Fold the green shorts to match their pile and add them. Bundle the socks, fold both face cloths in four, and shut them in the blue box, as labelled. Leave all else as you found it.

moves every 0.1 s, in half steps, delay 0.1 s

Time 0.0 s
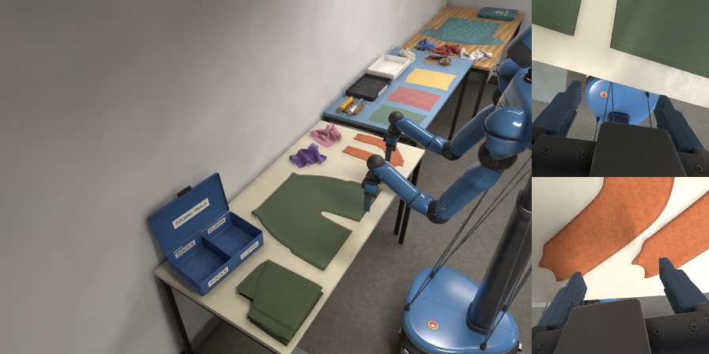C538 R650828700500600500548500588094e704782642 L602820596500600500548500588094e656785542

hold
B502500502
B505501508
B511503516
B516504523
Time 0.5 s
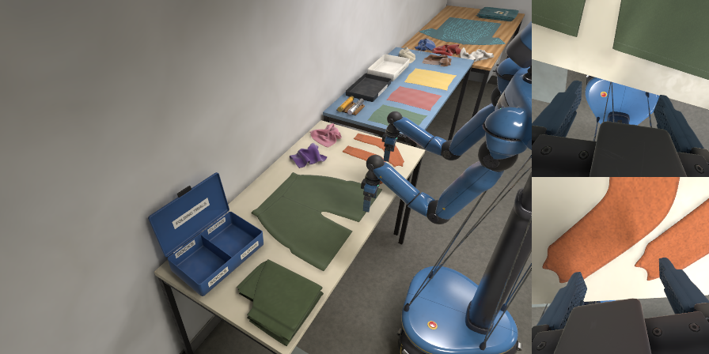C538 R647828699500600500547500588094e702782642 L600820595500600500547500588094e655785542

B521505530
B525507536
R498500500 B529508541
B531508545
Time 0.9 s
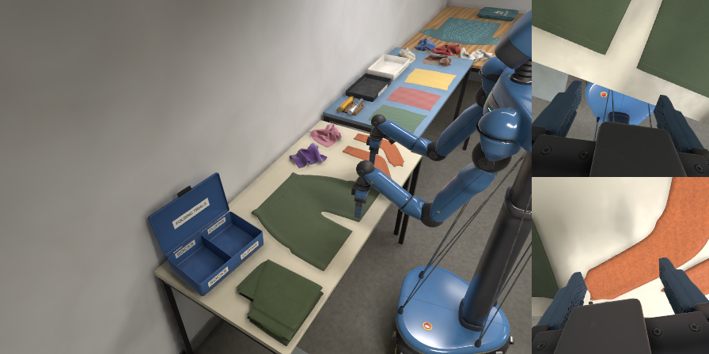C538 R619828692500600500536500593094e680782642 L585820583500600500536500593094e645785537

B532509548
B533510549
B534510549
B533509548
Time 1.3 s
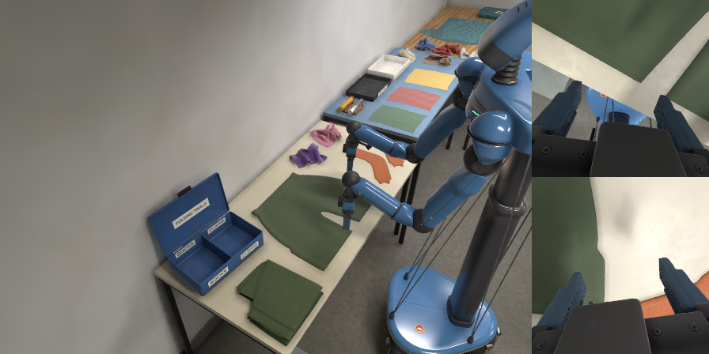C538 R589828680500600500524500597094e660782639 L569820568500600500524500597094e637785531

B531508546
B528508542
B526507537
B522505531
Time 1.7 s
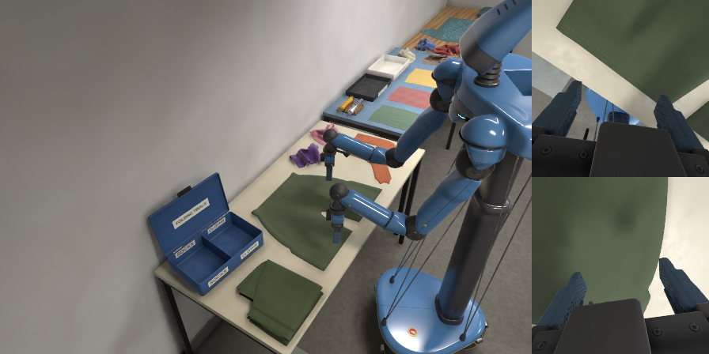C538 R557828662500600500509500600094e630782631 L554820548500600500509500600094e626785520

B517504525
B511503518
B506502510
hold
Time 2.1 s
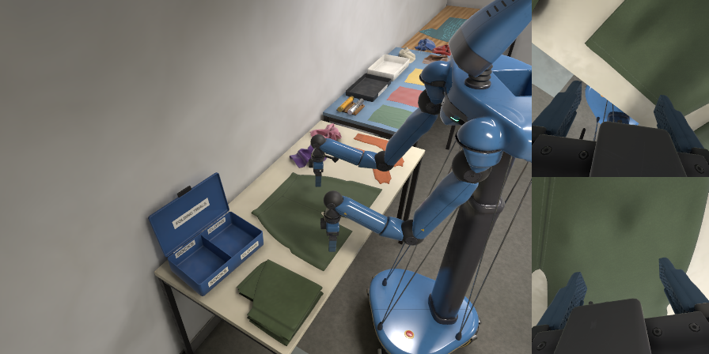C538 R546828654500600500503500600094e621782627 L550820540501600500503500600094e623785516

hold
hold
hold
hold
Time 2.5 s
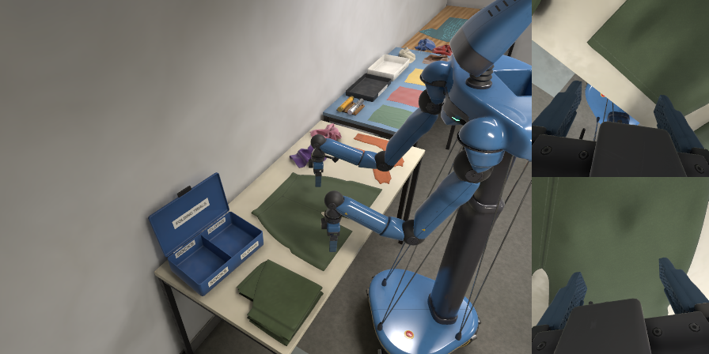C538 R546828654500600500503500600094e620782627 L550820540500600500503500600094e622785516

hold
hold
hold
hold
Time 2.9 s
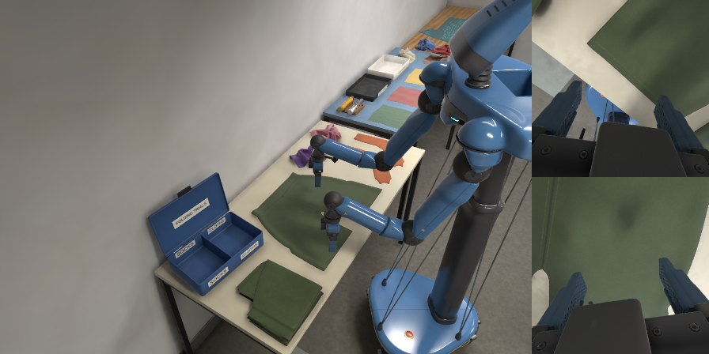C538 R546828654500600500503500600094e620782627 L550820540500600500503500600094e622785516

B503501505
B509503514
B516505523
B522507532
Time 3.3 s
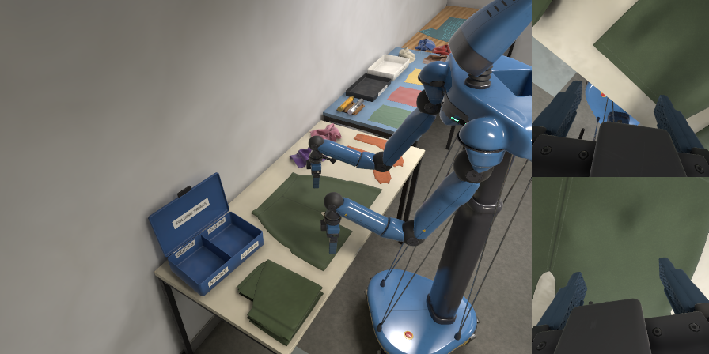C538 R542828650500600500500500600094e617782625 L549820536500600500500500600094e622785514

B527509539
B530511543
B531511545
B530510545
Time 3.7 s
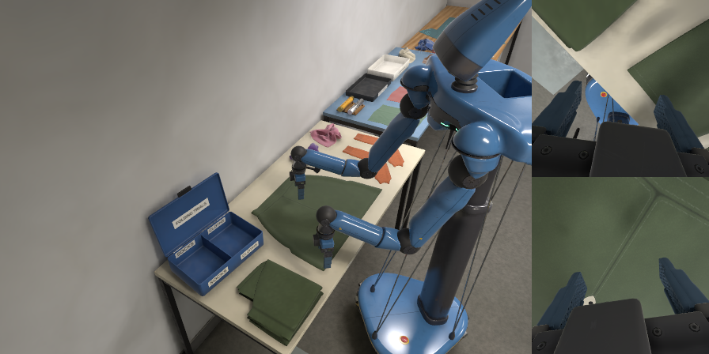C538 R516828626500600500487500599094e593782611 L538820513500600500486500599094e614785502

B527509542
B524509536
B519507528
B513504519
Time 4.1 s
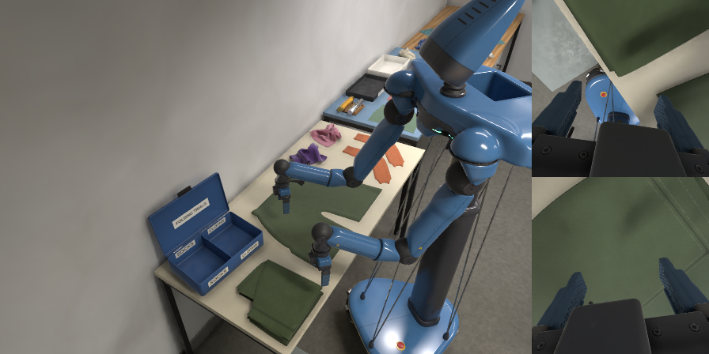C538 R498828604500600500476500597094e577782598 L534820495500600500476500597094e610785492

B506501509
hold
hold
hold
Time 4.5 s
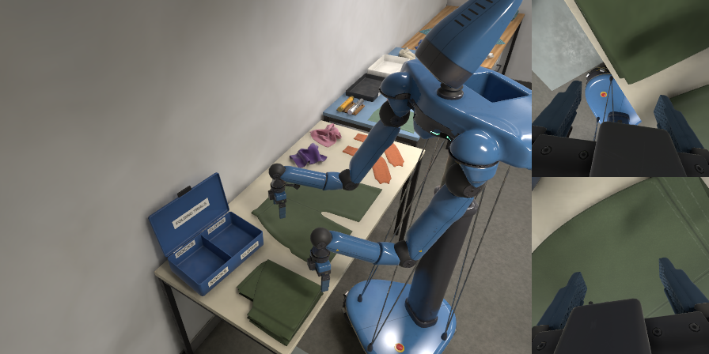C538 R496828601500600500474500597094e575782596 L533820492500600500474500597094e609785491

hold
hold
hold
hold
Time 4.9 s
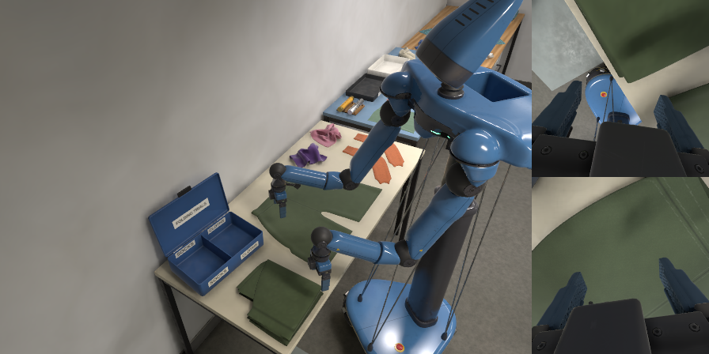C538 R496828601500600500474500597094e575782596 L533820493500600500474500597094e610785491

hold
R497498504500504500500 L503498508500504500500
R489500507500508502493 L504500517500508500493
R480502511500514502500 L504502527500514500500
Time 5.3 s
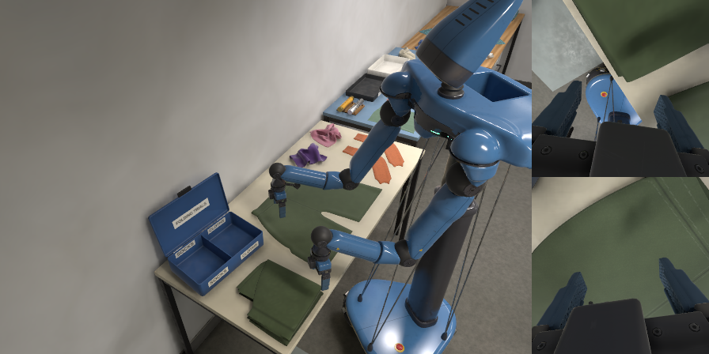C538 R495828602499600500477500597094e574782597 L534820494500600500477500597094e610785491

R476502515502520502486 L505504537500520500486
R471504520502524502500 L508506545500524500500
R467506522501526504490 L509510550500526500494
R467508522501526504500 L509512550500526500500
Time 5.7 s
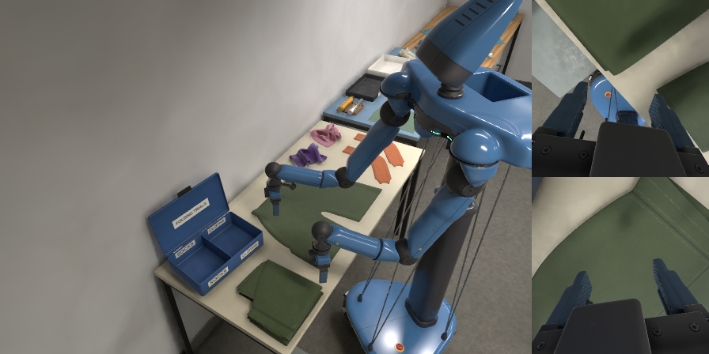C538 R489829606498600501494499600074e570779598 L535822504500600500494500600074e611785494

R469508522501526504493 L510514548500528500493
R469510520501528504500 L508518545500528500500
R469512520501528504494 L508520543502528500494
R471512520501528504500 L508520543502528500500
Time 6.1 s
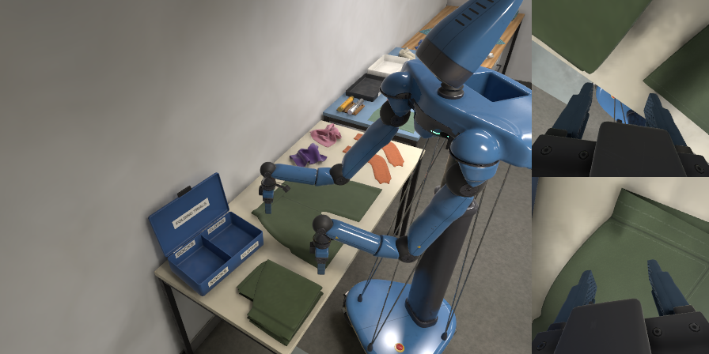C538 R482832610495600503515498599061e564776600 L537826514500600500516500599061e612786497

R471514520501528504494 L508522543500526500494
R471516520499526504500 L509526542500526500500
R473518519500526502495 L509530542500528500495
R473522519500528502500 L509536540500528500500
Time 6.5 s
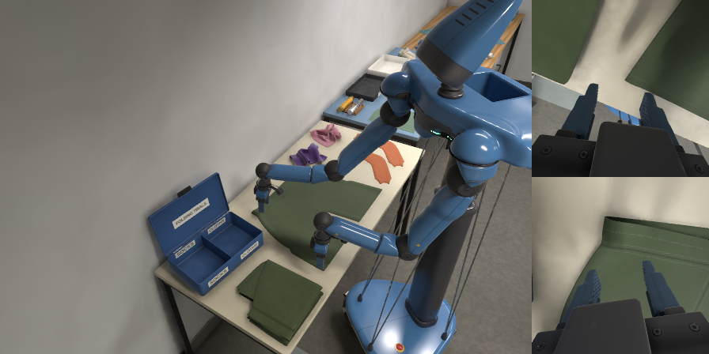C538 R476836615494600504536498593050e558771602 L539831523500600499536500593050e613786499

R473526519499528504500 L509542538502526500500
R478528517499524504500 L508544533502524500500
R482526514500520502494 L506540527500522500494
R487518508500516502500 L505530521500516502500
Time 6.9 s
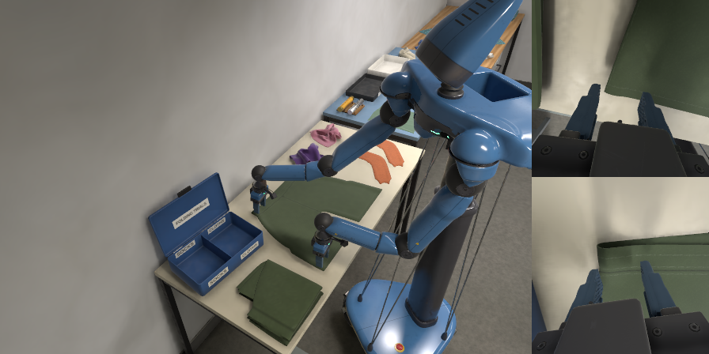C538 R470842618493600505553499585044e551765604 L540841531501600500553500585044e614786501

R491510505500510502500 L502520512502510502500
R496506503 L501510506502506500500
hold
L502498500500500500500
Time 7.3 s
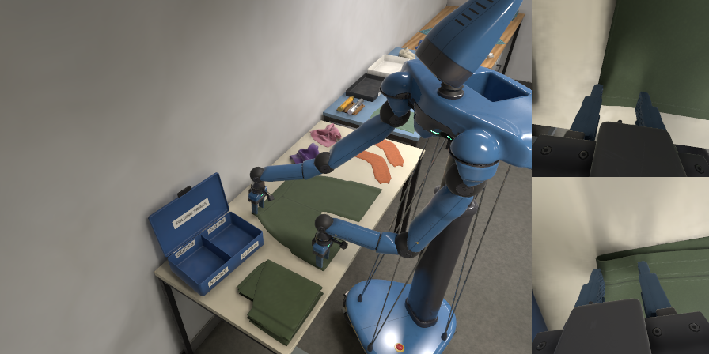C538 R469843619493600505557500583044e549763604 L540844533500600500557500582044e614786502

hold
L500500500
R500502498 L500502498
R500506498 L500506498
R500508500 L500510498
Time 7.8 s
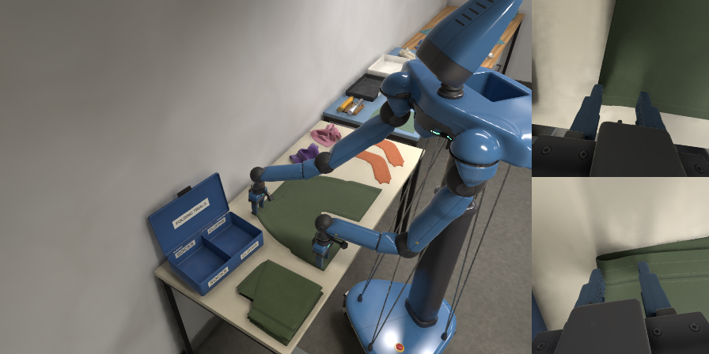C538 R469844619493600505556500583044e549763604 L541844533500600500557500582044e614786502

R500512500 L498512500
R500514500 L498514500
R500512500 L500514500
R500510500 L500510498
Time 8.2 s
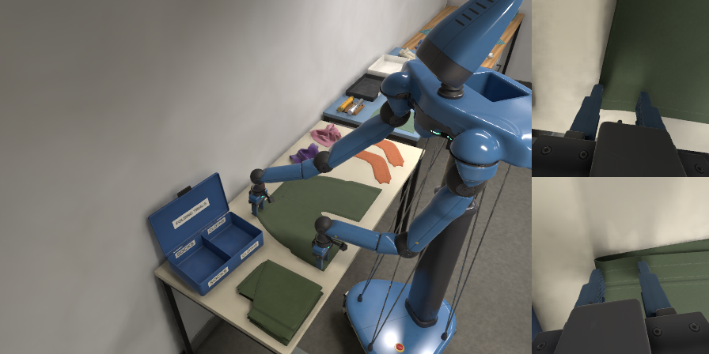C538 R469847619493600505556500583044e548762604 L540847532500600500557500582044e614786502

R500508498 L500506498
R500504498500502500500
L500502500
hold
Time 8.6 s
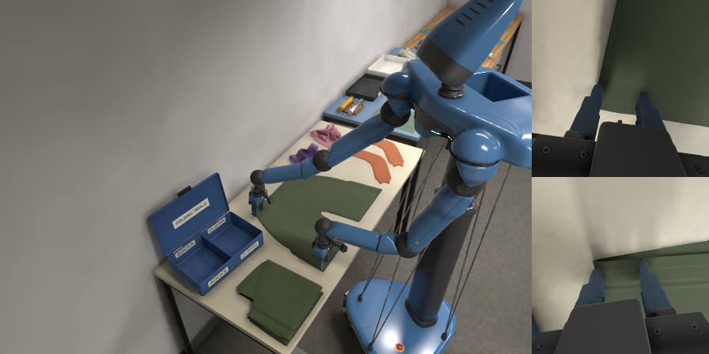C538 R469848619493600505557500582044e547761605 L540848532500600500557500582044e614786501

hold
R502504500500500500493 L500502500500500500493
hold
hold
L500502500500500500504
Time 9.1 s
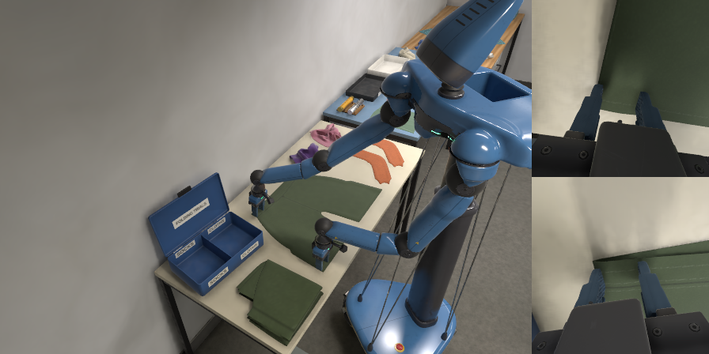C538 R469848619493600505557500582044e547761604 L540848532500600500557500582044e614786501

hold
hold
R500504500500500500494 L500502500498500500495
R502504500
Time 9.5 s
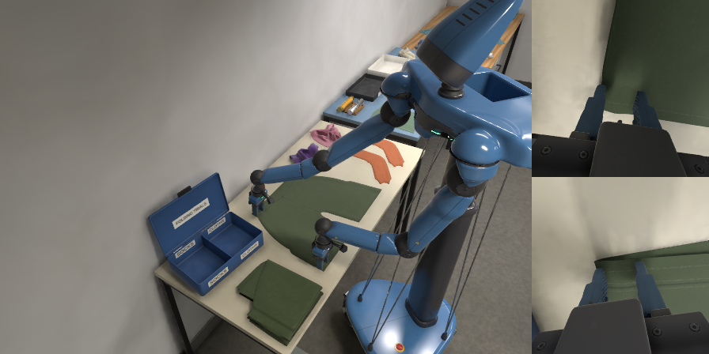C538 R469848619493600505557500582032e547761604 L540848532500600500557500582038e614786502

R504504503500500500495 L502502502500500500490
R503504504 L503502504
R503504504500500500494 L503502504500500500492
R503504506 L503502504
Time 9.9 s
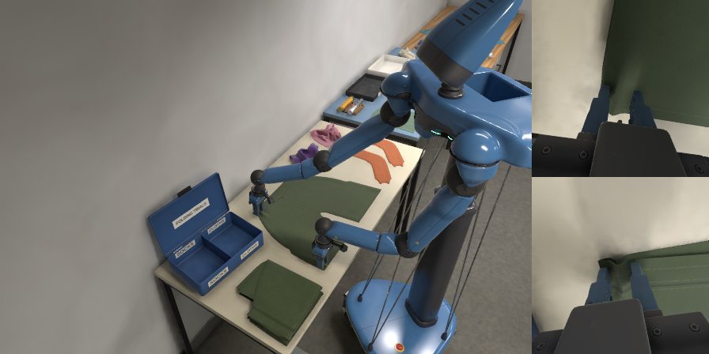C538 R469848619493600505557500582021e548762605 L541848533500600500557500582022e614786502

R503504506500500500494 L503502504500500500495
R505504507 L503502504
R505504505500500500495 L503502504500500500494
R505504507 L503502504
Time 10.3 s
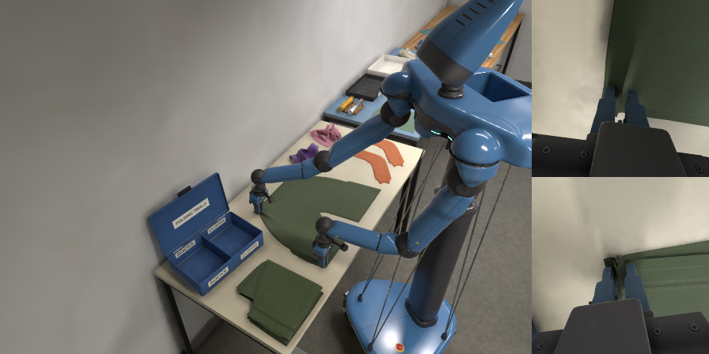C538 R470848620493600505557500582011e549762605 L541848534499600500557500582011e615786502

R503506506500500500496 L503502504500500500497
R503504506 L503502504
R505504507 L503502504498500498495
R505506507 L503502504
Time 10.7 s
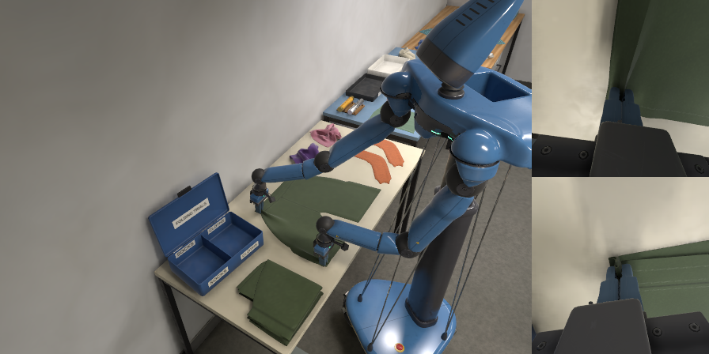C538 R470847621493600505557500582006e549763605 L542848535499600500557500582003e615786502

L503502504500500500500
R505504507 L505502505
L503502504
R503506504
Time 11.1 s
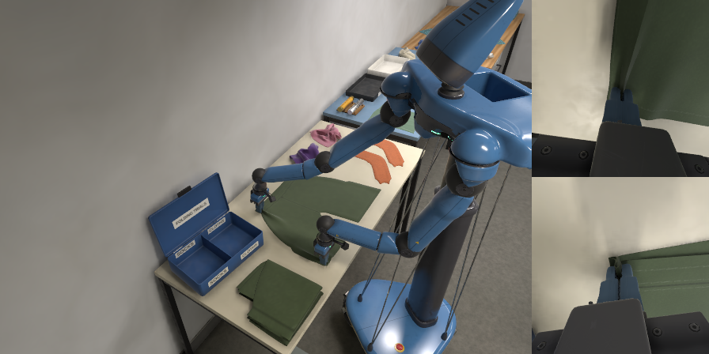C538 R471847622492600505557500582006e550764606 L543848536500600500557500582003e615786502

L502502502
hold
hold
hold
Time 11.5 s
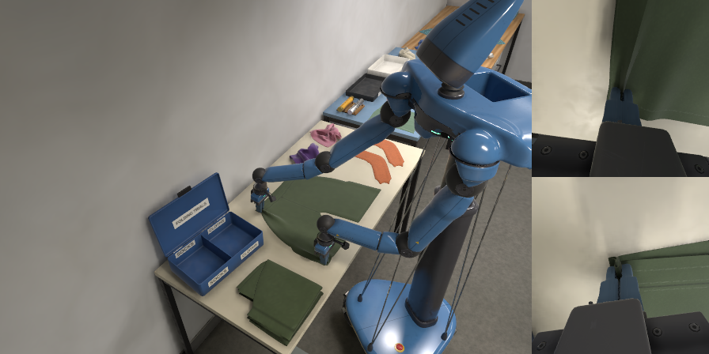C538 R471848622492600505557500582006e550764606 L543848536500600500557500582003e615786502

R504500503500500500500 L502494502
R503496504500500502500 L501486504502500502500
R503488506499500504500 L505474507501500504500
R505480505499500504500 L509462509501500504500
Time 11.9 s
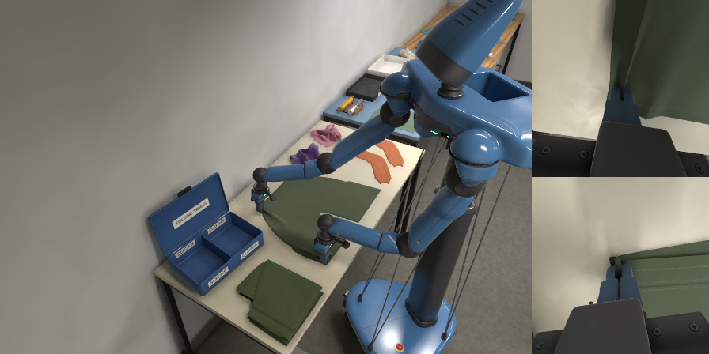C538 R471847623492600504557501582006e551765606 L543846536499600501557500582003e616786502

R507474507497500506500 L510452513503500506500
R507470509497500508500 L512450516503500506500
R507470509499500508500 L514450518503500506500
R509474509499500506500 L512450518503500506500
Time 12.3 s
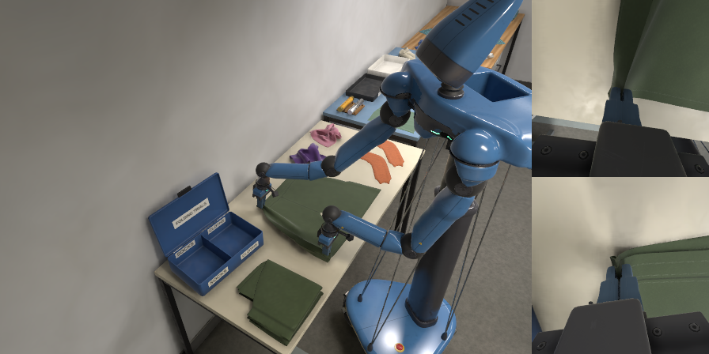C538 R473841624487599503557505582006e557770606 L545836540494600503557501582003e619787502

R509474511497500506500 L513452520503500506500
R507474511497498508500 L515454520503500508500
R508476513495498507500 L515454522505500509500
R510474513495500509500 L517454524505500509500
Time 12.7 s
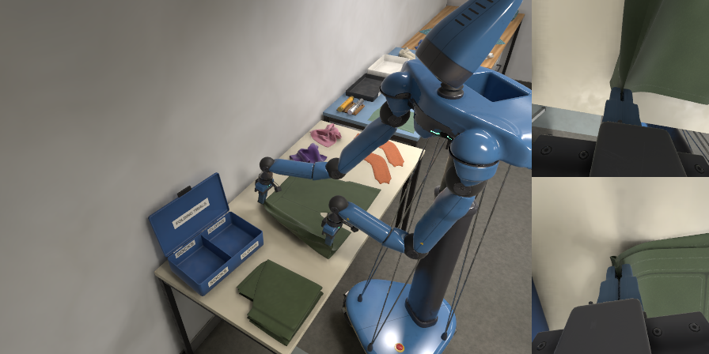C538 R475835626482598501556510583006e562774607 L548825544488599505557503582003e622788502

R512474516495500509500 L519454527505500509500
R512476516495500509500 L519456527505500509500
R512476516495500509500 L520458529505500509500
R512478518495500509500 L520458531505500511500
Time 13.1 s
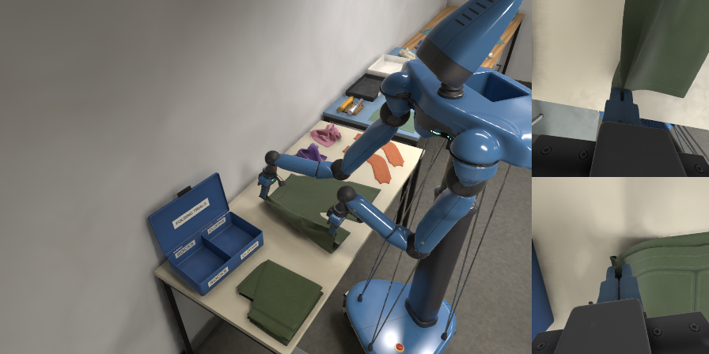C538 R477829630474596496555518582006e569778608 L553814551480597510557503582003e624788502

R513478520493498509500 L522460531505500511500
R515478520493498509500 L524464531503500508500
R515480520495500509500 L519470527503500506500
R513482520495500509500 L508484515
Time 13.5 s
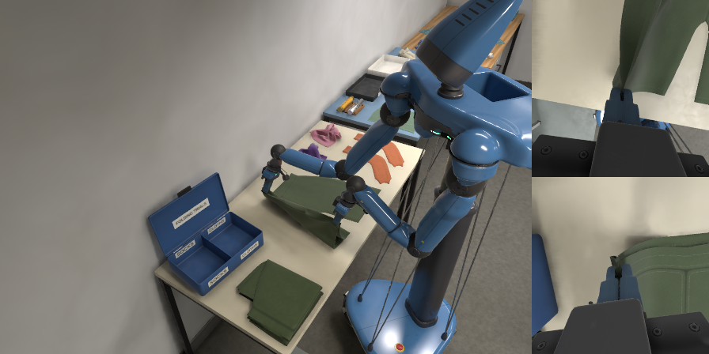C538 R481825635467594491552526581006e574780610 L557806557473596512556505583003e626788504

R506488513
L500500500
hold
hold
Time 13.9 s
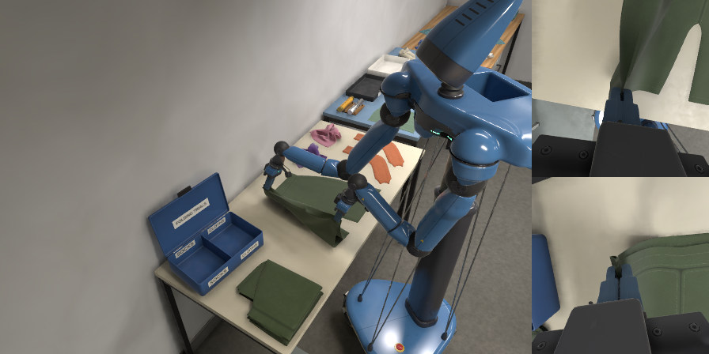C538 R482823636465593490552528581006e575780611 L558806558473595513556505583003e626788504

hold
hold
hold
hold
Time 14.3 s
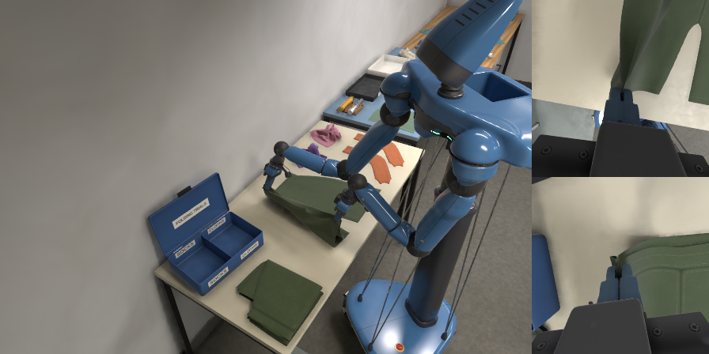C538 R482823636465593490552528581006e575780611 L558806558473595513556505583003e626788504

hold
hold
hold
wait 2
B498499500
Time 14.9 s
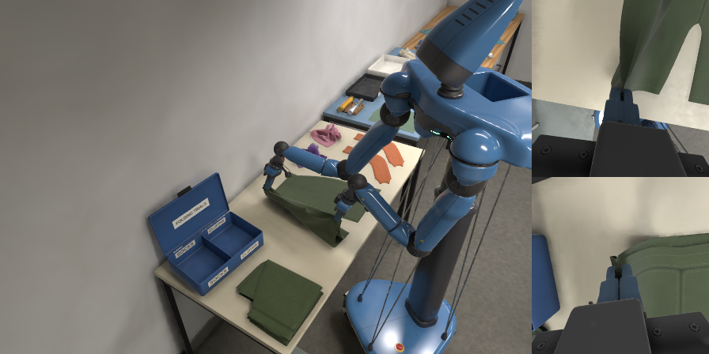C538 R481823636465593490552528581006e575780611 L558806558473595513556505583003e626788504

B493494500
R502498500 B485487500
B478481500
B473477500
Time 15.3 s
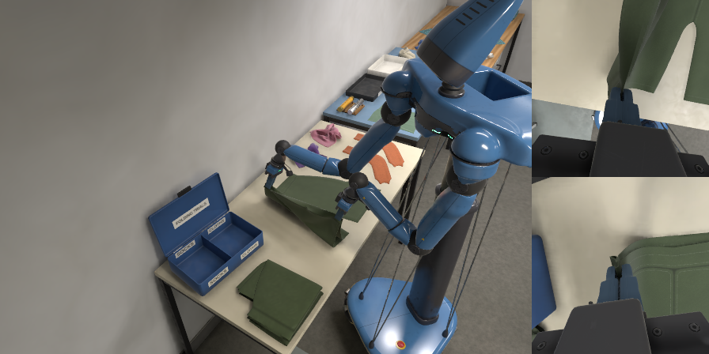C538 R485823642465593490552528581006e579780617 L561806563473595513556504583003e630788510

B469474500
B468472500
B468473500
B471475500
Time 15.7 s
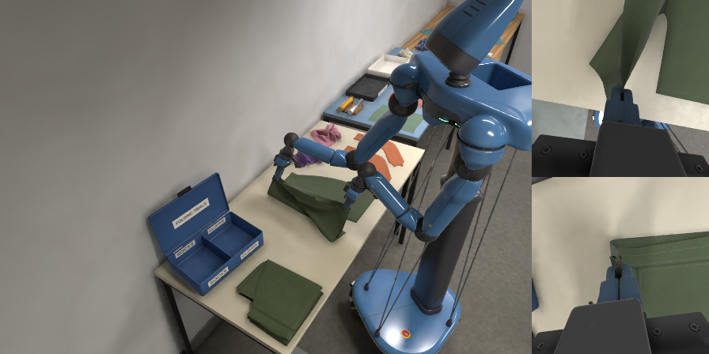C538 R495823656465593490552528581006e587780629 L571805578473595513556505583003e638788522

B476479500
B482484500
B489491500
hold
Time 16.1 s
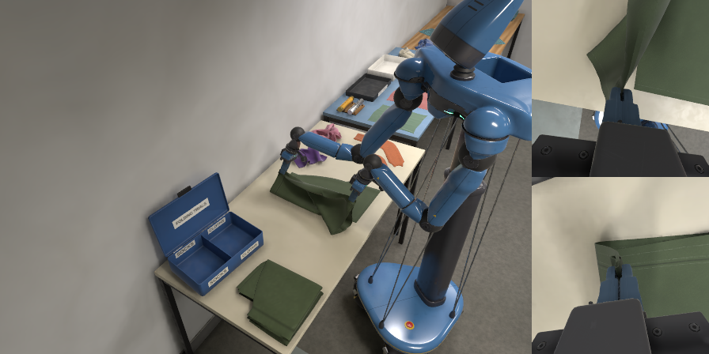C538 R503823668465593489552529581006e596780642 L579805589473595512556505583003e647788535

hold
B500500500
hold
R502498502
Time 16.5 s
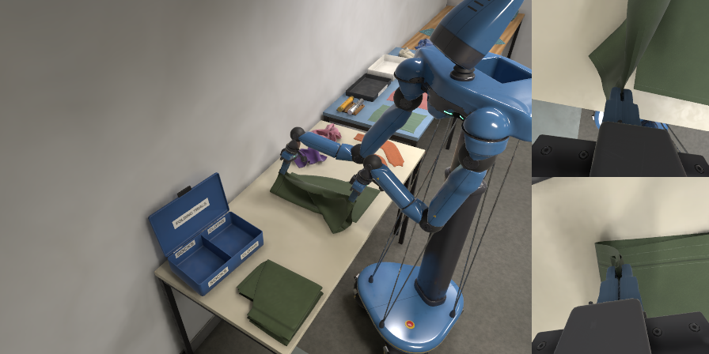C538 R502823666465593490552528581006e596780642 L578806588473595513556505583003e647788535

R502498500 L502498502 B499499499
R499500496 L499500496 B498498499
R495500491 L495500491 B497497499
R493498489 L495500489 B497497499
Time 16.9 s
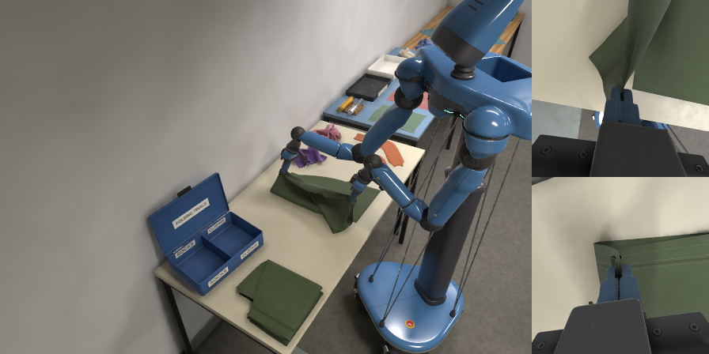C538 R503823667465593490552528581006e596780642 L579806589473595513556505582003e647788535

R492498487 L496498487 B497497499
R492500487 L496498487500498500500 B496496499
R492498485500498500500 L494498487 B495495498
R490498483 L492500485 B494495497
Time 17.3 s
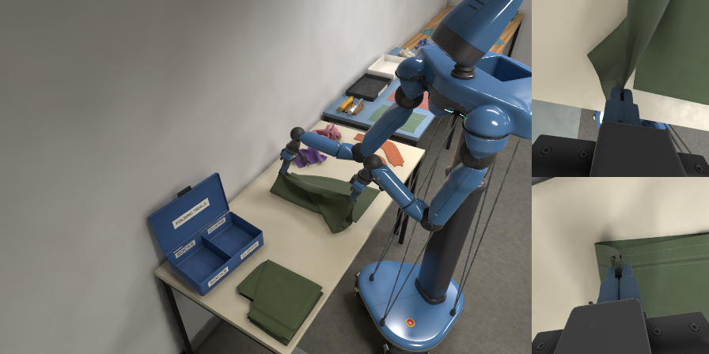C538 R503823667465593490552528581006e597780644 L579806589473595513556504583003e648788537

R489500480 L490500483 B493494497
R487500478 L491498481500498502500 B493493498
R485498476500498502500 L491498479 B493493498
R483498474 L489498476 B492493497
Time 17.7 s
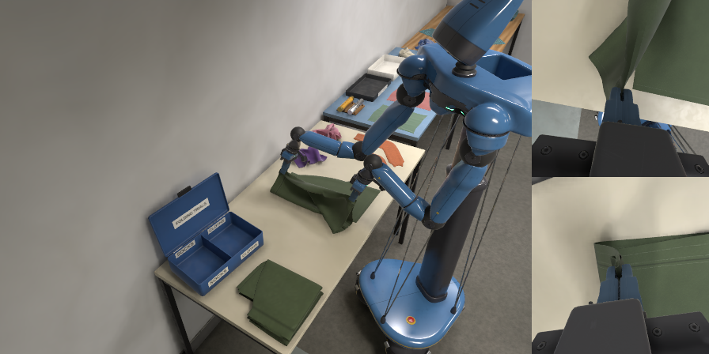C538 R502823667465593490552528581006e598779646 L579806589473595513556505583003e650788538

R484498472500498500500 L487500474498498500500 B491492496
R484498470 L487500474 B491491496
R484500470 L487498474500498500500 B491490496
R482500469500498500500 L486498472 B490490496
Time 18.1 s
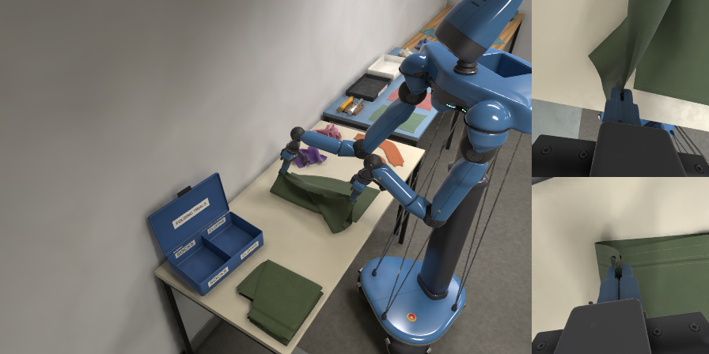C538 R503823667465593490552528581006e599778650 L579806589473595513556505583003e652789543

R480498467 L484500472500498500500 B489490496
R480498465 L486500470 B489490496
R481498463500498500500 L486500468 B489490496
R479498463 L484498468500498500500 B489489495
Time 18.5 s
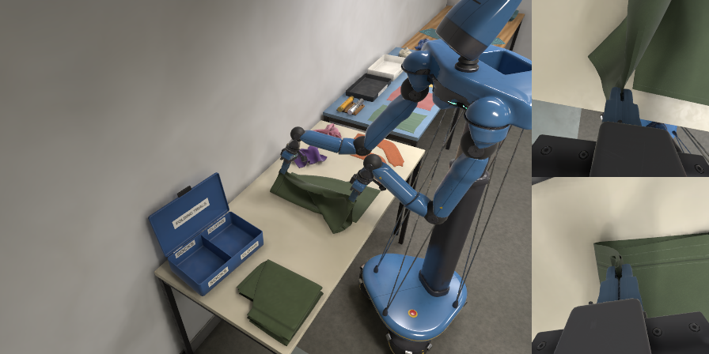C538 R503823667465593490552528581006e600777653 L579806589473595513556505582003e654789546

R477498463500498502500 L482498465 B488489495
R477500463 L482500467498496502500 B488489496
R479500463500498500500 L484500468 B488489496
R479498459500496500500 L484498466 B488488495
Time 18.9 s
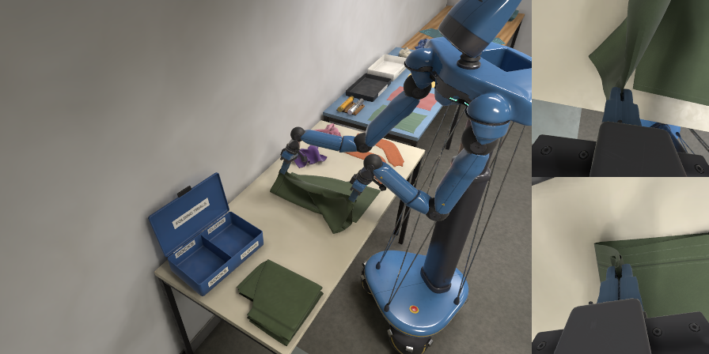C538 R503823667465593490552528581006e602776657 L579806589473595512556505583003e657789550

R477498459 L483498463500498500500 B488488495
R477498461 L482500465 B488488495
R477498461500498500500 L482500465500498500500 B488488495
R477498461 L482498465 B488488495
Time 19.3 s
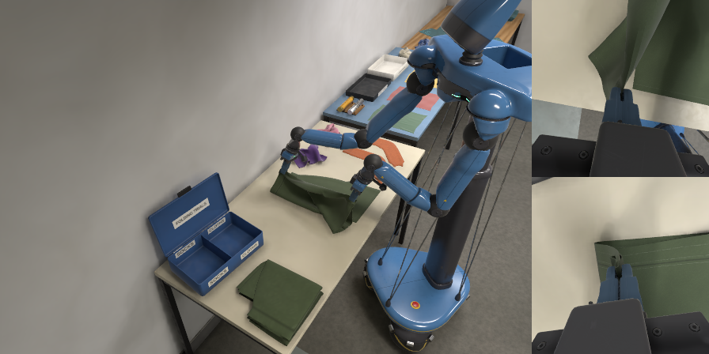C538 R503823667465593490552528581006e602772663 L579806589473595513556505583003e660789557

R477500461500498500500 L482498465500496500500 B488489495
R477498461500498502500 L482500465 B487489495
R479498461 L484500466 B488489495
R479498463500498500500 L484498466498498502500 B488488496
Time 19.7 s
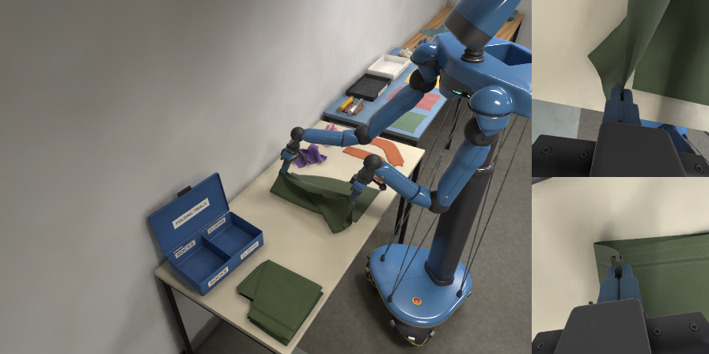C538 R503823667465593490552528581006e603769667 L579806589473595513556505583003e662788562

R479498463 L484498468 B489489496
R479500465498498500500 L482498469500498500500 B489489496
R479500465 L484498470500498500500 B489490495
R480498465500498500500 L486500470500498500500 B489490496
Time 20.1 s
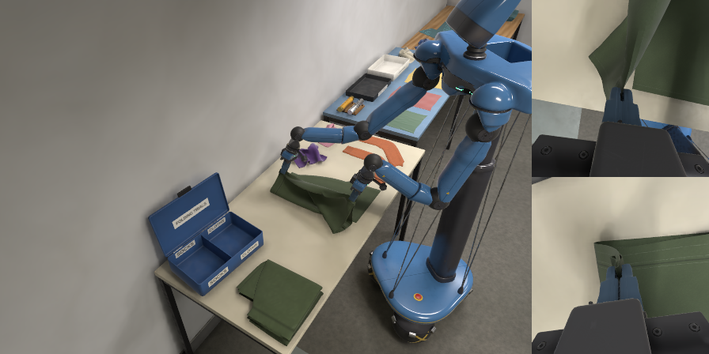C538 R503823667465593489552528581006e603766670 L579805589473595513556505583003e663788566

R482498467 L488500470 B490490496
R482496467500498502500 L488498472500498500500 B491490496
R484498472500498502500 L485498474 B491491496
R484500472500498500500 L487500476 B491492497
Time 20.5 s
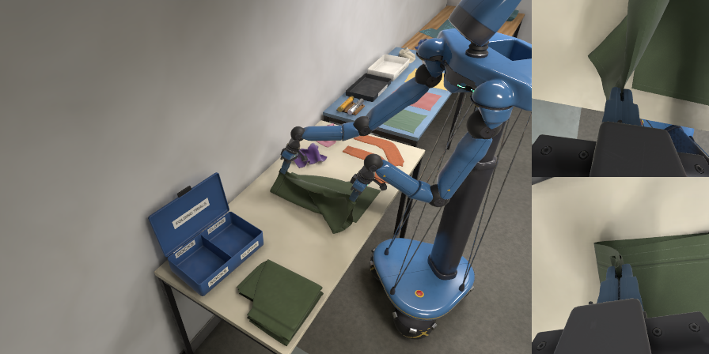C538 R503823667465593489551529581006e603762673 L579806589473595513556505583003e664788570

R485500474 L489500476500498502500 B491492497
R487496476 L491498479 B492493497
R487498476500498500500 L491498479500498500500 B493494497
R487498478 L491498481 B494494497
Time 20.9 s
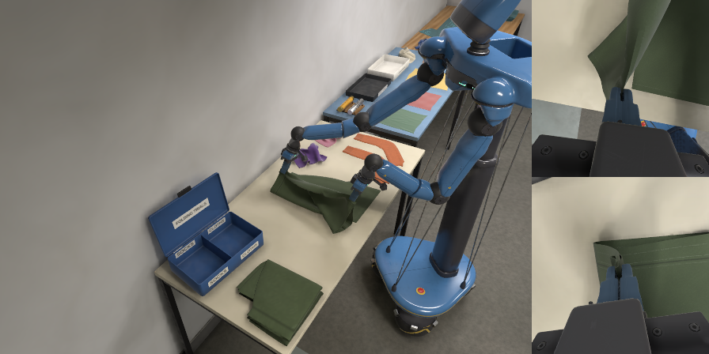C538 R503823667465593489551528581006e602756675 L579806589473595513556505583003e665787574

R489500480 L490500483 B494494498
R490500485 L492500487 B495495498
R492498485 L494500487 B495496498
R494498487500498502500 L496498487 B496496498
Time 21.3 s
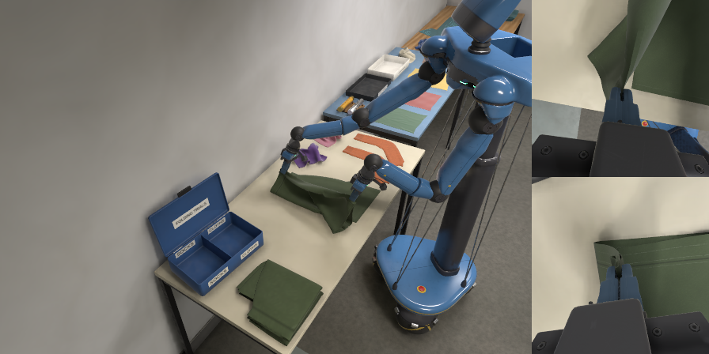C538 R503823667465593490552528581006e602751677 L579806589473595513556505583003e666787576

R495498489 L497498490500498500500 B497496499
R495498493 L499498494 B498497499
R497500496 L497500496
R498500498 B499499499
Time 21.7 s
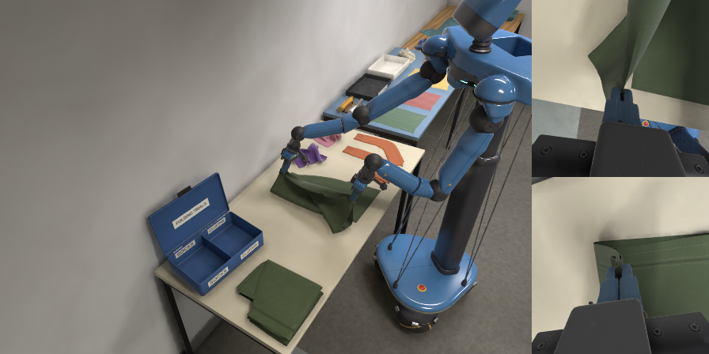C538 R503823668465593489551529581006e601750678 L579806590473595513556505583003e666787577

hold
R500498498
hold
hold
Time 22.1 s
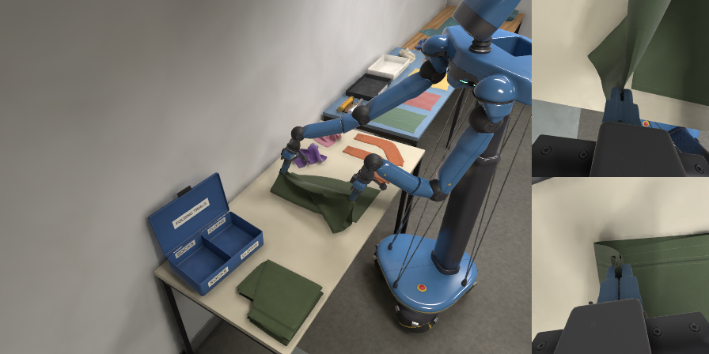C538 R503823667465593489551529581006e601749678 L579806590473595513556505583003e666787577

hold
hold
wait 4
R502500500 L505496507
R502500502 L508494513
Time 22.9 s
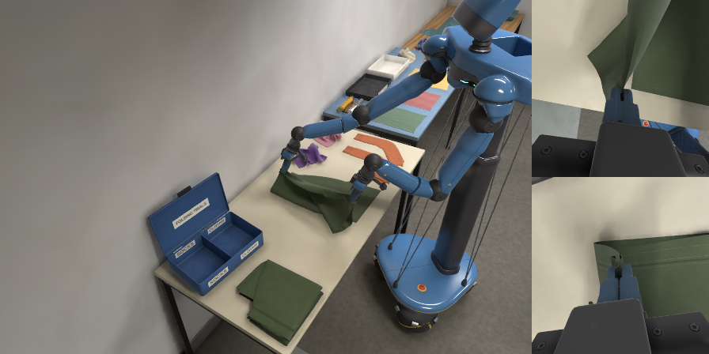C538 R503823667465593489551529581006e602749678 L580805590473595513556505583003e666787577

R503502506500500502500 L515490522498500502500
R505504509499500504500 L522486529
R507506509 L527488536498500502500
R505504509499500504500 L529490540498500502500
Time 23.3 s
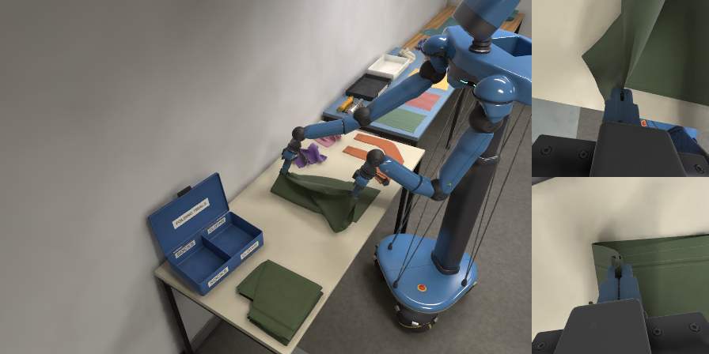C538 R504824669463592489551530581006e604753679 L584803596472595511556507583003e668787579

R505508509 L529492540498500502500
R505508509499500504500 L527494538498500502500
R505508509 L527494538498500502500
R507508509499502504500 L529498538
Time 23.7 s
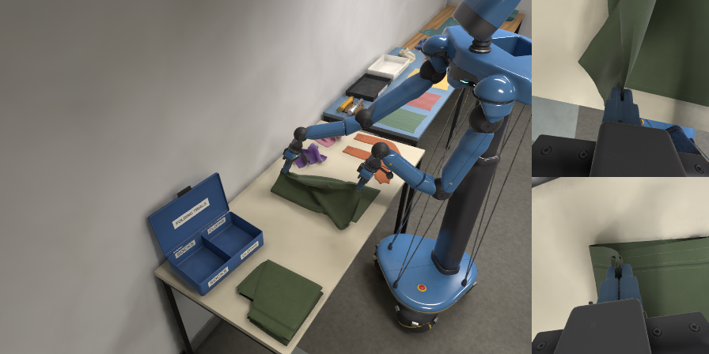C538 R505826671461591489550531581006e606756680 L590802605471595509556509583003e672788581

R507506509 L527500538498500500500
R507508509499500504500 L527500538496500499500
R505508509 L525504538494500497500
R507510509498500502500 L525512536495500493500
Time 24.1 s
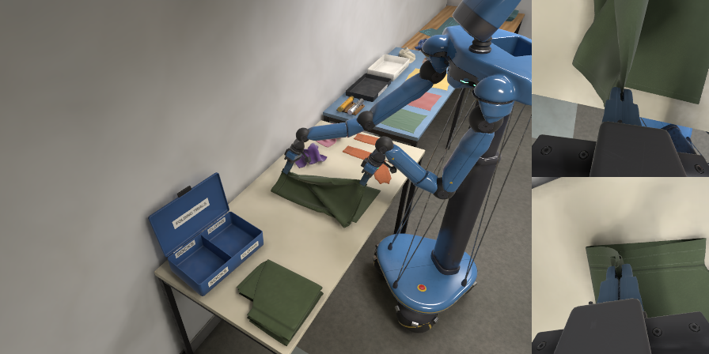C538 R506828673459590489550533580006e609759681 L596802613471596506555511582003e675789583

R507512511496500501500 L525518536497500494500
R505512511 L526524534497498494500
R507510509497500504500 L526528534495498493500
R507512509 L524532533495500493500
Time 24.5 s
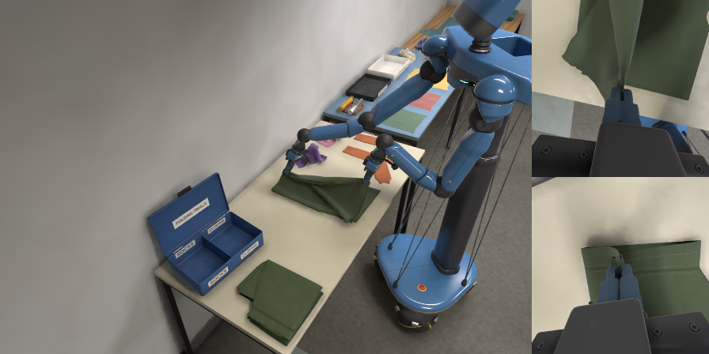C538 R508831675458590486549535580006e611762682 L601808621477597503555511583003e676789584

R507512509498498502500 L524534533497500494500
R505510509498498502500 L524534531497500494500
R507512511498500502500 L522534531495500493500
R507512509498500502500 L522534531495500493500
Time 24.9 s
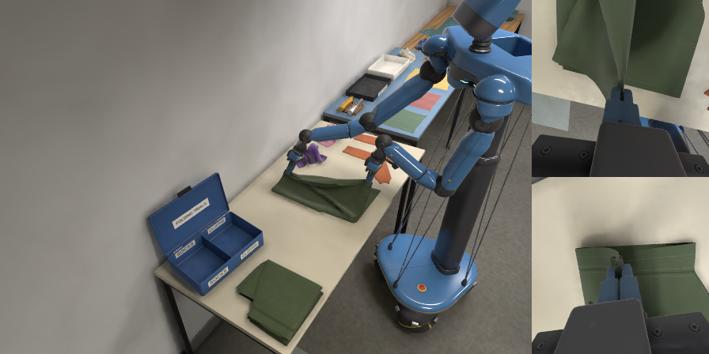C538 R509833677457589485548537579006e612763684 L606816628482598499556511582003e677789586

R507512509497500504500 L520532529497500494500
R507512509 L520532529499500496500
R505512509 L520534529499500496500
R505510509500500502500 L521536527497500494500
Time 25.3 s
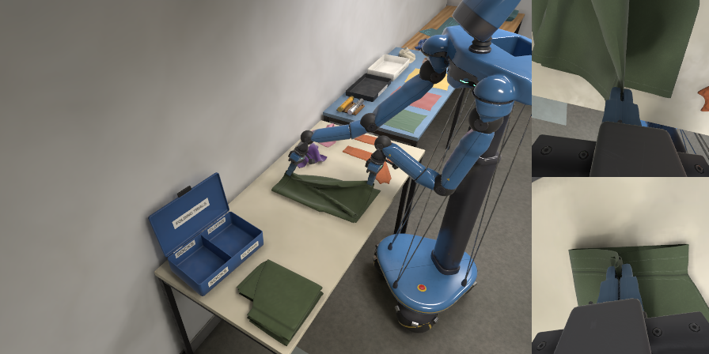C538 R510836679455588484548539579006e614765685 L610822634485599497556511582003e677789587

R505510511499500504500 L519536525497500494500
R505512511 L519536525499500494500
R505514509498500502500 L517538524499500494500
R505514509 L515540522497500496500
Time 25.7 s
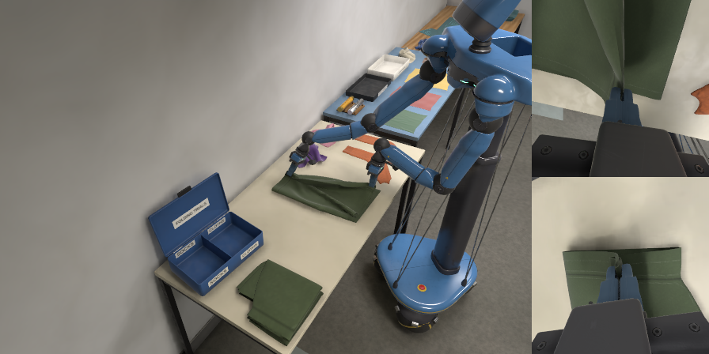C538 R511839681454587483547541579006e615766686 L614832641491599495556510582003e677788590

R505516509 L514542518499500496500
R505516509 L514542518501500496500
R505516509 L510538513499500496500
R503514508 L509534511
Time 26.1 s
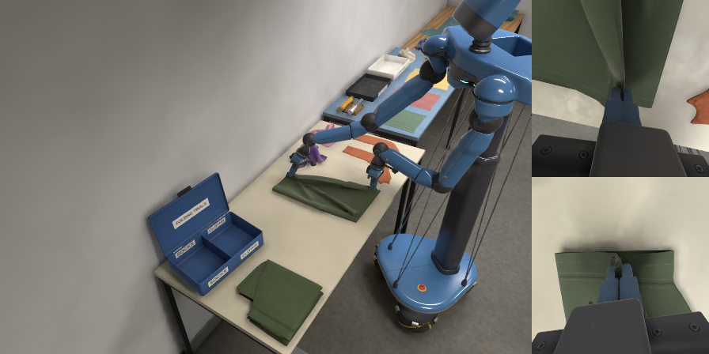C538 R512842683454587482547541578006e615765687 L617840644493600493557509582003e676788591

R501510506 L507526509500500498500
R501506504 L505516505
L504508503
L502502500
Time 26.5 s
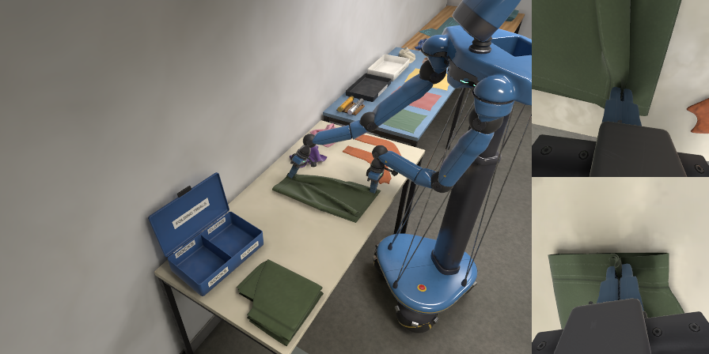C538 R513844684454587482547541578006e614765688 L618845646495600493557509582003e676788592

R500500500
hold
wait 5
R502500502504500501505 L502500502500500498514
R501500504506502501516 L503500504503500496520
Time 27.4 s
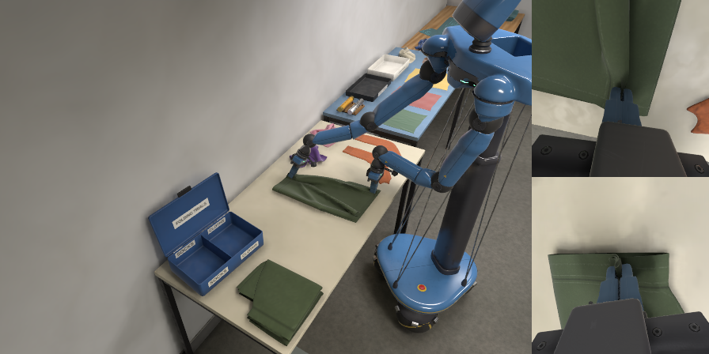C538 R513844684454587483547541579006e615765688 L618845646495600493557509582003e676788592

R505498509508502499500 L507498509507500495500
R509496511512504498533 L510498513509500493540
R512492514514504498500 L512496516511500491536
R514488518516504498514 L514494518513500492529
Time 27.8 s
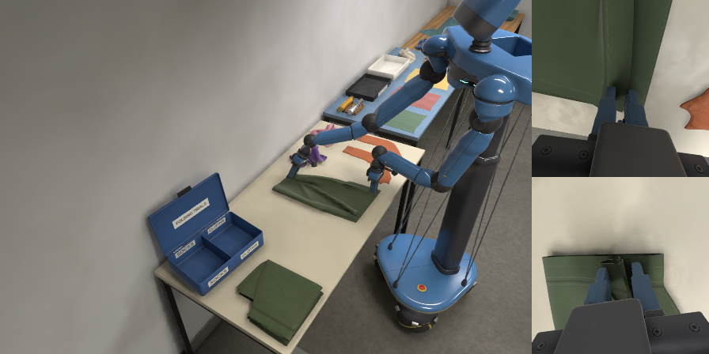C538 R514844686454588489548535580036e616767687 L619845648498600497557503582022e676788592

R519486521515504494500 L515492522513500492500
R521484523513502492504 L517488526513500492504
R525482526511502491500 L518480531513500490500
R527478526510502489500 L518474529513500490500
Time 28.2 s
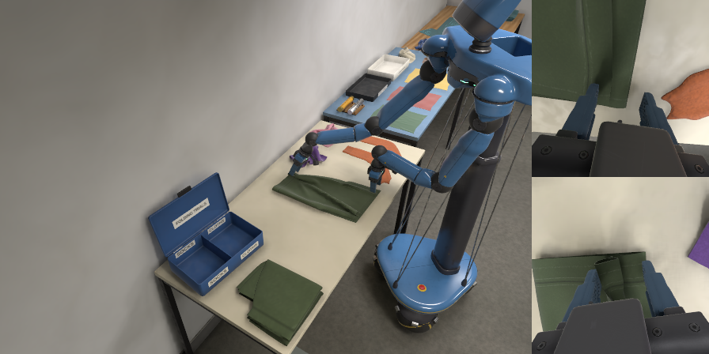C538 R518841691458591501551523583054e622771686 L623843653506599509557490582054e676788592

R527476522508502489500 L509472519509500493500
R524474515505502491500 L503472508
R525474509503502492500 L497472504500500500500
R525474507499500494500 L494474499497500504500
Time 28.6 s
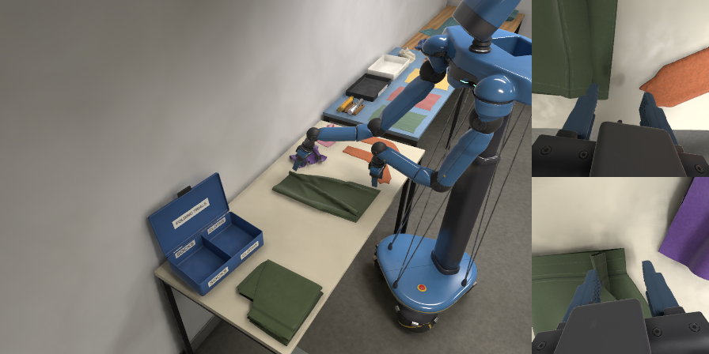C538 R523836695464593506554516583054e624773686 L625837657510599514556483581054e675787592

R527474506499500494500 L490472497495500505500
R530474502499500492500 L488470496494500503500
R533472496499500492500 L485470492494500503500
R531470494499500494500 L480470487494500503500
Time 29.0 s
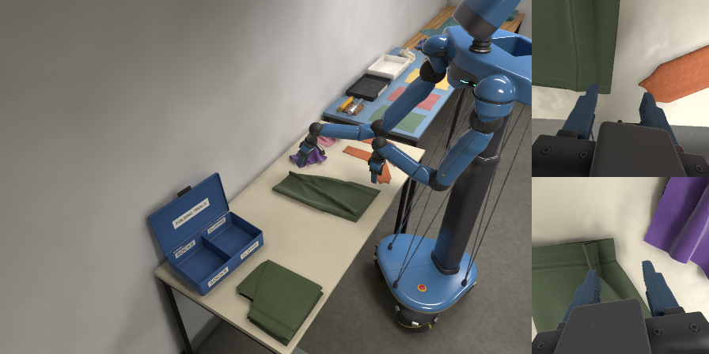C538 R530829696469595505555513583054e629776686 L622830656507599510557488582054e673787594

R529474492499500494500 L478474483496500503500
R526476489499500494506 L478476481496500503506
R519482491 L482480483
R513488494499500496500 L485486488498500502500
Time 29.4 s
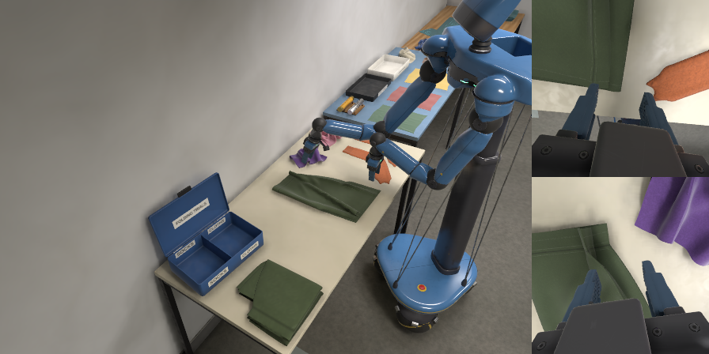C538 R536824694473596505555512583054e631778686 L618825653505600507557492582054e671786595

R506494497
hold
hold
hold
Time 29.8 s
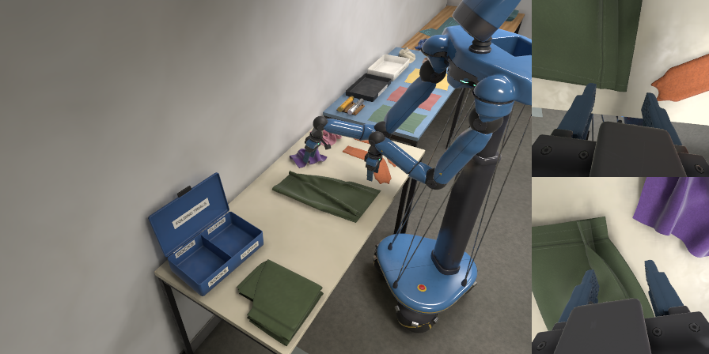C538 R538823693475597504555511582060e631778685 L616824651504600506557493582060e670786595

R500498500
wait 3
R495500495500500502495 L499502496498500500496
R485500488499500504485 L495506491498500500486
R476500481499500506500 L490510487498500502500
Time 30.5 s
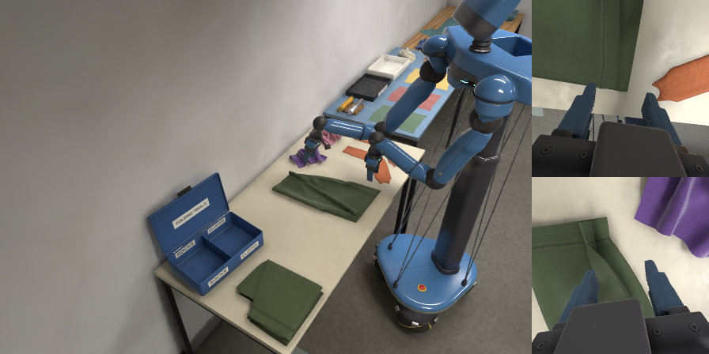C538 R537823693474596504555512582060e631778685 L616824651504600505557493582060e670786595

R469502476499500508472 L489516480498500502473
R461504475498500512500 L489520478498500502500
R457506474498498514483 L487522478497500504487
R459508474496498514500 L487522480497500504500
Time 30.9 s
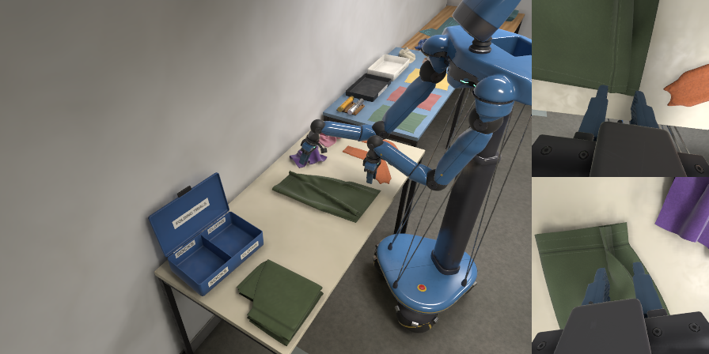C538 R528824687466594503554517583019e628776683 L613829646502600503557496582019e671786593

R461510477496500512489 L490524483497500504489
R462512481498500512500 L492526483496500501500
R464514485498500514494 L492528485496500501493
R465516487498500512500 L496528487
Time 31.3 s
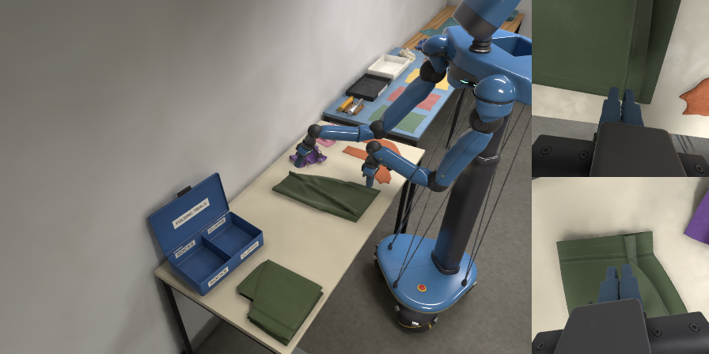C538 R519827682457590501552524582000e624773682 L611835642501600501557499582000e672787592

R465518491501500510500 L497528490500500502500
R467528493503500508500 L499532490
R466534495505500507500 L499534492
R474540499505500505500 L501532494
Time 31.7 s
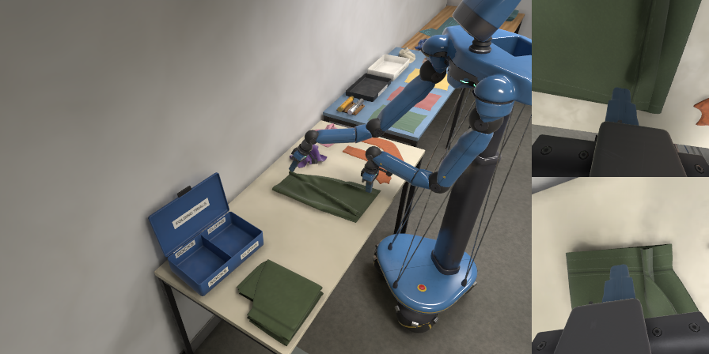C538 R512833681452588502550525583000e619769681 L611842640500600500557500582000e673787590

R482540502505502505500 L501528496
R491540505506502503500 L500522498
R499534506506502501500 L502514500
R503526504 L504510503
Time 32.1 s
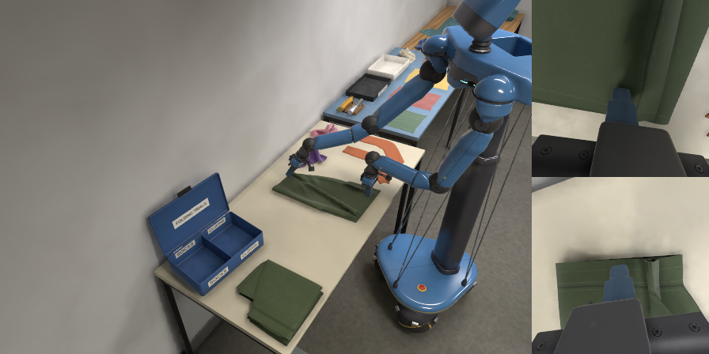C538 R509842682450587507551523583000e614764680 L611847640500600500557500582000e673787590

R502516502504500499500 L502506502
R502508502
hold
hold
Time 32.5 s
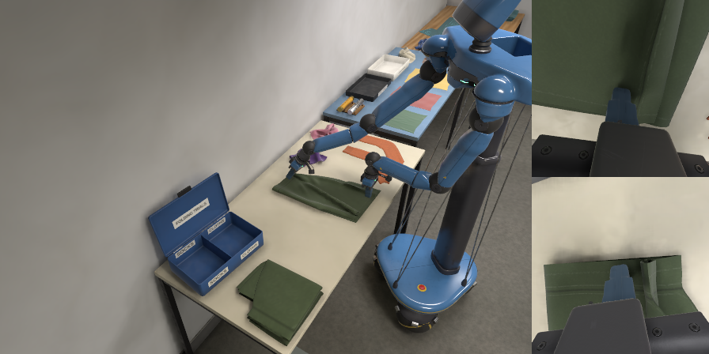C538 R509844682451587508551521583000e612763680 L611847640500600500557500582000e673787590

hold
R502500502 L502502502
R501500504 L504502503
R505500507 L505500505
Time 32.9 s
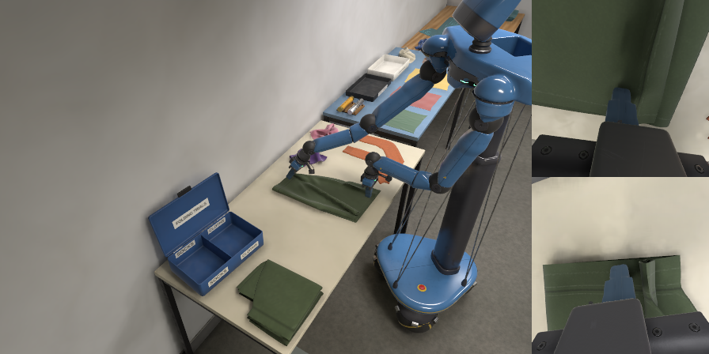C538 R510844682451587508551521583000e612763680 L611847640500600500557500582000e673787590

R507500509500500498500 L505500507
R511500512 L507502509
R508498513502502498500 L507502509
R510502515503502496500 L509500509
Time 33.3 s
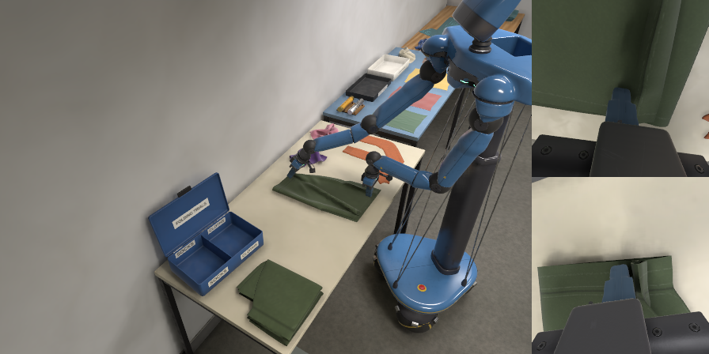C538 R511844684452587509551520583000e614765681 L612848642500600500557500582000e673787590

R510500515 L509500511
R510502513500500498500 L509502511
R510502513500500498500 L509502511
R508500513503500496500 L509500511
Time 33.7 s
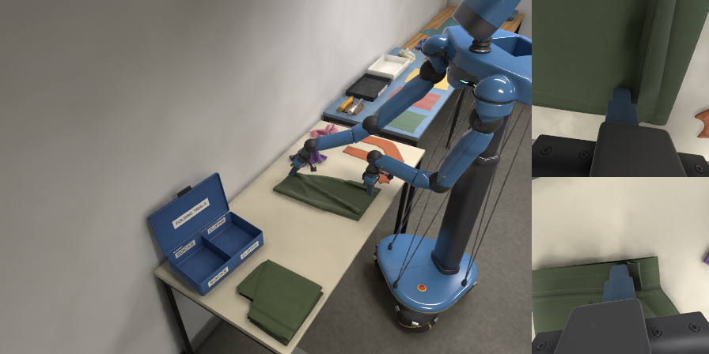C538 R513844688454588510552518583000e616767682 L614848644500600500557500582000e674787591

R510502513 L508500513
R508502513503502496500 L510502513502500498500
R510504513 L510502513504500497500
R508502513501500496500 L508500513
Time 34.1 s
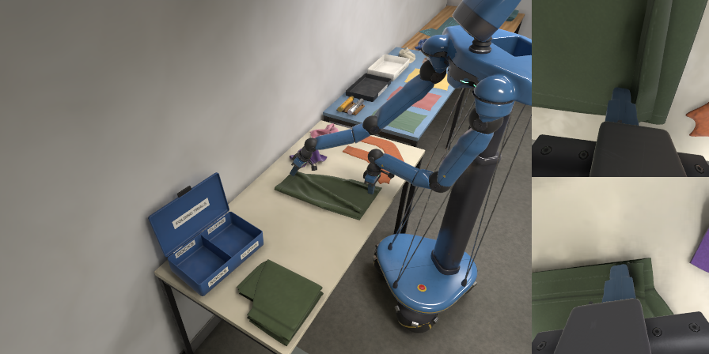C538 R515845690456589512553516583000e617767683 L616848647501600501557499582000e674787592

R509504511501500496500 L509500511
R505502509 L507502509
R505502505502500498500 L503502506502500498500
hold
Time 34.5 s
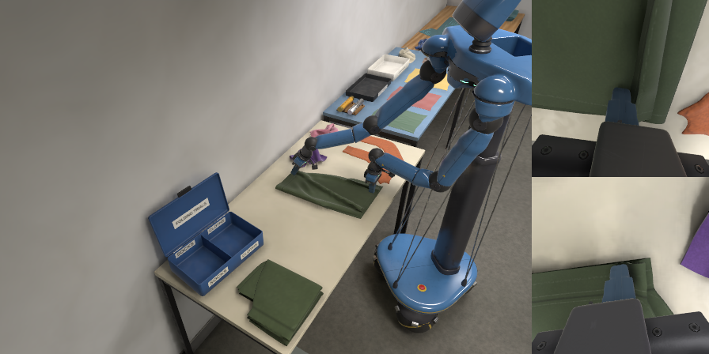C538 R517845692458590512554514583000e617768683 L617848649502600503557497582000e674787592

hold
hold
R502502500 L502502498
R504502497 L503502496
R507500491 L505502493
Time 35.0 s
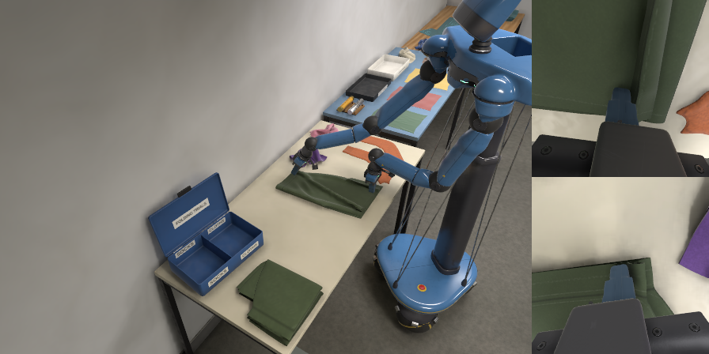C538 R517846692458590513554513583000e618768683 L617848649502600503557496582000e674787592

R508500487 L508502489
R510502485 L508502485498500500500
R512500483 L508502483
R513500482 L511502481
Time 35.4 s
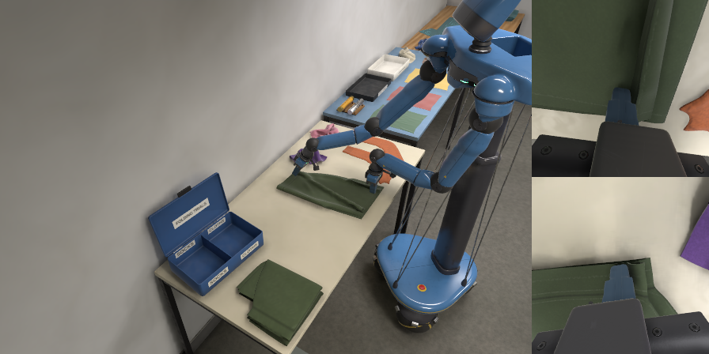C538 R519846690458590513554513583000e621771682 L619847647502600503557497582000e676788590

R513500480 L511502481498498502500
R513502482 L511502481
R513500482 L511502479
R513500482 L511502479
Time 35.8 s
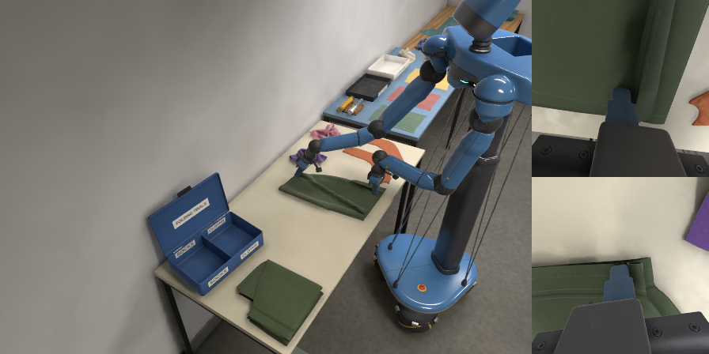C538 R522845686458590513554513583000e624773680 L621847643501600502557498582000e679789587

R511502479 L513502478
R511502479 L513502478498500500500
R513500482 L515502478
R513500482 L515502478
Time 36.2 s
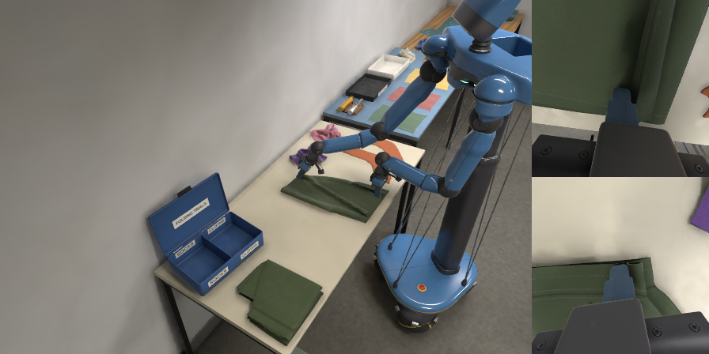C538 R524846681458590513554513583000e627775679 L623847639501600501557498582000e682790584

R513500480 L515502476498500502500
R513502480 L515502476
R513500480 L515502476
R511500479 L515502476
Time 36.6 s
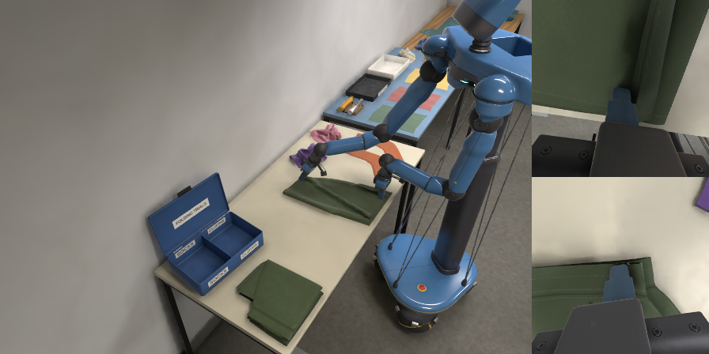C538 R527846677458590513554513583000e630777677 L627847634500600501557500582000e687790580

R509500481 L515502478
R508502487 L510502483498500500500
R505502493 L506502489
L505502493
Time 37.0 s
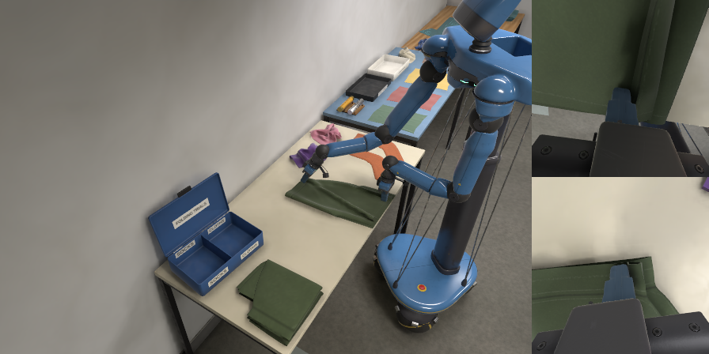C538 R529846674458590513554513583000e632778676 L629847631500600500557500582000e689790577

L503502496
hold
hold
R500488498 L498490498
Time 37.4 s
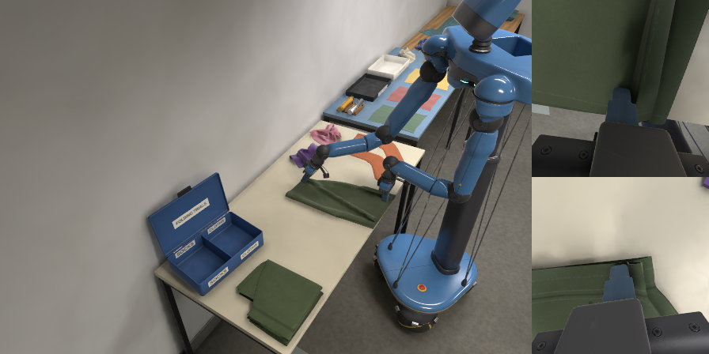C538 R529846674458590513554513583000e632778676 L630848630500600500557500582000e689790577

R503472494 L497474496
R503454492 L493456495
R503444490 L491442495
R506450489502490500500 L487448492500504500500
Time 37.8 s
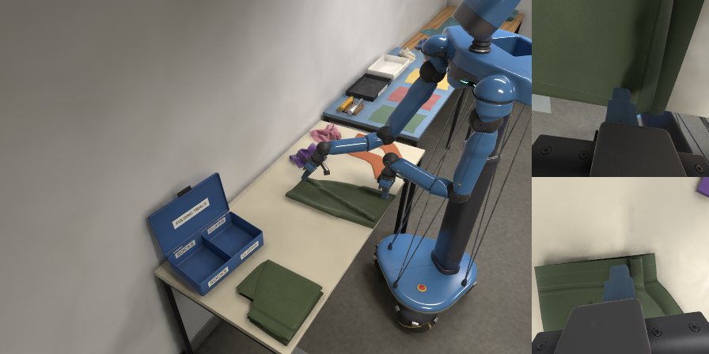C538 R530836672458590513554513583000e634779676 L628839629500600500557500582000e689790578

R506460489504480499514 L483460490500508500514
R504468486504476497507 L477468489500510502507
R502472486506472497500 L476470487500510502500
R502476484506470497500 L474474484500510502500
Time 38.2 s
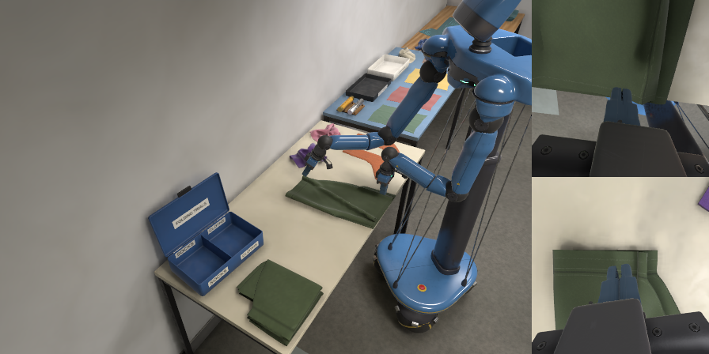C538 R531830669458590509541510591012e635780676 L624832627499600500562500579008e687790579

R504478484506472497496 L472476484500510502496
R502478484506472497500 L468478484500512502500
R504480484506470497500 L468480482500512502500
R502480484506470497500 L466482479498510502500
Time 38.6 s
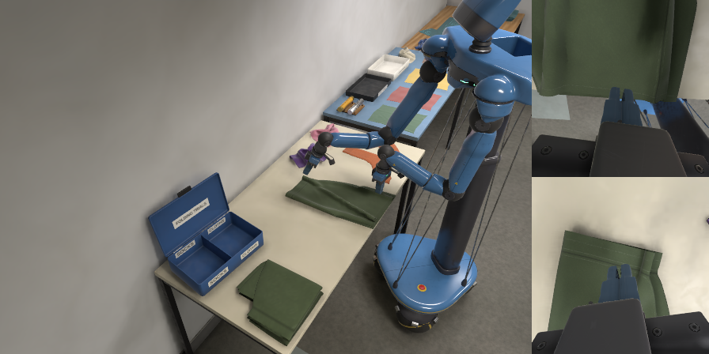C538 R532824666458591503516504599009e635780676 L617826623498600501569501573010e683790581

R502484482506472497506 L464482479500510502506
R500484482506472497500 L462484479500510502500
R502486482506472497500 L462486479500510502500
R502486482506470497500 L461486479500510502500
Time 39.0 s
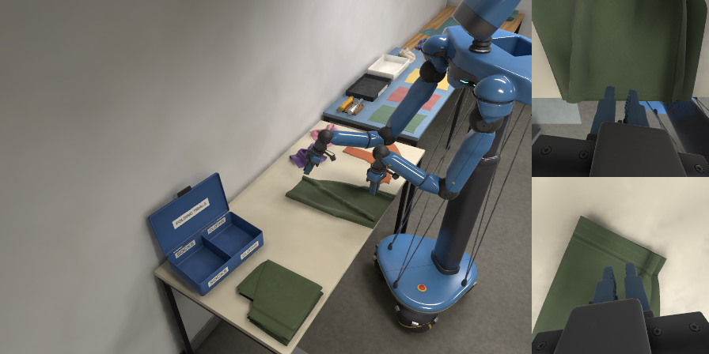C538 R532821662460592499495498600015e634779675 L609822618497600501574502567016e678789582

R502488482506470497506 L461488479500512502505
R502488482506472497500 L461488479500512502500
R503488480506472497500 L461488479500510502500
R503488480506470497500 L459486478499510504500
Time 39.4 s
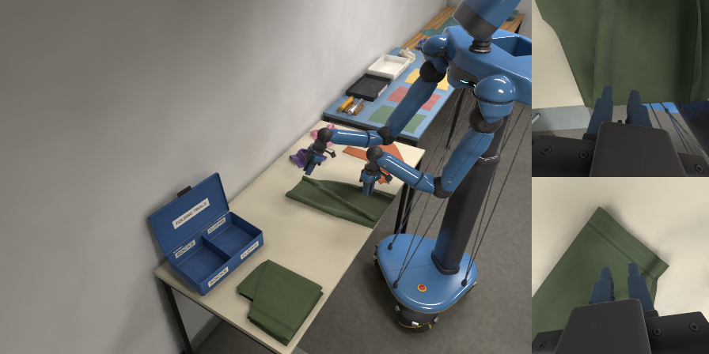C538 R533818658462593496475494597021e633778674 L601820614496600501579502561021e674788583

R502488482506470497505 L459486478499510504506
R502488482504472497500 L458488480500510502500
R503488480504472497500 L460488482500512502500
R503488480506472497500 L460486482500512502500
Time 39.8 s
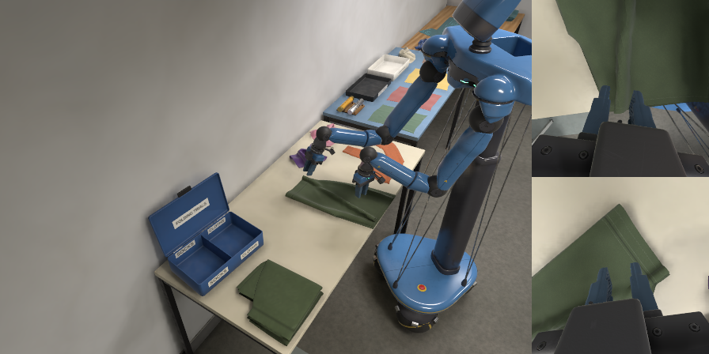C538 R533816654466594492454491588026e630777673 L592817609494600502584504555027e667787584

R503488478506472497506 L462486483500510502505
R505486478506470497500 L462484481500510502500
R505484478506470497500 L462484483500510502500
R503484478506472497500 L462484485500510502500
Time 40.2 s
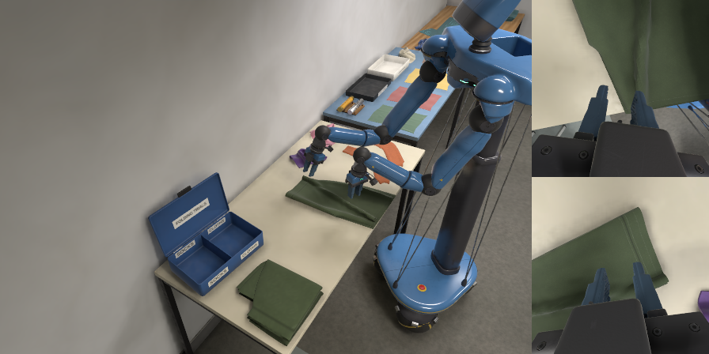C538 R534813649471595489433488573032e627775671 L582814605493600502588505546032e658784584

R503486478506472497505 L459484486500510502505
R503486478506470497500 L458484484500510502500
R503486478506470497500 L460486484500512502500
R505486476506472497500 L459486486499512504500
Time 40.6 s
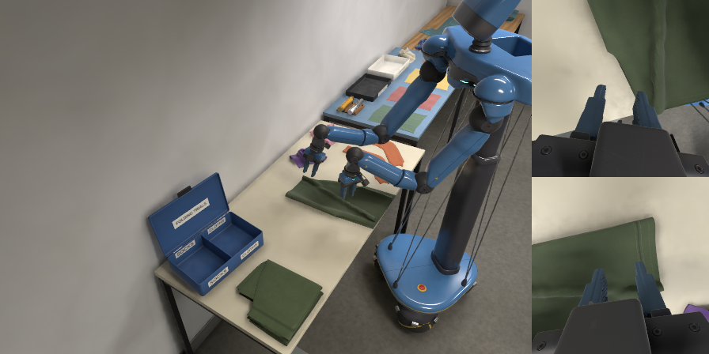C538 R534810644475596488420486558037e625773670 L574811602492600503591506540037e653781584

R505486476506472497505 L459484486499510504505
R505486476506472497500 L457484486500510502500
R505488475506472497500 L457486486500510502500
R503488474506470497500 L457486486500510502500
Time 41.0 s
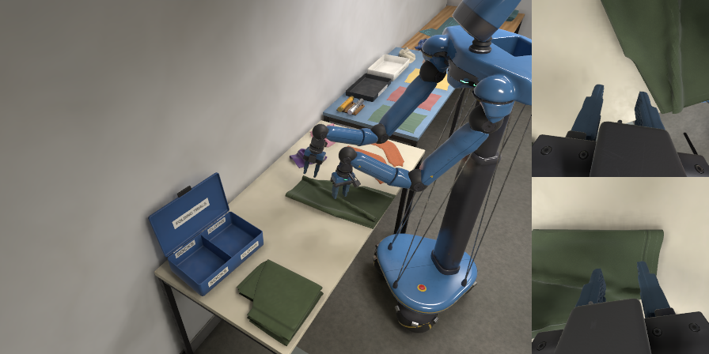C538 R536807638480597488408486536042e622770666 L564808598491599504595508531042e643776584

R503486474506470497505 L457486488500510502505
R505488475506472497500 L455484488500510502500
R505488475506472497500 L455486488500512502500
R505488475506470497500 L455486488500512502500
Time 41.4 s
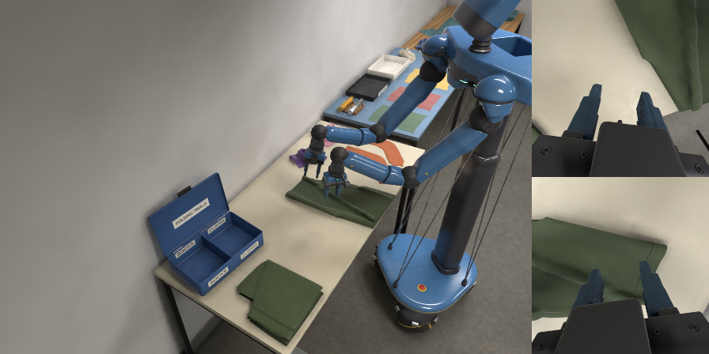C538 R537804633485598490402487513047e619766663 L554805596490599504597509523047e635770583

R504488472504472497500 L457486490500510502500
R503490474504474497500 L459488490500508502500
R503490478504478497505 L465490491499508504505
R504492484504484499500 L475492495500506502500
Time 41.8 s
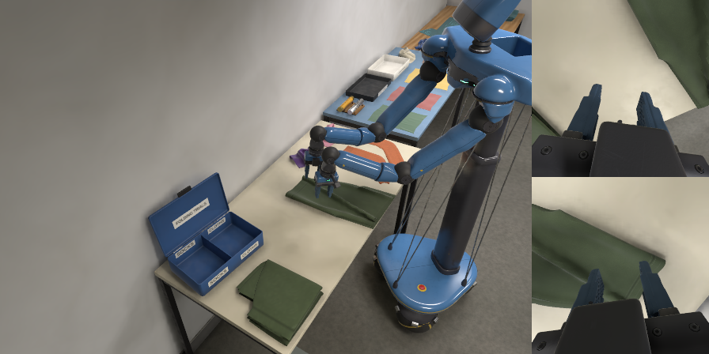C538 R537802627490599491401489493047e616763659 L545802593489599505598510516047e628764582

R503496490502488500500 L482494496500504502500
R501496496
hold
hold
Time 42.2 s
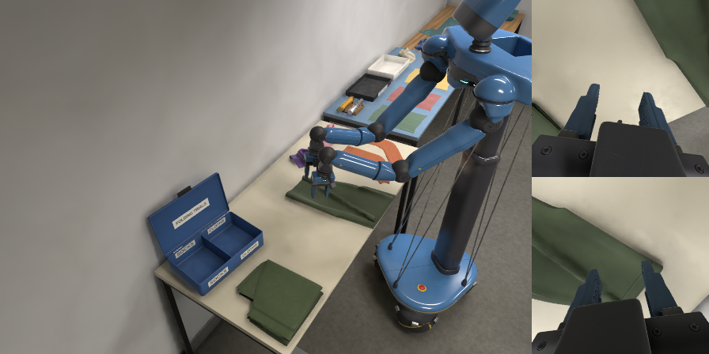C538 R538801626490599491401489488052e616762659 L542802593488599505598511514052e626762582

R502500500 L500498500
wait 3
B501502497
B503508489
L500500500 B507517477
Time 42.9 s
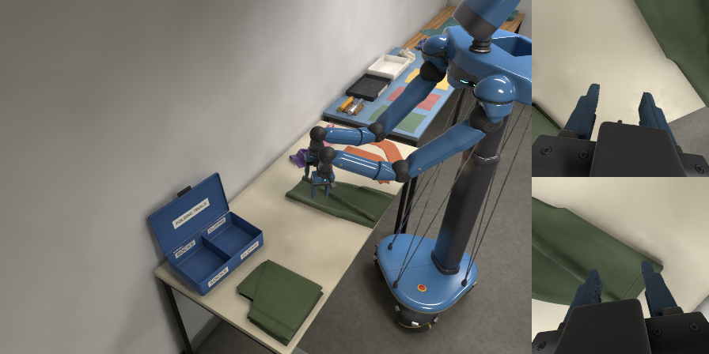C538 R538801627490599491401489489052e616762658 L542801593488599505598511513052e625762582

B511525465
B515533455
B518540446
B521545437
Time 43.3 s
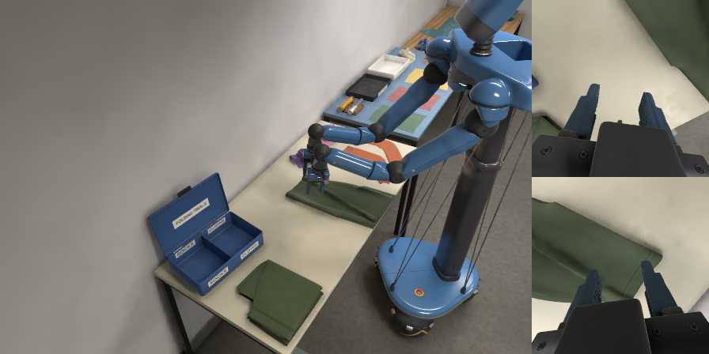C538 R534801633489599492401489500052e616762655 L535801600489599506599511502052e615762578

B523549431
B524551427
B526553424
B526553424
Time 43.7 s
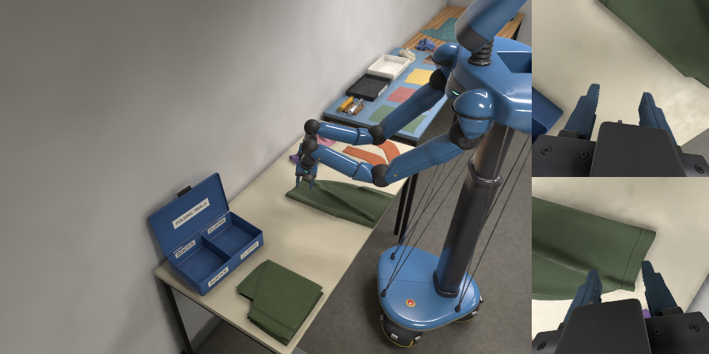C538 R530801647488599495403489522052e615762651 L524801614491599509597511480052e596762576

B525553425
B523550429
B522546435
B519540443
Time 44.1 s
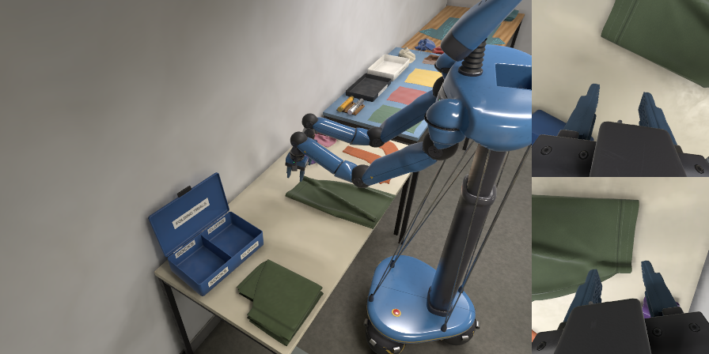C538 R529801661487599498410489543052e613762647 L515802631493599511591511459052e579762578

B516534451
B512527461
B508520473
B504511485
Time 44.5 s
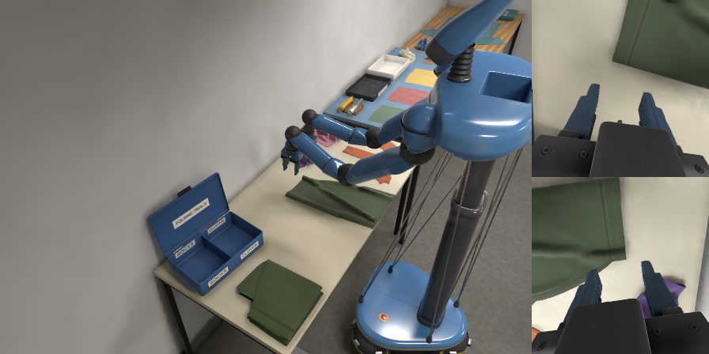C538 R530802671487599500417489555052e611762645 L512802643495599511584511447052e569762581

hold
hold
R504498503500500500500
hold
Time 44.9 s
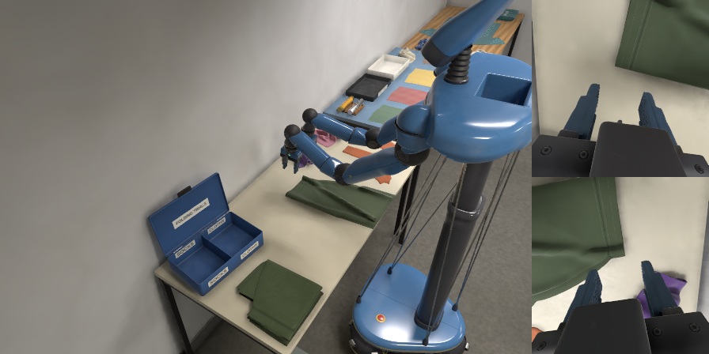C538 R531801672487599500418489556052e611762645 L512801644495599511583511446052e568762581

hold
hold
hold
hold
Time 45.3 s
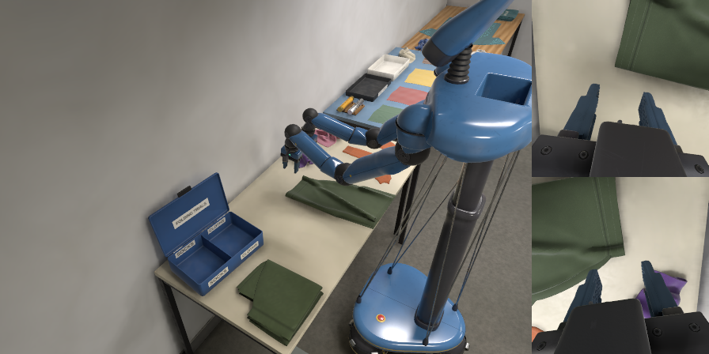C538 R530801672487599500418490556052e611762645 L512802644495599511583511446052e568762581

hold
hold
R500502500 L500502500
R500510500e500512500 L500512500e500512500
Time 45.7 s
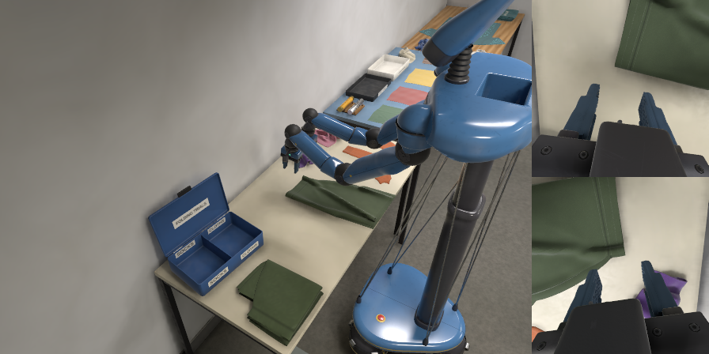C538 R531801672487599500418489556052e611762645 L512802644495599511583511446052e568762581

R500524498e500526500 L500524498e500526500
R500536500e500538500 L500536498e500538500
R500546500e500542500 L500546500e500542500
R500552500e502544500 L500552502e500544498
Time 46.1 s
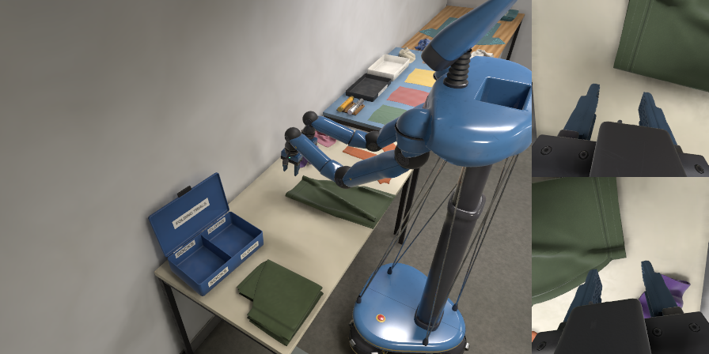C538 R531808672487599500418489556052e611770645 L512808644495599511583511446052e568770581

R500546500e502542500 L500546500e500542500
R500540500e500540500 L500538500e500540500
R500538500e500540500 L500538500e500540500
R500540500e500542500 L500542500e500542500
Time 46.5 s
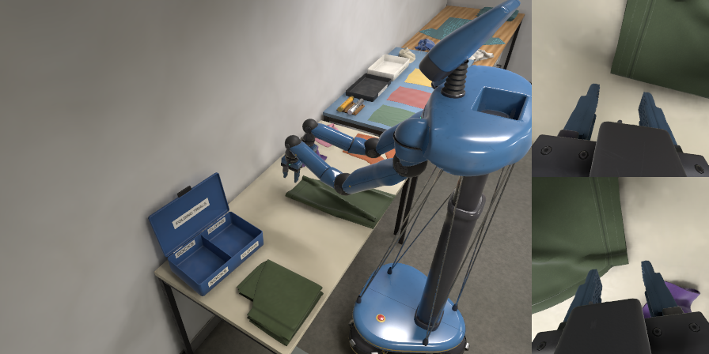C538 R531817672487599500418490556052e611777645 L512817644495599511583511446052e568777581

R500540500e500542500 L502540500e500542500
R500540500e500542500 L500540500e500542500
R500540500e500542500 L500540500e500542500
R502542498e500542500 L500542498e500542500
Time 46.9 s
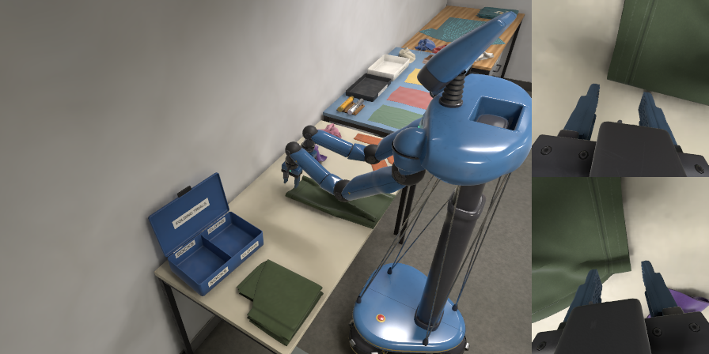C538 R530828672487599500418489556052e611788645 L512828644495599511583511446052e568788581

R502538498e500540500 L500538498e500540500
R500532500e500538500 L500532500e500538500
R500522500e498534502 L502522500e498534502
R500510500e498520502 L502510500e500520502
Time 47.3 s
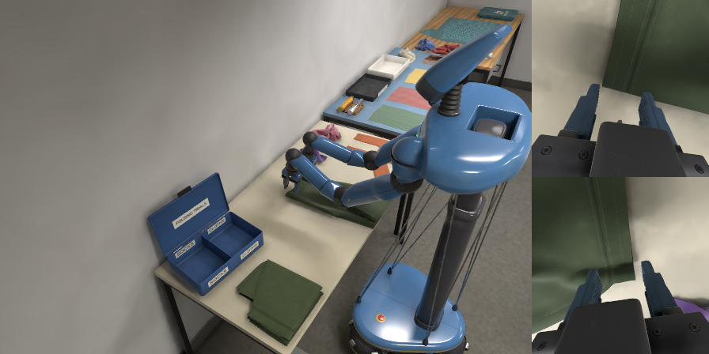C538 R531836672487599500418489556052e611797645 L512836644495599511583511446052e568797581

hold
hold
hold
hold
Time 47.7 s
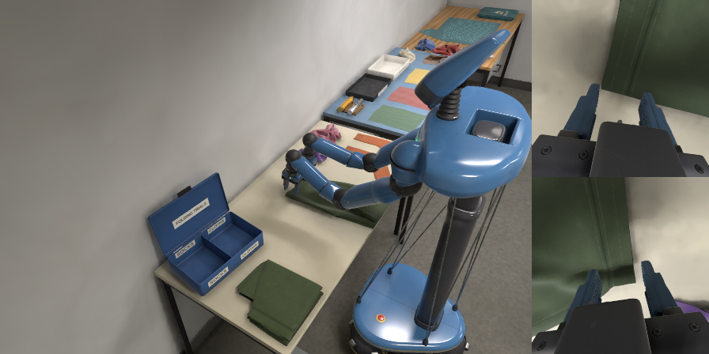C538 R530836672487599500418489556052e611797645 L512836644494599511583511446052e568797581

R496504499 L500504502498500498500
R490506501 L497506506497500496500
R482506500500500498500 L497508510495502495500
R478510501 L498514512493502493500
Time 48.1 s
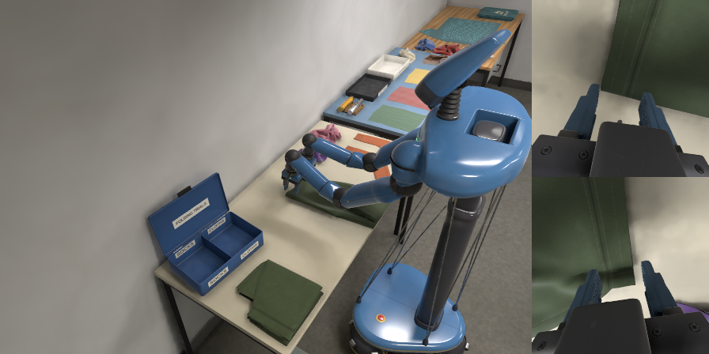C538 R529837672487599500418490556052e609795645 L512837645497599510583508446052e567795583

R476514501500502498500 L498518512493502489500
R477518503500502498500 L499522510491504489500
R483518504502502498500 L497524504491504491500
R489520505 L500524502495502493500
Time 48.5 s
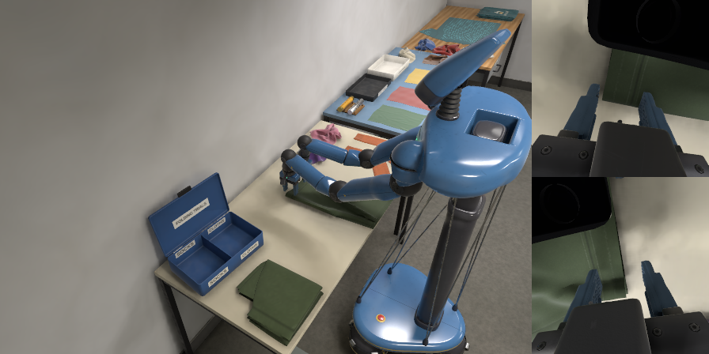C538 R524841673490599500418491557052e605790646 L511842647505600503582498443052e562787587

R493518505500500500500 L500524500497500494500
R497518504 L500524500497500496500
R497514504 L502518500
R500510502 L502512500498500498500
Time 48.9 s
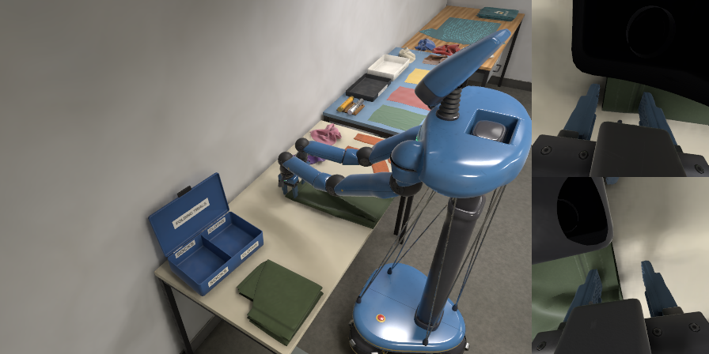C538 R523845674490600501418492557052e604789647 L511847648509600500582493443052e560782589

hold
R500502500
hold
hold
R502500502
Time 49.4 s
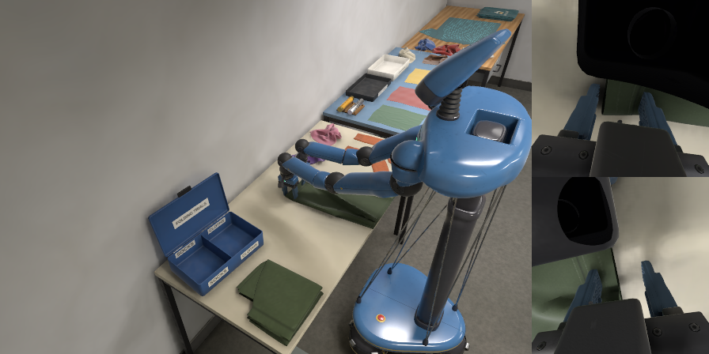C538 R522846674490599501418491557052e604789647 L511848648510600499582492443052e560781590

R503500506
R507502509
R509502511
R510502515
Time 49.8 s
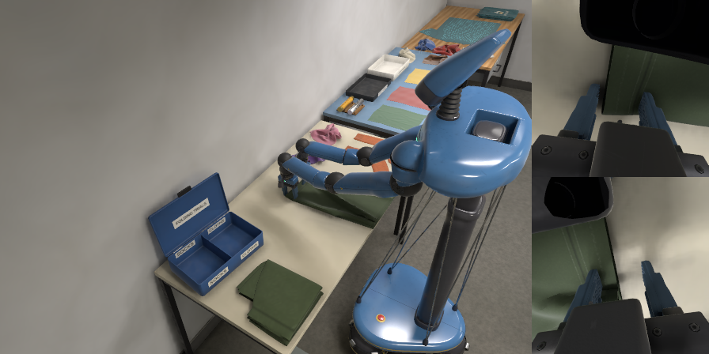C538 R524846676490599501418491557052e605789647 L511848648510600499582492443052e560781590

R510502517
R512502516
R512502516
R512504516
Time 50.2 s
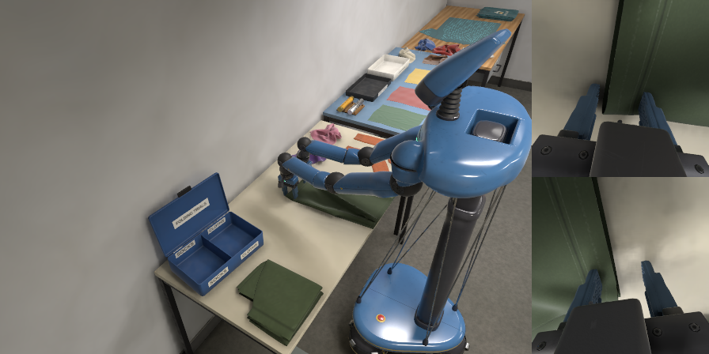C538 R526846679490599500418491557052e606791649 L511848648510600499582492443052e560781590

R510504515
R510504515
R510504515
R507504511
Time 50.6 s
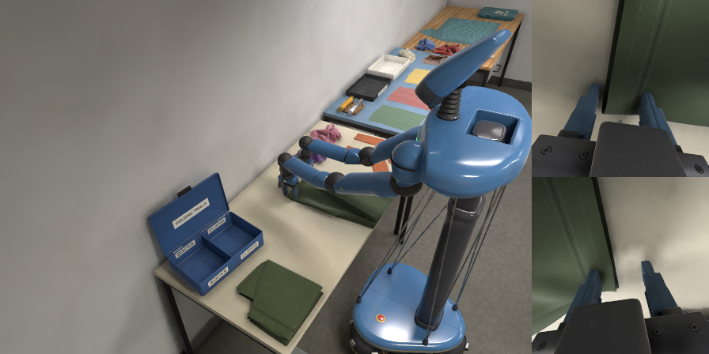C538 R528846682490599500418491557052e608792650 L511848648510600500582492443052e560781590

R503504506
R501504504
hold
hold
R502500500
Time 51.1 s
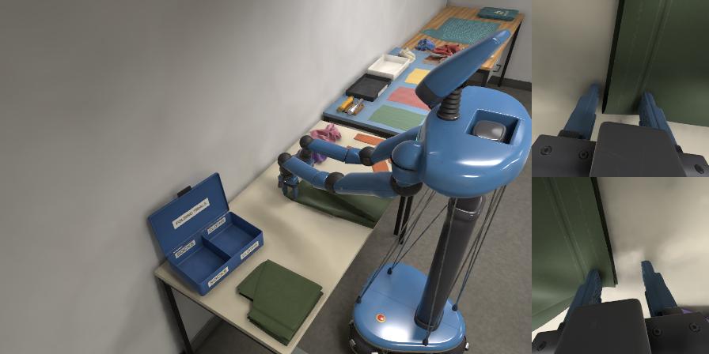C538 R529846683490599500418492557052e608792651 L511848648510600500582492443052e560781590

R502496498500500498500
R503494494499500496500
R506490489497498494500
R508494483493498491500
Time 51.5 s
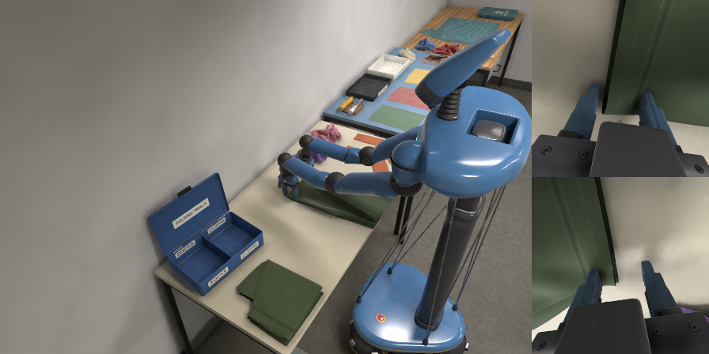C538 R530845682493600499418495557052e607791651 L511848648510600499582491443052e560781590

R511498481493500491500
R511504481493500489500
R511508481491498489500
R508510487493500493500
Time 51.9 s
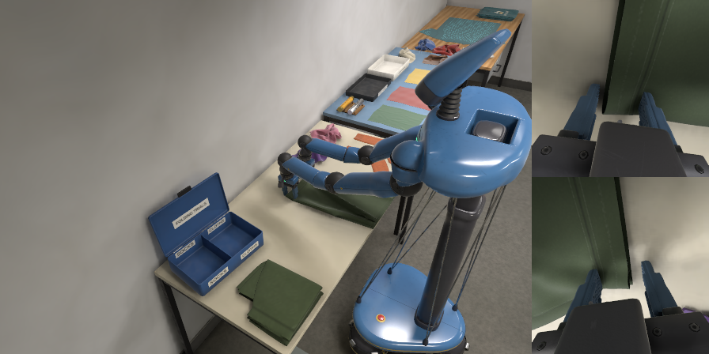C538 R532846677501600493417505556052e605789651 L511848648510600499582491443052e560781590

R507512493497500496500
R504512497
R502510498498500498500
hold
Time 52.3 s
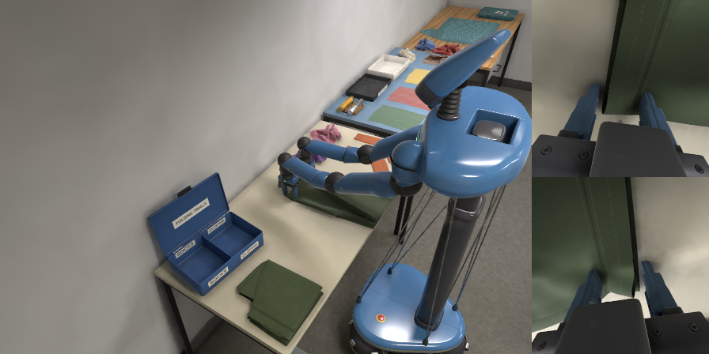C538 R533848676503600492418507556052e605789651 L511848648510600499582491443052e560781590

hold
R502506498500500498494 L502506498500500500494
R504506497498500498488 L504504497500500498488
R507506495 L507504495498500498500
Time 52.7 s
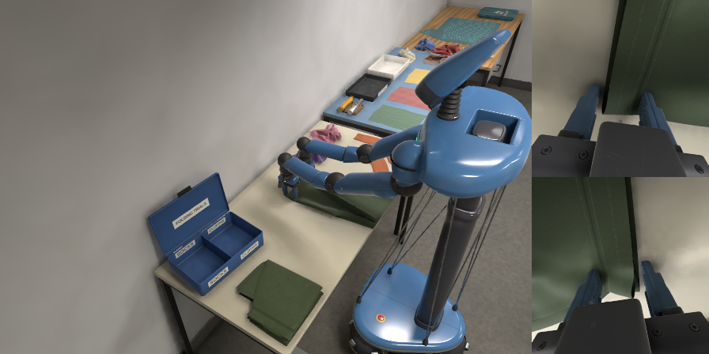C538 R533848676504599491418509556052e605788651 L512848647510599499582491443052e560781590

R509506493498500498481 L507504495498500498482
R511506493499500496500 L505504495498500498500
R509504495497500496490 L505506495498500498492
R506506497497500496492 L505506495498500498500
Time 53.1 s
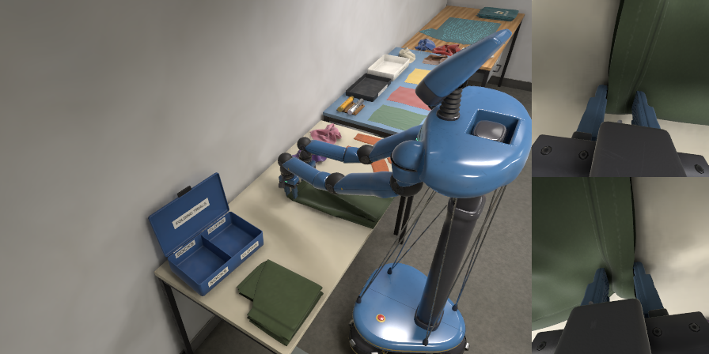C538 R535848675506599489418511556032e605788651 L513848646512599498581489443028e560782590

R506506497497500496490 L507506495497500496493
R506506497497500496500 L507506495497500496500
R506506497497500496492 L505506495497500496494
R506506497497500496500 L505506495497500496500
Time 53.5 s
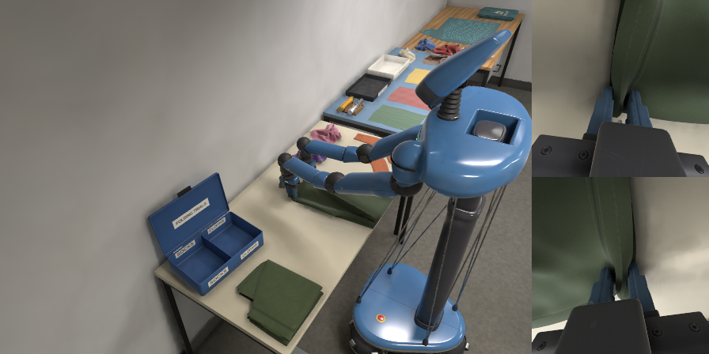C538 R536848674509599487418515555016e604787651 L514848646515599496581485443016e559780590

R506506497499500496493 L505506495497500496494
R506506497499500496500 L505506495
R506508497 L505508495
hold
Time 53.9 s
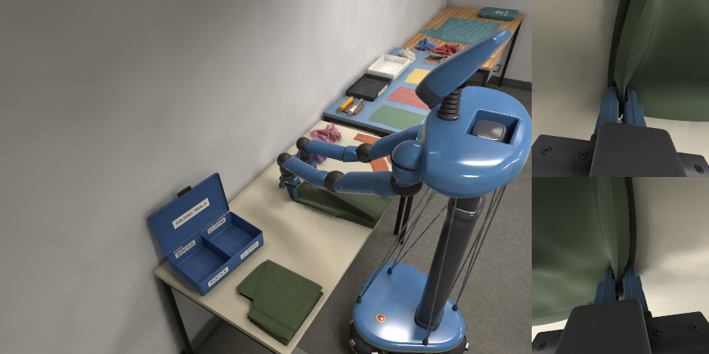C538 R537848674511598486418517555013e604787651 L515848645517598495581483443011e559779590

hold
hold
R502508500500500500490 L501506496498500500495
L501506496498500500495
L500508498500500500495
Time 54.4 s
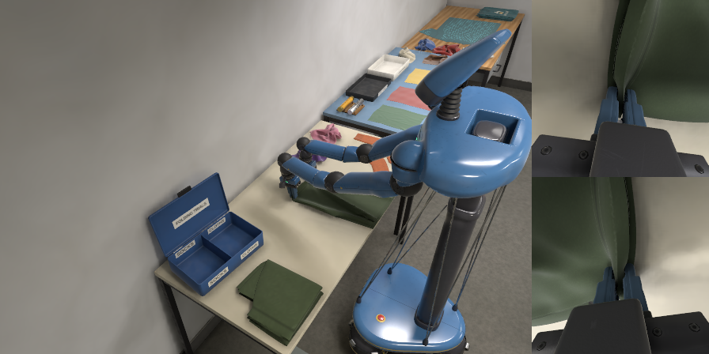C538 R537848673511598486418517555013e604787651 L516847645517598494581483443011e559780590

hold
R502508500500500498494
R502508500500500498494
R502508500500500498494
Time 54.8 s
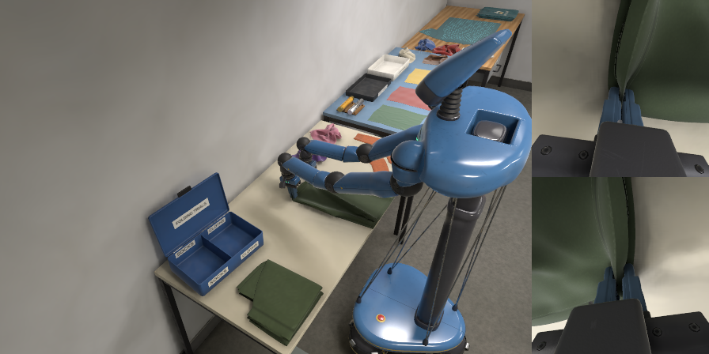C538 R537848673511598486418517555011e604787651 L516847645517598495581483443006e559780590

L501508496498500500490
R502508500500500500500
hold
hold
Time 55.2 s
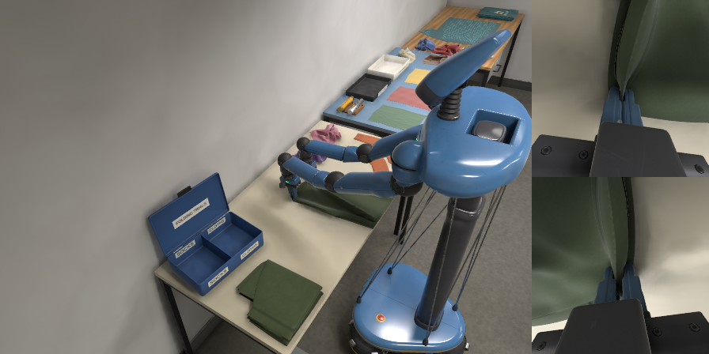C538 R537848673511598486418517555011e604787651 L516847645517598495580483443005e559780590

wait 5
R502504500 L498504498
R502496500e500488500 L498496498e500490498
R502482500e500474500 L500482498e500476498
R502466500e500462500 L500466498e500464498
R502454500e500460500 L500454498e500462498
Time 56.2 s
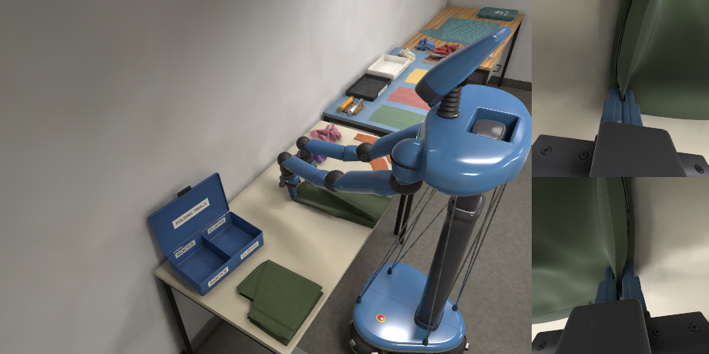C538 R537845673511598486419517555011e604783651 L515845645517598494580482443005e560776590

R502446500e500460500 L500446498e500464498
R502454500e500460500 L500456498e500464498
R500460500e500460500 L500460498e500460500
R500460500e500458500 L500458500e500458500
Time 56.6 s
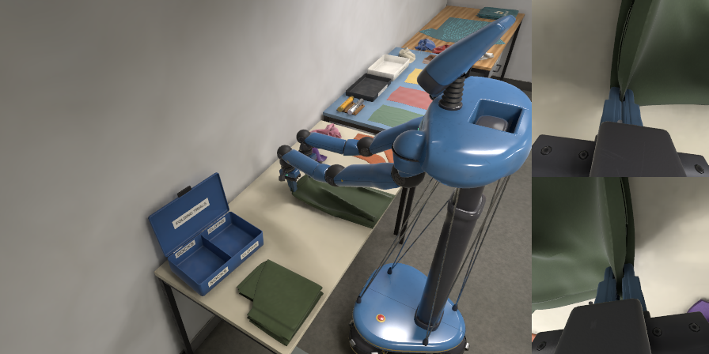C538 R537835673511598486419517555011e604776651 L516835645517598494581483443005e560769590

R500458500e500458500 L500458500e500458500
R502458500e500458500 L500458498e500458500
R502458500e500456500 L500458498e500458500
R500458500e498456502 L500458500e500456500
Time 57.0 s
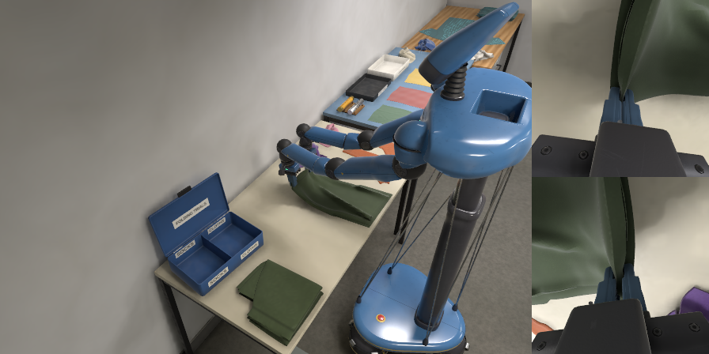C538 R537826673511598486419517555011e605767651 L516826645517598494580483443005e560760590

R500458502e498458502 L500458500e500458500
R500460500e500460500 L500460500e500460500
R500458500e500460500 L500460498e500460500
R502460500e500458500 L500462498e500458500
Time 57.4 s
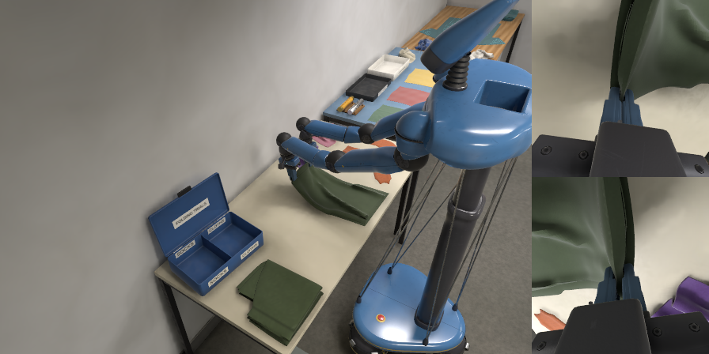C538 R537816673511598486419517555011e604755651 L516816645517598494580483443005e560749590

R502468500e500456500 L500468498e498454502
R502480500e498468500 L500480500e498466502
hold
hold
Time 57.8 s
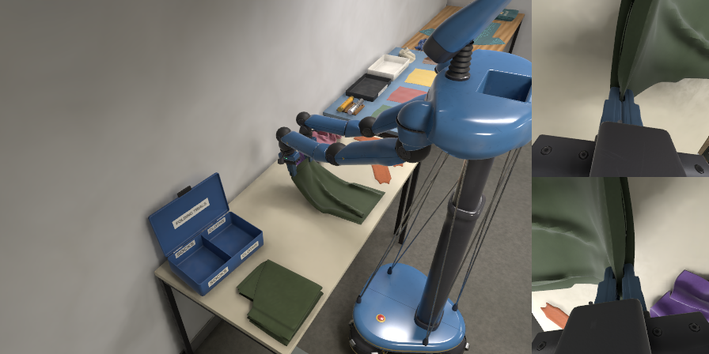C538 R537810673511598486419517555011e604749651 L516810645517598494580483443005e559742590

hold
R500498500
hold
hold
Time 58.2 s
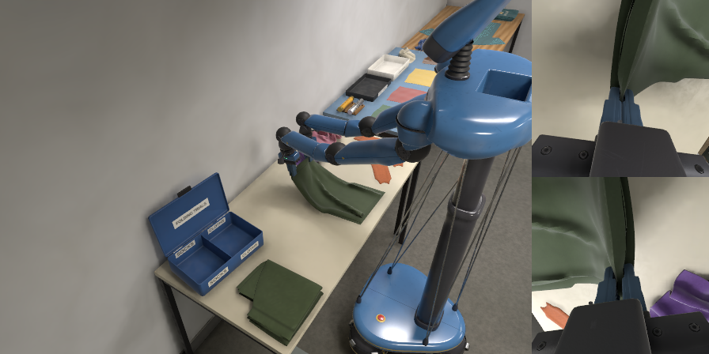C538 R537811674511598486419517555011e605749651 L515811645517598494580483443005e559742590

R502492500502500502500 L500492498502500502500
R502486498505500507500 L502486498505500507500
R502478498509500511500 L502478498509500511500
R504470497510500513500 L504470497510500515500
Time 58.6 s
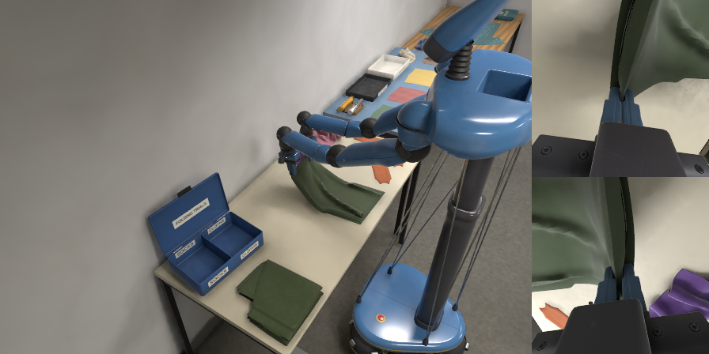C538 R537809673509599487418514556011e606752650 L515809645515599496581486443005e561746589

R507462495512500518500 L507462495512498518500
R507456495515500520500 L511458493513498520500
R507454495515500520500 L511454495515500522500
R507454495515500520500 L509454495515500522500
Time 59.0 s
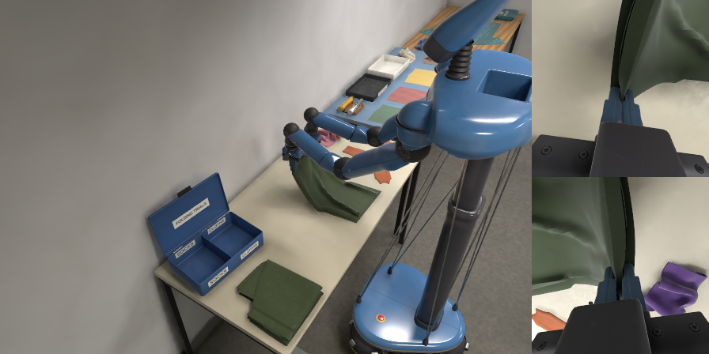C538 R539800672493600499417495556010e615763645 L517800644499600507582504443005e570761581

R507450495515500520500 L509452493515500520500
R507448495513500520500 L509450493513500520500
R509448493513500520500 L509448493513498522500
R511446493513500520500 L511446493513498522500
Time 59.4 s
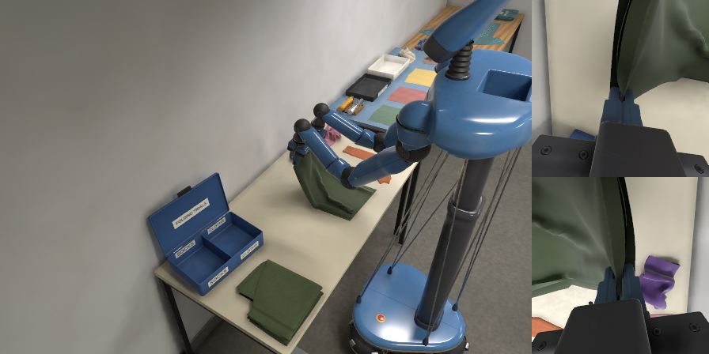C538 R540789671477597509420476555010e621769641 L519789642483597518580524445005e576767576

R511442491513498520500 L513442492513498520500
R511440491513496520500 L513440490513496520500
R513438492513496520500 L515438490513496520500
R513438492513498520500 L516438488513498520500
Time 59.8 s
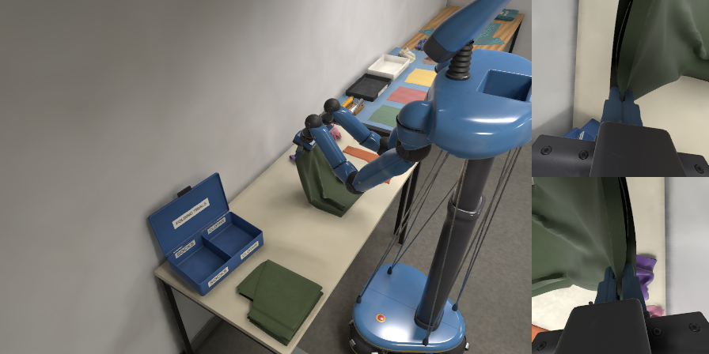C538 R542778670464592518424460551010e624772639 L521778641470592526576540449005e580770574

R513436490513498520500 L516436488513498520500
R513434490513498520500 L516436488511498520500
R513434490513498520500 L518436488511496520500
R513436492513498520500 L518436488513496520500
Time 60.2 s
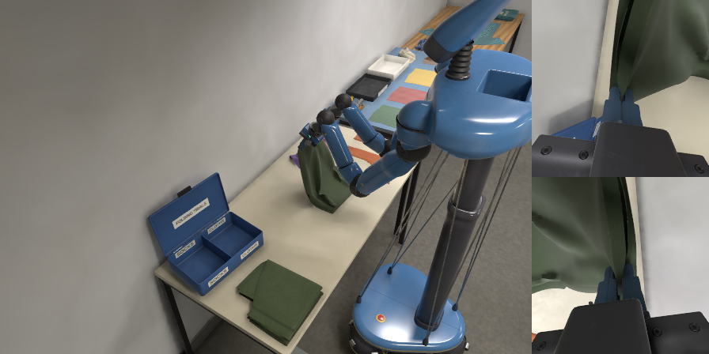C538 R545762667448581526431442544010e627774636 L525762638454582535569557456005e585773573

R513436492511496520500 L516436488513496520500
R511438491512494518500 L516438488511496520500
R511438491512494518500 L516438488509494519500
R511438491509494519500 L516438488509492519500
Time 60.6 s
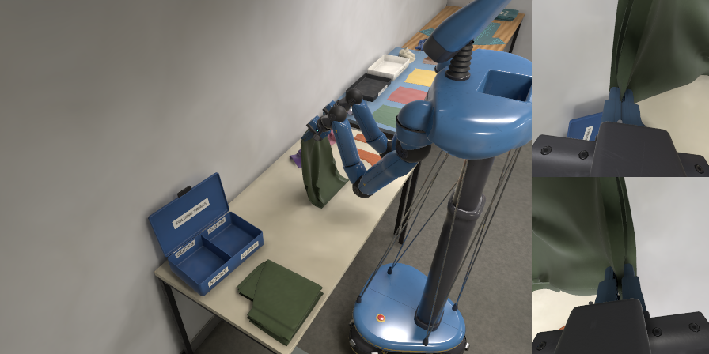C538 R548749666436570531439429535010e627774635 L529749635442570541561571464005e588773574

R509438491509494519500 L516438488509492519500
R509438491509494519500 L516438486509494519500
R509438491511494520500 L516438486509494519500
R509438491511494520500 L516440486511492520500
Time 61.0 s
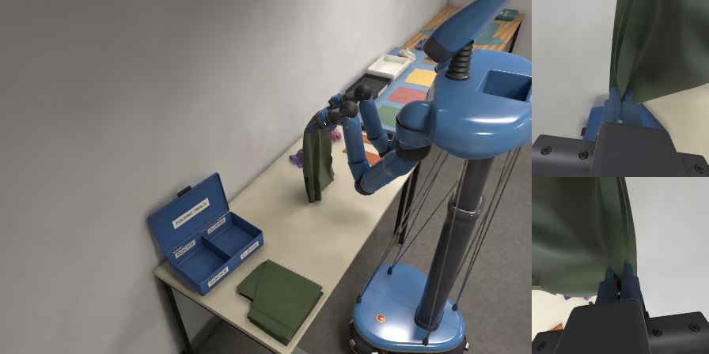C538 R550735664425558533449419527009e626773635 L533735633431558542551581472005e590772577

R507442491510494517500 L514444488510492517500
R507450493508494515500 L514452488508494515500
R505464495507496511500 L509464491507496511500
R503476496503498506500 L507476495505498509500
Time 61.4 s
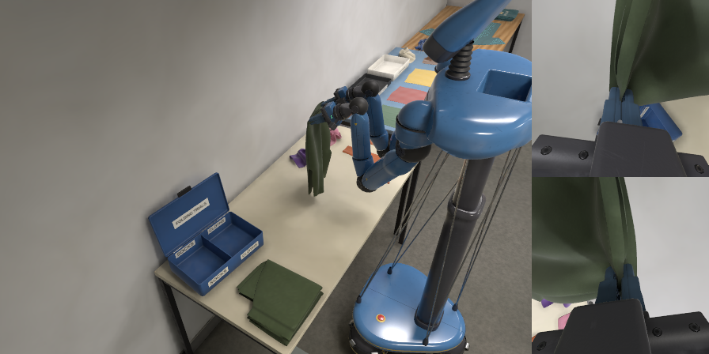C538 R552724662418546533458411519009e625772636 L536724630422546542542589480005e593771580

L503486496501498504500
R502496500502500502500
R502498500
hold
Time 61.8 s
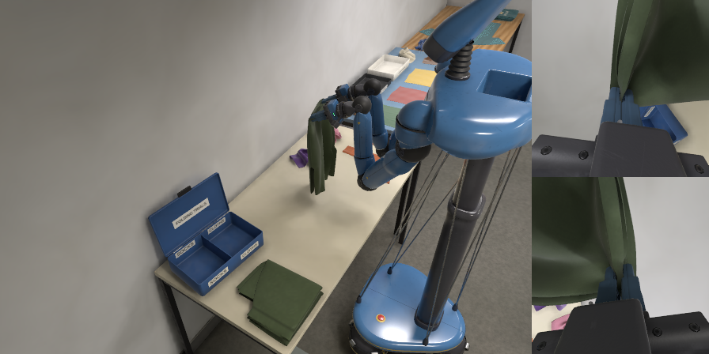C538 R552722662416544533460410518009e624772636 L536721630421544542540590482005e593771581

hold
hold
hold
hold
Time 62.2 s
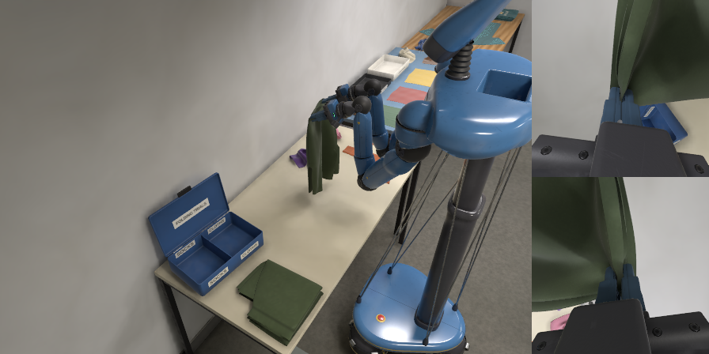C538 R552722662416544533460410518009e624772636 L536721630421544542540590482005e593771581

hold
hold
hold
hold
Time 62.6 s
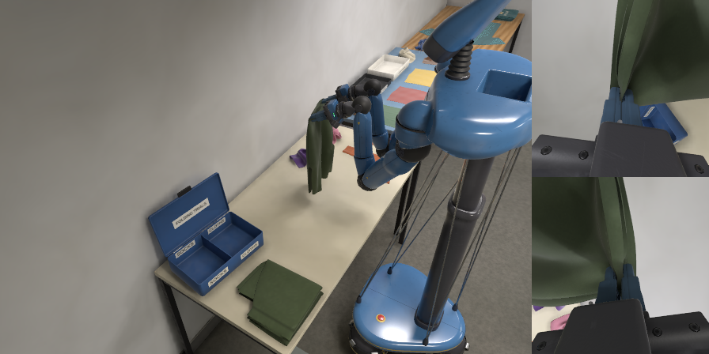C538 R552722662416544533460410518009e624772636 L536721630421544542540590482005e593771581

hold
hold
hold
hold
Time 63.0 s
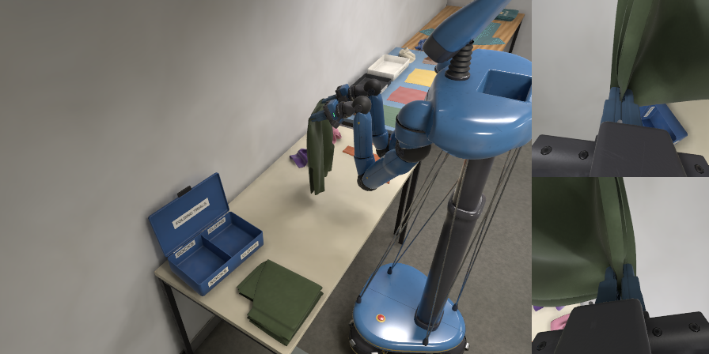C538 R552722662416544533460410518009e624772636 L536721630421544542540590482005e593771581

hold
hold
hold
hold
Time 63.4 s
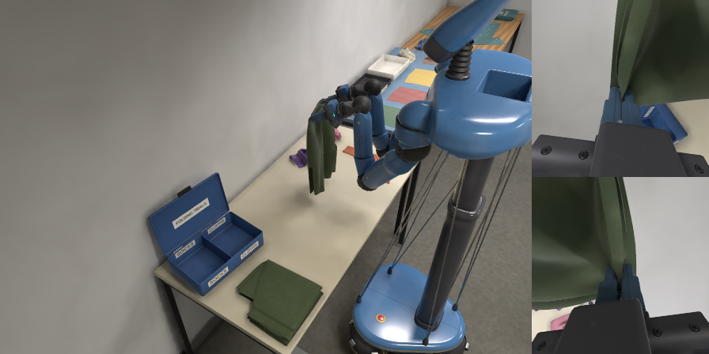C538 R552722662416544533460410518009e624772636 L536721630421544542540590482005e593771581

hold
hold
hold
hold
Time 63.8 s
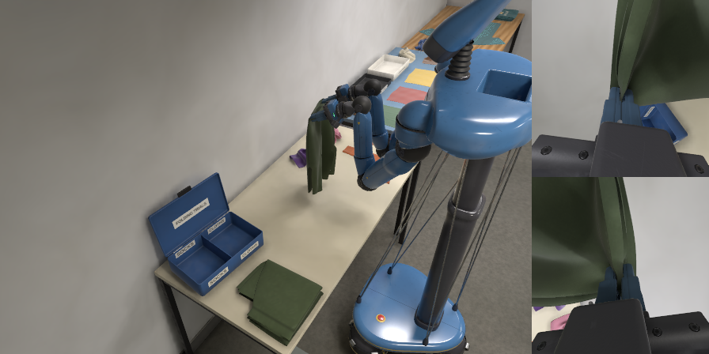C538 R552722662416544533460410518009e624772636 L536721630421544542540590482005e593771581

hold
hold
hold
hold
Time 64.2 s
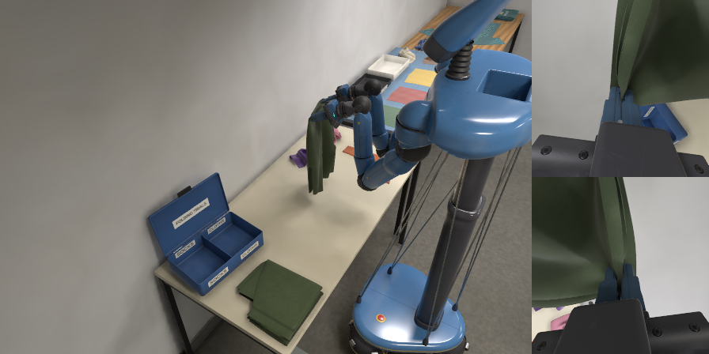C538 R552722662416544533460410518009e624772636 L536721630421544542540590482005e593771581

hold
hold
hold
hold
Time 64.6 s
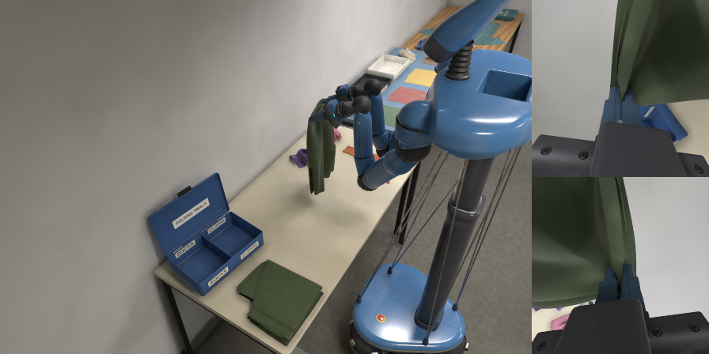C538 R552722662416544533460410518009e624772636 L536721630421544542540590482005e593771581

hold
hold
hold
hold
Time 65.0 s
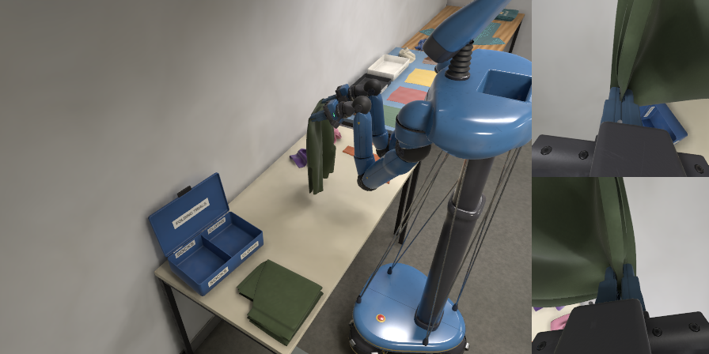C538 R552722662416544533460410518009e624772636 L536721630421544542540590482005e593771581

hold
hold
hold
hold
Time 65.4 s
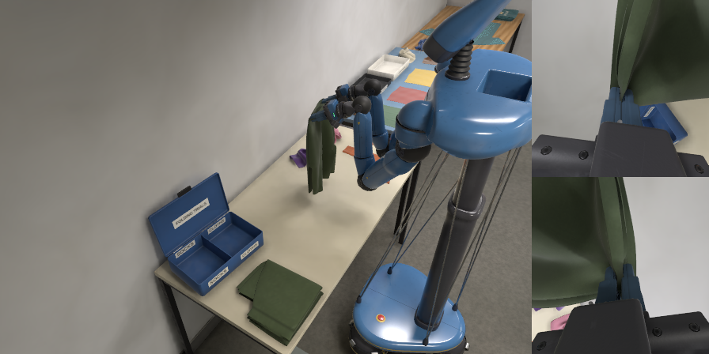C538 R552722662416544533460410518009e624772636 L536721630421544542540590482005e593771581

B500501503
B501502510
B502503520
R498498498500500500500 B503505529
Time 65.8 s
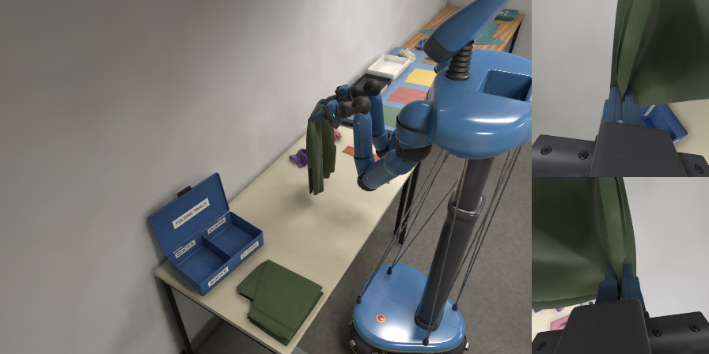C538 R550722659416544531460410517009e621772634 L535721627420544540541590482005e592771578

B504507537
B505508545
B505509553
B505511560
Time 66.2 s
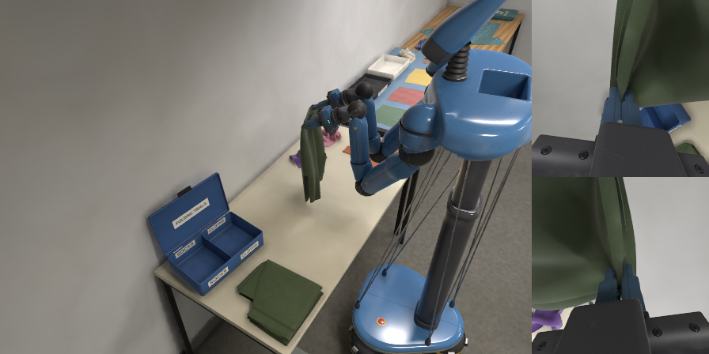C538 R536722643413544520458410512009e609772627 L525721609416544530543590488005e587771567

B506512566
B506513571
R501498496 B507513575
B507514578
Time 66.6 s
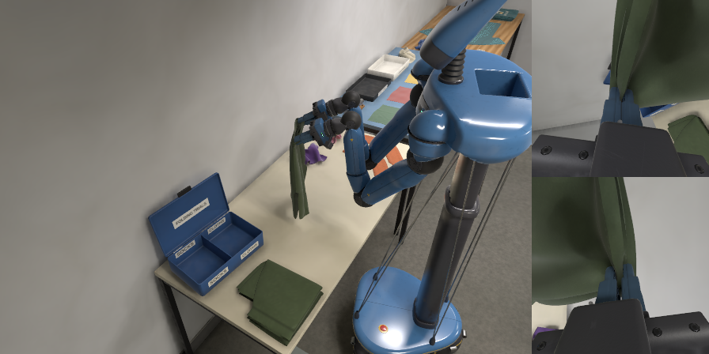C538 R520722617410544504456410504009e596772616 L515721582411544515544590495005e584771553

B507514579
B507515580
B507514580
B507514578
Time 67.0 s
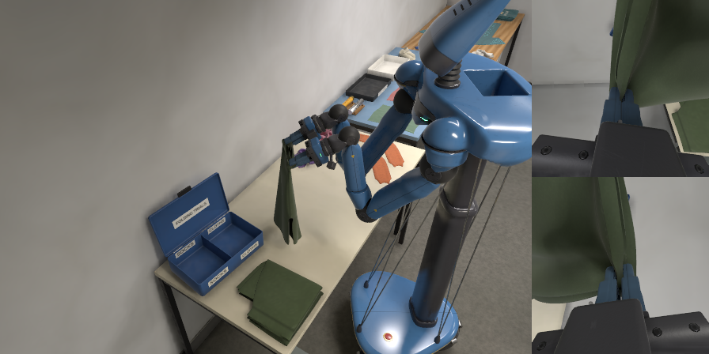C538 R504722573413544480457410492009e577772589 L509722537411544490544590507005e584771526

B506513574
B506513571
B506512567
B506511561
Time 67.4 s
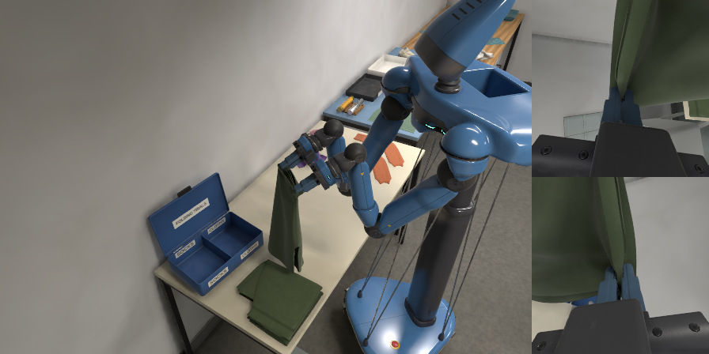C538 R501722534419544461459410483009e569772567 L514722501415544470541590517005e590771507

B505510554
B504508546
B504506538
B503505530
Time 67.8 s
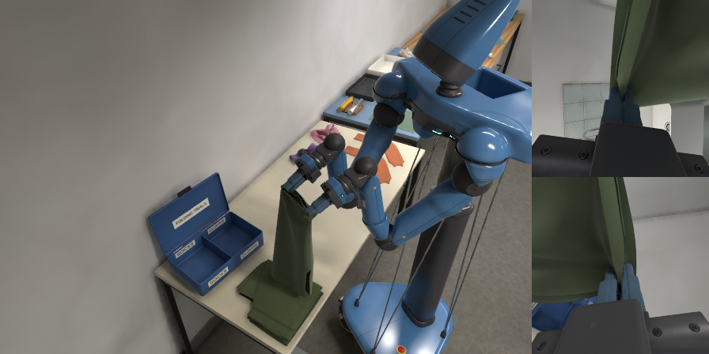C538 R505722507426544449463410476009e566772552 L523722476421544458538590523005e595771496

B502504521
B501502511
hold
hold
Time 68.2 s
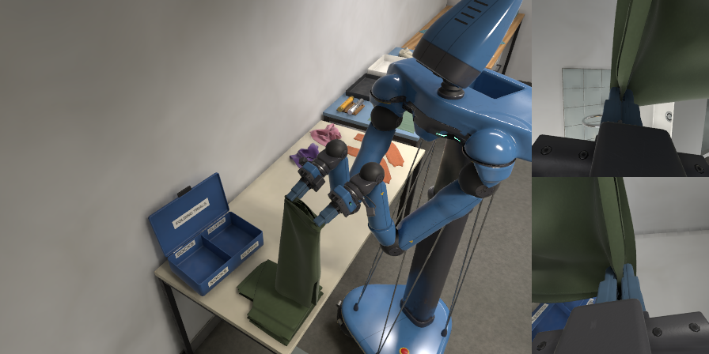C538 R507722498429544445464410474009e566772548 L526722468423544453536590525005e597771493

hold
hold
hold
hold
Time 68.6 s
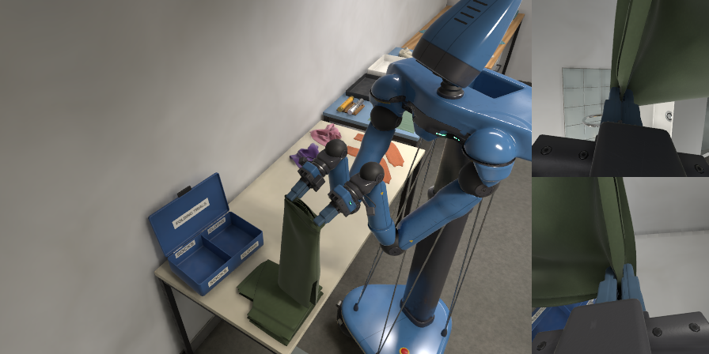C538 R507722499429544445464410475009e565772548 L526721469423544453536590525005e597771493

hold
hold
hold
hold
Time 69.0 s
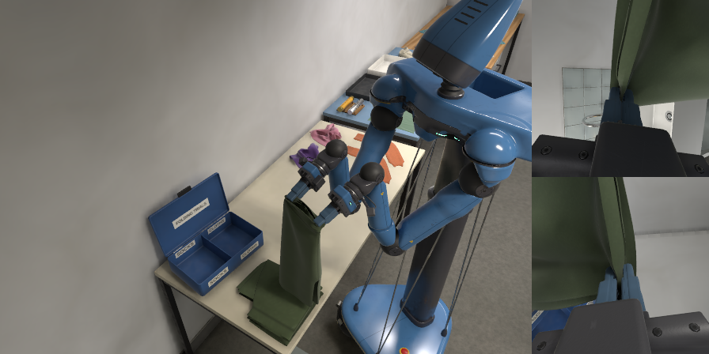C538 R507722498429544445464410475009e565772548 L526721469423544453536590525005e597771493

hold
hold
hold
hold
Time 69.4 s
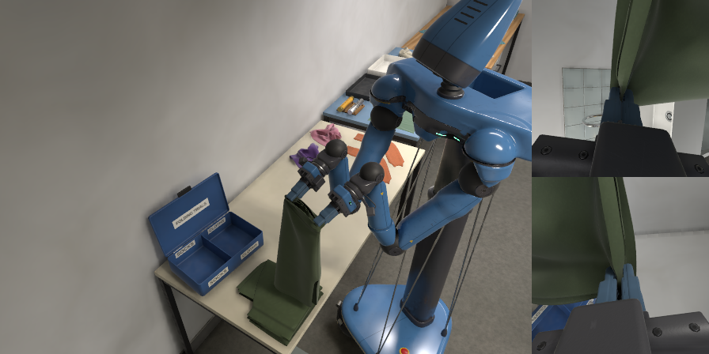C538 R507722498429544445464410475009e565772548 L526721469423544453536590525005e597771493

hold
hold
hold
hold
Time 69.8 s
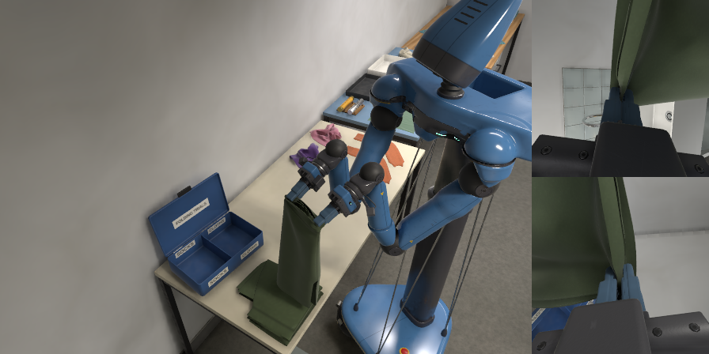C538 R507722499429544445464410475009e565772548 L526721469423544453536590525005e597771493

hold
hold
hold
hold
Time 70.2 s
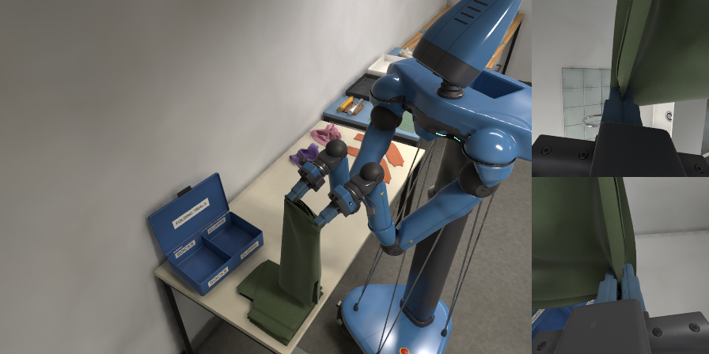C538 R507722498429544445464410475009e565772548 L526721469423544453536590525005e597771493

hold
hold
hold
hold
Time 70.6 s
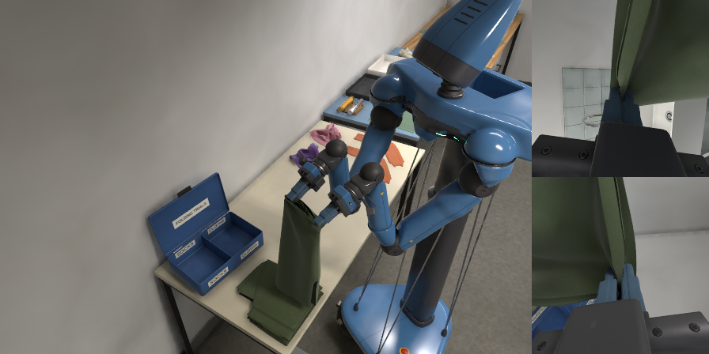C538 R507722498429544445464410475009e565772548 L526721469423544453536590525005e597771493

hold
hold
hold
hold
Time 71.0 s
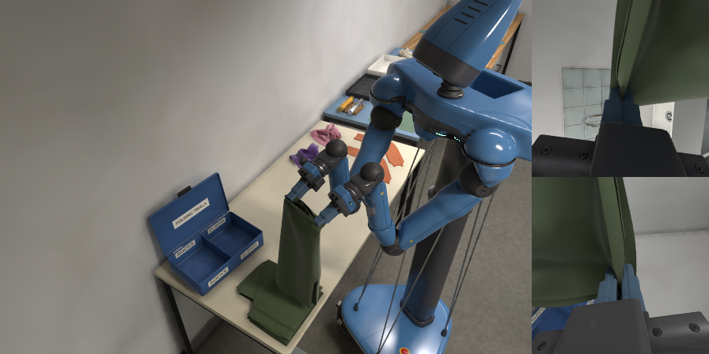C538 R507722498429544445464410475009e565772548 L526721469423544453536590525005e597771493

hold
hold
hold
hold
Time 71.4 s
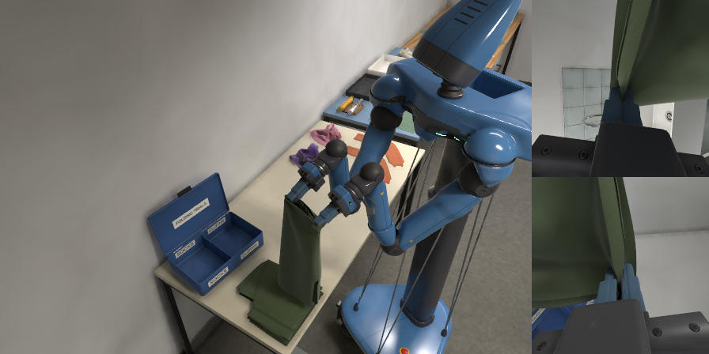C538 R507722498429544445464410475009e565772548 L526721469423544453536590525005e597771493

hold
hold
hold
R495498495500498500500 L496498497500498500500
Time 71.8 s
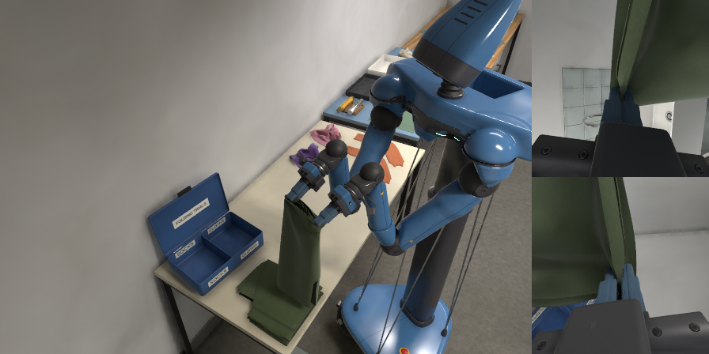C538 R507722498429544445464410475009e565772548 L526721469423544453536590525005e597771493

R487498490 L491498493500496500500
R476498485500496500500 L482500487502494498500
R467500477502492498500 L474500482502492498500
R459500472502490498500 L469500478502492498500
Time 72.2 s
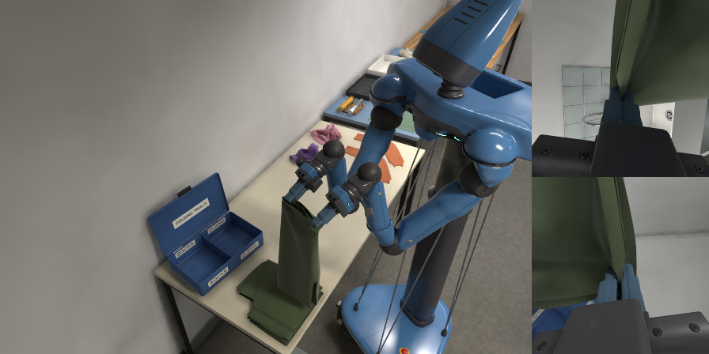C538 R503722496431545443464411473009e562770547 L523721467425545451536589527005e595769492

R458498468500490498500 L467500473502490498500
R456498466500490498500 L467498473502490498500
R456498466502490498500 L467498473500490498500
R458498468502490498500 L465498473502490500500
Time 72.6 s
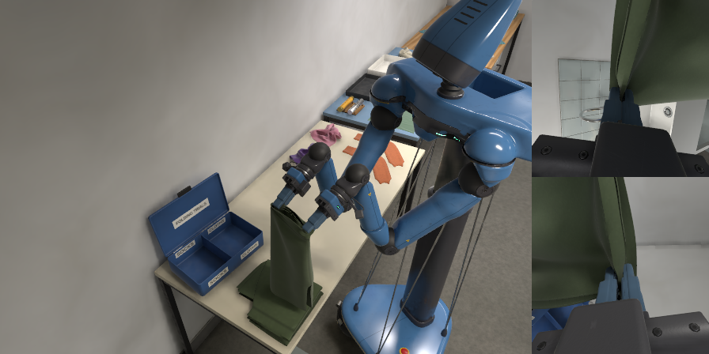C538 R493722488437547439464412469009e556766546 L516722461430547447536588531005e590766490

R458498468500492498500 L465500473502490498500
R456498466500490500500 L467498473502490498500
R456498466502490500500 L467500473502490498500
R458498466502490498500 L467500473502490498500
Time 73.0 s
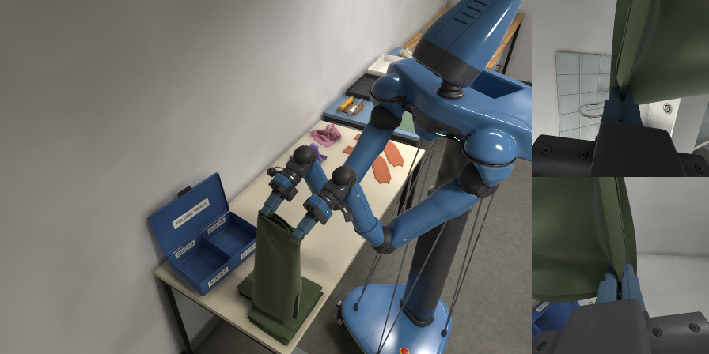C538 R483722480442549435466413465009e550760544 L508722455435549442535587535005e585761487

R458498464500492498500 L468500471502490498500
R458498464502492498500 L468498471502492498500
R458500464502492498500 L468500471502492498500
R460500464502492498500 L466502471502492498500
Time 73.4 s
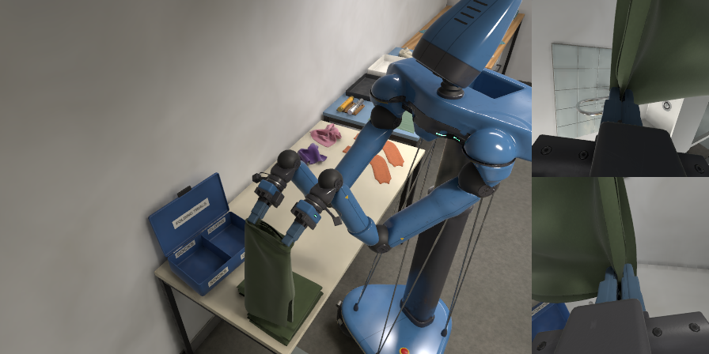C538 R475722473447551432466414461009e546755542 L501722449439551439534586538004e582758485

R460502464502492498500 L466504471502492498500
R458502464502492498500 L468504471504492499500
R461502462502492498500 L468504469504492499500
R464502465502494500500 L470504472502492498500
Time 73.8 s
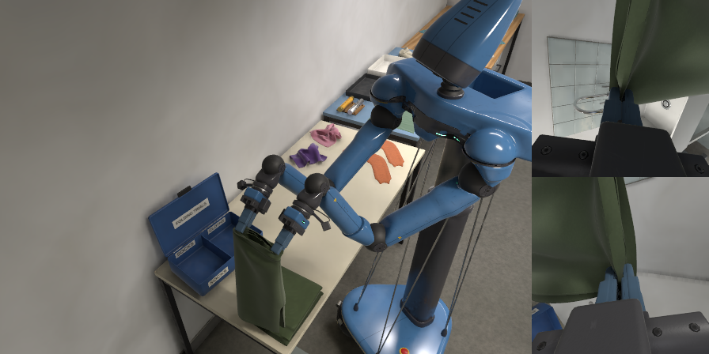C538 R464723464454554430467416457009e539745538 L492723442445554436532584543004e576751481

R470502472502494500500 L475504476502494498500
R479502479 L482500483502496498500
R487500488500498500500 L489500490
R495498495 L497498496500498500500
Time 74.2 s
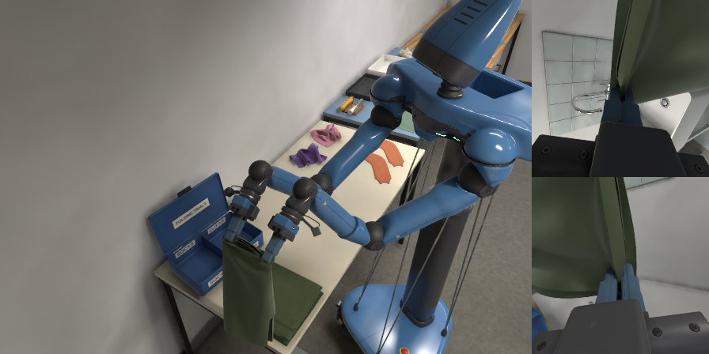C538 R458725458457556429468417454009e536739536 L486724437448556435532583546004e574747480

R500496500 L502498500
hold
hold
hold
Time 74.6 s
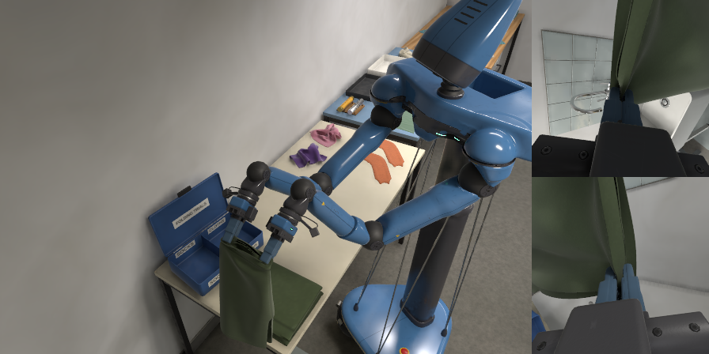C538 R458724458457556429468417454009e536739536 L486724436449556435532583546004e574747480

hold
hold
R502496500 L504498501
hold
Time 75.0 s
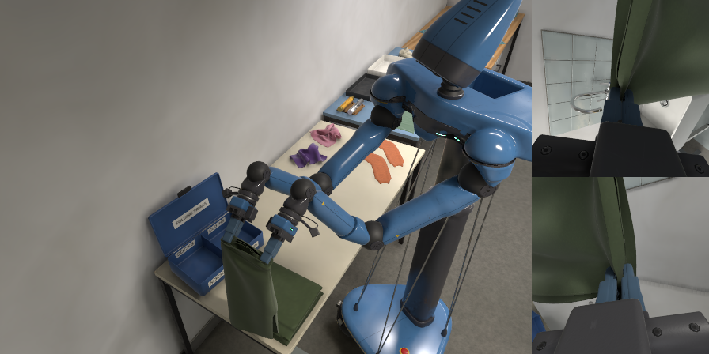C538 R458724457457556429468417454009e536739536 L486724436449556435532583546004e574747480

hold
hold
hold
hold
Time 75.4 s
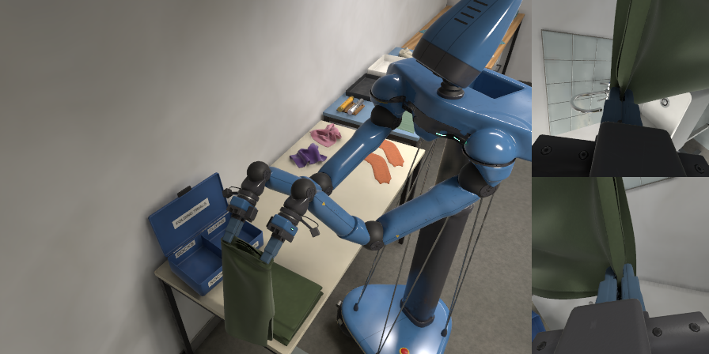C538 R458724457457556429468417454009e536739536 L486724436449556435532583546004e574747480

hold
R503500504 L504500503
R505502507502500500500 L505504507
R509508511 L509508511502500500500
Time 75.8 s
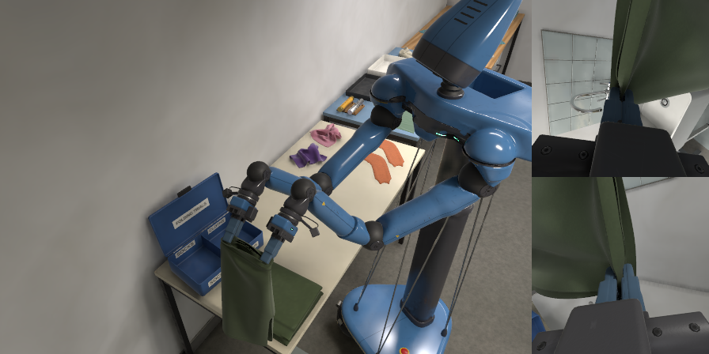C538 R458725458457556429468417454009e536739536 L487725437449556435532583546004e574748480

R512512516 L512512516
R513516520500500498500 L516514518502500498500
R515514520 L515516520
R515516522502500498500 L515516520
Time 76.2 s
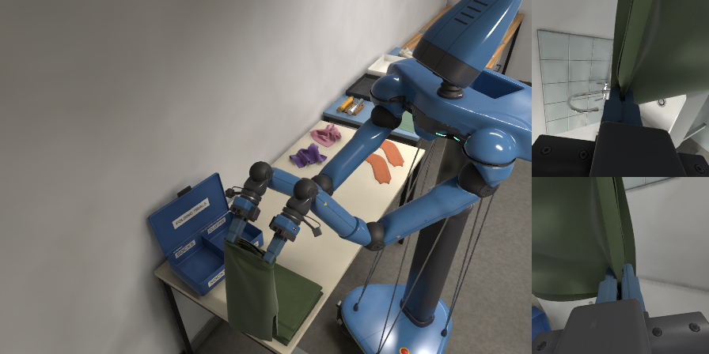C538 R460728461458557430468418453009e538744539 L489728440449557436533582547004e576751482

R515516522 L517516521502498498500
R515516520 L517516521
R515514520502500500500 L515516520
R515514522502500498500 L515516522502500498500
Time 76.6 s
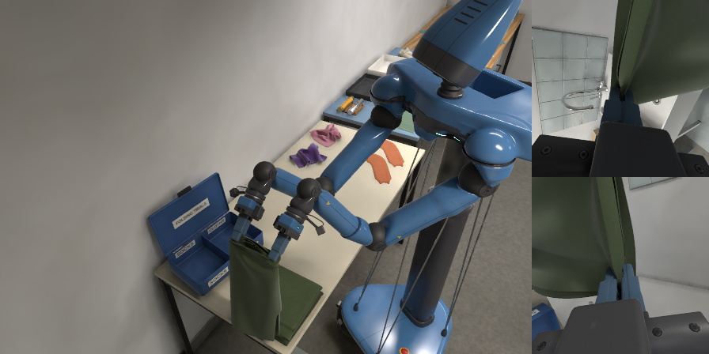C538 R463731465458558430467418452009e540748541 L492731444450558436533581548004e578753484

R515514522 L517514522
R515516522 L517514522
R517514522502500500500 L517516521
R517514522 L517514521502500498500
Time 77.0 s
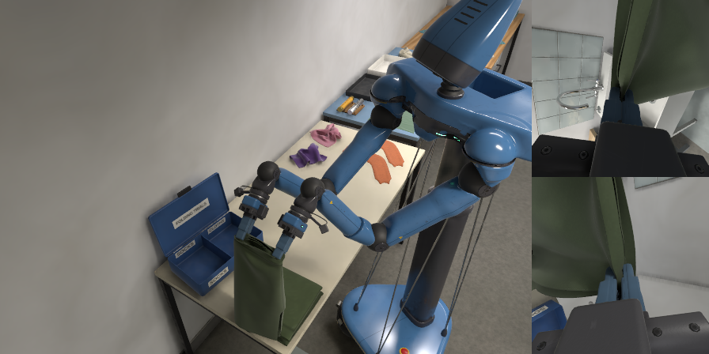C538 R467735471458559431466419451009e542753544 L495735450450559437534581548004e582758487

R515514522 L517514522
R515514522502500498500 L517514522
R517512522 L517514522502498500500
R517512524 L515516522
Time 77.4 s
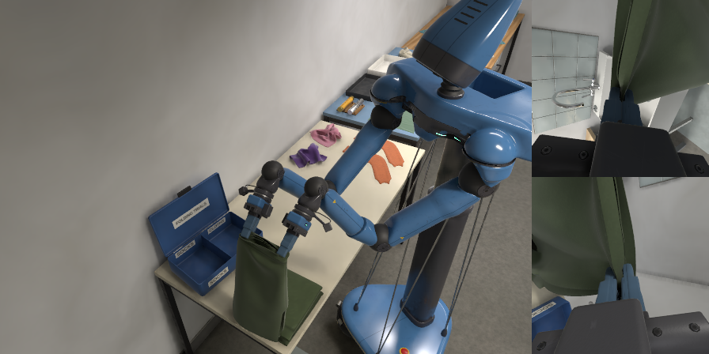C538 R470739475459560432466420450009e545758547 L499739454450560437534580549004e585761489

R515514524 L515514522
R515514522500500498500 L517512522500500498500
R517512522 L517512522
R515510520502500500500 L515510520502500498500
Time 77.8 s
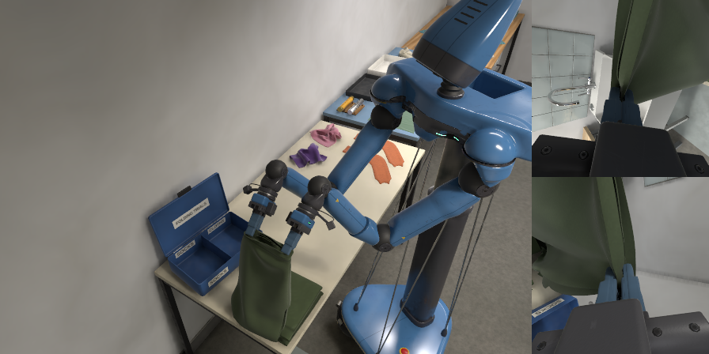C538 R473742480459561432465421450009e547761550 L502742459450560438534580550004e587763491

R514508518 L516510516
R510506513 L512508514
R507504509 L507504509
hold
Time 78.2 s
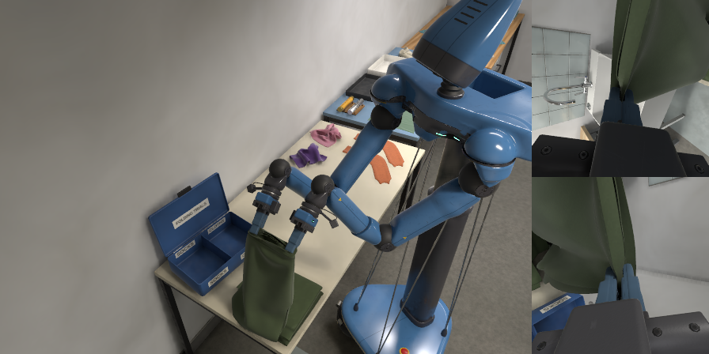C538 R476744484459561432466421449009e549764552 L505744463451561438535579550004e590765493

L502500500
hold
hold
hold
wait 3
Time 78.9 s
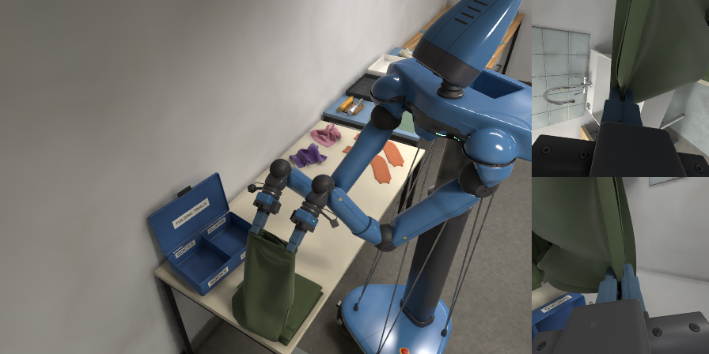C538 R476744484459561432465421449009e550764552 L505744463451561438535579550004e590765493

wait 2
R503500504 L503498504
R505500509 L507500507
R508500513 L511500512
R514500518 L514502518
R515500522 L515504522
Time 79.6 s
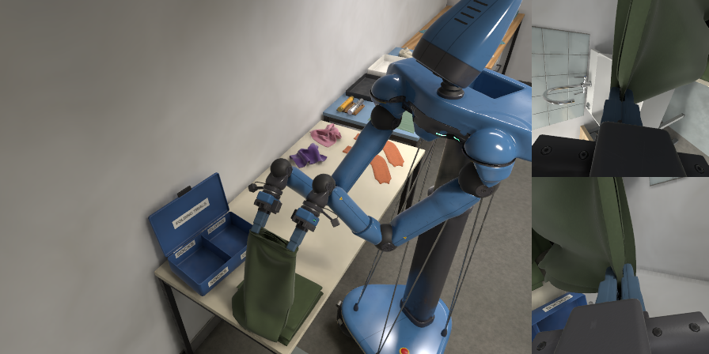C538 R477744486459561432465421449009e551766554 L506744465451561438535579550004e591766494

R517502522498500500500 L517504522
R517502522 L519502523498498502500
R517502524 L517502522
R517504524500500502500 L517502524
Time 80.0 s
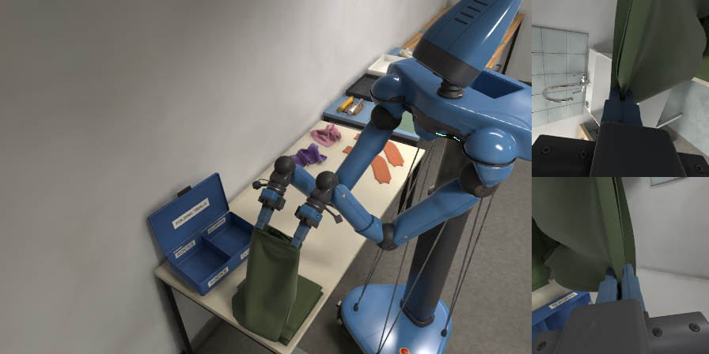C538 R481745490459561432465421450009e553768556 L509745469451560438534580550004e593767496

R517502524 L519502525500500500500
R517502524498500502500 L519504523
R517502522 L517504522
R517502522 L517502522498500502500
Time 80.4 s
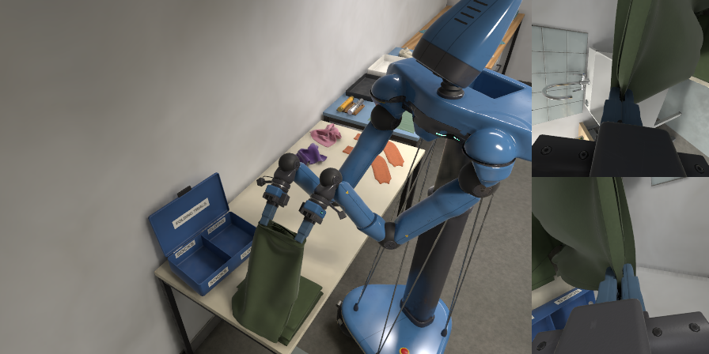C538 R484746496459560431466420451009e556771560 L513746475450560437534580549004e596769499

R517502524 L517502522
R515502522 L515504520
R514502518 L514502518
R508500513498500502500 L510502513
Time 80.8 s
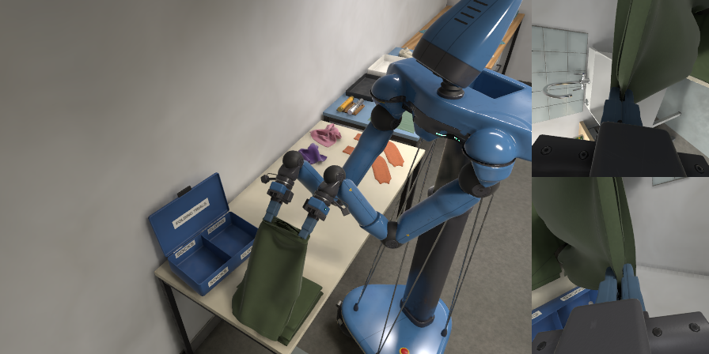C538 R488747501459559431466420451009e558774562 L516747480450559437534581548004e598770501

R505500509 L507500509
R503500504 L505500505
hold
hold
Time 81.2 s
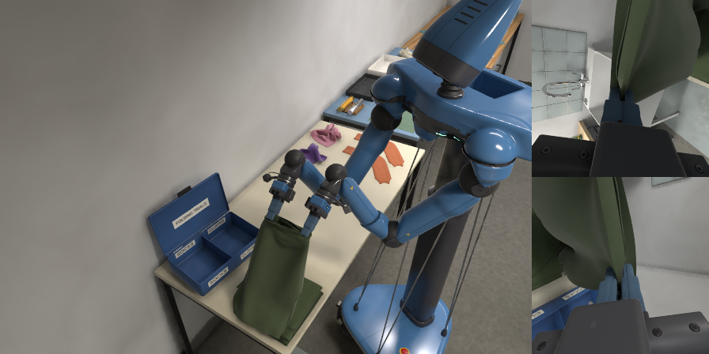C538 R489747503458559431467419452009e560775564 L518747482450559437534581549004e599771502

hold
hold
hold
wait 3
B497498500
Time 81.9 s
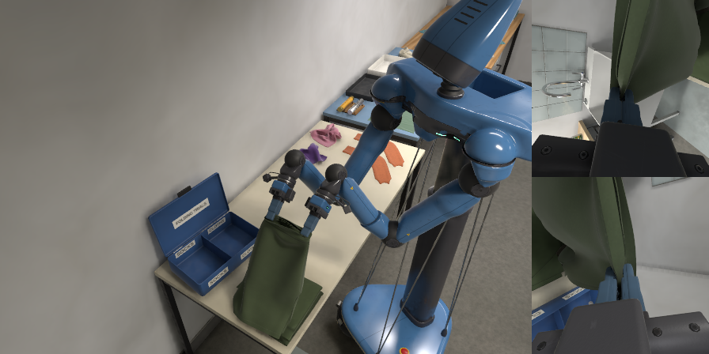C538 R489747503458559431467419452009e560775564 L518747482450559437534581548004e599771502

B489494500
B478487500
B469482500
B465479500
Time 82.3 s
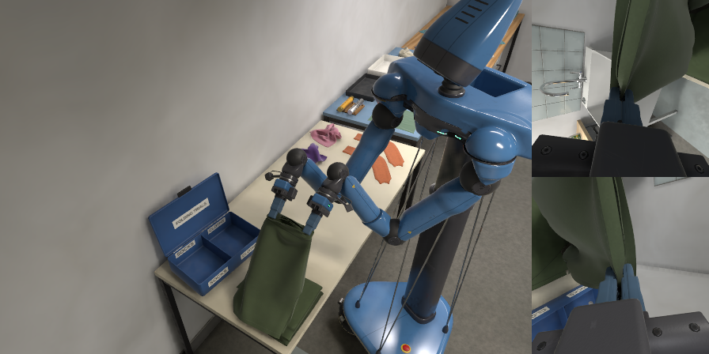C538 R493748509459559431467419451009e565775572 L522748489450560437534580549004e605771510

B466480500
B472484500
B483490500
hold
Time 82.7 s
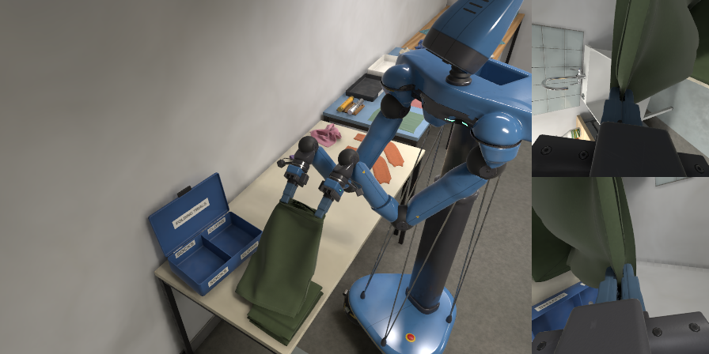C538 R504746525458558430467418452009e573775584 L532746504449558436533581548004e613771522

hold
hold
hold
hold
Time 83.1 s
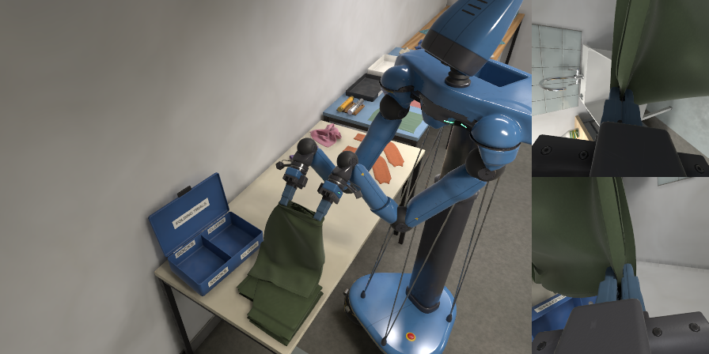C538 R501748521459559431467419451009e573775583 L530748500450559437534580549004e612771521

hold
hold
hold
R497502496 L497502494
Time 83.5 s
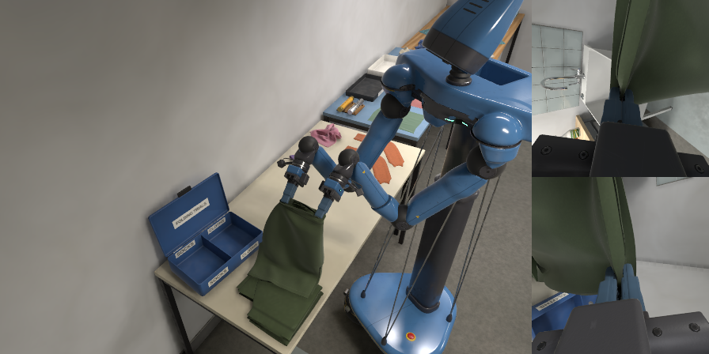C538 R502747523458558430467419452009e573775584 L531747502450559437534581548004e613771522

hold
hold
hold
L503498504
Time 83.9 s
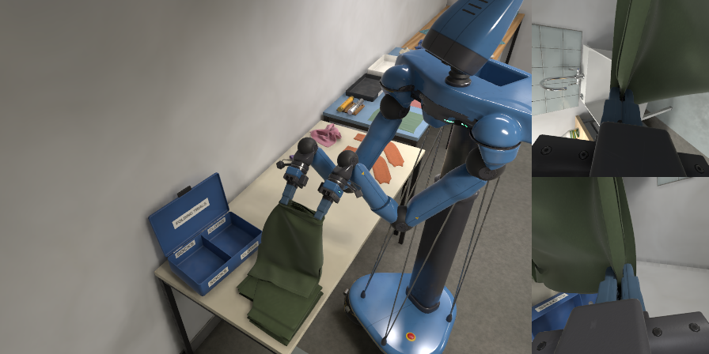C538 R502747522458559431467419452009e573775584 L531747501450559437534581549004e612771522

hold
hold
hold
hold
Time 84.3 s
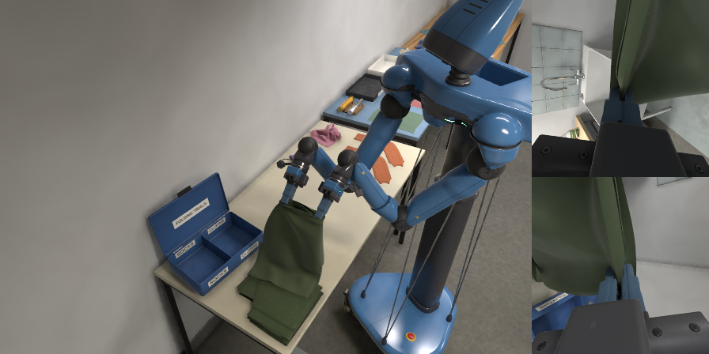C538 R502747523458559431467419452009e573775584 L531747502450559437534581548004e613771522

L502498500
hold
hold
hold
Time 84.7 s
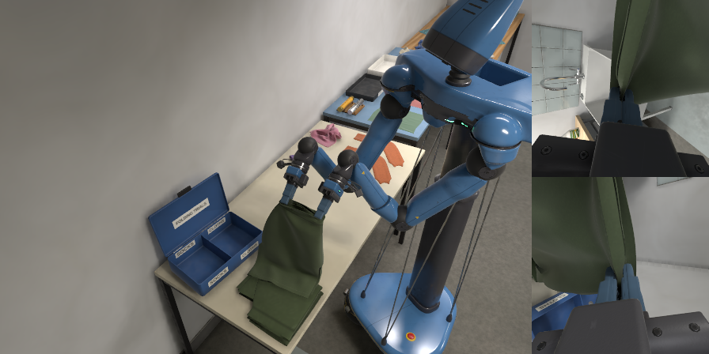C538 R502747523458559431467419452009e573775584 L531747502450559437534581548004e612771522

hold
hold
hold
hold
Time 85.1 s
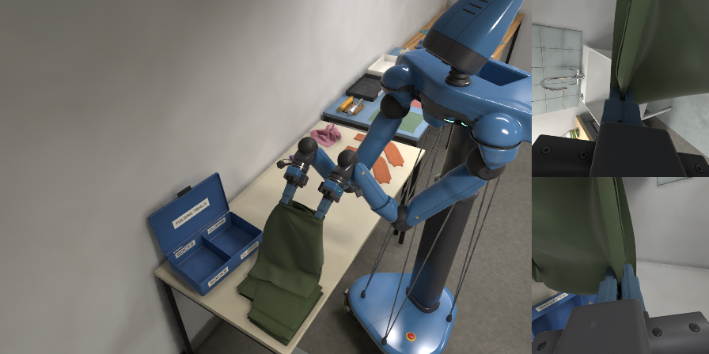C538 R502747523458559431467419452009e573775584 L531747502450559437534581549004e612771522

hold
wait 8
R498492498 L501494496
R497488494 L497488494
R493482489 L493480489
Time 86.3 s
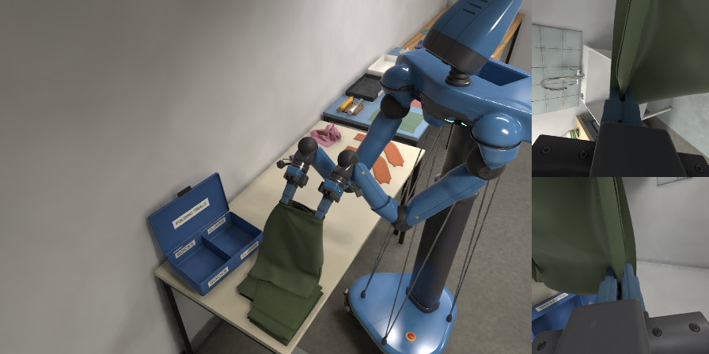C538 R502746522458558430467419452009e572774583 L531747501450559437534581548004e612770522

R490474485498500502500 L490474485498498502500
R488468482 L489470480
R487468480 L487468478498500502500
R485468476498500502500 L485468476
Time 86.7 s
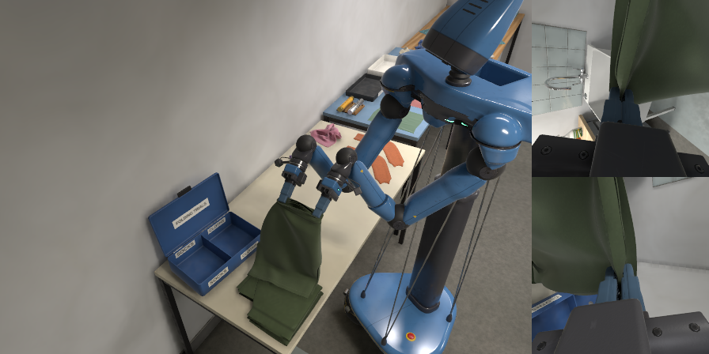C538 R499741519458558430467418452009e567770580 L528741498450558436533581548004e607767521

R485470476 L483470474498500502500
R483470476498500502500 L483472476
R483472476498500502500 L483474476498500502500
R483472474 L483472474
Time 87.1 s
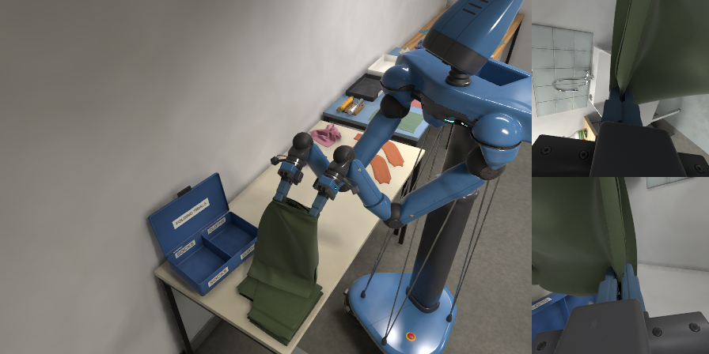C538 R496735513458557429468418453009e562765575 L524735492449557435532582546004e602764519

R483472474498502502500 L484472472
R482472471 L482472471
R480472471498500502500 L480476471
R480474471 L480476469498500502500
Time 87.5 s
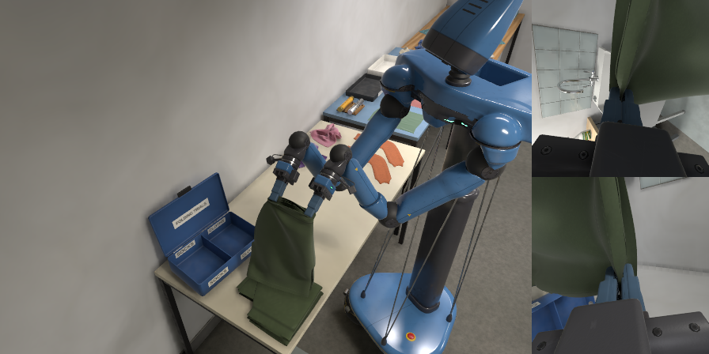C538 R491729507457556429468417454009e558760571 L520729486449556435532583546004e597759516

R480480469 L480480469
R480484469 L480484469
R478488469498500502500 L480488469500498502500
R478492469 L480492467
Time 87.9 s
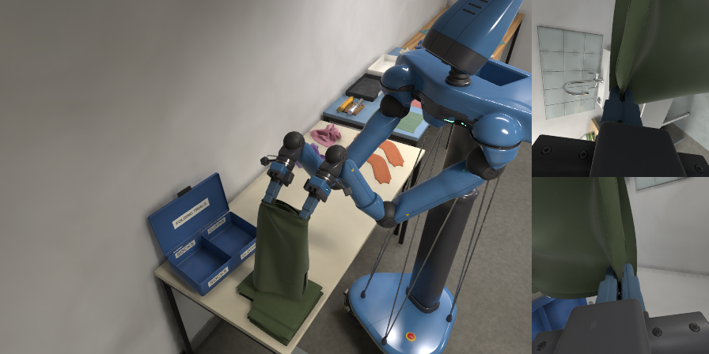C538 R487725500457555428469417454009e555755567 L515725479449555434532583545004e594756512

R480496469 L480498469500500500500
R480498469 L478500467
R478498469 L478498467
R478498467502502500500 L478498467
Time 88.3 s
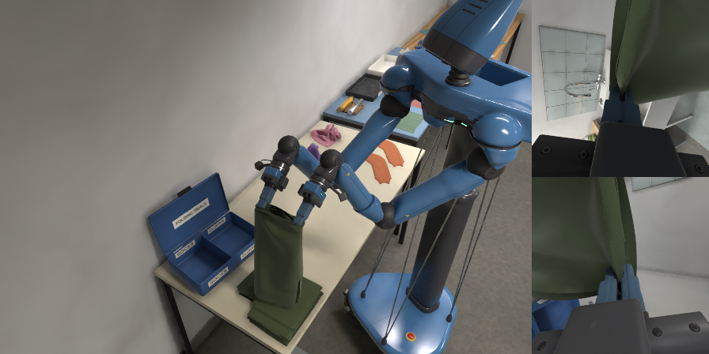C538 R482725493457555428469416455009e554751564 L511725472449555434531583545004e592754509

R478498467 L478500467
R478498467500500500500 L478500467502500500500
R478500467 L478500467
R478502471 L480502469
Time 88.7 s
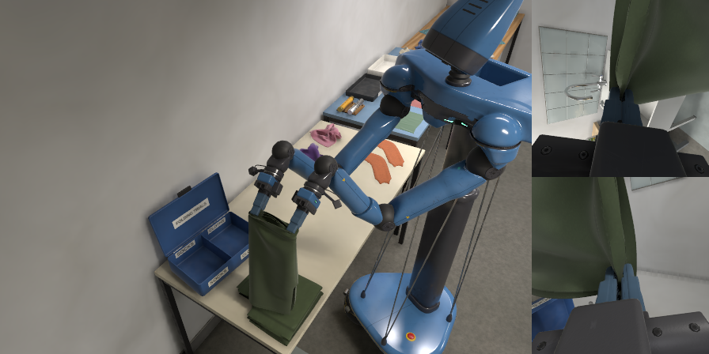C538 R476725485457556429468417454009e551745559 L505725464449556434531583546004e589751503

R481500473 L483502474500500500500
R489498480500500500500 L487500480
R493498489 L492498487
R497498496 L499498494500500500500
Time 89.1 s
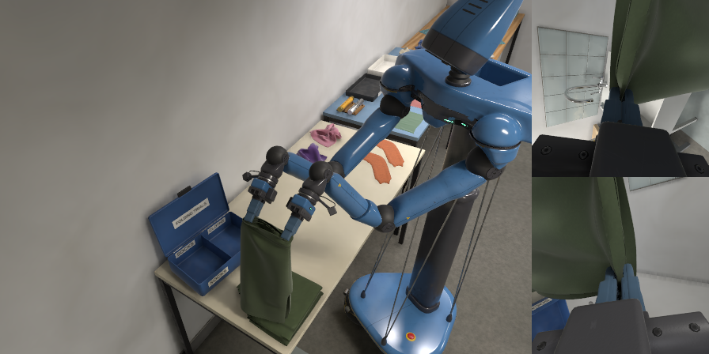C538 R472726479458556429468417454009e550741557 L501726458449556435532583546004e588749500

hold
hold
hold
hold
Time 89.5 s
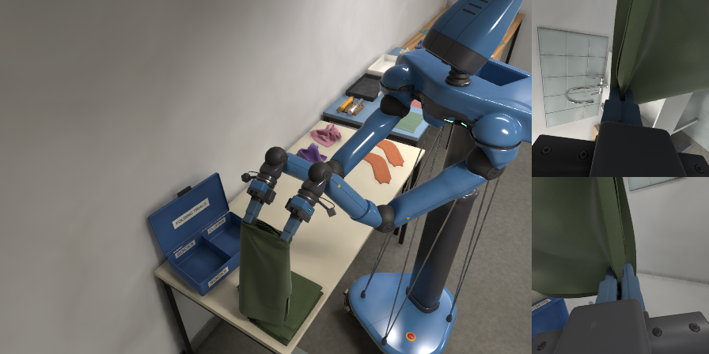C538 R472726479457556429468417454009e550741557 L501726458449556435532583546004e588749500

hold
R502498502
hold
R502498502
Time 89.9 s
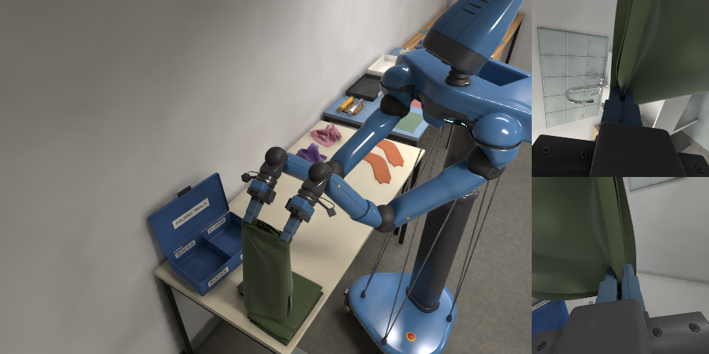C538 R472726479458556429468417454009e550741557 L501726458449556435532583546004e588749500

R502498502
hold
hold
hold
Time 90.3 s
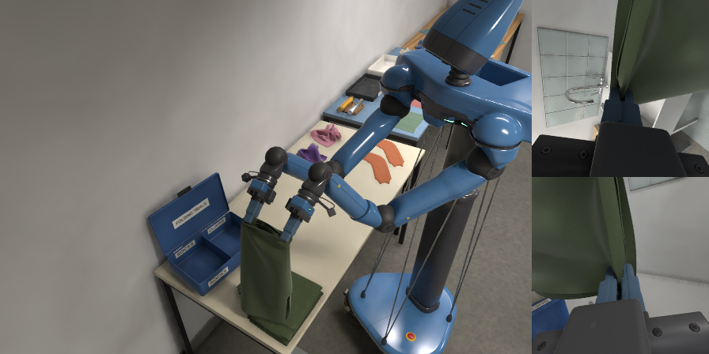C538 R472726479458556429468417454009e550741557 L501726458449556435532583546004e588749500

hold
hold
hold
hold
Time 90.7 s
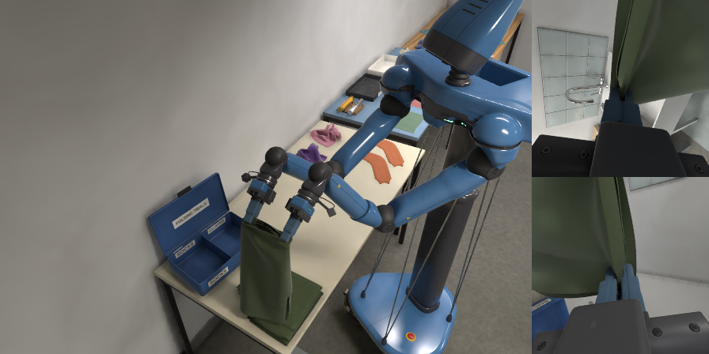C538 R472726479458556429468417454009e550741557 L501726458449556435532583546004e588749500

B504502500
B510505500
B515509500
B520511500
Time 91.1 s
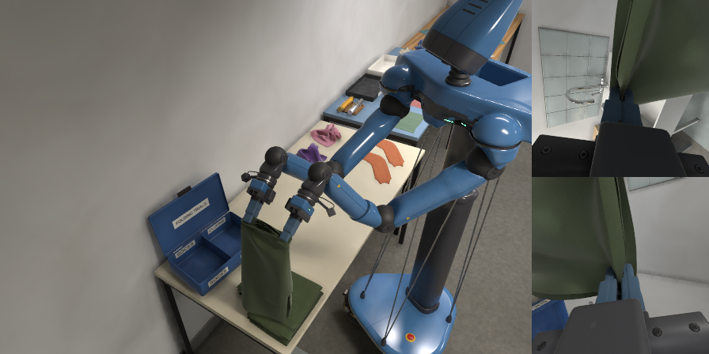C538 R472725478457556429468417454009e549741555 L500725457449556435532583546004e587749498

B524513500
B525514500
B525515500
B524514500
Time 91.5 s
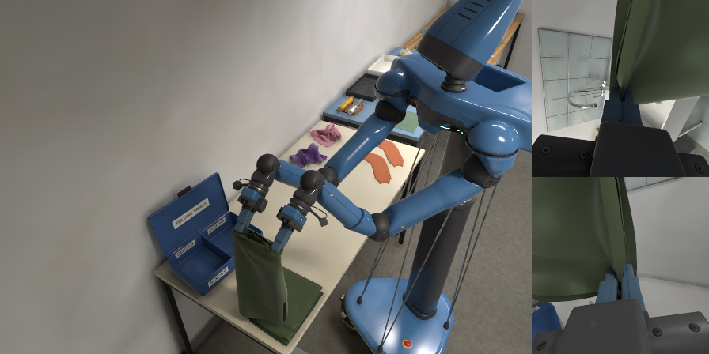C538 R464726468458556429468417454009e542741546 L493726446449556435532583546004e580749489

B521512500
B517509501
B512507501
B506504500
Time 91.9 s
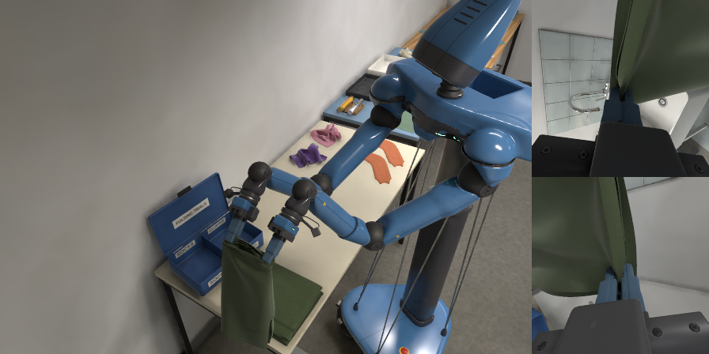C538 R458726458458556429468417454009e535741536 L486726436449556435532583546004e573749479

hold
hold
hold
hold
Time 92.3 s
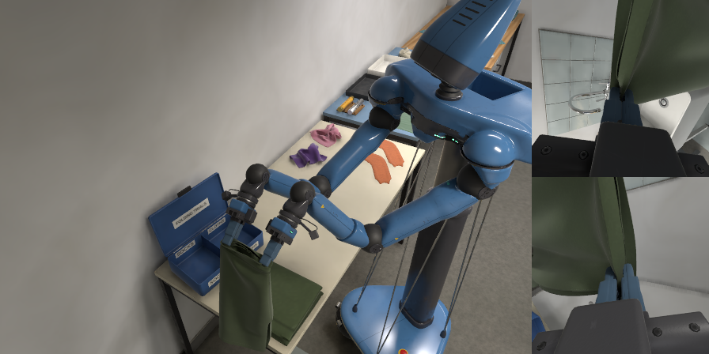C538 R458726457458556429468417454009e535741536 L486726436449556435532583546004e573749479

hold
hold
hold
hold
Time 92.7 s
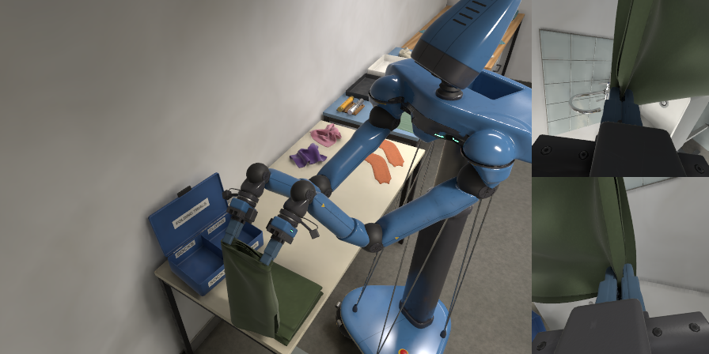C538 R457726457458556429468417454009e535741536 L486726436449556435532583546004e573749479

hold
hold
R497500494 L497500494
R490504485 L490504485
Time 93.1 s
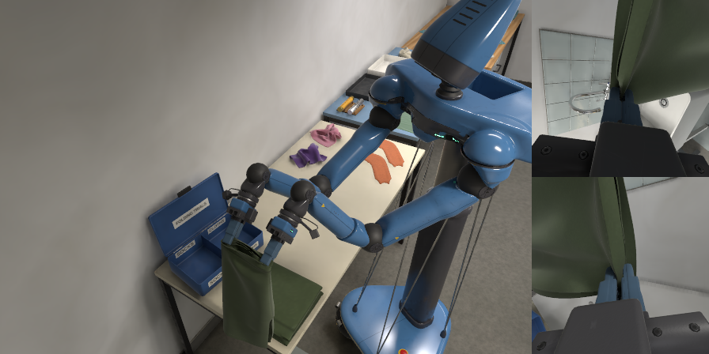C538 R458726457458556429468417454009e535741536 L486726436449556435532583546004e573749479

R483506476 L483508474
R476510469 L478512469
R476516467 L478516469
R481518473 L482520471
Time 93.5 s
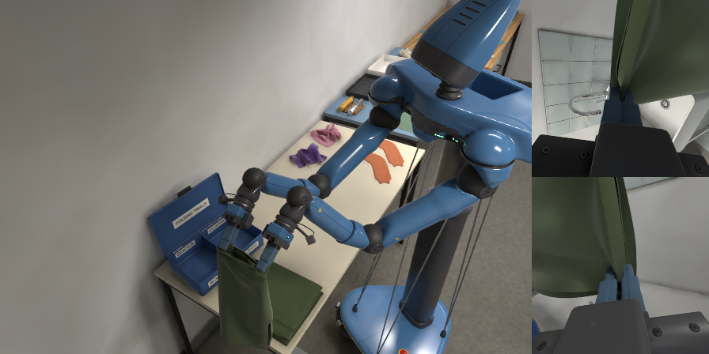C538 R453728451458556429468417454009e534735533 L482728430449556435532583546004e572747475

R490522487 L490524485
R499528496 L499528496
R502536502 L502536502
R502540502 L502540502
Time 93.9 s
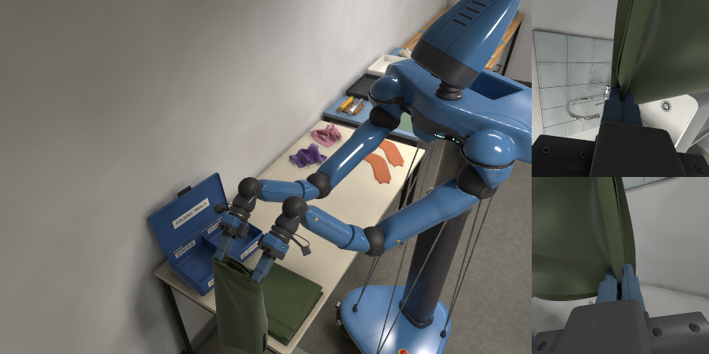C538 R451735448458556429468417454009e535737533 L480735427449556435532583546004e574749474

R502544502 L502546500
R502548500 L502550500
R502552500 L502554500
R502554500 L502552500
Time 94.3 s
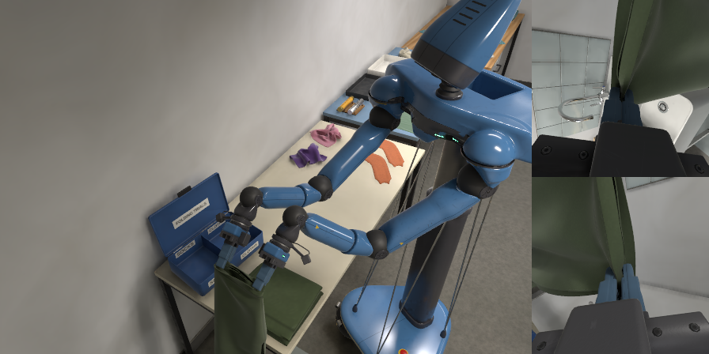C538 R451745448458556429468417454009e537742534 L480746427449556435532583546004e578755475

R502552502 L502552500
R502552502 L502554502
R500550502 L502552502
R502550502 L502550500
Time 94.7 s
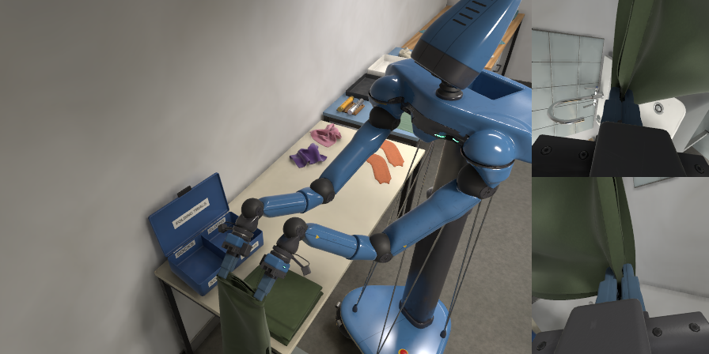C538 R451758448458556429468417454009e539746536 L480758427449556435532583546004e582759475

R502550502 L502552500
R504554503 L504554503
R503554504 L505554505
R505552507 L505554507502500500500
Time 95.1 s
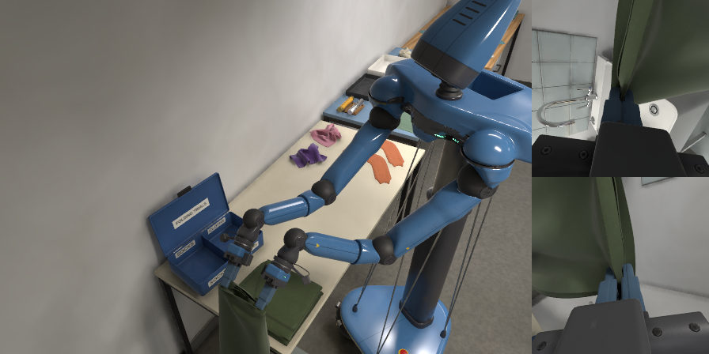C538 R451768448458556429468417454009e540748537 L480768427449556435532583546004e585762476

R507550509502500500500 L507552509
R507546509 L507546509
R507536509 L507536509502500498500
R509530511502500498500 L509528511
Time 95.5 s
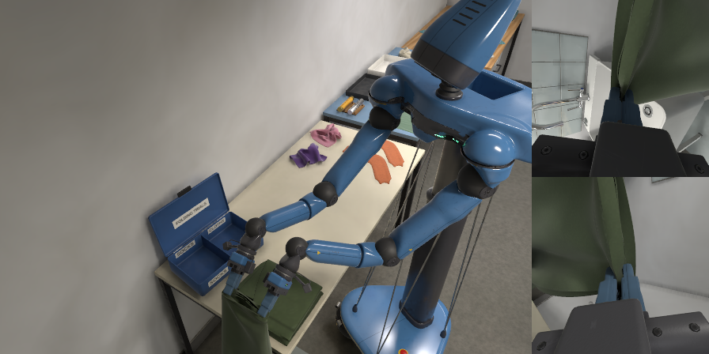C538 R452780450458557429468418453009e542751538 L481780429449556435532582547004e588765477

R512522518504500497500 L514522518504500499500
R517514524504500497500 L519518525506500497500
R524512533504500497500 L524512533507500495500
R529512542507500495500 L529510540507500495500
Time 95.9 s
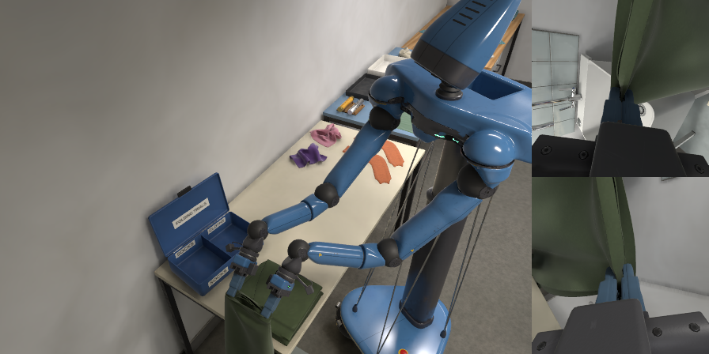C538 R455786454459560431466420450009e545757542 L484786433450560438534580550004e591768479

R532510547507500495500 L534510545507500495500
R534506547506500497500 L534508547507500495500
R534504547506500497500 L534506545507498495500
R532502545507500495500 L532504545507498495500
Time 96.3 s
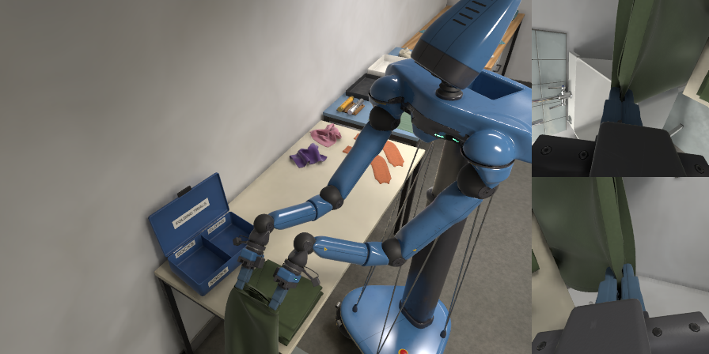C538 R462788464461565434464424446009e551765548 L491788443452565441537576553004e596772482

R531500542505500495500 L531500542505500495500
R529496540504500497500 L529498540504500497500
R527494540506500497500 L529496540506500497500
R527492540506500497500 L529492540506500497500
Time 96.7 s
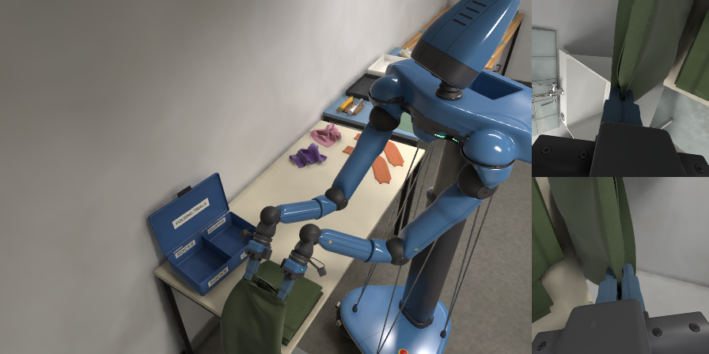C538 R468788473463568437461427444009e555769551 L497788451454568443539573556004e599774484

R529490540505500495500 L529492538505498495500
R529490540505500495500 L527490538505498495500
R525488536504500497500 L525488536504500497500
R522488531504500499500 L522488531504500497500
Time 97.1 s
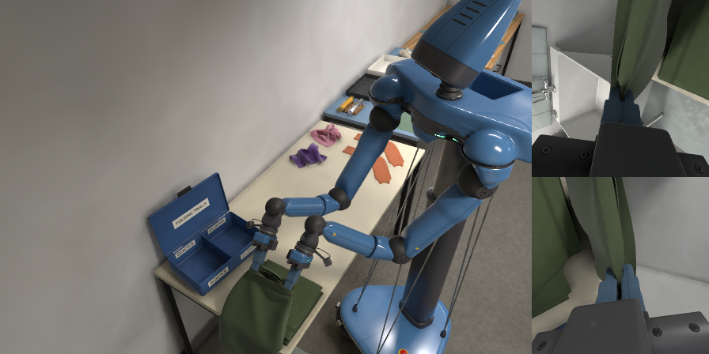C538 R475786482465572440459431441008e559774556 L503786461456572446541569560004e602775488

R517490522504500499500 L517490522504500497500
R512492516 L512494514
L507498507
hold
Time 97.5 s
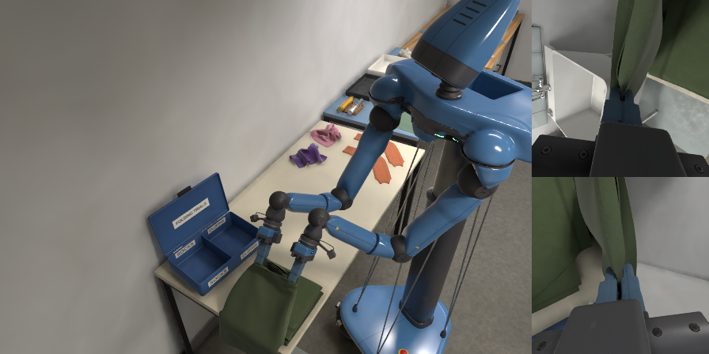C538 R478785487466574442458433439008e561775558 L506785466457574448542567561004e603776489

hold
hold
hold
R502498502
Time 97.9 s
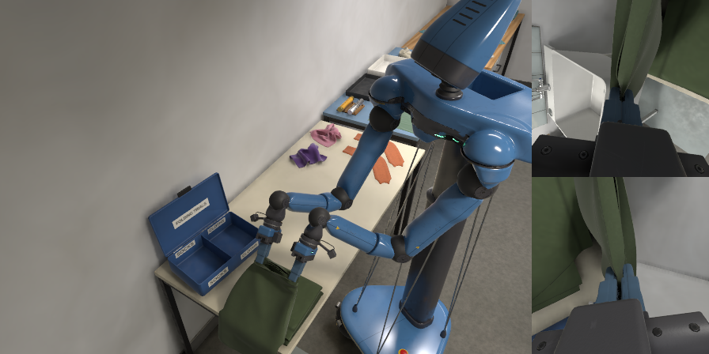C538 R478785487466574442458433439008e560775558 L506785466457574448542567561004e603776489

hold
hold
hold
hold
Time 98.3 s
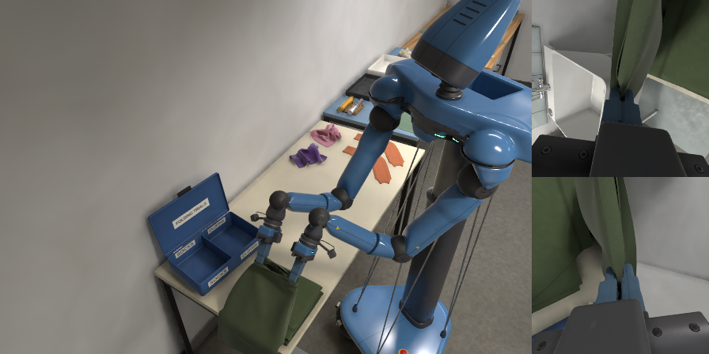C538 R478785487466574442458433439008e561775558 L506785466457574448542567561004e603776489

hold
hold
hold
hold
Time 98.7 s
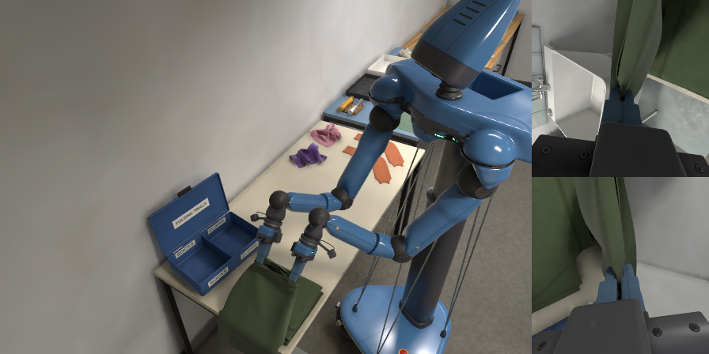C538 R478785487466574442458433439008e561775558 L506785466457574448542567561004e603776489

hold
hold
hold
hold
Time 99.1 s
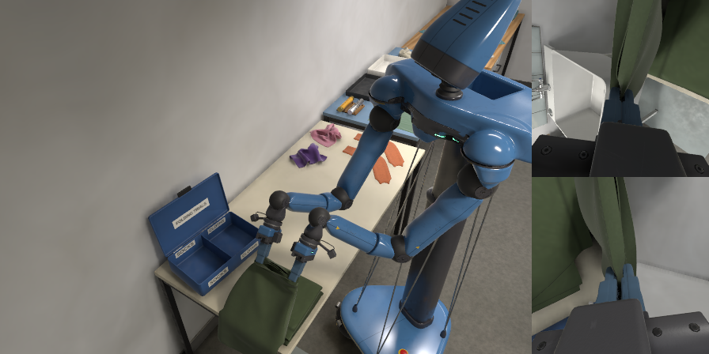C538 R478785487466574442458433439008e561775558 L506785466457574448542567561004e603776489

R501496504 L503496504
R505496507 L505496507
R509494511 L509494509
R510492515 L510494513
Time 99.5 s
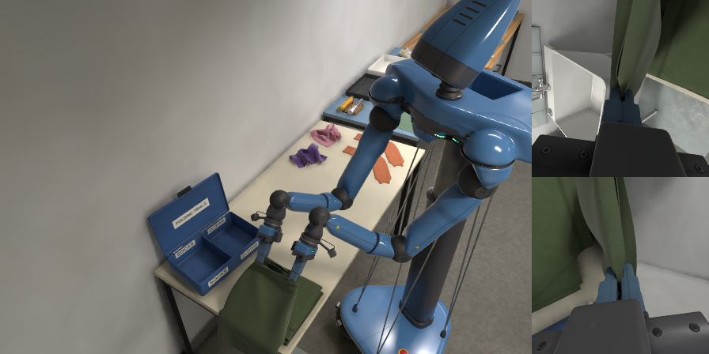C538 R478785488466574442458433439008e561775558 L507785467458574448542567561004e603776489

R512492518500500498500 L512492518
R514492518 L514492518502498498500
R515492520 L516492518
R515492520 L513492520
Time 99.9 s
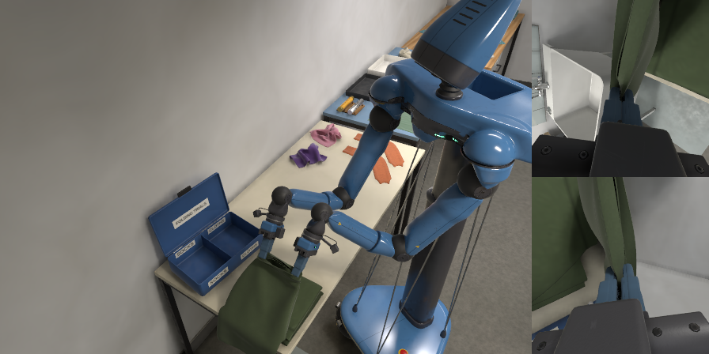C538 R481783492467574442458433439008e563777560 L510783471458575448542566562004e604776491

R513490520502500500500 L515492520
R513490520 L515492520
R513492520 L514492518
R513492520 L514492518
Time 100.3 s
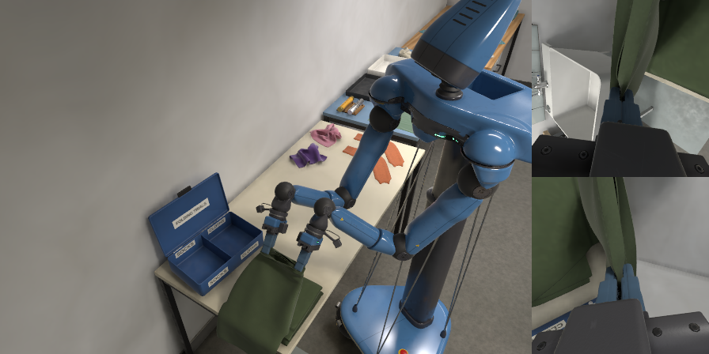C538 R484781496467575443458434438008e565778562 L513781475458575448542566562004e606777492

R513492520 L515492520
R513492520 L515494520502500498500
R515492520 L514494518
R514492518 L514494518
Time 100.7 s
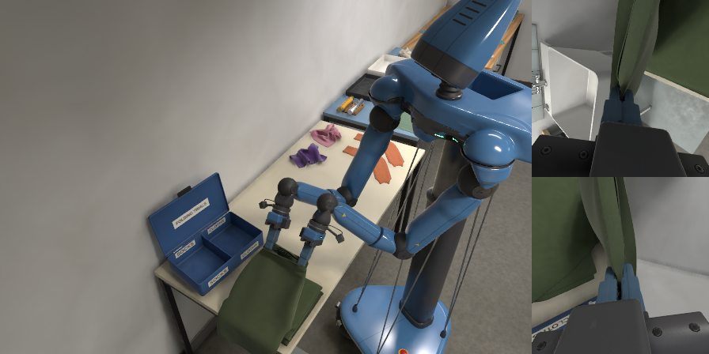C538 R487780500467575443458434438008e566779564 L515780479458575449542566562004e606777493

R514492518 L515494520
R515492520500500498500 L515492520
R513494520 L514492518
R513492520 L514494518
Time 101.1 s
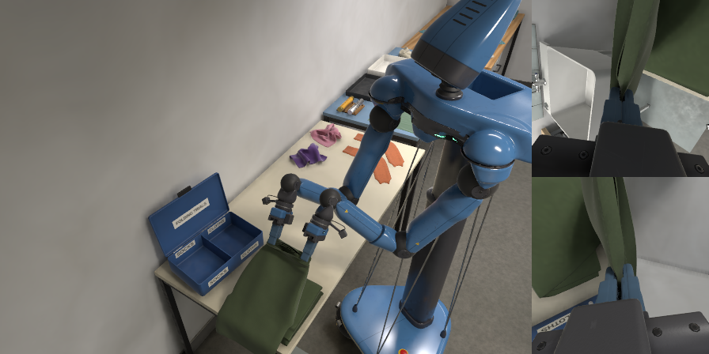C538 R490779504467575443457434438008e569780566 L518779484458575449542566562004e608777495

R513492520 L513494520
R513492520 L515492520
R515494520 L515492520
R515494520 L514494518
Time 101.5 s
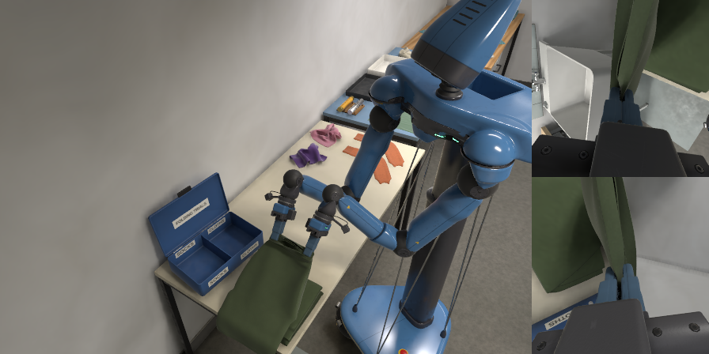C538 R493778509467575443457434438008e571781568 L521778488458575449542566562004e609778497

R513494520 L514494518
R513494520 L515494520
R514494518 L514494518
R510494515 L512496516
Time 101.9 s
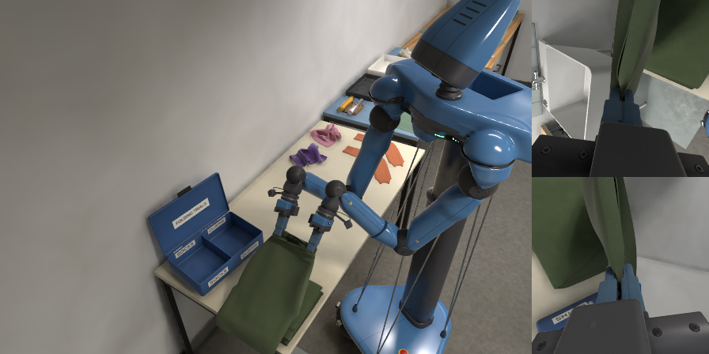C538 R495777512467575443457434438008e573782570 L524777492458575449542566562004e610778498

R509494511 L509496511
R507496509 L505498507
L504498503
hold
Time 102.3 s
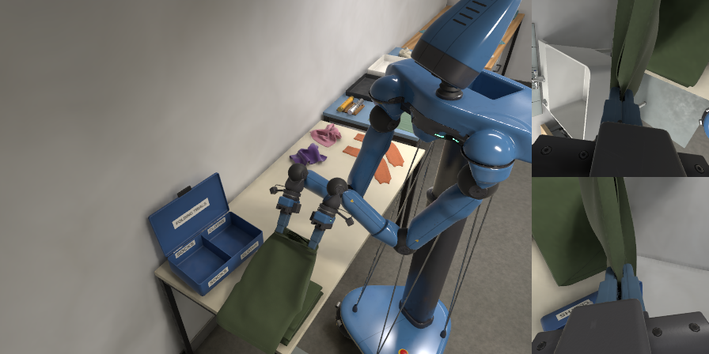C538 R497776515467575443457434438008e574783571 L525776494459575449542566562004e610778499

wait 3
R500498500
hold
R500498500
hold
hold
B499500500
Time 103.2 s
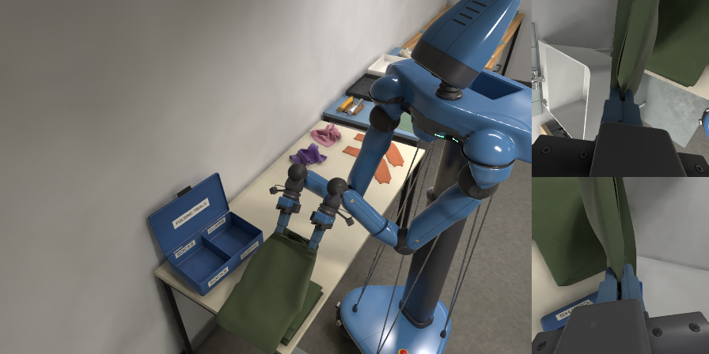C538 R497776514467575443457434438008e574783571 L525776494459575449542566562004e610778499

B493496500
B482490500
B473484501
B469483501
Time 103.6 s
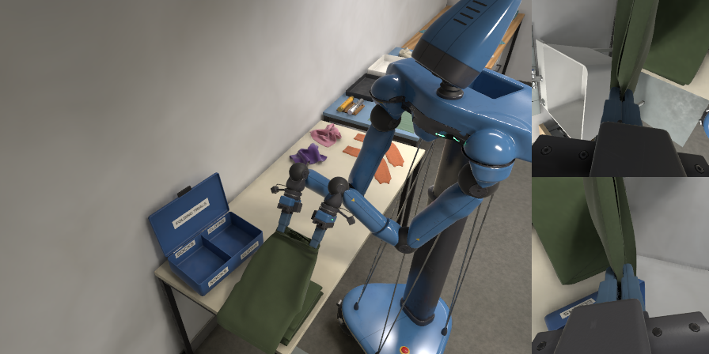C538 R499777518468576443457435438008e576783574 L528777497459576449543565563004e612778502

B472484500
B481489500
R495502491502500500500
hold
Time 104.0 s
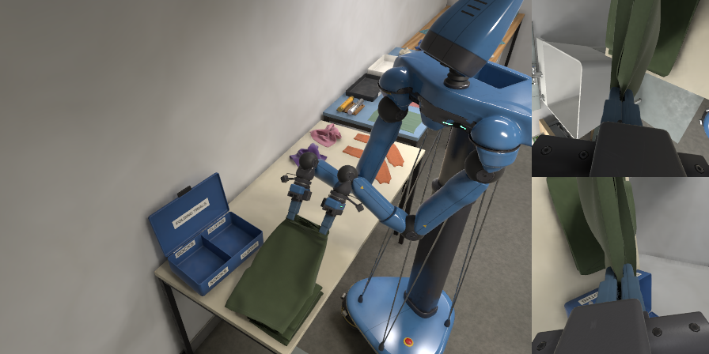C538 R508775531467574442458433439008e584783585 L537775510458575448542566562004e620778514

hold
hold
hold
hold
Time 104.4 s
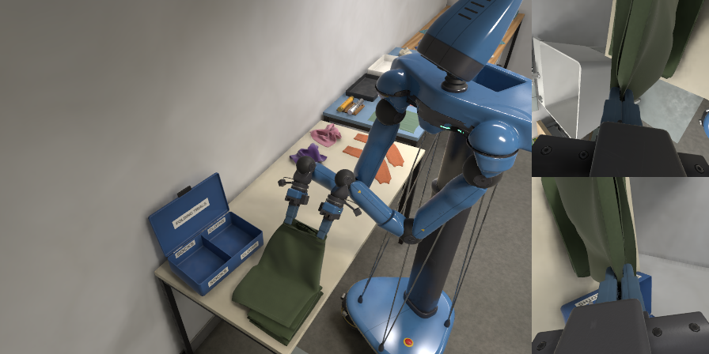C538 R506777527467576443457435437008e583783584 L534777506459576449543565563004e620778513

hold
R500500500
hold
hold
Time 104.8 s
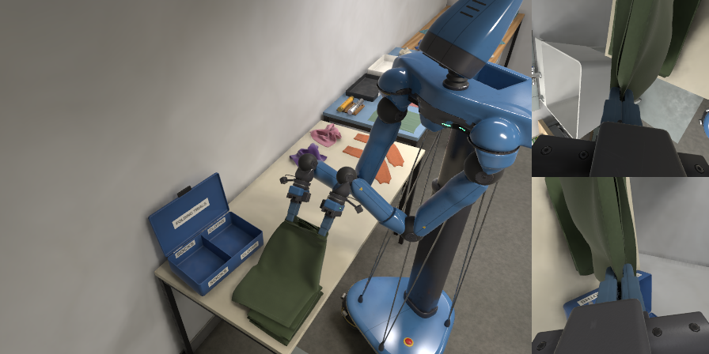C538 R507776529467575443458434438008e584783585 L536776508459575449542566562004e620778513

hold
hold
hold
L502498502
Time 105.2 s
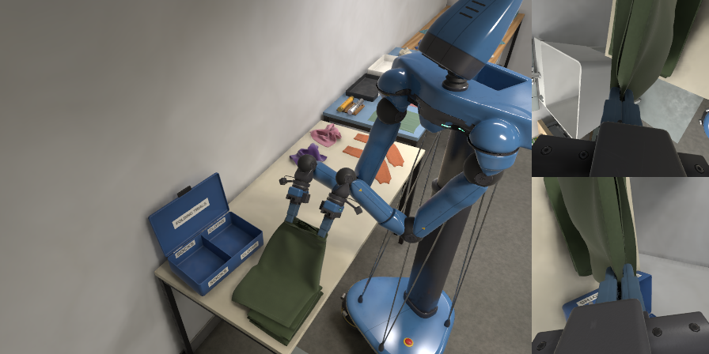C538 R507776529467575443458434438008e583783585 L535776508459575449542566562004e620778513

hold
hold
hold
hold
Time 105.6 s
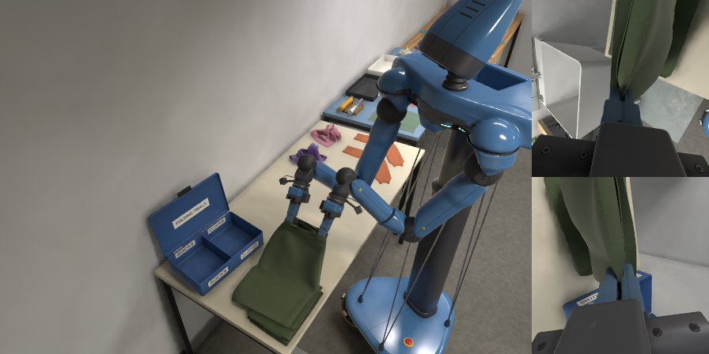C538 R506776528467575443458434438008e583783585 L535776508459575449542566563004e620778513

hold
R502500502 L502500500
R500510500e500512500 L500512500e500512500
R500528500e498530500 L500528500e500530500
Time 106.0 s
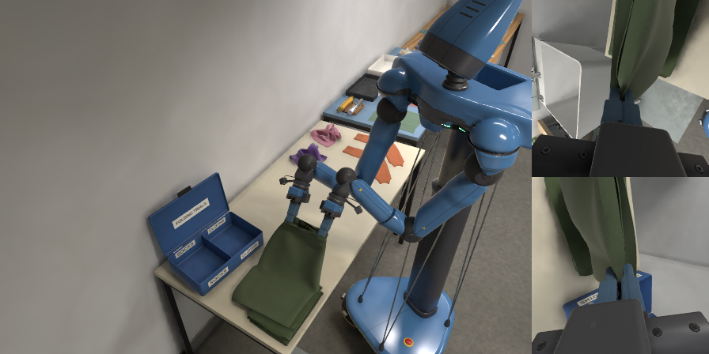C538 R507776529467575443458434438008e584783585 L535776508459575449542566562004e620778513

R500542500e500542500 L500542500e502542500
R500550500e506544503 L500550500e504544499
R500548500e506542503 L502548500e504542499
R502540500e502540500 L502542500e502542498
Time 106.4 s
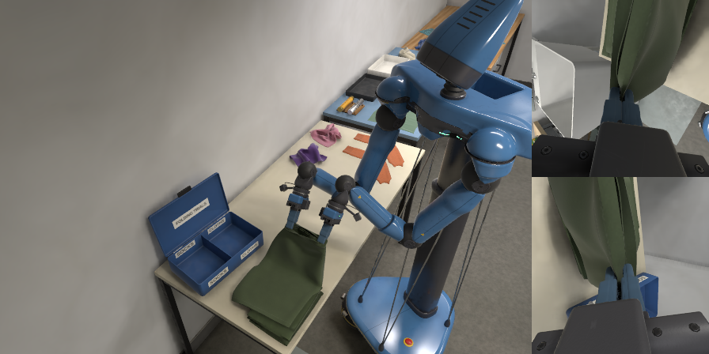C538 R507788528467575443458434438008e584793585 L535788508459575449542566563004e621788513

R502536500e498540500 L502536500e500540500
R500530500e494538497 L502530500e496538501
R500514500e492526497 L500516500e494526503
hold
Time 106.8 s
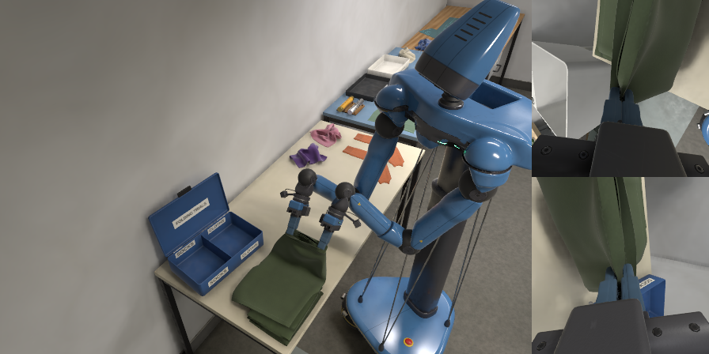C538 R507794528467575443458434438008e584800585 L535794508459575449542566562004e621795513

hold
L502498500
hold
hold
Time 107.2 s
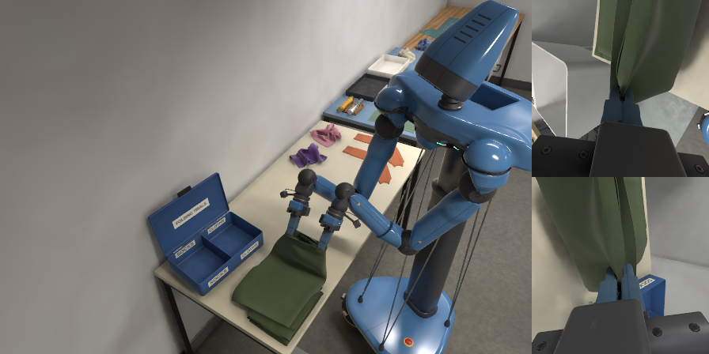C538 R507794528467575443458434438008e583801585 L535794508459575449542566562004e620796513

B501500500
B506503500
B514508500
B523513500
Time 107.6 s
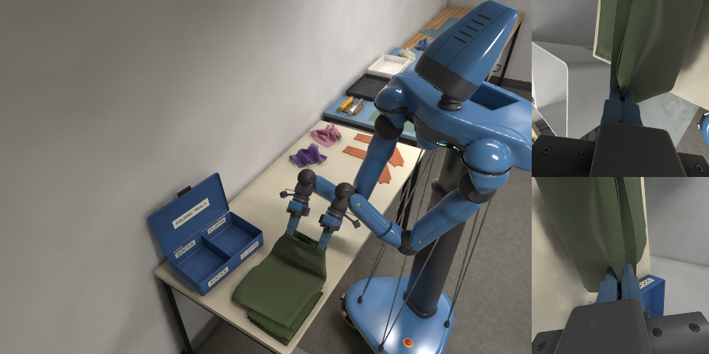C538 R505793527467575443458434438008e582801582 L534793506459575448542566562004e618796511

B528516500
B530517500
B529516500
B525514500
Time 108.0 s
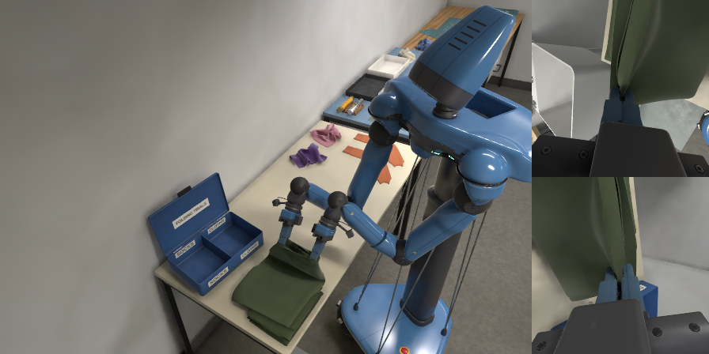C538 R496794513467575443458434438008e573801570 L525794492459576449542565563004e610796499

B518510500
B509505500
hold
hold
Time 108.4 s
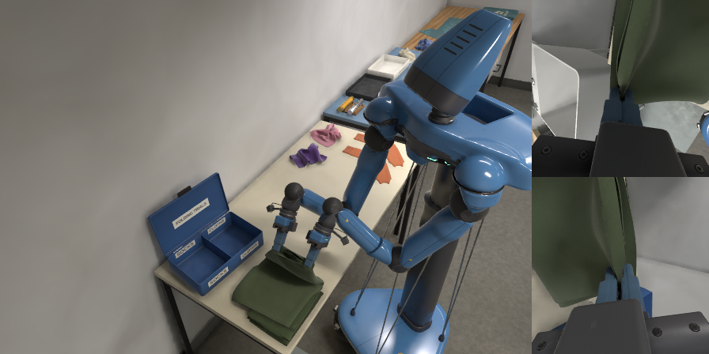C538 R493794509467575443458434438008e570801565 L522794488459576449542565563004e606796494

hold
hold
hold
hold
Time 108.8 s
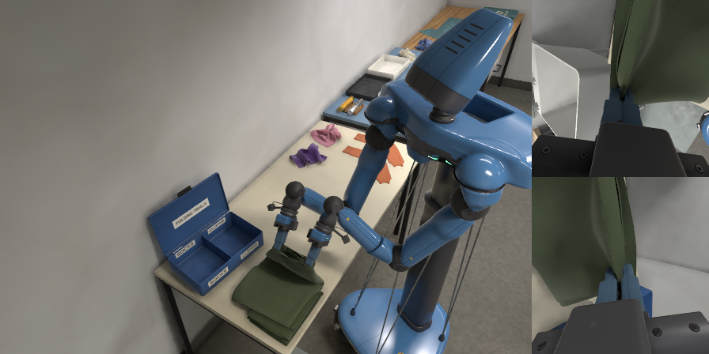C538 R493794509467575443458434438008e570801565 L522794489459575449542566562004e607796494

hold
hold
hold
hold
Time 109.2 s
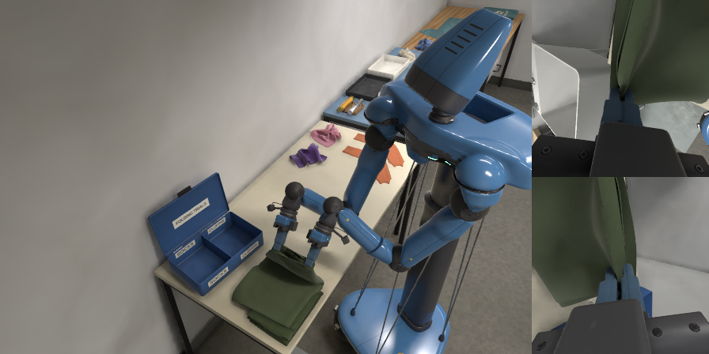C538 R493794509467575443458434438008e570801565 L522794488459575449542566562004e606796494

hold
hold
R499502496 L499502496
R495504491502500498500 L495504491502500498500
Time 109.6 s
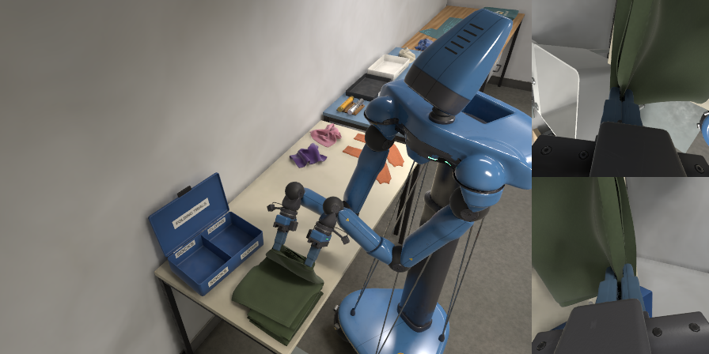C538 R493794509467575443458434438008e570801565 L522794488459575449542566563004e606796494

R490508487504500497500 L490508487504500497500
R486512482506500497500 L487512480506500497500
R483516476506500497500 L483516476507500495500
R481518473507500495500 L481520473507500495500
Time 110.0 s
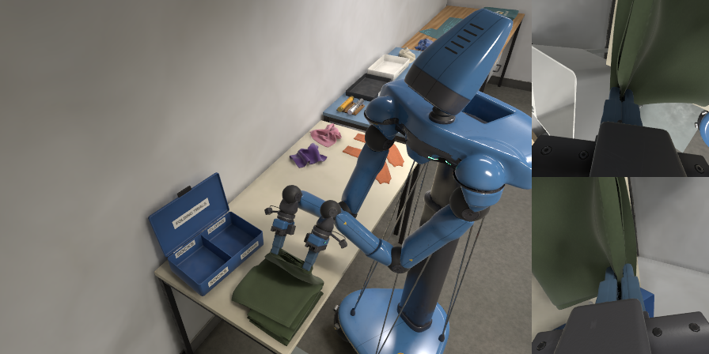C538 R490797505469579446456438435008e567799562 L519797484461579452544562565004e605795492

R481518475507502495500 L483520474509500495500
R483520478507502495500 L483520474509500495500
R485520476507500495500 L483520476507500495500
R485522476509500495500 L485522476507502493500
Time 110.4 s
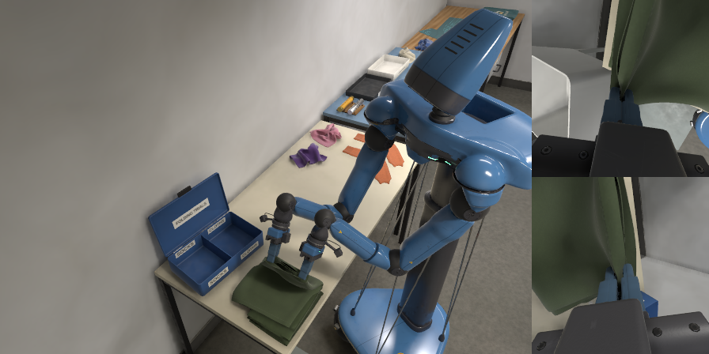C538 R486802499473583451453444432008e562797558 L515802478464583457546556568004e602795489

R483522478509500495500 L485524476509502495500
R485522478507500495500 L485524476509500495500
R485522478509500495500 L487524478509500493500
R485524480511500493500 L487524480511500493500
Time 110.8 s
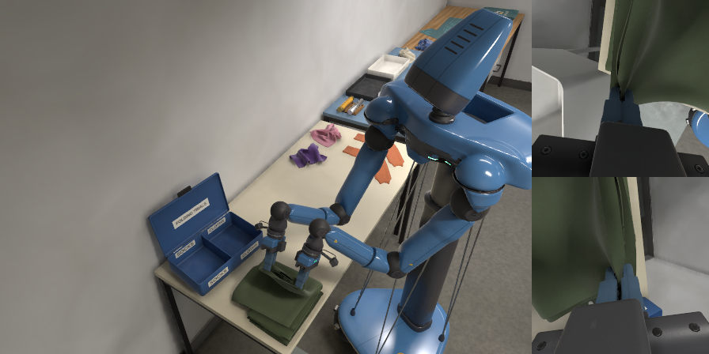C538 R483806495476586455451450429008e559795555 L512806474467586462549550571004e601794486

R485524480511500493500 L487526480511500493500
R487526480511502493500 L487526478511500491500
R489528480511502491500 L487528478511500491500
R489528480511500491500 L489528480513500492500
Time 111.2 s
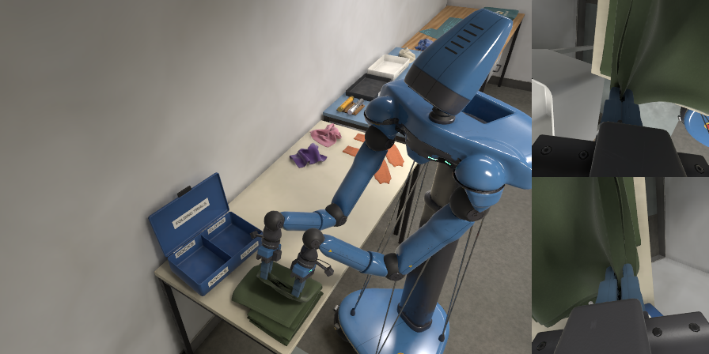C538 R480813489482592464448460425008e553790549 L508813468473592470552540575004e597792482

R488528482511500493500 L488530482513500492500
R488530484511500493500 L488530482511500491500
R488530482511500491500 L490530483511500491500
R488530484513500492500 L490530485513500492500
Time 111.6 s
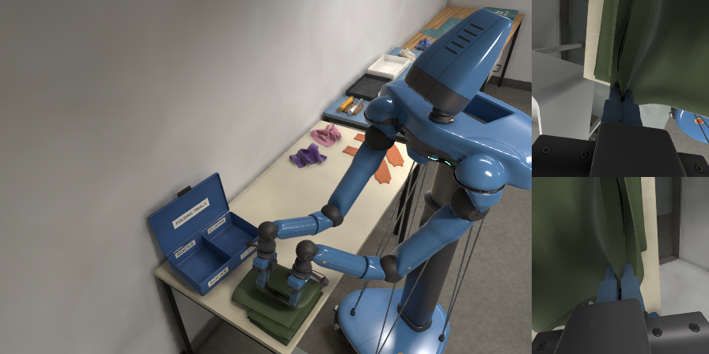C538 R477820485488595472446470421008e549785544 L506820464479595479555529579004e593790478

R490530487513500492500 L490532485513500492500
R492532487513500492500 L492532485513500490500
R492532487515500492500 L494532487515500490500
R492532487515500490500 L494532487515500490500
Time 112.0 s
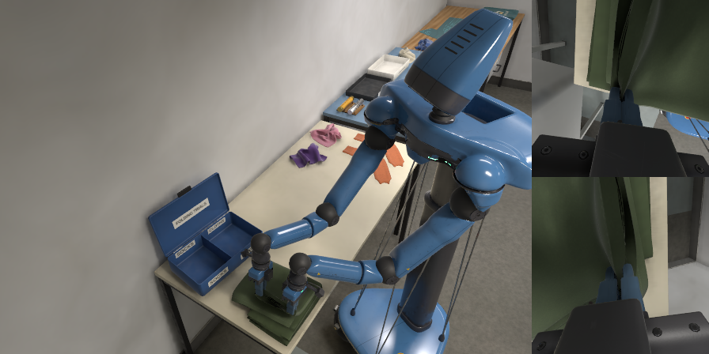C538 R475828482495598483444483419008e543777538 L503828461486598489556517581004e589787474

R493530489513500492500 L495530489513500492500
R495526491511500493500 L495526491511500491500
R497518494507500495500 L497520494509500493500
R498510498504500497500 L499512496
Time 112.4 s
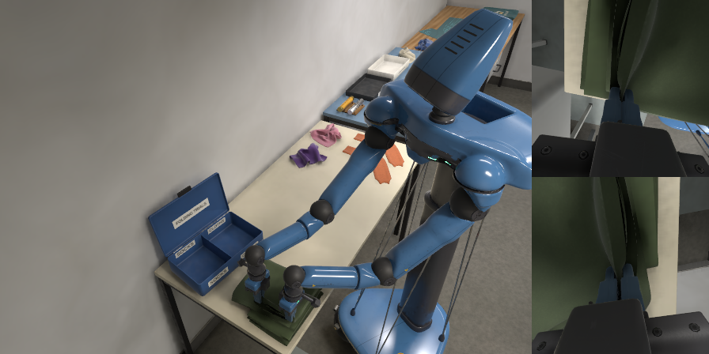C538 R474833480500600491444493418008e538770533 L502833459492600497557507582004e586784472

R500504500 L502504498502500498500
L502500500
hold
R500500500
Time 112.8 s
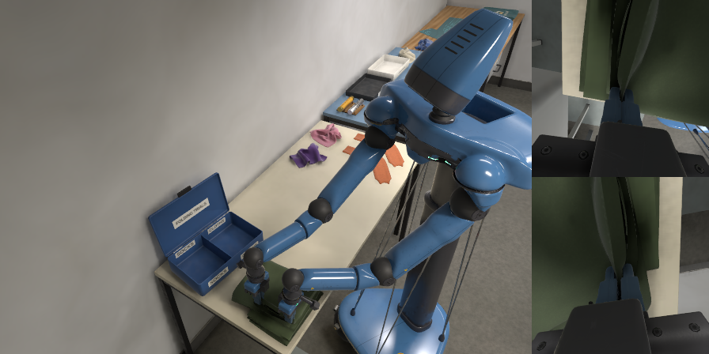C538 R474834480501600492444494418008e537767532 L502834459493600499557505582004e585783471

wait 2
R502502502 L502502502
R503506504 L503506504
R505510507 L505512507
R503514506500500500514 L505514507500500500514
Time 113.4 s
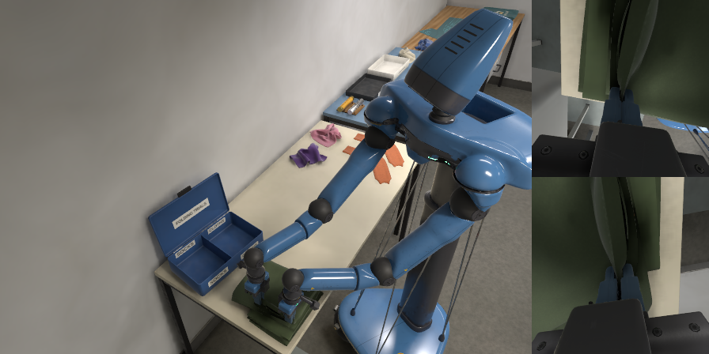C538 R474835480501600492444494418008e537768532 L502835459493600499557505582004e586784471

R501510504500500500505 L504510503498500502509
R500504500498500502524 L500504498498500502528
R497502494496500503500 L495502493496500501500
R491500489496500503528 L492500487496500503529
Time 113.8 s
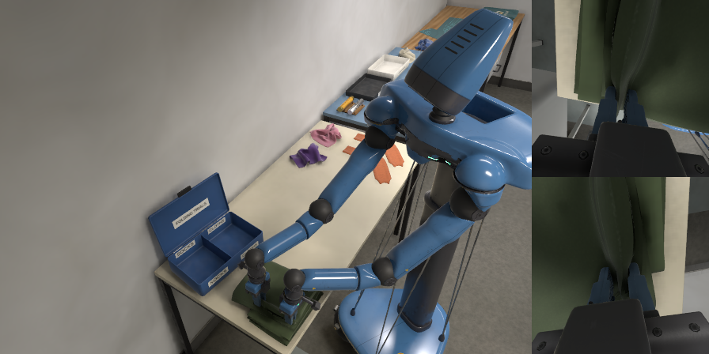C538 R474837481501600491444493418014e538769533 L503837460492600498557507582016e586784471

R488498484496500503500 L490498485496500503500
R488496482496500503529 L488496482496500503529
R490496485 L490496485
R493498489498500502500 L493498489498500502500
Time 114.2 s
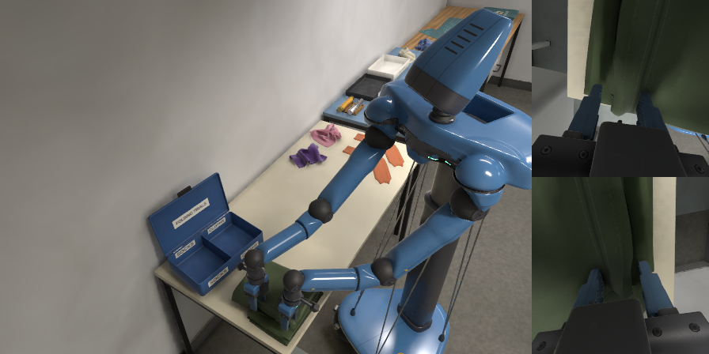C538 R472837477498599488444489418054e536765531 L500837456489599494557511582054e585784471

hold
R500500498 L498498500
hold
hold
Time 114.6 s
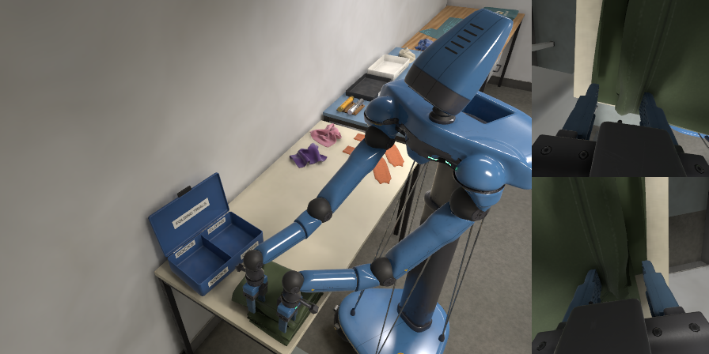C538 R471836476498599487444488418054e536765531 L500836455489599493557512582054e585783470

hold
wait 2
L498500502
hold
L500500500
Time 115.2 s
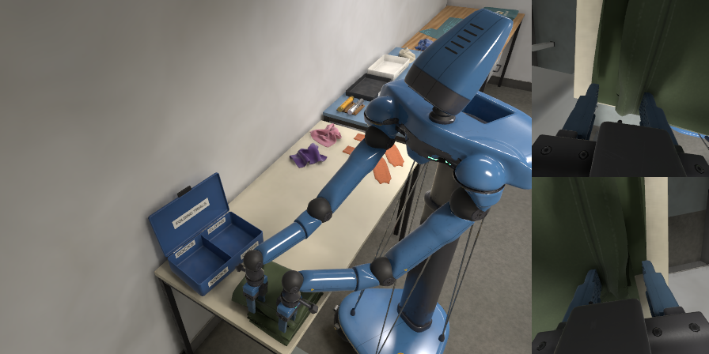C538 R471836476498599487444488418054e536765531 L499837455489599493557512582054e585783471

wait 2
R500488500500504502500 L500490500498496500500
R500476500497508504504 L500476502496492501504
R500462502495512505500 L499460504494490503500
R501450506495514507507 L501450504492486503507
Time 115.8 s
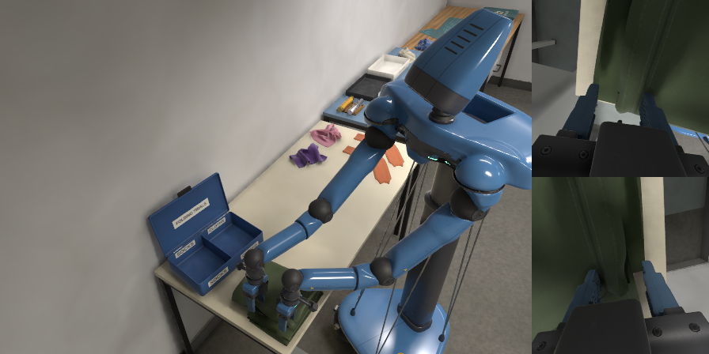C538 R471833476495599486441486421054e538769532 L499833456488599491553514583054e585783472

R503450508495518507500 L499450506492480503500
R503460510493522505500 L501458508496478503500
R502470512494526501500 L502470512501476506500
R506478517494526499506 L506478515505474507506
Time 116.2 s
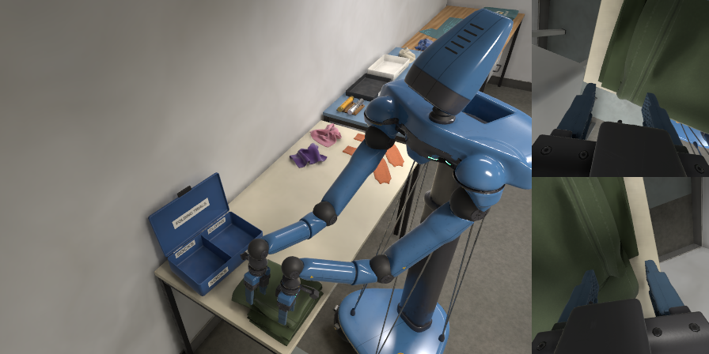C538 R471823478488598483430479431061e542775536 L499823457487598485540519590061e585783474

R507480523494526497500 L509482521509474507500
R508484529496528497500 L512482528509474509500
R510484534496528497500 L516484534509474509500
R511486538494526497505 L517486537509474507506
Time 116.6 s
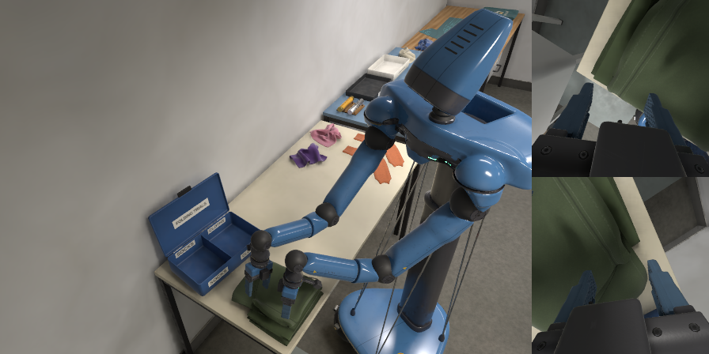C538 R473819483486597482417478448067e545780540 L501819462483598488520516597067e588786475

R513488540494526497500 L519488537509474507500
R513490540494528497500 L519488539509474509500
R513490540494528497500 L521492539509474509500
R513492540496526497500 L519492539509474509500
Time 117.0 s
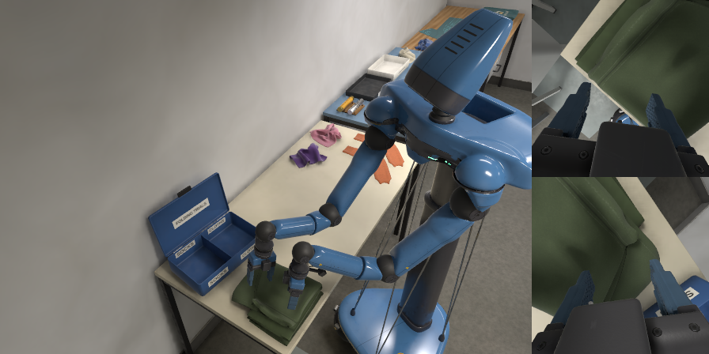C538 R475816492483597480408478468072e549786546 L506816471479597490499509600073e593790478

R513494538496526497500 L519494537511474508500
R513496538496526497508 L518496535511474508507
R511500536497526496500 L518498535507474505500
R512500532499528494500 L516500530508474501500
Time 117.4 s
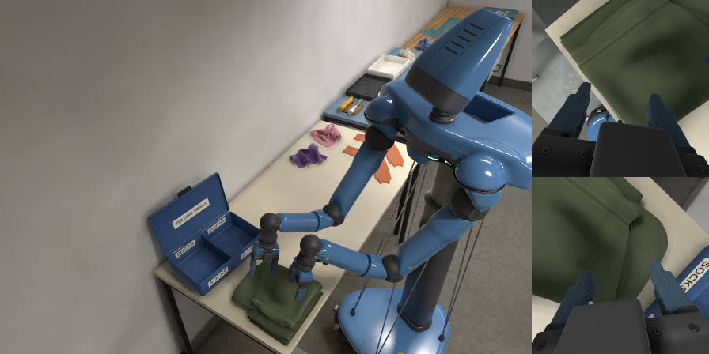C538 R478815501481596481403479488072e553790550 L510815479475597493478502598075e597792481

R510502530501528492500 L514502530508472497500
R510504530503526492500 L512504528507472495500
R510508530503526490500 L512506528507474493500
R510508530503528490500 L515510526507474493500
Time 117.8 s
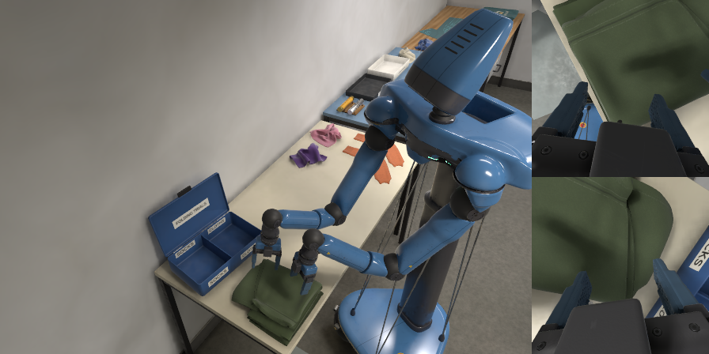C538 R480816508483597485402484508080e554791552 L513816485478597493458497591080e597792483

R510510530503528490500 L515512526509474493500
R512514528503526490500 L514514528509474493500
R510516528503526490500 L515516526507472491500
R510518528503528490500 L515518526507472491500
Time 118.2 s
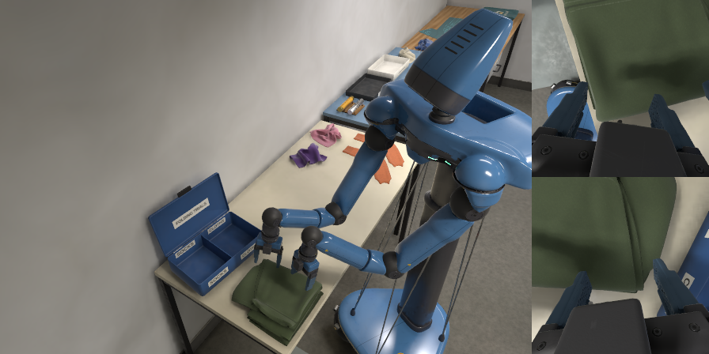C538 R483819514488599490405491528080e555792554 L516819491485599495440495580080e597792485

R512520528503528490500 L513520526507474493500
R512522528503526492500 L513522524507474493500
R509522523503524492500 L513520522507476493500
R507518521501522492500 L511518520507478495500
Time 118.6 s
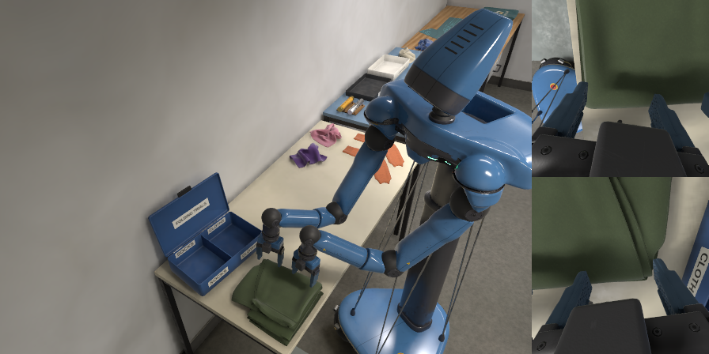C538 R485824520493600495412496547080e556794556 L518824497492600498425495565080e598792486

R506514515501516494500 L508516515504484497500
R505510509503510496500 L505510509502490498500
R503506504 L501504504502496498500
hold
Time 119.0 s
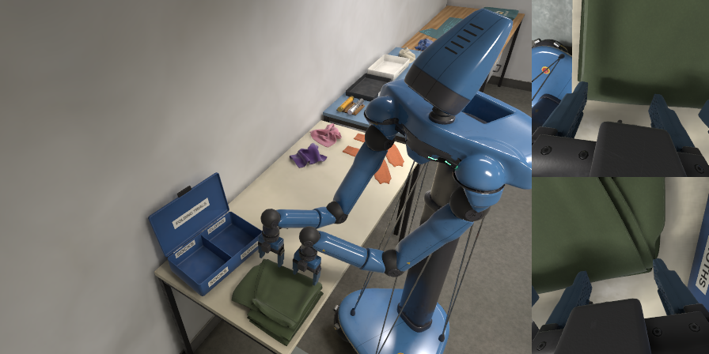C538 R486826523496600496418499557080e557794557 L520827500495600500418495557080e598793487

hold
R500498500
hold
R502500500 L502502502
R506504501500500498496 L505504505
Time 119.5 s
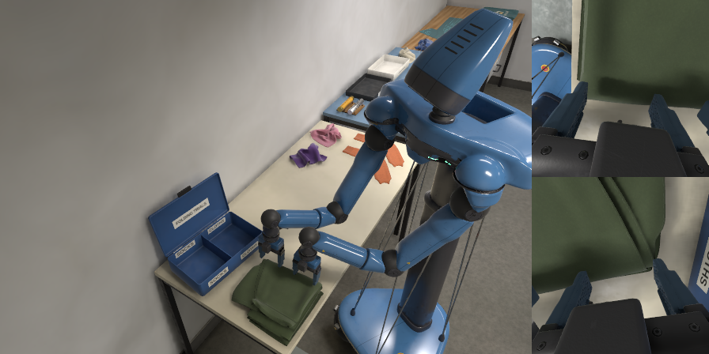C538 R486827523496600497418499557080e557794557 L520827500495600501418495557080e598793487

R510510501 L509508507500500498500
R514512504502500498500 L511512508499500496500
R514514504504500497500 L511516510499500496500
R512518502504500497494 L509518509501500496494
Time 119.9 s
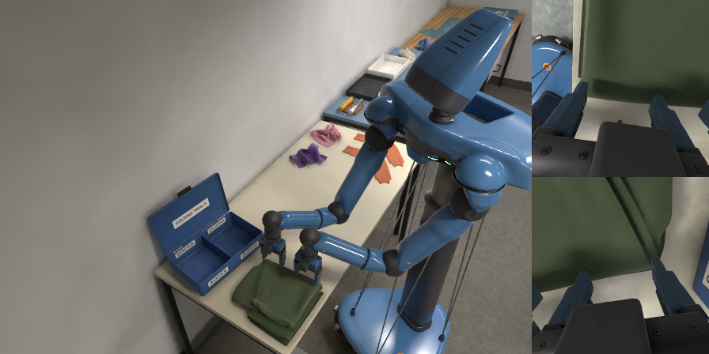C538 R488829524498600498418499557076e558795558 L522829501497600500418497557080e599793487

R510520501503500496500 L507520505501500496500
R506520501 L506520503501500496500
R502522500 L502520502
R500522500 L500522502
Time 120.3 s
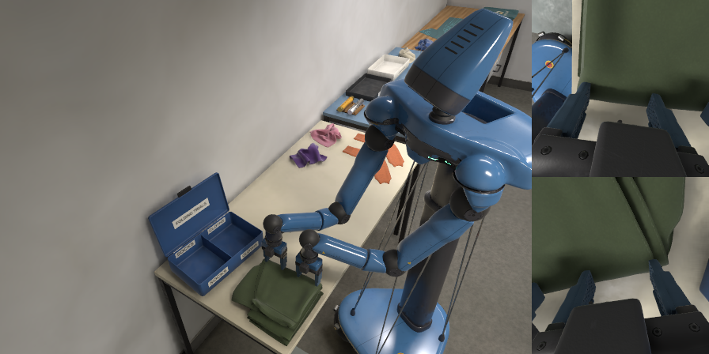C538 R490833524500600500418500557070e559795558 L523833503500600501418500557074e600793487

R500520500 L502522500
R502518500 L502518500
R502514500 L500514500
R500512500 L500510500
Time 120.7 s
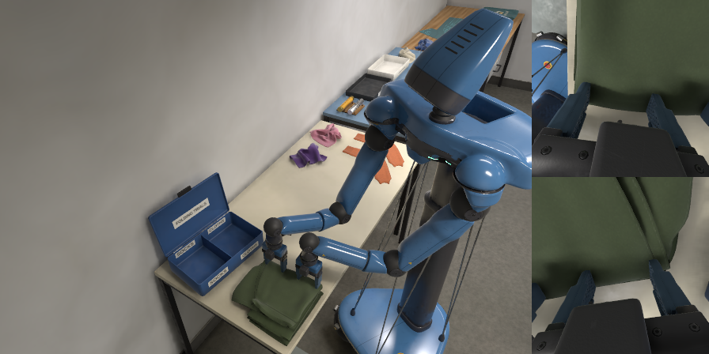C538 R490837524500600500418500557070e561796558 L523838503499600501418499557074e600794487

R500510500
hold
R500508500500500498500
hold
hold
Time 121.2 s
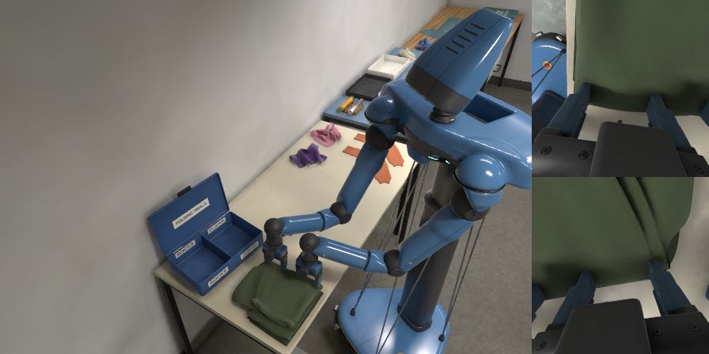C538 R490838524500600500418500557070e561796558 L523838503499600501418499557074e600794487

R500498500 L500500500
R500488500498500502500 L500488500500500502500
R498472500497500504500 L500470500501500506500
R500452500497500506500 L502452500501500508500
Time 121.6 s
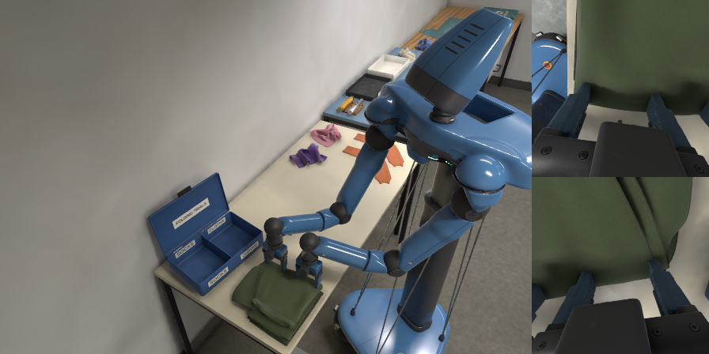C538 R490837524499600499418499557070e561796558 L523837503499600500418499557074e601794487

R500446498497494510500 L504448503501498508500
R500458498497486510500 L505458505503496508496
R497468494497478508500 L507468507505494509500
R493474489499472506495 L509474507505492509500
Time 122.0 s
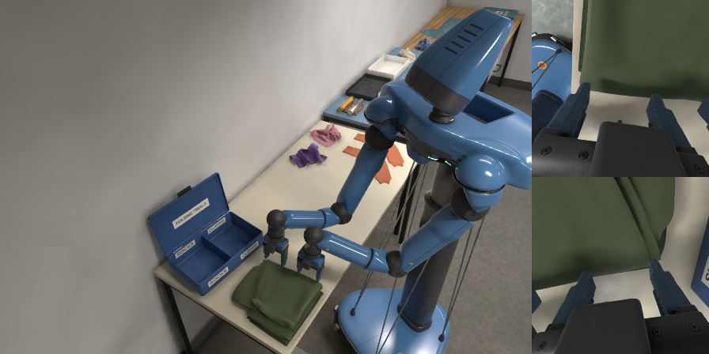C538 R490827524493600497415496553070e561796559 L524827503492600502417493556074e602795487

R488478484499470506500 L513478508503492506507
R485480480499472506500 L517478510503492506496
R483480478499472506505 L519480511505490507500
R483482476499470506497 L521484511505490507500
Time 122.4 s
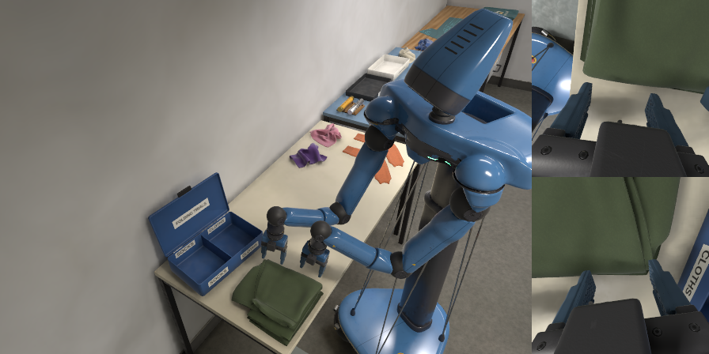C538 R487821520489599494405491531065e559795556 L527821506485599505414485549070e607797487

R481486473499470506500 L522488513505492507500
R479488473499470506500 L524490513505492507495
R481492475499470506500 L522492513505490507500
R481494475499470508497 L522494513503490506500
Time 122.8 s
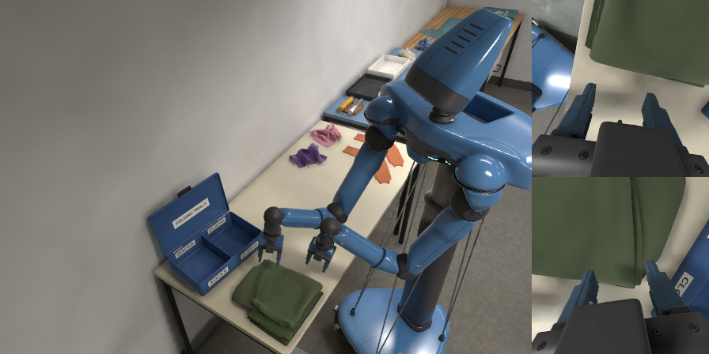C538 R483818514487599490401487508062e555792554 L532818508480598507412478542061e613799487

R483496478499472506500 L522496513503492506500
R485498480502472502500 L522498513503494506496
R487498480504470501500 L523500511503494506500
R487500480506470501496 L522500513505494507500
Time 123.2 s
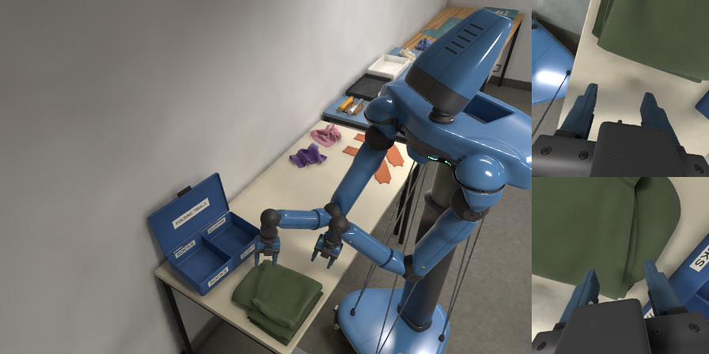C538 R479818509486598488402485486059e552790551 L537818511474596508411473536057e619802486

R484500482506470501500 L522502513505494507500
R484500482506470501500 L522502513503494506497
R486500482504472501500 L524502513503494506500
R486502482504472499500 L524502513503494506500
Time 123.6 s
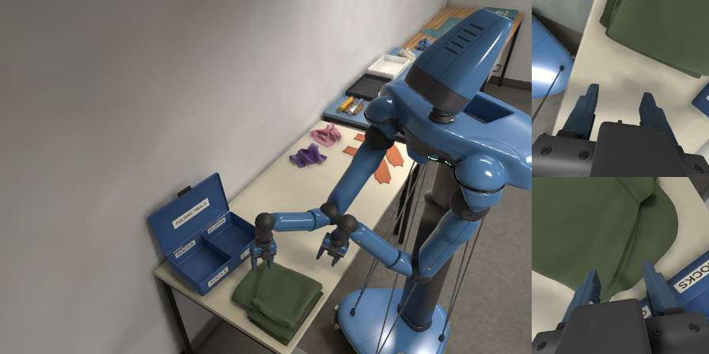C538 R476818505488599489407485466055e549787549 L541818514469595510411468532054e624803486

R486504482506470499500 L524504513503494506500
R484504482506470501500 L526506516503494506500
R486506484506472501500 L524506513503494506500
R488506486504476501495 L521506511503496504496
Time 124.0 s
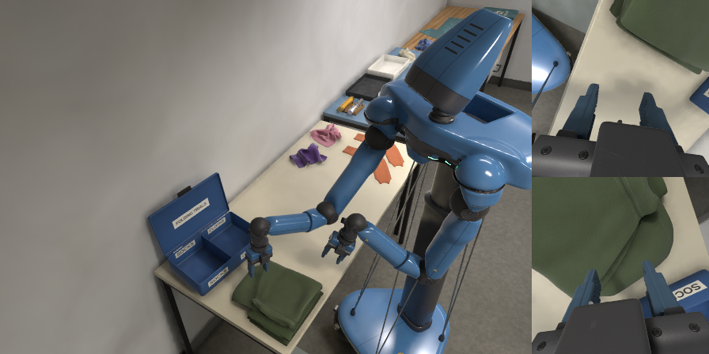C538 R472819501491599491419488443055e544781545 L547819517463593510411462526054e633805483

R491504491502480500500 L517504510501496504500
R493502493502486500500 L513504508
R497502496502492500500 L507504505502498502506
hold
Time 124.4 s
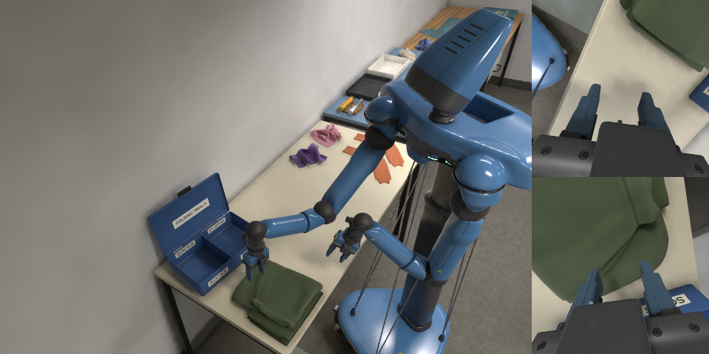C538 R471820499493599493427490432050e542779543 L551820519461591510412459523050e637805482

hold
hold
hold
B499499499
B496497492
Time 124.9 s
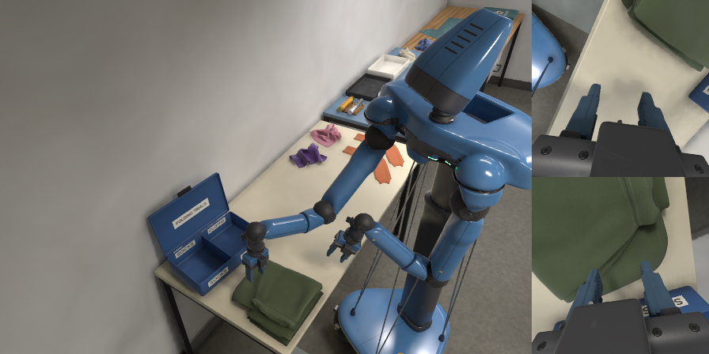C538 R471820499492599493428490432050e542779543 L551820519460591511412459523050e637805482

B490493481
B483488468
B477483457
B471479446
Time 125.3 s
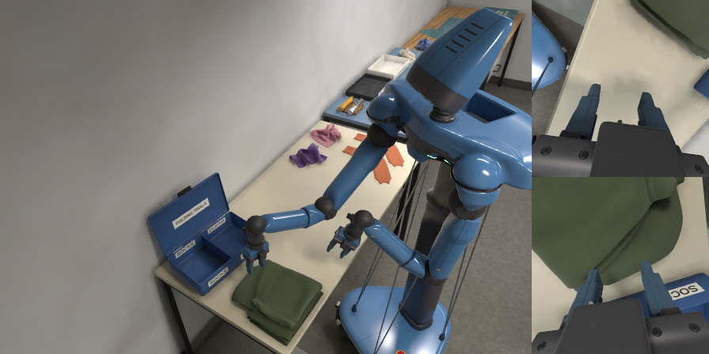C538 R471821516492600494423490437050e547779559 L553821531461591514414459529050e636805490

B466476438
B463474432
B461473427
B460473425
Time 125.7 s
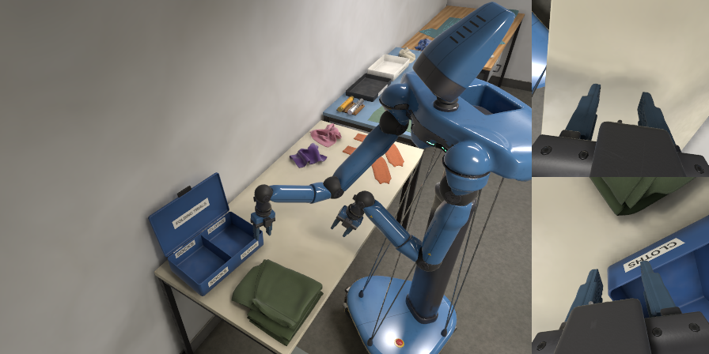C538 R480820566491599495412490453050e564779594 L563820565465591521421459546050e637805508

B460474426
B461474429
B464475434
B469478441
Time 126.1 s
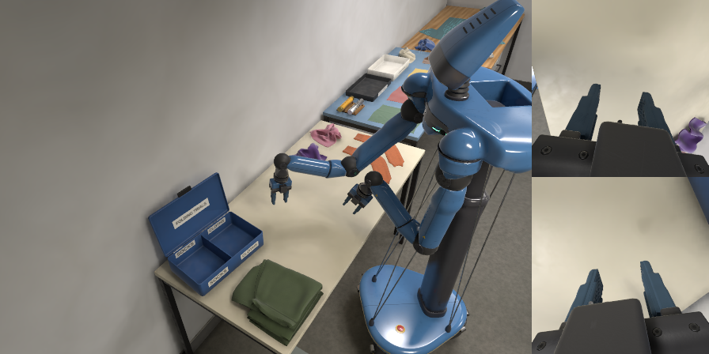C538 R502820618490599497404490474050e589779626 L583820598470591528433459562050e642805526

B474482449
B480485460
B486489473
B493494486
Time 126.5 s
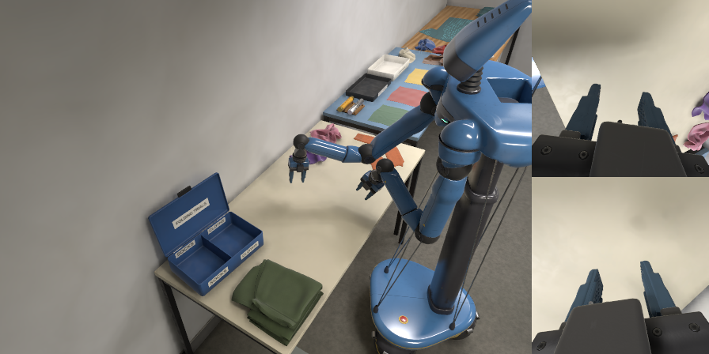C538 R522820648489599498401489488050e607779642 L599820617474591532443459571050e646805536

B498497492
B501492488
B501484477
B502475464
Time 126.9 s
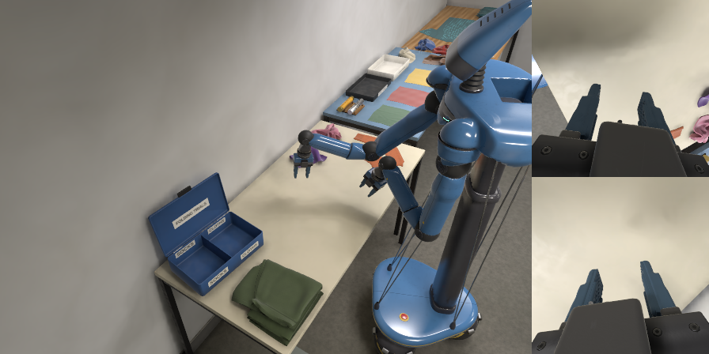C538 R525820654490599499401490491050e609779645 L601820620475591533445459572050e646805538

B502468452
B501461442
B500457435
B501454430
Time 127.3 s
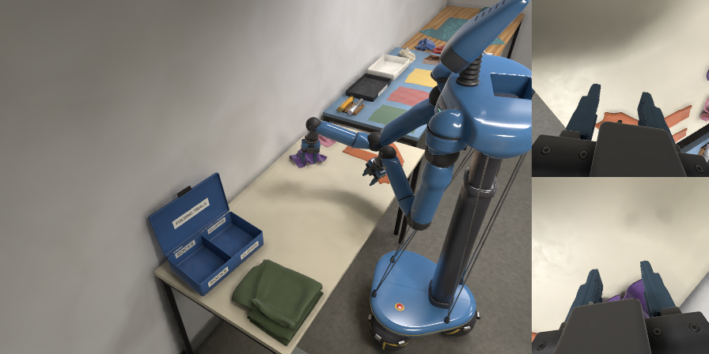C538 R540820689490599501401490505050e621779668 L610820645480591536456459580050e643805557

B501452427
B501451425
B501452427
B501455431
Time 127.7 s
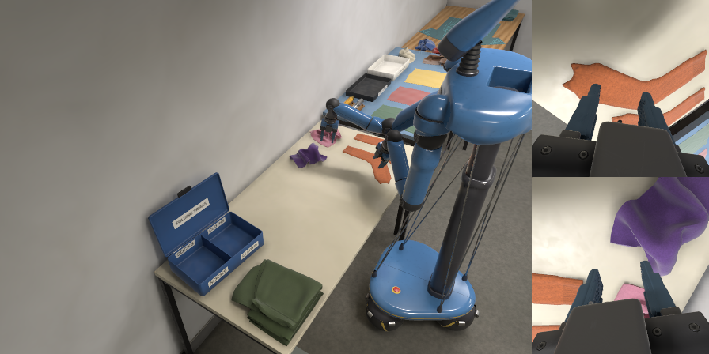C538 R577820743490599503405490530050e655779706 L634820683490591540477459588050e645805593

B501459438
B501464446
B501471456
B501479467
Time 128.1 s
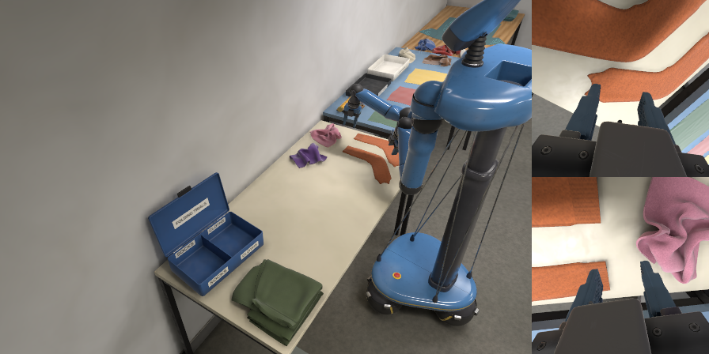C538 R613820777491599505412490546050e680779724 L658820707497591541493459591050e651805615

B501488480
B501495492
hold
hold
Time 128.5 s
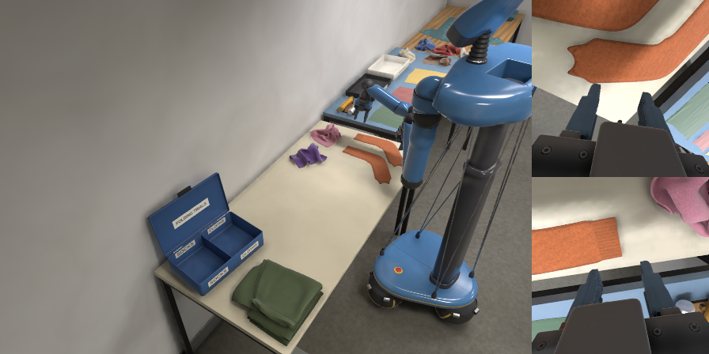C538 R624820784491599505414489551050e685779727 L665820713499591541498459591050e653805619

hold
hold
hold
R502506498 L500506498496500499500
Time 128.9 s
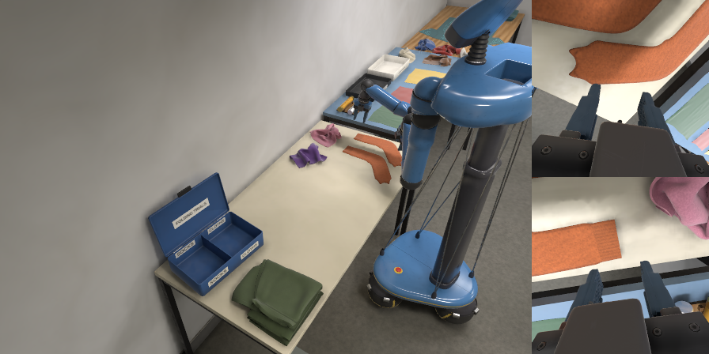C538 R623820784491599505414490551050e685779727 L665820712499591541498459591050e653805619

R501514496498500498500 L499514494494500499500
R501526494497500494500 L497524490490500501500
R501534492497500494500 L498534486484500500500
R503542492495500493500 L500542486480502499500
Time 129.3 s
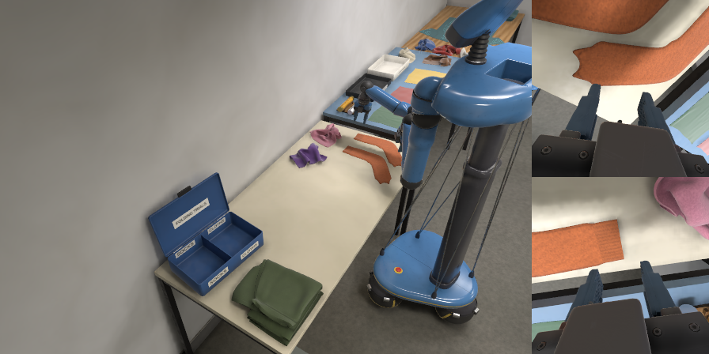C538 R623823783493600504414492551050e685779727 L665823711499593537498463593050e653805619

R505546493495502491500 L502546488480502501500
R505548495495502491500 L501548490478500501500
R503548494493500491500 L499548490478500499500
R501548496493500491500 L499548492478500499500
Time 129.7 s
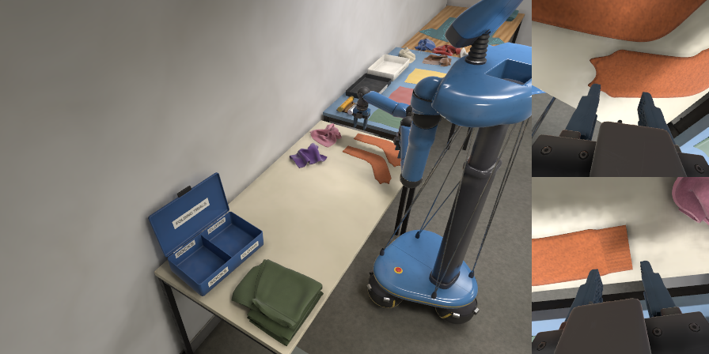C538 R624835782500600499414501552050e683777728 L665835708500598520498480598050e653805623

R500548498495502491503 L499548496480500499505
R500544498 L500544498488500500500
R500536498500500498500 L500538500
R502526500500500500495 L500528498498502500500
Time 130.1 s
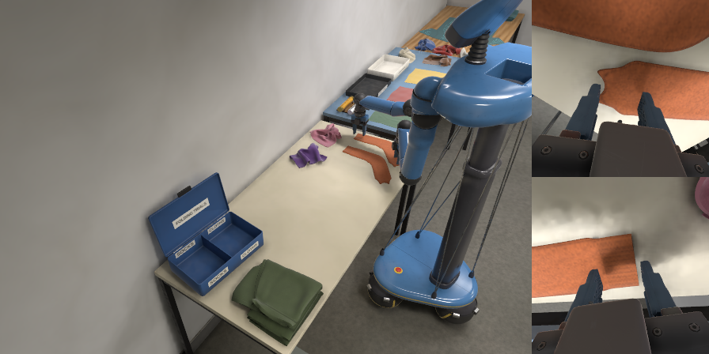C538 R624845781506600496415507552053e679772731 L665845708500600508498492600054e654804626

R502518500 L500518498500500500497
R500508500 L500508500500500500500
R500504500500500500505
R500504500500500500514
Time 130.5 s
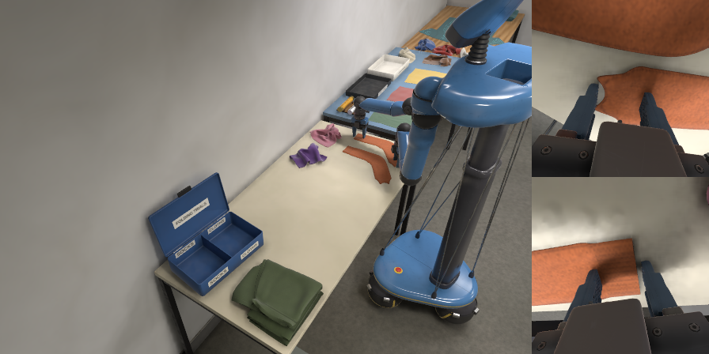C538 R624848781505600496415507552048e679771731 L664848707500600507499493600055e654804626

hold
hold
hold
R500504500498498498491
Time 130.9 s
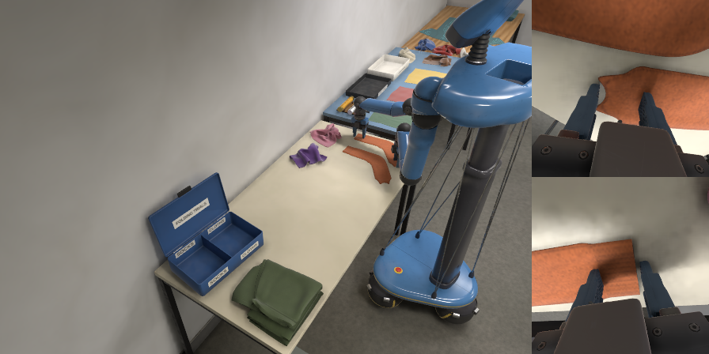C538 R624848781505600497415506552057e679772731 L664848707500600506499494600052e654804626

hold
hold
R498506500500500500500
hold
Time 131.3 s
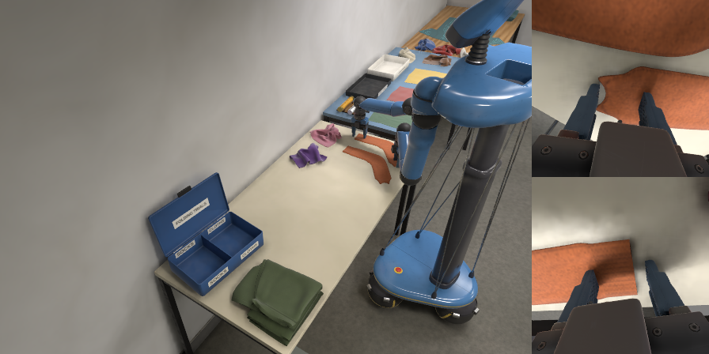C538 R624848781506600497415506552053e679771731 L664848707500600506499494600052e654804626

hold
hold
R504504499 L499502504502500500493
R506502497498500500496 L501502508504500501490
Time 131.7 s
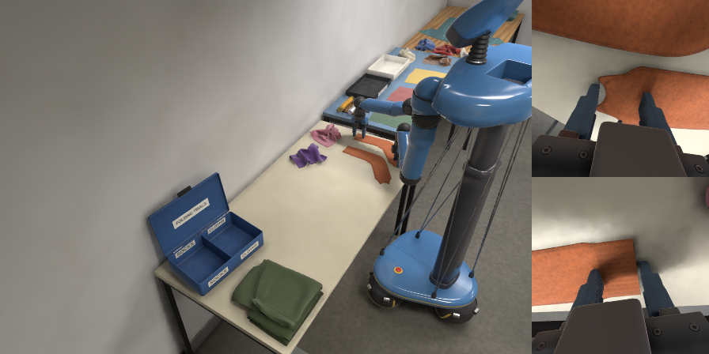C538 R624848781505600497415506552048e679771731 L664848707500600506499494600052e654804626

R509502495 L501502510
R509502495498500498490 L500502512
R508502497499500496500 L499504510506498501490
R508502497499500496484 L499502510506498501490
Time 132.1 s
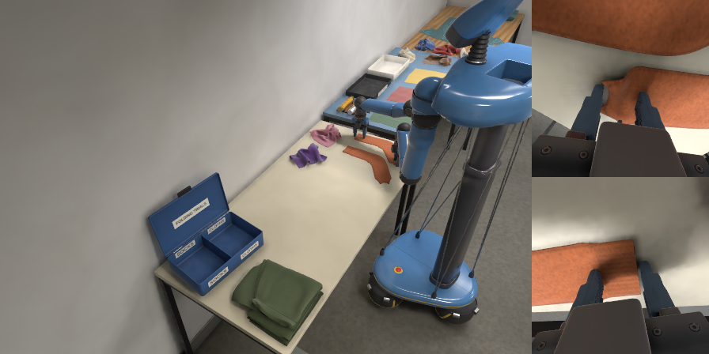C538 R625848780506600496415507552039e680773730 L664848709500600508499492600038e654804626

R509502495 L499502508504500501490
R507502495496500497492 L501502510506500499490
R506502497497500496500 L501502508
R508502497497500496495 L501502506506500501495
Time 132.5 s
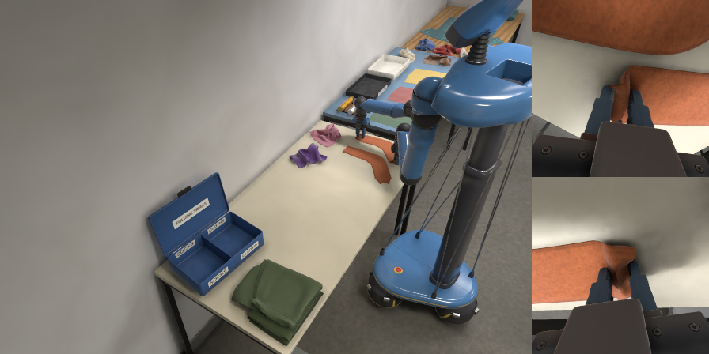C538 R626848779507600495415509552025e680774730 L664848710500599511499489599024e654804626

R509502495497500496500 L501502510508500501500
R508502497497500496493 L501502508506500501494
R508504497499500496500 L501504510506500499500
R506502497499500496496 L501502508506500499496
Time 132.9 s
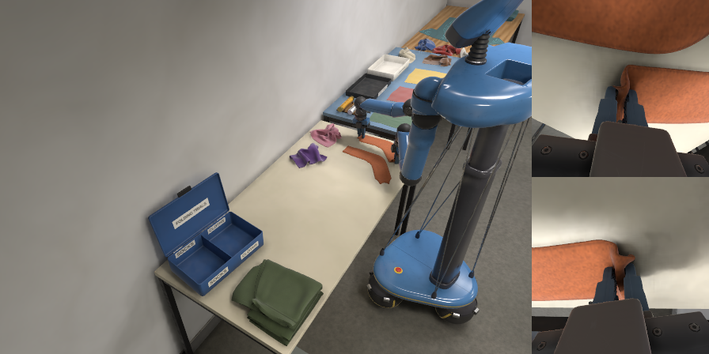C538 R628848779511599493415513551014e680772731 L664848711500599515499485599014e653804625

R506502497 L501502510506500501500
R506502497 L499502508
hold
hold
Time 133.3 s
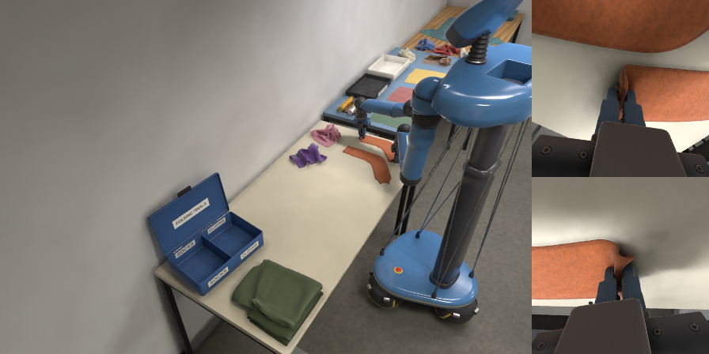C538 R629848778512599493415514551010e680773730 L664848712500599517499483599010e653804625

hold
R502502500500500500495 L500502502502500500495
R502502500500500500495 L500502502502500500495
R502502500500500500495 L500504502500500500495
hold
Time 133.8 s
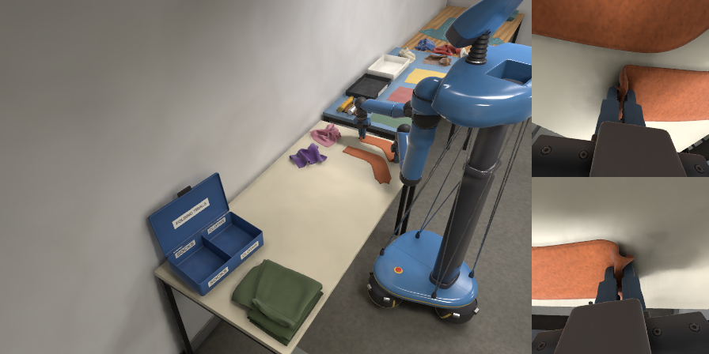C538 R629848778512599493415514551006e681774730 L664848712500598517499483598005e653804625

L502502502
hold
hold
R500502502500500500490 L500502502500500500490
hold
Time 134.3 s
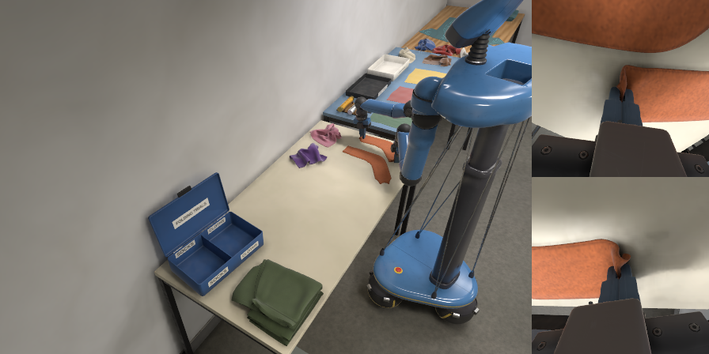C538 R629848778512599493415514551004e681774730 L664848713500599517499483599004e653804625

hold
hold
R500502500
hold
hold
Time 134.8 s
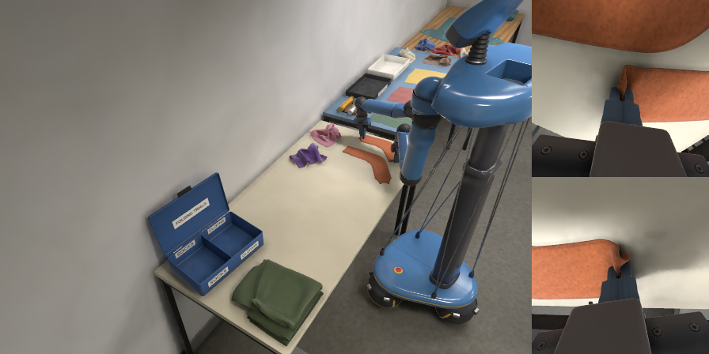C538 R629848778512599493415514551004e681774730 L664848713500599517499483599004e653804625

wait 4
R502496500500502500500 L500496500502500500500
R504488499500502502500 L500488498504502501500
R506478497501502504500 L501476492504502499500
R509466493503504504500 L502468488506504499500
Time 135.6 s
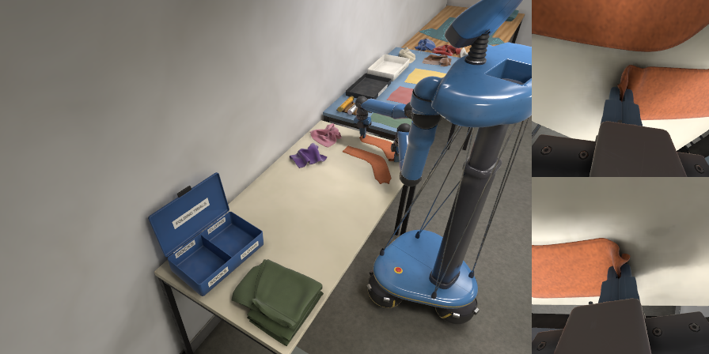C538 R630847778511599493416513552004e682776729 L664846712500598519500481598004e653804624

R510460489503504504500 L502462486508504501500
R510460489503504504500 L500458486508504501500
R509462493503506504500 L496460483506506499500
R507462495503506504500 L492464483506506499500
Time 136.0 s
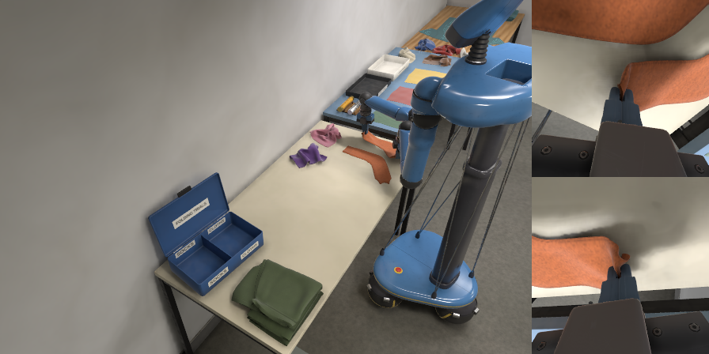C538 R632838776507600496417508555004e687782725 L665838709501597524503476597004e653805620

R503466492503504506500 L492466483508504501500
R499468490505502507500 L492468481510502501500
R494468485505500507500 L489468478510500499500
R489468480505500509500 L487470476508500499500
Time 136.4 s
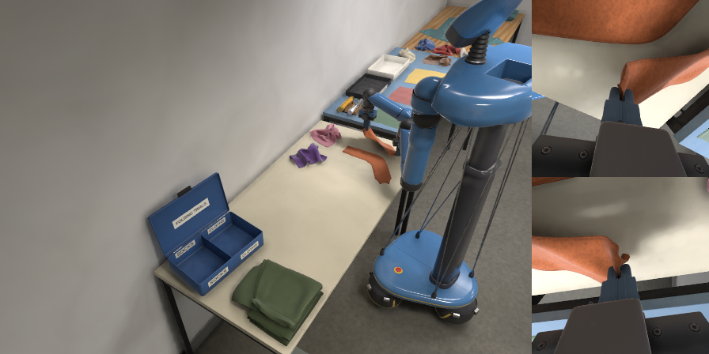C538 R632829773501600499418501557004e690786721 L662830705502595531505469595004e652805613

R485472476505500509500 L485472474508500499500
R482474471507500509500 L482472469510500499500
R479474465507500509500 L480474467510500499500
R477476463505500509500 L478476467510500499500
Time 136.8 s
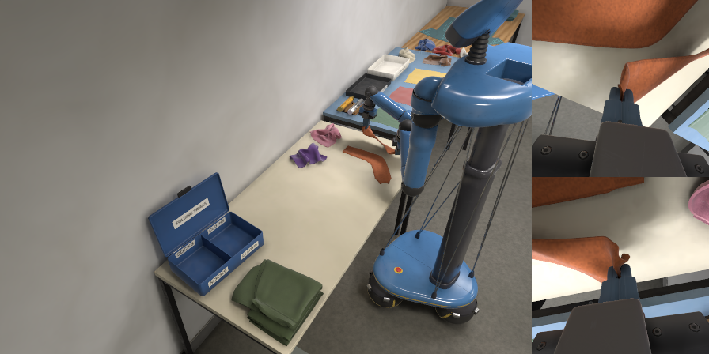C538 R629824768495600504418494557004e691788718 L659824699502593537505463593004e651805607

R477478465505500509500 L480480469508500501500
R478484467505500507500 L481484473506500501500
R483490476503500504500 L485488480506500501500
R488494484 L490492487
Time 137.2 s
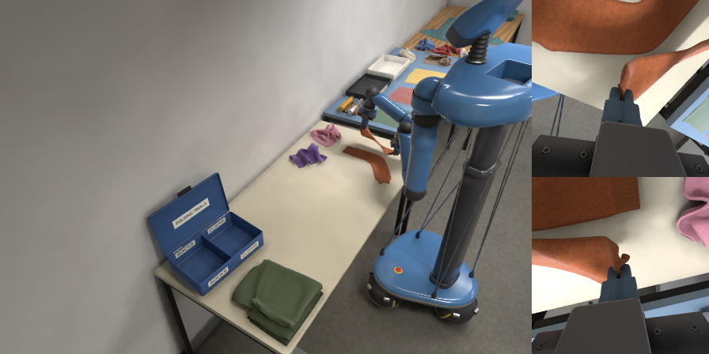C538 R624820760489599508419487557004e691790713 L654820692502590543505457590004e651804596

R493496493500500502500 L495496493502500500500
hold
hold
hold
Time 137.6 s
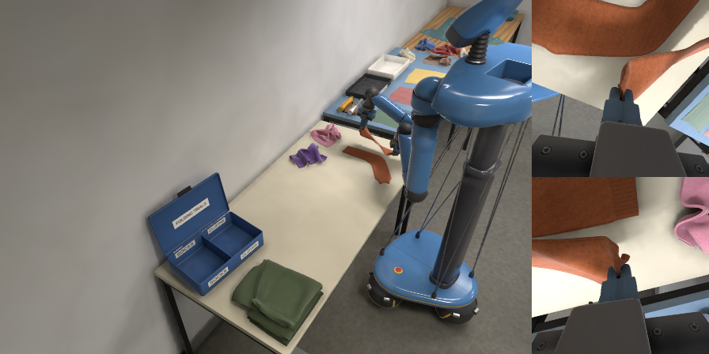C538 R623819759489599507419487557004e691790712 L654819691502590544505456590004e651804595

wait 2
R498502498 L500502498
R497504494 L497506496498500500500
R495508491500500498500 L493508491496500499500
R491512489498500498500 L491510489494500499500
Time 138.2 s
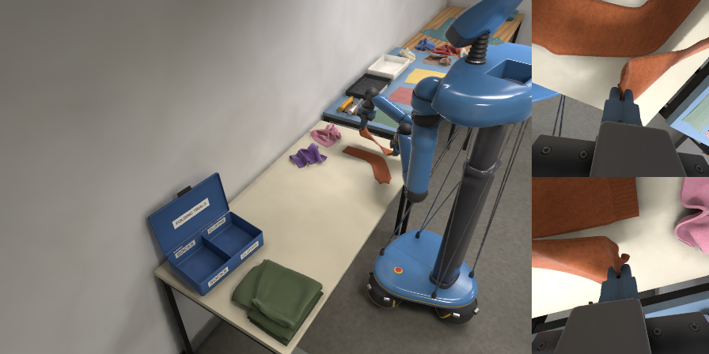C538 R622820758489599507419487557004e690790712 L653820690502590543505457590004e652804594

R488514484498500498500 L490514487492500501500
R488516484499500496500 L488516484492500501500
R488516484497500496500 L488518484490500501500
R488516484496500497500 L488518484490500501500
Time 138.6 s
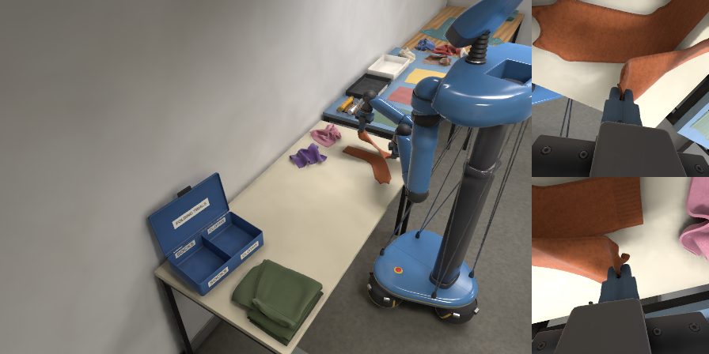C538 R620824755492600506419490557004e689790711 L651823687502593537505463593004e652803594

R488516486496500497500 L488518486492500501500
R488518486499500496500 L488518486492500501500
R488518486499500496500 L488518486490500501500
R490518487498500498500 L490518485490500501500
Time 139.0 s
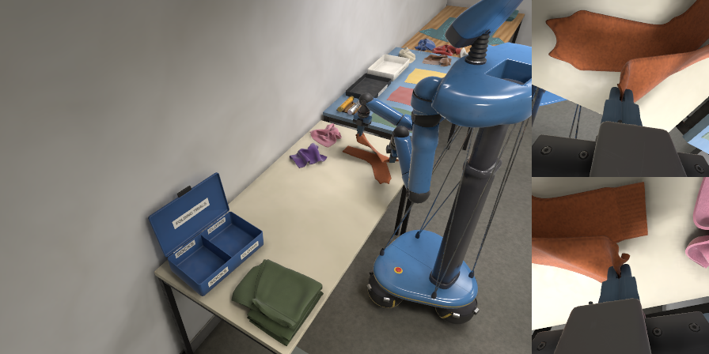C538 R618827752495600504418494557004e687789711 L648827685502595532505468595004e653803593

R490518487498500498500 L490518487492500501500
R488520486498500498500 L488520486492500501500
R488518486498500498500 L488520486492500501500
R488518486498500498500 L488520486492500501500
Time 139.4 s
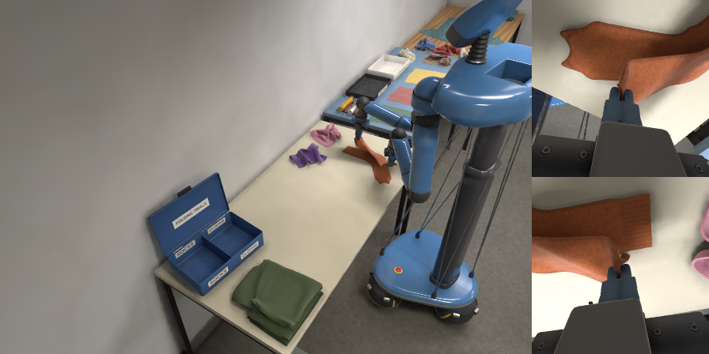C538 R615832749497600502418497557004e685788710 L646832681502597524505476597004e654803593

R487520488498500498500 L488520486492500501500
R489520488 L489520488492500501500
R491520491498500498500 L489520490492500501500
R491522491 L489520492492500501500
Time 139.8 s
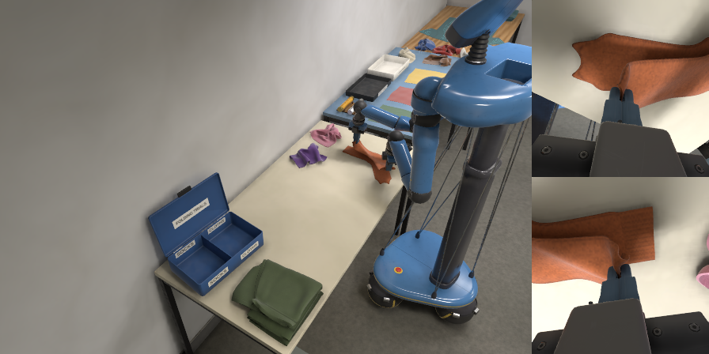C538 R612836747499600501418498557004e683787709 L643836679501598519505481598004e655803593

R489522492498500498500 L491522493492500501500
R489522494 L491522493492500501500
R489522494498500500500 L491522495492500501500
R491522495498500498500 L491522495492500501500
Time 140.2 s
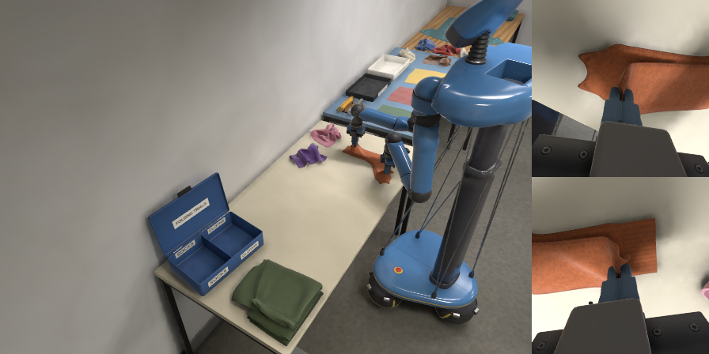C538 R610842745501600499418501557004e681785709 L641841677501599512505488599004e655803594

R492520497498500498500 L490522497494500501500
R492518497 L492518499494500501500
R496514497 L494512499
R498508500498500500500 L496510497498500500500
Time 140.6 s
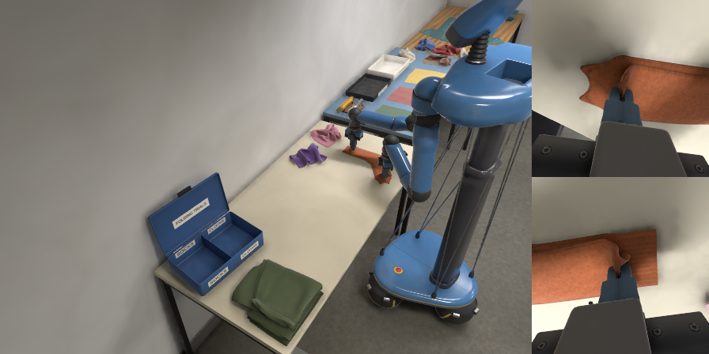C538 R608846744502600498418503557004e679783710 L639846676500600508506493600004e655804596

hold
hold
hold
R496500497502500500500 L498500500498500500500
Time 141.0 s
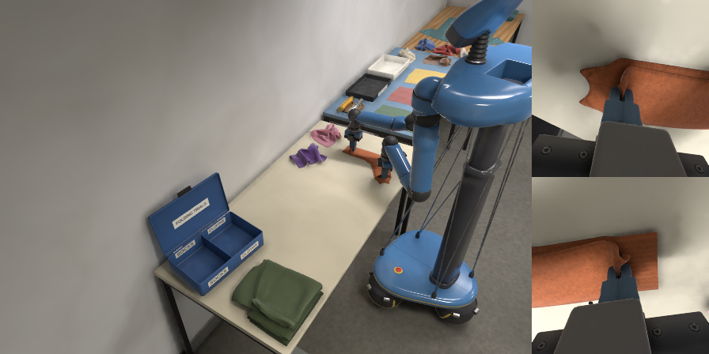C538 R608847744502600497418503557004e678783710 L639847676500600507505493600004e655804595

R492502497502500500514 L494500497496500499515
R490500501502500502509 L491500493496500499509
R489500505503500504527 L491502489496500501527
R489500507503500504500 L494500485494500501500
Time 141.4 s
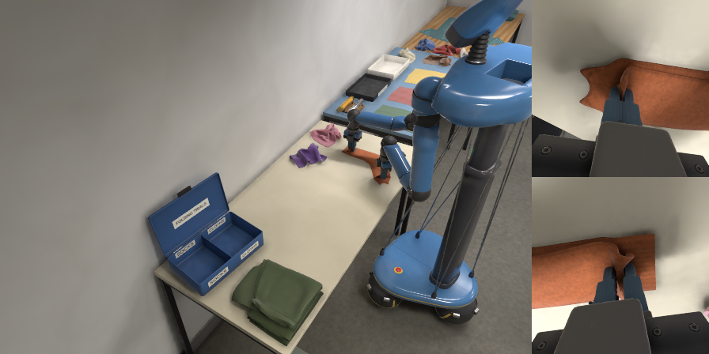C538 R606847744501600499418501557014e677782710 L637847675500600505505495600004e655804596

R489498509501500504533 L496498483494500501540
R485496510501500504500 L498498484496500501534
R485496510504500503520 L502498482496500499531
R487496508 L504496484
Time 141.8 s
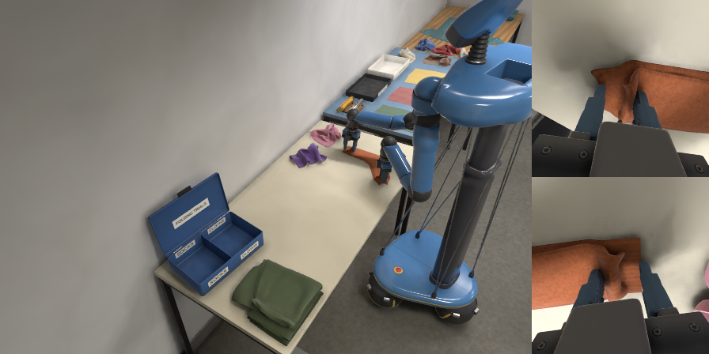C538 R603847746498600501418498557053e676781711 L637847672500600501505499600044e656804595

R491496507502500502500 L504496488498500500500
hold
R500498500
hold
R500500500
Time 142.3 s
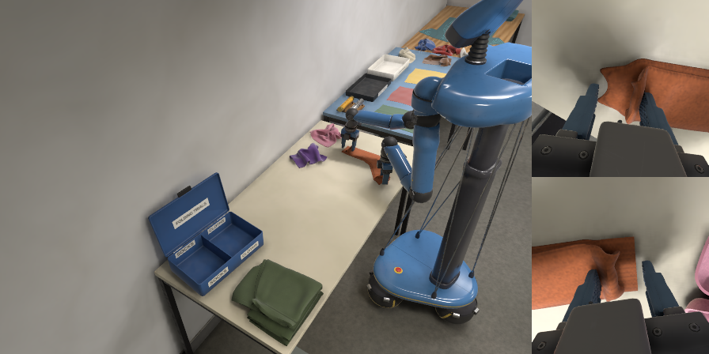C538 R602846747497600502418497557054e675780711 L637846670500600500505500600054e656803594

hold
L502502500502500500500
L502504502504500501500
L503506504506500499500
L503508506508500499500
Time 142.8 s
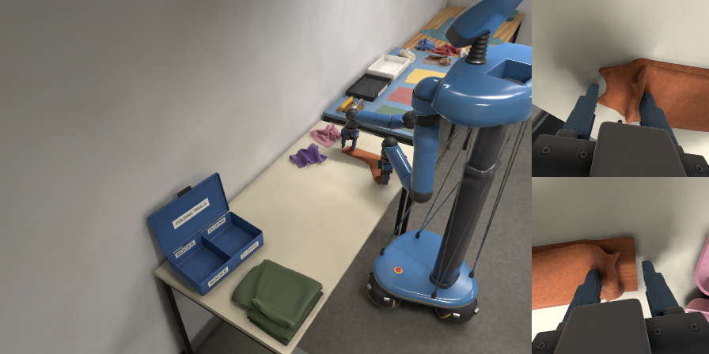C538 R602846747497600502418497557054e675780711 L637847670500600503505497600054e656803592

L503508504508500501500
L501506504506500501500
L502504502
hold
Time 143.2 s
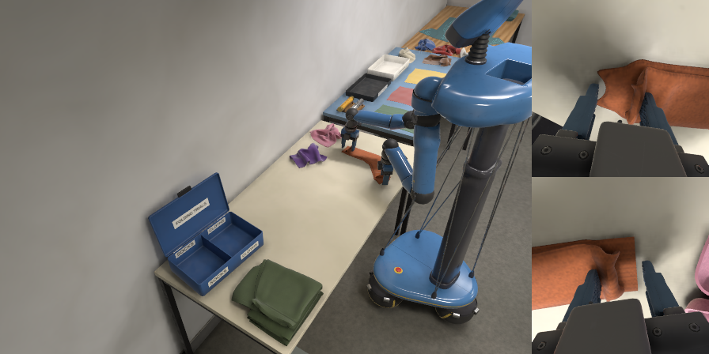C538 R602846747497600502418497557054e675780711 L638848671500600507506493600054e657803591

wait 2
L500504500500500500495
L499504504502500500500
L501504506502500500489
L501504506502500500500
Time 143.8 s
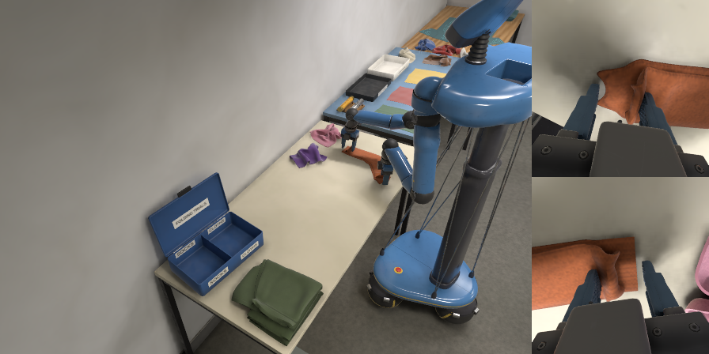C538 R602846747497600502418497557054e675780711 L638848671500600507506493600049e657803591

L499504506504500501495
L499504506
L501504506502500498494
L501504508504500499500
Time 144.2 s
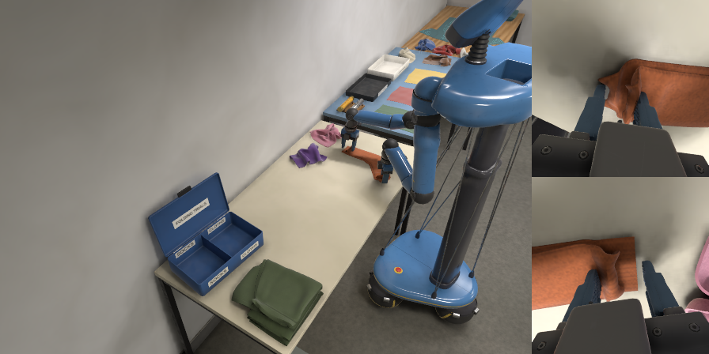C538 R602846747497600502418497557054e675780711 L638848673500600509506491599032e657803591

L499504508504500501494
L499504506504500501500
L501504506504500501495
L501504506506498501500
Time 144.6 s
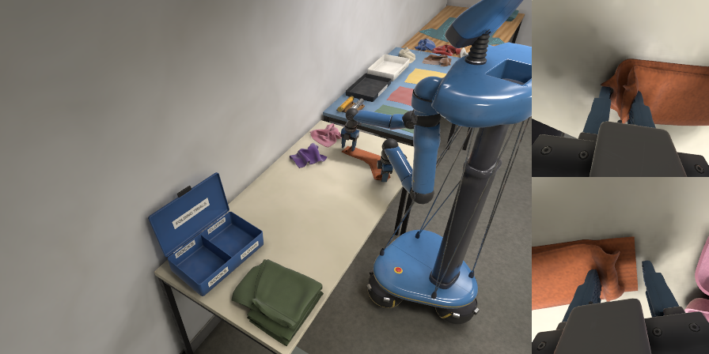C538 R602846747497600502418497557054e675780711 L638848674501599512506488599021e657803591

L501504506506498499494
L501504506506500499500
L499504506506500501494
L499504506504500501500
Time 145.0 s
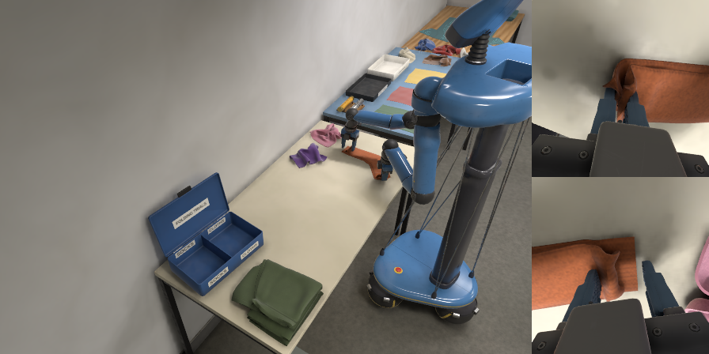C538 R602846747497600502418497557054e675780711 L638848676501599516505484599010e657802590

L499504506
hold
L500504502
L500504500500500500495
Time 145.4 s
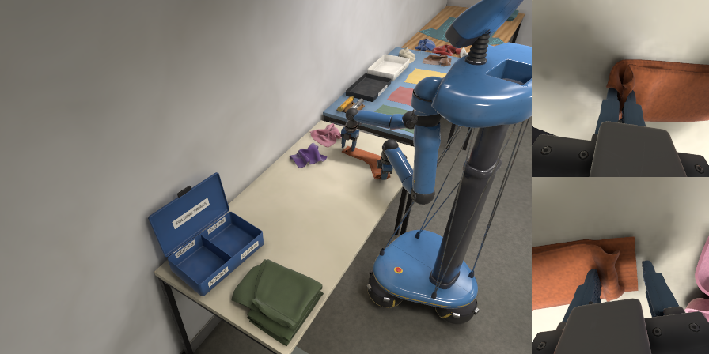C538 R602846747497600502418497557054e675780711 L638848677501598517505483598009e657802590

L500504500500500500495
L500504500
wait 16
L500500500
L500496502500500500500
L501488504
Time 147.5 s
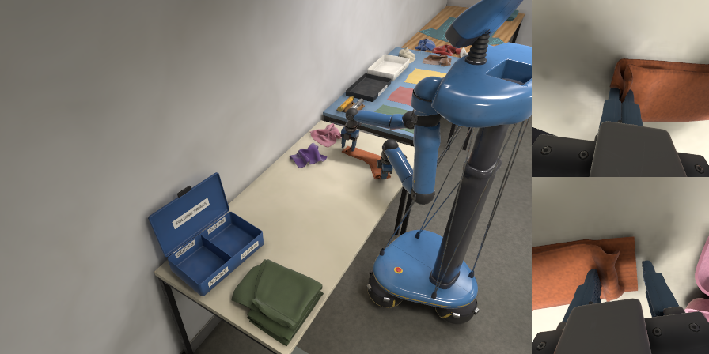C538 R602846747497600502418497557054e675780711 L638848677501598518505482598005e657802590

L501482506502500500500
L501478508
L500474512502500500500
L500476514502500500500
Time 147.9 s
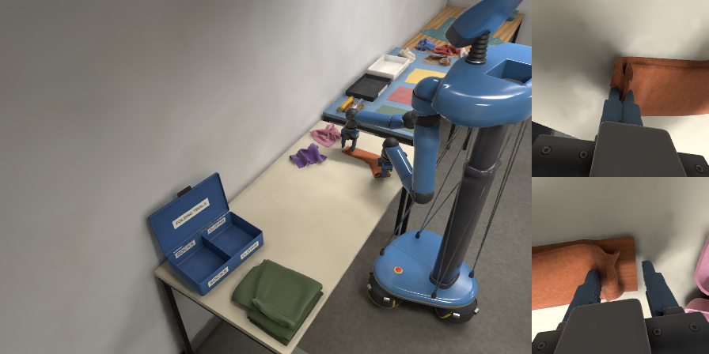C538 R602846747497600502418497557054e675780711 L638844678501598519505481598005e656803592

L500478514504500499500
L502480514
L502482516500500500500
L502484518
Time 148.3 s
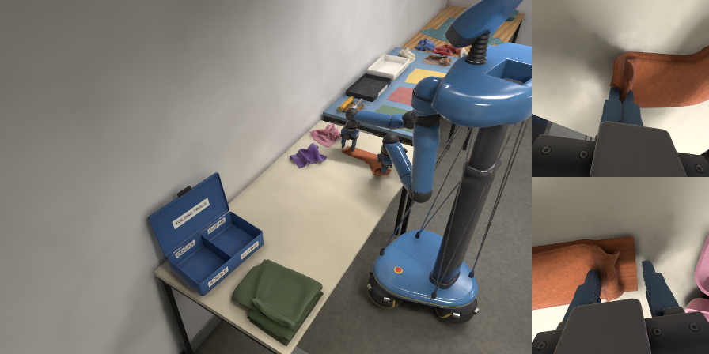C538 R602846747497600502418497557054e675780711 L639839682501598521505479598005e655804596

L501486520498500500500
L501488522496500499500
L501488524
L503488525
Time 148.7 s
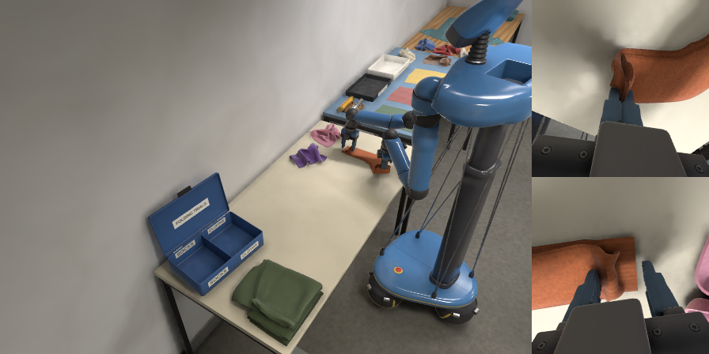C538 R602846747497600502418497557054e675780711 L639836686501598519505481598005e654805603

L503490521498500502500
L502494514
L501498510
hold
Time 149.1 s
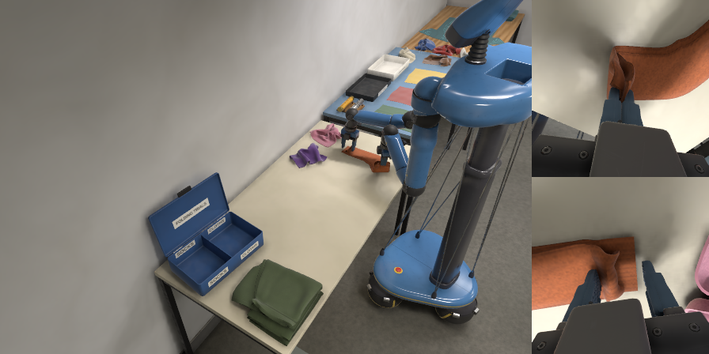C538 R602846747497600502418497557054e675780711 L639834690501598517505483598005e653805607

hold
hold
hold
R500488500
R502476500
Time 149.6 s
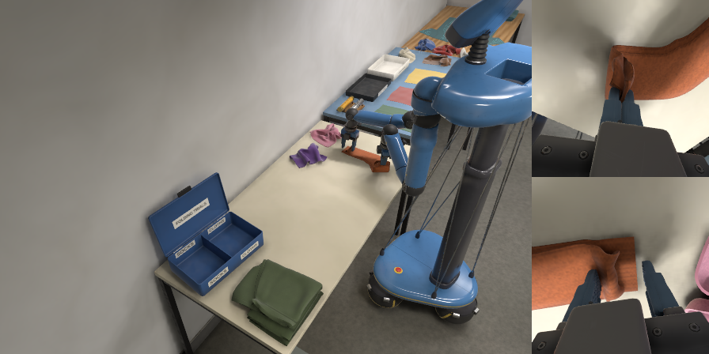C538 R602845747497600502418497557054e675780711 L639834691501598518505482598005e652805607

R504464503502500502500
R507454505502502502500
R513454510502504502500
R518462517501506504500
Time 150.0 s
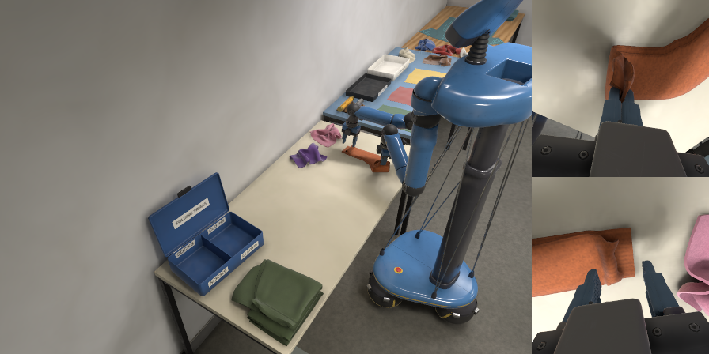C538 R603837748496600503419495558054e677781711 L639834691501598518505482598005e652805607

R529470526503508504500
R539472538504510503500
R548476545504510503500
R554480550503510504500
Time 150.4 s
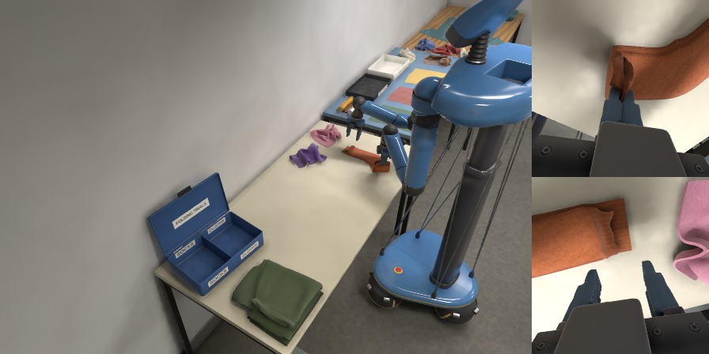C538 R611830756493600506423490564054e683786712 L639834691501598518505482598005e652805607

R558482552503510504500
R558484550504512503500
R554488546504512503500
R553490543502510502500
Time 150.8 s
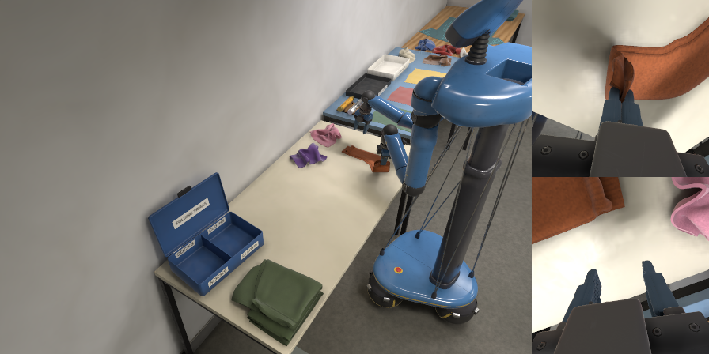C538 R624826767490599510430486570054e691789715 L639834691501598518505482598005e652805607

R553492539502512502500
R553490539502512502500
R553492537502512502500
R554494534502512502500
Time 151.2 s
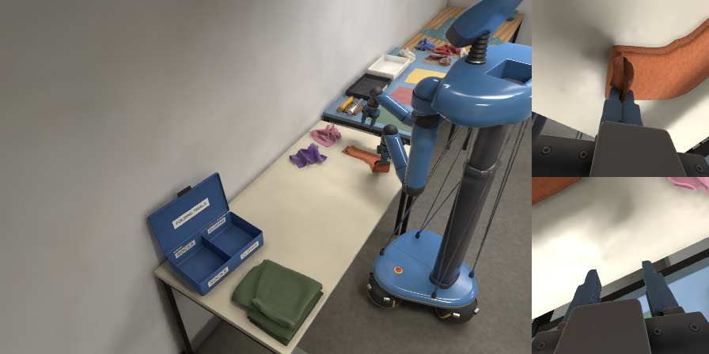C538 R635825776489599511436484575054e697792717 L639834691501598518505482598005e652805607

R550496531502512502500
R545496526500510500500
R534498519500506500500
R522498513502504500500
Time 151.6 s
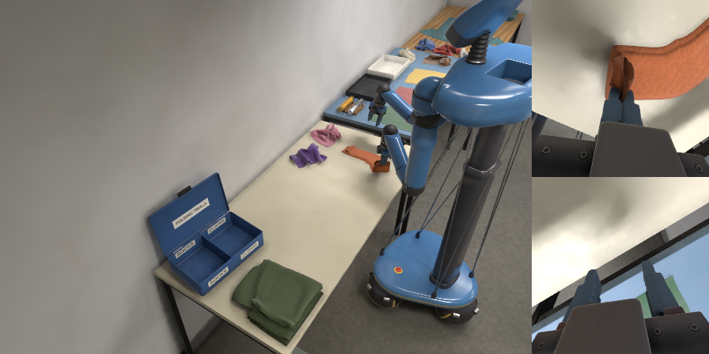C538 R645824781489599513442483580054e701793718 L639834691501598518505482598005e652805607

R511500506
hold
R500500500
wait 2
L499500504498500500500
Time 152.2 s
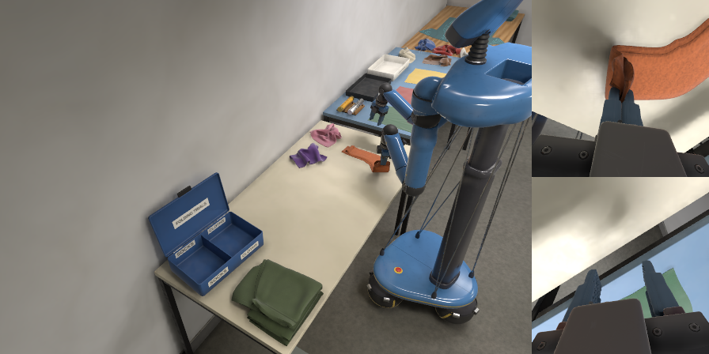C538 R647824783489598513443482580054e702793718 L639834691501598518505482598005e652805607

L501500510
L502502516496500499500
L501504522494500499500
L503508525492500501500
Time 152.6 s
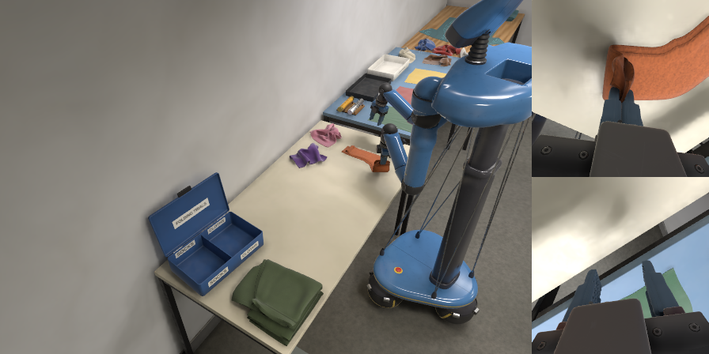C538 R647824783489598514443482580054e702793718 L639835693501599516505484599005e652805610

L502510527492500501500
L500512526492500501500
L501514524492500501500
L501514522492500501500
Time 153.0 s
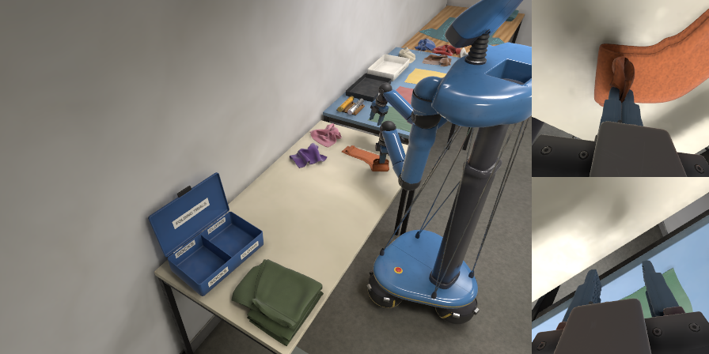C538 R647824783489598514443482580054e702793718 L639837699500600509505491599005e650805620

L501516520492500501500
L502518518492500501500
L502520516492500499500
L502520514492500499500
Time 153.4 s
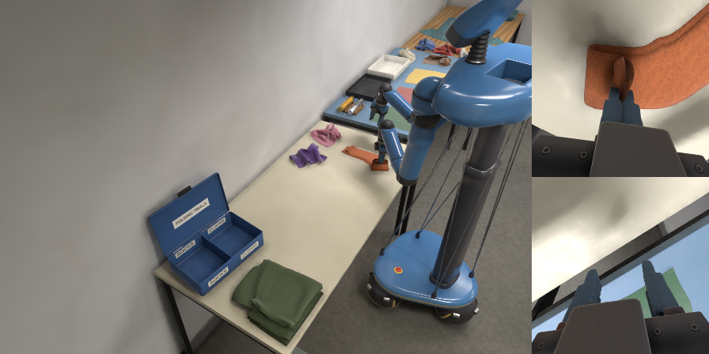C538 R647824783489598514443482580054e702793718 L640841703500600503505497600005e650804626

L500520512492500501500
L501516508
L501510504498500500500
L500504502498500500500
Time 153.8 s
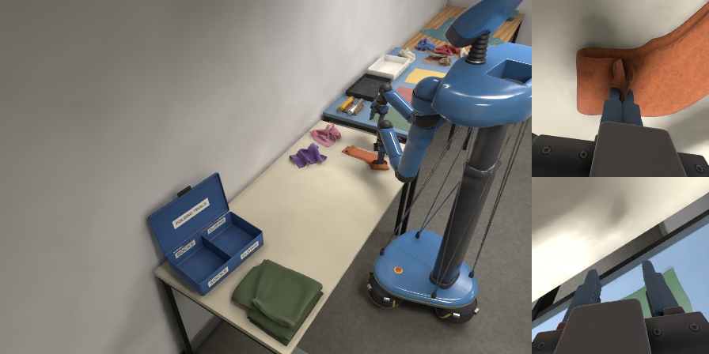C538 R647824783489598513443482580054e702793718 L640845706500600497505503600005e649803630

hold
hold
hold
L501500504500500500514
L501500508500500500518
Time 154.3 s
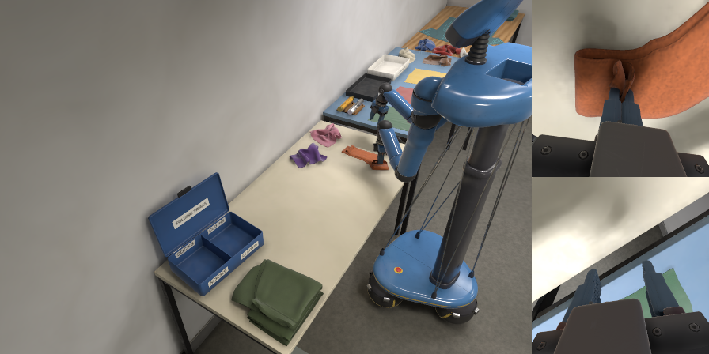C538 R647824783489598513443482580054e702793718 L640846706500600497505503600005e649803631

L500498514
L502496516500500500519
L502490512504500501500
L501484508508500499506
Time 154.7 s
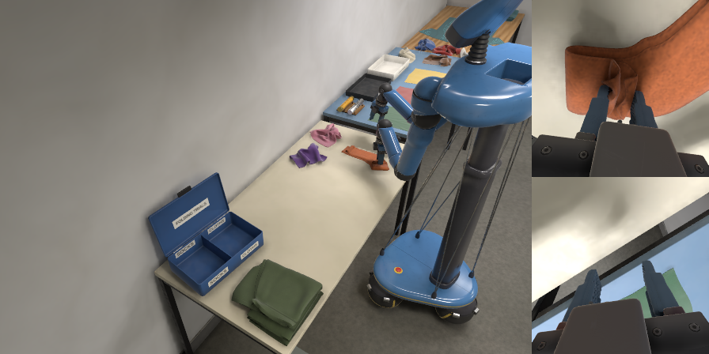C538 R647824783489598513443482580054e702793718 L640845709500600497506503600033e649803633

L499478504512500500500
L500472500512500500500
L500474498510500499500
L501480496510500499500
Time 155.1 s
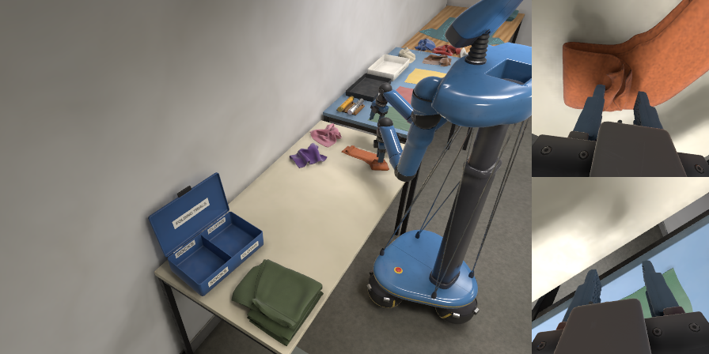C538 R647824783489598513443482580054e702793718 L640840710500600505506495600039e649803631

L499484492508500499500
L498486484506500499500
L499486478506500501500
L498488471506500501500
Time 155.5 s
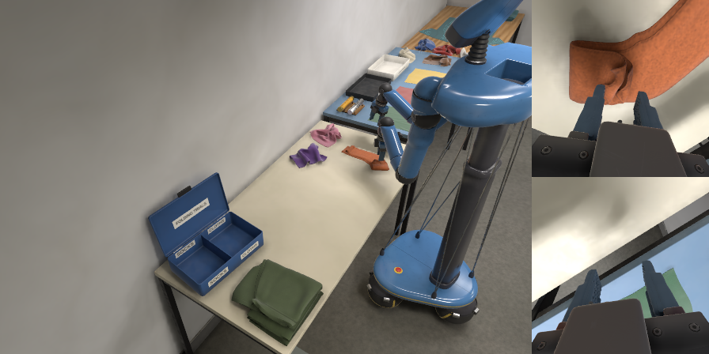C538 R647824783489598513443483580054e702793718 L640836708501599511505489599039e650804625

L498492469504500499500
L498496471504500499505
L499498480
L500498486502500500500
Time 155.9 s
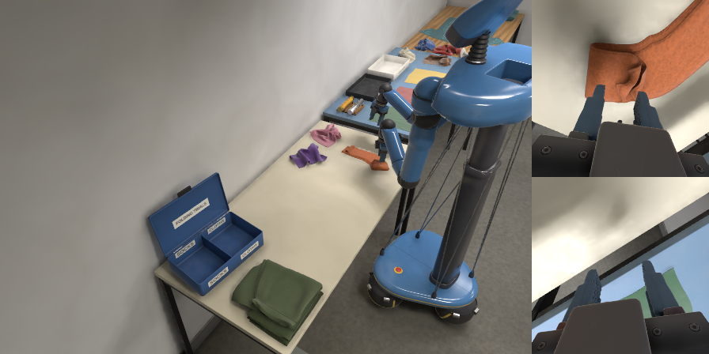C538 R647824783489598513443482580054e702793718 L639835701501599515506485599039e651805618

L501500492
hold
hold
hold
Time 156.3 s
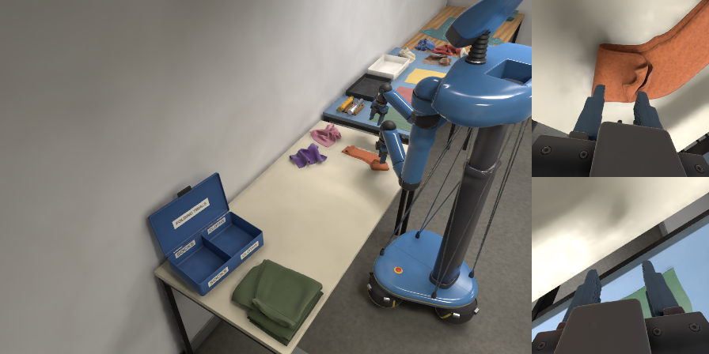C538 R647824783489598513443482580054e702793718 L640835700501599516506484599039e651805617

hold
hold
hold
L499502496
L495506493
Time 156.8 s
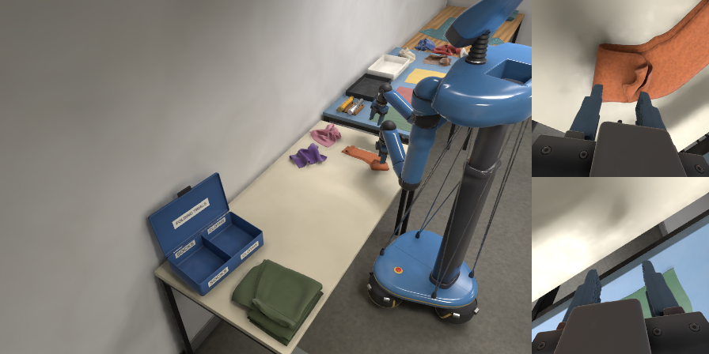C538 R647824783489598513443482580054e702793718 L639835700501599516506484599044e651805617

L493512489502502500500
L492518487502504500500
L492524485502504500500
L493526489502504500496
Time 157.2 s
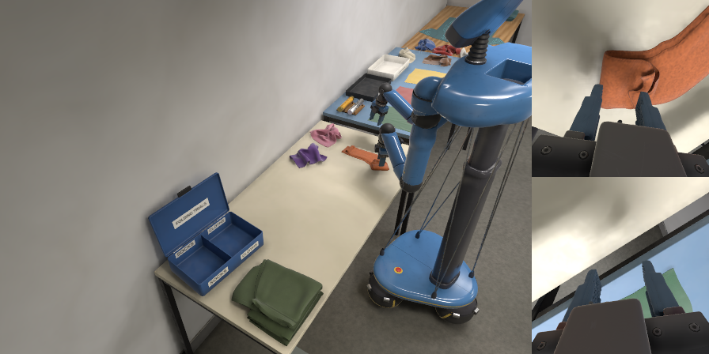C538 R647824783489598513443482580054e702793718 L638839697501599517508483598044e651805613

L495528491
L497528496502502500500
L498526498502502500506
L500522498
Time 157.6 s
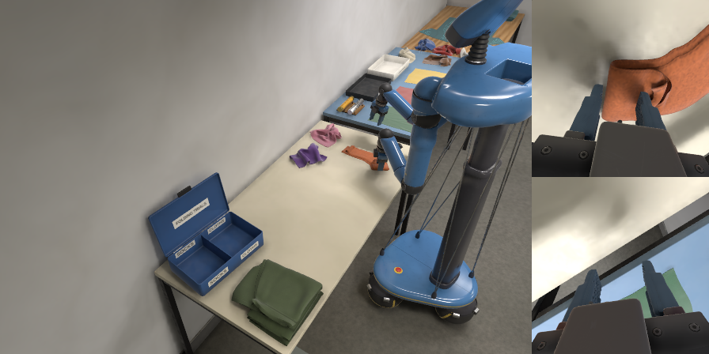C538 R647824783489598513443482580054e702793718 L637845696502598518510482598040e652805609

L500518500
L500512500
hold
L500504500
hold
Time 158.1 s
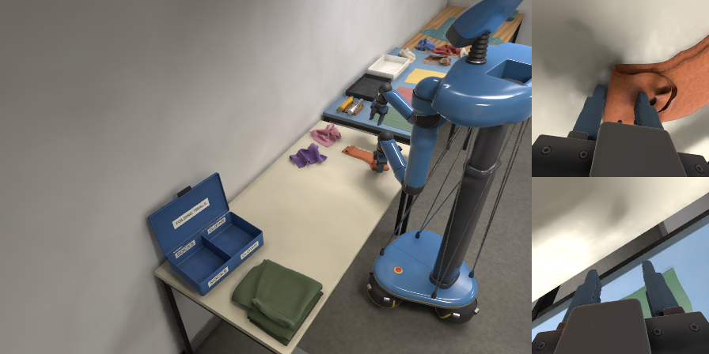C538 R647824783489598514443482580054e702793718 L637847696502598518510482598040e652805609

hold
L500504500500500500494
L502504502502500500500
L501504506506500499488
L501504508508500499500
L501502506508500499492
L501504508510500499500
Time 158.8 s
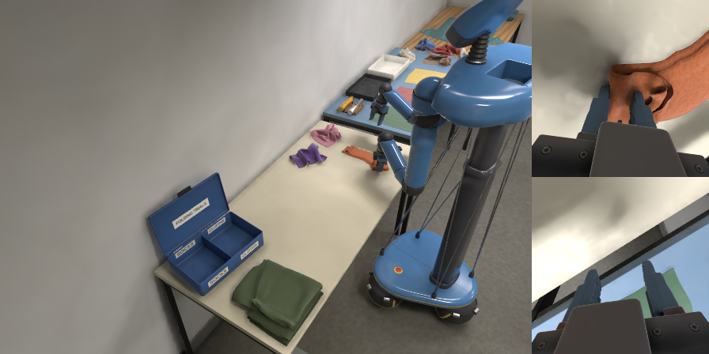C538 R647824783489598514443482580054e702793718 L637847697502597522510477597022e653805607

L501504506510500499494
L501504506514500498500
L501504506514500498500
L499504504508500499500
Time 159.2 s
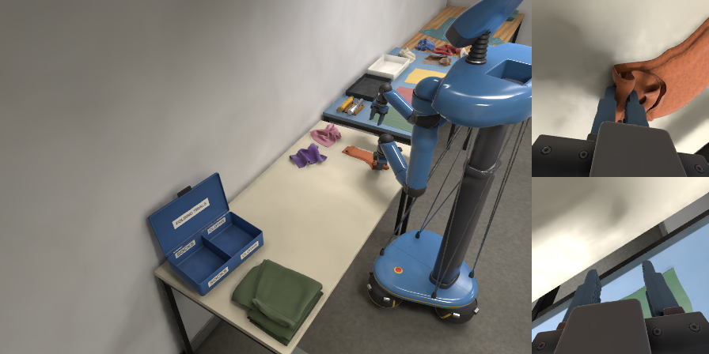C538 R647824783489598514443482580054e702793718 L637847699503595530509470595015e653805604

L499504504504500499494
hold
L501504504
L502504502
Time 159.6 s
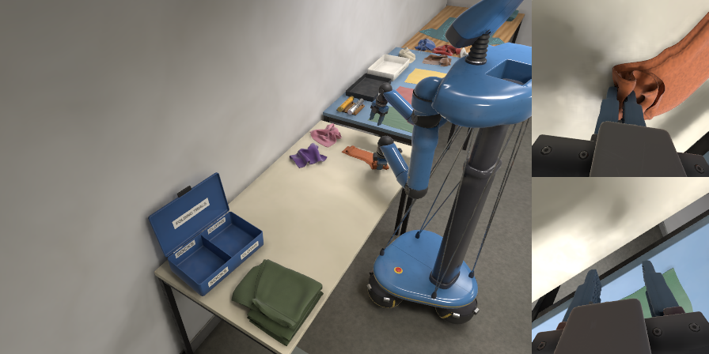C538 R647824783489598514443482580054e702793718 L637847699504594535509465593010e654805602

L500504500498500500495
L500504500498500500495
hold
hold
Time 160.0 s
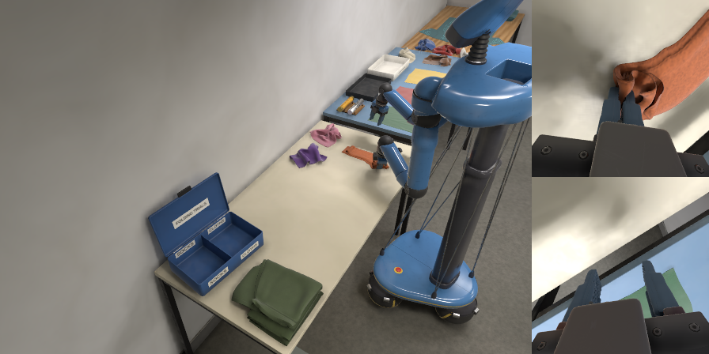C538 R647824783489598514443482580054e702793718 L637847700504594535509465593007e654805603

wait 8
L500502498498498502500
L500496500498496502500
L500488502496494499500
L499482506496492499500
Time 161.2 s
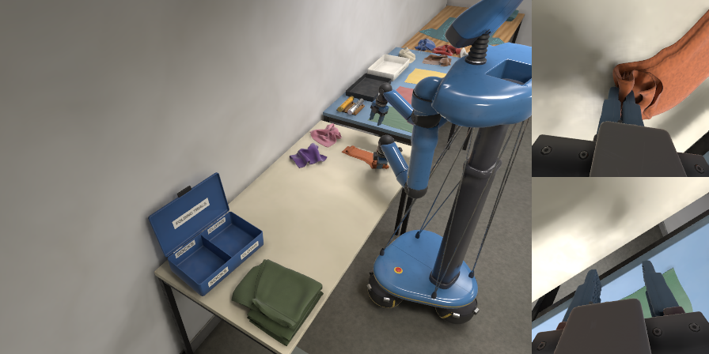C538 R647824783489598513443482580054e702793718 L637846700502594533507467594007e653805604

L499476510496490499500
L496474512494490499500
L496474514494488501500
L496476514494488501500
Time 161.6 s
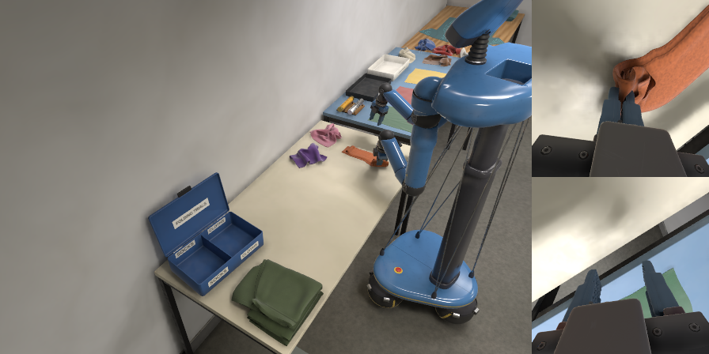C538 R647824783489598514443482580054e702793718 L637841702500595530500470595007e652805607

L496480514494486499500
L494482515494484499500
L492482517494482499500
L491482519494480499500
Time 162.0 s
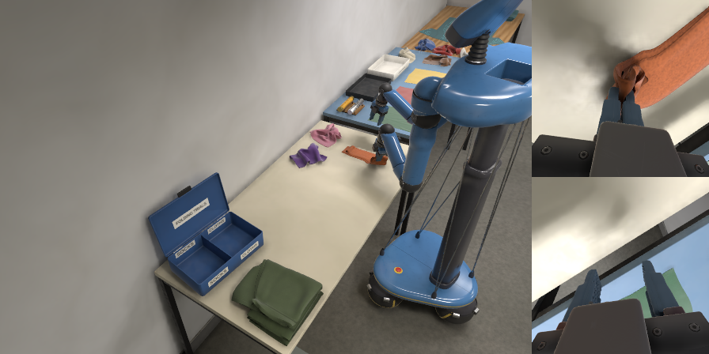C538 R647824783489598514443482580054e702793718 L635836706497597525487474596007e651805616

L491484521494478497500
L489484523494478497500
L487486524494478499500
L489490525492478499500
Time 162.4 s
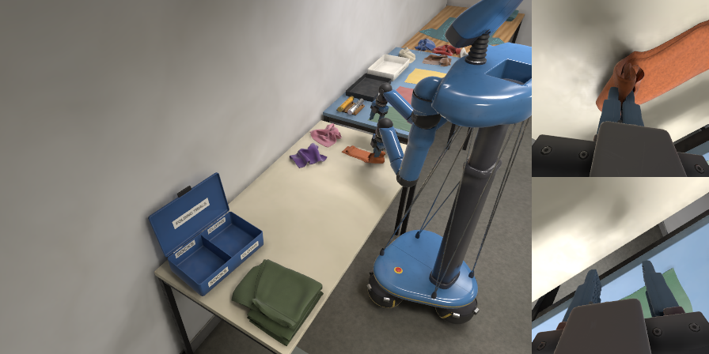C538 R647824783489598514443482580054e702793718 L633833710495598521473479594007e650805623

L491494523492478499500
L489496523494478497500
L489500523496478497500
L489504525496478497500
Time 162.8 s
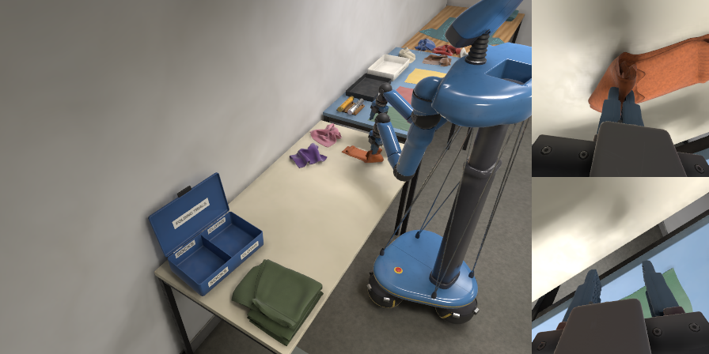C538 R647824783489598513443482580054e702793718 L630832715493599515457484589007e648803632

L489506525494478497500
L489508525495476495500
L489508525495476495500
L489510525496478497500
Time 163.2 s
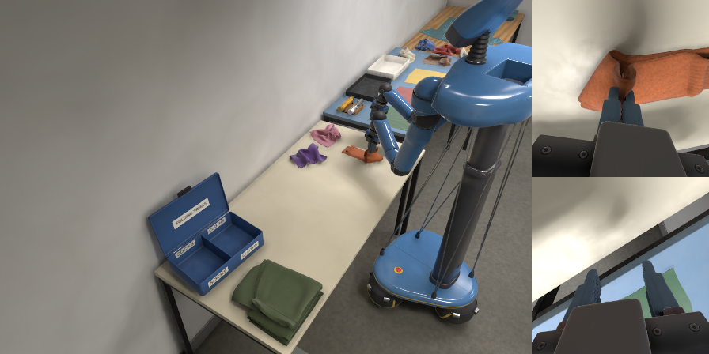C538 R647824783489598514443482580054e702793718 L628834721494599510442489581007e646801640

L491512523496478497500
L491512519494478497500
L491514519495480495500
L492516517495482493500
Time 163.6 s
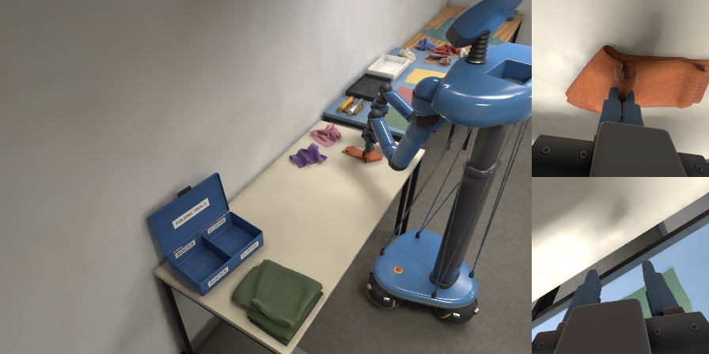C538 R647824783489598514443482580054e702793718 L626837726496600504428494569007e644797648

L494518515495484493500
L494520513495486493500
L494520511497486494500
L494518511497488496500
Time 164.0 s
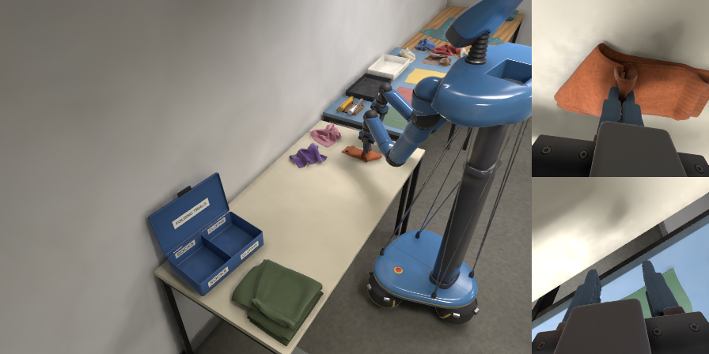C538 R647824783489598513443482580054e702793718 L624842729501600500420501561007e642795653

L497514508497492496500
L499510504498494498500
L500504502
hold
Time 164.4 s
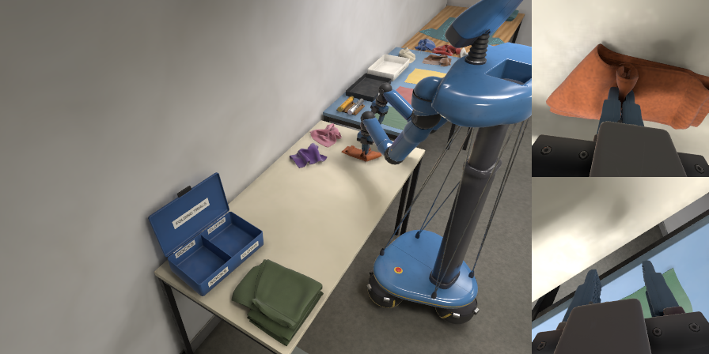C538 R647824783489598513443482580054e702793718 L624844731502600498418503557007e641794655

L500500500
hold
hold
hold
hold
L498502500
hold
hold
hold
L500500500
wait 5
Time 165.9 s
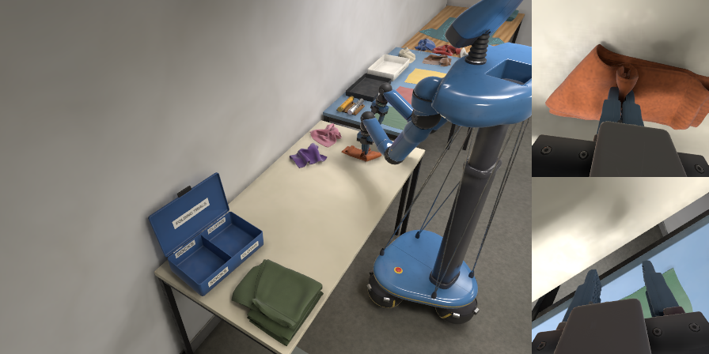C538 R647824783489598513443482580054e702793718 L623844731502600498418503557007e641794655

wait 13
L496500501500500500505
L493500505502500500516
L489498509502498502500
L487496508501500504527
L491490505503502504500
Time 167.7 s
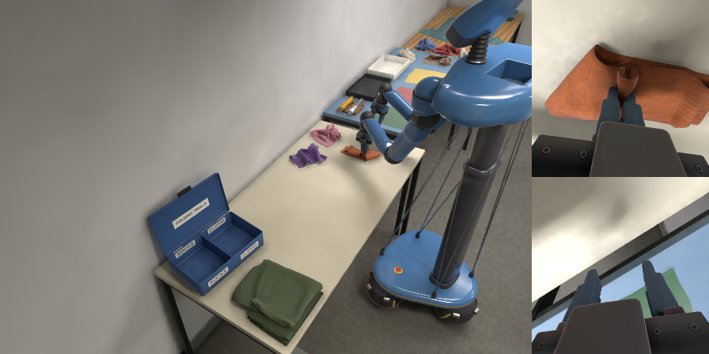C538 R647824783489598513443482580054e702793718 L621844732501600499418502557023e640793656

L498484502505504505507
L500474498505506507500
L501466496505508507500
L503470496505512507500
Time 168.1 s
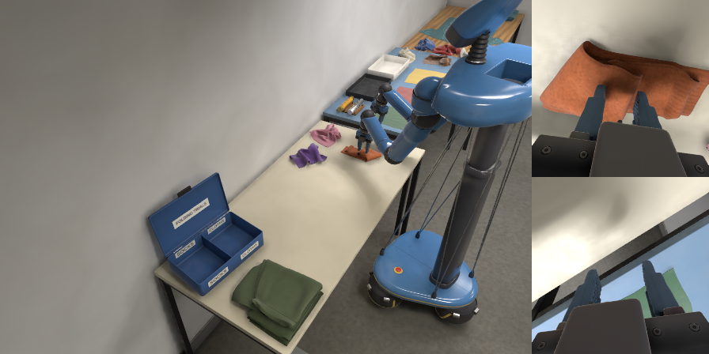C538 R647824783489598513443482580054e702793718 L621840732497600503420496560037e641794654

L504476497505514507500
L507482493503516504500
L512486489503520504500
L516486486503520504500
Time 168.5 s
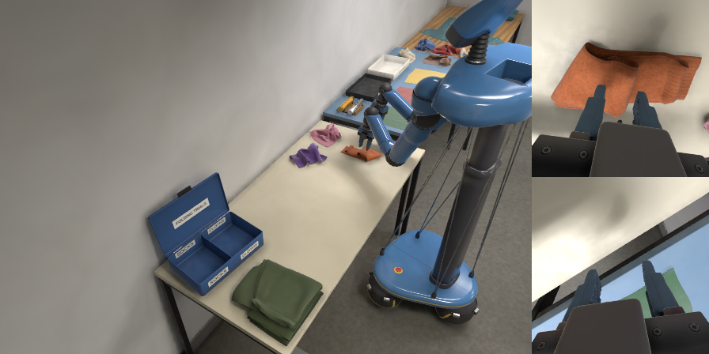C538 R647824783489598513443483580054e702793718 L622835731494600506426491567037e643796652

L521488483504520503500
L523490479506522503500
L526492475505520505500
L527494477503518504500
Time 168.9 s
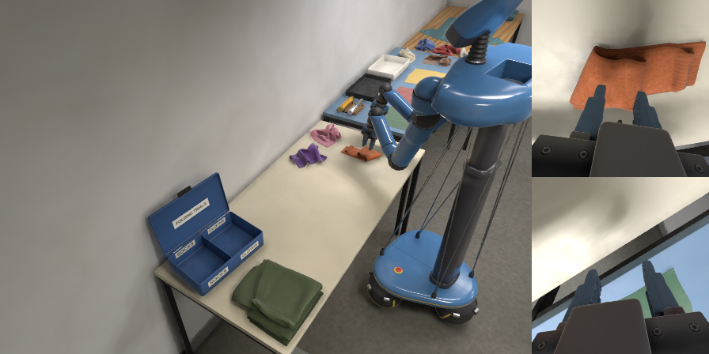C538 R647824783489598513443483580054e702793718 L626832727492599512440485579037e646799644

L525496479502516502507
L519498482502512500500
L512498489502508500500
L507500495
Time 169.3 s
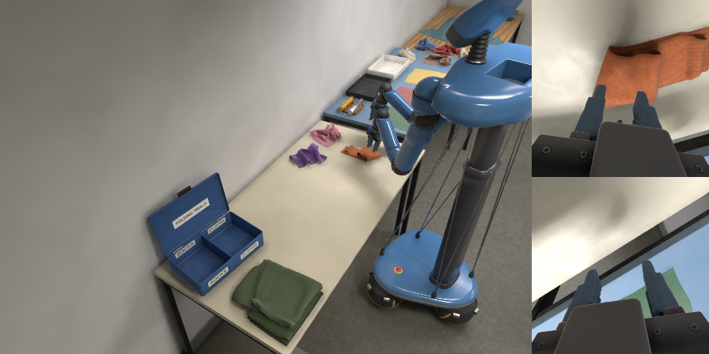C538 R647824783489598513443482580054e702793718 L631831723491599515449483584044e648801639

hold
hold
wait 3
L502504500500502500500
L502508498
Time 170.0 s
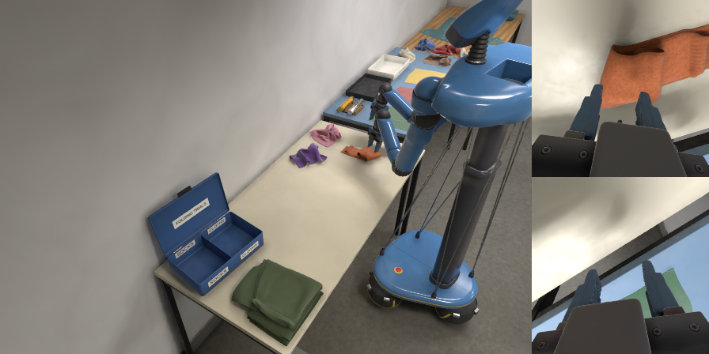C538 R647824783489598513443482580054e702793718 L632831722492598515450483585044e648801639

L504514499500504500500
L506520501
L506524501502506502500
L504528499502508502500
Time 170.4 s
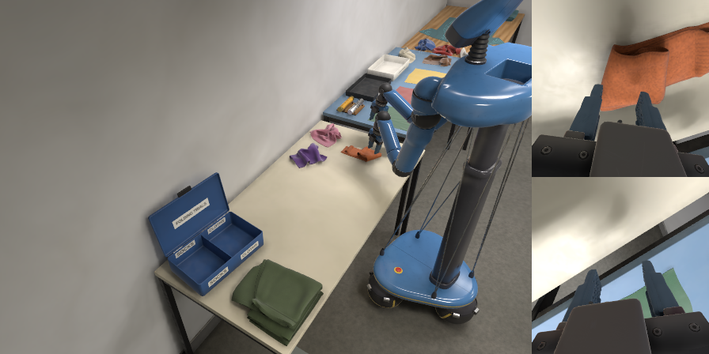C538 R647824783489598513443482580054e702793718 L633835722492598515452483586044e648802637

L504528499502506500500
L504528499500506500500
L502528498
L500526500500502500500
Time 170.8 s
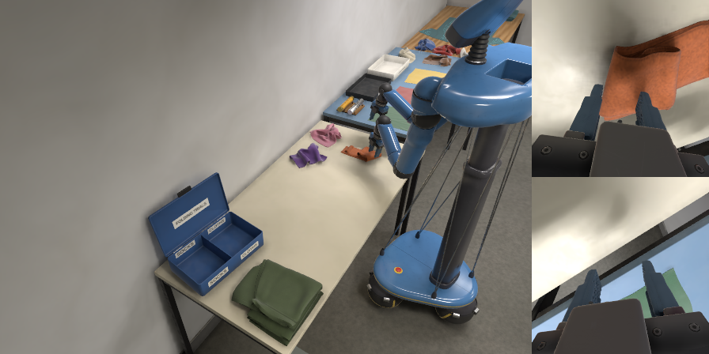C538 R647824783489598513443482580054e702793718 L634842722492598516457482589044e649802635

L500526500
L500522500
L500516500
L500510500
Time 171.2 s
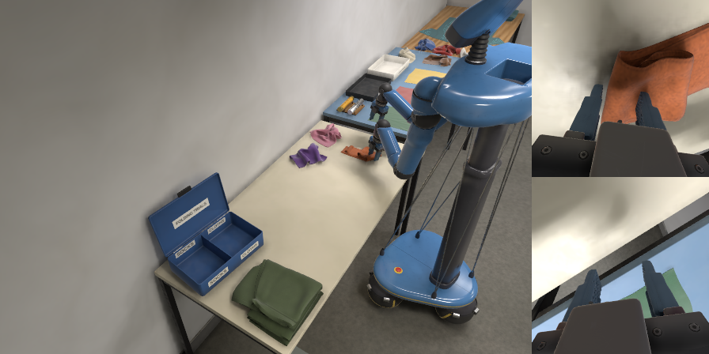C538 R647824783489598513443482580054e702793718 L634847722492598516458482589044e649802635

hold
L500506500
hold
hold
L500506500500500500494
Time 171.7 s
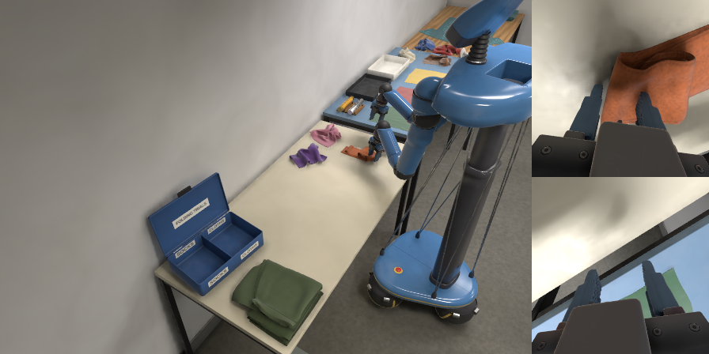C538 R647824783489598514443482580054e702793718 L634847722492598517458481589044e649802634

L500506502502500500500
L497504504504500501488
L497506506504500501500
L497506504504500503493
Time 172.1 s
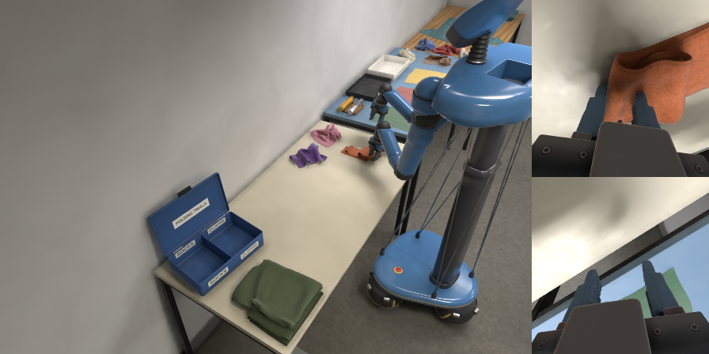C538 R647824783489598514443482580054e702793718 L633847723491598519458479588033e649803634

L497506506506500503500
L497506504508500503494
L497506504509500505500
L497506504509500505493
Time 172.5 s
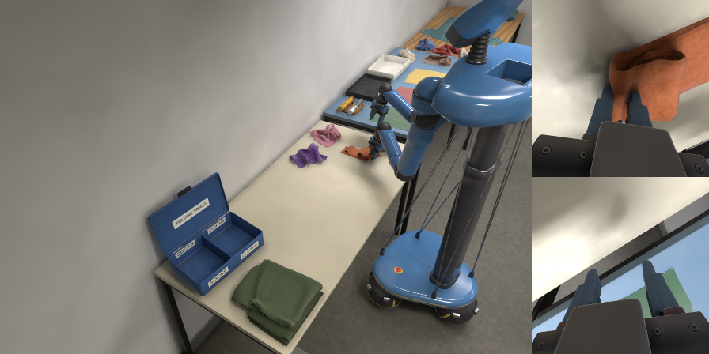C538 R647824783489598514443482580054e702793718 L633847724488596525458473587021e649803632

L497506506508500503500
L496508503506500503494
hold
L498508502500502500495
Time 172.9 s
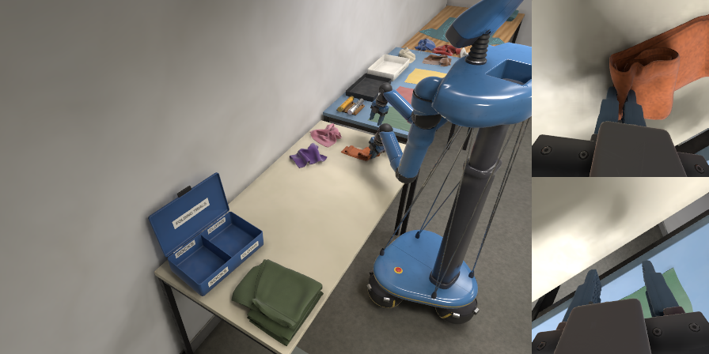C538 R647824783489598514443482580054e702793718 L632847725485594532459465584010e650804628

L498508502498500500495
hold
hold
hold
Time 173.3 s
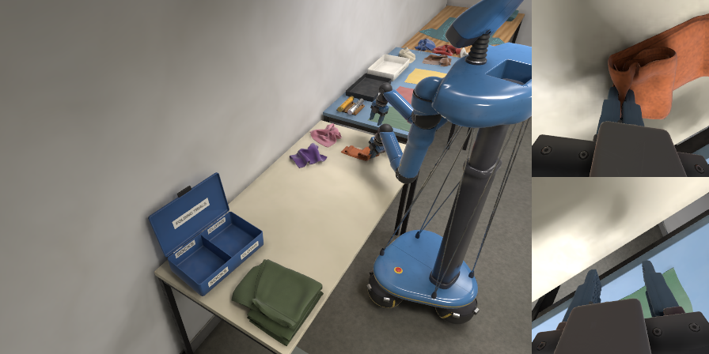C538 R647824783489598514443482580054e702793718 L632847726485594532459465584007e650804629

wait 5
L498504500
L498500500496498499500
L498494502496496497500
L497486504496494497500
L496478503496494497500
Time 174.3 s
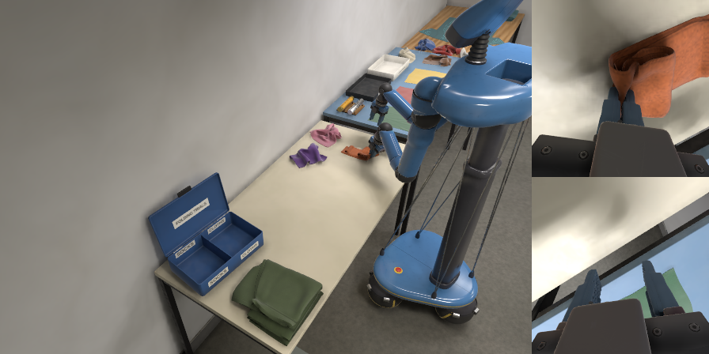C538 R647824783489598513443482580054e702793718 L632845726485594529457467584007e649803631

L493474505496492499500
L493474505496492499500
L493476505496492497500
L491478507496492497500
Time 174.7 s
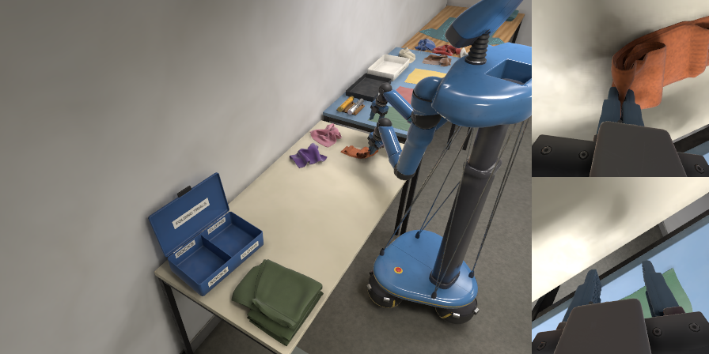C538 R647824783489598513443482580054e702793718 L630840727485595526452470582007e649802635

L489480509496492497500
L489482507496488497500
L489482507496486497500
L489484509496484497500
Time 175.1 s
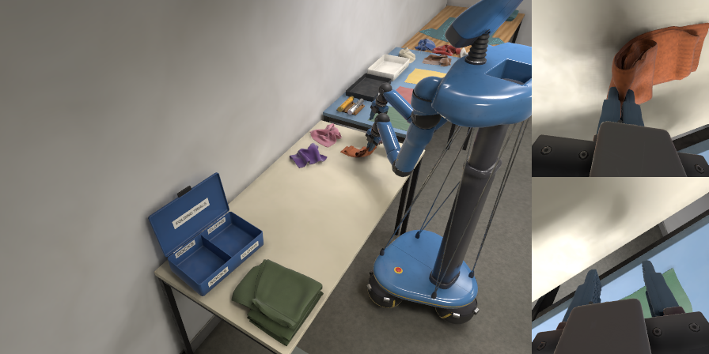C538 R647824783489598513443482580054e702793718 L628836729485596522444473579007e648801640

L487484510495482495500
L484484512495480495500
L482484514497480496500
L480486513497480496500
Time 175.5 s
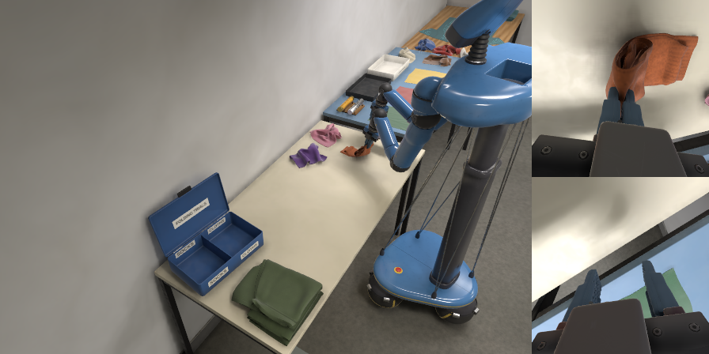C538 R647824783489598513443482580054e702793718 L625833731485597517434477572007e646799645

L480486511495480495500
L482488512495480495500
L482492514497482496500
L480494513496482497500
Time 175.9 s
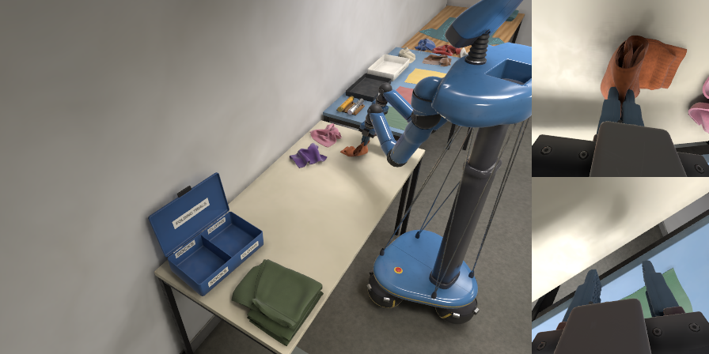C538 R647824783489598513443482580054e702793718 L620830734487599511422483561007e643795653

L480496513496482497500
L480500513497482496500
L480502513497484494500
L480504513499484494500
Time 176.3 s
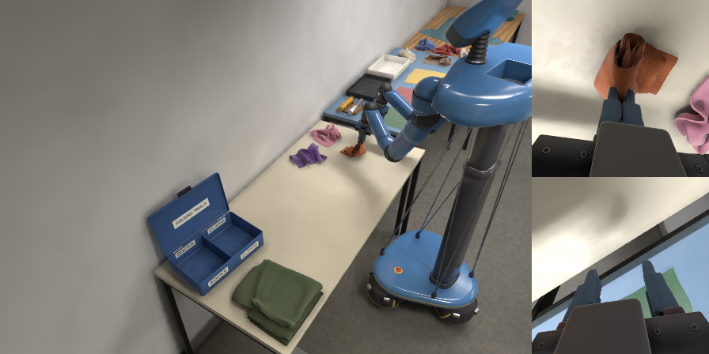C538 R647824783489598513443482580054e702793718 L616830737488599507415487552007e641793657

L480506513499484496500
L480508513499486496500
L480508513499486496500
L482510514499484496500
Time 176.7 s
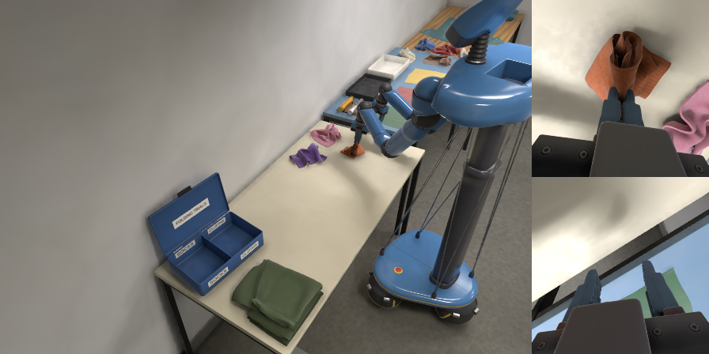C538 R647824783489598513443482580054e702793718 L612832740492600504410491542007e638789662

L482510512497484494500
L485510510497486494500
L487512508499488494500
L487514508499488494500
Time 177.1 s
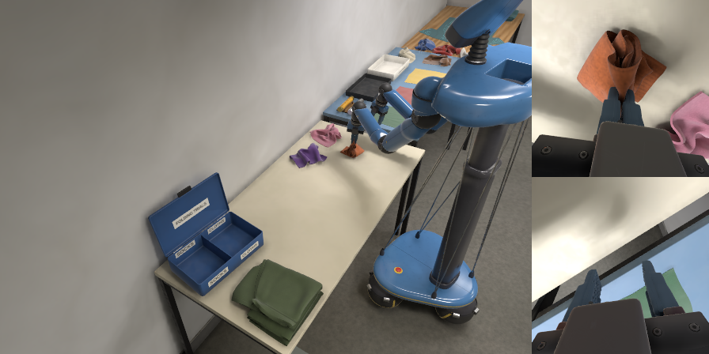C538 R647824783489598513443482580054e702793718 L608835743496600501405496531007e634785667

L489516509499488494500
L489518509499490494500
L491522507499490494500
L493520505499492494500
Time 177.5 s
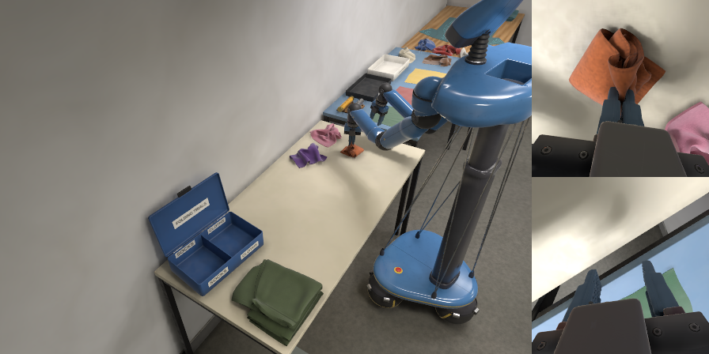C538 R647824783489598513443482580054e702793718 L605839745501600500403501523007e631782670

L494518503499492494500
L494514503499494496500
L498510502501496496500
hold
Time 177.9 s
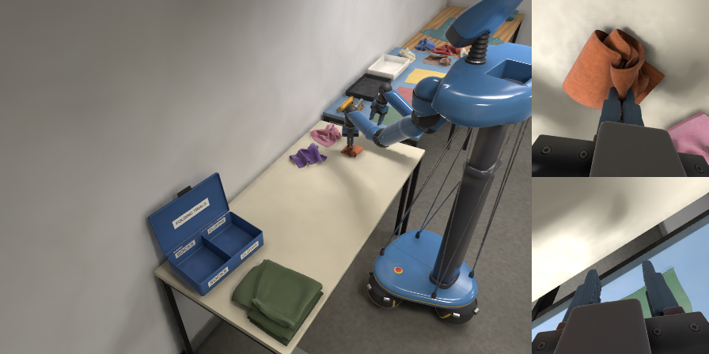C538 R647824783489598513443482580054e702793718 L604842746505600499402505519007e629779671

hold
hold
hold
L496502501500500502505
L490500503499502504516
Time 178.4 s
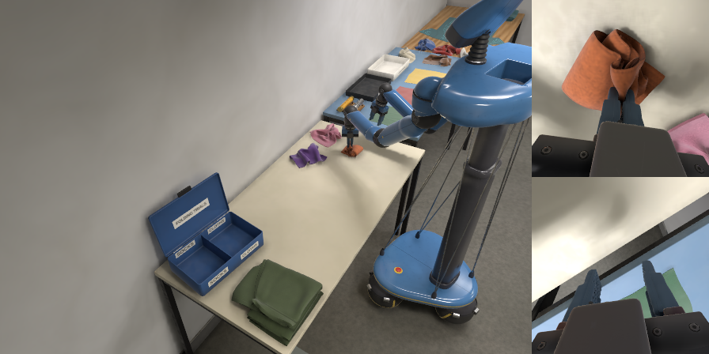C538 R647824783489598513443482580054e702793718 L603842746505600499402505519007e629779671

L483498504501504504500
L481496506501504506527
L486490502501506508500
L492480499503508508505
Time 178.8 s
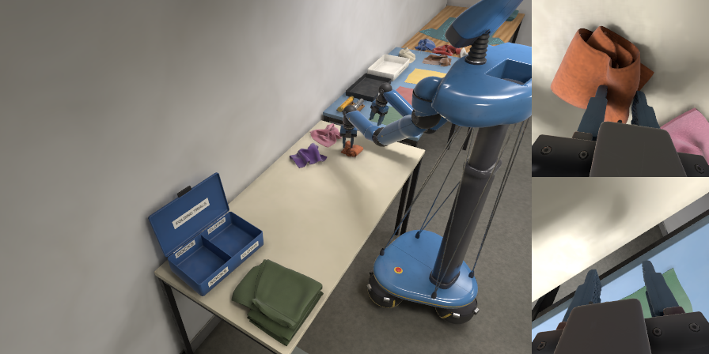C538 R647824783489598513443483580054e702793718 L600841746500600500403500522034e629779672

L498468498503508508500
L500458498503510510500
L501462494503514508500
L499468492503516508504
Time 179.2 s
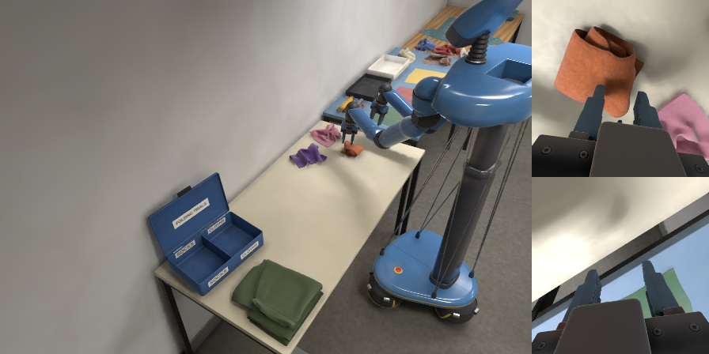C538 R647824783489598513443482580054e702793718 L600833746493600503405493530039e631782669

L498472488503520506500
L498472484503522506500
L497474477503520506500
L498476473503520506504
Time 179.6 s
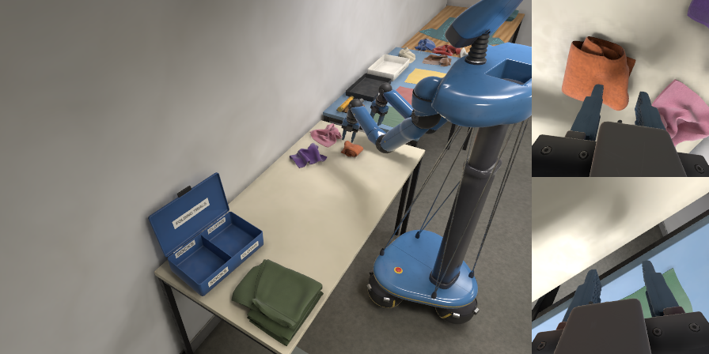C538 R647824783489598513443483580054e702793718 L599828743489599506411487543043e632785666

L496478469503522506500
L497478465503522506500
L495480459505520507500
L496484457503520506500
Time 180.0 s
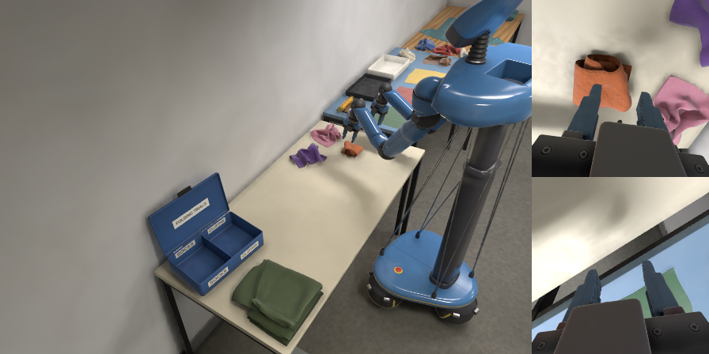C538 R647824783489598513443483580054e702793718 L599823736486598512419481556047e634790659

L495488459503520506500
L497490463503518506503
L498494469501512504500
L499496480500506502500
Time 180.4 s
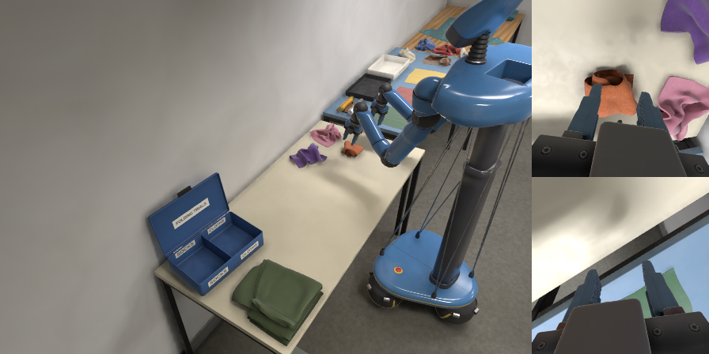C538 R647824783489598513443482580054e702793718 L598820727483597517429476566047e636795650

L499498492500504500500
hold
L500500500
hold
hold
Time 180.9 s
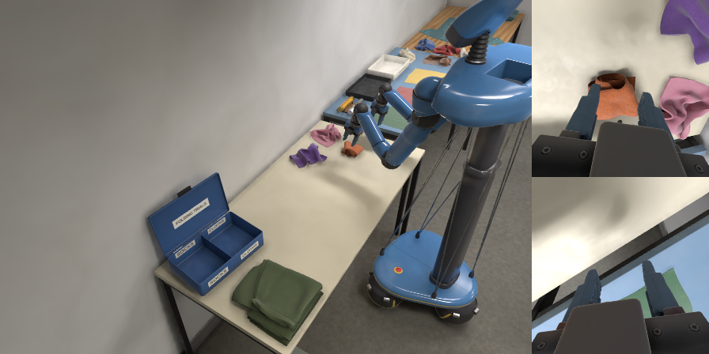C538 R647824783489598513443482580054e702793718 L598820725483597517431476568050e636796648

hold
R492496499500498500500 L494496497500504502500
R480492495500494500500 L488492496498508502500
R465484491500488500500 L480488495497514504500
R453480490502484500496 L473484492497520504500
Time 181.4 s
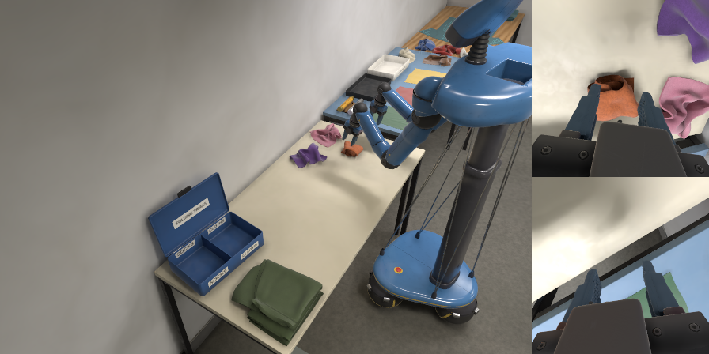C538 R644823782488598513440483578054e701793718 L596819725483597517434476571050e636796648

R445476487502480500500 L467482491497524504500
R440474484502478500500 L463480493495528505500
R440474482502478500500 L460480497495528507500
R440476482502478500500 L460480499495528505500
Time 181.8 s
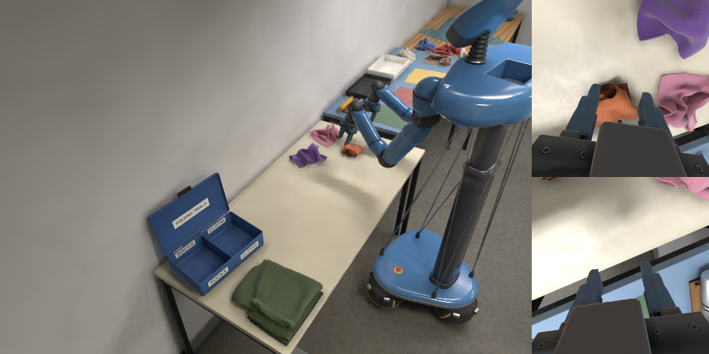C538 R630817778486598512428481566050e693788720 L587815723482597518453476585050e631794650

R442478482502476500500 L460480501495528505500
R446478481504476501500 L459482503497528506500
R449480477504478503500 L461484507497528506500
R449480477502478502494 L461484507495528507494
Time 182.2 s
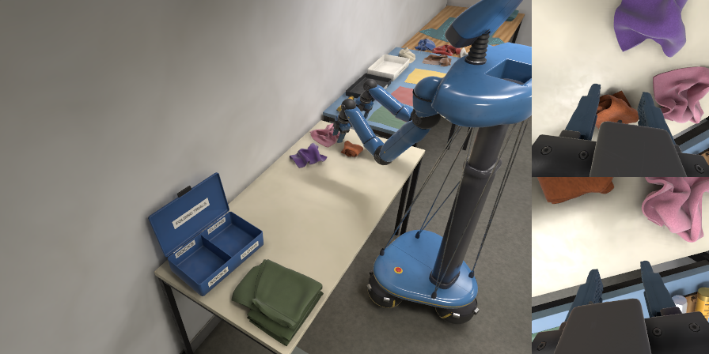C538 R619813775484598512418480554050e687784721 L579811724483597519471477593050e627792652

R453482475502478500500 L462484511495528507500
R455482474502478500500 L462486515497528506500
R455486474502478500504 L461486517497528506504
R455486474502476500500 L461486517495528505500
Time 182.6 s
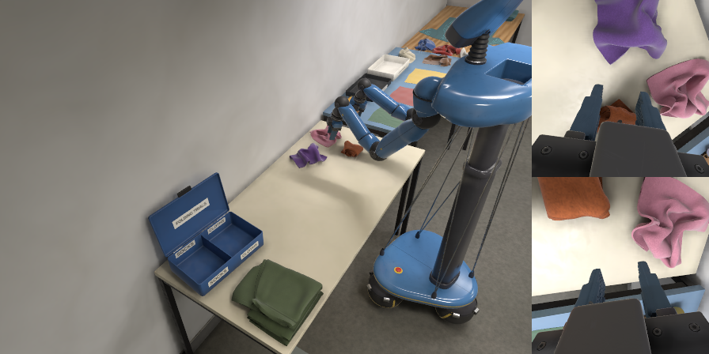C538 R608809769482598511410479539044e681781720 L571808726482596520493479597044e622788656

R457486472502476500500 L459488519495528505500
R457484472504478501500 L457488520497528506500
R459486472504478501500 L457488522497528506500
R462486471502478500500 L456488524497528508500
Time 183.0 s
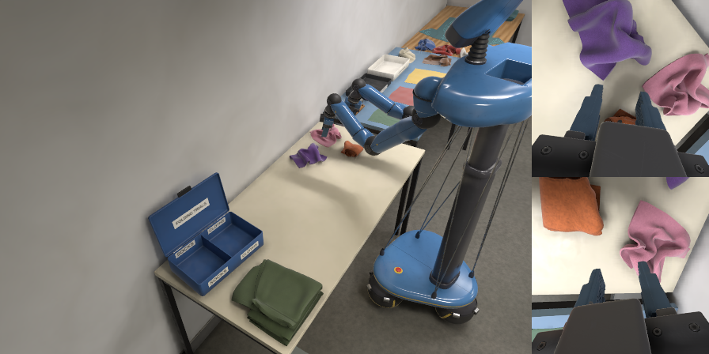C538 R597806762480598509404478520044e674776718 L560805732483596520518483597044e614781661

R464490469502478500500 L456488526495528507500
R464488469502478502500 L454490528495528505500
R470492472502480500500 L456490526497526506500
R473492474502482500500 L463492523497522506500
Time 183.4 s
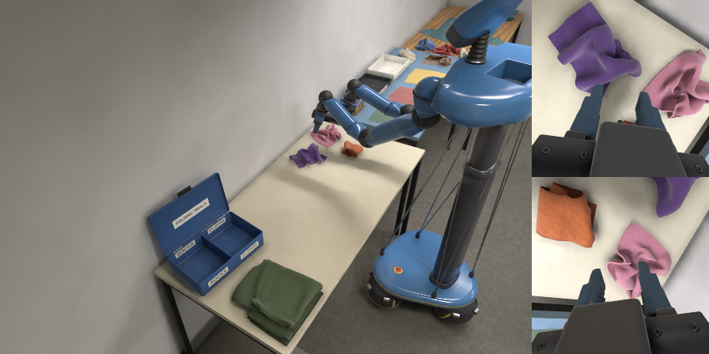C538 R590804756478597508403478505044e671773717 L551804737483596521536487592044e609774665

R480494481502486500500 L473494519499516504500
R490496487500490500500 L484496512500510502500
R497498494 L493498505500506502500
hold
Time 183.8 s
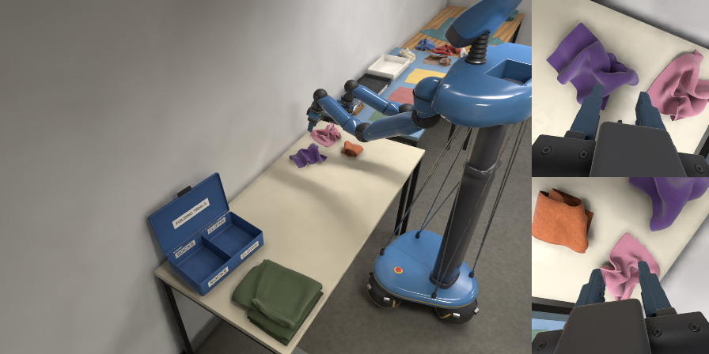C538 R587803753478597506402478496044e668771715 L546803740483596521547489588044e605768669

hold
B500501501
B499504511
B498508528
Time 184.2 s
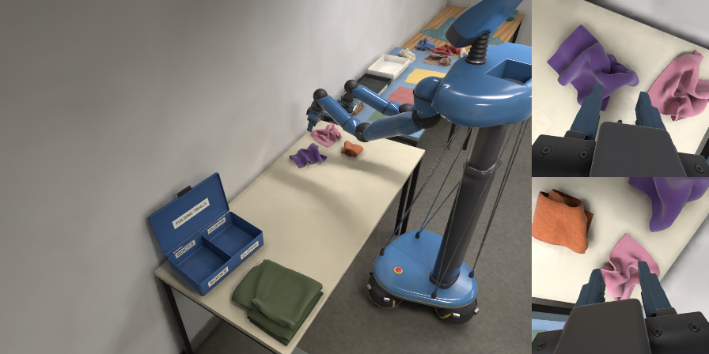C538 R585803751478597506403478494044e666771714 L544803738482596521546489588044e604768667

B498512542
R495498491 B498514546
B498513539
B498507522
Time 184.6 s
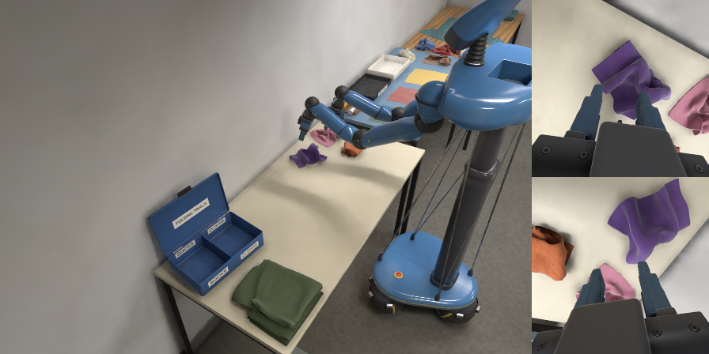C538 R569803732478597503404478483044e656771707 L530803714480596519535489593044e599768653

hold
hold
hold
hold
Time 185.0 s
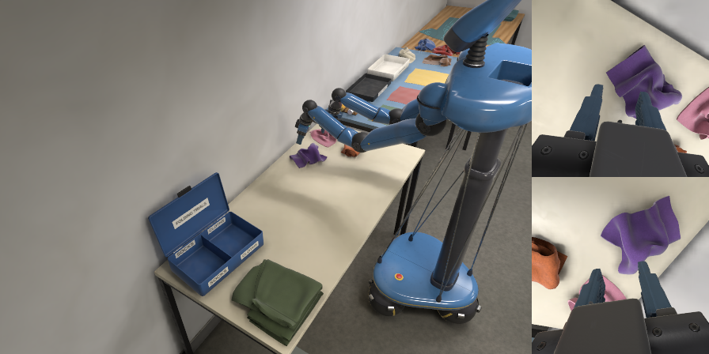C538 R567803729477597503404478481044e652771703 L529802711479596519534489594044e597768648

hold
hold
hold
hold
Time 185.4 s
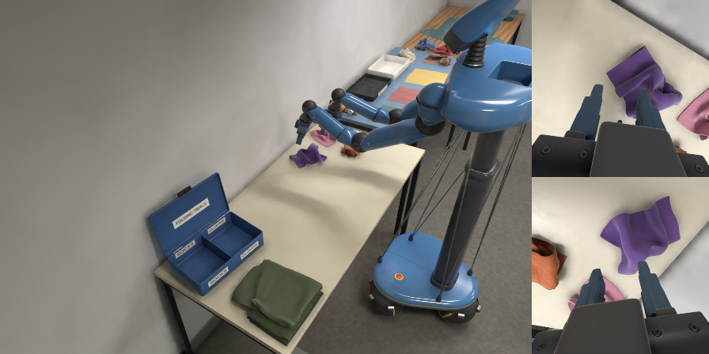C538 R566803727478597503404478481044e652771703 L527803709480596519533489594044e597768647

hold
hold
R498504498 L498504498
R498514498e500516500 L498516498e500516500
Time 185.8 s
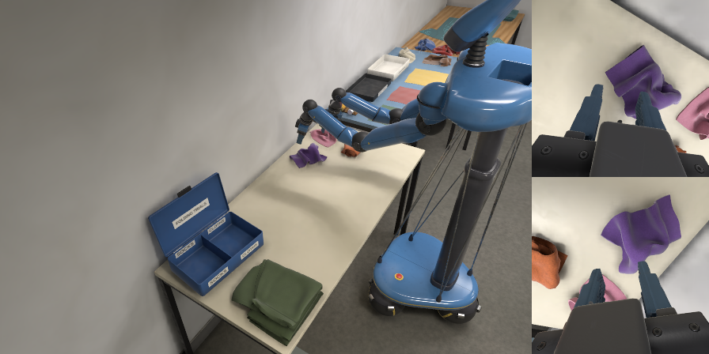C538 R567803728477597503404478481044e652771703 L528803710480596519533489594044e597768648

R500530498e500532500 L500530498e500532500
R502542500e500542500 L502542500e500542500
R500550502e502544498 L500550502e502544498
R500550500e502544500 L500550500e500544498
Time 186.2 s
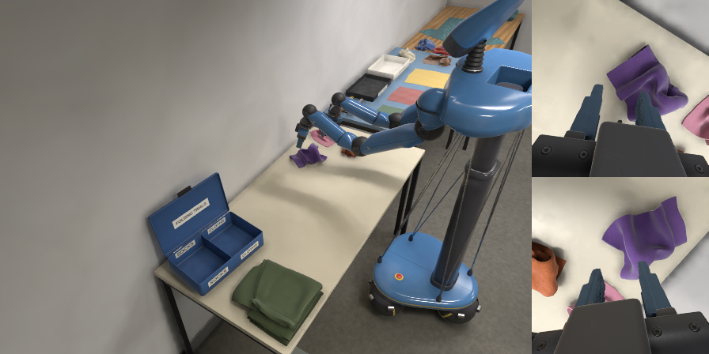C538 R566811728477597503404478481044e652777703 L528810710480596519533489594044e597774647

R500542500e500542500 L500542500e500542500
R500540498e500542500 L500540500e500542500
R500538498e500542500 L500538498e500542500
R500540500e500542500 L500540498e500542500
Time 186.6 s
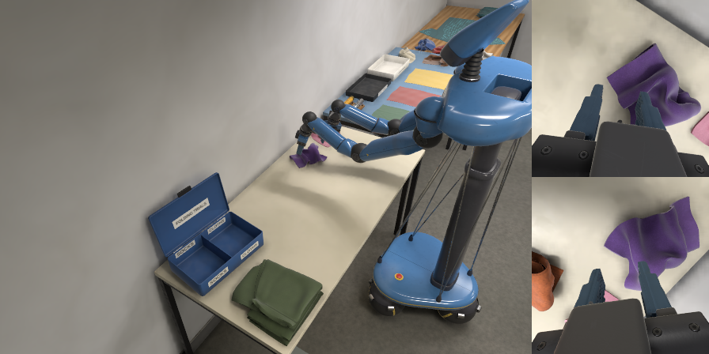C538 R566822728477597503404478481044e652789703 L528822710480596519533489594044e597786647

R500540500e500542500 L500540500e500542500
R502540500e500542500 L502540500e500542500
R502532500e498538500 L502530500e500538502
R500518500e498528502 L500518500e498528502
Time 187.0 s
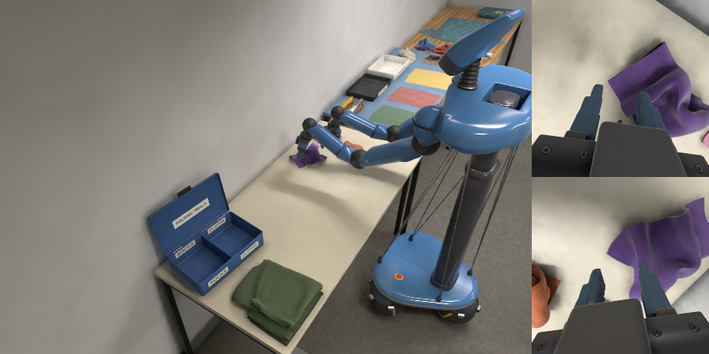C538 R566831728477597503404478481044e652798703 L528830710480596519533489594044e597795647

R500504500
hold
hold
hold
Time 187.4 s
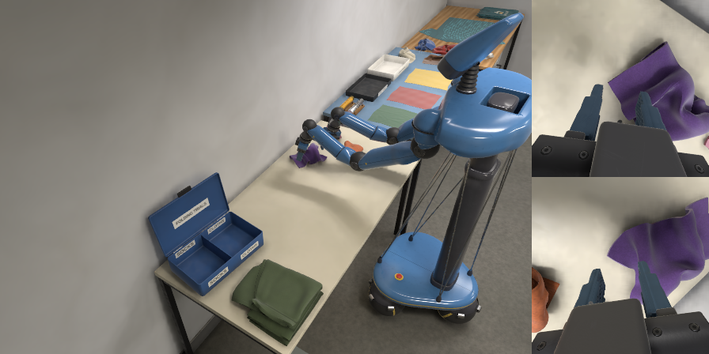C538 R566831728477597503404478481044e652799703 L528831710480596519533489594044e597796648

hold
R498506500500500498500 L500506500498498498500
R496512499499500496500 L498512502
R494518497497500492500 L496518503497496496500
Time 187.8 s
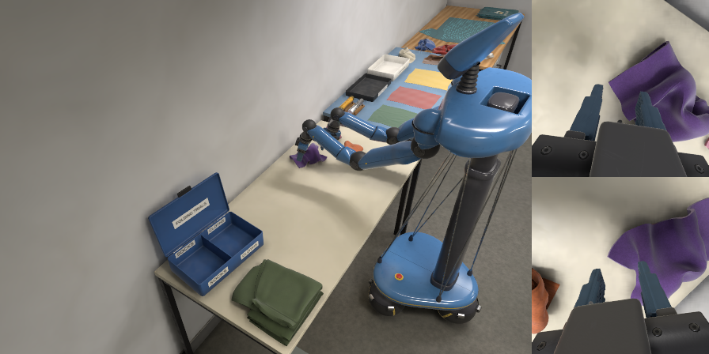C538 R566832728479598502404480481044e651798703 L527832710480596518532489594044e596796648

R494526497497500490500 L496526501493492491500
R492532499498500488500 L496532503493492491500
R494536499496500485500 L496534503493492491500
R496536497496500487500 L498536502493492491500
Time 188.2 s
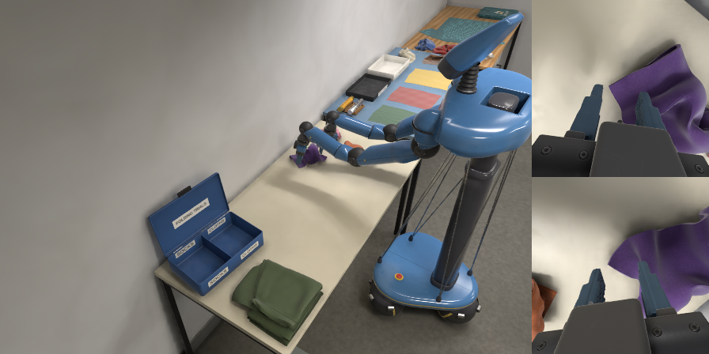C538 R564839728489599500402489482044e647792704 L526839711486598512526492596044e594789651

R498536498497500490500 L500536500495492493500
R500532500 L500532500
R500528500 L500528500500500498500
R502522500 L500522500
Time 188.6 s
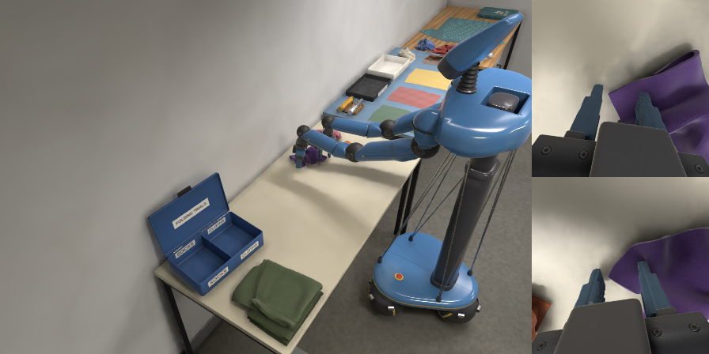C538 R564847727494600499402493482044e644788705 L526847711490599509523494597044e592785652

R500514500 L500514500500500500500
hold
R502508498
hold
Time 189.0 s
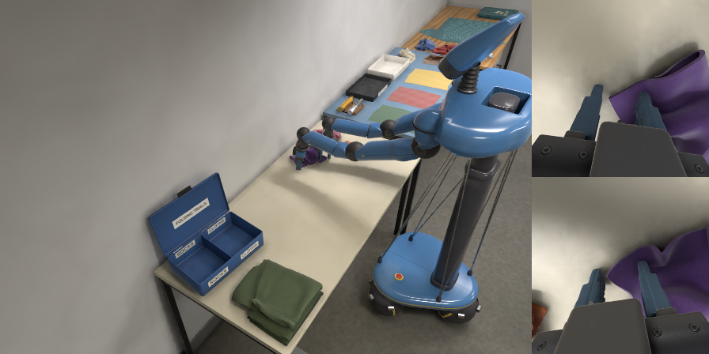C538 R564848728493600499402492482044e645788705 L526848711490599509523493597044e592785652

hold
R500508498500500498494 L500504502500500500495
R496508497498500498488 L499504506502500500489
R494508497498500500500 L501504508
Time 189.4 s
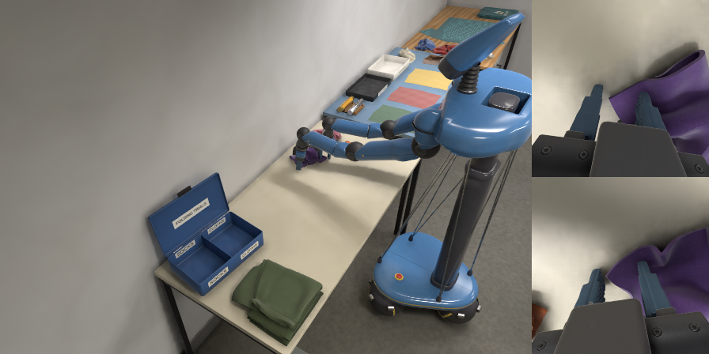C538 R564848727492600499402492482044e645788705 L526848711490599509523493597044e592785652

R494508499500500500483 L501504508502500498483
R496508499500500500500 L501504508502500498500
R498508500498500502492 L501504506504500501492
R496508499 L501504508504502501500
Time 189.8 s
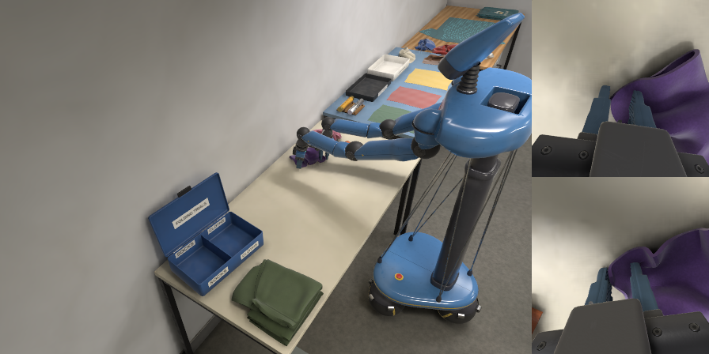C538 R562848727490599498402490482019e644787705 L527848713490599512523491597019e592785653

R496508499500500502495 L501504506504502499495
R494508499499500504500 L501504506504500499500
R494508499499500504495 L501504506506500499495
R494508499497500506500 L501504508508502497500
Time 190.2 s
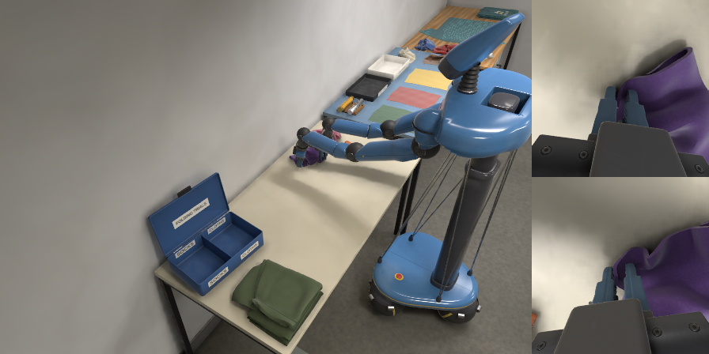C538 R561848727486599498403486482009e645788705 L527848714491598516523487596009e592786652

R496508499497500508495 L499504506508502497495
R496508499499500508495 L499504506508500497500
R498508500499500508500 L499504504506500497500
L500504502504502499500
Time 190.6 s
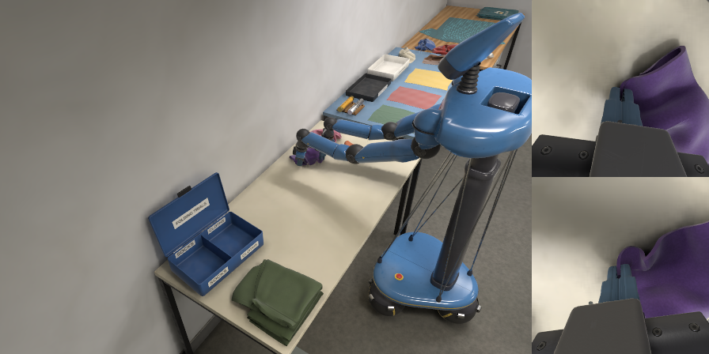C538 R560848727480598497404480482003e648793705 L527848715493597522523480595004e592787650

hold
R500508500498500498490 L500504500500500500500
hold
hold
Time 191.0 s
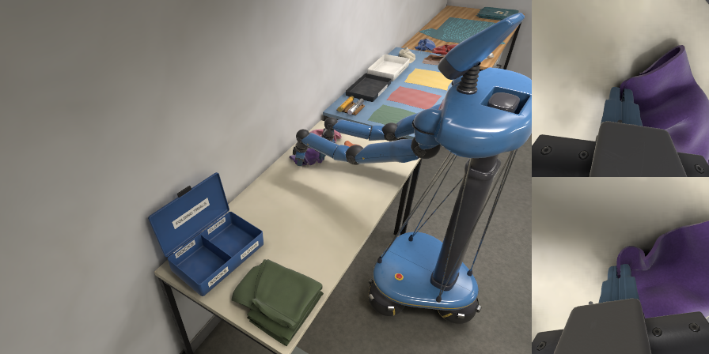C538 R560848727480598496404479482003e648793705 L527848715493597523524479595004e592788650

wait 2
R500506500 L500502502
R500498500e502492498 L500494502e500490500
R502486498e502480498 L500482500e500478500
R502472498e502468498 L500470500e500466500
R500458500e500462500 L500458500e500462500
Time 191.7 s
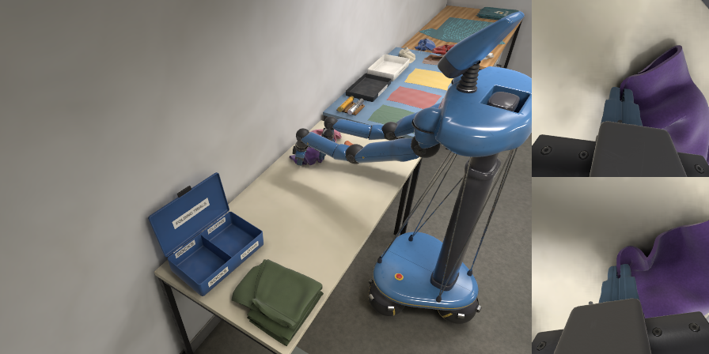C538 R560846727480598496404480482003e648789705 L527845715493597522524480595004e592784650

R500448500e500462500 L502448500e500464500
R502454500e502464500 L502454500e502464500
R500460500e502464498 L500460498e500462500
R500464500e502464498 L500464500e500464498
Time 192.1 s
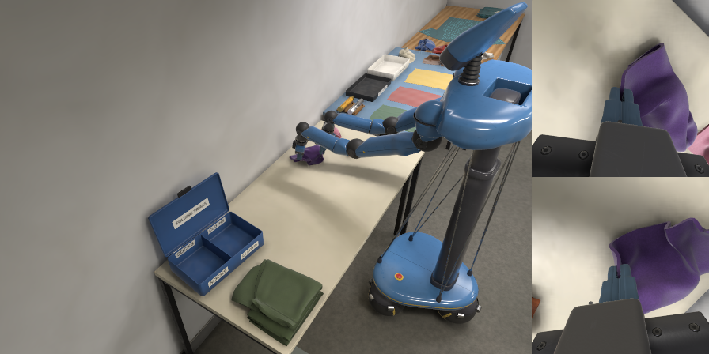C538 R560835727480598496404480482003e648780705 L527835715493597523524480595004e592776650

R500464500e500464498 L500466500e500464500
R500466498e502464498 L502466500e500464500
R500462498e500464498 L500460500e500462500
R500462500e502464500 L500460498e500464500
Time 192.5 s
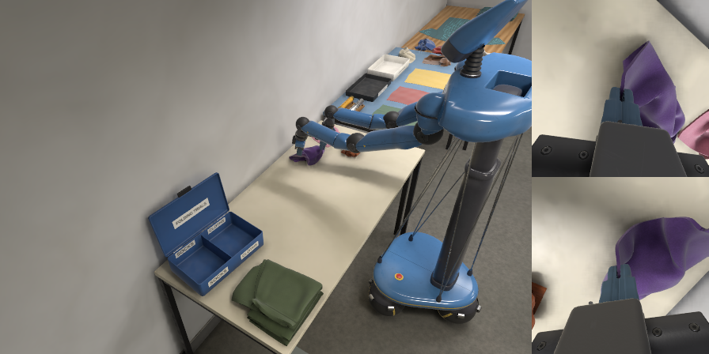C538 R560828727480598496404480482003e648772705 L527827715493597523524480595004e592767650

R500462500e502464500 L500464498e500464498
R500464500e502464500 L500466500e500464500
R500466500e502466500 L500464500e500464500
R500466500e502466500 L502464500e502464500
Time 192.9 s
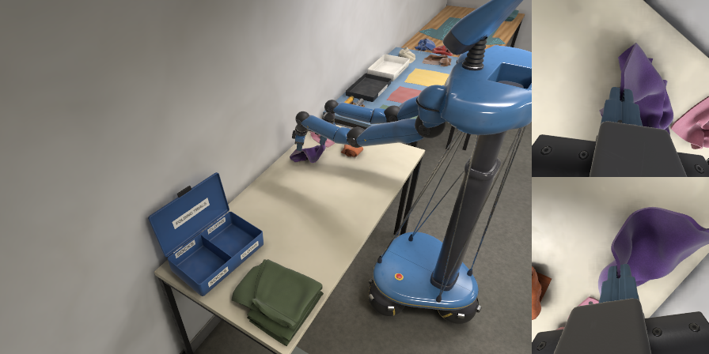C538 R560820727480598496404480482003e648766705 L527820715493597523524480595004e592761650

R500462500e502464500 L502464500e502464500
R502464500e502464498 L500464500e500464500
R502464500e502464498 L500464500e500464500
R500464500e502464498 L500464500e500464500
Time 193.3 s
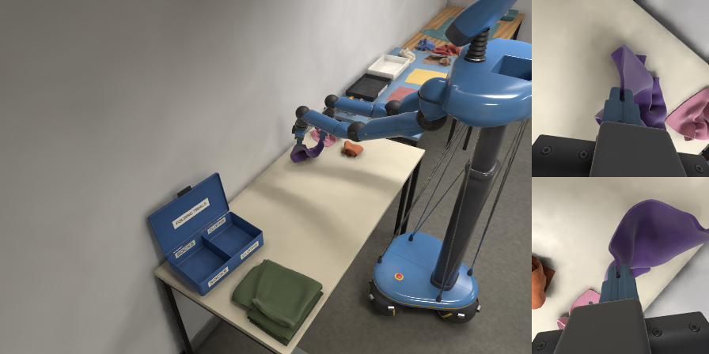C538 R560812727480598496404480482003e648756705 L527811715493597523524480595004e592751650

R500462500e500464498 L502464498e500464500
R500462498e502464498 L502462498e500464498
R500464498e502462498 L500462500e500462500
R500470500e502464500 L500470500e500462500
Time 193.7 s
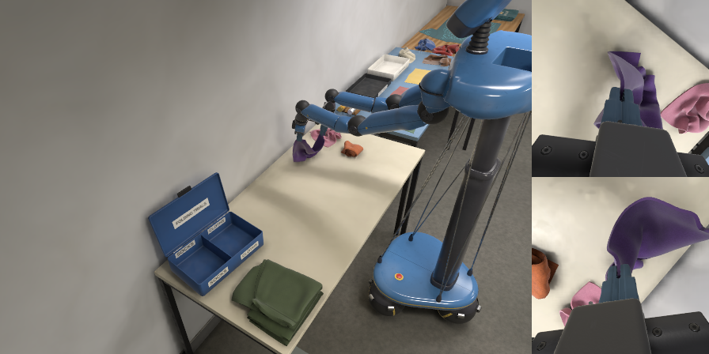C538 R560803727480598496404480482003e648748705 L527803715493597523524480595004e592743650

R500480500e502470500 L500480500e500468500
Re502486500 Le500484500
R500498500
hold
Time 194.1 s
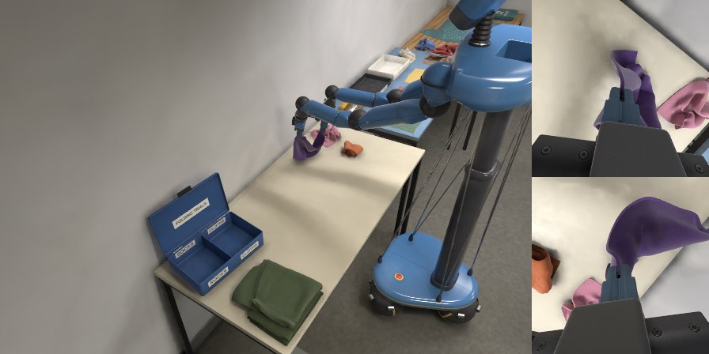C538 R560800727480598496404480482003e648744705 L527800715493597523524480595004e592739650

hold
hold
hold
R504494499502502502500 L505492495502498500500
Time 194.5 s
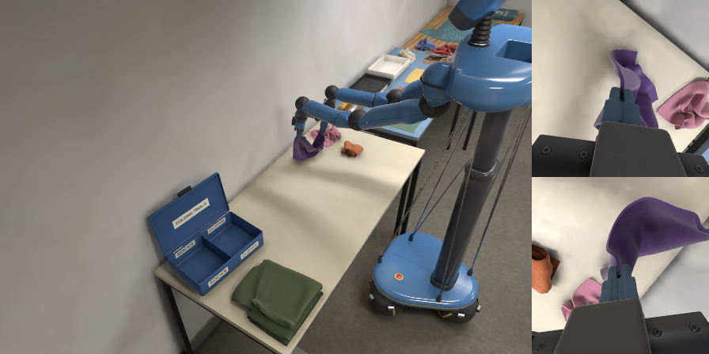C538 R560800727480598496404480482003e648744705 L527800715493597522524480595004e592739650

R508488497503504504500 L510488487
R515482492505506505500 L517484476504496503500
R519474491507506505500 L523476467506494503500
R526472489509508507500 L528472459508492503500
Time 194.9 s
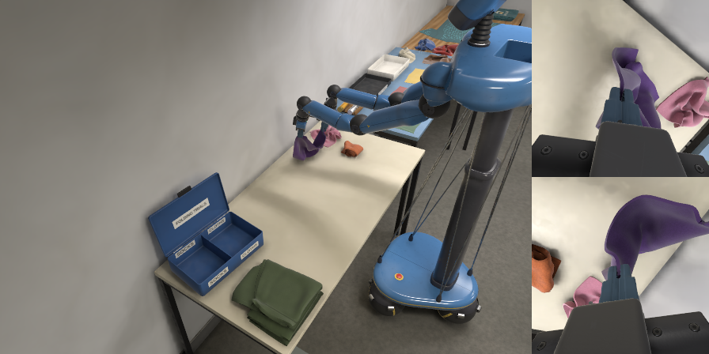C538 R562797726477597500404477485003e652751702 L530797712491597525522478595004e597750645

R528470486509510507500 L530470456508492503500
R530470484509510507500 L534470456508492503500
R530470484509510507500 L534472456508492503500
R532474486509510507500 L534474458508492503500
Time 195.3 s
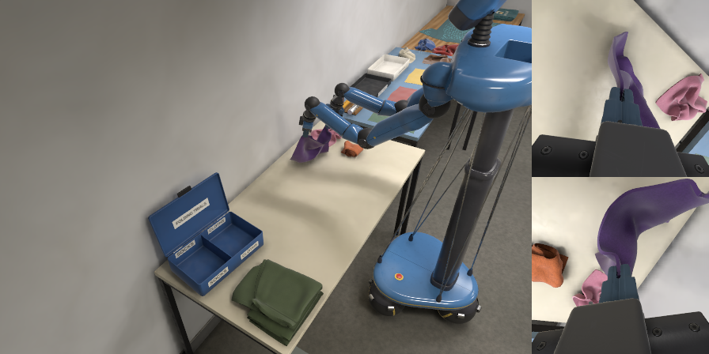C538 R568791723471595508404472489003e659760698 L536790703487594530517472595004e604762637

R530476484509510507500 L534476458508492503500
R531478482509510507500 L536478458508490503500
R531478482509508507500 L538480457508490503500
R531482480509506509500 L538482459508492503500
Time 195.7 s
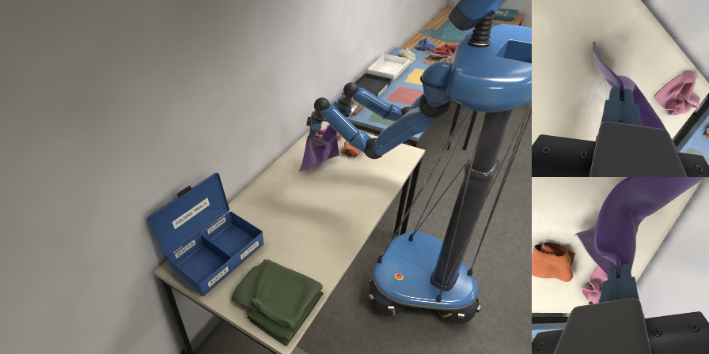C538 R574786720467593516405468494003e664765694 L543786695482592534512468594004e610768631

R533484478509504509500 L540484459508492503500
R533486476507498509500 L540486461507492505500
R533488476505494509500 L540488461507492505500
R535488477505492509500 L542488461509494505500
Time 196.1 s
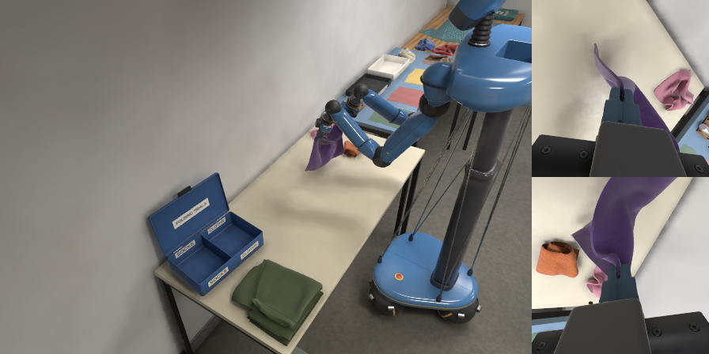C538 R582782714460589523408461493003e674772689 L553782684476589539507462592004e620776622

R536488475505490509500 L542488461509494505500
R536488475505490509500 L542488459507492505500
R536488475505490509500 L544488459507492505500
R538490473505490509500 L544490461509492505500
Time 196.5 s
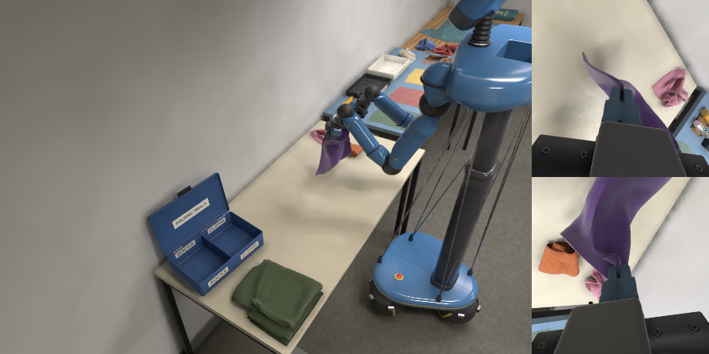C538 R590779709453585523412455485003e683777687 L562779676470585543504456590004e631781614

R540492471505490509500 L544492461509494505500
R540492471505490509500 L546492460507494505500
R540492473505490509500 L548494462507492505500
R538496475503490508500 L543496465507494505500
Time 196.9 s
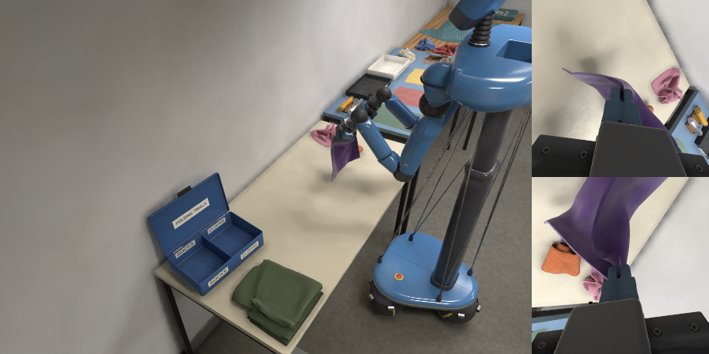C538 R599778703445581522417450477003e694781684 L572778667464581546502451587004e643784605

R533498476503492506500 L536496471507496505500
R524498483503494504500 L527498479506496503500
R514498488501496504500 L518500486504496503500
R507500495 L507500493
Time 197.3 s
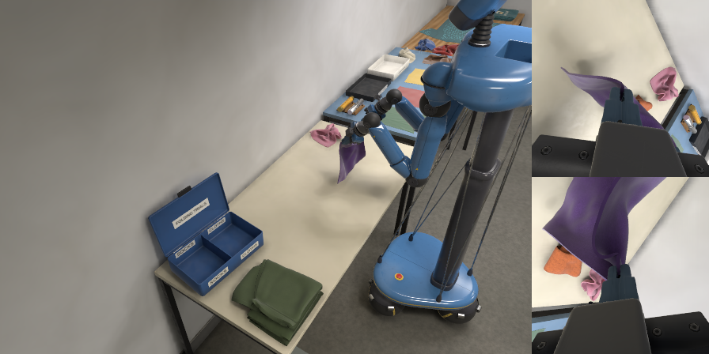C538 R606777698441578521420447471003e702783683 L580777661460578549500447585004e652785598

L502500498
hold
hold
hold
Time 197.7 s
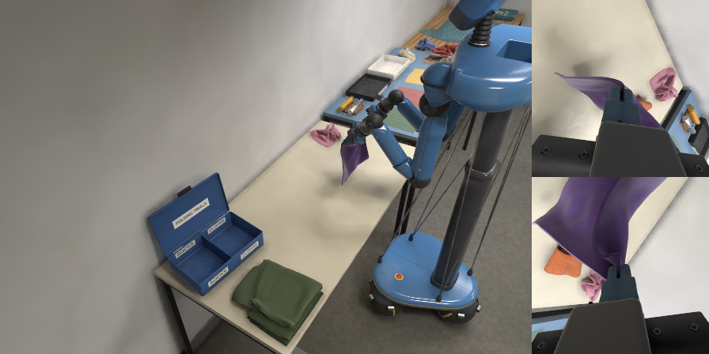C538 R606777698440577520421446471003e702783683 L580777661460577549500447585004e653785598

hold
hold
hold
hold
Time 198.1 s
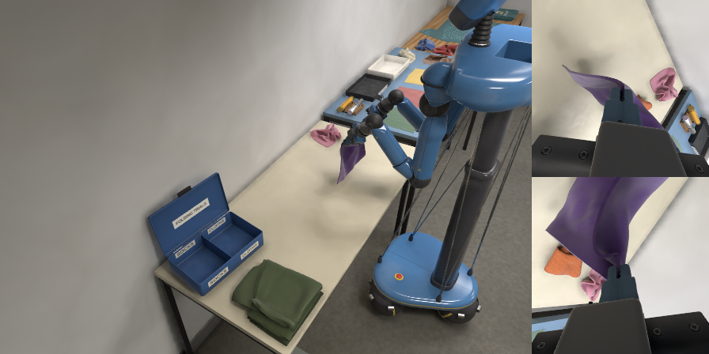C538 R606777698440577520421446471003e702783683 L581777661460577549500447585004e653785598

hold
hold
L500498498
hold
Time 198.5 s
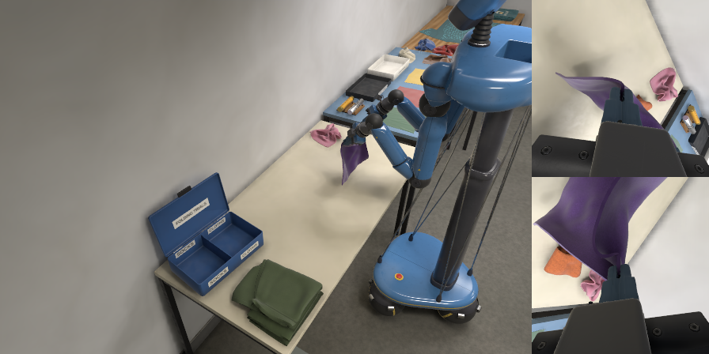C538 R606777698440578520421446471003e702783683 L580777661460577549500447585004e653785598

hold
hold
hold
hold
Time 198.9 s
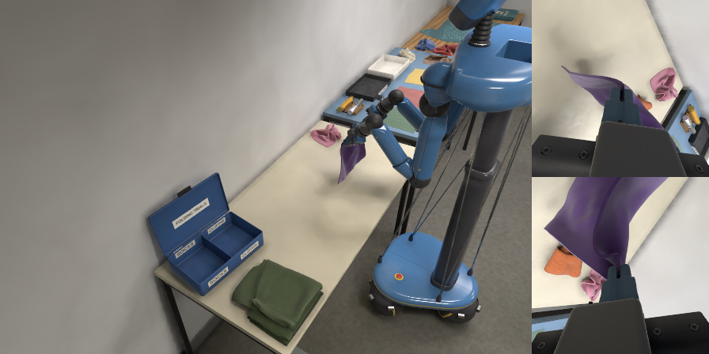C538 R606777698440577520421446471003e702783683 L580777660460577549500447585004e653785598

hold
hold
hold
hold
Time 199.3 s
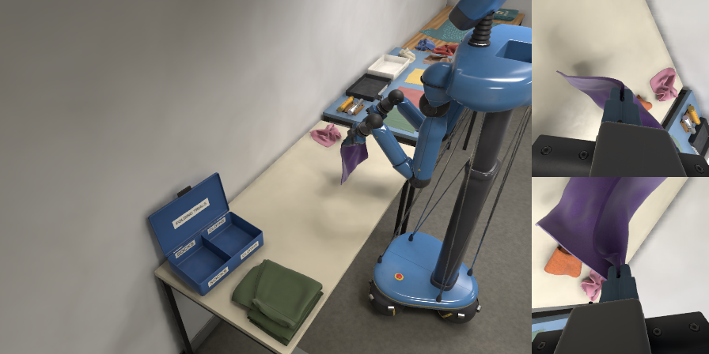C538 R606777698440577520421446471003e702783683 L580777660460577549500447585004e653785598

hold
hold
hold
hold
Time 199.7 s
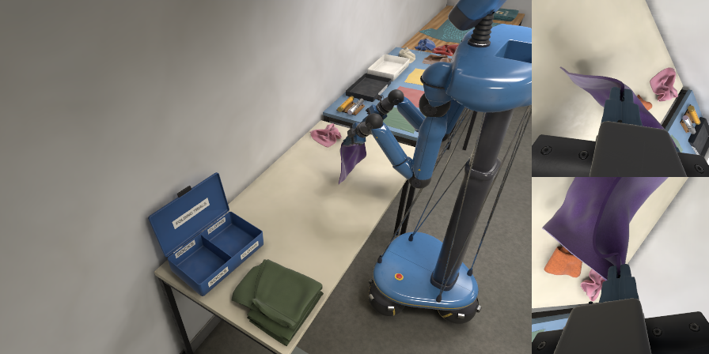C538 R606777698440577520421446471003e702783683 L580777660460577549500447585004e653785598

hold
hold
hold
hold
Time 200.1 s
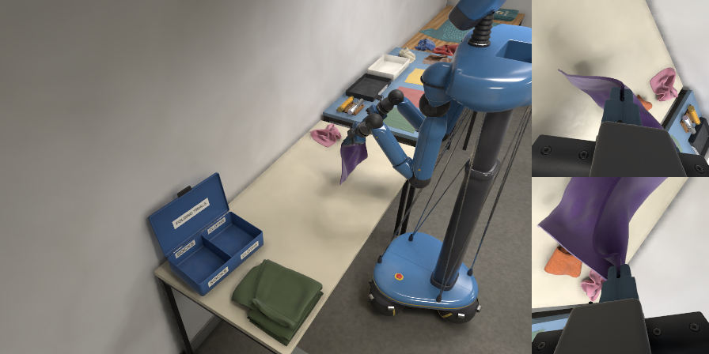C538 R606777698440577520421446471003e702783683 L580777660460577549500447585004e653785598

hold
hold
hold
hold
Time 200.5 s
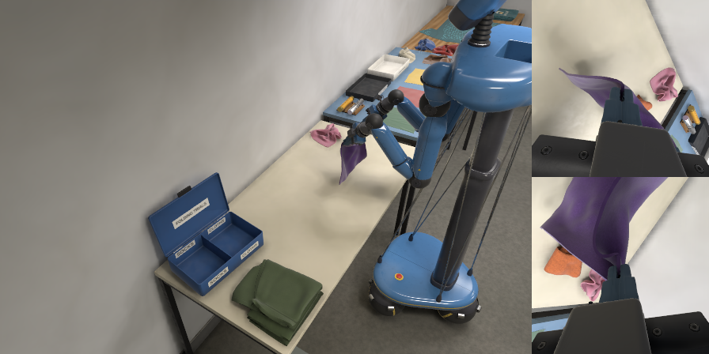C538 R606777698440577520421446471003e702783683 L580777660460577549500447585004e653785598

R500500500 L500500500
R502504500500498500500 L500504498500500498500
R504508501498498498500 L501508496499500496500
R506514501497500496500 L501514494497500496500
R508520501497500494500 L501520492495500493500
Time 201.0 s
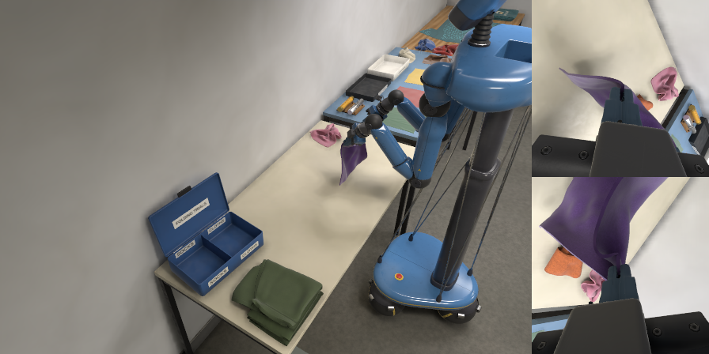C538 R607778698441578519420447471003e703783683 L581778660461579548499447585004e653785598

R508524501495500491500 L501524492495498493500
R508524501493500491500 L501524492495498491500
R508522501495500493500 L503524490495500491500
R510522501495500493500 L503520490495500493500
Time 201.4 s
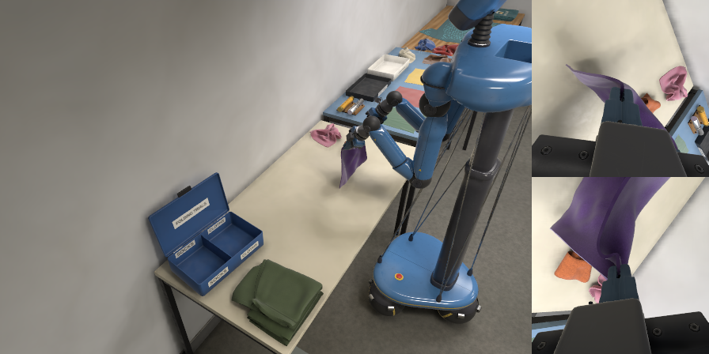C538 R608784698446583516417451473003e704784683 L581784658466583545496451587004e653785597

R508516501497500494500 L501516494495500495500
R504510501499500496500 L501510496497500496500
R502506500498500498500 L500504498
hold
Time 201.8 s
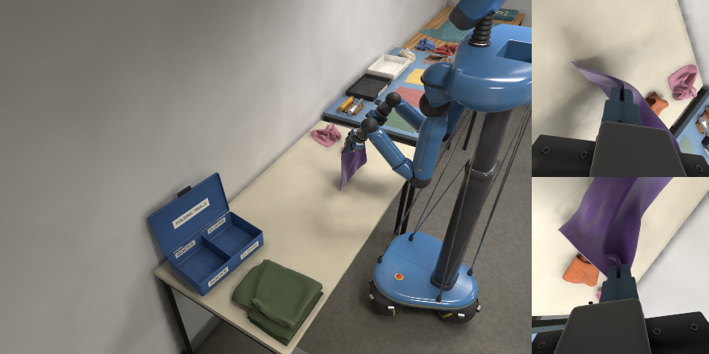C538 R610787699449585514415453474003e704784683 L581787657469585542494454588004e653785598

hold
R500498500
hold
hold
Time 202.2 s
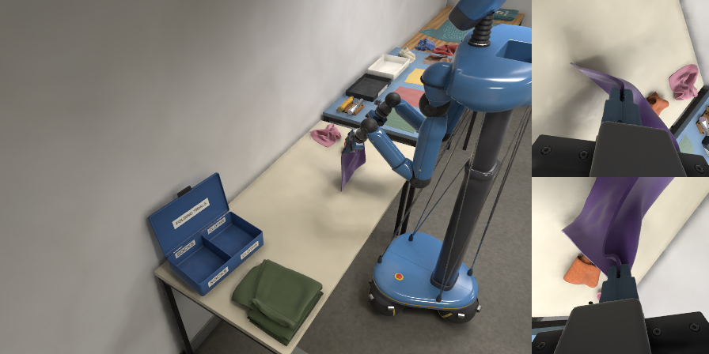C538 R610787699449585514415454474003e704784683 L581787657469585542494454588004e653785598

hold
hold
hold
hold
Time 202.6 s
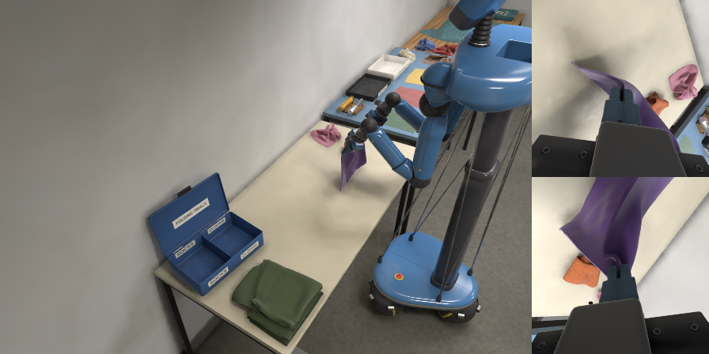C538 R610787699449585514415454474003e704784683 L581787657469585542494454588004e653785598

hold
hold
hold
hold
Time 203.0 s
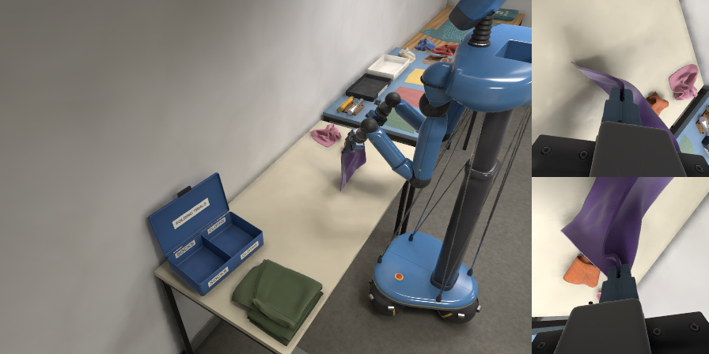C538 R610787699449585514415453474003e704784683 L581787657469585542494454588004e653785598

R500500500
hold
hold
R498502502 L498502500
R496504503500500498500 L496504501498500500500
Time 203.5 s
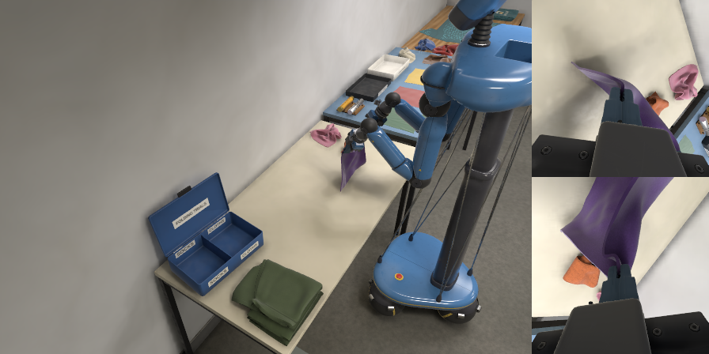C538 R610787699449585514415453474003e704784684 L581787657469585542494454588004e653785598

R491508507499500496500 L491508507498500498500
R487512510 L487514510499500496500
R484516512497500496500 L480516511497500496500
R482518514497500496500 L480518511497500496500
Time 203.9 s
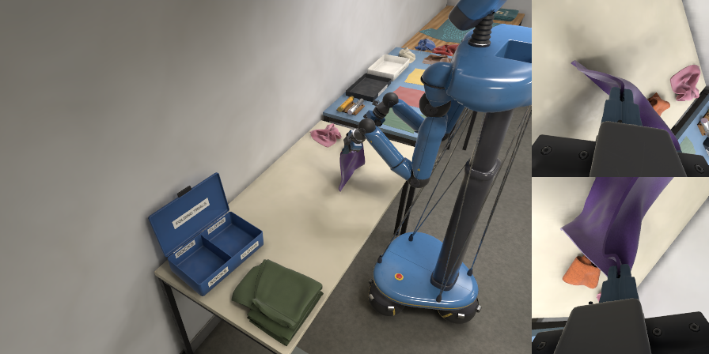C538 R607790700451586513414455475003e701783684 L579789658471586541493455589004e650785600

R480518515497500496500 L480518513497500496500
R482518516497500496500 L480518513497500496500
R482520514497500496500 L480518513497500496500
R480518513497500496500 L480518511497500496500
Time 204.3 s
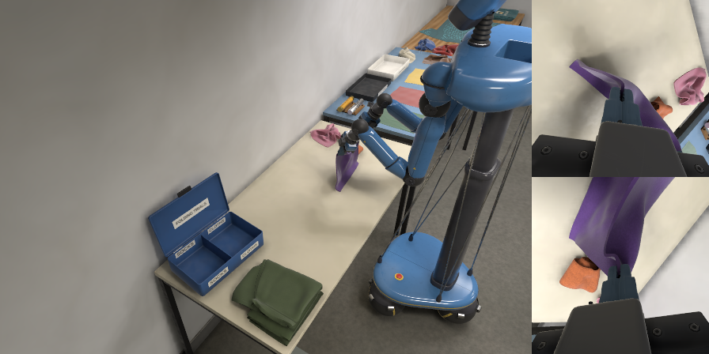C538 R603794704454588510413458476003e697782686 L574794661474588539492458590004e645785603

R482518516497500494500 L480520511497498496500
R482520516 L478520513497498496500
R480520513499500496500 L480518513497500496500
R482520514497500496500 L480518513
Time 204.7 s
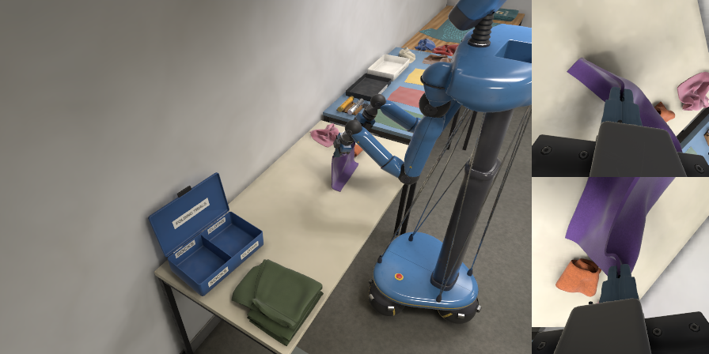C538 R598799707457590509411460477003e693781687 L569798664477590536490461591004e641784606

R482518514497500496500 L480520513498500498500
R482518514497500496500 L480520511497500496500
R482518516499500496500 L480518511497500496500
R482520516499500496500 L480518513497500496500
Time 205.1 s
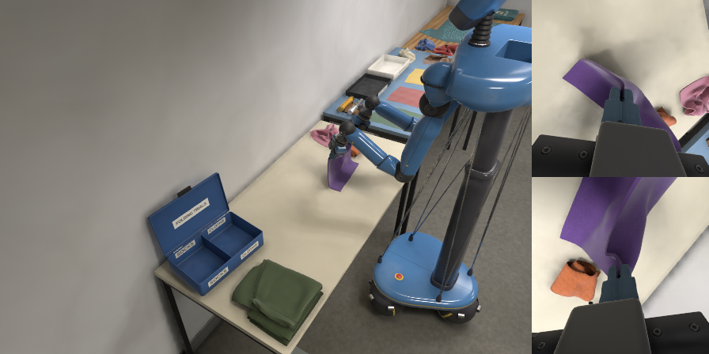C538 R594803710460592506410463478003e689779689 L565803667480592535489463592004e637783608

R480520513497500496500 L480520513
R480518513 L480520513498500498500
R482520514499500496500 L480518511497500496500
R482520514497500496500 L480518511497500496500
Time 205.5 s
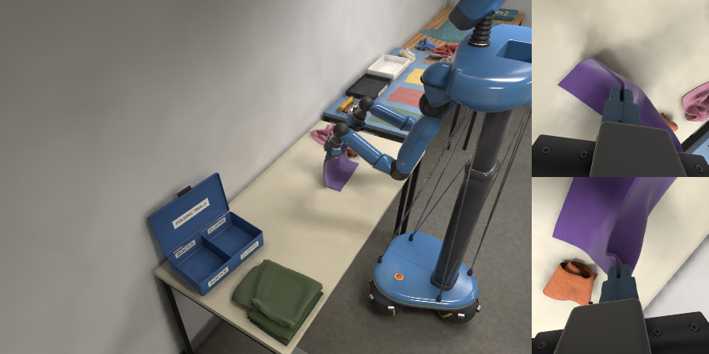C538 R590807713463593504409465478003e684777691 L560807670483593533488465593004e632782611

R482518516497500496500 L480518513497500496500
R480518515 L480520513
R480518513499502496500 L480518513498500498500
R482518514497502496500 L480518513497498496500
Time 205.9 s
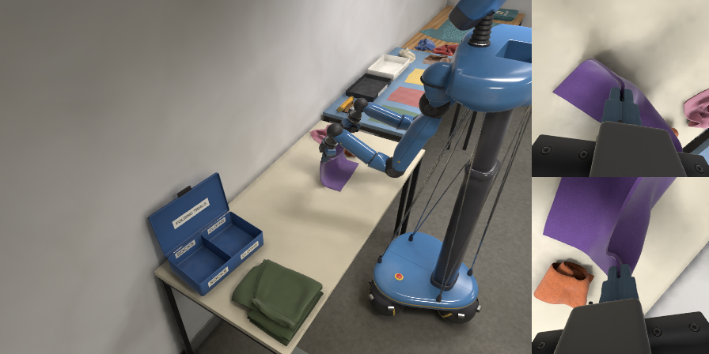C538 R585812716466594502408467479003e679775694 L556812673486594531487467594004e628780614

R482518516 L480518513
R480518515499500496500 L480518513498500498500
R482516514499500496500 L482516512498500498500
R484514512498500498500 L483514510496500497500
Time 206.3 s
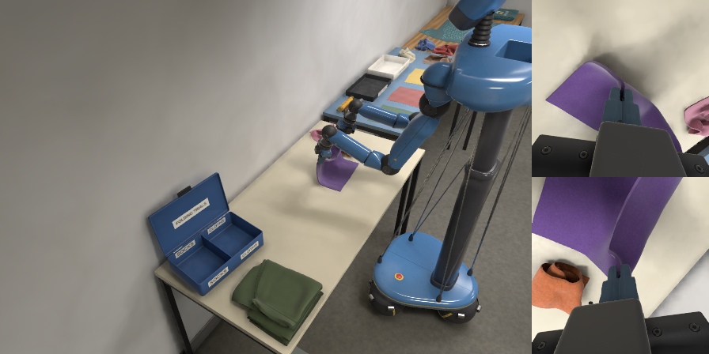C538 R581816720469595501407470480003e674771696 L551816676488595529486469594004e623778617

R489512509498500498500 L487510508498500498500
R493506507 L491506507498500498500
R496502503 L496504503
hold
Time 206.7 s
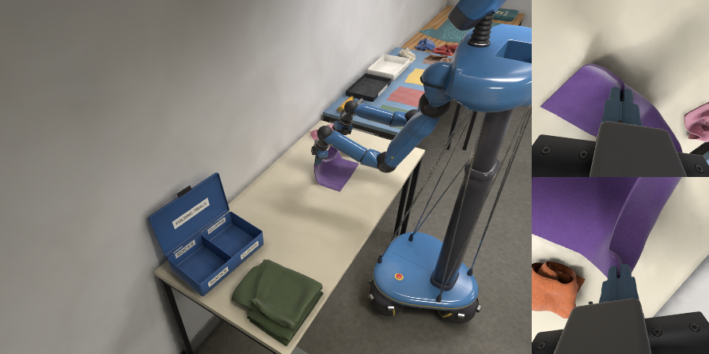C538 R578819722470595500406471480003e672770697 L548818678490596528485471595004e620777619

hold
R504500497 L504498497
R508502497 L509500493502500500500
R513502496500498500500 L513502492
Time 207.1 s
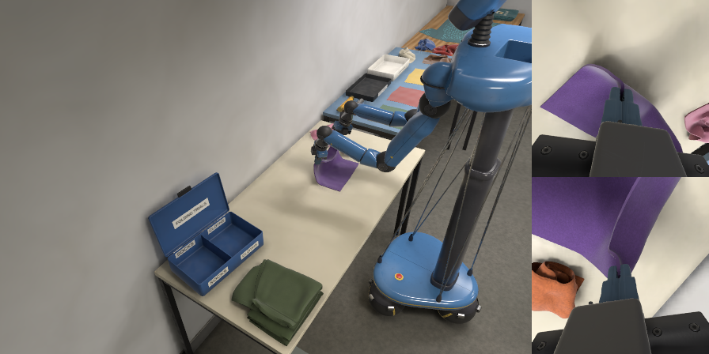C538 R579819721470595500407470480003e673770697 L549818678490595528485471595004e621778618

R517502494500498502500 L516504488502498500500
R521504491498498502500 L520504487502498500500
R521506491498498502500 L522506485502498500500
R521508491500498502500 L522506487502498500500
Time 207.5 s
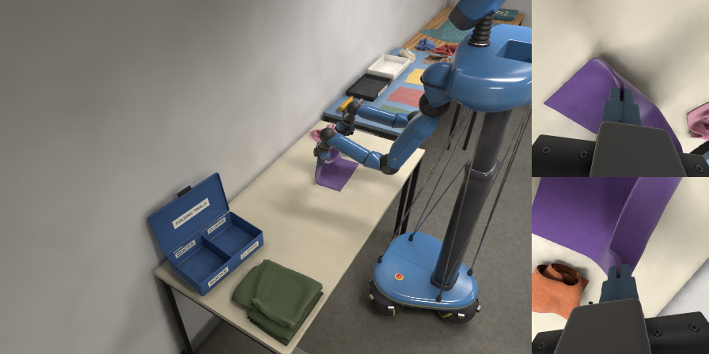C538 R582819720469595499407469479003e676772696 L552819675489595529485469594004e624779616

R521508491500496502500 L522508487504498501500
R519510491500496502500 L522510485
R519510492499498504500 L520510485502500500500
R519512492499498504500 L520510487504498501500
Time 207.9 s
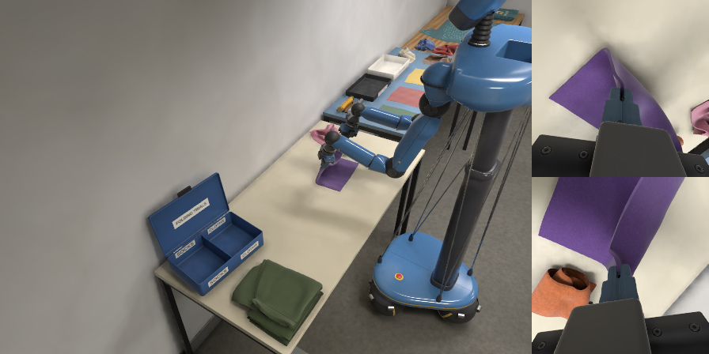C538 R587822718467594498408467477003e683776694 L558821672488594531484467593004e631782611

R517510492499496504500 L520512489504498501500
R517512492499496504500 L520514489504500501500
R517516492499498504500 L518514488504500501500
R517518492499498504500 L518516488506498503500
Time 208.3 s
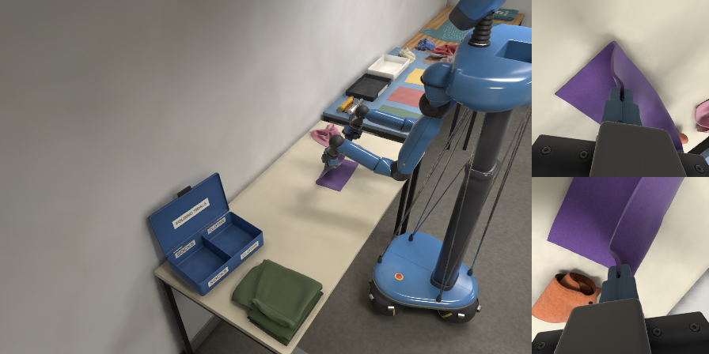C538 R591824716464593496410464475003e688779693 L562824669488593534483464592004e637783608

R515518492499498504500 L518518488
R515518494499496506500 L516518488504500501500
R515518494499496506500 L516520488506500501500
R515518494499498504500 L515520490506498501500
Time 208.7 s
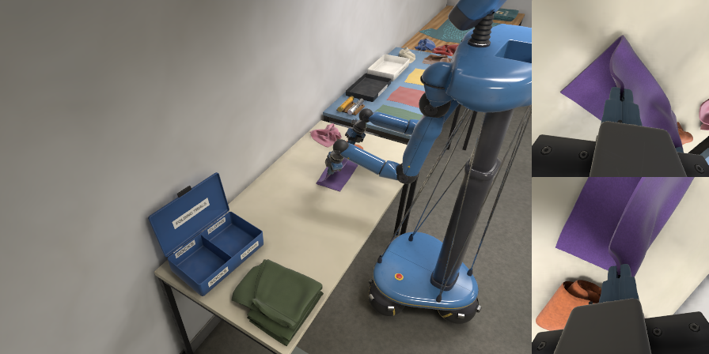C538 R594829715460592495412460473003e693781691 L565828667486592537483461591004e642784604

R515520492499498504500 L515520490506498501500
R513520492499496506500 L515520490
R513520492 L515520490504500503500
R513520494497498504500 L515520490504500501500
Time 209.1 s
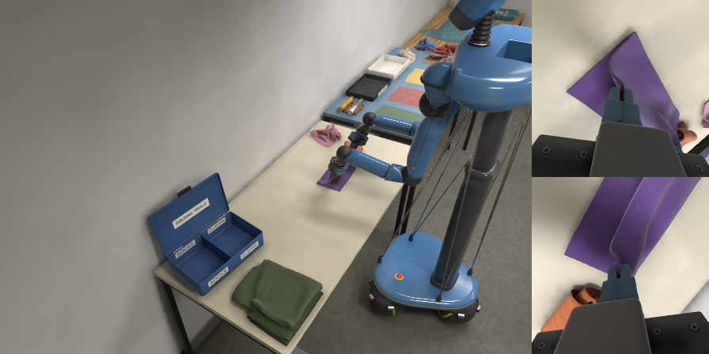C538 R597833713457590494414457472003e698782690 L569833664486590540483458589004e647785601

R513522494497498504500 L513520492504500501500
R513522494499498504500 L511522491504502501500
R511522493499498504500 L511524491504502501500
R511524491497498504500 L511522491504500501500
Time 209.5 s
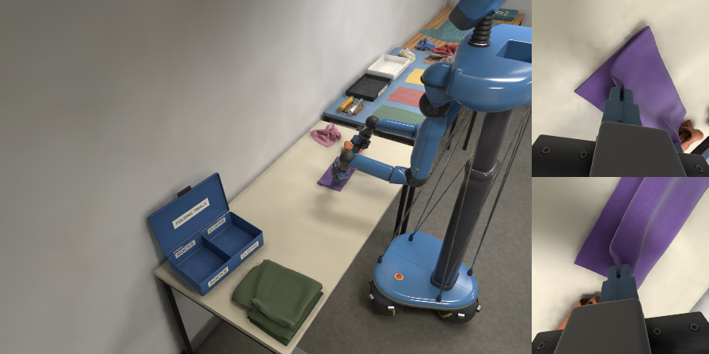C538 R600838712455589492415455472003e702783689 L571838663485589543484455588004e651785599

R511524491497498504500 L511522491504500501500
R509520495 L509522493
R509518495499500504500 L507520495502500500500
R506514497 L506514497502500500500
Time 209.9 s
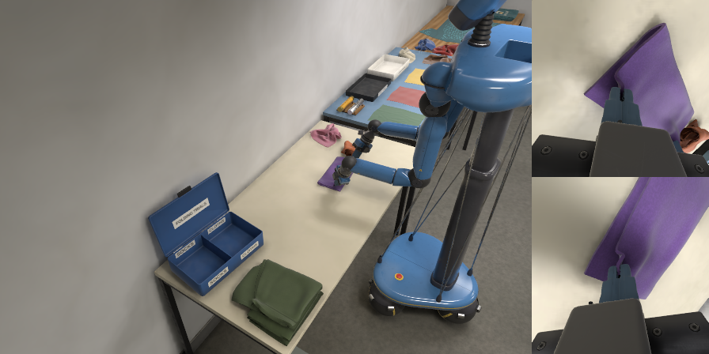C538 R602843710453588491417453471003e704783688 L574843661485588545484453587004e653785598

R504510499 L504508499502500500500
R502504498 L502504498
hold
hold
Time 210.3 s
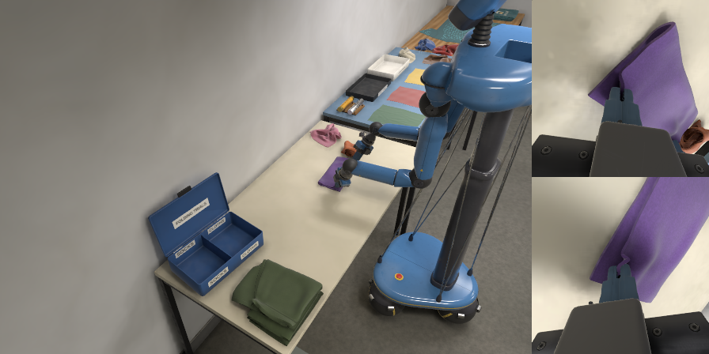C538 R603845710453588490417452472003e705784688 L574844661485588546484452586004e654785597

R504500497 L498502500
R509502495 L496502497
R511504493 L496502499
R509502491500498500519 L496502501500500500519
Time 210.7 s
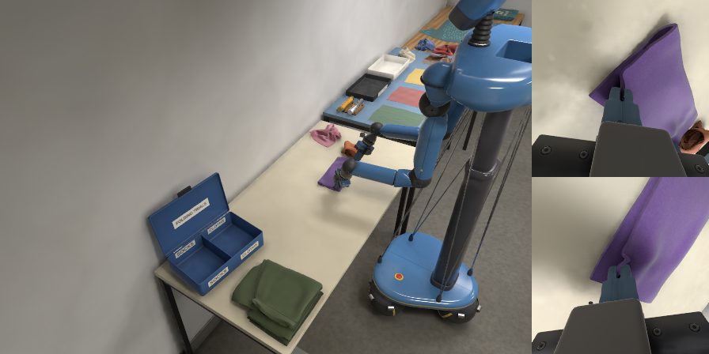C538 R604845709453588490417452472003e707784687 L574845660485588546484452586004e653785598

R501496492 L495496505
R495492495500500500500 L497490508
R498492500 L500492502
R508492501 L501494492
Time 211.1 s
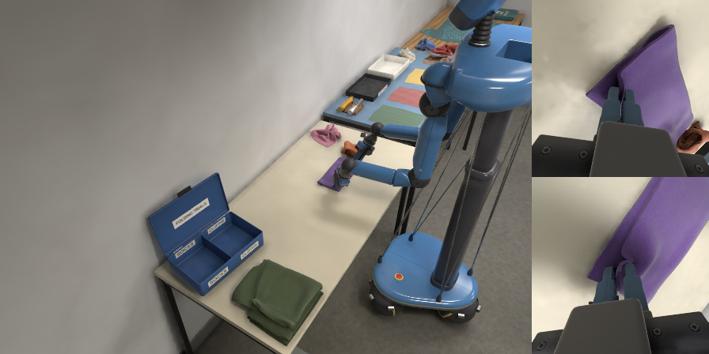C538 R604844708453588490417452471020e707784687 L573844661485588546484452587014e652785598

R518494504 L504494482
R524496505 L507496477
R529496506 L510496471
R531496508 L508496469
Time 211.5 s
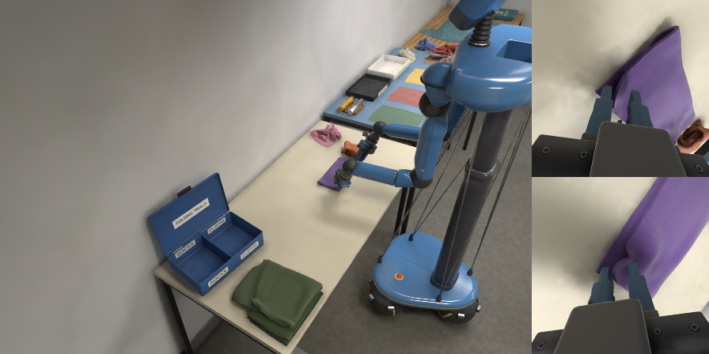C538 R608843709453588490417452471022e710784686 L574843657485588546484452586023e655785597

R529498508 L508498469
R529498508 L506498471
R525496507 L505496475
R522494505 L505494478
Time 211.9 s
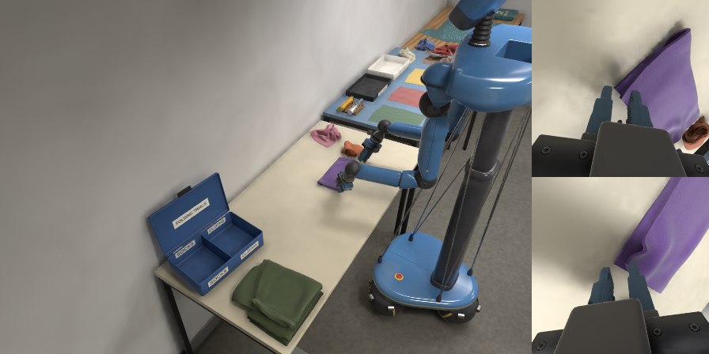C538 R616842711453588490417452471022e716785684 L576842650485588546484452586023e659785596

R516492504 L504492484
R512490504500500500507 L503490490500500500506
R508486501 L501486492
R506480501500500500510 L501480492500500500510
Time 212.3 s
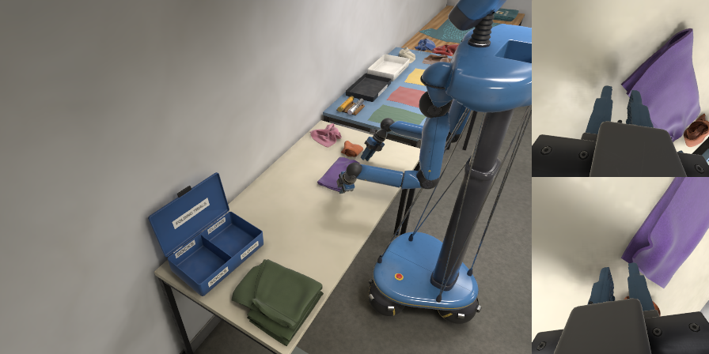C538 R618840712452587490417452471022e718785683 L577840647485588546484452586023e661784595

R506476503 L503476494
R506474503 L503474494
R506476501 L503476496
R502478500500500500504 L500478498500500500504
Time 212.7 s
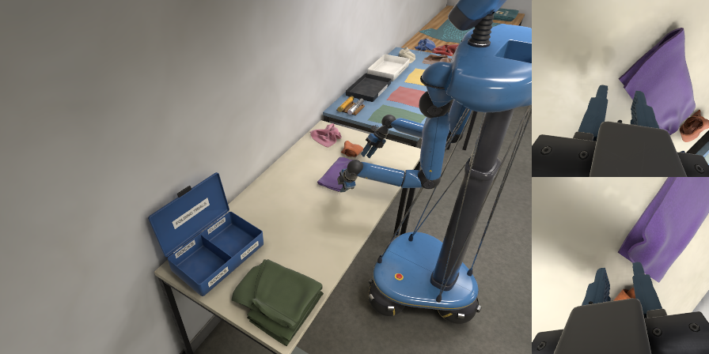C538 R620835712452587490417452471032e719785682 L577835646485588546484452586033e662784595

R500482500 L500482498
R500488500 L498488500
R500494500 L500494500
hold
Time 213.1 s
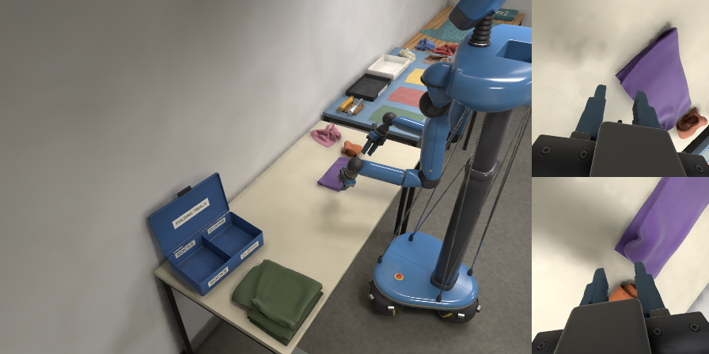C538 R620832712453587490417452471036e719785682 L577832646485588546484452586037e662784595

hold
hold
R503496508 L499496508498504500500
R506490519502502500500 L500494516496506501500
R508486531504504499500 L500492526492510501500
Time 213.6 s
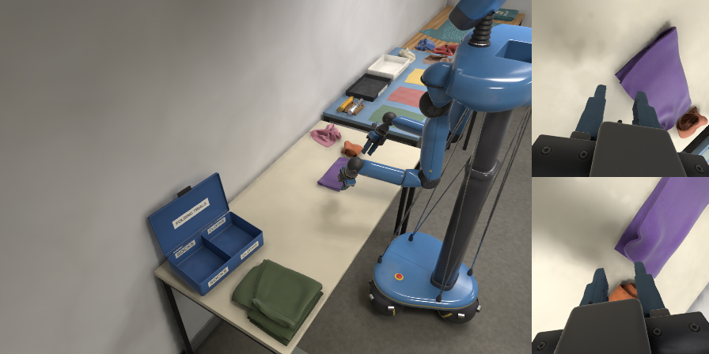C538 R620831713453587491417452471036e719785682 L577831647486588545486453587037e661785595

R512482544504506499500 L503488537488514500500
R513478554504506499500 L504486545484518502500
R512478560506506499500 L505488551484520502500
R510480562506508497500 L507490555484520502500
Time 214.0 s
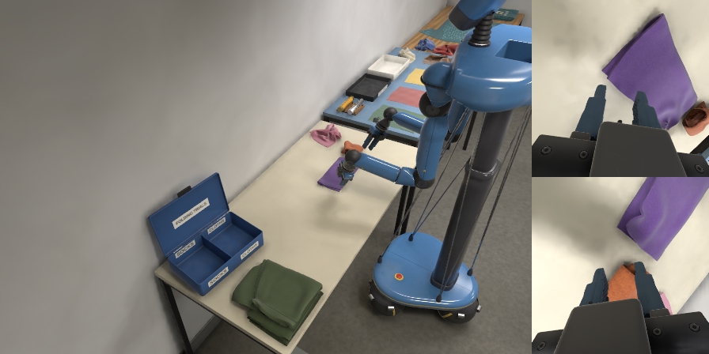C538 R623827723453588495416453473036e717785684 L578829655490592537497462593037e653785598

R510482562506508497500 L511490556484520502500
R508482562508506499500 L513492554484520502500
R506486563508506499500 L515494556484520502506
R504488563506508497500 L516496559484520502500
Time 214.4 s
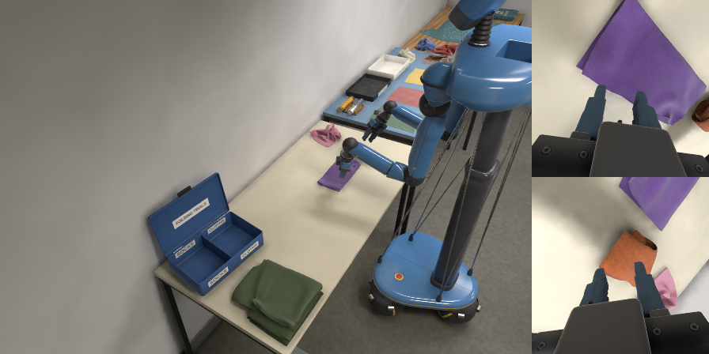C538 R624823736454589502414456475036e714785686 L580827666493596528510473596037e647785602

R504492563506508497500 L518500559484520502500
R500492563506506499500 L522502563486518502500
R499494564506506499500 L525502568486518502500
R497494566506508499500 L529504569486518502500
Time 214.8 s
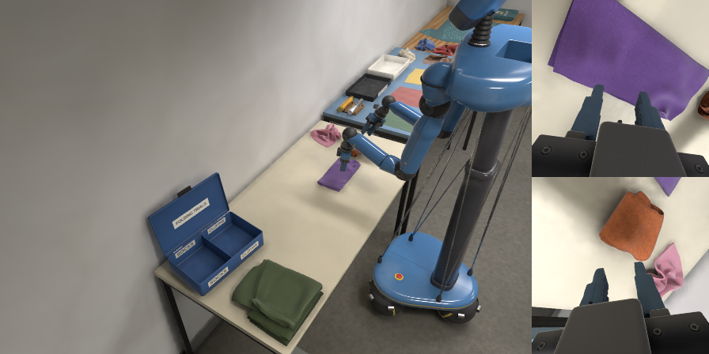C538 R625821751455589509412458478036e708783694 L584828682494599515526487596043e638783615

R495494566506508499500 L531506569488516500500
R493494566508506499500 L531508569488516500500
R491494563508506499500 L529508569486518502500
R487496563506508497500 L528510564486518502500
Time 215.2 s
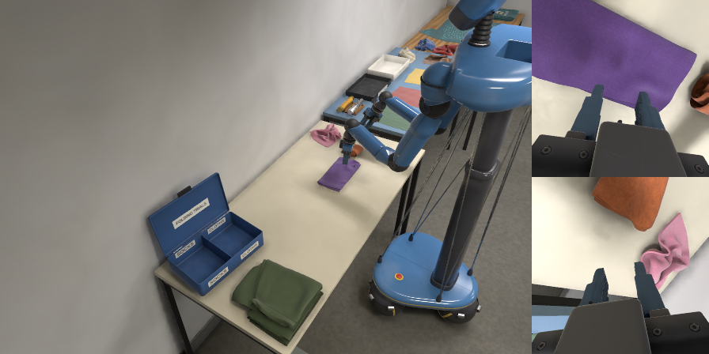C538 R623820766457589516411460480036e702781701 L591829697495600505539497592043e635778628

R484496562506508497500 L526512558486516500500
R480498562506506499500 L521516551488516500500
R476500559506506499500 L518520545490516503500
R475502553506506499500 L515528536490512503500
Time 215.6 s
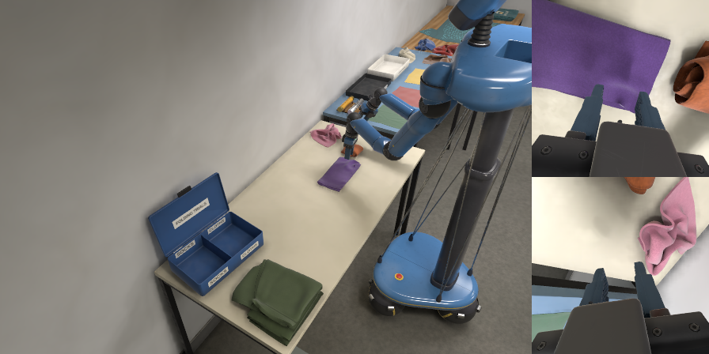C538 R619820780459589522409462483036e695777709 L596833709494600495550508586043e633772641

R474502545506506499500 L514532528492510501500
R479502534506506499500 L509526519496508499500
R485502520 L505518511498504500500
R493500509 L501508504
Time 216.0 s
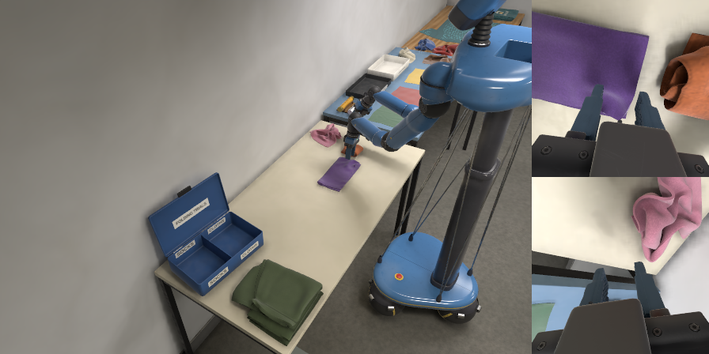C538 R614821789461588527408464486036e690774715 L598839715493599489556513582043e632768648

R498498502
hold
hold
L500506500
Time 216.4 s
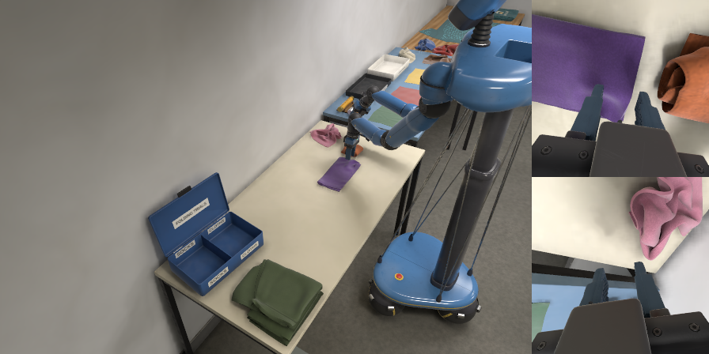C538 R613821790461588527408464486036e690773715 L598840715492599489556513582043e632768649

L500512500
L500516500
L500522500
L500524500
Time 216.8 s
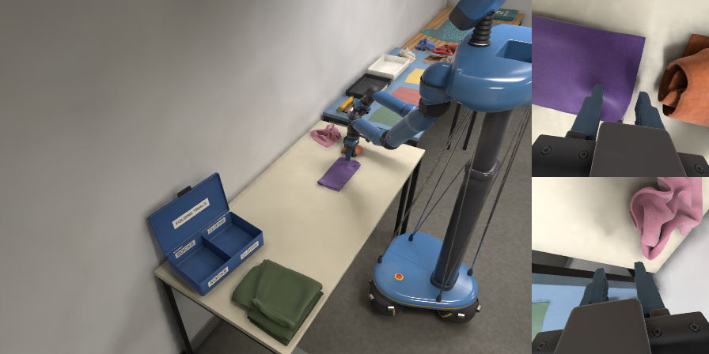C538 R613821790461588527408464486036e690773715 L598843716492599489556513582043e632767649

L498522500
L498516500
L500512500
hold
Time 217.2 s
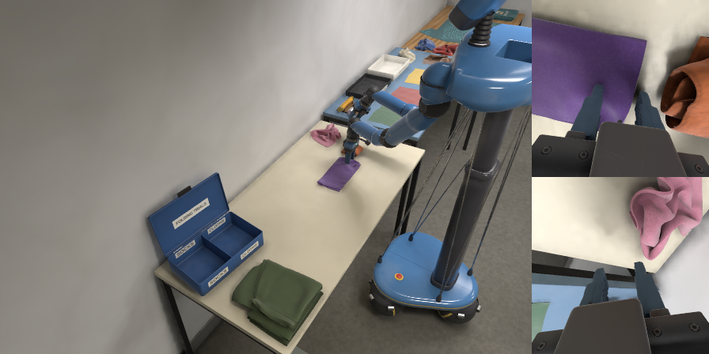C538 R613821790461588527408464486036e690773715 L598847716492599489556513582043e631766651

hold
L500500500500502500500
L500502500
L500502500500500500500
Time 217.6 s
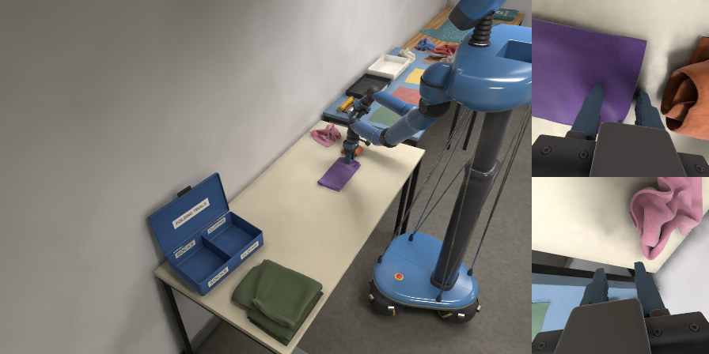C538 R613821790461588527408464486036e690773715 L598848716492599489556513581043e631765651

hold
L500500500500500500494
L498500498500500502500
L497500496498500502489
L497502494496500501500
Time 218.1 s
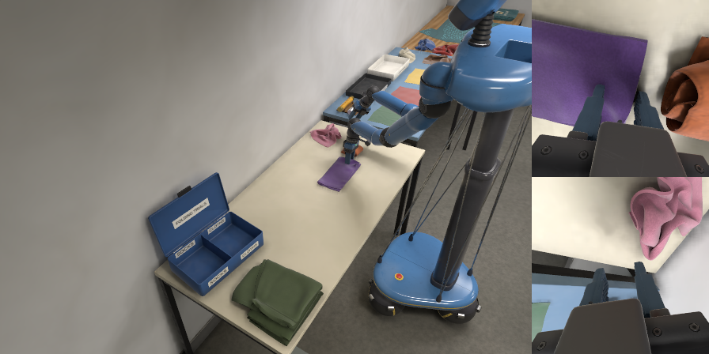C538 R613821790461588527408464486036e690773715 L598848715491599489556514582037e631766651

L497502494496500503492
L497500494496500503500
L499502496496500503495
L499502496496500503500
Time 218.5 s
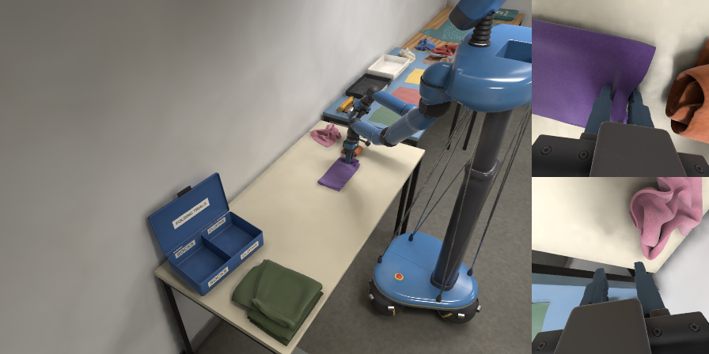C538 R613821790461588527408464486036e690773715 L597847714489598486556518581024e631765652

L497504496498500502493
L497504494
L497502494500500500493
hold
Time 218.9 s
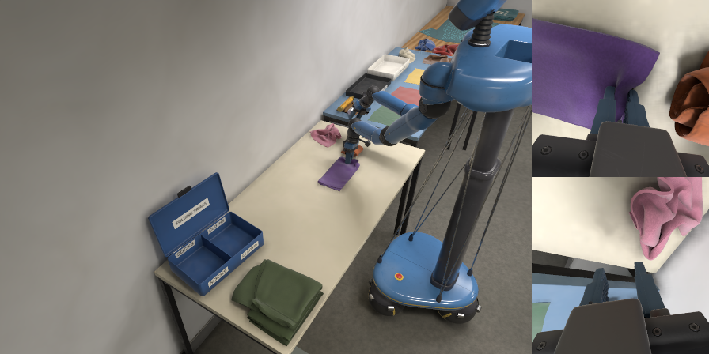C538 R613821790461588527408464486036e690773715 L597847713488598484556521581016e631765652

L499502496
L499502496500500500493
L498502498500500500493
hold
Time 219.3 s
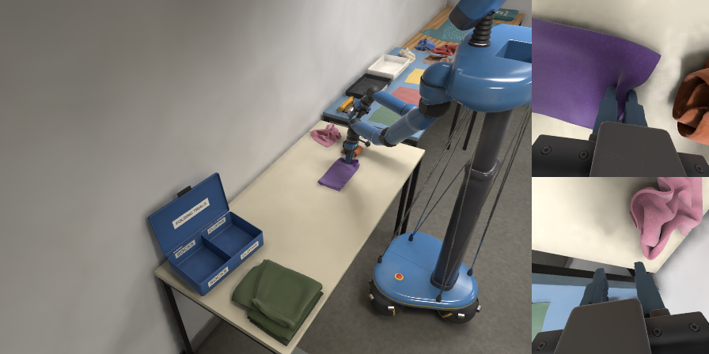C538 R613821790461588527408464486036e690773715 L596847713487598483556521580013e631765652

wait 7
L498496498
L499488496498500500500
L497476494
L495466493498498502500
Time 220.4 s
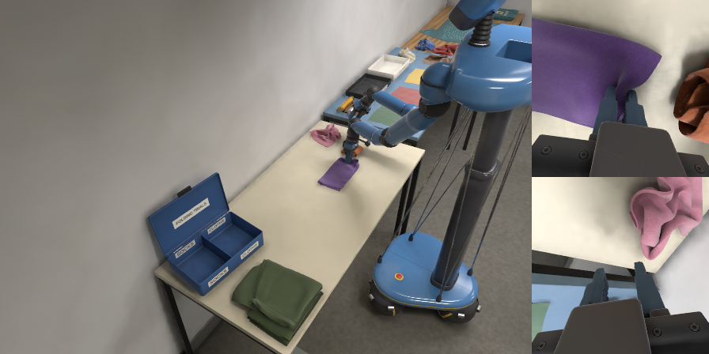C538 R613821790461588527408464486036e690773715 L596846712487598483556521580013e631766650

L491460489
L490456485
L487458480502500498500
L485458478504500497500
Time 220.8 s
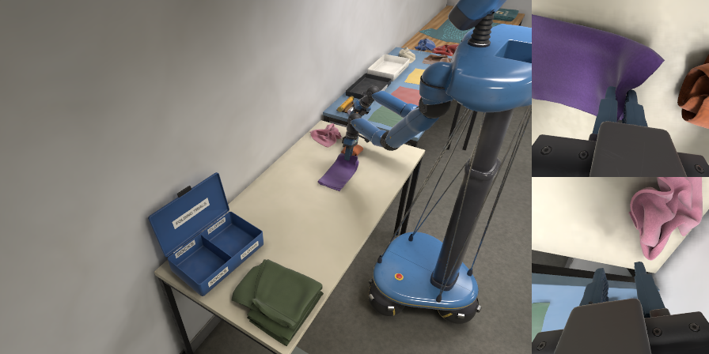C538 R613821790461588527408464486036e690773715 L594837709487598482555522581013e632769646

L484462472507500495500
L480466469509500493500
L478472467509500491500
L478478467511500491500
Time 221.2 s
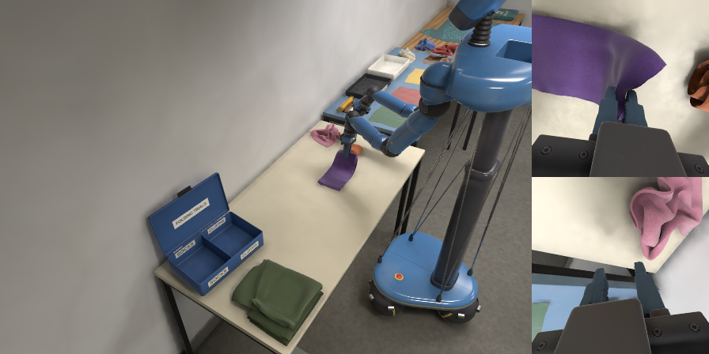C538 R613821790461588527408464486036e690773715 L590829703491599489556514582013e631774638

L475482464515500490500
L473484460518500488500
L473488458518500488500
L473492460518500486500
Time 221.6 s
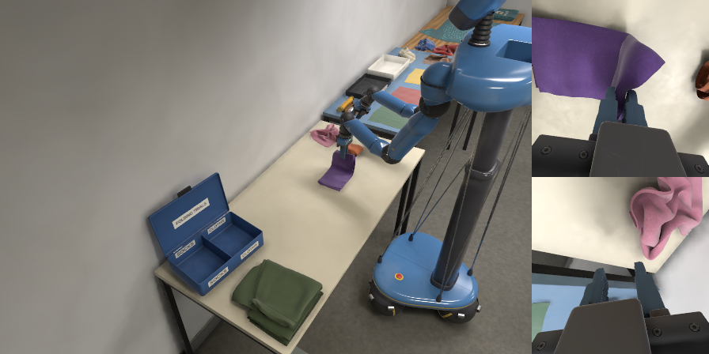C538 R613821790461588527408464486036e690773715 L584825695500600501557500582013e630777628

L471496462518500486500
L473502462518500486500
L475510460520500487500
L475514460522500487500
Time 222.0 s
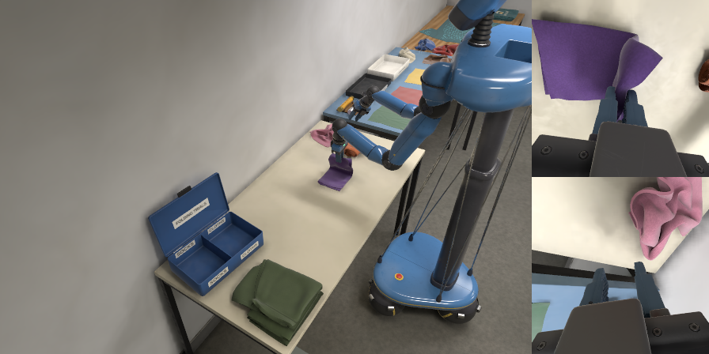C538 R613821790461588527408464486036e690773715 L579824687509599513556484581013e629779623

L475518464522500485500
L477522465520500485500
L476524467520498487500
L478526469518498486500
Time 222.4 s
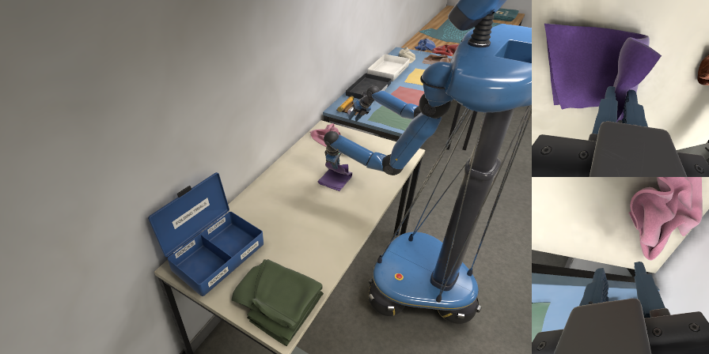C538 R613821790461588527408464486036e690773715 L573829678521593531553463576013e627780615

L481528473516500488500
L485526478515500492500
L490522485511500493500
L495514489507500495500
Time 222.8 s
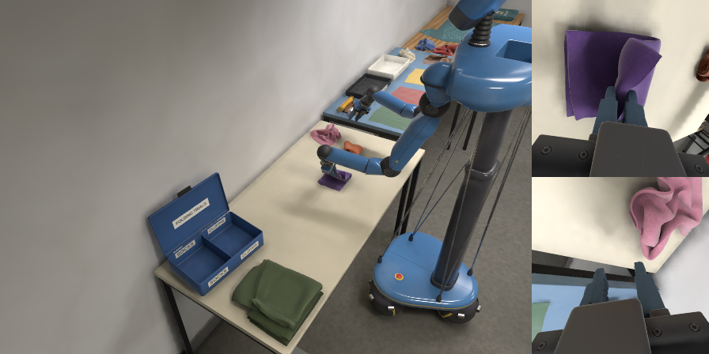C538 R613821790461588527408464486036e690773715 L569835673528586542549449571013e624780612

L497506496
hold
hold
hold
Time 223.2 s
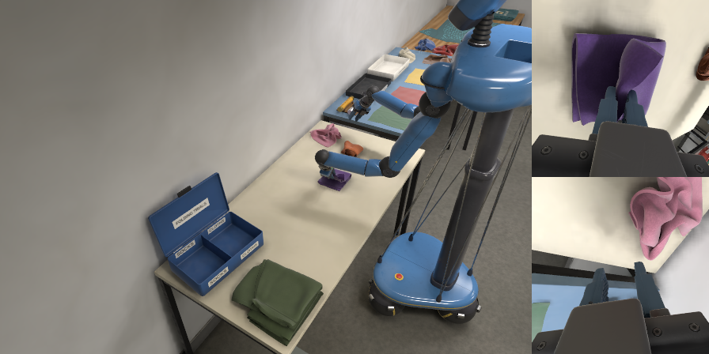C538 R613821790461588527408464486036e690773715 L568836672529585544548447570013e623779612

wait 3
L500504498
L501508496498500502500
L499514496496500501500
L497518496496500503500
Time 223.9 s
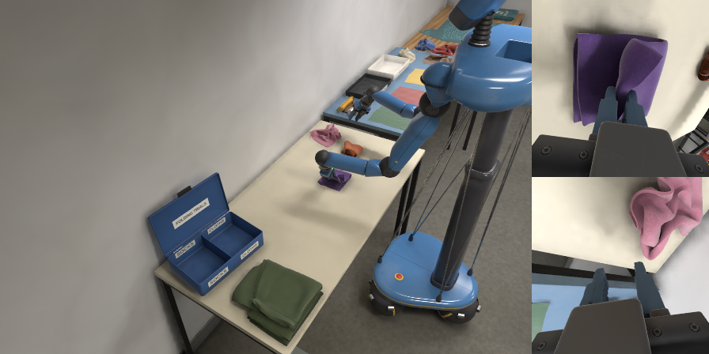C538 R613821790461588527408464486036e690773715 L569838671529586543548448571013e623779612

L495520495496500503500
L497520494496500503500
L497516496496500503500
L499510496
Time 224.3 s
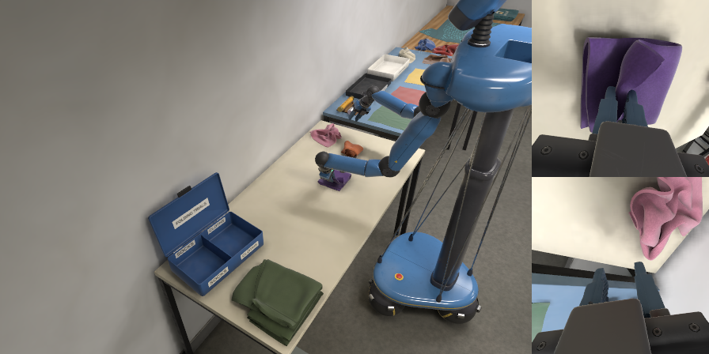C538 R613821790461588527408464486036e690773715 L568842670527588540550452572013e623779612

L500504498498500502500
hold
L500500500
hold
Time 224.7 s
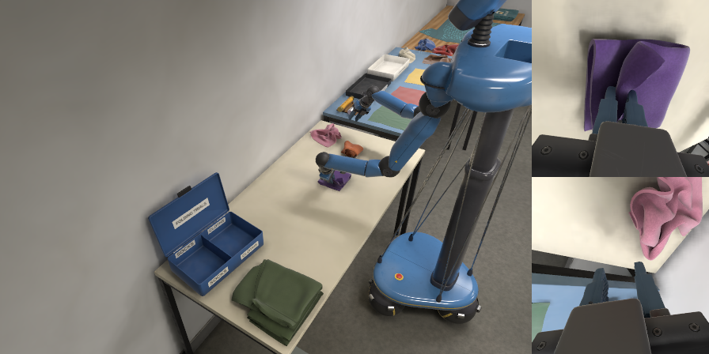C538 R613821790461588527408464486036e690773715 L567843670526588539550453573013e623779613

hold
L500500500498500502500
L500500498496500503514
L498500498491500507512
L495500493487500510500
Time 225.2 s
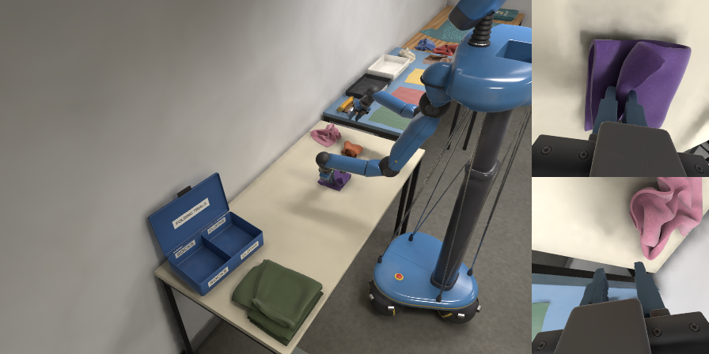C538 R613821790461588527408464486036e690773715 L567843670525590537551456574013e624779613

L490500485485500510500
L485500476485500510500
L480500471487500508497
L478500467491500507490
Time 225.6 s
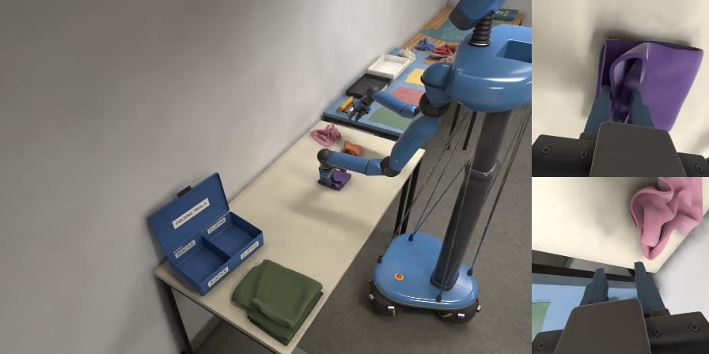C538 R613821790461588527408464486036e690773715 L565843666517595526554469578022e624780613

L476498467496500503500
L478498469498500502513
L481496475498500502500
L487492480496500503517
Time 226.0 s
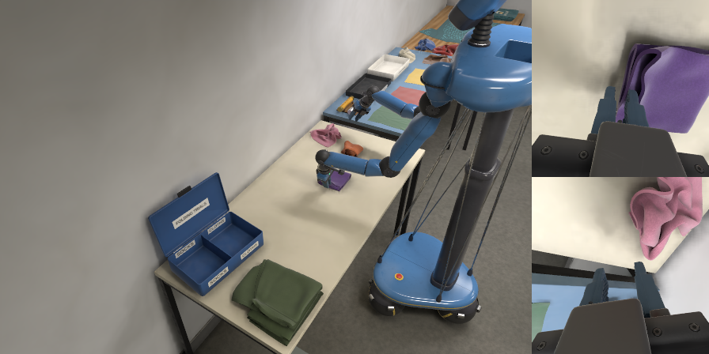C538 R613821790461588527408464486036e690773715 L560843660515596523555472579015e623779612

L490482487493500505500
L493472491491500505500
L495466493491500505500
L497464496493500505504
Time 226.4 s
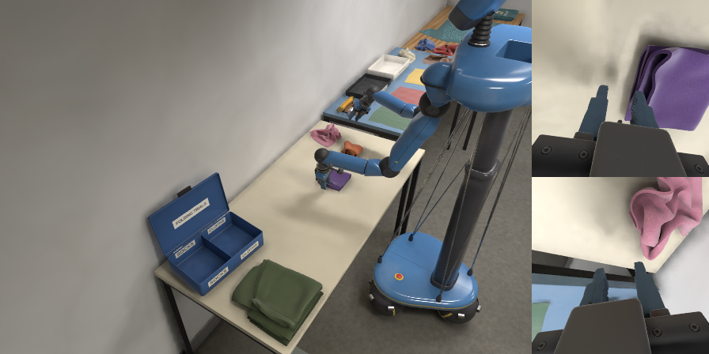C538 R613821790461588527408464486036e690773715 L557838656512598518555479580032e623779612

L496472497496500503500
L498480500
L500490500498500500500
L500496500
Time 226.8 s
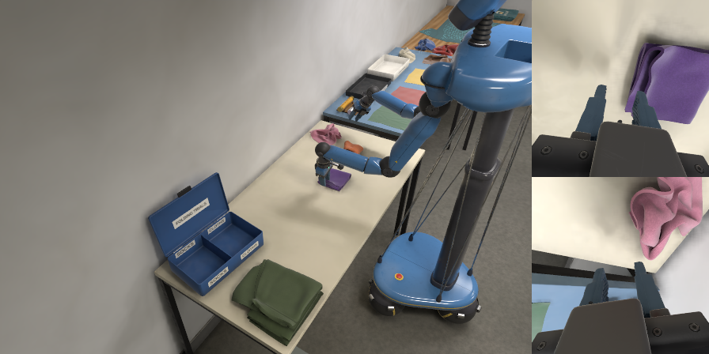C538 R613821790461588527408464486036e690773715 L557833656510598515556482581036e623779612

hold
hold
L501498508502498500500
L503496521502496502500
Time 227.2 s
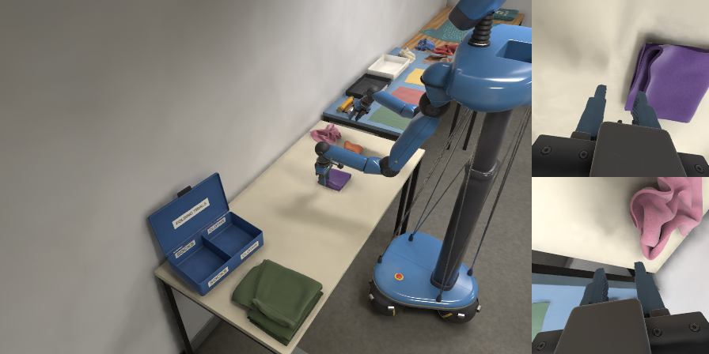C538 R613821790461588527408464486036e690773715 L557833656510598515555482581036e623779613

L507492535504492503500
L510490548506490503503
L511490556506488503500
L512490564505486505500
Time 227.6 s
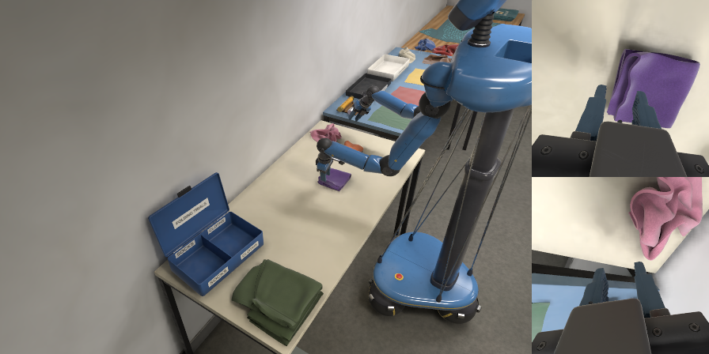C538 R613821790461588527408464486036e690773715 L559831666506598519550481585036e624779615

L513490566507486505500
L513490566507486505500
L513492566508486503500
L514492564508486503500
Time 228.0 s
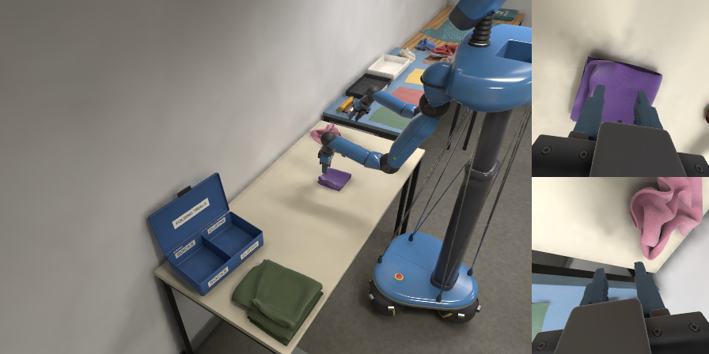C538 R613821790461588527408464486036e690773715 L561829681501597524541478589039e625778619

L514494564507486505500
L513496566507488505505
L513498566507488505500
L514500564506488503500
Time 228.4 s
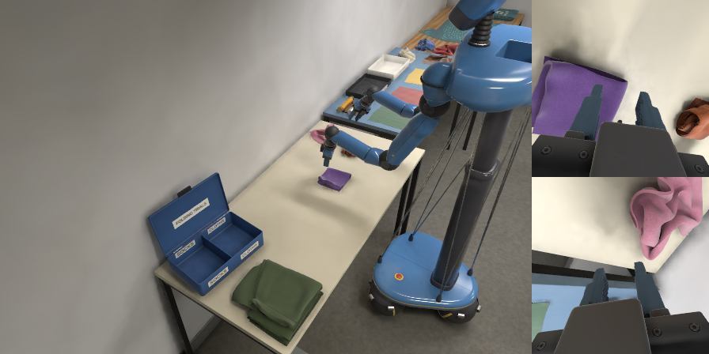C538 R613821790461588527408464486036e690773715 L564828696494596528533475591044e625777624

L515500565506490503500
L515500567506490503500
L514502564506490503500
L514502564506490503500
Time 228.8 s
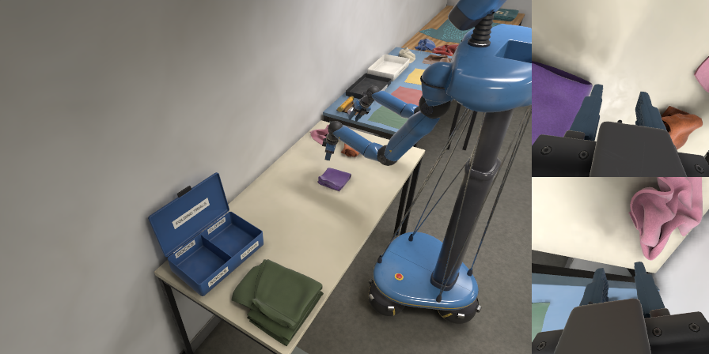C538 R613821790461588527408464486036e690773715 L567829710490595531526472593044e624775631

L515502565505490505500
L515502565505490505500
L517504565506490503500
L515506565506490503500
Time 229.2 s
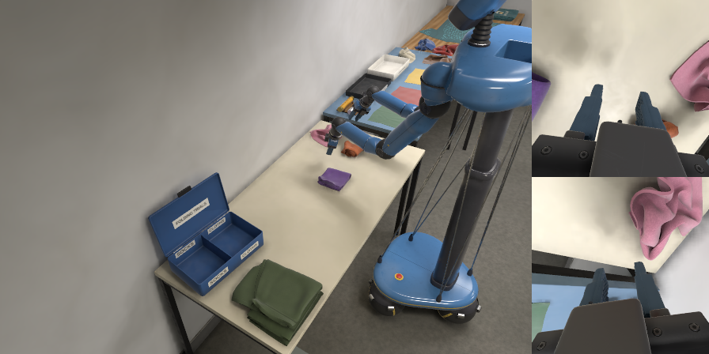C538 R613821790461588527408464486036e690773715 L570830725485593534519469593044e624771639

L515508565506490503500
L515506565506490503500
L514506558506492503500
L513508550504492503500
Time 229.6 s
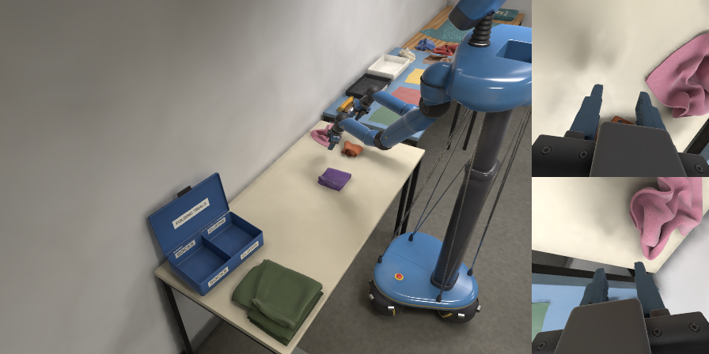C538 R613821790461588527408464486036e690773715 L573831737481592536513467593044e624766647

L511506538504494503500
L507502523
L503502508502498500500
L500498502
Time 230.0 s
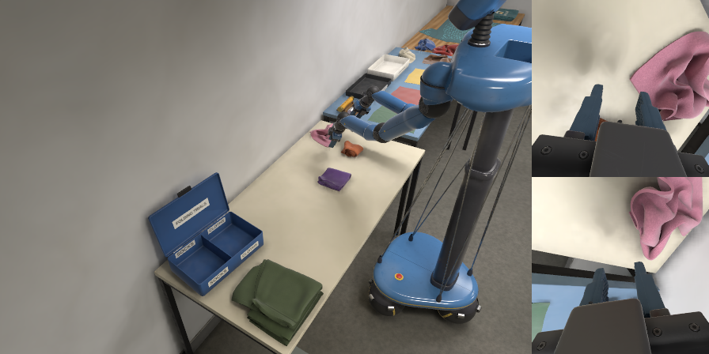C538 R613821790461588527408464486036e690773715 L575833745478590537510465593044e623760654

L500498500500500500500
hold
hold
R498500500 L498500498
R491500493 L491500491500498500500 B500499498
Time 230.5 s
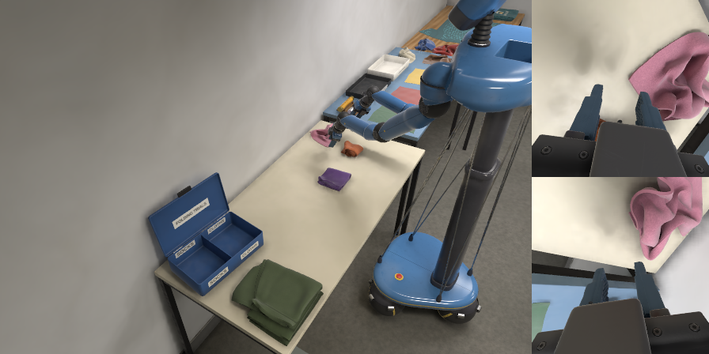C538 R613821790461588527408464486036e690773715 L575833745478590537510465593044e623760654

R478498483500496500500 L483500479500496500500 B500497493
R465498475500494500500 L474500468500496500500 B501495488
R458500470500494500500 L469500461500494500500 B501494484
R454500468500494500500 L465500457500492500500 B500493482
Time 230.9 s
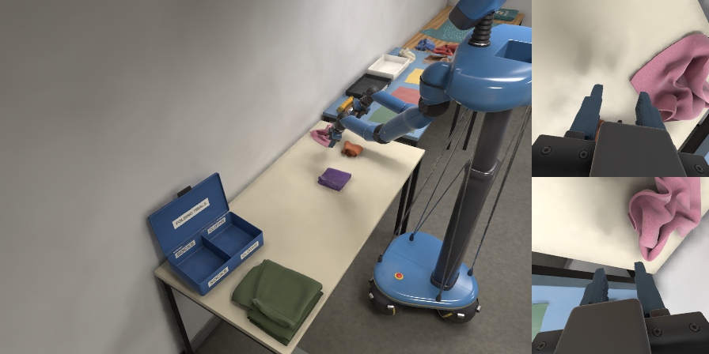C538 R612821789461588527408464485036e691772716 L574833744478590537510465593044e624764654

R454500468500492500500 L465500457500492500500 B500493482
R460498468500492502500 L469500460500494500500 B501494484
R467498473 L474498468500496502500 B501495487
R478498485500498500500 L482500481 B500496492
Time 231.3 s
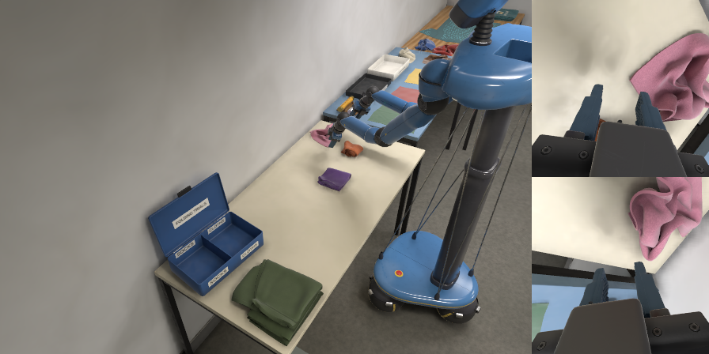C538 R613821789461588527408464485036e693771717 L575833744478590537510464593044e626767654

R491500495 L493502491500498500500
R498500498
hold
hold
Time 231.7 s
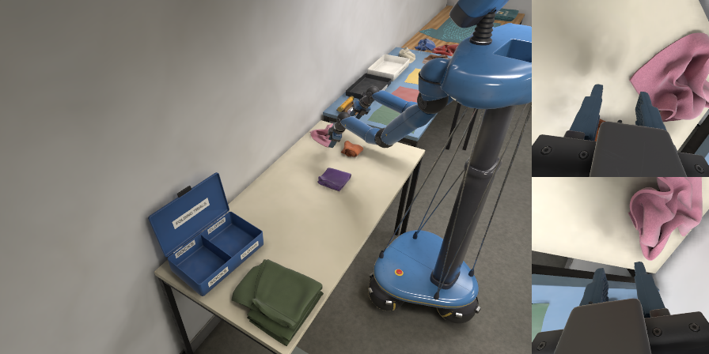C538 R613821790461588527408464486036e693771718 L575833744478590537510465593044e626768654

hold
hold
hold
R500498500
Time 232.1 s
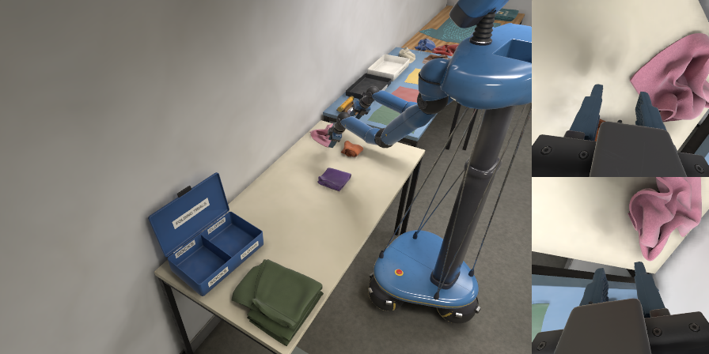C538 R613821789461588527408464486036e693771718 L575833744478590537510465593044e626768654

hold
Re500512500 Le500512498
Re500518500 Le503520496
Re500520500 L500498500e503524496
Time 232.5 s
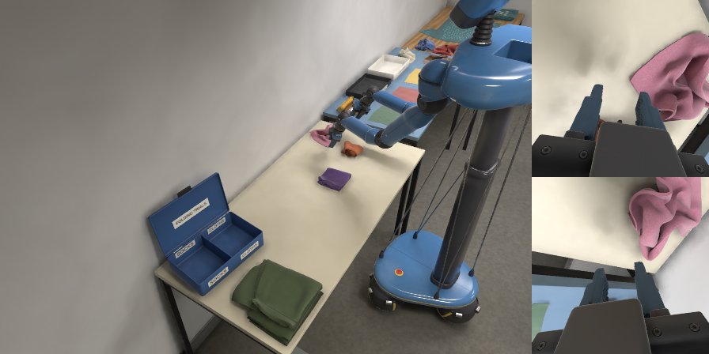C538 R613821789461588527408464486036e693773718 L575833744478590537510464593044e627770653

Re498520502 Le500522498
Re498522502 Le500526498
Re498526502 Le500528498
Re498528502 Le500532498
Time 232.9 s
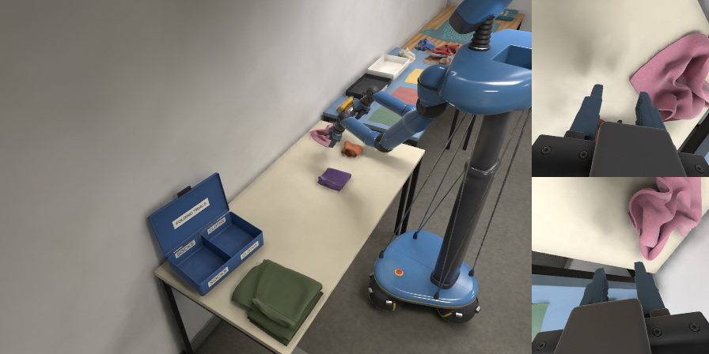C538 R613821789461588527408464486036e693778718 L575833744478590537510464593044e627776653

Re497530504 Le500534500
R500498500e496532503 Le500536500
Re495534505 L500498500e500538500
Re495536505 Le500538502
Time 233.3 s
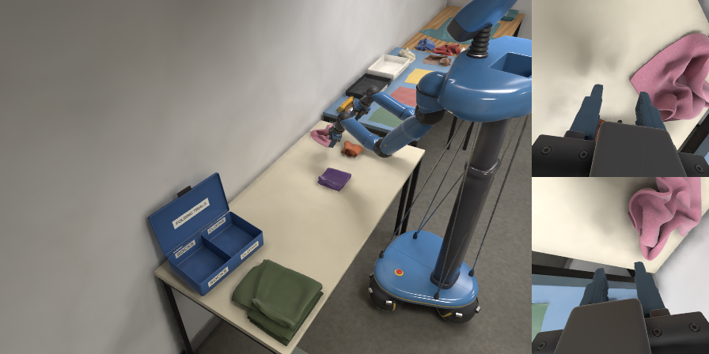C538 R613821789461588527408464486036e692785719 L575833744478590537510464593044e627784653

Re493534507 Le497538504
Re493534507 Le497538504
Re493534507 Le497538506
Re493534507 Le497536506
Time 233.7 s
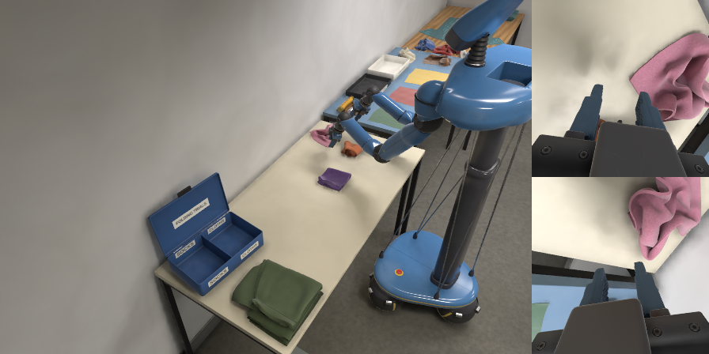C538 R613821789461588527408464486036e690793720 L575833744478590537510464593044e626792654

Re491532509 Le497534506
Re491530509 Le497534508
Re491530509 Le495534507
Re491530509 Le495534507
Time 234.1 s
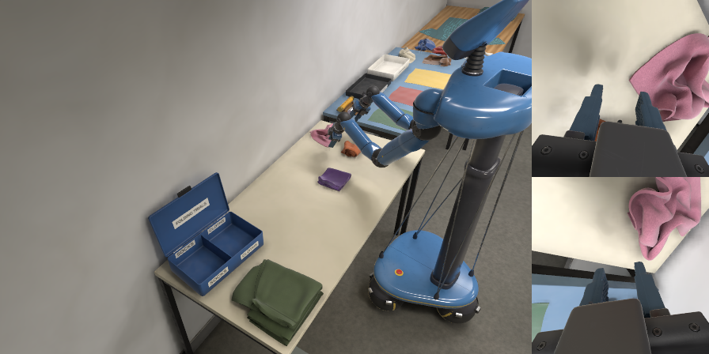C538 R613821789461588527408464486036e689800722 L575833744478590537510464593044e626800655

Re490530511 Le495532509
Re488528511 Le495532509
Re488528511 Le495532509
Re488528511 Le495532509
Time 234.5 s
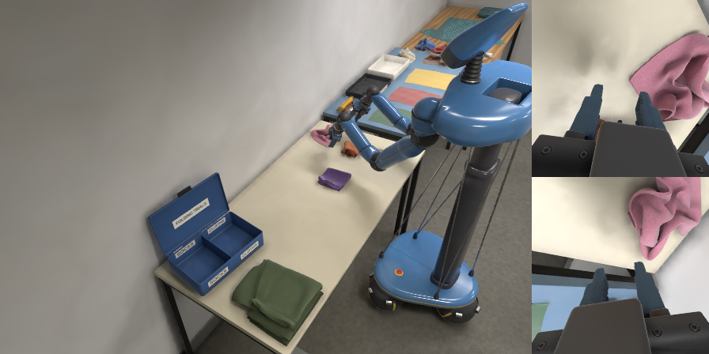C538 R613821789461588527408464486036e686807724 L575833744478590537510464593044e624807657

Re488528511 Le494530511
Re488526511 L500500500e494530511
R500500500e488524511 Le494528511
Re491520509 Le495522509
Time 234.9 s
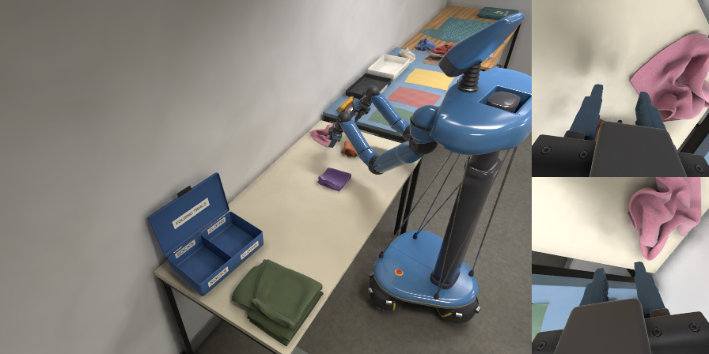C538 R613821789461588527408464486036e684811726 L575833744478590537510464593044e623812659

Re493516507 Le495516507
Re493512505 Le497514506
Re495510505 Le497512504
L500502498
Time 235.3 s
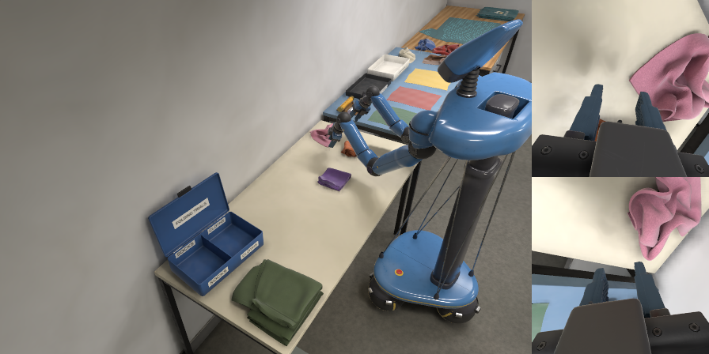C538 R613821789461588527408464486036e682815728 L575833744478590537510464593044e622817661

Re498506502 Le500506502
hold
hold
R500500500
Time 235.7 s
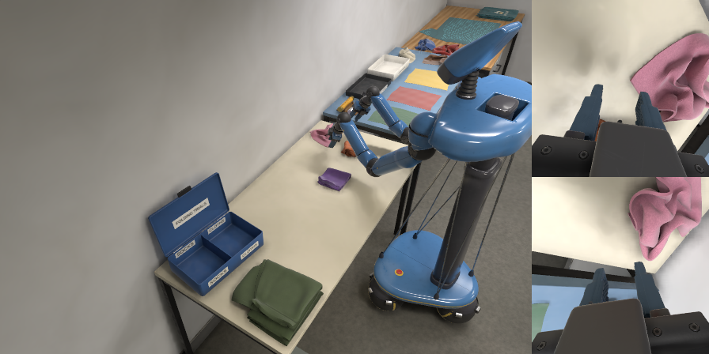C538 R613821789461588527408464486036e682816728 L575833744478590537510465593044e622818661

hold
hold
L499502508498500500500
L498504518494500497500
L494506527490500497500
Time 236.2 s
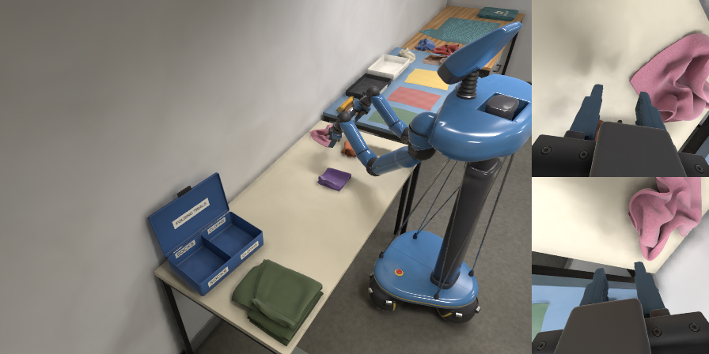C538 R613821789461588527408464486036e682816728 L574833746479591535510466594044e621816663

L493510535486500496500
L493516539485500494500
L493520539483500494500
L493524533481500493500
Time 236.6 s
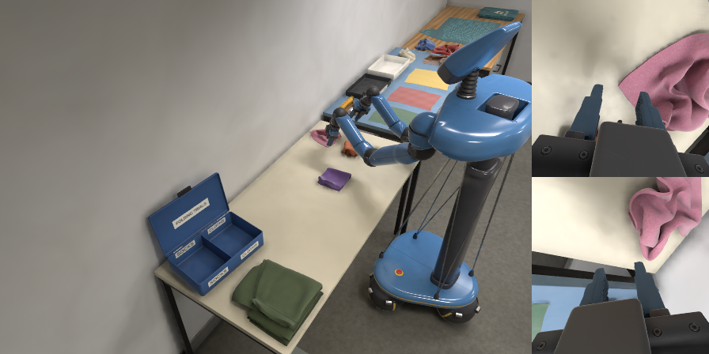C538 R613821789461588527408464486036e682816728 L572837754483596524508477597044e618804673

L496524528481500493500
L497526520483500494500
L498528512485500494500
L499528504488500496500
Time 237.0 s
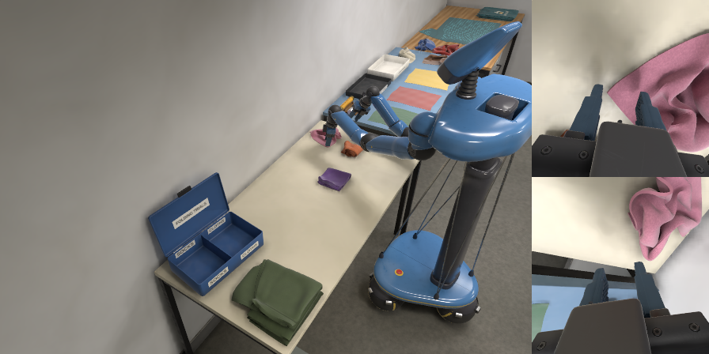C538 R613821789461588527408464486036e682816728 L572843759488599510507491599044e615787682

L500526500
L500522500
L500516500
L500508500
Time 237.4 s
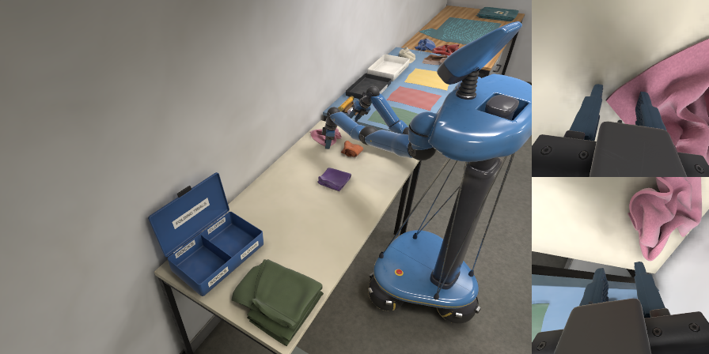C538 R613821789461588527408464486036e682816728 L572848759488599508507493599044e614783683

hold
hold
hold
L502504502500500500494
L501504504502500500489
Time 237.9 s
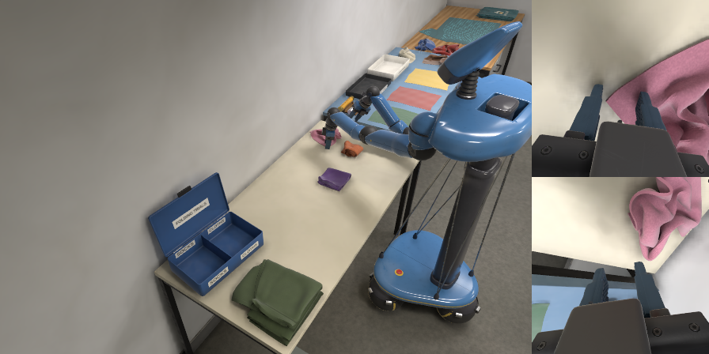C538 R613821789461588527408464486036e682816728 L572848759488599508507493599044e614782684

L501504508
L501504508504500499485
L501504508
L501504506504500501493
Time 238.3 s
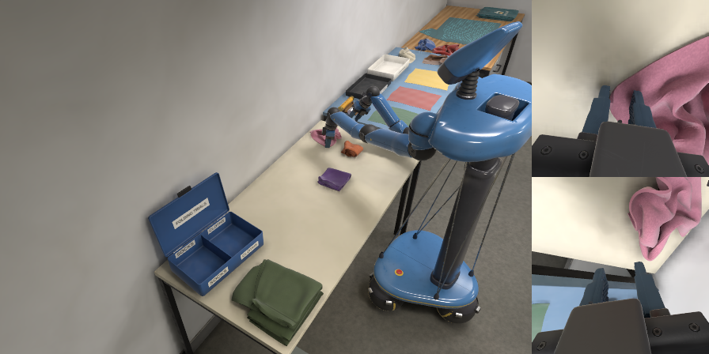C538 R613821789461588527408464486036e682816728 L572848761488599509507491599027e614781684

L501504508506500501500
L501504506504500499494
L501504508506502499500
L499504506508502499496
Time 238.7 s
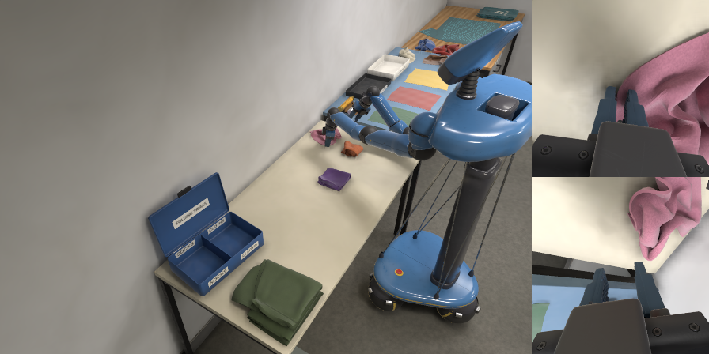C538 R613821789461588527408464486036e682816728 L572848762489599513507488599014e614783683

L499504506508500499500
L499504506510500499495
L499504504508502501495
L500504502504502501500
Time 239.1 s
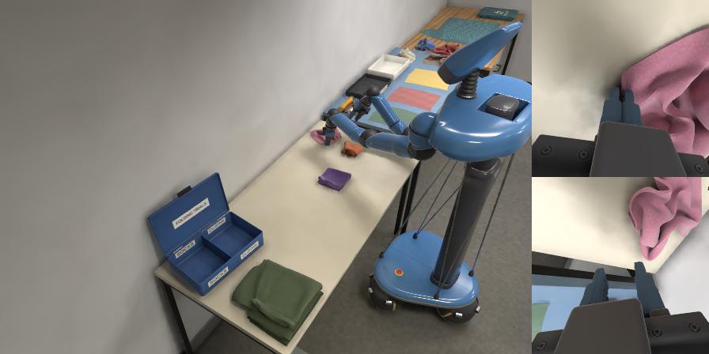C538 R613821789461588527408464486036e682816728 L572848764489597520508481598005e615789681

L500504502502500500500
hold
L500504500500500500490
hold
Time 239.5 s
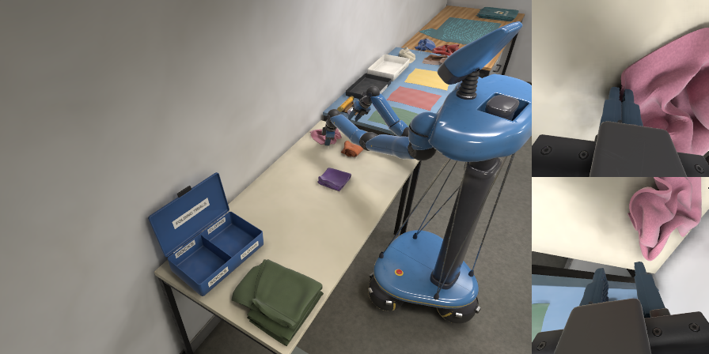C538 R613821789461588527408464486036e682816728 L572848764489597521509480598005e615790680

hold
hold
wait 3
L499500496502500498500
L497492490504498499500
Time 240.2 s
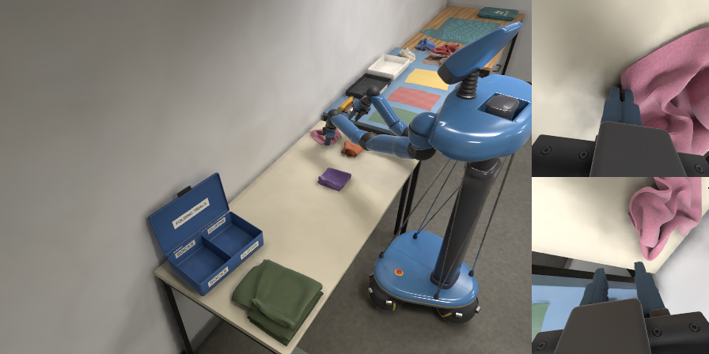C538 R613821789461588527408464486036e682816728 L572848764489597521509480598004e615790680

L496482481504498497500
L495474475505498495500
L492476469507498495500
L488484466507496495500
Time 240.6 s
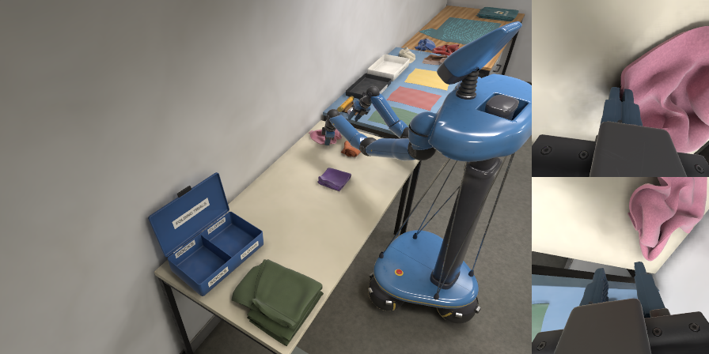C538 R613821789461588527408464486036e682816728 L571844760491597524507476597004e615797676

L487492464507496495500
L485496464505498495500
L483500463504498497500
L483498463504498497500
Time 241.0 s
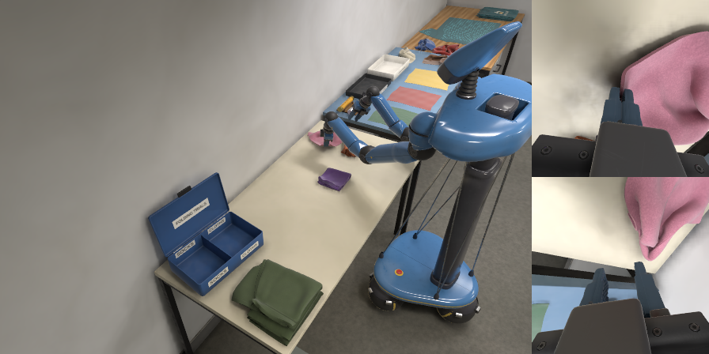C538 R613821789461588527408464486036e682816728 L568842752494596529504472596004e613804670

L481498461
L481498461504498497500
L479500459504498497500
L477500459504498497500
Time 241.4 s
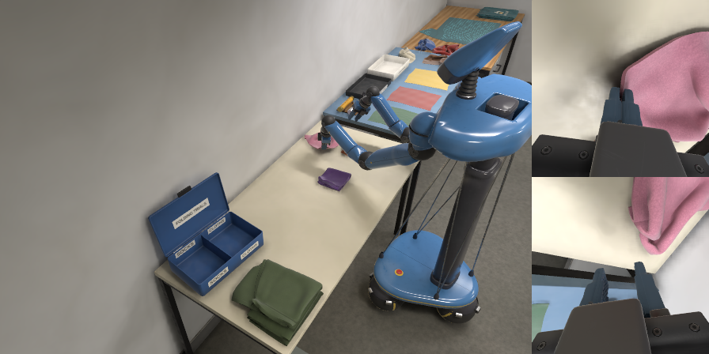C538 R613821789461588527408464486036e682816728 L564842743496595532502468595004e611811662

L478500457504498497500
L476498456504498497500
L474500456
L472500456503498496500
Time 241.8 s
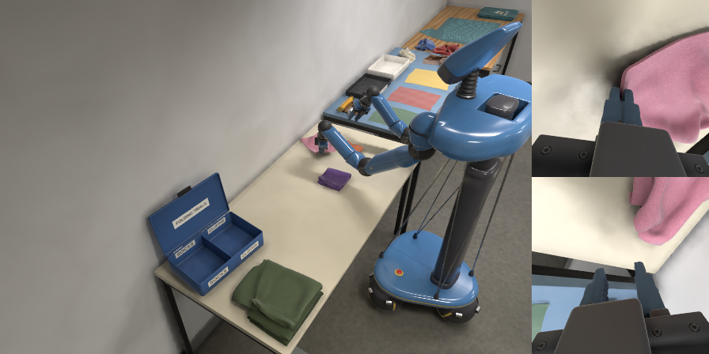C538 R613821789461588527408464486036e682816728 L559842733498594535500465594004e609814656

L473500458504498497500
L477500465504498499500
L483498474502498498500
L488498482
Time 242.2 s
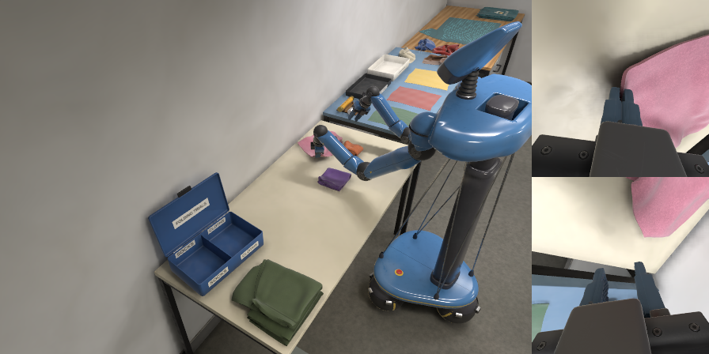C538 R613821789461588527408464486036e682816728 L553842725499593537498463593004e607816651

L493500491
hold
L500500498502500500500
hold
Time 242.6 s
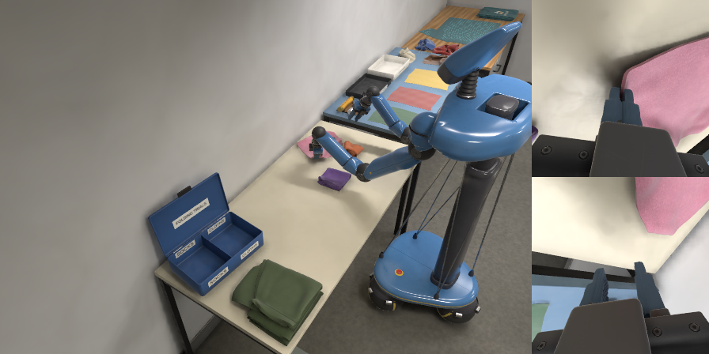C538 R613821789461588527408464486036e682816728 L552842723500593537498463593004e606817650

hold
hold
hold
R500498498498504500500
R498498498498510500500
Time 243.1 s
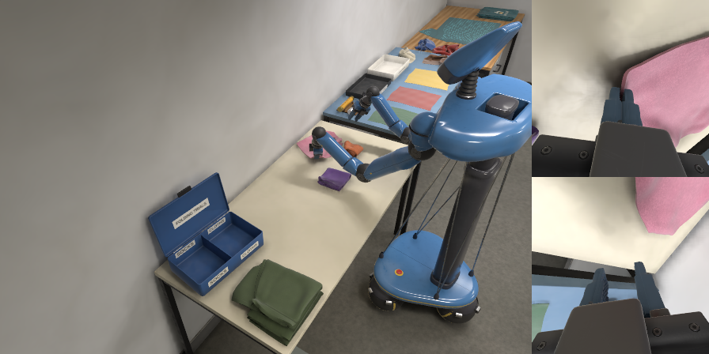C538 R613821789461588527408464486036e682816728 L552842723500593537498463593004e606817650

R497500496496516501500 L500498500
R495500493494520501500
R495500491492524501500
R493502491492528501500
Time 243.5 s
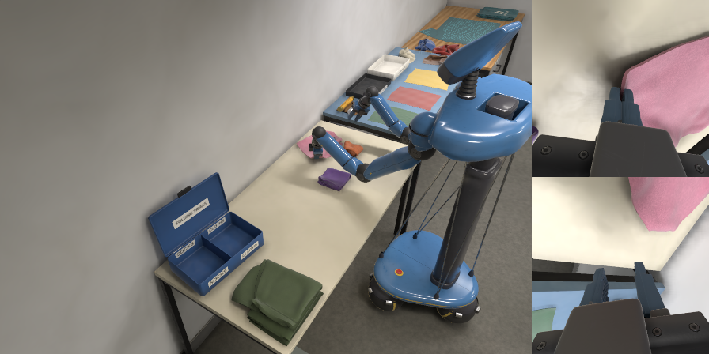C538 R612821788464589528407463500036e680815727 L552842723500593537498463593004e606817650

R493502489490530501500
R495502489490530501500
R493502489492530501500
R493504491492530501500
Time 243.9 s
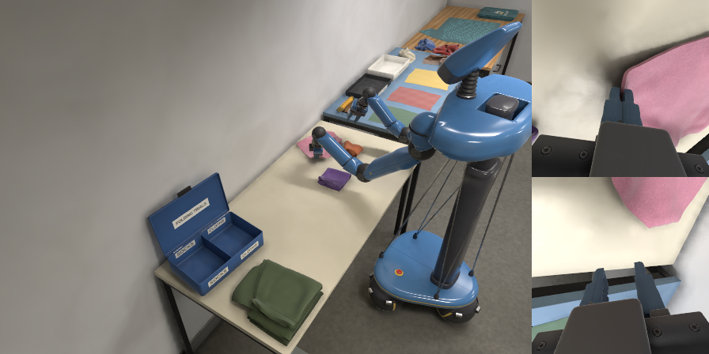C538 R611822786470591529410463524036e678814726 L552842723500593537498463593004e606817650

R493504491490530501500
R493504489490530501500
R491504489492530501500
R493504489492530501500
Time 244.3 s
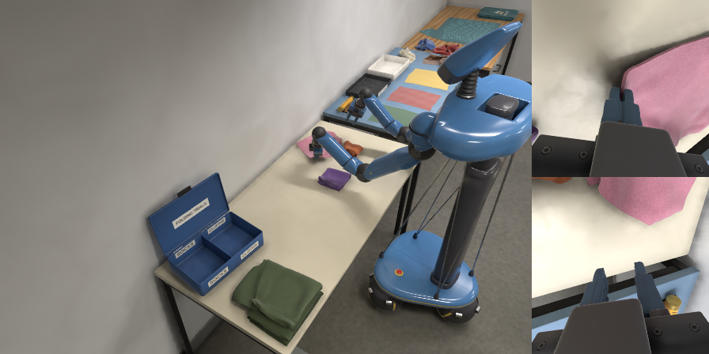C538 R609823784476593529417465544036e675813726 L552842723500593537498463593004e606817650

R494504487490528501500
R492506487490528501500
R491506489492530501500
R493506489492530501500
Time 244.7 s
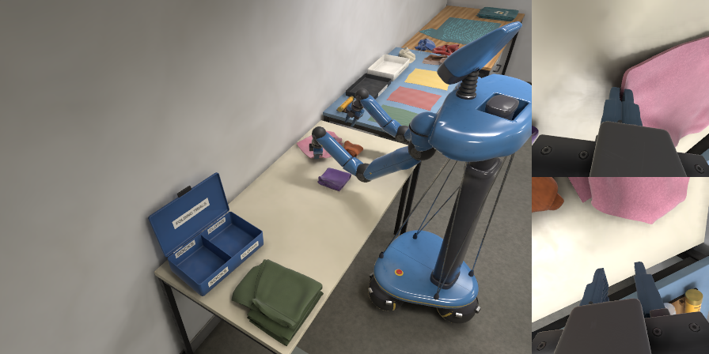C538 R607824781482595527431469566036e672810725 L552842723500593537498463593004e606817650

R493506489490530501500
R492506487490530501500
R492506487492528501500
R492506487492528501500
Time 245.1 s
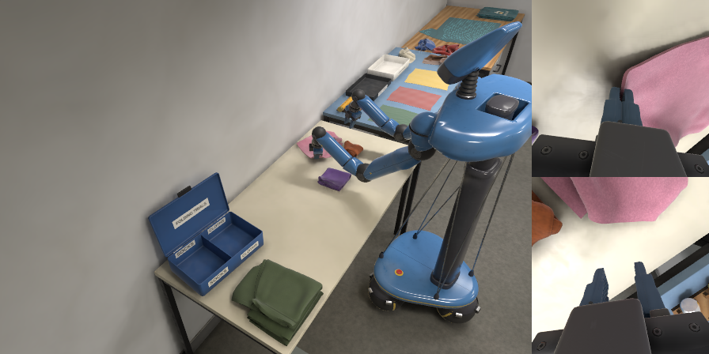C538 R605826779488596523449474582036e669808725 L552842723500593537498463593004e606817650

R492506487490530501500
R492506487490530501506
R492506487490530501500
R492506487492530501500
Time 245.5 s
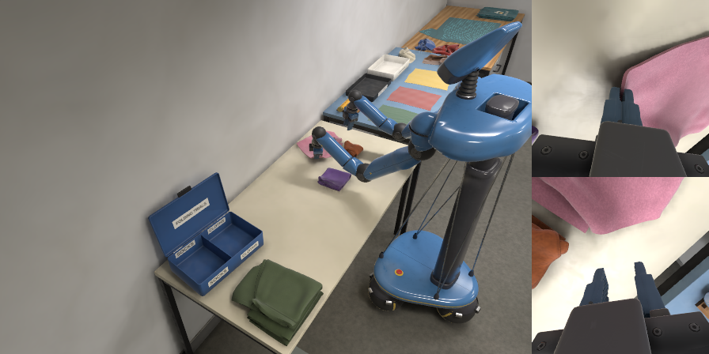C538 R604828776492598519469480593036e667805725 L552842723500593537498463593004e606817650

R492506487492528501500
R490508487490528501500
R490510485490530501500
R492510485492530501500
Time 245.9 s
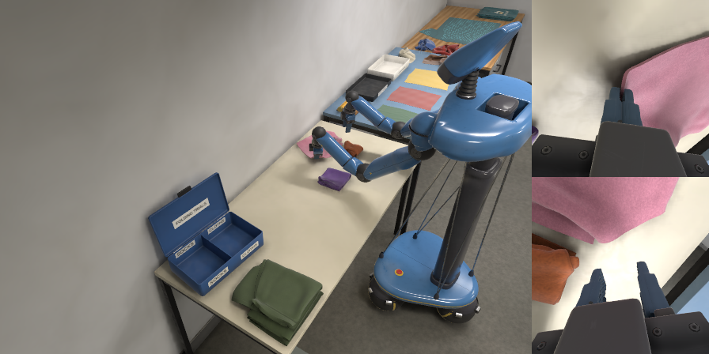C538 R601829773496599513491487599042e665803725 L552842723500593537498463593004e606817650

R492510485492530501500
R492512485492530501500
R490514485490528503500
R490514485490528503500
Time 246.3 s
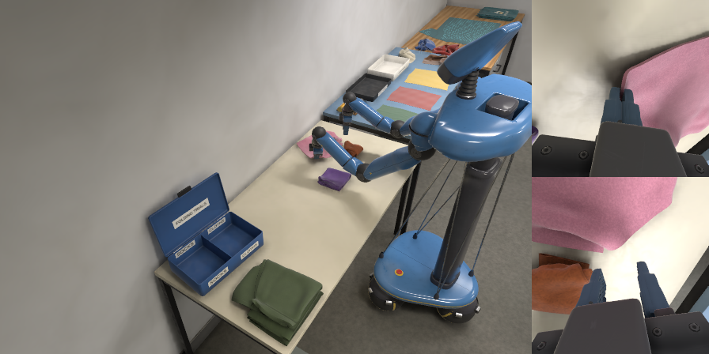C538 R599832770497600507514493599042e664801725 L552842723500593537498463593004e606817650

R490512485492530501500
R490512483492530501500
R490514483490530501500
R490514483490530501500
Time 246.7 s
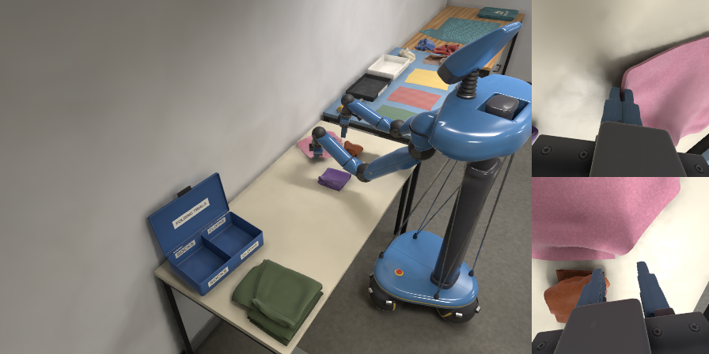C538 R597835766497600501536500593042e663800725 L552842723500593537498463593004e606817650

R492514485492526501500
R492512485494522501500
R493508489496518501500
R495504493496512501500
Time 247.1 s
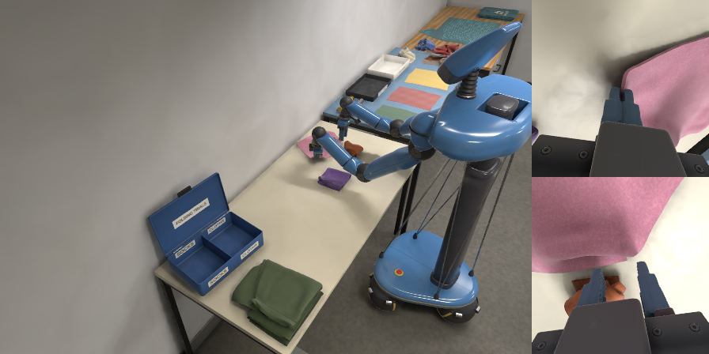C538 R595838763497600496552505585042e663800725 L552842723500593537498463593004e606817650

R499502496
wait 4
R502500500
hold
hold
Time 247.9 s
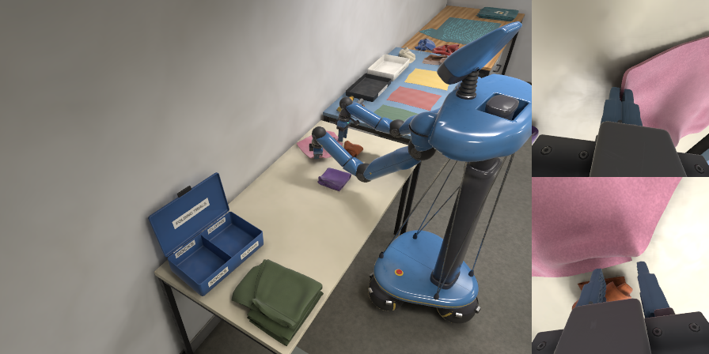C538 R595839762496600494556507582042e663800725 L552842723500593537498463593004e606817650

hold
R502504500500502500500
R502512500
R502520500500504500500
R502526498500506500500
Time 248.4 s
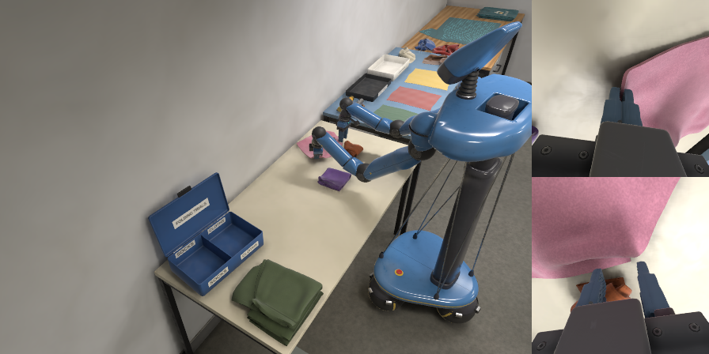C538 R595841762496600494557507582042e664801724 L552842723500593537498463593004e606817650

R502530498500506500500
R502530498500506500500
R502524500
R502514500500504500500
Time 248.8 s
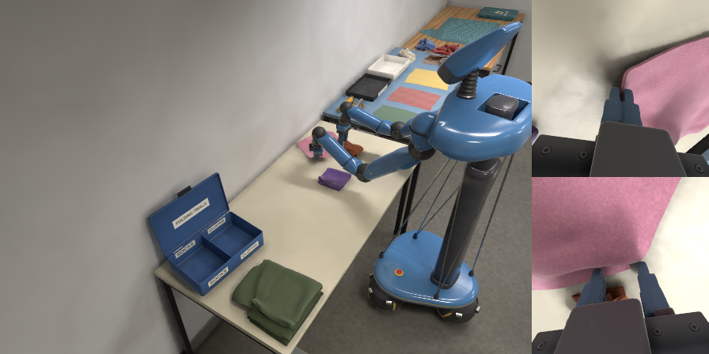C538 R595847762496600494561507579042e664803724 L552842723500593537498463593004e606817650

R500506500
hold
hold
R500504498500500500495
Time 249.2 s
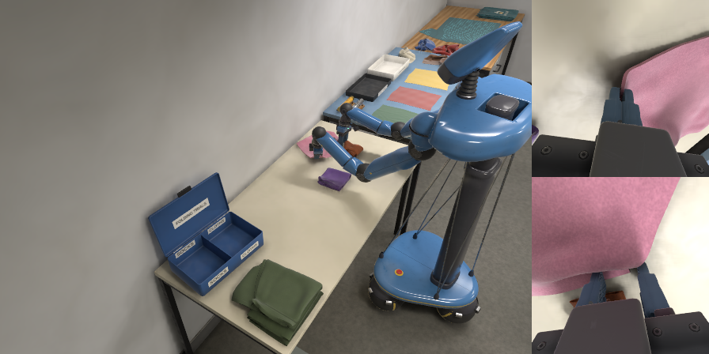C538 R596848762495600494562507578042e665803724 L552842723500593537498463593004e606817650

R499504496500500502489
R497504494498500502500
R495504491496500501484
R493504491
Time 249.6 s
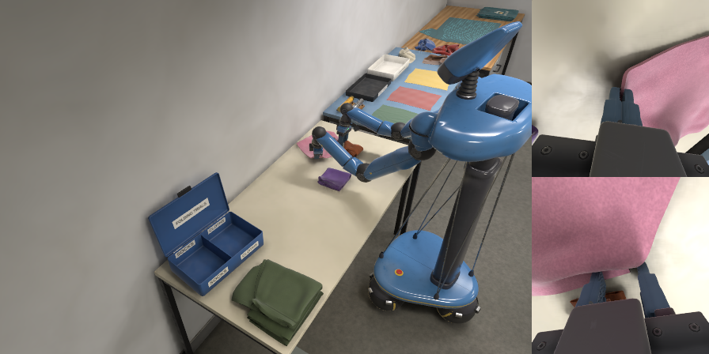C538 R595848762494600494562508578035e665804724 L552842723500593537498463593004e606817650

R495504493498500502490
R495504493496500503500
R497504494496500503496
R499504494496500503500
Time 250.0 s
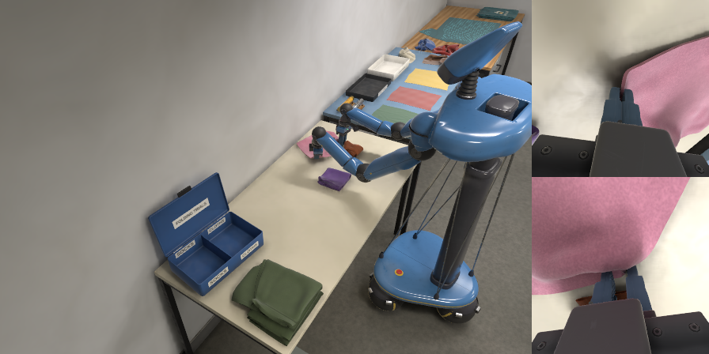C538 R594848760493599491562511578018e665804724 L552842723500593537498463593004e606817650

R499504494494500503495
R497504494491500505500
R497504494491500505495
R497504496494500503495
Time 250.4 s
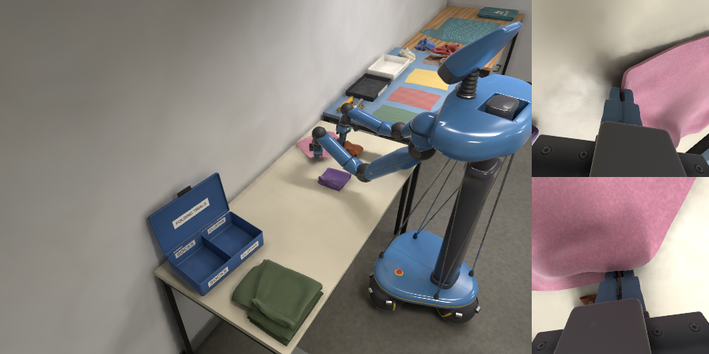C538 R593848759489599487562517577009e666804724 L552842723500593537498463593004e606817650

R499506496496500501500
hold
hold
R500504498500498500490
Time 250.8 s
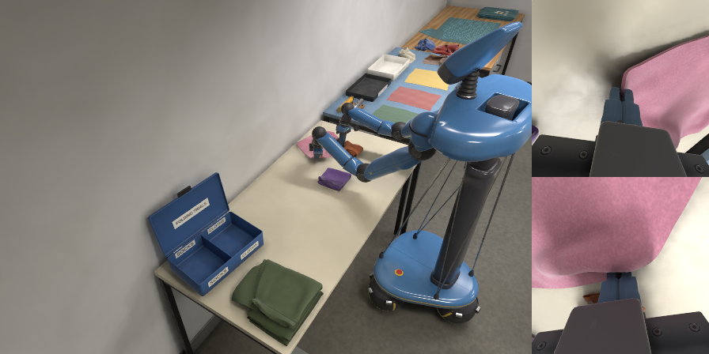C538 R593848759487598484561520576005e666804725 L552842723500593537498463593004e606817650

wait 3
R502506498
hold
hold
R502504498 L500498500
R502498498e500494500 L500492500e500492500
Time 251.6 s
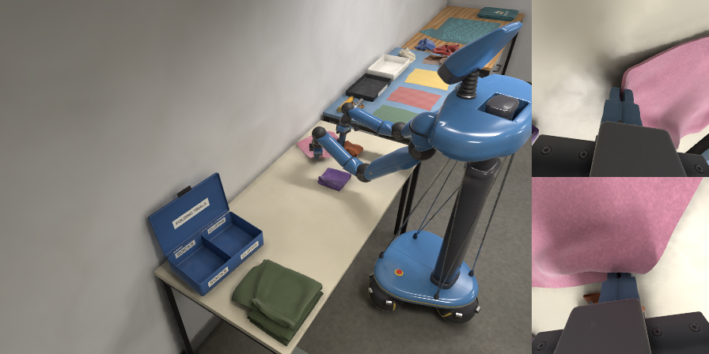C538 R593848759487598484561521577004e666804725 L552842723500593537498463593004e606817650

R502488498e500482500 L500480502e500482500
R500476498e500472500 L500470500e500470500
R500464498e500462500 L500464500e500464500
R500454500e500458502 L500456500e500458500
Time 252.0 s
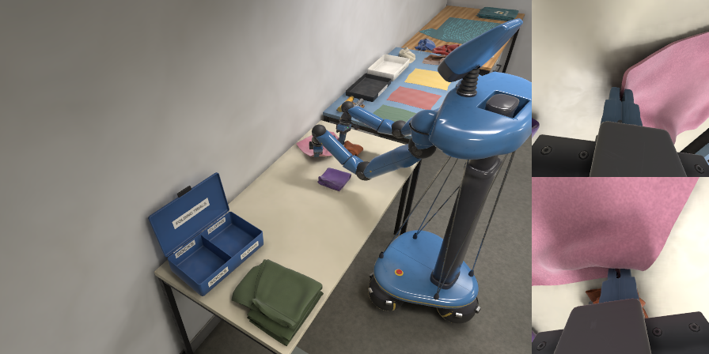C538 R593844759487598484561520577003e666799725 L552837723500593537498463593004e606811650

R502446500e500456502 L502446500e498456502
R502450500e500458502 L502448498e498456502
R500458500e500458500 L500456500e500458500
R500458500e500458500 L500458500e498458500
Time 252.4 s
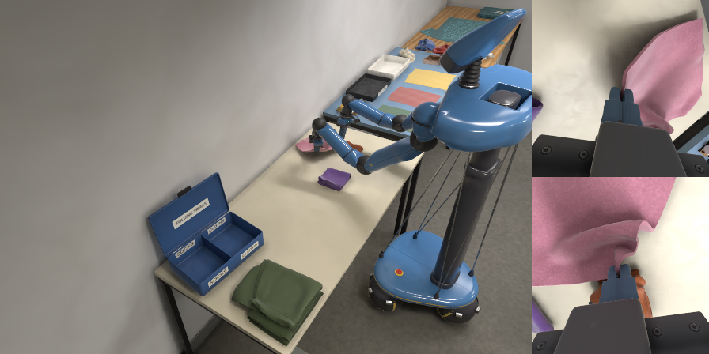C538 R593833759487598484561520577003e666789725 L552826723500593537498463593004e606801651

R500458500e500458500 L500460500e500460500
R500458498e500460500 L500460500e500460500
R500458498e500460500 L500458500e500460500
R500460500e500460500 L500458500e500460500
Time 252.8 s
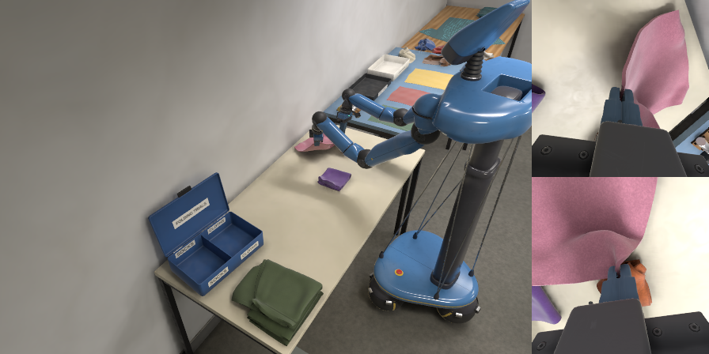C538 R593824759487598484561520577003e666780725 L552817723500593537498463593004e606792651

R500462500e500460500 L500460498e500460500
R502460500e502460500 L500460498e500460500
R502456500e500460500 L500458500e500458500
R500458500e500460500 L502460500e500460500
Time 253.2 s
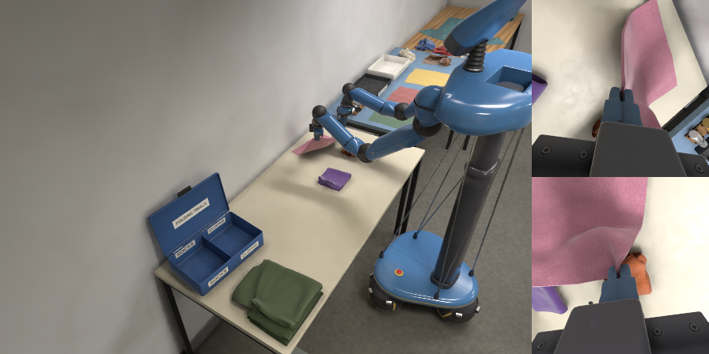C538 R593815759487598484561520577003e666771725 L552808723500593537498463593004e606783651

R500460498e500460500 L502460500e500460500
R500460498e500460500 L500458500e500458500
R500460500e500458500 L500458500e500458500
R500458500e500458500 L500458498e500458500
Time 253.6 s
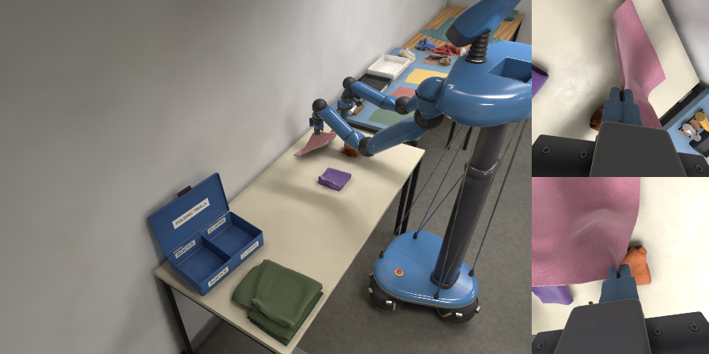C538 R593806759487598484561520577003e666762725 L552799723500593537498463593004e606774651

R500456500e500458500 L500458498e500458500
R502456500e500458500 L500456500e500458500
R502456500e500458500 L500456500e500458500
R500458500e500458500 L502458500e500458500
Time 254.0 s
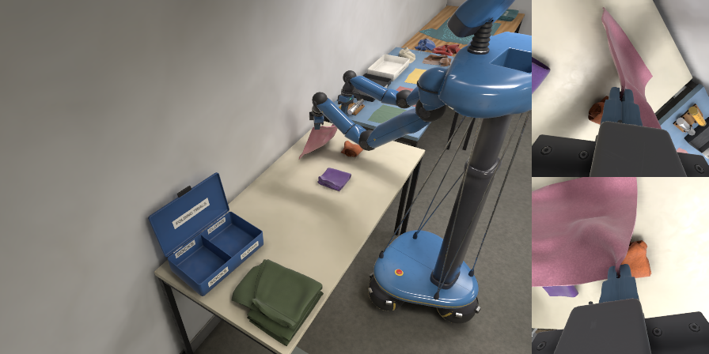C538 R593796759487598484561520577003e666752725 L552790723500593537498463593004e606765651

R500464498e500460500 L502464500e500460498
R500472498e502464498 L500472500e502464498
R500482500e502476500 L500480498e502476498
R500490500e500490500
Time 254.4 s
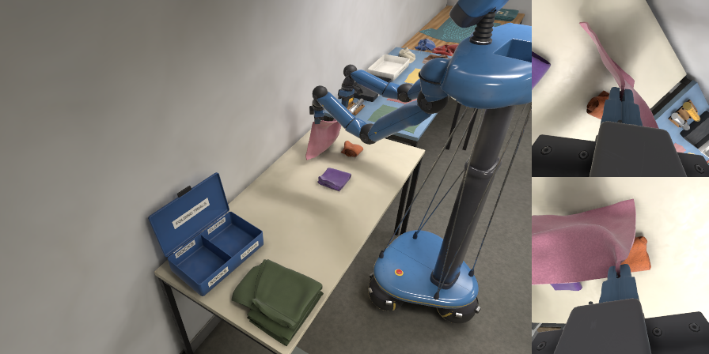C538 R593789759487598484561520577003e666745725 L552782723500593537498463593004e606757650

R500496500 L500498500
hold
hold
hold
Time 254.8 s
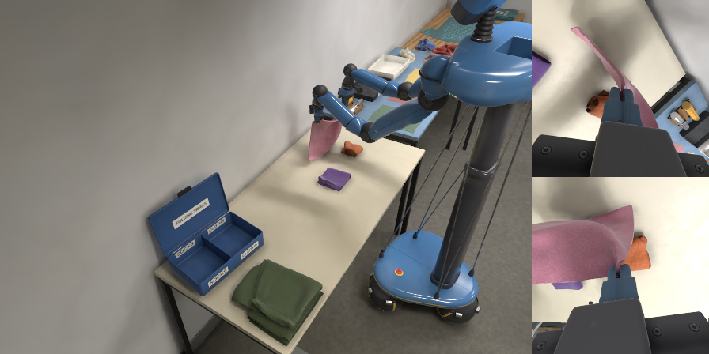C538 R593789759487598484561520577003e666745725 L552782723500593537498463593004e606757650

hold
R502494498499504504500 L504496499502500500500
R504490497497506506500 L506494497504500503500
R507486495497510510500 L509490495505500507500
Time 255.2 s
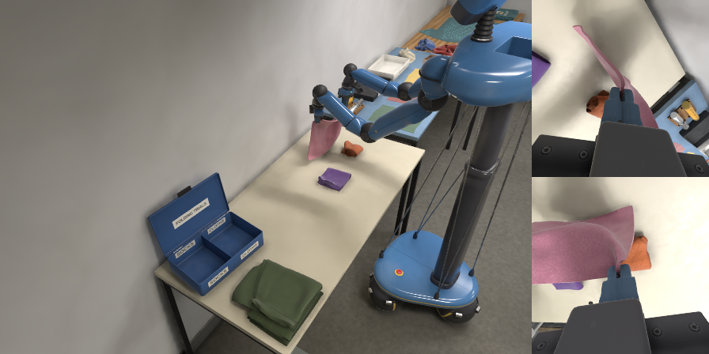C538 R593788759485598484562522576003e667746724 L552782723499593538498462592004e607758650

R509480495496512514500 L511488493505500509500
R511476493496516516500 L515486494507500509500
R511472493496518518500 L517486492509500511500
R511472493495518520500 L517484492509500511500
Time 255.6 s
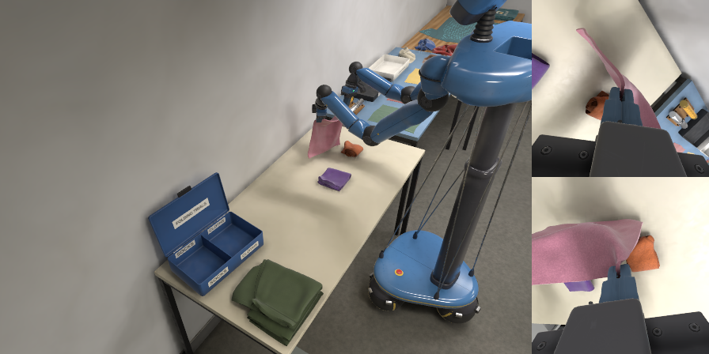C538 R595784757474595484566530568003e673753723 L555779722493591542501458591004e611762647

R509472491495518520500 L517484492507502511500
R509472491495518520500 L517486492507502511500
R511472493495518520500 L517486492509500511500
R511474493495518520500 L515486492509500511500
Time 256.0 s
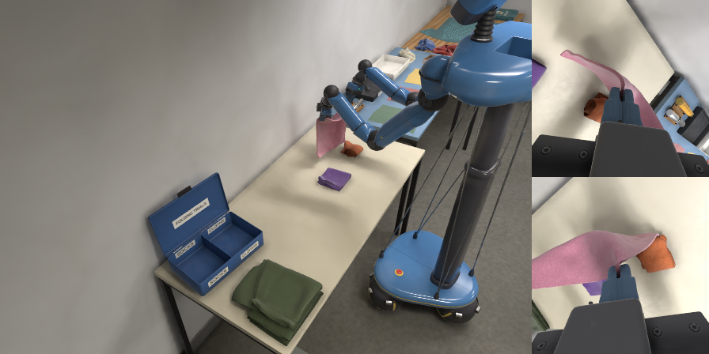C538 R597778756458589485570542558003e680760720 L559776720486587547505454588004e616767644

R509472493495518520500 L517486492509502511500
R509472493495518520500 L517484492509502511500
R511474493496518518500 L517484492509502511500
R511476493498518518500 L515486492507502509500
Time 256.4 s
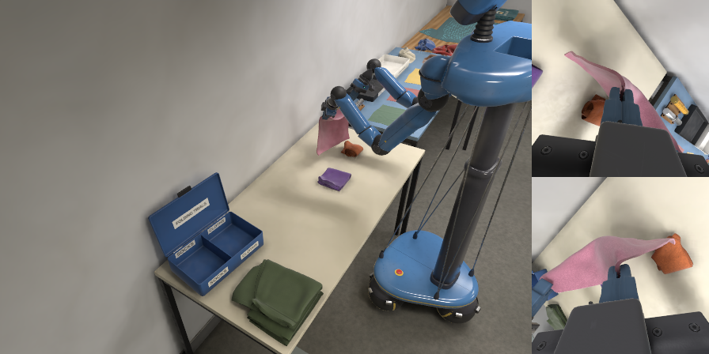C538 R599772755443582490570554546002e687766717 L562773718479583552510449585004e621770640

R507478493498514516500 L513488494505500509500
R505484495496510512500 L509492495505500507500
R502490498497508508500 L506494497503500504500
R502496498
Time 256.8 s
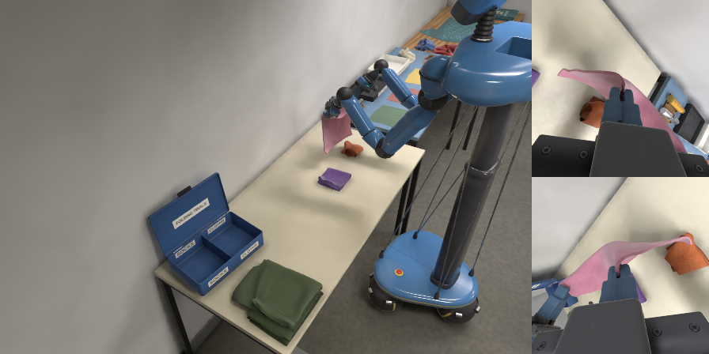C538 R601768753434575494568562538002e691769715 L565771717474579555513447583004e624772638

hold
L500500500502502500500
hold
R500498500
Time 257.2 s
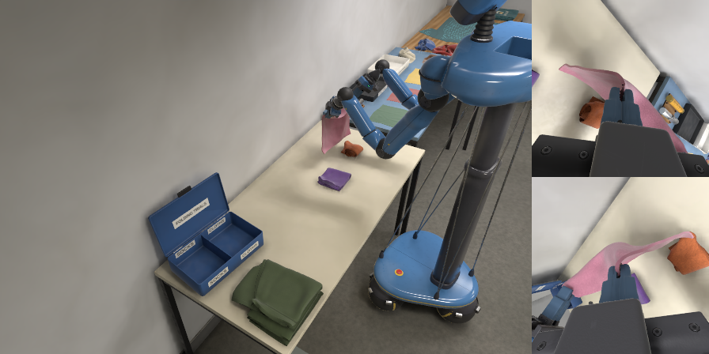C538 R601767753434575494568563538002e691769715 L565771717474579555514446583004e624772637

hold
hold
hold
L502498502
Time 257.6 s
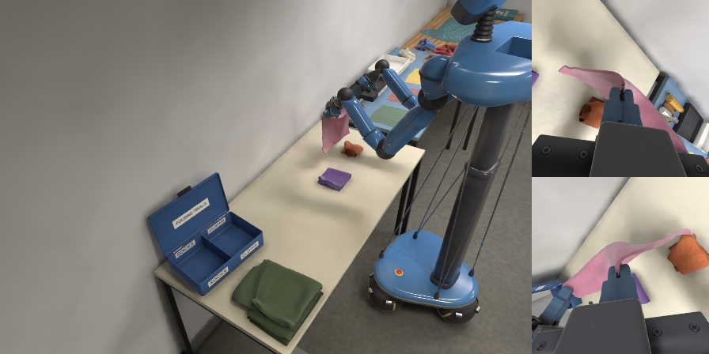C538 R601767753434575494568563538002e691769715 L565771717474579556514446583004e624772637

hold
L500498500
hold
hold
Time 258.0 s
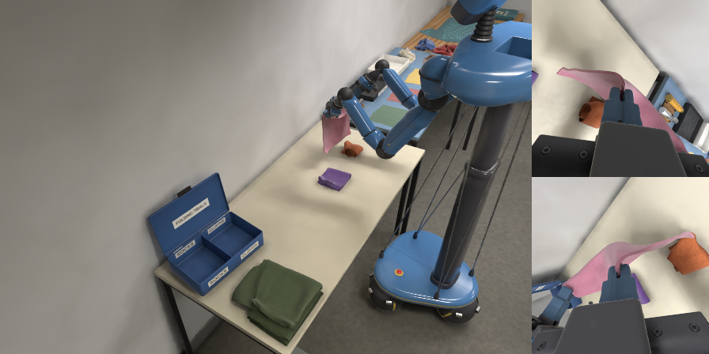C538 R601767753434575494568563538002e691769715 L565771717474579556514446583004e624772638

hold
hold
hold
hold
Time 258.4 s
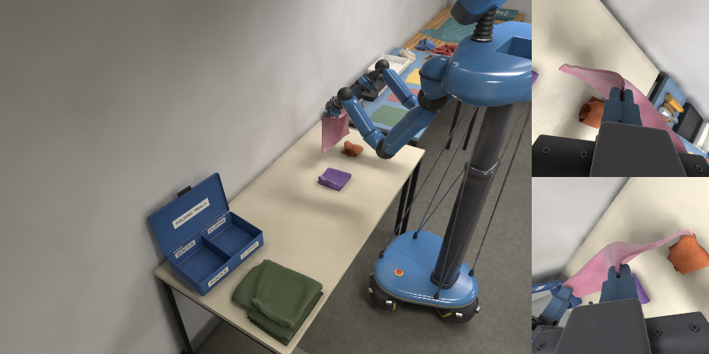C538 R601767753434575494568563538002e691769715 L565771717474579556514446583004e624772638

hold
hold
hold
hold
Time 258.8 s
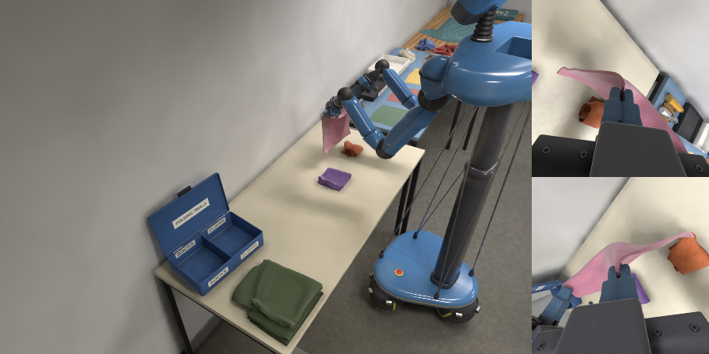C538 R601767753434575494568563538002e691769715 L565771717474579556514446583004e624772638

hold
hold
hold
hold
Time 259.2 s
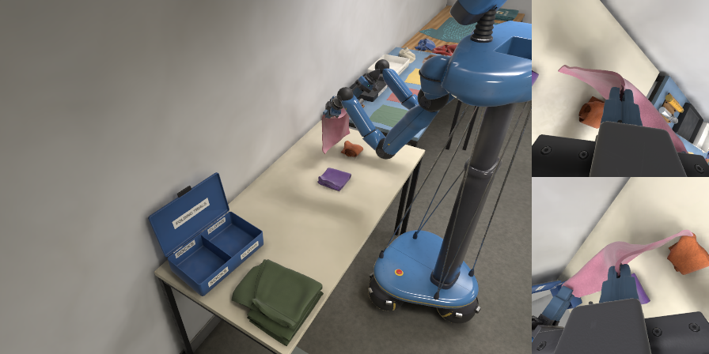C538 R601767753434575494568563538002e691769715 L565771717474579556514446583004e624772638

hold
hold
hold
hold
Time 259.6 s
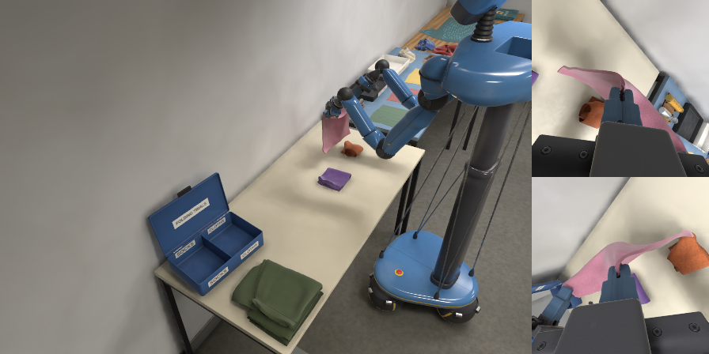C538 R601767753434575494568563538002e691769715 L565771717474579556514446583004e624772638

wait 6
B500504501
B499510503
B498518505
B497526507
B496534509
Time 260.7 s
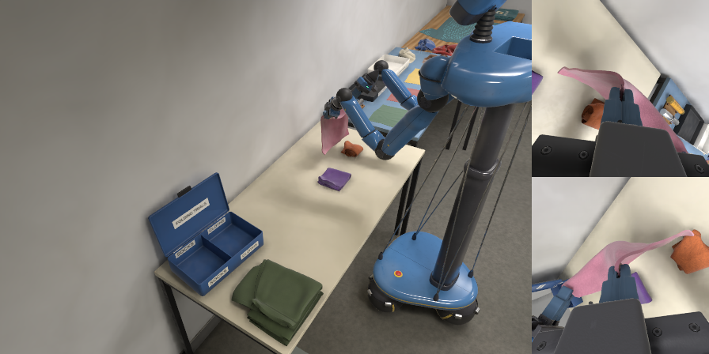C538 R597767749434575493567563538002e685769709 L561771712473579555513447584004e619772631

B495540511
B494545512
B494549513
B494552514
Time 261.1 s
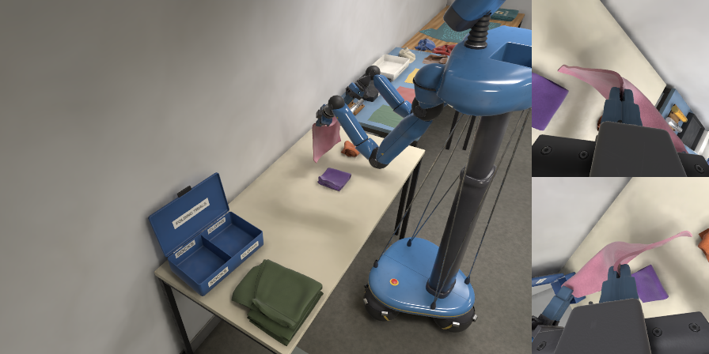C538 R581767729434575491566563541002e670769692 L547771691472579554510446584004e607772612

B494555515
B493557515
B493557515
B493555515
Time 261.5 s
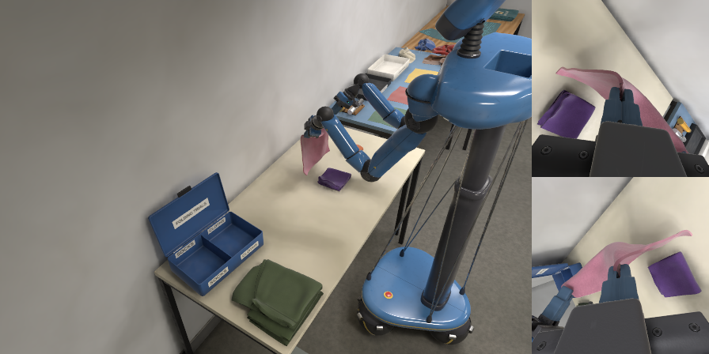C538 R562767704435575488565563543002e652769671 L529771665469579553506446584004e593772588

B493553515
B494550514
B494546513
L502500502500498500500 B495540511
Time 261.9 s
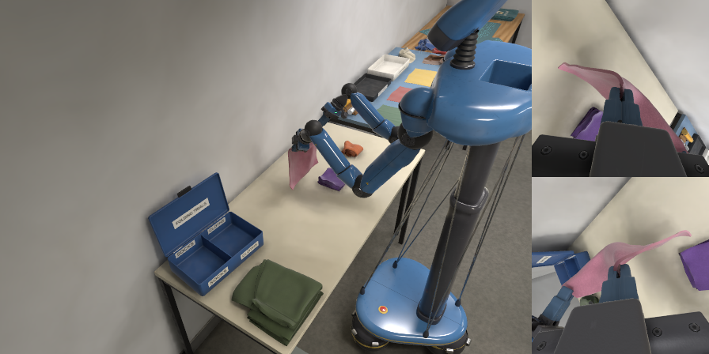C538 R546767681435575486563563546002e640769655 L515771641467579552503446584004e584772570

B496534509
B497527507
L503498504 B498520506
B499512504
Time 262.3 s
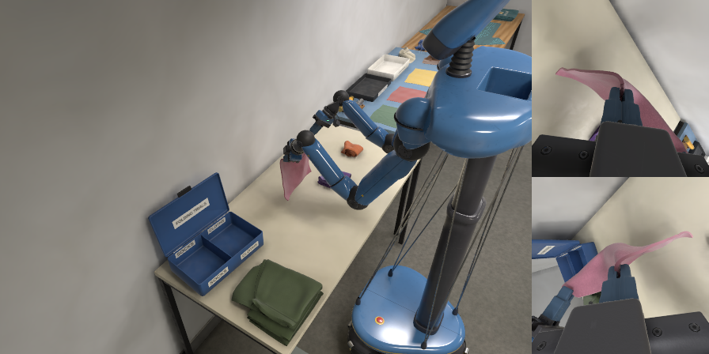C538 R535767664436575484562563548002e630769641 L506771622465579551500446584004e577772554

hold
hold
hold
hold
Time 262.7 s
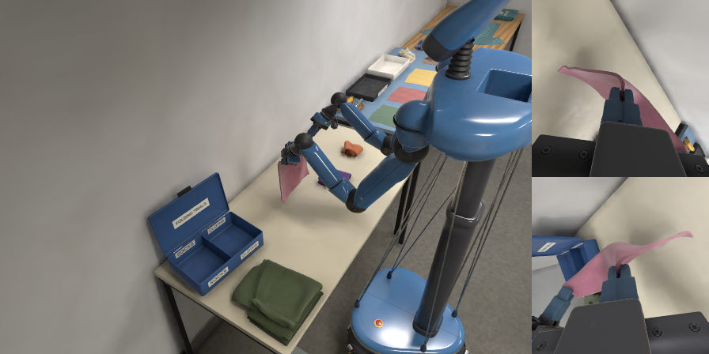C538 R534767661436575484561563548002e628769638 L504771619465579550500446584004e576772551

hold
hold
hold
hold
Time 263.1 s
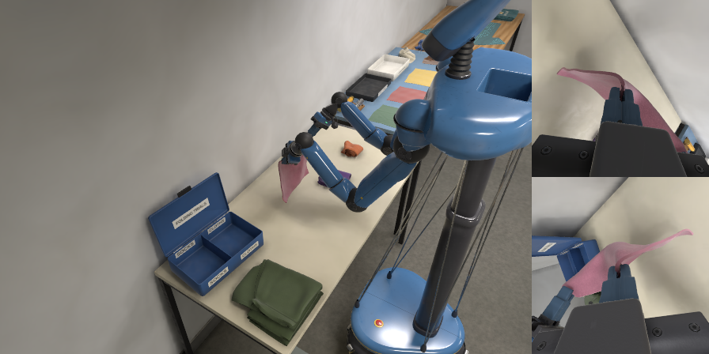C538 R534767661436575484561563548002e628769638 L504771619465579550500446584004e576772551

hold
hold
hold
R505500495 L505500495
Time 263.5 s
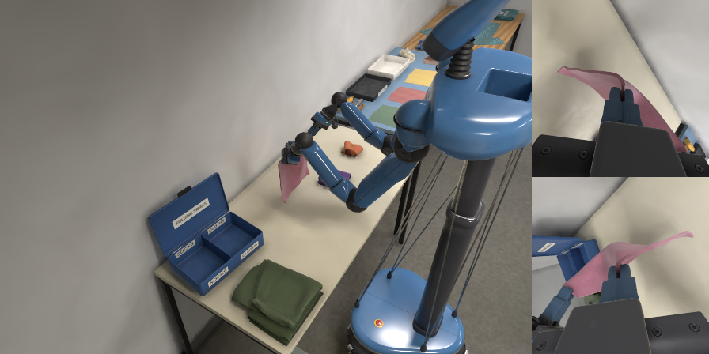C538 R534767661436575484561563548002e628769638 L504771620465579550500446584004e576772551

R512504487502500502500 L512502487
R523508481506500503500 L521506481502500502500
R530508476506502503500 L530506476
R536510473506502503500 L537508469504498503500
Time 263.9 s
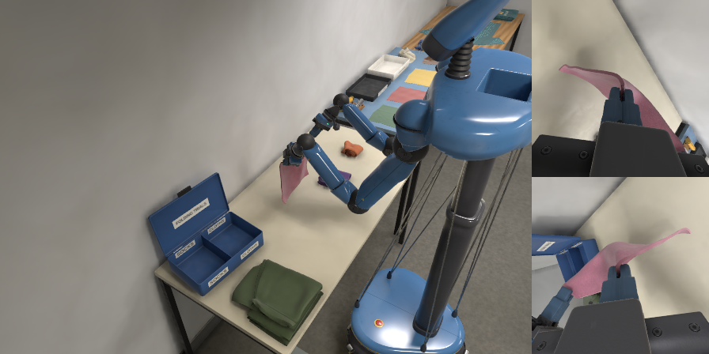C538 R537769658435575486561562549002e633772634 L507772616464578551500446584004e580775547

R540512469507502505500 L539510465503498504500
R541514467507502505500 L539512465503500504500
R539514467508500503500 L539510465
R539514467508500503500 L537510465502500502500
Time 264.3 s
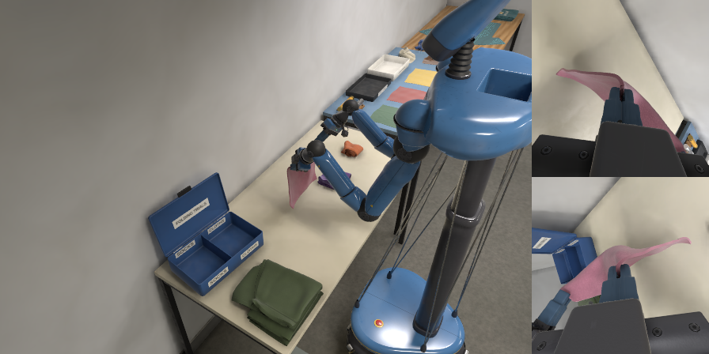C538 R545771653433573490560562551002e641776629 L515774610462576552502444583004e587778542

R539514469507502505500 L537512467503500504500
R539514467507502505500 L539512467503500504500
R540514469508502503500 L539510465
R538514471508500503500 L537510469502500502500
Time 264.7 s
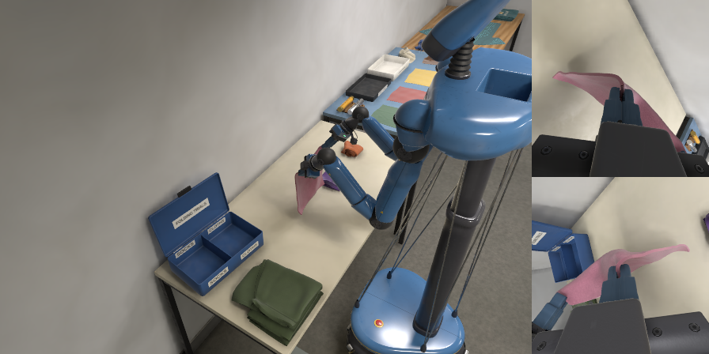C538 R554775645430571496559560554002e655781620 L524777601460574553503443582004e600782531

R532512474506500503500 L530510474504500503500
R523508481504500503500 L523506481502498502500
R514504488502500502500 L514504488
L507502495502500500500
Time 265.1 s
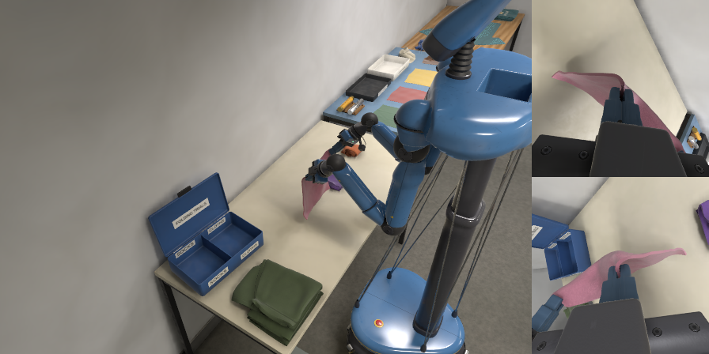C538 R561777640429570499558559556002e664782616 L531778596458573554504442581004e608782526

R500500500502500500500
hold
hold
R500500498 L500500500
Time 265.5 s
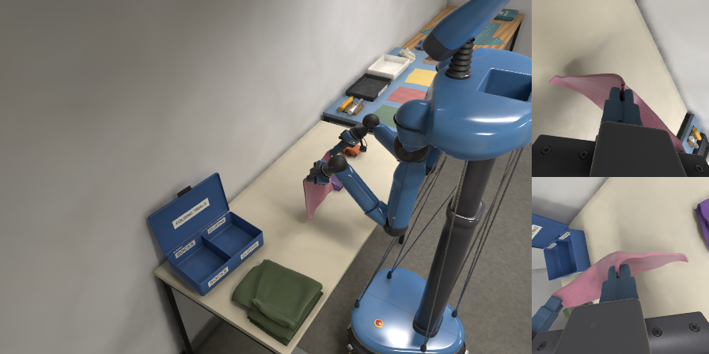C538 R561777639429570500558559556002e664782616 L531779596458573554504441581004e608782526

hold
L500500500
hold
hold
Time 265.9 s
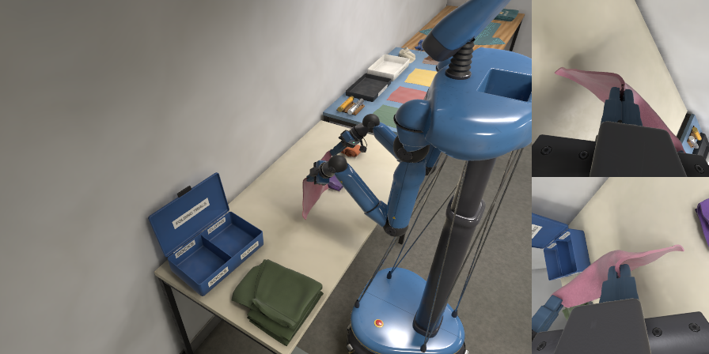C538 R561777639429570500558559557002e664782616 L531779596458573554504441581004e608782526

L500500498
hold
hold
hold
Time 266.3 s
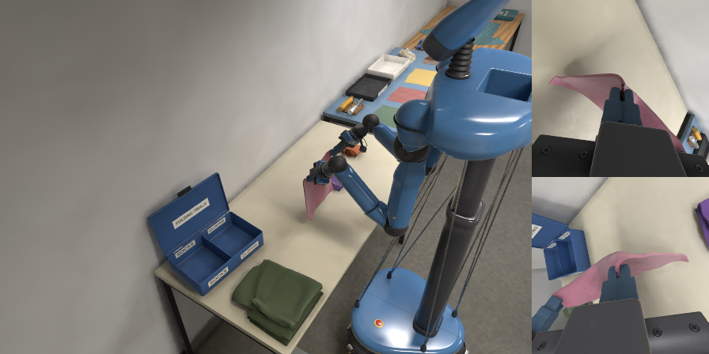C538 R561777639429570500558559557002e664782616 L531779596458573555504441581004e608782526

hold
hold
hold
hold
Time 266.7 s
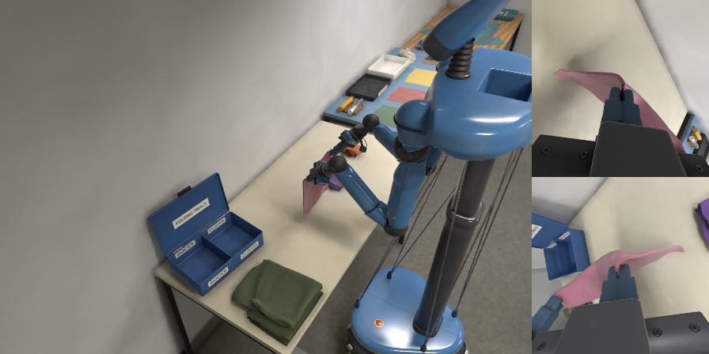C538 R561777639429570500558559556002e664782616 L531779596458573554504442581004e608782526

hold
hold
hold
hold
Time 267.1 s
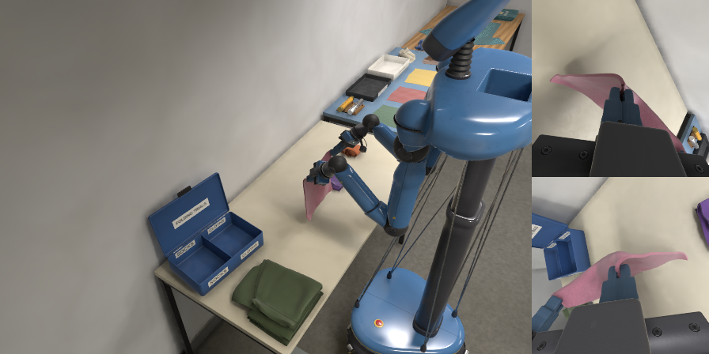C538 R561777639429570500558559557002e664782616 L531779596458573554504441581004e608782526

hold
hold
hold
hold
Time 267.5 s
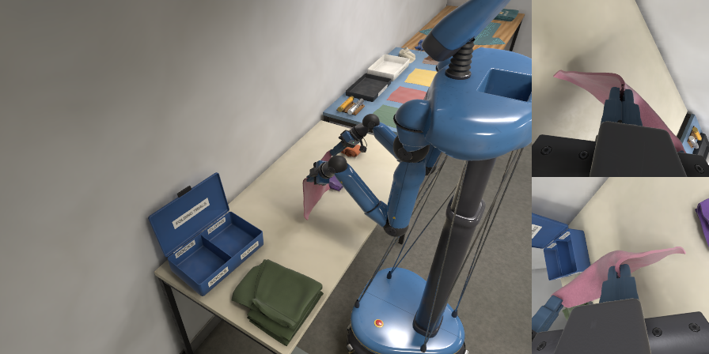C538 R561777639429570500558559556002e664782616 L531779596458573554504441581004e608782526

hold
hold
hold
hold
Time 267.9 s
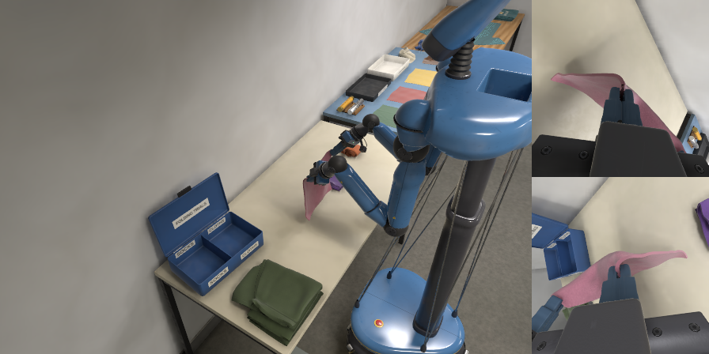C538 R561777639429570500558559557002e664782616 L531779596458573554504441581004e608782526

hold
hold
hold
hold
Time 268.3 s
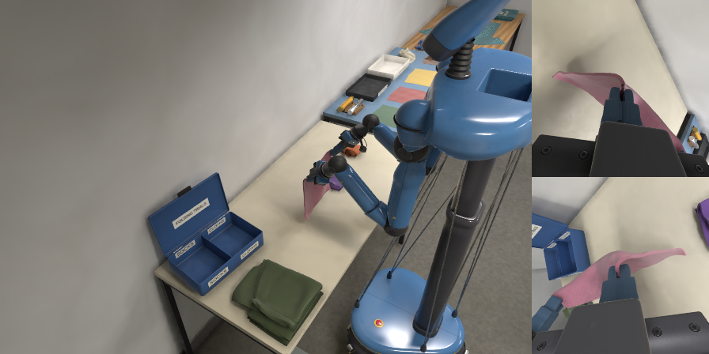C538 R561777639429570500558559557002e664782616 L531779596458573554504441581004e608782526

hold
R502506500498500498500 L500506500498500498500
R504516499497500496500 L500516498497500496500
R504528501495500493500 L503528496493500491500
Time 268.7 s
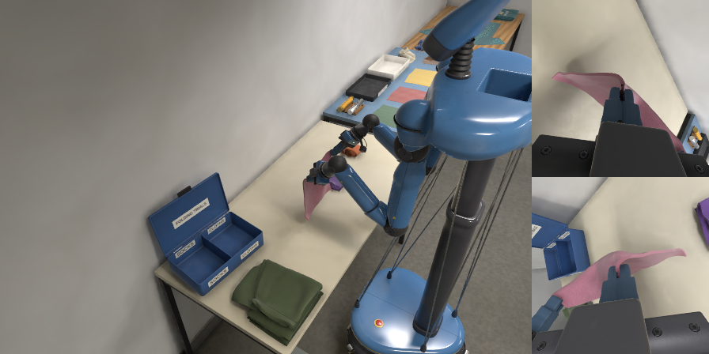C538 R561778639429571499558559556002e664782616 L531780595459574554503442582004e608782526

R504536501491500489500 L503536496492500487500
R502540502492500487500 L498540498490500485500
R495540507492498487500 L492540501490500485500
R482538514494498487500 L483538510492500487500
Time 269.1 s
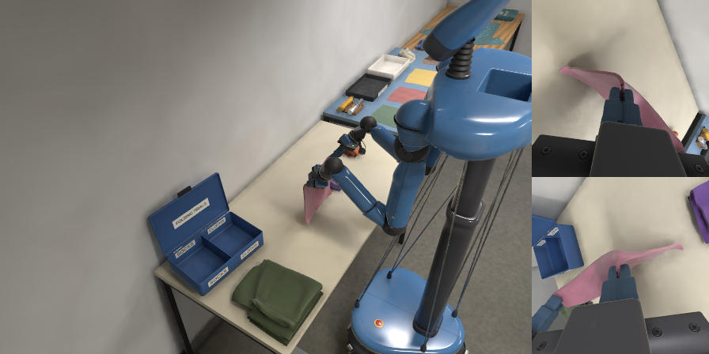C538 R562786639436576495563557553002e663782617 L531788595467581549498448585004e605782528

R471534522495498489500 L471536518491500489500
R464532525495496489500 L465534523491500491500
R464530527495496489500 L465534523493498491500
R466530528497498492500 L467532522493498491500
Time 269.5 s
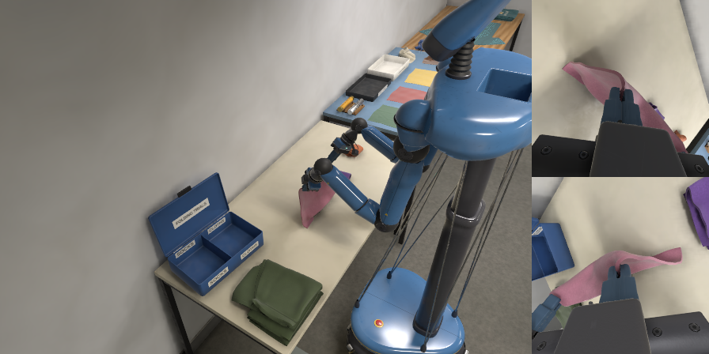C538 R555794644443581490567554552002e653781621 L524796599474586544494453588004e597781533

R469532524497496492500 L469532520495500491500
R469530522497496492500 L471532520495500493500
R469530522497496492500 L469532520495500493500
R469530524497496492500 L469530522495500493500
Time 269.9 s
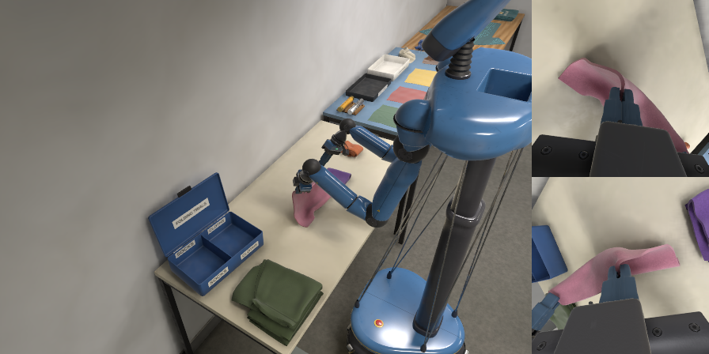C538 R548801650448584486569551552002e645778626 L517804604479589540491458590004e590780538

R469530524497496494500 L467530522493500493500
R469530524497496494500 L467532522493500491500
R469530524497494492500 L465532523495498491500
R466530526499494492500 L462532525495498493500
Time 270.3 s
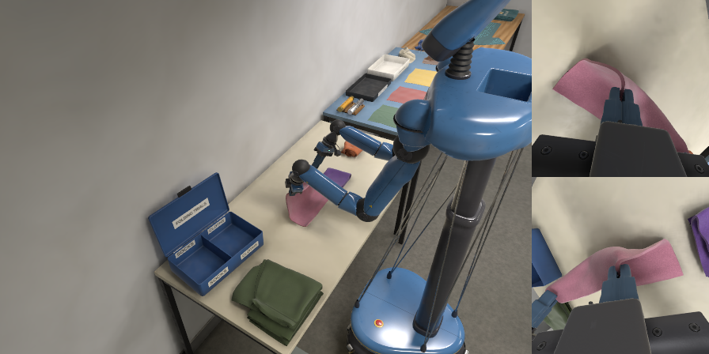C538 R540808655454587482570548553002e636774631 L510811609486592536489462592004e581776544

R466530526499494494500 L460532525493500493500
R473526521497494494500 L467528520493500491500
R484522514499494494500 L480524511495500491500
R506518499503492496500 L502520498
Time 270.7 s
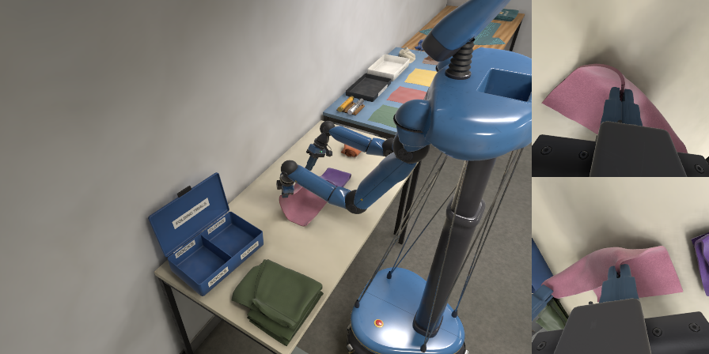C538 R534815660460589478569546556002e628769636 L502818614492594532486467593004e572771550

R529516482504492501500 L520514485504500501500
R544512470504492503500 L536512475506500503500
R551512467504490503500 L542512469506500501500
R544516470504490501500 L536516473504502501500
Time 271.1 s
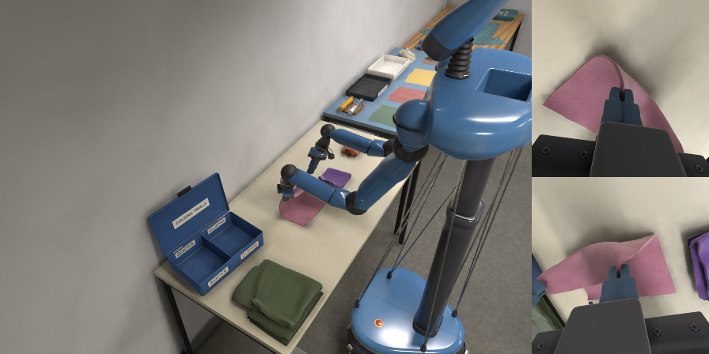C538 R540818656461589477566544561002e635774632 L507822610492593534487465593004e579775545

R538522475504492501500 L529522478504502501500
R533528480504492503500 L525526481506500501500
R531532480502494502500 L525530481506500501500
R529532482502494500500 L522528483506502501500
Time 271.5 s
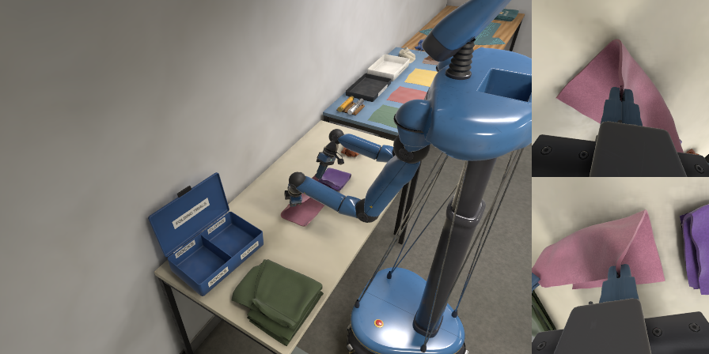C538 R548824650461589477561543566002e644777627 L513827605491592538488461591004e587779539

R526528483502494500500 L520526485506502501500
R520522489502496500500 L512518487
R511516493502496500500 L507512493502500500500
L502506498
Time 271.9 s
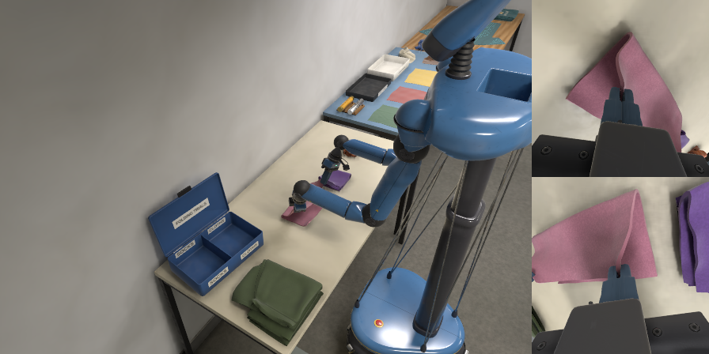C538 R553829648461589477559543568002e647779625 L517831603491591541489458590004e590780537

hold
R500500500
hold
L502500498
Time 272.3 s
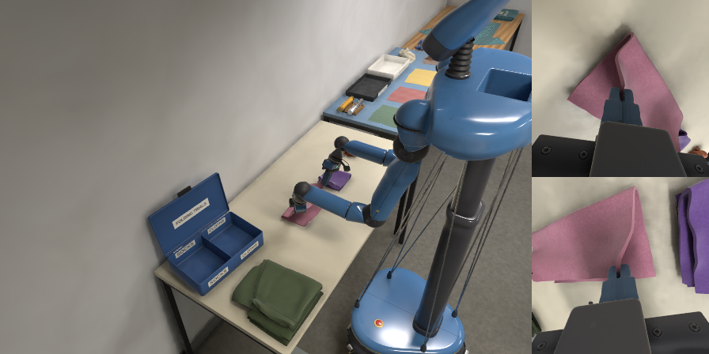C538 R554830647462590477558543569002e648779625 L517832602491591542489458590004e591780536

hold
hold
hold
R502504498 L502502498502500500500
R506508497502498502500 L504508497
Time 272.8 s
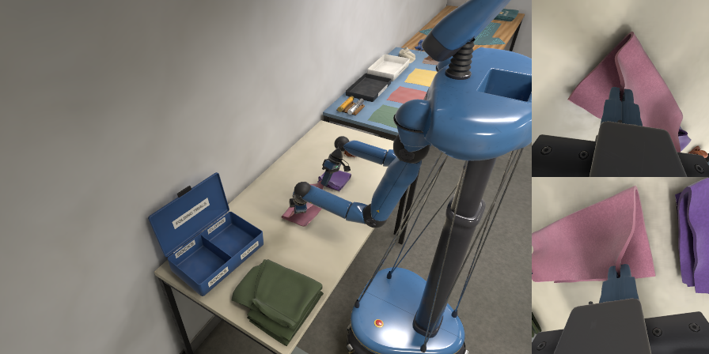C538 R554830647462590477558543569002e648779625 L517833602491590542489458590004e591780536

R513516494 L509514495502500500500
R515522492502496500500 L513518492504500503500
R519526491502494500500 L515522490
R520528489502494502500 L516524488504500503500
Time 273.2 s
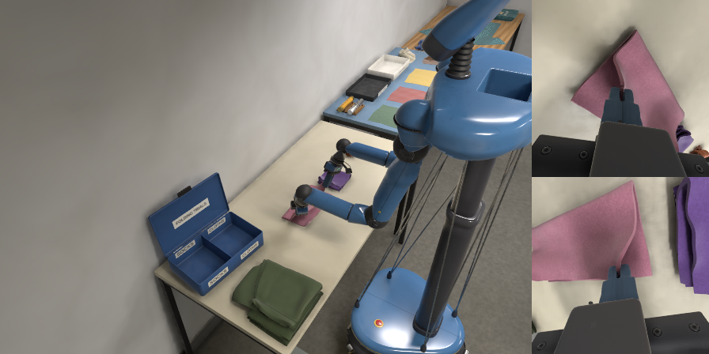C538 R556835646462589477556542571002e651780623 L520836601490590543490456589004e594781534

R520532489502496502500 L516526488504502501500
R520532489502496500500 L516526488504502501500
R520528489504496501500 L515524490504500503500
R517524490502496500500 L513520492504500503500
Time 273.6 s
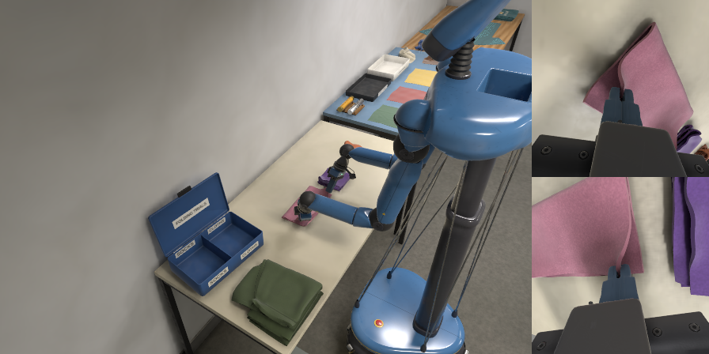C538 R561841643461589477554542573002e655781621 L523842598490589545491454588004e598782531

R513518494502496502500 L509514493
R508510497 L505508495502500500500
R504506497500498500500 L502504498
L502502500
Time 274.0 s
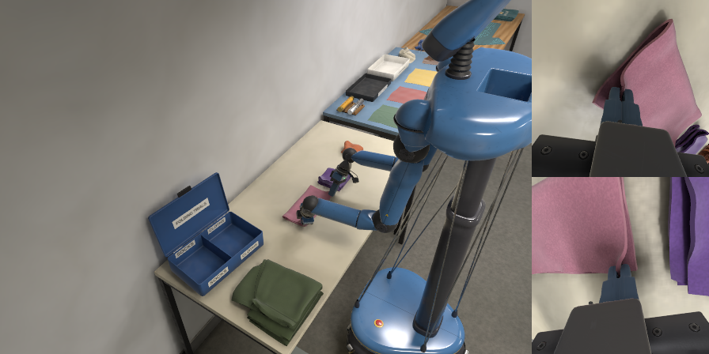C538 R563845642461589477552542575002e657781620 L525845597489588547491452588004e600782530

hold
R500498500
R500498500500500500514 L500498500500500500515
R498498498500500500506 L500498502500500500505
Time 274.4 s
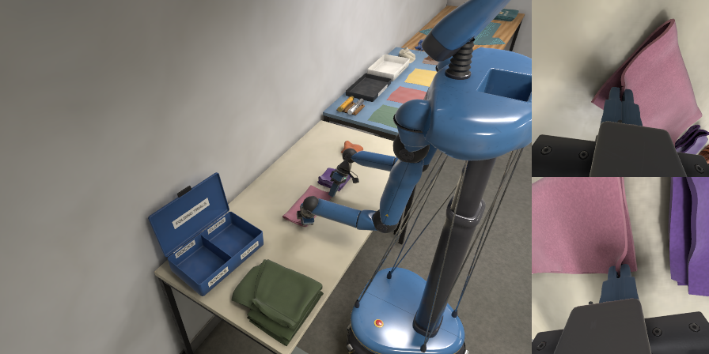C538 R563845642461589477552542575002e657781620 L525845597489588546491453588004e600782530

R499496496500500500518 L499496506502500500518
R499494496 L499494506
R498494498 L500492502
R504494503 L504492488
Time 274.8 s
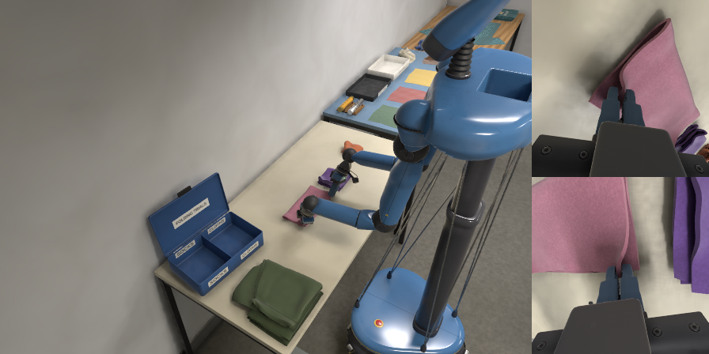C538 R563844641461589477552542575009e657781620 L525844598489588547491452587009e600782531

R509492509 L506492471
R514492514 L508494457
R516492516 L509494449
R516492516 L508492453
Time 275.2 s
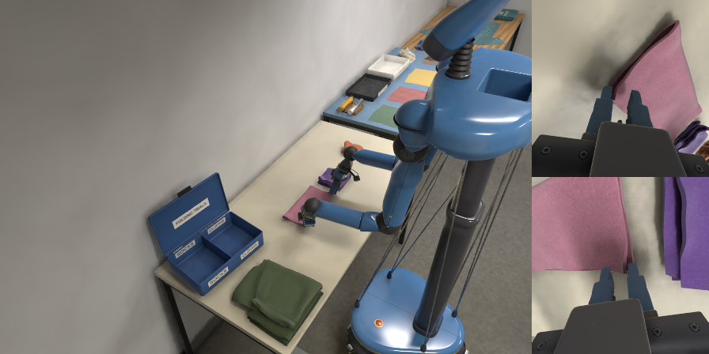C538 R565843644461589477552542575020e658781620 L526843591489587547491452587022e603782528

R514488514500500500507 L507488465500500500507
R510480513 L505482476
R509472509 L502472484
R507466507 L502466488
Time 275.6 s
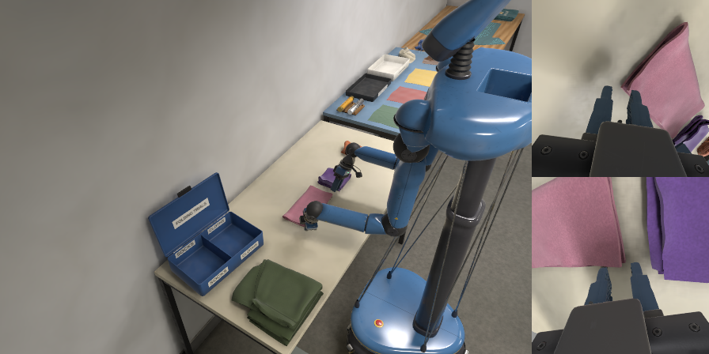C538 R568838647461589477552542575027e660782620 L527838583489587547491452587025e608782526

R505464505500500500507 L501464492498500500511
R504470503 L501470496
R502480502 L500480500
R502490500 L500490500
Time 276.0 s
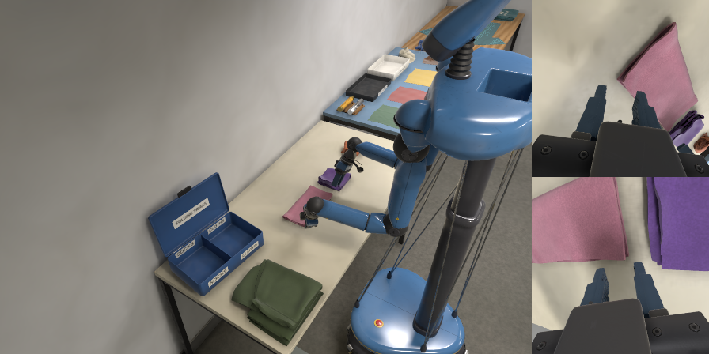C538 R569832648461589477552542575034e660782620 L528832582489588547491452587036e608782526

hold
R500500500
hold
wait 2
R505496509502496498500 L501498506500502500500
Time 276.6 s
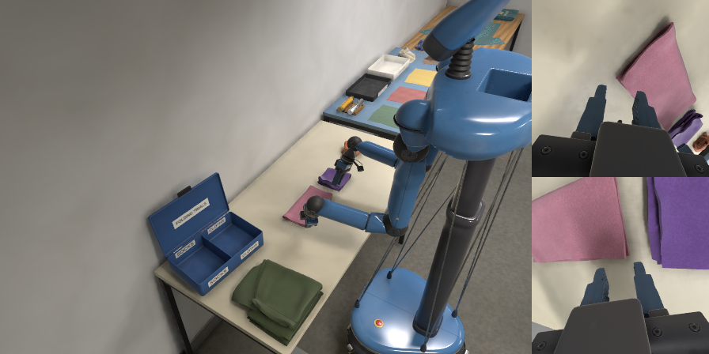C538 R569831648461589477552542575034e660782620 L528831582489588547491452587036e608782526

R511494520506492499503 L502496512498504500500
R520490533508486499500 L505492521494506501500
R528486546512482500507 L506490527490510501500
R535482557514476500500 L508488533490512503500
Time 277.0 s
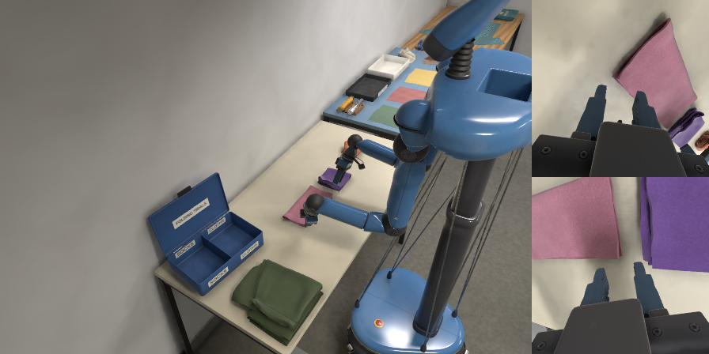C538 R572830653463591479546538581037e660782621 L528830585491589544495455589036e606782527

R536482561516474498503 L509486538490512503500
R536482563518474498500 L511486540488512502500
R536482563518474498503 L509488540488512502500
R536484563516472498500 L511490540488512500500
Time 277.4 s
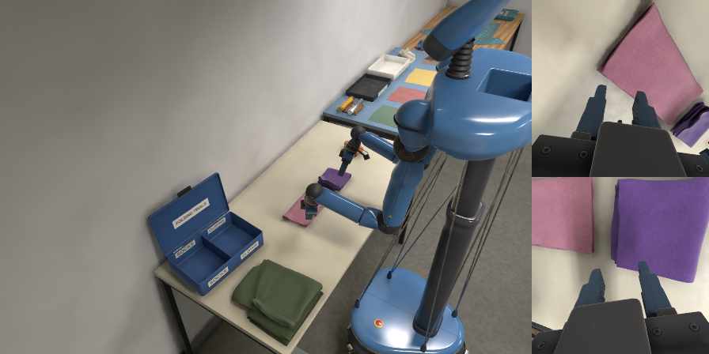C538 R579826665467593483531528591044e659781624 L530828593492592538503462593036e602782529

R534484563516472498503 L511488542490514501500
R532486563518474498500 L512490542490514503500
R532486559518474498504 L512492542488512502500
R532486559516474498500 L512492542488512500500
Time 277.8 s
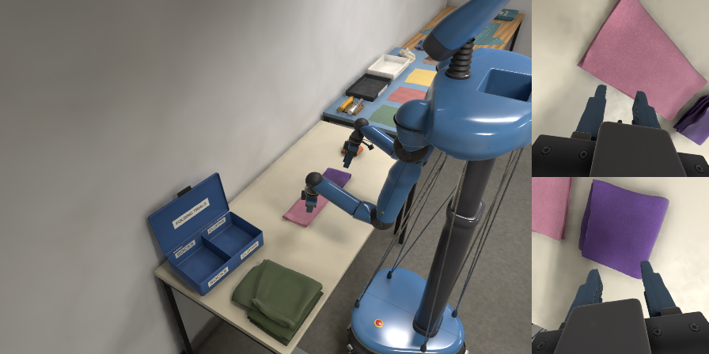C538 R586823679470595488511515598050e657780628 L532826602494595530513471595036e597781535

R530486561516474498503 L514492542490512501500
R528490558518474498500 L514494542490514503500
R529490556518474498500 L514494542488514502506
R529490556516474498500 L514496544488512502500
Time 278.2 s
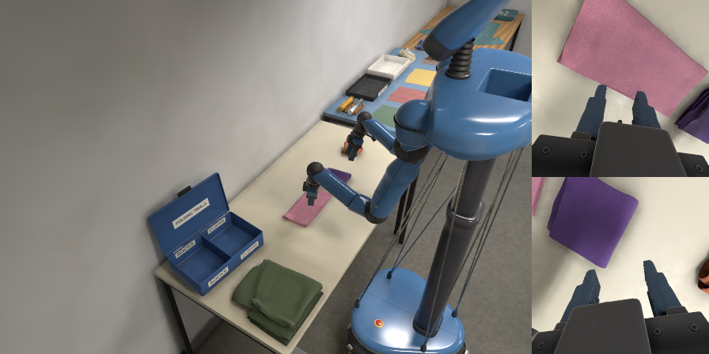C538 R594820694473596496488501599057e656779633 L535824612496598521524481595036e592779544

R529490556518474498505 L514498544488512502500
R527492556518472498500 L516498545488512500500
R525494554516472498500 L518498545490512501500
R525492554518474498500 L516500545490514503500
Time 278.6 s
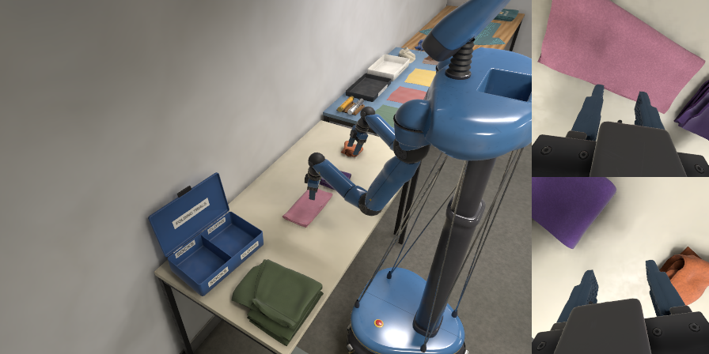C538 R600818706474597503468488594062e656778638 L539824622496599511532490594042e588776553

R525492554518474498504 L516500547488514502500
R523492554518474500500 L518498547488512502500
R521492553518474500500 L520498549490512503500
R521494551516474498500 L520498549490512503500
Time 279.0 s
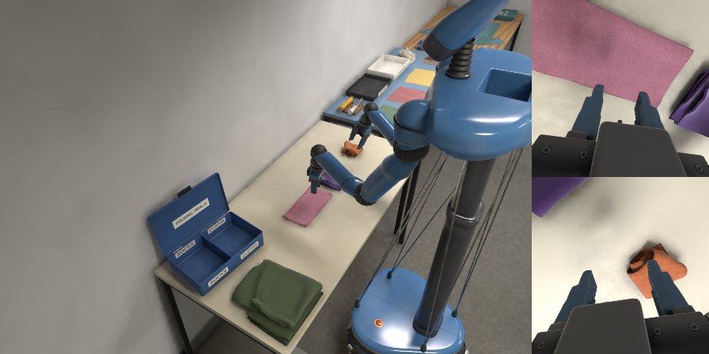C538 R605817718473596511449476583066e656777643 L543824633495600503542500591042e586771564

R521496551516474498500 L520500549488512500500
R519496551518474498500 L520500549488512500500
R518496549518474498500 L520498549490512503500
R516496547516476500500 L520498545492512503500
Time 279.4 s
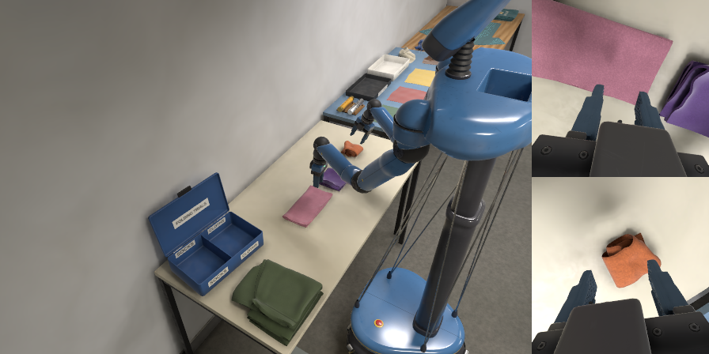C538 R610816730471594517434467567066e657775647 L547824644494600494550508586042e585763577

R513496538514478500505 L519500539492510501500
R510498528510484499500 L512500530494508501500
R506498519506490499500 L508498519496506501500
R503498508 L505498509
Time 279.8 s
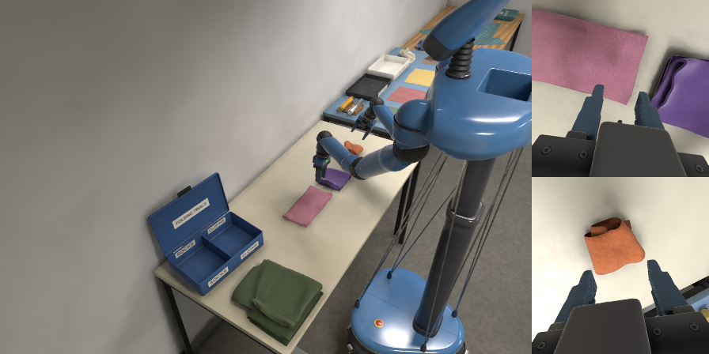C538 R612815737469593521425462554066e657774650 L550824651492599489555514582042e585757584

R502498500502500500500 L502498502
hold
hold
hold
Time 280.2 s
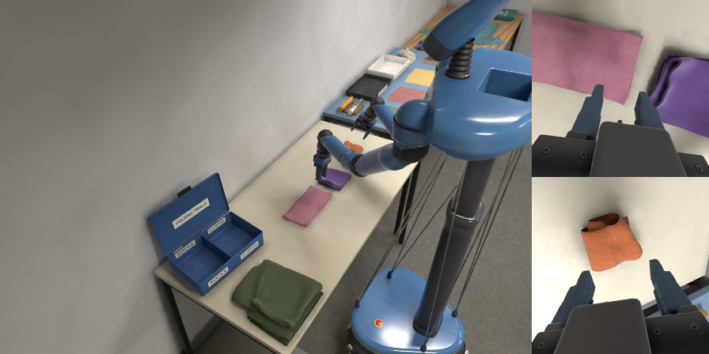C538 R612815738468592522424461552071e657774651 L550824652492599488556515581042e585755586

hold
hold
hold
R498500498
hold
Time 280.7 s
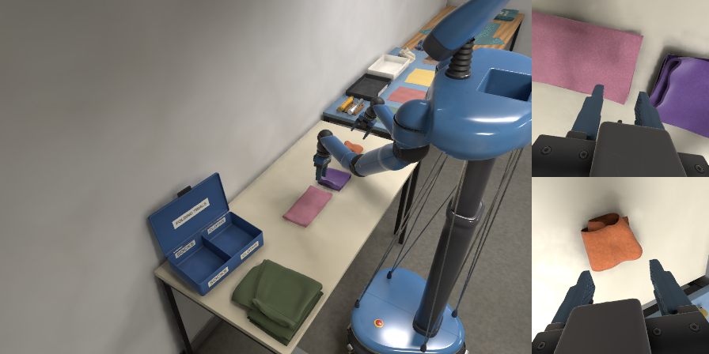C538 R612815738468592522424461553071e657774651 L550824652492599488556515581042e585755586

hold
hold
R500504500 L500504500
R500516500e500516502 L500518500e500516500
R500534500e500534502 L500532500e500534500
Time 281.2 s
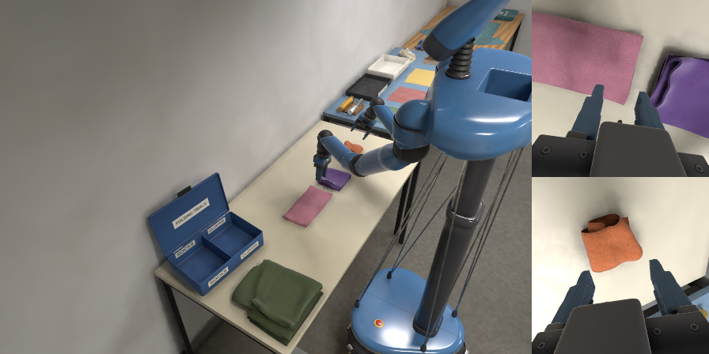C538 R612816738468592522424461553071e657774651 L550825652492599488556514581042e585755586

R500546500e500542500 L500544498e500542500
R500546502e500540500 L500548500e500538502
R500544500e500540500 L500544500e500538502
R500538500e500540500 L500538500e500540502
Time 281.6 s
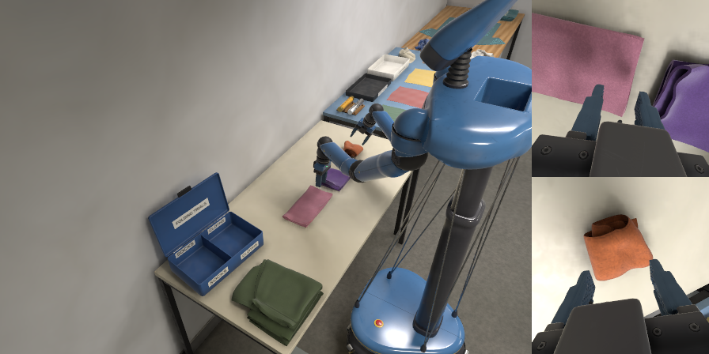C538 R612827738468592522424461553071e657784651 L550836652492599488556515581042e585765586

R500530498e500540502 L500530500e500542500
R500514498e500528502 L500516500e500530498
hold
hold
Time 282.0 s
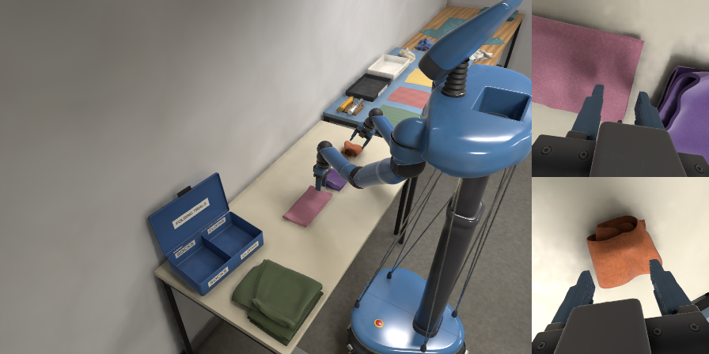C538 R612832738468592522424461553071e657790651 L550840652492599488556515581042e585771586

hold
hold
L500504500
L500510500
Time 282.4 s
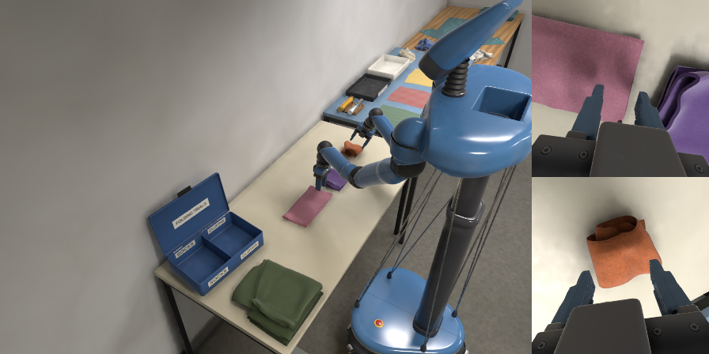C538 R612831738468592522424461553071e657790651 L550841652492599488556515581042e585771586

L500516498
L500520498
L500522498
L500522498
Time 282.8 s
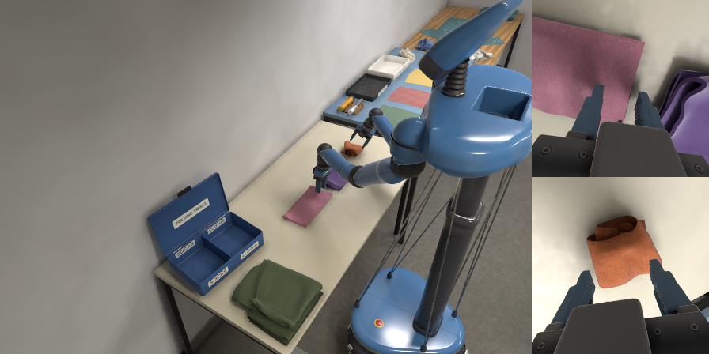C538 R612831738468592522424461553071e657790651 L550845652492599488556515581042e584771586

L498518500
L498512502
hold
hold
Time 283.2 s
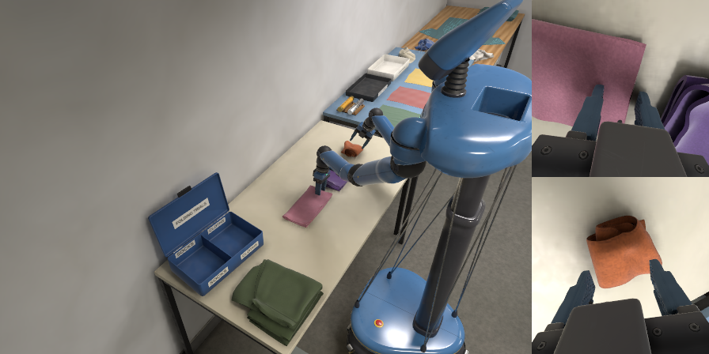C538 R612831738468592522424461553071e657790651 L550848652492599488556515581042e584769587

L499502496498500502495
L497502496496500501489
L497502494496500501500
L495502491496500503484
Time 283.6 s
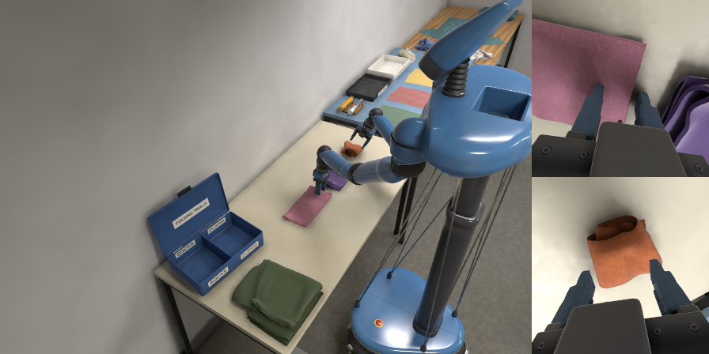C538 R612831738468592522424461553071e657790651 L550848652491599486556516581036e584769588

L495502493496500503500
L497502494496500503493
L497502494
L499504496498500500494
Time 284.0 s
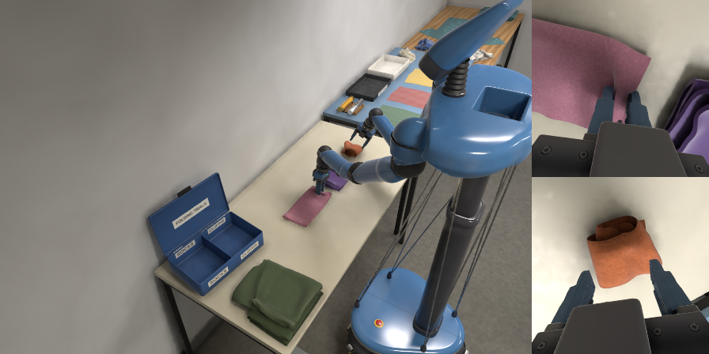C538 R612831738468592522424461552071e657790651 L549848650488598483556521581020e584768589

L497502494
L497504496500500500494
L497504496
L499504496
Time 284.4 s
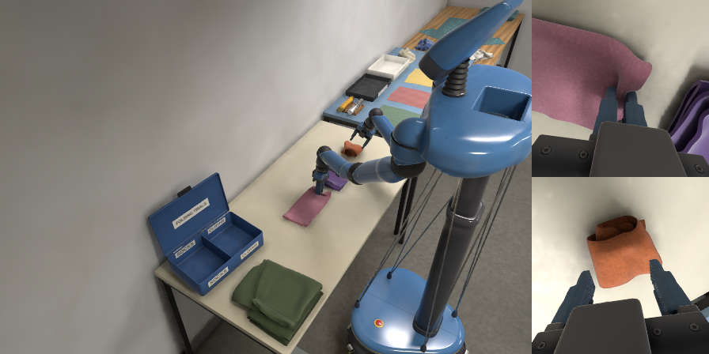C538 R612831738468592522424461553071e657790651 L548847649488598482555521581012e584768588

hold
hold
L498504498500500500494
L498504498500500500494
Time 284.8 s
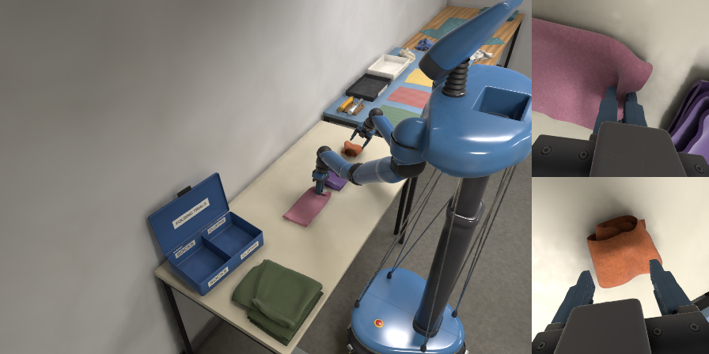C538 R612831738468592522424461553071e657790651 L548847649488598482555521581009e584769588

L500504498500502500495
L500504498500502500495
L500504498500500500495
hold
hold
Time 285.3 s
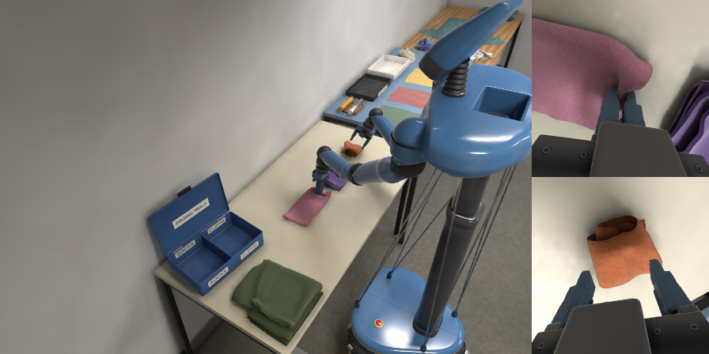C538 R612831738468592522424461553071e657790651 L548847649488598482555522580009e584769588

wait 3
L498498498
L497490496
L497480494500500500500
L495472491498500502500
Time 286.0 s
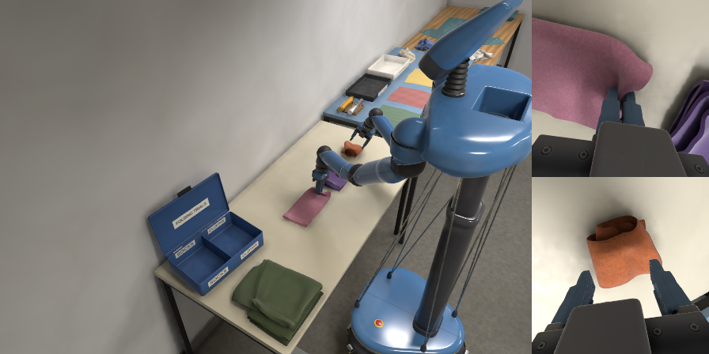C538 R612832738468592522424461553071e657790651 L548846648488598482555522580008e584771586

L493466491
L495468491498500502500
L497474492
L497482496
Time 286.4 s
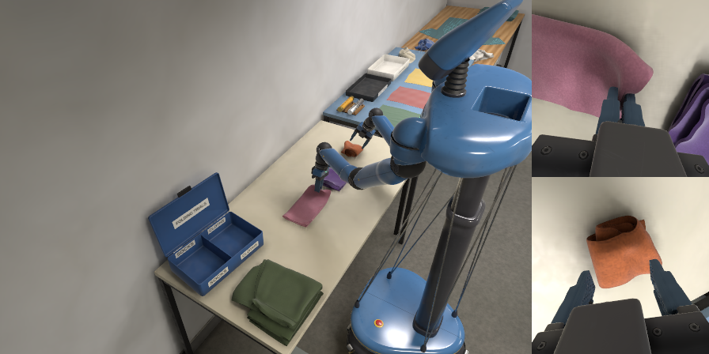C538 R612831738468592522424461553071e657790651 L547839647487597481555523580008e585773584

L496492497498500500500
hold
hold
L498492498
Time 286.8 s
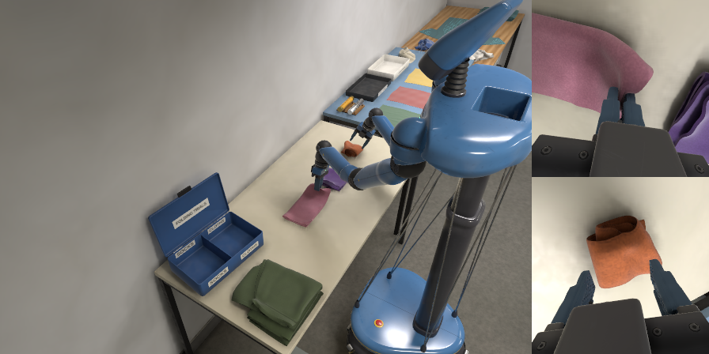C538 R612832738468592522424461553071e657790651 L546838646487597480555524580008e584772584

L497486494502502498500
L492478487506502497500
L487472480507500495500
L483468476507500495500
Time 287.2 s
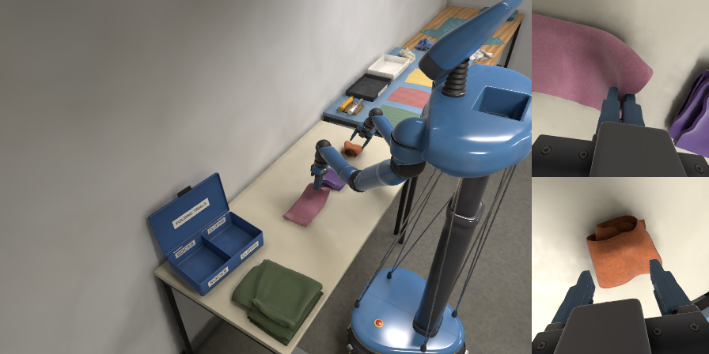C538 R612832738468592522424461553071e657790651 L545835645487598482556522580008e584775582

L482470471509500493500
L478474467511500491500
L476478467513500490500
L475484464516500488500
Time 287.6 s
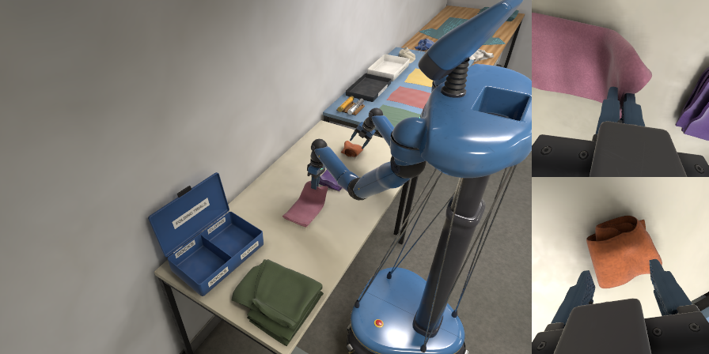C538 R612832738468592522424461553071e657790651 L540828637493599491557512582008e582781573

L473486460516500488500
L473488460518500488500
L473492460518500486500
L473496462518500486500
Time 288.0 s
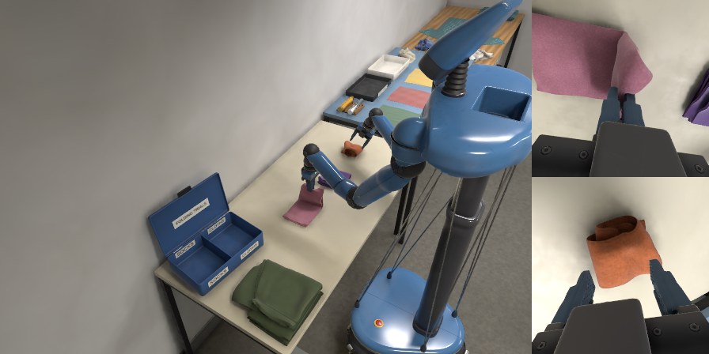C538 R612832738468592522424461553071e657790651 L534825629502600504557496582008e579785563

L473502462520500487500
L475510462522500485500
L475514462522500485500
L475518464520500485500
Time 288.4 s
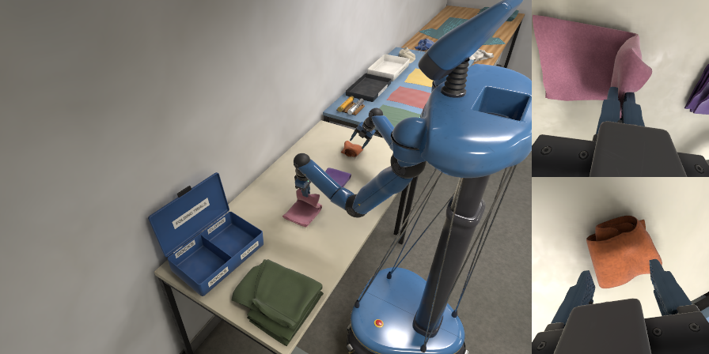C538 R612832738468592522424461553071e657790651 L529826621513597519555477580008e577788555

L476520467520500485500
L476524467520500487500
L480528469520500487500
L481528473518500488500
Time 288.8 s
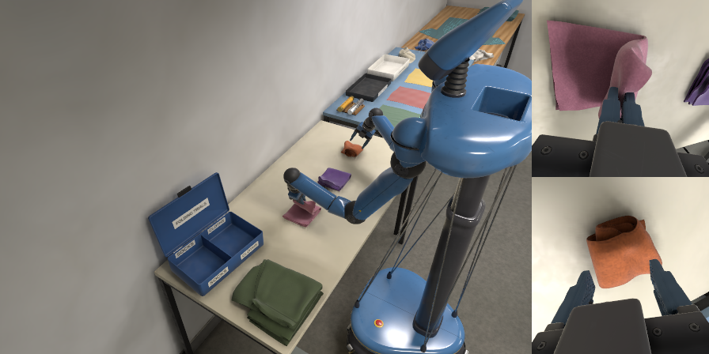C538 R612832738468592522424461553071e657790651 L523831613524591534552459575007e574789548

L485526478515500490500
L490522485511500493500
L493514489506500497500
L497506496504500499500
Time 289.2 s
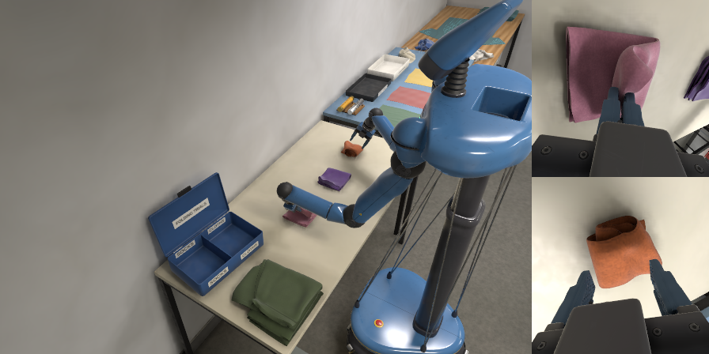C538 R612831738468592522424461553071e657790651 L520836609530585543549448570007e573789545

hold
hold
hold
L500504498
L499508496
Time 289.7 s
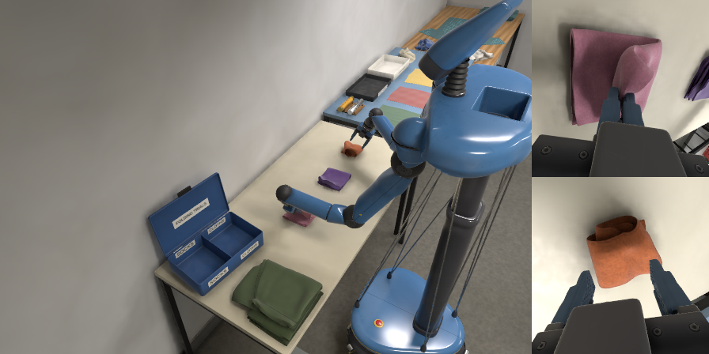C538 R612832738468592522424461553071e657790651 L520837609530585544548447570007e573789545

L497514494498500500500
L495518493498500502500
L495520493498500502500
L495520493498500502500
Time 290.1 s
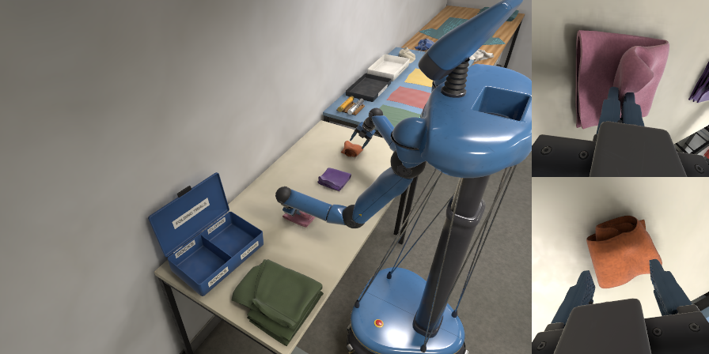C538 R612832738468592522424461553071e657790651 L519840607529586542549448570007e573789545

L497514496498500502500
L497510496
hold
hold
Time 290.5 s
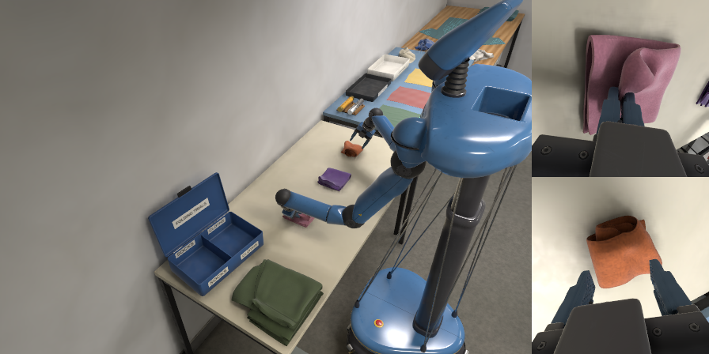C538 R612831738468592522424461553071e657790651 L519843606529586541549450571007e572789545

hold
L502502500496500503500
L500500500491500505515
L498500498489500509500
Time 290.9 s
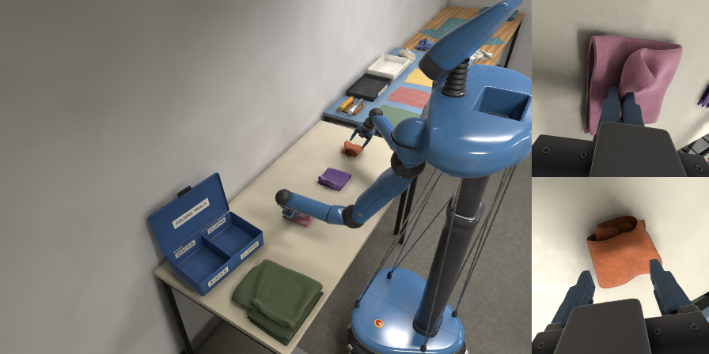C538 R612831738468592522424461553071e657790651 L518843606528587540550451572007e573789545

L497500496484500512519
L493500489482500512500
L487500480482500512500
L480498471487500510500
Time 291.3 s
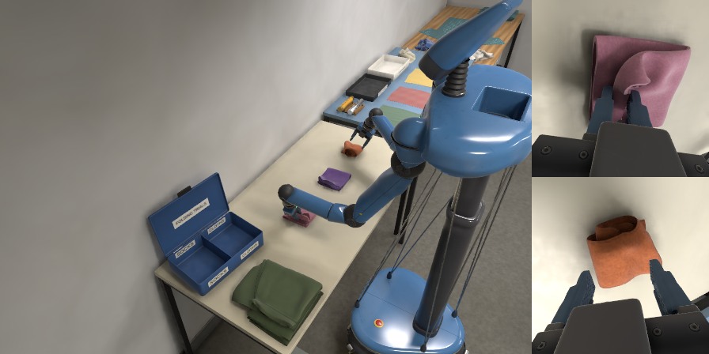C538 R612832738468592522424461553071e657790651 L517843604520594529553465577026e574789546

L476498467489500507500
L477500465
L476498467498500502500
L481496473498500502500
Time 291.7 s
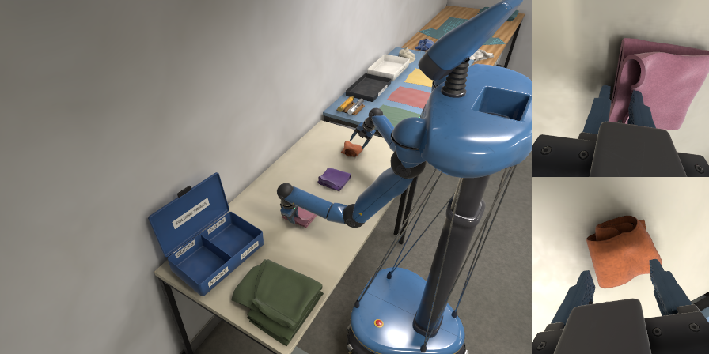C538 R612831738468592522424461553071e657790651 L513843598516596523554472579026e573789545

L488492482496502503506
L491482489493500505500
L495470491493500505500
L497464496493500505500
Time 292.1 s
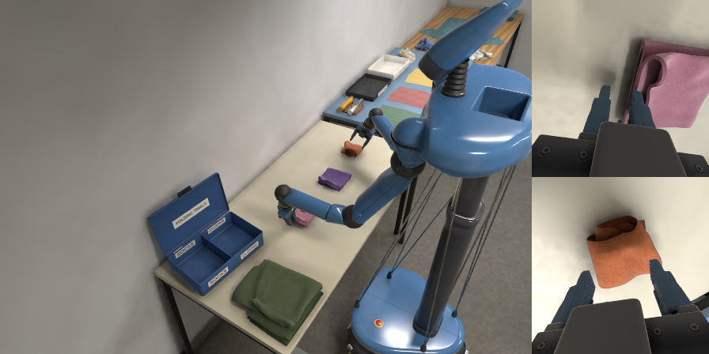C538 R612832738468592522424461553071e657790651 L509840593513597519555477580026e572789545

L499464496493500505504
L500470498494500503500
L500480500496500501500
hold
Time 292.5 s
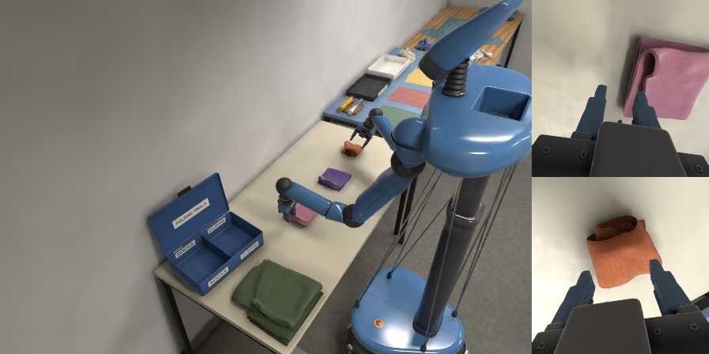C538 R612831738468592522424461553071e657790651 L509833593510598515556482581036e572788546

L500496500
hold
hold
L505498505498500502500
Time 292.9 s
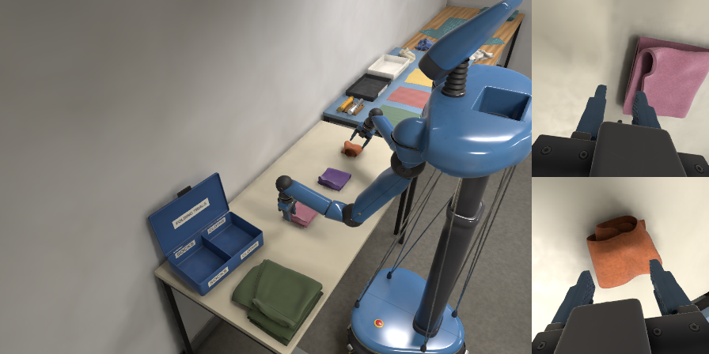C538 R612832738468592522424461553071e657790651 L509832593510598514556482581036e572788546

L510496513496500503505
L517494524491498505500
L524494533489498509509
L529494540487498510500
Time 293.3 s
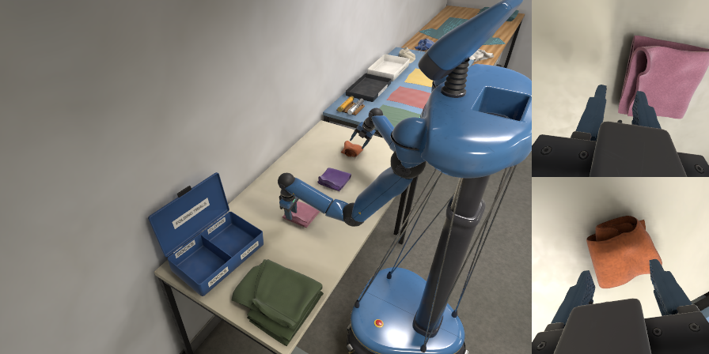C538 R612831738468592522424461553071e657790651 L512831597507599509556488582044e574788549

L532496545485498510503
L532496547485498510500
L532500545485498510500
L532502545485496510500
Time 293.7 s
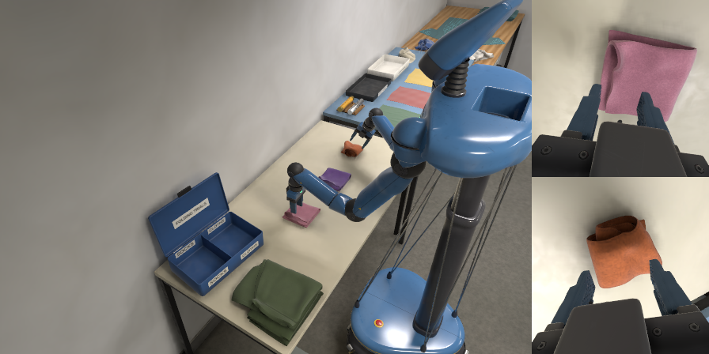C538 R612832738468592522424461553071e657790651 L518831605500600499555500583048e576788554

L530506544487496510500
L531514542487498508500
L531518542487498508500
L529520538487498508500
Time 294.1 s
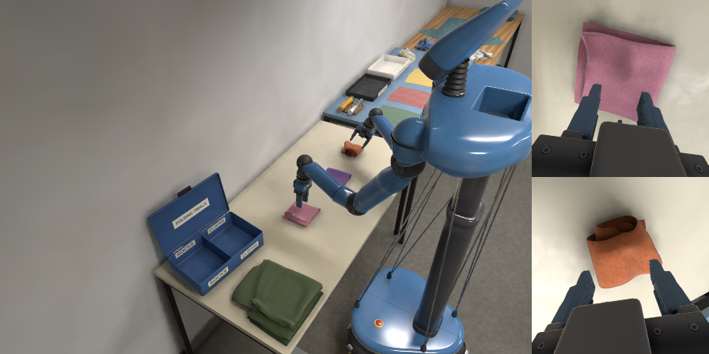C538 R612832738468592522424461553071e657790651 L525833616492599486552516584048e580785563

L526520532489498509500
L517516524491500507500
L512510516496500503500
L505504507
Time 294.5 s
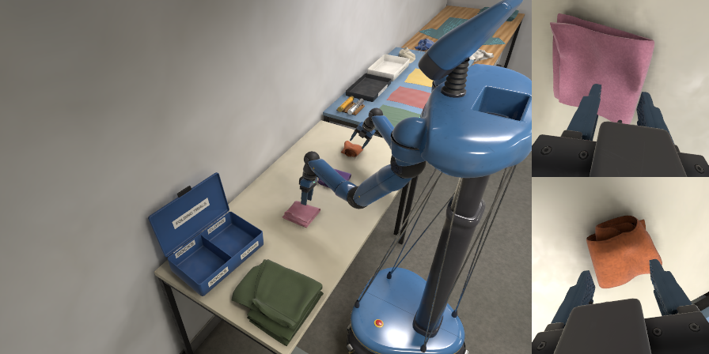C538 R612832738468592522424461553071e657790651 L530837623487597478550526582048e581783569

L502500502500500500500
L500500500
hold
hold
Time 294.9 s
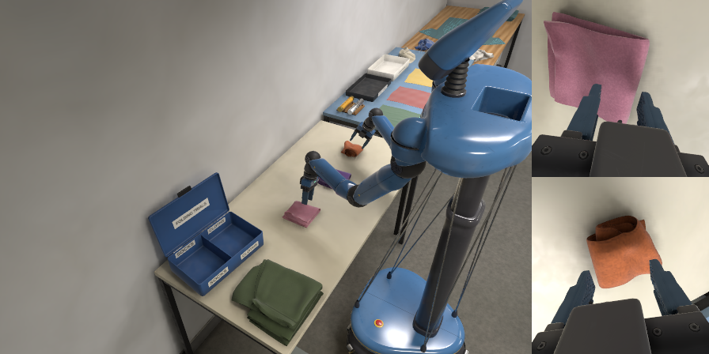C538 R612831738468592522424461553071e657790651 L531838623487597478550526583048e581783569

R500504500 L500502500
R500508502498498500500 L500506500
R498514502498498498500 L500510500
R498520502 L500514500
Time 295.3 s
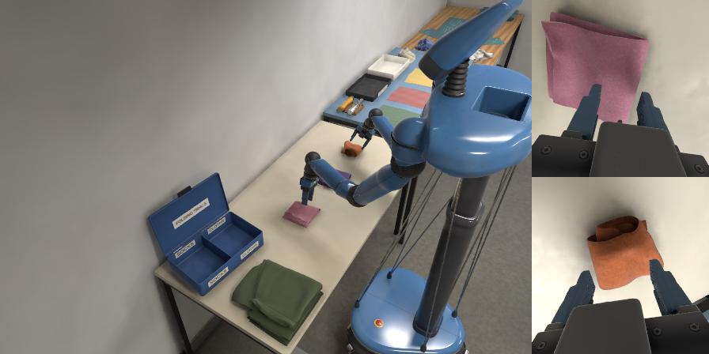C538 R612833738469593521423462552071e657789651 L531839623487597478550526583048e581783569

R498526500498498498500 L500516500
R498528502498498498500 L500518500
R496528501498498498500 L500520500
R496528501499498496500 L500520498
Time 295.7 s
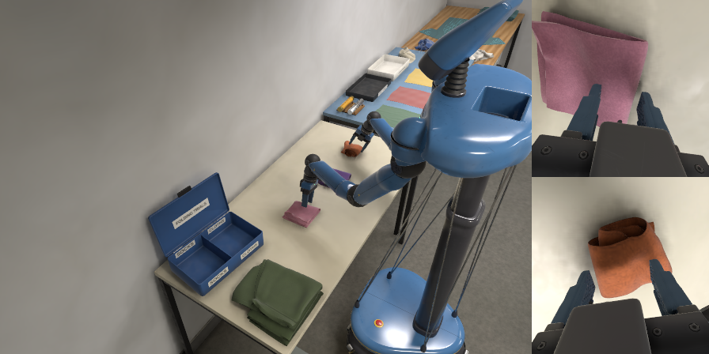C538 R611840739470593519422464552071e656789652 L531843624487597478550526583048e581782569

R498526502499498496500 L500516500
R498522502498498498500 L500516500
R498516502 L500512500
R500510500 L500506498
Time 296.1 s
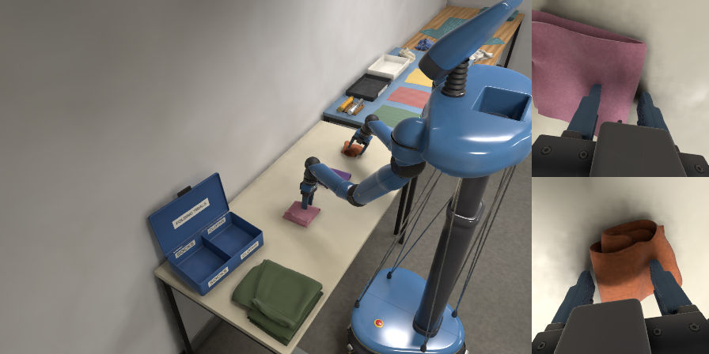C538 R611845739472594518421466551071e655788654 L530847624487597478550526583048e581782569

R500504500 L500504500
hold
hold
hold
R498504502502498502496 L498502498498500502496
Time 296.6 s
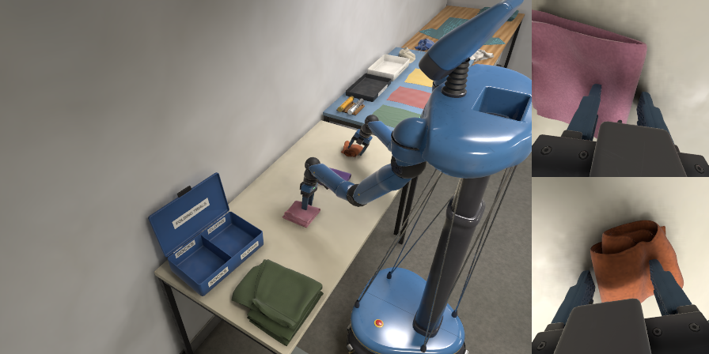C538 R611845739472594518421466551071e655788654 L530847623487597478550526583048e581782569

R494504503503498504489 L499502496496500503492
R491504505505500509500 L497504496494500503500
R491506507507500511481 L496504497494500503494
R489506509507500511500 L496502497494500503500
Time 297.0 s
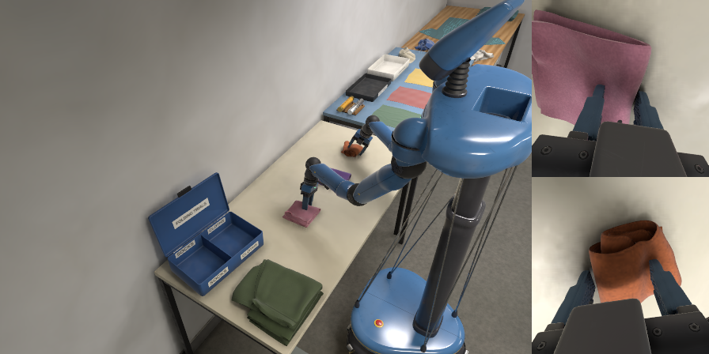C538 R610845739467592521422461550057e656789653 L530847622484595474549530581035e581782571

R489504509509500511490 L496502497494500503494
R491504507510500513500 L495502495493500505500
R493502505508500513490 L497502496493500505495
R491504507505500509490 L497504496494500503500
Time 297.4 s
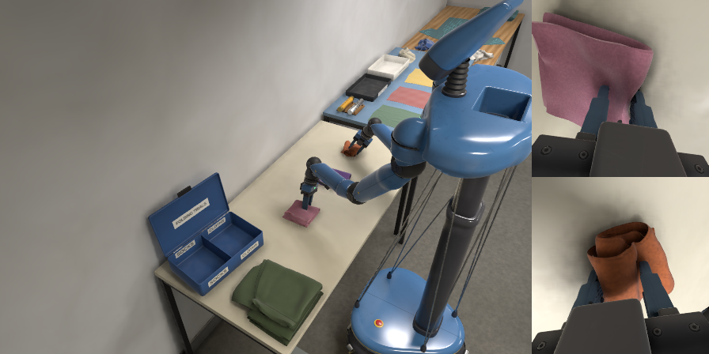C538 R608845741459588526426452547037e658790650 L529847622481593469548536580025e581781572

R491502507501500504493 L497502496496500501496
R491502505 L497502496
R491502505502500500490 L497504496500500498494
L497504496
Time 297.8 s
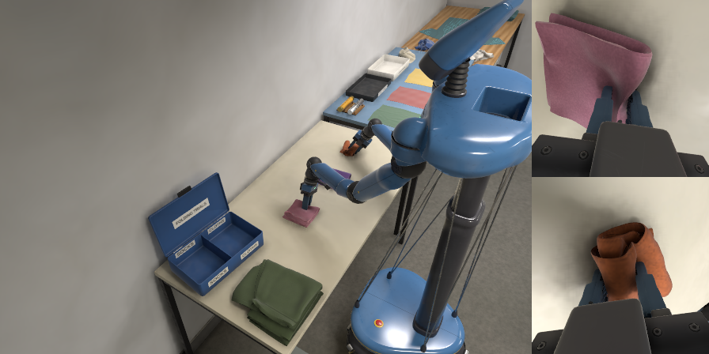C538 R607845742458587527427450547037e657790651 L529846621481593468548538579018e581780572

L497504496500500500491
R498502502500500500497
R498500500500500500490
hold
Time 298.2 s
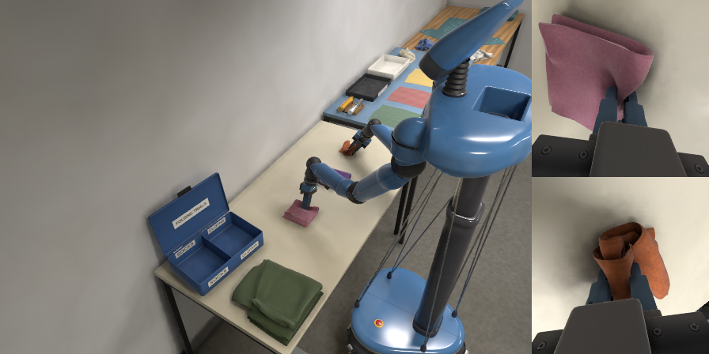C538 R606845742458586527427450546019e657790651 L529846621480593468548538579013e581781572

hold
R500502500498500500490
R500502500498500500490
hold
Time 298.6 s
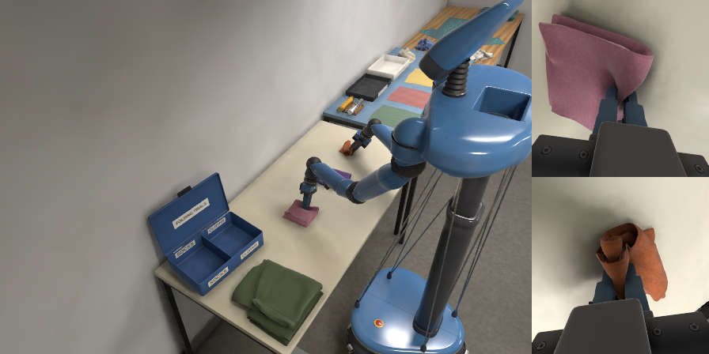C538 R606845742458587527427450547015e657790651 L529846621480593468548538579013e581781572

R500504500500500500493 L501508496500500498490
R500504500500500500493
hold
hold
hold
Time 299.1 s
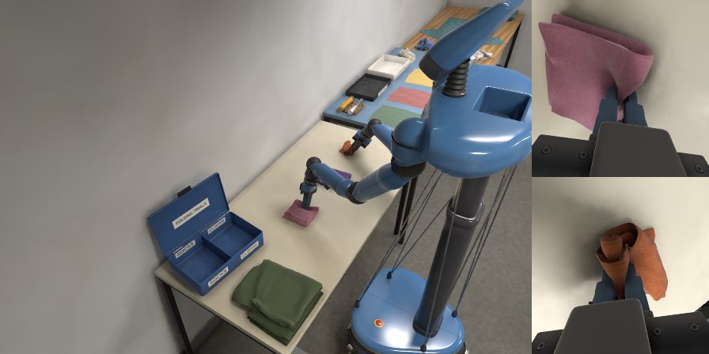C538 R606845742457586527427449546014e657790651 L529846621480593468548538579011e581781572

L498508498500498500495
L498510498500498500495
L500510498500500498495
hold
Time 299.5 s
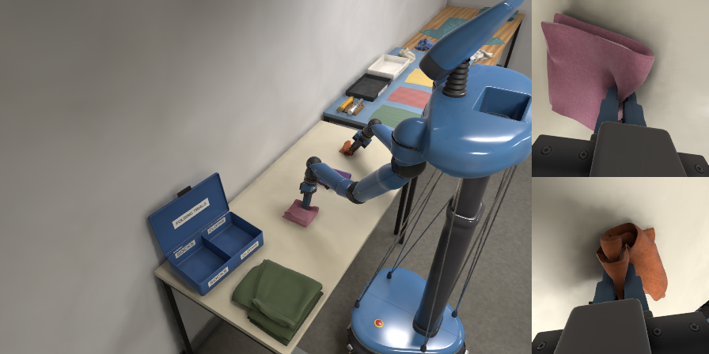C538 R606845742457586527427449546014e657790651 L529846621480593468548538579011e581781572

hold
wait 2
R498496500 L497502496498500500500
R496488501 L495492493498502500500
R494476503 L491478489496504501500
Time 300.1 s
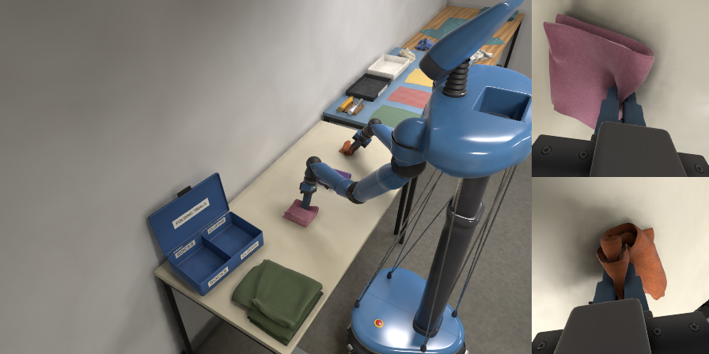C538 R606844742458586527427450547014e657790651 L528844620480592467548538579010e581781571

R494466503 L487464488494506503500
R492458501 L483454490493506505500
R492454501 L483450490491508507500
R492456499 L483452490491514507500
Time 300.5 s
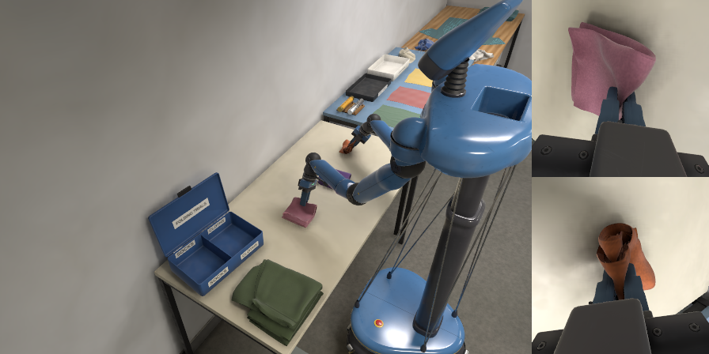C538 R604836742458587527427450547014e657789651 L525837618476590465550543575009e581782571

R492458497502502502500 L481456491493520505500
R489462492 L481460491495526505500
R487464488500502502500 L481464493495526505500
R487464488502502502500 L480466495495526505500
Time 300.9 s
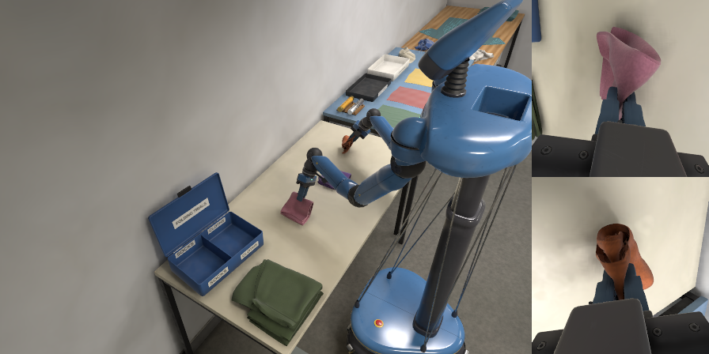C538 R602828741457586528428449547014e656789651 L521827616467588466560548564009e582783569

R488466486502502502500 L480466497496528503500
R486468484 L482466500496528503500
R484466484502502502500 L481466504495526505500
R480466483501506504500 L483466508495526505500
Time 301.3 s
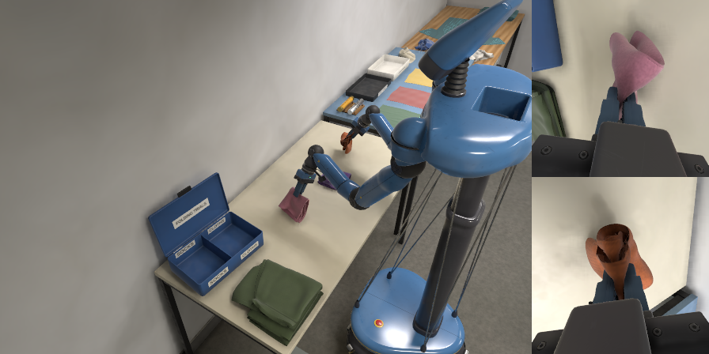C538 R599820738457585529429448547014e655790650 L517820616458586471570551550009e583785567

R478466481501506504500 L485466510497526506500
R474464480503506504500 L484464512497528508500
R471464478503508504500 L484464514497528508500
R467466475503508504500 L484464514497526508500
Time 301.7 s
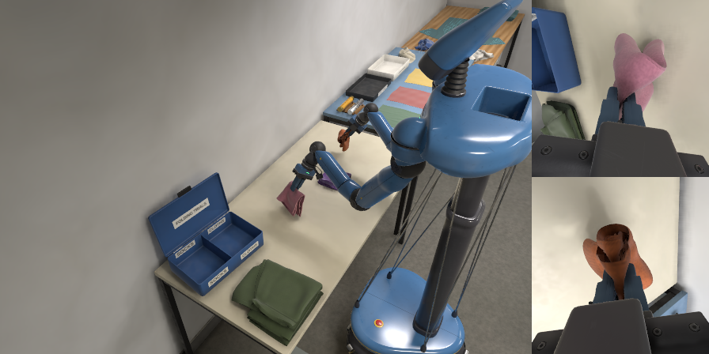C538 R593811733456583534434445550014e653791647 L513811619448583479576556532009e584785566

R463466473503508504500 L482464514499526508500
R460466470503508504500 L479464517499528508500
R460466470503510504500 L479464517497528508500
R458468470503510504500 L481464518497526508500
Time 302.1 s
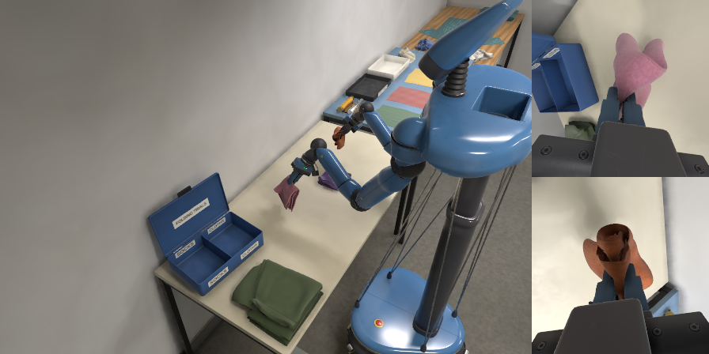C538 R585804727456581539439441553014e650791644 L509803622440579490578561515009e584785565

R456468470503508506500 L481466520499526508500
R456468470503508506500 L481466520499526506500
R458468468505508505500 L481466520499526506500
R458470468503508504500 L481468520499528508500
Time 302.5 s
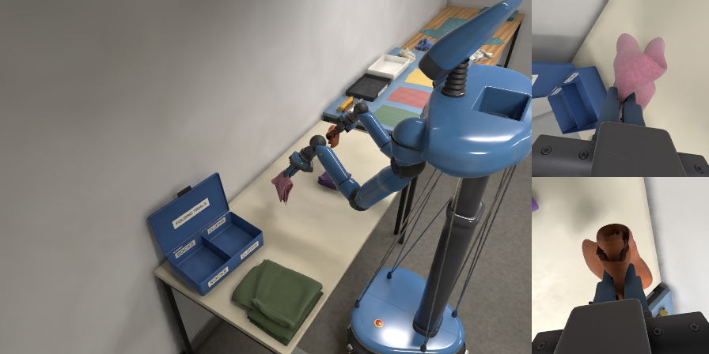C538 R575797720456578544444438555013e646791641 L504796627435576501576565500009e582785566

R458470470503508504500 L481470518499528508500
R458472470503510504500 L483470518499526506500
R460472468503510504500 L485472522499526504500
R460472468502510502500 L485472522502526502500
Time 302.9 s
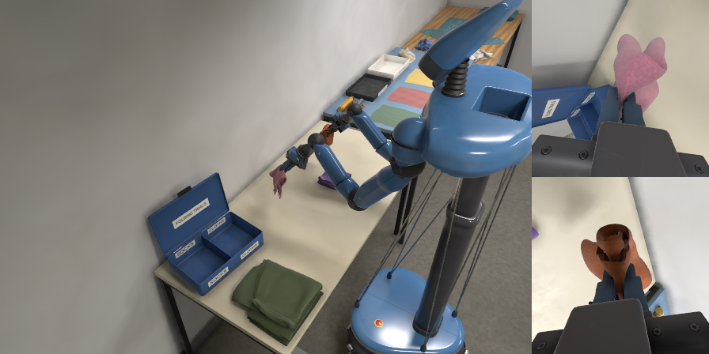C538 R566791713457576549450435557013e641790640 L500790631434573514572568485009e580784566

R458474468502510502500 L485472522502526502500
R458476468502510502500 L487474524499528504500
R458474468504510503500 L487474524499528504500
R458474468504510503500 L488474527502526502500
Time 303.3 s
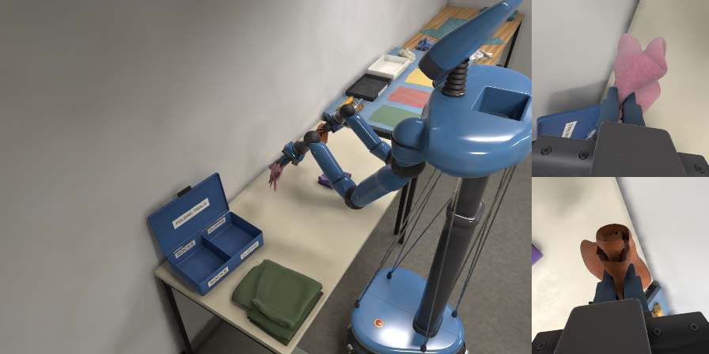C538 R557785706460575553455433559013e634788638 L497784637436572528566569471009e577782566

R458476468502510502500 L490476527502526502500
R458478468502510502500 L490476527501528504500
R458478466502508502500 L490476529501526504500
R462480469502508502500 L490480527502524502500
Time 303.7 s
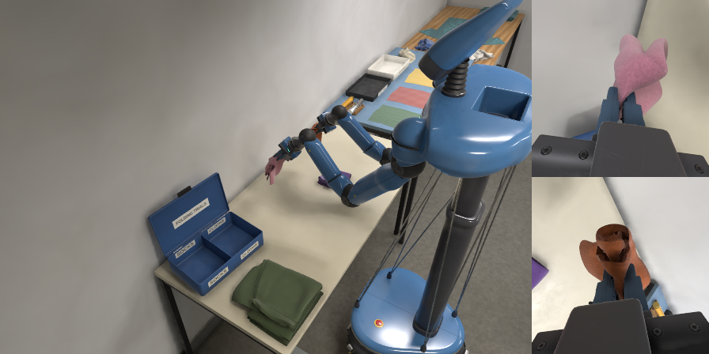C538 R547781699463573557459432561013e627784636 L495779643442570541558571460009e573780568

R465482473501508504500 L491482523502522502500
R474488480502506502500 L496486516500516502500
R483490488502504502500 L499492510500510502500
R495496493 L499494506500506502500
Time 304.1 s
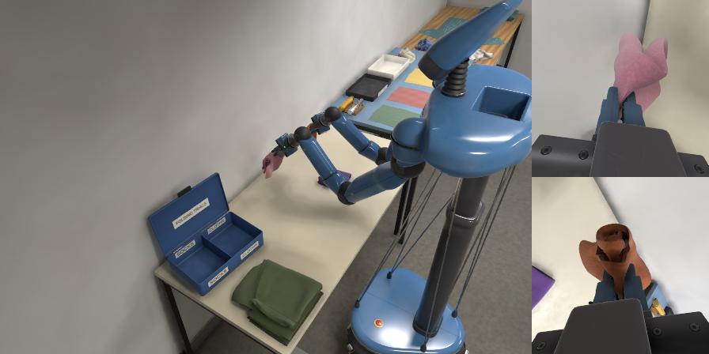C538 R541778695465572560463431562013e623782634 L493776646446570547552572454009e570778568

R500498498
hold
hold
hold
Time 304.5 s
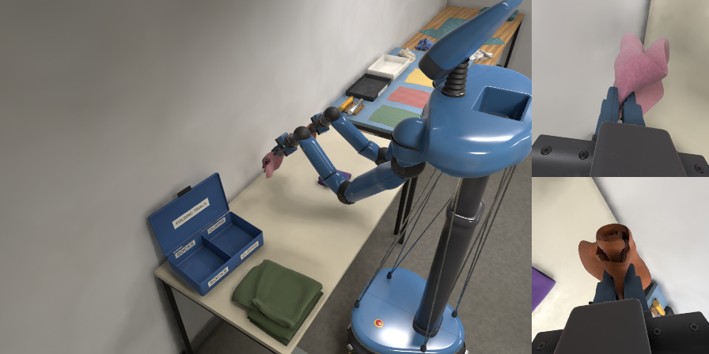C538 R541778694464572560463431562013e622782634 L493776647447569548551572453009e570778569

hold
hold
hold
hold
hold
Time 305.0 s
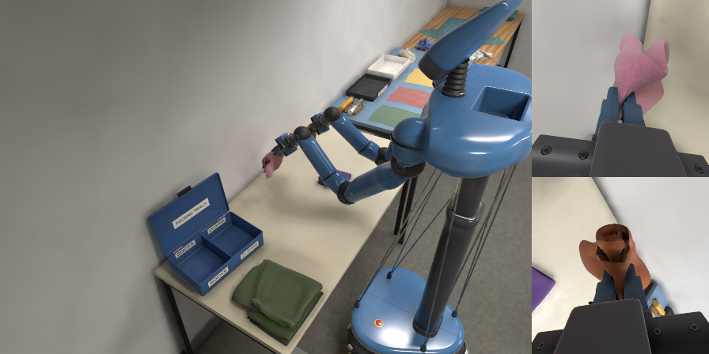C538 R541778694464572560463431562013e622782634 L493776647447569548551572453009e570778569

hold
B500502500
B500508500
B500517500
B500526500
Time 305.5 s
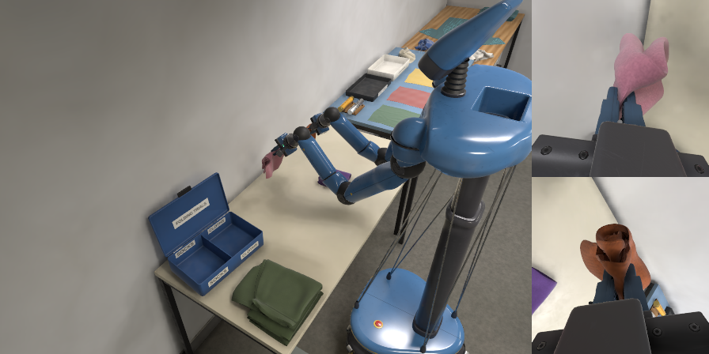C538 R540778693464572559463431562013e621782633 L492776646446569548551572453009e569778567

B500535500
B500542500
B501548500
B501553500
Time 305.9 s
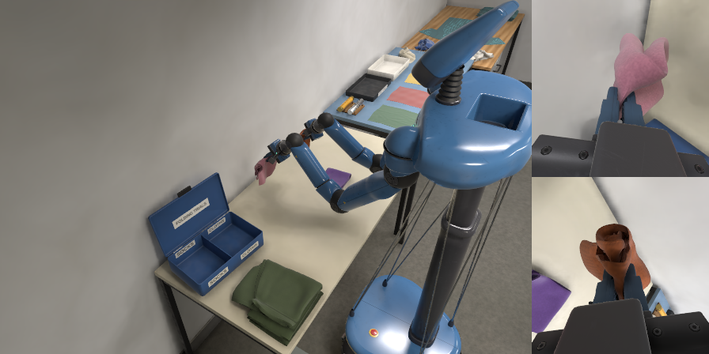C538 R531778679464572560463431562013e613782621 L483776632446569548551572453009e561778555

R500498500500502500500 B501557500
B500561500
R499498496 B500563500
B500563500
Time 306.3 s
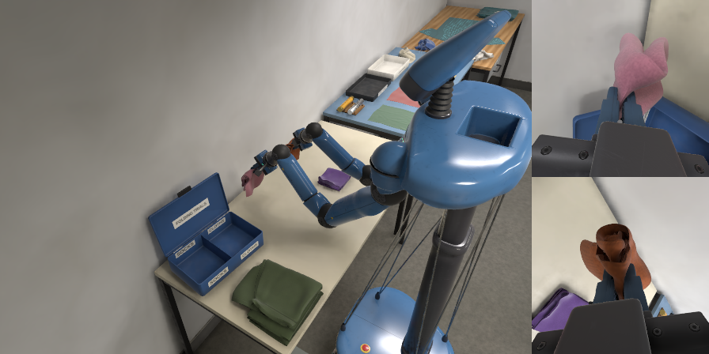C538 R516778658465572560463431562013e598782601 L468776611446569548551572453009e546778535

B501562500
B501560500
B500557500
B500552500
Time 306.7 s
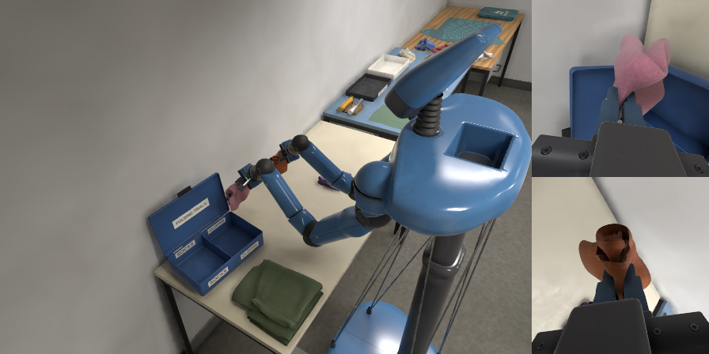C538 R498778633465572560463431562013e579782573 L450776586447569548551572453009e527778508

B501546500
L504498501 B501540500
B500533500
B500524500
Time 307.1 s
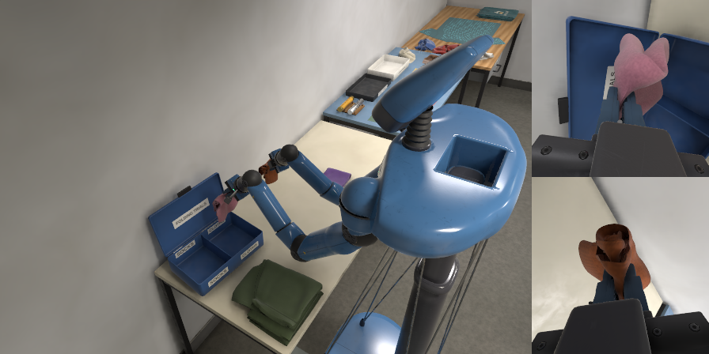C538 R488778619465572560463431562013e570782561 L440776572447569548551572453009e518778496

B500515500
hold
hold
hold
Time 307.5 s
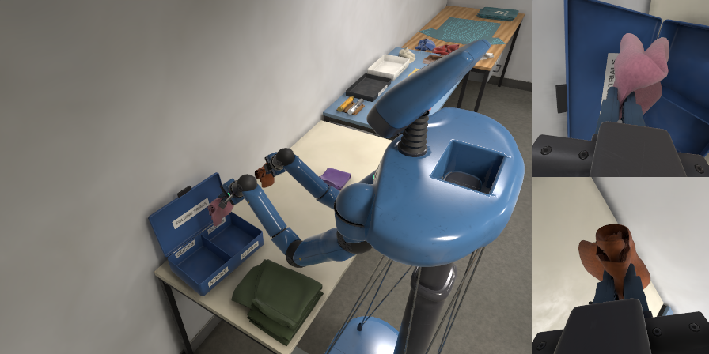C538 R485778615465572560463431562013e566782555 L437776568447569548551572453009e514778490

hold
hold
hold
hold
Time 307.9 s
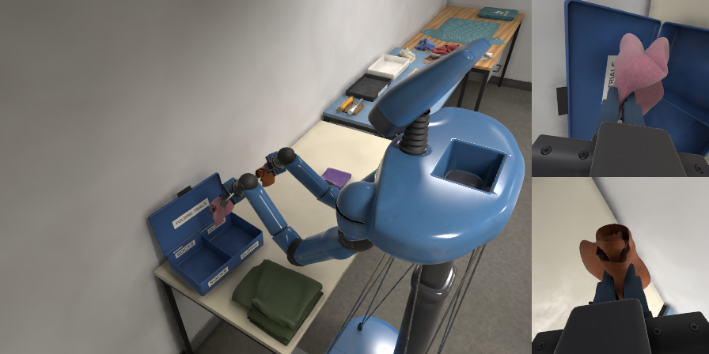C538 R485778615465572560463431562013e566782555 L437776568447569548551572453009e514778490

hold
R502504502 L502504502
R502518502e500518500 L502518502e500518500
R502534500e500536500 L502534500e500536500
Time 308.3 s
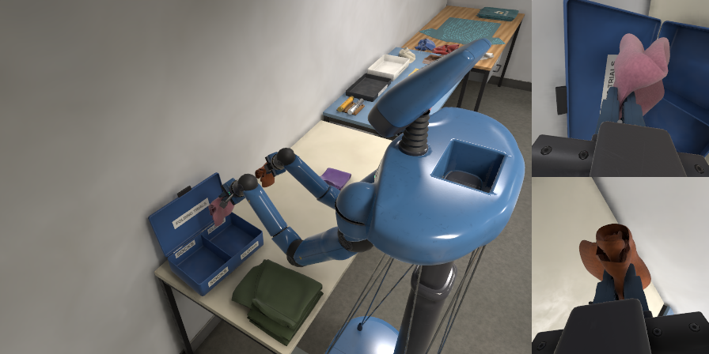C538 R485778615465572560463431562013e566782555 L437777568446569548551572453009e514778490

R500546498e502544500 L500546498e500546498
R498548500e504544499 L498548498e503544496
R500544500e502542498 L500544500e500542498
R502540500e500542500 L502540500e500540500
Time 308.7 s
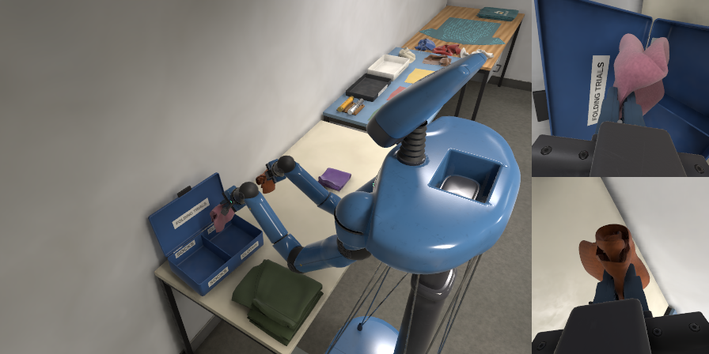C538 R485789615465572560463431562013e567791555 L437787568447569548551572453009e515787489

R502540498e500542500 L502540500e500540500
R500538498e500540500 L502538498e500540500
R500538500e500540500 L500538498e500540500
R500536500e498540502 L500536500e500540502
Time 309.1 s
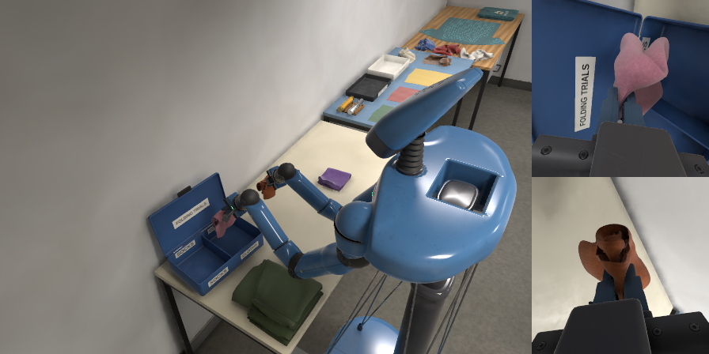C538 R485798615465572560463431562013e567800555 L438796568446569548551572453009e515796489

R500528500e494538503 L500528500e495536505
hold
L500500500
R502498498
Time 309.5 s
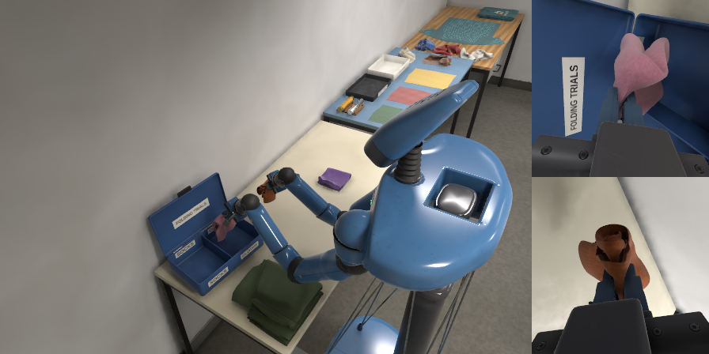C538 R485802616465572560463431562013e566807555 L437801568447569548551572453009e514803490

hold
hold
hold
hold
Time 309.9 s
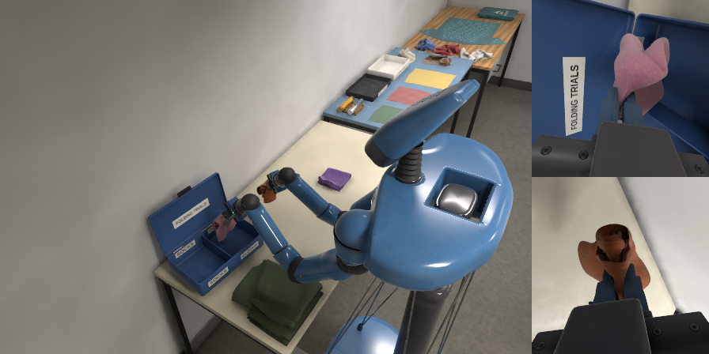C538 R485803615465572560463431562013e566807555 L437801568447569548551572453009e514803490

hold
hold
hold
hold
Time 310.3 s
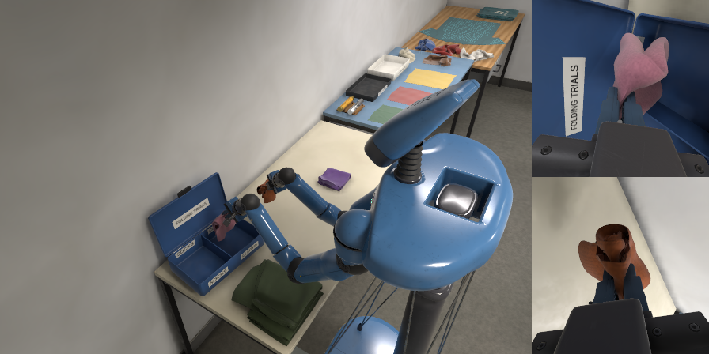C538 R485803615465572560463431562013e566807555 L437801568447569548551572453009e514803490

hold
hold
hold
hold
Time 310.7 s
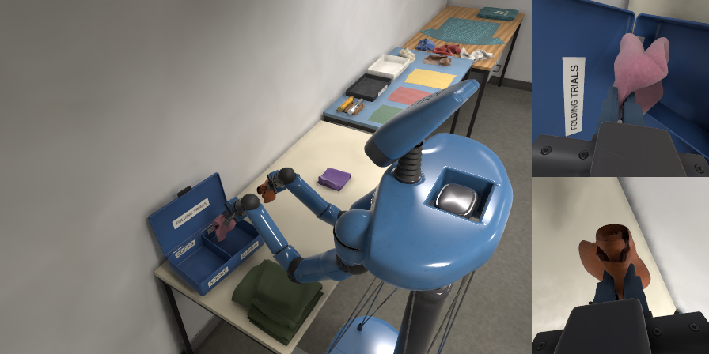C538 R485803615465572560463431562013e566807555 L437801568447569548551572453009e514803490

hold
hold
hold
hold
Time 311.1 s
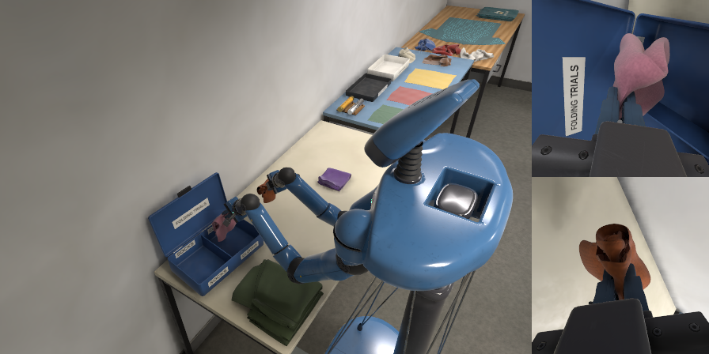C538 R485803615465572560463431562013e566807555 L437801568447569548551572453009e514803490

hold
hold
L502504502
L501510506
L499518510502500502500
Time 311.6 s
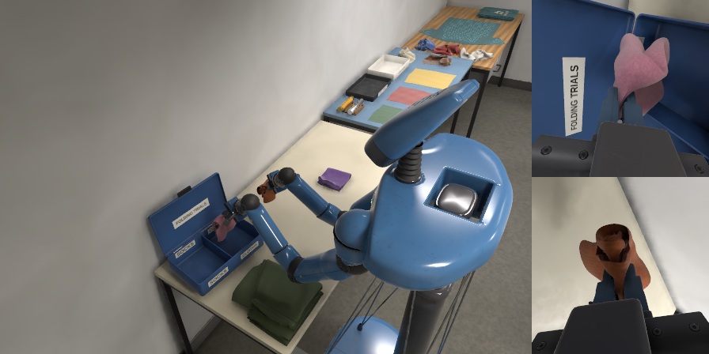C538 R485803615465572560463431562013e566807555 L437802569447569548551572453009e514803490

L498524512
L498528512502500502500
L498532512502500502500
L499534510502502502500
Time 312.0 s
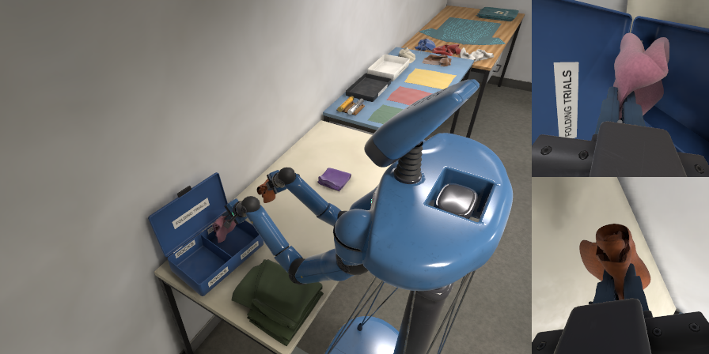C538 R485803615465572560463431562013e566807555 L437807571445568549551573455009e516804489

L499536506
L497536504
L497538504
L498536502498500500500
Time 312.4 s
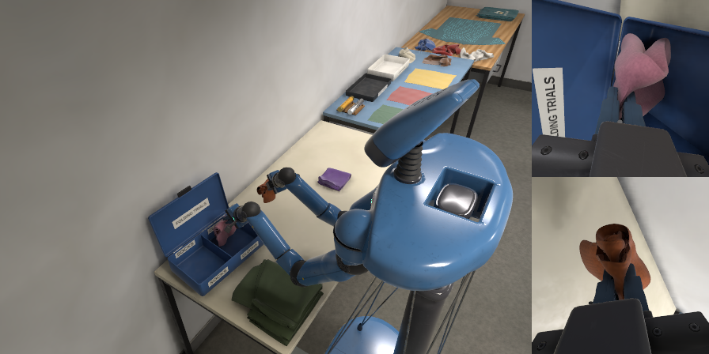C538 R485803615465572560463431562013e566807555 L436815573445568549550574455009e517805488

L500536500496500497500
L507532495495500495500
L513530490491500493500
L518530484489500490500
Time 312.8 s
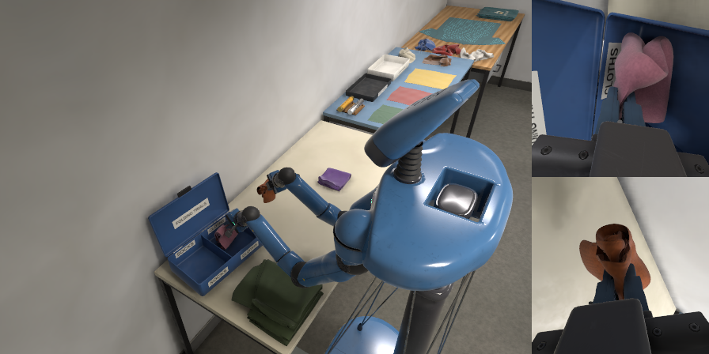C538 R485803615465572560463431562013e566807555 L437823572447571547553571453009e518806487

L521528481489502488500
L521528481488502486500
L519528482486500484500
L518528484482500481500
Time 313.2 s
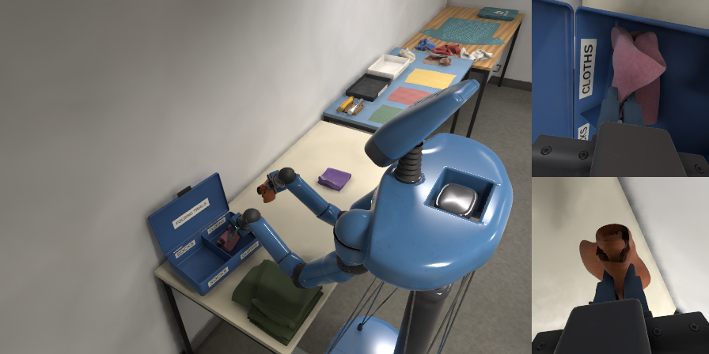C538 R485803615465572560463431562013e566807555 L441830568454579541558561447009e518806487

L518528484480500481500
L516526484481500479500
L514526486483500479500
L512524487483500479500
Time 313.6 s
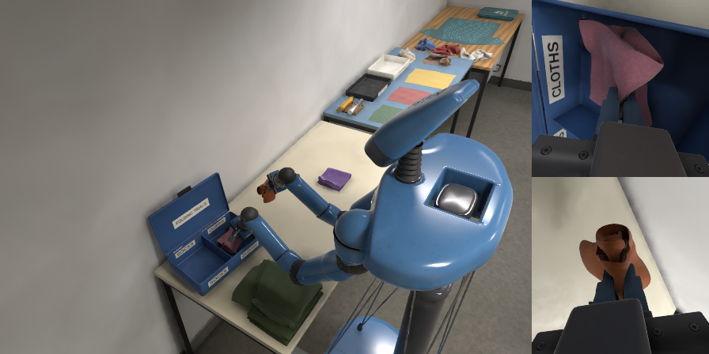C538 R485803615465572560463431562013e566807555 L445836565466589530566545440009e515803490

L512526489481500479500
L509522493482500481500
L509518493486500484500
L507516495490500487500
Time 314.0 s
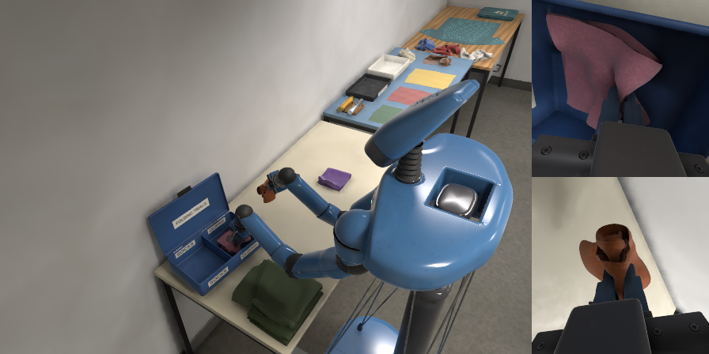C538 R485803615465572560463431562013e566807555 L447841563479596518571528435009e511798494

L504514497491500491500
hold
L502510498497500496500
hold
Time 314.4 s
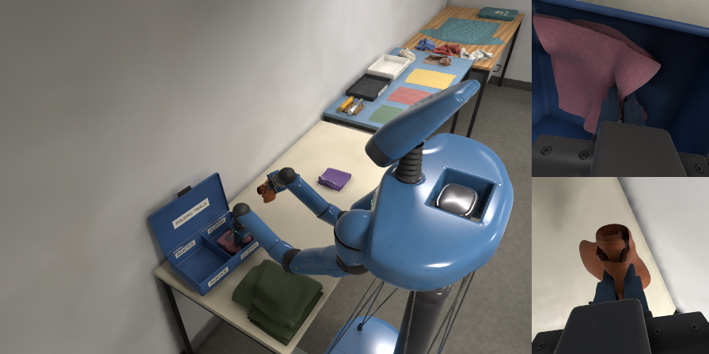C538 R486803615465572560463431562013e566807555 L447842563483598514572522435009e509796496

hold
L504504497
L505498495
L509492491497500496500
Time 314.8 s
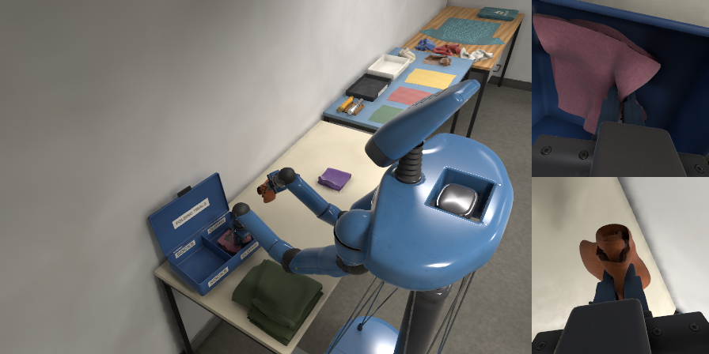C538 R485803615465572560463431562013e566807555 L447841563484598514573521435009e509796495

L514488488
L518492484495500493500
L521496483493500491500
L518502484491500491500
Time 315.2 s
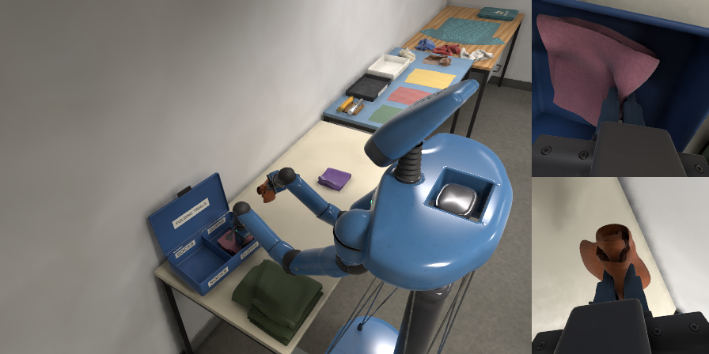C538 R485803615465572560463431562013e566807555 L451840560488599511573516434009e510797495

L516510486489500490500
L512512489491500491500
L505512493495500493500
L503508496
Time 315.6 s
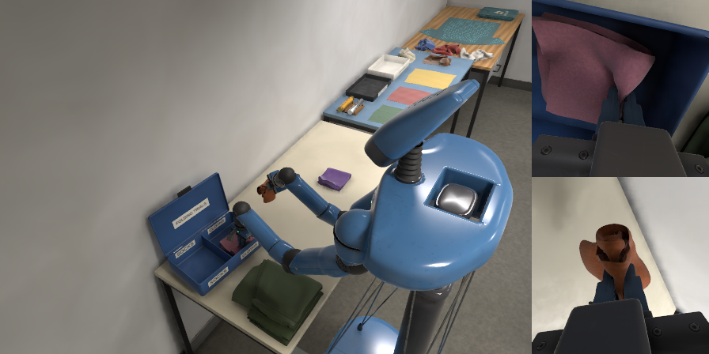C538 R485803615465572560463431562013e566807555 L453841558494600506574509433009e510796495

L503504496
hold
hold
L500504498498500498507
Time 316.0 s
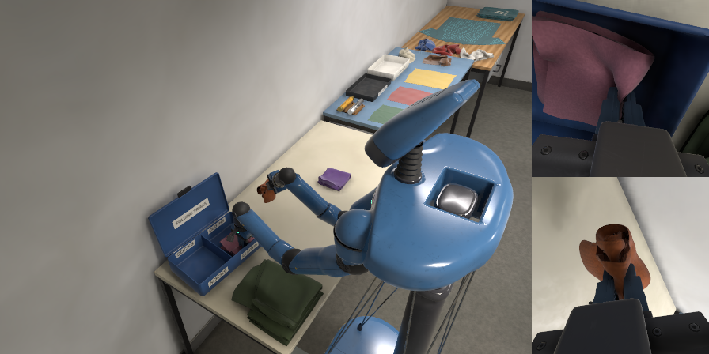C538 R485803615465572560463431562013e566807555 L454842557494600505574508433009e509796495

hold
L500502498
L500498498
L500494498498498500517
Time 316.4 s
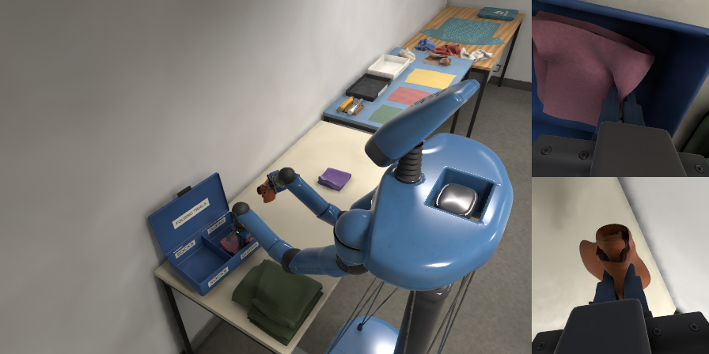C538 R485803615465572560463431562013e566807555 L453842557495600505574507433010e509796496

L500484498500498502500
L502474498502500502500
L504468499504500503500
L504464499504500503500
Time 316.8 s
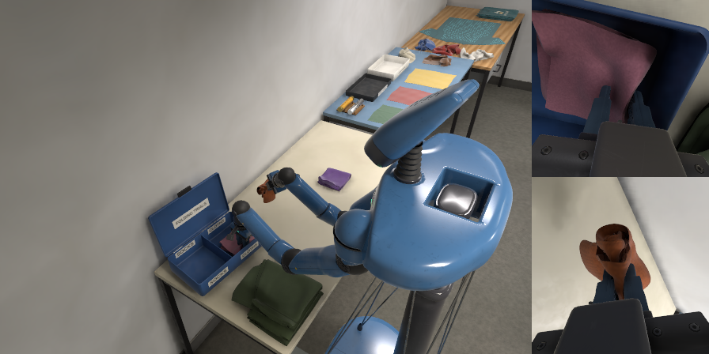C538 R485803615465572560463431562013e566807555 L454839557494600505574508434026e509796495

L502464498503500504500
L500466498503500504500
L500466500503500504500
L500464500505500507500
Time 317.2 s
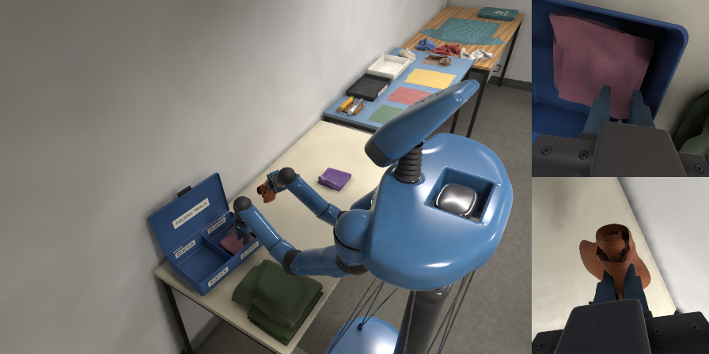C538 R485803615465572560463431562013e566807555 L454830557490599509574513434026e510797495

L500464500509500509500
L498466500511500512500
L496468501511500512500
L494468503511500512500
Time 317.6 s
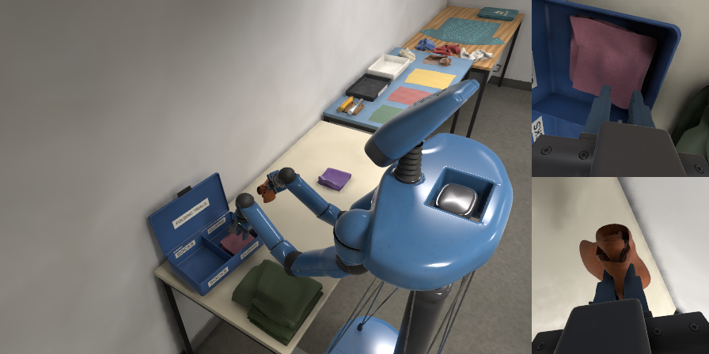C538 R485803615465572560463431562013e566807555 L454822557483597515573523435026e512799493

L492466503511500512500
L492468503511500512500
L492470503511500512500
L492474501509500509500
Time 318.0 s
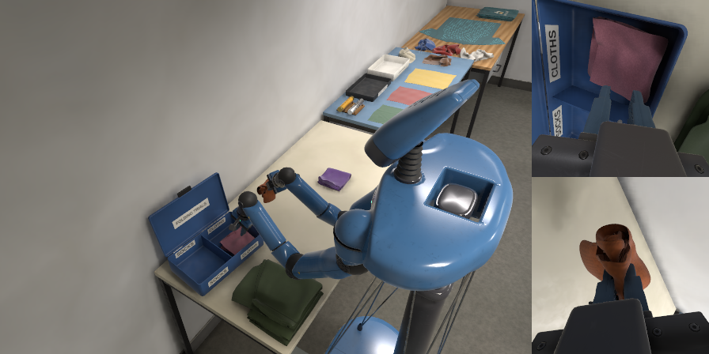C538 R485803615465572560463431562013e566807555 L452816557475594522570533437026e513800492

L492480501505500507500
L494488501503500504500
L498494502
hold
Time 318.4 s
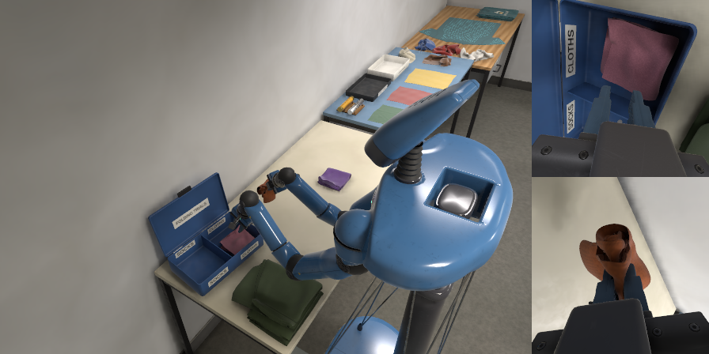C538 R485803615465572560463431562013e566807555 L450812558470592527568540439026e513801492

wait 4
L502498500
hold
hold
hold
B500500503
B500502514
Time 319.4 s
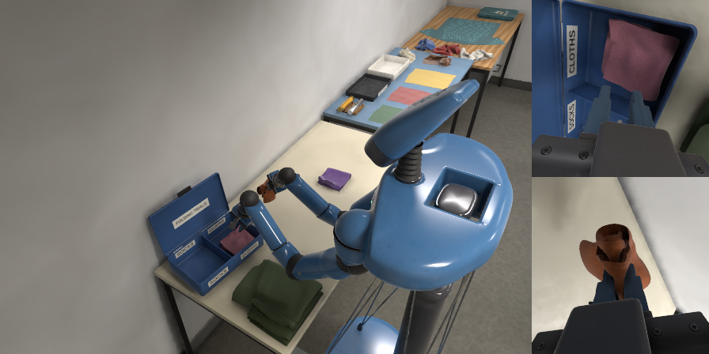C538 R485803615465572560463431562013e566807555 L450811557470592527569540439026e513801492

B501504529
B502506543
B502508554
B501510563
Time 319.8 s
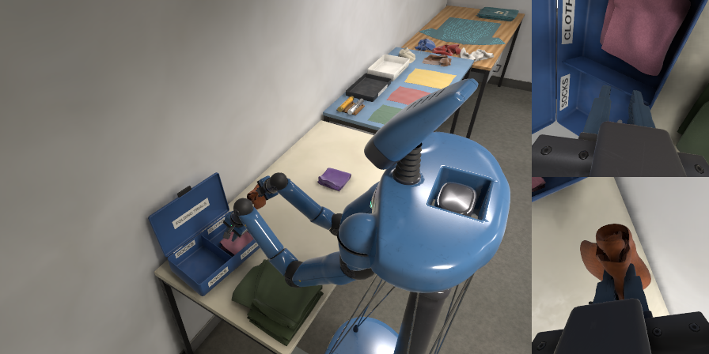C538 R467803598458572555456431557013e555807549 L440811537467592523576540448026e510801479

B501511568
B502510571
B502510569
B501509564
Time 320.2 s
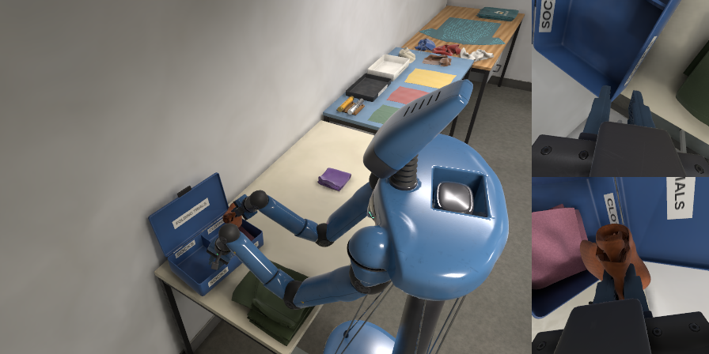C538 R442803564447572545445431547013e538807534 L428811498463592515585540465026e509801457

B501508556
L502498500500500502500 B501506545
B501505531
R502498502500498500500 B501503516
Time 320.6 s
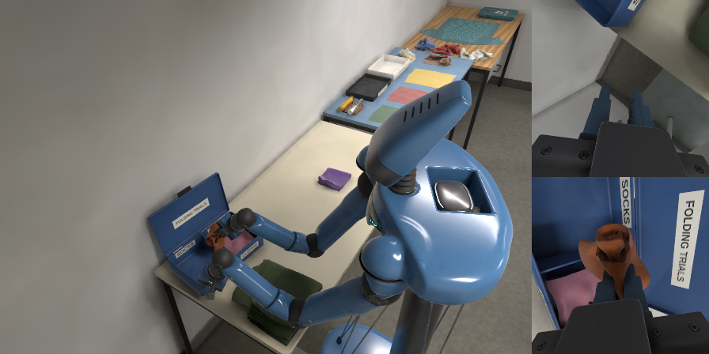C538 R431803540442572538440431539013e530807524 L426811473461591511588541477026e511801444

hold
R499500504
hold
hold
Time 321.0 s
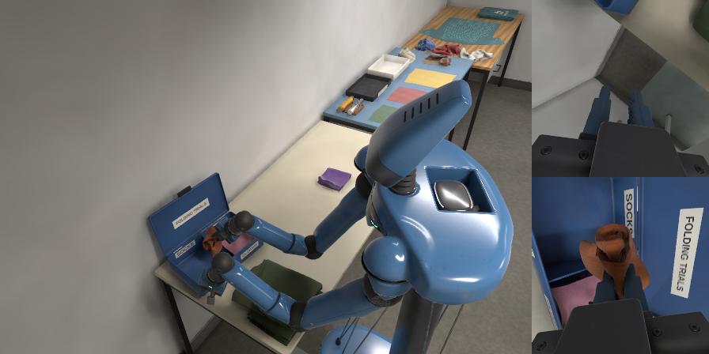C538 R429803537441572536439431538013e529807522 L425811470460591510589541478026e512801441

hold
hold
hold
hold
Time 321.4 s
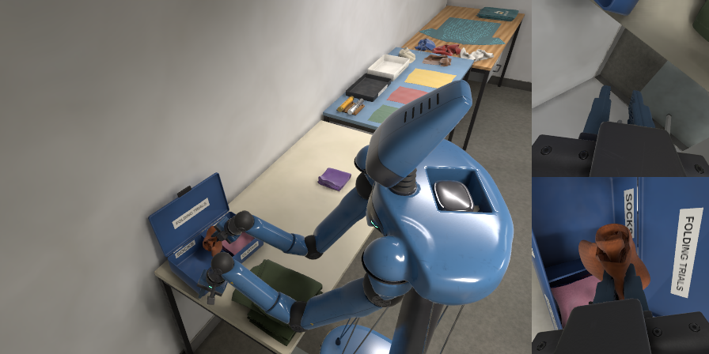C538 R429803537441572536439431538013e529807522 L425811470460591510589541478026e512801441

hold
hold
hold
hold
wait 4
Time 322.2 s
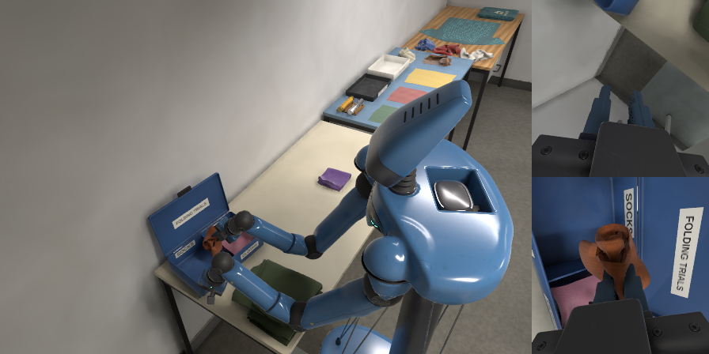C538 R429803537441572536439431538013e529807522 L425811470460591510589541478026e512801441

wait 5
R492500499
R484500500500502500500
R472500500500504500500
R462502499500506500500
R456504500500508498500
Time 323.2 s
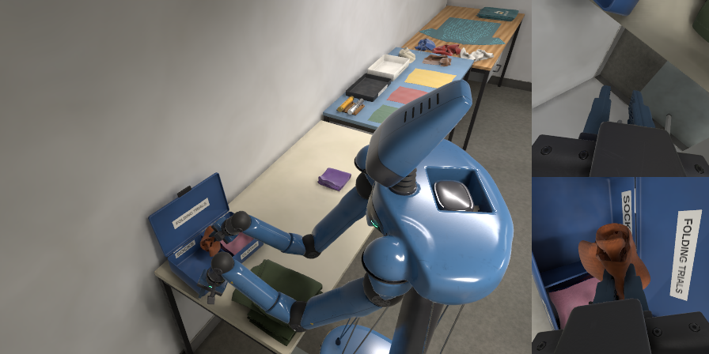C538 R424803537442573537439431540013e524803521 L426811470460591510589541478026e512801441

R454506500500508498500
R456506500500508500500
R460508501500508500500
R463510503500508500500
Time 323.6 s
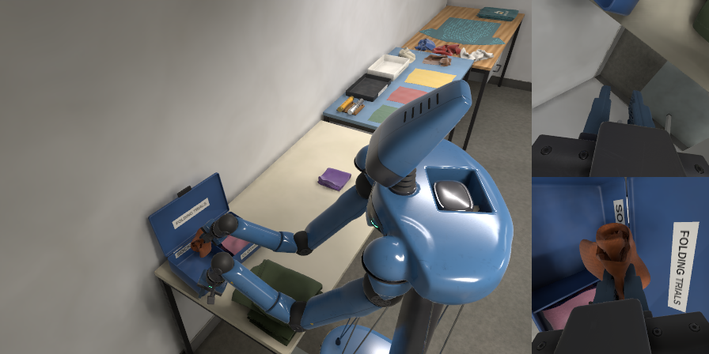C538 R414805537446573541441432544013e516796520 L425811470460591510589541478026e512801441

R467512504498508500500
R473514504498508500500
R477516505500508500500
R481520508498506498500
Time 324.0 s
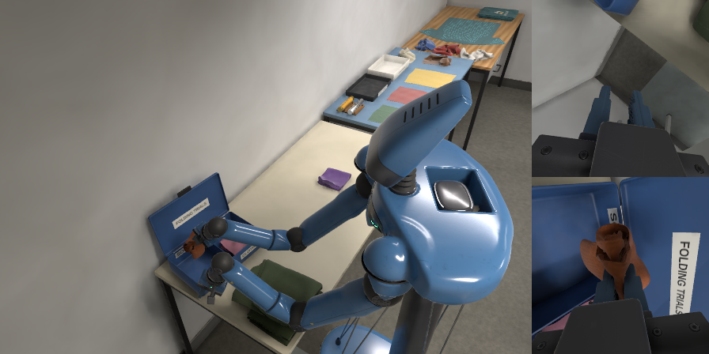C538 R407808538449574544444433548013e512791520 L425811470460591510589541478026e512801441

R485524508495502495500
R487534508495500493500
R487540508495500495500
R491542507495500495500
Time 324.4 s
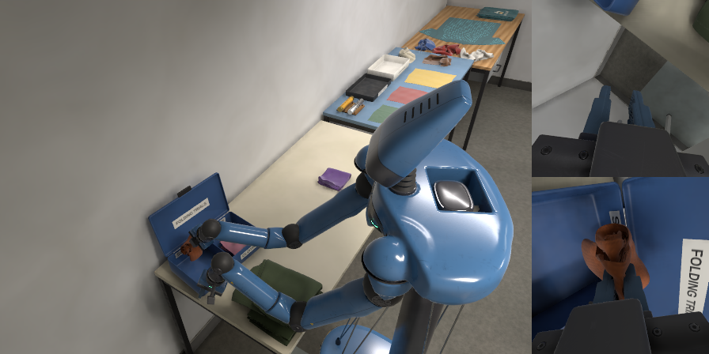C538 R403815540453577542442437551013e508787521 L425811470460591510589541478026e512801441

R494544503495500493500
R498540500493500493500
R505534495493500493500
R516532486493500493500
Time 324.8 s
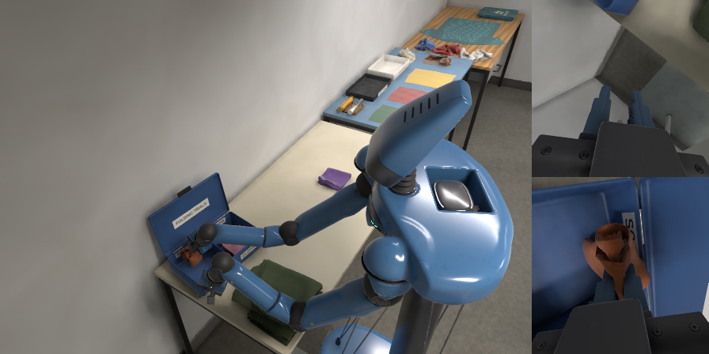C538 R402824541457581539439442554013e507785522 L425811470460591510589541478026e512801441

R523530479491500493500
R525528477491500491500
R525526477491500489500
R527526477489500488500
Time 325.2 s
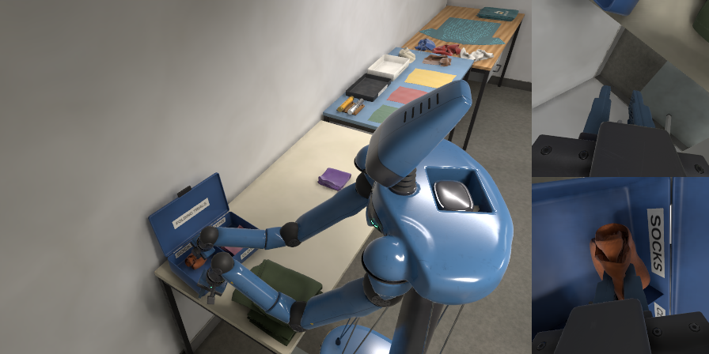C538 R407831536462586534436449558013e509788522 L426811470460591510589541478026e512801441

R527526477488500486500
R525524477488500486500
R523520477488500486500
R525520479486500484500
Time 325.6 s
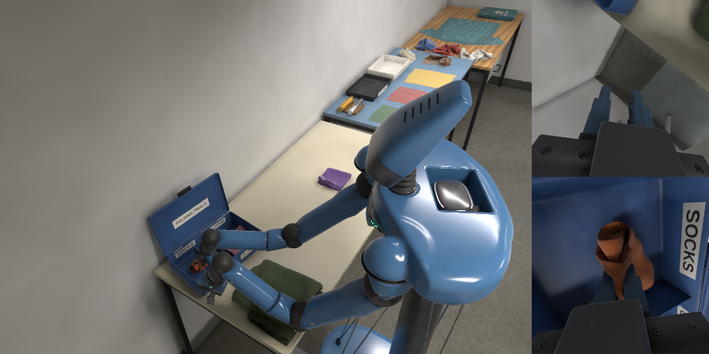C538 R412836532469591528432459561013e509789521 L425811470460591510589541478026e512801441

R521516483486500486500
R514510488487500488500
R511508491491500491500
hold
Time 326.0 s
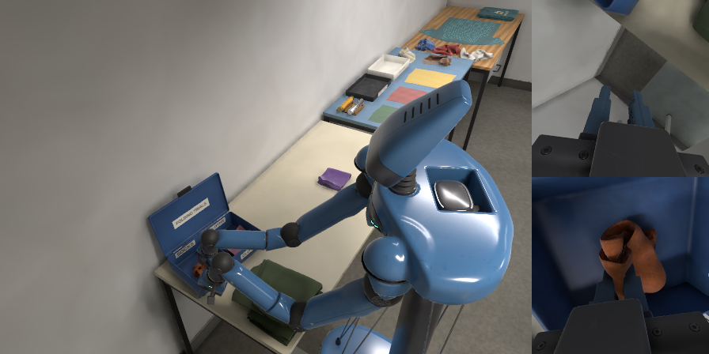C538 R416840528480596518428473564013e508787522 L425811470460591510589541478026e512801441

hold
hold
R500500498498500498500
R500504498498500498514
R502506500496500497511
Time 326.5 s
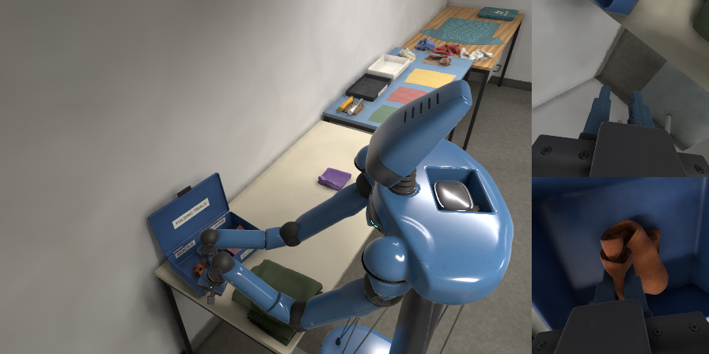C538 R417840527481597517428475565013e508786522 L425811470460591510589541478026e512801441

R502504500497500496527
R502500498495500493500
R505494495495500493500
R511482491493500493500
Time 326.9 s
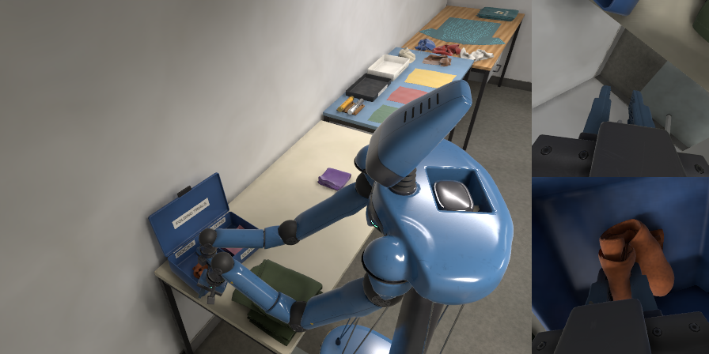C538 R417841527485598514427479565039e506784523 L425811470460591510589541478026e512801441

R516470488493500493500
R512464489498500498500
R507464493502500502500
R504464497504500503500
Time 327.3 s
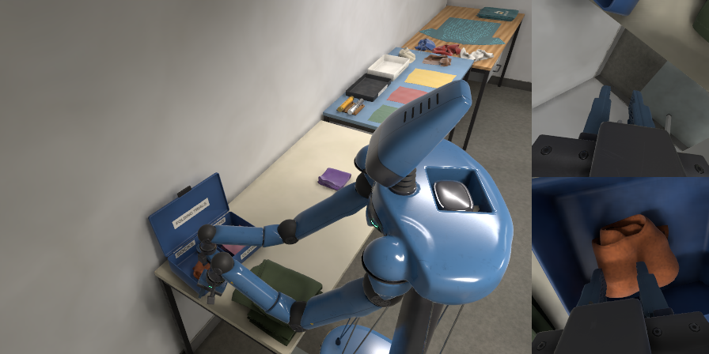C538 R420835525487599511427483566040e507785523 L425811470460591510589541478026e512801441

R504464499504500503500
R502462498505500505500
R502464498507500507500
R502464500511500512500
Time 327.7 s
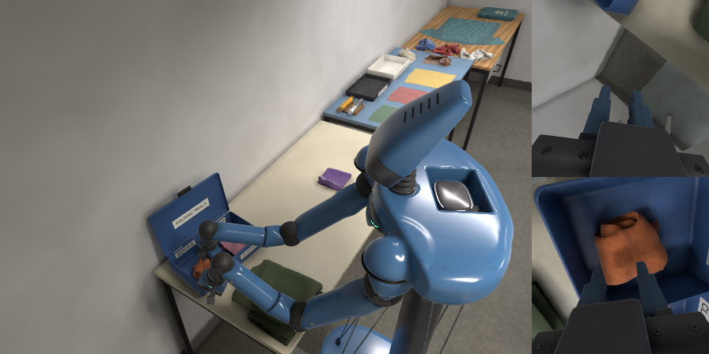C538 R420827524484598515427478565040e508787521 L425811470460591510589541478026e512801441

R501462504512500514500
R501464504514500516500
R503464504514500516500
R503468504512500514500
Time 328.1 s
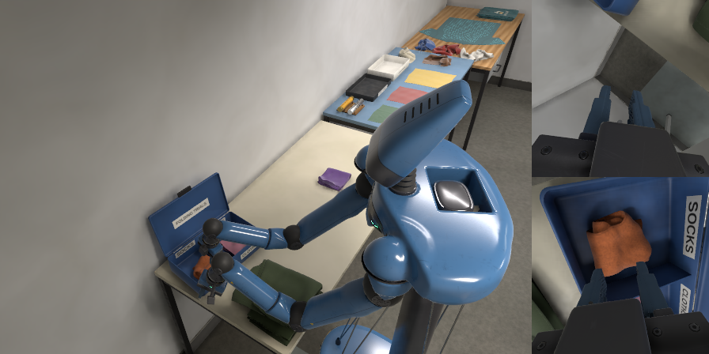C538 R421819525473593524430464562040e512791519 L425811470460591510589541478026e512801441

R501472504511500512500
R501480504509500509500
R501486504507500507500
hold
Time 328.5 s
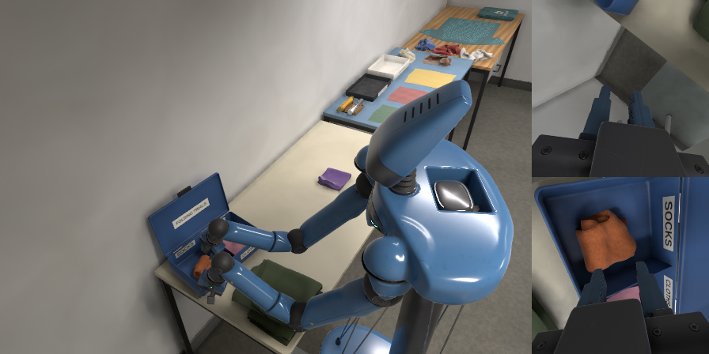C538 R421814526466589530434455560040e514793518 L425811470460591510589541478026e512801441

hold
hold
B499498497
B497490486
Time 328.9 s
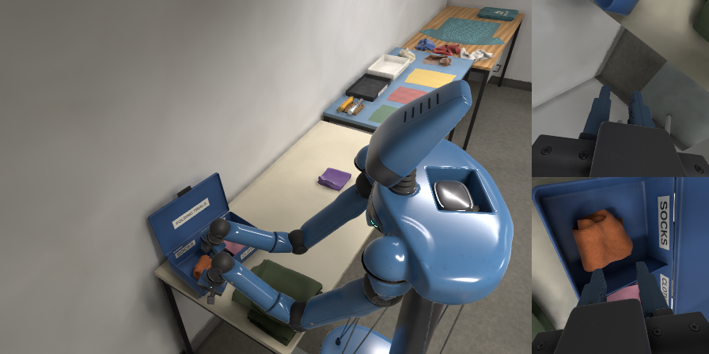C538 R421813527465588531434453559040e514794518 L426811471461591510589541478026e512801441

B494480470
R505498509 B490470456
B487462445
B485456436
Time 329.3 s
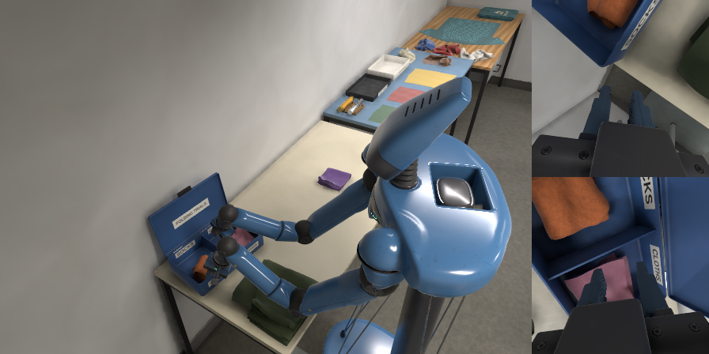C538 R435813559469588536442453567040e527794539 L432812503462591515585541467026e514801463

B483454431
B483454430
B484456434
B486461440
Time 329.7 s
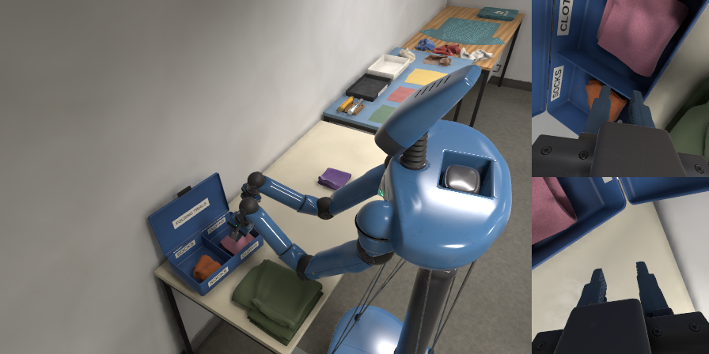C538 R468813610477588541458453577040e553794571 L454811556466591522576541450026e525801499

B488467449
B491475462
B495485477
hold
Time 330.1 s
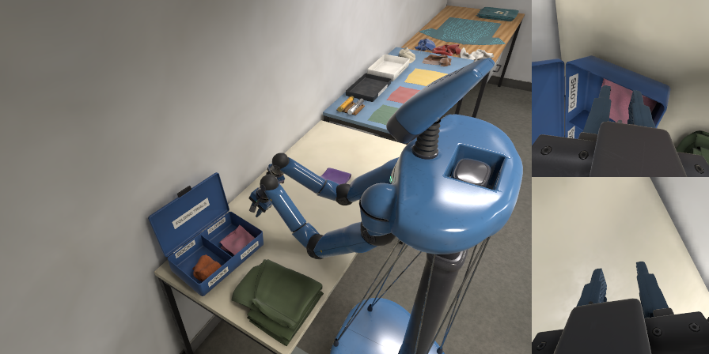C538 R492813635482588543467453582040e571794585 L471811583468591526570541441026e535801518

hold
hold
hold
hold
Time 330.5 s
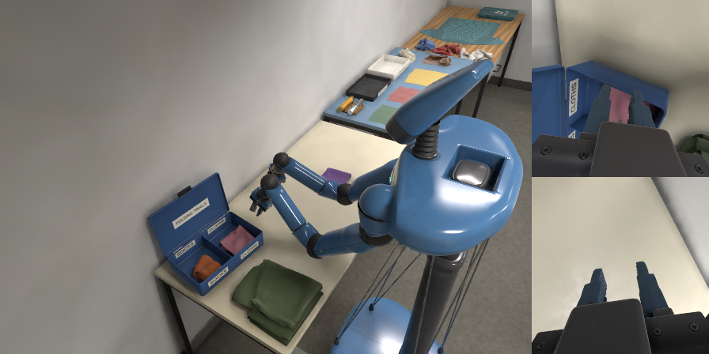C538 R491813634483588544467453582040e571794585 L470812582469591526570541441026e534801518

hold
hold
hold
hold
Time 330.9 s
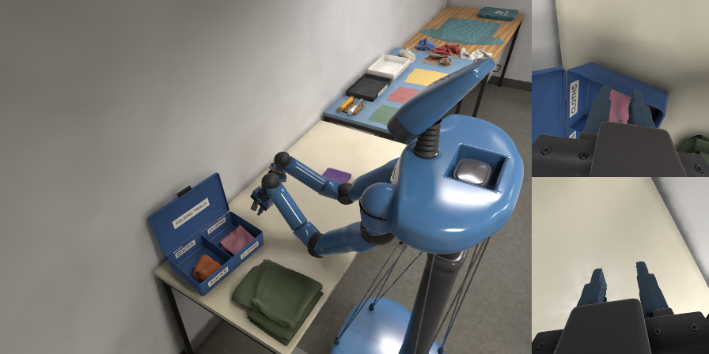C538 R492813635482588544467453582040e571794586 L470811583469591526570541441026e534801518

hold
R502496500 L502496500
R502486500e500488500 L502486500e500488500
R500470500e500470500 L500470500e500470500
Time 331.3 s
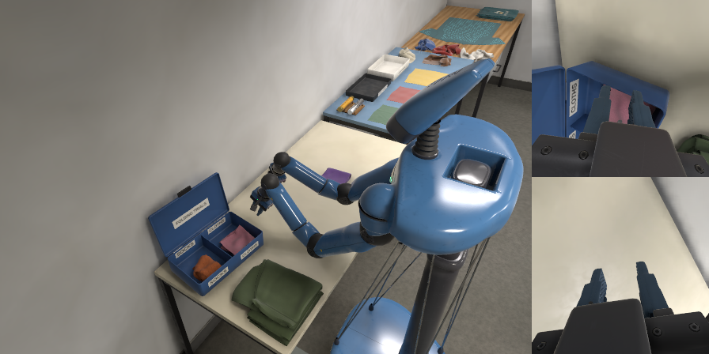C538 R491811634482588544467453582040e571793585 L470810582469591526570541441026e534800518

R500456500e500458500 L500456500e500458500
R500448498e498454502 L500448498e498454502
R502450500e498456502 L502450498e498456502
R502456500e500458500 L502456500e500458502
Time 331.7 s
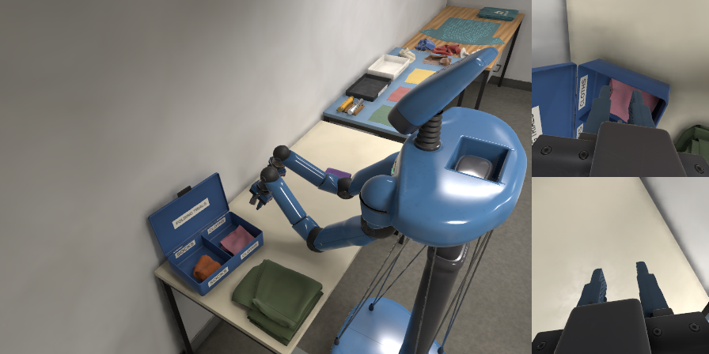C538 R491801634482588544467453582040e570783586 L470799582469591526570541441026e534790518

R500458500e500458500 L500460502e500458500
R500464500e502460498 L500466500e502460498
R500480500e504472499 L500480498e504472497
hold
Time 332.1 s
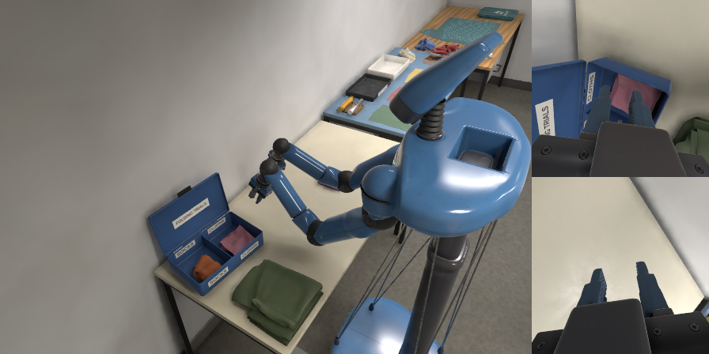C538 R491794635482588544467453582040e570776586 L470793582469591526570541441026e534783518

hold
R500500500
hold
hold
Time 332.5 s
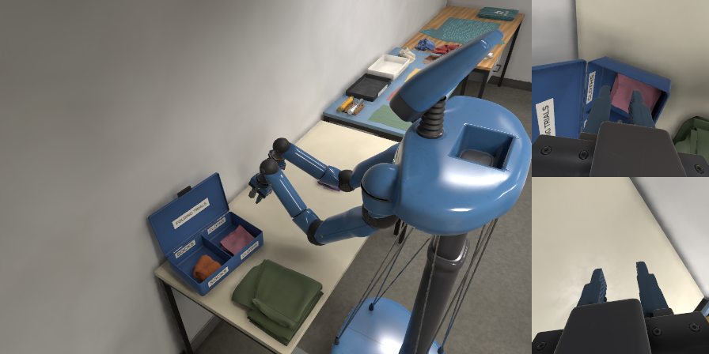C538 R491794635482588544467453582040e571775586 L470793582469591526570541441026e534782518

R506500503498502502500
R513502508496504501500
R526506516492506503500
R539510523487510504500
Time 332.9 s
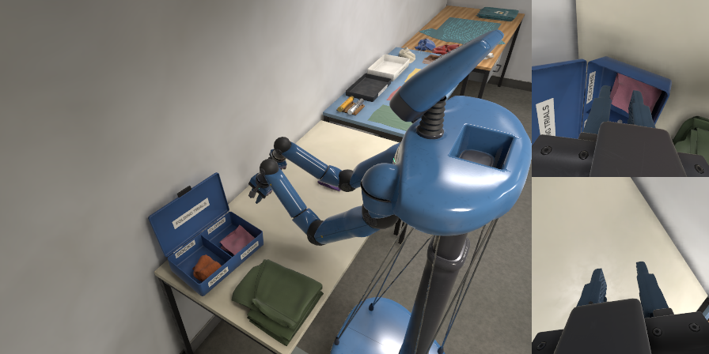C538 R493794636482589542469455584040e571775586 L470793582469591526570541441026e534782518

R548514531483514504500
R554514536481516506503
R560516536481516508500
R560518536481516508500
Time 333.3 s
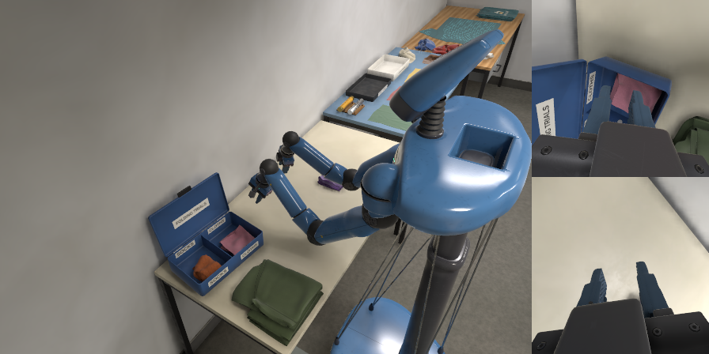C538 R506798644482594531482466592043e579780593 L470793582469591526570541441026e534782518

R560520536479516505500
R558520536479516505500
R558520536479516507500
R558520536481516508500
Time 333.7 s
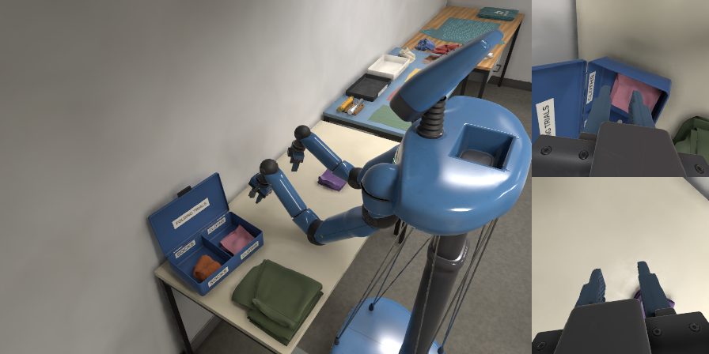C538 R519803652480596518495481598043e587783599 L470793582469591526570541441026e534782518

R558520536481516506500
R558522536479516505500
R556522536479516507500
R556522536481516508505
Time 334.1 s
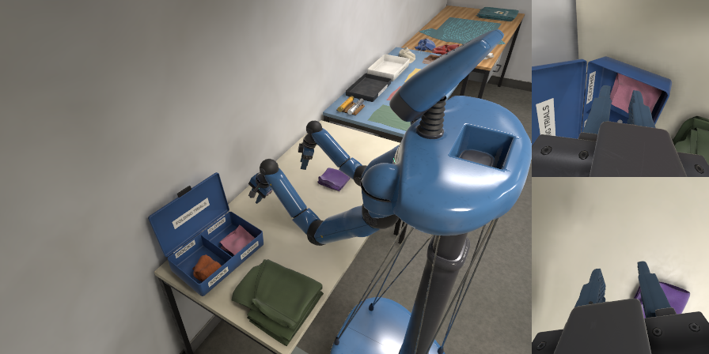C538 R531808660477597505508497600043e595785605 L470793582469591526570541441026e534782518

R558524536483518504500
R558524536486518500500
R558524536488518498500
R558524536488518496500
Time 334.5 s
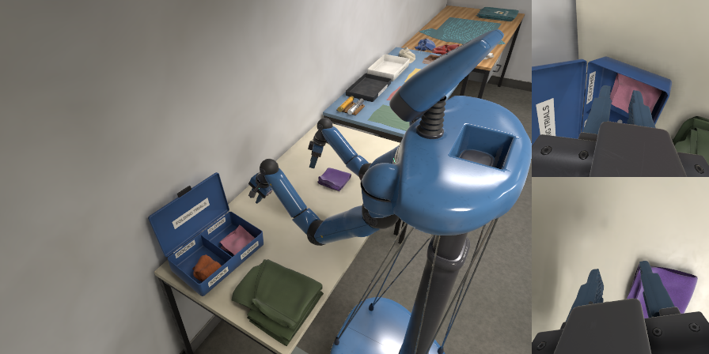C538 R544813668475597497522508597048e602785610 L470793582469591526570541441026e534782518

R557524538488518496500
R557524540488518496500
R555528538488518496500
R556528536488518498500
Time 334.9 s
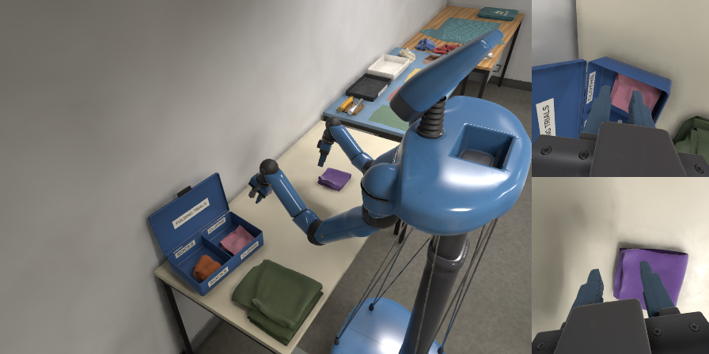C538 R555818676477597492533516593048e606784613 L470793582469591526570541441026e534782518

R556528534488518498500
R555532530490518497500
R551536525491516495500
R549538523489514494500
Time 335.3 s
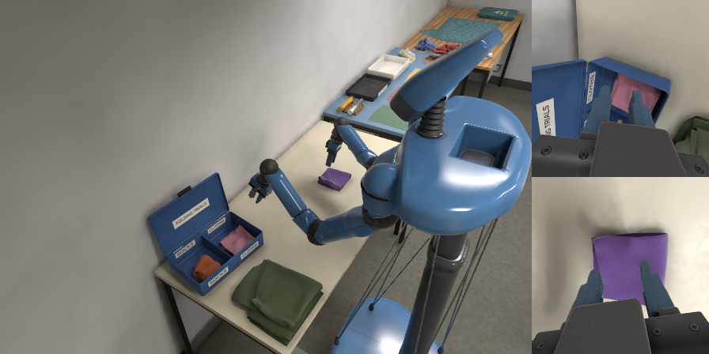C538 R567825683478597486546523586048e611783618 L470793582469591526570541441026e534782518

R544538518489510492500
R539540511491504489500
R529534506493502489500
R520524503495500491500
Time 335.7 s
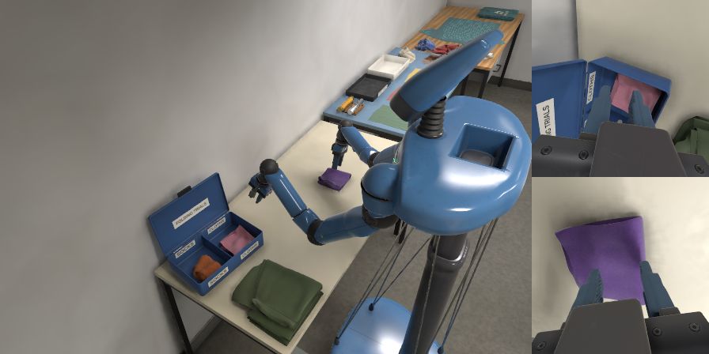C538 R577835687484596479553526581048e613779623 L470793582469591526570541441026e534782518

R512514502
hold
hold
hold
R500500500
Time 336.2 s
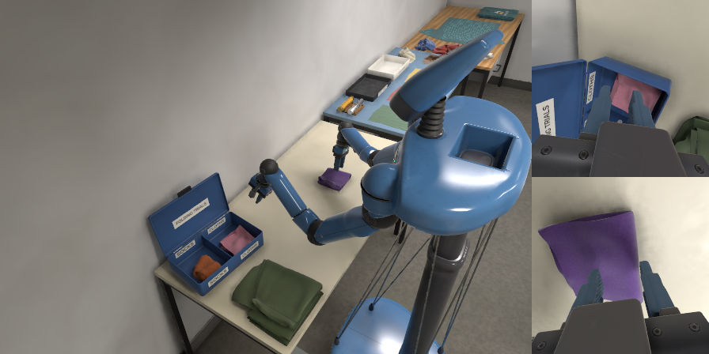C538 R578837687486597478553526581048e613779624 L470793582469591526570541441026e534782518

R500504500
R500508500
R500514500
R500520500
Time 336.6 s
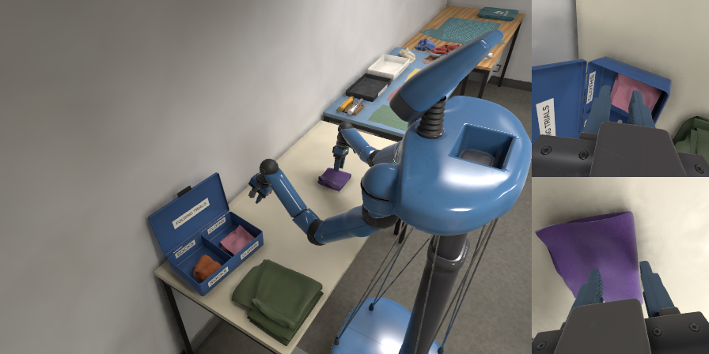C538 R578839687486597478553526581048e613778624 L470793582469591526570541441026e534782518

R500522500502502498500
R500524500
R500524498
R502520498502500500504
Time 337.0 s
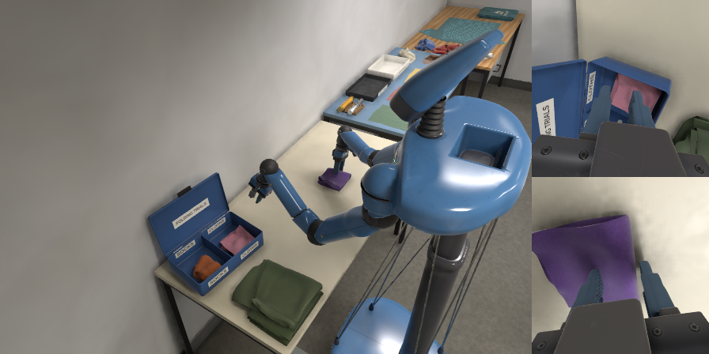C538 R578844687486597479554525580048e613778624 L470793582469591526570541441026e534782518

R502516500
R500512500
hold
hold
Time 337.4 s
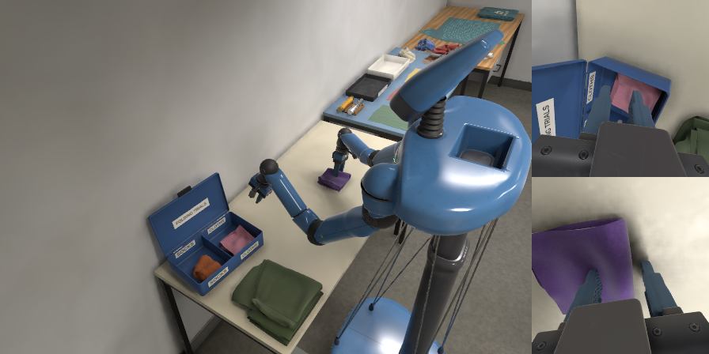C538 R578846687486597480554524580052e613778624 L470792582469591526570541441026e534782518

hold
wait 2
R498502498498500502494
R497502496494500503488
R495502491494500503500
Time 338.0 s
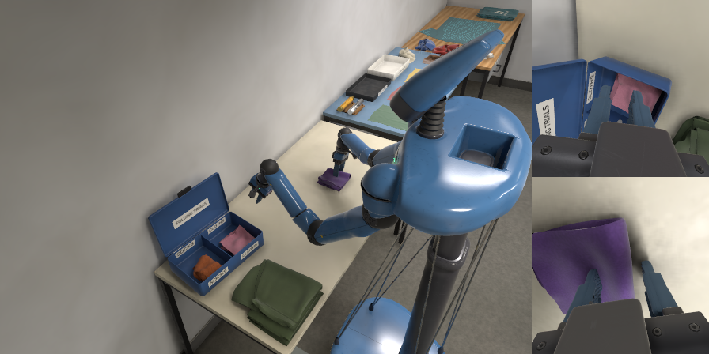C538 R578846687485597478554526580052e613777625 L470792582469591526570541441026e534782518

R495504489493500505481
R497502494491500505500
R497502496491500507493
R495502493491500507500
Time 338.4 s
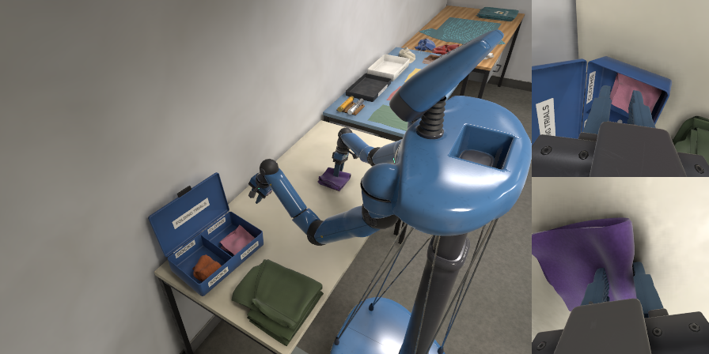C538 R577847685481594472553533578027e613775627 L470793582469591526570541441026e534782518

R497502494491500505493
R497502494
R497502494500500500492
R495502493500500500500
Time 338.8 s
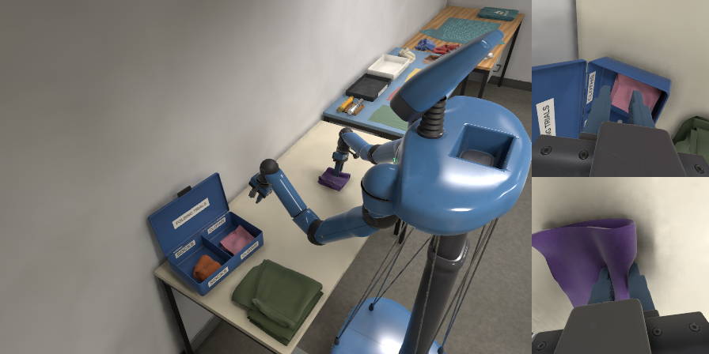C538 R576846684479593469552537577019e613775628 L470793582469591526570541441026e534782518

R495504493
hold
hold
R500502498500500500490 L500500502
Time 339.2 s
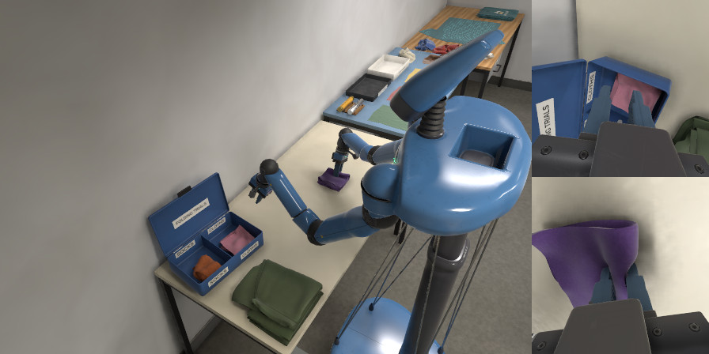C538 R576846684479593469552537577019e613775628 L470792582469591526570541441026e534782518

hold
R500506498500500500493
R500506498500500500493
R500508498498500500493
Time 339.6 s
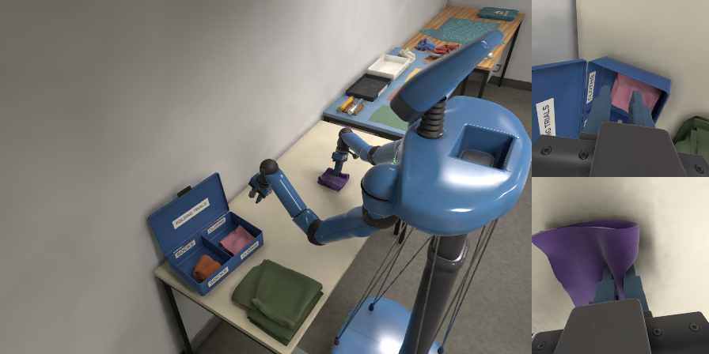C538 R576846684479593469552537577013e613775628 L470793582469591526570541441026e534782518

R500508498
R500508498500500498500
hold
hold
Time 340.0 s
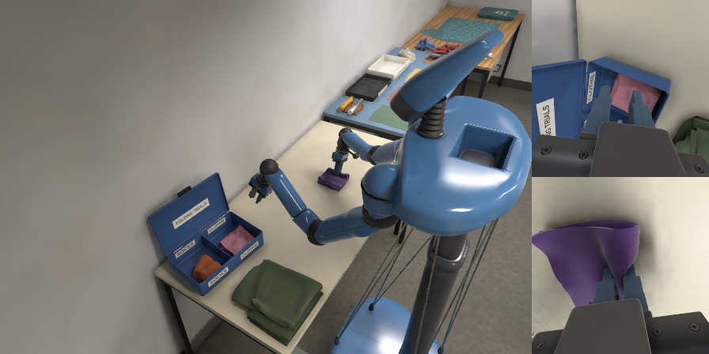C538 R576846684479593469552537577013e613775628 L470793582469591526570541441026e534782518

hold
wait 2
R499498496498502500500
R495488493
R491476491496504501500
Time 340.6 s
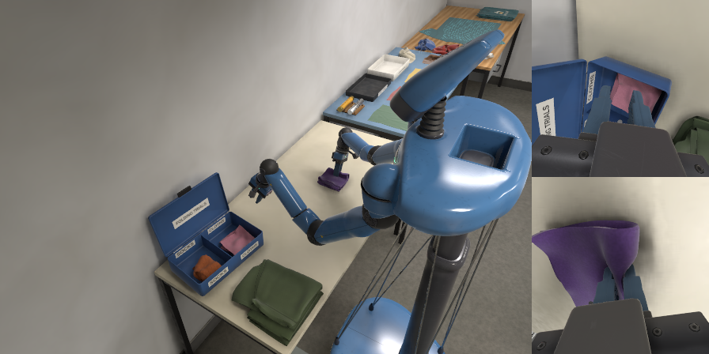C538 R576845683479593469552538577012e613775628 L470793582469591526570541441026e534782518

R487464488496506503500
R484454486495508505500
R482452485493510505500
R482458487493516505500
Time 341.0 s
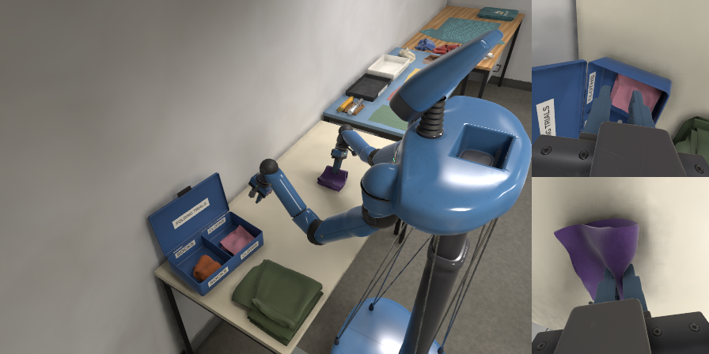C538 R573838681475591467554541573012e613778625 L470793583469591526570541441026e534782518

R479464489496522503500
R479470489497524504500
R481474489497526504500
R481474489497526504495
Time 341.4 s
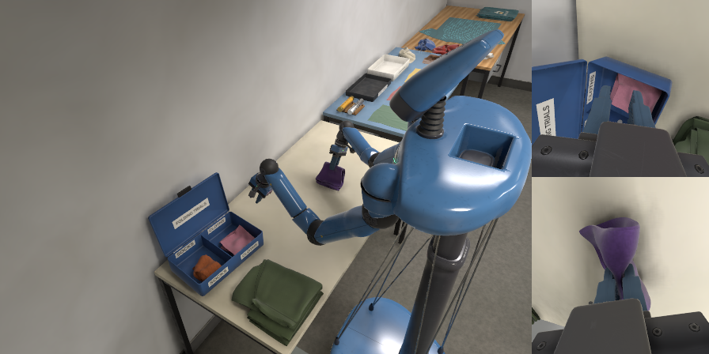C538 R568829678467589469565545561010e614782620 L470793582469591526570541441026e534782518

R481476491498526502495
R479478491498526502495
R479478491497526504500
R477478491497526504500
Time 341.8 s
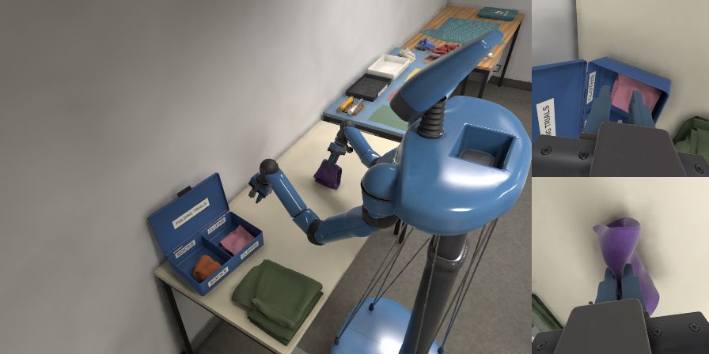C538 R564824676460588475575547547009e615786616 L470793582469591526570541441026e534782518

R477480491497526504500
R477480491497526504500
R477480491497526504500
R473480490499526504500
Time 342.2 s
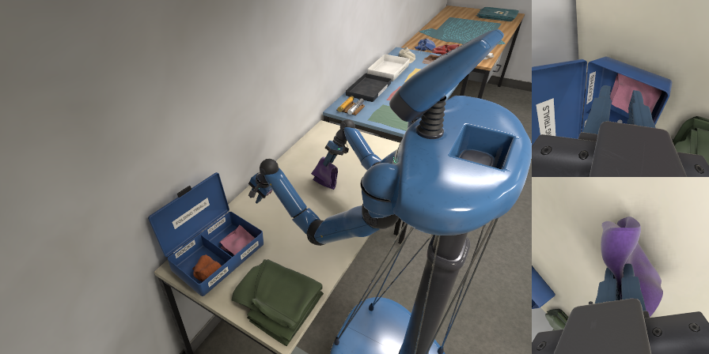C538 R558820674453587483581550531009e615788612 L470793582469591526570541441026e534782518

R471480488501526506500
R469482488501526506500
R467482490499526506500
R465480489499526506500
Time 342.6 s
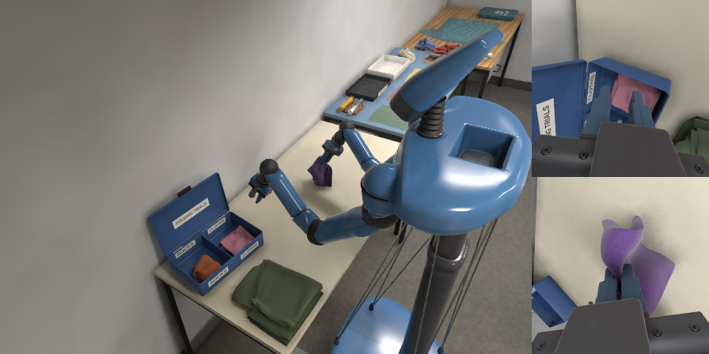C538 R552816672448585493584553515009e614791607 L470793582469591526570541441026e534782518

R463480487499526506500
R463482487499526506500
R467482490501524506500
R481490493501516504500
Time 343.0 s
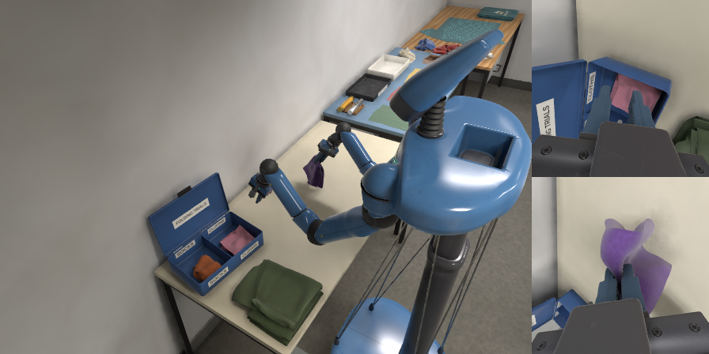C538 R544811669444583503583556498009e613793602 L470793582469591526570541441026e534782518

R492496497
R500498500498502502500
hold
hold
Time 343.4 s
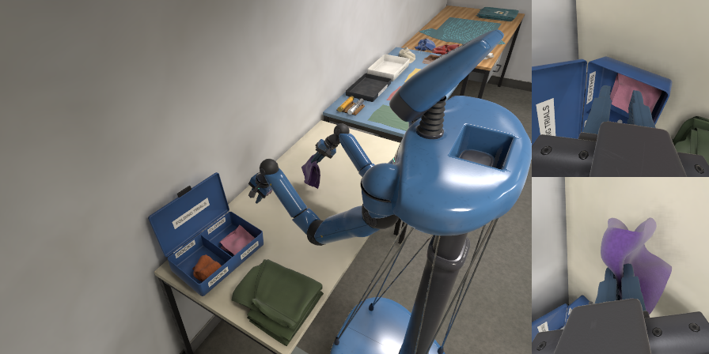C538 R542811669443582506582557494009e613794601 L470793582469591526570541441026e534782518

hold
hold
hold
R502500500
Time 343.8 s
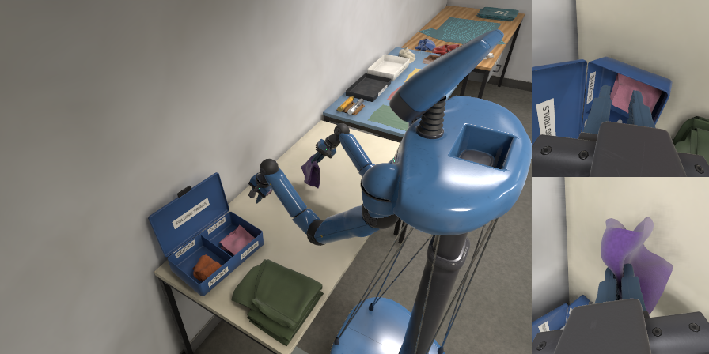C538 R542811669443582506582557494009e613794602 L470793582469591526570541441026e534782518

hold
hold
hold
R485492494500512502500
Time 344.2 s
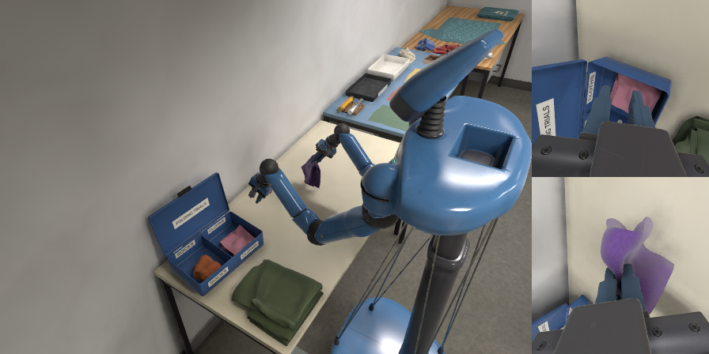C538 R542811669443582506582557495009e613794601 L470793582469591526570541441026e534782518

R471484490499524504500
R467482488501526506500
R469484488501526506500
R471484488501526506500
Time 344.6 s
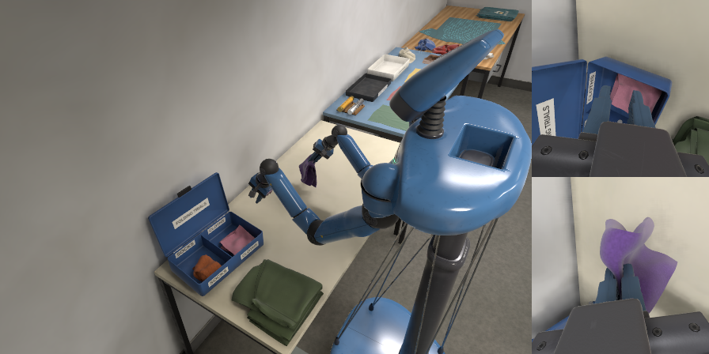C538 R537808667442580515578560482009e611795597 L470793582469591526570541441026e534782518

R473484490501526508500
R477486491499526508500
R483486492499526506500
R487486492501526504500
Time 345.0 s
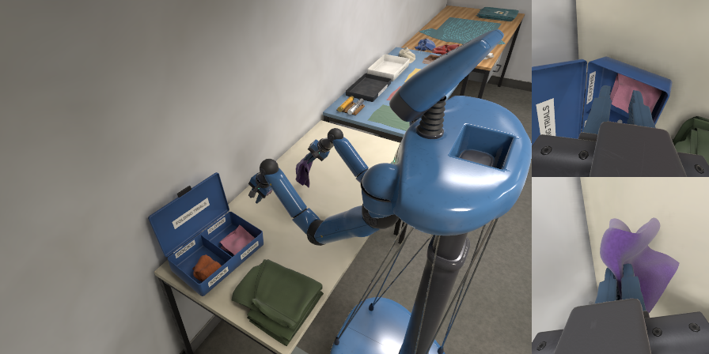C538 R532805665442578525571563469009e610796594 L470793582469591526570541441026e534782518

R489486492501528504500
R489486494501528504500
R491488495503526504500
R493490493504526503500
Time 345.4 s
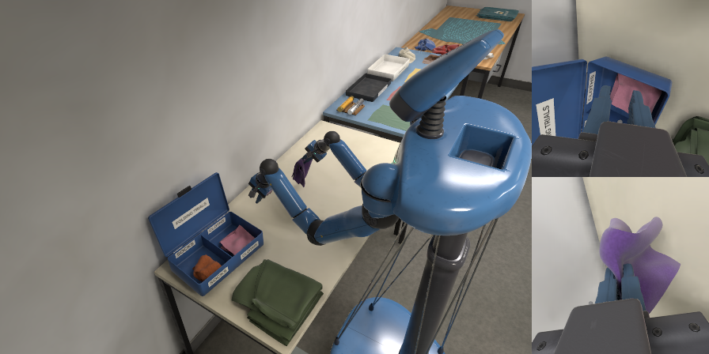C538 R529802663447576538562565457009e609797591 L470793582469591526570541441026e534782518

R493488493504526503500
R493488493503526504500
R493490495503526504500
R495490495504526503500
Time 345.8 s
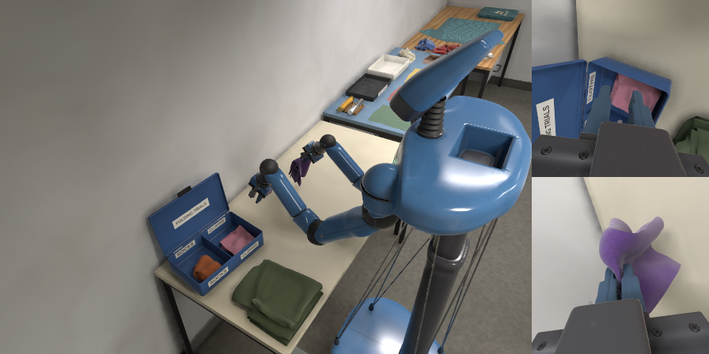C538 R527800662454573551550568446009e606797587 L470793582469591526570541441026e534782518

R495490495502528502500
R495490495501528504500
R496490497503526504500
R498492498504524503500
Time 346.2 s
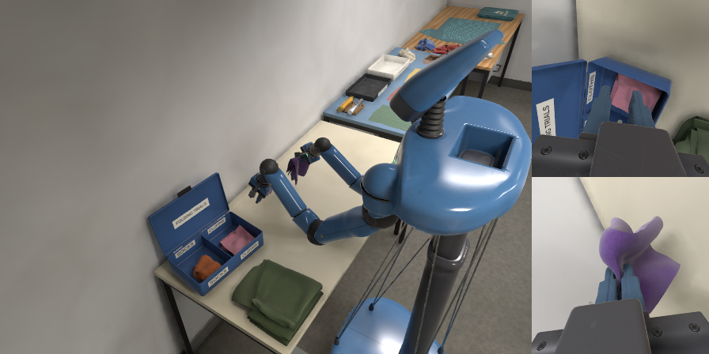C538 R526798661464571560537570439009e603796586 L470793582469591526570541441026e534782518

R498494498502520502500
R500496498502516502500
R502496500502512502500
hold
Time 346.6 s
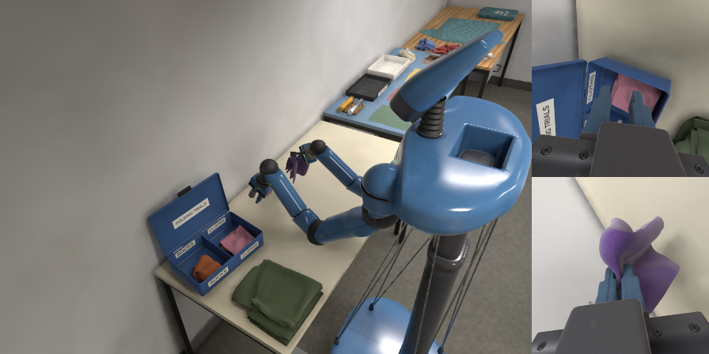C538 R525797661472570566527572436009e601795585 L470793582469591526570541441026e534782518

hold
hold
hold
hold
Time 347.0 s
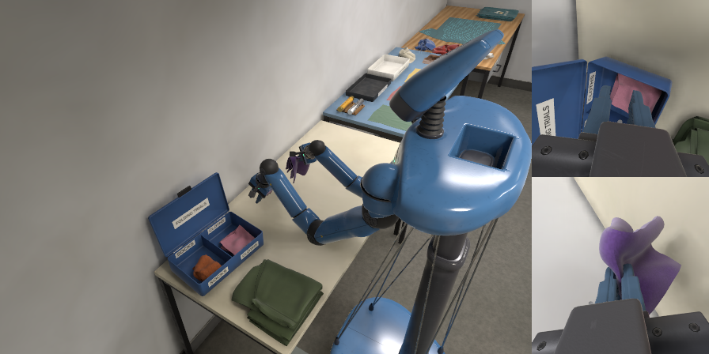C538 R525797661473569567526572436009e601795585 L470793582469591526570541441026e534782518

hold
hold
hold
hold
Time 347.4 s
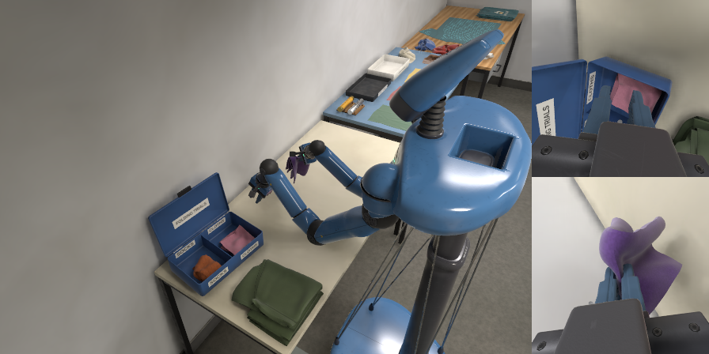C538 R525797661473569567526572436009e601795585 L470793582469591526570541441026e534782518

B500501502
B502507512
B505517527
B507528541
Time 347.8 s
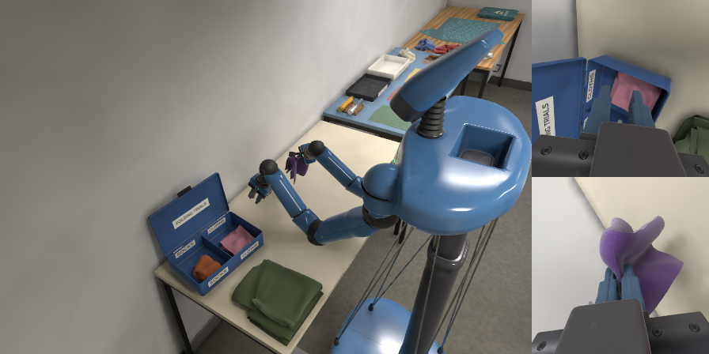C538 R521797658470570565528572436009e595795582 L468792578468591525571541443026e531782512

B508536553
B509542563
B509545568
B509546569
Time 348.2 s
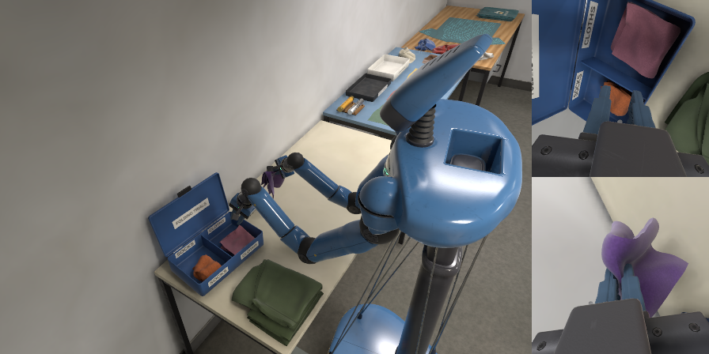C538 R483797625460570560538572442009e569795563 L445793537464591519580541456026e520782482

B509544567
B508539562
B507533552
R502500502500498498500 B506526540
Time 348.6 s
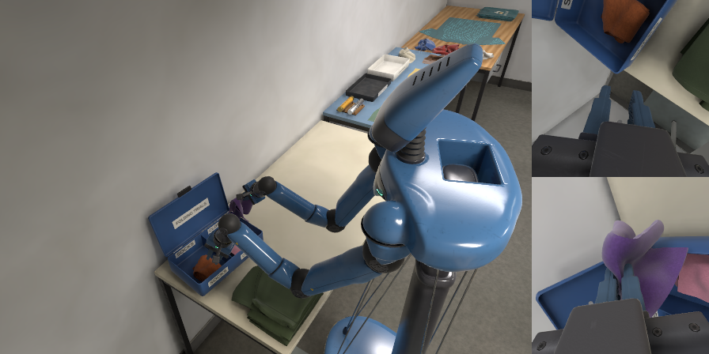C538 R451797582449569551548572450009e548795539 L430793488461591512587541472026e514782451

R503500504 B504516525
R503500506500498500500
hold
R505500511
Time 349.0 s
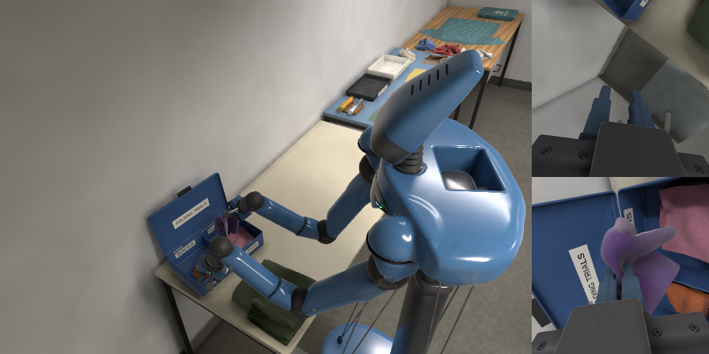C538 R442796566446569548552572454009e543795533 L427793472461591510589541478026e514782443

hold
hold
hold
hold
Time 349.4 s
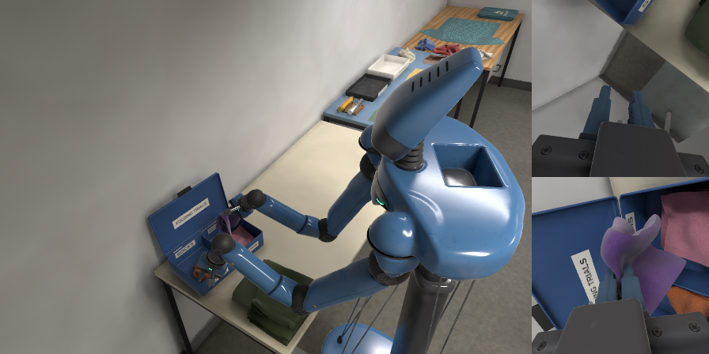C538 R443797568446570548552572454009e543795533 L428793473460591510589541478026e514782443

hold
hold
hold
hold
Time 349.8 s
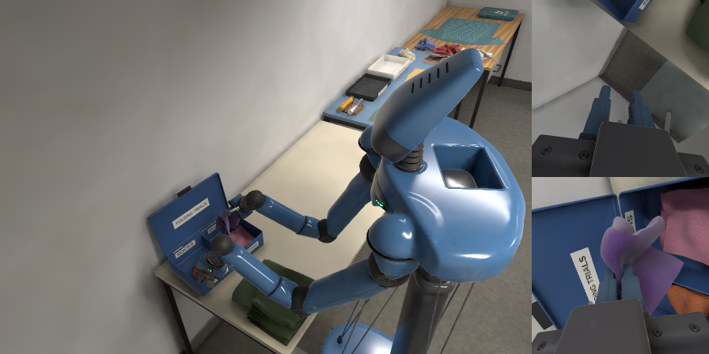C538 R443797568446570548552572454009e543795533 L428793473460591510589541478026e514782443

hold
hold
hold
hold
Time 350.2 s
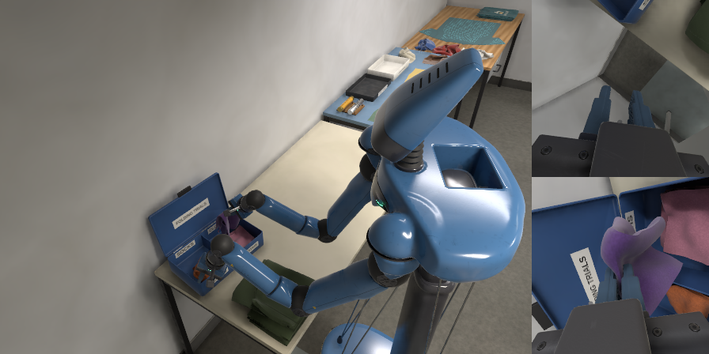C538 R442797567446570548552572454009e543795533 L428793473460591510589541478026e514782443

hold
hold
hold
hold
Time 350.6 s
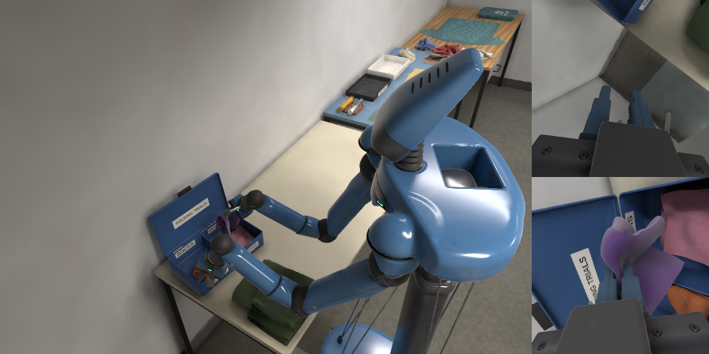C538 R443797568446570548552572454009e543795533 L428793473460591510589541478026e514782443

hold
hold
hold
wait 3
R500504500
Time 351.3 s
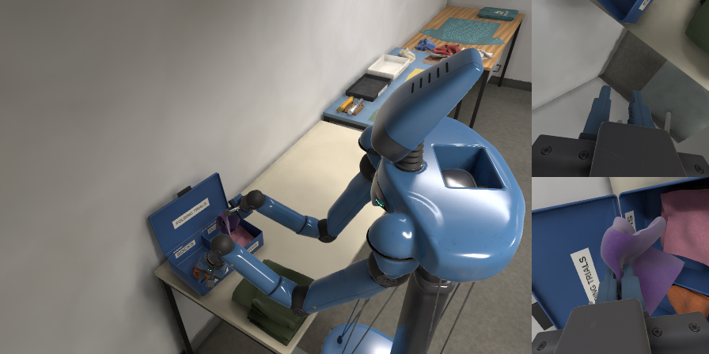C538 R443797568446570548552572454009e543795533 L428793473460591510589541478026e514782443

R500512500
R500520502502500500500
R497526506
R495530507502498502500
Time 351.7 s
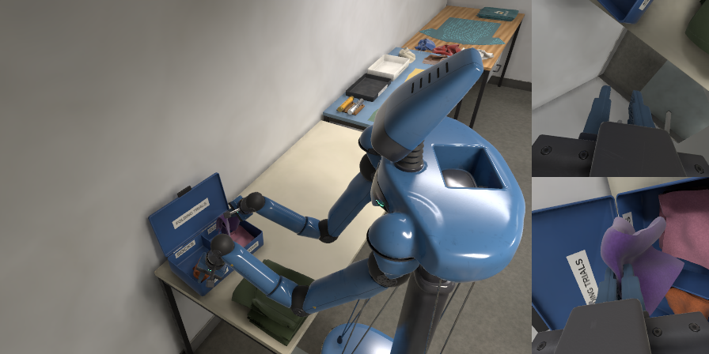C538 R442800568446569548552572454009e544796533 L428793473460591510589541478026e514782443

R493532509
R491530509502500502500
R488526511504500503500
R486524514
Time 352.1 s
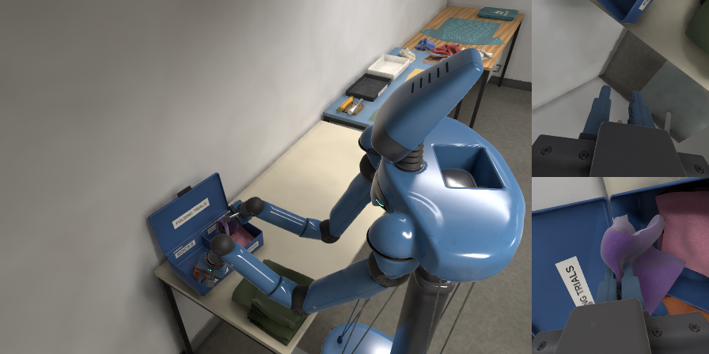C538 R440808570445568549550574455009e546797533 L428793473460591510589541478026e514782443

R484522516504500503500
R479516519
R477512523504500503500
R479514519503498504500
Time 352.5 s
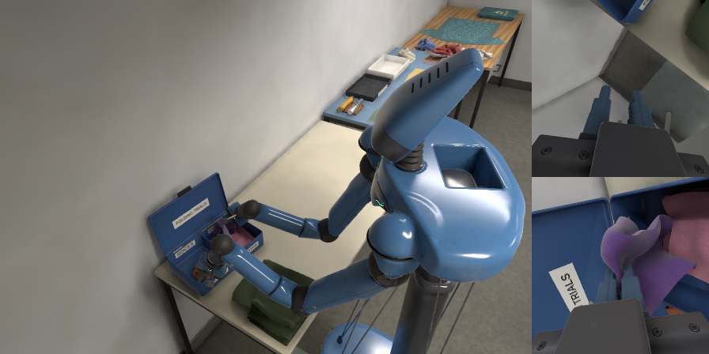C538 R435812575444566550549575456009e544795534 L428793473460591510589541478026e514782443

R488518511
R498524502
R505528495
R512528489497500496500
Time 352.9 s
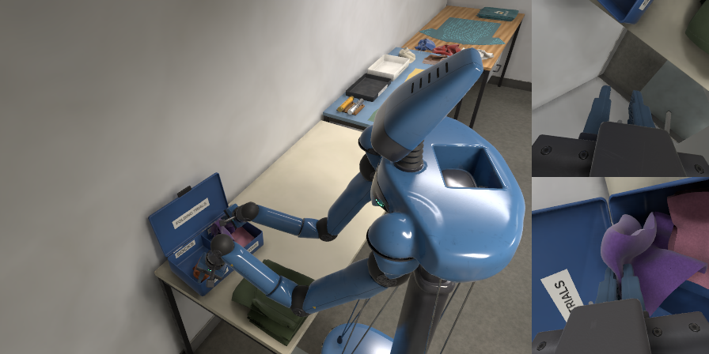C538 R434817576443565550548576457009e545796534 L428793473460591510589541478026e514782443

R516524486493500491500
R521520483491500489500
R523520481489500488500
R523520479489500488500
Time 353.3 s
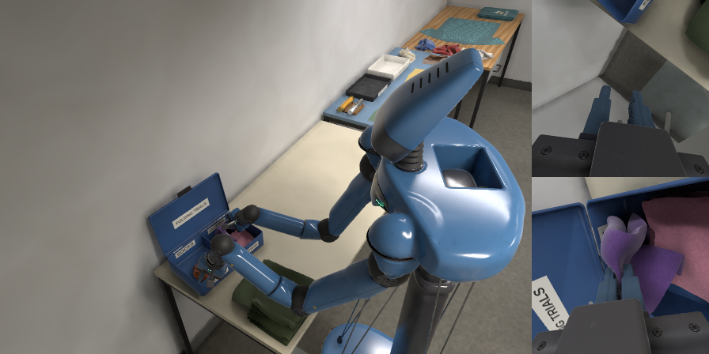C538 R438822572448572546553569452009e546796534 L428793473460591510589541478026e514782443

R523518479490498487500
R521520479488498486500
R521522481488500486500
R521522483488500484500
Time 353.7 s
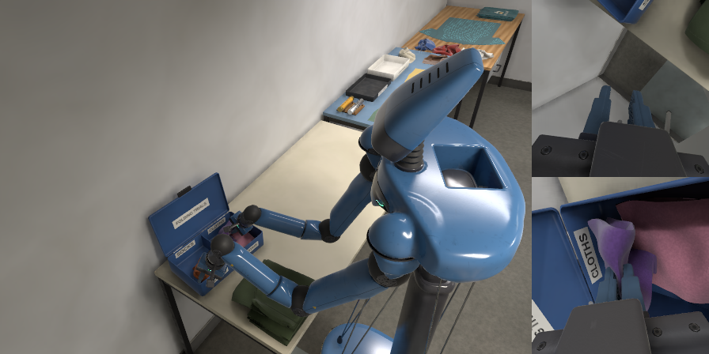C538 R443827568455580540560560447009e547797534 L428793473460591510589541478026e514782443

R521522483486500484500
R521520483486500484500
R521520481486500484500
R521518481484500484500
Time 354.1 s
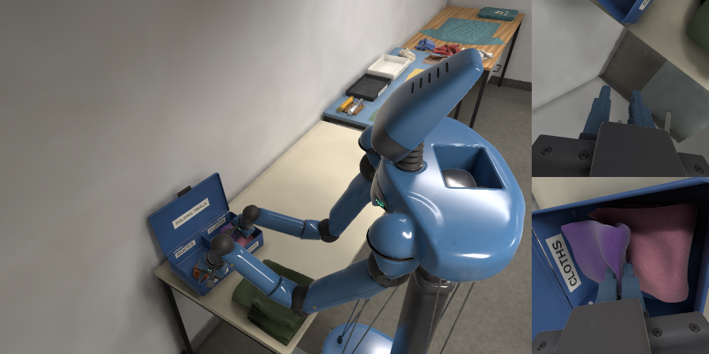C538 R447832564465588532566547442009e546796534 L428793473460591510589541478026e514782443

R521518483482500481500
R519516482482500481500
R518514484484500484500
R514510488490500487500
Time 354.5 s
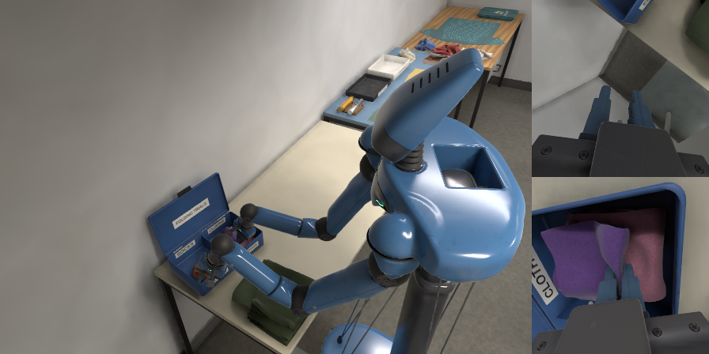C538 R451835560475594522570533437009e543795535 L428793473460591510589541478026e514782443

R509506493493500491500
R505504495495500495500
hold
hold
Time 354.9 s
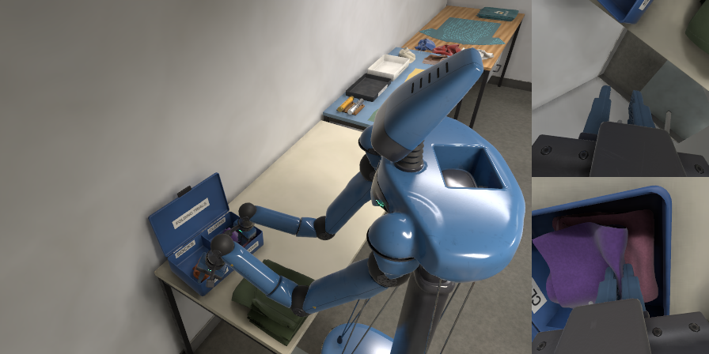C538 R453836559480596518572527436009e542794536 L428793473460591510589541478026e514782443

hold
hold
hold
R500500498
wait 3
R500502498496500497507
R502504498497500496515
R502506498495500493500
R502502498491500491519
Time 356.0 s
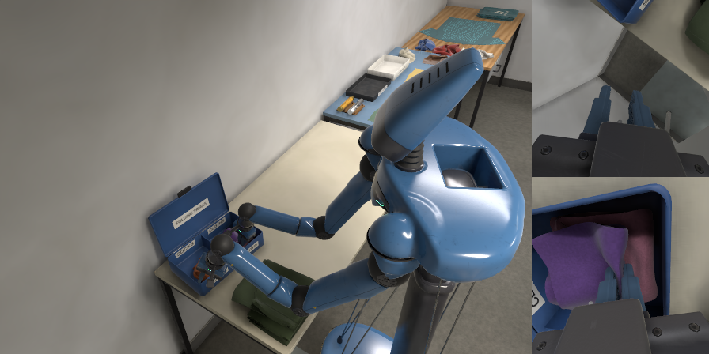C538 R453837559482597517572525435009e541794536 L428793473460591510589541478026e514782443

R505492495491500491500
R507478495493500493500
R507470495
R504464497502500502500
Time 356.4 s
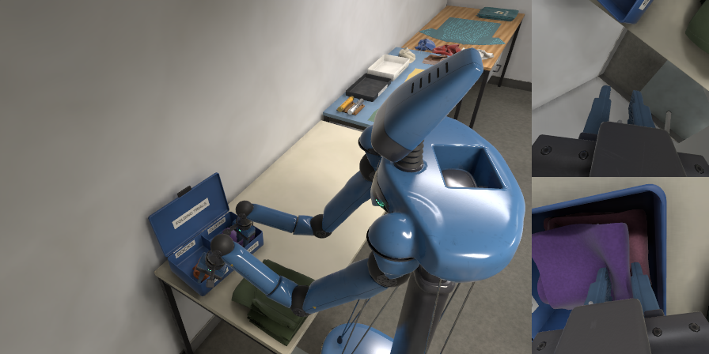C538 R454834558487599511574517434028e538792537 L428793473460591510589541478026e514782443

R502462498505500505500
R500462500505500507500
R500464500507500507500
R500466500507500507500
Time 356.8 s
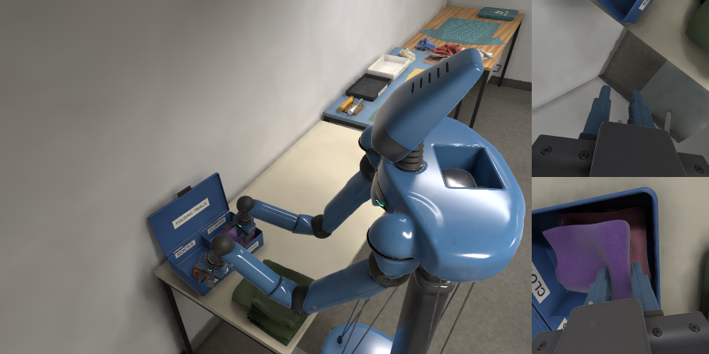C538 R454826558483597515573522435028e539793536 L428793473460591510589541478026e514782443

R498466500509500509500
R496466501511500512500
R491466505511500512500
R489466507511502512500
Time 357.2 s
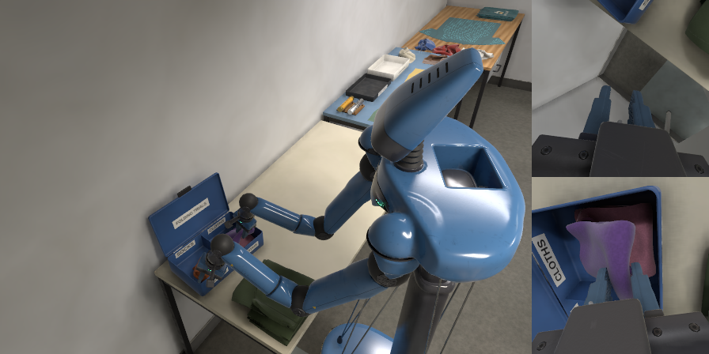C538 R453819558476595521571532437028e541794535 L428793473460591510589541478026e514782443

R487468506511500512500
R487474506509500509500
R489482505505500507500
R494488503503500504500
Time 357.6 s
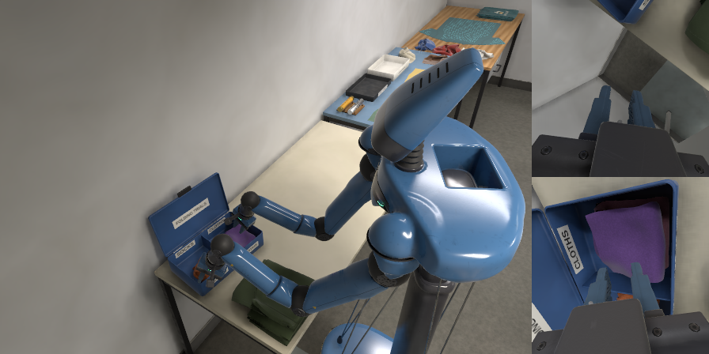C538 R450813559469591528568542439028e540794534 L428793473460591510589541478026e514782443

R498492502
hold
hold
hold
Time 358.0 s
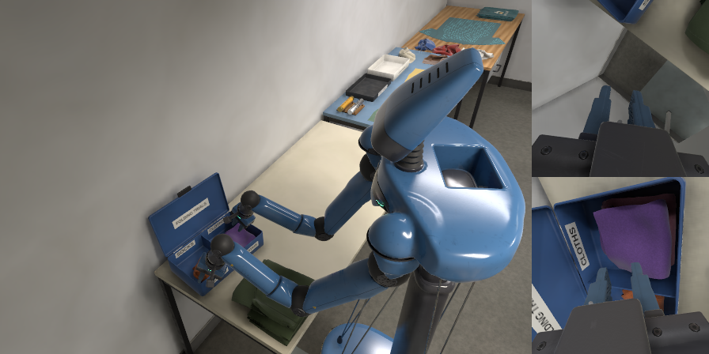C538 R450811559468590529567543440028e540794534 L428793473460591510589541478026e514782443

R496492499502500502500
R490482501504500503504
R484468502504500503500
R477458503503500504509
R469450502505500507500
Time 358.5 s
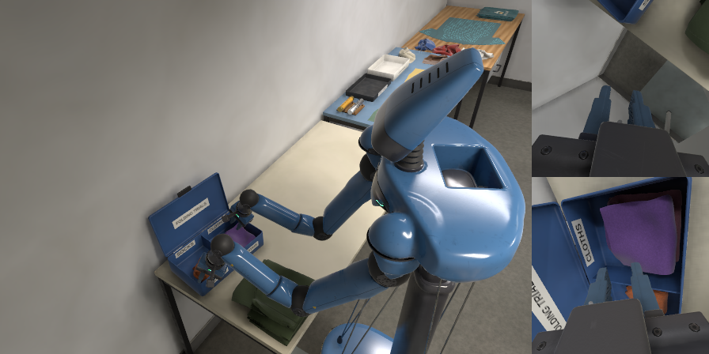C538 R447806560466589531566546441028e537792534 L428793473460591510589541478026e514782443

R465446503507500507513
R463444505507500507500
R463446507507500507504
R460450509507500507500
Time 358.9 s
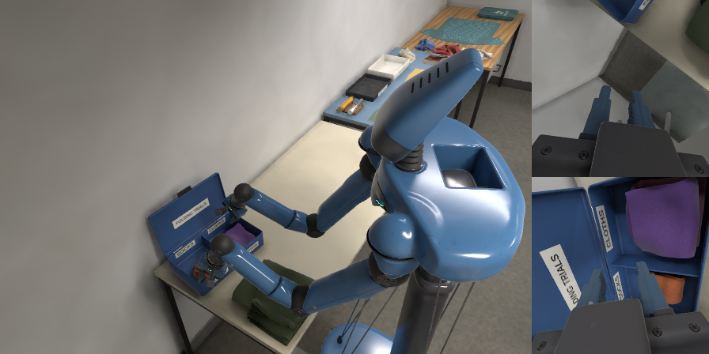C538 R440796561462586535564552443041e531788534 L428793473460591510589541478026e514782443

R458452509507500507504
R458454509505500507500
R456456510505500507500
R456458514505500507500
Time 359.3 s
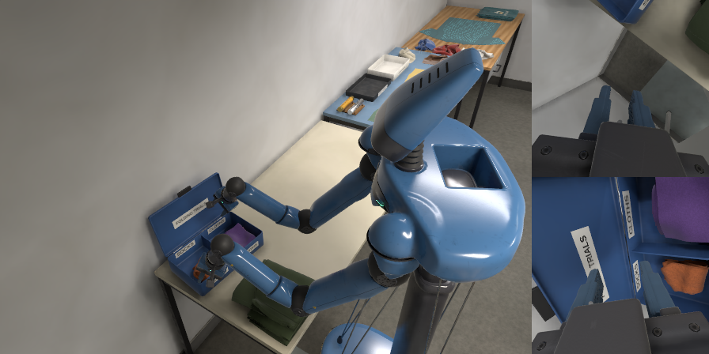C538 R430784563457582539561558446049e521779534 L428793473460591510589541478026e514782443

R454460514505500507505
R451460516503500504500
R449462515503500504500
R447464517505500507500
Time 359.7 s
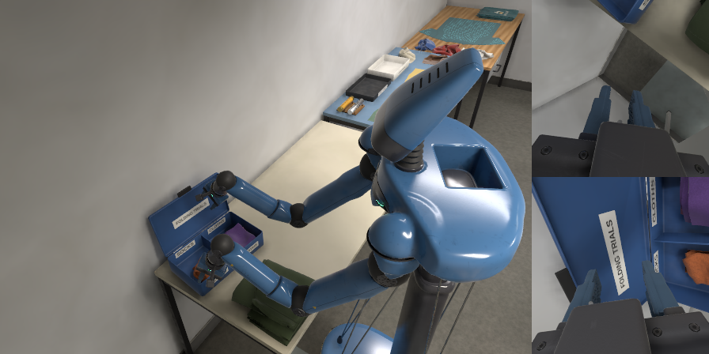C538 R421777565454579541559562447054e515773535 L428793473460591510589541478026e514782443

R447466519
R451470518503500504500
R457474516503500504506
R468482512503498504500
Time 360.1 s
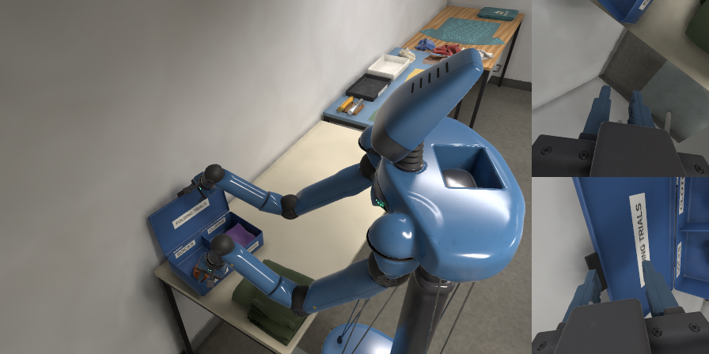C538 R408769570452576544556565449054e506761537 L428793473460591510589541478026e514782443

R479488507
hold
R498498502
hold
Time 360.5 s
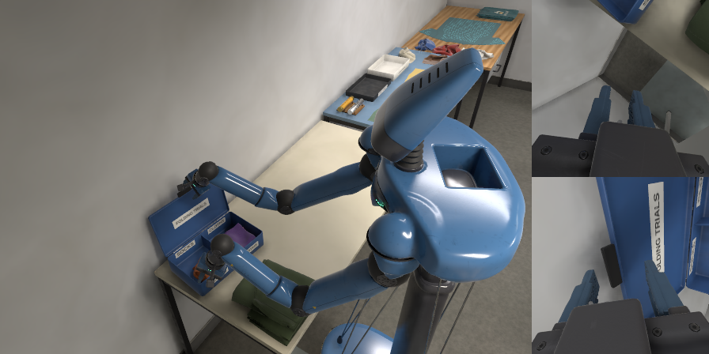C538 R404767571450575544556567450060e504758537 L428793473460591510589541478026e514782443

hold
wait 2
R498502502
R494508503
R489514507
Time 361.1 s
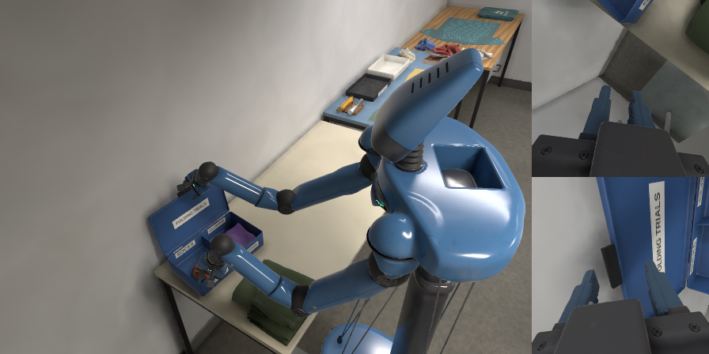C538 R403767572450574544556567450060e504758538 L428793473460591510589541478026e514782443

R487518510
R484522514
R484524514
R484524512
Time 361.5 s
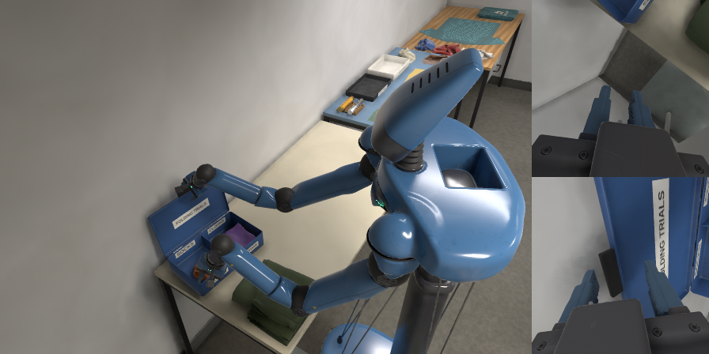C538 R399773575450575544556567450060e503756539 L428793473460591510589541478026e514782443

R485520510
R489514509
R493510505
hold
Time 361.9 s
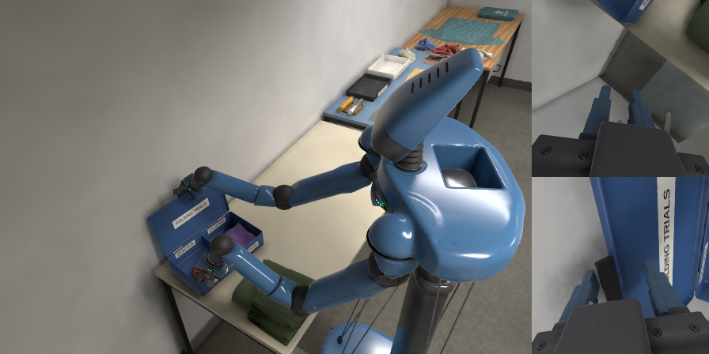C538 R397776576450574544556567450060e502754540 L428793473460591510589541478026e514782443

R500500500
hold
hold
R504500497
R509500491
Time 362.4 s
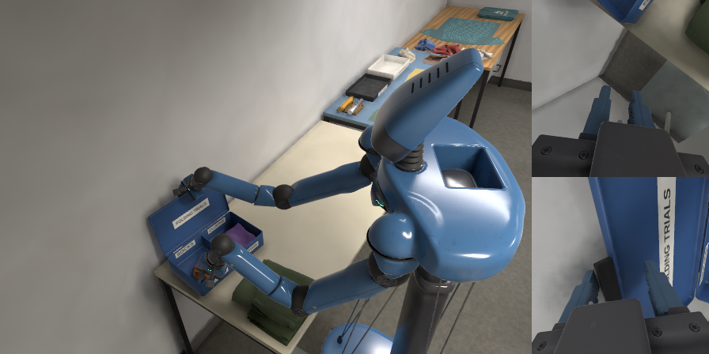C538 R397777576450574544555567450060e502754540 L428793473460591510589541478026e514782443

R516500484
R523498479
R528498475
R532502472
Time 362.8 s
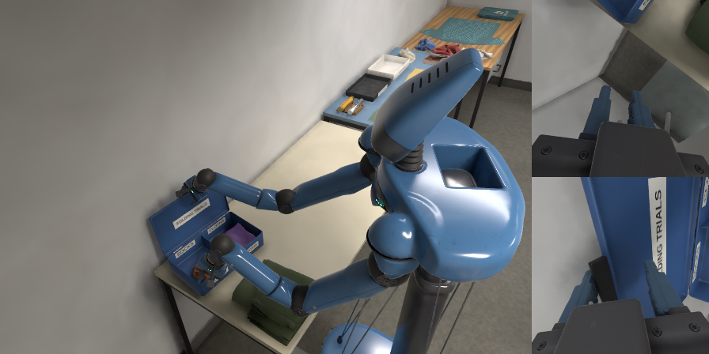C538 R401776573450574544555567451060e505758538 L428793473460591510589541478026e514782443

R532504472
R532504472
R532502472
R532500472
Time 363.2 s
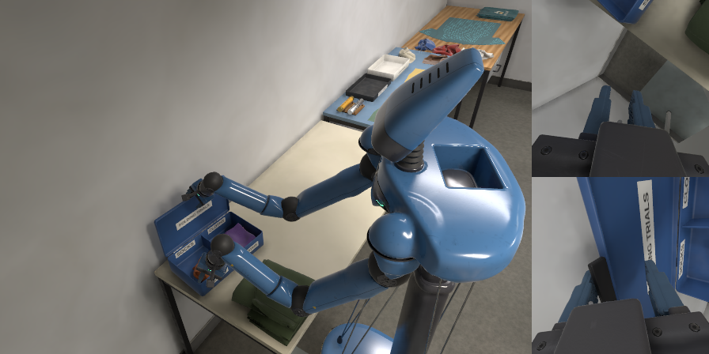C538 R408776567450574544555567451060e509766535 L428793473460591510589541478026e514782443

R532500472
R532500472500500500495
R532500472
R532502472502502500500
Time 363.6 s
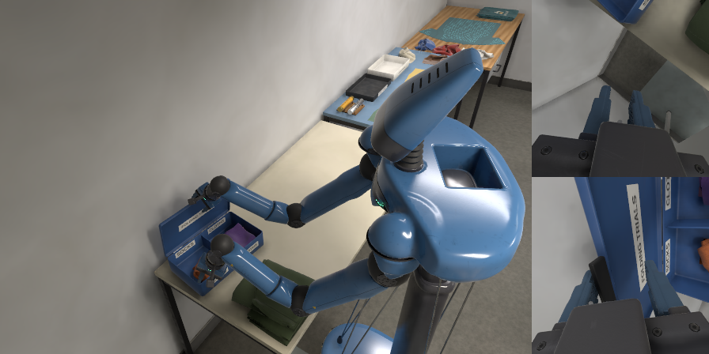C538 R415776560450574544555567451060e514773531 L428793473461591510589541478026e514782443

R530504470502500500505
R530506472502500500495
R530506474
R530508474500500502500
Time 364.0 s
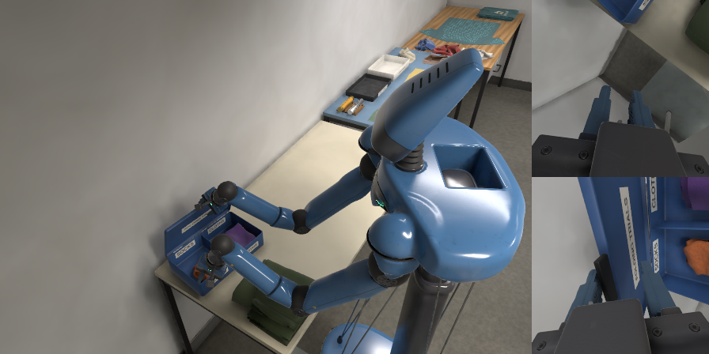C538 R422777553449573546555568451050e519778528 L428793473460591510589541478026e514782443

R530514474
R528518473502500500500
R528520475
R527524477
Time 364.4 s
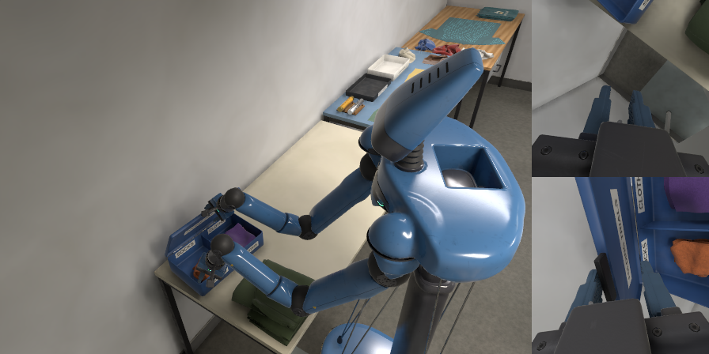C538 R429781548449573546554569452050e525783525 L428793473460591510589541478026e514782443

R525524477502500502500
R523526479
R523528479
R523528481
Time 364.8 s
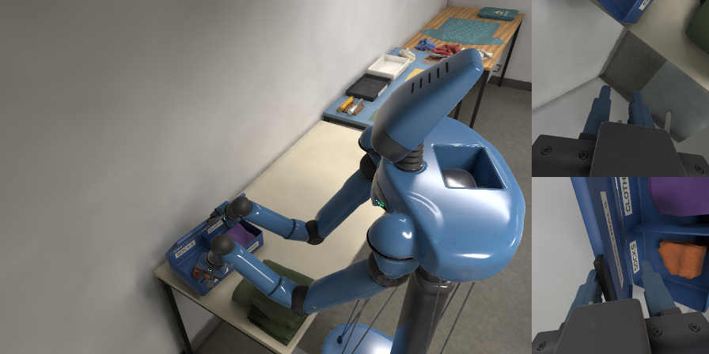C538 R434787543448572546554570452050e531788523 L428793473460591510589541478026e514782443

R521532483
R519534482502500502500
R519534482
R516536486
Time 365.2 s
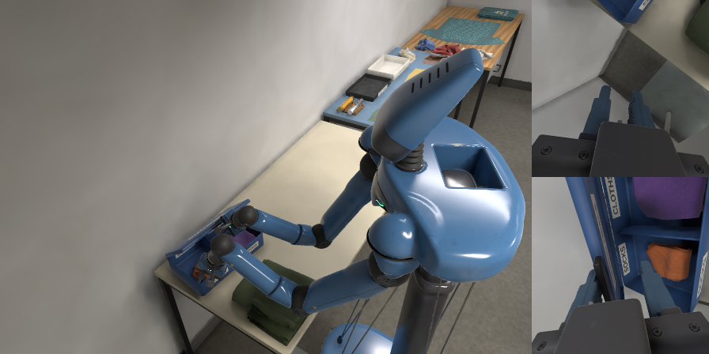C538 R438794539447570547552571453050e538792522 L428792473460591510589541478026e514782443

R514540488500500500500
R511544491
R507546493
R504548497
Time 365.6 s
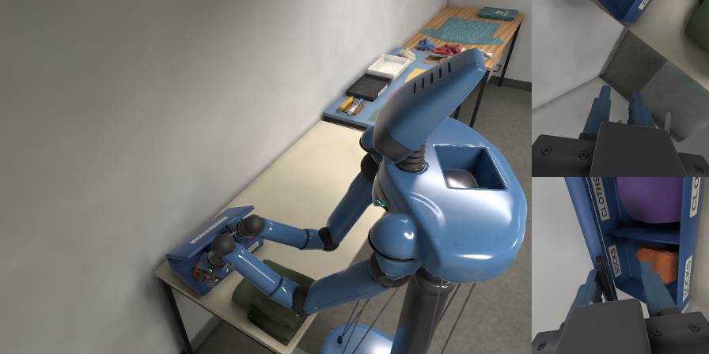C538 R443801535446569548551572454050e544795521 L428792472460591510588541478026e514782443

R500548500498500498500
R497548504500500498500
R495538505
R495526505
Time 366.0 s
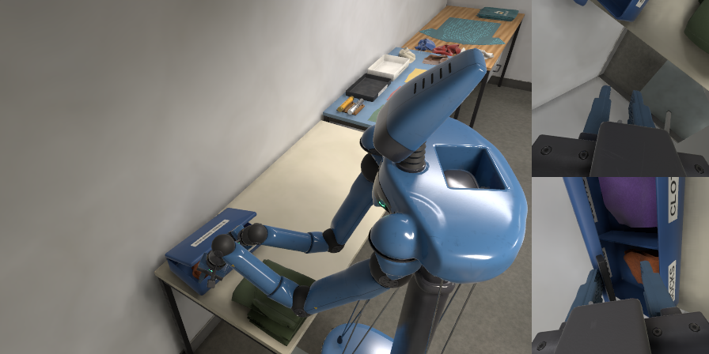C538 R444808534446569549551573454050e548797521 L428792472460591510588541478026e514782443

R495514505
hold
hold
hold
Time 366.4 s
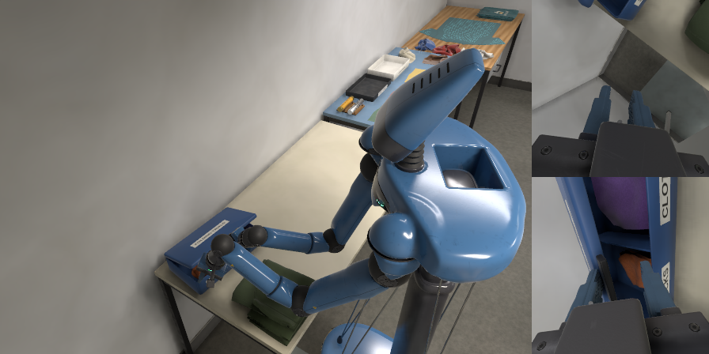C538 R444810534446569548551572454050e549797521 L428792473460591510589541478026e514782443

hold
R498504502498500498500
R500504498496500497500
R507504493495500495500
R512506485493500491500
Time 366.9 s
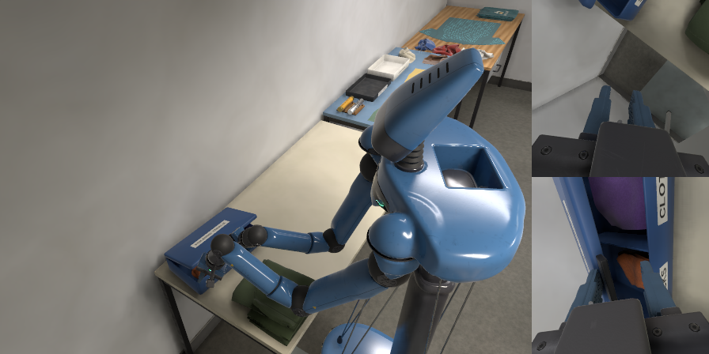C538 R445811533448571547553570452050e549797521 L428793473460591510589541478026e514782443

R512510483491500491500
R512512485489500490500
R512520489489500488500
R511526491489500488500
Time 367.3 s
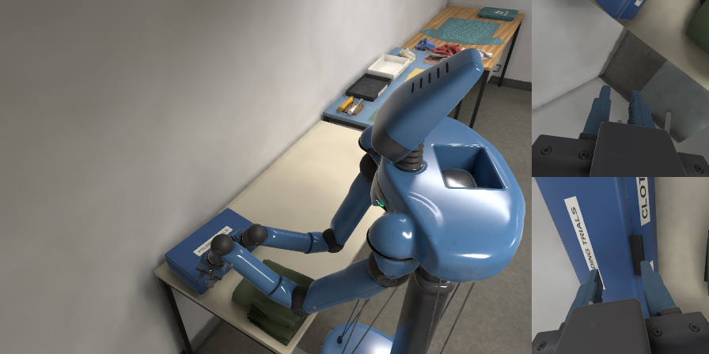C538 R448814530453578542558562448050e548797521 L428793473460591510589541478026e514782443

R509530493489500488500
R509530495489500488500
R507526495489500488500
R507526495489500488500
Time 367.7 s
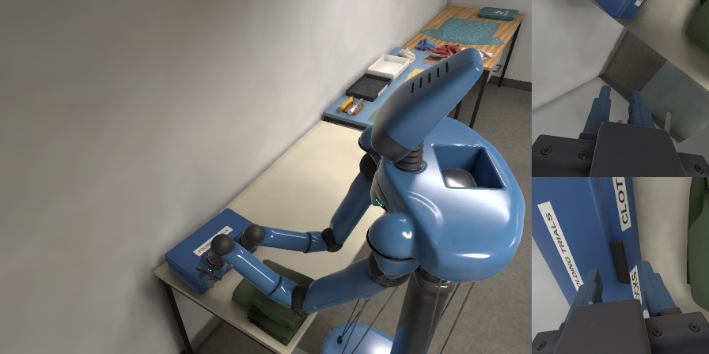C538 R449820529461585535563553443050e547797522 L428793473460591510589541478026e514782443

R505528495489500488500
R504528497491500489500
R502524498493500491500
R502522498495500495500
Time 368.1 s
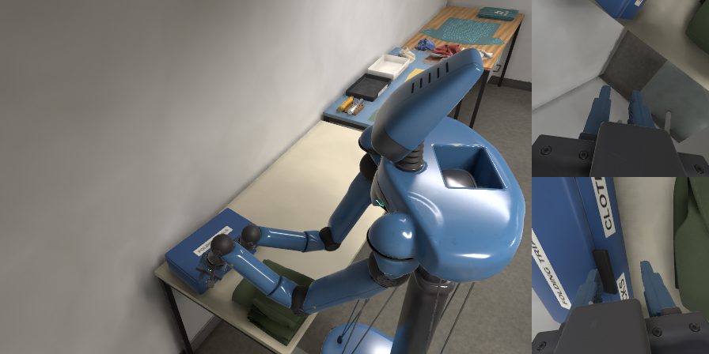C538 R450826528468590529567543440050e545796523 L428793473460591510589541478026e514782443

R502516498496500497500
R502512498496500497500
hold
hold
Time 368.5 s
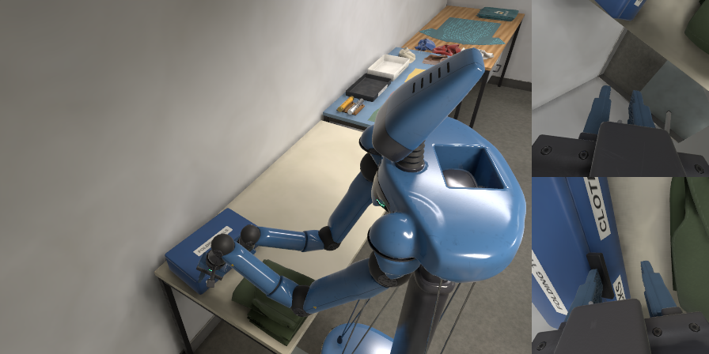C538 R450827528468591528567542439051e545796523 L428792473460591510588541478026e514782443

hold
R502504498
R502494498
R502476498500500498500
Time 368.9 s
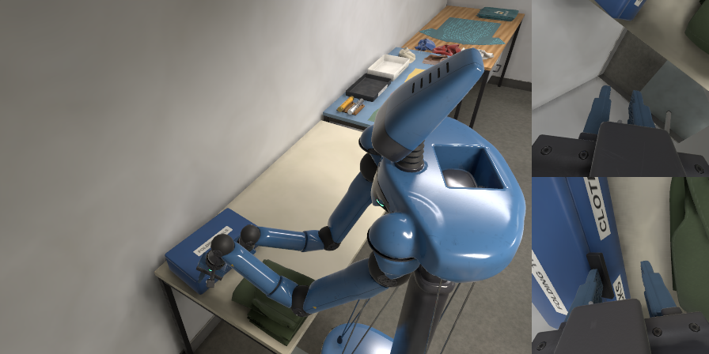C538 R450827527469591528568541439050e545796523 L428793473461591510589541478026e514782443

R502458498502500502500
R506448497503500504500
R509446495505500505500
R511446495507500507500
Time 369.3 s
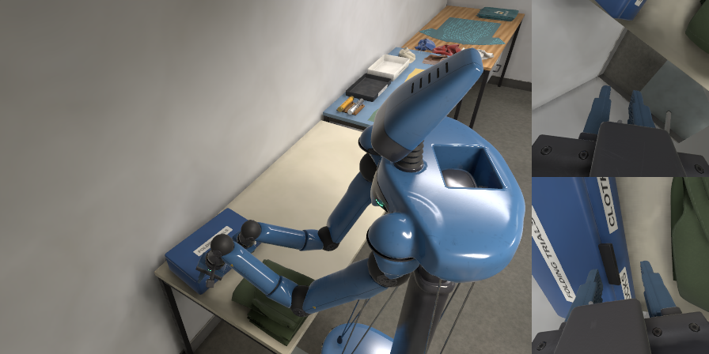C538 R451817527467589530567545440050e544795522 L428793473460591510589541478026e514782443

R514448498507500509500
R520450499507500509500
R526450500509500507500
R534450501509500507500
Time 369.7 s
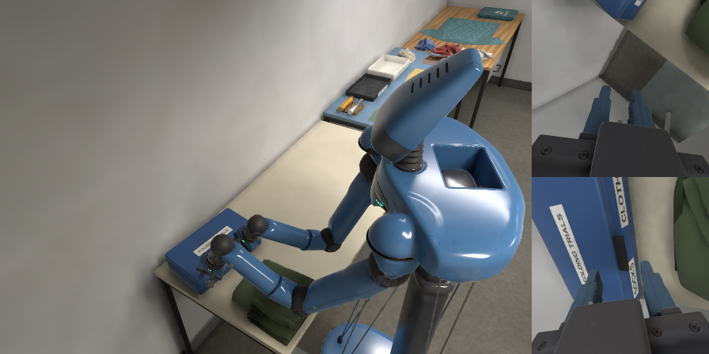C538 R456805526461585535563553443050e546796521 L428793473461591510589541478026e514782443

R538452501509500509500
R538458501509500509500
R534466501507502507500
R526474500505502505500
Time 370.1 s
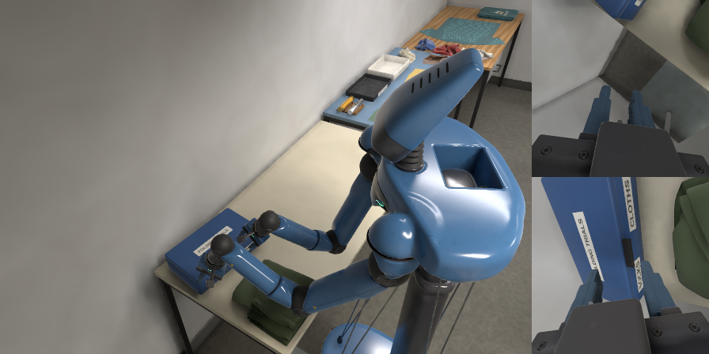C538 R464796527455580540559560446050e551798520 L428793473460591510589541478026e514782443

R518484500504500503500
R508492501
hold
R500500500
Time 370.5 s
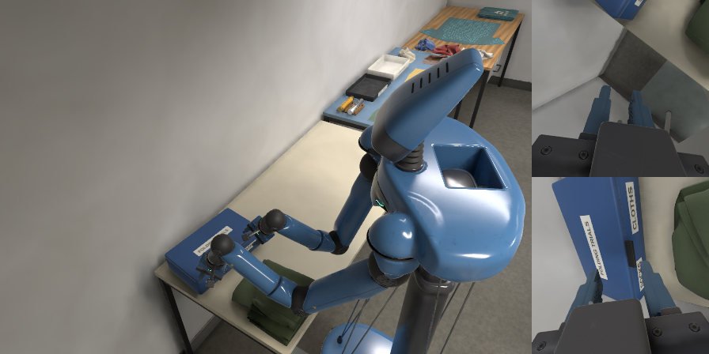C538 R466794527454579541559562448050e552799520 L428793473460591510589541478026e514782443

hold
hold
hold
hold
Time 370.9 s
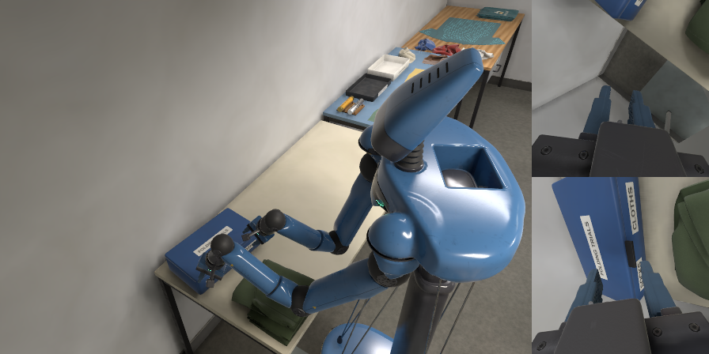C538 R466794527454579541559562447050e552799520 L428793473460591510589541478026e514782443

hold
hold
hold
hold
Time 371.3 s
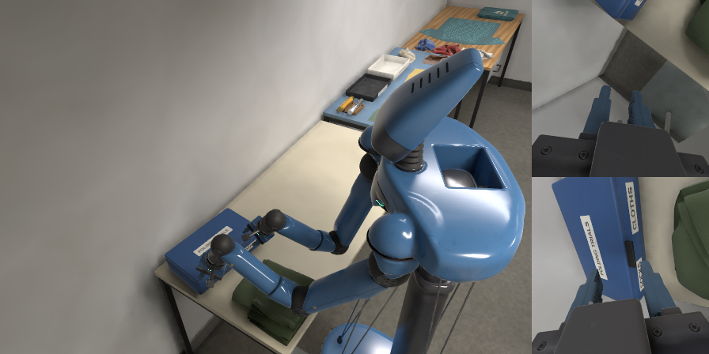C538 R466794527454579541559562447050e552799520 L428793473460591510589541478026e514782443

done
